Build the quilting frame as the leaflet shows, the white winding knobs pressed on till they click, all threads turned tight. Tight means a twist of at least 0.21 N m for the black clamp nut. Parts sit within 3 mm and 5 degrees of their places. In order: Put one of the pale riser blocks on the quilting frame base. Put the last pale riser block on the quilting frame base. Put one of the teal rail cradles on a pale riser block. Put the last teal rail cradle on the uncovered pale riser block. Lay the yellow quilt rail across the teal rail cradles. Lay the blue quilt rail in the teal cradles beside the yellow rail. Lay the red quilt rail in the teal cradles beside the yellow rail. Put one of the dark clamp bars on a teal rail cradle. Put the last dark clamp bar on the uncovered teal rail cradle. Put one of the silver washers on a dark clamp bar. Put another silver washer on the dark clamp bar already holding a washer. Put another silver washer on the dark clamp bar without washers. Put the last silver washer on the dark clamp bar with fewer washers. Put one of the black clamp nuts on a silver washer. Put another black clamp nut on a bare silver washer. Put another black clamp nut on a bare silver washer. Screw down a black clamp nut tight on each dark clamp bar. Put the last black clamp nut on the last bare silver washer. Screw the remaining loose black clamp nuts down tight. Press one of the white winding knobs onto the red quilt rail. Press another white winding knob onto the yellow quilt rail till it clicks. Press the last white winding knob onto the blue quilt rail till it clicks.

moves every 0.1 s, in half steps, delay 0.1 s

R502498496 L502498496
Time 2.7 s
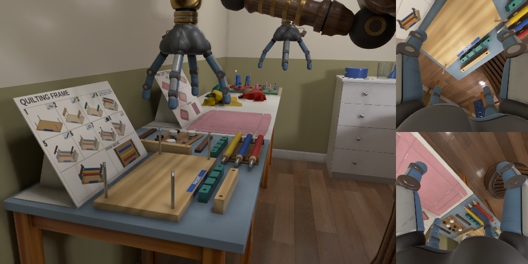C515 R604519622500600500474500403195t500390679i609500679m500609679r391500679e535455546 L492531461500600500526500597195t500610679i610500679m500390679r390500679e497449357

R501494498 L501496498
R501488498e497494497 L501490498e498494504
R503478497e497484497 L503480497e497484501
R503470497e497474497 L503470497e497476501
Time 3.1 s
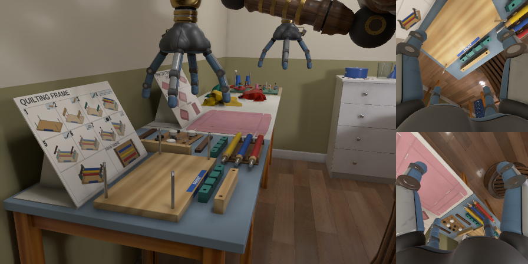C515 R604517622500600500474500403195t500390679i609500679m500609679r391500679e535452546 L492529461500600500526500597195t500610679i610500679m500390679r390500679e497446358

R502462496e497468497 L502462496e497470503
R502454496e497462497 L502454496e498462504
R502446496e498456495 L502448496e499458502
R501446498e500456496 L501448498e499458502
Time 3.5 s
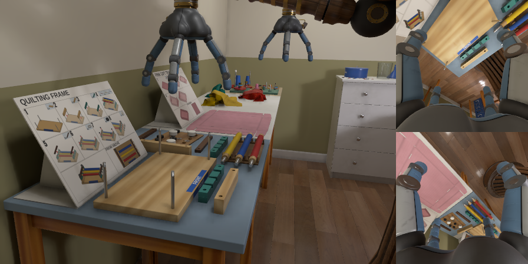C515 R604508622500600500474500403195t500390679i609500679m500609679r391500679e535446546 L492521461500600500526500597195t500610679i610500679m500390679r390500679e497440357

R501454498e497462497 L501454498e498460504
R503460497e497464497 L502458496e498462504
R503462497e497466497 L502462496e497466503
R502458496e497464497 L502460496e497466503
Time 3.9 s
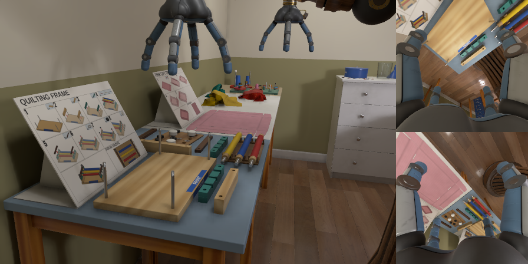C515 R604498622500600500474500403195t500390679i609500679m500609679r391500679e535436546 L492511461500600500526500597195t500610679i610500679m500390679r390500679e498430357

R502456496e497462497 L503458497e498462504
R502458496e497464497 L503458497e498464504
R502460496e497466497 L502462496e497466503
R502458496e497464497 L501460498e497464503
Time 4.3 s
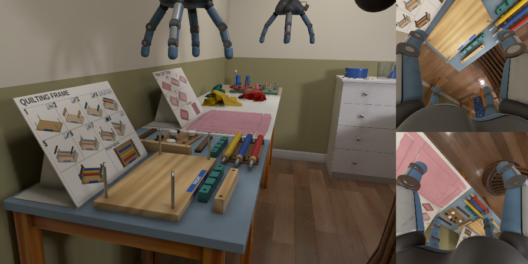C515 R604490622500600500474500403195t500390679i609500679m500609679r391500679e535427546 L492502461500600500526500597195t500610679i610500679m500390679r390500679e498421357

R502456496e497460497 L501456498e498462504
R503454497e497460497 L502454496e499462502
R503458497e497464497 L502458496e497464501
R502458496e497464497 L503460497e497464503
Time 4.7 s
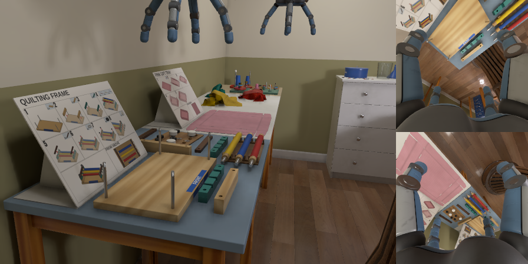C515 R604479622500600500474500403195t500390679i609500679m500609679r391500679e535416546 L491491461500600500526500597195t500610679i610500679m500390679r390500679e498410357

R502454496e497462497 L503456497e498462504
R501456498e497462497 L502456496e499462502
R502460496e497464497 L502460496e497466503
R502456496e497462497 L502458496e497464503
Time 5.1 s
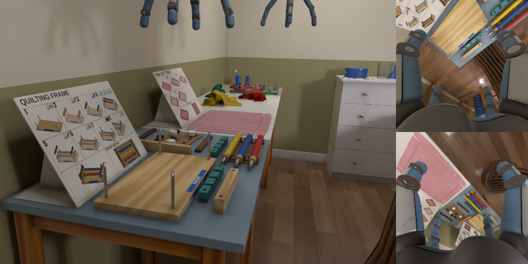C515 R604470622500600500474500403195t500390679i609500679m500609679r391500679e535407546 L492482461500600500526500597195t500610679i610500679m500390679r390500679e498401357

R502454496e497460497 L502456496e498460504
R503456497e497462497 L502456496e498460504
R503458497e497464497 L503458497e498464504
R502462496e497466497 L503462497e497468503
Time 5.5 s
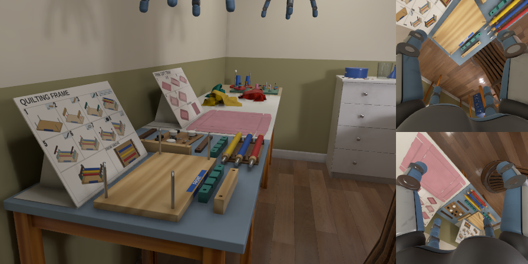C515 R604461622500600500474500403195t500390679i609500679m500609679r391500679e535397546 L492473461500600500526500597195t500610679i610500679m500390679r390500679e498391357

R502470496e495470496 L502472496e494472504
R502480496e495482496 L502482496e496480505
hold
L501496498
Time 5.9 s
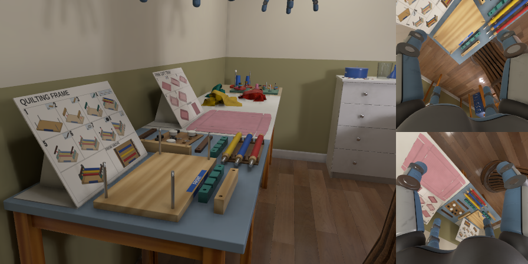C515 R604457622500600500474500403195t500390679i609500679m500609679r391500679e535392546 L492469461500600500526500597195t500610679i610500679m500390679r390500679e497386358

hold
hold
hold
R489504491501496503500 L501504483500494500500
R470516484502492505500 L499512469500486500500
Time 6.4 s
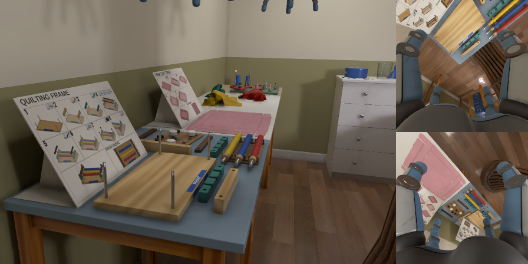C515 R604457622500600500475500403195t500390679i609500679m500609679r391500679e534392545 L492469461500600500525500597195t500610679i610500679m500390679r390500679e498386357

R445528475504488506500 L497524448502476501500
R426538469503484508500 L495532432502468501500
R417544465504480511500 L492536424500464500500
R416546467506480511500 L492536424500462500500
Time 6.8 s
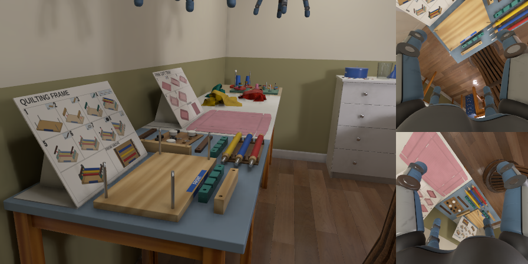C515 R590464618494600502485501401195t500390679i609500679m500609679r391500679e529394534 L490475449500600500505500600195t500610679i610500679m500390679r390500679e501387345

R415548469506480511500 L493536427500462500500
R416550467505480513500 L495536428500462500500
R415550469506480511500 L495536428500464500500
R415548469506480511500 L496538426500464500500
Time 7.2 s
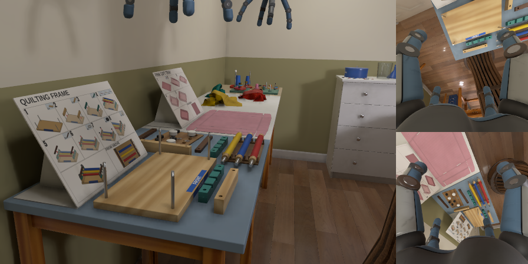C515 R572474611487599504499504400195t500390679i609500679m500609679r391500679e525397523 L488483435500600500479500598195t500610679i610500679m500390679r390500679e505388334

R415548469506480511500 L494538425500462500500
R415548469508482512500e487528437 L493536427500462500500
R415548469508482512500e487532435 L493536427500464500500
R415548469508480510500 L493538427498464499500
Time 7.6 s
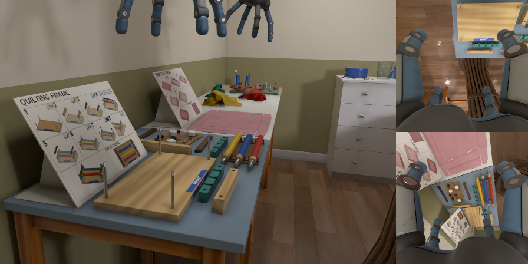C515 R550487604477597506515510402195t500390679i609500679m500609679r391500679e522403506 L486492417500600501449499586195t500610679i610500679m500390679r390500679e514392318

R415550469508480510500 L495538428498462499500
R415550470510480511500 L494536430499462502500
R416550471510482511500 L494536430499464502500
R416548471510482511500 L494536430500464500500
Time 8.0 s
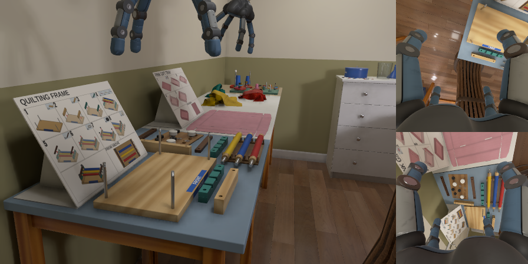C515 R530498597469595509529518406195t500390679i609500679m500609679r391500679e521410494 L484501401500600500426500567195t500610679i610500679m500390679r390500679e521395308

R416550471510482511500 L494536430500462500500
R415550470510482511500 L494536430499462502500
R416550471510482511500 L494536430499464502500
R416550473511482509500 L494536430498464499500
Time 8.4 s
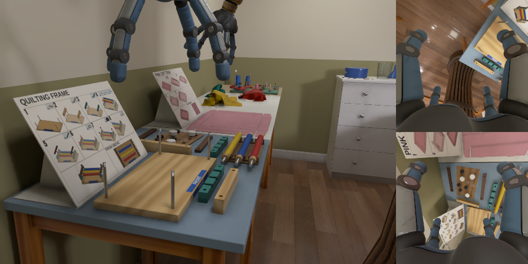C515 R513508591462592511539526412195t500390679i609500679m500609679r391500679e521416486 L482509387500600501411500547195t500610679i610500679m500390679r390500679e527397301

R418550472511482509500 L496536430498462499500
R424546475511484509500 L494536430500462500500
R442534483509488509500 L494536430499464502500
R462522487506492507500 L494536430499464502500
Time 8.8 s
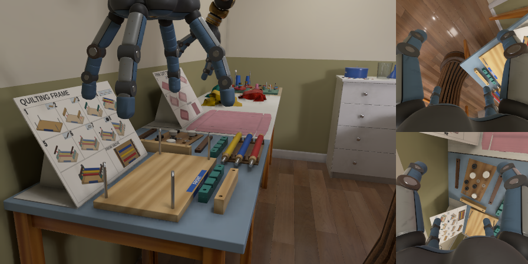C515 R492520584454588512549537421195t500390679i609500679m500609679r391500679e522426476 L480519368500600501401500516195t500610679i610500679m500390679r390500679e537403291

R484510497505496504500 L496536430500462500500
R499502502 L496536430500462500500
L495536432497464501500
L494532436497468501500
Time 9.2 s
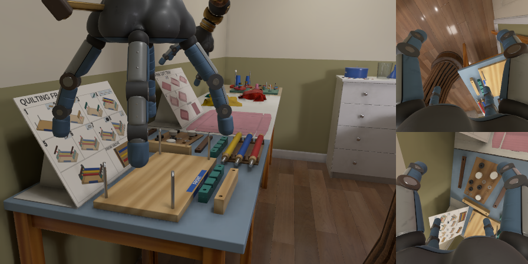C515 R489522583452587513550540423195t500390679i609500679m500609679r391500679e523428475 L479527352500600501401501487195t500610679i610500679m500390679r390500679e544408286

L495524452500474500500
L499516469499482502500
L500506485499492502500
hold
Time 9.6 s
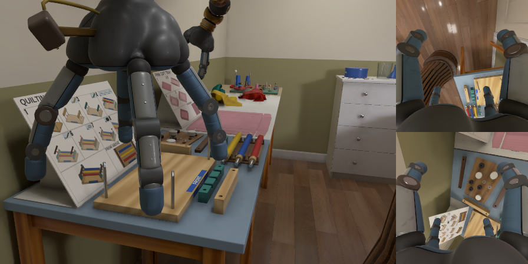C515 R488522583452586514550540423195t500390679i609500679m500609679r391500679e523428475 L477533342500600501405500469195t500610679i610500679m500390679r390500679e548411284

hold
hold
L504498502
hold
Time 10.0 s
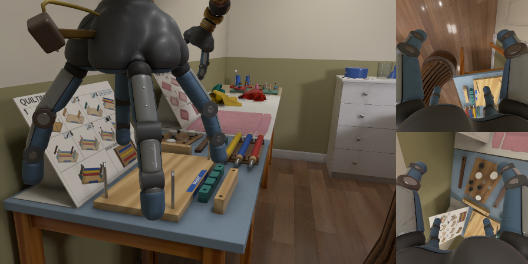C515 R489522583452586513550540423195t500390679i609500679m500609679r391500679e523428475 L477533342500600501405500470195t500610679i610500679m500390679r390500679e548411284

R504498502
R505498502 L505496502
hold
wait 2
Re502512496
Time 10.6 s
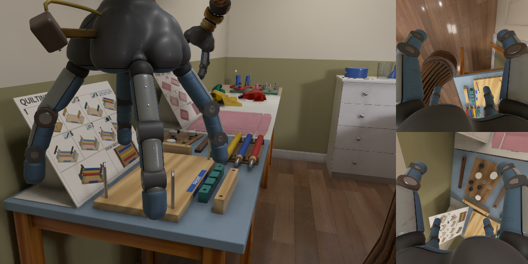C515 R489522583452586514550540423195t500390679i609500679m500609679r391500679e523428475 L478533342500600501405500470195t500610679i610500679m500390679r390500679e548410284

Re507542490
Re511564485 Le496510500
Re514568484
Re516572489
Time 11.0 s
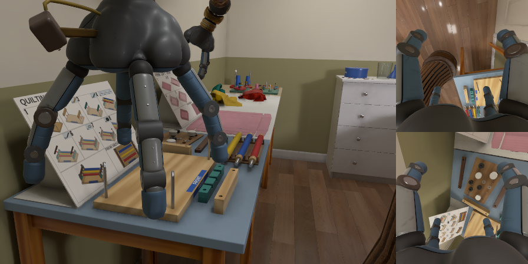C515 R489522583452587513550540423195t500390679i609500679m500609679r391500679e525439472 L478533342500600501405500470195t500610679i610500679m500390679r390500679e548411283

Re518572488
Re523582493
Re523576497
Re523568502
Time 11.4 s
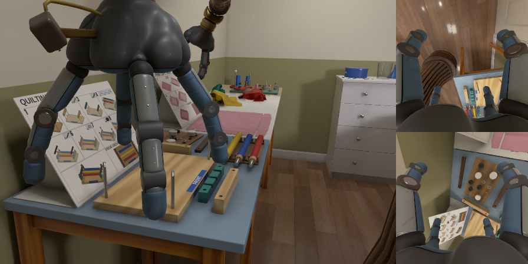C515 R489521583452587514550540423195t500390679i609500679m500609679r391500679e529455470 L478533342500600501405500470195t500610679i610500679m500390679r390500679e548411283

Re525568503
Re533584504
R504502502e532574508
Re529564513
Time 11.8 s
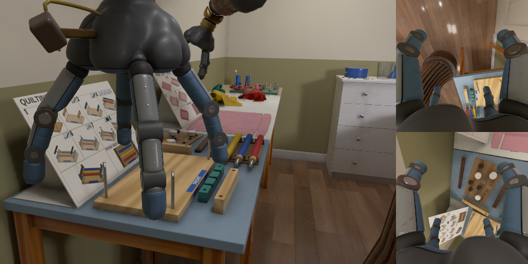C515 R489522583452587514550540423195t500390679i609500679m500609679r391500679e533466470 L478533342500600501405500470195t500610679i610500679m500390679r390500679e548411283

Re531564514
Re532560517
Re531556518
Re532554521
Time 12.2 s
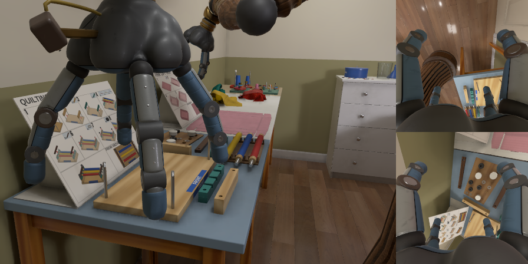C515 R489522583452587514550540423195t500390679i609500679m500609679r391500679e542482474 L478533342500600501405500470195t500610679i610500679m500390679r390500679e548411283

Re533554524
Re534550526
Re534548526
Re544558535
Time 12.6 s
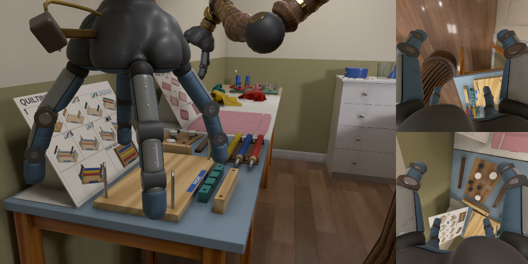C515 R489521583452587514550540423195t500390679i609500679m500609679r391500679e549493478 L478533343500600501405500470195t500610679i610500679m500390679r390500679e548411283

Re540550533
R503498503e534540531
Re534538533
R504500502e534534533
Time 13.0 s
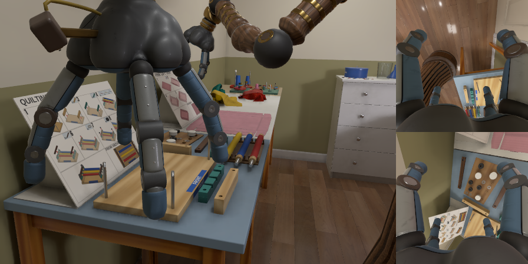C515 R489521583452587514550540423195t500390679i609500679m500609679r391500679e557503485 L478533343500600501405500470195t500610679i610500679m500390679r390500679e548411283

Re522524523
hold
hold
hold
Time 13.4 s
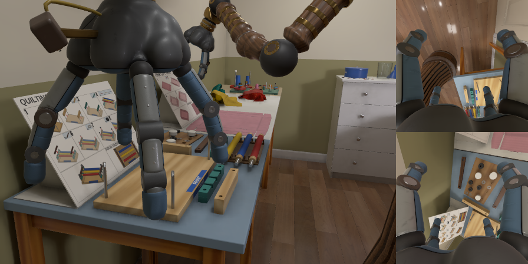C515 R489522583452587514550540423195t500390679i609500679m500609679r391500679e560506488 L478533343500600501405500470195t500610679i610500679m500390679r390500679e548411283

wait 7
R504500502
R505500504501500498500
R507500510503502497500
R508500512505502498500
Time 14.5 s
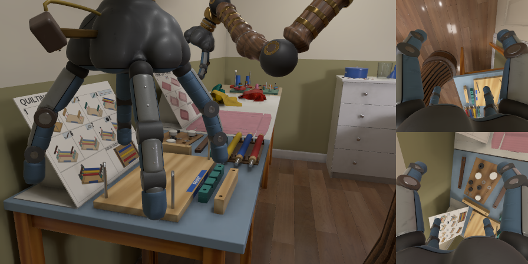C515 R489522583452587514550540423195t500390679i609500679m500609679r391500679e560506488 L478533342500600501405500470195t500610679i610500679m500390679r390500679e548411283

R511500516506502496500
R512500518507504494500e507506510
R513500521510504493500e511508509
R515500524512504492500e512508508
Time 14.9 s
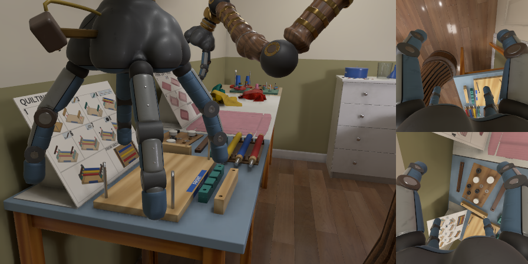C515 R490522586455587519550542424195t500390679i609500679m500609679r391500679e561507489 L478533342500600501405500470195t500610679i610500679m500390679r390500679e548411283

R515498526514506493500e511510509
R516498529515506491500e511512509
R518496532517506490500e513510510
R520494533520506489500e516510509
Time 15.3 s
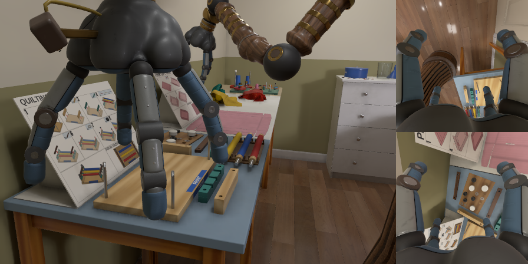C515 R494522592462588529550546427195t500390679i609500679m500609679r391500679e564510492 L478533342500600501405500470195t500610679i610500679m500390679r390500679e548411283

R522494534521506487500e517514510
R523492537523506488500e517514512
R523488537525506489500e519514511
R523486537525506487500e523516512
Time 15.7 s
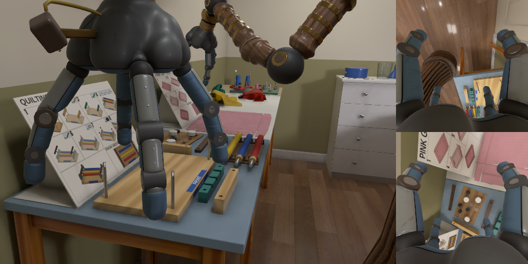C515 R499520601472584547552554433195t500390679i609500679m500609679r391500679e569514495 L478533342500600501405500470195t500610679i610500679m500390679r390500679e548411283

R521482536528506486500e524516515
R522478534531506485500e527516514
R521474531533504486500e527518512
R522472530533504484500e530518511
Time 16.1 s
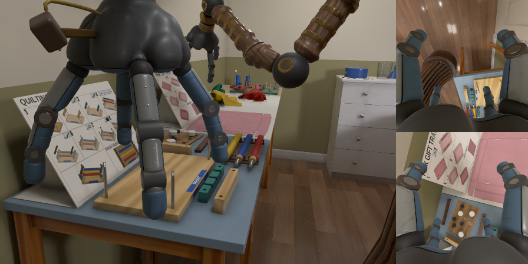C515 R503516609482576563555560442195t500390679i609500679m500609679r391500679e574516497 L478533342500600501405500470195t500610679i610500679m500390679r390500679e548411283

R519470526535502485500e532518512
R514464522537500486500e534518511
R513462515540500485500e537520510
R509460509540498483500e540518509
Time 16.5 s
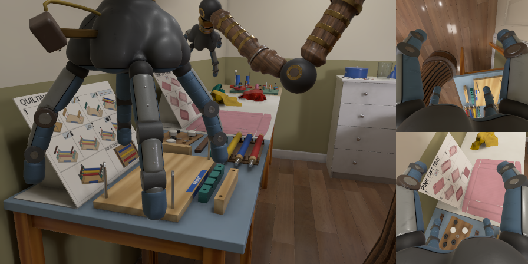C515 R506508615491558581561567458195t500390679i609500679m500609679r391500679e581520500 L478533342500600501405500470195t500610679i610500679m500390679r390500679e548411283

R504460500540496483500e542518510
R500460491540494483500e542518508
R496464485540492483500e545518507
R491468476541490481500e548518506
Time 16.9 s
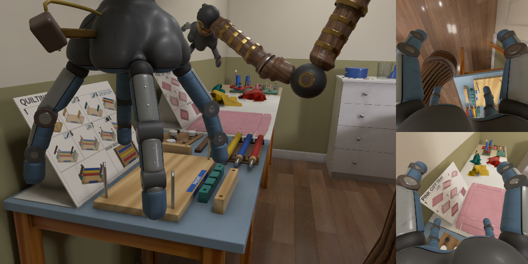C515 R507497614495529596572567484195t500390679i609500679m500609679r391500679e593526502 L478533342500600501405500470195t500610679i610500679m500390679r390500679e548411283

R490474469539488480500e550516507
R490482465537488481500e550516505
R491490461535488481500e549514502
R493500457532486477500e552514501
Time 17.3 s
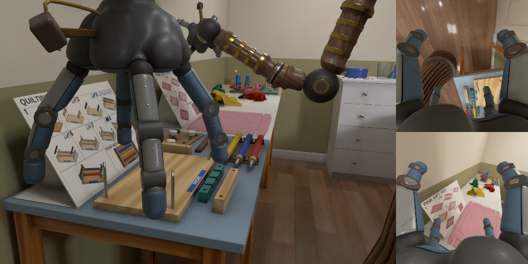C515 R504492608489505599581558506195t500390679i609500679m500609679r391500679e601528503 L478533342500600501405500470195t500610679i610500679m500390679r390500679e548411283

R494512456529486476500e553512500
R496522454526488477500e552510497
R499530453521488477500e549508493
R502536452519490478500
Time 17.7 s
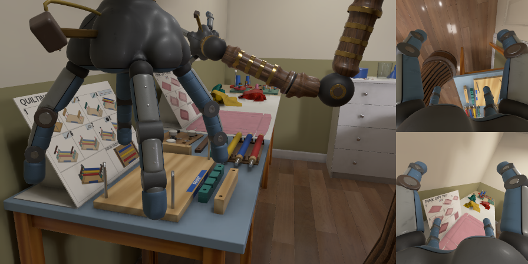C515 R501494596477484596589537527195t500390679i609500679m500609679r391500679e617532502 L478533342500600501405500470195t500610679i610500679m500390679r390500679e548411283

R503538449519490478500
R501540444517488477500
R496540441514486478500e543502478
R488534440516484479500e536502474
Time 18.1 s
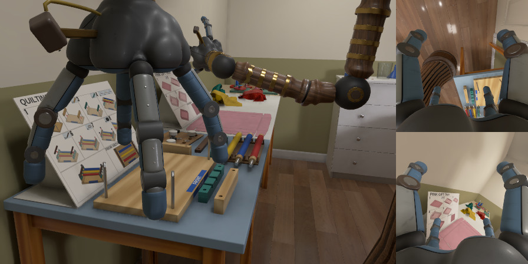C515 R501502584466477591591517538195t500390679i609500679m500609679r391500679e627533499 L478533342500600501405500470195t500610679i610500679m500390679r390500679e548411283

R473530433520478476500e532500473
R453514433521472477500e521500477
R438488452522470479500e501500492
R432474470523468482500e489500504
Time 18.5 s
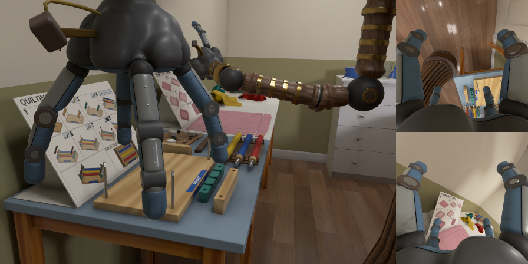C515 R492506570447472580584496554195t500390679i609500679m500609679r391500679e631533494 L478533342500600501405500470195t500610679i610500679m500390679r390500679e548411283

R431466482523468484500e483500510
R434462490523470484500
R439460495524472485500
R444462492524472485500
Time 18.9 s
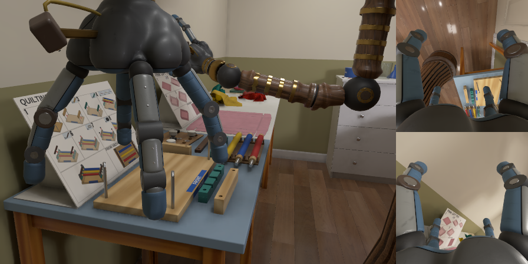C515 R476499565428468561569474568195t500390679i609500679m500609679r391500679e627533497 L478533343500600501405500470195t500610679i610500679m500390679r390500679e548411283

R448466494523472482500
R453468497523472482500
R460474497525474483500
R464482497524476480500
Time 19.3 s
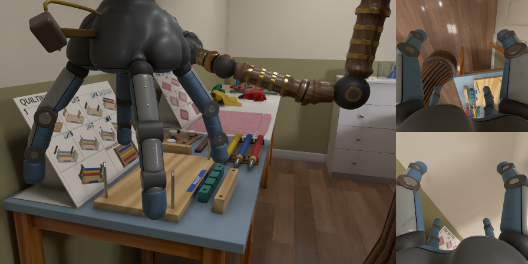C515 R465493563415469542552456573195t500390679i609500679m500609679r391500679e623532501 L478533342500600501405500470195t500610679i610500679m500390679r390500679e548411283

R470488498525476478500
R476494500525476478500
R482498501523476478500e478494539
R489504504523478478500
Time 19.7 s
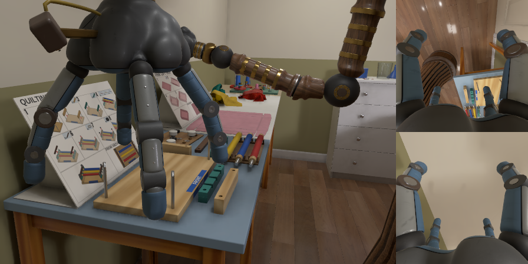C515 R456491560404478518528433569195t500390679i609500679m500609679r391500679e617531509 L478533342500600501405500470195t500610679i610500679m500390679r390500679e548411283

R495512506525478474500
R497516501523476473500
R502518501521478472500
R503524499519478471500
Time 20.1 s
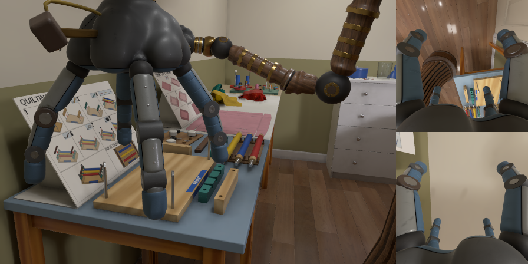C515 R454495560400493501506420560195t500390679i609500679m500609679r391500679e614530514 L478533343500600501405500470195t500610679i610500679m500390679r390500679e548411283

R502528495520478470500
R504532491519478467500e476484548
R505536485516478464500e474482552
R505540480515480461500e470480552
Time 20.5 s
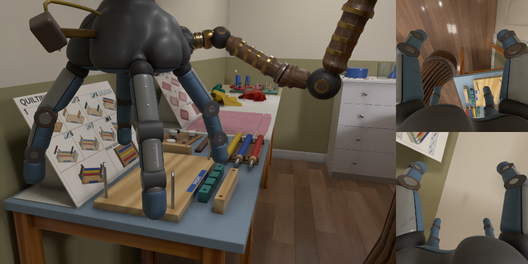C515 R455503557403521484474414543195t500390679i609500679m500609679r391500679e608527525 L478533342500600501405500470195t500610679i610500679m500390679r390500679e548411283

R504542477516480459500e465476552
R506542476517482457500e461472557
R509536475517486457500e460468559
R512528479519490458500e461466557
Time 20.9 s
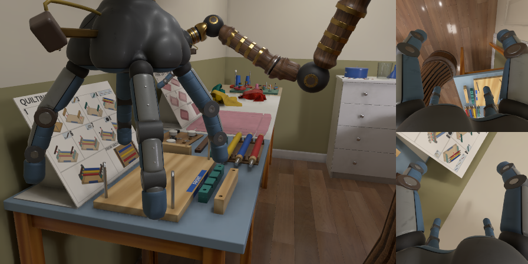C515 R456514551418551476444422527195t500390679i609500679m500609679r391500679e602522536 L478533342500600501405500470195t500610679i610500679m500390679r390500679e548411283

R513516482519492463500e459462556
R513506482518492469500e462462555
R513498482519490473500e467462553
R515490481517490477500e470460552
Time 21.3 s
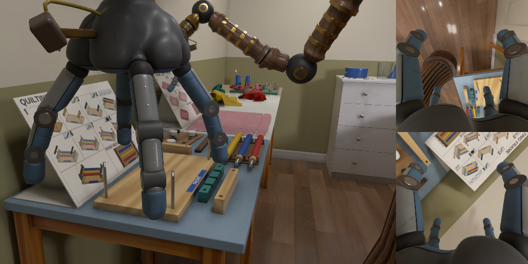C515 R459518547435574481424437513195t500390679i609500679m500609679r391500679e595514547 L478533342500600501405500470195t500610679i610500679m500390679r390500679e548411283

R517484477514490482500e474460552
R519482473513488486500e480460550
R521484468512484488500e482460549
R524484467511482490500e486460546
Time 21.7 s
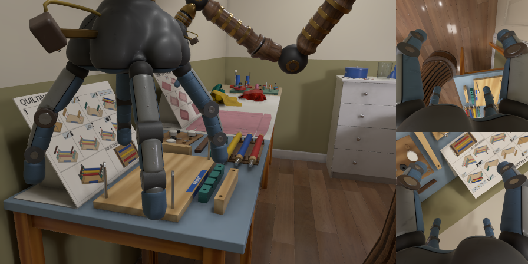C515 R462516541447583486416446499195t500390679i609500679m500609679r391500679e591506558 L478533342500600501405500470195t500610679i610500679m500390679r390500679e548411283

R529488465509482489500e488460545
R533492466509482489500e491460544
R536498468508482488500e495462541
R539502472508482488500e497462540
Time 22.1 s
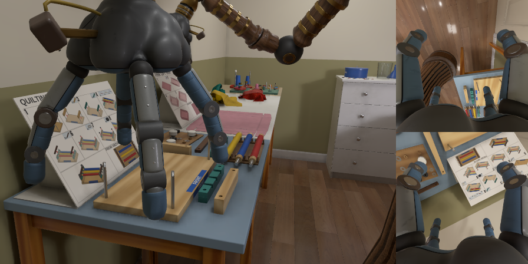C515 R468514534454588487413453485195t500390679i609500679m500609679r391500679e590501565 L478533342500600501405500470195t500610679i610500679m500390679r390500679e548411283

R543506478508484488500e498464539
R546510481506486487500e499464537
R546512486507486485500e500464535
R547514488507486485500e499466530
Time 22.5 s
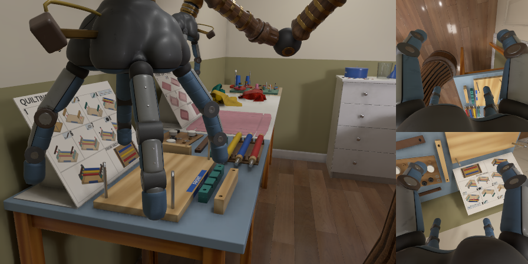C515 R478516528465593488412463471195t500390679i609500679m500609679r391500679e591491575 L478533343500600501405500470195t500610679i610500679m500390679r390500679e548411283

R550516492507488485500e502468529
R551518494507490485500e503470528
R549516498507490485500e502470525
R548516502506490487500e501470522
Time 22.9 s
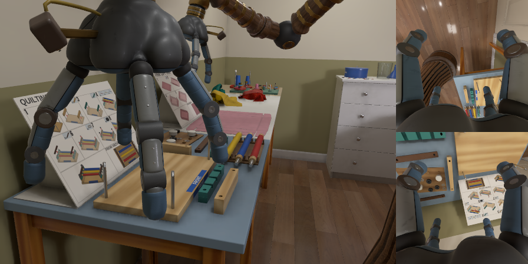C515 R489521526476597491411475461195t500390679i609500679m500609679r391500679e593485582 L478533342500600501405500470195t500610679i610500679m500390679r390500679e548411283

R545516503506492487500e502472521
R544516504504494486500e501476518
R544516504504494486500e502478516
R543514506506494487500e502478516
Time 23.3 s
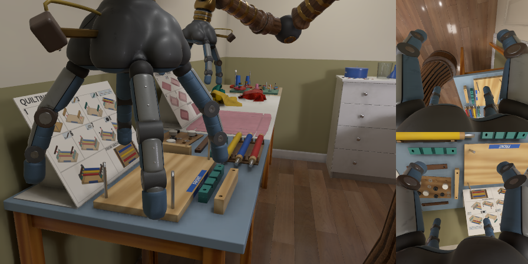C515 R499525527486599494412485455195t500390679i609500679m500609679r391500679e595480586 L478533342500600501405500470195t500610679i610500679m500390679r390500679e548411283

R539512506505496489500e501480513
R536510507502496490500e501482512
R534510507502496490500e501484512
R530508507503498493500e500486509
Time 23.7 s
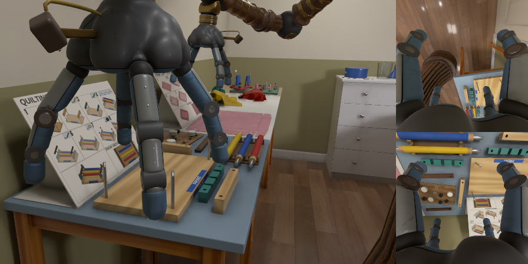C515 R507528528494600497413493452195t500390679i609500679m500609679r391500679e596476589 L478533342500600501405500470195t500610679i610500679m500390679r390500679e548411283

R525508507503498493500e499488506
R522506505502498495500e498488505
R518504504502498495500e498494504
R514502504e497494503
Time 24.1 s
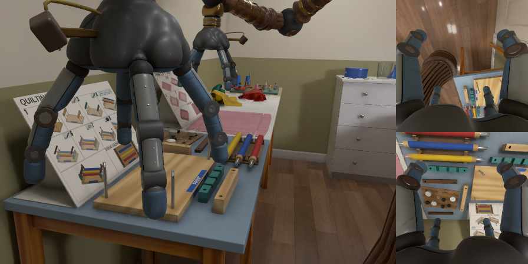C515 R512529529498600500413498450195t500390679i609500679m500609679r391500679e597474591 L478533343500600501405500470195t500610679i610500679m500390679r390500679e548411283

R510502502
R507500503
hold
hold
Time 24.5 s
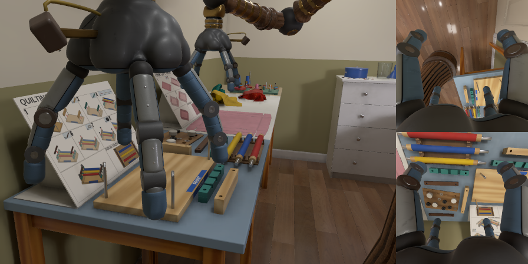C515 R514530530499600500413500450195t500390679i609500679m500609679r391500679e598473591 L478533343500600501405500470195t500610679i610500679m500390679r390500679e548411283

hold
B502499500
B509497498
B519493495
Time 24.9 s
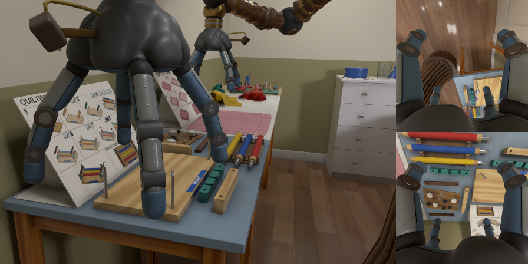C515 R513529530499600500413500450195t500390679i609500679m500609679r391500679e597473592 L477532343500600501405500470195t500610679i610500679m500390679r390500679e547411284

B529490493
R495506506499500497500 B536487491
R498504505 B539486490
B537486491
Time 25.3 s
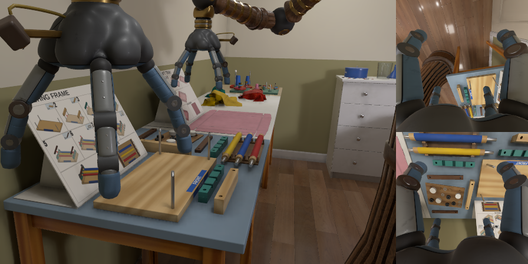C515 R504530541500600500412500452195t500390679i609500679m500609679r391500679e590473599 L463533355500600501404500472195t500610679i610500679m500390679r390500679e534412292

B532488492
B523492494
B512496497
L509496495
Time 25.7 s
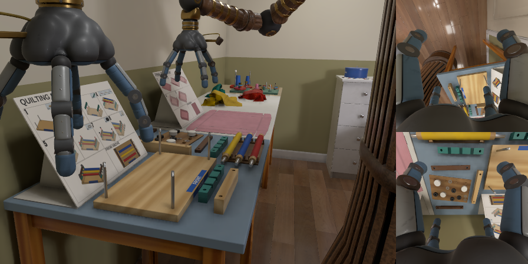C515 R495530552501600500411500454195t500390679i609500679m500609679r391500679e582473609 L450533367500600500403500474195t500610679i610500679m500390679r390500679e519411303

hold
hold
hold
hold
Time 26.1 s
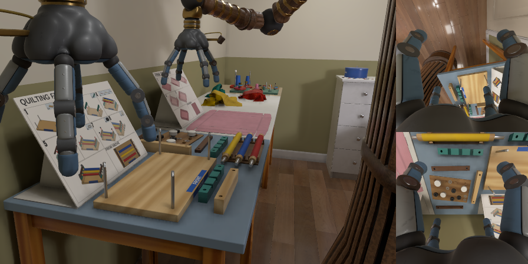C515 R496529551500600500411500454195t500390679i609500679m500609679r391500679e581473609 L451532366500600501403500474195t500610679i610500679m500390679r390500679e519411304

hold
hold
hold
hold
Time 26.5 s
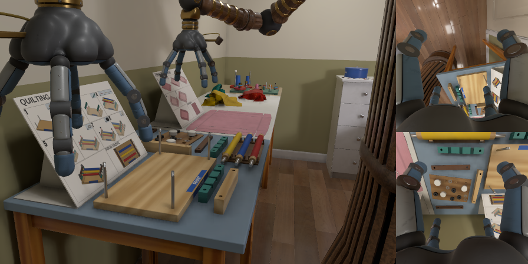C515 R495530552501600500411500454195t500390679i609500679m500609679r391500679e581473609 L450533367500600501403500474195t500610679i610500679m500390679r390500679e518411304

hold
R494506495t500506500i495500500m500495500r505500500
R483514490500502500500t500511500i489500500m500489500r511500500
R480524487t500511500i489500500m500489500r511500500
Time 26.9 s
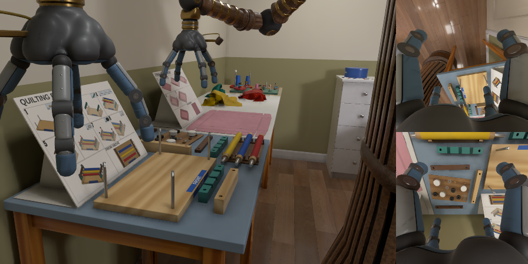C515 R494531551500600500411500454193t500394679i606500679m500606679r394500679e581474609 L451532366500600501403500474195t500610679i610500679m500390679r390500679e518411304

R481530485500502500500t500509500i489500500m500489500r511500500
R481534485t500506500i489500500m500489500r511500500
R481536485499502502500t500505500i489500500m500489500r511500500
R482538487t500505500i489500500m500489500r511500500
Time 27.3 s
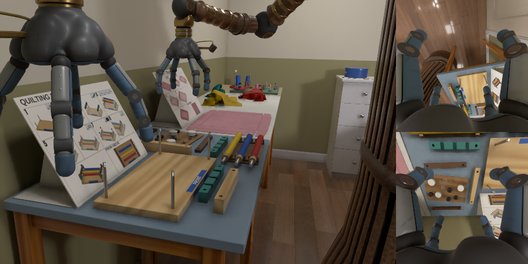C515 R488539547501600500410501456163t500407679i589500679m500589679r411500679e575477604 L450532366500600501403500474195t500610679i610500679m500390679r390500679e518411304

R484538486499502502500t500507500i489500500m500489500r511500500
R482538487501504503500t500508500i489500500m500489500r511500500
R482538487t500508500i489500500m500489500r511500500
R483538488500502500500t500509500i489500500m500489500r511500500e479508484
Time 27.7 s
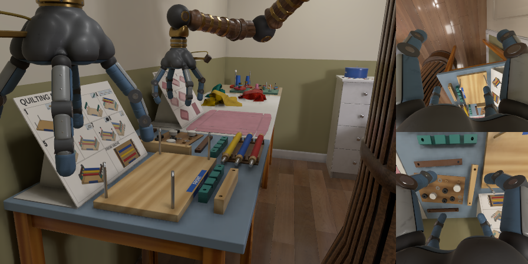C515 R484547544500600500409500458144t500415679i578500679m500578679r422500679e572480601 L451532366500600501403500474195t500610679i610500679m500390679r390500679e518411304

R483538488t500509500i489500500m500488500r512500500
R483536488499502502500t500509500i488500500m500488500r512500500
R484538486t500509500i488500500m500488500r512500500
R485538489501502503500t500510500i488500500m500488500r512500500
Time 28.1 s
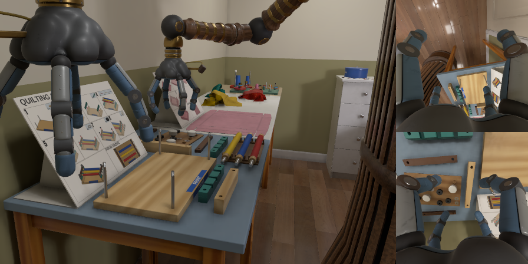C515 R479557541501600500409500459115t500427679i562500679m500562679r438500679e568484596 L450532366500600501403500474195t500610679i610500679m500390679r390500679e518411304

R485538489t500511500i488500500m500487500r513500500
R485538489499504502500t500512500i487500500m500487500r513500500
R485540489t500512500i487500500m500487500r513500500
R485540489500502500500t500513500i487500500m500487500r513500500
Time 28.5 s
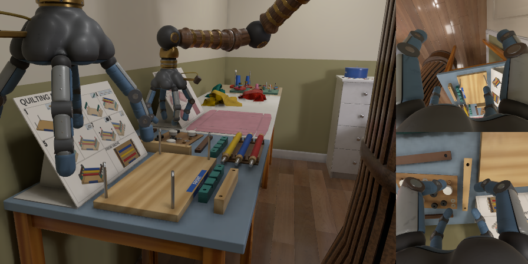C515 R476564538500600500408500461089t500440679i550500679m500549679r451500679e566487593 L450532366500600501403500474195t500610679i610500679m500390679r390500679e518411304

R487538490500502500500t500513500i494500500m500494500r506500500e480508480
R490536493501502503500t500513499i494500499m500495499r505500499e485506485
R493530497501502503500t500506499i497500499
R499518497t500507497i485500495m500485495r515500495
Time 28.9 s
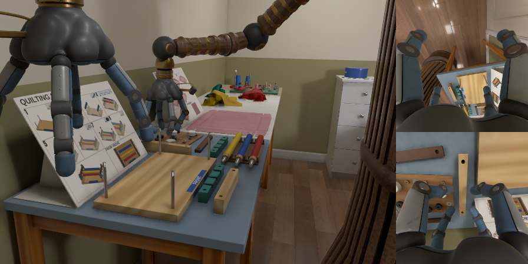C515 R473573536500600500407500462064t500456679i540500679m500540679r460500679e562489589 L450532366500600501403500474195t500610679i610500679m500390679r390500679e518411304

Rt500502500i499500500m500499500r501500500
Rt500503501
Rm500506502r494500502
R502500501t500502499i496500499m500496499r504500499
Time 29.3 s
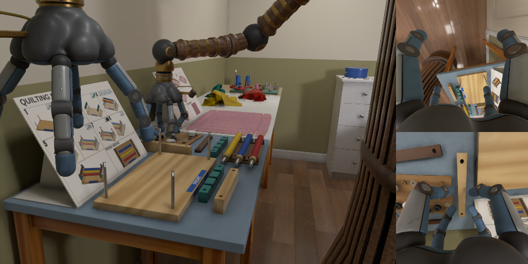C515 R472575536500600500407500463057t500461679i537500678m500537678r463500678e562490588 L451532366500600501403500474195t500610679i610500679m500390679r390500679e518411304

R501514503t500512495i481500492m500481492r519500492
R501528503t500501500i501500500m500501500r499500500
R501540503
R502544501
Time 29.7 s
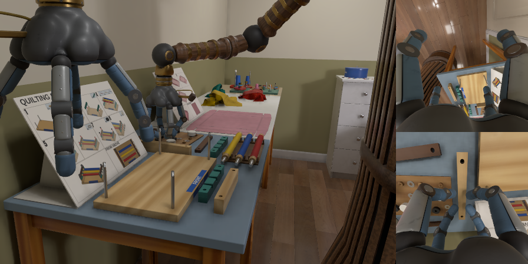C515 R472581536500600500407500462049t500464678i533500677m500533677r467500677e562492586 L450532366500600501403500474195t500610679i610500679m500390679r390500679e518411304

R504540502t500498501i505500502m500505502r495500502
R502532501
R502518501
hold
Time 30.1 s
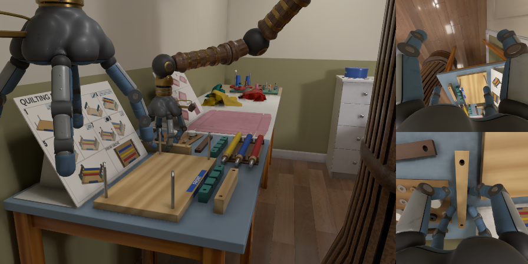C515 R472588536500600500407500463056t500462679i538500679m500537679r463500679e563495583 L450532366500600501403500474195t500610679i610500679m500390679r390500679e518411304

hold
Rt500502500i497500500m500497500r503500500
Rt500504500i495500500m500495500r505500500
Rt500505500i495500500m500495500r505500500
Rt500504500i495500500m500495500r505500500
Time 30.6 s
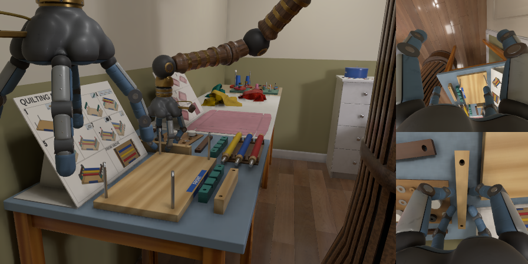C515 R472588536500600500407500463050t500465679i535500679m500534679r466500679e563495583 L450532366500600501403500474195t500610679i610500679m500390679r390500679e518411304

Rt500504500i495500500m500495500r505500500
Rt500504500i495500500m500495500r505500500
Rt500504500i495500500m500495500r505500500
Rt500504500i494500500m500495500r501500500
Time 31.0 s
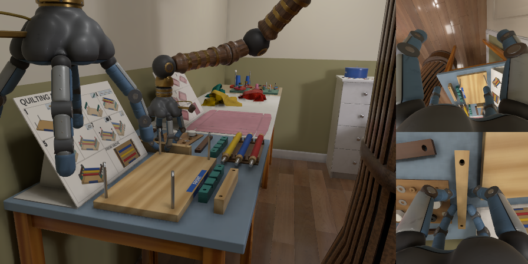C515 R472588536500600500407500463039t500470679i529500679m500529679r471500679e563495584 L450532366500600501403500474195t500610679i610500679m500390679r390500679e518411304

Rt500501499i497500498m500497498r503500498
Rt500504498i493499496m499493496r508501496
Rt500507496i489499494m499489494r513501494
hold
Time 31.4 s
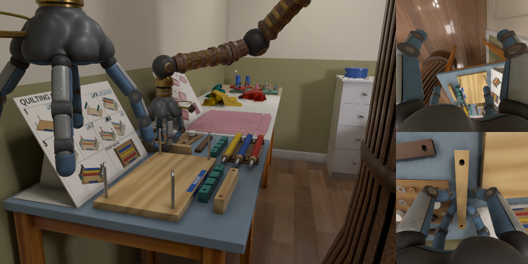C515 R472588536500600500407500463036t500471679i527501678m501527678r472499678e563495583 L450532366500600501403500474195t500610679i610500679m500390679r390500679e518411304

R504496502t500507497i490498496
R504488502i491497496m497491496r509503496
R502478501i491496496e492488507
R502466501m496491496
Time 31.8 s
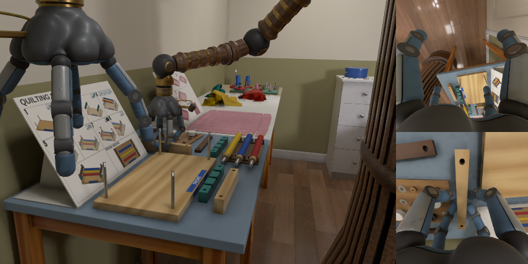C515 R472586536500600500407500463034t500472678i526502678m502526678r474498678e563494585 L450532366500600501403500474195t500610679i610500679m500390679r390500679e518411304

R504458502
R504462502
R501472503i491495496r509505496
R502484501
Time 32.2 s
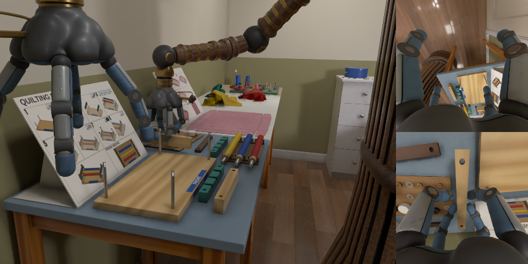C515 R472579536500600500407500463034t500472678i526502678m502526678r474498678e563492587 L450532366500600501403500474195t500610679i610500679m500390679r390500679e518411304

R502494501
Ri491494496m495491496
hold
R503494499
R503478497
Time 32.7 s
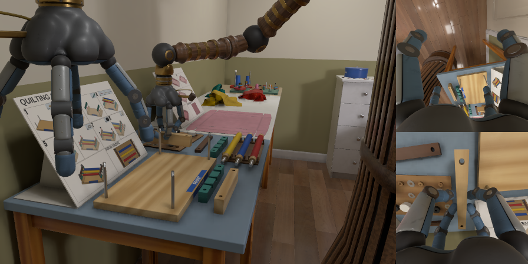C515 R472578536500600500407500463034t500472678i526501678m502526678r474498678e562491587 L450532366500600501403500474195t500610679i610500679m500390679r390500679e518411304

R503458493i491493496m494492496r509506496
R501434478498498499500e477476507
R498416460e466470502
R497416439500498500500e455476488
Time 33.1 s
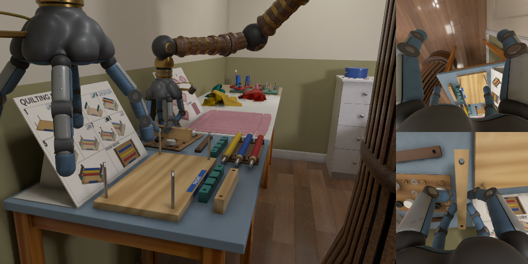C515 R472569534500600500407500462034t500472678i526501678m501526678r474498678e561489588 L451532366500600501403500474195t500610679i610500679m500390679r390500679e518411304

R497430420e446482474
R495442408501498498500e440486462
R495450404e439490455
R496462397498496499500e440492449
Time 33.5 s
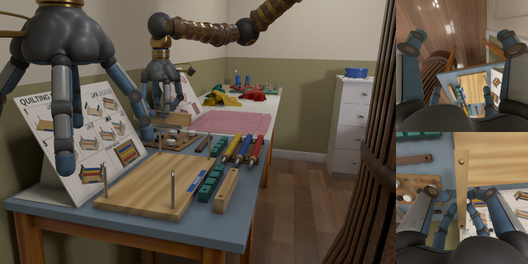C515 R470553517500600500408500461034t500472678i526501678m501526678r474499678e551484584 L450532366500600501403500474195t500610679i610500679m500390679r390500679e518411304

R497468395t500507496m493492496r509507495e440492443
R497474395500498500500e441494436
R495478395500498500500e442494430
R494484392499496502500e446494425
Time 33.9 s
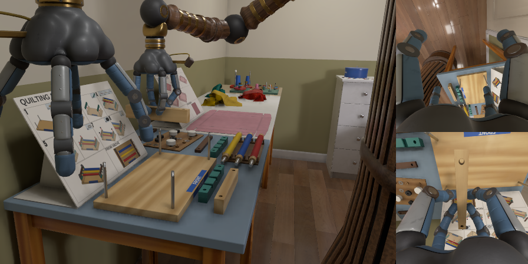C515 R469546494501600500409501459034t500472678i526501678m501526678r474499678e538483572 L450532366500600501403500474195t500610679i610500679m500390679r390500679e518411304

R494488392e449492422
R496494393497498501500e451490419
R496496393497498501500e454490416
R496502393499496502500e459490411
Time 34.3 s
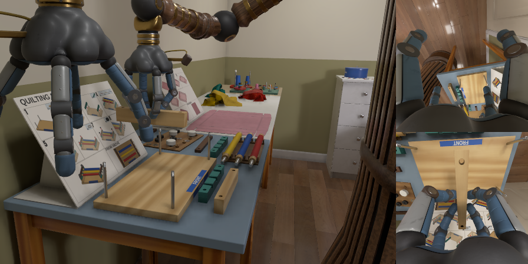C515 R467544469501600500410501457034t500472677i526501678m501526678r474499677e526481555 L450532366500600501403500474195t500610679i610500679m500390679r390500679e518411304

R496506393e463490407
R496512393497498501500e468490405
R497518395497498501500e475492403
R497530404e483494407
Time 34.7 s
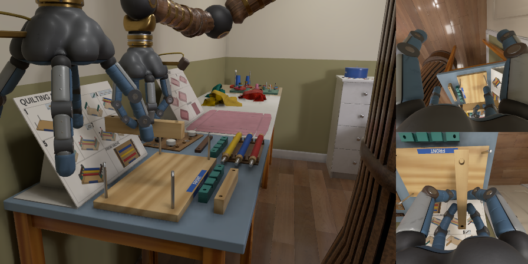C515 R465546445501600500410501456034t500472677i526501678m501526678r474499677e518479535 L450532366500600501403500474195t500610679i610500679m500390679r390500679e518411304

R498540420499498502500
R499542453
R500538485
R502522501
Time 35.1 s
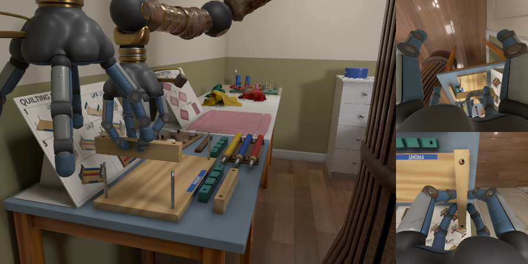C515 R464555427502600501411502455034t500473677i526501678m501526678r474499677e516479517 L450533366500600501403500474195t500610679i610500679m500390679r390500679e518411304

hold
hold
hold
R501500503
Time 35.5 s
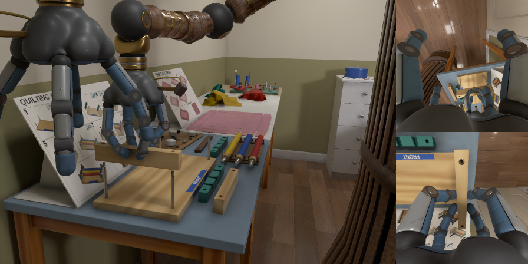C515 R464557427501600500411501454034t500473677i526501678m501526678r474499677e517480517 L450532367500600501403500474195t500610679i610500679m500390679r390500679e518411304

R499500502497500501500
R501500503
R503500503
R503504503
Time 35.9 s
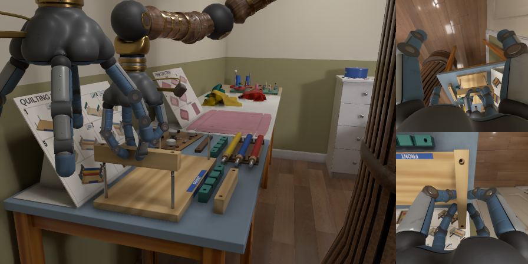C515 R464558427501600499411500454034t500473677i526501678m501526678r474499677e517480518 L450533366500600501403500474195t500610679i610500679m500390679r390500679e518411304

R502506501
R502508501m492491496r508507497
R504508502
R504508502
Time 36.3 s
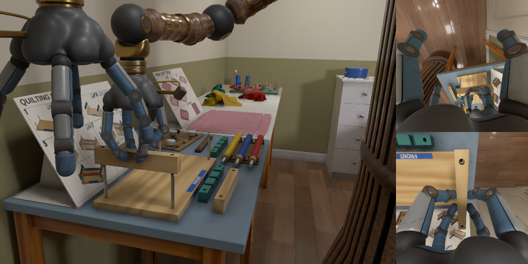C515 R464560427501600499411500454034t500473677i526501678m501526678r474499678e517481517 L450532366500600501403500474195t500610679i610500679m500390679r390500679e518411304

R504508502
R504506502
R502504501
R501500503
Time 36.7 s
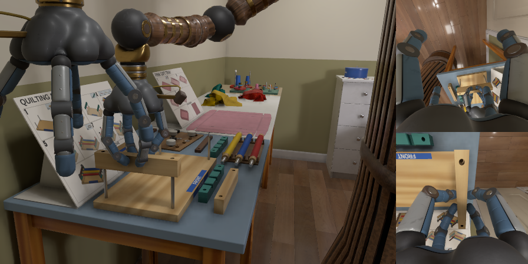C515 R464562427501600499411500454034t500473677i526501678m501526678r474499678e518482517 L450532366500600501403500474195t500610679i610500679m500390679r390500679e518411304

R502498505
R501498503
R501498498
R503498497
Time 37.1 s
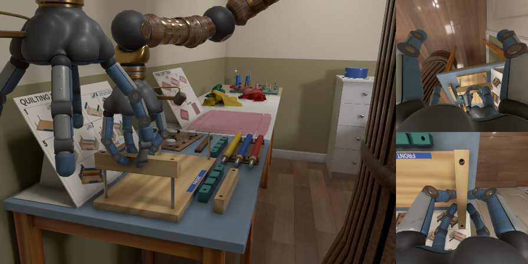C515 R463562427501600499411500454034t500472677i526501678m501526678r474499678e518482517 L451532366500600501403500474195t500610679i610500679m500390679r390500679e518411304

R505498498
R506498501
R507500503
R505502504
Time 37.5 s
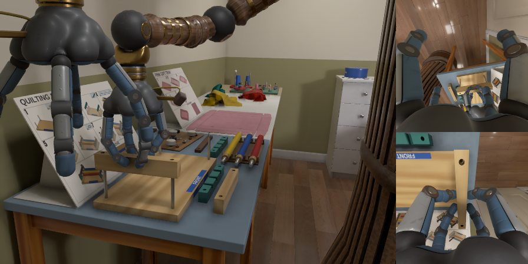C515 R464563427501600499411500454034t500472677i525501678m501526678r474499678e518482517 L450532366500600501403500474195t500610679i610500679m500390679r390500679e518411304

R502506501
Rr510507495
hold
hold
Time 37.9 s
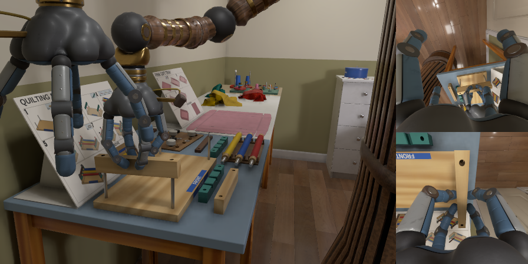C515 R464563427501600499411500454034t500473677i525502678m501526678r473499678e518482517 L451532366500600501403500474195t500610679i610500679m500390679r390500679e518411304

R504494502500500504500
R504488502501500507500e494492504
R504486502500500509500
R504486502500500509500
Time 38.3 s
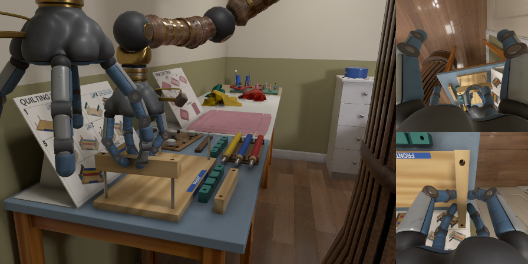C515 R464562427498600499411498454034t500473677i525502678m501526678r474499678e518482518 L450533366500600501403500474195t500610679i610500679m500390679r390500679e518411304

R504490502
hold
hold
R502498501499500497500
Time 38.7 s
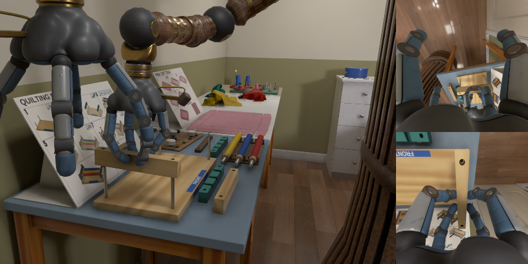C515 R464561427495600499411495454034t500473677i526502678m501526678r474499678e518482519 L451532366500600501403500474195t500610679i610500679m500390679r390500679e518411304

R502498501498500495500
R502500501t501506498m493490495r509507496
R504502502
R504502502
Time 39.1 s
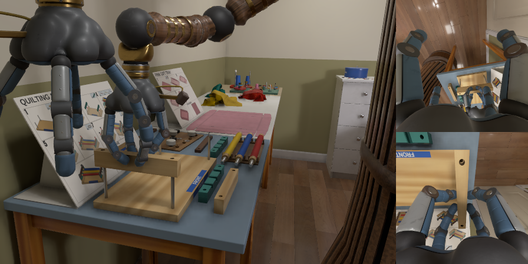C515 R464561427498600499411497454034t500473677i525502678m501526678r474499678e518482519 L450532366500600501403500474195t500610679i610500679m500390679r390500679e518411304

R504502502
R504500500
R505500498
R506500501
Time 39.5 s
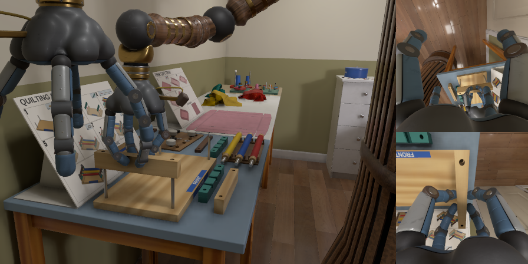C515 R464562427498600499411497454034t500473678i525502678m501526678r474499678e518482518 L450532366500600501403500474195t500610679i610500679m500390679r390500679e518411304

R505500504
R502502505
R498500504500500500500
R498498499
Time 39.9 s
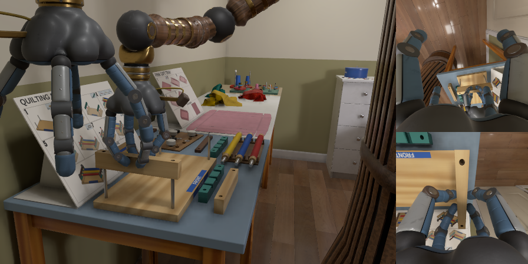C515 R464563428498600499411497454034t500473678i525502678m501526678r473499678e518483519 L450533366500600501403500474195t500610679i610500679m500390679r390500679e518411304

R499498497
R502502501
R504504502
R504504502
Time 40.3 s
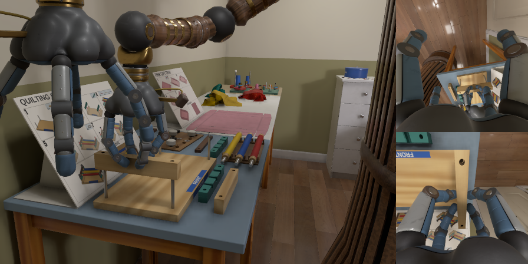C515 R464563427498600499411498454034t500473678i525501678m501526678r474499678e518482518 L451532366500600501403500474195t500610679i610500679m500390679r390500679e518411304

hold
hold
hold
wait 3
R502496501
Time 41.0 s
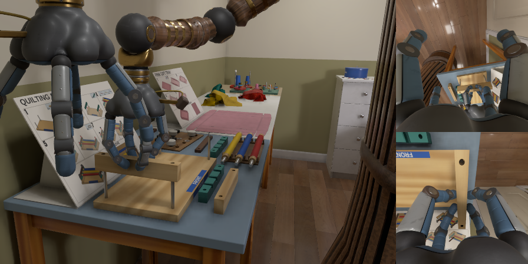C515 R464564427498600499411498454034t500473678i525501678m501526678r474499678e519483518 L450532366500600501403500474195t500610679i610500679m500390679r390500679e518411304

hold
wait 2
R504510502
R504526502
R502542501
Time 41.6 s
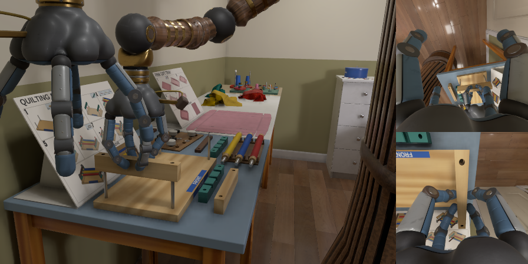C515 R464565427498600499411498454034t500473678i525501678m501526678r474499678e519483518 L450532366500600501403500474195t500610679i610500679m500390679r390500679e518411304

R501550503e506508481
R504552502e506510481
R504550502e509512480
R504540502
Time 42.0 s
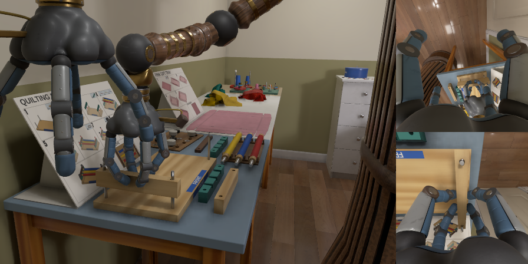C515 R464577427498600499411498454034t500473678i525501678m501526678r474499678e521487514 L450533366500600501403500474195t500610679i610500679m500390679r390500679e518411304

R501526503
R502512501
Rt500505498i494496497m496493497r507504497
Rt500502499i498498499m498497499r502502499
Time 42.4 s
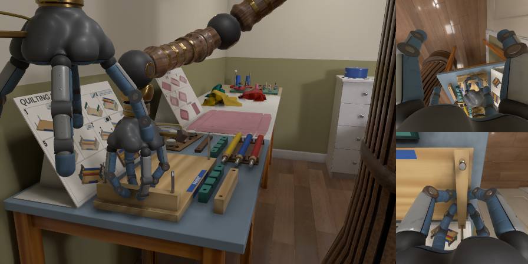C515 R464582427498600499411498454034t500473678i525501678m501526678r474499678e522488513 L450532366500600501403500474195t500610679i610500679m500390679r390500679e518411304

Rt500499500i501500500m500501500r499500500
Rt500498500i501500500m499501500r498500500
Rt500498500i502499500m499502500r498501500
R504498502t500498500i502499500m499503500r497501500
Rt500494500i508499500m499507500r493501500
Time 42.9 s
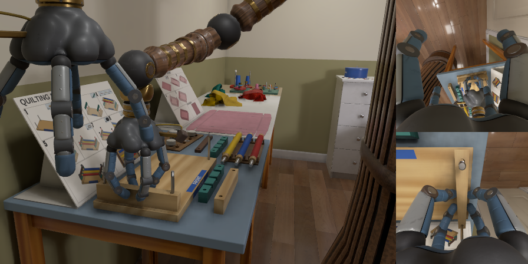C515 R464582427498600499411497454038t500470678i527502678m502528679r472498678e522488513 L450532366500600501403500474195t500610679i610500679m500390679r390500679e518411304

Rt500491500i509499500m499509500r491501500
Rt500494500
Rt500498501
hold
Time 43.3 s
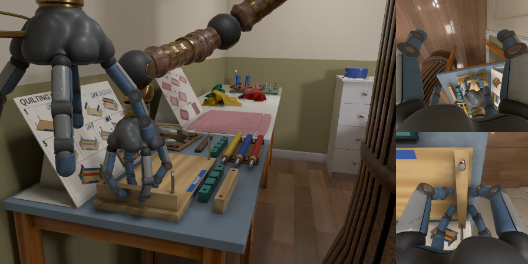C515 R464582427498600499411497454054t500462678i536501678m500536678r464499678e522488513 L450532366500600501403500474195t500610679i610500679m500390679r390500679e518411304

Ri501499500
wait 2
R504480502t500501499
R504460502500498500500t500504499i496500499m500495499r504501499
R505442504500488500500t500502500i499500500m500498500r501501500
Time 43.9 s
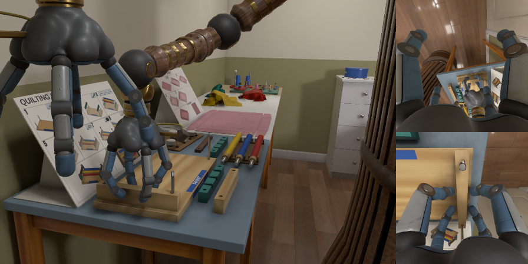C515 R464581427498600499411497454055t500463679i537500678m500538679r462499678e522488514 L450532366500600501403500474195t500610679i610500679m500390679r390500679e518411304

R508436506502478501500i499500500
R519438506503470503500t500503499i495500499m500495499r505500499e481474522
R533446510503466503500t500501500i501500500m499500500r499500500e484478530
R541456516504464502500t500503499i497500499m500496499r503500499e492484533
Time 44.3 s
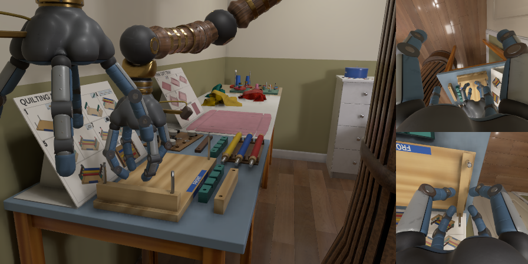C515 R466568428496600499419496441049t500466679i535500678m500534678r464500678e519484519 L450532366500600501403500474195t500610679i610500679m500390679r390500679e518411304

R548466519504464502500t500498501i501500501m500502501r499500501
R554474522504464502500r500500501
R556480521504462502500
R558486522504462500500
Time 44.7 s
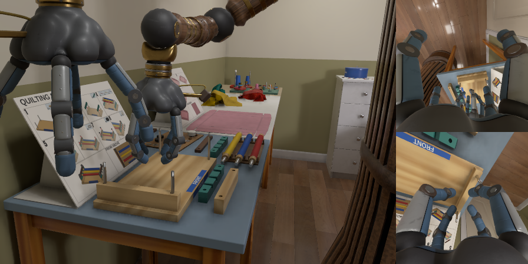C515 R475560432494600500439496421048t500466679i534500678m500534679r465500678e519482529 L450532366500600501403500474195t500610679i610500679m500390679r390500679e518411304

R560492523504464500500e500492529
R560498523504464500500e500492529
R560502523504464502500e502494525
R560504523504464502500
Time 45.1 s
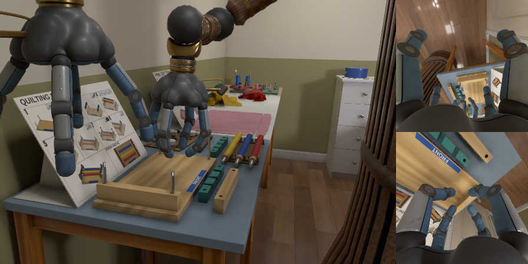C515 R488558436492600501464498407050t500465679i535500679m500535679r465500679e520481537 L450532366500600501403500474195t500610679i610500679m500390679r390500679e518411304

R560506523506464501500
R560512523506464501500
R558514522506464501500
R556516521504464500500
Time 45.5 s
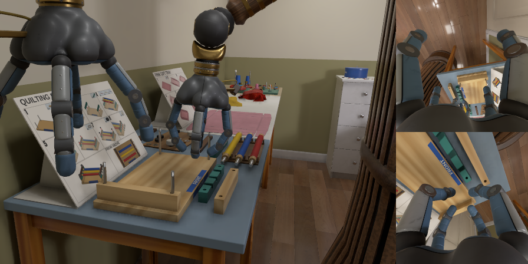C515 R502561442490599502494502400050t500465679i535500679m500535679r465500679e521480544 L450532366500600501403500474195t500610679i610500679m500390679r390500679e518411304

R556520521504464500500e497488512
R555524520506464501500
R553528519506464501500
R547536517506466501500
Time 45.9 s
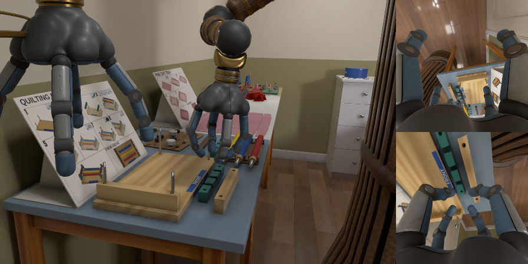C515 R514566446488599503522506403050t500465679i535500679m500535679r465500679e521478547 L450532366500600501403500474195t500610679i610500679m500390679r390500679e518411304

R539538515506468501500
R526532510504474500500
R513522506502484501500
R505512504500492500500
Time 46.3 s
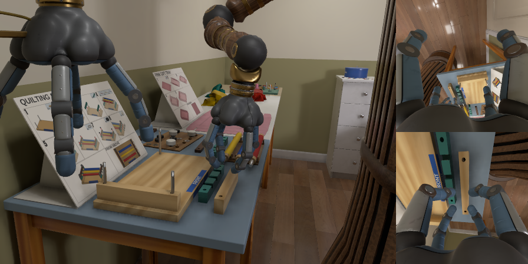C515 R521573448487599504542509410050t500465679i535500679m500535679r465500679e521478546 L451532366500600501403500474195t500610679i610500679m500390679r390500679e518411304

hold
hold
hold
R503514499
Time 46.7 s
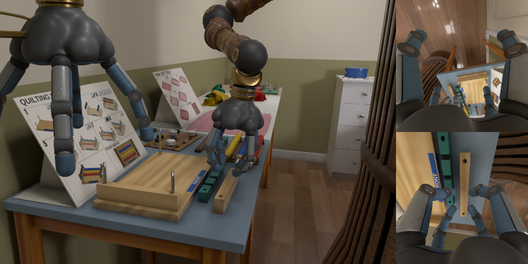C515 R521575449487599504545509411050t500465679i535500679m500535679r465500679e521478546 L450532366500600501403500474195t500610679i610500679m500390679r390500679e518411304

R503530499
R502540501
R502544501500502500500
R502542501e504514486
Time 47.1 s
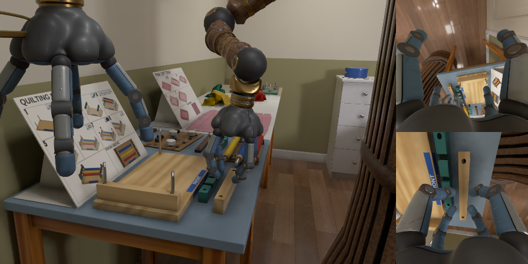C515 R521582449487599504545509411050t500465679i535500679m500535679r465500679e523482545 L450532366500600501403500474195t500610679i610500679m500390679r390500679e518411304

R502532501
R502516501
R504504502
hold
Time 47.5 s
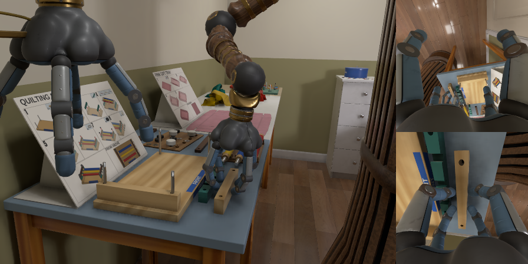C515 R521588449487599504544510411050t500465679i535500679m500535679r465500679e523483543 L450532366500600501403500474195t500610679i610500679m500390679r390500679e518411304

Rt500503500i498500500m500497500r502500500
Rt500505500i495500500m500495500r505500500
Rt500505500m500495500
Rt500505500i495500500m500495500r505500500
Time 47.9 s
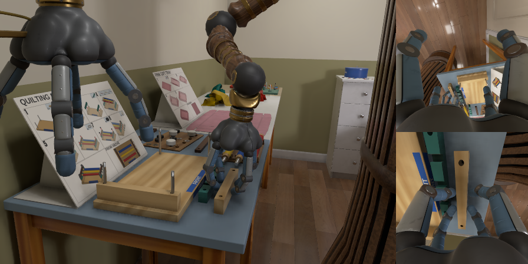C515 R521588449487599504544509411045t500468679i533500679m500532679r467500679e523483544 L450532366500600501403500474195t500610679i610500679m500390679r390500679e518411304

Rt500505500i495500500m500495500r505500500
Rt500501500i498500500m500499500r505500500
Rt500502499i497500499m499497499r502500499
Rt500505497i493499497m499492496r506500497
Rt500509496i489499495m499488494r510501495
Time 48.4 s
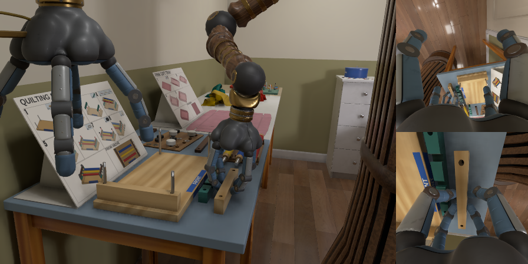C515 R521588449487599504544509411038t500471679i529501679m501529679r472500679e523483544 L450532366500600501403500474195t500610679i610500679m500390679r390500679e518411304

Rt500509496i488499494m499487494r511501495
R502496501m498490495
R502488501i490497495
R502478501i491495496m497491496r509503496
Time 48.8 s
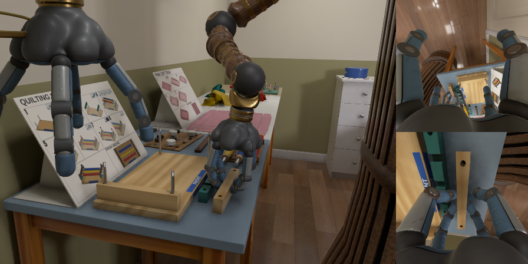C515 R521587449487599504544509411032t500474678i526503678m502526678r474498678e523483544 L450532366500600501403500474195t500610679i610500679m500390679r390500679e518411304

R502466501
R504458502
R504464502i491494496r508504496
R502474501
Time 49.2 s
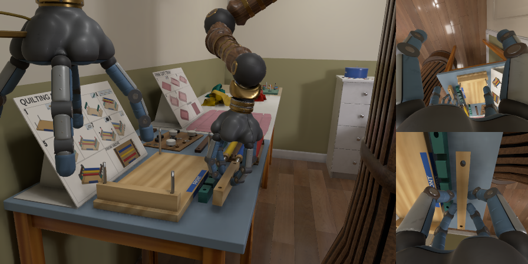C515 R521581449487599504544509411032t500474678i527502678m502526678r474498678e522480545 L450532366500600501403500474195t500610679i610500679m500390679r390500679e518411304

R502484501
Ri491493496m495492497r508505496
hold
hold
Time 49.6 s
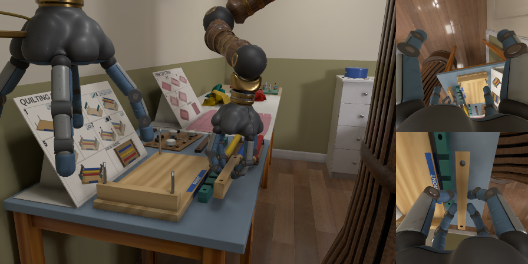C515 R521578449487599504544509411033t500474678i527502678m502526678r474499678e521479545 L450532366500600501403500474195t500610679i610500679m500390679r390500679e518411304

hold
Ri490492495m494491496r508505496
R502500501
hold
hold
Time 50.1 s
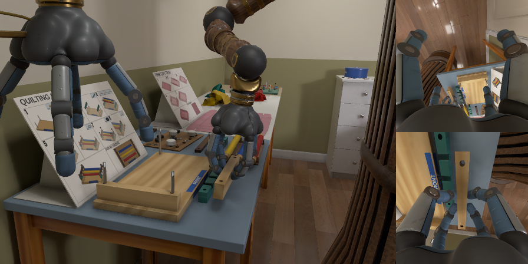C515 R521578448487599504544509411033t500474678i527501678m502526678r474499678e521479545 L450532366500600501403500474195t500610679i610500679m500390679r390500679e518411304

Rr508506496
hold
R503498503
R501490507500506500500
R496482514500512500500m493492496r508507496
R490476526498522499500
R485472539496530498500
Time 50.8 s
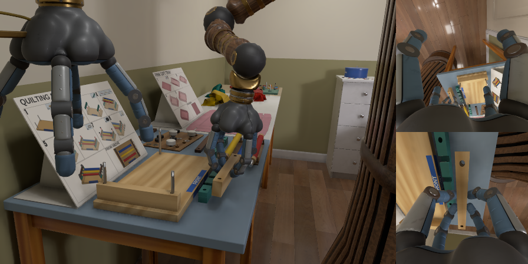C515 R520576451487599505538509408033t500474678i527501678m502526678r474499678e522479549 L450532366500600501403500474195t500610679i610500679m500390679r390500679e518411304

R480472546496534498500
R478472549496534498500
R478474549498534499500m492491496e519494546
R478474549498536499500e521494542
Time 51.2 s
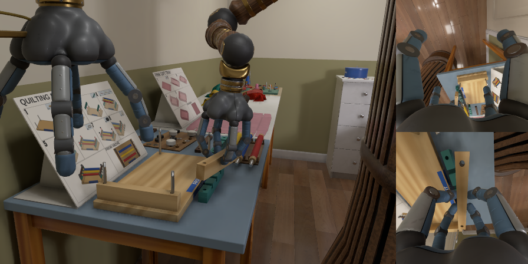C515 R515570461490599504514506401033t500474678i527502678m502526678r474500678e527479561 L450532367500600501403500474195t500610679i610500679m500390679r390500679e518411304

R478476549498536499500e523498541
R479478552498536499500e526500540
R477478551498536499500
R477478551498534499500
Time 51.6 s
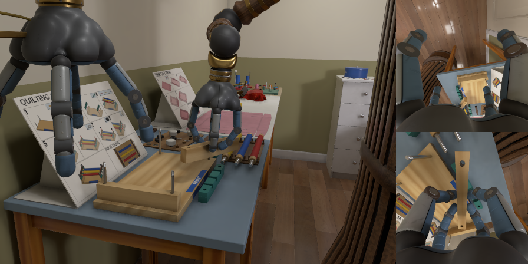C515 R510565472492600505486504401033t500474678i527502678m502526678r474499678e534479571 L450532366500600501403500474195t500610679i610500679m500390679r390500679e518411304

R479480552501534498500
R477478551501536498500
R477480551498536499500
R477480551498536499500
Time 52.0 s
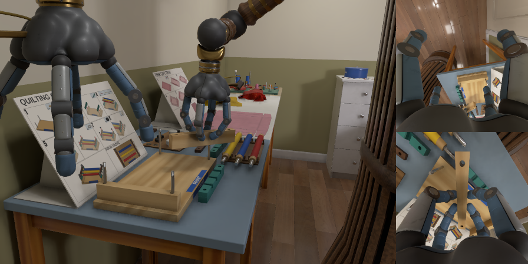C515 R504560483495600506460504409033t500474678i527502678m502526678r474499678e540479578 L450532366500600501403500474195t500610679i610500679m500390679r390500679e518411304

R476480553500536500500
R478482554503534499500e516496523
R479484552501534498500e517496521
R477484551500536500500e520500520
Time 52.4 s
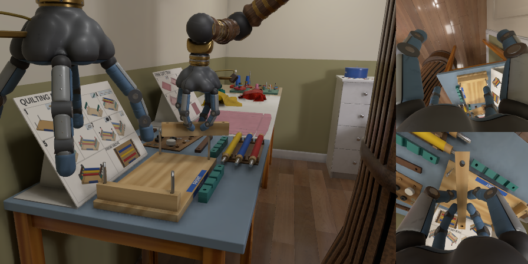C515 R499557494498600507437504423033t500474678i527502678m502526678r474499678e546479584 L451532366500600501403500474195t500610679i610500679m500390679r390500679e518411304

R476484553502536501500e520500518
R478488554503534499500e518502514
R478492549500534500500e517504512
R480500544500530500500
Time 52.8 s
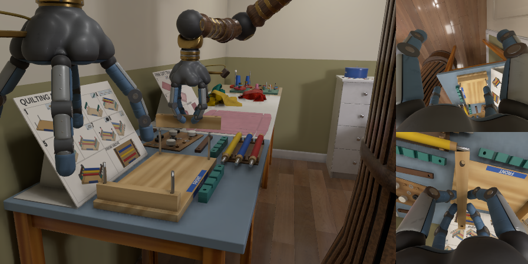C515 R493554506501600507418505443033t500474678i527502678m502526678r474499678e551480588 L450532366500600501403500474195t500610679i610500679m500390679r390500679e518411304

R490512528502518501500
R499522513502508501500
R501516503
R502504501
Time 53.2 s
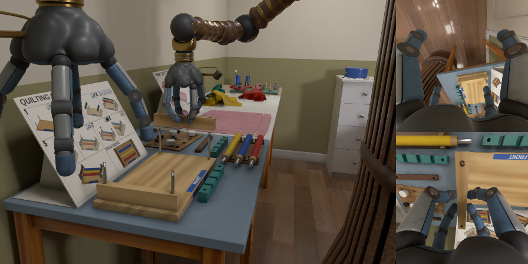C515 R491557511502600508412505454033t500474678i527502678m502526678r474499678e553482589 L450532366500600501403500474195t500610679i610500679m500390679r390500679e518411304

hold
hold
hold
R504500500
hold
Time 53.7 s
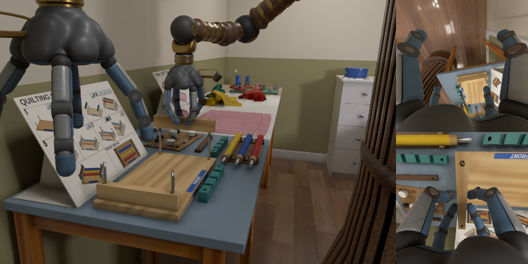C515 R491558511501600508412505454033t500474678i527502678m502526678r474499678e553482588 L450532366500600501403500474195t500610679i610500679m500390679r390500679e518411304

R502502501
R502504501
R502508501
R504510502
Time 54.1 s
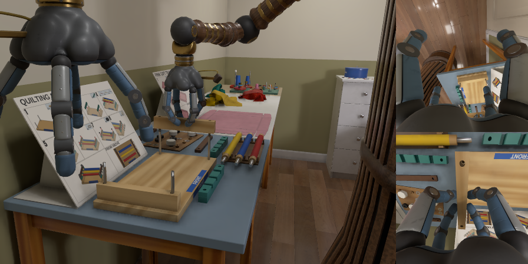C515 R491559510501600508412505453033t500474678i527502678m502526678r474499678e553482588 L450532366500600501403500474195t500610679i610500679m500390679r390500679e518411304

R504510502
R502510501
R502508501t501507497
R504506502t501507497
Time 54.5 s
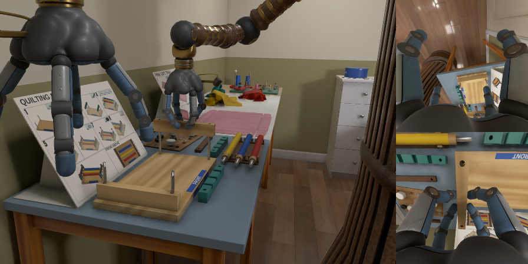C515 R491562510501600508412505454033t500474678i527502678m502526678r474499678e554483587 L450532366500600501403500474195t500610679i610500679m500390679r390500679e518411304

Rt501507497
R503500503t501507497
R501500503t501507497
R500500500t501507497
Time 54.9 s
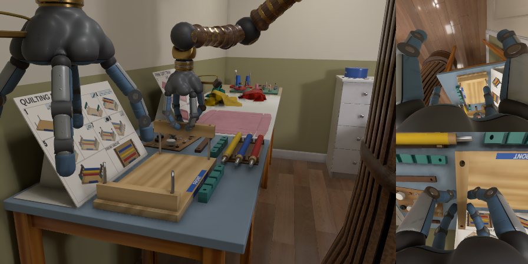C515 R491562511501600508412505454033t500474678i527502678m502526678r474499678e554484588 L450532366500600501403500474195t500610679i610500679m500390679r390500679e518411304

R501498498t501507496
R503498497t501507496
R505498498t501507497
R508500501t501507497
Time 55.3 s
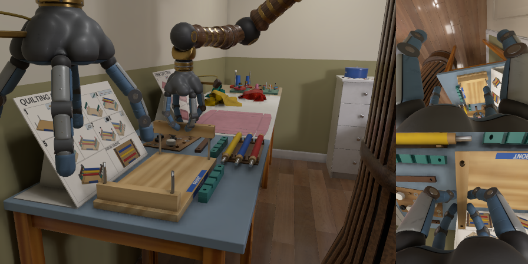C515 R491563510501600508412505454033t500474678i527502678m502526678r474499678e554484587 L450532366500600501403500474195t500610679i610500679m500390679r390500679e518411304

R506500505
R503502503
R500506500
hold
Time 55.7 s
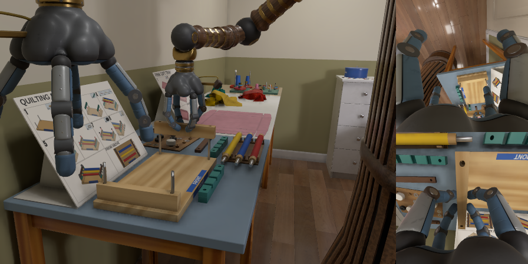C515 R491564510501600508412505453033t500474678i527502678m502526678r474499678e554484587 L451532366500600501403500474195t500610679i610500679m500390679r390500679e518411304

hold
hold
hold
R503512503
R504528502
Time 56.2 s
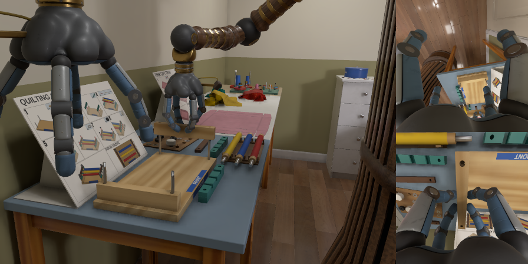C515 R491565511501600508412505453033t500474678i527502678m502526678r474499678e554485587 L450532366500600501403500474195t500610679i610500679m500390679r390500679e518411304

R502542501e501510492
R502548501e502512490
R504552502e506516487
R504550500499500502500e506518487
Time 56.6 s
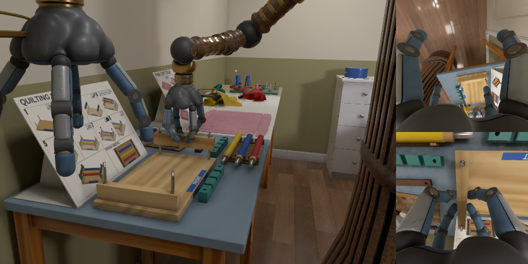C515 R491576511502600508412505454033t500474678i527502678m502526678r474499678e555488585 L450532366500600501403500474195t500610679i610500679m500390679r390500679e518411304

R502540501
R502526501
R502512501
Rt501505498i493496497m496493497r507504497
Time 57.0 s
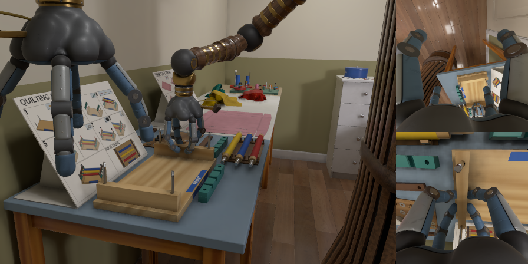C515 R491582510501600508412504453033t500474678i526502678m502526678r474499678e556490583 L450532366500600501403500474195t500610679i610500679m500390679r390500679e518411304

Rt500502499i498498499m498498499r502502499
Rt500499500i501500500m500501500r499500500
Rt500499500i501500500m500501500
Rt500498500i502499500m499502500r498501500
Rt500498500i503499500m499503500r497501500
Rt500494500i506499500m499507500r493501500
Rt500490500i509498500m498509500r490501500
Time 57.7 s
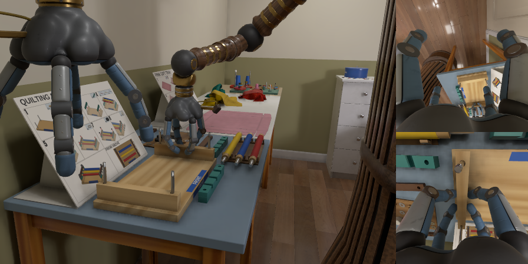C515 R491583510501600508412504453039t500471678i530502678m502529678r471499678e556490583 L450532366500600501403500474195t500610679i610500679m500390679r390500679e518411304

Rt500492500i507499501r493501501
Rt500496500i504499501m499504501
hold
hold
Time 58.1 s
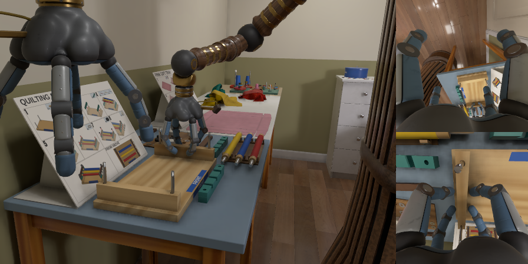C515 R491583510501600508412504453056t500462679i537501679m500537679r462500679e556490583 L450532366500600501403500474195t500610679i610500679m500390679r390500679e518411304

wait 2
R504480502i499499500m500499500r501500500
R504462502500498500500t500503499i495499498m500494498r506500498
R503448503499490497500t500502500i498500500m500498500r502500500
R505444504496478494500t500501500i498500499m500498499r502500499
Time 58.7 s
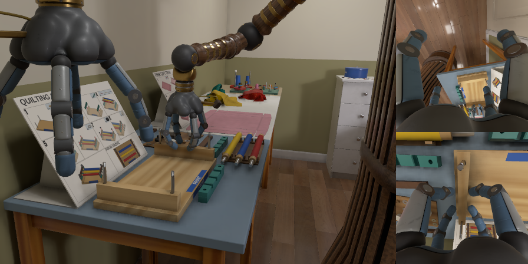C515 R491576511501600507413505450051t500464678i534500678m500534678r466500678e556488585 L450532366500600501403500474195t500610679i610500679m500390679r390500679e518411304

R509446509494470493500t500503499i495500498m500495498r505500498e483458523
R513454515494466493500t500499500i501500500m499500500r499500500
R521462522495464491500t500502499i497500499m500497499r503500499
R529472528495464491500t500504499i494500498m500494498r506500498
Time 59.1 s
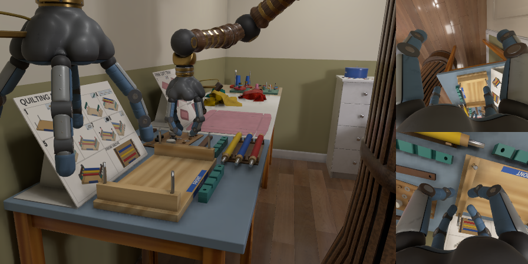C515 R493566513504600505426506433048t500464678i533500677m500532677r467500677e554481590 L450532366500600501403500474195t500610679i610500679m500390679r390500679e518411304

R534482533494466493500t500507498i491500497m500491497r510500497
R535490535493466492500
R534496537493464492500t500497502i507500503m500508503r493500503
R534502537492464494500m500510504r490500504
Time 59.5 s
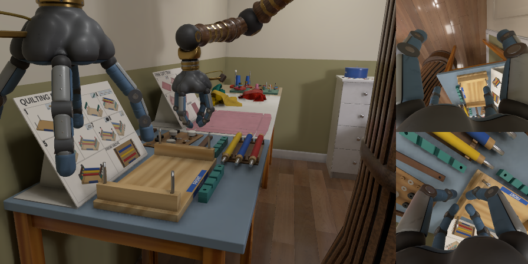C515 R500563520509600502448506415034t500471676i525500675m500525675r476500675e558474597 L451532366500600501403500474195t500610679i610500679m500390679r390500679e518411304

R534506537492466494500
R536510536492466494500
R535512535492464494500e516476523
R535514535492464494500
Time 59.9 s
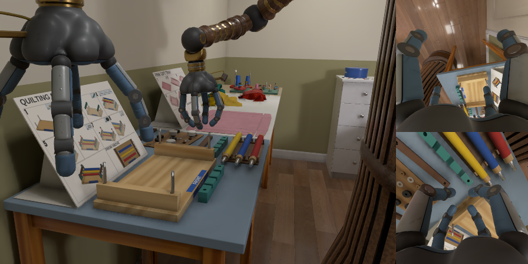C515 R507565527513599498473502404049t500466679i534500678m500534679r466500679e565470604 L450532366500600501403500474195t500610679i610500679m500390679r390500679e518411304

R533516534492466494500
R533518534491466496500
R534520533491464496500
R532522532491466496500
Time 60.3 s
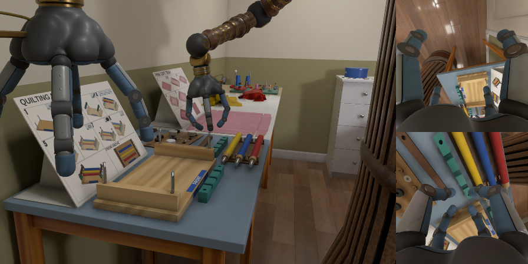C515 R515569535517598496500496400049t500466679i534500678m500535679r466500679e570466609 L450532366500600501403500474195t500610679i610500679m500390679r390500679e518411304

R532524532489466495500
R530526531488466497500
R526528529488466497500
R523528526490468498500
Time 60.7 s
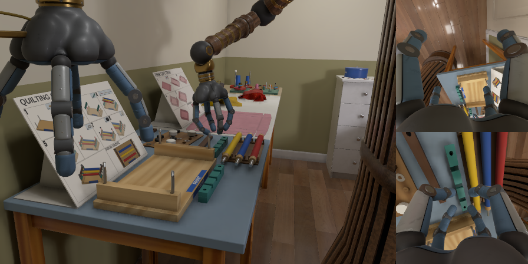C515 R521574541522597493526487404049t500466679i534500678m500535679r466500679e574463612 L450532366500600501403500474195t500610679i610500679m500390679r390500679e518411304

R518524519492476499500
R511516509494484499500
R506508505498492499500
hold
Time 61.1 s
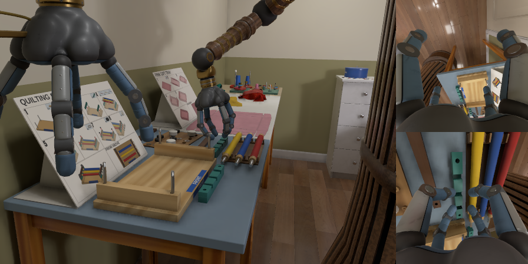C515 R524579544524597491542481411049t500466679i534500678m500535679r466500679e576463612 L450532366500600501403500474195t500610679i610500679m500390679r390500679e518411304

hold
hold
R500512500
R500526500e491512491
R503536499e490516489
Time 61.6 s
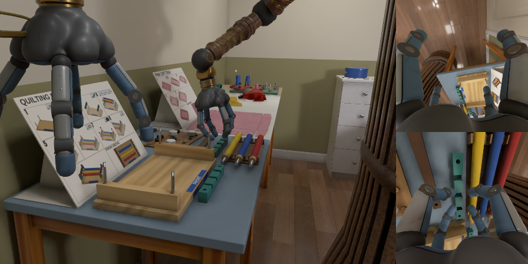C515 R524581544525597492542482411049t500466679i534500678m500535679r466500679e575465611 L451532366500600501403500474195t500610679i610500679m500390679r390500679e518411304

R503538499
R503536499
R501528503
R502514501
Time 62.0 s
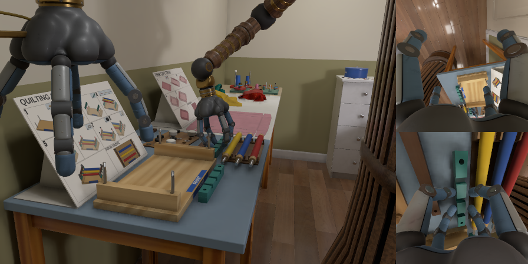C515 R524589544525596492542482411049t500466679i534500678m500535679r466500679e574468610 L450532366500600501403500474195t500610679i610500679m500390679r390500679e518411304

hold
hold
Rt500503500i498500500m500497500r503500500
Rt500505500i496500500m500495500r505500500
Rt500505500m500495500r505500500
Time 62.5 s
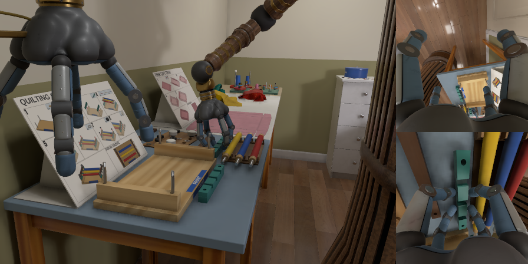C515 R524590544525597492542482411048t500466679i534500678m500534679r466500679e574469609 L451532366500600501403500474195t500610679i610500679m500390679r390500679e518411304

Rt500505500i496500500m500495500r505500500
Rt500501500i499500500m500499500r505500500
Rt500502499i497500499m500496498r503500498
Rt500504498i493499497m499491496r507500497
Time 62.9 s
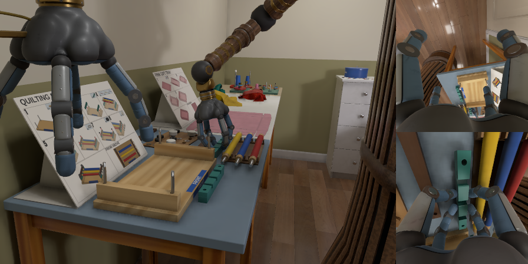C515 R524590544525597492542482411040t500471679i531500679m501530680r471500679e574469609 L450532366500600501403500474195t500610679i610500679m500390679r390500679e518411304

Rt500508496i488499494m499487494r510501494
R502498501i489499495m499489495
R502484501i492499496m498492496
R502466501i493497497r508503497
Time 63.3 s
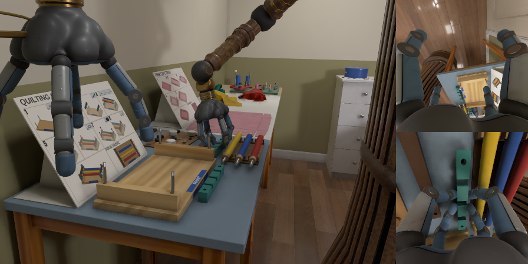C515 R524590544525597492542482411034t500473678i527501677m502526677r474498677e574469609 L450532366500600501403500474195t500610679i610500679m500390679r390500679e518411304

R504458502m497493497
R504462500r507504497
R502476501
Ri493496497
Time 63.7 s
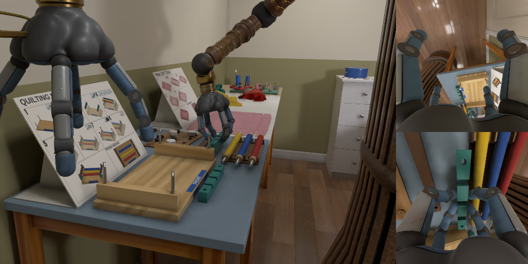C515 R524583544524597492542482411033t500473678i527501677m502526677r474498677e575465611 L451532366500600501403500474195t500610679i610500679m500390679r390500679e518411304

hold
Ri493495497m496493496r507505496
R502496501
R500482496500506500500
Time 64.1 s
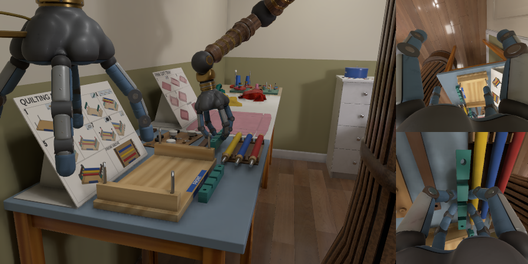C515 R524582544525597492542482411034t500473678i527501677m502526677r474498677e575464612 L450532366500600501403500474195t500610679i610500679m500390679r390500679e518411304

R497466488502512501500i493494497m495493497r507505497
R488448468504520502500
R476438450505526502500
R467442432507530503500e457498483
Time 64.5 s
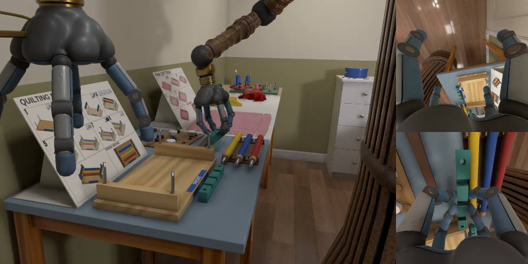C515 R522575541523597491534483407034t500473678i527501677m502526677r474499677e575463612 L451532367500600501403500474195t500610679i610500679m500390679r390500679e518411304

R462450419505532502500e445508471
R460458414505532502500
R460464414505530502500i493493497m494493497r508506497
R460468414505530504500
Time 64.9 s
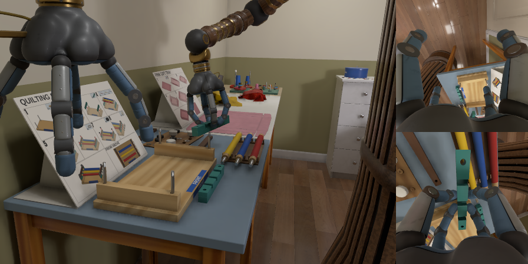C515 R513563524519598491511489401034t500473678i527501677m502526677r474499677e564464607 L450533366500600501403500474195t500610679i610500679m500390679r390500679e518411304

R458470413503532503500
R459474411503532503500e437520445
R459478411503532503500e437518441
R457480410503532503500e439520435
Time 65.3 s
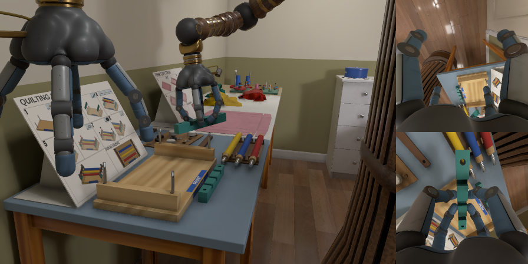C515 R503557504515598491487493401034t500473678i527501677m502526677r474499678e551469595 L450532366500600501403500474195t500610679i610500679m500390679r390500679e518411304

R457480410503532503500e443518433
R457482410502532505500m493493497r508507496e444518429
R457486410502532505500e448516426
R458488409500532504500e449514422
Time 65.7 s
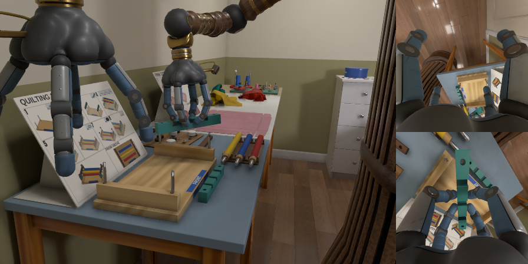C515 R493553484510599491463495407034t500473678i527501677m502526677r474499678e538473581 L450533366500600501403500474195t500610679i610500679m500390679r390500679e518411304

R457488410500532504500e452510421
R457490410500532504500e454508418
R455492410500532504500e457506415
R455496410500532504500t501507496i494493497e461504412
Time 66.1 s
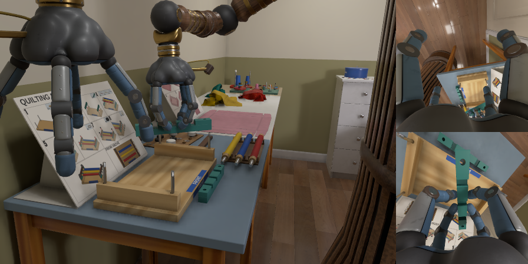C515 R482551463506599490441496419034t500473678i527501677m502527677r474499678e527476563 L450532366500600501403500474195t500610679i610500679m500390679r390500679e518411304

R457498410500532504500e465502412
R458502409499532506500e468502409
R457508410498532505500e475502410
R461520421498530505500e482504413
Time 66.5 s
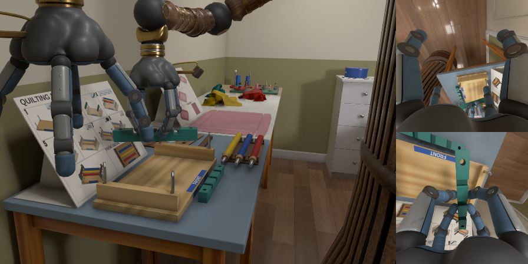C515 R471551440501599490421495438034t500473677i527501677m502527677r474499677e517476538 L450533366500600501403500474195t500610679i610500679m500390679r390500679e518411304

R466530434498528505500e491506423
R480534461498518504500
R493530486498508504500
R499518502
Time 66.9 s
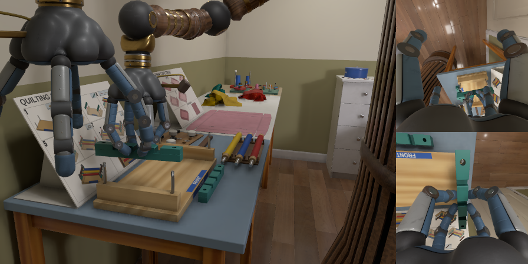C515 R464557428499599490412494452034t500473677i527501677m502527677r474499677e516477527 L450533366500600501403500474195t500610679i610500679m500390679r390500679e518411304

hold
R503498503
hold
hold
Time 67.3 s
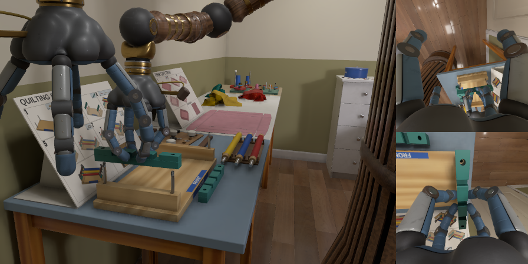C515 R464560428497599489412492453034t500473677i527501677m502527677r474499677e517479526 L450532367500600501403500474195t500610679i610500679m500390679r390500679e518411304

R502498501502502501500
R502500501
R504500502502502501500
R504502502
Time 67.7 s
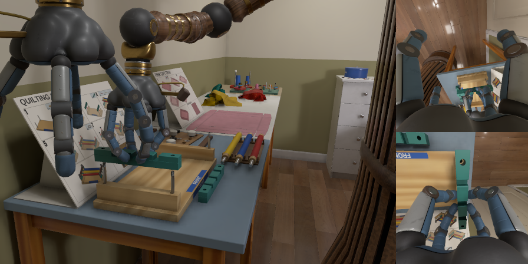C515 R464560427497599490411493454034t500473677i527501677m502527677r474499677e517479526 L450533366500600501403500474195t500610679i610500679m500390679r390500679e518411304

R504504502
R502508501
R501508503
R503508503
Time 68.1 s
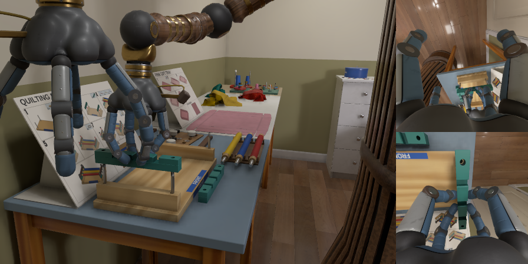C515 R464562427497600491411493455034t500473677i527501677m502527677r474499677e517479525 L450532366500600501403500474195t500610679i610500679m500390679r390500679e518411304

R504508502
R504508502
R504506502
R502504501
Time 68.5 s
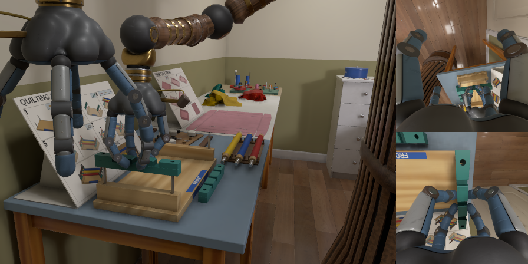C515 R464564428497600491411493455034t500473677i527501677m502527677r474499677e518480525 L450532366500600501403500474195t500610679i610500679m500390679r390500679e518411304

R502500501
R501498503
R501498503
R501498498
R503498497
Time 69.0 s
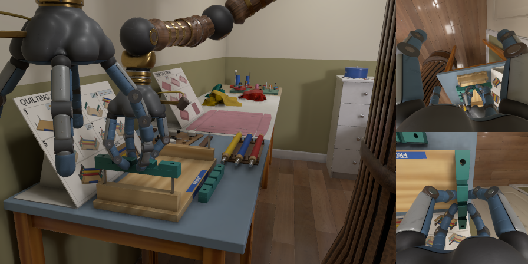C515 R464565428497600491411493455034t500473677i527501677m502527677r474499677e518480525 L450532366500600501403500474195t500610679i610500679m500390679r390500679e518411304

R507498499
R508500501
R506500505
R503504503
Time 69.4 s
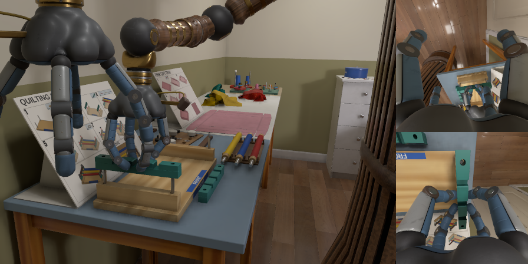C515 R464565428497600491411493455034t500473677i527501677m502527677r474500677e518481525 L450532366500600501403500474195t500610679i610500679m500390679r390500679e518411304

R502504501
R502502501
hold
hold
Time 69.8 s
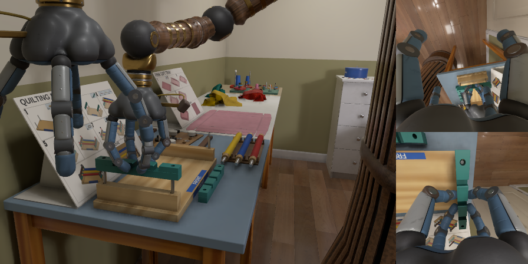C515 R464566428497600491411493455034t500473677i527501677m502527677r474499677e518481524 L450532366500600501403500474195t500610679i610500679m500390679r390500679e518411304

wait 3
R501496503
hold
Rt501506498m492492497r508507496
hold
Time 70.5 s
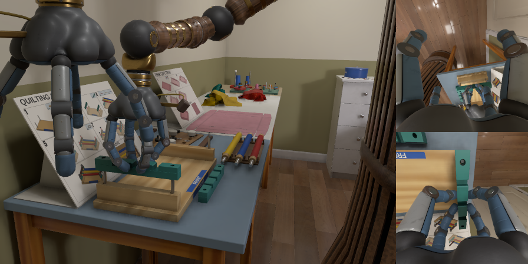C515 R464566428497600491411493455034t500473677i527501677m502527677r474499677e518481524 L450532366500600501403500474195t500610679i610500679m500390679r390500679e518411304

Rt501506497
R504500502
R504516502
R502532501e502506486
R502536501e503508484
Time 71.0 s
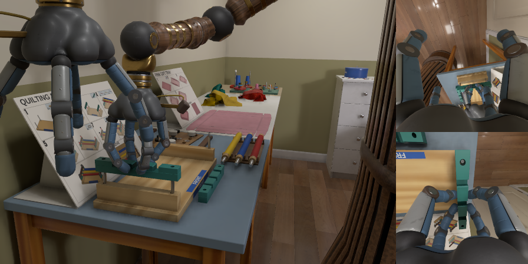C515 R464569428497600491411493455034t500473677i527501677m502527678r474499677e519482523 L450532366500600501403500474195t500610679i610500679m500390679r390500679e518411304

R502530501e504508486
R504518502
R504506502t501505498i495496498m496494497r506504497
Rt500502499i498498499m498498499r502502499
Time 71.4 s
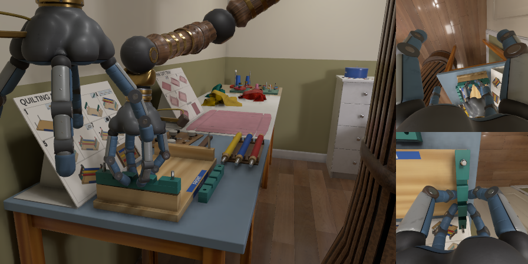C515 R464575428497600491411493455034t500473677i527501677m502527678r474499677e519484522 L450532366500600501403500474195t500610679i610500679m500390679r390500679e518411304

Rt500499500i501500500m500501500r499500500
Rt500499500
Rt500498500i502499500m499502500r498501500
Rt500498500i502499500m499503500r497501500
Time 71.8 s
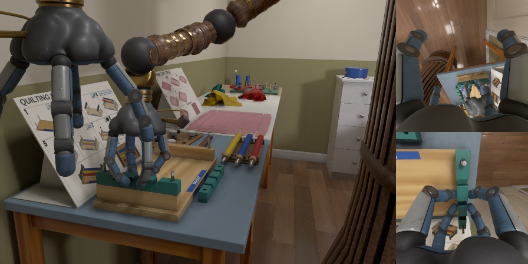C515 R464575428497600491411493455037t500472678i529502677m503528678r473499678e519484522 L450532366500600501403500474195t500610679i610500679m500390679r390500679e518411304

Rt500494500i507499500m499508500r492501500
Rt500492501i509499501m498509501r491501501
Ri507499502m499507501
Ri502499502m499503501
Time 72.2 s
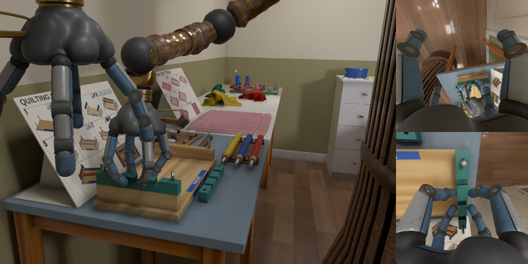C515 R464575428497600491411493455049t500466678i535501677m501534678r466500678e519484522 L450532366500600501403500474195t500610679i610500679m500390679r390500679e518411304

hold
Ri499500500
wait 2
R504478502t500501500i498500499m500498499r501500500
R504458502500498500500t500504499i493500498m500493498r506500498
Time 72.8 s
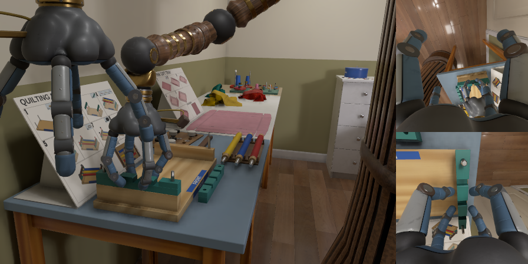C515 R464573428497599491411493455055t500463679i537500679m500537679r463500679e519483523 L450532366500600501403500474195t500610679i610500679m500390679r390500679e518411304

R508448506501488503500t500501500i499500500m500498500r501500500
R517448512504478506500t500503499i496500499m500495499r504500499
R530460520506470507500t500500501i502500501m500501501r499500501e490478528
R541478527506466507500t500502499i497500499m500497499r502500499e495482535
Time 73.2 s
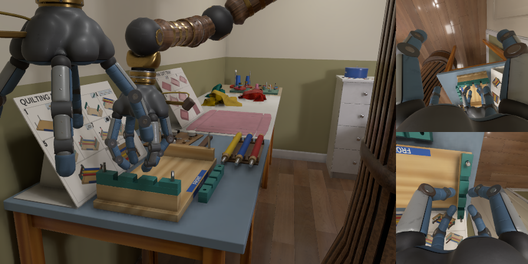C515 R466564429494599492417491444048t500466678i533500678m500533678r466500678e518481527 L450532366500600501403500474195t500610679i610500679m500390679r390500679e518411304

R545490531506464507500t500499501i502500501m500502501r499500501
R547496532508464506500r499500501
R549502533508464506500t500499501
R547506532508464506500
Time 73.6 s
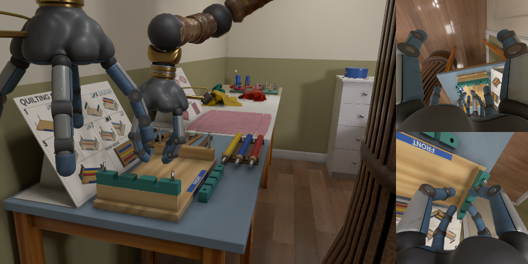C515 R477562437490599495439490421050t500465679i534500679m500534679r465500679e518478538 L450532366500600501403500474195t500610679i610500679m500390679r390500679e518411304

R548508530509466504500e498488523
R545508531509466504500e496484523
R545510531509464504500e498486523
R546512529509464504500e497486521
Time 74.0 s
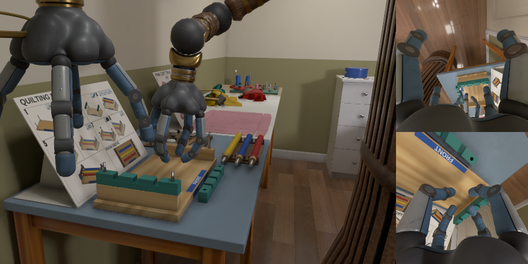C515 R487565444487599498463493407050t500465679i535500679m500534679r465500679e519476545 L450532366500600501403500474195t500610679i610500679m500390679r390500679e518411304

R545512531511464505500
R545514531511466505500
R546516529509466504500
R545516531510464502500
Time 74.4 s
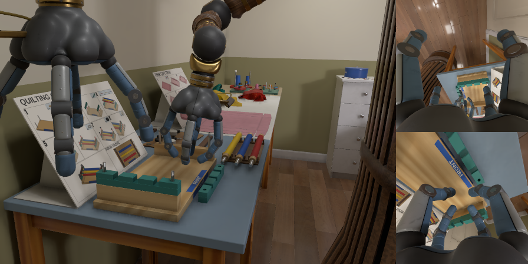C515 R495568449483599501487499401050t500465679i535500679m500534679r465500679e519473549 L450532366500600501403500474195t500610679i610500679m500390679r390500679e518411304

R545516531512464503500
R544518529512466503500e491480500
R544520529512466503500e488478497
R544522529512466503500
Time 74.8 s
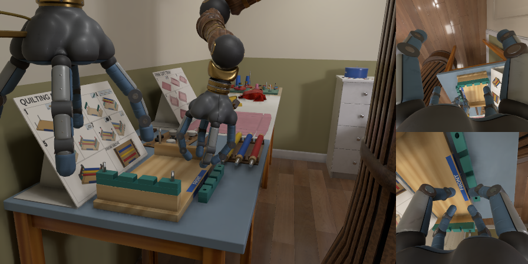C515 R504572456479598504514507401050t500465679i535500679m500534679r465500679e518470551 L450532366500600501403500474195t500610679i610500679m500390679r390500679e518411304

R541524527512466503500
R537524525513468501500
R529522518511476500500
R517516510506484501500
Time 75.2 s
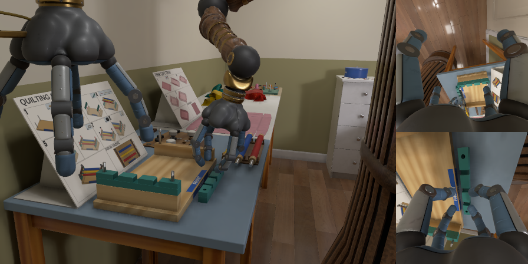C515 R513578462476597508539517410050t500465679i535500679m500534679r465500679e516467550 L451532366500600501403500474195t500610679i610500679m500390679r390500679e518411304

R508508506
R503502503502498501500
hold
R502498501500500500500
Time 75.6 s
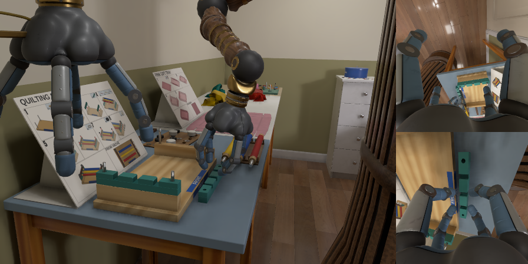C515 R514579462475596508543519411050t500465679i535500679m500534679r465500679e515467549 L450532366500600501403500474195t500610679i610500679m500390679r390500679e518411304

R502500501
R498514504
R496530505
R497536503
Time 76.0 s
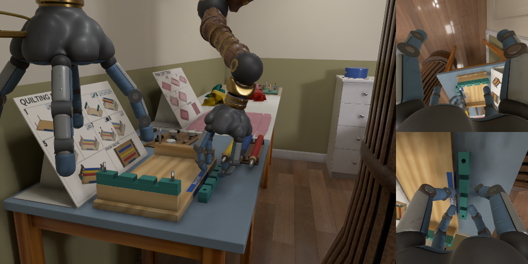C515 R513581463475597508543519411050t500465679i535500679m500534679r465500679e516467549 L451532366500600501403500474195t500610679i610500679m500390679r390500679e518411304

R500534500
R502526501
R504518502
R506510501
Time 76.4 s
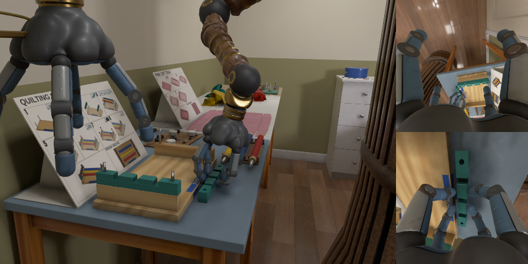C515 R512589463475597508543519411050t500465679i535500679m500534679r465500679e518472548 L450532366500600501403500474195t500610679i610500679m500390679r390500679e518411304

R507506499
R507506499
R509508500
Rt500505500i495500500m500495500r505500500
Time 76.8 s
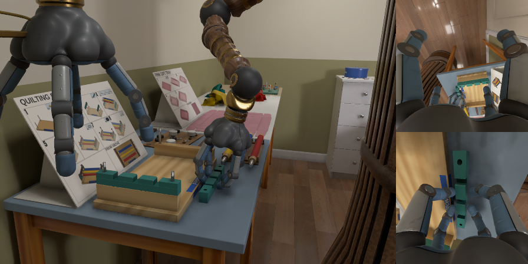C515 R513590462475596508543519411050t500465679i535500679m500534679r465500679e518473547 L450533366500600501403500474195t500610679i610500679m500390679r390500679e518411304

Rt500506500
Rt500506500i495500500m500494500r505500500
Rt500506500i495500500m500494500r506500500
Rt500500499i499500500m499499500r506500500
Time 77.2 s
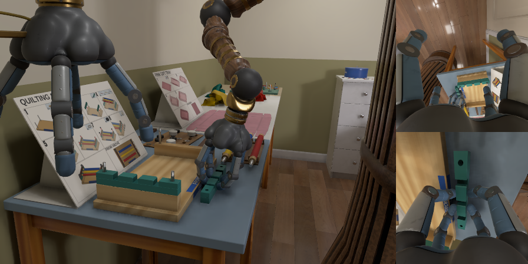C515 R514590462475597508543518411040t500470680i531500679m501530679r470500679e518473547 L450532366500600501403500474195t500610679i610500679m500390679r390500679e518411304

Rt500503498i496500498m499496498r504500498
Rt500506497i492499496m499491496r507501496
Rt500509496i487499494m499487493r510502494
R502490501i489499495m499488494
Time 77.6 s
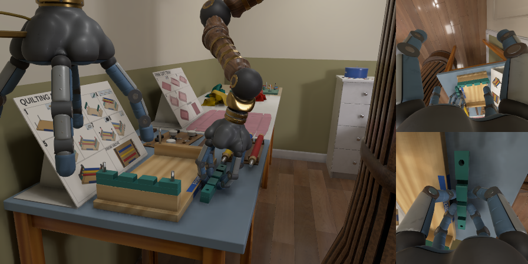C515 R514590462475597508543518411036t500473678i528501678m501528679r473499678e518473547 L450532366500600501403500474195t500610679i610500679m500390679r390500679e518411304

R502474501i490498495m498490495e490480502
R502462501i491496496m497491496
R504458502
R504468502m496491496r508503496
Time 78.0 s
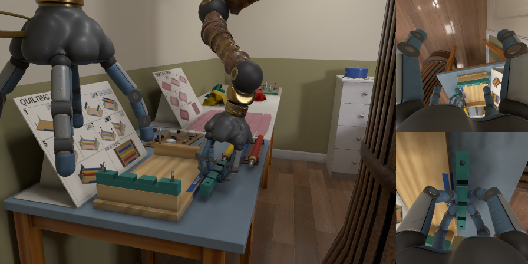C515 R514585462475597508543518411033t500474678i527502678m502526677r474499678e517470548 L450532366500600501403500474195t500610679i610500679m500390679r390500679e518411304

R502484501
hold
Ri491494496r508504496
hold
hold
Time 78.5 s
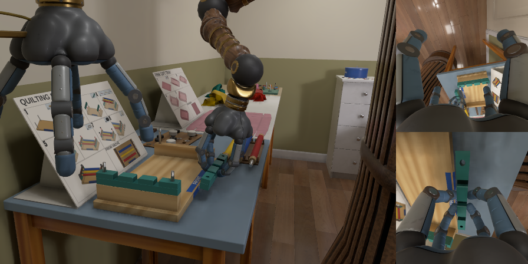C515 R513582462475597508543518411033t500474678i527502678m502526677r474499677e516468549 L450532366500600501403500474195t500610679i610500679m500390679r390500679e518411304

Ri491494496m495492497
hold
hold
R501492503498506499500
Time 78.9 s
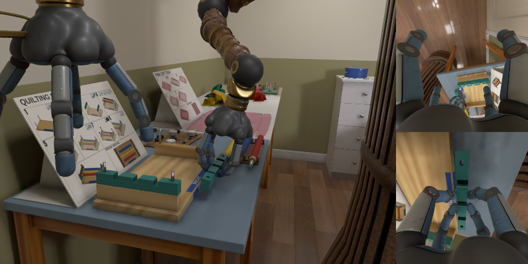C515 R514582462475597508543518411033t500474678i527502678m502526678r474499677e516468549 L450532366500600501403500474195t500610679i610500679m500390679r390500679e518411304

R500482504496512498500i491493496m494491496r508505497
R497470512495520498500
R493462521495528498500
R489462530493534497500
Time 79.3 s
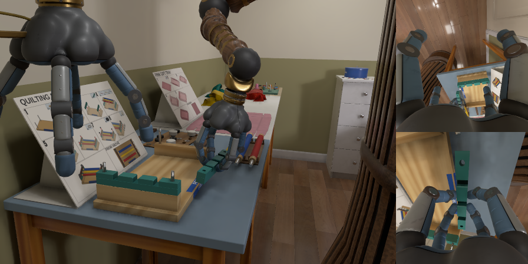C515 R512576465478597508529515405033t500473678i527501678m502526678r474499678e518468555 L450532366500600501403500474195t500610679i610500679m500390679r390500679e518411304

R487464534493536497500e517494545
R484468536495534498500e516492542
R484470536495534496500e521496542
R483474538495536496500e522498543
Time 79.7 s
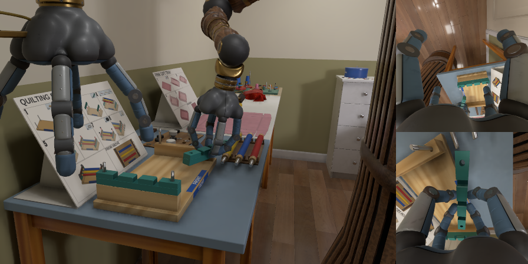C515 R509570471482598508506510401033t500473678i527501678m502526678r474499678e521467563 L450532366500600501403500474195t500610679i610500679m500390679r390500679e518411304

R482476540495536498500i491492496m493491496r508506496
R483476543495534498500
R481476542495534496500
R483480543497536497500
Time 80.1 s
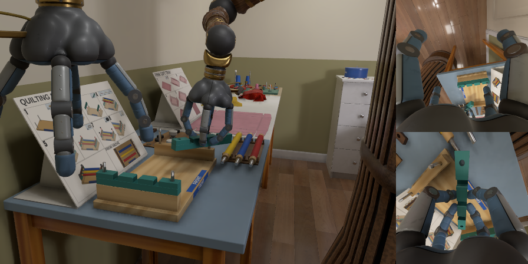C515 R505564481489599508476505403033t500473678i527501678m502526678r474499678e529467575 L450532366500600501403500474195t500610679i610500679m500390679r390500679e518411304

R480480544499536497500
R480482544497534497500
R480482544497534497500e521498527
R482482545499536497500t501506498m492491496r508507496e518496523
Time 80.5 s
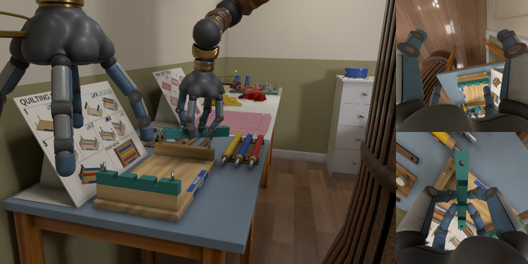C515 R500560491494599509451504413033t500473678i527501678m502526678r474499678e535467582 L450533366500600501403500474195t500610679i610500679m500390679r390500679e518411304

R480482544499536497500
R480486544499536497500
R481488546501536498500
R481490546502534496500
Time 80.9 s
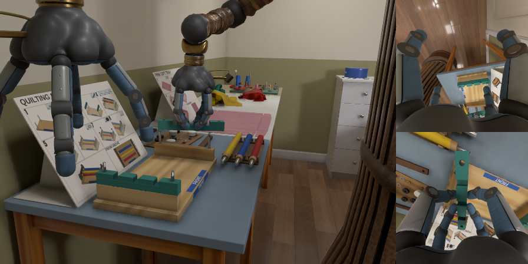C515 R496557499498600509431505428033t500473678i527501678m502526678r474499678e539468586 L450532366500600501403500474195t500610679i610500679m500390679r390500679e518411304

R480492544500534496500
R481498542501534498500
R485506537501530498500
R492516523501518498500e504506500
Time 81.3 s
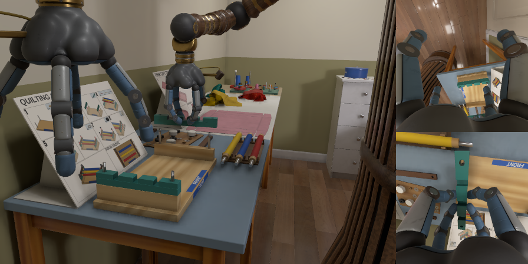C515 R491557509504600509414508450033t500473678i527501678m502526678r474499678e545470590 L450532366500600501403500474195t500610679i610500679m500390679r390500679e518411304

R498522510502508501500e498506495
R501516503
hold
hold
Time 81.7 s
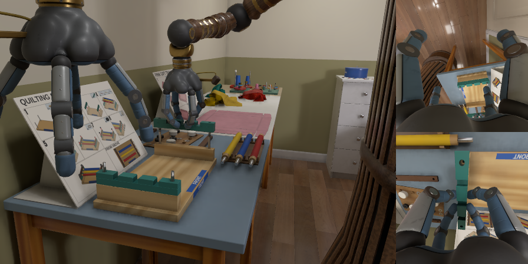C515 R490560511504599510412508454033t500473678i527501678m502526678r474499678e545471589 L450533366500600501403500474195t500610679i610500679m500390679r390500679e518411304

hold
R504498500
hold
hold
R503502499
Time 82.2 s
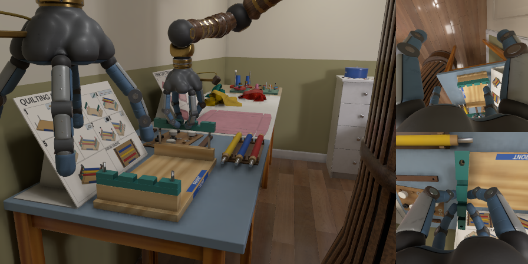C515 R491560511504599510412508454033t500473678i527501678m502526678r474499678e545471589 L450532366500600501403500474195t500610679i610500679m500390679r390500679e518411304

R502506501
R504508502
R504508502
R502510501t501507497
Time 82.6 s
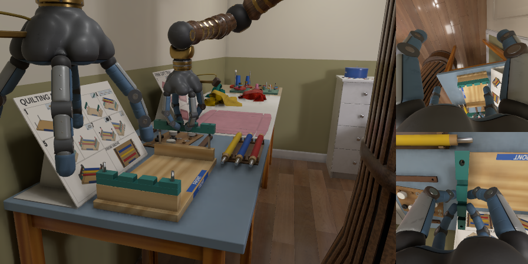C515 R491562510504599510412508453033t500473678i527501678m502526678r474499678e545472589 L450532366500600501403500474195t500610679i610500679m500390679r390500679e518411304

R502510501
R504508502
R504506502
Rt501506497
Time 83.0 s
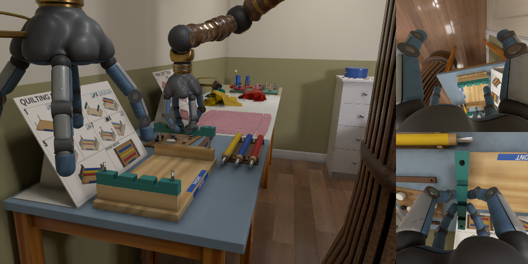C515 R491564510504599510412508453033t500473678i527501678m502526678r474499678e545473588 L450532366500600501403500474195t500610679i610500679m500390679r390500679e518411304

R501500503
R500500504
R499500502
R501500498
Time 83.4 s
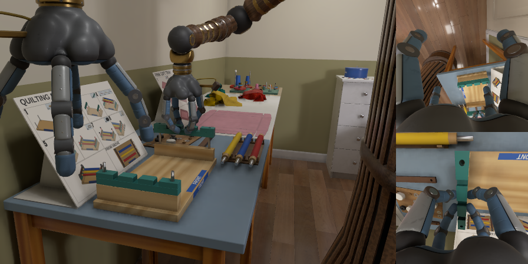C515 R490565511504599510412508453033t500473678i527501678m502526678r474499678e545473588 L450532366500600501403500474195t500610679i610500679m500390679r390500679e518411304

R503498497
R507498499
R508500501
hold
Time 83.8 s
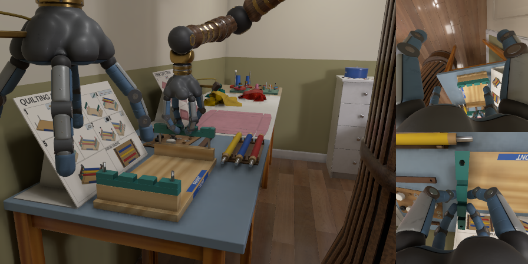C515 R491565510504599510412508454033t500473678i527501678m501526678r474499678e545474588 L450532366500600501403500474195t500610679i610500679m500390679r390500679e518411304

R504504502
R502506501
R502504501
hold
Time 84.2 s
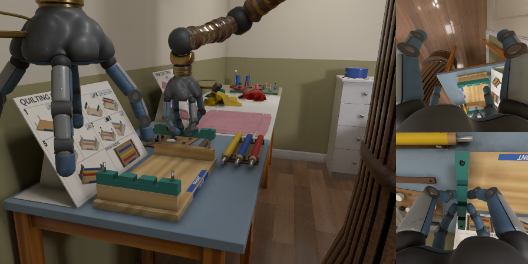C515 R491566510504599510412508453033t500473678i527501678m502526678r474499678e546474588 L450532366500600501403500474195t500610679i610500679m500390679r390500679e518411304

hold
R502518501
R502536501
R504538502e499512488
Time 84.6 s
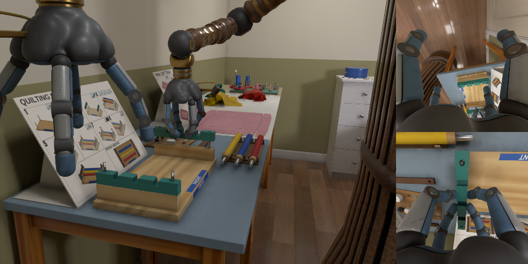C515 R491569510504599510412508454033t500473678i527501678m502526678r474499678e546475588 L451532366500600501403500474195t500610679i610500679m500390679r390500679e518411304

R501532503t501506497e498508490
R502518501t501506497
R504504502t501505498i493496497m496493497r506504497
Rt500502499i498498499m498498499r502502499
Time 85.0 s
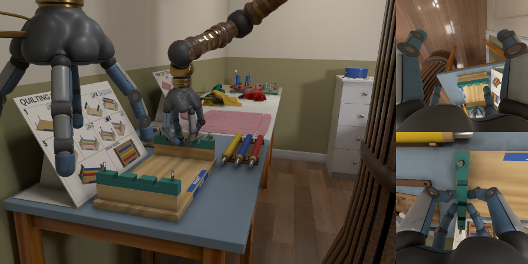C515 R491575510504599510412508453033t500473678i527501678m502526678r474499678e546477586 L450532366500600501403500474195t500610679i610500679m500390679r390500679e518411304

Rt500499500i501500500m500501500r499500500
Rt500499500m500502500r499500500
Rt500498500i502499500m499502500r498501500
Rt500498500i502499500m499503500r497501500
Rt500494500i506499500m499507500r494501500
Rt500491500i510498500m499509500r491501500
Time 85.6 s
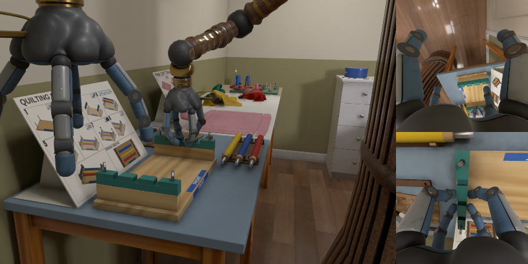C515 R491575510504599510412508453039t500470678i530502678m502529678r470499678e546477586 L450532366500600501403500474195t500610679i610500679m500390679r390500679e518411304

Ri507499501m499507501r493501501
Rt500497500m499504501
hold
Rm499501500
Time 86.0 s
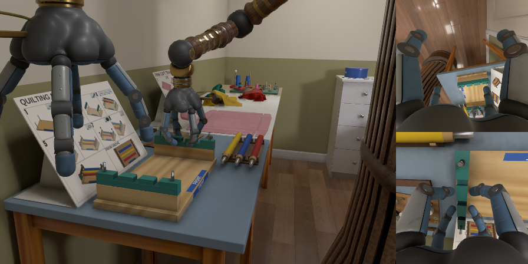C515 R491575510504599510412508453055t500463679i538500679m500537679r463500679e546477586 L450532366500600501403500474195t500610679i610500679m500390679r390500679e518411304

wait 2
R504480502i499500500m500499500r501500500
R505458502t500503499i494500498m500494498r505500498
R515434507500500504500t500502500i497500500m500498500r502500500
R532420512499500508500t500501500i498500499m500498499r502500499e516466538
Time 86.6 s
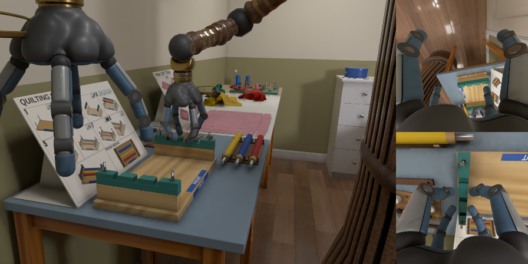C515 R491569511503599510412507453051t500464678i535500678m500535678r465500678e546476587 L450533366500600501403500474195t500610679i610500679m500390679r390500679e518411304

R562432523500500511500t500503499i495500498m500495498r505500498
R587458535500500511500t500499500i499500500m500501500r500500501
R602486541500500511500t500502499i496500499m500497499r503500499
R606504543500500511500t500505499i493500498m500494498r506500498e586492554
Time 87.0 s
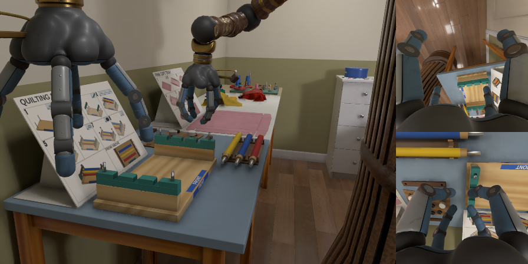C515 R505557516494599509412499453048t500465678i532500678m500533677r467500678e556470599 L451532366500600501403500474195t500610679i610500679m500390679r390500679e518411304

R605516540500500511500t500507498i491500496m500491497r509500496
R603522540500500511500t500498501i505500502m500504502r496500502
R601528539501500512500t500496502
R601532539501500512500m500507503
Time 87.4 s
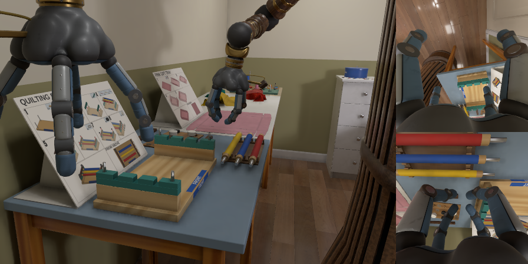C515 R528561525485598509412491453042t500468677i529500677m500529677r471500677e578469610 L451532366500600501403500474195t500610679i610500679m500390679r390500679e518411304

R599538538500500511500
R593538537500500509500
R566526525500500504500e617520504
R534514511499500502500e639560475
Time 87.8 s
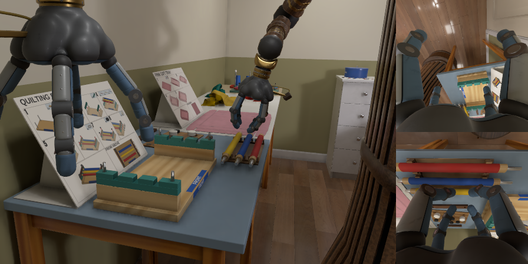C515 R547568533477597510413484453049t500466679i534500679m500534678r466500679e601467617 L451532366500600501403500474195t500610679i610500679m500390679r390500679e518411304

R515506505e640578451
R505502504502500501500e597558456
Re538528478
hold
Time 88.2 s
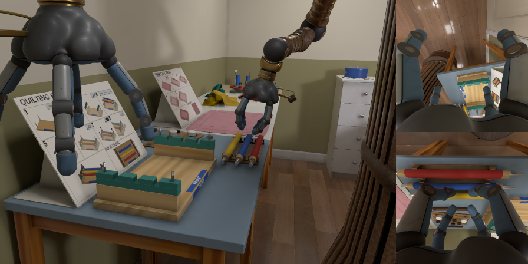C515 R550570534476597509414483453049t500466679i534500679m500534678r466500679e628480609 L451532366500600501403500474195t500610679i610500679m500390679r390500679e518411304

R499500502500500500500
hold
hold
hold
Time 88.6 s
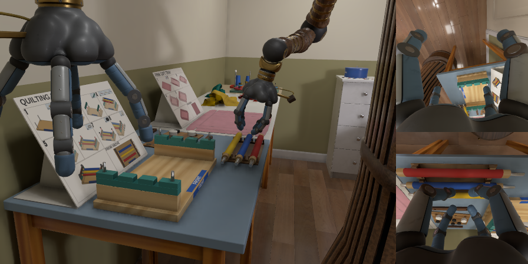C515 R550570534476597509414483453049t500466679i534500679m500534678r466500679e629481608 L450533367500600501403500474195t500610679i610500679m500390679r390500679e518412304

hold
hold
R502500501
hold
hold
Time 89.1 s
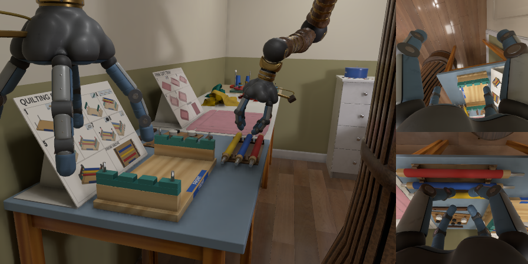C515 R550570534476597509414483453049t500466679i534500679m500534678r466500679e629481608 L451532366500600501403500474195t500610679i610500679m500390679r390500679e518411304

R500494504497500497500
R495490506496500489500
R485492515493500481500
R474498523492500474500
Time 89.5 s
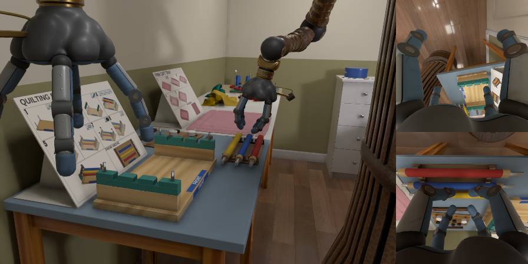C515 R549569535479598508413485453049t500466679i534500679m500534678r466500679e627480609 L451532366500600501403500474195t500610679i610500679m500390679r390500679e518411304

R468506527491500472500
R468514527490500469500
R469518525488502468500
R471520524489502471500
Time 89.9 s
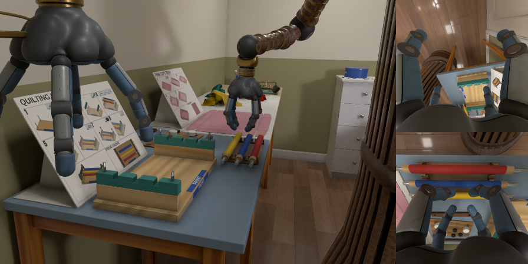C515 R543571541504600500411503454049t500466679i534500679m500534678r466500679e612478611 L450532367500600501403500474195t500610679i610500679m500390679r390500679e518411304

R475522522491500472500
R478524519490500474500
R486522511492500479500
R495516506495500487500
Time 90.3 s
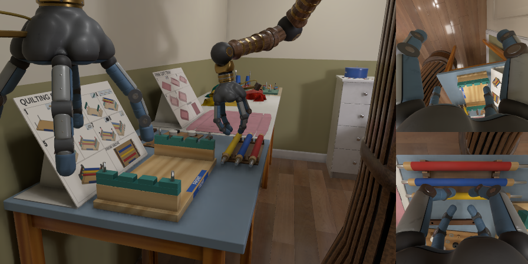C515 R537576545525596492413518453049t500466679i534500679m500534678r466500679e600480610 L450532366500600501403500474195t500610679i610500679m500390679r390500679e518411304

hold
hold
R504500502
hold
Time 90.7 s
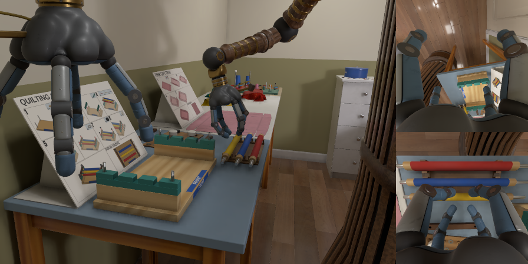C515 R537577545529595490414521453049t500466679i534500679m500534678r466500679e599480609 L450532366500600501403500474195t500610679i610500679m500390679r390500679e518411304

hold
hold
R500512500
R500528500501502498500
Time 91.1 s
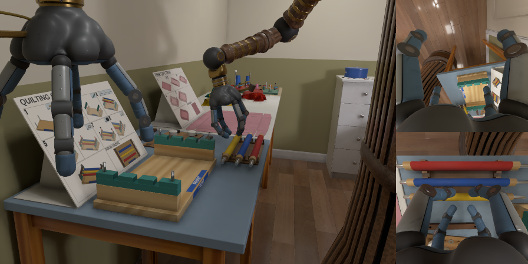C515 R537578545529595490414521453049t500466679i534500679m500534678r466500679e599481609 L450532366500600501403500474195t500610679i610500679m500390679r390500679e518411304

R502540501
R504544502
R504540502
R502530501
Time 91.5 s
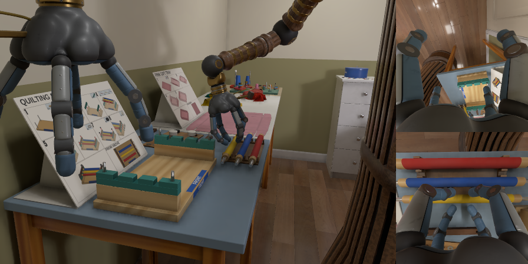C515 R537585545530595490414522454049t500466679i534500679m500534678r466500679e598484607 L450532366500600501403500474195t500610679i610500679m500390679r390500679e518411304

R502516501
hold
hold
Rt500503500i497500500m500498500r502500500
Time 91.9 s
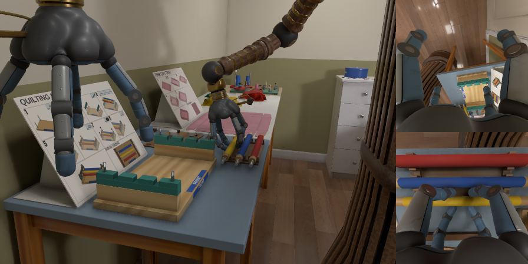C515 R537590545530595491414522454048t500466679i534500679m500534678r466500679e598486605 L451532366500600501403500474195t500610679i610500679m500390679r390500679e518411304

Rt500505500i495500500m500496500r505500500
hold
Rt500505500i495500500m500496500r505500500
Rt500504500i495500500m500496500r501500500
Rt500501500i499500500m500499500
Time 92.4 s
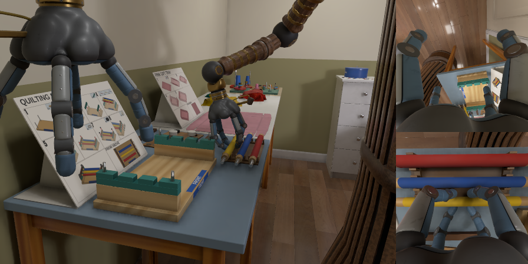C515 R537589545530595491414522454040t500471679i530500679m500530679r469500679e598485605 L450532366500600501403500474195t500610679i610500679m500390679r390500679e518411304

Rt500503498i494500497m500494497r507500497
Rt500507496i489500494m501489494r513500494
R502498501t500510495i485501493m501486493r516500493
R502490501i487502494r514498494
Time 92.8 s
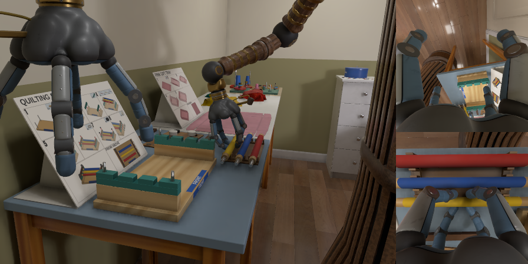C515 R537590545530595491414522454035t500473678i526499678m499528677r472502678e598486605 L450532366500600501403500474195t500610679i610500679m500390679r390500679e518411304

R502478501i489503495m502489495r511496495
R502466501i490504495m504490495r511495495
R502458501r511494495
R501462503i490505495
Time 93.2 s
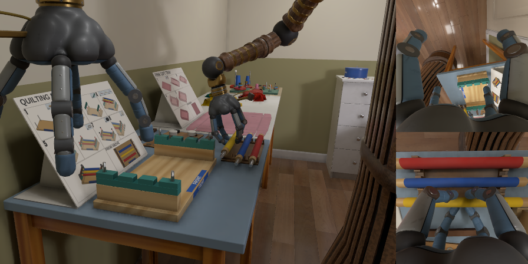C515 R537583545529595491414522454033t500474678i525498677m498526677r474503677e598483607 L450532366500600501403500474195t500610679i610500679m500390679r390500679e518411304

R502474501
R503486499m505490496r511493495
hold
Ri491506495r511492495
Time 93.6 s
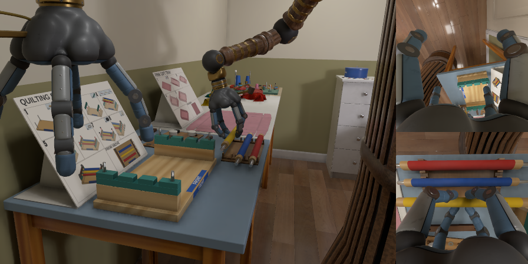C515 R537579545529595491414522454033t500474678i525498677m498526677r474502677e599482608 L451532366500600501403500474195t500610679i610500679m500390679r390500679e518411304

hold
hold
R502492501497494501500i491507495m506490495r511491494
R500482500497486503500
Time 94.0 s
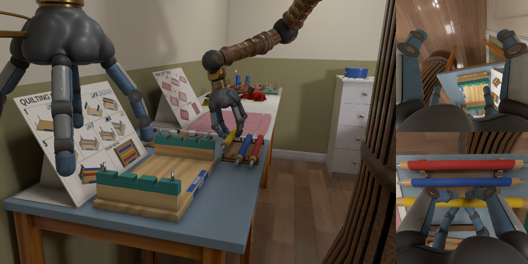C515 R537579545530595490415522452033t500474678i525499677m498526677r474502678e598481608 L450532366500600501403500474195t500610679i610500679m500390679r390500679e518411304

R499470497496478505500
R498462495493472506500
R496458489490468507500i491508496m507490496r511490495
R493458486490464507500
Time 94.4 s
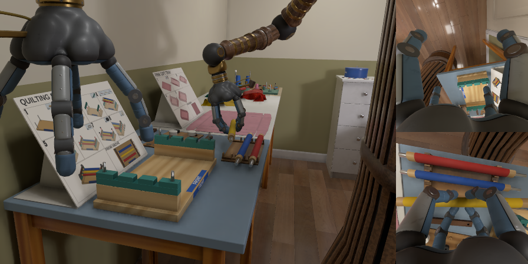C515 R536573544528596491424516438033t500474678i525499677m498526677r474502677e597478610 L450532366500600501403500474195t500610679i610500679m500390679r390500679e518411304

R489460484490464507500
R487462481490466507500
R484466477490466507500i491509496m508490495
R481470474491464505500
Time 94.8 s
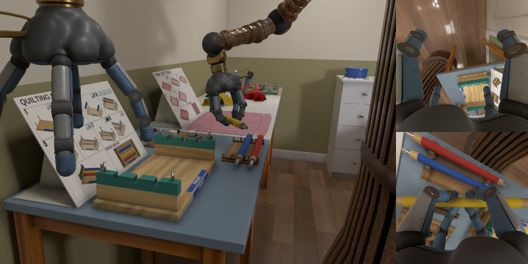C515 R532563539524597492446507416033t500474678i525499677m498527677r474502678e591471613 L450532366500600501403500474195t500610679i610500679m500390679r390500679e518411304

R480474471493464506500
R479478469492466507500
R479480469492466507500t499508496i490509495m509490495
R479482469493466506500e451484491
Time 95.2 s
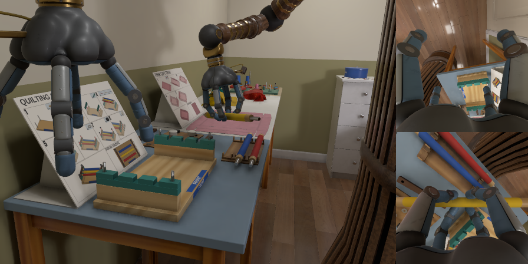C515 R528559533522597493467500406033t500474678i525499678m498527677r474502678e584469612 L450532366500600501403500474195t500610679i610500679m500390679r390500679e518411304

R477484468493464506500e449484490
R475486467492464507500e450490484
R474490464492466507500e455494484
R476490465493466506500
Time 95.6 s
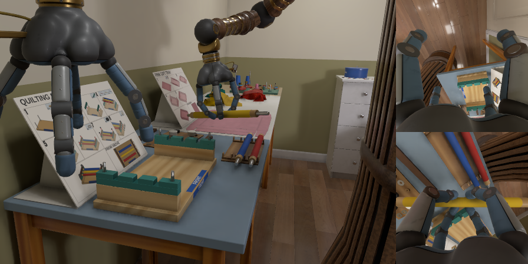C515 R522556525520598494494495400033t500474678i525499678m498527677r474502678e573466610 L450533366500600501403500474195t500610679i610500679m500390679r390500679e518411304

R477492468493464506500
R475494467495464506500
R475494467495466506500
R476494465495466506500
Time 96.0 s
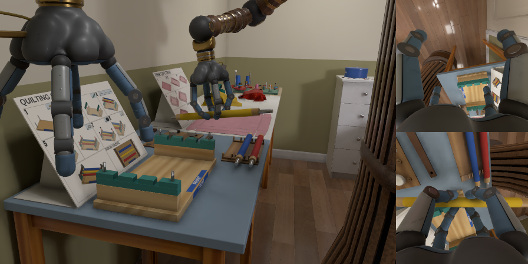C515 R516555518517598495522491403033t500474678i525499678m498527677r474502678e563464606 L450532366500600501403500474195t500610679i610500679m500390679r390500679e518411304

R476496465495464506500
R476498465495464506500
R475498467495464506500
R475500467495464506500
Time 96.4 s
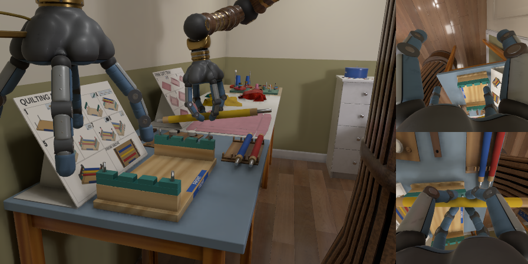C515 R510555510515599495548489413033t500474678i525499678m498527677r474502678e553463601 L450532366500600501403500474195t500610679i610500679m500390679r390500679e518411304

R476500465495466506500
R476500465495466506500
R475502467495464506500e458488470
R475502467496464505500
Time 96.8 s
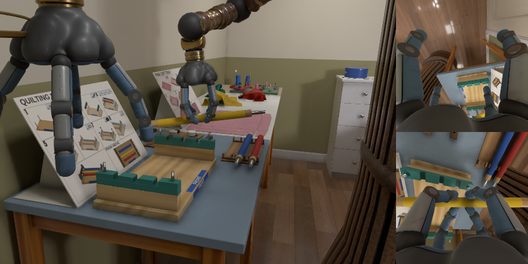C515 R503555501512599496573489433033t500474678i525499678m498527677r474502678e543461593 L450532366500600501403500474195t500610679i610500679m500390679r390500679e518411304

R476502465498464505500t499509496m510489495
R476502465497464507500
R476504465497464507500
R475504467498466505500
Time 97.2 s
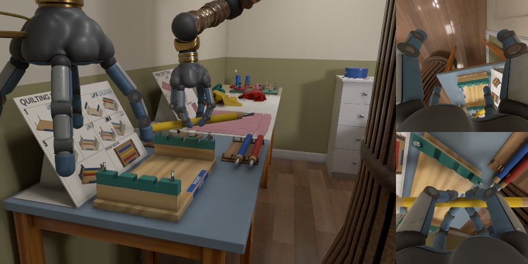C515 R497556494509600496588490453033t500474678i526499678m499527677r474502677e536459588 L450533366500600501403500474195t500610679i610500679m500390679r390500679e518411304

R475506467498464505500
R475506467498464505500
R478506466498464505500t499509496
R478506466498464505500t499509495m509489494
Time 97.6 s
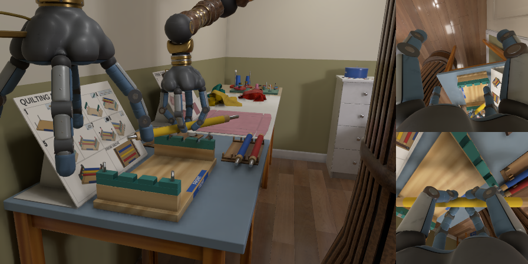C515 R491558486507600497597493479033t500474678i526499678m499527677r474502677e529458580 L450532366500600501403500474195t500610679i610500679m500390679r390500679e518411304

R475508467499464506500e468490459
R475508467499464506500e468488459
R477508468499464506500t499509496
R477510468499464506500t499509496
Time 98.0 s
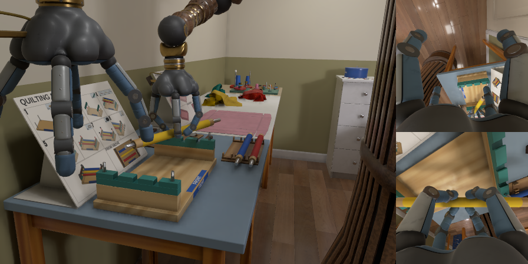C515 R484561478503600498599497511033t500474678i526499678m499527677r474502677e521456570 L450533366500600501403500474195t500610679i610500679m500390679r390500679e518411304

R477512468498466504500t499509496
R479514469498466504500t499509496
R480514471499466506500t499509495
R483518475499468506500t499509495
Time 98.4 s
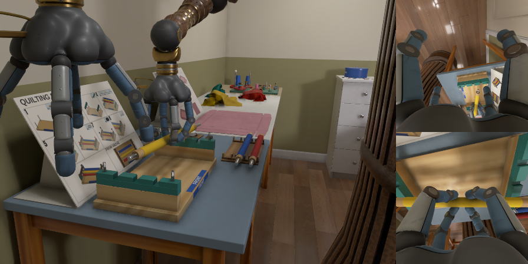C515 R479564471502600498594499534033t500474678i526499678m499526677r474502677e517456563 L450532366500600501403500474195t500610679i610500679m500390679r390500679e518411304

R491522485500480504500t499509495
R498524495501492503500t499509496
R502514501t499509496
Rt499509496
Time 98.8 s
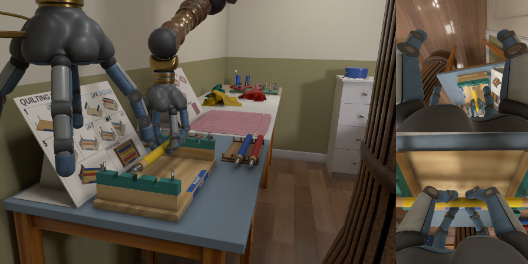C515 R477569468500600499589501546033t500474678i526499678m499526677r474502677e515458558 L450532366500600501403500474195t500610679i610500679m500390679r390500679e518411304

Rt499509496
Rt499509496
R501498503t499509496
R501498503500498500500t499509495
R502498505t499509495
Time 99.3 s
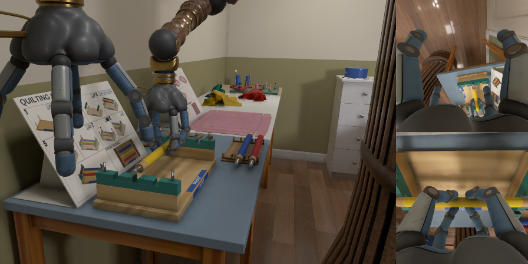C515 R477569468499600499589501546033t500474678i526499678m499526677r474502677e515458558 L450532366500600501403500474195t500610679i610500679m500390679r390500679e518411304

R502500505t499509495
Rt499509496
R504504502t499509496e494498489
R504508502t499509496
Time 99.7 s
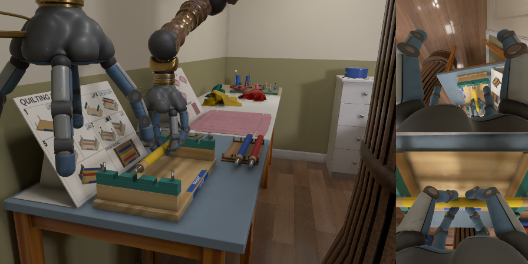C515 R477570469499600499589501546033t500474678i525499678m499527677r474502677e515458558 L450532366500600501403500474195t500610679i610500679m500390679r390500679e518411304

R502508501t499509496
R502508501t499509496
Rt499509495
Rt499509495
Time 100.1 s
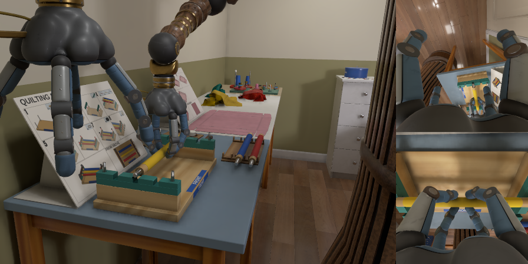C515 R477572469499600499589501546033t500474678i526499678m499526677r474502677e515459557 L450532366500600501403500474195t500610679i610500679m500390679r390500679e518411304

Rt499509495
Rt499509496
Rt499509496
R504504502t499509496
R504510502t499509496
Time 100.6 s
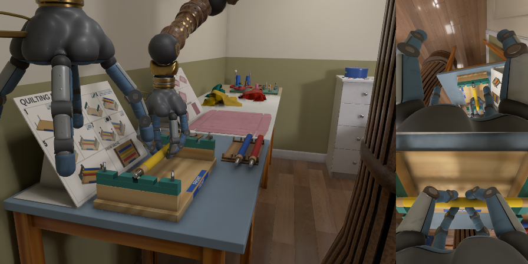C515 R477572469499600499589501546033t500474678i526499678m499526677r474502677e515459557 L450532366500600501403500474195t500610679i610500679m500390679r390500679e518411304

R504512500t499509496
R502510501t499509495
R502506501500500500500t499509495
Rt499507496i492504496m504492496r508493496
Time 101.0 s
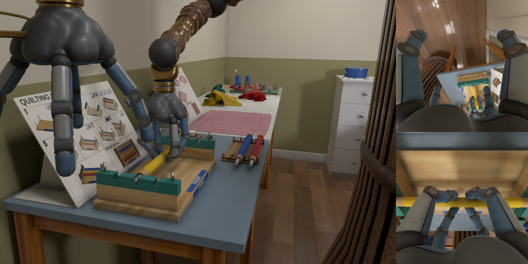C515 R477575469500600499589501546033t500474678i525499677m498527677r474502677e516461556 L450532366500600501403500474195t500610679i610500679m500390679r390500679e518411304

Rt500502499i497502499m502497499r503497499
Rt500499500i501500500m500501500r499500500
Rt500499500i502501500r499500500
Rt500498500i502501500m501502500r498499500
Rt500498500i503501500m501502500r498499500
Rt500494500i507501500m502506500r494499500
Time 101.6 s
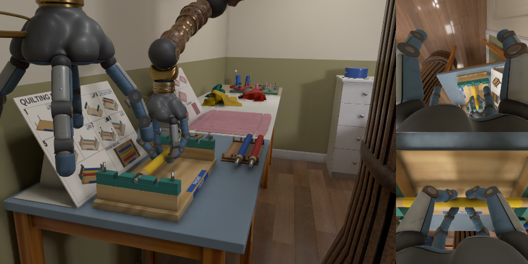C515 R477575469500600499589501546037t500472678i527498678m497528677r472503678e516461556 L450532366500600501403500474195t500610679i610500679m500390679r390500679e518411304

Rt500493501i507501501m502508501r493498501
Rt500495501m502506501r495498501
Ri503501501m501502501
hold
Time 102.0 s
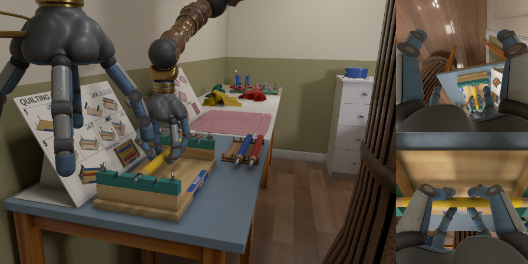C515 R477575469500600499589501546051t500465679i534499678m499535678r465501678e516461556 L450532366500600501403500474195t500610679i610500679m500390679r390500679e518411304

hold
Rr499500500
hold
Rm500501500
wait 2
R504482502t500502499i498500499m500498499r503500499
R505462504t500505498i493500497m500493497r507500497
R515442515499500497500t500501500i498500500m500499500r502500500
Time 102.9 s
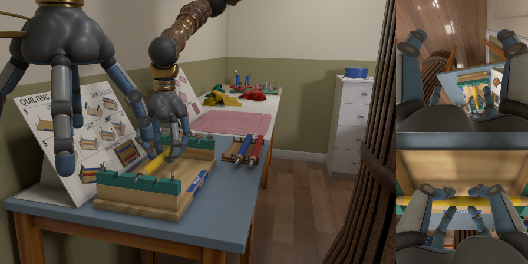C515 R477571469499600499589501546048t500466678i533500678m500534678r467500678e515459558 L450532366500600501403500474195t500610679i610500679m500390679r390500679e518411304

R531434529498500495500t500503499i495500499m500495499r505500499
R546444549499500493500t500506498i491500497m500491497r509500497e518466558
R563462565500500491500t500499501i503500501m500502501r497500501e529474568
R569474575498500490500e539480574
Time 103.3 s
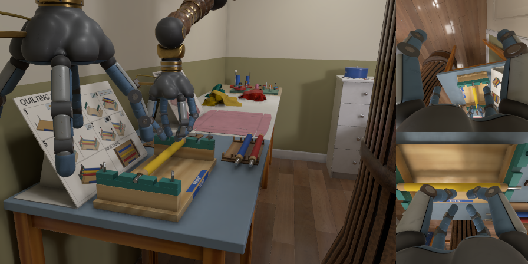C515 R486559479504600498589498546037t500471677i527500676m500527676r473500676e520452571 L450532366500600501403500474195t500610679i610500679m500390679r390500679e518411304

R573482577498500490500m500507503e545484575
R574488575498500490500e549486572
R574492575498500490500t500499500e551488567
R572494574498500490500e556486567
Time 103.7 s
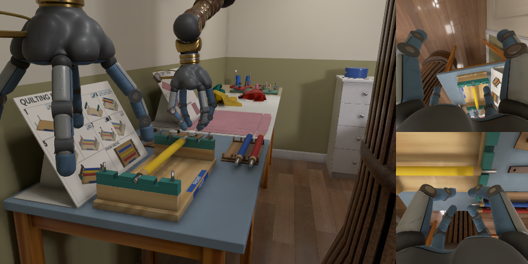C515 R502556495510599496588493546048t500466679i534500678m500534679r466500679e531448588 L451532366500600501403500474195t500610679i610500679m500390679r390500679e519411304

R573498577500500491500e557484563
R573504577500500491500
R574506575498500490500
R572508574498500490500
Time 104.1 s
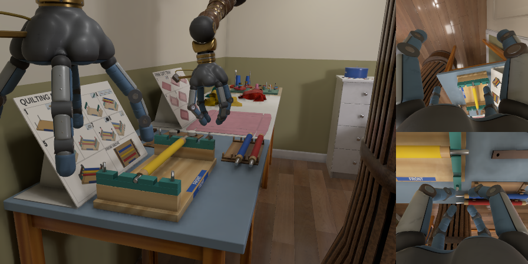C515 R516557509515599495588489546049t500466679i534500678m500534679r466500679e542446599 L451532366500600501403500474195t500610679i610500679m500390679r390500679e518411304

R571512576498500490500
R572518574498500490500
R571522571500500491500
R567530570500500491500
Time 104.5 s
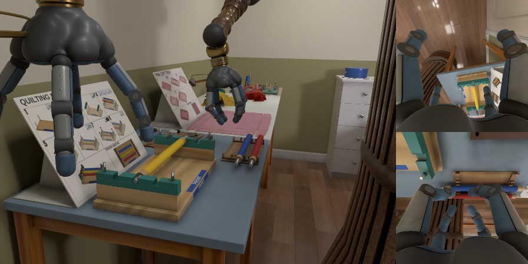C515 R532560525521597493587485547049t500466679i534500678m500534679r466500679e559443611 L451532366500600501403500474195t500610679i610500679m500390679r390500679e518411304

R564540568498500490500
R556552560497500492500
R549558548499500493500
R530552531501500494500
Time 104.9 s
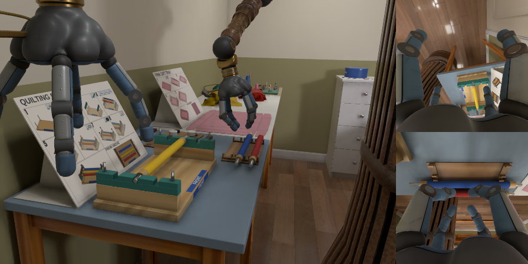C515 R545570539527596491586480547049t500466679i534500678m500534679r466500679e572444617 L451532366500600501403500474195t500610679i610500679m500390679r390500679e518411304

R513538515
R505520504
R504506502500500500500
hold
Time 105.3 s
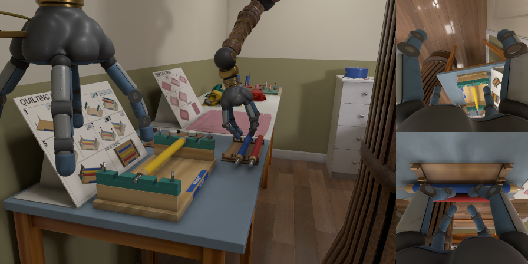C515 R548577542530595491586478547049t500466679i534500678m500534679r466500679e575448617 L450533366500600501403500474195t500610679i610500679m500390679r390500679e518411304

hold
R503512499
R503528499
R503540499500498500500
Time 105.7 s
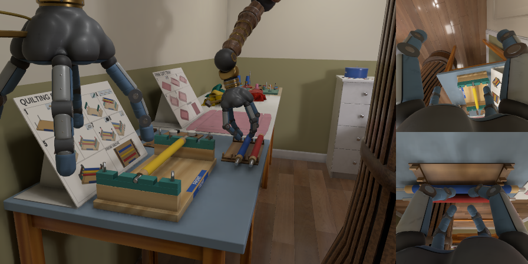C515 R548579542530595491586478547049t500466679i534500678m500534679r466500679e575449617 L451532366500600501403500474195t500610679i610500679m500390679r390500679e518411304

R501544498
R503540499
R504532502
R501518503
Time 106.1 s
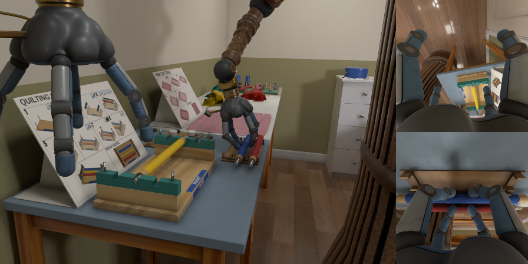C515 R548589541530595491585478548049t500466679i534500678m500534679r466500679e573456614 L450532366500600501403500474195t500610679i610500679m500390679r390500679e518411304

hold
hold
Rt500501501i498500500m500498500r502500500
Rt500503501i496500500m500495500r504500500
Rt500503501
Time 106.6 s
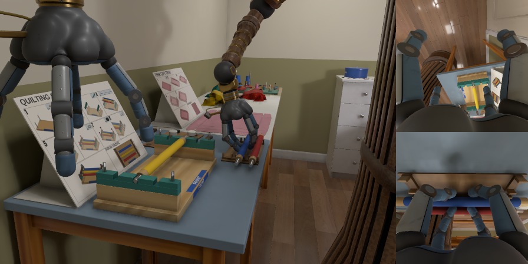C515 R548589541529595491585478548046t500468678i533500679m500533679r466500679e573457614 L451532366500600501403500474195t500610679i610500679m500390679r390500679e518411304

Rt500504500i496500500m500495500r504500500
Rt500499500i496500500m500499500r504500500
Rt500499500i496500500r505500500
Rt500503499i497500499m501495498r503499499
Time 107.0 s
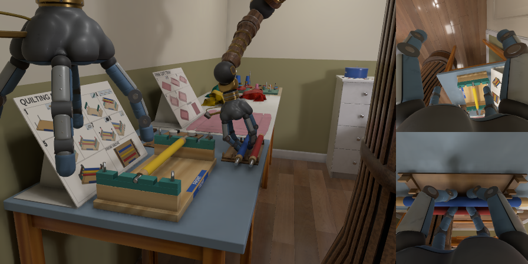C515 R548589541529595491585478548041t500470678i529500679m499530679r471501679e574457614 L450532366500600501403500474195t500610679i610500679m500390679r390500679e518411304

Rt500507497i493501496m501489495r508499496
Rt500511496i487501493m501484493r513499493
hold
R504496502t500507497i491502496m502490496r509498496
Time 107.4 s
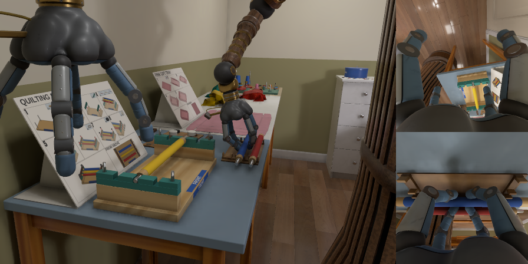C515 R548590541530595491585478548034t500473678i526498677m497526678r473502678e573457614 L450532366500600501403500474195t500610679i610500679m500390679r390500679e518411304

R504488502t500508496i491503496m504490495r510496495
R503478499m505489495r511496495
R503466499
R502460501t500505498i495504498m505493497r506495497
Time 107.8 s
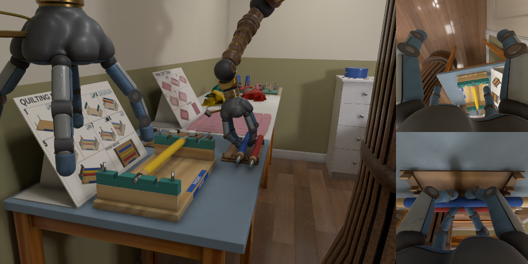C515 R548585541529595491585478548033t500473678i526498677m498526678r473502677e574454615 L451532366500600501403500474195t500610679i610500679m500390679r390500679e518411304

R501464503r507494497
R502474501t500507497i492505496m504491496r508494496
R502486501t500508496i490505495m504490495r510494495
R502494501t500509496m505489495r511493495
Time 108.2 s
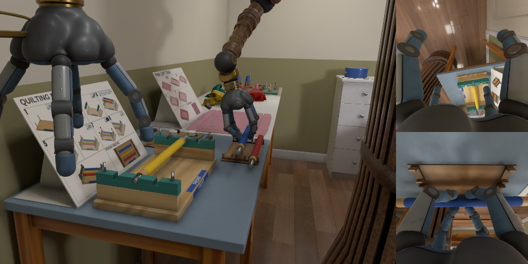C515 R548580541529595491585478548034t500473678i526498677m498526678r473502677e574450616 L451532366500600501403500474195t500610679i610500679m500390679r390500679e518411304

hold
Ri490506495
R502498501500502500500r510492495
R505490498502506501500
R508478497503512499500
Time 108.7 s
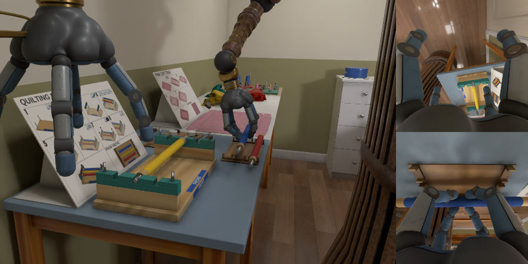C515 R548579541530595491586478547033t500473678i526498677m498526678r473502677e575449617 L450532366500600501403500474195t500610679i610500679m500390679r390500679e518411304

R511464494505522498500
R515452491510530498500i490507495m506490495r510491494
R514446489512534497500
R511444485511534496500
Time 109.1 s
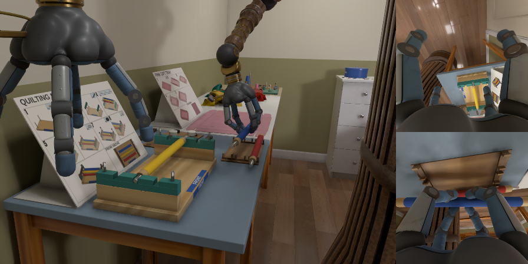C515 R550571540529595491592475529033t500473678i526498677m498526678r473502677e578446619 L451532366500600501403500474195t500610679i610500679m500390679r390500679e518411304

R508444482510534498500
R505444480510534498500
R500448476511534496500e489488500
R493450471511534496500i490508495m507490495r510491495e480492495
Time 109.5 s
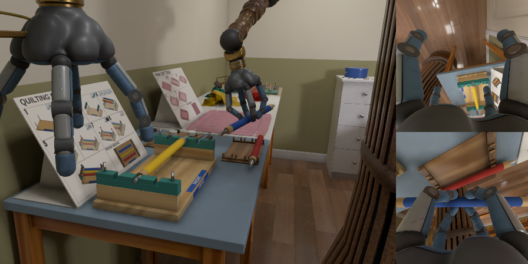C515 R551560536528596491596472505033t500473678i526498677m498526677r473501677e580443620 L451532366500600501403500474195t500610679i610500679m500390679r390500679e518411304

R488454468510534498500e477498492
R484458467510534498500
R479462464511536496500
R476464461511536496500
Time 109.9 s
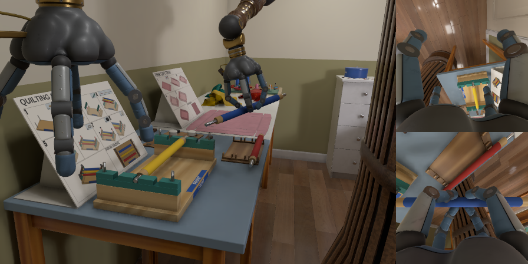C515 R547548528528596492592471473033t500473678i526499677m498526677r473501677e574443618 L450532366500600501403500474195t500610679i610500679m500390679r390500679e518411304

R472470459510534498500t500509495i490508495m508490495
R468474459510534498500
R465478460510534498500
R465482460510534498500
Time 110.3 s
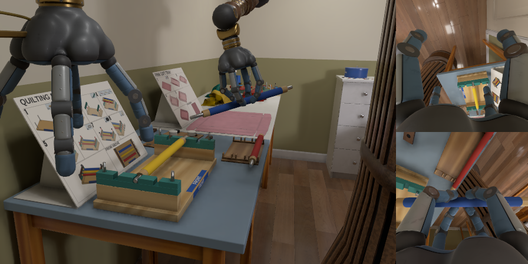C515 R541543520528596492582472450033t500473678i526499677m498526677r473501677e567445615 L450532366500600501403500474195t500610679i610500679m500390679r390500679e518411304

R464486462510534498500
R461490460509536500500
R461492460509536500500i490509495m509490495r510491496
R460494462510534498500
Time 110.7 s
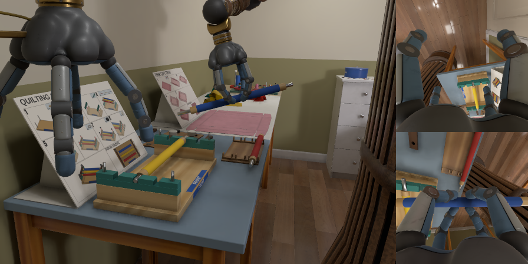C515 R533540511527596492565476428033t500473678i526499677m498526677r473501677e557449609 L450532366500600501403500474195t500610679i610500679m500390679r390500679e518411304

R458496461508534497500e454510466
R457498463509534500500
R458500466509534500500
R458502466509536500500
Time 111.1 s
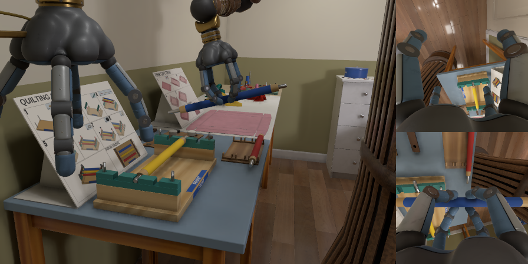C515 R521539501527596492540482410033t500473678i526499677m498526678r473502677e545452599 L450532366500600501403500474195t500610679i610500679m500390679r390500679e518411304

R456506465509536500500
R456506465509534500500
R456506467510534498500
R457508468510536498500
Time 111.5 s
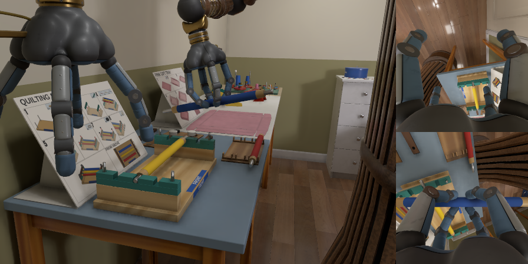C515 R511541494526596492514488402033t500473678i526499677m498526678r473502677e537456590 L450532366500600501403500474195t500610679i610500679m500390679r390500679e518411304

R457512470509536500500e467508461
R456514471508534501500
R454512471509534500500
R454514471509536500500
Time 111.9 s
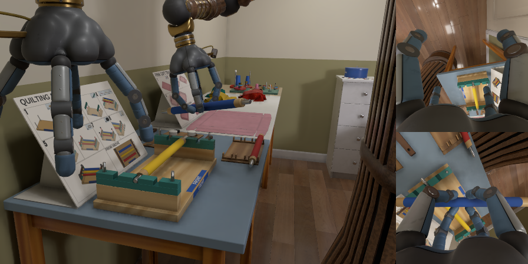C515 R501544486526596492487496401033t500473678i526499677m498526678r473502677e530458582 L450532366500600501403500474195t500610679i610500679m500390679r390500679e518411304

R455516473509536500500
R456518476509534500500
R456520476509534500500
R456522476509534500500e476508456
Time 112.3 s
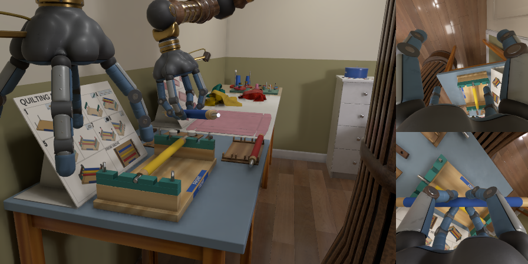C515 R490548480526596493461503408033t500473678i526499677m498526678r473502677e524461572 L450532366500600501403500474195t500610679i610500679m500390679r390500679e518411304

R455522478508536501500e478506457
R454524481508536501500e481510459
R456528485509534500500e482514457
R457530487509534500500e483514455
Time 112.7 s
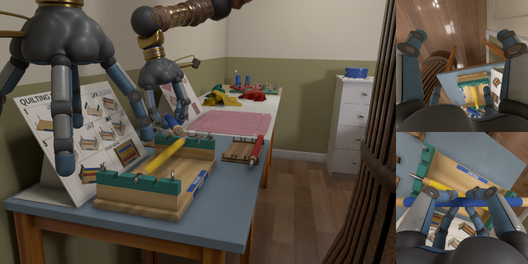C515 R480553476525597493440509421033t500473678i526499677m498526678r473502677e521463565 L450532366500600501403500474195t500610679i610500679m500390679r390500679e518411304

R457532489508536501500e485514456
R459534493508536501500e488514459
R463534499507534499500
R469534501506530501500
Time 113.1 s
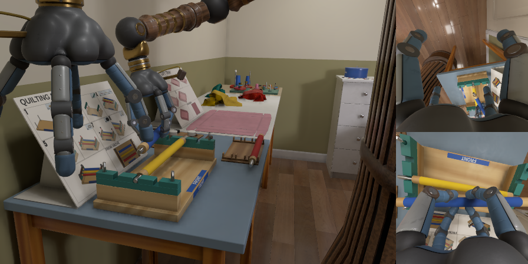C515 R470561473524597493421515441033t500473678i526499677m498526678r473502677e518466556 L450533366500600501403500474195t500610679i610500679m500390679r390500679e518411304

R481532503504518502500
R493528501502508501500
R499514502
R504504502501500503500
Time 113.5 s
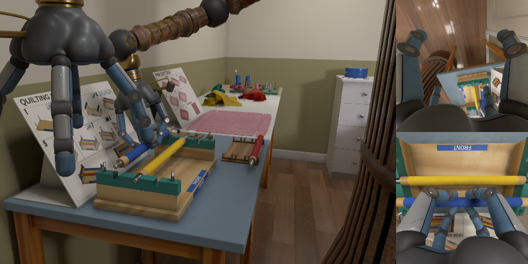C515 R465568473524597492413518454033t500473678i526499677m498526678r473502677e518469551 L450532366500600501403500474195t500610679i610500679m500390679r390500679e518411304

R504498502
hold
hold
hold
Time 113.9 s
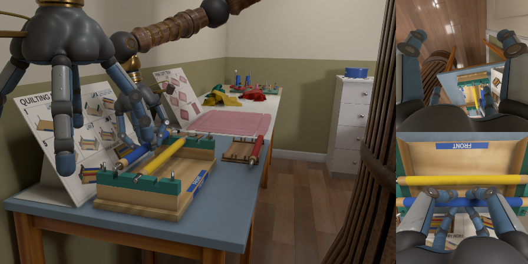C515 R465569473523597493413518454033t500473678i526499677m498526678r473502677e518470551 L450532366500600501403500474195t500610679i610500679m500390679r390500679e518411304

R504498502
R504498502497498501500
R504500502
hold
R504504502
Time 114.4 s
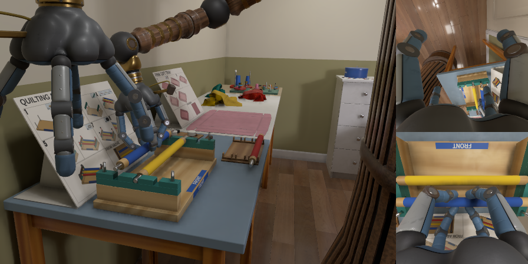C515 R465569473523597492413517453033t500473678i526499677m498526678r473502677e518470552 L450532366500600501403500474195t500610679i610500679m500390679r390500679e518411304

R504508502
R502510501
R502508501
hold
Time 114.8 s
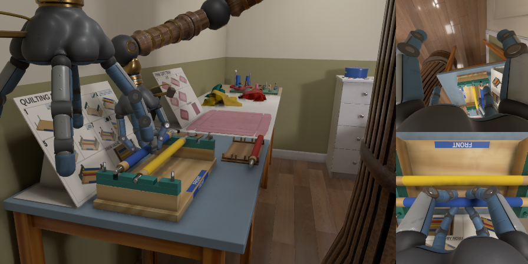C515 R465571473523597492413517453033t500473678i526499677m498526678r473502677e518471551 L450532366500600501403500474195t500610679i610500679m500390679r390500679e518411304

hold
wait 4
R501496503
hold
hold
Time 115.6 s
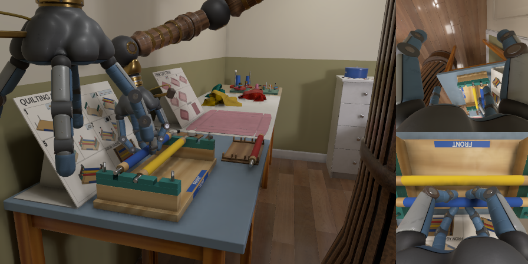C515 R465572473523597492413517453033t500473678i526499677m498526678r473502677e518471551 L450532366500600501403500474195t500610679i610500679m500390679r390500679e518411304

R504498502
Rt499509495r511490494
R504504502
R504510502
R504512502e495500487
R502508501
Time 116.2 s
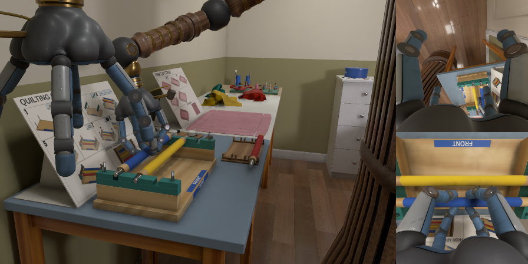C515 R465574473523597492413517453033t500473677i526499677m498526678r474502677e518472550 L450532366500600501403500474195t500610679i610500679m500390679r390500679e518411304

R502502501
R504500500t499507497i493504497m504492497r508496497
Rt500502499i497502499m502497499r503498499
Rt500499500i501500500m500501500r499500500
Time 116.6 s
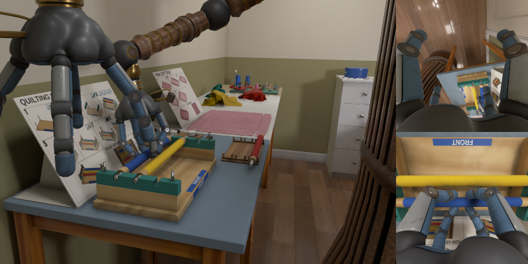C515 R465575473523597492413517453034t500473677i526499677m498527678r473502677e518472550 L450532366500600501403500474195t500610679i610500679m500390679r390500679e518411304

Ri502500500m501501500
Rt500498500i502501500m501502500r498499500
Rt500498500i503501500m501502500r498499500
Rt500496500i505501500m501504500r496499500
Rt500496500i504500500m501504499r496499499
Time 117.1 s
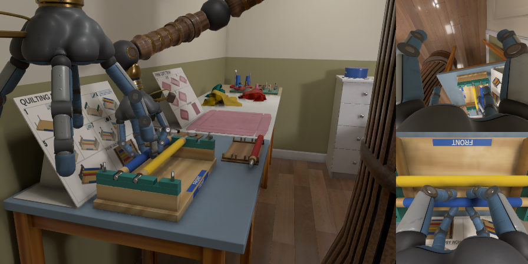C515 R465575473523597492413517453041t500470678i530499677m498530678r470502678e518472550 L450532366500600501403500474195t500610679i610500679m500390679r390500679e518411304

Rt500498500i502500500r498499500
Rt500498501i503500501m501503501r498499501
Rt500498501i503501501m501503501r498499501
Rm501502501r498499501
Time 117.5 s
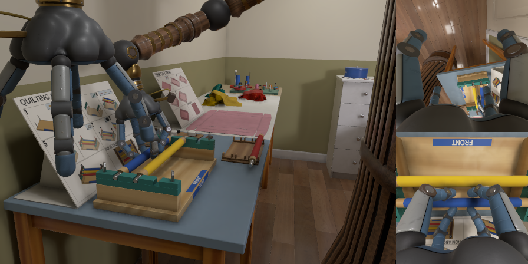C515 R465575473523597492413517453047t500467678i533499678m499534678r467501678e518472550 L450532366500600501403500474195t500610679i610500679m500390679r390500679e518411304

hold
Rt500499500m501501500
Rt500499500i501500500r499499500
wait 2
R502482501t500498500i502500500m500501500r498500500
R505462504
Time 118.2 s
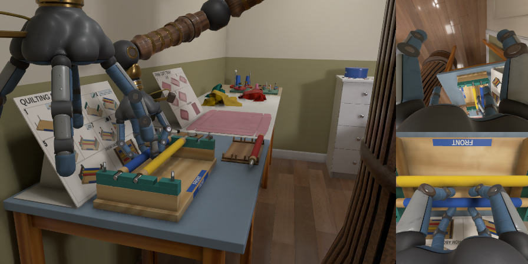C515 R465574473523597492413517453051t500465679i535500678m500536678r465500679e518471550 L450532366500600501403500474195t500610679i610500679m500390679r390500679e518411304

R518442514
R537434525e507474549
R559446540501500498500e520480564
R577462554500500496500e533490572
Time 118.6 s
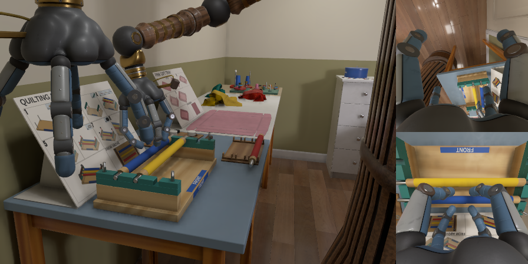C515 R470562477522597492413516453054t500463679i537500678m500536678r463500679e521467562 L450533366500600501403500474195t500610679i610500679m500390679r390500679e518411304

R586476558e544498577
R587482561e550500575
R587488561500500496500e552502569
R587492561e556500567
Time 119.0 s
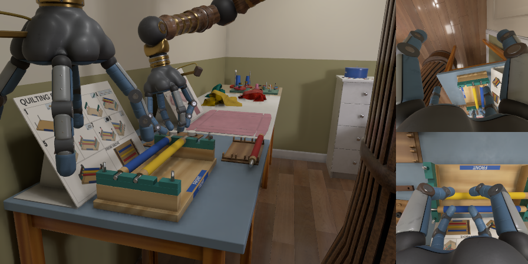C515 R488557489523597492413517453054t500463679i537500678m500536678r463500679e533466580 L451532367500600501403500474195t500610679i610500679m500390679r390500679e518411304

R588496559e559500564
R587498561500500496500e560496562
R587500561
R587502561
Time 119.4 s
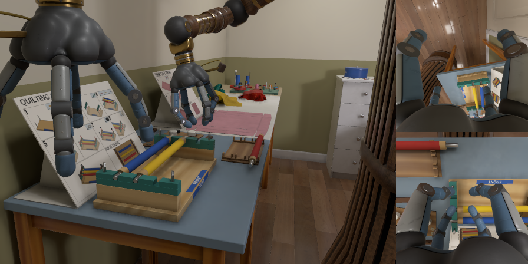C515 R504556501524597491413518454054t500463679i537500678m500536678r463500679e544465592 L451532366500600501403500474195t500610679i610500679m500390679r390500679e518411304

R589504560500498496500
R589508560
R587512561500500496500e573488548
R585514560e574484544
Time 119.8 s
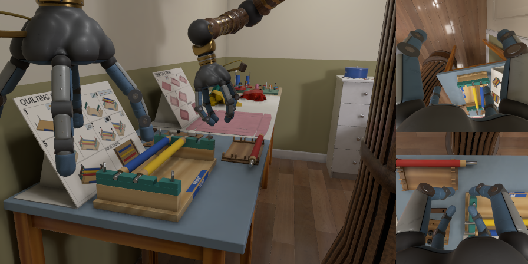C515 R523557514526596491414519453054t500463679i537500678m500536678r463500679e561465605 L451532366500600501403500474195t500610679i610500679m500390679r390500679e518411304

R585518560e579486540
R584524557499500497500e578486535
R582530557
R578536555500500496500
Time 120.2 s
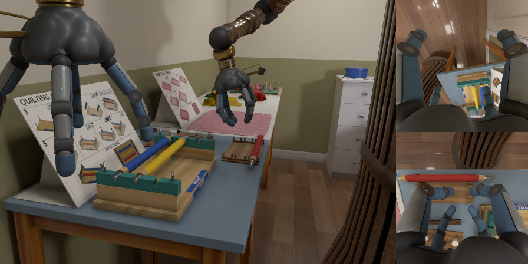C515 R542561526527596490414520453054t500463679i537500678m500536678r463500679e580461614 L451532366500600501403500474195t500610679i610500679m500390679r390500679e518411304

R570548549
R556556541
R537552525
R519538511
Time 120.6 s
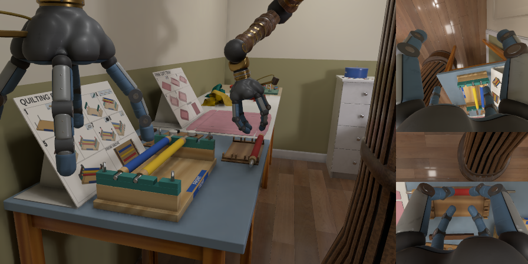C515 R558573538529595490414521453054t500463679i537500678m500536678r463500679e596462618 L451532367500600501403500474195t500610679i610500679m500390679r390500679e518411304

R507520503
hold
hold
hold
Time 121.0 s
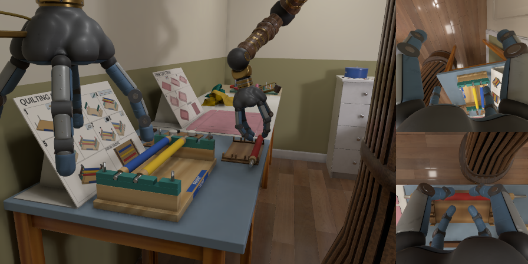C515 R559577538529595490414521453054t500463679i537500678m500536678r463500679e597463618 L450532367500600501403500474195t500610679i610500679m500390679r390500679e518411304

hold
hold
R502500501
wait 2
R503514499
R503530499
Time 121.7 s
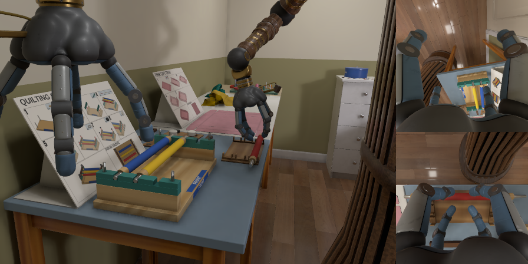C515 R559577538529595490414521453054t500463679i537500678m500536678r463500679e597463618 L450532366500600501403500474195t500610679i610500679m500390679r390500679e518411304

R502540501
R502544501
R502540501
R502530501
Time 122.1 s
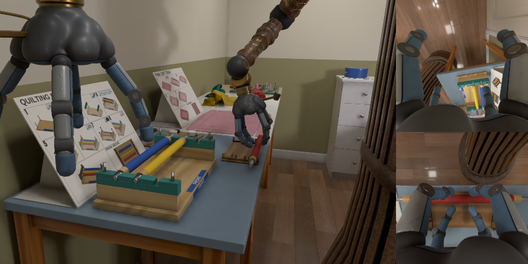C515 R559586538529595490414522453054t500463679i537500678m500536678r463500679e596469615 L450532366500600501403500474195t500610679i610500679m500390679r390500679e518411304

R502516501500500500500
hold
Ri500500501
Rt500502501i499500501m500499501r501501501
Rt500508500i493500500m500493500r507500500
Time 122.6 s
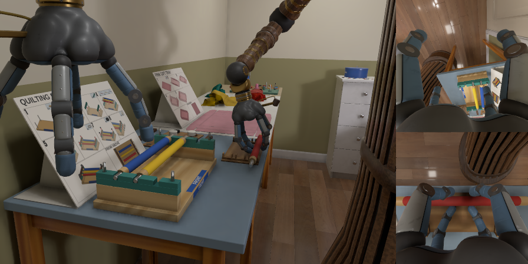C515 R559589538529595490414522453054t500463679i537500678m500536678r464500678e596470614 L451532366500600501403500474195t500610679i610500679m500390679r390500679e518411304

Rt500506500i495500500m500496500r505500500
Rt500504498i493500498m500494498r506500498
Rt500507497i488500496m500489496r510500496
Rt500510496i484500494m500485494r515500494
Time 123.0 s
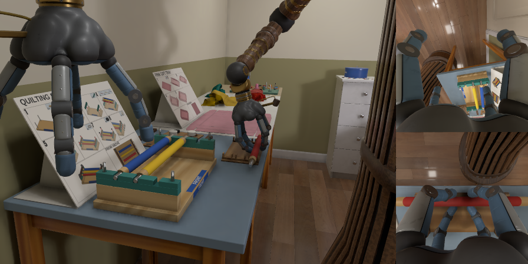C515 R559589538529595490414522453042t500469678i531500679m500531678r469500678e596470614 L450532366500600501403500474195t500610679i610500679m500390679r390500679e518411304

Ri487501495r513500495
R502490501r510498496
R502478501i492504496m503491496r509496496
R502466501m504491496
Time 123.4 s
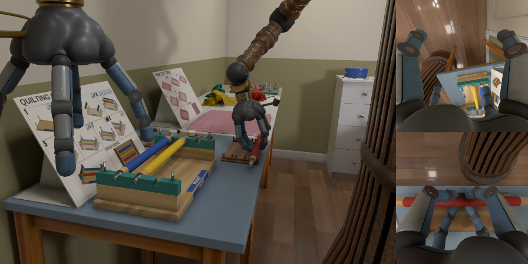C515 R559588538529595491414522453034t500473677i525498677m498526677r474502677e596469615 L450532366500600501403500474195t500610679i610500679m500390679r390500679e518411304

R503458499r509495496
R502464501
R502474501
R502486501i492505496m505491496r509494496
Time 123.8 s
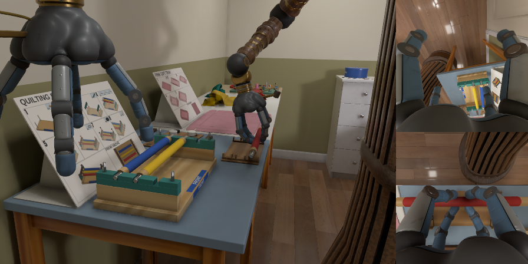C515 R559581538529595491414522453034t500473677i526498677m498526677r474502677e596466617 L451532366500600501403500474195t500610679i610500679m500390679r390500679e518411304

hold
Ri492506496r509493496
hold
R503498499500498500500
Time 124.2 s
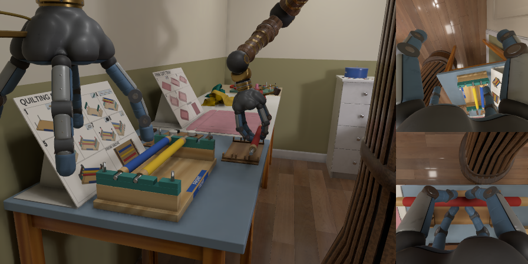C515 R559580538529595490414522453034t500473677i526498677m498526677r474502677e597465617 L450532366500600501403500474195t500610679i610500679m500390679r390500679e518411304

R501492498499494502500i492507496m506491496r509492496
R498484495497488503500
R492476490493478506500
R486470483492470507500
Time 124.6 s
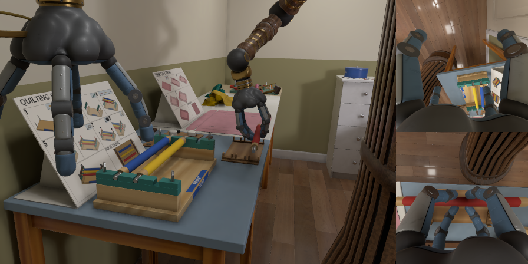C515 R558577537528596491419519444034t500472678i526498677m498526677r473501677e594462618 L451532366500600501403500474195t500610679i610500679m500390679r390500679e518411304

R482468477492466507500m507491496r509491496
R478472475494466508500
R477474472493466510500
R476476471491466509500
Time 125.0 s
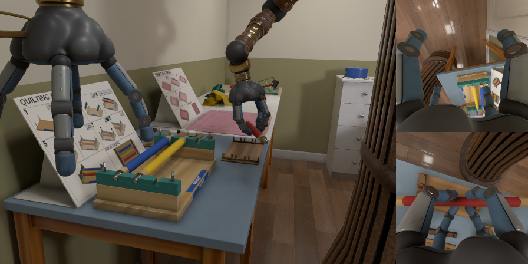C515 R553570531524597493436510424034t500472678i526498677m498526677r473501677e585459617 L450532366500600501403500474195t500610679i610500679m500390679r390500679e518411304

R476478471492464507500t499507496i492508496m508491496r509491495e445482491
R476480471494464508500e442482487
R474480471494466508500
R475480469494466508500
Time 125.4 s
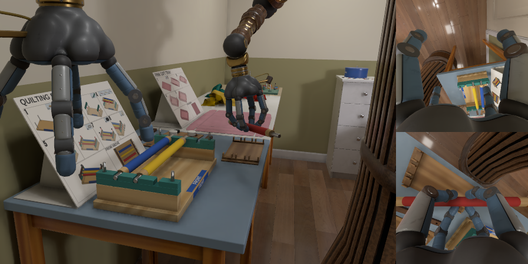C515 R547567526520598494455504411034t500472677i526498677m498526677r474501677e577456615 L450532366500600501403500474195t500610679i610500679m500390679r390500679e518411304

R475482469494464508500t499507497i492509496m509491496
R475484469494464508500
R474484471494466508500
R474484471496466509500
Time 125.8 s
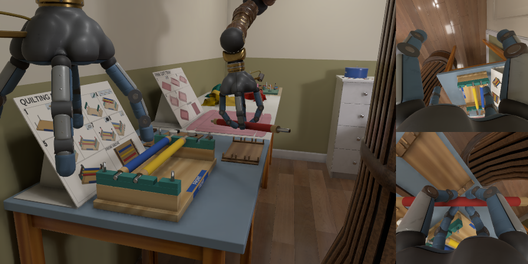C515 R540563518516599495484497401034t500472677i526499677m499526677r474501677e563452611 L450532366500600501403500474195t500610679i610500679m500390679r390500679e518411304

R475484469497464507500
R473486468497464507500
R472486470497464507500
R474486471497464507500
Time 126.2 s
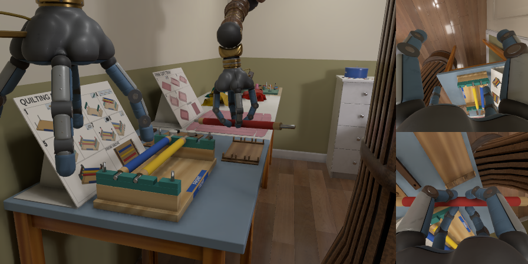C515 R533560511512599496512495401034t500472677i526499677m499526677r474501677e552449605 L450533366500600501403500474195t500610679i610500679m500390679r390500679e518411304

R475486469499464508500
R473488468499466508500
R473488468499466508500e449476466
R475488469499464506500e450476464
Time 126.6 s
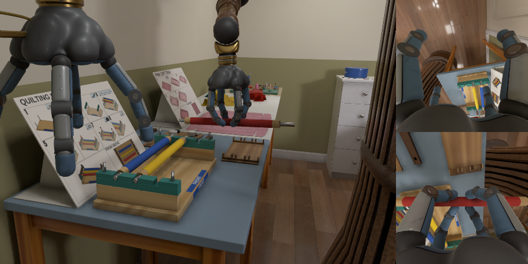C515 R526557503507600498539495408034t500472677i526498677m499526677r474501677e541445598 L450532366500600501403500474195t500610679i610500679m500390679r390500679e518411304

R473490468499464506500e453478463
R473490468499464506500e457482463
R472490470499464506500
R472490470499464506500
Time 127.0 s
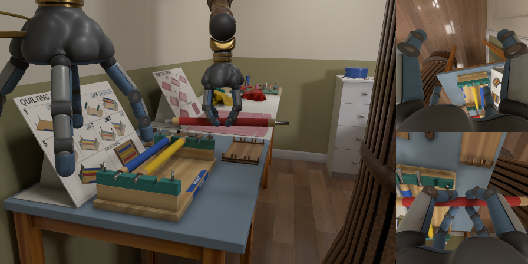C515 R519555496503600499563498423034t500472677i526499677m499526677r474501677e531441590 L450532366500600501403500474195t500610679i610500679m500390679r390500679e518411304

R473492468501464507500
R475492467501464507500
R473494468501464507500
R472494470501464507500t499508496m509491495
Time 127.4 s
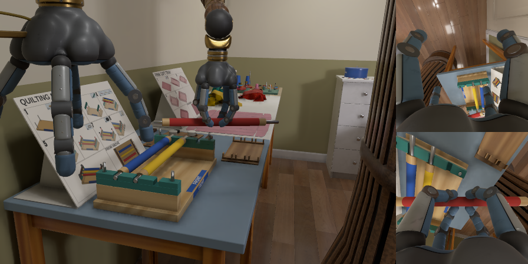C515 R513554489498600500583502444034t500472677i526498677m499526677r474501677e523437581 L450532366500600501403500474195t500610679i610500679m500390679r390500679e518411304

R473494468502466505500
R473496468502466505500
R473496468504464506500e466478450
R473498468504464506500
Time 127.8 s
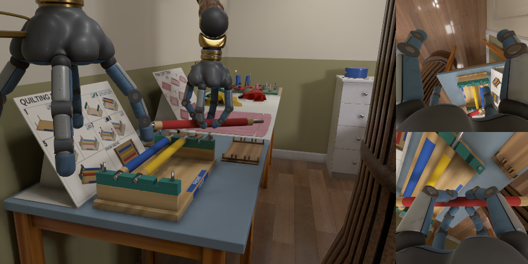C515 R506554481494600502595506468034t500472677i526498677m499526677r474501677e516433571 L450532366500600501403500474195t500610679i610500679m500390679r390500679e518411304

R473500468504464506500
R473502468504464506500
R472504470504464506500
R475508469505464504500
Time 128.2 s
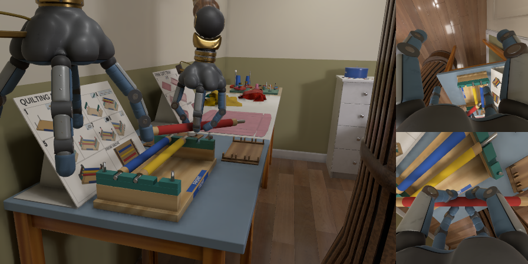C515 R499555474490599503599510496034t500472677i526498677m499526677r474501677e510430561 L450532366500600501403500474195t500610679i610500679m500390679r390500679e518411304

R475510469506464505500
R476514471506466505500
R479520473506466505500e482498448
R482526477506464505500
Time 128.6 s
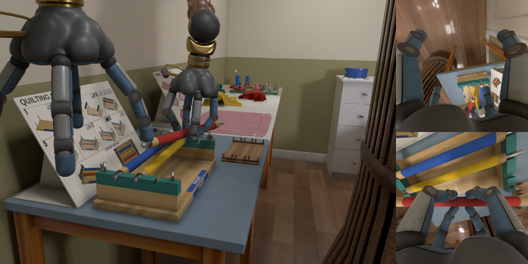C515 R493558468486599505597513520034t500472677i526498677m499526677r474501677e507430553 L450532366500600501403500474195t500610679i610500679m500390679r390500679e518411304

R487530485506466505500
R493534490505470504500
R499534497503480503500
R502528501501492503500
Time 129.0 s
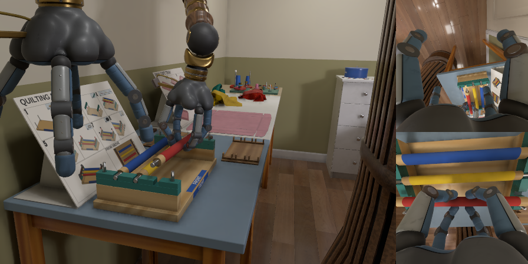C515 R490566465482598505588514545034t500472677i526498677m499526677r474501677e504433543 L450532366500600501403500474195t500610679i610500679m500390679r390500679e518411304

R502514501
hold
R504498502500500500500
R504498502
hold
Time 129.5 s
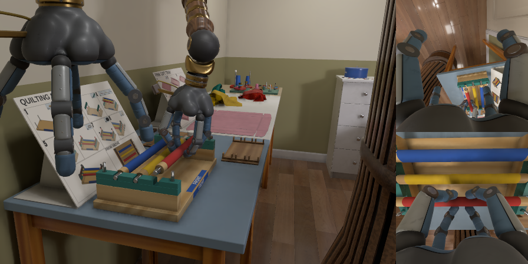C515 R490568465482598506588514546034t500472677i526498677m499526677r474501677e504434542 L450532366500600501403500474195t500610679i610500679m500390679r390500679e518411304

R504498502500498500500
R505500502
R504502502503498499500
R504502502
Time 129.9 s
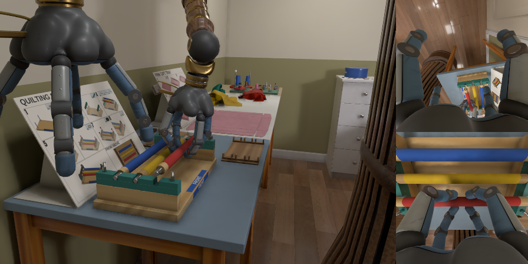C515 R490569465482598506587513547034t500472677i526498677m499526677r474501677e504434542 L450532366500600501403500474195t500610679i610500679m500390679r390500679e518411304

R504504502500500500500
R504508502
R502508501
R502508501
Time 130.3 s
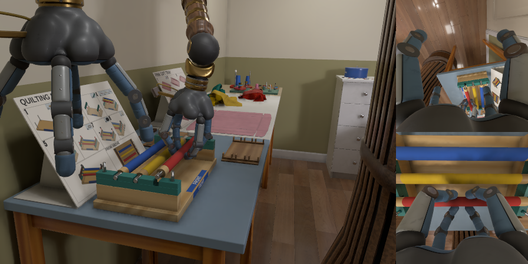C515 R490571465482598506587513547034t500472677i526498677m499526677r474501677e504436541 L450532366500600501403500474195t500610679i610500679m500390679r390500679e518411304

hold
hold
hold
hold
R504504502
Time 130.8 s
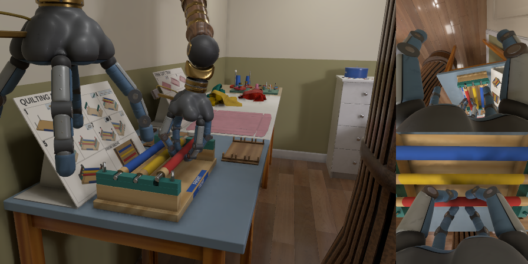C515 R490572465482598506587513547034t500472677i526498677m499526677r474501677e504436541 L450532366500600501403500474195t500610679i610500679m500390679r390500679e518411304

R504510502e505524504
R502512501t499508496i491509495r508491496e508534510
R504510502t499507496e508532510
R504504502t499507496
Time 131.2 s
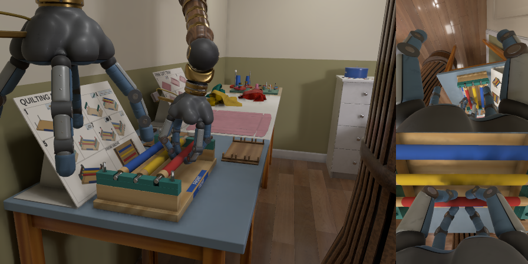C515 R490574465482598506587513547034t500473677i526499677m499526677r474501676e506442543 L450532366500600501403500474195t500610679i610500679m500390679r390500679e518411304

R504502502t499506497i493504497m504493497r506496497
Rt500502499i498502499m502498499r502498499
Rt500499500i501500500m500501500r499500500
Rt500499500i502501500m501502500
Rt500498500i502501500m501502500r498499500
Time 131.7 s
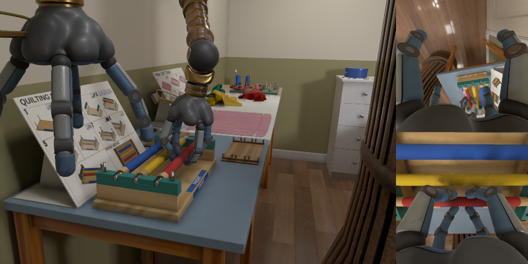C515 R490574465482598506587513547037t500471677i527498677m498527677r473502677e506442544 L450532366500600501403500474195t500610679i610500679m500390679r390500679e518411304

Rt500498500i503501500m501503500r497499500
Rt500497500i503501500m501503500r497499500
hold
R502498501
Ri503500501m500502501r498500501
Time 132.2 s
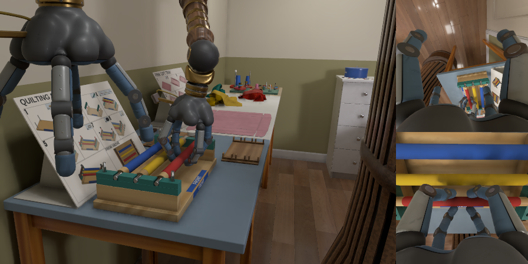C515 R490575465482598506587513547044t500467677i531499677m499531677r469501677e506442544 L450532366500600501403500474195t500610679i610500679m500390679r390500679e518411304

Rt500498501i504501501m501503501r497499501
Rm501504501r496499501
Rt500498501i503501501m501503501r497499501
Rr498500501
Rt500499501m500501501
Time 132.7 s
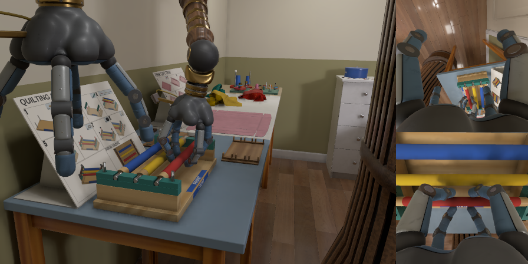C515 R490574465482598506587513547050t500465678i535500678m500535678r465500678e506442544 L450532366500600501403500474195t500610679i610500679m500390679r390500679e518411304

R504496502t500497501i503500501m500503501r497500501
R504480502t500497500
R503462503500502500500i502500500m500502500
R505444518498512499500
R509438539496522500500
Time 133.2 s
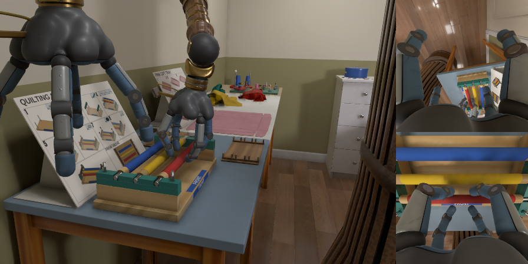C515 R491567466483598506589513543056t500462679i537500679m500537679r463500679e506438547 L450533366500600501403500474195t500610679i610500679m500390679r390500679e518411304

R515450564494530499500
R519468581493534497500
R519482590493536497500e538486587
R520488592493536497500
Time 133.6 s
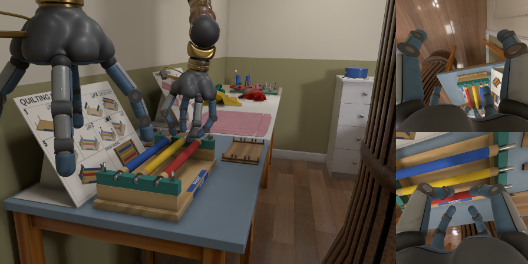C515 R493559480485599505596514523056t500462679i538500679m500538679r463500679e510434561 L451532366500600501403500474195t500610679i610500679m500390679r390500679e518411304

R521492590495536498500
R521496590495536498500
R521500590495536496500
R521502590495536496500
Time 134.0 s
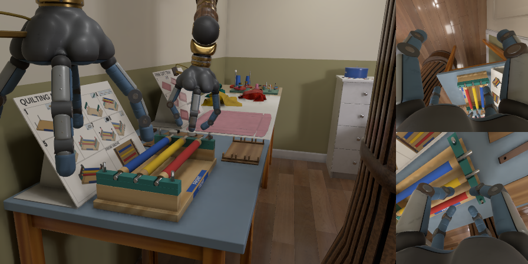C515 R497558500488599504599512495056t500462679i538500679m500538679r463500679e522432581 L450532366500600501403500474195t500610679i610500679m500390679r390500679e518411304

R519504590495536498500e561496569
R519506590495536498500
R521510590497536497500
R521514590497536497500
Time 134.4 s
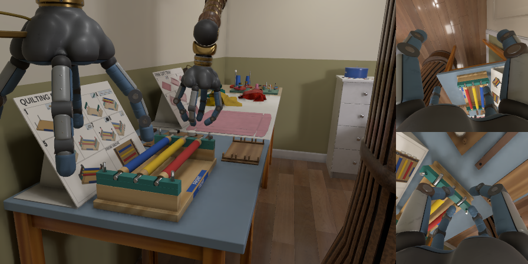C515 R502560522492600503593509464056t500462679i538500679m500538679r463500679e540432601 L451532366500600501403500474195t500610679i610500679m500390679r390500679e519411304

R519516590495536496500
R520518588495536496500
R520524588497536497500
R518528587499536497500e556508532
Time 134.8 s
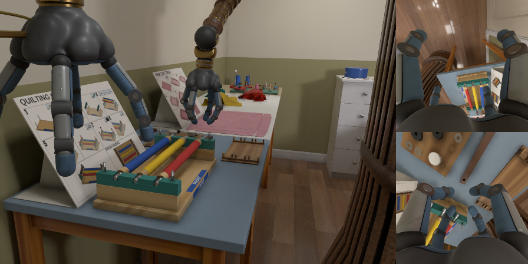C515 R506563539495600501581505442056t500462679i538500679m500538679r463500679e553433609 L451532366500600501403500474195t500610679i610500679m500390679r390500679e519411304

R518534583497536497500
R518542578497536497500
R516552566499536497500
R513558554499534497500e543562506
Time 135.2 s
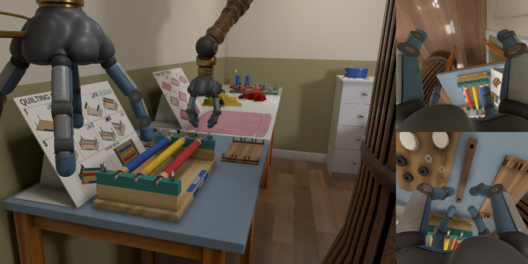C515 R509572557498600500562501422056t500462679i538500679m500538679r463500679e566436616 L451532366500600501403500474195t500610679i610500679m500390679r390500679e518411304

R509550533499526497500e543572502
R506536516501516498500e526556496
R504518506500508500500
hold
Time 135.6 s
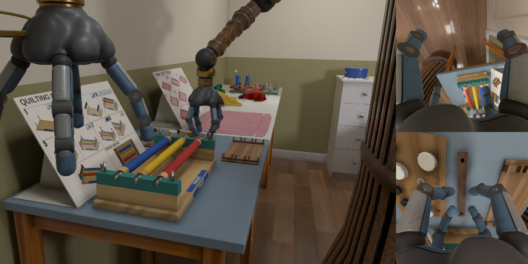C515 R511582563500600499547499412056t500462679i538500679m500538679r463500679e575450617 L451532367500600501403500474195t500610679i610500679m500390679r390500679e518411304

R500500500502500501500
hold
hold
R504510502
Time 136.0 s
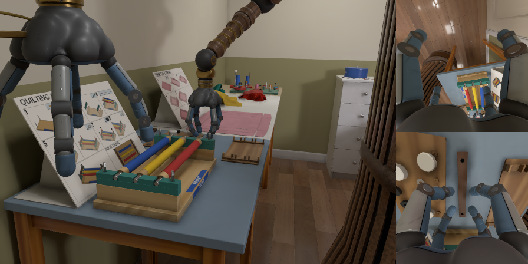C515 R510582563500600500547500412056t500462679i538500679m500538679r463500679e575450617 L450532366500600501403500474195t500610679i610500679m500390679r390500679e518411304

R504522500
R503532499
R503536499
R502534501
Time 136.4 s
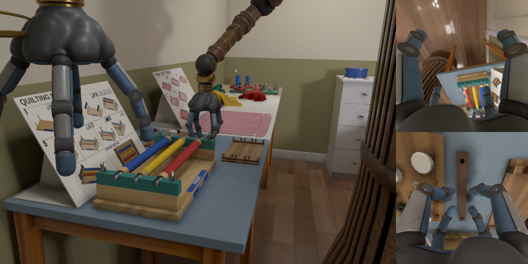C515 R511589563500600500547500412056t500462679i538500679m500538679r463500679e574455615 L451532366500600501403500474195t500610679i610500679m500390679r390500679e518411304

R502526501
R503514499
hold
R504502502t500504500i495500500m500495500r505500500
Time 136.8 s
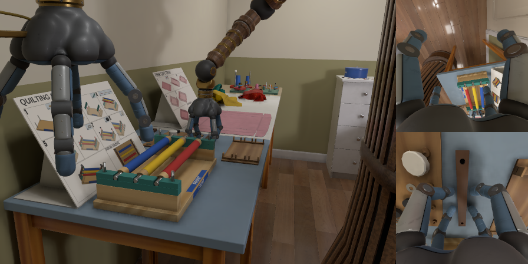C515 R511592563500600500547500412056t500462679i538500679m500537679r463500679e574457614 L451532366500600501403500474195t500610679i610500679m500390679r390500679e518411304

hold
Rt500504500
Rt500504500i495500500m500495500r505500500
Rt500504500i495500500m500495500r505500500
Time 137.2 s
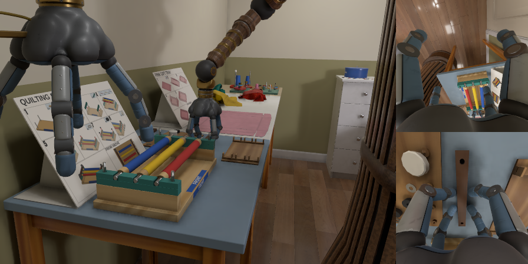C515 R511592563500600500547500412047t500466679i533500679m500533679r467500679e574457614 L451532366500600501403500474195t500610679i610500679m500390679r390500679e518411304

Rt500504500r505500500
Rt500504500i495500500m500495500r505500500
Rt500504500i495500500m500495500r501500500
Rt500501500i498500499m500498499r502500499
Rt500503498i494500497m500494497r507500497
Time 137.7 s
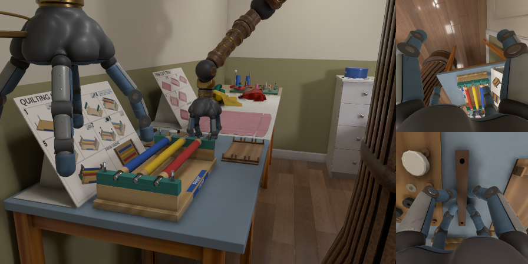C515 R511592563500600500547500412038t500471679i529500679m500529679r471500679e574457614 L451532366500600501403500474195t500610679i610500679m500390679r390500679e518411304

Rt500506497i490500495m500491495r512501495
Rt500507496i489499494m499489494r513501494
R502492501i490498495m498490495r511501495
R503474499i491497496m497491496r509502496
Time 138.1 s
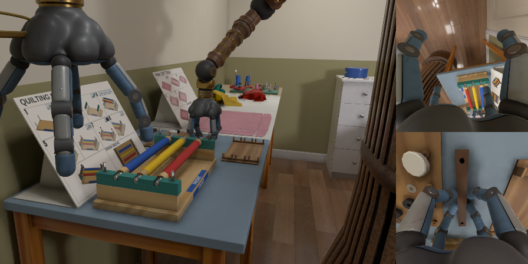C515 R510593563500600500547500412034t500473678i527501678m502526678r474499678e574457614 L450532366500600501403500474195t500610679i610500679m500390679r390500679e518411304

R502462501
R502458501i492496497m496492497r508504496
R502468501
R504486502
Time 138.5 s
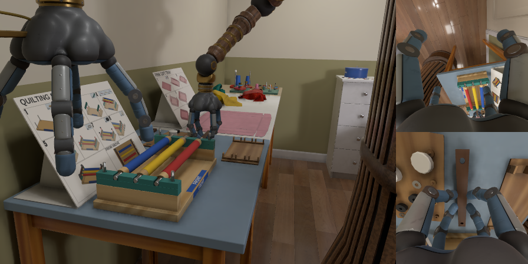C515 R510586563500600500547500412034t500473678i526502677m502526677r474498678e575453616 L451532366500600501403500474195t500610679i610500679m500390679r390500679e518411304

hold
R502500501i492495496
hold
R502490496500502500500
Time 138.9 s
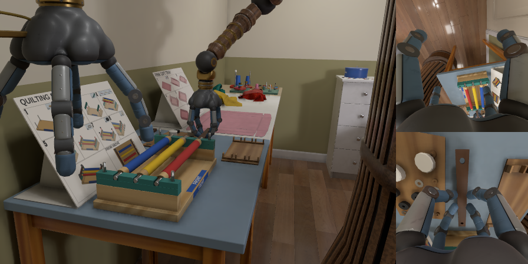C515 R511584563500600500547500412034t500473678i526501678m502526678r474498678e575451616 L450532366500600501403500474195t500610679i610500679m500390679r390500679e518411304

R500474491500508500500i492494496m495492496r508505496
R493456477500516500500
R487442455500522500500e478488495
R479440434500526500500e466494489
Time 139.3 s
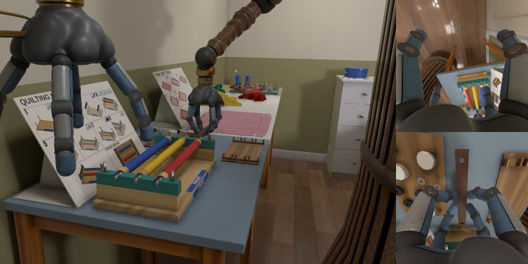C515 R509577559500600500539500408034t500473678i526501678m502526677r474498678e574449617 L451532367500600501403500474195t500610679i610500679m500390679r390500679e518411304

R472448420500530500500i492493496m494492496r509506496e454508480
R470458410500530500500e447518472
R469462407500530500500
R472466406500530500500
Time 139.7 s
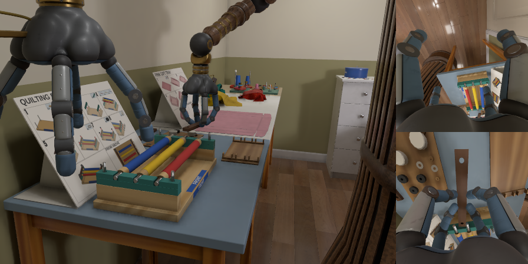C515 R503566541500600500518500402034t500473678i526501678m502526677r474498678e563452611 L450532366500600501403500474195t500610679i610500679m500390679r390500679e518411304

R472470406500530500500
R470474405497530501500
R468478405497530501500e437530445
R471480404500530500500e434530437
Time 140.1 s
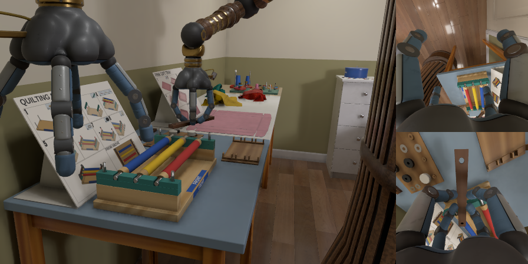C515 R497561522500600500497500400034t500472678i526501678m502526677r474498678e554458603 L450532366500600501403500474195t500610679i610500679m500390679r390500679e518411304

R471480404500530500500t500507497m493492496r509507496e435528434
R469482403499530502500e441528432
R468486405499532502500e441528425
R470486405499532502500e443524422
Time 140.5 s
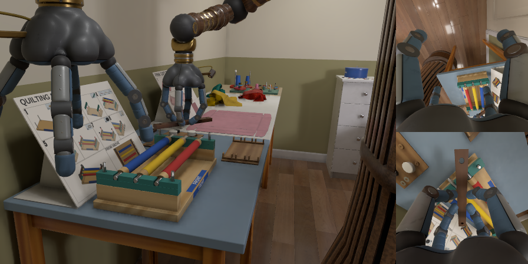C515 R488556498500600500471500404034t500473678i526501677m501526677r474499678e536465585 L450533366500600501403500474195t500610679i610500679m500390679r390500679e518411304

R471486404499530502500e446522419
R469488403499530502500e450520416
R469490403499530502500e453518413
R469492403499530502500e455514410
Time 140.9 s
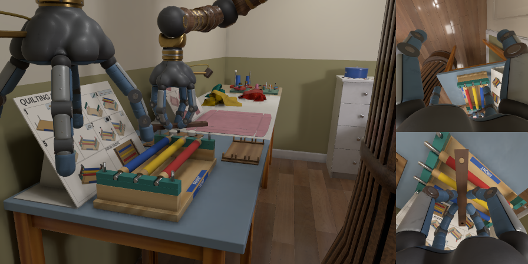C515 R481554476500600500449501414034t500473678i526501677m501526677r474499678e525470566 L450532366500600501403500474195t500610679i610500679m500390679r390500679e518411304

R471494404499530502500e459512407
R471496404499530502500e464510405
R468498405499530502500e469506403
R468500405499530502500e473504400
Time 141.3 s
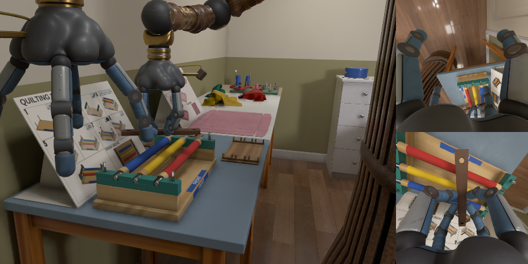C515 R473553454501600501430501429034t500473678i526501677m501526677r474499678e517471545 L450532366500600501403500474195t500610679i610500679m500390679r390500679e518411304

R469504403498530504500e476502397
R471514408498528504500e483504400
R473526418498528504500e491506404
R482532442498522504500
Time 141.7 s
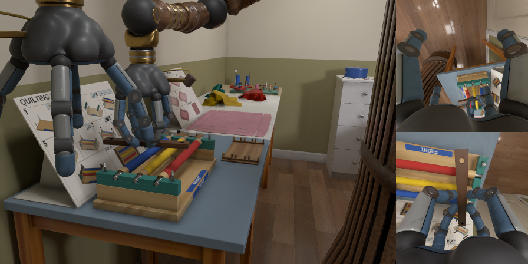C515 R467555435501600501417501444034t500473678i526501677m501526677r474499678e513472528 L450532366500600501403500474195t500610679i610500679m500390679r390500679e518411304

R492532474498512504500
R497526497
hold
R503500503
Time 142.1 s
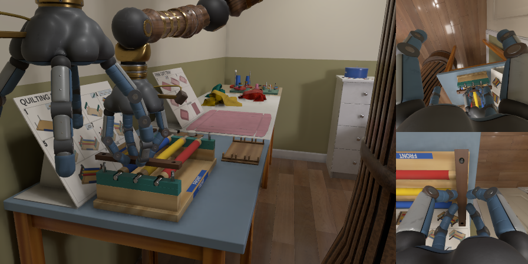C515 R464562427500600501411500454034t500473678i526501677m501526677r474499678e513474518 L450533366500600501403500474195t500610679i610500679m500390679r390500679e518411304

hold
hold
R502500501
R502502501500502500500
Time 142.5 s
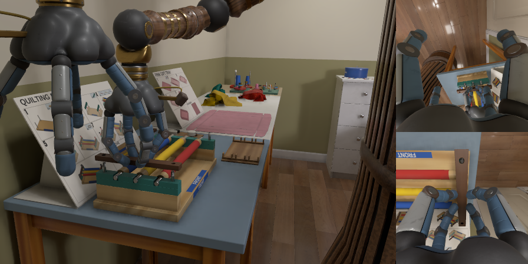C515 R464562427499600500411500453034t500473678i526501677m501526677r474499678e514474518 L450532366500600501403500474195t500610679i610500679m500390679r390500679e518411304

hold
R504500502
R503504503
R504510502
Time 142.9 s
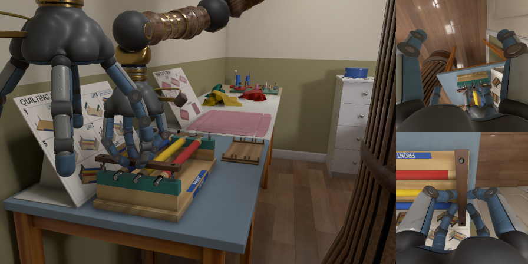C515 R464563427500600500411500454034t500473678i526501677m501526677r474499678e514475518 L450532366500600501403500474195t500610679i610500679m500390679r390500679e518411304

R504512502
R504510502
hold
R502500501
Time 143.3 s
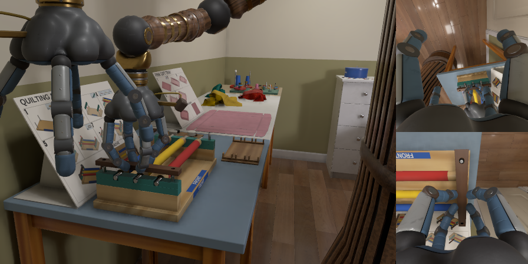C515 R464566427500600500411500454034t500473678i526501677m501526677r474499678e514476517 L450532366500600501403500474195t500610679i610500679m500390679r390500679e518411304

hold
hold
hold
hold
R504496502
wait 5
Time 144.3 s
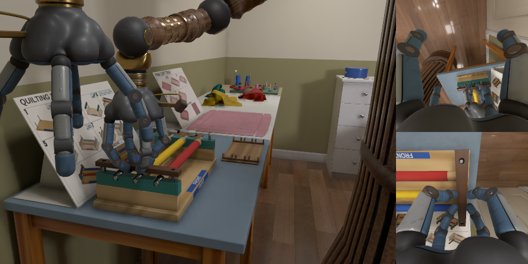C515 R464566427500600500411500454034t500473678i526501677m501526677r474499678e514476517 L450532366500600501403500474195t500610679i610500679m500390679r390500679e518411304

R504502502
R504504502
R504504502
hold
R503500503
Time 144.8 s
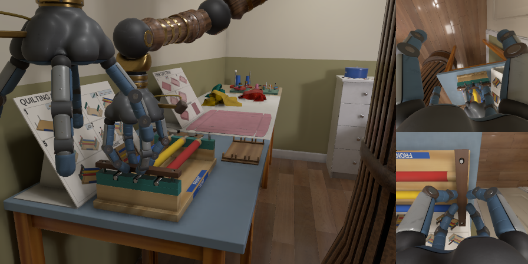C515 R464567427500600500411500454034t500473678i526501677m501526677r474499678e515476517 L450532366500600501403500474195t500610679i610500679m500390679r390500679e518411304

R500500504
R499500502
R501500498
R505498498
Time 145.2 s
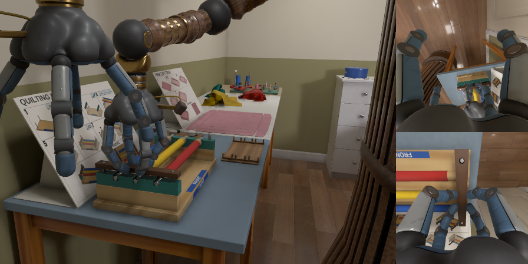C515 R463567427500600500411500454034t500473678i526501677m501526677r474499678e515477517 L450532366500600501403500474195t500610679i610500679m500390679r390500679e518411304

R507498499
R508498501
R507500503
R504504502
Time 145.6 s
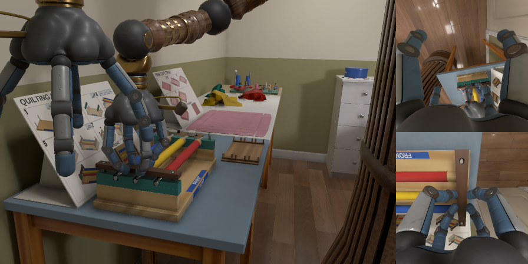C515 R464567427499600500411500454034t500473678i526501677m501526678r474499678e515477517 L450532366500600501403500474195t500610679i610500679m500390679r390500679e518411304

R502506501
hold
hold
hold
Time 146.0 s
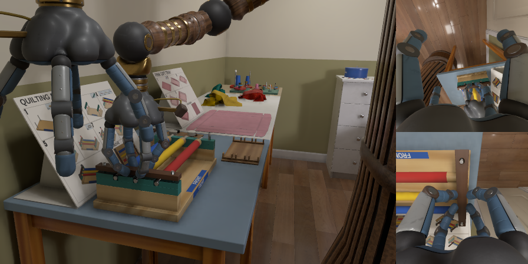C515 R464568427500600500411500454034t500473678i526501677m501526678r474499678e515477516 L450532366500600501403500474195t500610679i610500679m500390679r390500679e518411304

R504504502
R504508502
R504506502
Rt501505498i494496498m496493498r507504497
Rt500502499i498498499m498498499r502502499
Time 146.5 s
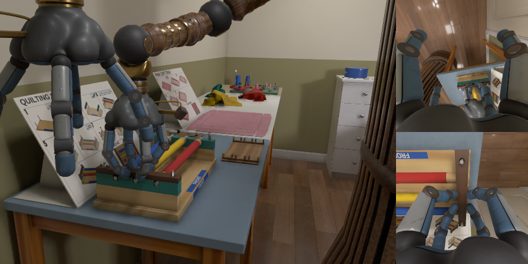C515 R464570427500600500411500454034t500473678i526501677m501526678r474499678e515478516 L450532366500600501403500474195t500610679i610500679m500390679r390500679e518411304

Rt500499500i501500500m500501500r499500500
Rr499500500
Rt500498500i502499500m499502500r498500500
Rt500497500i503499500m499502500r497501500
Rt500494500i507499500m499507500r492501500
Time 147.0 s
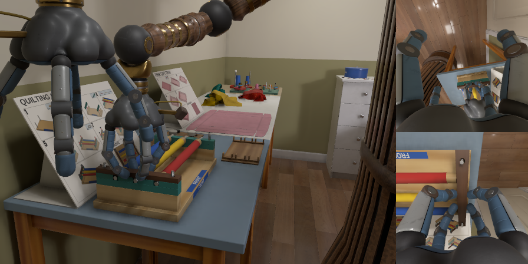C515 R464570427500600500411500454039t500470678i529502678m502529678r472498678e515478516 L450532366500600501403500474195t500610679i610500679m500390679r390500679e518411304

R502498501t500492500i508499500m499509500r491501500
Rt500494501i507499501m499507501r493501501
hold
hold
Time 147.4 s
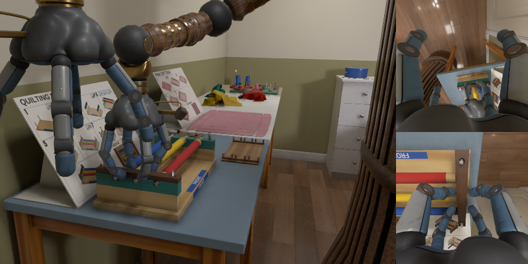C515 R464570427500600500411500454055t500463679i537501678m501537679r463500679e515478516 L450532366500600501403500474195t500610679i610500679m500390679r390500679e518411304

Rr499500500
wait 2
R504478502e492486499
R503458508e488478508
R499446532500510500500e491482531
R495446559498518499500e497488556
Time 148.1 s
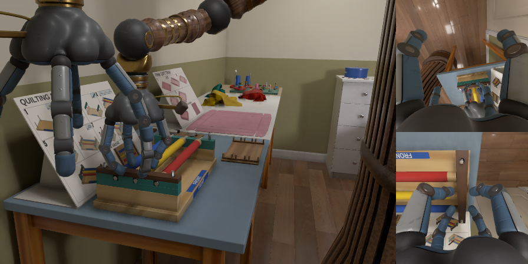C515 R464564428499600500411500455055t500462679i537501679m500537679r463500679e514475521 L450532366500600501403500474195t500610679i610500679m500390679r390500679e518411304

R492460586498524499500e505498572
R492480606501528498500e515506579
R492494610501528498500e522510578
R490498610500528500500e526510573
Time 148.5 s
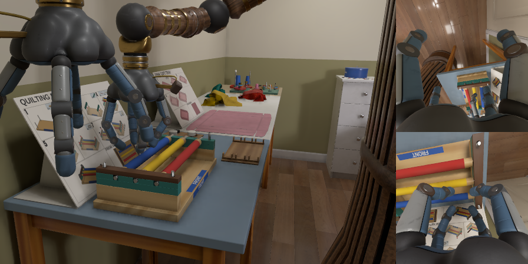C515 R462557445499600500404499470055t500462679i537501679m500537679r463500679e516475535 L450532367500600501403500474195t500610679i610500679m500390679r390500679e518411304

R490500610500530500500e528510570
R490502610501530498500e530510566
R492504610501528498500e531510562
R492506610501528498500e533508559
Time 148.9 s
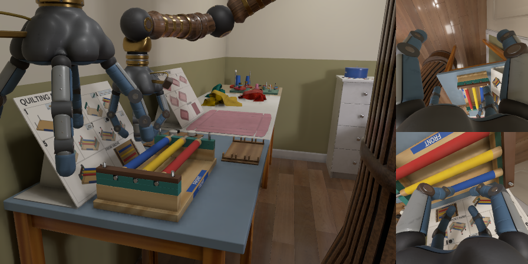C515 R459558472500600499400500495055t500462679i537501679m500537679r463500679e525479556 L451532366500600501403500474195t500610679i610500679m500390679r390500679e518411304

R490508610502528501500e535508555
R490508610502528501500e534506550
R491508608500528500500e534506546
R491510608500528500500e533504543
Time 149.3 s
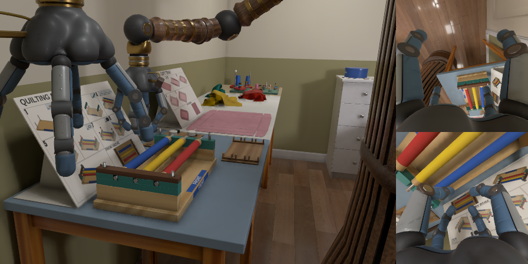C515 R456559496499600500401500517055t500462679i537501679m500537679r463500679e534480570 L450532366500600501403500474195t500610679i610500679m500390679r390500679e518411304

R493512609501528498500e531504538
R492512610501530498500e531504534
R490514610502530501500e530504531
R491514608502528501500e527502528
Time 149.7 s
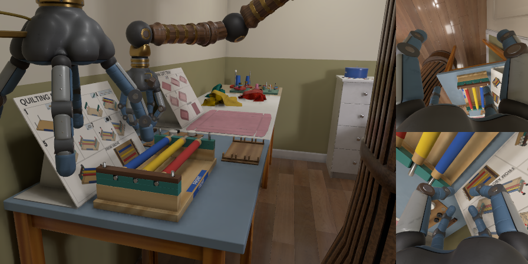C515 R454562517500600499407501536055t500462679i537501679m500537679r463500679e541481577 L450532366500600501403500474195t500610679i610500679m500390679r390500679e519411304

R491514608500528500500e524500524
R490514610500528500500e519498522
R491516608502528501500e516498518
R491518608502528501500e514498513
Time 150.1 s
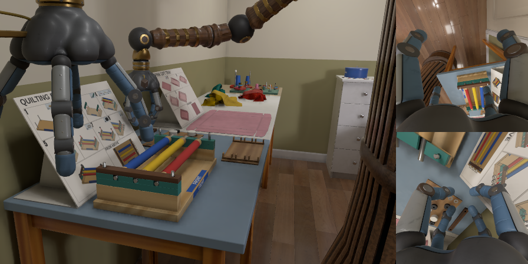C515 R452566541500600499417501555055t500462679i537501679m500537679r463500679e547482583 L451532366500600501403500474195t500610679i610500679m500390679r390500679e519411304

R491520608502528501500e509498509
R492522606502528501500e504496506
R492526606502528501500e497496503
R490526605501528503500e490494498
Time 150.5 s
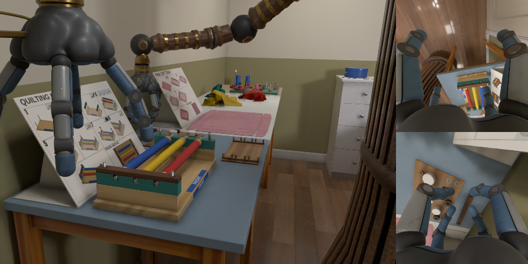C515 R449571568501600500433501574055t500462679i537501679m500537679r463500679e550481586 L450532366500600501403500474195t500610679i610500679m500390679r390500679e519411304

R493532600501528503500e485494493
R492536591502526501500
R495534566502520501500
R498528539502514501500
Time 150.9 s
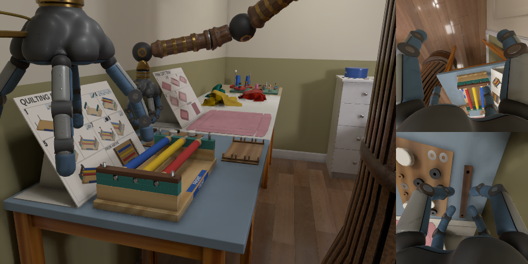C515 R447579589501600499449501586055t500462679i537501679m500537679r462500679e547480584 L451532366500600501403500474195t500610679i610500679m500390679r390500679e519411304

R502518516
R503504503501502503500
R503498499
hold
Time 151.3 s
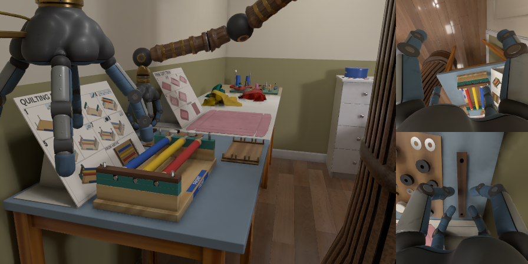C515 R446582592500600499453501588055t500462679i537501679m500537679r462500679e547481583 L450533366500600501403500474195t500610679i610500679m500390679r390500679e519411304

hold
hold
R504510500
R504522500
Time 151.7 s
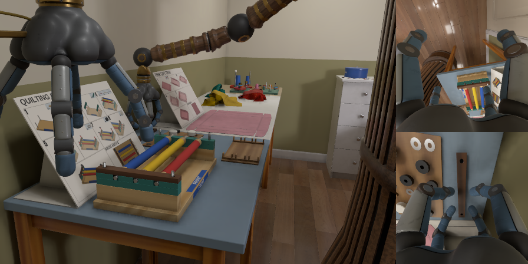C515 R446583592500600500453500588055t500462679i537501679m500537679r462500679e547481583 L450532366500600501403500474195t500610679i610500679m500390679r390500679e519411304

R504532500
R504536502
R504534502
R504524500
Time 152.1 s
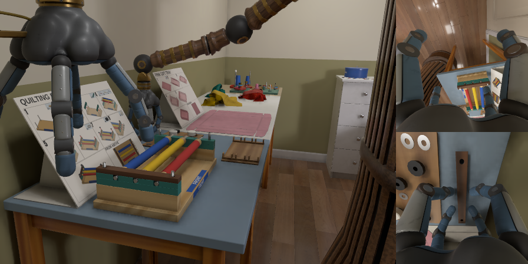C515 R447591592500600499453501588055t500462679i537501679m500537679r462500679e544483579 L450532366500600501403500474195t500610679i610500679m500390679r390500679e519411304

R503512499
hold
Rm500501500
Rt500503500i498499500m500498500r502500500
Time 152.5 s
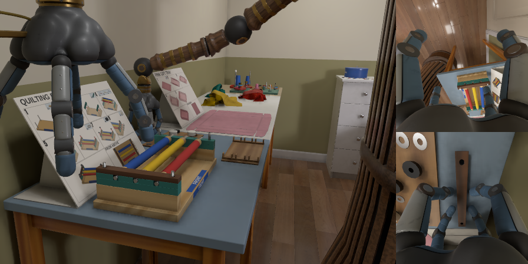C515 R447592592500600500453500588055t500463679i537500679m500537678r463500679e543483578 L451532366500600501403500474195t500610679i610500679m500390679r390500679e519411304

Rt500505500i496499500m500496500r504500500
hold
Rt500505500i496500500m500496500r504500500
Rt500505500i496500500m500496500r504500500
Rt500505500i496500500m500496500r504500500
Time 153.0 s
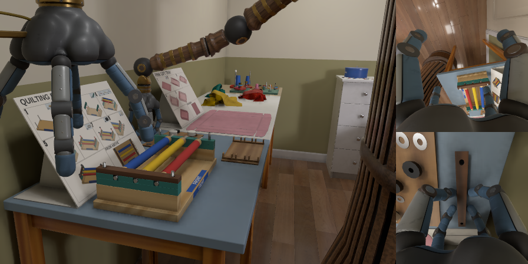C515 R447592592500600500453500588046t500467679i533500679m500533679r466500679e543483578 L450532366500600501403500474195t500610679i610500679m500390679r390500679e518411304

Rt500505500i496500500m500496500r504500500
Rt500505500i495500500m500496500r504500500
Rt500500499i501500500m500495500r504500500
Rt500499499i501500500m499500500r505500500
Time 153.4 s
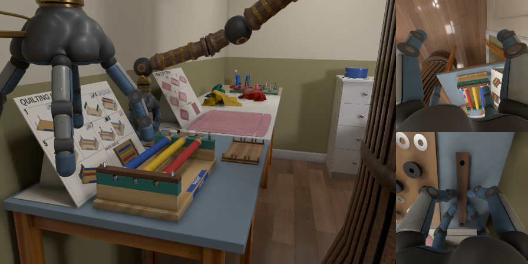C515 R447592592500600499453500588037t500471679i530500679m501528679r471499679e543483578 L451532366500600501403500474195t500610679i610500679m500390679r390500679e519411304

Rt500504499i496500499m499497499r502501499
Rt500508497i490500496m499495497r505501497
Rt500510497i486500495m499489495r510501495
Rt500509496i487499494m500488494r512501494
R504498502t500507497m499489495r510502495
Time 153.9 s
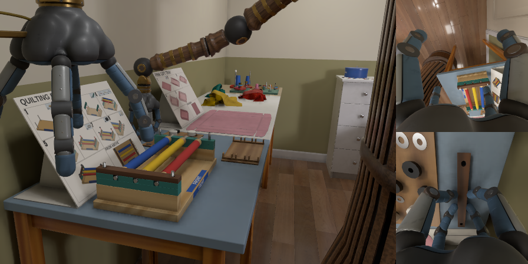C515 R447593592500600500453500588033t500474678i528502678m501527678r473499678e543483578 L450532366500600501403500474195t500610679i610500679m500390679r390500679e518411304

R504484502i489496495r509503496
R504466502m497491496
R504456502e503484519
R504460500t500507497i489495495m496491496r508504497e497484516
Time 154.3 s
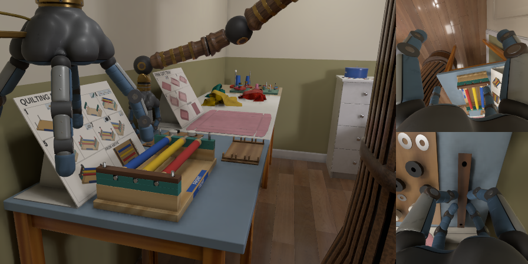C515 R447588592500600500453500588031t500475678i527503678m502526677r475498677e546482581 L450532366500600501403500474195t500610679i610500679m500390679r390500679e519411304

R504476500
R503492499
Ri489494495m496491496r508505496
hold
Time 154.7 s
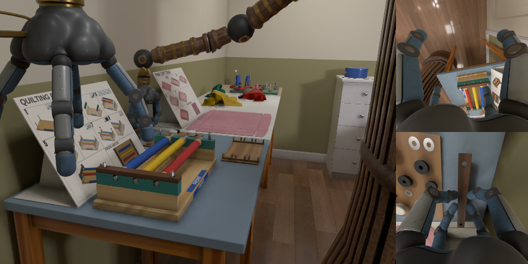C515 R447584592500600500453500588031t500475678i527503678m502526677r475498678e547481583 L451532366500600501403500474195t500610679i610500679m500390679r390500679e519411304

R504498502
hold
Ri489493495m495491496r507506496
R506498501
hold
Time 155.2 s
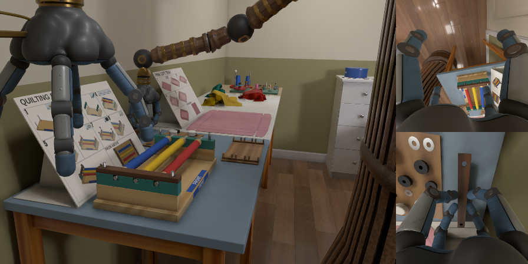C515 R447584592500600500453500588031t500475678i527502678m502526677r475498677e547481583 L451532366500600501403500474195t500610679i610500679m500390679r390500679e519411304

hold
Rt500508496i489492495m494491496r508507497
hold
R504494495500496500500
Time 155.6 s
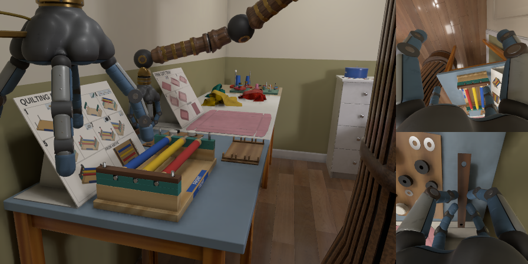C515 R447584592500600500453500588031t500475678i527502678m502526678r475499677e547481583 L450532366500600501403500474195t500610679i610500679m500390679r390500679e519411304

R509486489500490500500
R518478475500482500500
R528472458500474500500
R534470443500468500500
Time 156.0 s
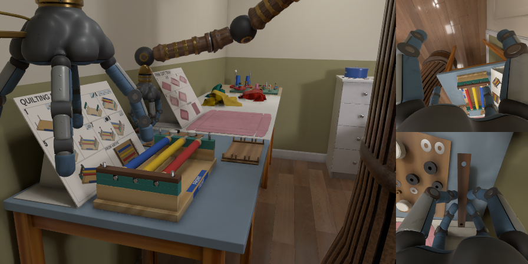C515 R450580586500600500442500581031t500475678i527502678m502526678r475499678e552483587 L450532366500600501403500474195t500610679i610500679m500390679r390500679e519411304

R537470438498464499500i489491495m493491496r508507496e525502518
R538472436499464497500e519498515
R537474438499464497500e517500512
R538478436498462499500e515500511
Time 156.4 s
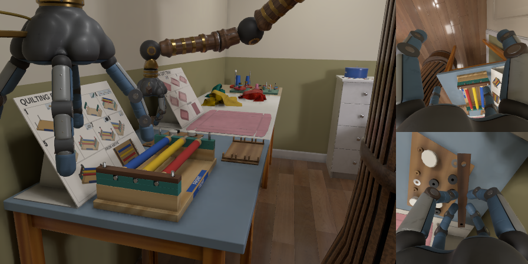C515 R458574572500600501422499563031t500475678i527502678m502526678r475499678e559484591 L451532366500600501403500474195t500610679i610500679m500390679r390500679e519411304

R538478436498462499500
R538476436499464497500
R540478435499464497500
R538478434498464499500
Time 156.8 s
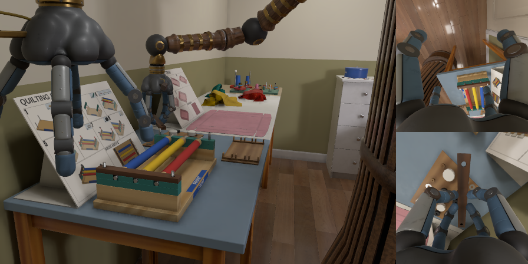C515 R465569560500600501409500541031t500475678i527502678m502526678r475499678e562484593 L450532366500600501403500474195t500610679i610500679m500390679r390500679e519411304

R538480436496464498500e498492505
R538480436499464497500
R538480436499462497500
R538480436498462499500
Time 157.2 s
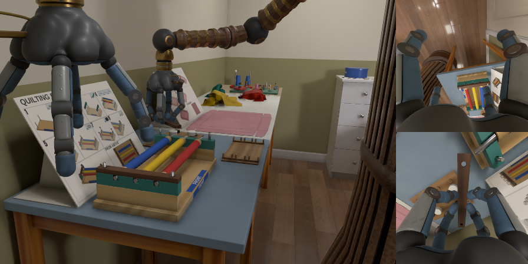C515 R474565543500600500401500510031t500475678i527502678m502526678r475499678e563482595 L450532366500600501403500474195t500610679i610500679m500390679r390500679e518411304

R539480437498464499500
R540482435498464499500i490492495m492491496
R538484434498464499500e478488495
R538484434498464499500
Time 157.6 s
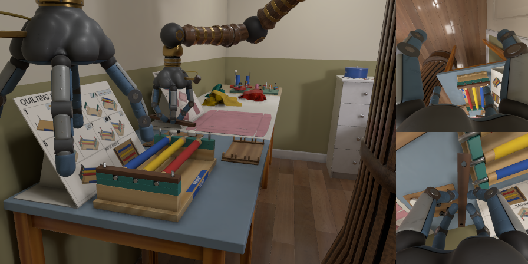C515 R482561528500600500402500482031t500475678i527502678m502526678r475499678e562481595 L451532366500600501403500474195t500610679i610500679m500390679r390500679e518411304

R538486434499464497500
R538490436499464497500
R536494439498466499500
R529504456498474499500
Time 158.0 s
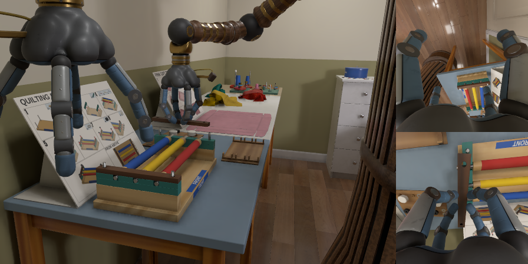C515 R490559514501600500410501456031t500475678i527502678m502526678r475499678e557480593 L450533366500600501403500474195t500610679i610500679m500390679r390500679e518411304

R517520477500486500500
R508522493
R503510499498500499500
hold
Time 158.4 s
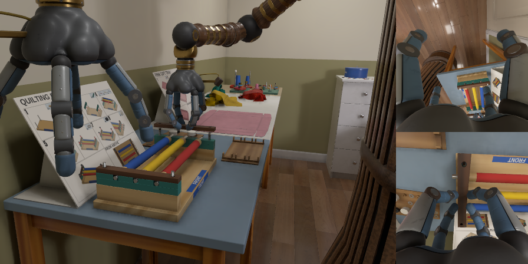C515 R492562510501600500413501451031t500475678i527502678m502526678r475499678e556481591 L450532366500600501403500474195t500610679i610500679m500390679r390500679e518411304

hold
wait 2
Rt500509495r507507496
hold
R501500503
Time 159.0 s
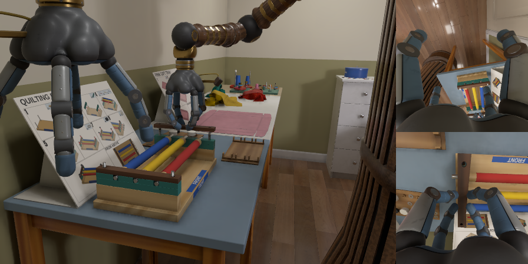C515 R491562510501600500413501451031t500475678i527502678m502526678r475499678e556481591 L450532366500600501403500474195t500610679i610500679m500390679r390500679e518411304

hold
hold
hold
R504498500500500504500e497494503
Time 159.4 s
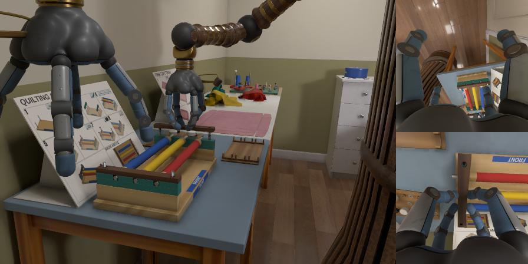C515 R491562511502600500413501451031t500476678i527502678m502526678r474499677e556481591 L450532366500600501403500474195t500610679i610500679m500390679r390500679e518411304

R506500501e500496504
R505502502500498504500
R502502501
R502504501500500500500
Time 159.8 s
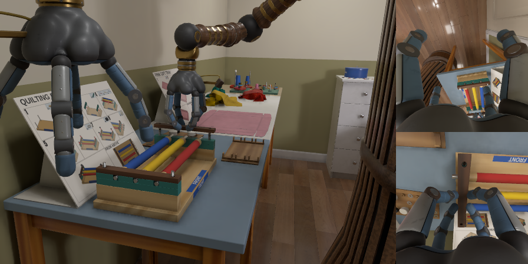C515 R492563511499600500413499450031t500476678i527502678m502526678r474499677e557481592 L451532366500600501403500474195t500610679i610500679m500390679r390500679e518411304

R502510501
R502512501
R504510502
R504506502
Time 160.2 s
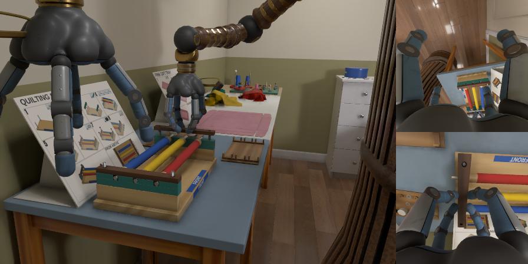C515 R492565511499600500413499450031t500476678i527502678m502526678r474499677e557482592 L450532366500600501403500474195t500610679i610500679m500390679r390500679e518411304

hold
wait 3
R504500502
R504502502
R502504501
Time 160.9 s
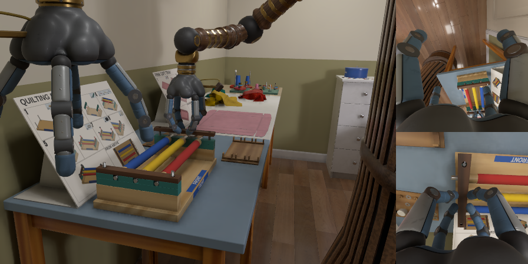C515 R492566511499600500413499450031t500476678i527502678m502526678r474499677e557482591 L450532366500600501403500474195t500610679i610500679m500390679r390500679e518411304

R502504501
R502504501
R501502503
R500500504
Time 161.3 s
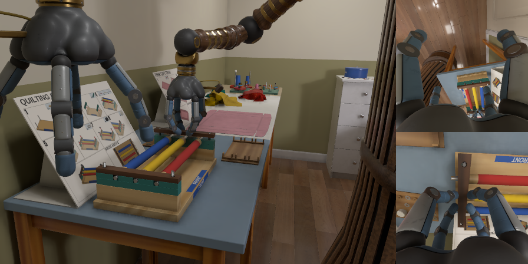C515 R491567511499600500413499450031t500476678i527502678m502526678r474499677e557483591 L450532366500600501403500474195t500610679i610500679m500390679r390500679e518411304

R501498503
R501498498
R503500497
R507500499
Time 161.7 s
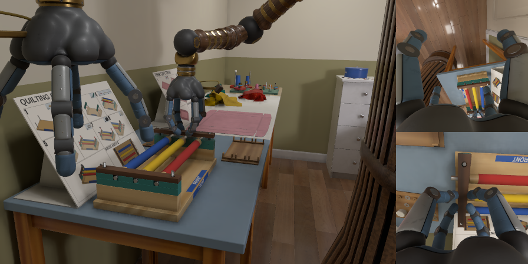C515 R491567510499600500413499450031t500476678i527502678m501526678r474499677e557483591 L451532366500600501403500474195t500610679i610500679m500390679r390500679e518411304

R508500501
R505500504
R503504503
R502506501
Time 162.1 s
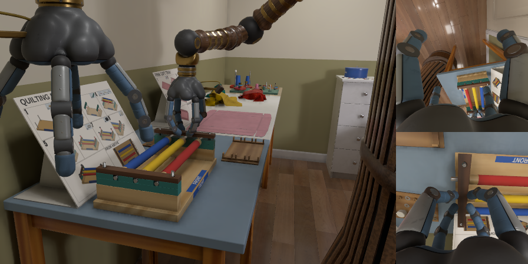C515 R492568511499600500413499450031t500476678i527502678m501526678r474499677e558483591 L450533366500600501403500474195t500610679i610500679m500390679r390500679e518411304

R500504500
hold
hold
hold
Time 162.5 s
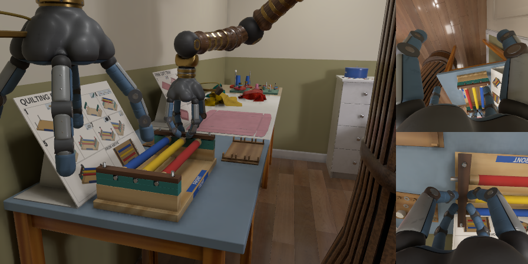C515 R491569511499600500413499450031t500476678i527502678m501526678r474499677e558483591 L450532366500600501403500474195t500610679i610500679m500390679r390500679e518411304

R504504502
R504508502
R502506501
Rt500506497i493496497m496493497r506504498
Rt500502499i498498499m498498499r502502499
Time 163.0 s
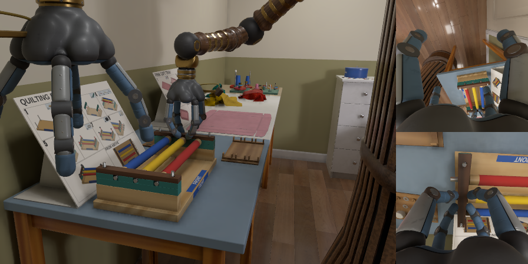C515 R491569511499600500413499450031t500476678i527502678m501526678r474499677e558484591 L451532366500600501403500474195t500610679i610500679m500390679r390500679e518411304

Rt500499500i501500500m500501500r499500500
Rt500499500i501499500m500501500
Rt500498500i502499500m500502500r498501500
Rt500498500i503499500m500503500r497501500
Rt500493500i506499500m499507500r493501500
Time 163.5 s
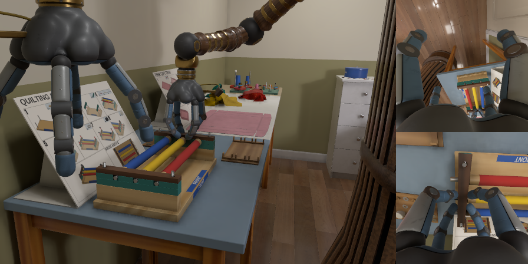C515 R491570511499600500413499450035t500473678i529503678m502528678r473498678e558484591 L450532366500600501403500474195t500610679i610500679m500390679r390500679e518411304

Rt500489500i510498500m499511501r489502501
Ri507498501m499508501r492501501
Rt500496501
Rt500499501
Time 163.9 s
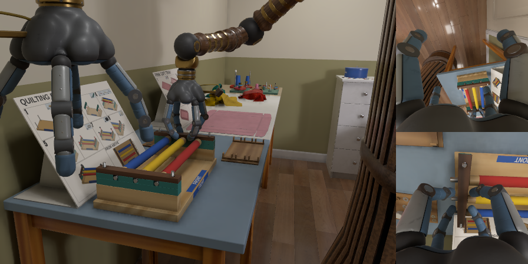C515 R492570511499600500413499450054t500463678i537501678m501537678r463499678e558484590 L450532366500600501403500474195t500610679i610500679m500390679r390500679e518411304

Ri500499500
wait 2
R504488502r500501500
R504474502
R502460501
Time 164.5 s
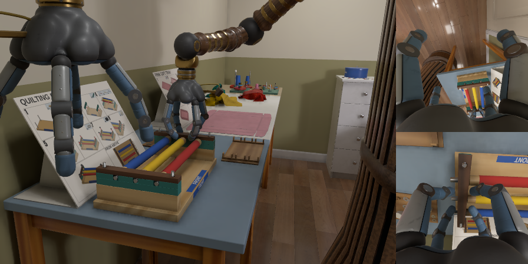C515 R492568511499600500413499450056t500462679i538500679m501538678r463500678e558483591 L450532366500600501403500474195t500610679i610500679m500390679r390500679e518411304

R502454501e488478508
R502458501
R502470501
R504486502
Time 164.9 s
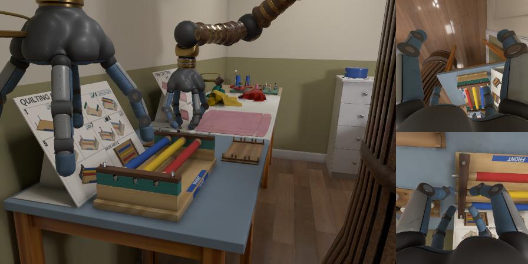C515 R491559510499600500413499450056t500462679i538500679m501538678r463500678e556479593 L450532366500600501403500474195t500610679i610500679m500390679r390500679e518411304

hold
hold
hold
Rt500496501i505500502m499504501r494500502
R502498501t500479506i522500505m499521506r477500506
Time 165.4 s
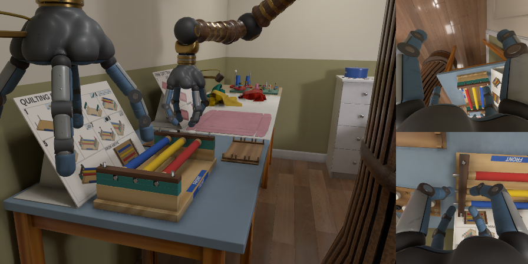C515 R492558511499600500413499450056t500462679i538500679m500538678r462500678e556479593 L450532366500600501403500474195t500610679i610500679m500390679r390500679e518411304

Rt500453506i572500500m500546506r427500500
Rt500440500i583500489m500561500r416500489
Rt500454495i574500478m500551495r427500478
Rt500473493i545500477r456500477
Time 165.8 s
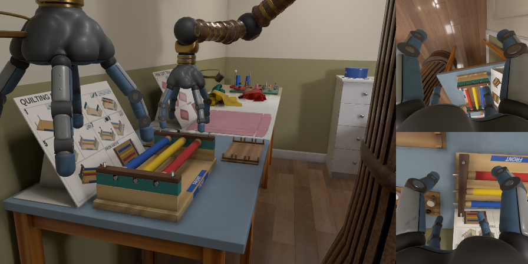C515 R491558511499600500413499450163t500407684i611500679m500590684r388500679e556479593 L450532366500600501403500474195t500610679i610500679m500390679r390500679e518411304

Rt500488496i523500485m500512496
Ri511500491r488500491
Rt500499499
Rt500501500i504500496
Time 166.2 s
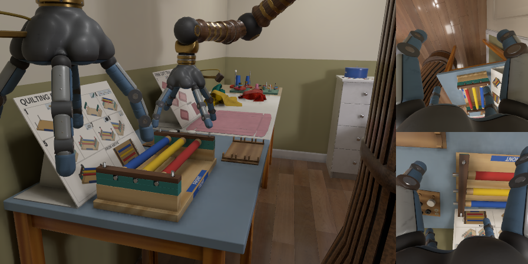C515 R491558511499600500413499450195t500389679i642500661m500609679r355500658e556479593 L450532366500600501403500474195t500610679i610500679m500390679r390500679e518411304

R511496500t500509500i504500496m500495500
R527492499t500513500m500489500
R535488505t500512500m500489500
R536488523t500508500i504500496m500489500
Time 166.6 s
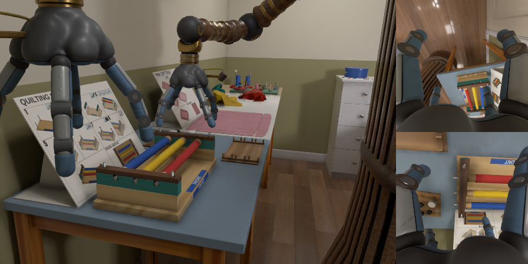C515 R495557510499600500413499450181t500400679i642500661m500601679r355500659e558479594 L450533366500600501403500474195t500610679i610500679m500390679r390500679e518411304

R523492541t500506500m500489500
R503500552t500505500m500489500
R487506553t500505500m500489500
R480510550t500506500m500489500e506482516
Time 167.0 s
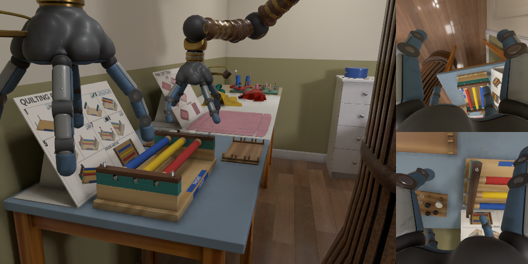C515 R498557519499600500413499450159t500409679i641500662m500588679r355500659e564478599 L451532366500600501403500474195t500610679i610500679m500390679r390500679e518411304

R476512548500498500500t500507500m500489500
R474512548t500508500m500489500
R473514545500498500500t500508500m500489500
R471516544500498500500t500508500m500489500
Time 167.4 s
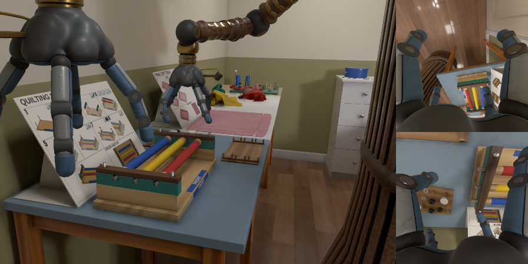C515 R491560531499600500414499449134t500419679i641500662m500573679r355500659e567475602 L450532366500600501403500474195t500610679i610500679m500390679r390500679e518411304

R470516543500498500500t500508500m500488500
R470518542t500508500m500488500
R469520539502498501500t500508500m500488500
R470522537502496501500t500511500m500487500
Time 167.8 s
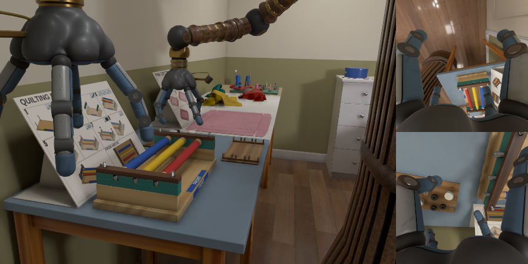C515 R484564539500600500415500448113t500428679i641500662m500561679r355500659e566474602 L450532366500600501403500474195t500610679i610500679m500390679r390500679e518411304

R468522536t500512500m500487500
R467524535499498502500t500512500m500487495e484496493
R467526534499498502500t500512500m500487489
R466528531t500512500m500489487
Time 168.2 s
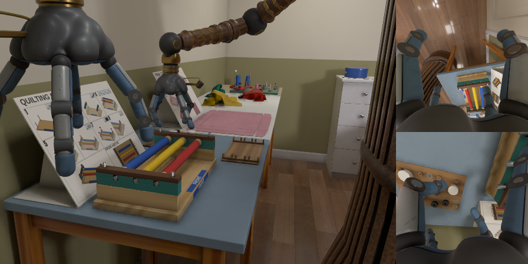C515 R477569547500600500416500446083t500442679i641500662m500544677r355500659e563474601 L450532366500600501403500474195t500610679i610500679m500390679r390500679e518411304

R467530529500498500500t500513497m500489489
R466532526t500513491m500489493
R467534525501498503500t500511489m500490497
R468536523t500511488
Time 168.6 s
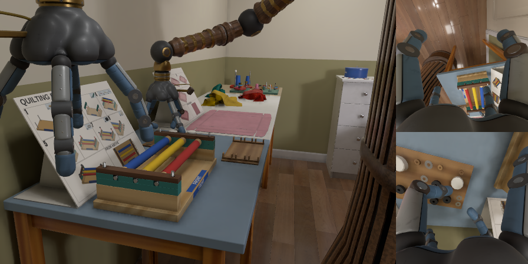C515 R469577553501600499417500445051t500459673i641500662m500530663r355500659e559475597 L450532366500600501403500474195t500610679i610500679m500390679r390500679e518411304

R470534517t500511492
R475530513t500509496
R483520508t500506499m500499500
Rt500504500
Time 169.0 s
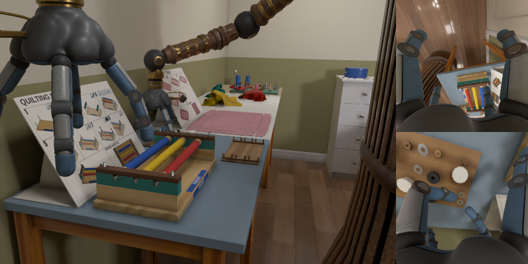C515 R462584556500600500417500444033t500473663i641500662m500525663r355500659e554478592 L450532366500600501403500474195t500610679i610500679m500390679r390500679e519411304

R501500503t500493502i504500496m500497499r500500499
Rt500493500i505500496m500499500r499500499
R504498502t500500499
R502504501t500505498m500500499e489496495
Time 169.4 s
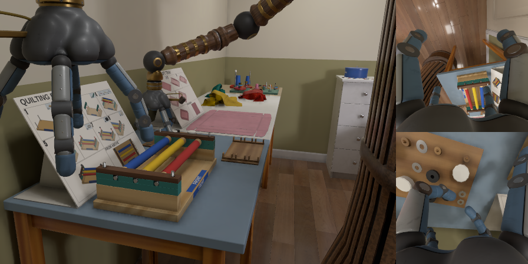C515 R461585557500600500417500445037t500468664i642500662m500524663r357500661e554478592 L451532366500600501403500474195t500610679i610500679m500390679r390500679e519411304

R502518501t500507497i501500499m500496497r499500499
R502530501t500504500i502500498m500501500r498500498
R504540502t500501500m500499500
R504538502500500500500t500500501m500503502
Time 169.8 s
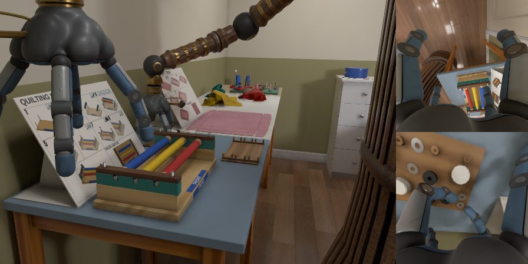C515 R461590557500600500417500444028t500475662i643500661m500523661r357500661e553479590 L450532366500600501403500474195t500610679i610500679m500390679r390500679e518411304

R504532500i504500496r496500496
R502518501t500501500
R502506501t500501500i504500496r495500496
Ri503500497r497500497
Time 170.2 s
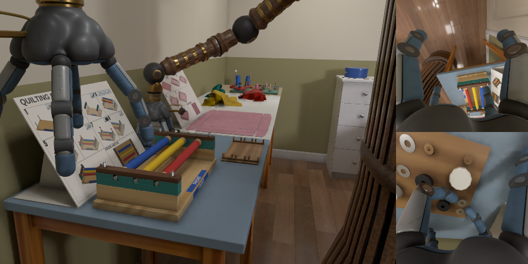C515 R461596556500600500417500444029t500475662i643500661m500524662r357500660e552482587 L451532366500600501403500474195t500610679i610500679m500390679r390500679e518411304

Rt500502501m500498501
Rt500504501m500496501
Rt500504501
Rt500505500m500495500
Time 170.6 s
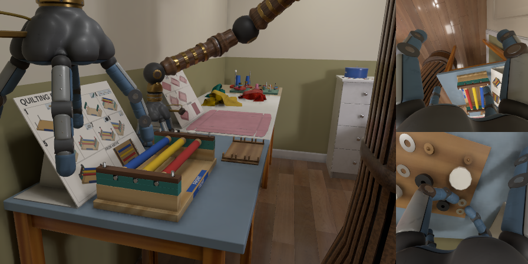C515 R461595556500600500417500444024t500478663i642500661m500522663r355500658e552482587 L451532366500600501403500474195t500610679i610500679m500390679r390500679e518411304

Rt500505500m500495500
Rt500505500m500495500
Rt500504501m500496501
Rt500501499m500498498r501500501
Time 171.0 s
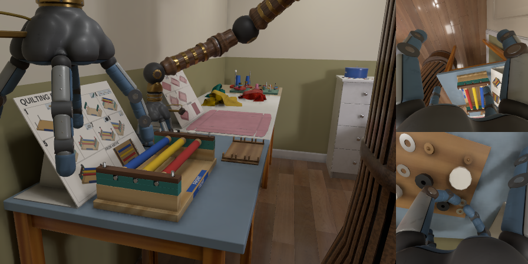C515 R461595557500600500417500444015t500483663i642500661m500518663r355500658e552482587 L451532366500600501403500474195t500610679i610500679m500390679r390500679e518411304

Rt500502497i499500500m500495496r506500505
Ri496500503r508500506
Rt500504498i495500504m500494497r508500506
R504494502i497500502r508500506
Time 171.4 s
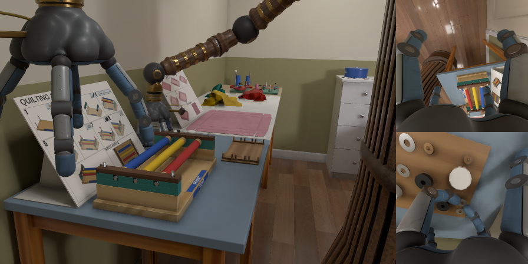C515 R461595556500600500417500444015t500483662i634500667m500518662r362500663e552482587 L450533366500600501403500474195t500610679i610500679m500390679r390500679e518411304

R504486502i499500501r508500505
R504478502r508500505
R502470501i501500499r508500505e494484508
R502466501e493480510
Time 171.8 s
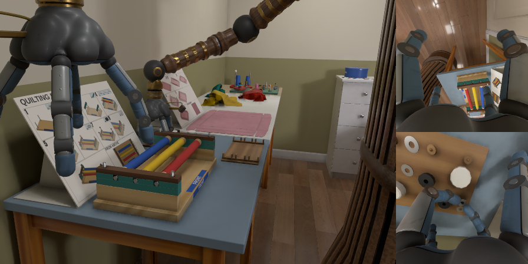C515 R461592557500600500417500444015t500483663i632500669m500518663r370500669e553482588 L450532366500600501403500474195t500610679i610500679m500390679r390500679e518411304

R502466501r505500503
R504480500m501493495r506500503
R504492502
hold
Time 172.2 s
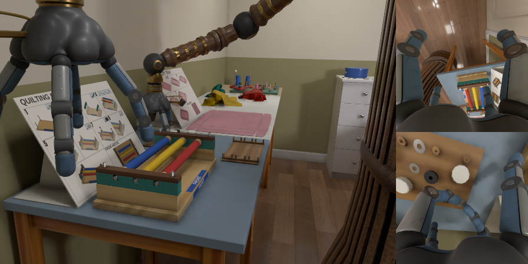C515 R462587556500600500417500444015t500483663i628500672m500518663r377500673e553478591 L451532366500600501403500474195t500610679i610500679m500390679r390500679e519411304

hold
R509482495
R516464488
R526442477
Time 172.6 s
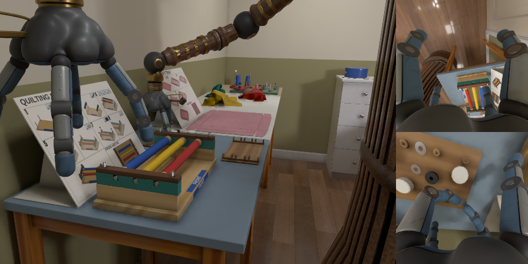C515 R462584556500600500417500444015t500483663i628500672m500518663r379500674e554478592 L450533366500600501403500474195t500610679i610500679m500390679r390500679e519411304

R532424462e507474523
R530418448e498470519
R526420437e486474507
R519426428
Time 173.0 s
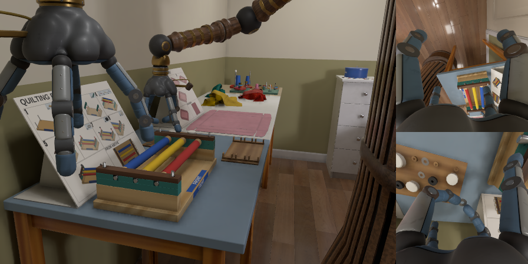C515 R468568546499600500417499444015t500483663i628500672m500518663r379500674e556473597 L451532366500600501403500474195t500610679i610500679m500390679r390500679e519411304

R513430422499504497500
R512436415499510497500
R509438412500514500500e454492471
R506444408500520500500t500504497m500494497e450492464
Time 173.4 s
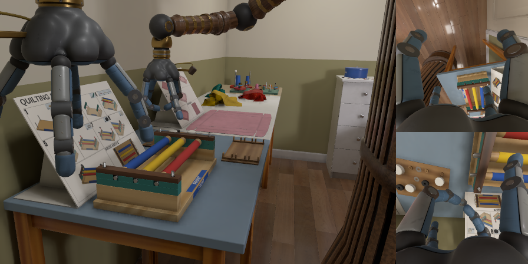C515 R471552526499600501413500450015t500483663i628500672m500518663r379500674e549469594 L450533366500600501403500474195t500610679i610500679m500390679r390500679e518411304

R502448409498524499500e447498457
R498452407498526499500e446502449
R497456404498526499500e445504442
R493462403500526500500e444502435
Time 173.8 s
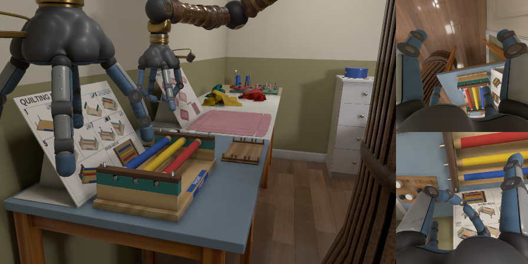C515 R470541505500600500405500468015t500483663i628500672m500517664r379500674e538469584 L450532366500600501403500474195t500610679i610500679m500390679r390500679e518411304

R491466402500526500500e442502430
R490470399500526500500e444502424
R489476398497526501500e446500421
R484482399499526502500e450500416
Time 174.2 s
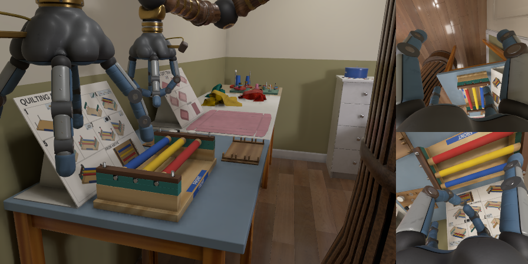C515 R467535482500600501401500489015t500483663i628500672m500517664r379500674e526469568 L450532366500600501403500474195t500610679i610500679m500390679r390500679e518411304

R481486400499526502500e452500411
R480494399499526502500e456498408
R474504401499526502500e461498406
R471514404497528501500e467500402
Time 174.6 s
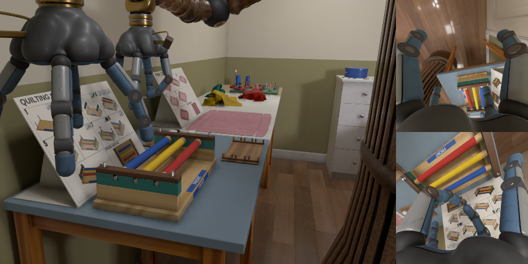C515 R462534459501600501400501509015t500483663i628500672m500517664r379500674e516468548 L450533366500600501403500474195t500610679i610500679m500390679r390500679e518411304

R467524408499526502500m501493495r500500501e474502401
R463540416498524504500e481506401
R461554426498522504500e488506405
R459570444498512504500e495508414
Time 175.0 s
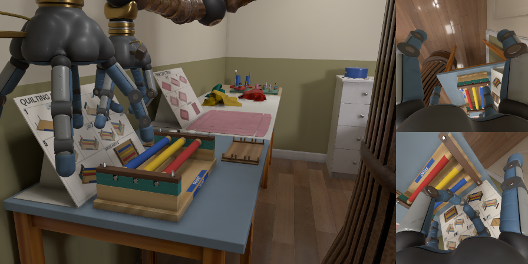C515 R453542440501600501404501529015t500483663i628500672m500517664r378500674e511469526 L450532366500600501403500474195t500610679i610500679m500390679r390500679e518411304

R460582462498504504500e500512421
R462588483e505516434
R467584496
R479566504
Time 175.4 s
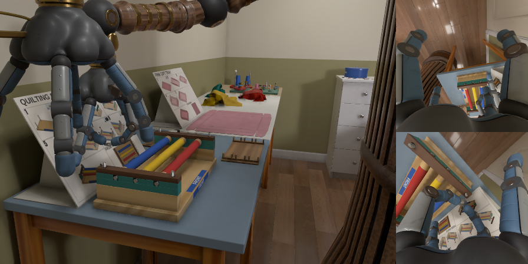C515 R446559434501600501405501531015t500483663i628500672m500517664r379500675e512471514 L450533366500600501403500474195t500610679i610500679m500390679r390500679e518411304

R490542507
R499520506
R502506505
hold
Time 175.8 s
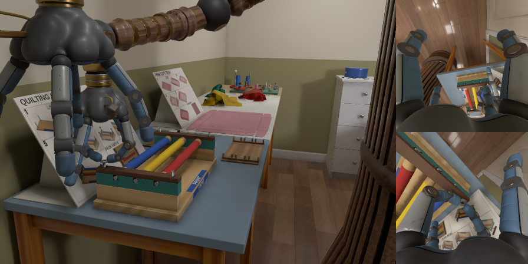C515 R443567434500600500405500531015t500483663i628500672m500517664r379500675e513474509 L450532366500600501403500474195t500610679i610500679m500390679r390500679e518411304

hold
hold
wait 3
R504500502
R504502502
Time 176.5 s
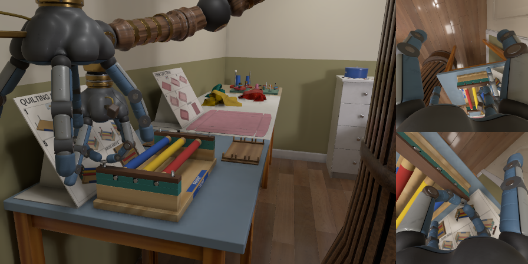C515 R443567434500600500405500530015t500483663i628500672m500517664r379500675e514474509 L450532366500600501403500474195t500610679i610500679m500390679r390500679e518411304

R504506502
R501508503
hold
R504500502
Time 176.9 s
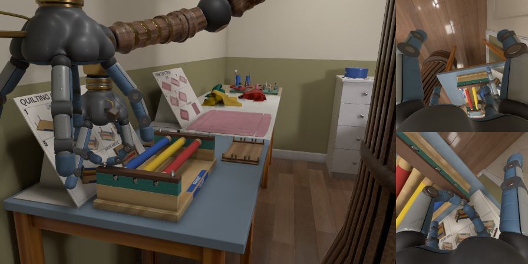C515 R443569434500600500405500530015t500483663i628500672m500517664r379500675e514475509 L450532366500600501403500474195t500610679i610500679m500390679r390500679e518411304

R504498502
hold
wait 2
R504504502
R504510502
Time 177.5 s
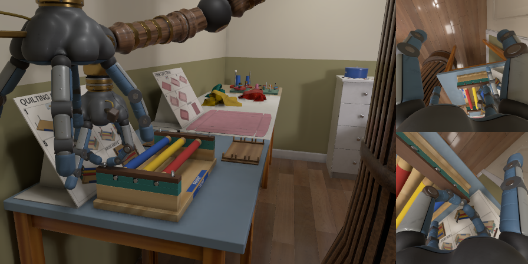C515 R443569434500600500405500530015t500483663i628500672m500517664r379500675e514475509 L450532366500600501403500474195t500610679i610500679m500390679r390500679e518411304

R504508502
Rt500503498i503500498m500495497
Rt500501499i501500499m500498499
Rt500499500i501500500m500501500
Rm500502500
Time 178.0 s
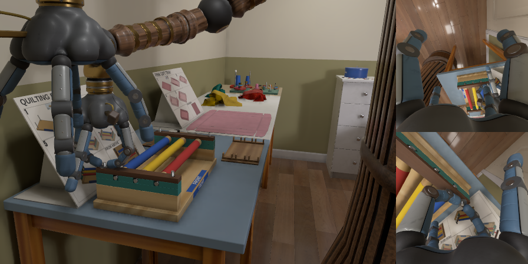C515 R443571434500600500405500530015t500483663i626500673m500517663r379500675e514475508 L451532366500600501403500474195t500610679i610500679m500390679r390500679e518411304

Rt500498500i502500499m500503500
Rt500497501m500504501
Rt500493501i503500498m500507501r496500498
Rt500491501i510500493m500508501r486500491
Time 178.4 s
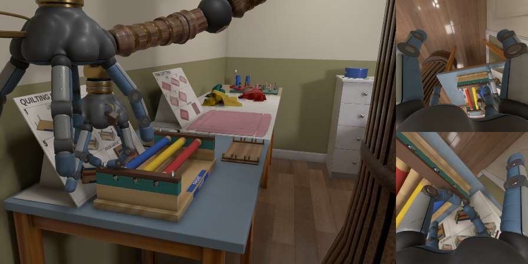C515 R443571434500600500405500530019t500481663i628500672m500519663r378500675e514476508 L450532366500600501403500474195t500610679i610500679m500390679r390500679e518411304

Rt500492500i514500490m500508500r484500489
Rt500494500i513500490m500505500r484500489
Ri506500495m500500499r488500491
Rt500498501i505500496m500498500r492500494
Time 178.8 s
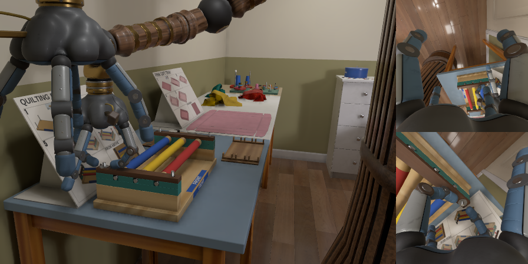C515 R443571434500600500405500530035t500473662i641500662m500527663r361500663e514476508 L450532366500600501403500474195t500610679i610500679m500390679r390500679e518411304

Ri504500496r496500496
Rt500500501r498500498
Rt500501501i503500497m500499500
Ri503500497
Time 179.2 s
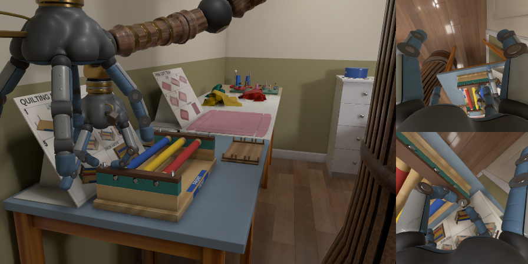C515 R443571434500600500405500530033t500473663i642500661m500525663r355500658e514476508 L451532366500600501403500474195t500610679i610500679m500390679r390500679e518411304

Rt500501501r499500499
R502496501t500502501
R502482501i503500497
R505466509
R517464540500506500500i503500497e495496550
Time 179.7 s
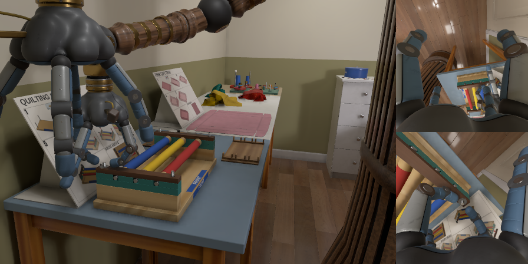C515 R443567435500600500405500530030t500475664i641500662m500525663r354500657e514475510 L450533366500600501403500474195t500610679i610500679m500390679r390500679e518411304

R530472575500514500500t500500499i503500497e505508586
R534480594500516500500i503500497e518520598
R538488600499516497500i506500494e525524595
R541494599499518497500e532524591
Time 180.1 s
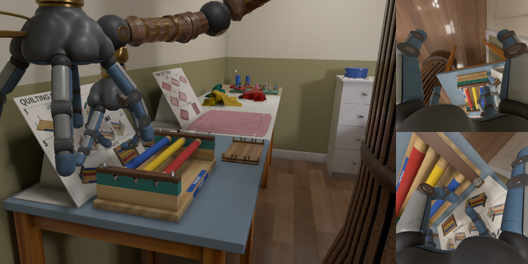C515 R449563450499600500408499539030t500475663i639500664m500525663r354500657e516477527 L450532367500600501403500474195t500610679i610500679m500390679r390500679e518411304

R539494599501518498500e536522586
R539498599501518498500e538520581
R538498600501518498500
R538498600501518498500
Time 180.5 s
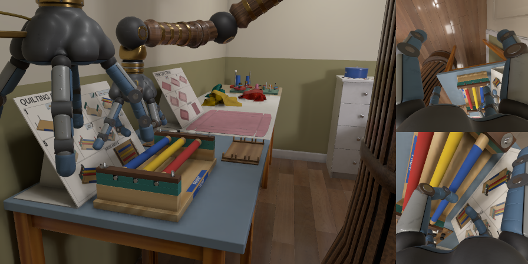C515 R458562475499600499415499553030t500475663i640500663m500525663r354500657e528484553 L450532366500600501403500474195t500610679i610500679m500390679r390500679e519411304

R538502600501516498500e550518569
R538502600501516498500e551512567
R538504600501518498500e555512564
R538504600501518498500e557512558
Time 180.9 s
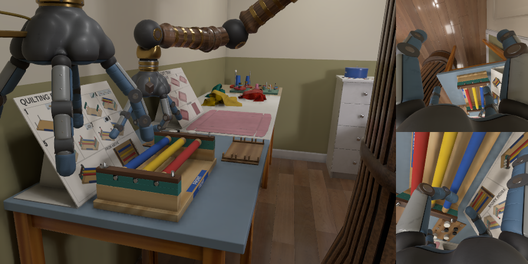C515 R466563496499600499423500564030t500475663i640500663m500525663r354500657e541488570 L450532366500600501403500474195t500610679i610500679m500390679r390500679e518411304

R538506600501518498500e559510555
R538506600501518498500e560510551
R539508599501516498500e560508547
R537508598503516499500e561506545
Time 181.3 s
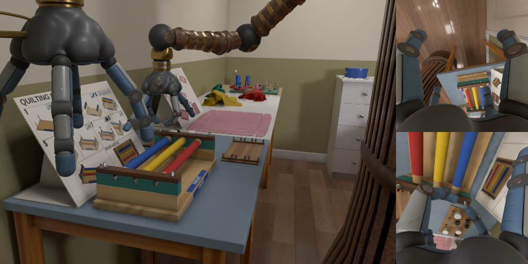C515 R473564515499600499431500572030t500475663i640500663m500525663r354500657e553491580 L451533366500600501403500474195t500610679i610500679m500390679r390500679e518411304

R537510598503518499500e561504540
R537512598501518498500e562504537
R537514598501516498500e562504532
R537520598501518498500e561502530
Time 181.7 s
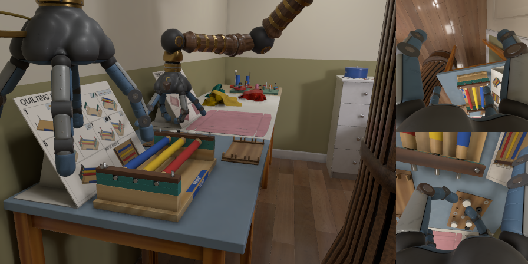C515 R482567540500600500442500581030t500475663i640500663m500525663r354500657e573493592 L451532366500600501403500474195t500610679i610500679m500390679r390500679e518411304

R536524595500518500500e561502525
R534526594500516500500e556502521
R535532593501516498500e553504515
R533544583501518498500e545508507
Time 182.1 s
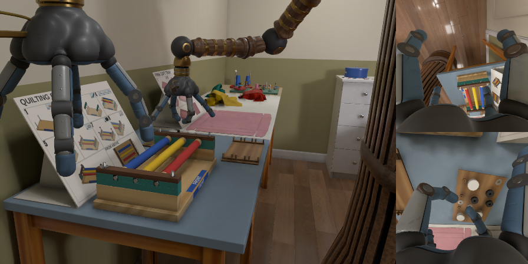C515 R489573561500600500453500588030t500475663i640500663m500525663r354500657e587493597 L451532366500600501403500474195t500610679i610500679m500390679r390500679e518411304

R526552569502516501500e535512500
R519548546502512501500e520512494
R511538525500508500500
R504520511
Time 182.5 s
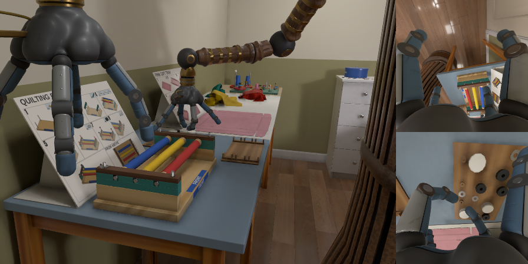C515 R493584571500600500462501593030t500475663i640500663m500525663r354500657e593496596 L451532366500600501403500474195t500610679i610500679m500390679r390500679e518411304

hold
R503498499502500501500
hold
hold
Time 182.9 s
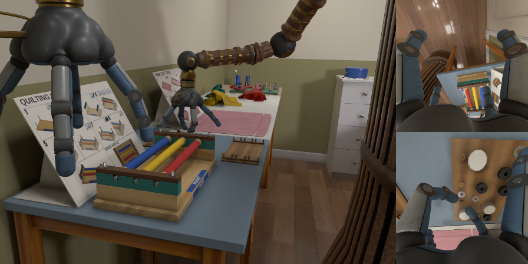C515 R493585571500600500462500593030t500475663i640500663m500525663r354500657e593496596 L450532366500600501403500474195t500610679i610500679m500390679r390500679e518411304

R502512501
R504526502
R504536502
R502540501
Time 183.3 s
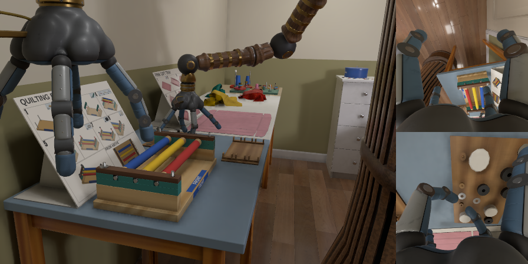C515 R493589572500600500462500593030t500475663i640500663m500525663r354500657e593497595 L450532366500600501403500474195t500610679i610500679m500390679r390500679e518411304

R504536502
R504526500e494504495
R502512501
hold
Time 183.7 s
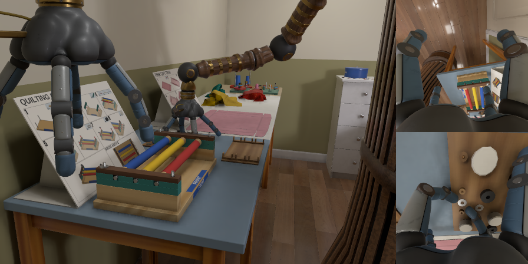C515 R493595572500600500462500593030t500475662i640500663m500525662r354500657e592499593 L451532366500600501403500474195t500610679i610500679m500390679r390500679e518411304

Ri507500494
Rt500502501i506500494m500498501
Rt500504501i505500495m500496501
Rt500504500i502500498m500495500
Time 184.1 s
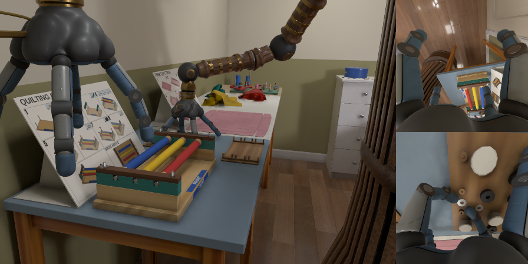C515 R493595572500600500462500593028t500476663i645500659m500524663r354500657e592499593 L451532366500600501403500474195t500610679i610500679m500390679r390500679e518411304

Rt500505500m500495500
Rt500505500m500495500
Rm500495500
Rt500504500m500495500
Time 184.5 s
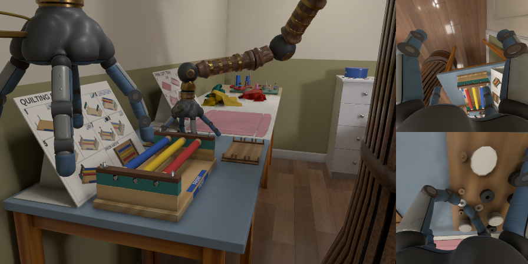C515 R493595572500600500462500593015t500483662i646500657m500517663r354500657e592499593 L450532366500600501403500474195t500610679i610500679m500390679r390500679e518411304

Rt500501500m500499500
Rt500502498i495500504m500496497r504500504
Rt500503497i493500506m500495496r508500506
Rt500504497i492500506m500494496r508500506
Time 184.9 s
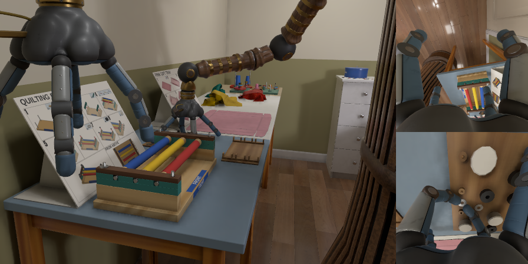C515 R493595572500600500462500593014t500483663i644500659m500517663r356500659e592499593 L451532366500600501403500474195t500610679i610500679m500390679r390500679e518411304

R503494499t500504498i492500506r508500506
R503486499i492500506r508500506
R504478502i492500505r508500505
R504472502i492500505r508500505
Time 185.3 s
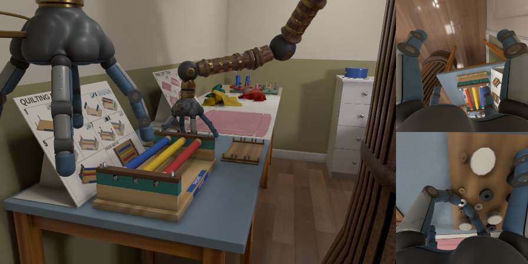C515 R493594571500600500462500593014t500483663i634500667m500516663r366500667e593499593 L450532366500600501403500474195t500610679i610500679m500390679r390500679e518411304

R502466501i492500505r508500505
R502466501i493500504
R504480502i493500504r506500504
R502492501
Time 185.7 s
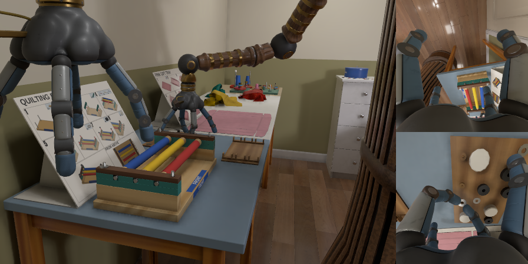C515 R493587572500600500462500593014t500483663i625500672m500516663r375500672e594498595 L451532366500600501403500474195t500610679i610500679m500390679r390500679e518411304

hold
hold
R502484495500498500500e492490507
R501464483500494500500
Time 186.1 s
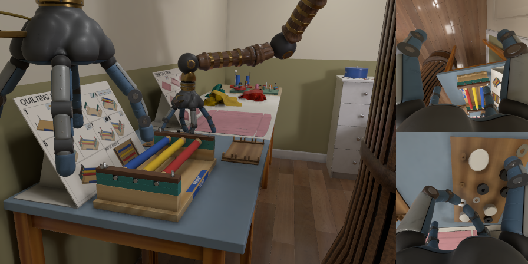C515 R493586571500600500462500593014t500483663i622500674m500516663r378500674e594497595 L450532366500600501403500474195t500610679i610500679m500390679r390500679e518411304

R501450459500490500500
R500444432500486500500
R496450415500482500500e464494497
R496458406498482499500e453496492
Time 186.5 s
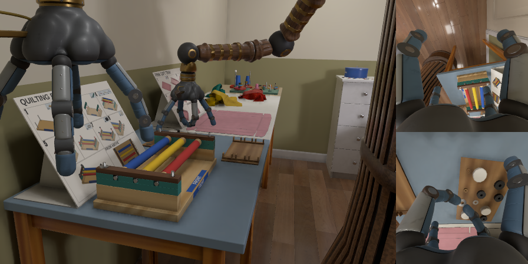C515 R493574557499600501452499588014t500483663i621500674m500516663r378500674e590495596 L451532366500600501403500474195t500610679i610500679m500390679r390500679e518411304

R497466400498484499500e450500484
R496472397500484500500e447504476
R497478395500482500500e443506470
R498480396498482499500e442506468
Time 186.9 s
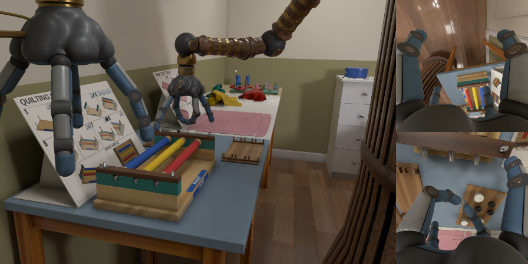C515 R491568535500600501441499581014t500483663i622501674m500516663r378500674e579495592 L450532366500600501403500474195t500610679i610500679m500390679r390500679e518411304

R498482396498482499500e439506464
R497484395500484500500e437506459
R497486395500484500500e437506454
R497488395497482501500e437506450
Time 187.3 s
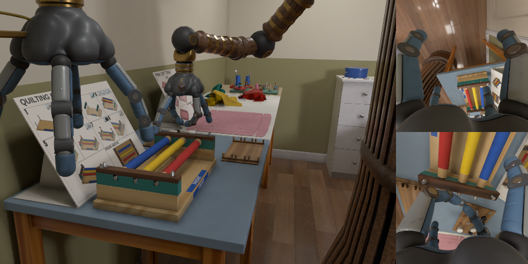C515 R490565514500600501433500574014t500483663i621500674m500516663r378500674e569496586 L450532366500600501403500474195t500610679i610500679m500390679r390500679e518411304

R497490395497482501500t500504497m500495497r501500500e438504448
R498490396500484500500e436502443
R498490396500484500500e437500439
R497492395497482501500e439498435
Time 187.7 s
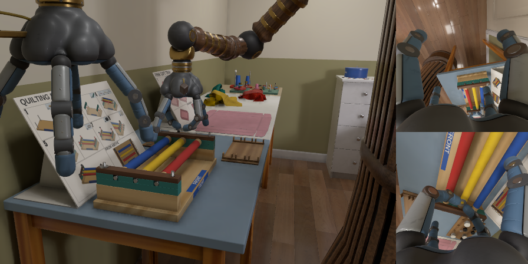C515 R489562487501600501422500563014t500484663i621500674m500517663r379500675e551497570 L450532366500600501403500474195t500610679i610500679m500390679r390500679e518411304

R497492395497482501500e441494432
R497494395499484502500e442492428
R497496395499484502500e446490425
R497496395497482501500e449490422
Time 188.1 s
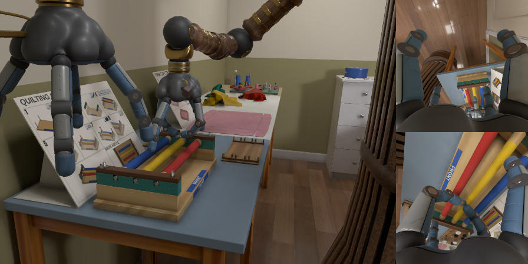C515 R487561464501600501415500552014t500484663i621500674m500517663r379500675e538496554 L450532366500600501403500474195t500610679i610500679m500390679r390500679e518411304

R498498396497482501500e451488419
R498500396499484502500e454484416
R497500395499484502500e459482411
R497502395497482503500e463480411
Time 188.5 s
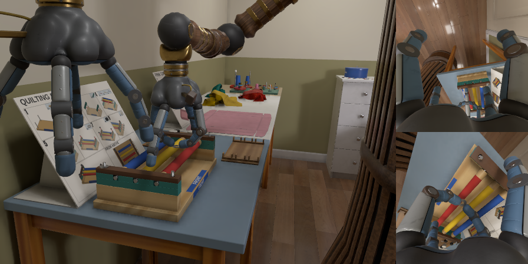C515 R486561440501600501409500541014t500484663i621500674m500517663r379500675e528492535 L450532366500600501403500474195t500610679i610500679m500390679r390500679e518411304

R499508401497482503500e469482412
R497512413497486501500e478484418
R498520446497490501500e490492445
R501526478
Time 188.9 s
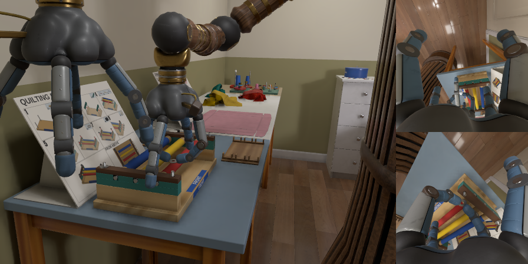C515 R485564422501600501405501531014t500484663i621500674m500517663r379500675e523489521 L450532366500600501403500474195t500610679i610500679m500390679r390500679e518411304

R501518498
hold
hold
R504498502
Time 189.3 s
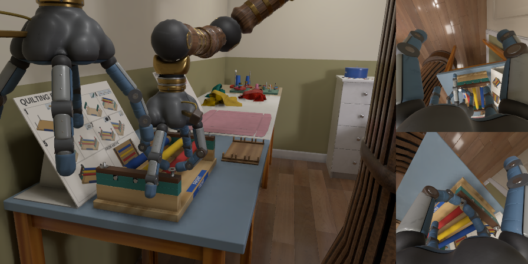C515 R485567421500600500405500530014t500484663i621500674m500517663r379500675e523490518 L450532367500600501403500474195t500610679i610500679m500390679r390500679e518411304

hold
R502500501
hold
R501500503
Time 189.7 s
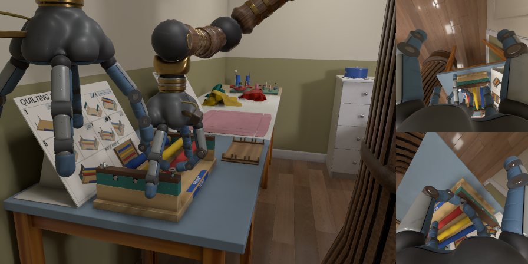C515 R485567421500600500405500530014t500484663i621500674m500517663r379500675e524490518 L450532366500600501403500474195t500610679i610500679m500390679r390500679e518411304

R503502503
R504506502
R504508502
hold
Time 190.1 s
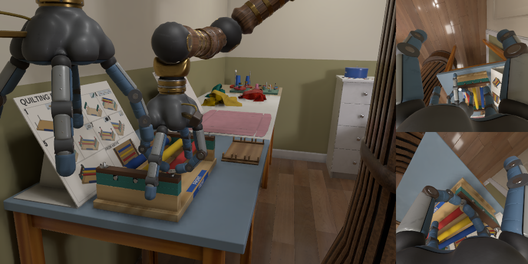C515 R485569421500600500405500530014t500484663i621500674m500517663r379500675e524490518 L450532366500600501403500474195t500610679i610500679m500390679r390500679e518411304

R502500501
hold
hold
R504506502
R504512502
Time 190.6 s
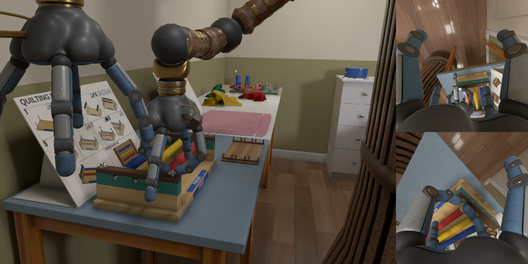C515 R485569421500600500405500530014t500484663i621500674m500517663r379500675e524490518 L450532366500600501403500474195t500610679i610500679m500390679r390500679e518411304

hold
R502502501t500503498m500496498
Rt500501499m500499499
Rt500499500m500501500
Rt500498500m500502500
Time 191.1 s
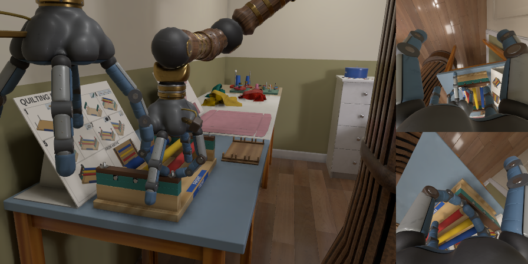C515 R485571421500600500405500530014t500483663i621500674m500517663r379500675e525491517 L450532366500600501403500474195t500610679i610500679m500390679r390500679e518411304

Rt500497500m500503500
Rt500497500m500504500
R504498502t500494501i504500498m500507501r495500498
Rt500492501i514500492m500508501r486500492
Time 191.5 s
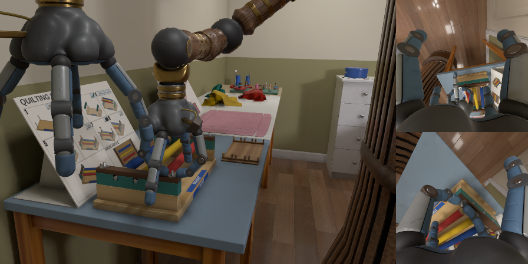C515 R485571421500600500405500530018t500481662i621500674m500519662r379500675e525491517 L450532366500600501403500474195t500610679i610500679m500390679r390500679e518411304

Rt500495500i516500490m500505500r484500490
Rt500497500i516500489m500503500r485500489
Ri512500491r488500491
Rt500501500i508500493m500500501r491500493
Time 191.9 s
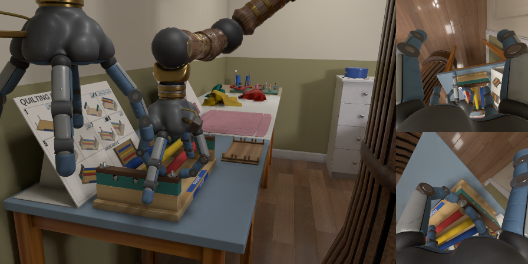C515 R485571421500600500405500530031t500474663i639500663m500525662r362500664e525491517 L450532366500600501403500474195t500610679i610500679m500390679r390500679e518411304

Ri504500496
Ri501500498r498500498
Ri503500497
Ri503500498
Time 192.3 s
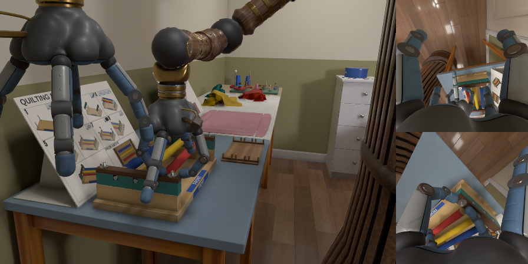C515 R485571421500600500405500530030t500475663i641500662m500525663r355500658e525491517 L450532366500600501403500474195t500610679i610500679m500390679r390500679e518411304

hold
R504496502i505500495m500499500
R503480503t500501500
R500464511
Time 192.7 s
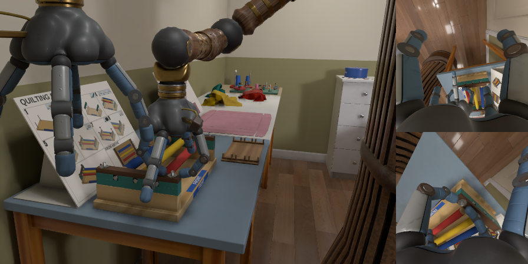C515 R485570421500600500405500530030t500475663i644500660m500525663r354500658e525491517 L450532366500600501403500474195t500610679i610500679m500390679r390500679e518411304

R492456542500496500500e488484536
R485456577500492500500e493484565
R480458598500490500500e500486579
R479464605500490500500e506486579
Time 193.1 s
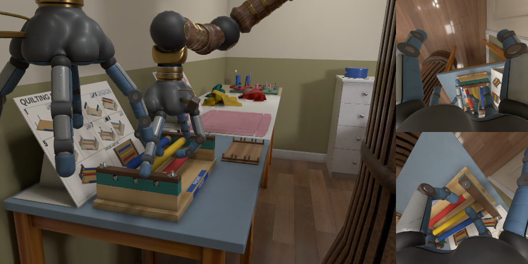C515 R482561432500600500404500526028t500476663i646500657m500524663r354500658e523489527 L450532366500600501403500474195t500610679i610500679m500390679r390500679e518411304

R479470605501492498500e509486578
R479474605503492499500e510484575
R478476607503490499500e513484574
R478478607501490498500e517482574
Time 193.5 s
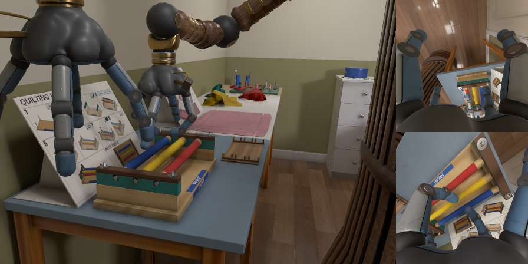C515 R477554458499600500402500518028t500476663i646500657m500524663r354500658e527486550 L450532366500600501403500474195t500610679i610500679m500390679r390500679e518411304

R478480608501492498500e519482570
R478482608502492501500e520480568
R480486607502492501500e521480564
R480486607501492498500e523478561
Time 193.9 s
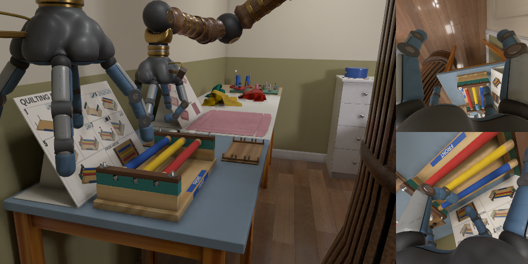C515 R472551481499600500401499511028t500476663i646500657m500524663r354500658e533482567 L450532366500600501403500474195t500610679i610500679m500390679r390500679e518411304

R478490608501490498500e526478555
R478494607500490500500e527482552
R478498608502492501500e526480549
R480502609503492499500e523480546
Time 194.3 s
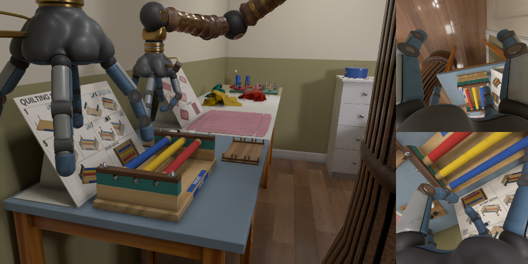C515 R467549502500600499400500505028t500476663i646500657m500524663r354500658e539479577 L450533366500600501403500474195t500610679i610500679m500390679r390500679e518411304

R480508607500492500500e523482541
R478512607500492500500
R479516605502490501500
R480526603502490501500
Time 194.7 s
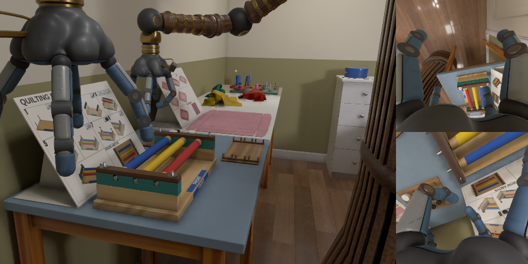C515 R461552529500600500400500497028t500476663i646500657m500524663r354500658e547475589 L450532366500600501403500474195t500610679i610500679m500390679r390500679e519411304

R482538599500492500500e516494518
R482548593500492500500e510496511
R484560585501492503500e508506501
R487574573501492503500e504516491
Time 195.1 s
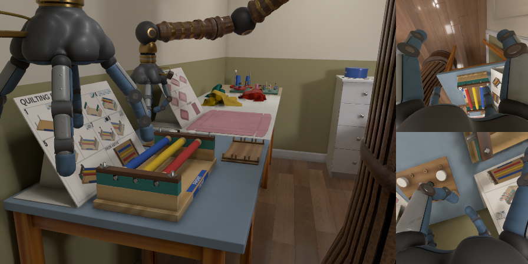C515 R457561547501600499400501491028t500476663i646500657m500524663r354500658e550474592 L450532366500600501403500474195t500610679i610500679m500390679r390500679e519411304

R491584553502492501500e498524479
R495588535502492501500e493528473
R498572519501494503500e492524474
R500550509501496503500
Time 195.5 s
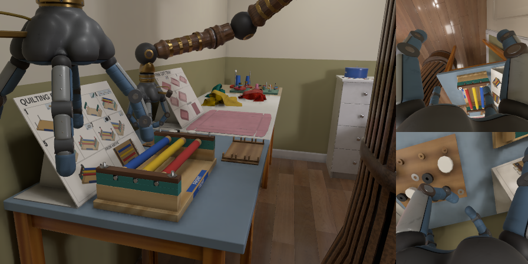C515 R455580558501600499401501484028t500476663i646500657m500524663r354500658e550479589 L450532366500600501403500474195t500610679i610500679m500390679r390500679e519411304

R501524503
hold
hold
hold
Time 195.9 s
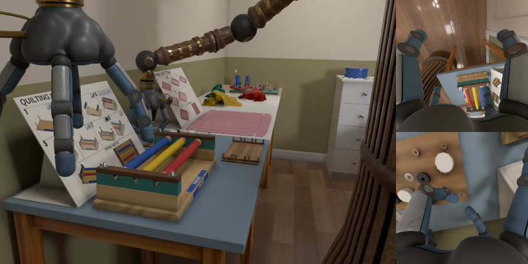C515 R455585559500600500401500483028t500476663i646500657m500524663r354500658e550481587 L450532366500600501403500474195t500610679i610500679m500390679r390500679e519411304

hold
hold
R502512501
R504526500
R504536500
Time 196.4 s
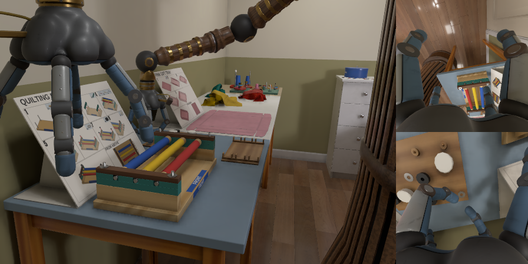C515 R454586559500600500401500483028t500476663i646500657m500524663r354500658e550481586 L450532366500600501403500474195t500610679i610500679m500390679r390500679e518411304

R504540502
R502536501
R502526501
R504514502
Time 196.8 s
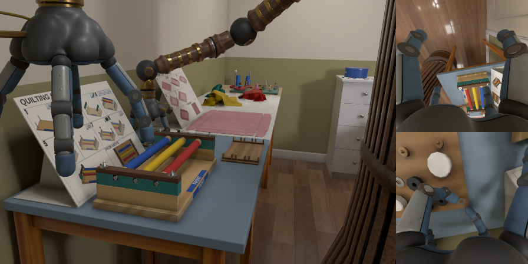C515 R455595558500600500401500483028t500476663i646500657m500524663r354500658e549486581 L450532366500600501403500474195t500610679i610500679m500390679r390500679e518411304

hold
hold
Rt500502501m500498501
Rt500504501m500496501
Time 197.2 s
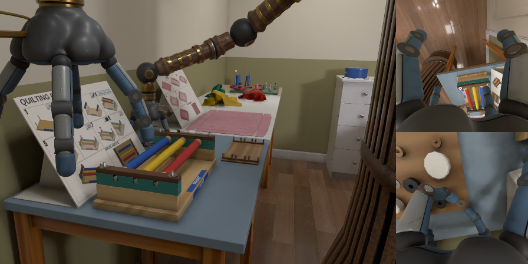C515 R455596558500600500401500483027t500477662i646500657m500524662r354500658e549486581 L451532366500600501403500474195t500610679i610500679m500390679r390500679e518411304

Rm500496501
Rt500504500m500496500
Rt500504500m500496500
Rt500504501m500496501
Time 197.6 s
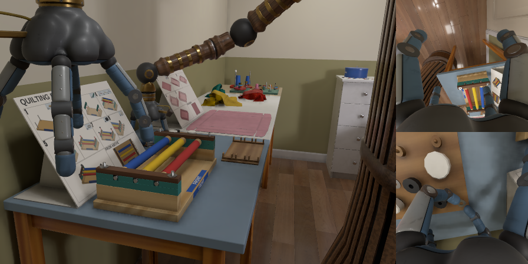C515 R455596559500600500401500483018t500481662i646500657m500519662r354500658e549486581 L451532366500600501403500474195t500610679i610500679m500390679r390500679e518411304

Rt500499501m500501501
Rt500501499i498500502m500497498r502500502
Rt500502497i494500505m500496496r508500506
R502496501t500502498i492500506m500496497
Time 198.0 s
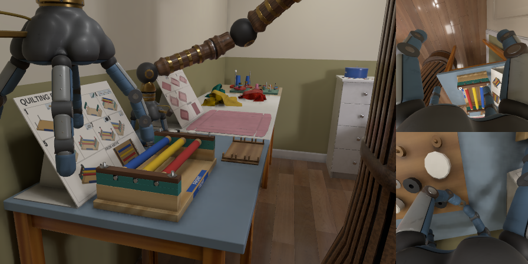C515 R455596559500600500401500483016t500483662i645500658m500518662r354500658e549486581 L451532366500600501403500474195t500610679i610500679m500390679r390500679e518411304

R503488499t500503499i492500506r508500506
R504476502i492500506r508500506e496486509
R504468502i493500505r508500505
R504464502t500503498i492500505r508500505
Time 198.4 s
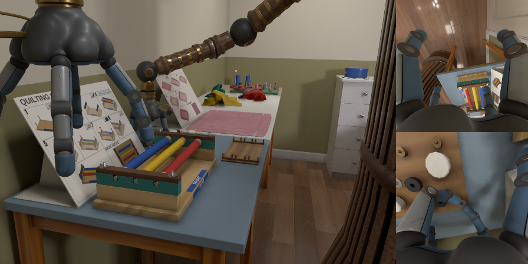C515 R455593559500600500401500483015t500483663i636500665m500518662r364500665e549484583 L450533366500600501403500474195t500610679i610500679m500390679r390500679e518411304

R503466499500498500500i492500505m500495498r508500505
R501478503
Ri495500503r506500504
Ri495500503r505500503
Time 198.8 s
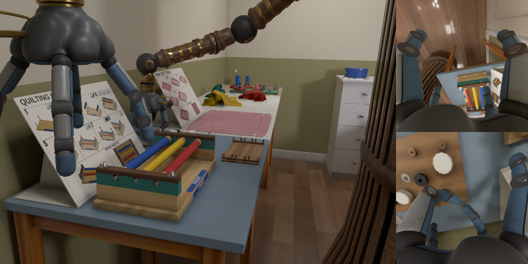C515 R455587559500600500402500482015t500483663i627500671m500518663r374500672e550482586 L451532366500600501403500474195t500610679i610500679m500390679r390500679e519411304

Ri495500503
R504496500500502500500
R505482498500504500500
R504464495500508500500
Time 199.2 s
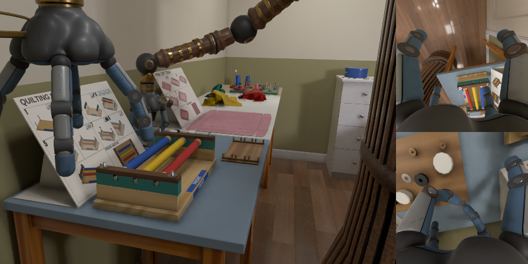C515 R455586558500600500401500483015t500483663i622500674m500518663r378500674e551482586 L450532366500600501403500474195t500610679i610500679m500390679r390500679e519411304

R507442484500514500500e500482515
R514426469500520500500e501480518
R521424453500522500500e501486512
R527434435498524499500e498494504
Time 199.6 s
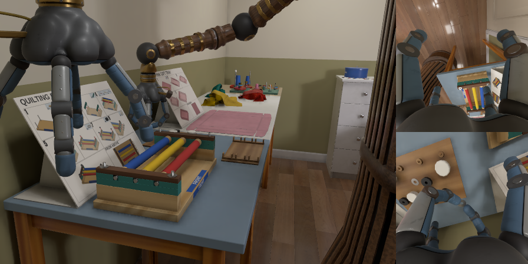C515 R456573553499600501400499496015t500483663i621500674m500518663r379500674e552478590 L450532366500600501403500474195t500610679i610500679m500390679r390500679e519411304

R532450420498524499500
R534462414499524497500
R535474408499522497500
R535484408498522499500e488520473
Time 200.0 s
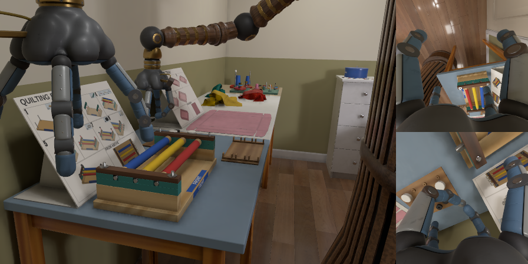C515 R462563538500600500401500512015t500483663i621500674m500518663r379500674e553480590 L451532366500600501403500474195t500610679i610500679m500390679r390500679e519411304

R534500414500522500500
R530514428500520500500
R520526454498512499500
R509530484
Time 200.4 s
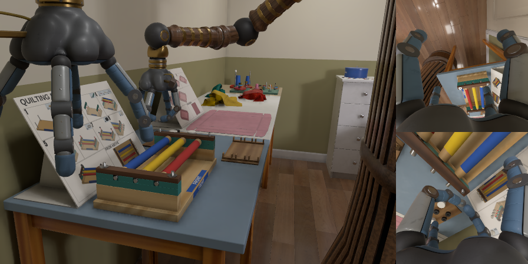C515 R469563519500600501404500528015t500483663i621500674m500518663r379500674e551486583 L450532366500600501403500474195t500610679i610500679m500390679r390500679e518411304

R503520499
R504506502500500500500
R503498503
hold
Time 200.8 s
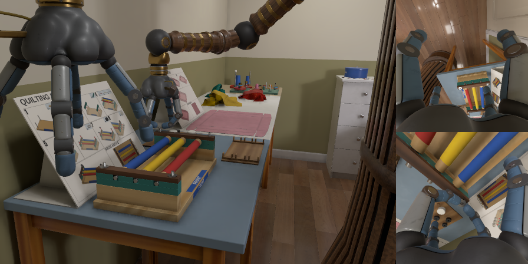C515 R470567517500600500405500530015t500483663i621500674m500518663r379500674e552488581 L450532367500600501403500474195t500610679i610500679m500390679r390500679e518411304

hold
R502498501
hold
R502500501
hold
R504502502m498495497
R504504502
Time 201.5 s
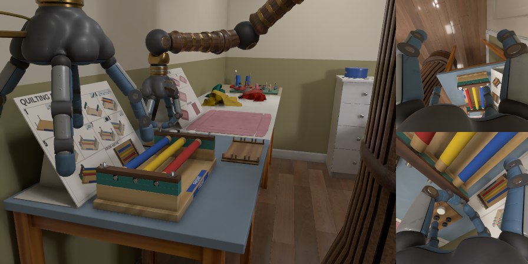C515 R469567517500600500405500530015t500483663i621500674m500518663r379500674e552488581 L450532366500600501403500474195t500610679i610500679m500390679r390500679e518411304

R502508501
R502508501
hold
hold
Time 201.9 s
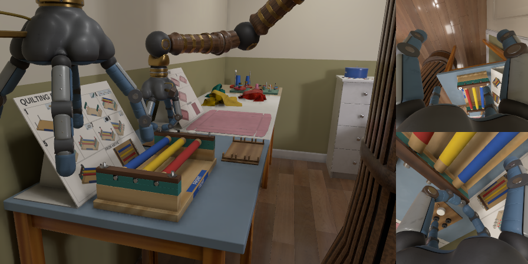C515 R469569517500600500405500530015t500483663i621500674m499517663r379500674e552489581 L450532366500600501403500474195t500610679i610500679m500390679r390500679e518411304

hold
R504506502m501496497e496496500
R504512502
R502508501
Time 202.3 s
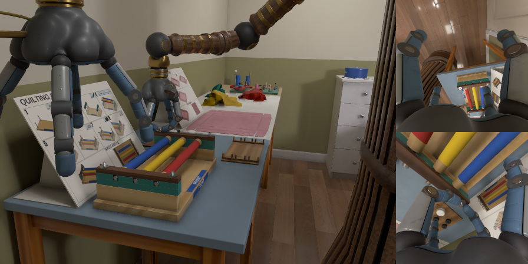C515 R470571517500600500405500530015t500483663i621500674m500517662r379500674e552489581 L450532366500600501403500474195t500610679i610500679m500390679r390500679e518411304

Rm500497498
Rt500501500m500499500
Rt500499500m499501500
Rt500498500m499502500
Rt500497500m500503500
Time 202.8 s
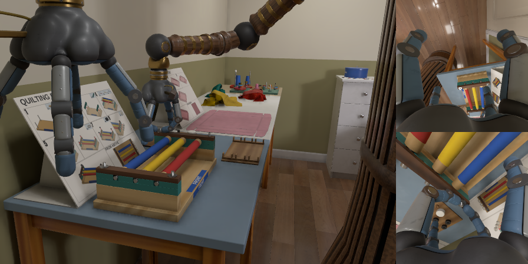C515 R469571517500600500405500530015t500483663i621500674m500517663r379500674e552489581 L450532366500600501403500474195t500610679i610500679m500390679r390500679e518411304

Rt500497500m500503500
Rt500493501i504500498m500506501r496500498
Rt500493501i514500492r486500491
Rt500493501i516500490r484500490
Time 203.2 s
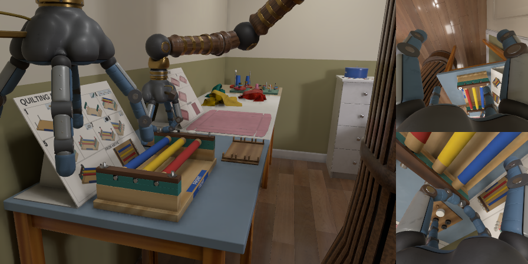C515 R469571517500600500405500530024t500478662i623500673m500522662r377500673e552489581 L450532366500600501403500474195t500610679i610500679m500390679r390500679e518411304

Ri516500489m501503501r484500489
Ri512500491m501502500r488500491
Ri508500493m501502500r492500493
Ri504500496m500501500r495500496
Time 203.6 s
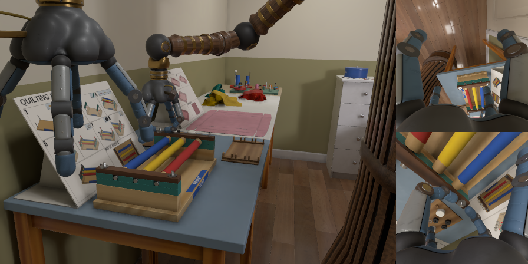C515 R469571517500600500405500530032t500473663i641500662m500525663r359500662e552489581 L450532366500600501403500474195t500610679i610500679m500390679r390500679e518411304

Rt500500501i502500498
Rm500499500r499500499
Rt500501501i501500499
hold
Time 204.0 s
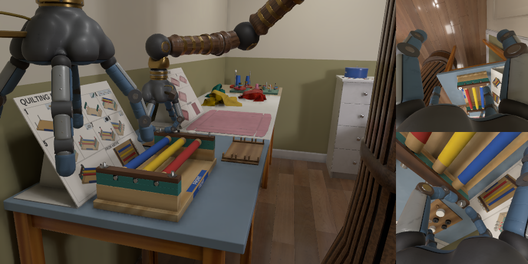C515 R469571517500600500405500530032t500474663i646500658m500525663r355500658e552489581 L450532366500600501403500474195t500610679i610500679m500390679r390500679e518411304

R504498502t500502500m500499500
R501484503t500502499i499500501m500497499r501500501
R502470505499502502500t500503498i495500504m500495497r506500505
R508472526499514502500t500501500i501500500m500500501r499500500
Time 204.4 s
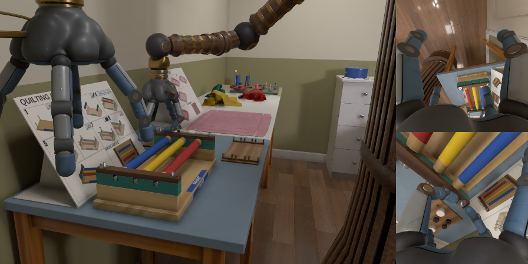C515 R469569517500600500405500530028t500476663i645500658m500523662r355500658e552488582 L450533366500600501403500474195t500610679i610500679m500390679r390500679e518411304

R516484547500528500500m500502501
R519496559500534500500e534506522
R519504565500534500500
R517510565500534500500
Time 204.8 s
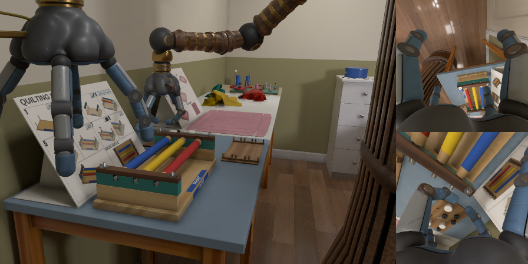C515 R472566527499600500413499549028t500476663i646500657m500524663r354500658e560490587 L451532366500600501403500474195t500610679i610500679m500390679r390500679e518411304

R517514565500534500500
R517514565500534500500
R520514564500536500500e534510511
R520516564500536500500
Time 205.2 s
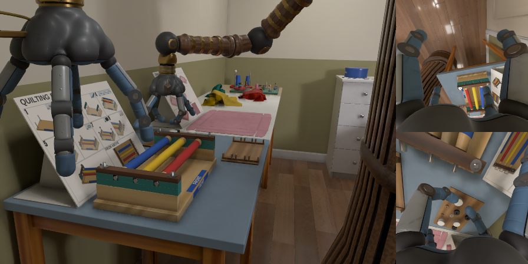C515 R476569541500600499429500570028t500476663i646500657m500524663r354500658e570494589 L450532366500600501403500474195t500610679i610500679m500390679r390500679e518411304

R519516565500534500500
R519518565501534498500
R518520563501534498500
R519520561502534501500e528510502
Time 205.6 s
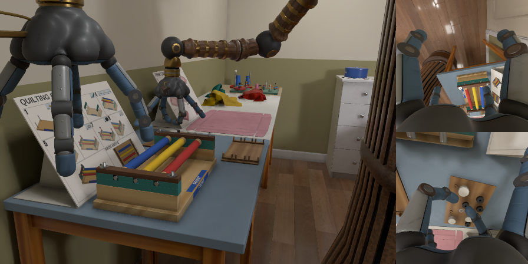C515 R479573554500600499448501585028t500476663i646500657m500524663r354500658e577496590 L451532366500600501403500474195t500610679i610500679m500390679r390500679e518411304

R518520563502534501500e527508503
R518522563500534500500e525512498
R517524560500534500500e522512495
R518526558502534501500e520510496
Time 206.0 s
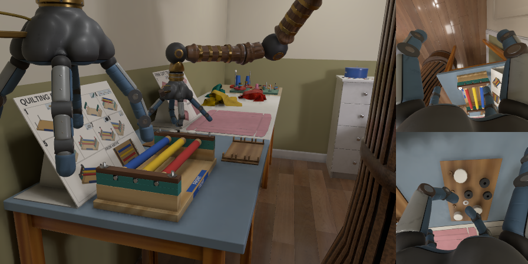C515 R483578569500600499475501597028t500476663i646500657m500524663r354500658e586500590 L451532366500600501403500474195t500610679i610500679m500390679r390500679e518411304

R516526551502532501500
R512524536500524500500
R507518523500516500500
R504510511
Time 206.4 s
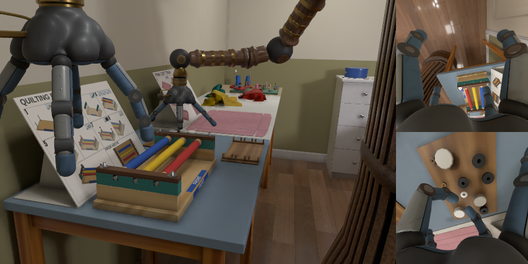C515 R485583578500600499495501600028t500476663i646500657m500524663r354500658e589502589 L451532366500600501403500474195t500610679i610500679m500390679r390500679e518411304

hold
hold
hold
R502510501500504500500
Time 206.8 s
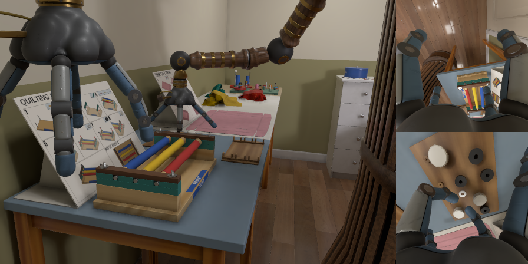C515 R485585579500600500498500600028t500476663i646500657m500524663r354500658e589503588 L450532366500600501403500474195t500610679i610500679m500390679r390500679e518411304

R502524501500506500500
R503536499500506500500
R502540501502506501500
R502536501e493506490
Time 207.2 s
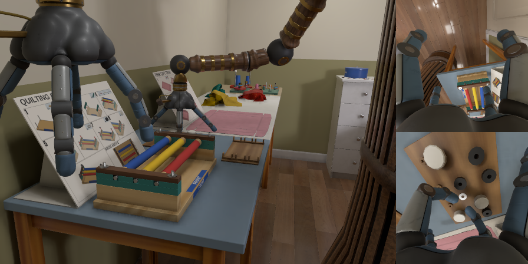C515 R485591579501600500503500600028t500476663i646500657m500524663r354500658e588505585 L450532366500600501403500474195t500610679i610500679m500390679r390500679e518411304

R504526500e493502497
R504514502499500502500
R502504501
hold
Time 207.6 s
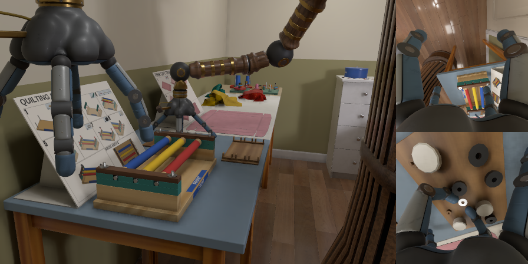C515 R485596579500600500503500600028t500477662i646500657m500524662r354500658e588505585 L450532366500600501403500474195t500610679i610500679m500390679r390500679e518411304

hold
Rt500502501m500498501
Rt500504501m500496501
Rt500504501
Rt500504500m500496500
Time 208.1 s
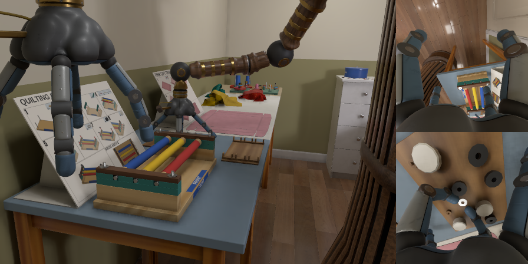C515 R485596579500600500504500600022t500480662i646500657m500521662r354500658e588505585 L450532366500600501403500474195t500610679i610500679m500390679r390500679e518411304

Rt500504500m500496500
Rt500504501m500496501
Rt500501501m500499501
Rt500501499i499500501m500498498r501500501
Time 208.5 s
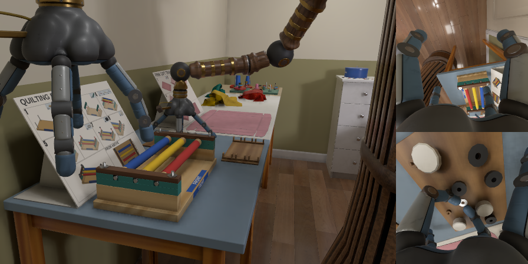C515 R485595579500600500504500600015t500483663i646500657m500518663r354500658e588505585 L451532366500600501403500474195t500610679i610500679m500390679r390500679e518411304

Rt500502497i494500505m500496496r507500506
R502496501i492500506
R502488501i492500506m500495498r508500506
R504476502t500503499i492500506r508500506
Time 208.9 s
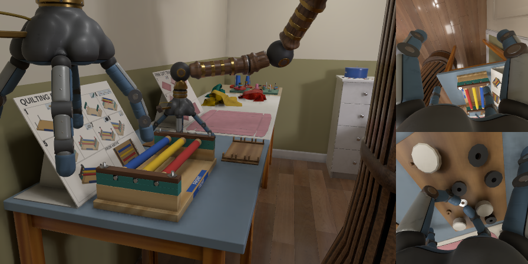C515 R485595579500600500503500600015t500483662i641500662m500518662r359500662e588506585 L450533366500600501403500474195t500610679i610500679m500390679r390500679e518411304

R504470500i492500506r508500506
R504466502i492500505m501495497r508500505
R502466501i492500505r508500505
R502480501i492500505r506500504e491488509
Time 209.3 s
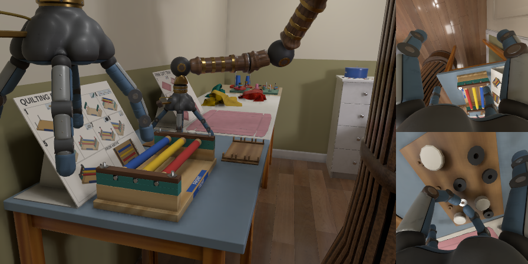C515 R485589579500600500504500600015t500483663i631500669m500518663r368500669e589505586 L451532366500600501403500474195t500610679i610500679m500390679r390500679e518411304

Ri492500504r507500504
hold
Rr502500501
R502496501r502500501
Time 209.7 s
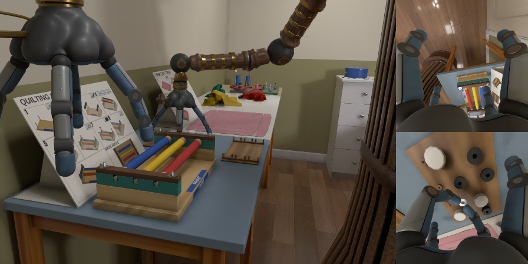C515 R485587579500600500504500600015t500483663i622500674m500518663r377500674e589504587 L450532366500600501403500474195t500610679i610500679m500390679r390500679e518411304

R503484497500494500500
R508470488500486500500
R515458472500478500500
R519452452500470500500
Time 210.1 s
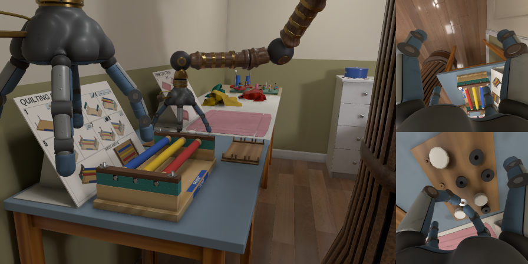C515 R486583577500600500496500600015t500483663i621500674m500518663r378500674e591502589 L450532366500600501403500474195t500610679i610500679m500390679r390500679e518411304

R525452439500466500500e504488515
R527456431498464499500e500488515
R528462427499464497500e495490511
R529466425499464497500e492490507
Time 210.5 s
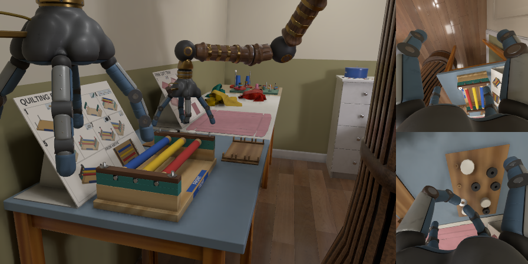C515 R491572563499600500470499595015t500483663i621500674m500518663r378500675e592501592 L451532366500600501403500474195t500610679i610500679m500390679r390500679e518411304

R529468425498464499500e491490505
R529470425498464499500e487492505
R530474424498464499500e481494503
R528476423498464499500e476494500
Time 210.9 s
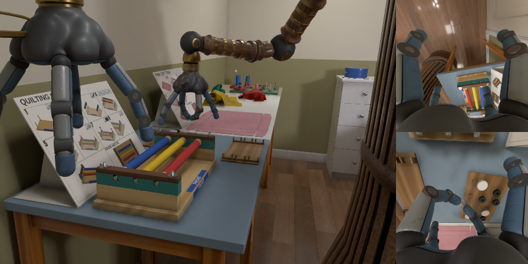C515 R497566546499600500445499584015t500483663i621500674m500518663r378500675e591499593 L450533366500600501403500474195t500610679i610500679m500390679r390500679e518411304

R531478422498464499500e472492498
R531480422501464498500
R530482424500464500500
R531486422498464499500
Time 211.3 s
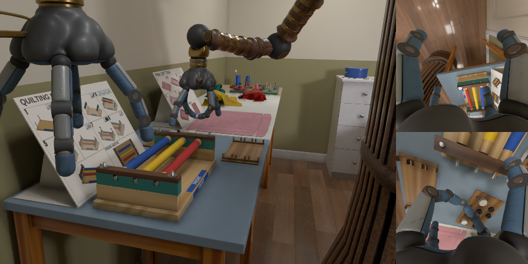C515 R503561529500600501424499565015t500483663i621500674m500518663r378500675e585497592 L450532366500600501403500474195t500610679i610500679m500390679r390500679e518411304

R531492422498464499500
R531500422498464499500
R527512429498466499500e462498483
R524526443500470500500
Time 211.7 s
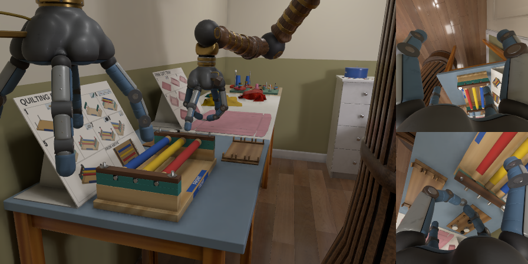C515 R509560513500600500410500545015t500483663i621500674m500518663r378500675e579498590 L450532366500600501403500474195t500610679i610500679m500390679r390500679e518411304

R515534467500482500500
R508532488498492499500
R504518500
hold
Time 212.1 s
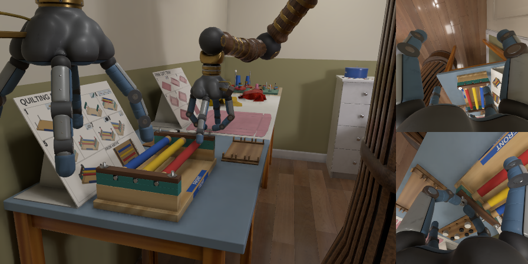C515 R512567505500600500405500530015t500483663i621500674m500518663r379500675e576498587 L450533366500600501403500474195t500610679i610500679m500390679r390500679e518411304

hold
hold
R502500501
hold
R502502501
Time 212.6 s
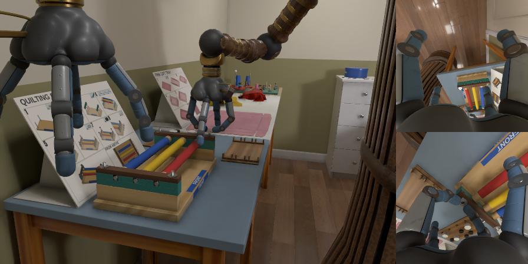C515 R512567505500600500405500530015t500483663i621500674m500518663r378500675e576499587 L450532366500600501403500474195t500610679i610500679m500390679r390500679e518411304

hold
R502506501
R501510503
hold
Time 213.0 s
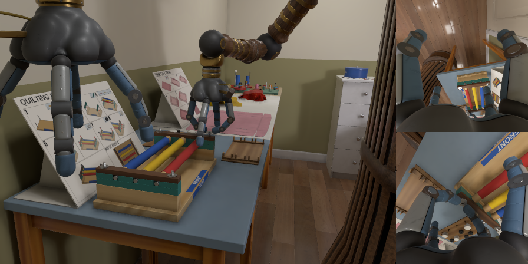C515 R512568505500600500405500530015t500483663i621500674m500518663r378500675e576499587 L450532366500600501403500474195t500610679i610500679m500390679r390500679e518411304

R504500502
Rt500504497
hold
R502500501
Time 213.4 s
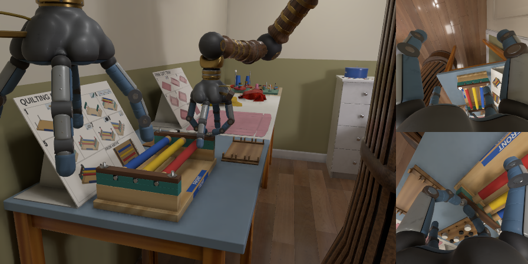C515 R512569505500600500405500530015t500483663i621500674m500518663r378500675e576499587 L450532366500600501403500474195t500610679i610500679m500390679r390500679e518411304

R502506501
R502512501
hold
R504502502t500503498m501496498
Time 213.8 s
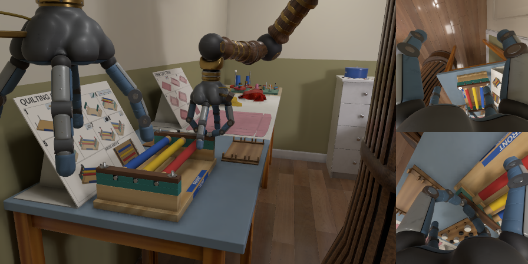C515 R512571505500600500405500530015t500483663i621500674m500518663r379500675e576499586 L450532366500600501403500474195t500610679i610500679m500390679r390500679e518411304

Rt500501499m500499499
Rt500499500m500501500
Rt500498500
R502500501t500497500m500502500
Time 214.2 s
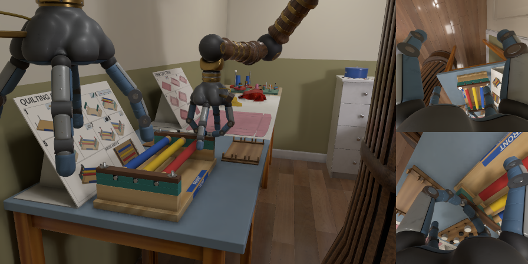C515 R512571505500600500405500530016t500483663i621500674m500518663r378500675e577499587 L450532366500600501403500474195t500610679i610500679m500390679r390500679e518411304

Rt500497500m500503500
Rt500493500i505500498m500507500r496500498
Ri513500493m500508500r486500491
Ri515500490m500505500r484500490
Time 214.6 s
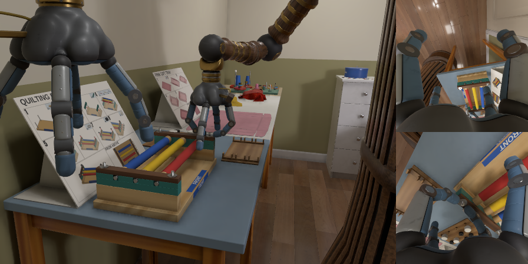C515 R512571505500600500405500530025t500477663i624500673m500522662r377500674e576499586 L450532366500600501403500474195t500610679i610500679m500390679r390500679e518411304

Ri516500489m500502501r484500489
Ri512500491r488500491
Ri508500494r492500493
Ri505500496
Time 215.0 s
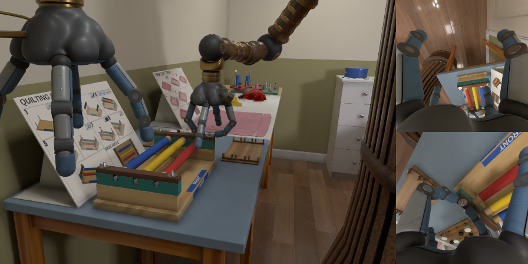C515 R512571505500600500405500530031t500475663i642500661m500526663r358500661e576499586 L450532366500600501403500474195t500610679i610500679m500390679r390500679e518411304

hold
Rr498500499
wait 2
R504488502
R504474502
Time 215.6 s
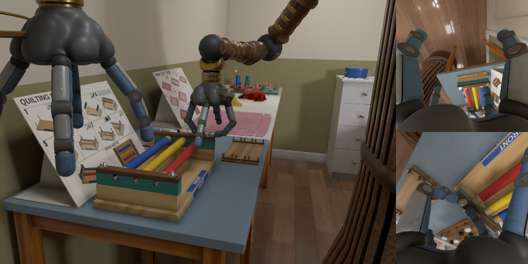C515 R512571505500600500405500530031t500475663i646500658m500526663r354500657e576499587 L450532366500600501403500474195t500610679i610500679m500390679r390500679e518411304

R502458501m500499500
R502448501e481486507
R502454501
R501468503
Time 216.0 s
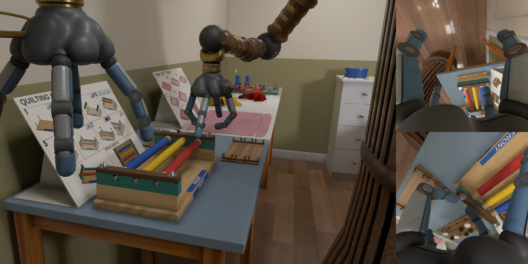C515 R512563505500600500405500530031t500475663i646500658m500525663r354500658e575498588 L450532366500600501403500474195t500610679i610500679m500390679r390500679e518411304

R504484502
hold
hold
hold
hold
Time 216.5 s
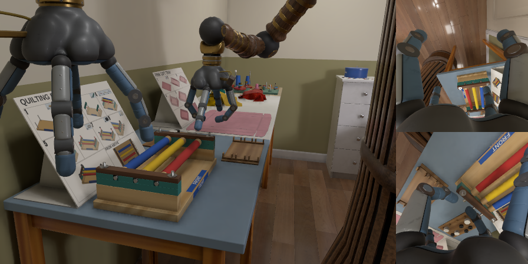C515 R512558505500600500405500530030t500475663i646500658m500525663r354500658e574497588 L450532366500600501403500474195t500610679i610500679m500390679r390500679e518411304

Rt500497503i499500501m500503503r502500501
Rt500479514i490500508m500522514r510500508
Rt500449520i477500515m500547519r522500515
Rt500435514i469500518m500567514r530500518
Rt500441502i474500513m500560503r527500514
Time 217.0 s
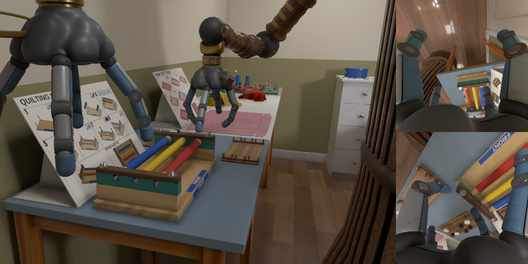C515 R512558505500600500405500530098t500439681i630500669m500557680r369500668e574497588 L450532366500600501403500474195t500610679i610500679m500390679r390500679e518411304

Rt500464496m500541496r516500507
Rt500483496
hold
hold
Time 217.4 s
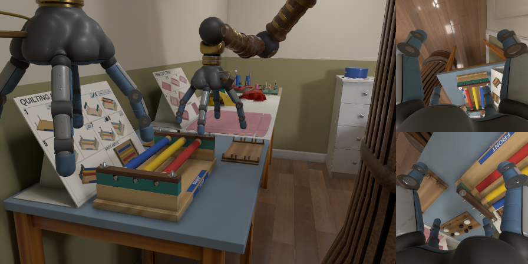C515 R512558505500600500405500530195t500391679i610500678m500608679r390500678e574497588 L450532366500600501403500474195t500610679i610500679m500390679r390500679e518411304

R492492514500502500500t500510500i493500501m500495500r506500501
R481488529500506500500t500514500i488500500m500489499r512500500
R472490542500508500500i488500500m500489500r512500500
R464496552499510502500t500507500i489500500m500489500r511500500
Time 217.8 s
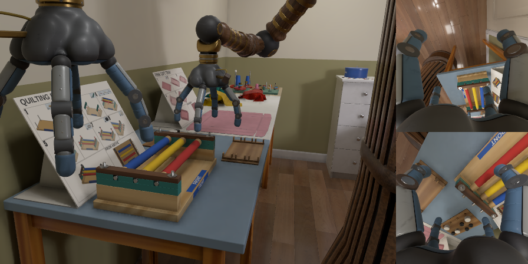C515 R509557509500600500406500533179t500402679i601500679m500600679r399500679e574496589 L450532366500600501403500474195t500610679i610500679m500390679r390500679e518411304

R460502554499510502500t500504500i489500500m500488500r511500500
R462504555500510500500t500504500i489500500m500489500r512500500
R462506555500512500500t500505500i489500500m500489500r511500500e495486511
R460508554502512501500t500507500i489500500m500489500r511500500
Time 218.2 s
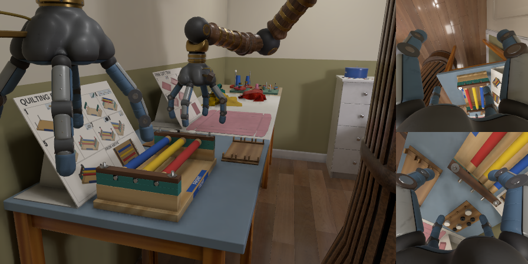C515 R499558521501600500408501540159t500408679i587500679m500587679r413500679e575494592 L450532366500600501403500474195t500610679i610500679m500390679r390500679e518411304

R460508554501510503500t500508500i489500500m500489500r512500500
R460508554499510502500t500508500i489500500m500489500r512500500
R462510555499510502500t500509500i488500500m500488500r512500500
R463512553502510501500t500509500i488500500m500488500r512500500
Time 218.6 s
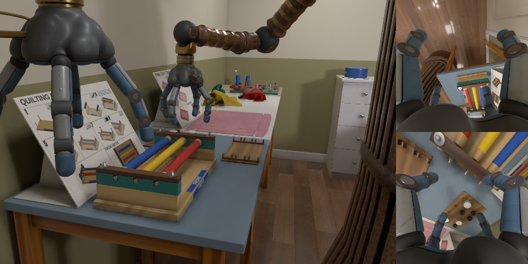C515 R490560532500600499412501548136t500418679i574500679m500574679r427500679e575492594 L450532366500600501403500474195t500610679i610500679m500390679r390500679e518411304

R463512553502510501500t500509500i488500500m500488500r512500500e486488502
R461512553501512503500t500509500i488500500m500488500r512500500e486488502
R463514553499512502500t500511500i488500500m500488500r512500500e487492501
R463518553499510502500t500512500i488500500m500488500r512500500e486494498
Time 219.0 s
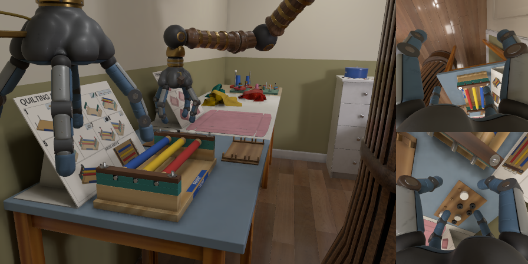C515 R481563544500600500417500555110t500430679i560500679m500559679r441500679e573490594 L450532366500600501403500474195t500610679i610500679m500390679r390500679e518411304

R463518553501510503500t500512500i487500500m500487500r512500500e482494496
R464520552502510501500t500512500i487500500m500487500r512500500e478494495
R464522552501510503500t500512500i487500500m500487500r513500500e477496492
R464524550501510503500t500513500i487500500m500487500r513500500e477494492
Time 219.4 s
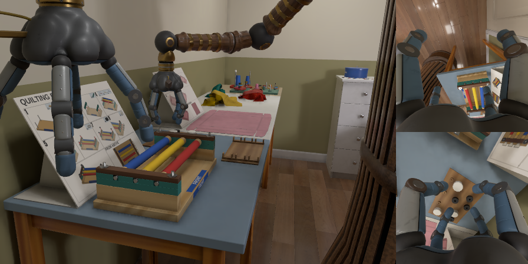C515 R471568557500600500422500562075t500447679i543500679m500542679r457500679e569488594 L450532366500600501403500474195t500610679i610500679m500390679r390500679e518411304

R465530548501510503500t500513500i487500500m500487500r513500500
R469536545501510503500t500513500i494500500m500494500r506500500
R480536530499510502500t500513499i495500499m500495499r505500499
R489532519500508500500t500502499i496500498m500496498r504500498
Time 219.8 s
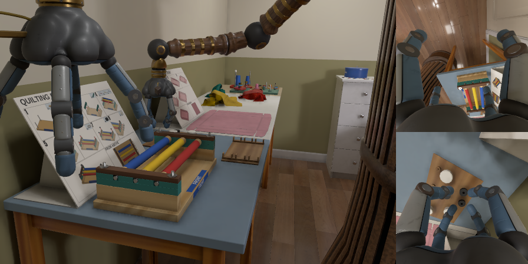C515 R464575566500600500426500567051t500462679i532500679m500532679r468500679e565488592 L450532366500600501403500474195t500610679i610500679m500390679r390500679e518411304

R496520509502504501500t500503498i491500497m500491497r509500497
Rt500504500i499500500m500499500r501500500
Rt500503501
Rt500502501
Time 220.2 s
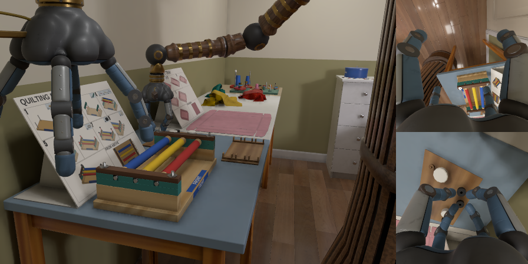C515 R463579567500600500428500569040t500468678i528500678m500528678r472500678e564489590 L450532366500600501403500474195t500610679i610500679m500390679r390500679e519411304

R504502502i499500500m500499500r501500500
R504512500t500502500i501500500m500501500r499500500
R504526500t500502499i497500499m500497499r503500499
R504538500t500501500i501500500m500502500r499500500e492508488
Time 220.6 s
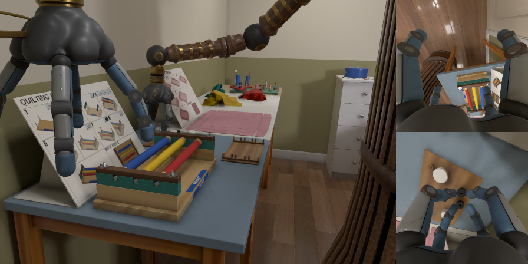C515 R463581567500600500428500569040t500469679i529500678m500528678r471500678e564489589 L450532366500600501403500474195t500610679i610500679m500390679r390500679e518411304

R504544500i501500501r499500501e491508485
R504540502m500502501e491510485
R502530501e493508486
R502516501
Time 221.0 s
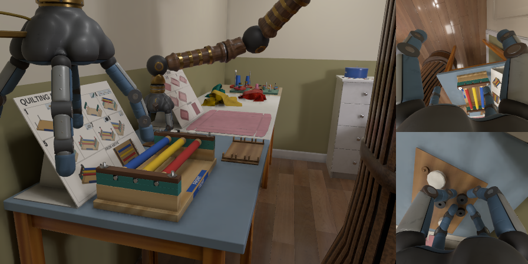C515 R463591567500600500428500569041t500470679i530500679m500530679r470500679e563492586 L450533366500600501403500474195t500610679i610500679m500390679r390500679e519411304

hold
hold
Rt500502500i497500500m500497500r503500500
Rt500505500i495500500m500495500r505500500
Ri495500500m500495500r505500500
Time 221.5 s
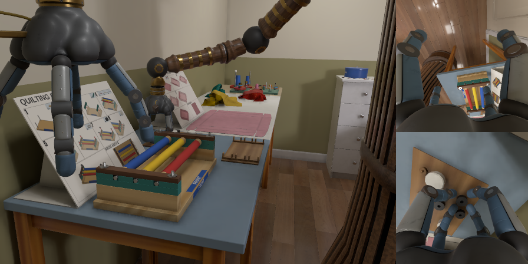C515 R463591567500600500428500569038t500471679i528500679m500529679r472500679e563492586 L451532366500600501403500474195t500610679i610500679m500390679r390500679e518411304

Rt500505500i495500500m500495500r505500500
Rt500505500i495500500m500495500r505500500
Rt500505500i495500500m500495500r505500500
Rt500502500i497500500m500494500r501500500
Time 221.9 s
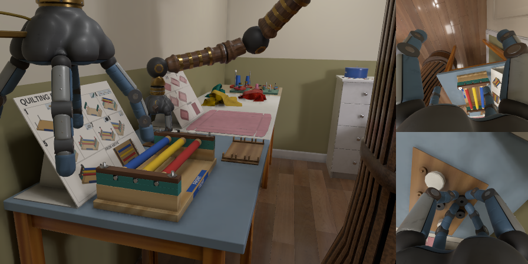C515 R463591567500600500428500569027t500477679i523500679m500523679r477500679e563492586 L450532366500600501403500474195t500610679i610500679m500390679r390500679e518411304

Rt500502498i495500497m500495497r505500497
Rt500505497i491500495m500491495r509500495
Rt500508495i488500493m500488493r513500493
R504498500m500489494
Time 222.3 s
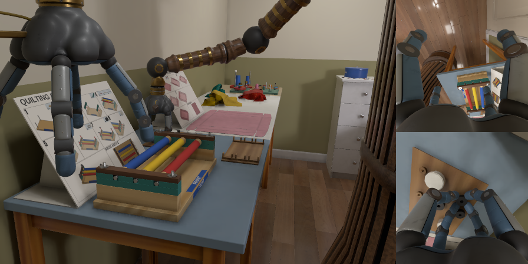C515 R463591567500600500428500569025t500477679i522500679m500522679r478500679e563492586 L450532366500600501403500474195t500610679i610500679m500390679r390500679e518411304

R504484502
R504466502
R502458501t500507497
R502462501
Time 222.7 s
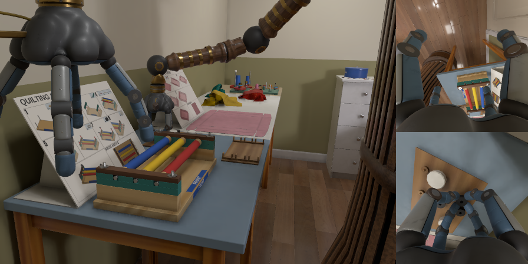C515 R464586567500600500428500569023t500478678i521500678m499521678r478499679e564491588 L450532366500600501403500474195t500610679i610500679m500390679r390500679e519411304

R504476502
hold
R502498501i490499495m501490495r512502494
hold
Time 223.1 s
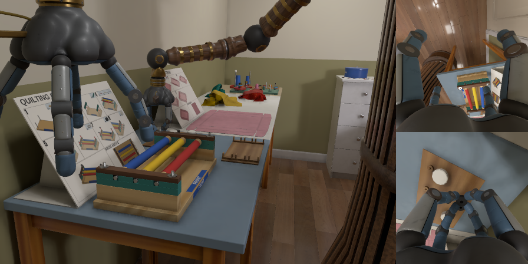C515 R464582567500600500428500569024t500478678i521500678m499521678r478499679e564491589 L451532366500600501403500474195t500610679i610500679m500390679r390500679e519411304

R502496501
R501484492
R499470478500498500500e488488503
R495462452500496500500e479486497
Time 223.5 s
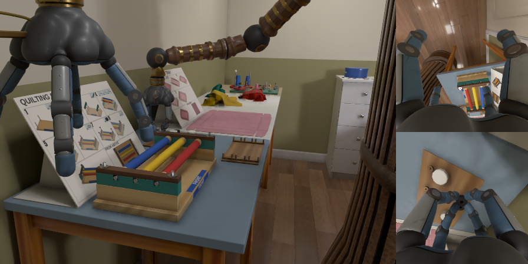C515 R463581566500600500428500569024t500478678i521500678m500521678r478500679e564490589 L450532366500600501403500474195t500610679i610500679m500390679r390500679e519411304

R492458426500494500500e471490487
R489458412500494500500e463494479
R487462407498496499500e459494475
R489468403498496499500e455494469
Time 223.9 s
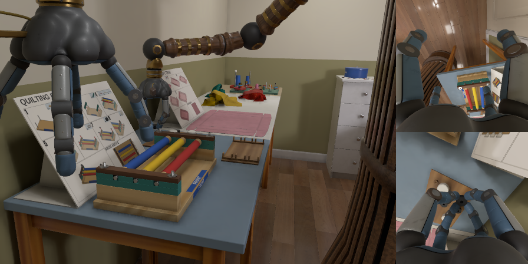C515 R461572552499600501426499567024t500478678i521500678m500521678r478500679e559488587 L451532366500600501403500474195t500610679i610500679m500390679r390500679e519411304

R487470402500494500500e453496463
R487472402500494500500e450496460
R487474402500494500500i490498495m502490495r512501494e449494457
R489476403500494500500e451492454
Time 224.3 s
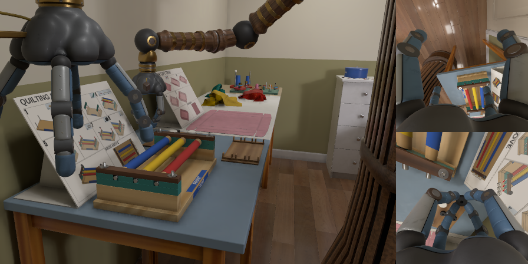C515 R458566530500600500423500564024t500478678i521500678m500521678r478500679e549487580 L450533366500600501403500474195t500610679i610500679m500390679r390500679e518411304

R488476400497496501500e450492449
R488478400497496501500e449490447
R490480401500494500500e449490442
R488480400500494500500e449488438
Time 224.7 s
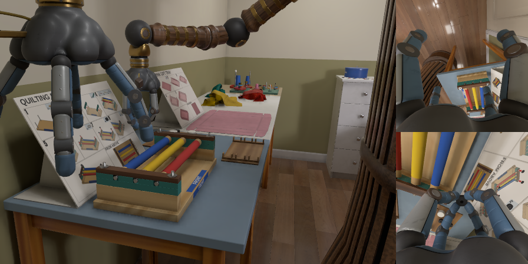C515 R454560505500600500420500561024t500478678i521499678m501521678r478500678e536485566 L450532366500600501403500474195t500610679i610500679m500390679r390500679e518411304

R488482400499494502500e450486436
R488484400499494502500e453486433
R488484400497494501500e454486427
R489486398e456484423
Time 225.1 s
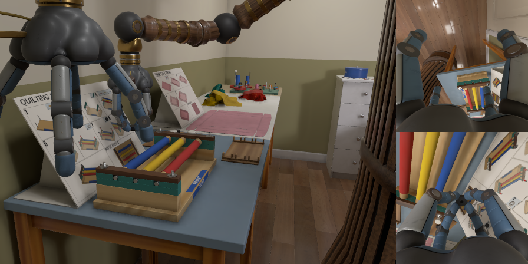C515 R451557482500600500418500557024t500478678i521499678m501521678r478500678e526482552 L450533366500600501403500474195t500610679i610500679m500390679r390500679e518411304

R488488400499496502500e457480419
R488490400499494502500e462480415
R488492400499494502500e466480410
R489496398499494502500t500508496m500490495r511500495e470478405
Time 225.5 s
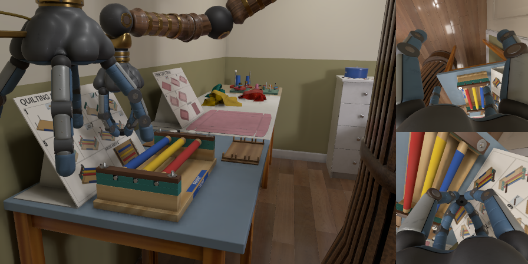C515 R447555459500600500416500554024t500478678i521499678m501521678r478500678e517478534 L450532366500600501403500474195t500610679i610500679m500390679r390500679e518411304

R488500400499494502500e474478401
R490510410499494502500e482482402
R492524424e490488410
R496530454499498502500
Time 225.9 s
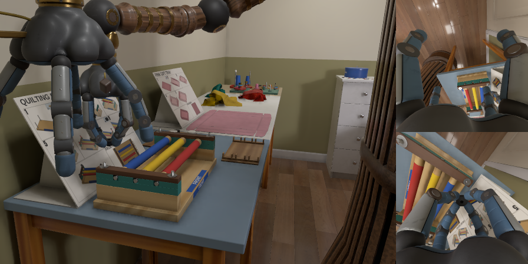C515 R444557438501600501413500550024t500478678i521500678m500521678r478500679e513474513 L450532366500600501403500474195t500610679i610500679m500390679r390500679e518411304

R498530484
R502518501
R503504503
hold
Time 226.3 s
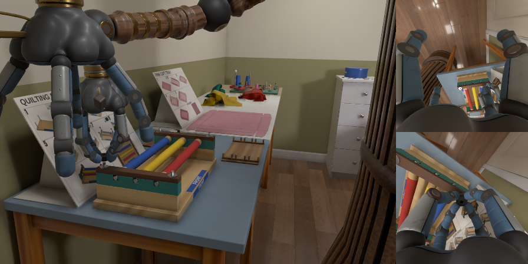C515 R443562433500600500413500550024t500478678i521500678m500521678r478500679e514475510 L450532366500600501403500474195t500610679i610500679m500390679r390500679e518411304

hold
R504500502
R503500503
R503500503
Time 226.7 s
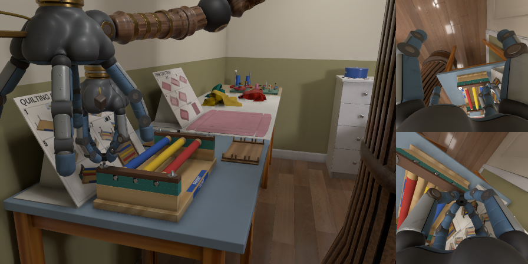C515 R443562434500600500413500550024t500478678i521500678m500521678r478500679e514475510 L450532366500600501403500474195t500610679i610500679m500390679r390500679e518411304

R503502503
R504504502
R504506502
R504508502
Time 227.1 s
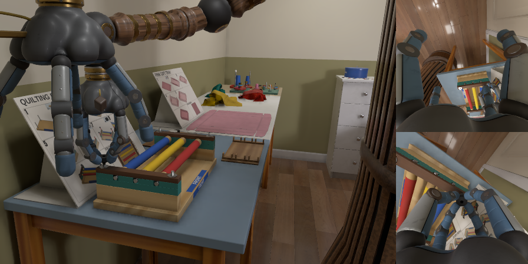C515 R443564434500600500413500550024t500478678i521500678m500521678r478500679e514475509 L450532366500600501403500474195t500610679i610500679m500390679r390500679e518411304

R504508502
hold
hold
Rt500506497i492499496m500492496r508500496
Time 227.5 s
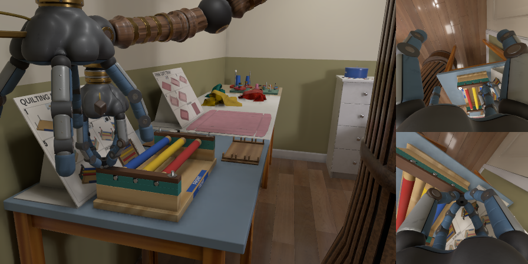C515 R443565434500600500413500550023t500478678i522500678m500521678r479500679e514476509 L450532366500600501403500474195t500610679i610500679m500390679r390500679e518411304

Rt500502499i497500499m500497499r503500499
Rt500499500i501500500m500501500r499500500
Rt500498500m500501500r499500500
R504500502t500498500i502499500m500502500r498500500
Rt500498500i502499500r498500500
Rt500495500i506500500m500506500r494500500
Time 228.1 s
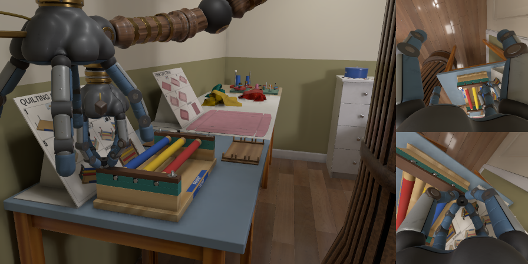C515 R443565434500600500413500550028t500476678i524500679m500524679r477500679e514476509 L450532366500600501403500474195t500610679i610500679m500390679r390500679e518411304

Rr494500500
Rt500496500
hold
hold
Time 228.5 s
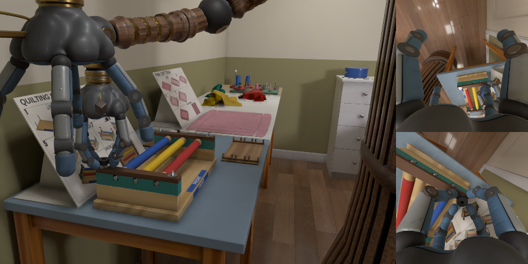C515 R443565434500600500413500550039t500471678i529500679m500529679r471500679e514476509 L450532366500600501403500474195t500610679i610500679m500390679r390500679e518411304

hold
R504480502
R503462508
R507456538e494490543
R513460569498498499500e500498572
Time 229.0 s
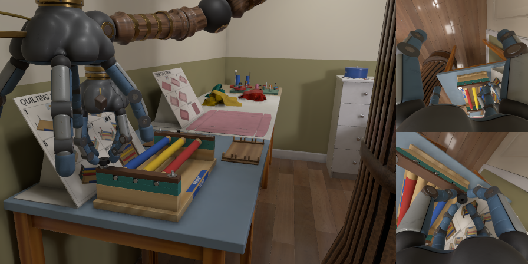C515 R443561434500600500413500550039t500470678i529500679m500529679r470500679e514475511 L450532366500600501403500474195t500610679i610500679m500390679r390500679e518411304

R516470592e510508586
R518484602500498500500e516512586
R518496607501498498500e522516582
R518500607501498498500e527514578
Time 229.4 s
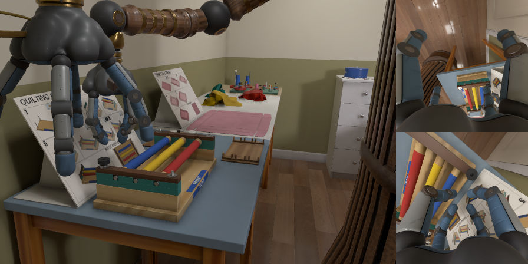C515 R446555452499600499413499548039t500470678i530500679m500529679r470500679e516477531 L450532367500600501403500474195t500610679i610500679m500390679r390500679e518411304

R519502605501498498500e530512575
R519504605501498498500e532510571
R519506605501498498500e532510569
R517506604e534508566
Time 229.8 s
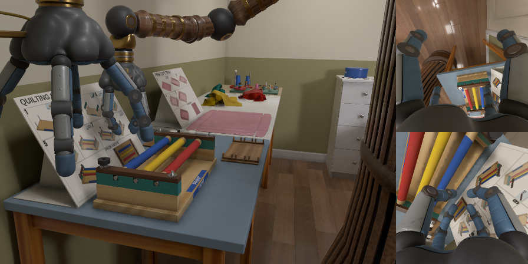C515 R450556478499600499412500547039t500470678i530500679m500529679r470500679e526481554 L450532366500600501403500474195t500610679i610500679m500390679r390500679e518411304

R517508604501498498500e537506560
R517508604e537504558
R518510602500498500500e538504557
R518512602e540504553
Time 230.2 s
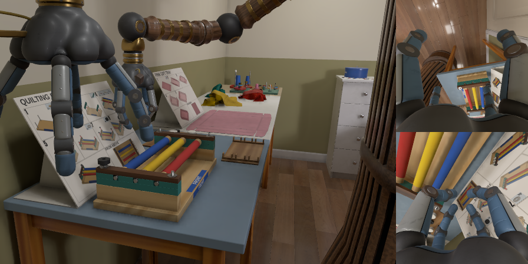C515 R453558498500600499411500546039t500470678i530500679m500529679r470500679e534483566 L450532366500600501403500474195t500610679i610500679m500390679r390500679e518411304

R518512602503498499500e540500548
R517514604503498499500e539500546
R515514603500498500500e538500543
R518516602500498500500e539498540
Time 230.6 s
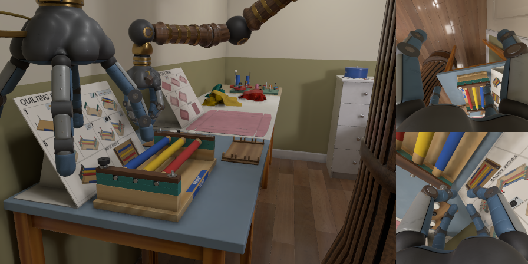C515 R456561521499600500410500544039t500470678i530500679m500529679r470500679e544484578 L451532366500600501403500474195t500610679i610500679m500390679r390500679e519411304

R518516602e536496536
R516518601501498498500e534496533
R516520601e533496530
R517522600500498500500e533496528
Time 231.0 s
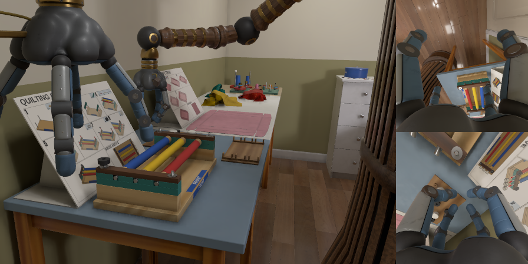C515 R460565546500600499410500543039t500470678i530500679m500529679r470500679e556483589 L451532366500600501403500474195t500610679i610500679m500390679r390500679e519411304

R517524600e531498525
R517528600502498501500e526498520
R517532595e522498514
R514536585e516500509
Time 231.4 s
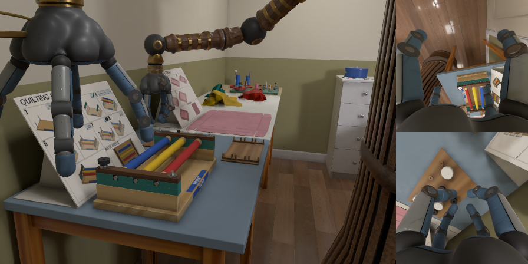C515 R462571565500600499409500541039t500470678i530500679m500529679r470500679e562483594 L451532366500600501403500474195t500610679i610500679m500390679r390500679e519411304

R511536560500498500500
R507530534
R505516513
hold
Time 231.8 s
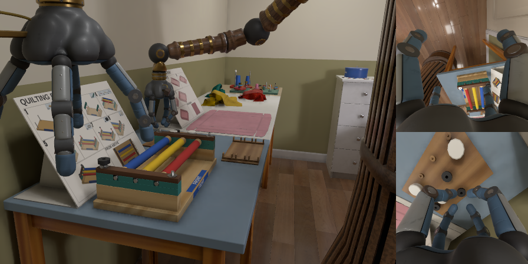C515 R464578579500600499409501540039t500470678i530500679m500529679r470500679e565484595 L450532367500600501403500474195t500610679i610500679m500390679r390500679e519411304

hold
hold
R502512501
R502526501
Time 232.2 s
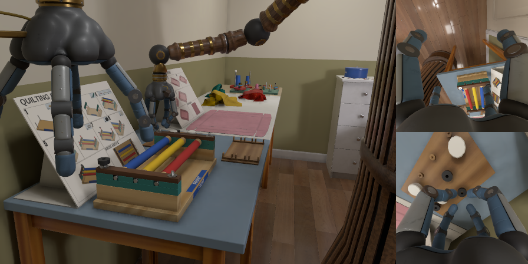C515 R464579579500600500409500541039t500470678i530500679m500529679r470500679e565484595 L451532366500600501403500474195t500610679i610500679m500390679r390500679e519411304

R502538501
R501542503
R502540501
R504530500
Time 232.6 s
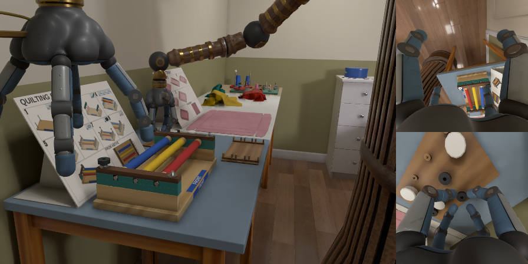C515 R464588579500600499409500541039t500470678i530500679m500529679r470500679e564488591 L450532366500600501403500474195t500610679i610500679m500390679r390500679e519411304

R504514500
hold
R502502501
Rt500502500i497500500m500497500r502500500
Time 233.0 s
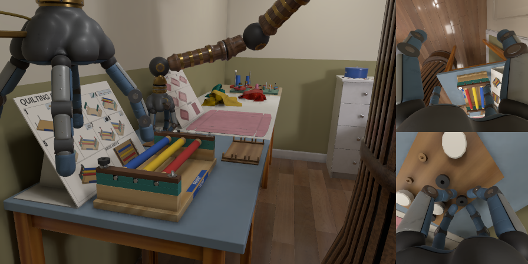C515 R464591579500600500409500541039t500470678i529500679m500529679r471500679e564489590 L451532366500600501403500474195t500610679i610500679m500390679r390500679e519411304

Rt500504500i495500500m500495500r504500500
Rm500495500
Rt500504500i495500500m500499499r504500500
Rt500504500i495500500r504500500
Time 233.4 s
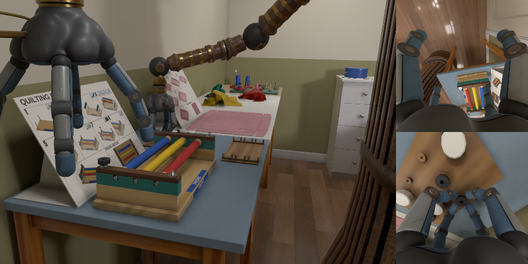C515 R464591579500600500409500541033t500474678i525500679m500527680r474500679e564489590 L450532366500600501403500474195t500610679i610500679m500390679r390500679e518411304

Rt500504500i495500500m500500499r504500500
Rt500504500i495500500r504500500
Rt500504500i500501500r499500500
Rt500501499i496500498m500497499r503500498
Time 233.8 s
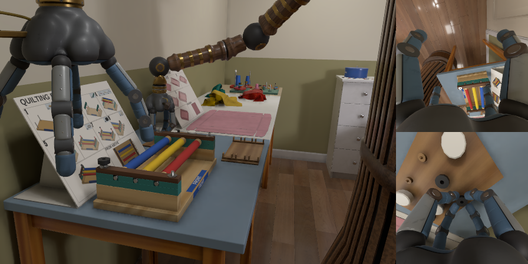C515 R464591579500600500409500540029t500479679i521500679m500527679r476500679e564489590 L451532366500600501403500474195t500610679i610500679m500390679r390500679e518411304

Rt500503498i492500496m500492497r508499496
Rt500506496i488499494m500488495r513499494
hold
R504498502m500493497e493492501
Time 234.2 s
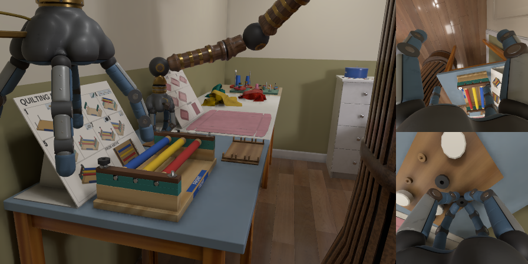C515 R464591579500600499409500540024t500479678i520500678m500523677r478500678e564489590 L450532366500600501403500474195t500610679i610500679m500390679r390500679e518411304

R504482502m500493496r511500495
R503466503
R504460502
R504462500
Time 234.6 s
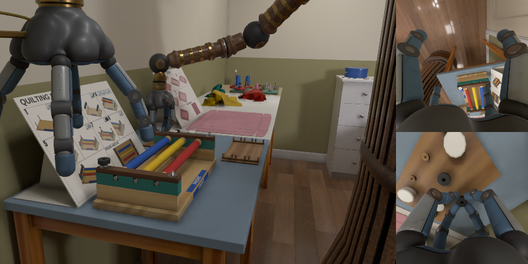C515 R464587579500600500409500541023t500480678i520500678m500523677r478500678e564487592 L450532366500600501403500474195t500610679i610500679m500390679r390500679e519411304

R502476501
hold
R502498501
hold
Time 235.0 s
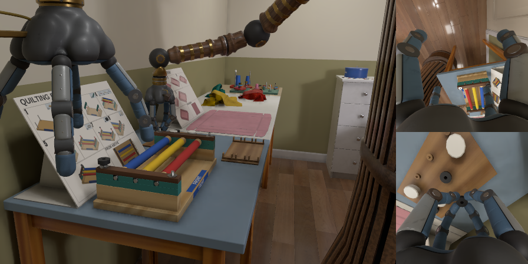C515 R464583579500600500409500541023t500480678i520500678m500523677r478500678e565486593 L450532366500600501403500474195t500610679i610500679m500390679r390500679e519411304

R504496502
R504482495
R506464483
R507450459e498484510
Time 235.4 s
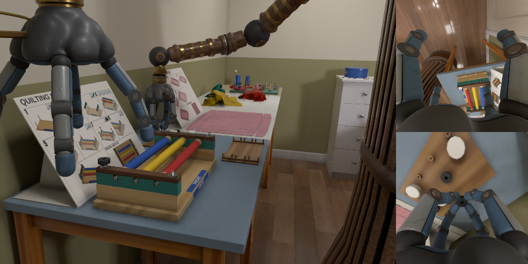C515 R464580578500600500409500541023t500480678i520500678m500523677r478500678e565485594 L450532366500600501403500474195t500610679i610500679m500390679r390500679e519411304

R512442435
R514446416i489498494m499494497r511499494
R516456406
R516464402e479504484
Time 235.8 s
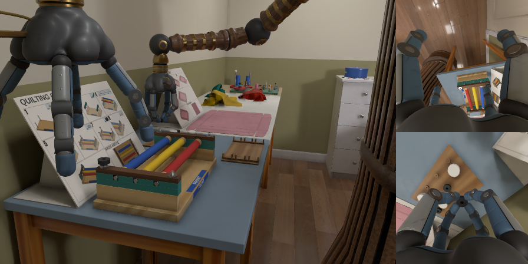C515 R467568563499600500409500541023t500480678i520500678m500523677r478500678e566484596 L451532366500600501403500474195t500610679i610500679m500390679r390500679e519411304

R515468399e473502481
R515472399e471506476
R517476398e469510471
R517478398e466512467
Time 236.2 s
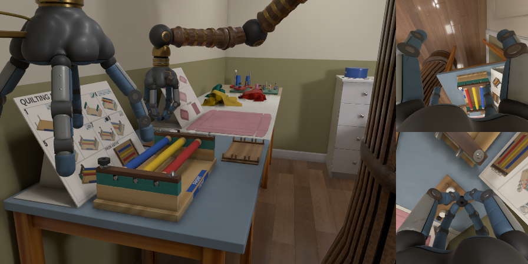C515 R470561538500600500409500541023t500480678i520500678m500523677r478500678e560486590 L450532366500600501403500474195t500610679i610500679m500390679r390500679e518411304

R518480396e464512464
R518480396e461510460
R515482397e459510455
R515484397e459510451
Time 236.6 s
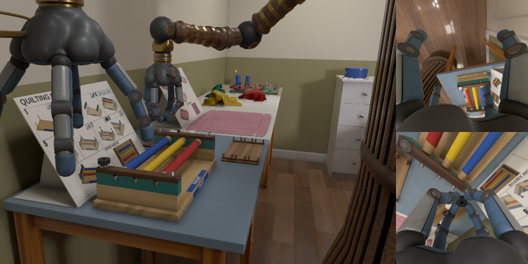C515 R473557514500600500409500541023t500480678i520500678m500523677r478500678e553488582 L450532366500600501403500474195t500610679i610500679m500390679r390500679e518411304

R518486396e458508448
R518488396e457508445
R516490395e456508441
R516490395e456508436
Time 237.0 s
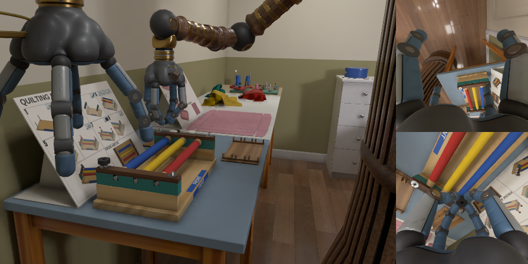C515 R476554491500600500409500541023t500480678i520500678m500523677r478500678e544490570 L450533366500600501403500474195t500610679i610500679m500390679r390500679e518411304

R518490396e457506435
R517492398e459504431
R515494397e460502427
R518496396e462500424
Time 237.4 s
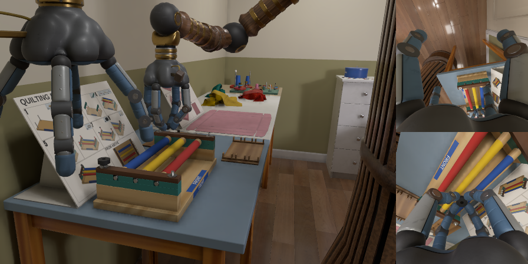C515 R479553468500600500409500541023t500480678i520500678m500523677r478500678e535491555 L450532366500600501403500474195t500610679i610500679m500390679r390500679e518411304

R518498396e465498423
R516500395499500502500e466498419
R516502395e470496416
R517506398e474494416
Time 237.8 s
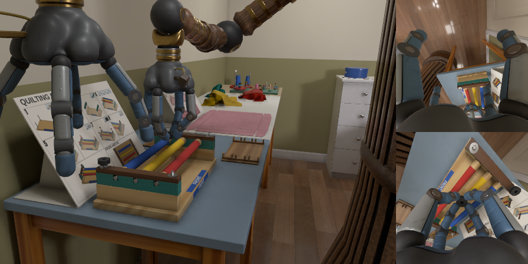C515 R482553447500600501409500541023t500480678i520500678m500523677r478500678e529491542 L450533366500600501403500474195t500610679i610500679m500390679r390500679e518411304

R516510400e479494416
R516520406r511498495e484496418
R514528421
R509532451
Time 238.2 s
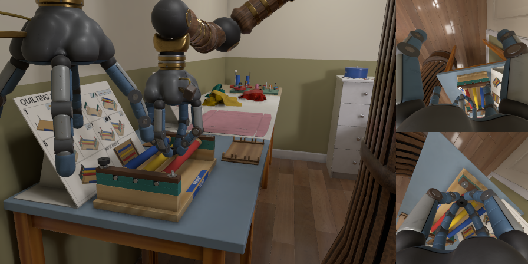C515 R485558423500600501409500541023t500479678i520500678m500522677r478499678e524490520 L450532366500600501403500474195t500610679i610500679m500390679r390500679e518411304

R506532483
R503520499
hold
hold
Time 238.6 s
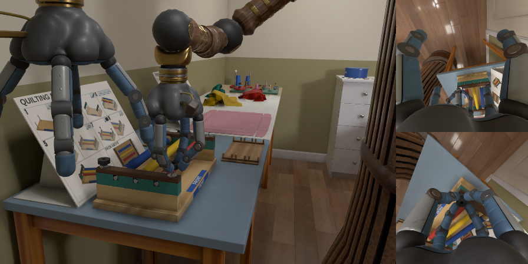C515 R485562420500600500409500541024t500479678i520500678m500522677r477499678e525491517 L450532367500600501403500474195t500610679i610500679m500390679r390500679e518411304

hold
R502500501
hold
R501500503
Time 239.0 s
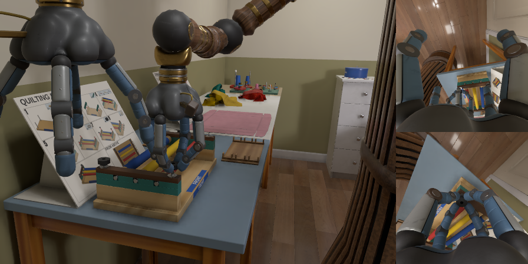C515 R485563420500600500409500541024t500479678i520500678m500522677r477499678e525491517 L450532366500600501403500474195t500610679i610500679m500390679r390500679e518411304

R501502503
R502506501
R504508502i490497495m500495498r512499494
R504508502
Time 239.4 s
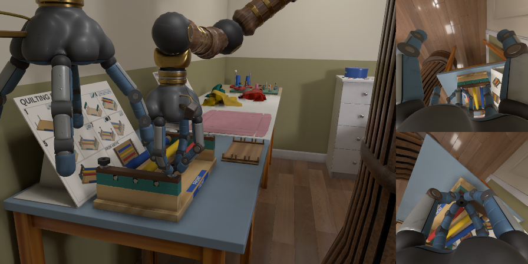C515 R485564420500600500409500541024t500479678i520500678m500522677r477499678e525492517 L450532366500600501403500474195t500610679i610500679m500390679r390500679e518411304

R502506501
R502502501
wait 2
Rt500503498i495499497m500497498r506499497
Rt500499500i499500500m500499500r501500500
Ri501500500m500501500r499500500
R504500502t500499500i502500500m500502500r498500500
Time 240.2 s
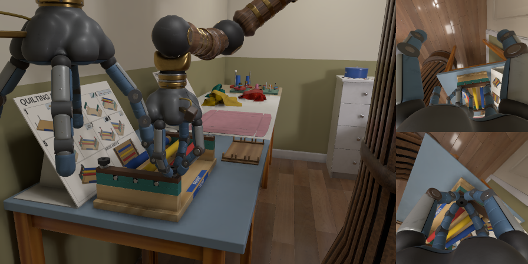C515 R485565420500600500409500541026t500478678i521500678m500523678r476500678e525492517 L450532366500600501403500474195t500610679i610500679m500390679r390500679e518411304

Rt500498500i502500500m500503500r498500500
Rt500497500i503500500m500503500r497500500
Rt500494500i507500500m500505500r495500500
Rt500495501m500504501r496500500
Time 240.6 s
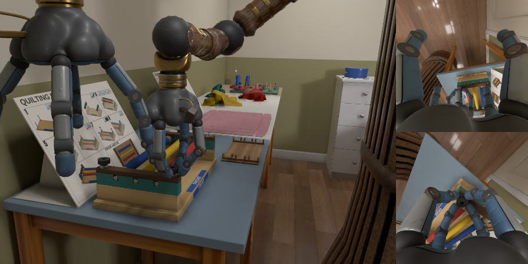C515 R485565420500600500409500541031t500476678i523500678m500526677r474500678e526492517 L450532366500600501403500474195t500610679i610500679m500390679r390500679e518411304

Rt500496501
hold
Ri501500501
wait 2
R502480501
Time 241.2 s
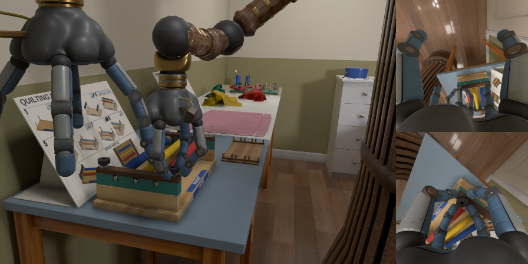C515 R485565420500600500409500541039t500471679i530500679m500529678r471500678e526492517 L450532366500600501403500474195t500610679i610500679m500390679r390500679e518411304

R502460510500498500500e486482507
R502452540500492500500e488482536
R500456574500484500500e497490565
R498466598500480500500e505494581
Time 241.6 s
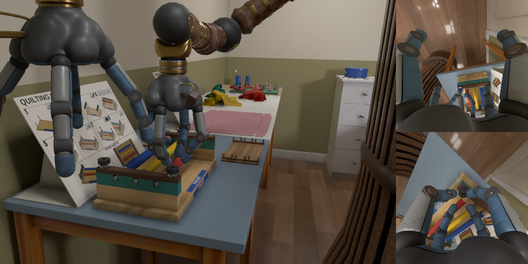C515 R485556428499600500406499535039t500471679i530500679m500529678r471500678e524490526 L450533366500600501403500474195t500610679i610500679m500390679r390500679e518411304

R497478608501480498500e512494586
R497486610501480498500e518494587
R497492610501480498500e523494585
R498496611503480499500e526492584
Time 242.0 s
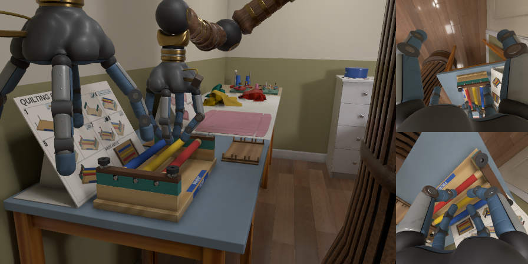C515 R484553449499600499402499522039t500471679i530500679m500529678r471500678e528490542 L450532367500600501403500474195t500610679i610500679m500390679r390500679e518411304

R498496611503478499500e527488582
R497498610501478498500e529486581
R496502612501480498500e533482578
R498504613503480499500e534480575
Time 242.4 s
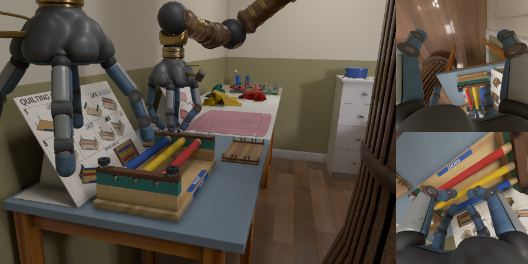C515 R483553476499600499400499504039t500471679i530500679m500529678r471500678e537487566 L450532366500600501403500474195t500610679i610500679m500390679r390500679e518411304

R498504611503480499500e536480571
R497504608501480498500e538480567
R497506608500480500500e539476566
R497510608500480500500e540474562
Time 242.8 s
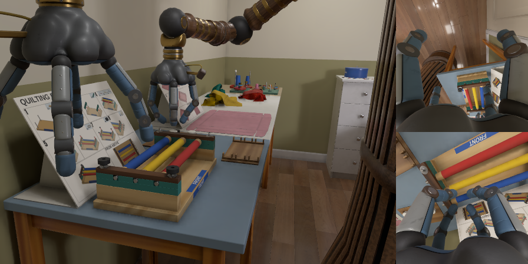C515 R482554500499600499401499488039t500471679i530500679m500529678r471500678e547482583 L450532366500600501403500474195t500610679i610500679m500390679r390500679e518411304

R497510610500480500500e541476556
R497512610503480499500e541476551
R497514608502482501500e537476545
R498516607500482500500e538476543
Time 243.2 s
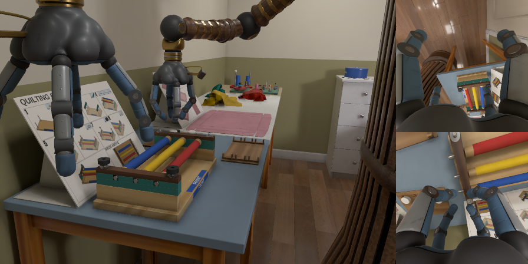C515 R481557521500600500403500474039t500471679i530500679m500529678r471500678e555478592 L451532366500600501403500474195t500610679i610500679m500390679r390500679e518411304

R498518607500480500500e537478539
R498522607500480500500e534480533
R496526606500480500500e531480529
R497532604502480501500
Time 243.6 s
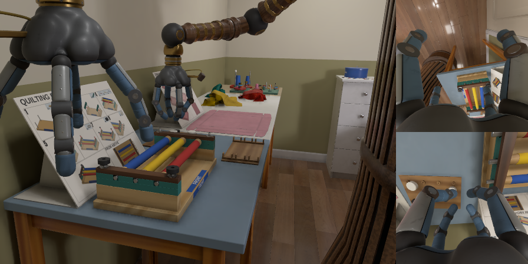C515 R479563548500600499409500458039t500471679i530500679m500529678r471500678e566472603 L451532366500600501403500474195t500610679i610500679m500390679r390500679e518411304

R499538600502480501500
R498546591500480500500
R498554578500482500500
R500552553502486501500e500506496
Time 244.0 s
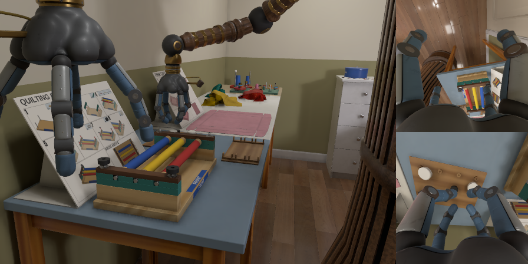C515 R479573568500600499417500445039t500471679i530500679m500529678r471500678e571472606 L451532366500600501403500474195t500610679i610500679m500390679r390500679e519411304

R501540527501490503500e496506494
R502520510
R504506502502500501500
R503498499
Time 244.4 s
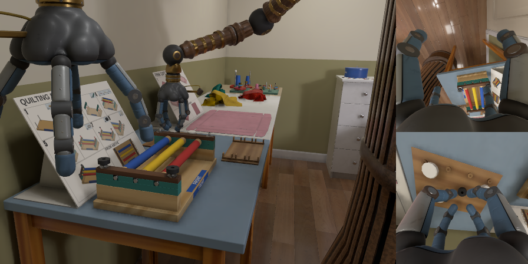C515 R479579571500600499419499441039t500471679i529500679m500529678r471500678e572473605 L450532366500600501403500474195t500610679i610500679m500390679r390500679e518411304

hold
hold
R502504501500496500500
R502512501500490500500
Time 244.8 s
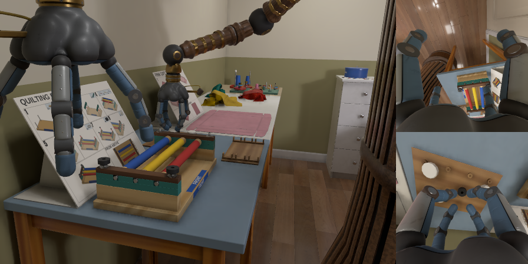C515 R478579571500600500420500440039t500471679i529500679m500529678r471500678e571473605 L450532366500600501403500474195t500610679i610500679m500390679r390500679e518411304

R503520499500484500500
R503528499500480500500
R502534501500482500500
R502536501500486500500
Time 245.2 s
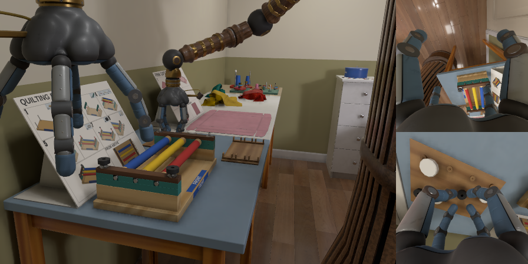C515 R478584571500600500427500431039t500471679i529500679m500529678r471500678e570474604 L450532366500600501403500474195t500610679i610500679m500390679r390500679e518411304

R502532501
R504526502
R504514502
hold
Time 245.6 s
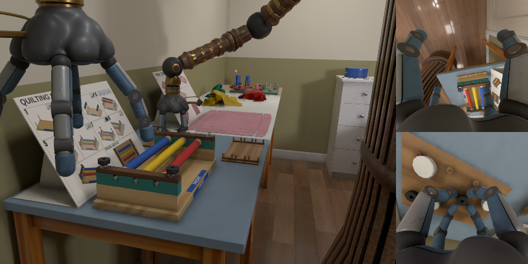C515 R478591571501600500431500428039t500471679i529500679m500529678r471500678e569477602 L450532366500600501403500474195t500610679i610500679m500390679r390500679e518411304

Rt500503500i497501500m500498500r502500500
Rt500505500i495501500m500496500r504500500
hold
Rt500505500i495500500m500496500r504500500
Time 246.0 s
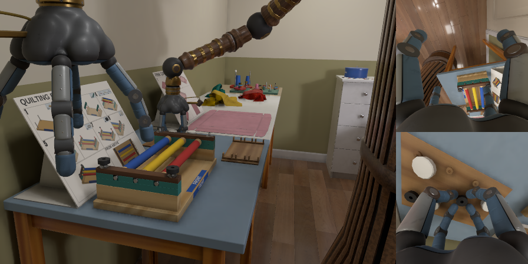C515 R479591571500600500431500428032t500475679i525500679m500527678r474500679e569478601 L451532366500600501403500474195t500610679i610500679m500390679r390500679e518411304

Rt500505500i495500500m500496500r504500500
Rt500505500i495500500m500496500r504500500
Rt500500499i499500500m500501500r505500500
R502502501499500502500t500503498i496500498m500496498r504500498
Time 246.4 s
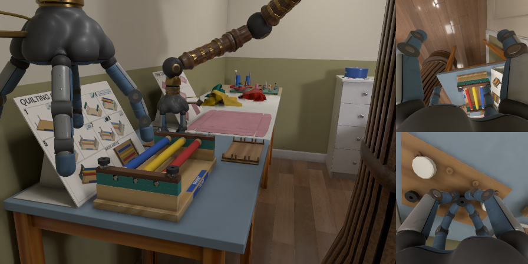C515 R479591571501600500430500428027t500478680i523500680m500525679r476500679e569478601 L451532366500600501403500474195t500610679i610500679m500390679r390500679e518411304

Rt500506496i491500495m500491495r508500495
Rt500509496i487500493m500487494r511500494
R502498501
R502484501t500507497m500489495r510500495
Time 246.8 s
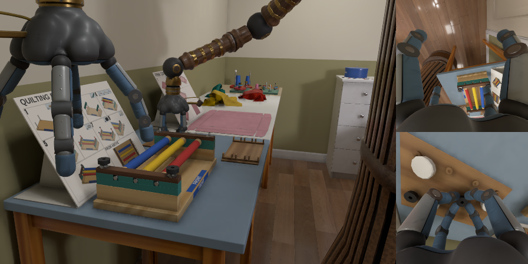C515 R478591571500600500431500428025t500479678i521500678m500523678r477500678e569478601 L450532366500600501403500474195t500610679i610500679m500390679r390500679e518411304

R502466501e495480511
R502458501
R504460502
R504476502
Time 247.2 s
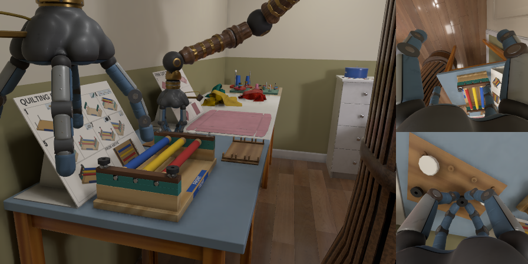C515 R478583571500600500430500428025t500479678i521500678m500523678r477500678e570474605 L451532366500600501403500474195t500610679i610500679m500390679r390500679e519411304

hold
hold
R502500501
R503498499500498500500i489502495m499489495 L503498503t500497500i497500500m500503500r503500500
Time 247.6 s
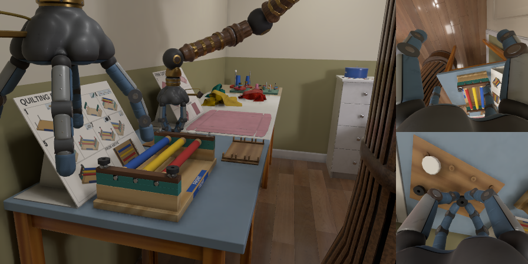C515 R478582571500600500431500428025t500479678i521500678m500523678r477500678e570473605 L450532366500600501403500474195t500610679i610500679m500390679r390500679e518411304

R503494497500494500500 L502494510500506500500t500492500i491500500m500509500r509500500
R507490494500488500500 L501492518500514500500t500488500i488500500m500512500r512500500
R509486489500478500500 L500496535500524500500t500490500i489500500m500511500r511500500
R513482482500470500500 L498502549500532500500t500492500i489500500m500511500r511500500
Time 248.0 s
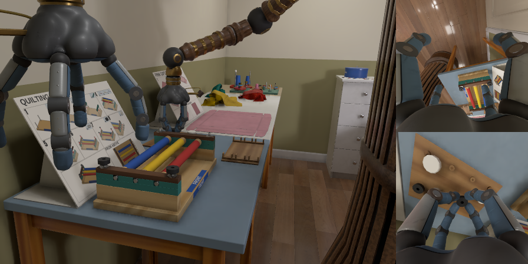C515 R479581569500600500438500421025t500479678i521500679m500524678r477500678e570472606 L450532371500600501401500484175t500598679i597500679m500403679r403500679e516411306

R512482477500466500500 L497508556499536502500t500495500i489500500m500511500r511500500
R513484475500464500500e489478506 L497512556499536502500t500495500i489500500m500511500r511500500
R516484474500462500500 L497514556500536500500t500494500i489500500m500511500r511500500
R517484472500464500500 L495514555500538500500t500492500i489500500m500511500r511500500
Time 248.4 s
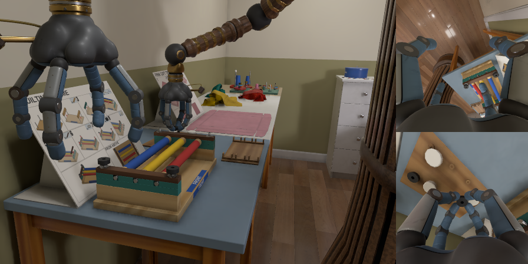C515 R482577565500600500458500409025t500479678i521500679m500524678r477500678e569468607 L449534381500600501400500509157t500591679i586500679m500414679r414500679e509413310

R517484472500464500500 L496514553500538500500t500492500i489500500m500511500r511500500
R517486472498464499500 L498516554499536502500t500491500i488500500m500512500r512500500
R515486472498464499500 L500518555499536502500t500491500i488500500m500512500r512500500
R514486473500464500500 L497516556500536500500t500491500i488500500m500512500r512500500
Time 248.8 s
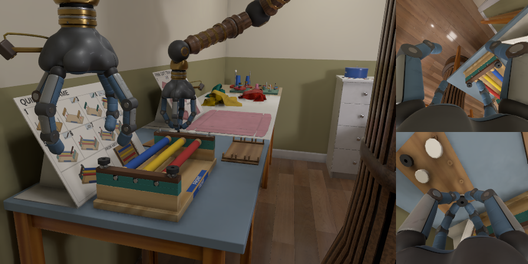C515 R485574558500600500489500401025t500479678i521500679m500524678r477500678e568464609 L448539395500600500408500540130t500579679i570500679m500430679r430500679e498416319

R517488472500464500500e482478501 L495516555500536500500t500491500i488500500m500512500r512500500
R518488471498464499500 L496518553502536501500t500491500i488500500m500512500r512500500
R517486472500464500500 L498520554502538501500t500489500i488500500m500512500r512500500
R517486472500464500500 L499520552499538502500t500488500i488500500m500513500r513500500
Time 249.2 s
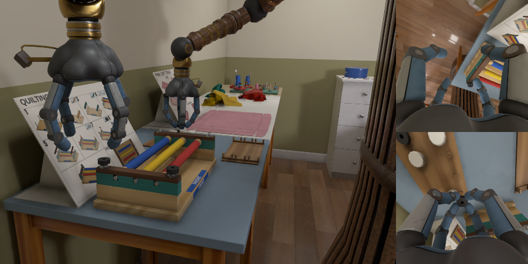C515 R488571551500600500517500401025t500479678i521500679m500524678r477500678e565459609 L446543407500600500424500565103t500567679i556500679m500444679r444500679e490420327

R517488472498464499500 L497518551499536502500t500488500i487500500m500513500r513500500
R515488472498464499500 L496520553500536500500t500487500i487500500m500513500r513500500
R515488472500464500500 L498522554500536500500t500487500i487500500m500513500r513500500
R517488472500464500500 L496522553502536501500t500487500i487500500m500513500r513500500
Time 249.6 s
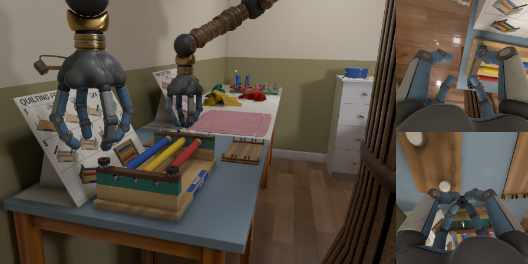C515 R491569545500600500544500410025t500479678i521500679m500524678r477500678e562456609 L445548418501600499445501584072t500551679i541500679m500459679r459500679e483424337

R517488472500466500500 L497522551502538501500t500487500i492500500m500506500r506500500
R518488471500466500500e475480493 L498524549499538502500t500487499i494500499m500506499r506500499
R518488471500464500500 L498526548499536502500t500487499i496500499m500504499r504500499
R515490472500464500500 L498526543500532500500t500493497i487500495m500514495r514500495
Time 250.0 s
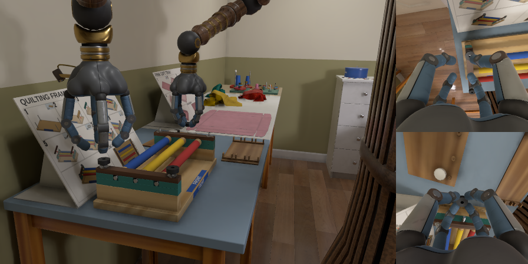C515 R494567539500600500567500425025t500479678i521500679m500524678r477500678e558451609 L444554429500600499471501596046t500534679i532500679m500468679r468500679e477428347

R516490470498464499500 L499522530500526500500t500499500i498500500m500502500r502500500
R518488471498464499500 L501516518502518501500t500499500i499500500m500501500r501500500
R518488471500464500500 L501508507502508501500t500488496i486500493m500513493r513500493
R516488470500464500500 Lt500500501i502500501m500497501r497500501
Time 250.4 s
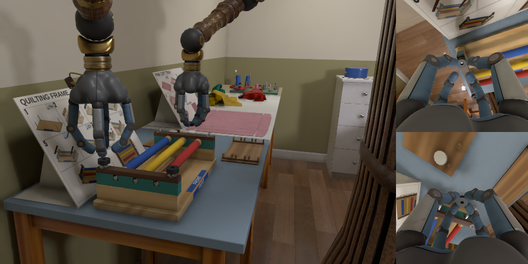C515 R497565533500600500583500444025t500479678i521500679m500524678r477500678e555449608 L443558434500600500485500599039t500531678i527500678m500473678r473500678e475430352

R516490470500464500500 Lt500500501i499500500m500501500r501500500
R518490471500464500500 Lt500505503i510500505m500491505r491500505
R517490472500464500500i489502494r510499495 Lt500501501m500495502r495500502
R515490472500464500500
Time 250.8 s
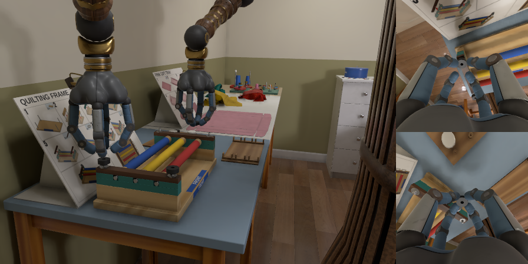C515 R500563527500600500595500469025t500479678i521500679m500524678r477500678e551445606 L443558434500600500485500599036t500530679i527500678m500473678r473500678e475431352

R516492470500464500500e469482482
R518492471500464500500 Li501500500
R517490472500464500500
R516490470500464500500
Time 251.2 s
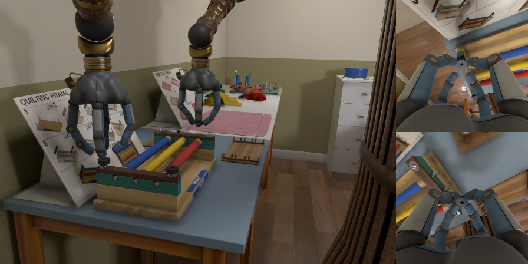C515 R504561519500600500600500500025t500479678i521501678m500524678r477499678e544440602 L443558434500600500485500599040t500530679i530500679m500471679r471500679e475431352

R518492471500464500500
R518492471500464500500
R516492470498466499500
R518494471498464499500
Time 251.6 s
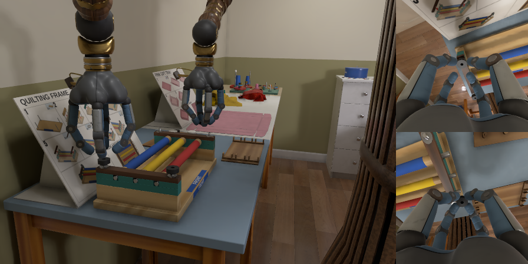C515 R507559513500600500596500528025t500479678i521501678m500524678r477499678e538437598 L443558434500600500485500599040t500530679i530500679m500471679r471500679e475431352

R518496471500464500500
R518496471500464500500i489501495m501489495
R516498474500466500500
R514504478500470500500
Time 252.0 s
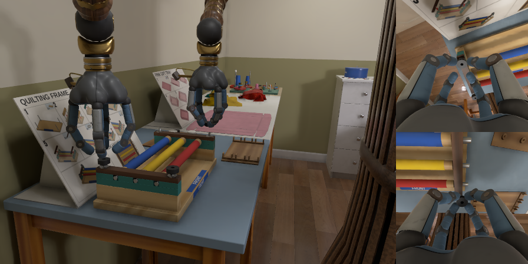C515 R510559507500600500586500550025t500479678i521501678m500524678r477499678e534435594 L443558434500600500485500599040t500530679i530500679m500471679r471500679e475431352

R509516484500480500500
R505524494
R504516500500498500500
hold
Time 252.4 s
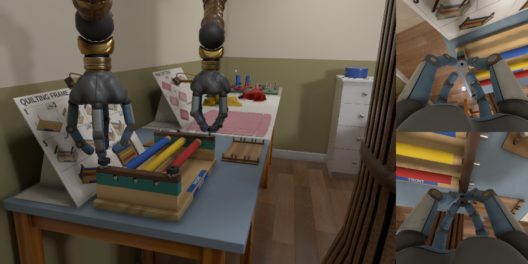C515 R511563504500600500580500560025t500479678i521500679m500524678r477500678e530437590 L443558434500600500485500599040t500530679i530500679m500471679r471500679e475431352

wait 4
L502498501
hold
hold
Rr511501495
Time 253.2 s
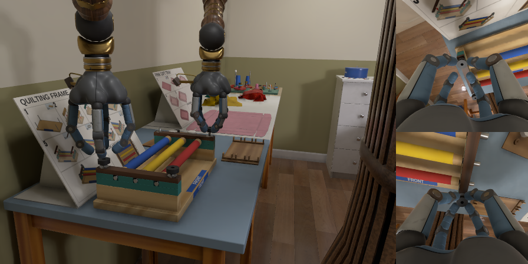C515 R511563504500600500579500561025t500479678i521500679m500524678r477500678e530437590 L443558434500600500485500599040t500530679i530500679m500471679r471500679e475431352

R502500501
hold
R502502501 L502498501
R504506502
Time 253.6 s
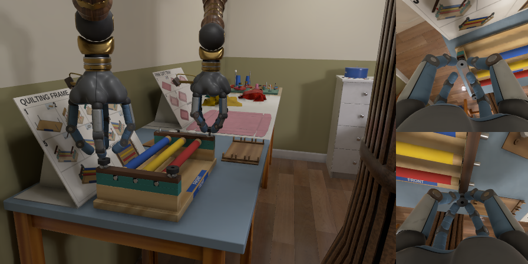C515 R511563504500600500579500561025t500480678i522500679m501524678r478500678e530437590 L443558434500600500485500599040t500530679i530500679m500471679r471500679e475431352

R504508502
R502508501
R504510502
hold
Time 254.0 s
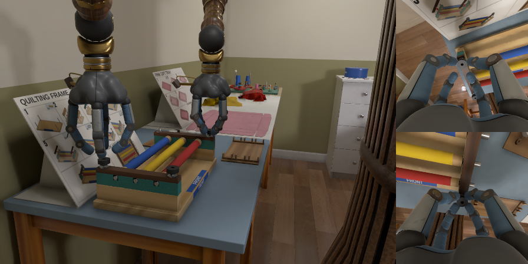C515 R511565504500600500579500561025t500479678i521501679m501524678r477500678e530438590 L443558434500600500485500599040t500530679i530500679m500471679r471500679e475431352

Rt500506497i489501494m499489494r511499494
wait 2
L502514501
L502528501
L504532502
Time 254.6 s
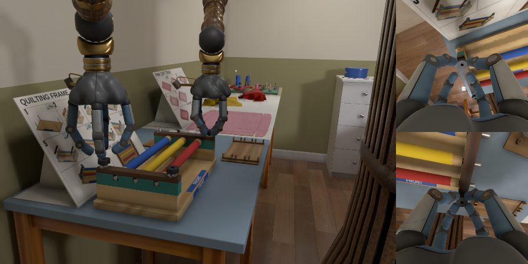C515 R511565504500600500579500561024t500479678i521500678m500523678r477500678e530439590 L443559434500600500485500599040t500530679i530500679m500471679r471500679e475432352

L504528502
L502516501
hold
hold
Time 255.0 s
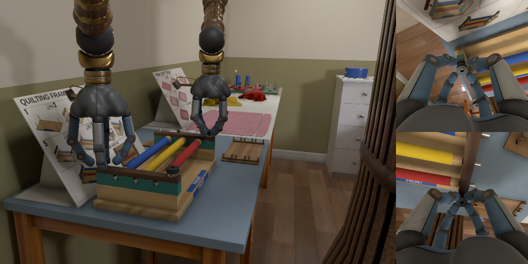C515 R511565504500600500579500561024t500479678i521500678m500523678r477500678e531439590 L443566434500600500485500599040t500530679i530500679m500471679r471500679e475436354

Lt500497500i497500500m500502500r502500500
Rm499490496 Lt500492500i491500500m500508500r508500500
Lt500488500i488500500m500511500r511500500
Lt500498499i497500499m500502499r502500499
Lt500496497i492500495m500508495r508500495
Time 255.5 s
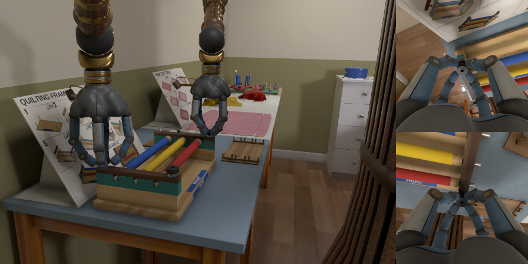C515 R511565504500600500579500561024t500479678i521500678m500523678r477500678e530439590 L443565434500600500485500599026t500522680i522500680m500476680r476500680e475436354

Lt500492495i487500492m500514492r514500492
Lt500491495
Lt500492496
Li489500494
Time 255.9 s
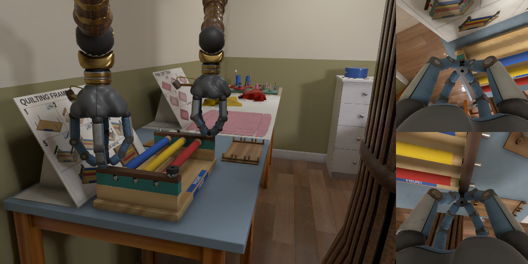C515 R511565504500600500579500561024t500479678i521500678m500523678r477500678e530439590 L443566434500600500485500599024t500521678i521500678m500478678r477500678e475436354

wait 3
Ri490500495m498490495r511499495
hold
hold
R504502502t500511494i484501491m498484491r517499491 L502494501i488500494m499513493r514500493
R506502501500506500500t500514492i480501489m498481489r520499488 L502494501500508500500
R506502501500544500500 L502494501500542500500t500491495i487500493m499514492r515500492
R506502501500584500500r520499489 L502494501499578502500t500489494i484500491m499517491r518499490
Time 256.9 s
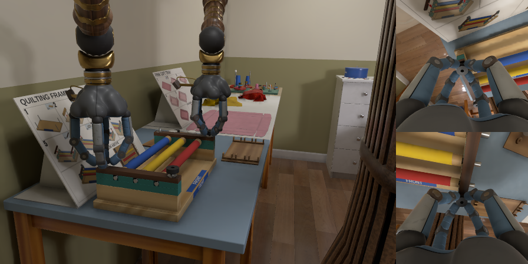C515 R511565504500600500583500556023t500479678i521500678m500522677r478500677e532441591 L443566434501600500492500600024t500521678i521500678m500478678r477500678e474435354

R505502502499602502500i480501489 L504494502499594502500t500488493i483500490m499518490r520499489
R505502502499606502500 L502494501500596500500
R504502500500606500500 L502494501500596500500m499518490
R504502500500604500500 L502494501500596500500
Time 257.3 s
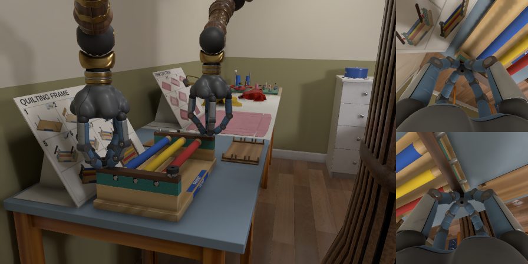C515 R511565504499600500599501483023t500479678i520500678m500522677r478500678e543457596 L443566434500600500558500582023t500521677i520500677m500478677r478500678e473431357

R504502500500604500500e548568506 L502494501500598500500
R503502499500606500500 L500494500500598500500
R503502499500606500500 L500494500500596500500
R502502501499606502500 L500494500500596500500
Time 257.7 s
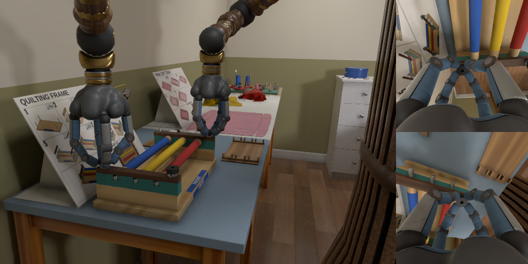C515 R512565504500600500557500418023t500480678i520500678m500522677r478500677e554472596 L443566434500600500598500521023t500521677i521501677m500479677r478500678e471427360

R502502501499604502500 L500494500500596500500
R502502501500602500500 L500494500500594500500
R502502501500600500500r520497489 L500494500499592502500
R502502501500600500500 L500494500499590502500e497494507
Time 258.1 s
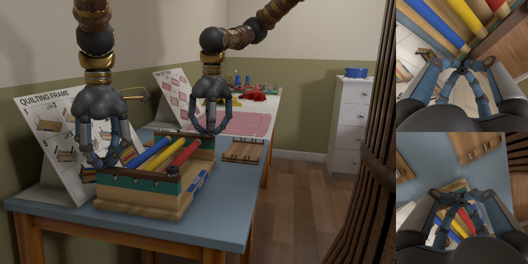C515 R512565504500600500492500400023t500480678i520500678m500522677r478500677e564485594 L443566434500600500591500458023t500521677i521501677m500479677r478500678e471425362

R502502501500602500500e556572459 L500494500500582500500
R502500501500606500500 L500494500500550500500
R502502501502608501500
R502502501502610501500
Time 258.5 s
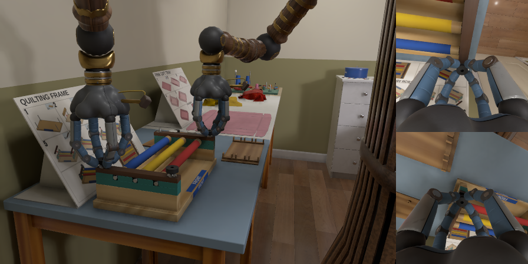C515 R512565504500600499425500434023t500480678i521500678m500522677r478500677e577501585 L443566434500600500554500416023t500521677i521501678m501479677r478500677e470423363

R501502503502610501500 Li482498490m497518490r519501489
R501502503502610501500
R503502503502610501500
R503502503502610501500
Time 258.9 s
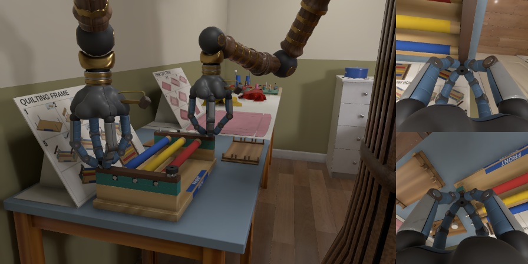C515 R512565504500600499402501522023t500480678i521500678m500522677r478500677e593520564 L443566434500600500554500416023t500521677i521501678m501478677r478500677e470423363

R503502503502610501500
R503502503502610501500
R503502503502608501500
R503502503502604501500e520522426
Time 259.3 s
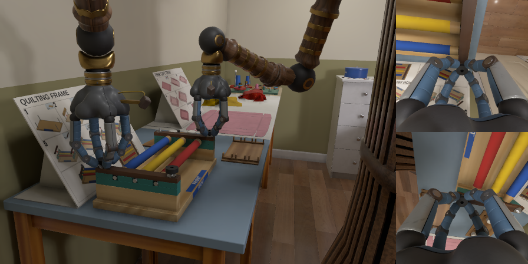C515 R511566504500600499442501582023t500480678i521500678m501522677r479500677e601527548 L443566434500600500554500416023t500521677i521501678m501478677r478500677e470423363

R505502504502598501500i480502488r519496489e506510461
R505502504503596499500e499504487 Lr519502489
R505502504500596500500e498500495
R505502502500574500500e499500497
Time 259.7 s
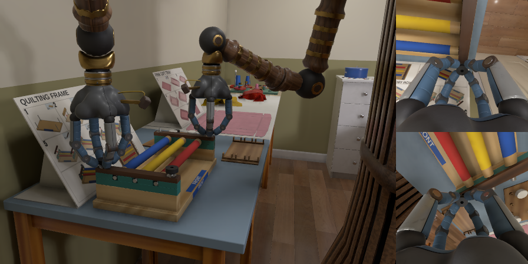C515 R511566504500600500515500599023t500480678i521500678m501522677r479499677e604530538 L443566434500600500554500416023t500521677i521501678m501478677r478500677e470424363

R505502502500534500500
hold
hold
Rt500510495i484502492m498487494r514497493 Lt500491495i487498493m497514493r514502492
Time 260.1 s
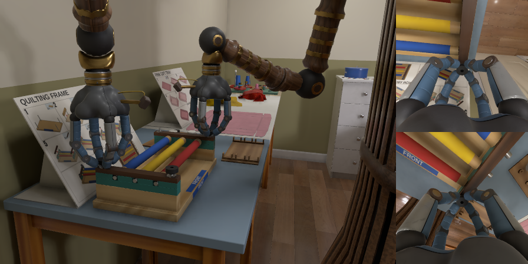C515 R511566504500600500546500589023t500479678i521500678m501522677r479499677e604530538 L443566434500600500554500416023t500521677i521501678m501478677r478500677e470423363

Rt500504499i495501498m499495498r505499498 Lt500497499i495499498m499505498r505501498
Rt500499500i501500500m500501500r499500500 Lt500501500i501500500m500499500r499500500
Rm500501500r499500500 Lt500501500i501500500r499500500
Rt500498499i501500499m500502499r498500499 Lt500502499i501500499m500499499r498500499
Ri501500500m500502500r498500500 Lt500502499i501500499m500498499r498500499
Rt500494500i506500500m500506500r494500500 Lt500506500i506500499m500494500r494500500
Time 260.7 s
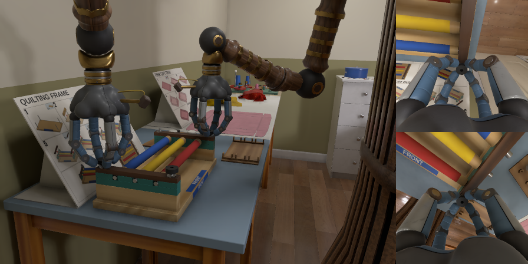C515 R512566504500600500546500589027t500477678i523500678m501524677r477499677e604530539 L443565434500600500554500416027t500523678i524501678m501476678r477500678e470423363

Rt500490500i509500500m499508501r492500501 Lt500507501i508500500m499493501r493500501
Rm499506501 Lm499494501r494500501
Rt500496500 Lt500503501i504500501r496500501
R502498501500494500500t500500501i501500501 L504498502500494500500t500502501e502516495
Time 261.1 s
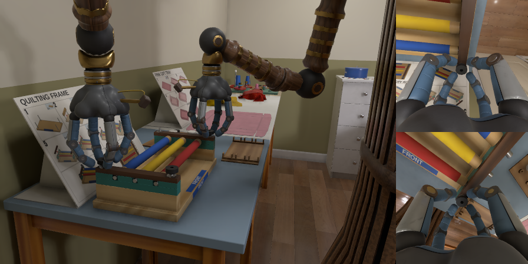C515 R512566504500600500546500589043t500468678i531500678m500531678r470499678e604530539 L443565434500600500554500416041t500530678i531501678m500470678r470500678e470423363

R502498501500458500500m500501501r499500501 L504498502500458500500e517556462
R504498502500420500500e477482562 L504500502500420500500e535602437
R504498502500406500500 L502500501500406500500e533592451
R502498501500404500500 L500498500499404502500e523558473
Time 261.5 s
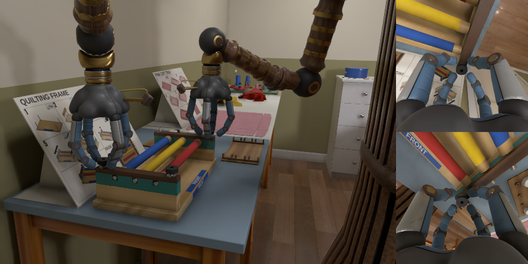C515 R512566504500600500516500599045t500468679i532500679m500532679r468499679e602529545 L443566434500600500577500437044t500532679i532501678m500468678r469500678e474434355

R501500503499406502500 L503498503499404502500
R503500503497406501500 L503498503500404500500
R504500502498406499500 L502498501500406500500
R502498501498406499500e448446577 L504498500499406502500
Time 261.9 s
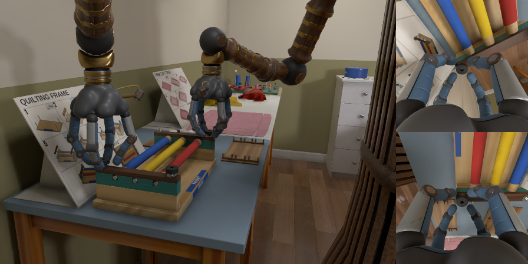C515 R512566504500600501439499579045t500468679i532500679m500532679r468499679e591517568 L443565434501600500599499514044t500532679i532501678m500468678r469500678e478445350

R502498501498406499500 L503498499499406502500
R504498502498404499500 L502498501500404500500e514536493
R504498502498402499500 L504498502500402500500
R502498501500402500500 L504498502499402502500e519542493
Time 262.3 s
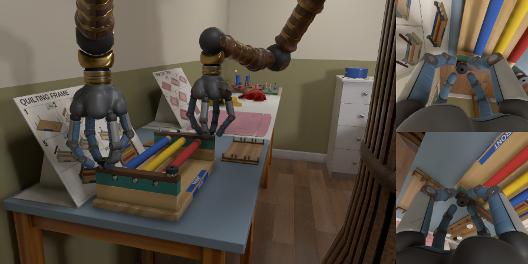C515 R512566504500600500402500517045t500468679i532500679m500532679r468499679e579504583 L443565434501600500564500577044t500532679i532501678m500468678r469500678e482452347

R502500501500402500500 L502498501499402502500
R502500501498402499500 L504500500499402502500
R502498501498402499500 L504498502499402502500
R504498502498402499500e440424530 L502498501499402502500
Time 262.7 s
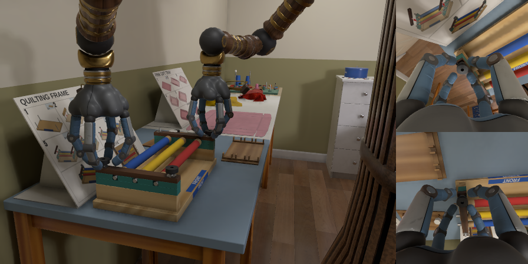C515 R512566504500600501412500453045t500468679i532500679m500532679r468499679e570492590 L443565434500600500503500600044t500532679i532501678m500468678r469500678e485458346

R502498501498402499500 L502498501502402501500
R502498501500402500500 L502498501502402501500e524548500
R502498501500402500500 L504498500500402500500
R502498501500402500500 L504498500497402501500
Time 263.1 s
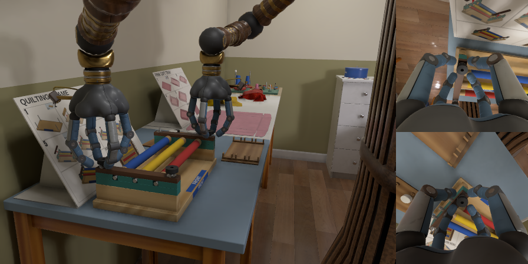C515 R512566504499600500478500403045t500468679i532500679m500532679r468499679e554472596 L443565434500600500427500568044t500532679i532501678m500468678r469500678e491470345

R502498501500400500500 L502498501497400501500e523550512
R504498502498398499500 L502500501499398502500
R504498502500398500500 L502500501499396502500
R502498501500398500500 L504498502500396500500
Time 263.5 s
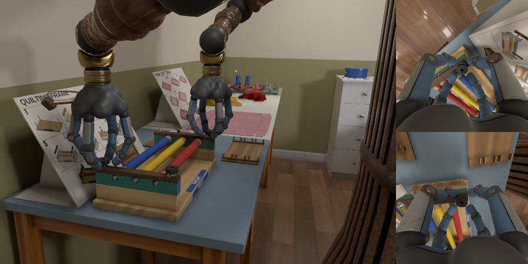C515 R512566504500600500544500410045t500468679i532500679m500532679r468499679e545460596 L443565434500600500400500507044t500532679i532501678m500468678r469500678e496478346

R502498501500402500500e450430480 L504498502500404500500e519536517
R502498501500412500500 L502498501499412502500
R502498501500414500500 L502498501499414502500
R504500502501408498500 L504500502500408500500
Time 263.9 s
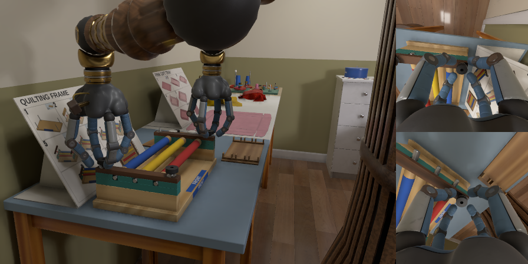C515 R511566504499600500596501471045t500468679i532500679m500532679r468499679e533442591 L443565434500600500427500431044t500532679i532501678m500468678r469500678e504490349

R504498502500400500500 L504498502500400500500
R502498501500396500500 L502498501498394499500
R502498501500400500500 L502498501498400499500
R502498501500438500500 L504500502499438502500
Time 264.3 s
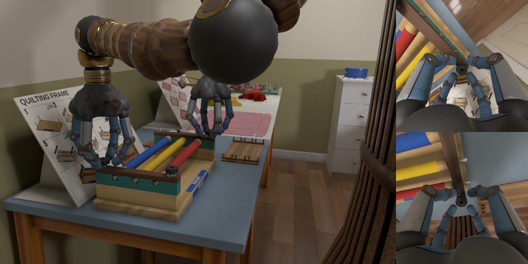C515 R512566504499600500589500546045t500468679i532500679m500532679r468499679e523429583 L443565434501600500496500400044t500532679i532501678m500468678r469500678e511501355

R502498501500480500500 L504500502499480502500
hold
Rt500503500i497500500m500497500r503501500 Lt500497500i498499500m500502500r502500500
Rt500509500i491500500m500491500r509501500 Lt500492500i493499500m500507500r507500500
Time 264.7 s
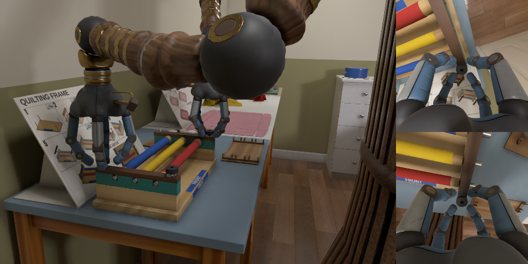C515 R512566504500600500579500561045t500468679i532500679m500532679r468499679e522427582 L443565434500600500514500401044t500532679i532501678m500468678r469500678e512502356

Rt500512500i488500500m500488500r513500500 Lt500488500i489500500m500511500r511500500
Rr510500500 L503498499t500489500i489500500m500511500r511500500
Rt500505498i493500497m500493497r507500497 Lt500495500i493500500m500505500r505500500
Rt500508495i488500493m500488493r512500492 Li499500500m500501500r501500500
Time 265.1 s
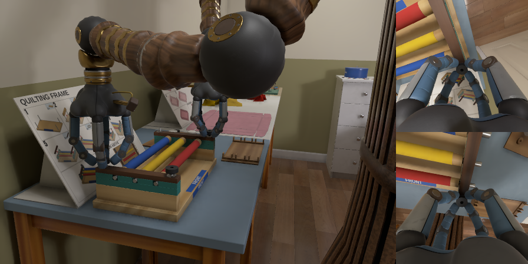C515 R511566504500600500579500561026t500477680i523500680m500523680r477500680e522427582 L443565434500600500514500401025t500522679i523500679m500477679r477500679e512502356

Rt500511493i484500490m500484490r516499490 Lt500493496i492500495m500510495r509501495
Rt500510494i487501492m500487492r514499492 Lt500488493i484500491m500518490r517501491
R504498502500508500500t500509495m500488493 L502498501500508500500t500484491i478500487m500524486r522500487
R504496502500546500500i488500493e513518515 L502496501500546500500i479500488m500522487
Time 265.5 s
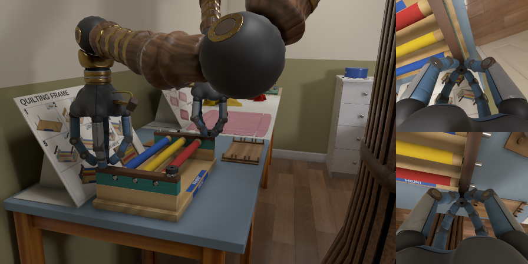C515 R511566504500600500580500560023t500478678i521500678m500521678r478500678e523428583 L443565434500600500513500401022t500520679i521500678m500478679r479500678e512501356

R504496502500588500500 L504496502500588500500
R504496502500606500500t500510495i487500493m500487493r514500492 L504496502500606500500
R504498502500608500500t500511494i485500492m500485492r517500491 L504496502500608500500i481502489
R504498502500606500500t500513493i483500490m500483490r519500489 L502496501500606500500
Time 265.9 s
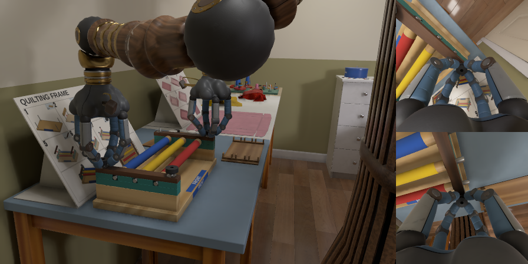C515 R511566504500600500600500499023t500478678i521500678m500521678r478500678e531441590 L443565434500600499450500413022t500520679i521499678m499478678r479501678e504491349

R504496502500604500500t500513492i482500489m500482489r520500488 L502496501500604500500
R504496502499604502500i482499490 L504496500501604498500
R502496501500604500500 L504496500501604498500
R502496501500604500500e544564509 L504496500500602500500e471454496
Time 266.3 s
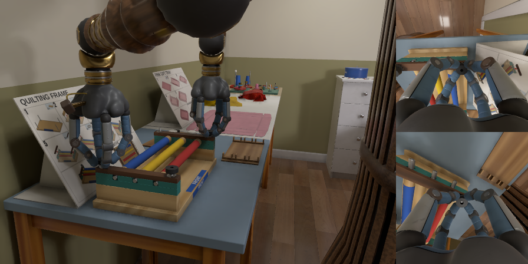C515 R512566504500600499569500427023t500479678i520500677m499521678r478500678e543456596 L443566434500600499403500476022t500520679i521499678m499479678r479501678e496478346

R504496502502602501500 L504496500500602500500
R504496502502600501500 L503496499501602498500
R502496501500600500500 L503496499501600498500m502521488r520498488
R502496501500600500500 L503496499500600500500e473460506
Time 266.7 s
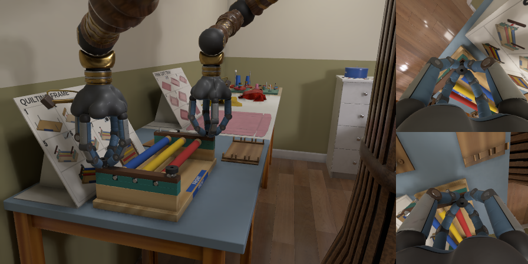C515 R512566504500600500498500400023t500479677i521500678m500522678r479501678e554472596 L443566434500600500414500552022t500520679i521500678m499479678r479501678e490467345

R504496502502600501500 L503496499500600500500
R504496502502598501500 L503496499500598500500
R502496501499598502500 L503496499500598500500
R502496501499598502500e552566473 L503496499500598500500e481466513
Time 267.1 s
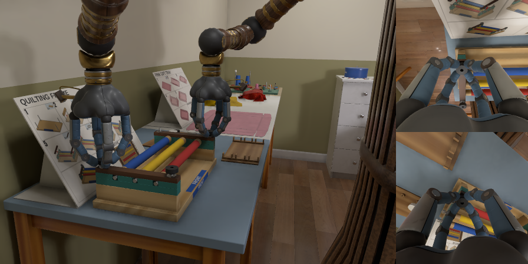C515 R512566504500600500429500429023t500479677i521500678m500522678r479501678e567488593 L443566434500600500474500597022t500520679i521500678m499479678r479500678e485458346

R504496502502598501500 L503496499498598499500
R504496502502598501500t500512494r519498490 L503496499498598499500
R502496501500598500500 L501496498500598500500
R504496502500600500500 L501496498500598500500e486474511
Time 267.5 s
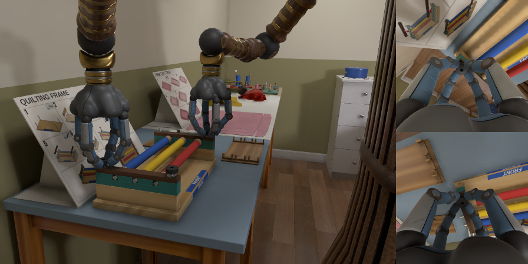C515 R512566504500600500401500488023t500479677i521500678m500522677r479501678e576500586 L443566434500600500539500592022t500520679i521500678m500479678r479500678e482452347

R504496502502598501500 L501496498500598500500
R504496502502594501500 L501496498500596500500
R504496502502594501500e541552433 L500496500498594499500i481502489m502521488r520497488
R504496502502594501500 L500496500498594499500
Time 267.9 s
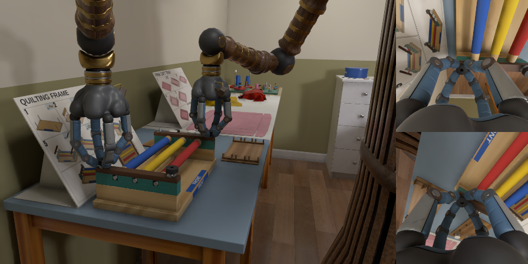C515 R511566504500600499419500559023t500479678i521499678m500521677r479500678e589514573 L443566434500600500591500541022t500520679i521500678m500479678r479500678e479445349

R504496502502594501500 L502496501500596500500
R504496502500594500500 L502496501500596500500e489480515
R504496502502594501500 L502496501500594500500
R504496502502594501500 L502496501499594502500e486472522
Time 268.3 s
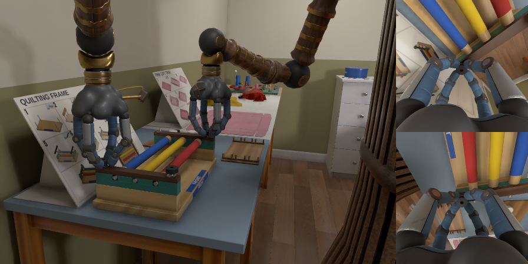C515 R511566504500600499479501598023t500478678i521499678m500521677r479500678e598525555 L443566434500600500595500470022t500520679i521500678m500478678r480499678e476439352

R504496502502594501500t500514492i481500489m499483491r519500489 L502496501499594502500
R504496502502572501500 L502496501500572500500
R504496502502534501500 L502496501500534500500
hold
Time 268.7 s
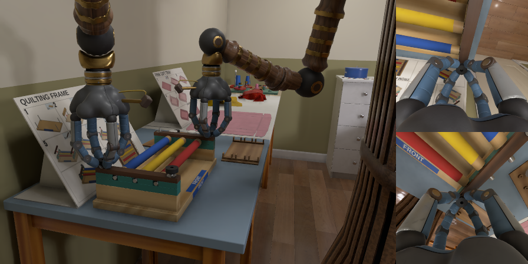C515 R511566504500600499544501590023t500478678i521499678m500521677r479500678e604530540 L443566434500600500557500418022t500520679i521500678m501478678r480499678e474433356

Lt500485491m500522488r519499489
L502496501500500500500
hold
hold
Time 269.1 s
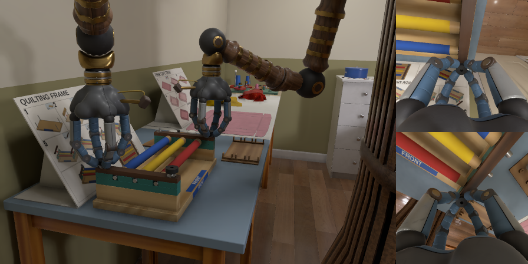C515 R511566504500600500547500588023t500479678i521499678m499521677r479500678e604530539 L443566434500600500554500416022t500520679i521500678m501478679r480499678e474433356

Rt500507497i491499496m500491496r510500495 Lt500492496i490501495m500511494r510500495
Rt500499500i499500500m500499500r501500500 Lt500500501i499500500m500501500r501500500
Ri501500500m500501500r499500500 Lt500501500i501500500m500499500r499500500
Rt500499499i501500499m500502499r499500499 Lt500501500i501500500m500499500r498500500
Rt500499499i502500499m500502499r499500499 Lt500502499i501500499m500498499r498500499
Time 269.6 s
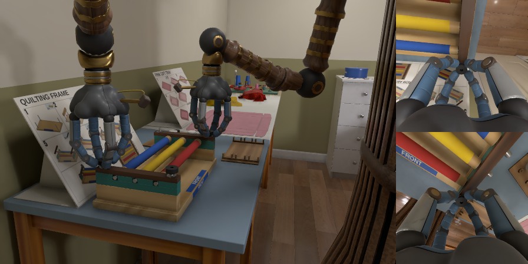C515 R511566504499600500547500588027t500476679i523499678m499522678r476499679e604530539 L443565434500600500554500416026t500522679i524500679m501476679r478500679e474433356

Rt500498500i502500500m500503500r498500500 L504498502t500502499i502500499m500498499r498500499
Rt500492500i508500500m500508501r491501500 Lt500509499i509500499m500492499r492500500
Ri508501501r492501500 Lt500509500i510500500m499492500r492500501
Rt500495500m500506501 Li506500501r493500501
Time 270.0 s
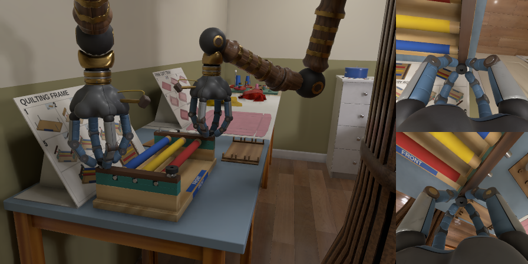C515 R511566504500600500547500588040t500469678i529499678m499529678r470500678e604530539 L443566434500600500554500416039t500530678i530500678m501470678r472500678e474433356

hold
R504500500500478500500 L503498503500478500500e506524492
R504500500500440500500i501500500e481490542 L503498503500440500500e515546481
R502498501500414500500 L503498499500414500500
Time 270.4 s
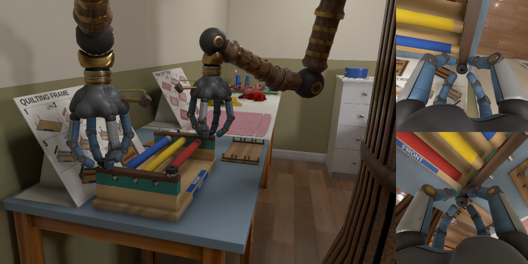C515 R512566504500600500534500594044t500468678i531500679m499531678r468500678e604530540 L443566434500600500565500424045t500532679i532500679m500467678r468500679e474435355

R501498503500406500500m501501500 L501498498499406502500e512532488
R501500503498406499500 L503500503499406502500
R503498503498406499500e457458586 L504498502500406500500
R504498502498406499500 L502496501500406500500
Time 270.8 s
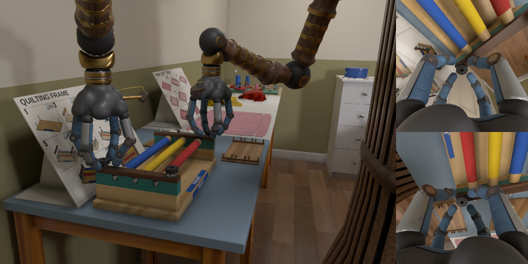C515 R512566504500600501456499590045t500468678i532500679m500532679r468500678e595521562 L443565434500600500600500494045t500532679i532500679m500467678r468500679e478444350

R502498501498404499500 L504498502500404500500e511532494
R502498501497402501500 L502498501500402500500
R502498501497402501500 L503500499499402502500e517540492
R504500502498402499500 L502498501499402502500
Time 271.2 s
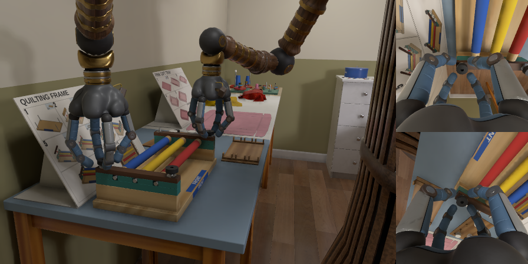C515 R512566504499600500410499544045t500468678i532500679m500532679r468500678e587512575 L442565434500600500583500556045t500532679i532500679m500467678r468500679e480449348

R504500502500402500500 L504498502500402500500
R502498501500402500500e440428552 L503498499500402500500
R502498501498402499500 L502498501499402502500
R502498501498402499500 L504500502499402502500e518542499
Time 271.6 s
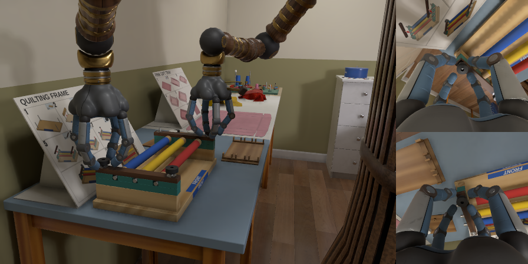C515 R511566504499600501405500470045t500468678i532500679m500532679r468500678e574497587 L443565434501600500522500598045t500532679i532500679m500467678r468500679e484457346

R504498502498402499500 L504498502499400502500
R504498502500402500500 L503498499500400500500
R502498501500402500500 L502498501500402500500e523548504
R502498501500402500500 L504498502499402502500
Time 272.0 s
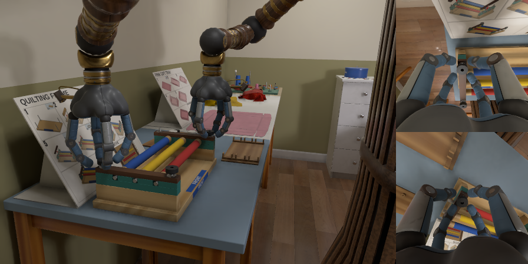C515 R512566504499600500460500408045t500468678i532500679m500532679r468500678e558478595 L443565434501600500441500580045t500532679i532500679m500467678r468500679e490468345

R502498501501402498500 L502500501499402502500
R502498501501402498500e442424502 L502498501499402502500
R502498501498400499500 L502498501500400500500
R502498501498400499500 L504498502500400500500e528554517
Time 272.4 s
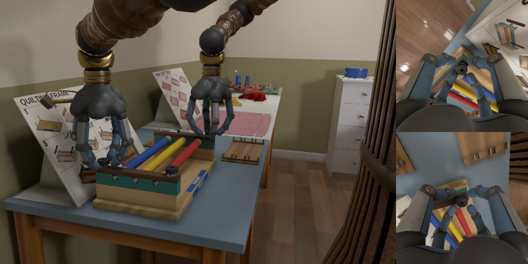C515 R512566504500600500534500406045t500468678i532500679m500532679r468500678e546461596 L442565434500600500401500517045t500532679i532500679m500467678r468500679e496478346

R502498501500408500500 L504500500497408501500
R502498501500414500500 L504500500497414501500e515530515
R504498502500410500500 L502498501499410502500
R502498501500404500500 L502498501500402500500
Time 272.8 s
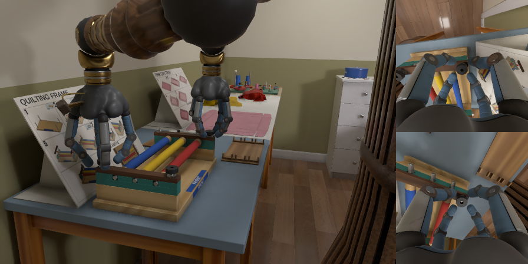C515 R511566504500600500582500443045t500468678i532500679m500532679r468500678e539451594 L443565434500600500410500457045t500532679i532500679m500467678r468500679e500485348

R502498501500398500500 L502498501500398500500
R502498501500394500500e452430465 L502498501499394502500
R502498501500392500500 L504500502499392502500
R502498501500392500500 L504500502500392500500
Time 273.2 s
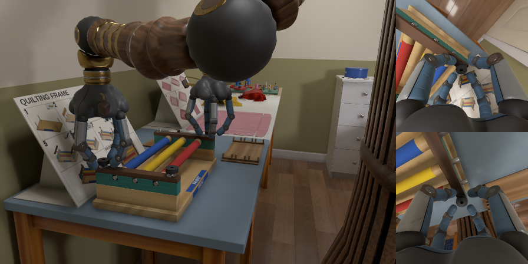C515 R511566504499600500596501529045t500468678i532500679m500532679r468500678e526433586 L443565434500600500478500402045t500532679i532500679m500467678r468500679e510499354

R504498502501420498500 L502498501500422500500
R504498502501466498500 L502498501497466501500
R503500499498494499500
R502500501
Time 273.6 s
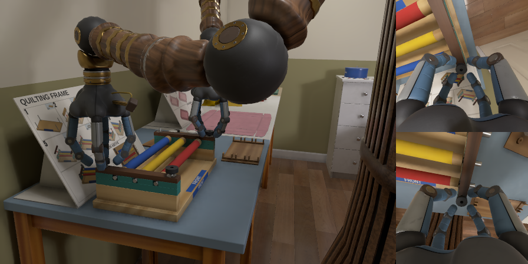C515 R512566504500600500579500561045t500468678i532500679m500532679r468500678e522427581 L442566434500600500514500401045t500532679i532500679m500467678r468500679e513504358

Rt500505500i495500500m500495500r505500500 Lt500494500i494500500m500505500r506500500
Rt500511500i489500500m500489500r511500500 L504498502t500488500i488500500m500511500r511500500
Rt500511500i489500500m500489500r511500500 Lt500488500i488500500m500511500r512500500
Rt500510500i489500500m500489500r511500500 Lt500495500i494500500m500511500r507500500
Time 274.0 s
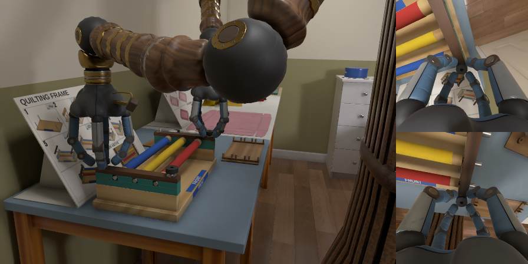C515 R512566504500600500579500561031t500475679i526500679m500526679r474500679e522427582 L443566434500600499514499401031t500524679i525500679m500474679r475500679e513504358

Rt500502498i495500497m500495497r505500497 Lt500500499i499500499m500505500
Rt500507494i488500492m500488492r511500492 Lt500495497i492500496m500505497r507501496
Rt500513491i481500487m500481487r519500487 L502500501t500488494i483500491m500513492r515500492
Lt500486494i481500491m500514491r516500491
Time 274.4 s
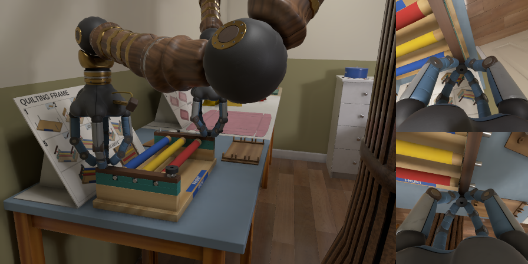C515 R512567504500600500579500561023t500478677i521500677m500521677r478500677e522427582 L442566434500600499514499401024t500522679i523500679m500478679r479500679e513504358

R502496501500528500500m500483490r518500490 L502498501500528500500
R502496501500574500500i483500490 L502498501500574500500t500487494i481501490m500516491r517501491
R502496501500602500500m499483490 L502498501500602500500t500486492i479501488m500518490r519501489
R502496501500608500500r517498490 L502498501502608501500t500485492i477501487m500521489r521501488
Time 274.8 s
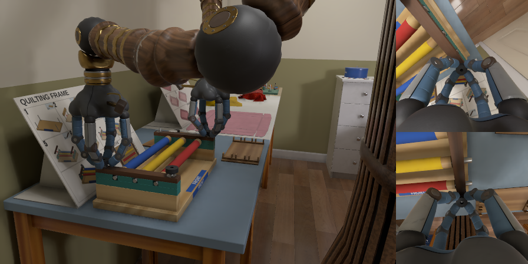C515 R512567504500600500596500528023t500479677i521499677m501521677r479501677e525432585 L442566434500600499477499403023t500521679i522500679m500478678r479499679e510500355

R504496502500606500500e543560532 L502498501503608499500m500521488
R502496501502606501500 L502496501501606498500t500485492i477500487r521502488
R502496501502604501500 L502496501500604500500
R504496502499604502500 L503498499500602500500
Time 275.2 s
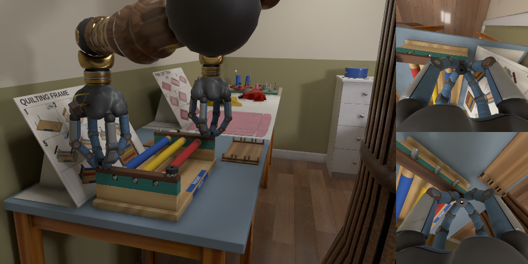C515 R512567504500600500586500449023t500479677i521499677m501521677r479501677e535446592 L442566434500600499413500451023t500520679i522500679m500478678r480499678e502488349

R504496502499604502500 L503496499500602500500
R504496502500602500500 L503496499500604500500e471454496
R502496501500602500500 L503498499501602498500
R504496502502600501500 L503496499501600498500
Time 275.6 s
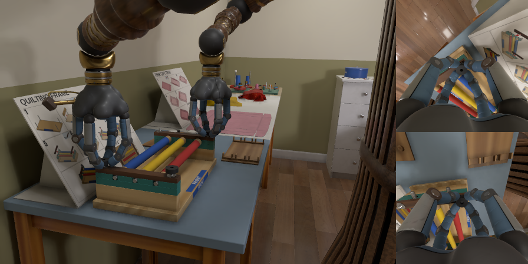C515 R511567504500600499514499401023t500479677i521500677m501521677r479501677e550466597 L443566434500600499407500536023t500521679i522500679m500478678r479499678e493474346

R504496502502600501500e546564494 L501496498500600500500
R504496502500600500500t500511494i482501490m497482490r517496491 L501498498500600500500
R504496502500598500500 L501496498500598500500
R504496502500598500500 L500496500500598500500e477464507
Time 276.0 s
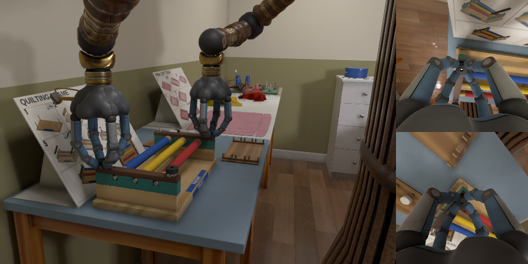C515 R512567504500600500442500419023t500479677i521500677m500521677r479501677e562482594 L443566434500600500458500591023t500521679i522500679m500478678r479499678e487463346

R504496502500598500500 L500498500500598500500
R504496502502598501500 L500496500500598500500
R502496501502598501500 L500496500500598500500
R504496502500598500500e550564457 L500498500500600500500e481470513
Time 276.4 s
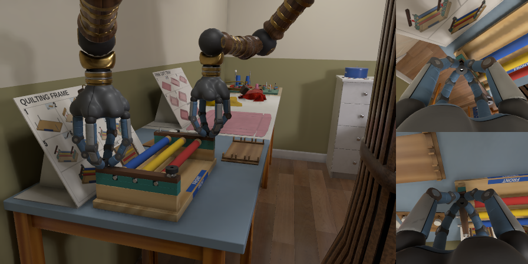C515 R511567504500600500404500471023t500479677i521500677m500521677r479500677e571494590 L443566434500600500522500597023t500521679i522500679m500478678r479499678e484456346

R504496502500598500500 L500498500500600500500
R504496502502598501500 L500496500500598500500
R504496502502596501500 L500496500500596500500
R504496502502594501500 L499496502500594500500m499520488r521503488e486478516
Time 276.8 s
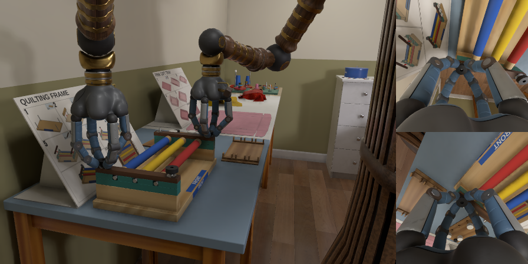C515 R511567504500600499415500553023t500479677i521500678m501521677r479500677e587513575 L443566434500600500588500548023t500521679i522500679m500478678r479499678e479447349

R504496502502594501500 L499498502500594500500
R504496502502594501500e541548424 L499498502499594502500
R504496502500594500500 L499496502499594502500
R504496502500594500500 L501496503500596500500
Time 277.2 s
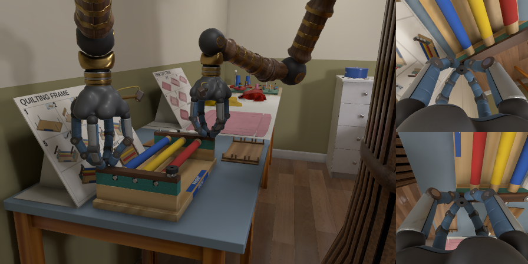C515 R511567504500600499472501596023t500478677i521500678m501520677r479500677e597523558 L443566434500600500597500478022t500521679i522500679m500479678r479500678e477441352

R504496500502594501500 L501498503500596500500
R504496500502594501500e523528420 L501498503499594502500
R504496500502584501500 L501496503499584502500e484472526
R502496501502550501500 L501496503500550500500
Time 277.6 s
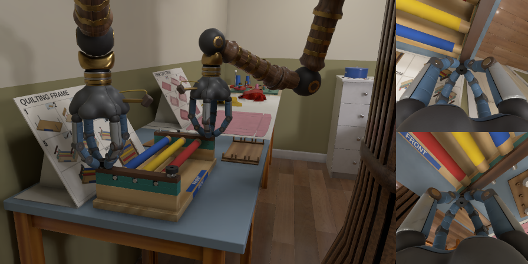C515 R512567504500600499534501594023t500478678i521499677m500520677r479500677e603529544 L443566434500600500566500425022t500521679i522500679m500478678r479500678e475436354

R502496501
Ri483501490m499484491 L501496503500502500500
hold
hold
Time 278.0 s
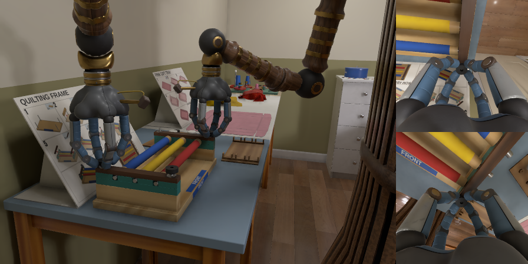C515 R511567504500600500547500588023t500478677i521500677m500520677r478499677e604530540 L443566434501600500554499416022t500521679i522500679m500479678r479500678e473434356

Rt500509495i488500493m499488493r512498493 Lt500489494i484500491m499514492r515502492
Rt500503498i496500498m500497498r504500498 Lt500497499i495500498m500504498r504501498
Rt500499500i501500500m500501500r499500500 Lt500501500i501500500m500499500r499500500
Rt500499500i501500500m500501500r499500500 Lt500501500i501500500m500499500r499500500
Rt500498500i502500500m500501500r499500500 Lt500501499i501500499m500498499r498500499
Rt500498500i502500500m500502500r498500500 Lt500502499i501500499m500498499r498500499
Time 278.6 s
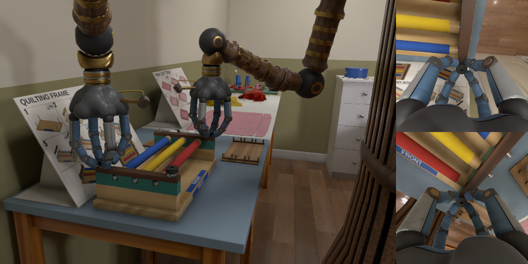C515 R511566504500600500546500589027t500476678i523500678m500523678r476500678e604530540 L442566434500600500554500416027t500524679i525501680m500477678r477500679e473433356

Rt500494500i507500500m500507500r494500500 Lt500506499i505500499m500494500r494500500
Rt500493500i508500500m500508500r493500500 Lt500510500i509499500m500491501r491500501
Rt500494501i507500501m500507501 Lt500507500i507500500m500493501
Rr496500501 Lt500503500i504500500
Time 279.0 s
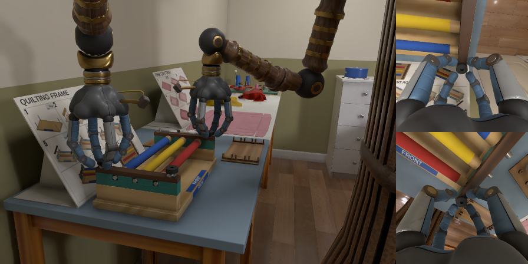C515 R511566504500600500546500589042t500469678i530500678m500530678r470500678e604530540 L442566434500600500554500416044t500533679i532500679m500469678r470500679e473434356

R504498502500492500500i502500501 L504498502500490500500e504516495
R504498502500456500500 L504498502500456500500e515544481
R504498502500422500500 L503498499499422502500e519550478
R504498502500408500500 L503496499499408502500
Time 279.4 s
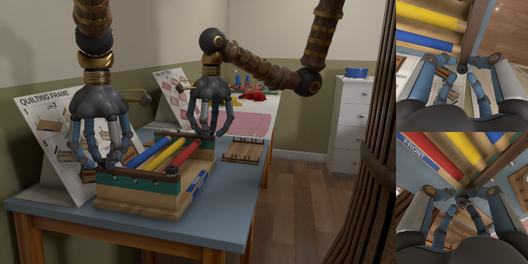C515 R511566504500600500525500597044t500468679i532500679m500532679r468500679e603529542 L443566434501600500572500430045t500533679i532500679m500468679r468500679e475438354

R504498502500406500500 L503496503499406502500
R503498503498406499500 L503498503500406500500e513534491
R501498503498406499500 L502498501500406500500
R502500501498404499500 L503500499500404500500
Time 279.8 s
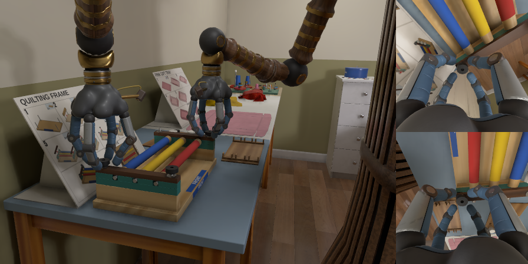C515 R511566504500600501446499584044t500468679i532500679m500532679r468500679e593519564 L442566434500600500600500505045t500533679i532500679m500468679r468500679e479446350

R503500499498404499500e449444580 L502498501499402502500
R504498502498404499500 L502498501499402502500
R503498503498402499500 L504498502500402500500e517538492
R501498503498402499500 L504498502500402500500
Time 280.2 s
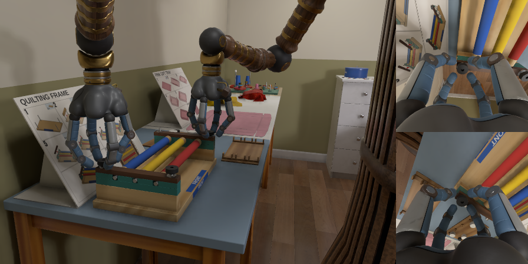C515 R512566504500600501403500525044t500468679i532500679m500532679r468500679e581506581 L442566434501600500570500572045t500533679i533500679m500468679r468500679e482453347

R502498501498402499500 L504498500499402502500
R503498499498402499500 L502498501499402502500e520542496
R504498502498402499500 L504498502499402502500
R504498502498402499500e442424536 L502498501499402502500
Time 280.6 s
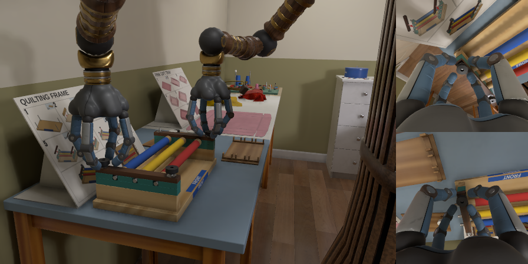C515 R512566504500600501413500452044t500468679i532500679m500532679r468500679e569491591 L443566434500600500501500600045t500533679i533500679m500468679r468500679e487462346

R502498501498402499500 L502498501499402502500
R502498501500402500500 L503500499500402500500e523548504
R502500501500402500500 L502500501500400500500
R502498501498400499500 L504498502499398502500
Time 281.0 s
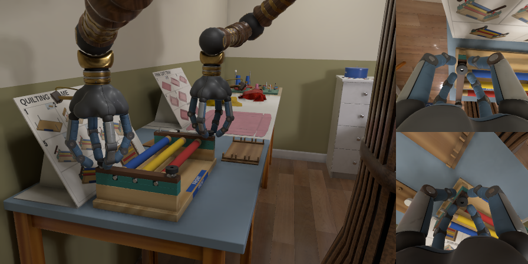C515 R512566504500600501470501405044t500468679i532500679m500532679r468500679e556475596 L442566434501600500432501573045t500533679i533500679m500468679r468500679e492472345

R502498501498398499500 L504498502499398502500e526550510
R504498502500396500500 L504498502499398502500
R502498501500398500500e444424492 L502498501499398502500
R502498501500406500500 L502498501500406500500
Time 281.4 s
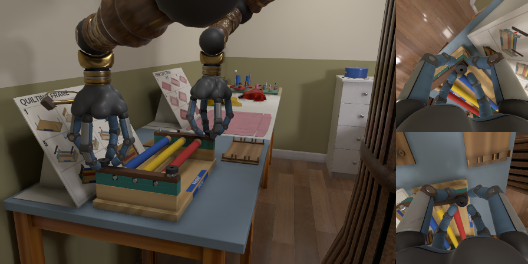C515 R512566504500600500538501408044t500468679i532500679m500532679r468500679e547463596 L442565434500600500401500513045t500533679i533500679m500468679r468500679e497480346

R502498501500414500500 L503500499500414500500e515530515
R503498499498412499500 L502500501499412502500
R502498501498404499500 L502498501499404502500
R504498502500398500500 L504500502500398500500
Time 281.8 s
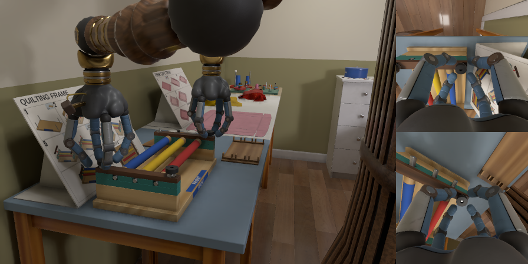C515 R511566504500600500589500454044t500468679i532500679m500532679r468500679e537449593 L442566434500600500416500446045t500533679i533500679m500468679r468500679e502488349

R504498502500396500500 L504498502500396500500
R502498501500392500500e451432458 L504498502498394499500
R500500500500392500500 L502500501498392499500
R502500501500410500500 L502502501499408502500
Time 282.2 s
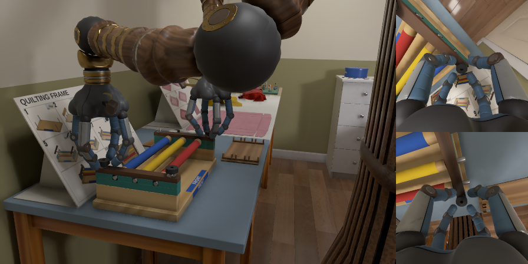C515 R511566504500600500590500543044t500468679i532500679m500532679r468500679e524430584 L442566435501600500492500400045t500533679i533500679m500468679r468500679e512502357

R504500502500452500500 L503502499499452502500
hold
R502498501
Rt500504500i496500500m500496500r504500500 L503496503500500500500t500496500i496500500m500504500r505500500
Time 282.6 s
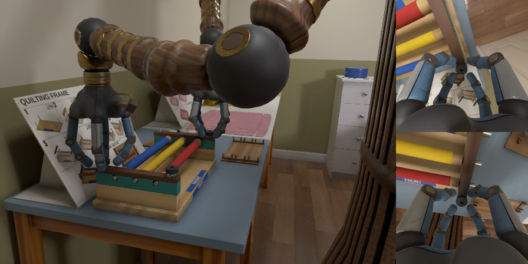C515 R512566504500600500579500561044t500468679i532500679m500532679r468500679e522427582 L442566434500600500514500401045t500533679i533500679m500468679r468500679e514505359

R502498501500500500500t500510500i490500500m500490500r510500500 Lt500490500i490500500m500509500r511500500
Rt500512500i488500500m500488500r512500500 Lt500488500i488500500m500511500r513500500
Rt500507500i494500500m500494500r507500500 Lt500489500i488500500m500512500r508500499
Rt500504497i493500496m500494496r507500496 Lt500500499i494500500m500505500r506500499
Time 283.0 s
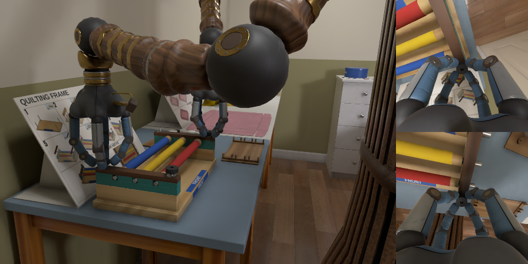C515 R511566504500600500579500561026t500477680i523500680m500523680r476500680e522427582 L442566434500600500514500401025t500523680i523500680m500478679r479500680e514505359

Rt500508494i487500492m500487492r513500492 L502500501t500499499i497500499m500501500r502500499
Rt500512492i482500489m500482489r518500489 Lt500492496i490500494m500508495r510501495
Lt500486494i482500490m500516491r517500491
Ri484500491m500484491 Lt500482491i475500486m500522487r523500487
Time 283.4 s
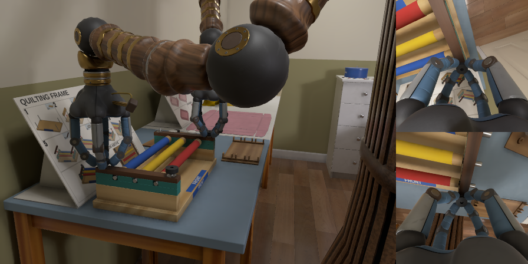C515 R511566504500600500579500561024t500478678i521500678m500521677r478500678e522427581 L442566434500600500514500401023t500522679i523500680m500479679r480500679e514505359

L502498501499500502500i476500486
R502496501500518500500 L502498501499518502500r522501487
R504496502500560500500 L502498501500560500500
R504498502500594500500 L502498501500594500500
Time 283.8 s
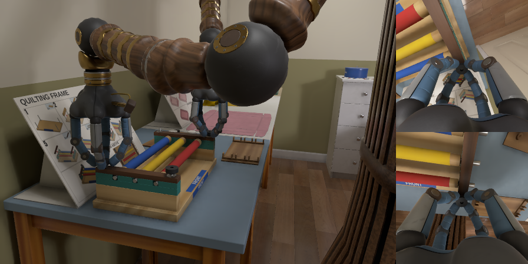C515 R511566504500600500586500551024t500478677i521500677m500521677r478500678e523428582 L442566434500600500502500400022t500521679i522499679m500480678r480500679e514505358

R502496501500608500500t500512493i482500490m500483490r519500489e542560539 L502498501500608500500
R502496501499610502500 L502496501500610500500
R502498501499606502500 L502496501500608500500t500485492i477503487
R502496501500604500500t500512494i483499490 L502498501500606500500
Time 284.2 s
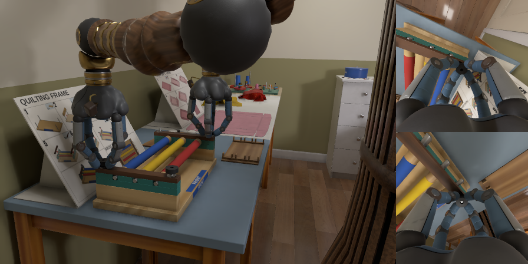C515 R512567504500600500596500473023t500478677i521500677m499521677r478500678e532442591 L443566434500600499429499429022t500521679i522499679m499479678r480500679e506493351

R502496501500604500500 L500498500501604498500e464450488
R502496501500602500500 L500496500501604498500
R502496501502602501500e545564512 L500496500500604500500
R502496501502604501500 L500498500502604501500
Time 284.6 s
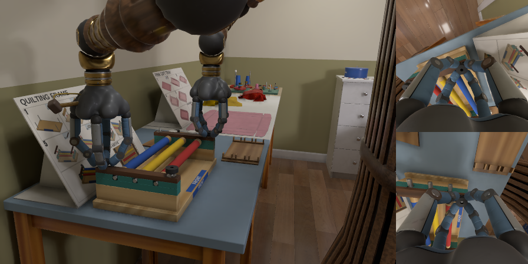C515 R512567504500600499548499412023t500479677i521500677m499521677r478500678e543457596 L443566434500600499400500501022t500521679i522499679m499479679r480500679e498482347

R502496501500602500500 L500496500502602501500
R502496501500600500500 L500496500500602500500e471454502
R502496501500598500500 L499496502500600500500i477504487m502522487r522500487
R502496501502598501500 L499496502500600500500
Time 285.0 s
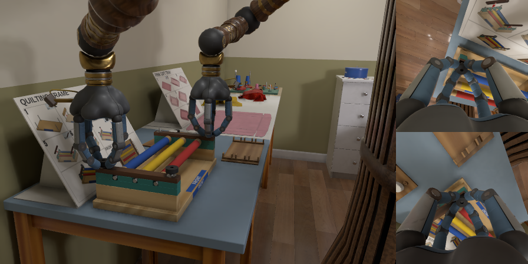C515 R512567504500600500464500407023t500479677i521500677m500522677r478500678e558477596 L443566434500600500436500577022t500521679i521499679m499479679r480500679e490469345

R502496501502598501500e549566483 L499496502500600500500
R502496501499598502500 L497496501500600500500
R504496502499598502500 L499496502500600500500e478464510
R504496502500600500500 L499496502500600500500
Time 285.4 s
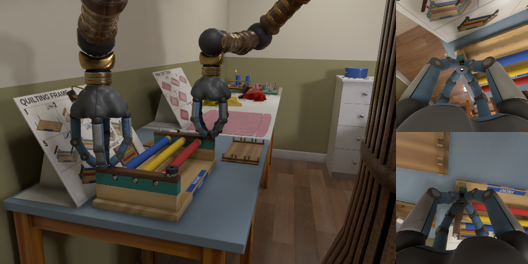C515 R511567504500600499410500457023t500479677i521500677m500521677r478500678e571492590 L443566434500600499507501600022t500521679i521499679m499479678r480500679e485459346

R504496502500600500500i482498490 L499496502500600500500
R502496501502598501500 L499496502500600500500
R504496502502598501500e546562446 L499496502500600500500i478504487m503521487r523499487e483470514
R504496502500598500500 L498496504500600500500
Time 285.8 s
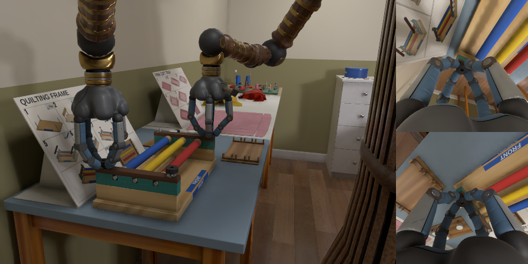C515 R511567504500600500403500522023t500479678i521500677m500521677r478500678e580504582 L443566434500600499567501574022t500521679i521499679m499480678r480500679e482452348

R504496502500598500500 L500496504500600500500
R504496502502596501500 L501496503500598500500
R504496502502594501500e539548423 L501496503500596500500e486476516
R504496502502594501500 L501496503500596500500
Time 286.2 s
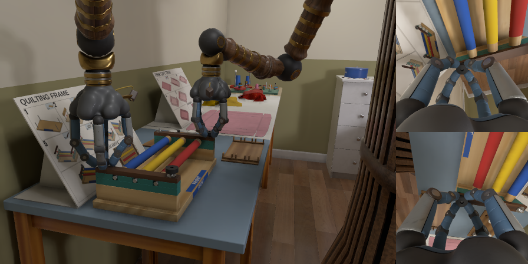C515 R511567504500600499444500583023t500478678i521500678m500521677r479500678e592518568 L443566434500600500600500509022t500521679i521500679m500480678r480500679e478445350

R504496502502594501500 L501496503500596500500
R504496502500594500500 L501496503500596500500
R504496502500594500500e524530417 L501496503500594500500
R504496502502590501500 L501496503500590500500e485474524
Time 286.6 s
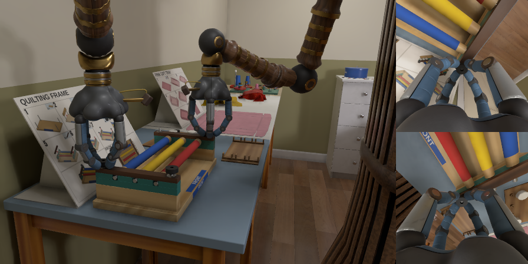C515 R511567504500600499513501599023t500478678i521499677m500521677r478500678e601527549 L442566434500600500580500440022t500521679i522500679m500480678r480500679e476439353

R504494502502558501500 L501496503500558500500
L503496503500522500500
hold
Lt500488494i482503490m502515492r516500491
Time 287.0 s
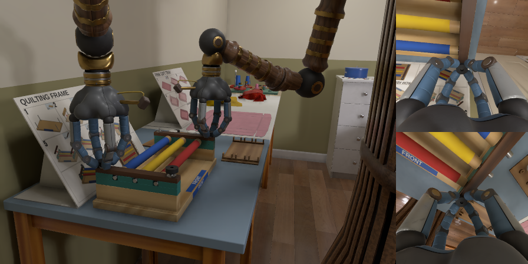C515 R511567504500600500546501589023t500478678i521500677m500521677r478500678e604530540 L442566434500600500554500416022t500521679i522500679m500480678r480500679e474435356

R504494502500500500500t500510494i486499492m500487493r515500492 Lt500490495i485503492m502512493r514500493
Rt500504498i494500497m500495497r506500497 Lt500496498i494501497m501505497r505500497
Rt500499500i501500500m500501500r499500500 Lt500500499i500499500m500499500r500499500
Rt500499500i501500500m500501500 Lt500501500i501500500r499500500
R504496500t500499500i502500500m500502500r499500500 Lt500501500i501500500m500499500r499500500
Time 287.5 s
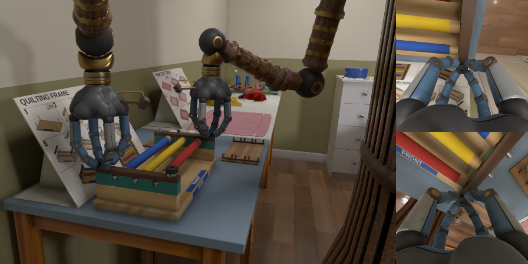C515 R511567504500600500546501589026t500477678i522500678m500522677r477499678e604530540 L442566434500600500554500416024t500523679i523500680m500479678r479500679e474435356

Rt500498499i502500499r498500499 L502498501t500502499i502500499m500498499r498500499
Rt500495500i505500500m500505500r495500500 Lt500504499i505500499m500495500r495500499
Rt500493500i507500500m500507500r493500500 Lt500510499i508500499m500490500r490500499
Rt500494501i507500501m500507501r494500501 Lt500507500i507500500m500492501r491500500
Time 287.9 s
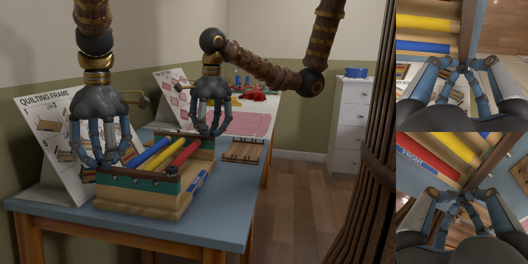C515 R511566504500600500546500589033t500473678i526500678m500526677r473499678e604530540 L442566435500600500554500416032t500527679i526500679m500475678r475500678e474435356

hold
R504500502500496500500r498500501 L504498502500494500500
R504498502500464500500 L504496502500464500500m500499500e514540484
R502498501500426500500 L502496501499426502500
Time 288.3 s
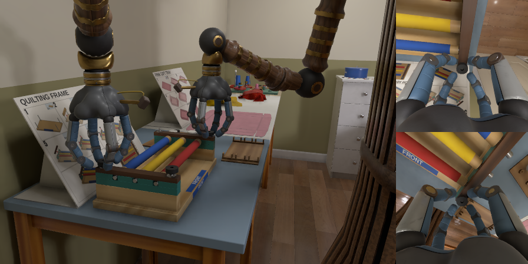C515 R512566504500600500545500589043t500468679i531500678m500531678r469499679e604530540 L442566434500600500555500417044t500533679i532500679m500469679r468500679e474435355

R502498501500408500500m500501501 L503498499499408502500e516542483
R503498503500406500500 L504498502500406500500
R503498503499406502500 L504498502500406500500
R502498501497406501500e456454588 L504498502500406500500
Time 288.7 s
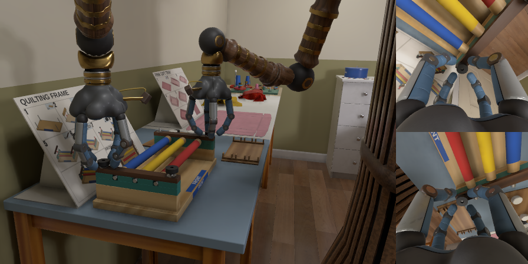C515 R512566504500600501483499599044t500468679i532500678m500532679r468499679e598525554 L442566434500600500594500466045t500533679i532500679m500468679r468500679e478444351

R504498502498406499500 L502498501499406502500
R504498502500404500500 L502498501499404502500e514536493
R502500501498402499500 L502496501502402501500
R502500501498402499500 L504498500500402500500
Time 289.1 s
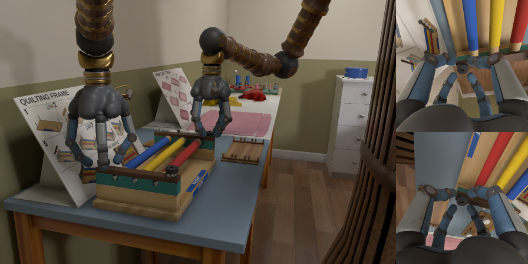C515 R512566504499600501416499554045t500468679i532500678m500532679r468499679e585511577 L442566434500600500589500546045t500533679i532500679m500468679r468500679e482452348

R502498501498402499500 L502498501499402502500
R504498502498402499500e440428556 L504500502499400502500e519542497
R504498502498402499500 L504498502500400500500
R502498501500402500500 L504498502500402500500
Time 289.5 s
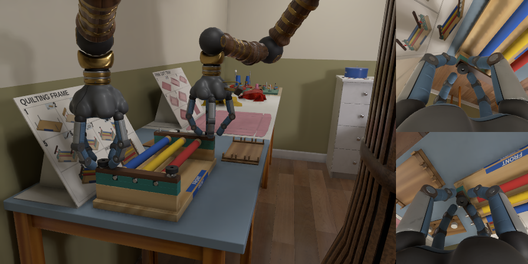C515 R512566504500600500402500481045t500468679i532500678m500532679r468499679e572495589 L442566435500600500532500595045t500533679i532500679m500468679r468500679e486461346

R502498501500402500500 L503498499499402502500e522544501
R502498501498402499500 L503498499499402502500
R502498501498402499500 L502500501499402502500
R504500502500402500500 L502500501499402502500
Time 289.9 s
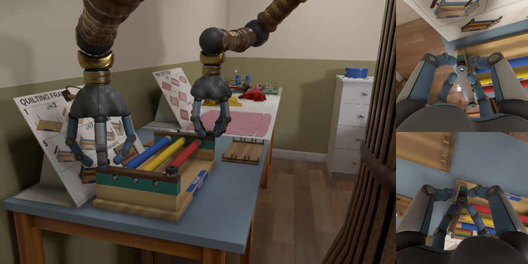C515 R512566504500600500442500419045t500468679i532500678m500532679r468499679e560479595 L442566434500600500459500591045t500533679i532500679m500468679r468500679e491470346

R502498501500400500500 L502498501500400500500e525552509
R502498501498398499500 L504498502500398500500
R502498501498398499500e445422501 L504498502499396502500
R502498501500398500500 L502498501499398502500
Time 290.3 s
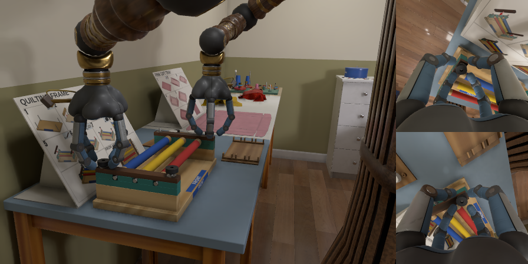C515 R512566504500600500506500400045t500468679i532500678m500532679r468499679e551468597 L442566435501600500411500545045t500533679i532500679m500468679r468500679e496478346

R502498501500404500500 L504500500500404500500
R504498502500412500500 L504500500498412499500e514532517
R504498502500414500500 L502498501497414501500
R502498501500408500500 L501498503499408502500
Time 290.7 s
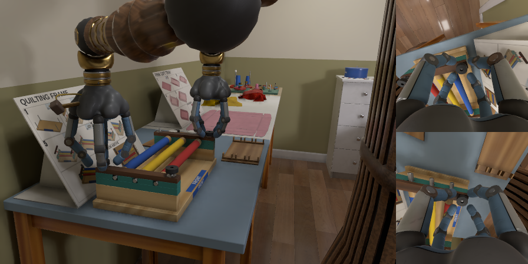C515 R511566504499600500571500430045t500468679i532500678m500532679r468499679e540452595 L442566434501600500404501473045t500533679i532500679m500468679r468500679e502487348

R502498501500400500500 L504498502500400500500
R503498499500394500500 L504498500500394500500
R503498499500392500500e450428460 L503500499499392502500
R502500501500392500500 L502500501497392501500
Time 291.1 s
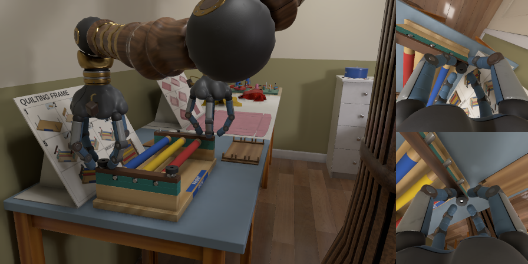C515 R512566504499600500600501509045t500468679i532500678m500532679r468499679e527434587 L442566434500600500458501409045t500533679i532500679m500468679r468500679e511500355

R502500501500402500500 L504500502498402499500
R504500502501444498500 L504500502500442500500
R504498502500482500500 L502500501
hold
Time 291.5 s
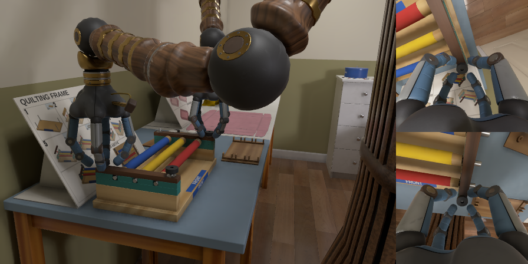C515 R512566504500600500579500561045t500468679i532500678m500532679r468499679e522427581 L442566434500600500514500401045t500533679i532500679m500468679r468500679e515507360

Rt500503500i498500501m500496500r504501500 Lt500497500i497500500m500503500r503500500
R502500501t500509500i492500501m500490500r509501500 Lt500491500i491500500m500508500r508500500
Rt500512500i488500500m500487500r512500500 Lt500488500i488500500m500512500r512500500
Rm500491499r509500499 Lt500488500i488500500m500512500r512500500
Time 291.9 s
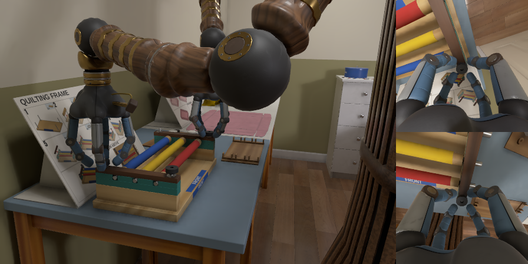C515 R512566504499600500579501561038t500472679i530500679m500529679r472500679e522427581 L442566434500600500514500401039t500529679i530500679m500471679r470500679e515506360

Rt500505498i490500496m500491496r509500496 Lt500497499i495500498m500504498r504500498
Rt500511493i484500490m500483490r517500490 Lt500492494i486500491m500512492r511500493
Rt500517489i475500484m500474484r526500484 Lt500485489i476501484m500522485r520500486
Rt500517489i475500484m500474484r526500484 Lt500488492i482501489m500516490r515500491
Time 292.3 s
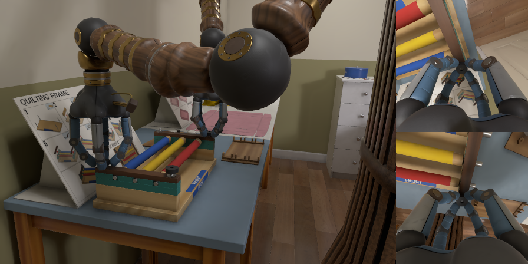C515 R511566504499600500579500561023t500479678i521500678m500521679r479500678e522427581 L442566434500600500514500401024t500523679i523500679m500479678r479500678e515507360

R502496501500510500500 L502496501499510502500t500489494m500514492r513500493
R504496502500550500500i476500485 L502494501499548502500t500487493i480501488m500516490r515500491
R504496502500588500500 L502494501500586500500t500489494i482501490m500514492r513500493
R504496502500604500500i476501485 L502494501500602500500t500487493i480501489m501516491r515501491
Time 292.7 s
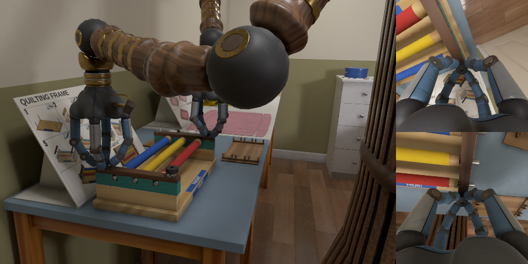C515 R511567504500600500588500547022t500479677i521499678m501521678r480501678e524430584 L442567434500600500498500400024t500523678i523500678m500479677r479500677e514505358

R504496502500608500500 L502494501500604500500t500485492i477501487m500519489r518501490
R504496502500608500500 L502494501500604500500t500483491i475501485m500522487r520501488
R504496502500606500500i476502485m498475484r525498484e545562527 L500494500500604500500e463448481
R504496502501606503500 L500494500503604499500
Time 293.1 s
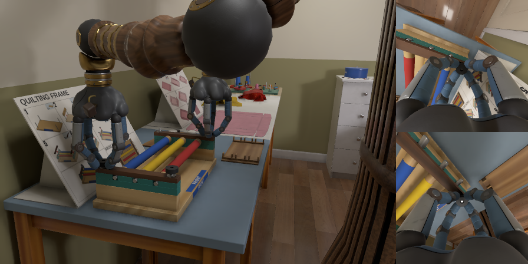C515 R511567504500600500595499468022t500479677i521499678m501520678r480501678e534445592 L443567435500600499428499431023t500522678i523500678m500479677r480500677e505493351

R504496502502606501500 L500494500501606498500i475502484
R504496502500606500500 L500494500500606500500
R504496502500596500500 L500494500502604501500
R504496502500556500500 L500492500502604501500e468452494
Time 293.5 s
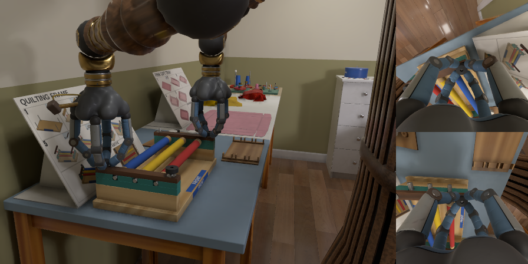C515 R511567504500600500533500406022t500479677i521499678m500521678r480501678e548464596 L443567435500600499401500514023t500521677i522500678m501479677r480499677e496479346

R504496502500518500500 L500494500500604500500e470454499
L498494499500602500500
L497492501500600500500
L499492502500598500500
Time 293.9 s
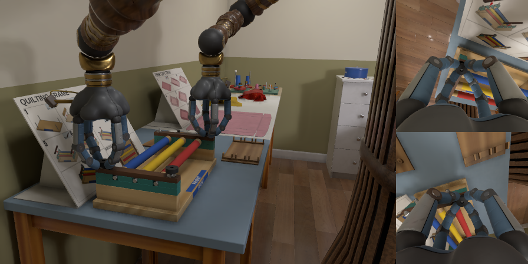C515 R511567504500600500517499401022t500479677i521499678m500520678r480501678e550466596 L443567434500600499439501580022t500521677i522500677m500479677r479499677e490468346

Rt500516491i476502486r525497485 L499492502502598501500e475460506
L499492502502600501500i476500486r520503488e478462505
L500492500500600500500e476460509
L500492500500600500500e476462514
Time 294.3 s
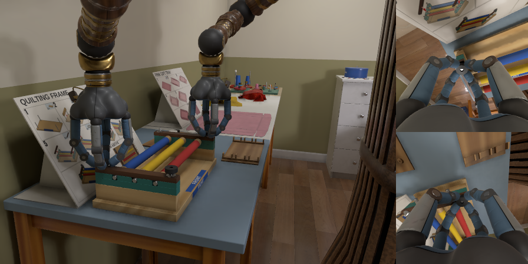C515 R511567504500600500517500401022t500479677i521499678m500520678r480500678e549466596 L443567435500600500501500600022t500521678i522501677m501479677r479499677e486461346

L500492500500600500500e479464513
L502492501500600500500
L502492501500598500500
Rm497475484 L502492501500598500500
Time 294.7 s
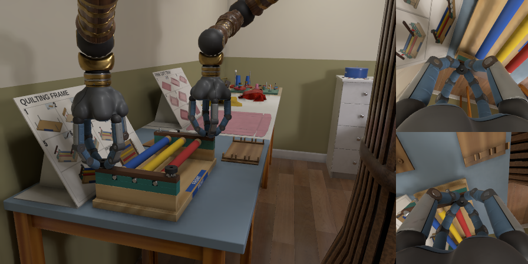C515 R511567504500600500517500401022t500479678i521499678m500520678r480500678e549466596 L442567434500600500570500571022t500522678i522501677m501479677r479500677e482453348

L502492501500600500500
L502492501500598500500e484472517
L502494501500596500500e487478514
L502492501500580500500
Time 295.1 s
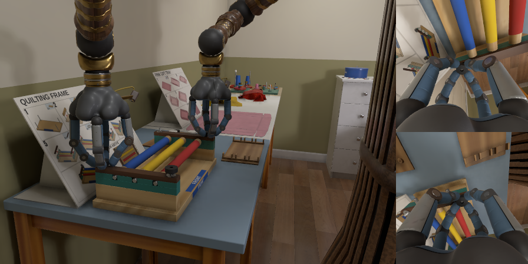C515 R511567504500600500518500402022t500479678i521499678m500520678r480500678e549466596 L442567435500600500600500495022t500522678i522500678m500479677r479500677e478444351

L502492501500542500500
hold
hold
hold
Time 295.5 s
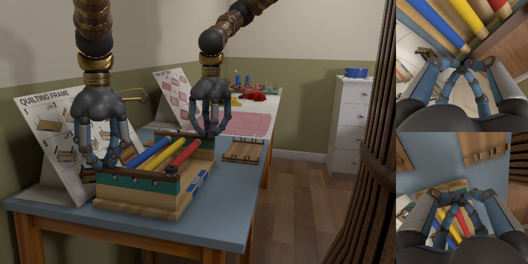C515 R511567504500600500518500402022t500479678i521499678m500520678r480500678e549466596 L442567435501600500595499468023t500522678i522500678m500479677r479500677e477443352

hold
R504494500 Lt500483490i475500485m501521487r519503489
R504492500
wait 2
R502494501499524502500e507508499 L503492499499520502500
R502494501500546500500 L503492499499538502500
R504492502500554500500 L504492502500544500500
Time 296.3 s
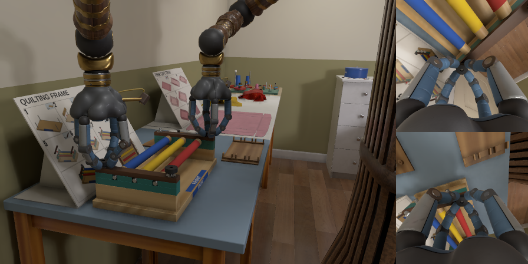C515 R511567504500600500511500401022t500479678i521499678m500520678r480500678e550466597 L442567435500600500593500463023t500522678i522500678m501479677r479500677e477442352

R504492502500556500500 L504492502500544500500
R504494500502554501500 L503492499500544500500
R504494500502554501500 L503492499500544500500
R504492500500554500500 L503492499500544500500
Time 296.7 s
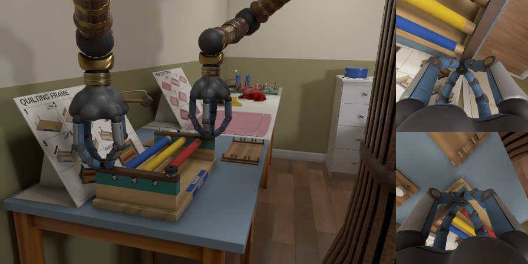C515 R511567504500600500465500406022t500479678i521499678m500520678r479500678e558477595 L442567435500600500573499431023t500522678i522499678m499479677r479501677e475438354

R504492502500550500500 L503492499500542500500t500483489i476503485r519501489e498500504
R504494502499530502500 L503492499500526500500e499502502
R502494501499510502500 Le498500504
R502492501500502500500
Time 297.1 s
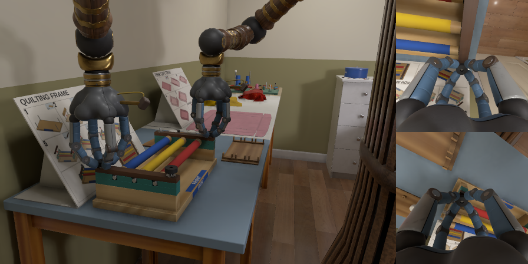C515 R512567504500600500439500421022t500479678i521499678m500520678r480500678e563483594 L442567435500600500554500416023t500522677i522499678m499479677r479501677e475438354

Rr525496484 Li475504485m504521487r519500489
R504494502500504500500 Lt500487493i481503489m503516491r515500492
R504492502500524500500 Lt500496498i493501497m501506498r505500498
R504492502500544500500 L503492499500494500500t500501500i500499500m499500500r500501500
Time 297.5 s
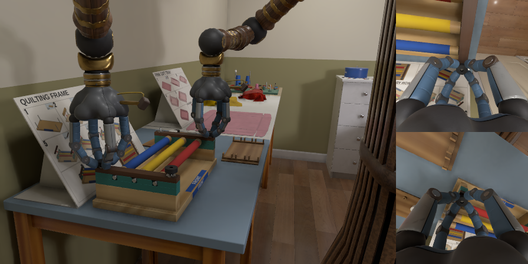C515 R512567504500600500436500423022t500479678i521499678m500520678r480500678e564484594 L442567435500600500554499416023t500522677i522500678m500479677r479500677e475438354

R504494502502550501500 L504492500500460500500t500501500i501499500m499499500r499501500e516542483
R504494500502548501500 L504492500499424502500t500501499i501499499m499498499r498501499e524558476
R503492499500548500500 L504498500499408502500t500502499i502500499m500498499r497500499
R503492499500548500500i476504485m495476485 L502500501500406500500t500506500i506500499m500494499r493500500
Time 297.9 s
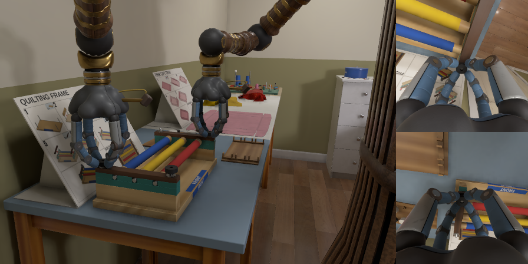C515 R512567504500600500415500447022t500479678i521498678m501520678r480501678e568490591 L442566434500600500577500436027t500524678i524499678m499477678r478501677e478444350

R502494501499548502500e521530483 L502500501500406500500t500507501i508501500m500492500r492499501
R502494501499550502500i476505485r524494485 L504498500500404500500i506501501m500493502r493499502
R502492501500544500500 L504498502501402503500t500503501e516538494
R502492501502526501500 L504498502499400502500
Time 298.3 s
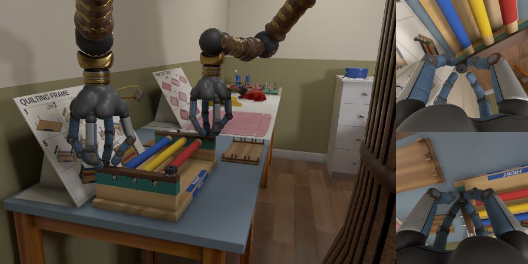C515 R512567504500600499401500485022t500479678i521498678m502520678r480501678e576499587 L442566434500600500599500513042t500531678i532500678m500469678r470500678e482453348

L502498501500400500500
Ri475507485m492476485r524492485 L502500501500402500500e519544497
L504502500500406500500
Ri476508485m491476485 L503500499499436502500
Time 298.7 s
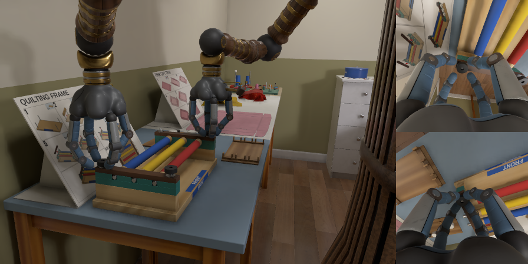C515 R512567504500600500400500492022t500479678i521497678m502520678r480501678e576499586 L442566435501600500570500572044t500532678i532500679m499468679r469500678e485459346

L502498501499474502500
hold
Ri475509484r524491485 Lt500499500i499500500m500502500r501500500
Lt500494500i493500500m500507500r506500500
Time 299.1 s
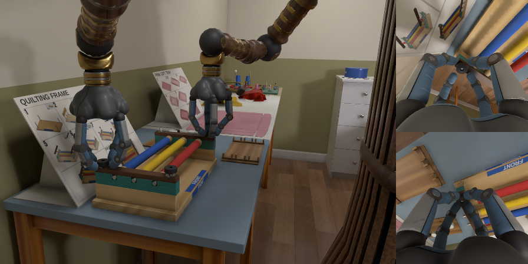C515 R512567504500600500400500491022t500479678i521497678m502520678r480501678e576499586 L442566435500600500546500589044t500532678i532500679m500468679r469500678e487463346

Lt500489500i489500500m500512500r511500500
Lt500489500i488500500m500513500r511500500
Lt500499500i498500499m500503499r502500499
Rt501517490i476509484m491476485r524490484 Lt500495496i491500494m501509494r508500495
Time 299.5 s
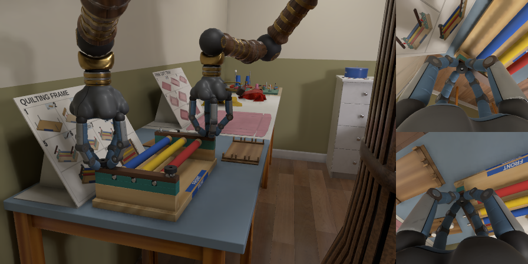C515 R512567504500600500400500491022t500479678i521498678m501520678r480501678e576499586 L442566435500600500546500589026t500523679i524500679m499477680r477500679e487462346

L503498499t500488492i482500488m501518488r517500489
Lt500482489i475500484m500525484r524500485
L503494499500502500500i476500486m500523486r522500487
L503494499500518500500t500484491
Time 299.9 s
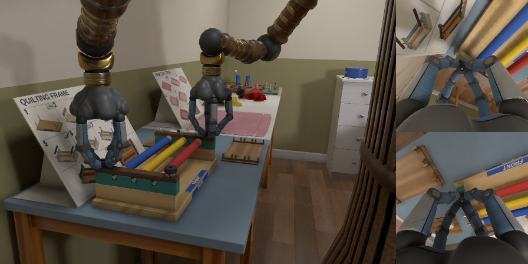C515 R512567504500600500400500491022t500479678i521499678m500520678r480499678e576499586 L442567435500600500546500589023t500522677i522500677m500479677r480500676e487463346

L503494499500540500500
L503494499500552500500
L504494500500554500500i478502487e489482506
L504494500500554500500i478504487m504521487r521496487
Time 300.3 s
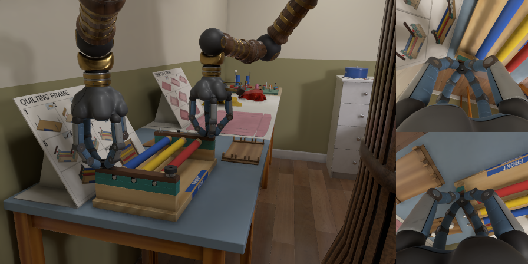C515 R512567504500600500400500491022t500479678i521499678m500520678r480499678e576500586 L442567435500600500571500570021t500522677i521497677m497480677r480503676e485458347

Rt501517490i476508485r524493485 L504494502500556500500i479506487m506521487
L504494502500556500500
L504494500500552500500t500487492i481507489m506519488r519495489
L504494500500536500500t500485491i479508487m507521487r521494487
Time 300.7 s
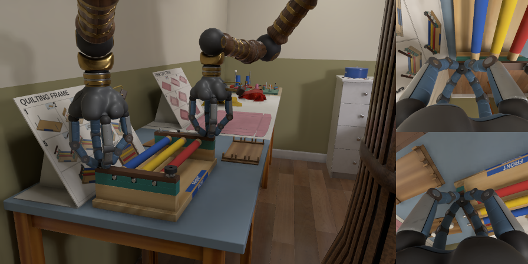C515 R512567504500600500400500491022t500479678i521499678m500520678r480499678e576500586 L442567435500600500593500536021t500521677i521497677m497480677r480503676e482453348

hold
L502494501i478509487r521493487
hold
hold
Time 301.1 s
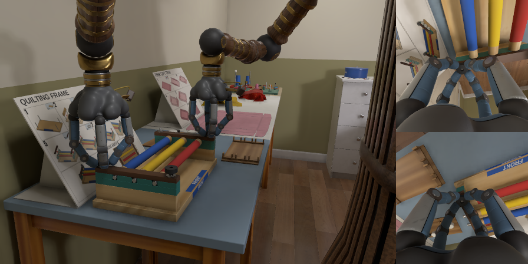C515 R512567504500600500400500491022t500479678i521500678m500520678r480499678e576500586 L442567435500600500597500526021t500521677i521498677m497480677r480502676e482453348

hold
Li478510487m508521487r521492487
Rt501517490i476506485r524494485 L504492500
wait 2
R502494501500510500500 L504492500500520500500e498498504
R502494501500518500500 L504492500500538500500e495494506
R502494501500520500500 L504492500500544500500i478510486m508521487r521492487
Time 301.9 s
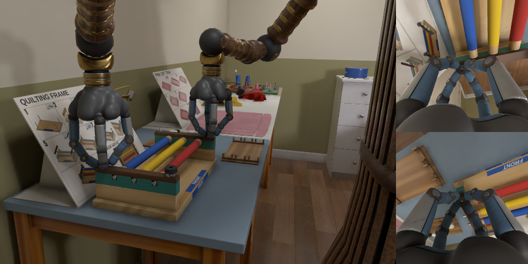C515 R512567504500600500400500495022t500479678i521499678m500520678r480499678e577501585 L442567435500600500599500517021t500521677i522499677m498480677r480502676e482452348

R504494502500518500500 L504492502500544500500
R504494502499512502500 L504492502500544500500
L504492502500542500500
R502494501500504500500 L504492502500526500500
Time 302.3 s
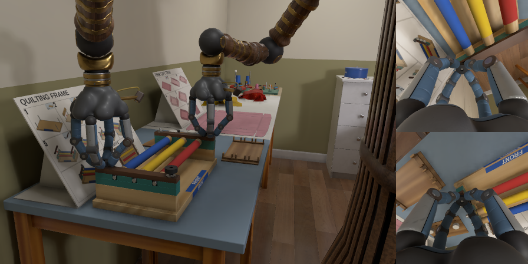C515 R512567504500600500400500505022t500479678i521499678m499520678r480499678e578502584 L442567434500600500599500485021t500521677i522501677m499480677r480501676e480449349

L502492501500510500500i478507487m509521487
hold
hold
R502494501500510500500 L503494499499510502500
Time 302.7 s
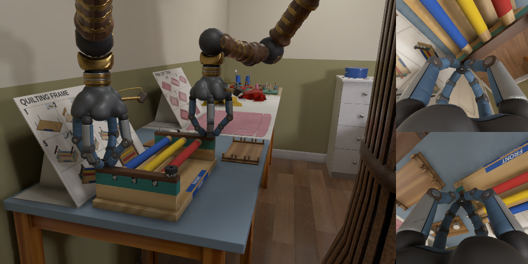C515 R512567504500600500400500505022t500479678i521499678m499520678r480499678e578502584 L442566434500600500598500478021t500521677i522501677m498480677r480501676e480448349

R502494501500518500500 L503494499499518502500
R504494502500520500500t501517490i477506486m495477486r524496485 L504492500500522500500
R504494502500520500500 L504494500500520500500
L504494502500512500500
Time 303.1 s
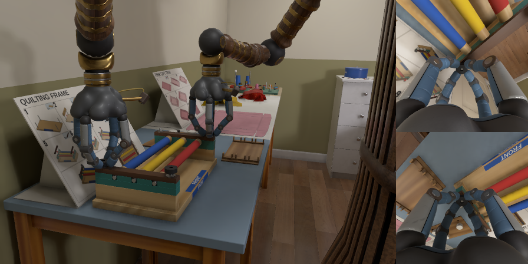C515 R512567504500600500401500516022t500479678i521499678m500520678r480499678e580505582 L442566434500600500595500467021t500521677i522501677m499480677r480501676e479447349

R502494501499506502500
hold
hold
R502494501500510500500 L504494502500512500500
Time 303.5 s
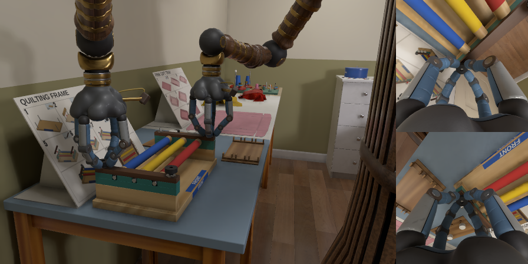C515 R512567504500600500402500519022t500479678i521499678m500520678r480500678e581505582 L442566434500600500594500465022t500521677i522501677m499480677r480501676e479447349

R502494501500518500500 L504494502500520500500t499484491m509521487r520491487
R502494501500522500500 L504494500500522500500
R502494501500520500500t501517490m492477486r524493485 L504494500500520500500
hold
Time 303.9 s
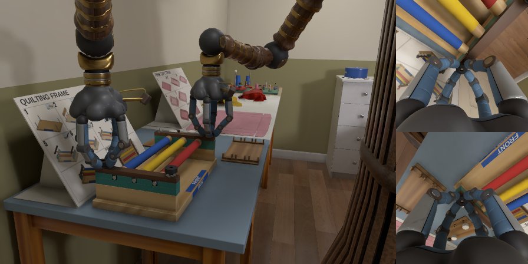C515 R512566504500600500404500528022t500479678i521497678m501520678r480501678e582507580 L442566434500600500590500456022t500521677i522500677m498480677r480502676e479446350

R502494501500506500500t501517489i476509485m490477485r524491485 L502494501t499485491i477510486m511522487
hold
hold
R502494501499510502500 L502494501499506502500
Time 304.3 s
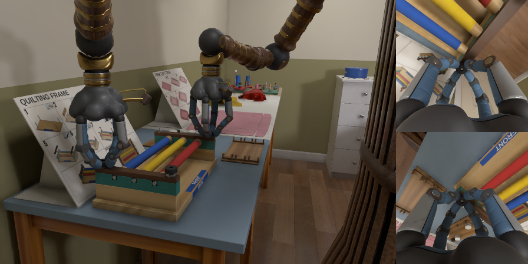C515 R512567504500600500405500532022t500479677i521497678m501520678r480501678e583508579 L442566434500600500588500453022t500521677i522499677m498480677r480502676e479446350

R502494501499518502500t501518490i476510486r524491485 Lt499484491i477511486m512522487r520489488
R502494501500522500500
R504494502500522500500
L504494500
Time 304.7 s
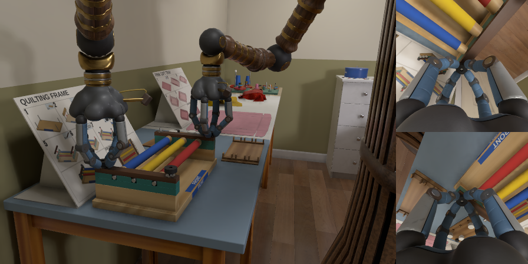C515 R512566504500600500409500542022t500479678i521497678m501520678r480501678e585510577 L442566435500600500588501452022t500521677i522499677m498479677r480501676e478445350

Rt501518490i476511485m490477486r524490485
hold
Lt499485491i476512485m513522486r521489487
Rt501514492i481504489m492482490r518492489 Lt499488493i482504490m505518490r516496491
Rt500505498i493503497m497494497r506497497 Lt500496498i494503497m503506497r505497497
R502494501t500499500i501500500m500501500r499500500 Lt500501500i501500500m500499500r499500500
Rt500499500i501501500r499500500 Lt500501500m501499500r499499500
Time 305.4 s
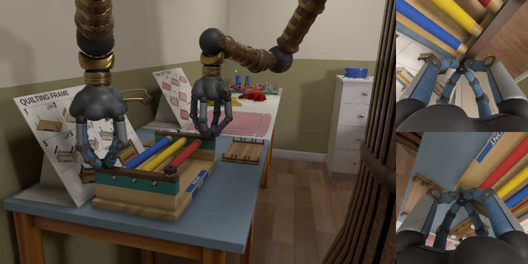C515 R512566504500600500411500545024t500477679i523496679m502521678r479501678e586511577 L442566435499600500588501452024t500522677i523498677m497478678r479502677e478445350

R502496501t500499499i501501499m499502499r498500499 Lt500502500i502501500m501499500r499499500
Rt500498499i502501499m499502499r498500499 Lt500502499i502501499m501499499r498499499
Rt500495500i506501500m499507500r493500500 Lt500506500i506501500m501493500r494499500
Rt500491500i508502500m500509501r491499501 Lt500507501i507501501m502491500r492499501
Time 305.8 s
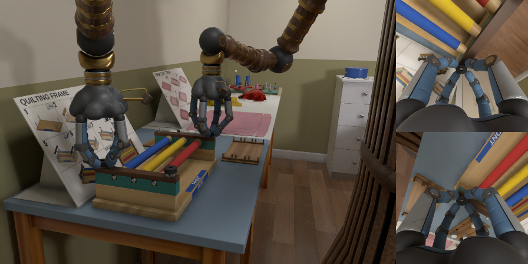C515 R512566504500600500411500546031t500474678i525497678m501524678r476501678e586511577 L442566434500600500587500451030t500525677i526499677m498475678r476501676e478445350

Rt500494501i507502501 Lt500506502r493499502
Rm500504501 Lt500504501m502496501r495500502
R502498501500494500500 L502498501500492500500t500502501m501499501r497500501
R502496501500462500500e470470528 L502496501500458500500e505520498
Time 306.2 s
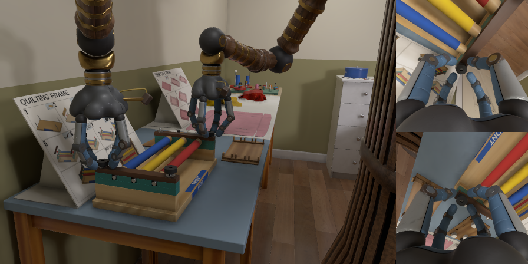C515 R512566504500600500410500544044t500468679i532499679m501531679r469500679e585510577 L442566434500600500588500453044t500532678i531500678m500467679r469500679e478445350

R502496501500426500500i500501500r499500500 L502494501500422500500
R504496502500410500500 L502494501500406500500
R504496502500408500500 L502494501500402500500e513534495
R504494502500408500500 L504496500500402500500
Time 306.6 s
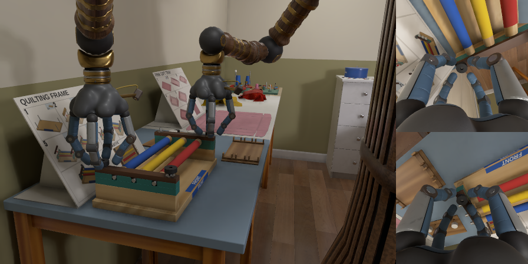C515 R512565504500600500400500492044t500468679i532500679m501532679r468500679e577501585 L442565435500600500600500508044t500532679i531500678m500468679r468500679e480449348

R503494499500408500500 L504494500500402500500e516536494
R503494499498410499500 L504494500500402500500
R502494501498410499500 L502494501499404502500e519542497
R501494503500408500500 L502496501499404502500
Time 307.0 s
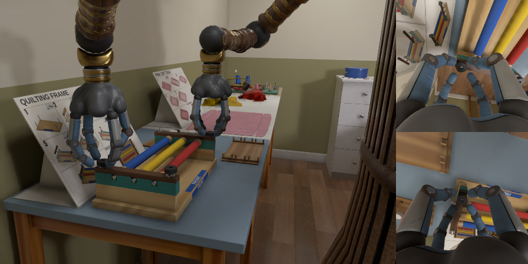C515 R512564504500600500436500423044t500468679i532500679m501532679r468500679e563483594 L442564434500600500560500580044t500532679i531500678m500468679r468500679e486459346

R504494502500408500500 L502496501499402502500
R502494501500408500500e447426511 L502494501500402500500
R502494501500408500500 L504494502500402500500
R502494501500406500500 L504494500499400502500e524548506
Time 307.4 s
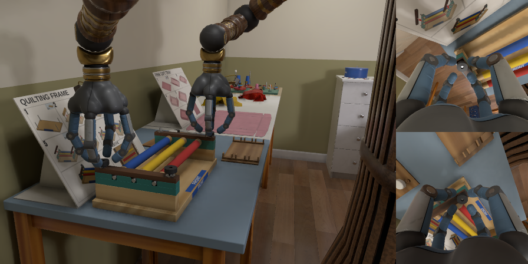C515 R511563504499600500502500400044t500468679i532500679m501532679r468500679e551467597 L442563434501600500489500599044t500532679i531500678m500468679r468500679e490468345

R504496502499404497500 L502494501499398502500
R502494501501404498500 L502494501499398502500
R502494501500404500500 L503496499500398500500
R504494502500404500500 L504496500500398500500e526552516
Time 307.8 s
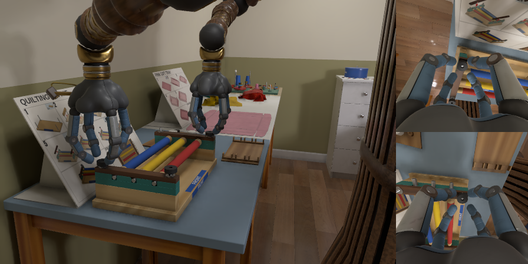C515 R512563504500600501562501421044t500468679i532500679m501532679r468500679e543455596 L442563434500600500428500570044t500532679i531500678m500468679r468500679e495476345

R502494501500404500500 L504494502499398502500
R503494499498404499500e457432479 L503494503499398502500
R502494501498404499500 L502494501498398499500
R502494501500402500500 L502496501498396499500e529552533
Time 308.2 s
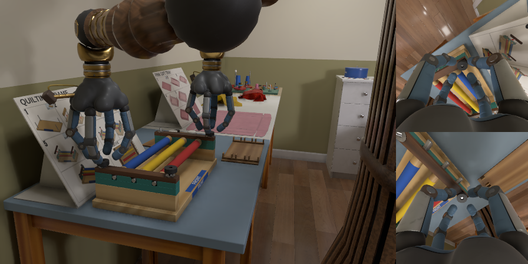C515 R512562504500600500600500493044t500468679i532500679m501532679r468500679e531437591 L442562434501600500401501488044t500532679i531500678m500468679r468500679e503489349

R504494502500400500500 L502496501499394502500
R504494502500400500500 L504496502499392502500
R503496499500426500500 L504494502499392502500
R503498499500468500500 L504494502498394499500
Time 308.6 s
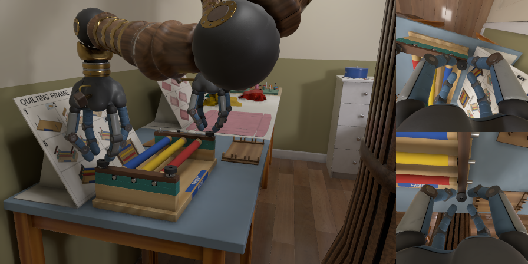C515 R512561504500600500584500555044t500468679i532500679m501532679r468500679e525427585 L442561434500600500433500425044t500532679i531500678m500468679r468500679e509499354

L502494501498394499500
L501494503499394502500
L503496503499422502500
R502498501500500500500 L504498502497466501500
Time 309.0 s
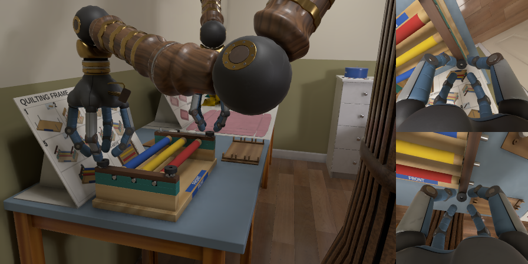C515 R512561504500600500579500561044t500468679i532500679m501532679r468500679e523425584 L442560434500600501506501400044t500532679i531500678m500468679r468500679e517509363

hold
hold
hold
hold
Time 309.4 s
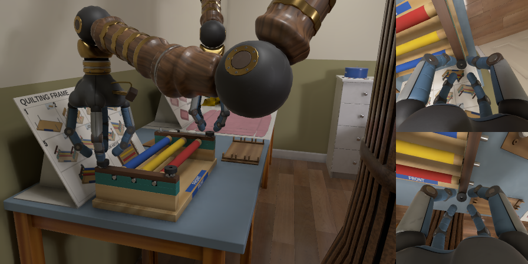C515 R511561504500600500579500561044t500468679i532500679m501532679r468500679e523425584 L442560434500600499514499401044t500532679i531500678m500468679r468500679e518510365

L504498502
R504502502 L504500502
hold
hold
R502498501t500501500m499499500 L504498500t500499500m500501500
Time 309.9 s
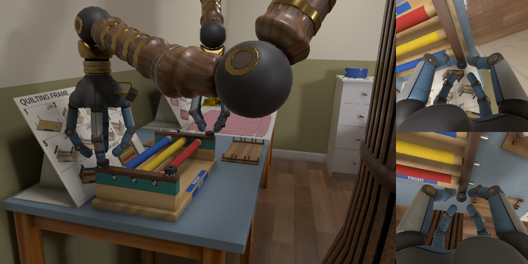C515 R512561504500600500579500561044t500468679i532500679m501532679r468500679e523425584 L442560435500600499514499401044t500532679i531500678m500468679r468500679e518510365

R500492511500506500500t500502499i498500499m499497499r502500499 L510488498t500498499i498500499m500503498r502500499e493492490
R496486523500512500500t500508497i489500496m500488495r511500496 L520478494t500492497i490500496m500512495r511500496e491482472
R488486545500520500500t500501499i498500499m500498499r501500499e533494539 L546474486t500498499i498500499m500503499r502500499e500480452
R482492564500528500500t500506497i491500496m500491496r509500496e557516563 L568476480t500493497i491500496m500510496r510500496e512478435
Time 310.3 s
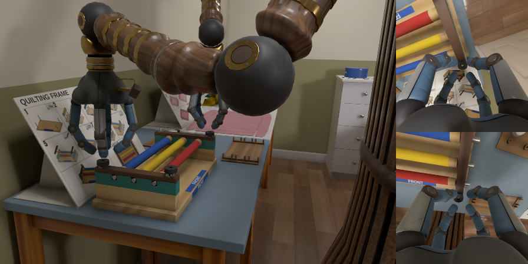C515 R510559508500600500583500556033t500473677i527500677m500525677r473500677e525424586 L445558434499600499514499401033t500527677i527500676m500474676r473500677e517509362

R481496577500534500500t500497502i504500503m500505503r497500503e565518566 L584482474501502498500t500503502i504500503m500495503r496500503e527484435
R479500581499536502500t500502499i497500499m500497499r503500499e555504553 L591486473t500499500i498500500m500502500r503500500e533484436
R477502582499536502500t500507497i490500495m500490495r510500495 L592494471t500505502i505500503m500494503r494500503e536484439
R476504579500536500500t500498501i503500501m500504501r497500501 L590500470t500503501e546494451
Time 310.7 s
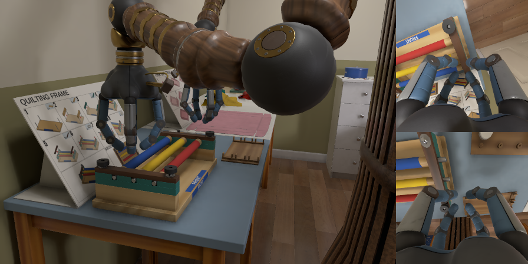C515 R505559525500600500595500532031t500473677i525500677m500524677r474500677e538425599 L464554428499600500513500401032t500527677i526500677m500475677r474500677e524505347

R476506579500536500500 L587506471
R476506579500536500500m500510505r491500505 L577510475m500498501
R477506580502536501500i504500502 L557514482499502497500
R477508580502534501500m500502501 L534516489
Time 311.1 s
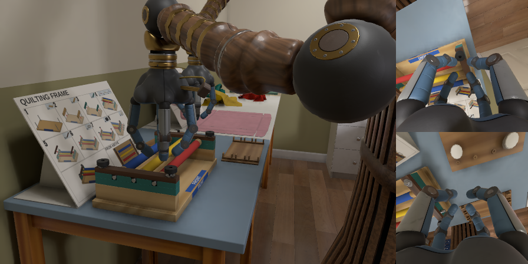C515 R500560542500600499600500505038t500471678i528500678m500529678r471500678e548425607 L481556422499600500513500401039t500530679i529500678m500471679r470500679e537505337

R476510579500534500500 L515512496
R476512579500536500500
R477512580502536501500e521510512
R478512578502536501500e521508512
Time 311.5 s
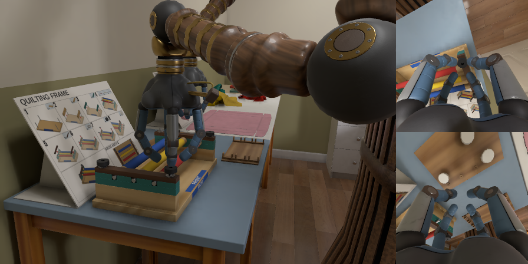C515 R493563562500600500597499474040t500471679i529500679m500530679r470500679e557427613 L484558421500600499512499401039t500530679i529500678m500471679r470500679e540505335

R479512576502534501500e520518509
R479514576502534501500e520518509
R476516577501536503500e513520506
R476518577499536502500e512528503
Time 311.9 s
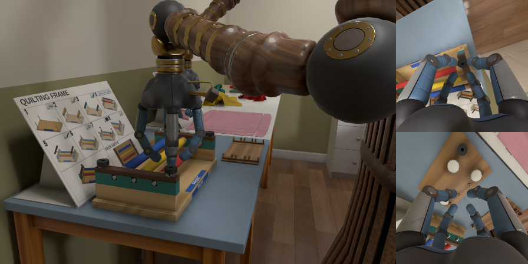C515 R488567580500600500586500449040t500471679i529500679m500530679r470500679e562431615 L484558421500600499512499401039t500530679i529500678m500471679r470500679e540506335

R477520575500536500500e509532500
R478526573502534501500e498532495
R480532568502534501500
R482532560502532501500
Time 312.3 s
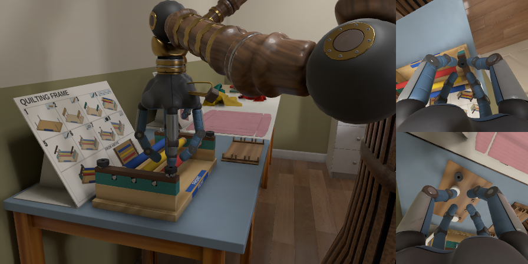C515 R483573596500600499569499428040t500471679i529500679m500530679r470500679e563438615 L484558421500600499512499401039t500530679i529500678m500471679r470500679e540506335

R489532539502524501500
R495526520502516501500e500538491
R499514506
hold
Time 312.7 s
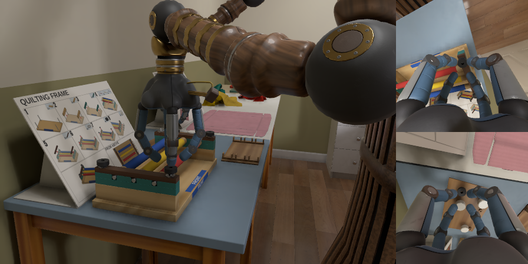C515 R481579602500600499559499419040t500471679i529500679m500530679r470500679e564445613 L484558421500600499512499401039t500530679i529500678m500471679r470500679e540505335

hold
hold
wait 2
R502498496 L502500496
R500496496 L500500496
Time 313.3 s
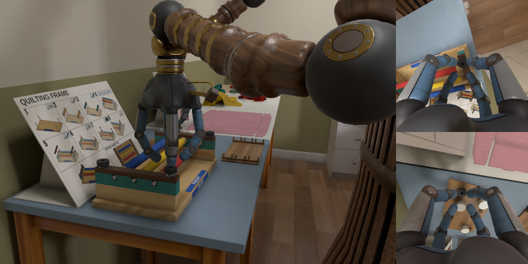C515 R481579602500600500559500419040t500471679i529500679m500530679r470500679e564445613 L484558421500600499512499401039t500530679i529500678m500471679r470500679e540505335

hold
hold
hold
R503512499500506500500
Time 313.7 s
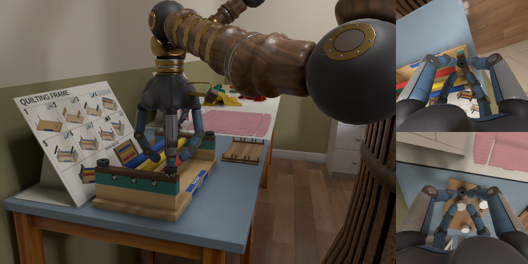C515 R481579602500600500559500419040t500470679i529500679m500530679r470500679e563445613 L484558421500600499512499401039t500530679i529500678m500471679r470500679e540505335

R503528499500510500500
R501540498500512500500
R501544498502512501500
R503540497
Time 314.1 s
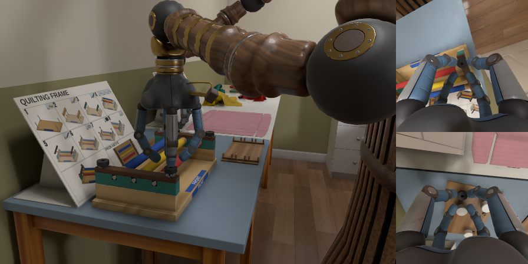C515 R481587602500600500552500415040t500471679i529500679m500530679r470500679e562451611 L484558421500600499512499401039t500530679i529500678m500471679r470500679e540505335

R503530499
R503514499e489512491
R503502499499500502500
Rt500504500i495500500m500495500r505500500
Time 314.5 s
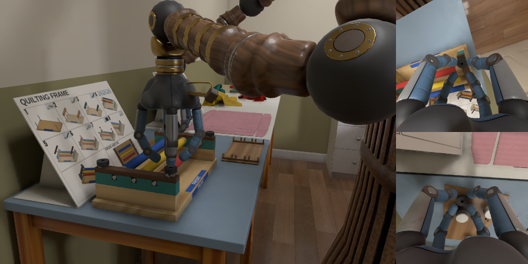C515 R481591602500600500551500414039t500471679i529500679m500529679r471500679e561454609 L484558421500600499512499401039t500530679i529500678m500471679r470500679e540505335

hold
Rt500504500m500495500r505500500
Rt500504500i495500500m500495500r505500500
Rt500504500i495500500m500495500r505500500
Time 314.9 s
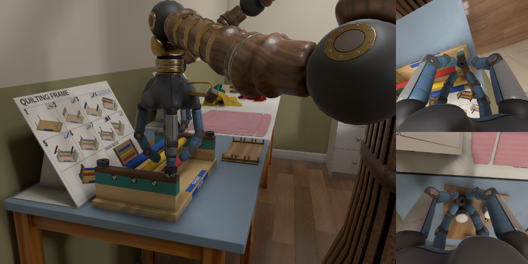C515 R481591602500600500551500414029t500475679i524500679m500524679r476500679e562454610 L484558421500600499512499401039t500530679i529500678m500471679r470500679e540505335

Rt500504500i495500500m500495500r505500500
Rt500499500i499500500m500499500r501500500
Rt500503498i495500497m500495497r505500497
Rt500506497i491500495m500491495r509500495
Rt500508496i488500494m500488494r512500494
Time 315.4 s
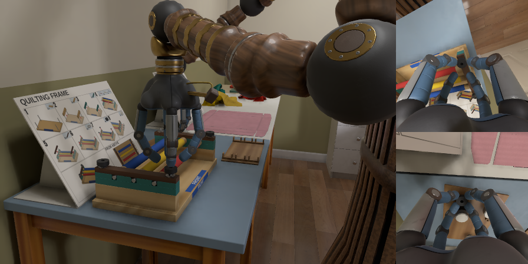C515 R481591602500600500551500414025t500477678i522500679m500521679r478500679e562454610 L484558421500600499512499401039t500530679i529500678m500471679r470500679e540505335

R501492498
R501476498
R500460500m500490495
R503456499
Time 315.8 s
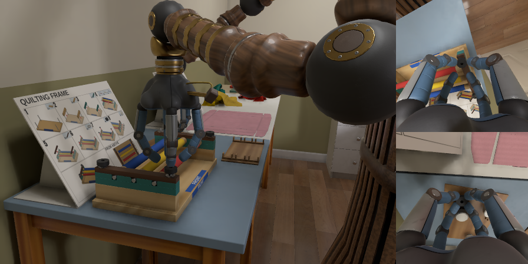C515 R481589602500600500551500414023t500478678i521500678m500521678r479500678e562453610 L483558421500600499512499401039t500530679i529500678m500471679r470500679e540505335

R503466499
R503484499e492490499
hold
hold
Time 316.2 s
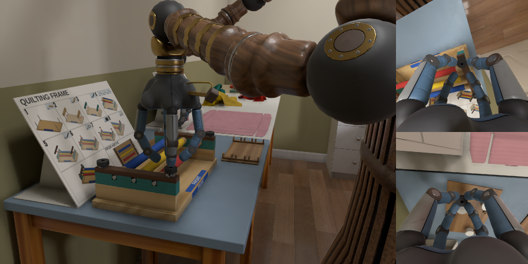C515 R481582602499600500551500414023t500478678i521500678m500521678r479500678e563448612 L484558421500600499512499401039t500530679i529500678m500471679r470500679e540505335

hold
R501490492500494500500
R500480480500488500500
R498474466500478500500
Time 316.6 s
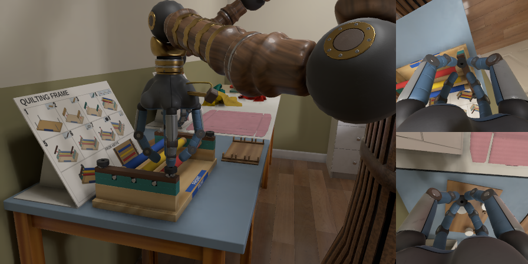C515 R481582601500600500554500416023t500478678i521500678m500521678r479500678e563446612 L484558421500600499512499401039t500530679i529500678m500471679r470500679e540505335

R495472452500470500500
R493472442500468500500
R493474438500466500500e472480490
R493476438500464500500e466478487
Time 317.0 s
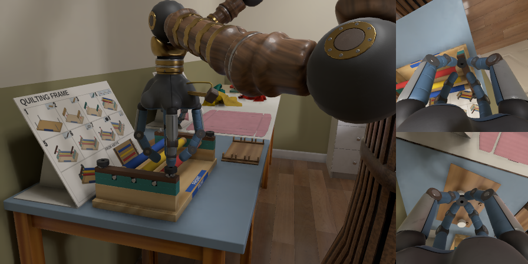C515 R480577592500600500569500428023t500478678i521500678m500521678r479500678e561443612 L484558421500600499512499401039t500530679i529500678m500471679r470500679e540505335

R495476438500464500500
R496478437500466500500
R494478436500466500500
R494480436500464500500
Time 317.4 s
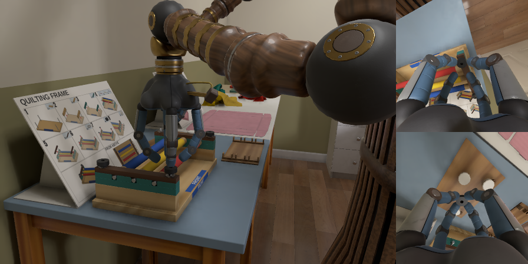C515 R477571576499600500588501452023t500478678i521500678m500521678r479500678e554438610 L484558421500600499512499401039t500530679i529500678m500471679r470500679e540505335

R493480438498464499500e467486481
R495480438498466499500
R496480437500466500500
R494482436500466500500
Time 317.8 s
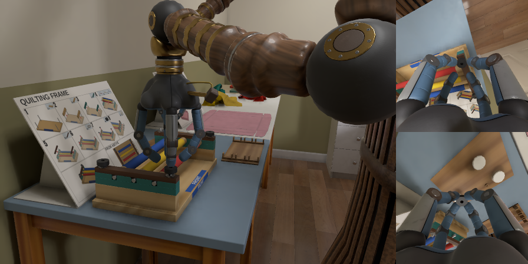C515 R476567563500600500597500477023t500478678i521500678m500521678r479500678e548434606 L483558421500600499512499401039t500530679i529500678m500471679r470500679e540505335

R494482436500466500500
R494482436500466500500e462490472
R494482436500464500500i489501495m499490495r511499495e459488469
R493484438500464500500
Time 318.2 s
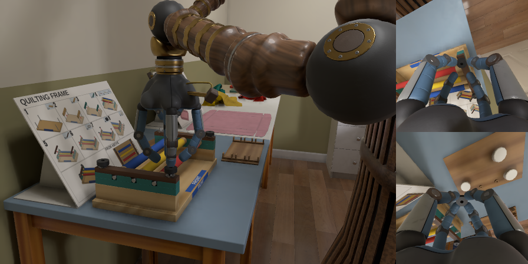C515 R474564550500600500600500500023t500478678i521500678m500521678r479500678e542433602 L484558421500600499512499401039t500530679i529500678m500471679r470500679e540505335

R496484437498466499500
R496484437498466499500
R494486436500466500500e465494467
R494488436500466500500e461496460
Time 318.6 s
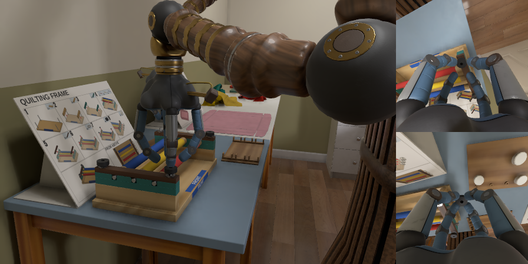C515 R472561536500600500596500528023t500478678i521500678m500521678r479499679e535431596 L483558421500600499512499401039t500530679i529500678m500471679r470500679e540505335

R494490436500464500500e464498462
R496494441499466502500e468504464
R497502448499472502500
R499514469500482500500
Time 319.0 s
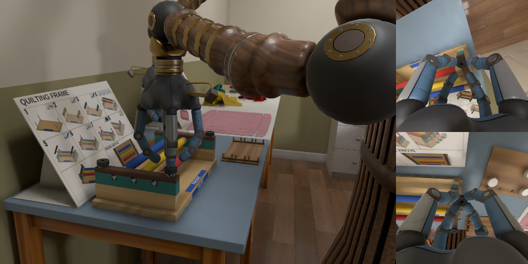C515 R470559521500600500584500554023t500478678i521500678m500521678r479499679e526431586 L483558421500600499512499401039t500530679i529500678m500471679r470500679e540505335

R501522487500492500500
R501514498
hold
R504500502
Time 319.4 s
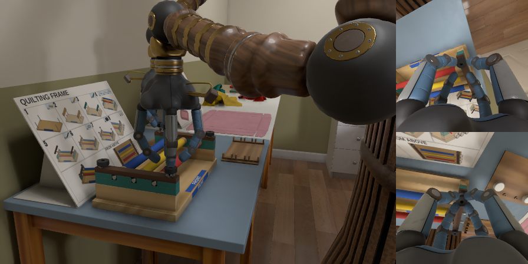C515 R470562518500600500581500559023t500478678i521500678m500521678r479499679e525433584 L483558421500600499512499401039t500530679i529500678m500471679r470500679e540505335

hold
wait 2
R504498502
hold
hold
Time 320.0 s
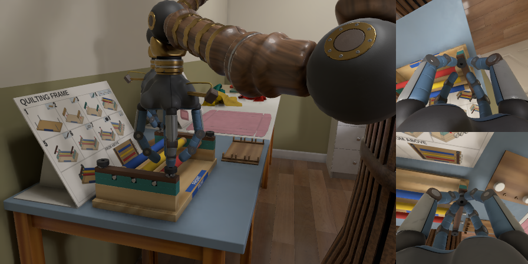C515 R470563518500600500581500559023t500478678i521500678m500521678r479499679e525433585 L483558421500600500512499401039t500530679i529500678m500471679r470500679e540505335

hold
R504500502
hold
R502502501
R502502501
R502504501
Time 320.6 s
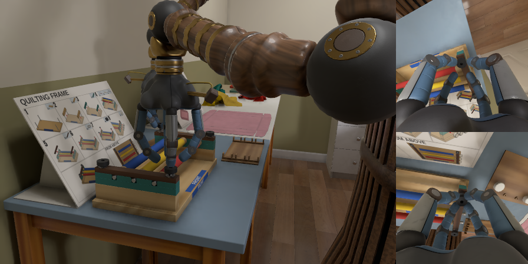C515 R470563518500600500581500559023t500478678i521500678m500521678r479499679e525434585 L483558421500600500512500401039t500530679i529500678m500471679r470500679e540505335

R502508501
R504510502i489499494m500490495r512500494
R504508502
hold
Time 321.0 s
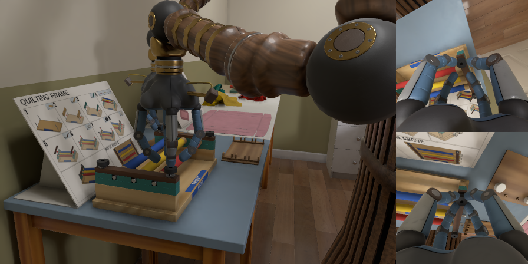C515 R470565518500600500581500559023t500478678i521500678m500521678r479499679e525435584 L483558421500600500512499401039t500530679i529500678m500471679r470500679e540505335

hold
L504514502
L502530501
L502534501
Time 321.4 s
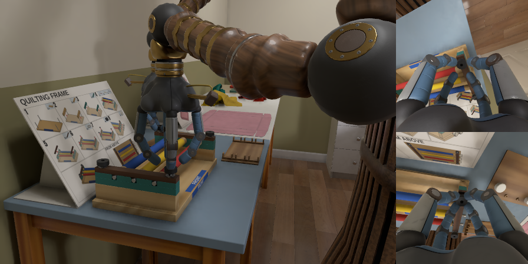C515 R470565518500600500581500559023t500478678i521500678m500521678r479499678e525435584 L484561421500600499512499401039t500530679i529500678m500471679r470500679e540505335

L504528500
L504514502
hold
L502498501
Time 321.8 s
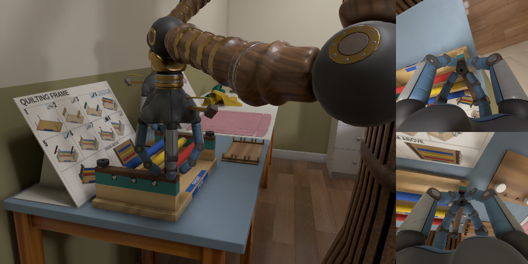C515 R470565518500600500581500559023t500478678i521500678m500521678r479499678e525435584 L484566421500600500512500401039t500530679i529500678m500471679r470500679e542506335

Lt500498500i498500500m500503500r503500500
Lt500492500i492500500m500508500r508500500
Lt500489500i489500500m500512500r512500500
Lt500499500i498500499m500503499r503500499
Lt500497497i492500495m500508495r507500495
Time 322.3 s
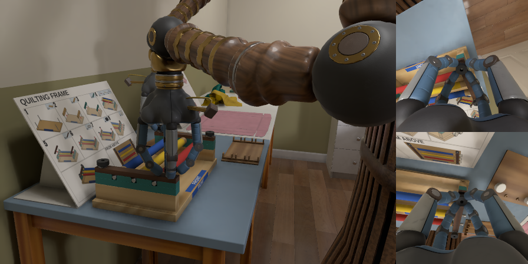C515 R470565518500600500581500559023t500478678i521500678m500521678r479499678e525435584 L484566421500600500512500401025t500523679i524500680m500478680r478500679e542506335

Lt500492494i486501491m501513491r512500492
Li486500493m500513493
Lt500493497
Li488500494r510499495
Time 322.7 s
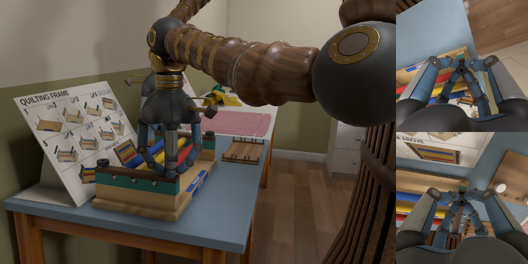C515 R470565518500600500581500559023t500478678i521500678m500521678r479499678e525435584 L484566421500600500512499401024t500522677i523500678m500479677r480500677e542506335

hold
Lr510500495
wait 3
L504498502
hold
hold
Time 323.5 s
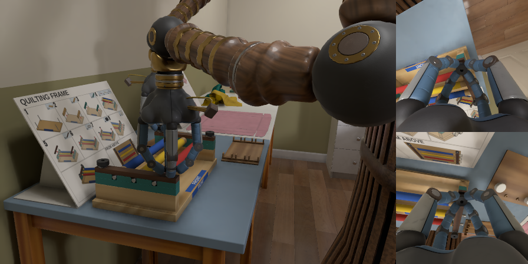C515 R470565518500600500581500559023t500478678i521500678m500521678r479499678e525435584 L484566421500600499512499401023t500522678i523500678m500479677r480500677e542506335

hold
R502502501t500511494i484500491m500485492r517499490 Lt500493496i487499493
R503502499500506500500t500514493i480500489m500482490r521499488 L504498502500506500500
R503502499500538500500m500481490e524556515 L504498502500540500500
R502502501500576500500i479500488e541586525 L502500501500576500500
R504502502500594500500m499481489 L502498501500592500500t500492496i485499493m500514493r513500494
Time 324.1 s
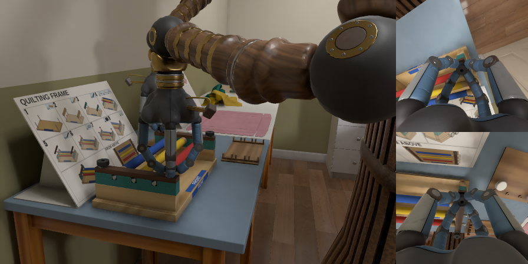C515 R470565518500600500591500542022t500479678i521499678m501520678r480500678e530444587 L484566421500600499491499400023t500522677i522500677m500479677r479500677e535500331

R502502501500596500500 L502498501501594498500t500490495i483499491m500516491r515500492e437434470
R502502501500596500500 L502498501503594499500t500489494i481499490m500518490r517500491
R502502501500596500500 L503498499502594501500r517500490
R504502502500596500500 L503498499500594500500t500489494i481499489
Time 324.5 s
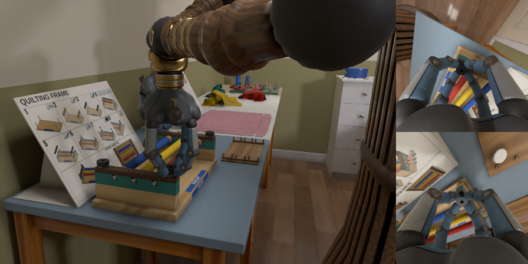C515 R470565518500600500598500480022t500479678i521499678m501520678r480500678e533450589 L484566421500600500434500425023t500522677i522500677m500479677r480500677e525488326

R504502502500598500500e513532499 L502498501500596500500e437430494
R504502502500600500500t500513492i479502488 L502498501501598498500
R504502502500600500500 L502498501501598498500
R504502502500600500500e517538497 L502498501500598500500
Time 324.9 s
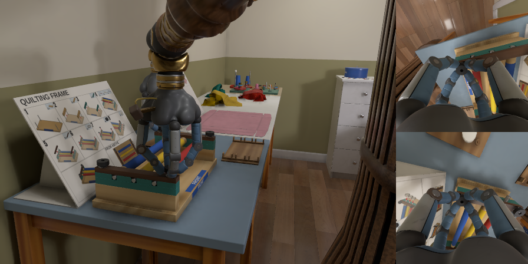C515 R470565518500600500559500419022t500479678i521499678m501520678r480500678e537458589 L484566421500600499401500490023t500522677i522500677m500479677r480500677e511472324

R504502502500600500500 L503498499500598500500
R504502502500600500500 L500496500500598500500
R504502502500600500500e517542490 L500496500500598500500e449432521
R504502502500600500500 L500496500501598498500
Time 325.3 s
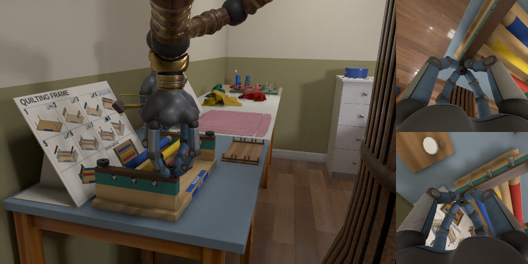C515 R470565518500600500487500401022t500479677i521500678m500520678r480500678e541466589 L484566421500600499421500561023t500521677i522499677m499479677r480500677e498455327

R504502502500600500500 L500496500501598498500
R504502502500602500500e519544487 L500496500502598501500
R504502502500602500500 L500496500502600501500
R504502500500602500500t500513493m498481489r520497488 L499496502500602500500
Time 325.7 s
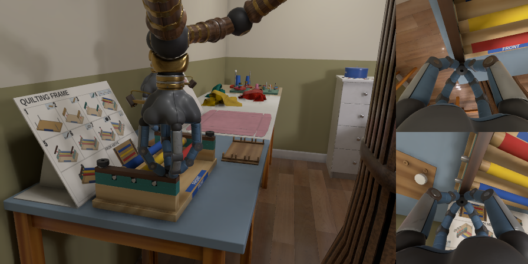C515 R470565518500600500422500437022t500479677i521500678m500520678r480500678e546476587 L484566421500600500484500599023t500521677i522499677m499479677r479501677e488440333

R504502500500604500500e521548477 L499496502500602500500
R504502500500604500500 L499496502500602500500
R504502500500604500500e521548472 L501496503500602500500
R504502500500598500500e516540474 L501496503500596500500i482500490m502518490r518499490
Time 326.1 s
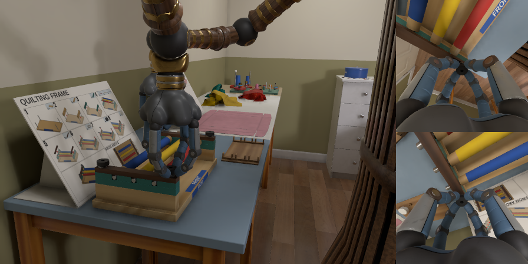C515 R470565518500600500401500510022t500479677i521500678m500520678r479499678e551486583 L484566421500600500559500581023t500522677i522499677m499479677r479501677e479426344

R504502500500590500500e511528481 L501496503500588500500
R504502500500588500500 L501496503500586500500
R504502500500590500500e516538470 L501496503500590500500e480462555
R504502500500594500500 L501496503500594500500e490482526
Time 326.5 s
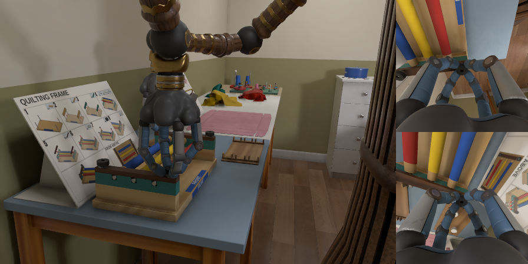C515 R470566518500600500431500573022t500479677i521500678m499520678r479499678e555494578 L484566421500600500597500524022t500522677i522499677m499479677r480501677e472414357

R504502500500596500500 L501496503500594500500e496496514
R504502500500596500500 L501496503500594500500e498496505
R503502499502596501500 L503496503500594500500e499502502
R504502500502596501500i480500489m500481490r520499489 L503496503500594500500e498498504
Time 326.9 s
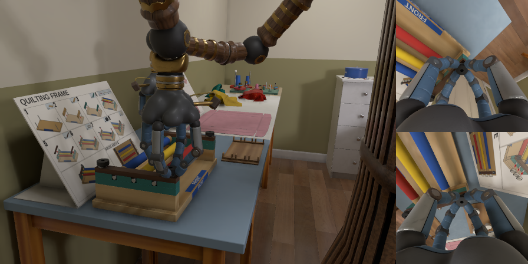C515 R470566518500600500505500600022t500479677i521500678m500520678r479499678e561505568 L484566421500600500584500446023t500522677i522500677m500479677r480500677e471412360

R504502500500578500500 L503496503500576500500e498498504
R504502500500540500500 L503496503500538500500
L504496502500510500500
hold
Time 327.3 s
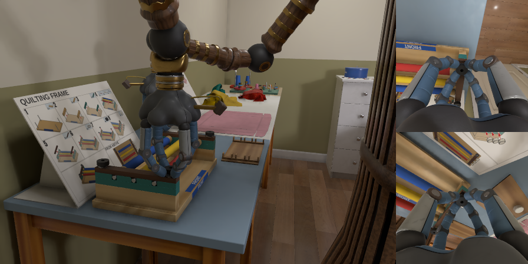C515 R470566518500600500548500588022t500479677i521500678m500520678r479500678e563509564 L484566421500600500553500415023t500522677i522500677m500479677r480500677e471412360

Lt500491495i484499491m501515492r515499492
Lt500494497i487499494m501512494r511499494
hold
L504494502
Li487499493
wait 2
Rt500507496i488501494m499489494r511499494 Lt500496498i493499496m500507497r506499497
Rt500501500i499500500m500499500r501500500 Lt500499500i499500500m500501500r501500500
Rt500499500i501500500m500501500r499500500 Lt500501500i501500500m500499500r499500500
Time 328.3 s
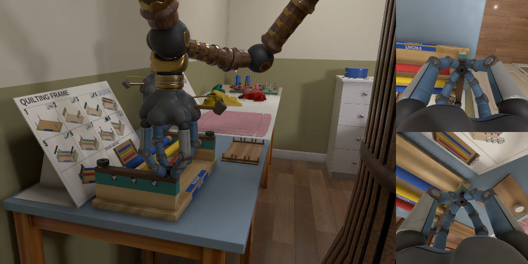C515 R470566518500600500548500588023t500478678i522500678m500521678r479500678e563509564 L484566421500600500553500415024t500523678i523500678m500478678r479500677e471412360

Rt500499500i501500500m500501500r499500500 Lt500502500i502500500m500499500r499500500
R502502501t500498499i501500499m500502499r498500499 Lt500502499m500498499r498500499
Rt500497500i502500500m500502500r497500500 L504498502t500503499i503500499m500498499r498500499
Rt500491500i508500500m500510500r491500500 L504498502t500506500i507500500m500492500r493500500
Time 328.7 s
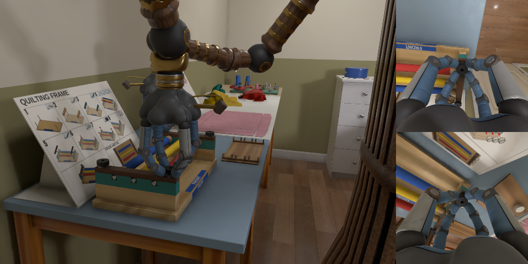C515 R470566518500600500548500588027t500476677i524500678m501523678r477500678e563509564 L484566421500600500553500415028t500525677i525500678m499477678r477500677e471411360

Rt500493501i509500500r492500501 Lt500506501i507500501r493500501
Rr493500501 Lm500494501r494500501
Ri503500501 Lt500502501m500497501r496500501
R502498501500480500500t500499501m499501501 L502498501500480500500r498500501
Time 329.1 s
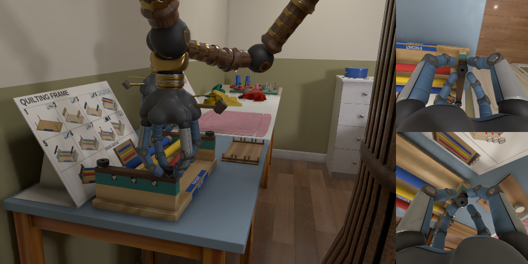C515 R470566518500600500548500588044t500469678i532500678m501532678r469500678e563509564 L484565421500600500553500415042t500531678i531500678m499469678r470500678e471411360

R502498501500436500500e485472528 L502498501500436500500t500501501
R504498502499402502500 L504500500500402500500
R504498502500392500500e474452548 L503500499499392502500
R503498499500392500500 L502500501499392502500
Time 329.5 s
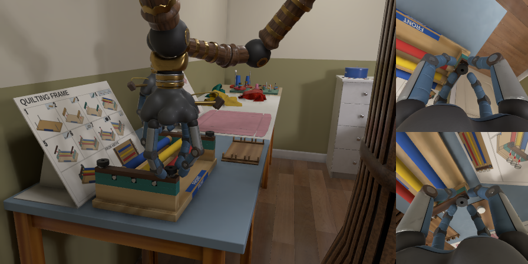C515 R470566518500600500496500600045t500468679i532500679m500533679r468500679e561505569 L484565421500600500589499454044t500532679i531500679m499469679r468500679e475418351

R501498503498392499500e468446543 L502498501500392500500e542574436
R503498503498392499500 L504498502502392501500
R503498503500394500500e469446534 L504500502501394503500
R503498499500396500500 L504500502499396502500
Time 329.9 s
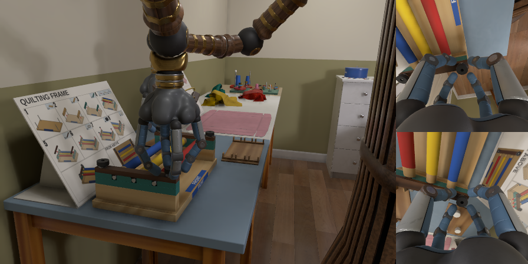C515 R470566518500600500424499565045t500468679i532500679m500533679r468500679e555494579 L484565421501600500594499535044t500532679i531500679m499469679r468500679e484434337

R502498501498398499500 L502498501499398502500
R502498501499398497500e469448521 L502498501499398502500
R501498503500396500500 L504500502500398500500
R501498503500396500500 L502500501499398502500e554578478
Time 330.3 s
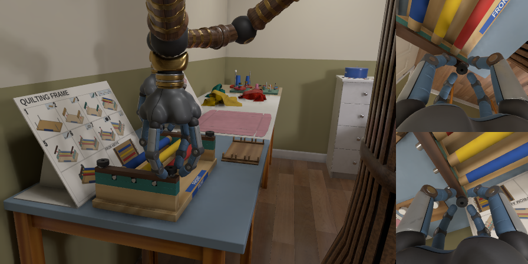C515 R470566518500600501400500491045t500468679i532500679m500533679r468500679e549483585 L484565421500600500541500591044t500532679i532500679m499469679r468500679e494449328

R504498502498400499500 L502498501499398502500
R504498502498402499500e472454509 L504498502499400502500
R502498501500402500500 L504500502499402502500
R502498501500402500500 L504500502499402502500e556576501
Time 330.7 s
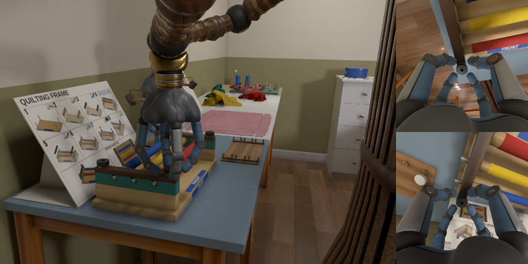C515 R470566518500600500443500418045t500468679i532500679m500533679r468500679e543470588 L484565421500600500456500590044t500532679i532500679m499469679r468500679e510470323

R504498502500402500500 L504498502500402500500
R502498501500400500500 L502498501499402502500e558576513
R503498499500400500500 L502498501497402501500
R502498501500402500500e475460497 L504500502498402499500e560576527
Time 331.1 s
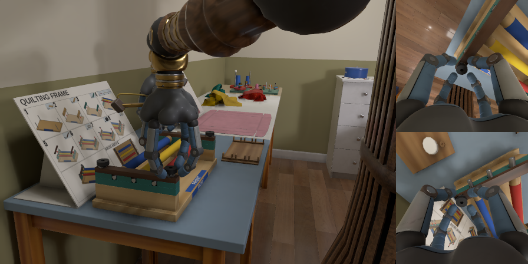C515 R470566518500600500506500400045t500468679i532500679m500533679r468500679e539463589 L484565421500600500410500544044t500532679i532500679m499469679r468500679e521482324

R504498502500402500500 L503500503499402502500
R502496501500402500500 L504500502499402502500e562574539
R504498502500402500500 L504498502497404501500
R504498502500404500500e481470494 L504498502497406501500e560570553
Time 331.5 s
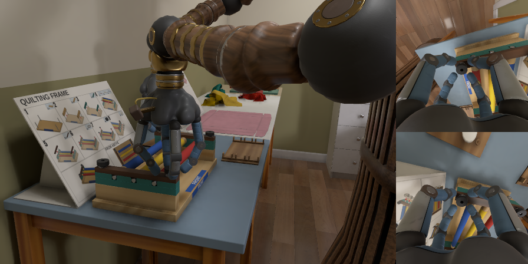C515 R470566518500600500579500439045t500468679i532500679m500533679r468500679e534454589 L484565421500600500408500461044t500532679i532500679m499469679r468500679e539502332

R502498501500406500500 L501498503499406502500
R502498501500406500500 L501500503500406500500
R502498501500406500500e484474493 L504500502498406499500e554558570
R502500501500406500500 L504500502497406501500
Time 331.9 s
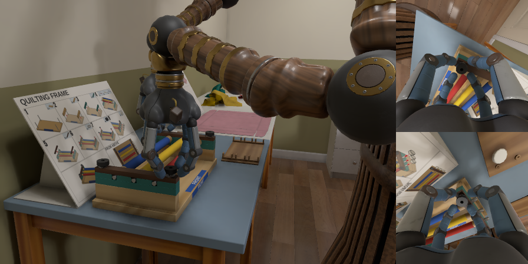C515 R470566518500600500600500498045t500468679i532500679m500533679r468500679e532449588 L484565421500600501449501414044t500532679i532500679m499469679r468500679e549513341

R502498501500406500500 L502498501497406501500e549550577
R502498501500418500500 L503498499498418499500m501499500
R502498501500454500500 L504498502498454499500
R503498499498486499500
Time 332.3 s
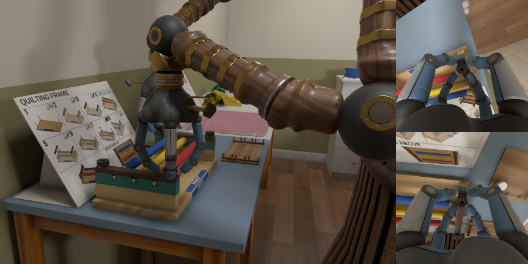C515 R470566518500600500581500559045t500468679i532500679m500533679r468500679e529443586 L484565421501600500512500401044t500532679i532500679m500468679r468500679e561524358

hold
Rt500505500i495500500m500496500r504500500 Lt500496500i497500500m500504500r504500500
Rt500510500i490500500m500490500r509500500 Lt500490500i491500500m500510500r509500500
Rt500513500i487500500m500487500r512500500 Lt500488500i488500500m500512500r512500500
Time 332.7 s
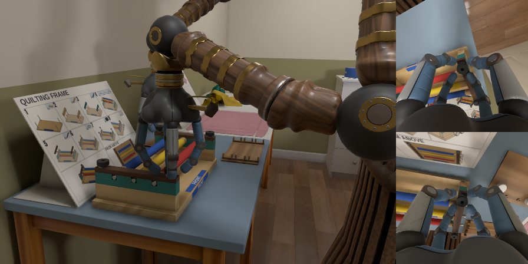C515 R470566518500600500580500560041t500471679i530500679m500531679r470500679e529443587 L484565421501600500512500401041t500530679i530500679m500470679r470500679e561524358

Rt500506499i491500499m500491499 Li488500500m500512500r512500500
Rt500505497i492500496m500493496r506500497 Lt500497498i496500498m500504498r505500498
R504500502t500510494i485500491m500486491r512500492 L502500501t500493494i491500493m500509493r510500493
Rt500511493i484500490m500486491r513500491 Lt500487491i483500488m500517488r517500488
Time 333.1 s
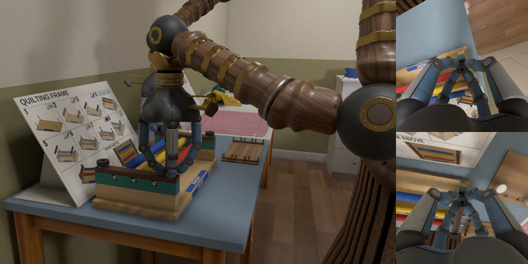C515 R470566518500600500580500560025t500478679i523499679m500523678r478500678e529443587 L484565421501600500512499401024t500523679i522500679m500479678r478500679e561524358

Rt500510495m501487493r512500493 Lt500486492i481500488m500518489r518500488
R502496501500512500500t500510495i486501492e495498496 L502496501501512503500m499516491r517500490
R502496501500548500500 L502496501501548503500i482501490e475482469
R503496499500582500500 L502496501500580500500
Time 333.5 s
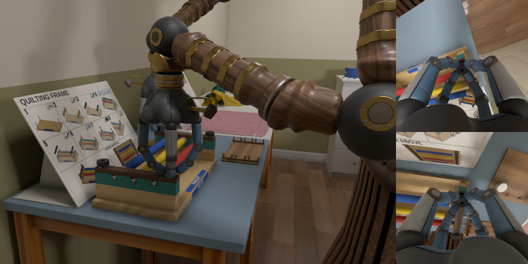C515 R470566518500600500585500552025t500478678i522500678m500522678r478500678e529443587 L484566421500600500504500400022t500522678i521499677m500480677r479501677e561523356

R502496501500594500500t500511494i484500491m501485492r514500493 L502496501500594500500i483502490m501516490e442454434
R504496502500594500500t500513493i481500489m501483490r516500491 L502496501500596500500
R504496500502594501500t500514492i479500488m501481489r518500490e510526502 L502496501502594501500e437444439
R504496500500594500500 L502494501503594499500
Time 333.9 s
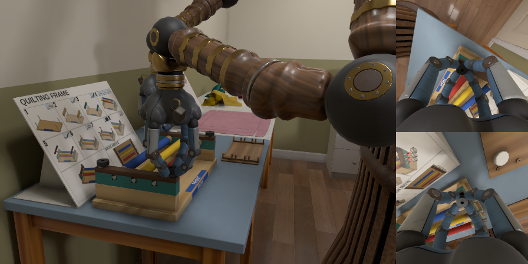C515 R470566518500600500597500476024t500478678i522499678m500522678r478500677e532450588 L484566421500600499431499427022t500521678i521499677m500480677r479500677e546511339

R504496500500596500500e513528501 L502494501503596499500e434436451
R504496502500598500500 L502496501500598500500
R504496500500598500500e513530499 L502496501502598501500e429428462
R504496500500598500500 L502494501503600499500
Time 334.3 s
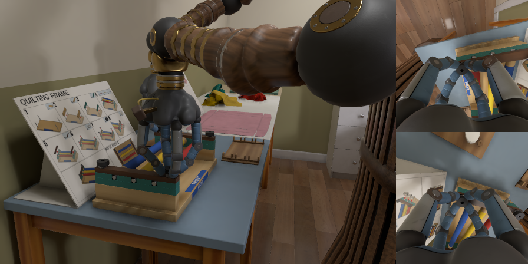C515 R470566518500600500562500422024t500478678i522499678m500522678r478500677e535455589 L484566421500600499401500484022t500521677i521499677m500479677r479500677e535499331

R504496500500598500500 L502494501501600498500e432428476
R504496500500598500500 L501496503500598500500i483503490m501517491
R504496500500598500500e516536494 L501496503502598501500
R504496500500600500500 L502494501503600499500
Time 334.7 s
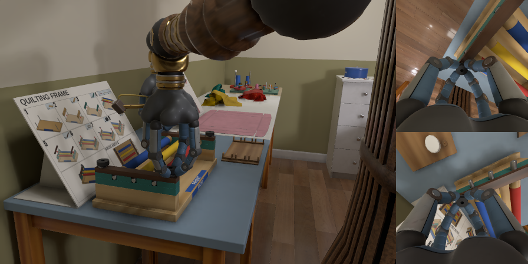C515 R470566518500600500492500400024t500478678i522499678m500522678r478500677e539463589 L484566421500600499417500556022t500521677i521499677m500479677r479500677e521483325

R503496499500600500500e517540492 L502496501501600498500e436426500
R503496499499598502500 L501496503500598500500
R504496500499598502500e519540491 L501494503500598500500
R503496499500600500500 L501496503500600500500
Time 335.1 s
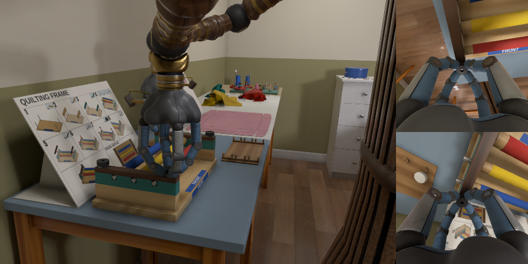C515 R470566518500600500419500441024t500479678i522499678m500522678r478500677e545474588 L484566421500600499489501599022t500521677i521499677m500479677r479500677e504462325

R503496499500602500500i480501488r518499490 L502496501501600498500t500489494i483504490m502517490e445428519
R503496499499602502500 L502494501501602498500
R503496499499602502500e522546479 L501496503502604501500
R502496501500604500500 L503496503500604500500
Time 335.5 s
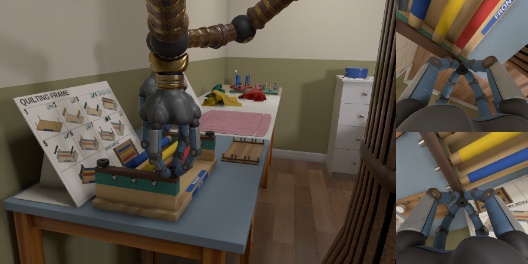C515 R470566518500600500400500505024t500479678i522499678m499522678r478500677e549482585 L484566421500600499554501584022t500521677i521499677m500479677r479500677e495450328

R502496501500604500500e520546474 L503494503500604500500e450430543
R503496499499604502500 L502496501501604498500
R503496499501606503500e522548466 L502496501501604498500
R502496501502608501500 L504494502500606500500
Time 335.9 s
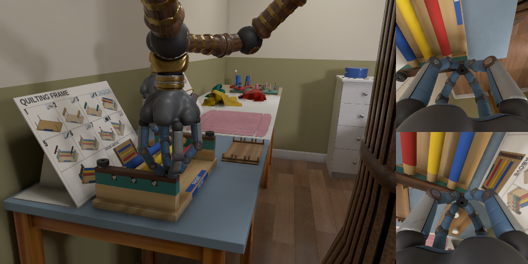C515 R470566518500600500443500582024t500479678i522500678m499522678r478499677e556495577 L484566421500600500600500510022t500521678i521499677m500479677r479500677e482431339

R502496501500608500500e519546458 L503496503500608500500
R502496501499608502500 L504496502500610500500
R502496501501608503500e518542455 L504494502500610500500i484504491m502516491
R504496502502602501500 L502494501498600499500
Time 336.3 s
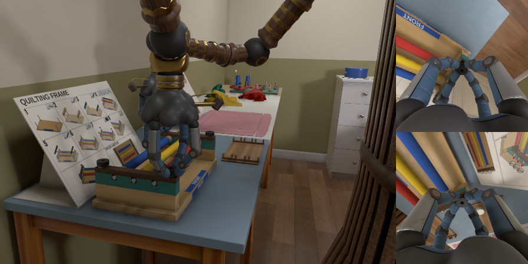C515 R470566518500600499522501598024t500479678i522500678m499522678r478499677e562506568 L484566421500600500574500432022t500521678i521499677m500479677r479500677e473416354

R504496502502562501500 L502494501498562499500
R504496502502520501500
Rt500512493i483500491m502485492r514500492
Rt500510495i485500493m502487494r512500494
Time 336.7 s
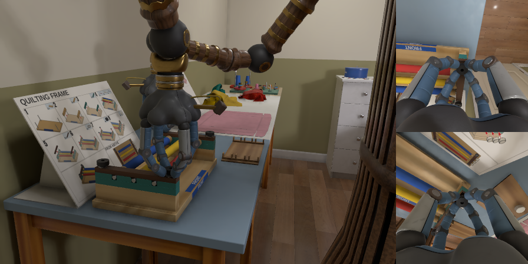C515 R470566518500600500548500588024t500479678i522500678m499522678r478499677e563509564 L484566421500600500552500415022t500522678i521500677m500480677r479500677e471411361

Ri486500493m502488494r511500494
hold
Rt500505497i493500496m501494497r506500497 Lt500494497i491502496m501508496r509500495
Rt500501500i499500500m500499500r501500500 Lt500499500i499500500m500501500r501500500
Rt500499500i501500500m500501500r499500500 Lt500501500i501500500m500499500r499500500
Rt500499500i501500500m500502500r499500500 L504496502t500501500i501500500m500499500r498500500
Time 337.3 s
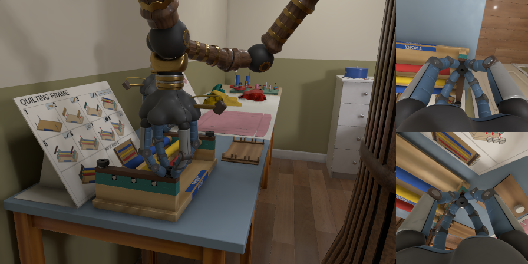C515 R470566518500600500548500588026t500477678i523500679m499523678r477499678e563509564 L484566421500600499553499415024t500522678i522500678m501479677r479500678e471411361

Rt500498499i502500499m500502499r498500499 Lt500502499i502500499m500498499r498500499
Rt500498499i502500499m500503499r498500499 Lt500502499i502500499m500498499r498500499
Rt500493499i507500499m500507500r493501500 Lt500507500i507500500m500493500r493500500
Rt500493500i507500500m501507501r493501501 Li507500501m500492501r493500501
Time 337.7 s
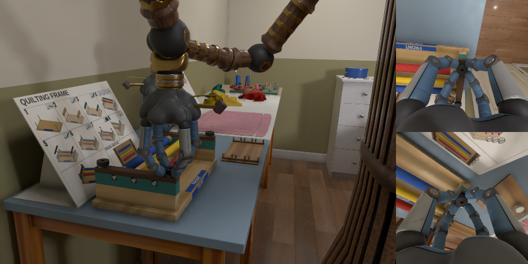C515 R470566518500600500548500588031t500475678i525499678m499525678r475499677e563509564 L484566421500600500553499415028t500525678i524500677m501477677r476500677e471411361

Rt500495501 Lt500505501m500493502r494500502
Li503500501r496500501
R503498499500476500500i501500501e489484515 L502498501500476500500
R503498499500432500500 L502498501500432500500t500501500
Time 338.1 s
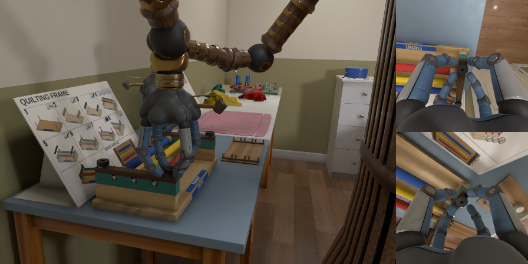C515 R470566518500600500548500588044t500468679i532499678m500531678r469500678e563509564 L484566421500600500553499415042t500531679i531500678m501469678r469500678e471411361

R502498501500400500500e475456546 L504500500502402501500e530564424
R502498501498392499500 L503500499501392503500
R502498501498392499500r499500501e471448544 L503498499499390502500
R502498501498392499500 L504498502500392500500
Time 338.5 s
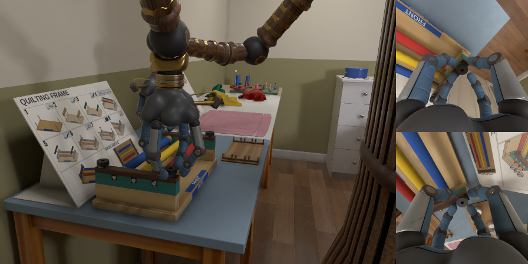C515 R470566518500600501484499599044t500468679i532499679m500532679r469500678e559501572 L484566421500600500594500465044t500532679i531500678m501469679r468500678e477422347

R503498503498392499500e470446537 L503500503500394500500
R503498503498394499500 L502500501499394502500
R501496503500396500500e470448528 L502498501499396502500e546574457
R502498501500398500500 L502498501499398502500
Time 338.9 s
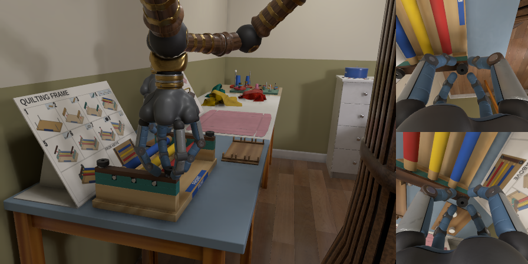C515 R470566518500600501411500546044t500468679i532499679m500532679r467500679e552487582 L484566421501600499584500554044t500532679i531500678m501469679r468500678e489442332

R502498501498398499500e471450520 L504500500499398502500
R502498501498398499500 L504500500499396502500
R501498503500398500500e472450514 L504498502501398503500e554578478
R504498502500398500500 L501498503499400502500
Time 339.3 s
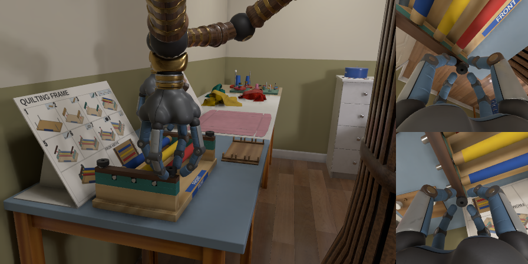C515 R470566518500600500405500470044t500468679i532499679m500532679r468500679e546476587 L484566421500600500520500598044t500532679i531500678m501469679r468500678e501458325

R504496502498400499500 L502500501499402502500e554576491
R502498501498402499500 L504500502499402502500
R502498501500402500500e473458501 L504498502499402502500
R502498501500402500500 L504498502499402502500
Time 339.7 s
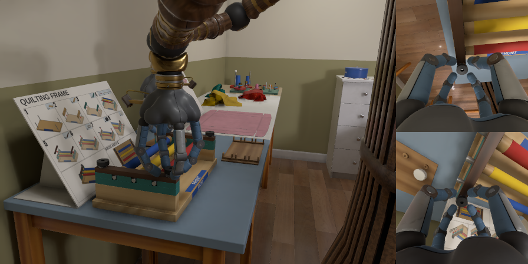C515 R470566518500600500453500412044t500468679i532499679m500532679r468500679e541467589 L484566421500600500447500585044t500532679i531500678m501469679r468500678e514474323

R502498501500402500500 L504500502499402502500e560580514
R504498502500402500500e477462498 L504500502500402500500
R502496501500402500500 L504498502500402500500
R502498501500402500500 L502498501497402501500e559574535
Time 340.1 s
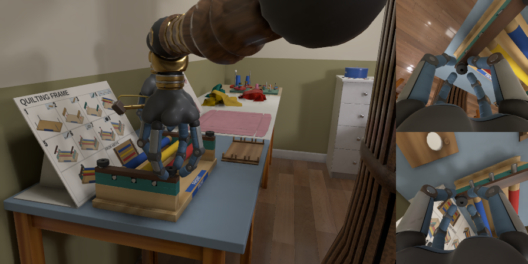C515 R470566518500600500526500403044t500468679i532500679m500532679r468500679e537458589 L484566421500600501403500525044t500532679i531500678m501469679r468500678e528491326

R504500502500402500500 L503500503497402501500
R501498503500402500500e480466495 L503500503499402502500e560572547
R504498502500402500500 L504500502499404502500
R502498501500404500500 L502498501498406499500e557564558
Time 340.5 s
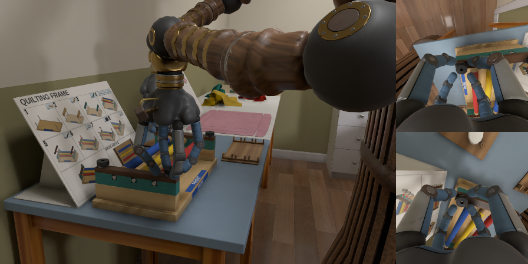C515 R470566518500600500585500448044t500468679i532500679m500532679r468500679e533451588 L484566421500600501413500451044t500532679i531500678m501469679r468500678e543506335

R503498499500406500500 L502498501498406499500
R502498501500406500500e484474493 L504500502497406501500e555558568
R504498502500406500500 L502500501497408501500
R502498501498406499500 L504498502497408501500e547550576
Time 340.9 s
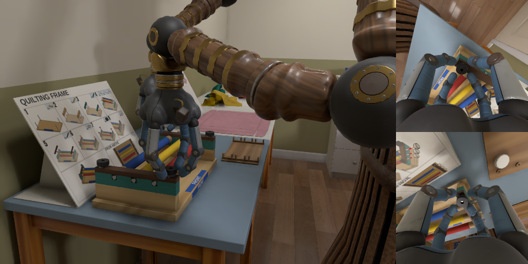C515 R470566518500600501600500509044t500468679i532500679m500532679r468500679e530446587 L484566421500600500459500409044t500532679i531500678m501469679r468500678e553516346

R502498501500422500500 L504498502497422501500
R502498501500458500500 L502500501500458500500
L502500501
hold
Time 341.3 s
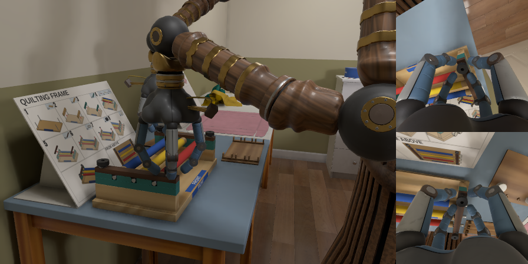C515 R470566518500600500580500559044t500468679i532500679m500532679r468500679e528443586 L484566421500600500512500401044t500532679i531500678m501469679r468500678e562524357

R503498499t500505500i495500500m500496501r505500500 Lt500496500i497500500m499504500r504500500
Rt500510500i490500500m500491501r511500500 Lt500491500i491500500m499509500r509500500
Rt500512500i487500500m500488500r513500500 Lt500489500i489500500m500512500r511500500
Rt500502499i497500498m500496498r504500498 Lt500489500i488500500m500511500r512500500
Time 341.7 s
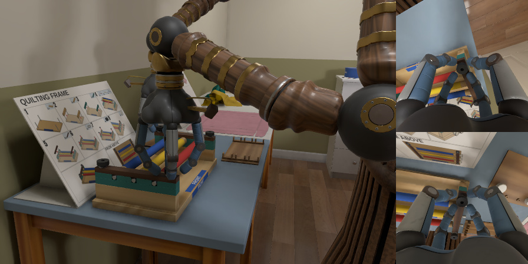C515 R470566518500600500580500560037t500473679i528500679m500529680r472500680e528443586 L484566421500600500512500401037t500528679i529500679m500472679r471500679e562524357

Rt500506497i491500495m500490495r509500495 Lt500498499i497500498m500504498r503500498
Rt500511494i485500491m500485491r515500491 Lt500494495i491501493m500509493r509500494
Rt500515492i479500488m500479488r521500488 Lt500489492i484501489m500516489r516500489
Rt500510494i485500492m500485492r515500492 Lt500491494i488501493m500512493r511500493
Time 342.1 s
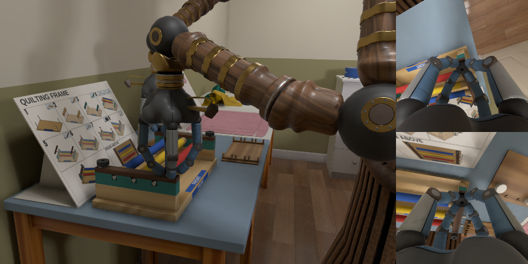C515 R470566518500600500580500559023t500479678i521500677m500521677r479500677e528443586 L484566421500600500512500401025t500523678i522500678m500479678r478500678e562524357

R502496501500514500500t500509496i487500494m500487494r513500494e497500497 L503496499500514500500m500510494
R502496501500552500500 L503496499500552500500t500492496i489500494
R502498501499584502500e509520504 L502496501500582500500e452464441
R502498501499594502500t500510494i485501492m500486492r515500492 L502496501500594500500i488500494m500512494r511501494
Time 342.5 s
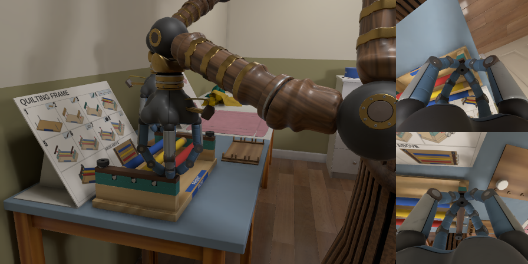C515 R470566518500600500590500544023t500479678i521499678m500521678r479500678e529444587 L484566421500600500494500400024t500523677i522500677m500479677r478500677e559521353

R502498501500594500500t500512493i482501490m499482490r517499490 L502496501502596501500t500489495i485501492m500514493r514501493e441448436
R502498501500594500500t500513493i480501489m499480489r520499489 L502496501502594501500t500488493i483501490m500516491r516501491
R504498502500594500500t500513493e511526500 L503496499502594501500e437440445
R502498501500596500500 L502496501500596500500
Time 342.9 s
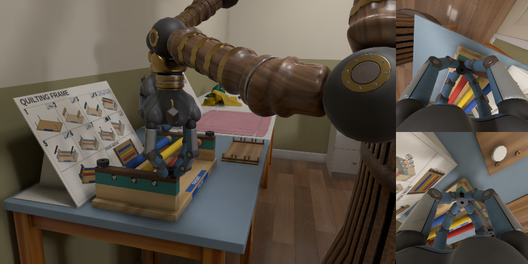C515 R470566518500600500594500465022t500479678i521500678m500521678r479500678e533451588 L484566421500600499423499436023t500522677i522500677m500479677r479500677e543507336

R502498501500598500500 L502494501500596500500m500517491e432432456
R504498500500598500500 L502494501503598499500
R504498502500598500500e513532499 L502494501503598499500e433428468
R504498502500598500500 L500494500502598501500
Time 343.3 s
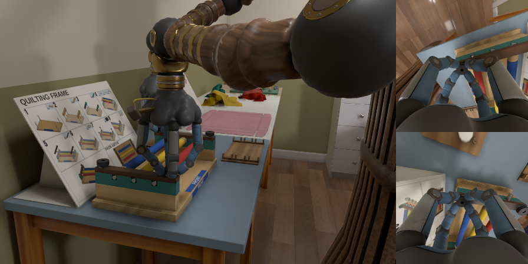C515 R470566518500600500553500415022t500479678i521500678m500521678r480500678e536456589 L484566421500600499400500496023t500522677i522500677m501479677r479500677e531495328

R502498501500598500500 L502494501502598501500e434426481
R503498499500600500500 L502494501500598500500
R504498500500600500500e516538494 L500494500500598500500e434426495
R504498502500598500500 L499494502501598498500
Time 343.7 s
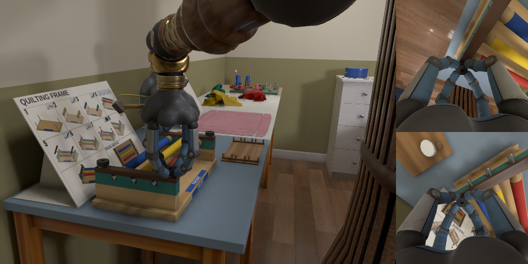C515 R470566518500600500471500404022t500479678i521500678m500520678r480500678e541466589 L484566421500600499431501572023t500522677i522500677m500479677r479500677e513474324

R504498500500598500500 L501494503501598498500e441428504
R504498500500600500500 L501494503502598501500
R504498500500600500500e517542486 L501494503502600501500
R504498500500600500500 L501494503501602498500
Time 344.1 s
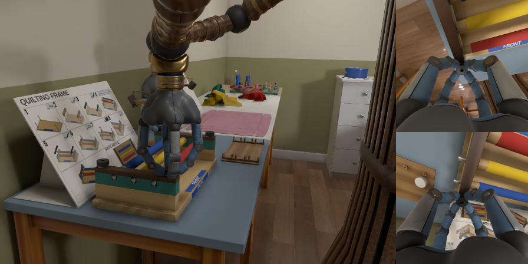C515 R470566518500600500413500451022t500479678i521500678m500521678r479500678e546476587 L484566421500600499500501600023t500522677i522500677m500479677r479500677e501458326

R503498499500602500500e520544480 L501494503501602498500
R503498499500604500500 L501494503502604501500
R504498500500604500500e521548477 L503494503502604501500e451430535
R504498500501604503500 L503494503501604498500
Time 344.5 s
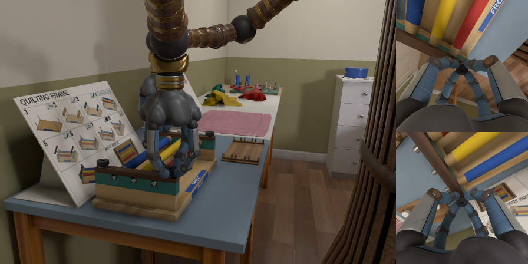C515 R470566518501600500402501517022t500479678i521500678m500520678r479500678e550484584 L484566421500600500564501577023t500522677i521500677m500479677r478500677e491445330

R503498499502604501500e520548470 L503494503501604498500
R503498499500602500500 L503494503500602500500
R503498499499602502500e521546463 L503494503500604500500
R503498499499606502500 L504494502500606500500
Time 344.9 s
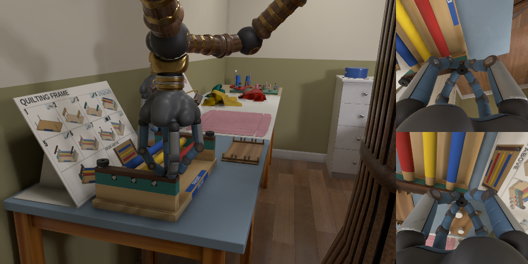C515 R470567518501600500443500582022t500479678i521500678m500521678r479500678e555495578 L484566421500600500600500509023t500522677i521500677m500479677r478500677e481430340

R503498499500608500500e520544456 L504494502500608500500e463436569
R503498499502608501500 L504494502499608497500
R503498499502600501500e515538456 L504494502499600497500e468444576
R504498502501562503500 L504494502500562500500
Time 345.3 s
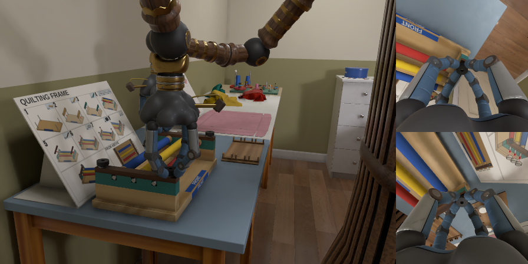C515 R470567518501600500531500595022t500479678i521500678m500521678r479500678e562507566 L484566421500600500567500426023t500522677i522500677m500479677r479500677e472414358

R503498499501522503500
R503498499t500511494i484500491m500484491r517500490 L504494502500502500500t500490495i487499493m500513492r512502493
Rt500509495i487500493m500487493r513500492 Lt500492496i489499495m500511494r510502495
R502498501500498500500t500507496i489500494m500489494r511500494 Lt500493497i491499496m500509495r509502496
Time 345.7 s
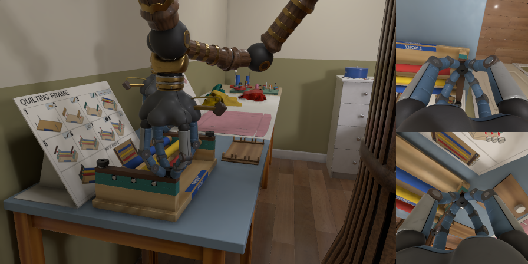C515 R470567518500600500549500587022t500479678i521500678m500521678r479500678e563509565 L484566421500600500553500415023t500523677i522500677m500479677r478500677e471412360

Rt500502499i496500498m500496498r504500498 Lt500497499i497500499m500503499r503500499
Rt500499500i501500500m500501500r500500501 Lt500500499i500500499m500499500r500499500
Rt500499500i501500500r499500500 Lt500501499i501500499m500499500r499500499
Rt500498500i501500500m500501500r499500500 Lt500501499i502500499m500499499r499500499
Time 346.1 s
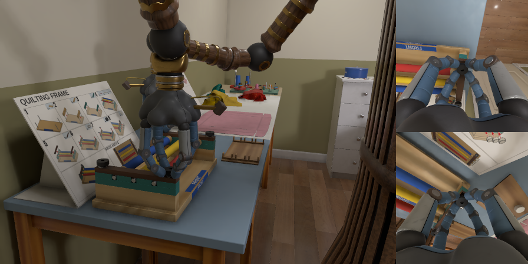C515 R470566518500600500548500588025t500478678i522500678m500522678r478500678e563508565 L484566421500600500553500415026t500524678i523500677m500478678r477500678e471412360

Rt500498500i502500500m500502500r498500500 L503498499t500502500i502500500m500498500r498500499
Rt500495500i506500500m500506500r494500500 Lt500505500i505500501m500493500r495500500
Rt500493500i508500500m500509500r491500500 Lt500506501i506500501m500492501r494500501
Rt500493500 Li506500501m500493501r494500501
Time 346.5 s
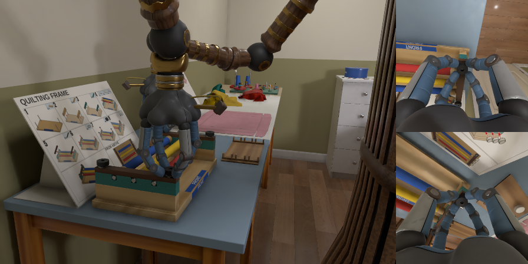C515 R470567518500600500548500588033t500474678i526500678m500526678r474500678e563508565 L484566421500600500553500415034t500528677i526500677m500474677r473500677e472412360

Ri504500501 Lt500503501i504500501r496500501
R504498502500492500500i502500501m500502501 L504498502500494500500i503500501m500498501r498500501
R504496502500454500500e486478522 L504498502500454500500
R502496501500414500500 L504496502500412500500r499500501
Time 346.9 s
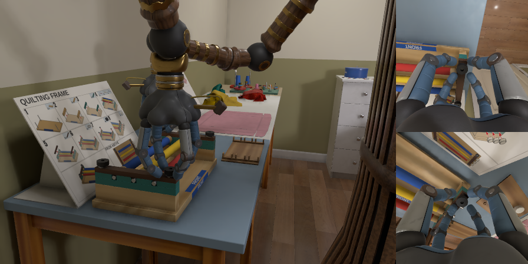C515 R470567518500600500541500591045t500468678i532500679m500532679r468500678e562507567 L484566421500600500558500419043t500532678i531500678m500469679r468500678e473414356

R502496501500394500500e471452546 L503496499499394502500
R503498499500392500500 L503498499499392502500
R504498502498394499500e470446542 L502500501500394500500
R503498503498396499500 L502500501500396500500
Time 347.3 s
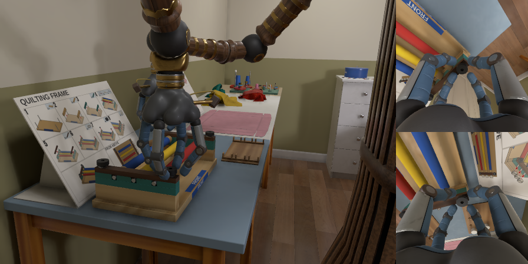C515 R470566517500600501464499593045t500468678i532500679m500533679r468500678e556496577 L484566421500600500599500485044t500532678i532500678m500468679r467500679e480428341

R500498504498396499500e470448533 L502498501499396502500
R502498501498396499500 L502498501499398502500
R504496502500398500500e470448524 L504498502499398502500
R504496502500398500500 L504500502501396503500
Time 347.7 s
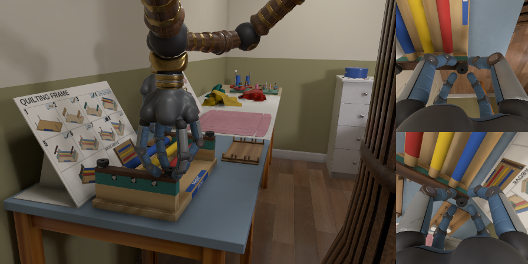C515 R470566518500600500412500548045t500468678i532500679m500532679r468500678e552488582 L484566421501600499585500552044t500532678i532500678m500468679r467500679e487439333

R502498501500396500500e470450517 L504500502501396503500e553578469
R502498501498396499500 L502498501500398500500
R502498501499398497500e471452511 L502498501500400500500e554578483
R501498503500402500500 L504500502499400502500
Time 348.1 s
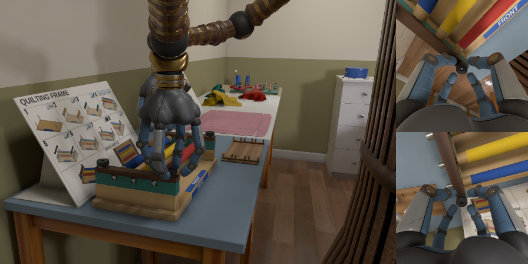C515 R470566518500600500404500471045t500468678i532500679m500532679r468500678e547477587 L484565421501600500522500598044t500532678i532500678m500468679r467500679e499455326

R502498501500402500500 L504500502499402502500
R504498502500402500500e474456504 L504498502499402502500e553574500
R504498502500402500500 L504498502499402502500
R502498501500402500500 L503498503499402502500e558578513
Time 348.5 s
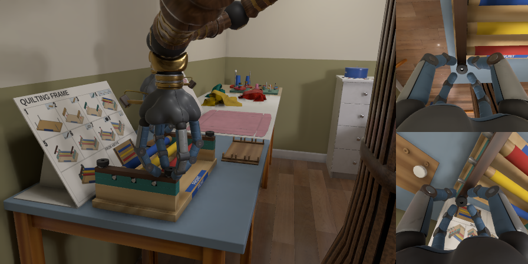C515 R470566518500600500451500413045t500468678i532500679m500532679r468500678e541467589 L484566421500600500448500586044t500532678i532500678m500468679r467500679e512472323

R502498501500402500500 L502500501498402499500
R501498503500400500500e477462498 L502500501498402499500e559576524
R504498502500400500500 L504500502499402502500
R502496501500402500500 L503498503499402502500e561576536
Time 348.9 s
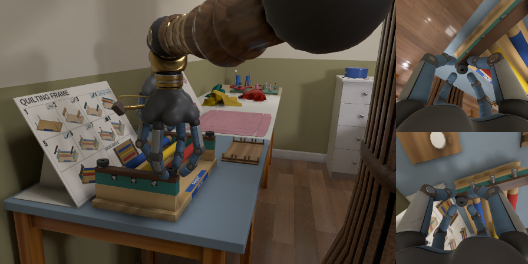C515 R470566518500600500525500403045t500468678i532500679m500532679r468500678e537459589 L484566421501600500404501526044t500532678i532500678m500468679r467500679e526489326

R502498501500402500500 L504498502497402501500
R504498502500402500500e481470494 L502500501497404501500e559570550
R504498502500404500500 L502500501497406501500
R502498501500406500500 L504498502500406500500e558564561
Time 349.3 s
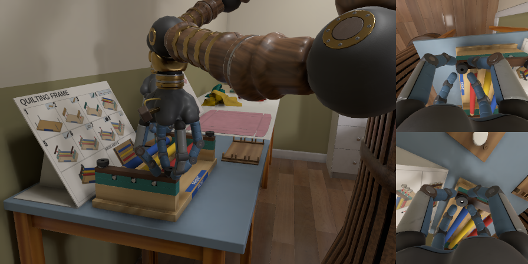C515 R470566518500600500589501455045t500468678i532500679m500532679r468500678e532450588 L484566421500600500416500445044t500532678i532500678m500468679r467500679e544508337

R502498501500406500500 L503498503500406500500
R502498501500406500500e483474490 L503500503497406501500e551556571
R503500499500406500500 L502500501497406501500
R502500501500408500500e478466486 L502500501497408501500e547544576
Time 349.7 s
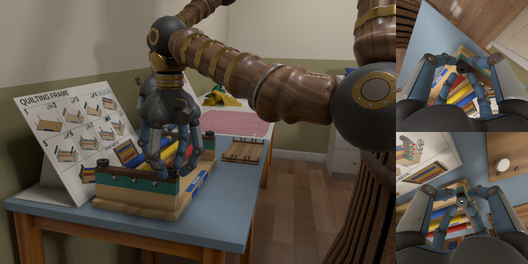C515 R470566518500600500597500525045t500468678i532500679m500532679r468500678e529444587 L484566421500600500474500403044t500532678i532500678m500468679r467500679e557520351

R504500502500436500500 L504502502498436499500
R502498501500474500500 L504500502500474500500
hold
Ri499500500m500498500 Lm500501500r502500500
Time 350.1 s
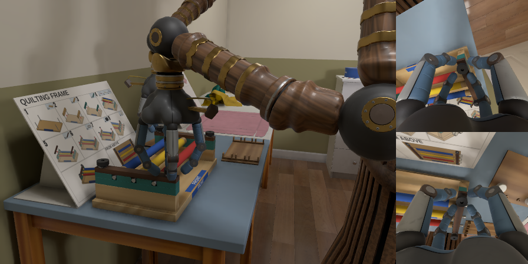C515 R470566518500600500580500560045t500468678i532500679m500532679r468500678e527440585 L484566421500600500513500401044t500532678i532500678m500468679r467500679e562524358

R504498500500500500500t500506501i493500500m500493500r506500501 Lt500494501i494500501m500507500r507500500
Rt500511501i488500500m500487500r511500501 Lt500489501i489500501m500512500r512500500
R502500501t500512500i487500500m500487500r512500500 Lt500488500i488500500m500512500r513500500
Rt500503498i496500498m500496498r504500498 Lt500497498i496500498m500504498r504500498
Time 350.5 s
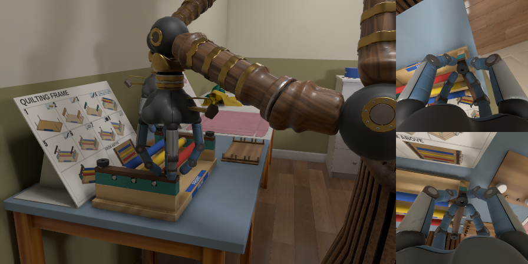C515 R470566518500600500580500560029t500475680i525500680m500524680r474500680e527440586 L484566421500600500512500401029t500524680i525500680m500476679r475500680e562524357

Rt500505496i491500494m500491494r508500495 Lt500494496i492500495m500508495r508500495
Rt500511493i483500489m501483489r515500490 L502500501t500489493i485500491m500515491r516500490
Rt500510495i485500492m501485492r514500493 Lt500488494i484500492m500516492r517500491
R503496499500502500500r513500494 Lt500490495i487500493m500513493r514500493
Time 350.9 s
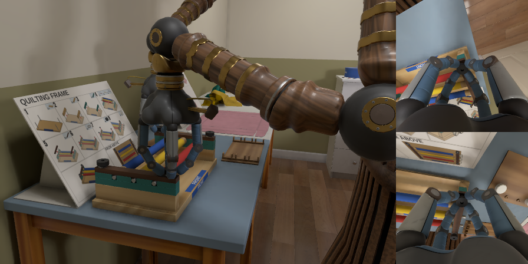C515 R470567518500600500580500560025t500478678i523500678m499522678r477500678e527441585 L484566421500600500512500401023t500522678i522500678m500480677r479500678e562524357

R503496499500530500500e516530509 L502496501500528500500m500512494
R502496501498568499500r512500494 L502496501500568500500
R502496501500588500500i484501492m499485492r513499493 L502496501500590500500t500490495i486500493m500513493r514500493e445458436
R502496501500594500500t500511495i482502491m498483491r515498492 L503498499500594500500t500488494i484500492m500515492r516500491
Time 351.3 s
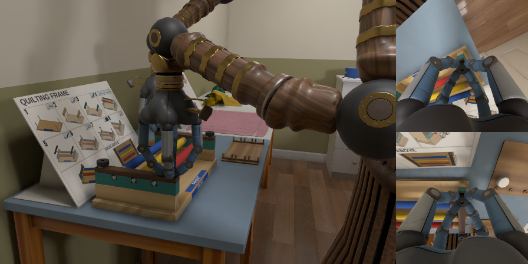C515 R470567518500600500596500529024t500478678i522498678m501522678r478502678e530447587 L484566421500600499479500402023t500522678i521500678m500480678r479501678e555518348

R503496499500594500500t500512494i481503490m498481490r517497491 L503496499502594501500t500487493i482500490m500517490r518499490e440448438
R503496499500594500500i480503489m498480489r518496490 L502496501502594501500t500486493i481501490m501519490r520499489
R502496501500594500500 L502496501502594501500e434438446
R502496501500596500500t500512493i480504488 L502496501500596500500r519500489
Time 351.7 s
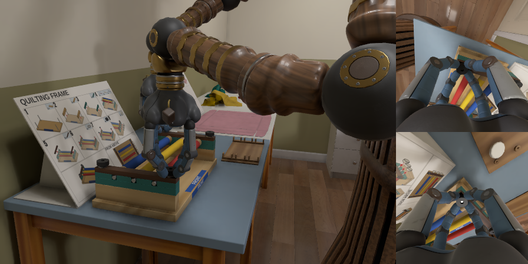C515 R470567518500600500591500459023t500478678i522498678m501521678r478501678e534454589 L484566421500600499419500441022t500521678i521500678m500480678r479500678e541505335

R502496501502598501500 L502496501500598500500e430432460
R502496501502600501500 L502496501503598499500
R502496501499600502500e518536499 L502496501503598499500e434428471
R502496501499598502500 L502496501500600500500
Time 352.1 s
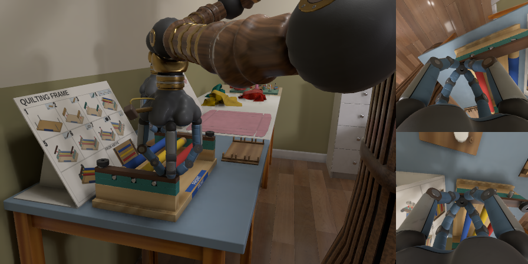C515 R470567518500600500547500412023t500479678i521499678m501521678r479501678e537460589 L484566421500600499400500503022t500521678i521500678m500479678r479500678e530493328

R504496502500598500500 L502496501500600500500e432426485
R502496501500600500500i480505489m497481489r518495490 L501496503503598499500
R502496501500598500500e517538490 L502496501503598499500i481503489m501520488
R502496501500598500500 L502496501500598500500
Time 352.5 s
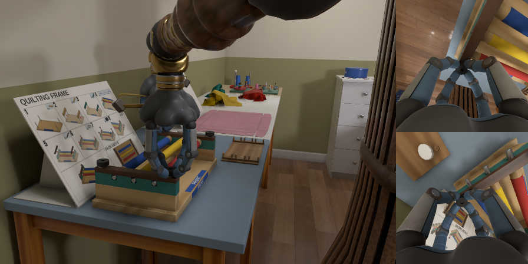C515 R470567518500600500464500407023t500478678i521499678m501521678r478501678e543471588 L484566421500600499437500578022t500521678i521499678m500479678r479500678e512472323

R504496502500600500500e518540488 L501496503500598500500e441430509
R504496502500600500500 L501496503501598498500
R504496502500600500500 L502496501503600499500
R504496502500602500500e520544480 L502496501502602501500e446426522
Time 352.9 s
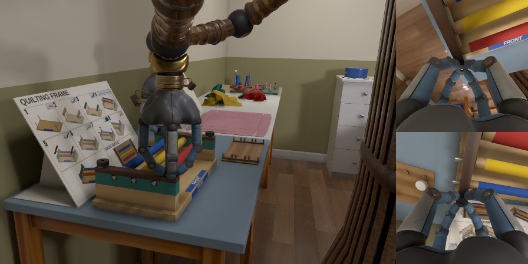C515 R470567518500600500414500449023t500478678i521499678m501521678r478500678e547478586 L484566421500600499498501600022t500521678i521500678m500479678r479500678e502460325

R504496500502604501500t501511494i483505490m493483490r515496491 L504496502500602500500
R504496502502604501500t501509495i486503492m491486492r514497492e519544473 L504496502500602500500
R504496502500598500500t501511494i484502491m493483490r517498490 L504496502501598498500e452434538
R504496502500590500500t501512494i483500491m494481489r520499489e510526483 L504496502501590498500
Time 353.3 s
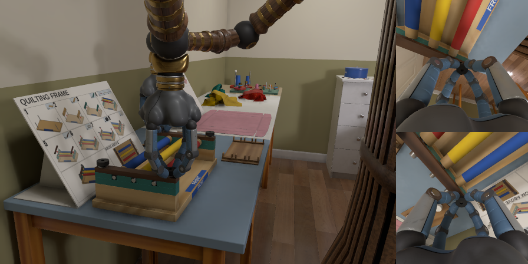C515 R470567518500600500406500534024t500478678i520503677m501521678r477498678e554491580 L484566421499600500576500565022t500521678i521500678m499480678r479500678e488440333

R504496502500586500500t501513493i484499491r521499489 L504496502500586500500
R504496502502594501500r521500489e515536472 L504496502500594500500
R506496501502604501500i484498491m494481489 L504496502498604499500
R504496500500608500500e521544459 L504496502498608499500
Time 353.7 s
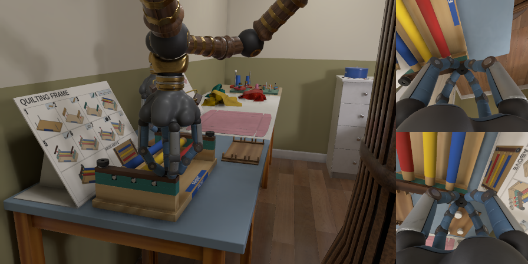C515 R470567518500600500451500587023t500478678i519502677m501521678r476500678e558499574 L484566421500600500600500499022t500521678i521500678m499480678r479500678e479427343

R504496500499608502500m492481489r520495488 L504496502500608500500
R505496498501608503500r519491489e519542454 L504496502500608500500
R506496496502602501500 L504494502500602500500i482503490r520499489e471444570
R504496495500562500500 L502494501500562500500
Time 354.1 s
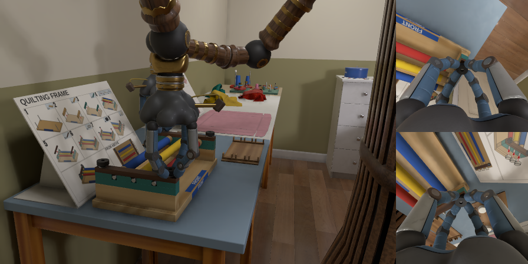C515 R470567518500600500522500598023t500477678i519502677m500520677r477504678e562507567 L484566421500600500574500433022t500521678i521500678m499480678r479501678e473416355

R504496495499520502500i485498491m494482490r520491489 L502496501500520500500
hold
hold
Rt500507496i492499496m497491495r510496495 Lt500493496i491502495m501510495r510499495
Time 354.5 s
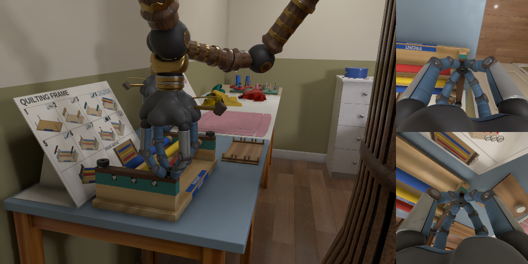C515 R470567518500600500549500587023t500477678i519502677m500520678r477503678e564510563 L484566421500600500553500415022t500521678i521500678m500480678r479501678e471412360

Rt500501500i500501500m500500499r500501500 Lt500499500i499500500m500501500r501500500
Rt500499500i501500500m500501500r499500500 Lt500501500i501500500m500499500r499500500
Rt500499500i501500500m500501500r499500500 Lt500501500i501500500m500498500r499500500
Rt500498499i502499499m499501499r498499499 Lt500501499i502500499m500498499r498500499
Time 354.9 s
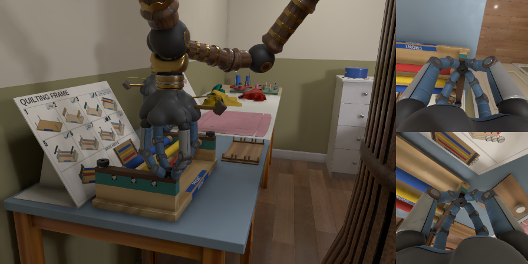C515 R470566518500600500548500588028t500475679i521502678m500523678r475504678e564510563 L484566421500600500553500415026t500524679i523500678m499478678r477501679e471412360

Rt500497499i502499499m499502499r498499499 Lt500502499i502500499m500497499r498500499
Rt500493500i510498500m499508500r492498500 Lt500508499i508500500m500492500r492499499
Ri511498501m500510501r493497501 Lt500508500i508500501m500492501r492499500
Rt500496501i508499501m500508501r495498501 Lm500493501r494499501
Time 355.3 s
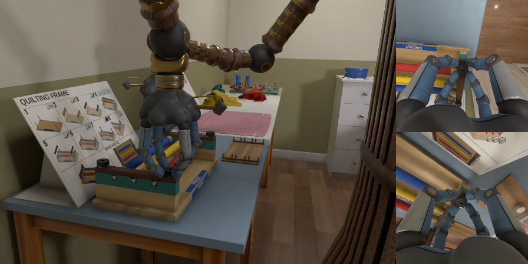C515 R470566518500600500548500588037t500470678i527501677m500527678r471503678e564510563 L484566421500600500553500415036t500529678i527500678m499473677r473500678e471412360

Rm500503501r498498501 Lt500501501r497500501
R502498501500476500500i501500501 L504498500498476499500m501498501
R502496501500430500500e478472534 L504496502498432499500i501500500
R502496501500400500500 L502496501500400500500
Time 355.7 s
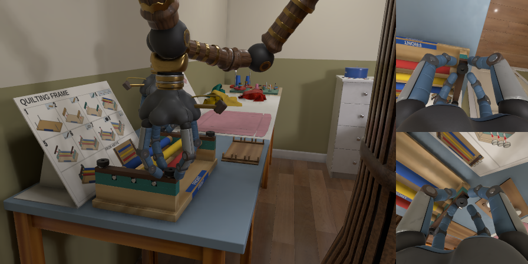C515 R470566518500600500525500597045t500468679i533500679m500533679r468500679e562507566 L484566421500600499572499430044t500532679i531500679m500468679r468500679e473415355

R502496501500392500500e472452549 L503498499501392503500
R504498502500392500500 L503498499499392502500
R503498503500392500500e470446542 L504498500500392500500
R501498503498394499500 L504500502502392501500
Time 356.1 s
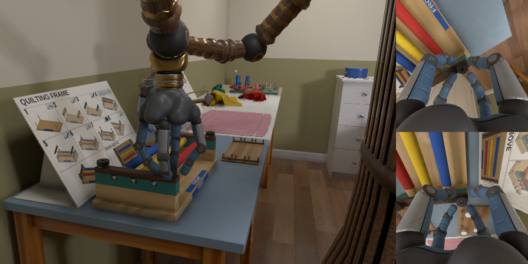C515 R470566517500600501454499589045t500468679i533500679m500532679r467500679e558500574 L484565421500600499600500496044t500532679i532500679m500468679r468500679e479426343

R501498503498396499500e470446533 L504500502499394502500e546576451
R504498502498396499500 L504500502499396502500
R504496502500396500500e471448526 L502498501499398502500
R502498501500396500500 L502498501499398502500
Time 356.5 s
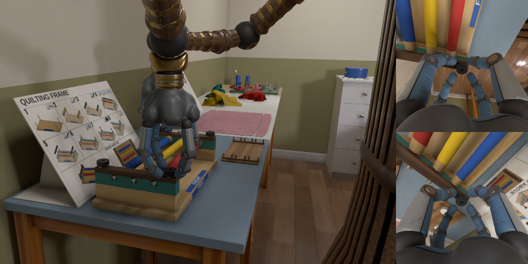C515 R470566518500600501402499518045t500468679i533500679m500532679r467500679e551485583 L484566421501600500564500576044t500532679i532500679m500468679r468500679e492446330

R501498503498398499500e470450517 L504498502499398502500e551576475
R501498503498398499500 L504500502499398502500
R502498501500400500500 L504500502499400502500
R503498499500400500500e470454508 L502500501499402502500e555576490
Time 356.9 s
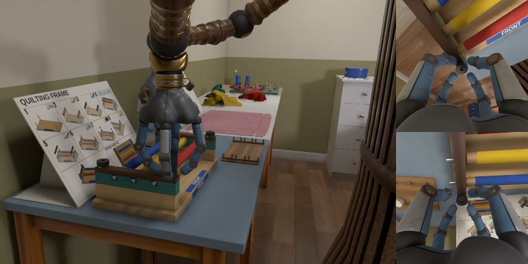C515 R470566518500600500413500452045t500468679i533500679m500532679r467500679e547477587 L484566421501600500501500600044t500532679i532500679m500468679r468500679e501458325

R504498502500400500500 L502498501499402502500
R504496502500402500500 L502498501499402502500
R502498501500402500500e475460502 L504498502499402502500e558576508
R502498501501402498500 L503500503499402502500
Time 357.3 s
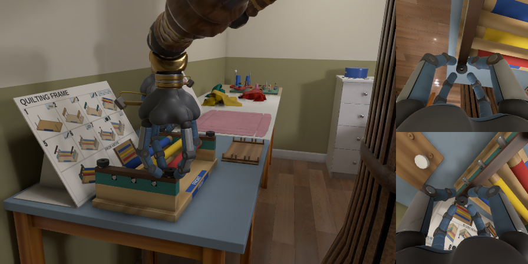C515 R470566518499600500470500405045t500468679i533500679m500532679r467500679e542468589 L484565421500600500432500573044t500532679i532500679m500468679r468500679e514474323

R502498501501402498500 L503500503499402502500e561578521
R502498501498402499500 L504500502500402500500
R504498502498402499500e481466498 L504498502500402500500e560574533
R504498502500402500500 L504498502497402501500
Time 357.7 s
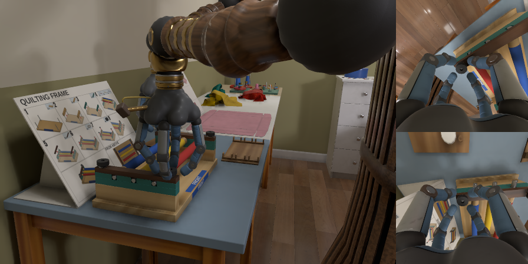C515 R470566518500600500544500410045t500468679i533500679m500532679r467500679e537459589 L484566421500600501400500506044t500532679i532500679m500468679r468500679e528491326

R504498502500402500500e480466495 L502498501497402501500e559572549
R502498501500404500500 L502500501499404502500
R500498500499404502500 L504500502499406502500e557564558
R504498502500406500500 L504498502498406499500
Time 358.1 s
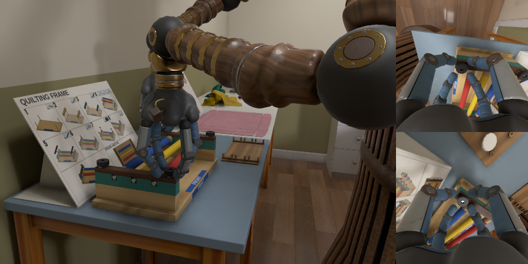C515 R470566518500600500593500464045t500468679i533500679m500532679r467500679e533451588 L484566421500600501423500436044t500532679i532500679m500468679r468500679e543506335

R504496502500406500500e484472493 L504498502498406499500e551558571
R502500501498406499500 L502500501497406501500
R502500501500406500500e484478491 L502502501497406501500e549548577
R502500501500420500500e480468487 L504502502498422499500
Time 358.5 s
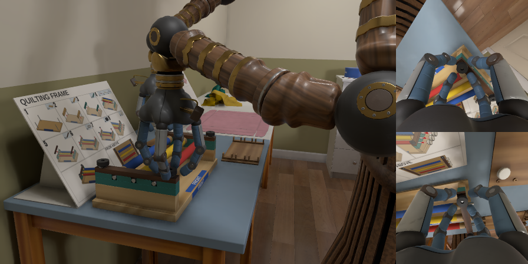C515 R470566518500600500594500535045t500468679i533500679m500532679r467500679e530446587 L484566421500600500485500401044t500532679i532500679m500468679r468500679e556519349

R502498501500458500500 L504500502500460500500
L502498501499490502500
hold
Rt500505500i495500500m500495500r505500500 Lt500495500i496500501m500505500r504500501
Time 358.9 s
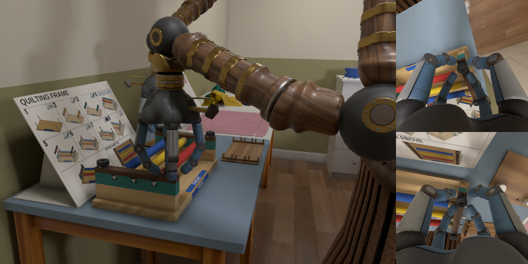C515 R470566518500600500580500560045t500468679i533500679m500532679r467500679e527441586 L484566421500600500513500401044t500532679i532500679m500468679r468500679e562524358

Rt500510500i490500500m500490500r510500500 Lt500489500i491500501m500510500r509500501
Rt500512500i488500500m500488500r512500500 Lt500487500i488500500m500513500r512500500
Rt500506499i493500499m500493499r507500499 Lt500498499i496500499m500504499r504500499
Rt500506497i490500495m500490495r510500495 L502500501t500495496i492500495m500507495r508500495
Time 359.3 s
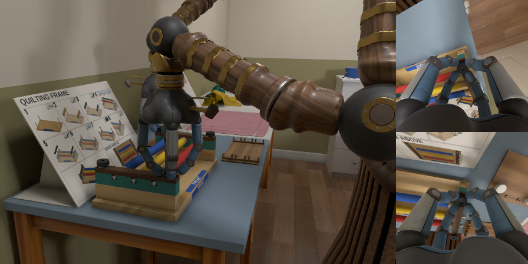C515 R470566518500600500580500559025t500478679i522500679m500523680r476500680e527441586 L484566421500600500512500401027t500524680i524500680m500477680r476500680e562524357

Rt500511493i483500490m500481489r519500489 Lt500488491i484500489m500515489r516500489
Rt500518489i475500484m500473483r527500483 Lt500482489i476500485m500523485r524500485
Rt500513493i482500490m500480488r520500488 L504496502500500500500i478500486m500521487r522500486
R502496501500514500500r520500488 L504496502500516500500m500520488r521500487
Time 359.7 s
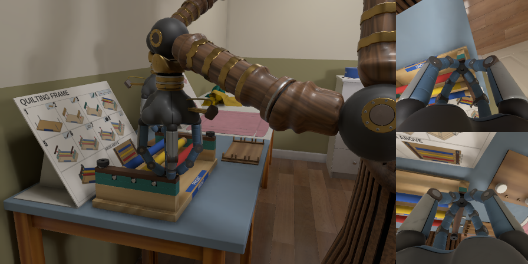C515 R470567518500600500581500559022t500480677i520500677m500521678r478500678e527441586 L484566421500600500512500401024t500523678i522500677m500479676r478500677e562524357

R502496501500552500500t500511494i484500491m499481490r519500490e504508502 L504496502500554500500t500484491i479501487
R502496501499586502500i485500492m499483491r517500491 L502494501500584500500e451462443
R502496501499596502500i484500491m499481490r519500490 L502494501500596500500
R502496501500596500500t500514492i480500488m499477486r523499486 L502496501502598501500e437446435
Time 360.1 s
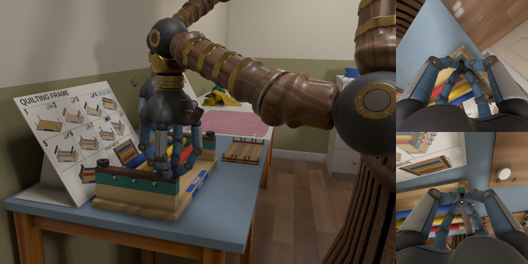C515 R470567518500600500598500518022t500480677i520500677m500522678r478500678e529443587 L484566421500600499467499406024t500523678i522500677m501479676r479500677e556519350

R503496499500598500500t500516491i477500486m499474484r525499485e508526501 L502494501503596499500
R501496498500598500500 L502494501501596498500m499520488r520502488
R501496498500596500500 L502494501500596500500e431432449
R500496500500596500500m498475484 L502494501502596501500
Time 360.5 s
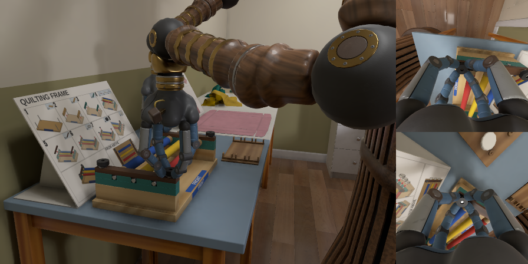C515 R470567518500600500579500439022t500480677i520500677m501521678r479500678e533451588 L484566421500600499408499462024t500523678i522500677m501479676r479499676e538502333

R503496499500598500500e513528501 L502494501503596499500e433430463
R503496499499598502500 L502494501503596499500
R503496499502580501500 L502494501502582501500e445442482
R503496499500542500500 L502494501500544500500
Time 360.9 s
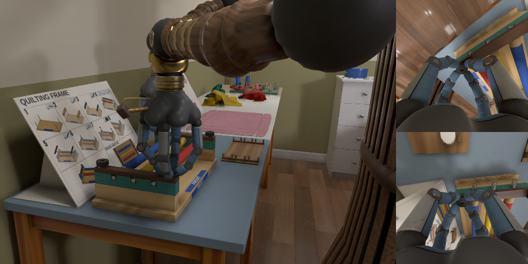C515 R470567518500600500521500402022t500480678i520500677m500521678r479500678e536457589 L484566421500600499405500530024t500522678i522500677m501479676r479500676e525488325

hold
hold
R503496499500524500500 L504494502502522501500
R503496499500546500500 L504494502500544500500
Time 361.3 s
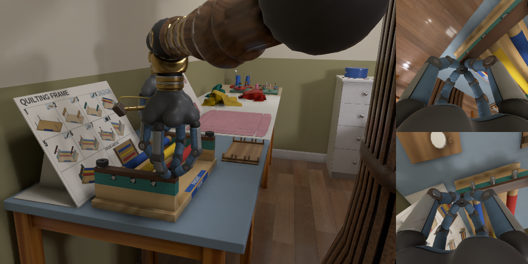C515 R470567518500600500514500401022t500480678i520500677m501521678r479500678e536458589 L484566421500600500407500538024t500522678i522500677m501479676r479500677e524487325

R503496499499554502500i477502486m497476485e507516499 L502494501500552500500i478502487r520503488
R504496500499554502500 L501494503500554500500
R504496500500554500500 L503494503500554500500e462462501
R503496499500556500500 L504494502500554500500
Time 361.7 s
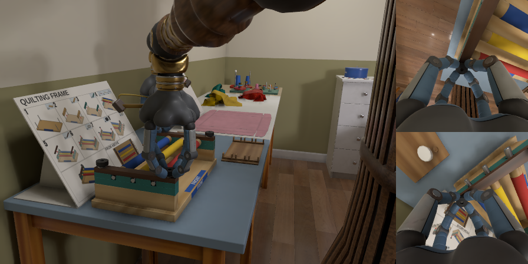C515 R470567518500600500473500404022t500480678i520500677m500521678r479500678e538461589 L484566421500600499430500571024t500522678i522500677m501479676r479500677e516478324

R503496499500556500500 L504494502501554498500
R502496501498550499500 L503494503501550498500
R504496502497530501500e503508497 L503494503500530500500
R504496500499512502500
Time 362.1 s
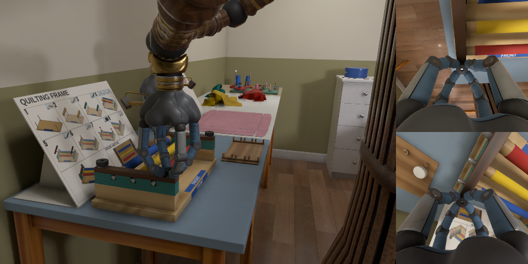C515 R470567518500600500438500421022t500480678i520499677m501521678r479501678e541466589 L484566421500600499463501593024t500522678i522500677m501479676r479500677e508468324

hold
R504496500500500500500
R503496499500502500500m496476485r524497485 L504494502500504500500
R503496499500524500500 L504494502500522500500e488490503
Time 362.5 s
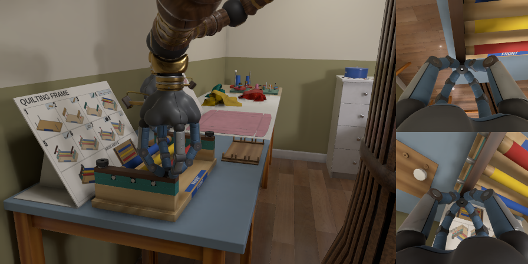C515 R470567518500600500437500422022t500480678i520499677m501521678r479501678e541466589 L484566421500600499465501594024t500522678i522500677m501479676r479500677e508467324

R504496500500544500500 L503494503500542500500
R504494500499554502500 L503494503500552500500
R504496500499556502500 L503494503500554500500
R504496500498556499500e508522493 L504494502500554500500
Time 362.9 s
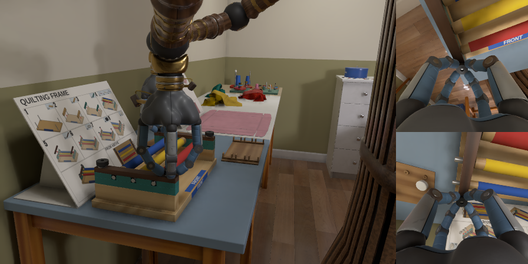C515 R470567518500600500413500450022t500480678i520499677m501521678r478500678e544472588 L484566421500600499500501600024t500522678i522499677m499479676r479501677e502460325

R502496501498556499500t500517490i478503487m496476486r525497485 L504494502500554500500i478504486
R503496499500556500500 L504494502500554500500e472464514
R504496500499552502500i477505486m493476485r524495485 L504494502501550498500i477507486m504519489r520498488
R504496500499534502500 L504494502501532498500
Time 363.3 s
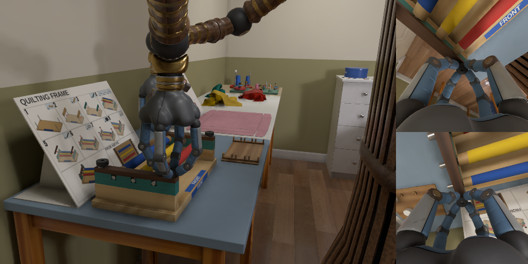C515 R470567518500600500401500488022t500480678i520498677m502521678r479502678e546476587 L484567421500600500540500592022t500521677i521497676m496479676r479504676e496452328

Lt500485491i479508487m507520488r520495488
hold
Ri477506486m491476485r524493485 Li479509487m508520488r520494488
R503496499500504500500 L504494502500504500500
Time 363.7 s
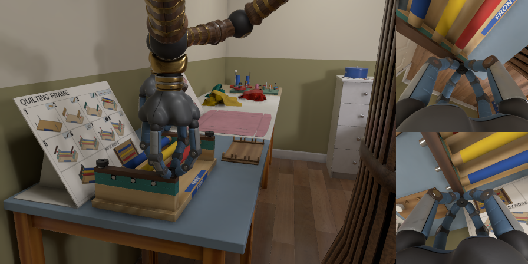C515 R470567518500600500400500493022t500480678i520498677m502521678r479502678e547477587 L484566421500600500544500590022t500521677i521499676m496479676r479504676e495451328

R503496499500514500500 L504494502500524500500
R504496500500524500500 L504494502500544500500
R504496502500528500500 L504494502500554500500m508520488r520493488
R504496502500526500500 L504494502500556500500
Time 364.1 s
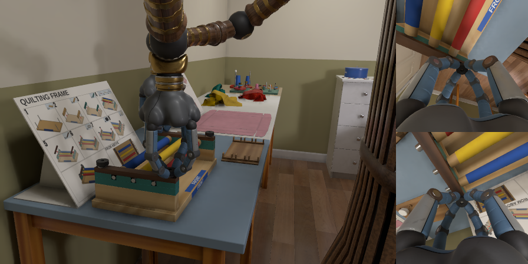C515 R470567518501600500400501507022t500480678i520500677m500521678r478500678e548479586 L484567421500600500567500574022t500521677i521500676m497479676r479503676e491445331

R504496502499518502500 L504494502500554500500
Rt501517490i478507486r525493485 L504494502500554500500e475466522
Re492494499 L504494502500556500500t500486492i479508488m509520488r520492488
L504494502500552500500
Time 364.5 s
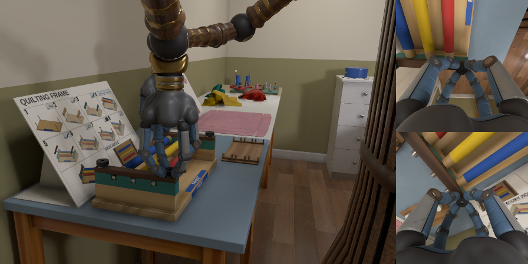C515 R470567518500600500401500513022t500480678i520499677m501521678r478501678e548480586 L484566421500600500591500541022t500520677i521502676m500479676r479501676e486437335

Rt501517490m491476485r525492485 L504494502500532500500
Li479502487m502521487r519497488
hold
Li478499487m500521487r518500489
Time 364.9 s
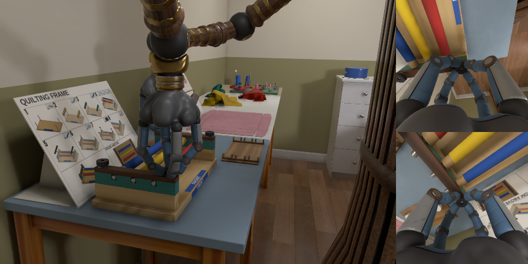C515 R470567518500600500401500514022t500480678i520500677m500521678r478500678e548479586 L484566421500600500596500527022t500521677i522505676m504479676r481498676e484434337

R503496499500504500500 L503494503500504500500
R503496499500510500500 L503494503500522500500
R502496501500516500500 L503494503500542500500t500487492i478498487m500521487r518500489e482474520
R502496501500520500500 L503494503500552500500e492494512
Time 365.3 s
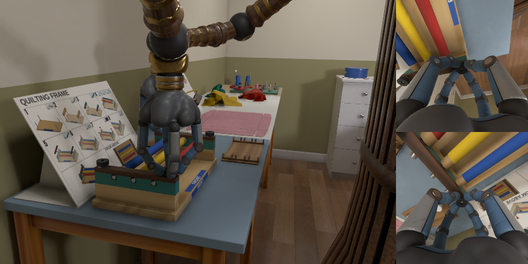C515 R470567518500600500402500519022t500480678i520500677m500521678r478500678e548480586 L484566421500600500599500510022t500521677i522503676m502479676r480499676e482431339

R503494499499520502500 L503494503500554500500e499502502
R503496499499514502500 L504494502500554500500e502508501
L504494502500554500500e497496503
L504494502500554500500e492492514
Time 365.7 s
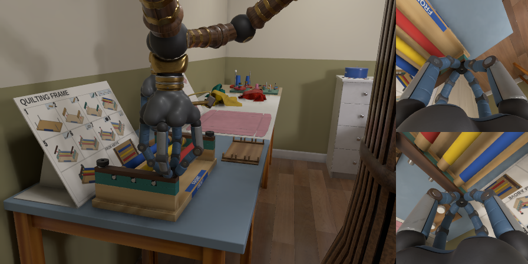C515 R470567518500600500404500527022t500480678i519500677m499521678r478500678e549481585 L484566421500600500595500469022t500521677i521502676m501479676r480500676e482432339

L504494502500550500500e498500505
L504494502500530500500e503508499
L504494502500510500500
Li479500487
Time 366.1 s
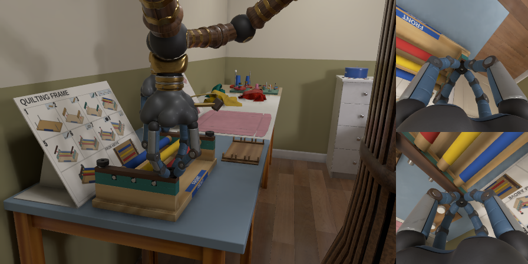C515 R470567518500600500404500527022t500480678i519501677m499521678r478499678e549481585 L484566421500600500585500448022t500521677i521501676m500479676r480501676e483432338

Ri479505487r526495484
R504496502500504500500 L502494501499502502500
R504496502500510500500 L502494501499512502500
R502496501500516500500 L504494502500520500500
R502496501500520500500 L504494502500524500500e491486511
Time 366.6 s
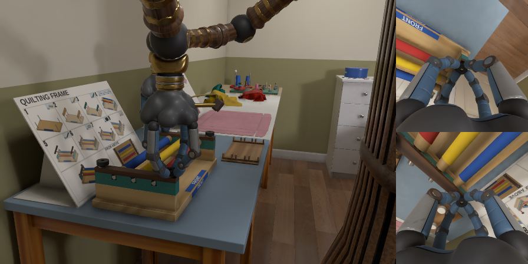C515 R470567518500600500405500530022t500480678i519501677m499521678r478499678e549482585 L484566421500600500583500444022t500521677i521501676m500479676r480501676e482432339

R502496501499520502500 L504494502500524500500t500487493i479500487m505522487e499502502
R502494501499514502500 L504494502498524499500e505514494
L504494502500524500500
Li479501487m506522486r519495489
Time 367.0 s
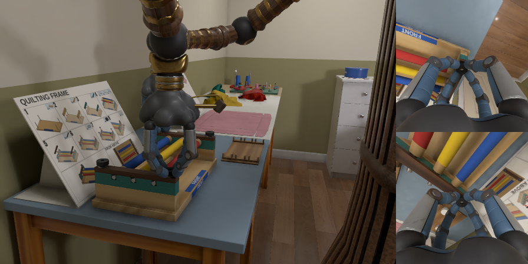C515 R470567518500600500408500540022t500480678i520500677m500521678r478500678e550484584 L484566421500600500571500429022t500521677i521500676m499479676r479502676e483432339

L504494502500506500500
hold
hold
R504496502500510500500 L504494502500508500500
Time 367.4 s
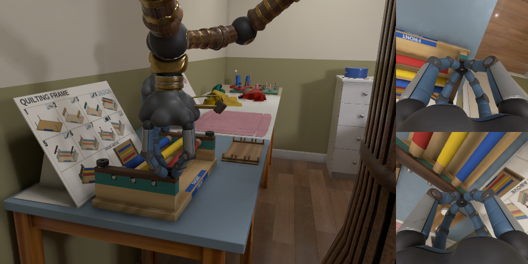C515 R470567518500600500409500540022t500480678i520500677m500521678r478500678e550484584 L484566421500600500567500426022t500521677i521500676m499479676r479502676e482431339

R504496502500518500500 L504494502500516500500
R502496501500520500500 L504494502499518502500m507522486r519494489
R502496501499520502500 L504494502499518502500
R504496502499514502500i480507488m491476486r526492484 L504494502500512500500
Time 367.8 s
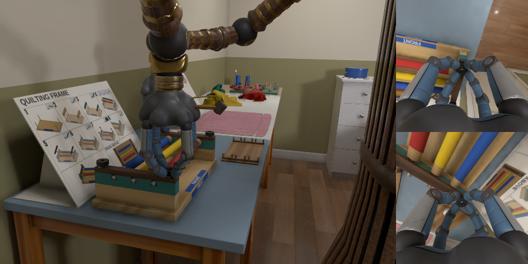C515 R470567518500600500413500550022t500480678i520499677m501521678r478501678e551485583 L484566421500600500559500420022t500521677i521500676m499479676r479501676e481429341

hold
hold
hold
Li479502487m508523486r519494489
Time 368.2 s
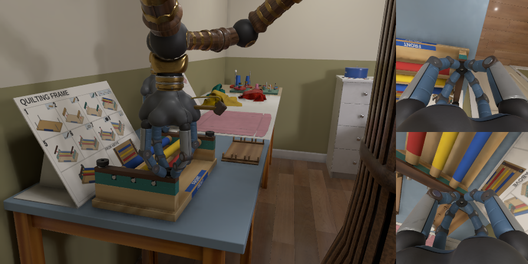C515 R470567518500600500415500553022t500480678i519501677m498521678r478499678e551486583 L484566421500600500557500418022t500520677i521500676m499479676r479501676e480429341

R504494502t500517489i480504488m495476485r526495483
R504492502
hold
Ri480503489m496476486r526497484
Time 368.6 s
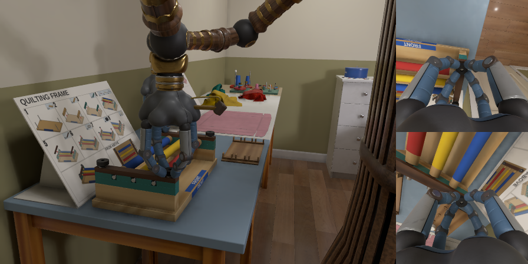C515 R470567518500600500415500553022t500480677i519502677m498521678r478498678e551486583 L484566421500600500557500418022t500520677i521500676m500479676r479501676e480429341

hold
R502492501500502500500
R502492501500506500500i480502488 Lt500494497i489501494m504512493r510496495
R504494502500514500500 Lt500501500i499500500m500501500r501500500
R504494502500518500500e497500497 L504494500500478500500i501500500m500499500r499500500e509516489
R502492501500520500500 L504494500500432500500t500501500i501500500m500499500r499500500
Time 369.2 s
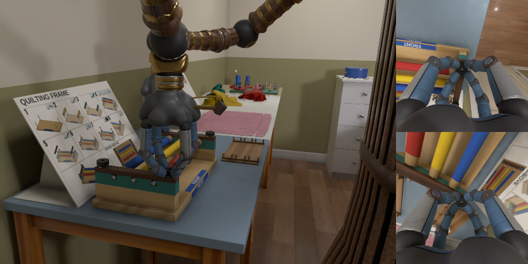C515 R470567518500600500418500557022t500480677i519501677m498521678r478499678e552487583 L484566421500600500557500418023t500521677i521500677m499478677r479501677e480429341

R502492501500516500500 L503494499500402500500t500502499i502500499m501499499r499500499e542568455
L503498499500392500500t500503499i502500499m500498499r498500499
L503500499499392502500t500507501i507499501m500494500r494500500
L502500501499392502500t500507502i508499502m500492501r493499501e549578469
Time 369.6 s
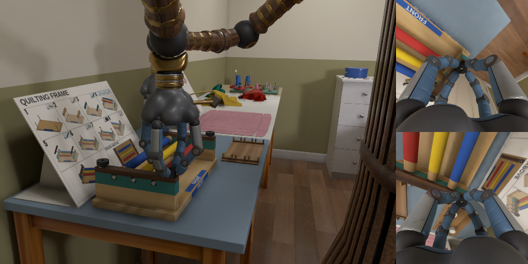C515 R470567518500600500423500564022t500480677i520499677m500521678r478500678e552487583 L484566421501600500598500480030t500525677i524501676m500475677r476501677e491445330

L504498502499392502500m500494502r494499502
L504498502499390502500t500503501e556582477
L502500501500390500500i502500501r498500501
L502502501500392500500e561586490
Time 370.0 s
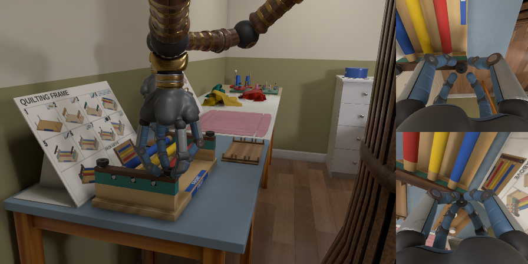C515 R470567518500600500423500564022t500480677i520499677m500521678r478500678e552487583 L484565421500600500586500550043t500531679i531500678m500468678r469500678e501458325

L504500502499418502500
Ri480505487r527494483 L504500500499462502500
L502498501499492502500
hold
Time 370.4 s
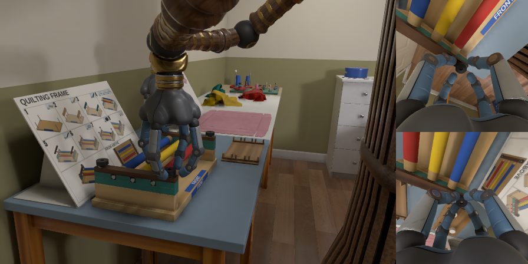C515 R470567518500600500423500564022t500480677i520500677m500521678r478500678e552487583 L484566421501600500544500590044t500532679i532500679m500468679r468500679e511471323

Lt500494500i495500500m500505500r505500500
Lt500489500i489500500m500511500r511500500
Lt500488500i488500500m500512500r512500500
Lt500497500i494500500m500506500r505500500
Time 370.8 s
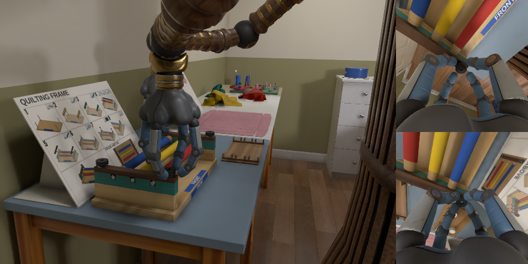C515 R470567518500600500423500564022t500480677i520500677m500521678r478500678e552487583 L484566421500600500544500590030t500524679i526500679m500474679r475500679e511471323

Lt500496497i492500495m500507496r506500496
L504500500t500489492i482500489m500517489r515500490
Ri480506488m493476485 Lt500488492i481500488m501518488r516500490
Lt500488493i481500489
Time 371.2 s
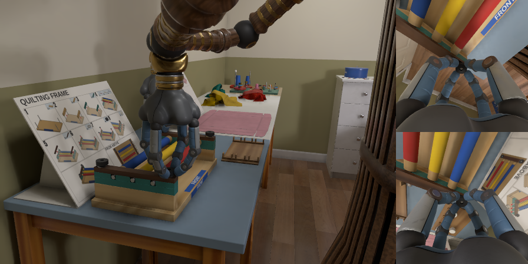C515 R470567518500600500423500564022t500480677i520500677m500521678r478500678e552487583 L484566421500600500544500590023t500521678i524500678m499478678r480501677e511471323

L504496502500506500500t500487493i479500488m501519489r516499491
L504496502500516500500t500485492i476501486m501522487r519499489
L504496502500524500500t500485491i475501485m502523486r520499488
L504496500500526500500m503523486
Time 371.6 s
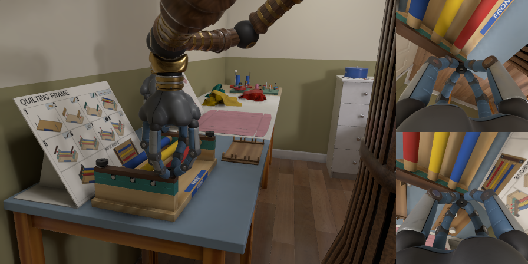C515 R470567518500600500423500564022t500480677i520500677m500521678r478500678e552487583 L484566421500600500549500587023t500521677i523499678m498478677r480501677e510470323

L504496500500526500500i475503485m505523486r520497488
L504496502500526500500e484486506
L504494502500522500500
Lt500486492i475505485m508523486r520494488
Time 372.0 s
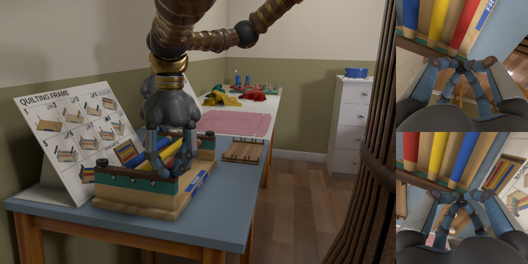C515 R470567518500600500423500564022t500480677i520500677m500521678r478500678e552487583 L484566421500600500565500576022t500520676i523497678m496478677r480503676e507466324

hold
Li475507485m510523486r519492488
Rr527493483
L504496502500506500500m511524485r519492488
L504496502500512500500
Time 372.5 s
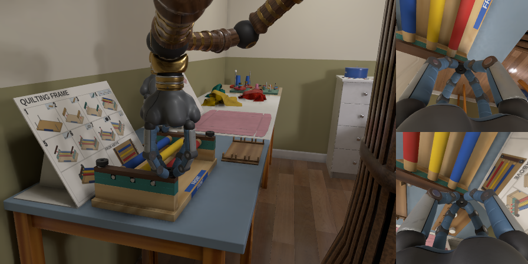C515 R470567518500600500423500564022t500480677i520500677m500521678r478500678e552487583 L484566421500600500568500573021t500519676i523498678m496478677r481503676e506465324

L502494501500518500500
L504494502500520500500t500487493i474504484m511524485r518492489
L504496502500516500500
hold
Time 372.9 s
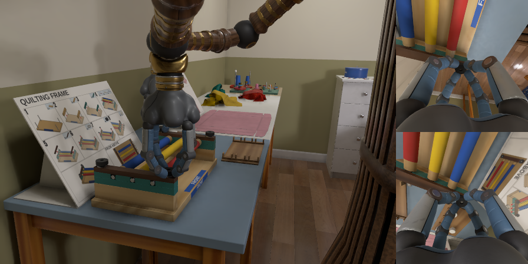C515 R470567518500600500423500564022t500480677i520500677m500521678r478500678e552487583 L484566421500600500575500566021t500519676i523500678m496478677r481502676e504462324

Ri481506489r528493482 Lm513524485r518491489
hold
hold
L504494502500510500500
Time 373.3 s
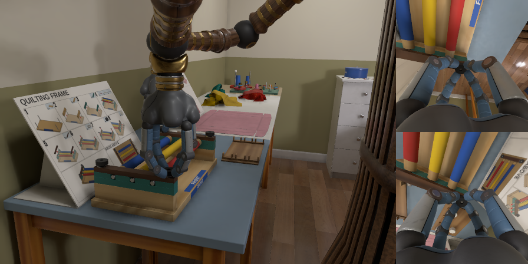C515 R470567518500600500423500564022t500480677i520500677m500521678r478500678e552487583 L484566421500600500577500564021t500519676i523500678m497478677r481501676e504462324

L504494502500518500500t499488493i473504483m514525485r517491490
L504496502500520500500
L505496502500520500500
Lt499488493i473503483m515525484r515498491e490494508
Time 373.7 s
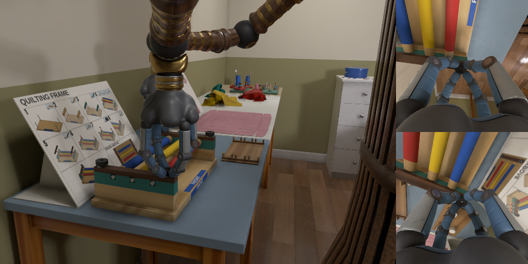C515 R470567518500600500423500564022t500480677i520500677m500521678r478500678e552487583 L484566421500600500583500556022t500519677i523500678m497478677r482497676e502459325

L504496502500506500500
hold
hold
L504496502500510500500t499487492i472502482m516526483
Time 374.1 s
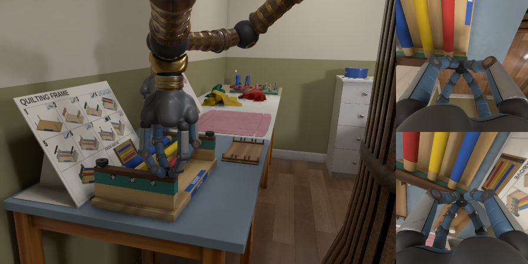C515 R470567518500600500423500564022t500480677i520500677m500521678r478500678e552487583 L484566421500600500585500552022t500519677i523500678m497478677r482497676e501458325

L504496502500518500500t499487493r514499492
L504496502500520500500
L505496502500518500500t499487492i474503483m509525484r516498491e490492508
L505496502500512500500t499487492i475504484m502523485r517497490
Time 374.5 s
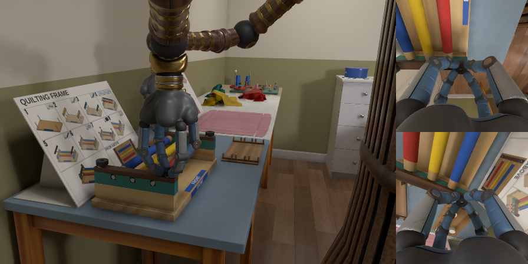C515 R470567518500600500423500564022t500480677i520500677m500521678r478500678e552487583 L483566421500600500591500542021t500520677i522499677m507479677r480499676e499456326

hold
L504496500i476504485m501524486r518497490
hold
L504496500499504502500m500523486
L504496502499510502500
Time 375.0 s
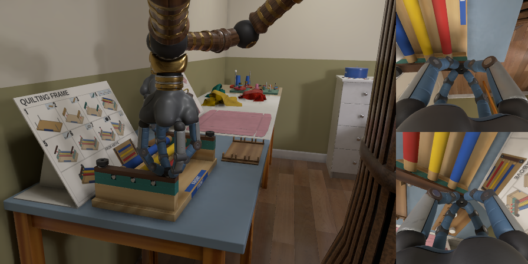C515 R470567518500600500423500564022t500480677i520500677m500521678r478500678e552487583 L484566421500600500592500540021t500520677i522499677m506479677r480499676e499456326

L504496502500516500500m499523486
Ri481507489m492476485r528492482 L504496500500520500500
L504496500500520500500i477506486m500524486r519496489
hold
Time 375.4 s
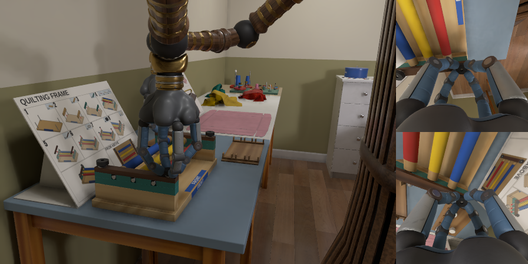C515 R470567518500600500423500564022t500480677i520500677m500521678r478500678e552487583 L484566421500600499596500529022t500520677i521498677m503478677r480501677e496453327

hold
Rt500513492i486504492m496481489r522496487 L504496500502502501500t500489495i484504491m501518490r515496492
Rt500505498i495502498m498493497r508498497 Lt500496498i494502497m500506497r505498498
Rt500499500i501500500m500501500r499500500 Lt500501500i501500500m501500500r499500500
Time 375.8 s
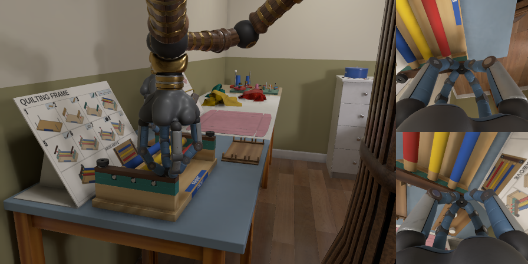C515 R470567518500600500423500564022t500479677i520500677m500521678r478500678e552487583 L484566421500600500596500526022t500520677i520498676m502478677r479501677e497453327

Rt500499500m499501500r499500500 Li501500500m500499500
Rt500499499i501501499m499502499r498499499 Lt500502500i502500500m501499500r499500500
Rt500498499i502501499m499502499r498499499 Lt500502499i502501499m500499499r498500499
Rt500494500i507500500m500506500r495500500 Lt500507500i506501500m500495499r494499500
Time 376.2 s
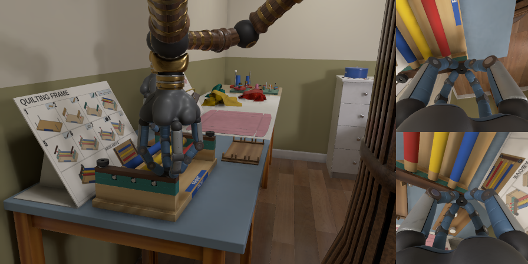C515 R470566518500600500423500564027t500477678i522499678m500523679r476500679e552487583 L484566421500600500597500526027t500522677i523497677m502476678r477502677e497452327

R504500502t500492501i509500501m500508501r493500501 Lt500508501i508502501m499492500r492499501
Lr493499502
Lt500504501m498496501
R502498501500494500500 L502498501500494500500i502501501m499499501r498499501
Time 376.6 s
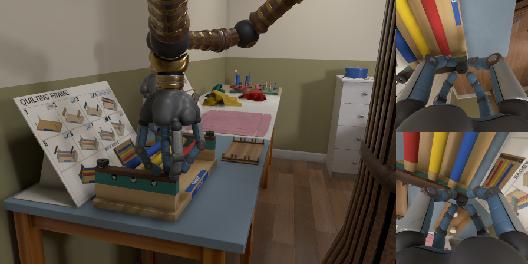C515 R470566518500600500424500565042t500469678i530500678m500530679r470500679e552487583 L484566421500600500597500526041t500530678i530499678m502469677r470501678e497452327

R503496499500458500500t500499500i501500500 L502496501500462500500e520534494
R504496500500418500500 L502494501500426500500
R502494501499402502500e474450519 L504494502500410500500r499500500e547566488
R502492501500398500500 L504494502499408502500m499500500
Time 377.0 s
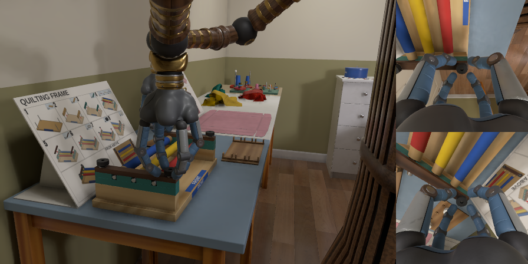C515 R470566518500600500404500528044t500468679i532500678m500532679r468500679e548480586 L484565421500600500580499560044t500532678i532500679m501468678r469500679e504462324

R503492503500398500500 L504496502499408502500e549570498
R503496503498406499500 L502494501499408502500
R501496503500442500500 L502494501500408500500e554572507
L504494502500408500500
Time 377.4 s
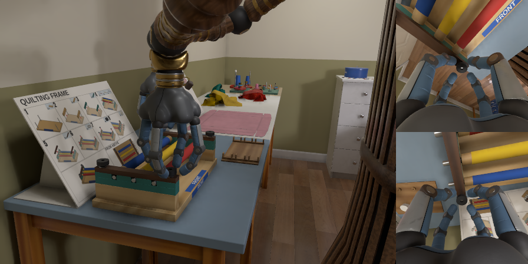C515 R470565518500600500409500458044t500468679i532500678m500532679r468500679e544471588 L484564421500600500522500598044t500532678i532500679m500468678r468500679e517477323

R502498501500498500500 L504496502497408501500e553572519
L504496502497414501500
R504498502 L504496502499448502500
L502498501499484502500
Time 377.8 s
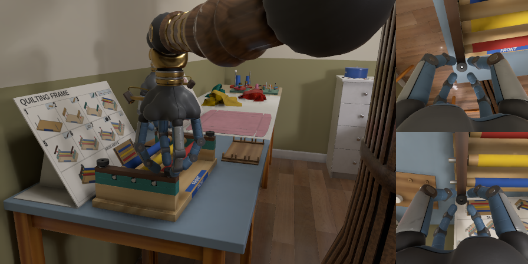C515 R470565518500600500411500455044t500468679i532500678m500532679r468500679e544471588 L484564421500600500462500592044t500532678i532500679m500468678r468500679e526488326

hold
hold
L502498501500500500500
hold
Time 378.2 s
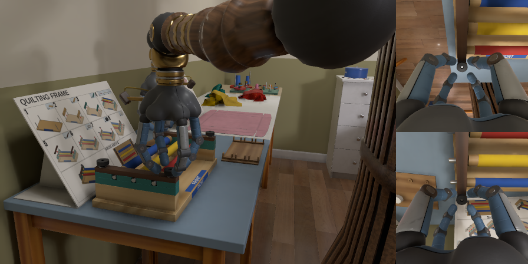C515 R470565518500600500411500455044t500468679i532500678m500532679r468500679e544471588 L484564421500600500455500589044t500532678i532500679m500468678r468500679e527490326

R503500499
L504498502
hold
hold
R503504503 L501506503
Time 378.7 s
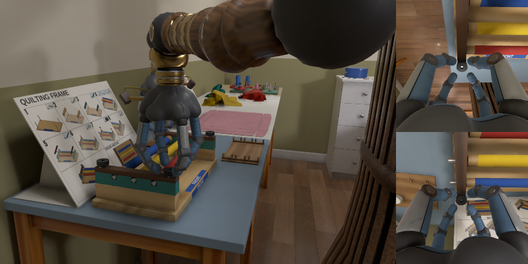C515 R470565518500600500411500455044t500468679i532500678m500532679r468500679e544472588 L484564421500600500455500589044t500532678i532500679m500468678r468500679e527490326

R503508503t500502501i498500501m500497500r504500500 L501514503t500498500i498500500m500502500r502500500
Rt500508501i492500501m500491500r509500500 L502510501t500493500i492500500m500507500r508500500
R502502501t500512500i488500500m500488500r513500500 L502502501t500489500i488500500m500511500r512500500
Rt500510499r509500499 Lt500489500i488500500m500511500r512500500
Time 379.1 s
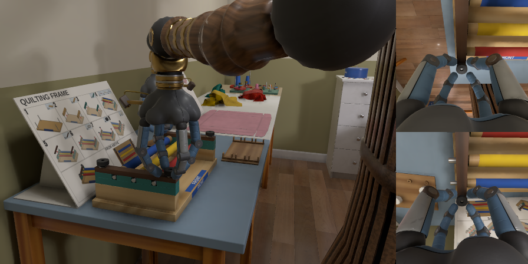C515 R470566518500600500411500455030t500475680i526500680m500525679r475500680e544472588 L484566421500600500455500589032t500526679i526500679m500474679r474500679e527490327

Rt500507497i491500496m500491496r509500496 Lt500498499i496500498m500504498r504500498
Rt500511493i483499490m500485491r517500490 Lt500494497i489500494m500511494r511500494
Rt500516490i476499485m500477485r525500484 Lt500487492i479500487m500521487r521500487
Rt500518489i475498484m500475484r528500482 Lt500483490i474500484m500526485r526500484
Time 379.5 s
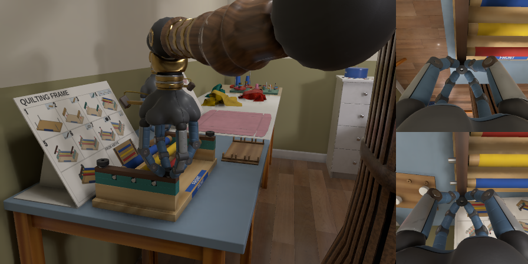C515 R470567518500600500410500455023t500478678i521501678m500521678r478500679e544472588 L484566421500600500455500589023t500520677i521500678m500478678r479500678e527490327

hold
Ri476497485m500476485 Lt500485491
hold
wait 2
L502496501500516500500e488494501
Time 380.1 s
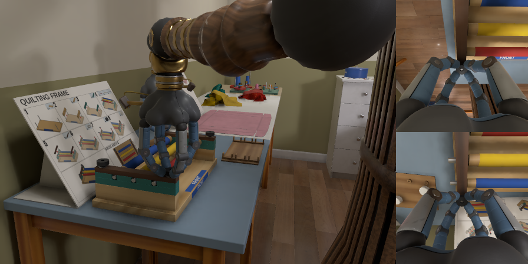C515 R470567518499600501410500456022t500479678i521501678m500520678r478500679e544472588 L484566421500600500455500589021t500520677i520500678m500479678r479500678e527490327

Re496494500 L502496501500532500500
L502496501500536500500
L504496502500534500500
Ri476496486m499476486 L504496502500520500500i477503486m505524486r525496485
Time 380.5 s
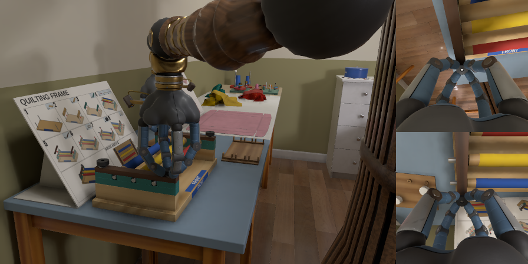C515 R470567518500600501410500456022t500479678i521501678m500520678r478500679e544471588 L483566421500600500476500597021t500520677i519497677m496479677r479503678e522485325

hold
L504496502500502500500i478506486m507524485r525493484
hold
L504496502500504500500i477507486m508524485r525492484
L504496502500516500500
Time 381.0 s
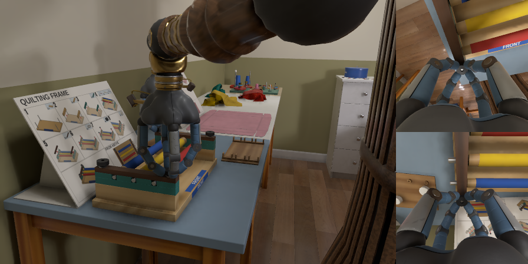C515 R470567518499600501410500456022t500478678i521501678m500520678r478500679e544471588 L483566421500600500481500598021t500520677i519497677m496479677r479503678e522484325

L504496502500528500500
Ri477495486r529501482 L504496502500522500500i477509486m509524485r525491484e487488501
hold
hold
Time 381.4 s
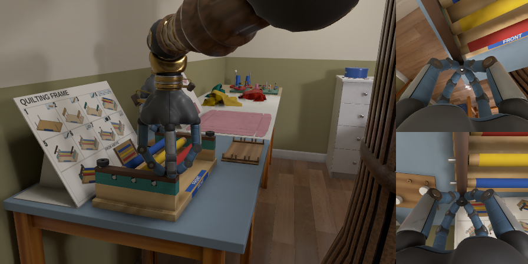C515 R470567518500600501410500456022t500478678i521501678m500520678r478500679e544471588 L483566421500600500495500600021t500520677i520497677m496479677r479503678e520482325

Lt499485491i477510485m510524485r525490484
L504496502499506502500
L504496502499518502500t499485491i477511485m511524485r525489484
L502496501500528500500
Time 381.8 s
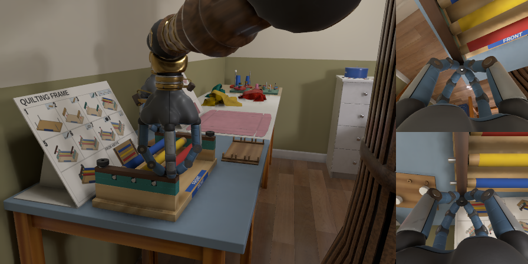C515 R470567518499600501410500456022t500478678i521500678m500520678r478500679e544471588 L484566421500600499497501600021t500520677i520497677m496479677r479503678e519482325

L502496501500522500500
Rt499518490i477494487m499477486 L503496499500510500500t499485491i477513485m513524485r525487484
hold
hold
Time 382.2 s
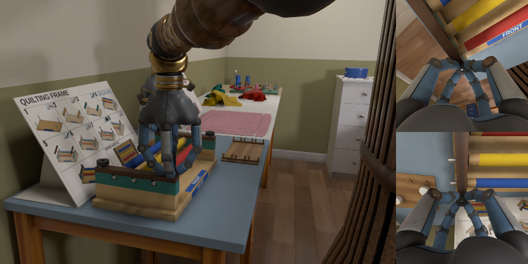C515 R470567518499600501410500456022t500478678i521500678m500520678r478500679e544471588 L484566421500600500508500600021t500520677i520497677m496479677r479503678e517479324

Rt500509496i488497494m499488494r515500492 Lt499492496i488504494m504513494r513496494
Rt500500499i499500500m500499500r501500500 Lt500499500i499500500m499500500r501500500
Rt500499500i501500500m500501500r499500500 Lt500501500i501500500m500499500r499500500
Rt500499500i502500500m500501500r498500500 Lt500501500i502501500m501498500r499499500
Rt500499499i502500499m500502499r498500499 L504498502t500502499i502501499m502498499r499498499
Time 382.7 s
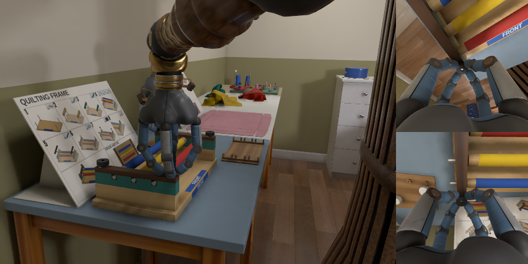C515 R470566518500600501411500455026t500476679i523501679m499522679r476499680e544471588 L483566421500600500509500600025t500522678i521496678m494477678r477505679e517478324

Rt500498499i503500499m500502499r497500499 Lt500502499i502501499m501497499r498499499
Rt500492500i508499500m501509500r492500500 Lt500508500i509502500m502492500r491498500
Li510503501m503493501r492497501
Ri506499501 Lt500506501i508503501
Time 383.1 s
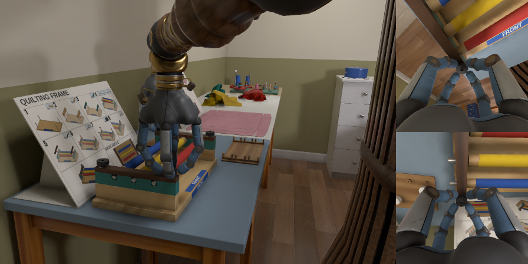C515 R470566518500600500411500455037t500471678i528500678m500527678r471499679e544471588 L484566421500600500509500600036t500528678i527497677m496472677r472503678e517478324

Ri503500501 Li503502501m503497501
R502496501 L502498501500484500500
L502496501500454500500e528538506
R504496502 L502494501500434500500r499499500
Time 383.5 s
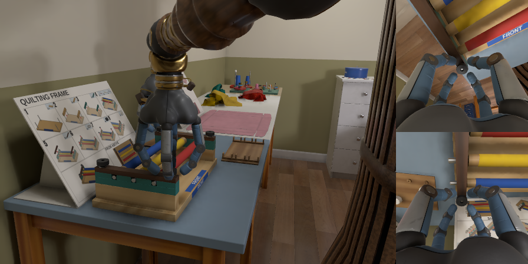C515 R470566518500600500411500455044t500468679i532500679m500532679r468499679e544471588 L483566421500600500500500600043t500532678i532500679m500468678r469501679e517479324

L504494500499428502500e545556516
L504494500499444502500
L504498502500474500500
hold
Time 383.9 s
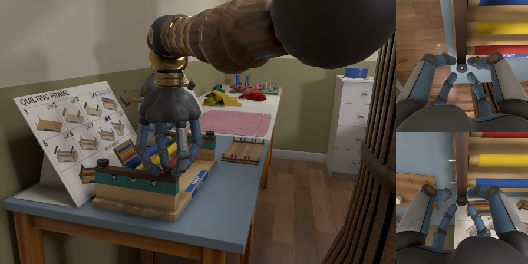C515 R470566518500600500411500455044t500468679i532500679m500532679r468499679e544471588 L484565421500600500456500590044t500532678i532500679m500468678r468500679e527490326

hold
hold
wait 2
L502500501
R502498501
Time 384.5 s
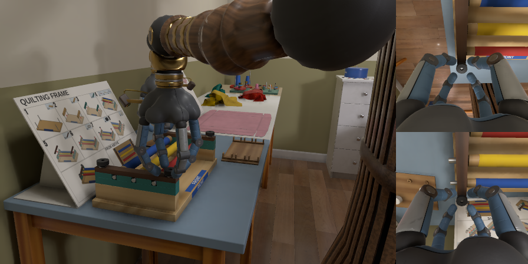C515 R470566518500600500411500455044t500468679i532500679m500532679r468499679e544471588 L484565421500600500455500589044t500532678i532500679m500468678r468500679e527490327

hold
hold
hold
R504482502t500497500i504500500m500503500r497501500 L504482500t500507500i506500500m500494500r494500500
R504468506500502500500 L500466500502500501500t500512500i512500500m500488500r488500500
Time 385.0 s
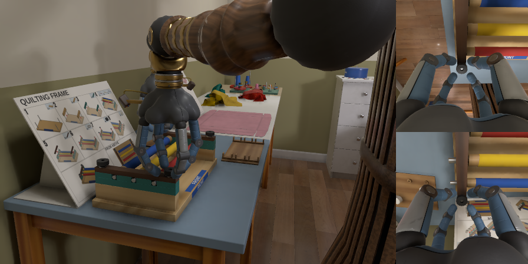C515 R470566518500600500411500455044t500468679i532500679m500532679r468499679e544471588 L483565421500600500455500590044t500532678i532500679m500468678r468500679e527490327

R508464530503506499500i503500500m500503500 L487468499512500497500t500516500i517500500m500484500r484500500e509496489
R513470559506508496500 L473480497524500491500t500517500i518500500m500482500r482500500e525502483
R517488580509510495500 L463494494532500488500t500518500i519500500m500481500r481500500e531504485
R519510590510510493500 L458506496534500489500t500518500i519500500m500481500r481500500e530508492
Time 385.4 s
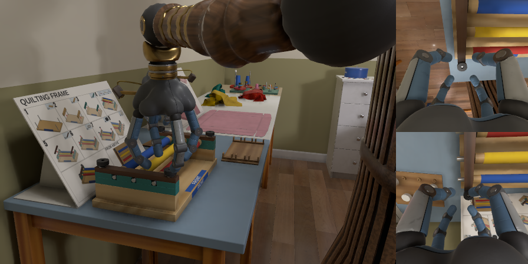C515 R471559525501600503409502459050t500465679i535500679m500535679r465500679e546468593 L480560421503600509455493589076t500549678i548500679m500453678r453500679e530489324

R518526591510510493500 L455512497535500490500t500517500i519500500m500481500r481500500e524514500
R517536589511512496500 L454516499535500490500t500513500i514500500m500486500r486500500e519520506
R516548577511512496500 L456518500534500489500e513524515
R514554561511510496500 L462520503533498491500
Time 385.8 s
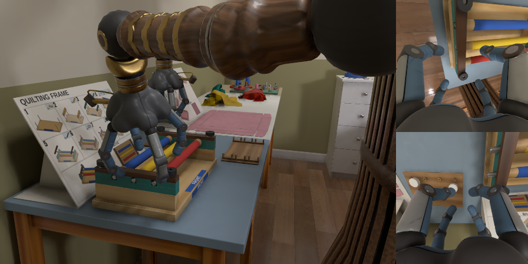C515 R475564545505599509406508467050t500465679i535500679m500535679r465500679e552467598 L471562421512593534454475585120t500570679i570500679m500431679r430500679e535492323

R510548537508508497500 L464522506533498491500
R506536516504504500500 L471522511530498492500
R505520504504502502500 L484518517522500495500
L500512520512500497500
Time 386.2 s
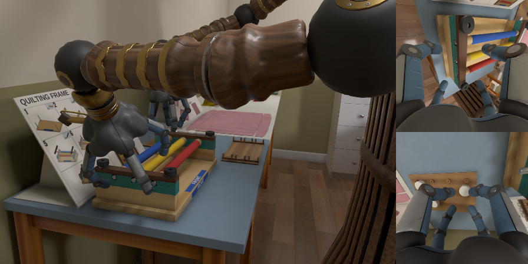C515 R477575554509599514405512473050t500465679i535500679m500535679r465500679e554470597 L462566424519581556451459577126t500573679i573500679m500427678r427500679e536497328

L508506521
L512504523502500501500
R502498501 L509504524
L508506521
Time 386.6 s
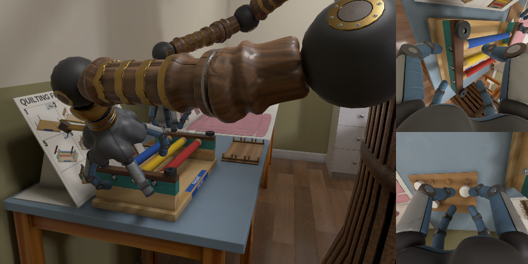C515 R477576554508599515404512473050t500465679i535500679m500535679r465500679e554471597 L463569428521577561451455574126t500573679i573500679m500427678r427500679e537500331

hold
L505500504
hold
hold
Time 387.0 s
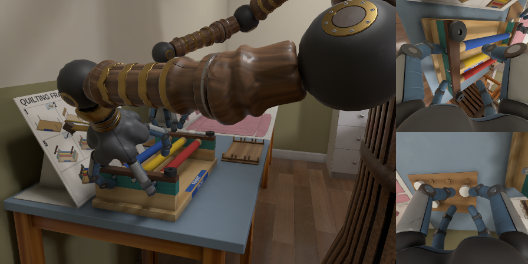C515 R477576554508599515404512473050t500465679i535500679m500535679r465500679e554471597 L464570431521577561451455574126t500573679i573500679m500427678r427500679e536501332

R502514501e491502491
R502532501e489510486
R503544499
R503548499
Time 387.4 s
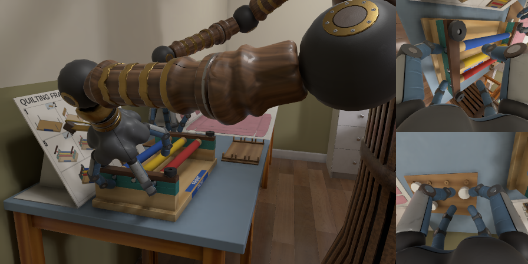C515 R477582554508598515404512474050t500465679i535500679m500535679r465500679e553473595 L464570431521577561451454574126t500573679i573500679m500427678r427500679e536501332

R503542499500500500500
R502532501
R502518501
hold
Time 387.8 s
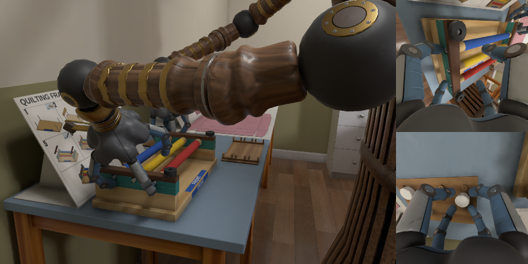C515 R477589554509598515404513474050t500465679i535500679m500535679r465500679e553477592 L464570431521577561451454574126t500573679i573500679m500427678r427500679e536501332

hold
Rt500502500i497500500m500497500r504500499
Rt500505500i495500500m500495500r506500499
Ri495500500r506500500
Rt500505500i495500500m500495500r505500500
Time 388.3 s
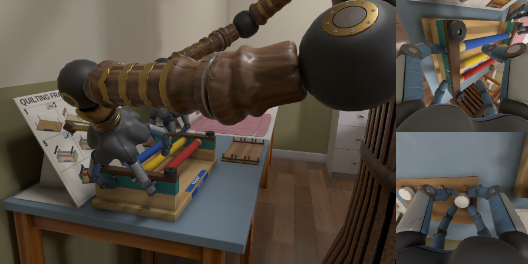C515 R477589554509598515404512474043t500469679i531500679m500531679r470500679e553477592 L464570431521577561451454574126t500573679i573500679m500427678r427500679e536501332

Rt500505500i495500500m500495500r505500500
Ri495500500m500495500r505500500
Rt500505500i494500500m500495500r505500500
Rt500502499i496500498m500496498r504500498
Rt500507496i489500494m500490494r510500494
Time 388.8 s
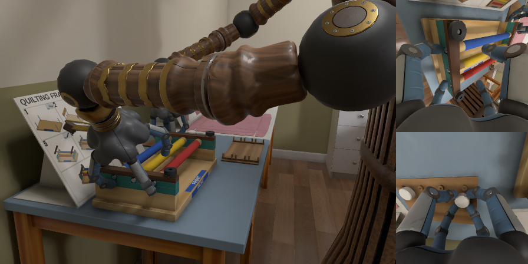C515 R477589554508598515404512474035t500473679i528500680m500528680r473500680e553477592 L464570431521577561451454574126t500573679i573500679m500427678r427500679e536501332

Rt500511494i483500491m500483491r517499491
R502496501t500512494i482500491r517499491
R502482501m500484492
R502466501
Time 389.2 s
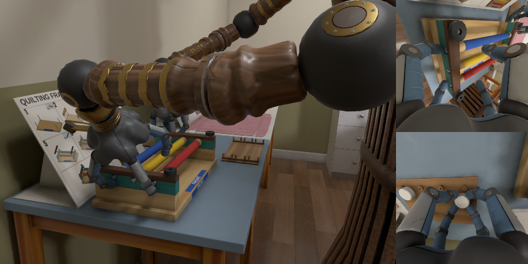C515 R477589554509598515404512474032t500474678i526500679m500526678r475500678e553476593 L464570431521577561451454574126t500573679i573500679m500427678r427500679e536501332

R503458499e495478511
R504462500i483500491e493478510
R502476501
hold
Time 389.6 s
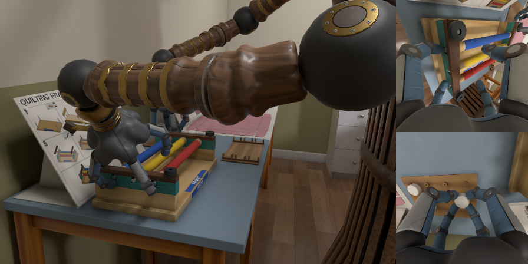C515 R477581554508598515404512474032t500474678i526500679m500526678r475500678e553472595 L464570431521577561451454574126t500573679i573500679m500427678r427500679e536501332

hold
hold
hold
hold
R505494498495498502500
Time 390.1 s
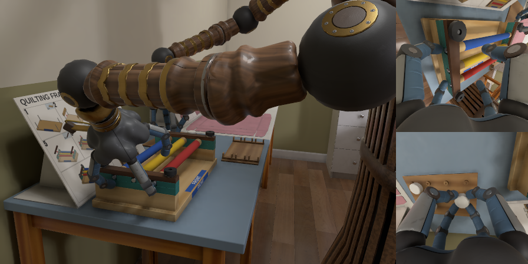C515 R477581554508598515404512474032t500474678i526500679m500526678r475500678e553472595 L464570431521577561451454574126t500573679i573500679m500427678r427500679e536501332

R510488498488498503500
R517484497479498508500
R525484494472498509500
R529486489468498512500
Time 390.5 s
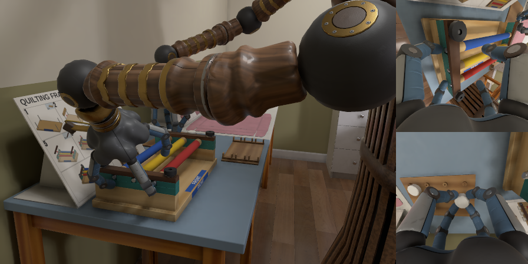C515 R479578552504600504404505471032t500474678i526500679m500526678r475500678e563474601 L464570431521577561451454574126t500573679i573500679m500427678r427500679e536501332

R530488487466496513500
R533490486466496513500e579522520
R533492486466496511500e577522515
R532494483466496511500e576528508
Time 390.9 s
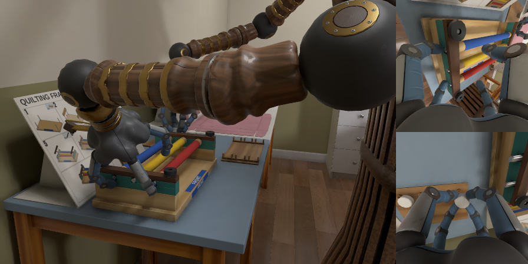C515 R485576549495598479406489469032t500474678i526500679m500526678r475500678e582478606 L464569431521577561451454574126t500573679i573500679m500427678r427500679e536501332

R532496483466496513500
R533496486466498513500
R533496484467498514500
R532498482467496514500
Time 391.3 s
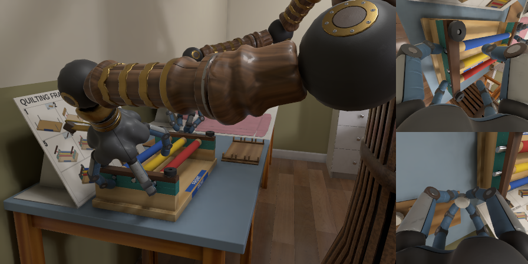C515 R491575545488590458408474471032t500474678i526500679m500526678r475500678e595484606 L464570431521577561451454574126t500573679i573500679m500427678r427500679e536501332

R532500482467496514500
R530500483466498513500
R530500483466498513500
R531500481467498514500i483499491m499485493e545540463
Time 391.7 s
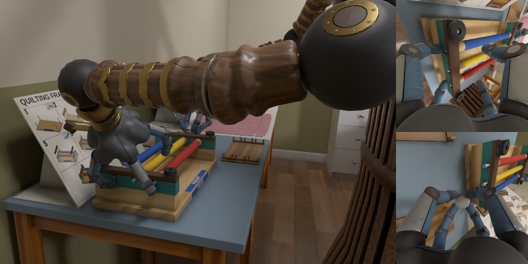C515 R497574540480575437412458478032t500474678i526500679m500526678r475500678e611494600 L464569431521577561451454574126t500573679i573500679m500427678r427500679e536501332

R532502482469498515500
R531502481467496514500
R530504478467496514500
R530504478467498514500
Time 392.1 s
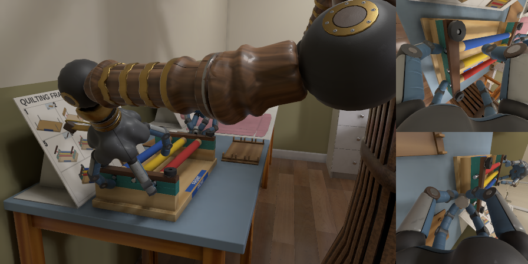C515 R504574535474551418419443490032t500474678i526500678m500526678r475500678e622505588 L464569431521577561451454574126t500573679i573500679m500427678r427500679e536501332

R530506478467498514500
R526508477469498515500
R521510477472500514500
R513510480478500510500e489522466
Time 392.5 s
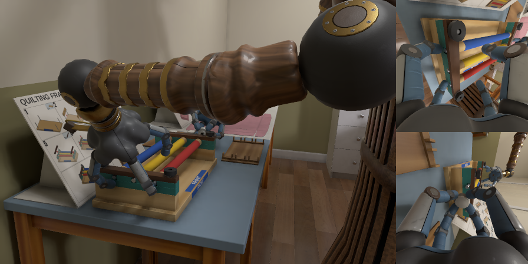C515 R509575530470527409426433505032t500474678i526500678m500526678r475500678e625514576 L464569431521577561451455574126t500573679i573500679m500427678r427500679e536501332

R508508486486498507500
R503504493494498504500
hold
R502498501500500500500
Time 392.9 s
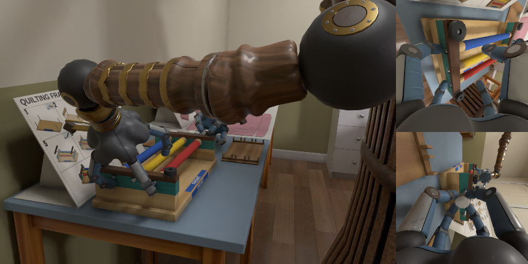C515 R510576527469517407429430511032t500474678i526500678m500526678r475500678e623516573 L464570431521577561451455574126t500573679i573500679m500427678r427500679e536501332

hold
R503500499
R497500488
R492500474
R491498467
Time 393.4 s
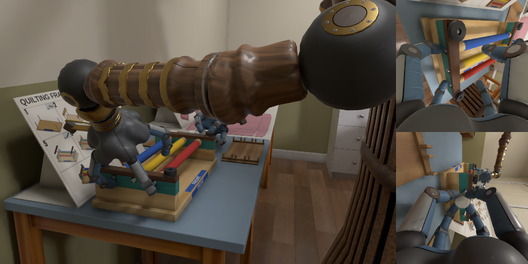C515 R510576526469517407429430511032t500474678i526500678m500526678r475500678e623516572 L464569431521577561451455574126t500573679i573500679m500427678r427500679e536501332

R492498468
R496498480
R499498493
R500498496
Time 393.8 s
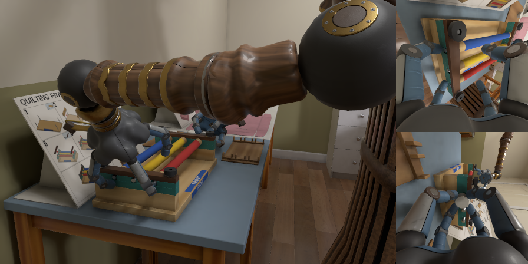C515 R508576520469517407429430511032t500474678i526500678m500526678r475500678e622518570 L464570431521577561451454574126t500573679i573500679m500427678r427500679e536501332

R500498491
R500500491t500512493m500486493r516499492
R500500491
hold
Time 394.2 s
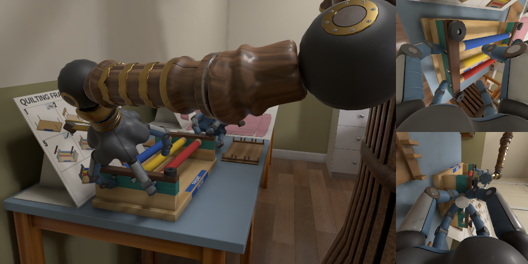C515 R507576518469517407429430511032t500474678i526500678m500526678r475500678e622518570 L464570431521577561451455574126t500573679i573500679m500427678r427500679e536501332

hold
hold
R499498493t500518490i474499485m500477487r525498486
R496498485t500523486i467499479m500469481r532499480 L504498502500498500500
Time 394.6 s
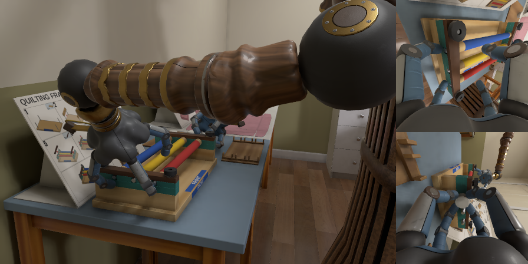C515 R507576517469517407429430511032t500475678i526500678m500526678r475500678e622518569 L464570431521577561451455574126t500573679i573500679m500427678r427500679e536501332

R496498480t500524486r533499479e492500503 L505498504
R497498481e492500503 L506498507
R497498481500498500500i467499479e493504497 L506498511
R495498476e491506491 L507500514
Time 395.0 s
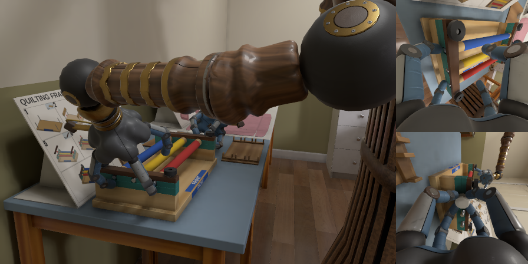C515 R506576515469518407429430510030t500475677i525500678m500525677r475500677e622518569 L464569432520577560450455574129t500573679i574498679m502425678r427500679e536501332

R494498469 L509500515m497502501
R493498466t500523487i467500479m500468480r533500479 L509502515i498504500m496504501
R493498466 Li496505501m494505501
Li495506501m493507501
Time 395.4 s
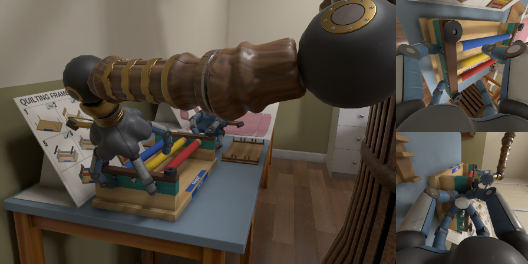C515 R506576515469518407429430510030t500475677i525499677m500524677r475500677e621519569 L464569433520578559450456575131t500573679i577496678m504422678r427500679e536501332

R496498474 L505504504i494507501
R499498482 L503504499i494508501m492508501
R503498488 L501502494i494507500m492508500
R504498495 L501500494i495506500m493507500
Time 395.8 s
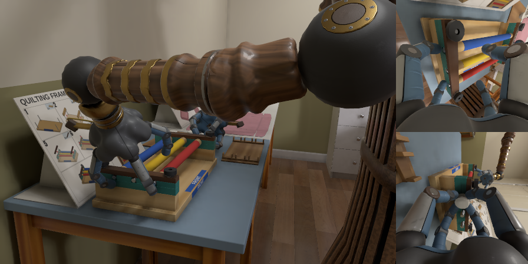C515 R506576515469518406429430510030t500475678i525499677m500524677r475500677e621519569 L464569432520578559450456575128t500573679i574499679m501425679r427500679e536500332

L502498496m494506500
L503498499i497502500
Lm498504500
Li499499500m499503500
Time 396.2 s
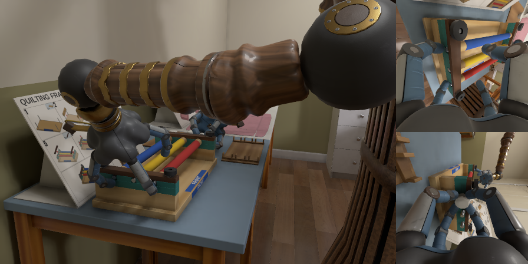C515 R506576515469518406429430510030t500475678i525499677m500525677r475500677e621519569 L464570431520577561450455574125t500573679i571503679m497429679r427500679e536501332

R502498496
R504498502 Li500498500m500502500
R506500507 Li500498500
R505500509 Li501498500m501502499
Li502498500m501501499
hold
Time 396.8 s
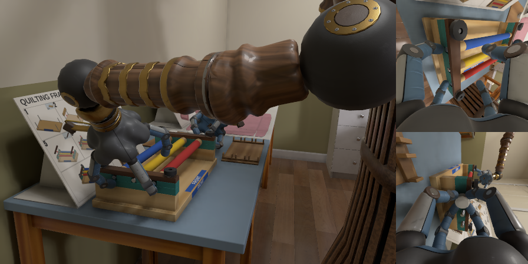C515 R506576515470517406429430510031t500475678i526499678m501525677r476500677e621519569 L464570431521577561450455574125t500573679i572500679m498429679r427500679e536501332

L502498501500500500500m501500500
hold
R503498503 Lm501499500
R504498502t500517491i474501486m499475486r525499486
Rt500506497i491500496m500491496r509500496 Lm501498500
Rt500499500i501500500m500501500r499500500
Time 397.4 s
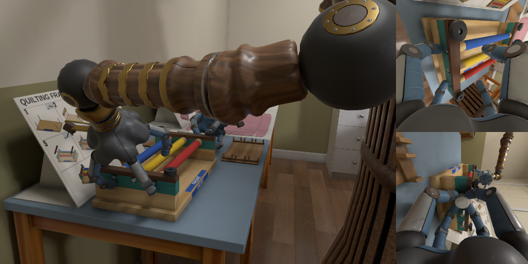C515 R507576515470517406429430510031t500475678i526499678m501525677r475500677e622519569 L464570431521577561450455574125t500573679i573500679m500428679r427500679e536501332

Rt500499500
Rt500499499i501500499m500501499r499500499
Rt500498499i502500499m500501499r499500499
Rt500494500i506500500m500505500r494500500
Rt500493501i507500501m500508501r492500501
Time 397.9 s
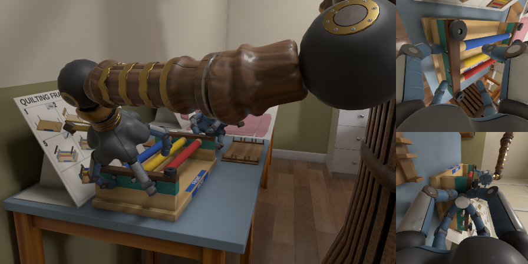C515 R507576516470517406429430510037t500471677i529499678m500528677r472500678e622519569 L464570431521577561450455574127t500573679i573500679m500427679r427500679e536501332

hold
hold
hold
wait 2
R507500514i500501500r501500500
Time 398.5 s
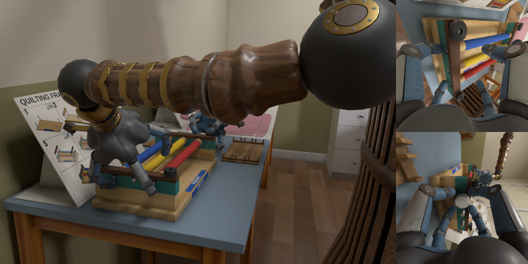C515 R507576516470517406429430510051t500465679i535499679m500536678r465500679e622519569 L464570431521577561450455574127t500573679i573500679m500427679r427500679e536501332

R511498534503500499500r500499500
R511496553508500497500e505480533
R509494563515500496500e504472546
R498494563523500493500e500466553
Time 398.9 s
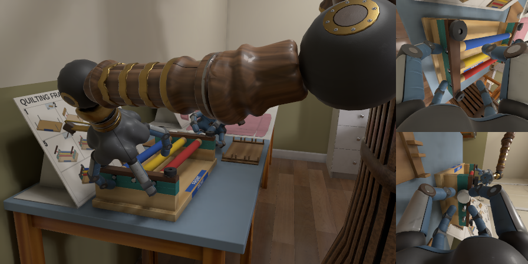C515 R508576524470522407428431507051t500465679i535500679m500536678r465500679e623515575 L464570431521577561450455574127t500573679i573500679m500427679r427500679e536501332

R485492557531500490500
R478490554534500489500
R476488553533500491500
R476490553533500491500
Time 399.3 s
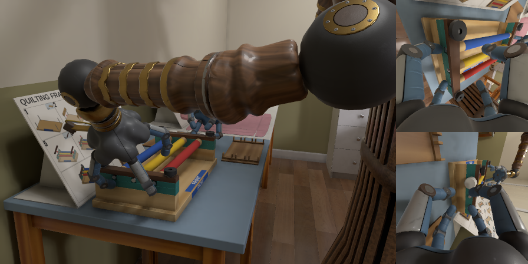C515 R506575536472542413423436494051t500465679i535500679m500536678r465499679e622508585 L464569431521577561450455574127t500573679i573500679m500427679r427500679e536501332

R474492552534502489500
R474492552534502489500e463442558
R474490552534500489500
R473492551534500489500
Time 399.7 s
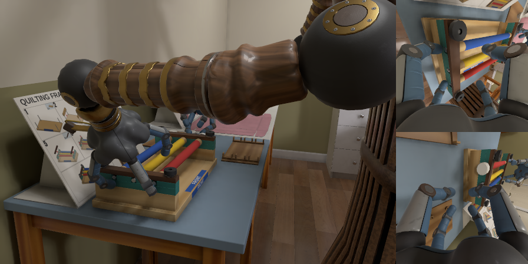C515 R500574548477564427418446479051t500465679i535500679m500536678r465499679e616497598 L464569431521577561450455574127t500573679i573500679m500427679r427500679e536501332

R473492549535500491500
R473492549535502491500
R473494549534502489500
R472494549534500489500
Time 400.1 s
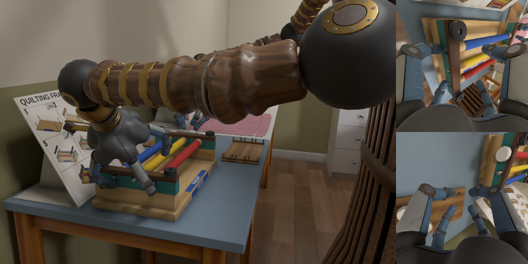C515 R494574561482582446414460467051t500465679i535500679m500536678r465499679e606485607 L464570431521577561450455574127t500573679i573500679m500427679r427500679e536501332

R472494549535500490500e430446524
R472496549535500490500e426446517
R472496549534500489500
R472498549534500489500
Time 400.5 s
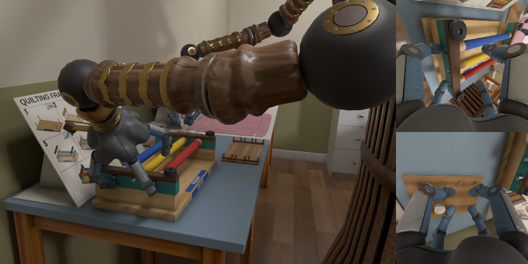C515 R486573574491596472411480458051t500465679i535500679m500536678r465499679e588470613 L464569431521577561450455574127t500573679i573500679m500427679r427500679e536501332

R472500547533500491500
R473502545533500491500
R474506543533502491500
R482508531526502492500
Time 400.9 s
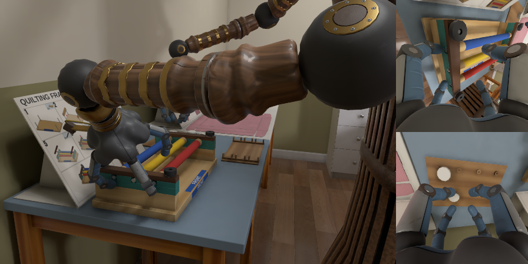C515 R481574584498600493410495456051t500465679i535500679m500536678r465499679e577465612 L464570431521577561450455574127t500573679i573500679m500427679r427500679e536501332

R490510517517500497500
hold
R502500501503500499500
Re486494496
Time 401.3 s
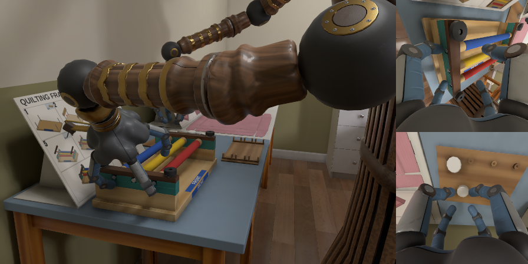C515 R478576589502600506410504456051t500465679i535500679m500536678r465499679e569464609 L464570431521577561450455574127t500573679i573500679m500427679r427500679e536501332

hold
hold
hold
hold
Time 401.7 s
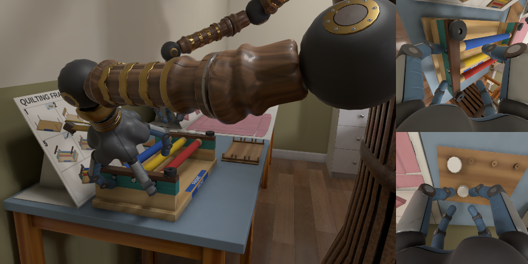C515 R478576589503600506410505457051t500465679i535500679m500536678r465499679e568462609 L464570431521577561450455574127t500573679i573500679m500427679r427500679e536501332

hold
R503500499
hold
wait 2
R503514499
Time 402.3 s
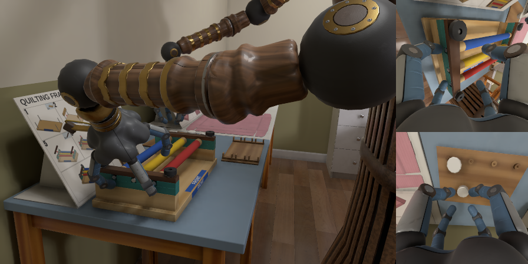C515 R478576589503600506410505456051t500465679i535500679m500536678r465499679e568463609 L464570431521577561450455574127t500573679i573500679m500427679r427500679e536501332

R503530499
R503542499
R502546501
R503542499
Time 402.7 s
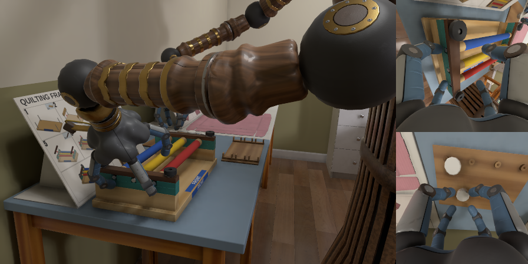C515 R478585589503600506410505456051t500465679i535500679m500536678r465499679e567468606 L464570431521577561450455574127t500573679i573500679m500427679r427500679e536501332

R502532501
R503518499
hold
hold
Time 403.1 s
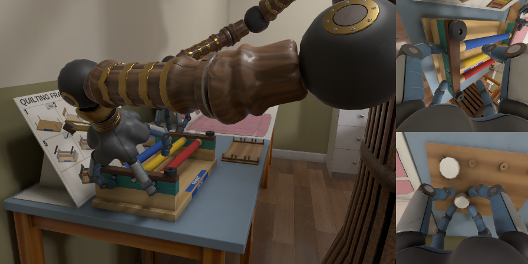C515 R478590589503600506410505456051t500465679i535500679m500536678r465499679e567471604 L464569431521577561450455574127t500573679i573500679m500427679r427500679e536501332

Rt500502500i498500500m500498500r502501500
Rt500505500i496500500m500496500r505501500
Ri496500500
Rt500505500i495500500m500496500r505500500
Rt500504500i495500500m500496500r505500500
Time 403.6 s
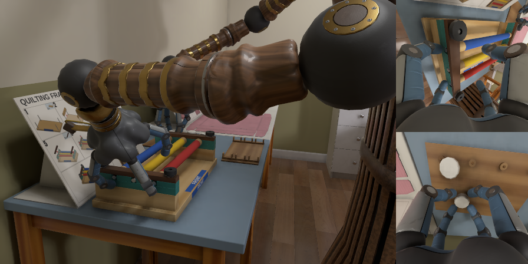C515 R478590589503600506410505456042t500470679i531500679m500532679r469500679e567471605 L464570431521577561450455574127t500573679i573500679m500427679r427500679e536501332

Rt500504500i495500500m500496500r505500500
Rt500504500i495500500m500496500r505500500
Rt500505500i498500500m500496500r501500500
Rt500501500m499500500r502500499
Rt500504497i492499496m500493497r509499496
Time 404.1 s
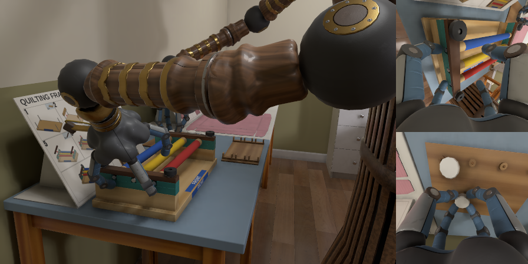C515 R478589589503600506410505456035t500474680i527501679m500529679r472501680e567471605 L464569431521577561450455574127t500573679i573500679m500427679r427500679e536501332

Rt500508495i485499493m500486493r515499493
Rt500512493i481499490m500482490r519499490
R502496501i482500491m500484492r518500491e494494499
R502480501e494486504
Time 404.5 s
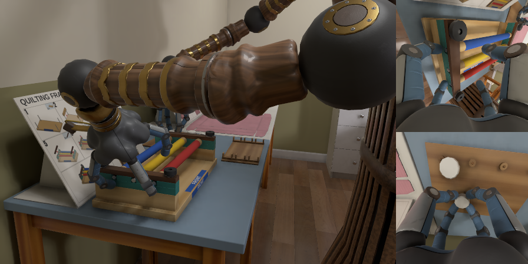C515 R478589589503600506410505457032t500475678i526500678m500526678r474500678e567470605 L464570431521577561450455574127t500573679i573500679m500427679r427500679e536501332

R500464500t500511495e498482510 Le499506506
R503460499e500480511
R503462499
R502474501
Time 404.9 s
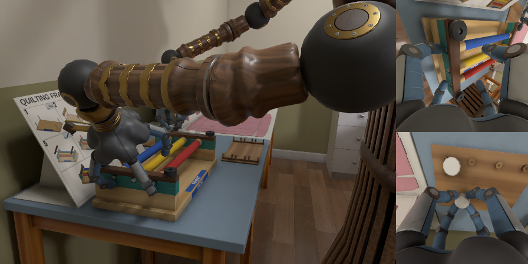C515 R478581590502600507410505456032t500475678i526500679m500527678r474500678e568466608 L464569431521577561450455574127t500573679i573500679m500427679r427500679e537501332

hold
hold
hold
R504494495495500502500
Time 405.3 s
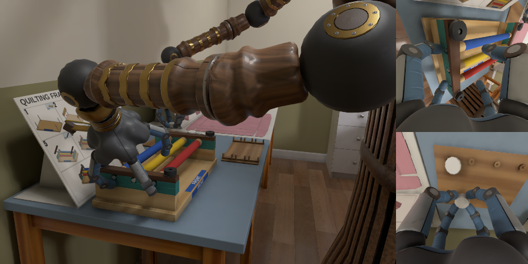C515 R478581589503600506410505456032t500475678i526500679m500527678r474500678e568465608 L464570431521577561450455574127t500573679i573500679m500427679r427500679e537501332

R508486488489500506500
R513484480479500508500
R518484469472500509500
R521486463469500510500
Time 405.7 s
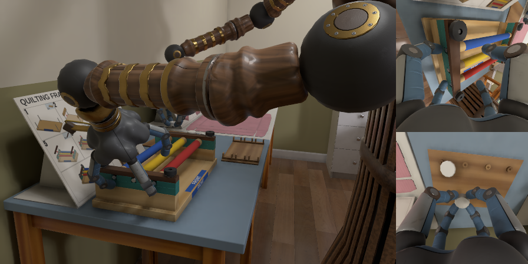C515 R480578584497600492410494457032t500475678i526500679m500527678r474500678e576468610 L464569431521577561450455574127t500573679i573500679m500427679r427500679e537501332

R520488461466498511500
R521492459466500511500e551532499
R521492459466500511500
R521494457465500510500
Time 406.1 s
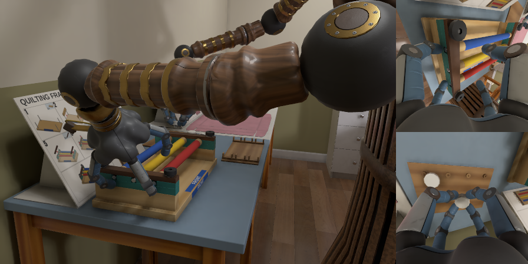C515 R483576576490595471411478459032t500475678i526500679m500527678r474500678e586472611 L464569431521577561450455574127t500573679i573500679m500427679r427500679e537501332

R521496459464500512500
R521496459466500513500
R521498457466500511500
R521498457466500511500e533546471
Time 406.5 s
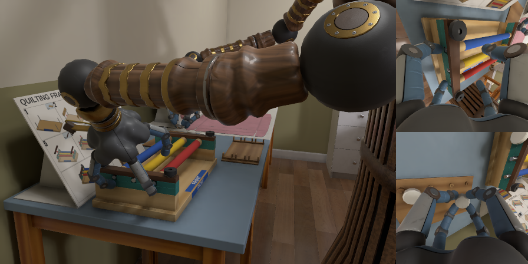C515 R487575564481581445414459469032t500475678i526500679m500527678r474500678e600486606 L464569431521577561450455574127t500573679i573500679m500427679r427500679e537501332

R520498456466500511500
R520500456466500511500
R520502454466498511500
R520502456466500511500
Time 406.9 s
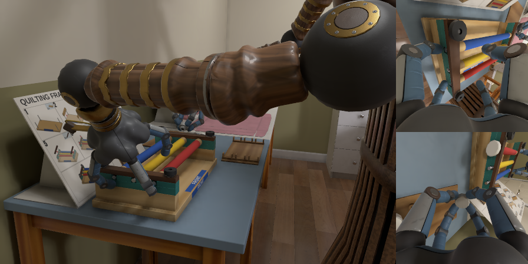C515 R491574554475563426419445481032t500475678i526500679m500527678r474500678e608497597 L464569431521577561450455574127t500573679i573500679m500427679r427500679e537501332

R520502454466500511500
R520502454466500511500e507544455
R518502455466500511500
R518504455466500511500
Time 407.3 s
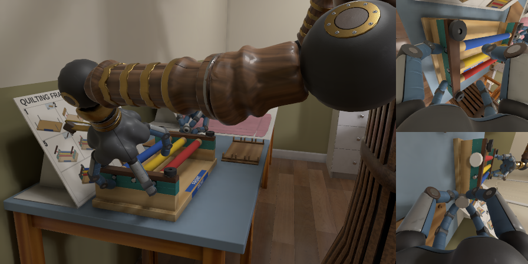C515 R495574544470540413424435496032t500475678i526500679m500527678r474500678e611507587 L464569431521577561450455574127t500573679i573500679m500427679r427500679e537501332

R517506453466498511500
R516508455466498511500
R514510458469500510500
R510510467477500507500
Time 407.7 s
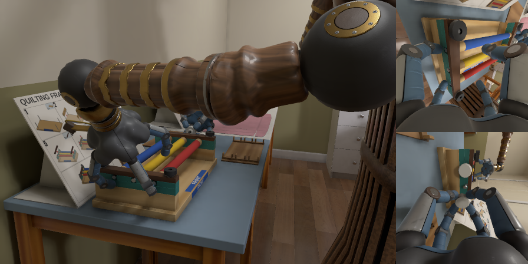C515 R498575535468517407429430511032t500475678i526500679m500527678r474500678e610514577 L464570431521577561450455574127t500573679i573500679m500427679r427500679e537501332

R505508478485500504500
R502504490i482499491m500485493r517499492
hold
hold
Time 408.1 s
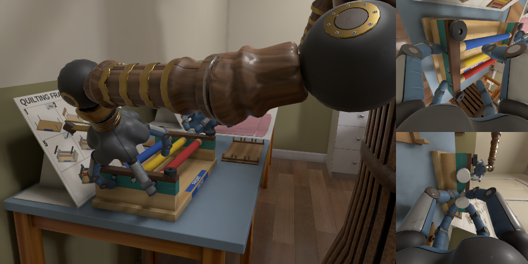C515 R498576531468507406431430518032t500475678i526500678m500526678r474500679e607518571 L464570431521577561450455574127t500573679i573500679m500427679r427500679e537501332

R498500486500498500500e491498505
R493500473e489500500
R492498468e493504492
R493498473e496504489
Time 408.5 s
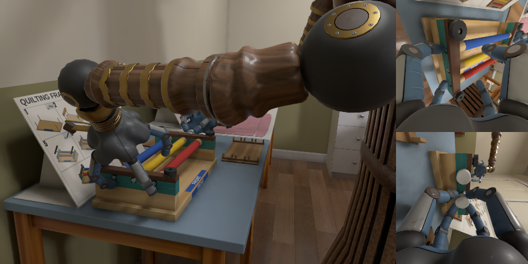C515 R497576526469507405431430518032t500475678i526500678m500526678r474500679e606518571 L464570431521577561450455574127t500573679i573500679m500427679r427500679e537501332

R497498481
R500498491
R500498496
R499498493
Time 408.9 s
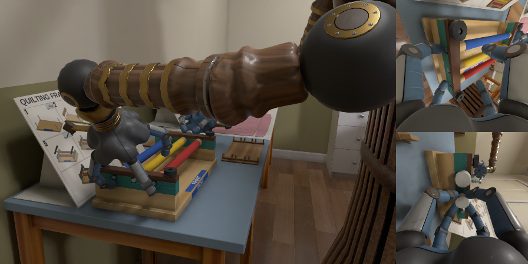C515 R496576523469507405431430518032t500475678i526500678m500526678r474500679e606519569 L464570431521577561450455574127t500573679i573500679m500427679r427500679e537501332

R500498491
R500498491
R501498494
hold
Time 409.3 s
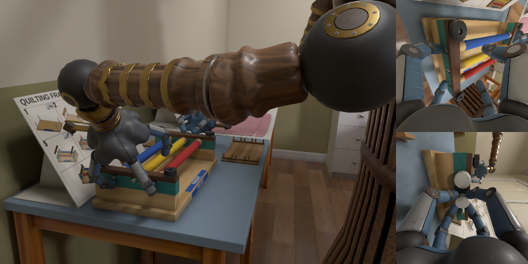C515 R495576522469507405431430518032t500475678i526500678m500526678r474500679e606519569 L464570431521577561450455574127t500573679i573500679m500427679r427500679e537501332

hold
hold
R501500494t500518490i473500484m500477487r526499485 L504498502
R498500486t500523486i466500478m500469481r533499479 L505498504
R497498481t500523486r534499478 L506498507
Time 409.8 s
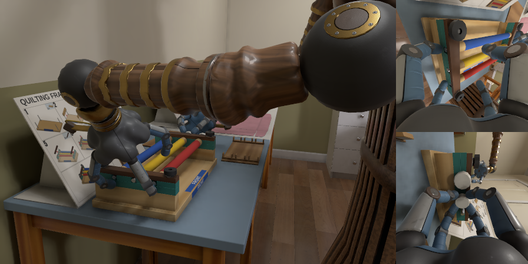C515 R495576521469507405431430518032t500475678i526500678m500526678r475500678e606519568 L464569431521577561450455574127t500573679i573500679m500427679r427500679e537501332

R497498483i466499478m500469481 L506498507
R496498480 L507500510
R496498474m501469481 L507500514m498501501
R494498469i467499479m500468480r534500478e491502496 L509500515i498502500
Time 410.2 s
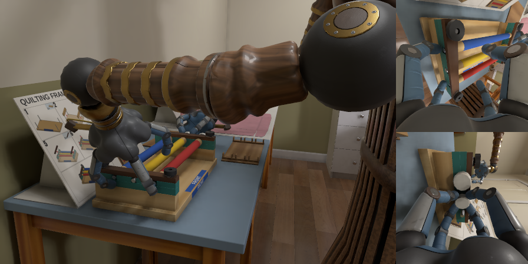C515 R494576519468507406431430518031t500476677i525501677m500526677r475501678e606520567 L464569432520578560450456574130t500573679i576497679m503424678r427500679e536501332

R493498466 L509502515i497504500m496504501
Li496506500m495506500
Li495507500m493507500
R498498475 L506504505i494507500m493508500
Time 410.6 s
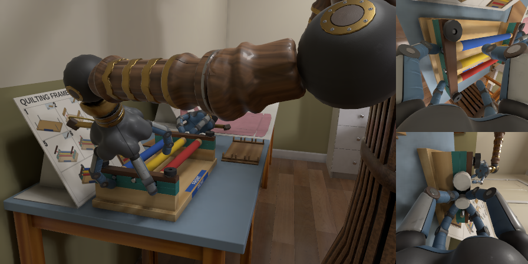C515 R494576519468507406431430518030t500476677i525501677m500526677r475501678e606520568 L464569433520579559451456575131t500573679i577496678m504422678r427500679e536501332

R500498480 L503502499i493508500m492509500
R503498488 L501502494i493508500m492509500
R504498495 L501500492m492508500
L502498495i495505500
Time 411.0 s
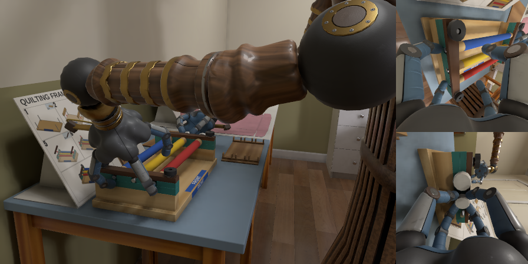C515 R494576519468507405431430518031t500476677i525501677m500526677r475501678e606520568 L464570431520578560450456575126t500573679i573502678m499427679r427500679e536501332

Li496502501
Li498500501m498504500
Lm499503500
R502498495 Li499499500m500502500
R504498500 Li499498500m501502500
R506498507 Li500498500
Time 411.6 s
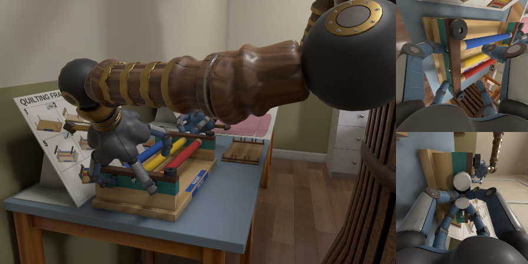C515 R494576519469507405431430518031t500476677i525500677m500526677r475501678e606520568 L464569430520577560450455574125t500573679i571504679m497429679r427500679e537501332

Li500498500m502501500
Li502498500m502501501
hold
Lm501500500
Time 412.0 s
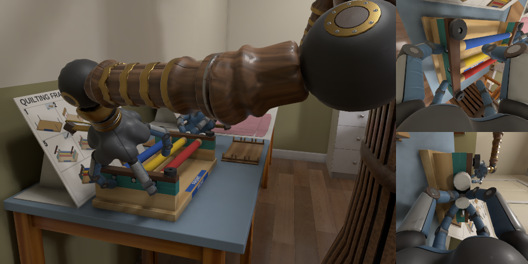C515 R494576520469507405431430518031t500476677i525500678m500526677r475501678e606520568 L464570431521577561450455574125t500573679i572500679m500428679r427500679e536501332

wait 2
R503498499t500517491i474500485m499475486r526499485 Lm500499500
Rt500506497i491500496m500491496r509500496
Rt500499500i501500500m500501500r499500500
Rt500499500i501500500 Lm500499500
Rt500499500i501500500m500501500r499500500
Rt500498499i502500499m500501499r499500499
Rt500494500i506500500m500506500r494500500
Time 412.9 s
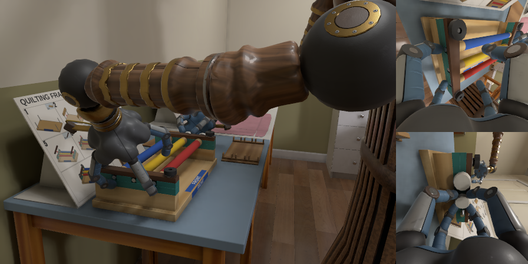C515 R495576520468507405431430518036t500473678i528501678m500529678r472501679e606520568 L464570431521577561450455574126t500573679i572500679m500427679r427500679e537501332

Rt500491500i508500500m500508500r492500499
Rt500494501m500507501r493500500
R502500501t500497501i503500501m500503501
Rr499500501
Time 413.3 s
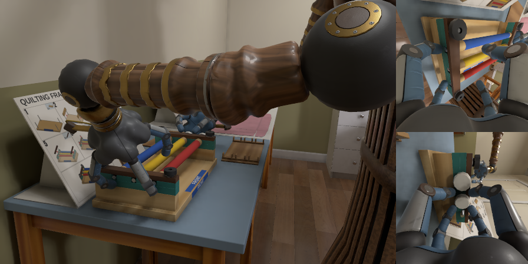C515 R494576520469507405431430518052t500465678i535500678m500536678r465501678e606520568 L464570431521577561450455574126t500573679i572500679m500427679r427500679e537501332

hold
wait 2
R508498517
R513498534502500501500
R516496551509500500500e508482532
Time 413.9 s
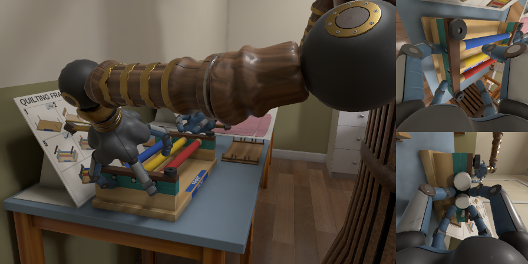C515 R495576521469507405431430518052t500465679i535500679m500536678r464501679e606520568 L464570431521577561450455574126t500573679i572500679m500427679r427500679e537501332

R518496557518500499500e516476542
R515494555527498499500e523472547
R508492550531498499500e522470549
R504490546534498498500
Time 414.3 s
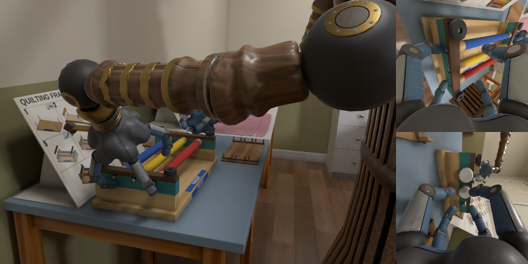C515 R498576534469522407431428506052t500465679i535500679m500536678r464501679e612513579 L464570431521577561450455574126t500573679i573500679m500427679r427500679e537501332

R502488545536498499500
R503490543536496499500
R502490545536496499500
R502490545536496499500e500452553
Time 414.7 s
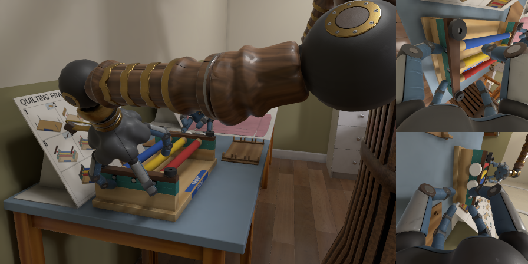C515 R498575544472547416430430485052t500465679i535500679m500536678r464501679e616505589 L464570431521577561450455574126t500573679i573500679m500427679r427500679e537501332

R503492543535494496500e493448554
R501492542535494496500e489450550
R500492544535494496500e488452545
R500492544535494496500e486450542
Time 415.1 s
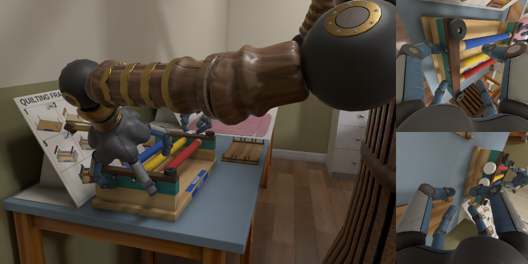C515 R498574553476566429429438467052t500465679i535501679m500536678r464501679e615496598 L464570431521577561450455574126t500573679i573500679m500427679r427500679e537501332

R501492542535494496500e480450539
R501492542535494496500e477448538
R501494542535492496500
R499494541536492494500
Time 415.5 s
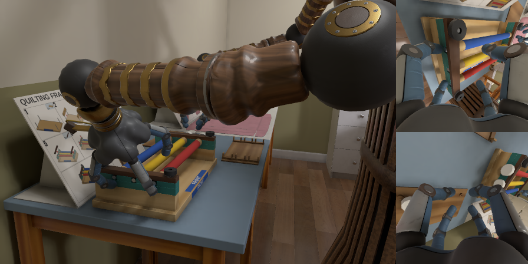C515 R498573565482585450429453447052t500465679i535500679m500536678r464501679e610483609 L464569431521577561450455574126t500573679i573500679m500427679r427500679e537501332

R499494541534492493500
R499496541534492493500
R501498542534492493500
R501498542535492491500
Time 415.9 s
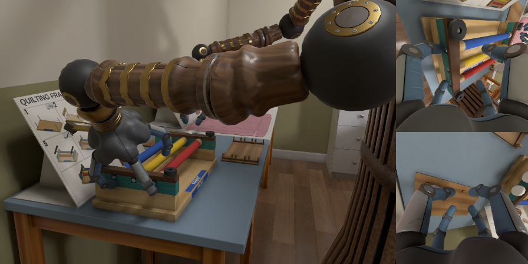C515 R498573574488595470431470434052t500465679i535500679m500536678r464501679e605475613 L464570431521577561450455574126t500573679i573500679m500427679r427500679e537501332

R499500541535492491500e448458514
R498502539533492491500
R500506535530492492500
R502508525525494494500
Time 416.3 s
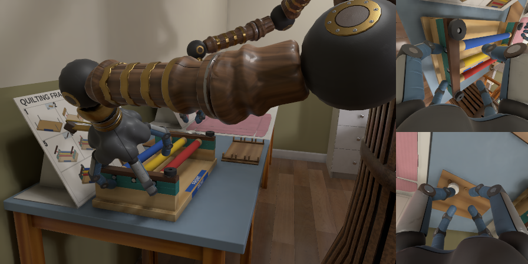C515 R498574585496600497435495424052t500465679i535500679m500536678r464501679e593466616 L464570431521577561450455574126t500573679i573500679m500427679r427500679e537501332

R502508514518496495500
R502504505
hold
hold
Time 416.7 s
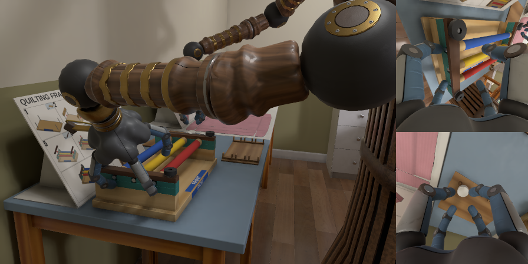C515 R498576589499600507437505423052t500465679i535500679m500536678r464501679e590465616 L464570431521577561450455574126t500573679i573500679m500427679r427500679e537501332

hold
R501516498
R501532498
R501542498
R500546500
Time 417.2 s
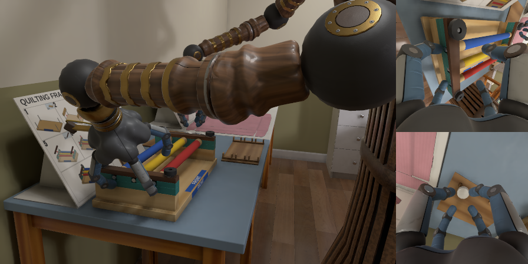C515 R498579589499600507437505423052t500465679i535501679m500536678r464501679e589467614 L464570431521577561450455574126t500573679i573500679m500427679r427500679e537501332

R503542499
R503534499
R502518501e489506495
R503504499
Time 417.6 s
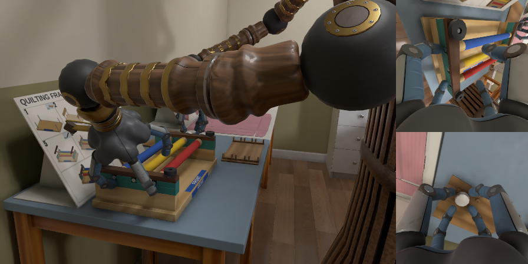C515 R498589589500600507437505423052t500465679i535500679m500536678r464501679e588472612 L464570431521577561450455574126t500573679i573500679m500427679r427500679e537501332

hold
Rt500503500i497500500m500498500r503499500
Rt500505500i495500500m500496500r505499500
Ri495500500
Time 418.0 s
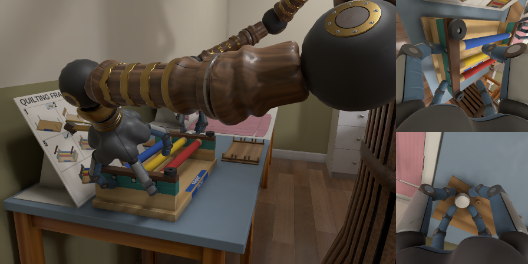C515 R498590589499600507437505423048t500467679i533500679m500534678r467500679e587472612 L464569431521577561450455574126t500573679i573500679m500427679r427500679e537501332

Rt500505500i495500500m500496500r505500500
Rt500505500i495500500m500496500r505500500
Rt500505500i495500500m500496500r505500500
Rt500505500i494499500m500496500r505500500
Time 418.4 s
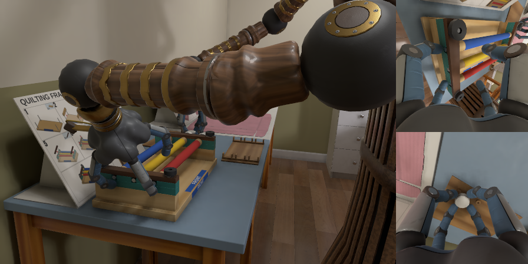C515 R498589589499600507437505423038t500473679i528501679m500530679r472500679e587472612 L464570431521577561450455574126t500573679i573500679m500427679r427500679e537501332

Rt500500499i499499500m500496501r501500500
Rt500502499i495499498m500497499r504500498
Rt500507496i489500494m500491495r511500494
Rt500512495i482500491m500485492r517500492
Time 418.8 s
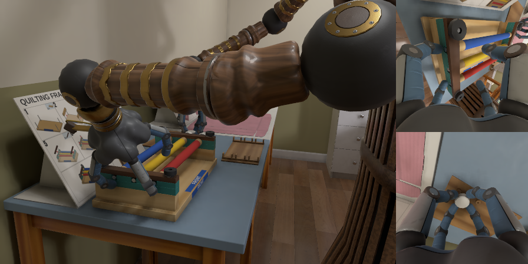C515 R498589589499600507437505423035t500473679i527500680m500528679r473500679e587472612 L464570431521577561450455574126t500573679i573500679m500427679r427500679e537501332

Rt500513494i481500490m500484492r518500491
R503496499t500512494
R503482499
R501466498
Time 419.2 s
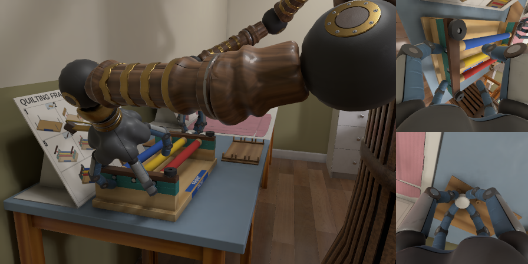C515 R498589589499600507437505423032t500475678i526500679m500527678r474500678e587472612 L464570431521577561450455574126t500573679i573500679m500427679r427500679e537501332

R502458501
R502462501
R503476499
hold
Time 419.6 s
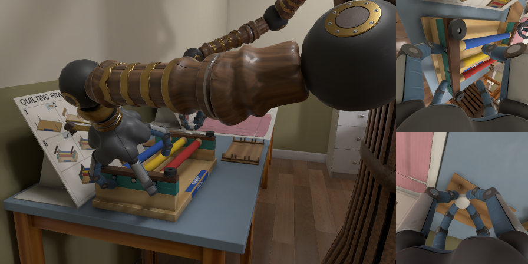C515 R498581589499600507437505423032t500475678i526500679m500527678r474500678e589468614 L464569431521577561450455574126t500573679i573500679m500427679r427500679e537501332

hold
hold
R500492496495500502500
R500486491488502503500
R499484482480506506500
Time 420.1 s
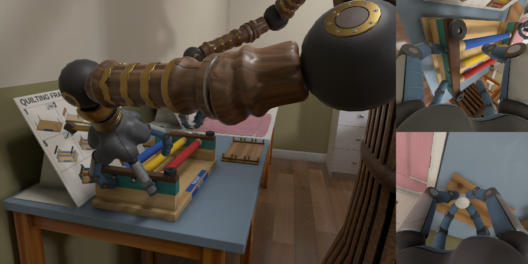C515 R498580588499600505437503423032t500475678i526500679m500527678r474500678e590468614 L464570431521577561450455574126t500573679i573500679m500427679r427500679e537501332

R497486472472508509500
R496486465467508509500t500511495i482501491m499484492r517498491
R495488463465510509500e532526492
R493490462465510510500e529530489
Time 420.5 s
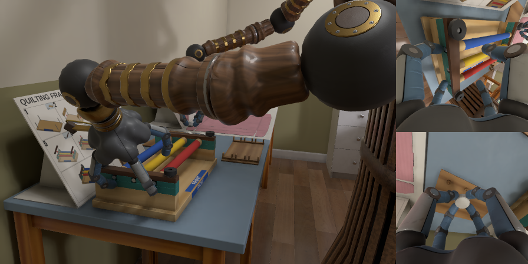C515 R497577582493599486433485427032t500475678i526500679m500527678r474500678e597471614 L464569431521577561450455574126t500573679i573500679m500427679r427500679e537501332

R494494460465508509500
R495494463465508509500
R496496461464508508500
R496496461464508506500
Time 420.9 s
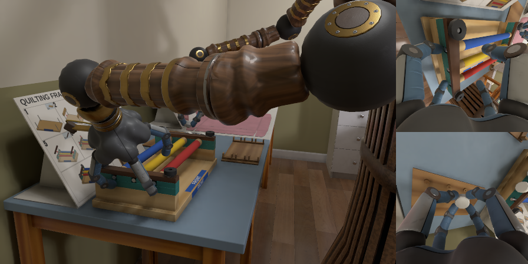C515 R494575573485591462430463439032t500475678i526501679m500527678r474499678e604479611 L464569431521577561450455574126t500573679i573500679m500427679r427500679e537501332

R494498460464508506500
R493498462464508506500
R494498460464508506500e503544464
R494498460464506506500e497542463
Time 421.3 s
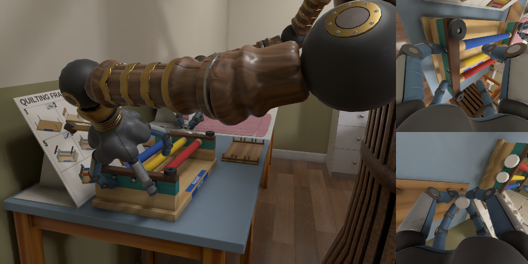C515 R492574562477575437429443458032t500475678i526501679m500527678r474499678e608492602 L464569431521577561450455574126t500573679i573500679m500427679r427500679e537501332

R494500460465506504500
R494502460463506503500
R495502458463506503500
R493504457465504504500t500511494i482500491m501484492r517500491
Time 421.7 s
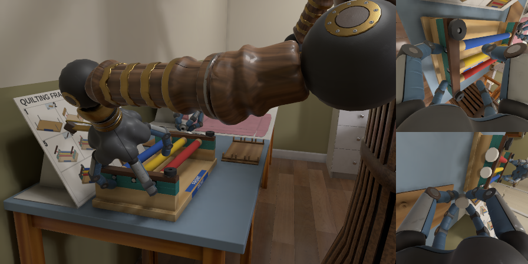C515 R490574554473557422429433476032t500475678i526501679m500527678r474499678e607499595 L464570431521577561450455574126t500573679i573500679m500427679r427500679e537501332

R493504457465504504500
R495506458464504501500e466532458
R494506460464502501500e461528460
R492508459464502501500e453528457
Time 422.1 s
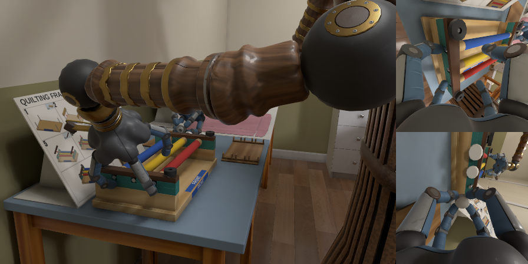C515 R488574544469530410430428500032t500475678i526500679m500527678r474500678e601509583 L464569431521577561450455574126t500573679i573500679m500427679r427500679e537501332

R493510462466502502500
R495510472475500502500
R497508481484500502500
hold
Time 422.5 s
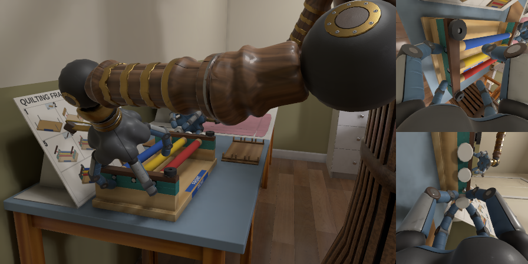C515 R486576536468509406431429516032t500475678i526500679m500527678r474500678e592513575 L464570431521577561450455574126t500573679i573500679m500427679r427500679e537501332

hold
R504498500
hold
R502498496
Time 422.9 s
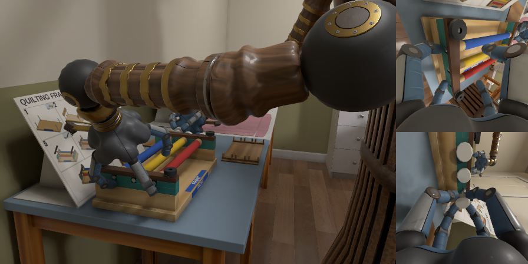C515 R486576536468507406432429518032t500475678i526500679m500527678r474500678e592514575 L464570431521577561450455574126t500573679i573500679m500427679r427500679e537501332

R498498486r517498492
R494498473
R492498468
R493498471
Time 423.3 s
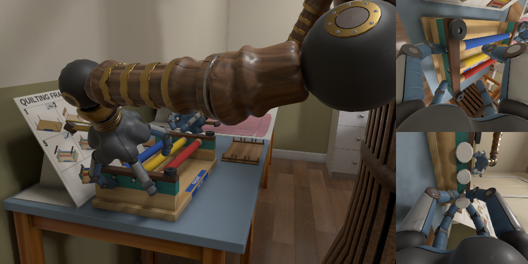C515 R485576533468507406432429518032t500475678i526500679m500527678r474500678e592514574 L464570431521577561450455574126t500573679i573500679m500427679r427500679e537501332

R496498480
R500498491
R501498494e492496503 L502498501
R500498491
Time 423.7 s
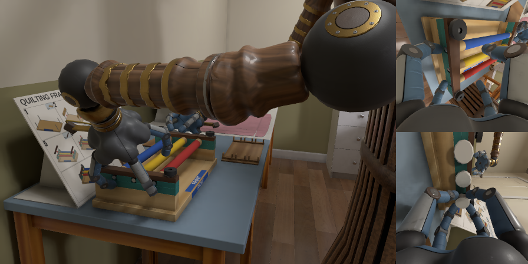C515 R484576528468508406432429518032t500475678i526500679m500527678r474499678e592516572 L464570431521577561450455574126t500573679i573500679m500427679r427500679e537501332

R500498491
R500500489
hold
R502498496
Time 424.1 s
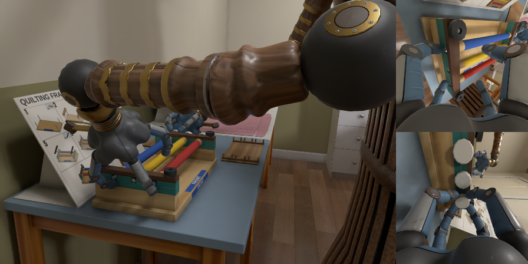C515 R483576526468507406432429518032t500475678i526500679m500527678r474499678e592515572 L464569431521577561450455574126t500573679i573500679m500427679r427500679e537501332

hold
hold
R501500492t500514493i479500489m500481490r521499489 L504498502
R498500484t500521488i468500480m500470482r531499481 L503498503
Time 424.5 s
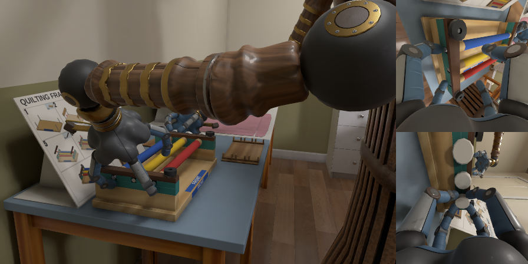C515 R483576526468507406432429518032t500475678i526500679m500527678r474499678e592516571 L464569431521577561450455574126t500573679i573500679m500427679r427500679e537501332

R496498480t500523486i466500478m500468480r534499479 L504498506
R497498481 L505498509
R497498483 L508498512
R496498480t500522487i467499479 L509500515
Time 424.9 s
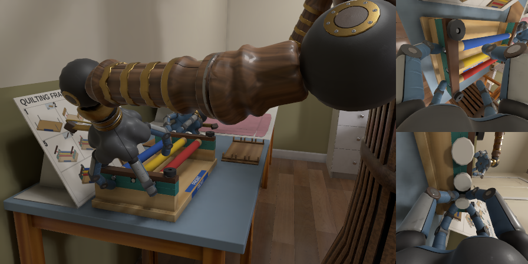C515 R482576523468508406432429518031t500476677i524501678m500526677r475500678e592516570 L464569431520577560450455574130t500573679i576498679m502423679r427500679e536501332

R495498476498500499500 L508500517i496503500m496505500
R496498474 L509500519i494505500m495508500
R496498474r534500479 Li492506500m493510500
R497498477 L511502516i490507500m493512500
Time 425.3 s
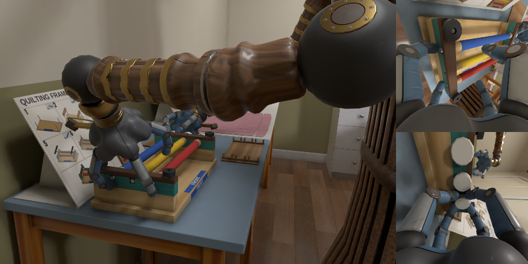C515 R481576522467508406431430518030t500476677i524501678m500526677r475500678e592517570 L464569432520579559450456575134t500573679i580496678m505419678r427500679e535500332

R500498485e490498502 L508502510i488508500m492514500
R503498493 L506502505i486508500m491515500
R505498502 L504502500i485509500m490516500
R507498508 L503500499i485508500m489515500
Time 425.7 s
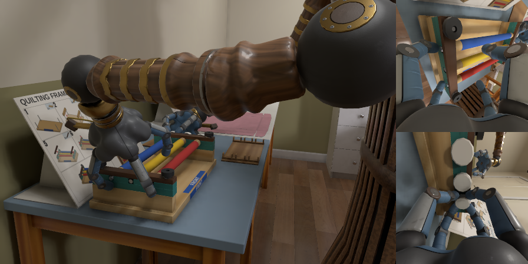C515 R481576521467508406431430518030t500476677i525501678m501526677r475500678e592516570 L464569431520579558451457575132t500573679i579498678m504422678r427500679e536500331

R506498507 L504498502m490514500
Lm492511500
Li493502499m494509500
Li495501500m495508500
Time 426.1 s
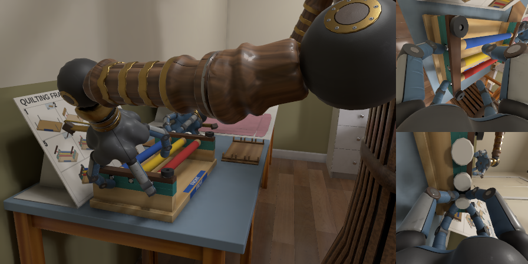C515 R482576523467508406431430518031t500476677i525500678m501526677r475500678e592516571 L464570430520578560451455575124t500573679i569504679m498430679r427500679e536500331

Li496500500m496507500
Li498500500m496506500
Li500499500m497505499
R502498495 Li501499500m498504499
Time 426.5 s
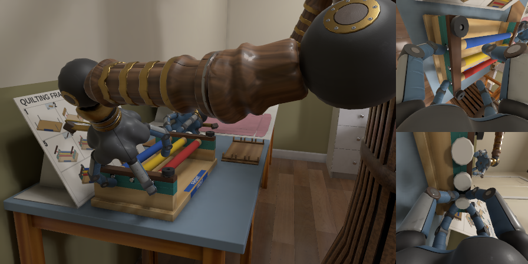C515 R482576524467508406431430518030t500476677i525500678m501526677r475500678e592516571 L464570431520577560451455575123t500573679i567503679m497431679r427500679e536500332

R502498496 Li504498500m498503499
R503498497 Li505498500m498502500
R503498497 Li505498500m499501500
Ri466500478 Lm500500501
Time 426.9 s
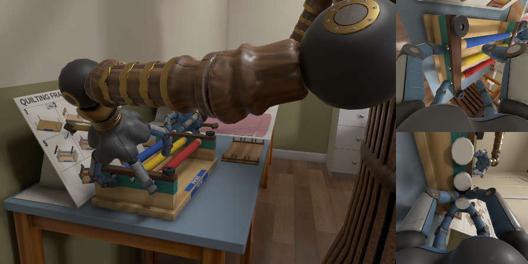C515 R482576524467508406431430518030t500476677i525500678m501526677r475501678e592516571 L464570431521577560451455574122t500573679i570501679m497431679r427500679e536501332

Lm501499500
Lm501498500
Lm501498500
Lm502497500
R503498499 Lm502497500
hold
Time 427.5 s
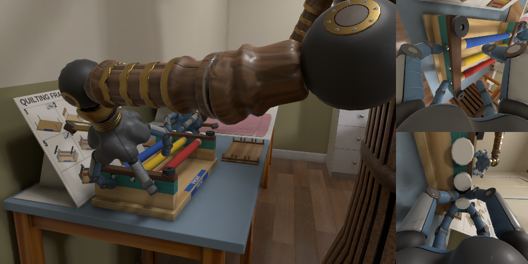C515 R482576524467508406431430518030t500476677i525501678m501526677r475501678e592516571 L464570431521577561450455574125t500573679i573500679m499429679r427500679e536501332

hold
R506498511
R511498525
R513498530
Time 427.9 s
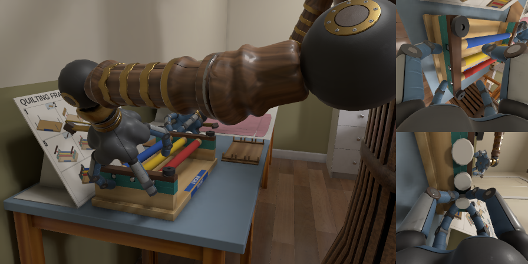C515 R483576525468508406431430518031t500476677i525501678m501527677r475501678e592516571 L464570431521577561450455574126t500573679i573500679m500427679r427500679e537501332

R513498539
R511498534
Ri465500477m498468480r533498479
hold
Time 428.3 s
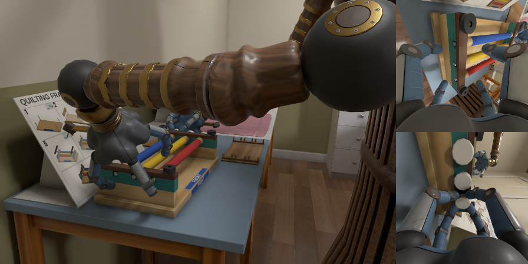C515 R484576528468507406431430518031t500476678i525500678m501527677r475501678e593515572 L464570431521577561450455574126t500573679i573500679m500427679r427500679e536501332

hold
R510498522502502501500
R515500531
R514500528500502500500e501492513
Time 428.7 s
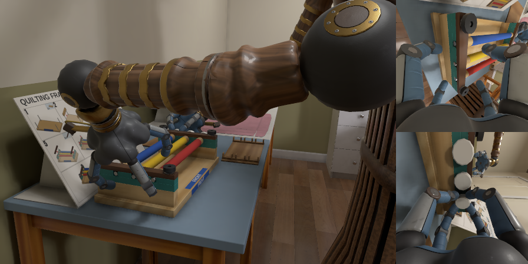C515 R485576529467508406431429518031t500476678i525501678m501527677r475500678e594516572 L464570431521577561450455574126t500573679i573500679m500427679r427500679e536501332

hold
R504500511 L503498503
R502500505
R502500501
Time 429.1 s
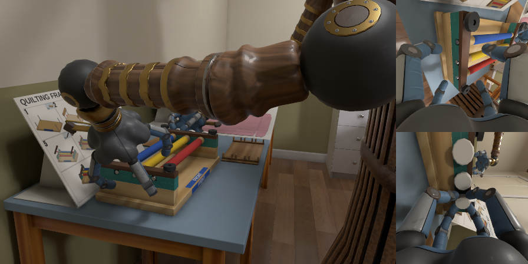C515 R486576530467508406431430518031t500476678i525501678m501526677r475500678e595515573 L464570431521577561450455574126t500573679i573500679m500427679r427500679e536501332

R501500498
hold
hold
hold
L502498529500504500500e483508519
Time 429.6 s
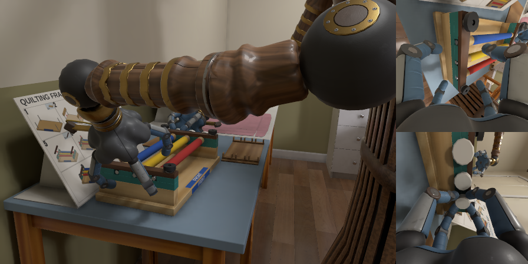C515 R485576530466508406431430518031t500476678i525501678m501526677r475500678e595515573 L464570431521577561450455574126t500573679i573500679m500427679r427500679e536501332

L501498555500508500500e468510532
R499500493 L503500547
R496498485 L504498521
R495498478i464500476r532499480 L508498512
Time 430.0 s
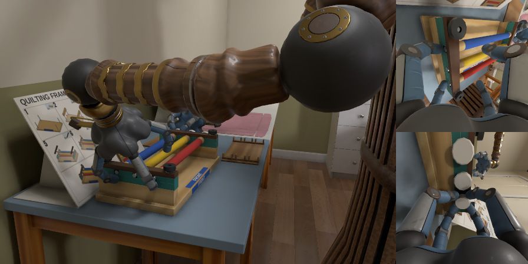C515 R485576530466508406431430518031t500476677i525501678m501526677r475500678e595515573 L464570439523577560453455576128t500573679i574499679m501425679r427500679e532502336

R493498471 L509500513
R494500464i466499479m499469481r533500480 L510500517i498504501m497505500
R493500462 L509502519i496505501m496507500
R493500462 Li494506501m495510500
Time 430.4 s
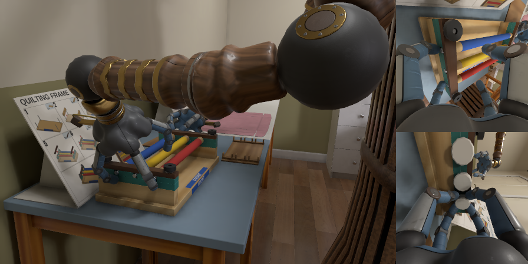C515 R484576529466509406431429518030t500477677i524501678m501526677r475500677e595516572 L464569440522578558453456577133t500573679i578495678m504420678r427500679e531502336

R494500464 Li492507501m494512501
R499502478 L507504508i491508501m493514501
R504502486 L504502502i490509501m492515501
R506502496e496496505 L502502496i490510500m492516500
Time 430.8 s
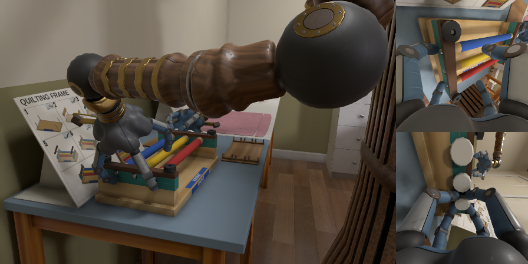C515 R484576528466508406432430519029t500477677i524500677m500525676r475500677e594516571 L464569439522579557453457577132t500573679i577495679m502421679r427500679e531501335

R507500503 L502500495i490510500m493515500
R506500505 L503496499i492509500m495514499
hold
L505496504i495504500m498508499
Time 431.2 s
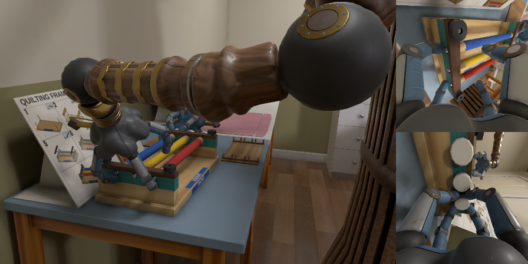C515 R484576528467508406432430519029t500476677i524500677m500525676r475500678e594516572 L463570437523577559453456576124t500573679i571503679m498430679r427500679e532501335

Li496503500m498507500
Li496501500m499506500
Li497500499m499505500
Lm499504500
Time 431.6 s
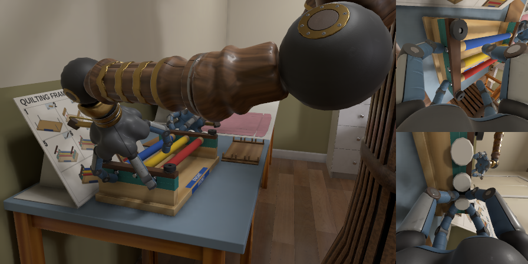C515 R485576529466508406432430519029t500476677i524500677m500525676r475500678e594516572 L464569438523577559453455576123t500573679i571504679m498431679r427500679e532501335

Li498499499m499503500
R502502496 Lm500503500
Rt500517490i474500485m500477487r526500485 Li499498500m500502500
Rt500506497i491500496m500492496r509500496 Lm500501500
Rt500499500i500500501m499500500r499500500 Li500498500m500501500
Rt500499500i501500500m500501500 Lm500501500
Rt500498500i501500500m500501500r498500500 Li501499501m500501500
Rt500498500i501500499m500501500 Lm500501500
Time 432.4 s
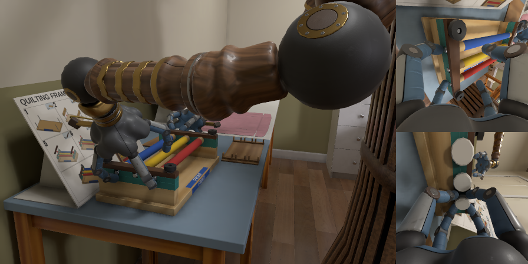C515 R485576529466508406432430519034t500475678i526501678m501528677r473501678e594516572 L464569438523577559453455576125t500573679i571500678m499429679r427500679e532501335

Rt500493500i506499500m499505500r494499500 Li502500500m500500499
R502498496t500492500i509499500m499509500r492499500 Lm500499500
Rt500493501i511499501m499511502
Ri510499502m500511503r496500501
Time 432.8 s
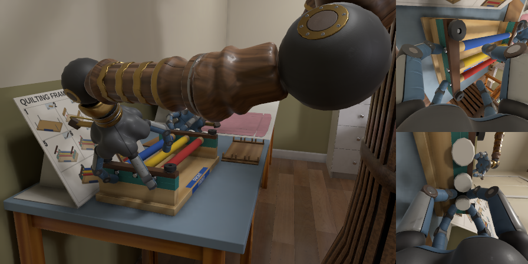C515 R485576529467508406431430518044t500468678i530500677m500532677r469500678e594516572 L464569438523577560453455576125t500573679i573500679m500428678r427500679e532501335

Ri508499502m500509503r498500501
Rt500499500m500508502
Ri504500501m500507502 Lm500499500
Ri502500501
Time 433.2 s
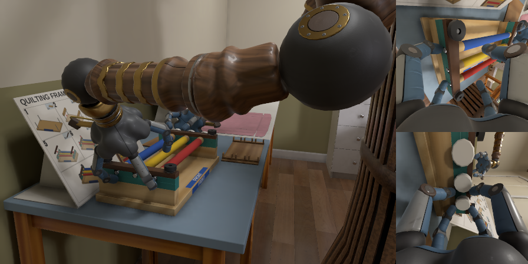C515 R485576529467508406431430518057t500465679i539499679m499541678r465500679e595516572 L464569438523577560453455576126t500573679i573500679m500427679r427500679e532502335

Ri501501501m501505502
R503498499i500501501m501502501 L501498498
R506498511i499501501m501501501 L496494485
R512496527m501500501 L490484469
R521488551i497500500m500496500 L487456457
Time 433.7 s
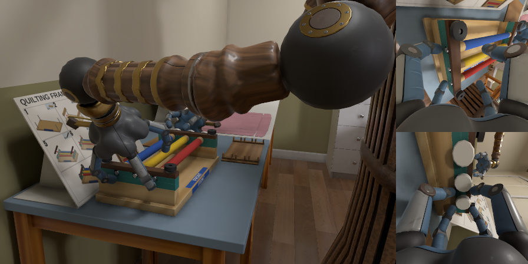C515 R486576531467508406431430518059t500465679i539500680m500543680r464500679e595515573 L462568435523577560453455576127t500573679i573500679m500427679r427500679e532500334

R526478564i497500499m500494499e510482531 L487430455e494472473
R523448556m500494499e526480536 L489414460e491468472
R517422540e540484533 L492412470e485466474
R514414528e540484529 L494428480e484472482
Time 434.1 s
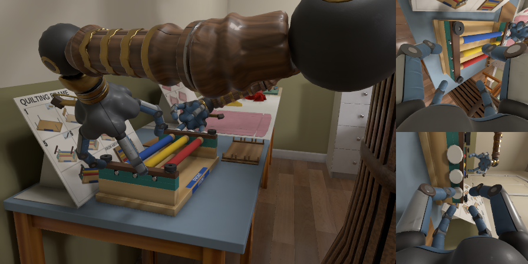C515 R490568542466508406431430518053t500464679i536500679m500537679r464500679e599513578 L460553427522577560453455576127t500573679i573500679m500427679r427500679e532495328

R510418522e532484525 L495452487
R506436516 L499476493
R506460511
R505480504
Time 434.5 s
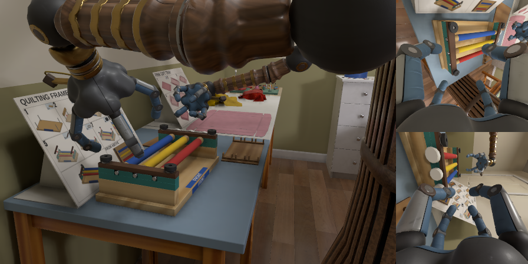C515 R491553547466509406431430518052t500464679i536500679m500536679r464500679e608510583 L459544424523577560453455576127t500573679i573500679m500427679r427500679e530491325

hold
L502498501
hold
hold
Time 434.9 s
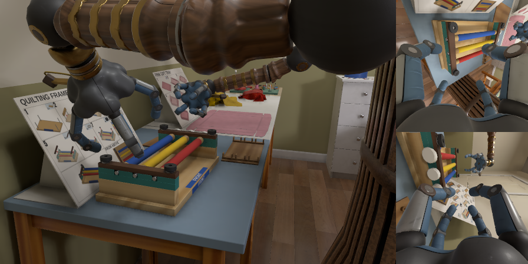C515 R492551547467508406431430518052t500464679i536500679m500536679r464500679e609510584 L459544424523577560453455576127t500573679i573500679m500427679r427500679e530491325

hold
hold
hold
hold
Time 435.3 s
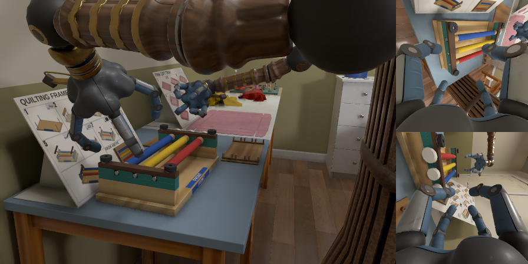C515 R492551547467508406431430518052t500464679i536500679m500536679r464500679e609510584 L459544424523577560453455576127t500573679i573500679m500427679r427500679e530491325

hold
hold
hold
hold
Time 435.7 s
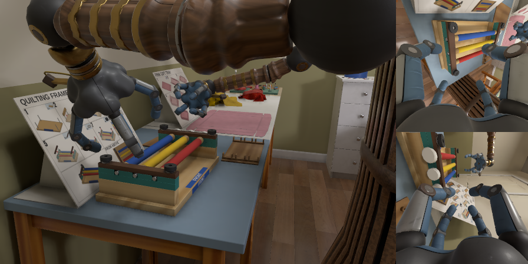C515 R492551547467508406431430518052t500464679i536500679m500536679r464500679e609510584 L459544424523577560453455576127t500573679i573500679m500427679r427500679e530491325

done
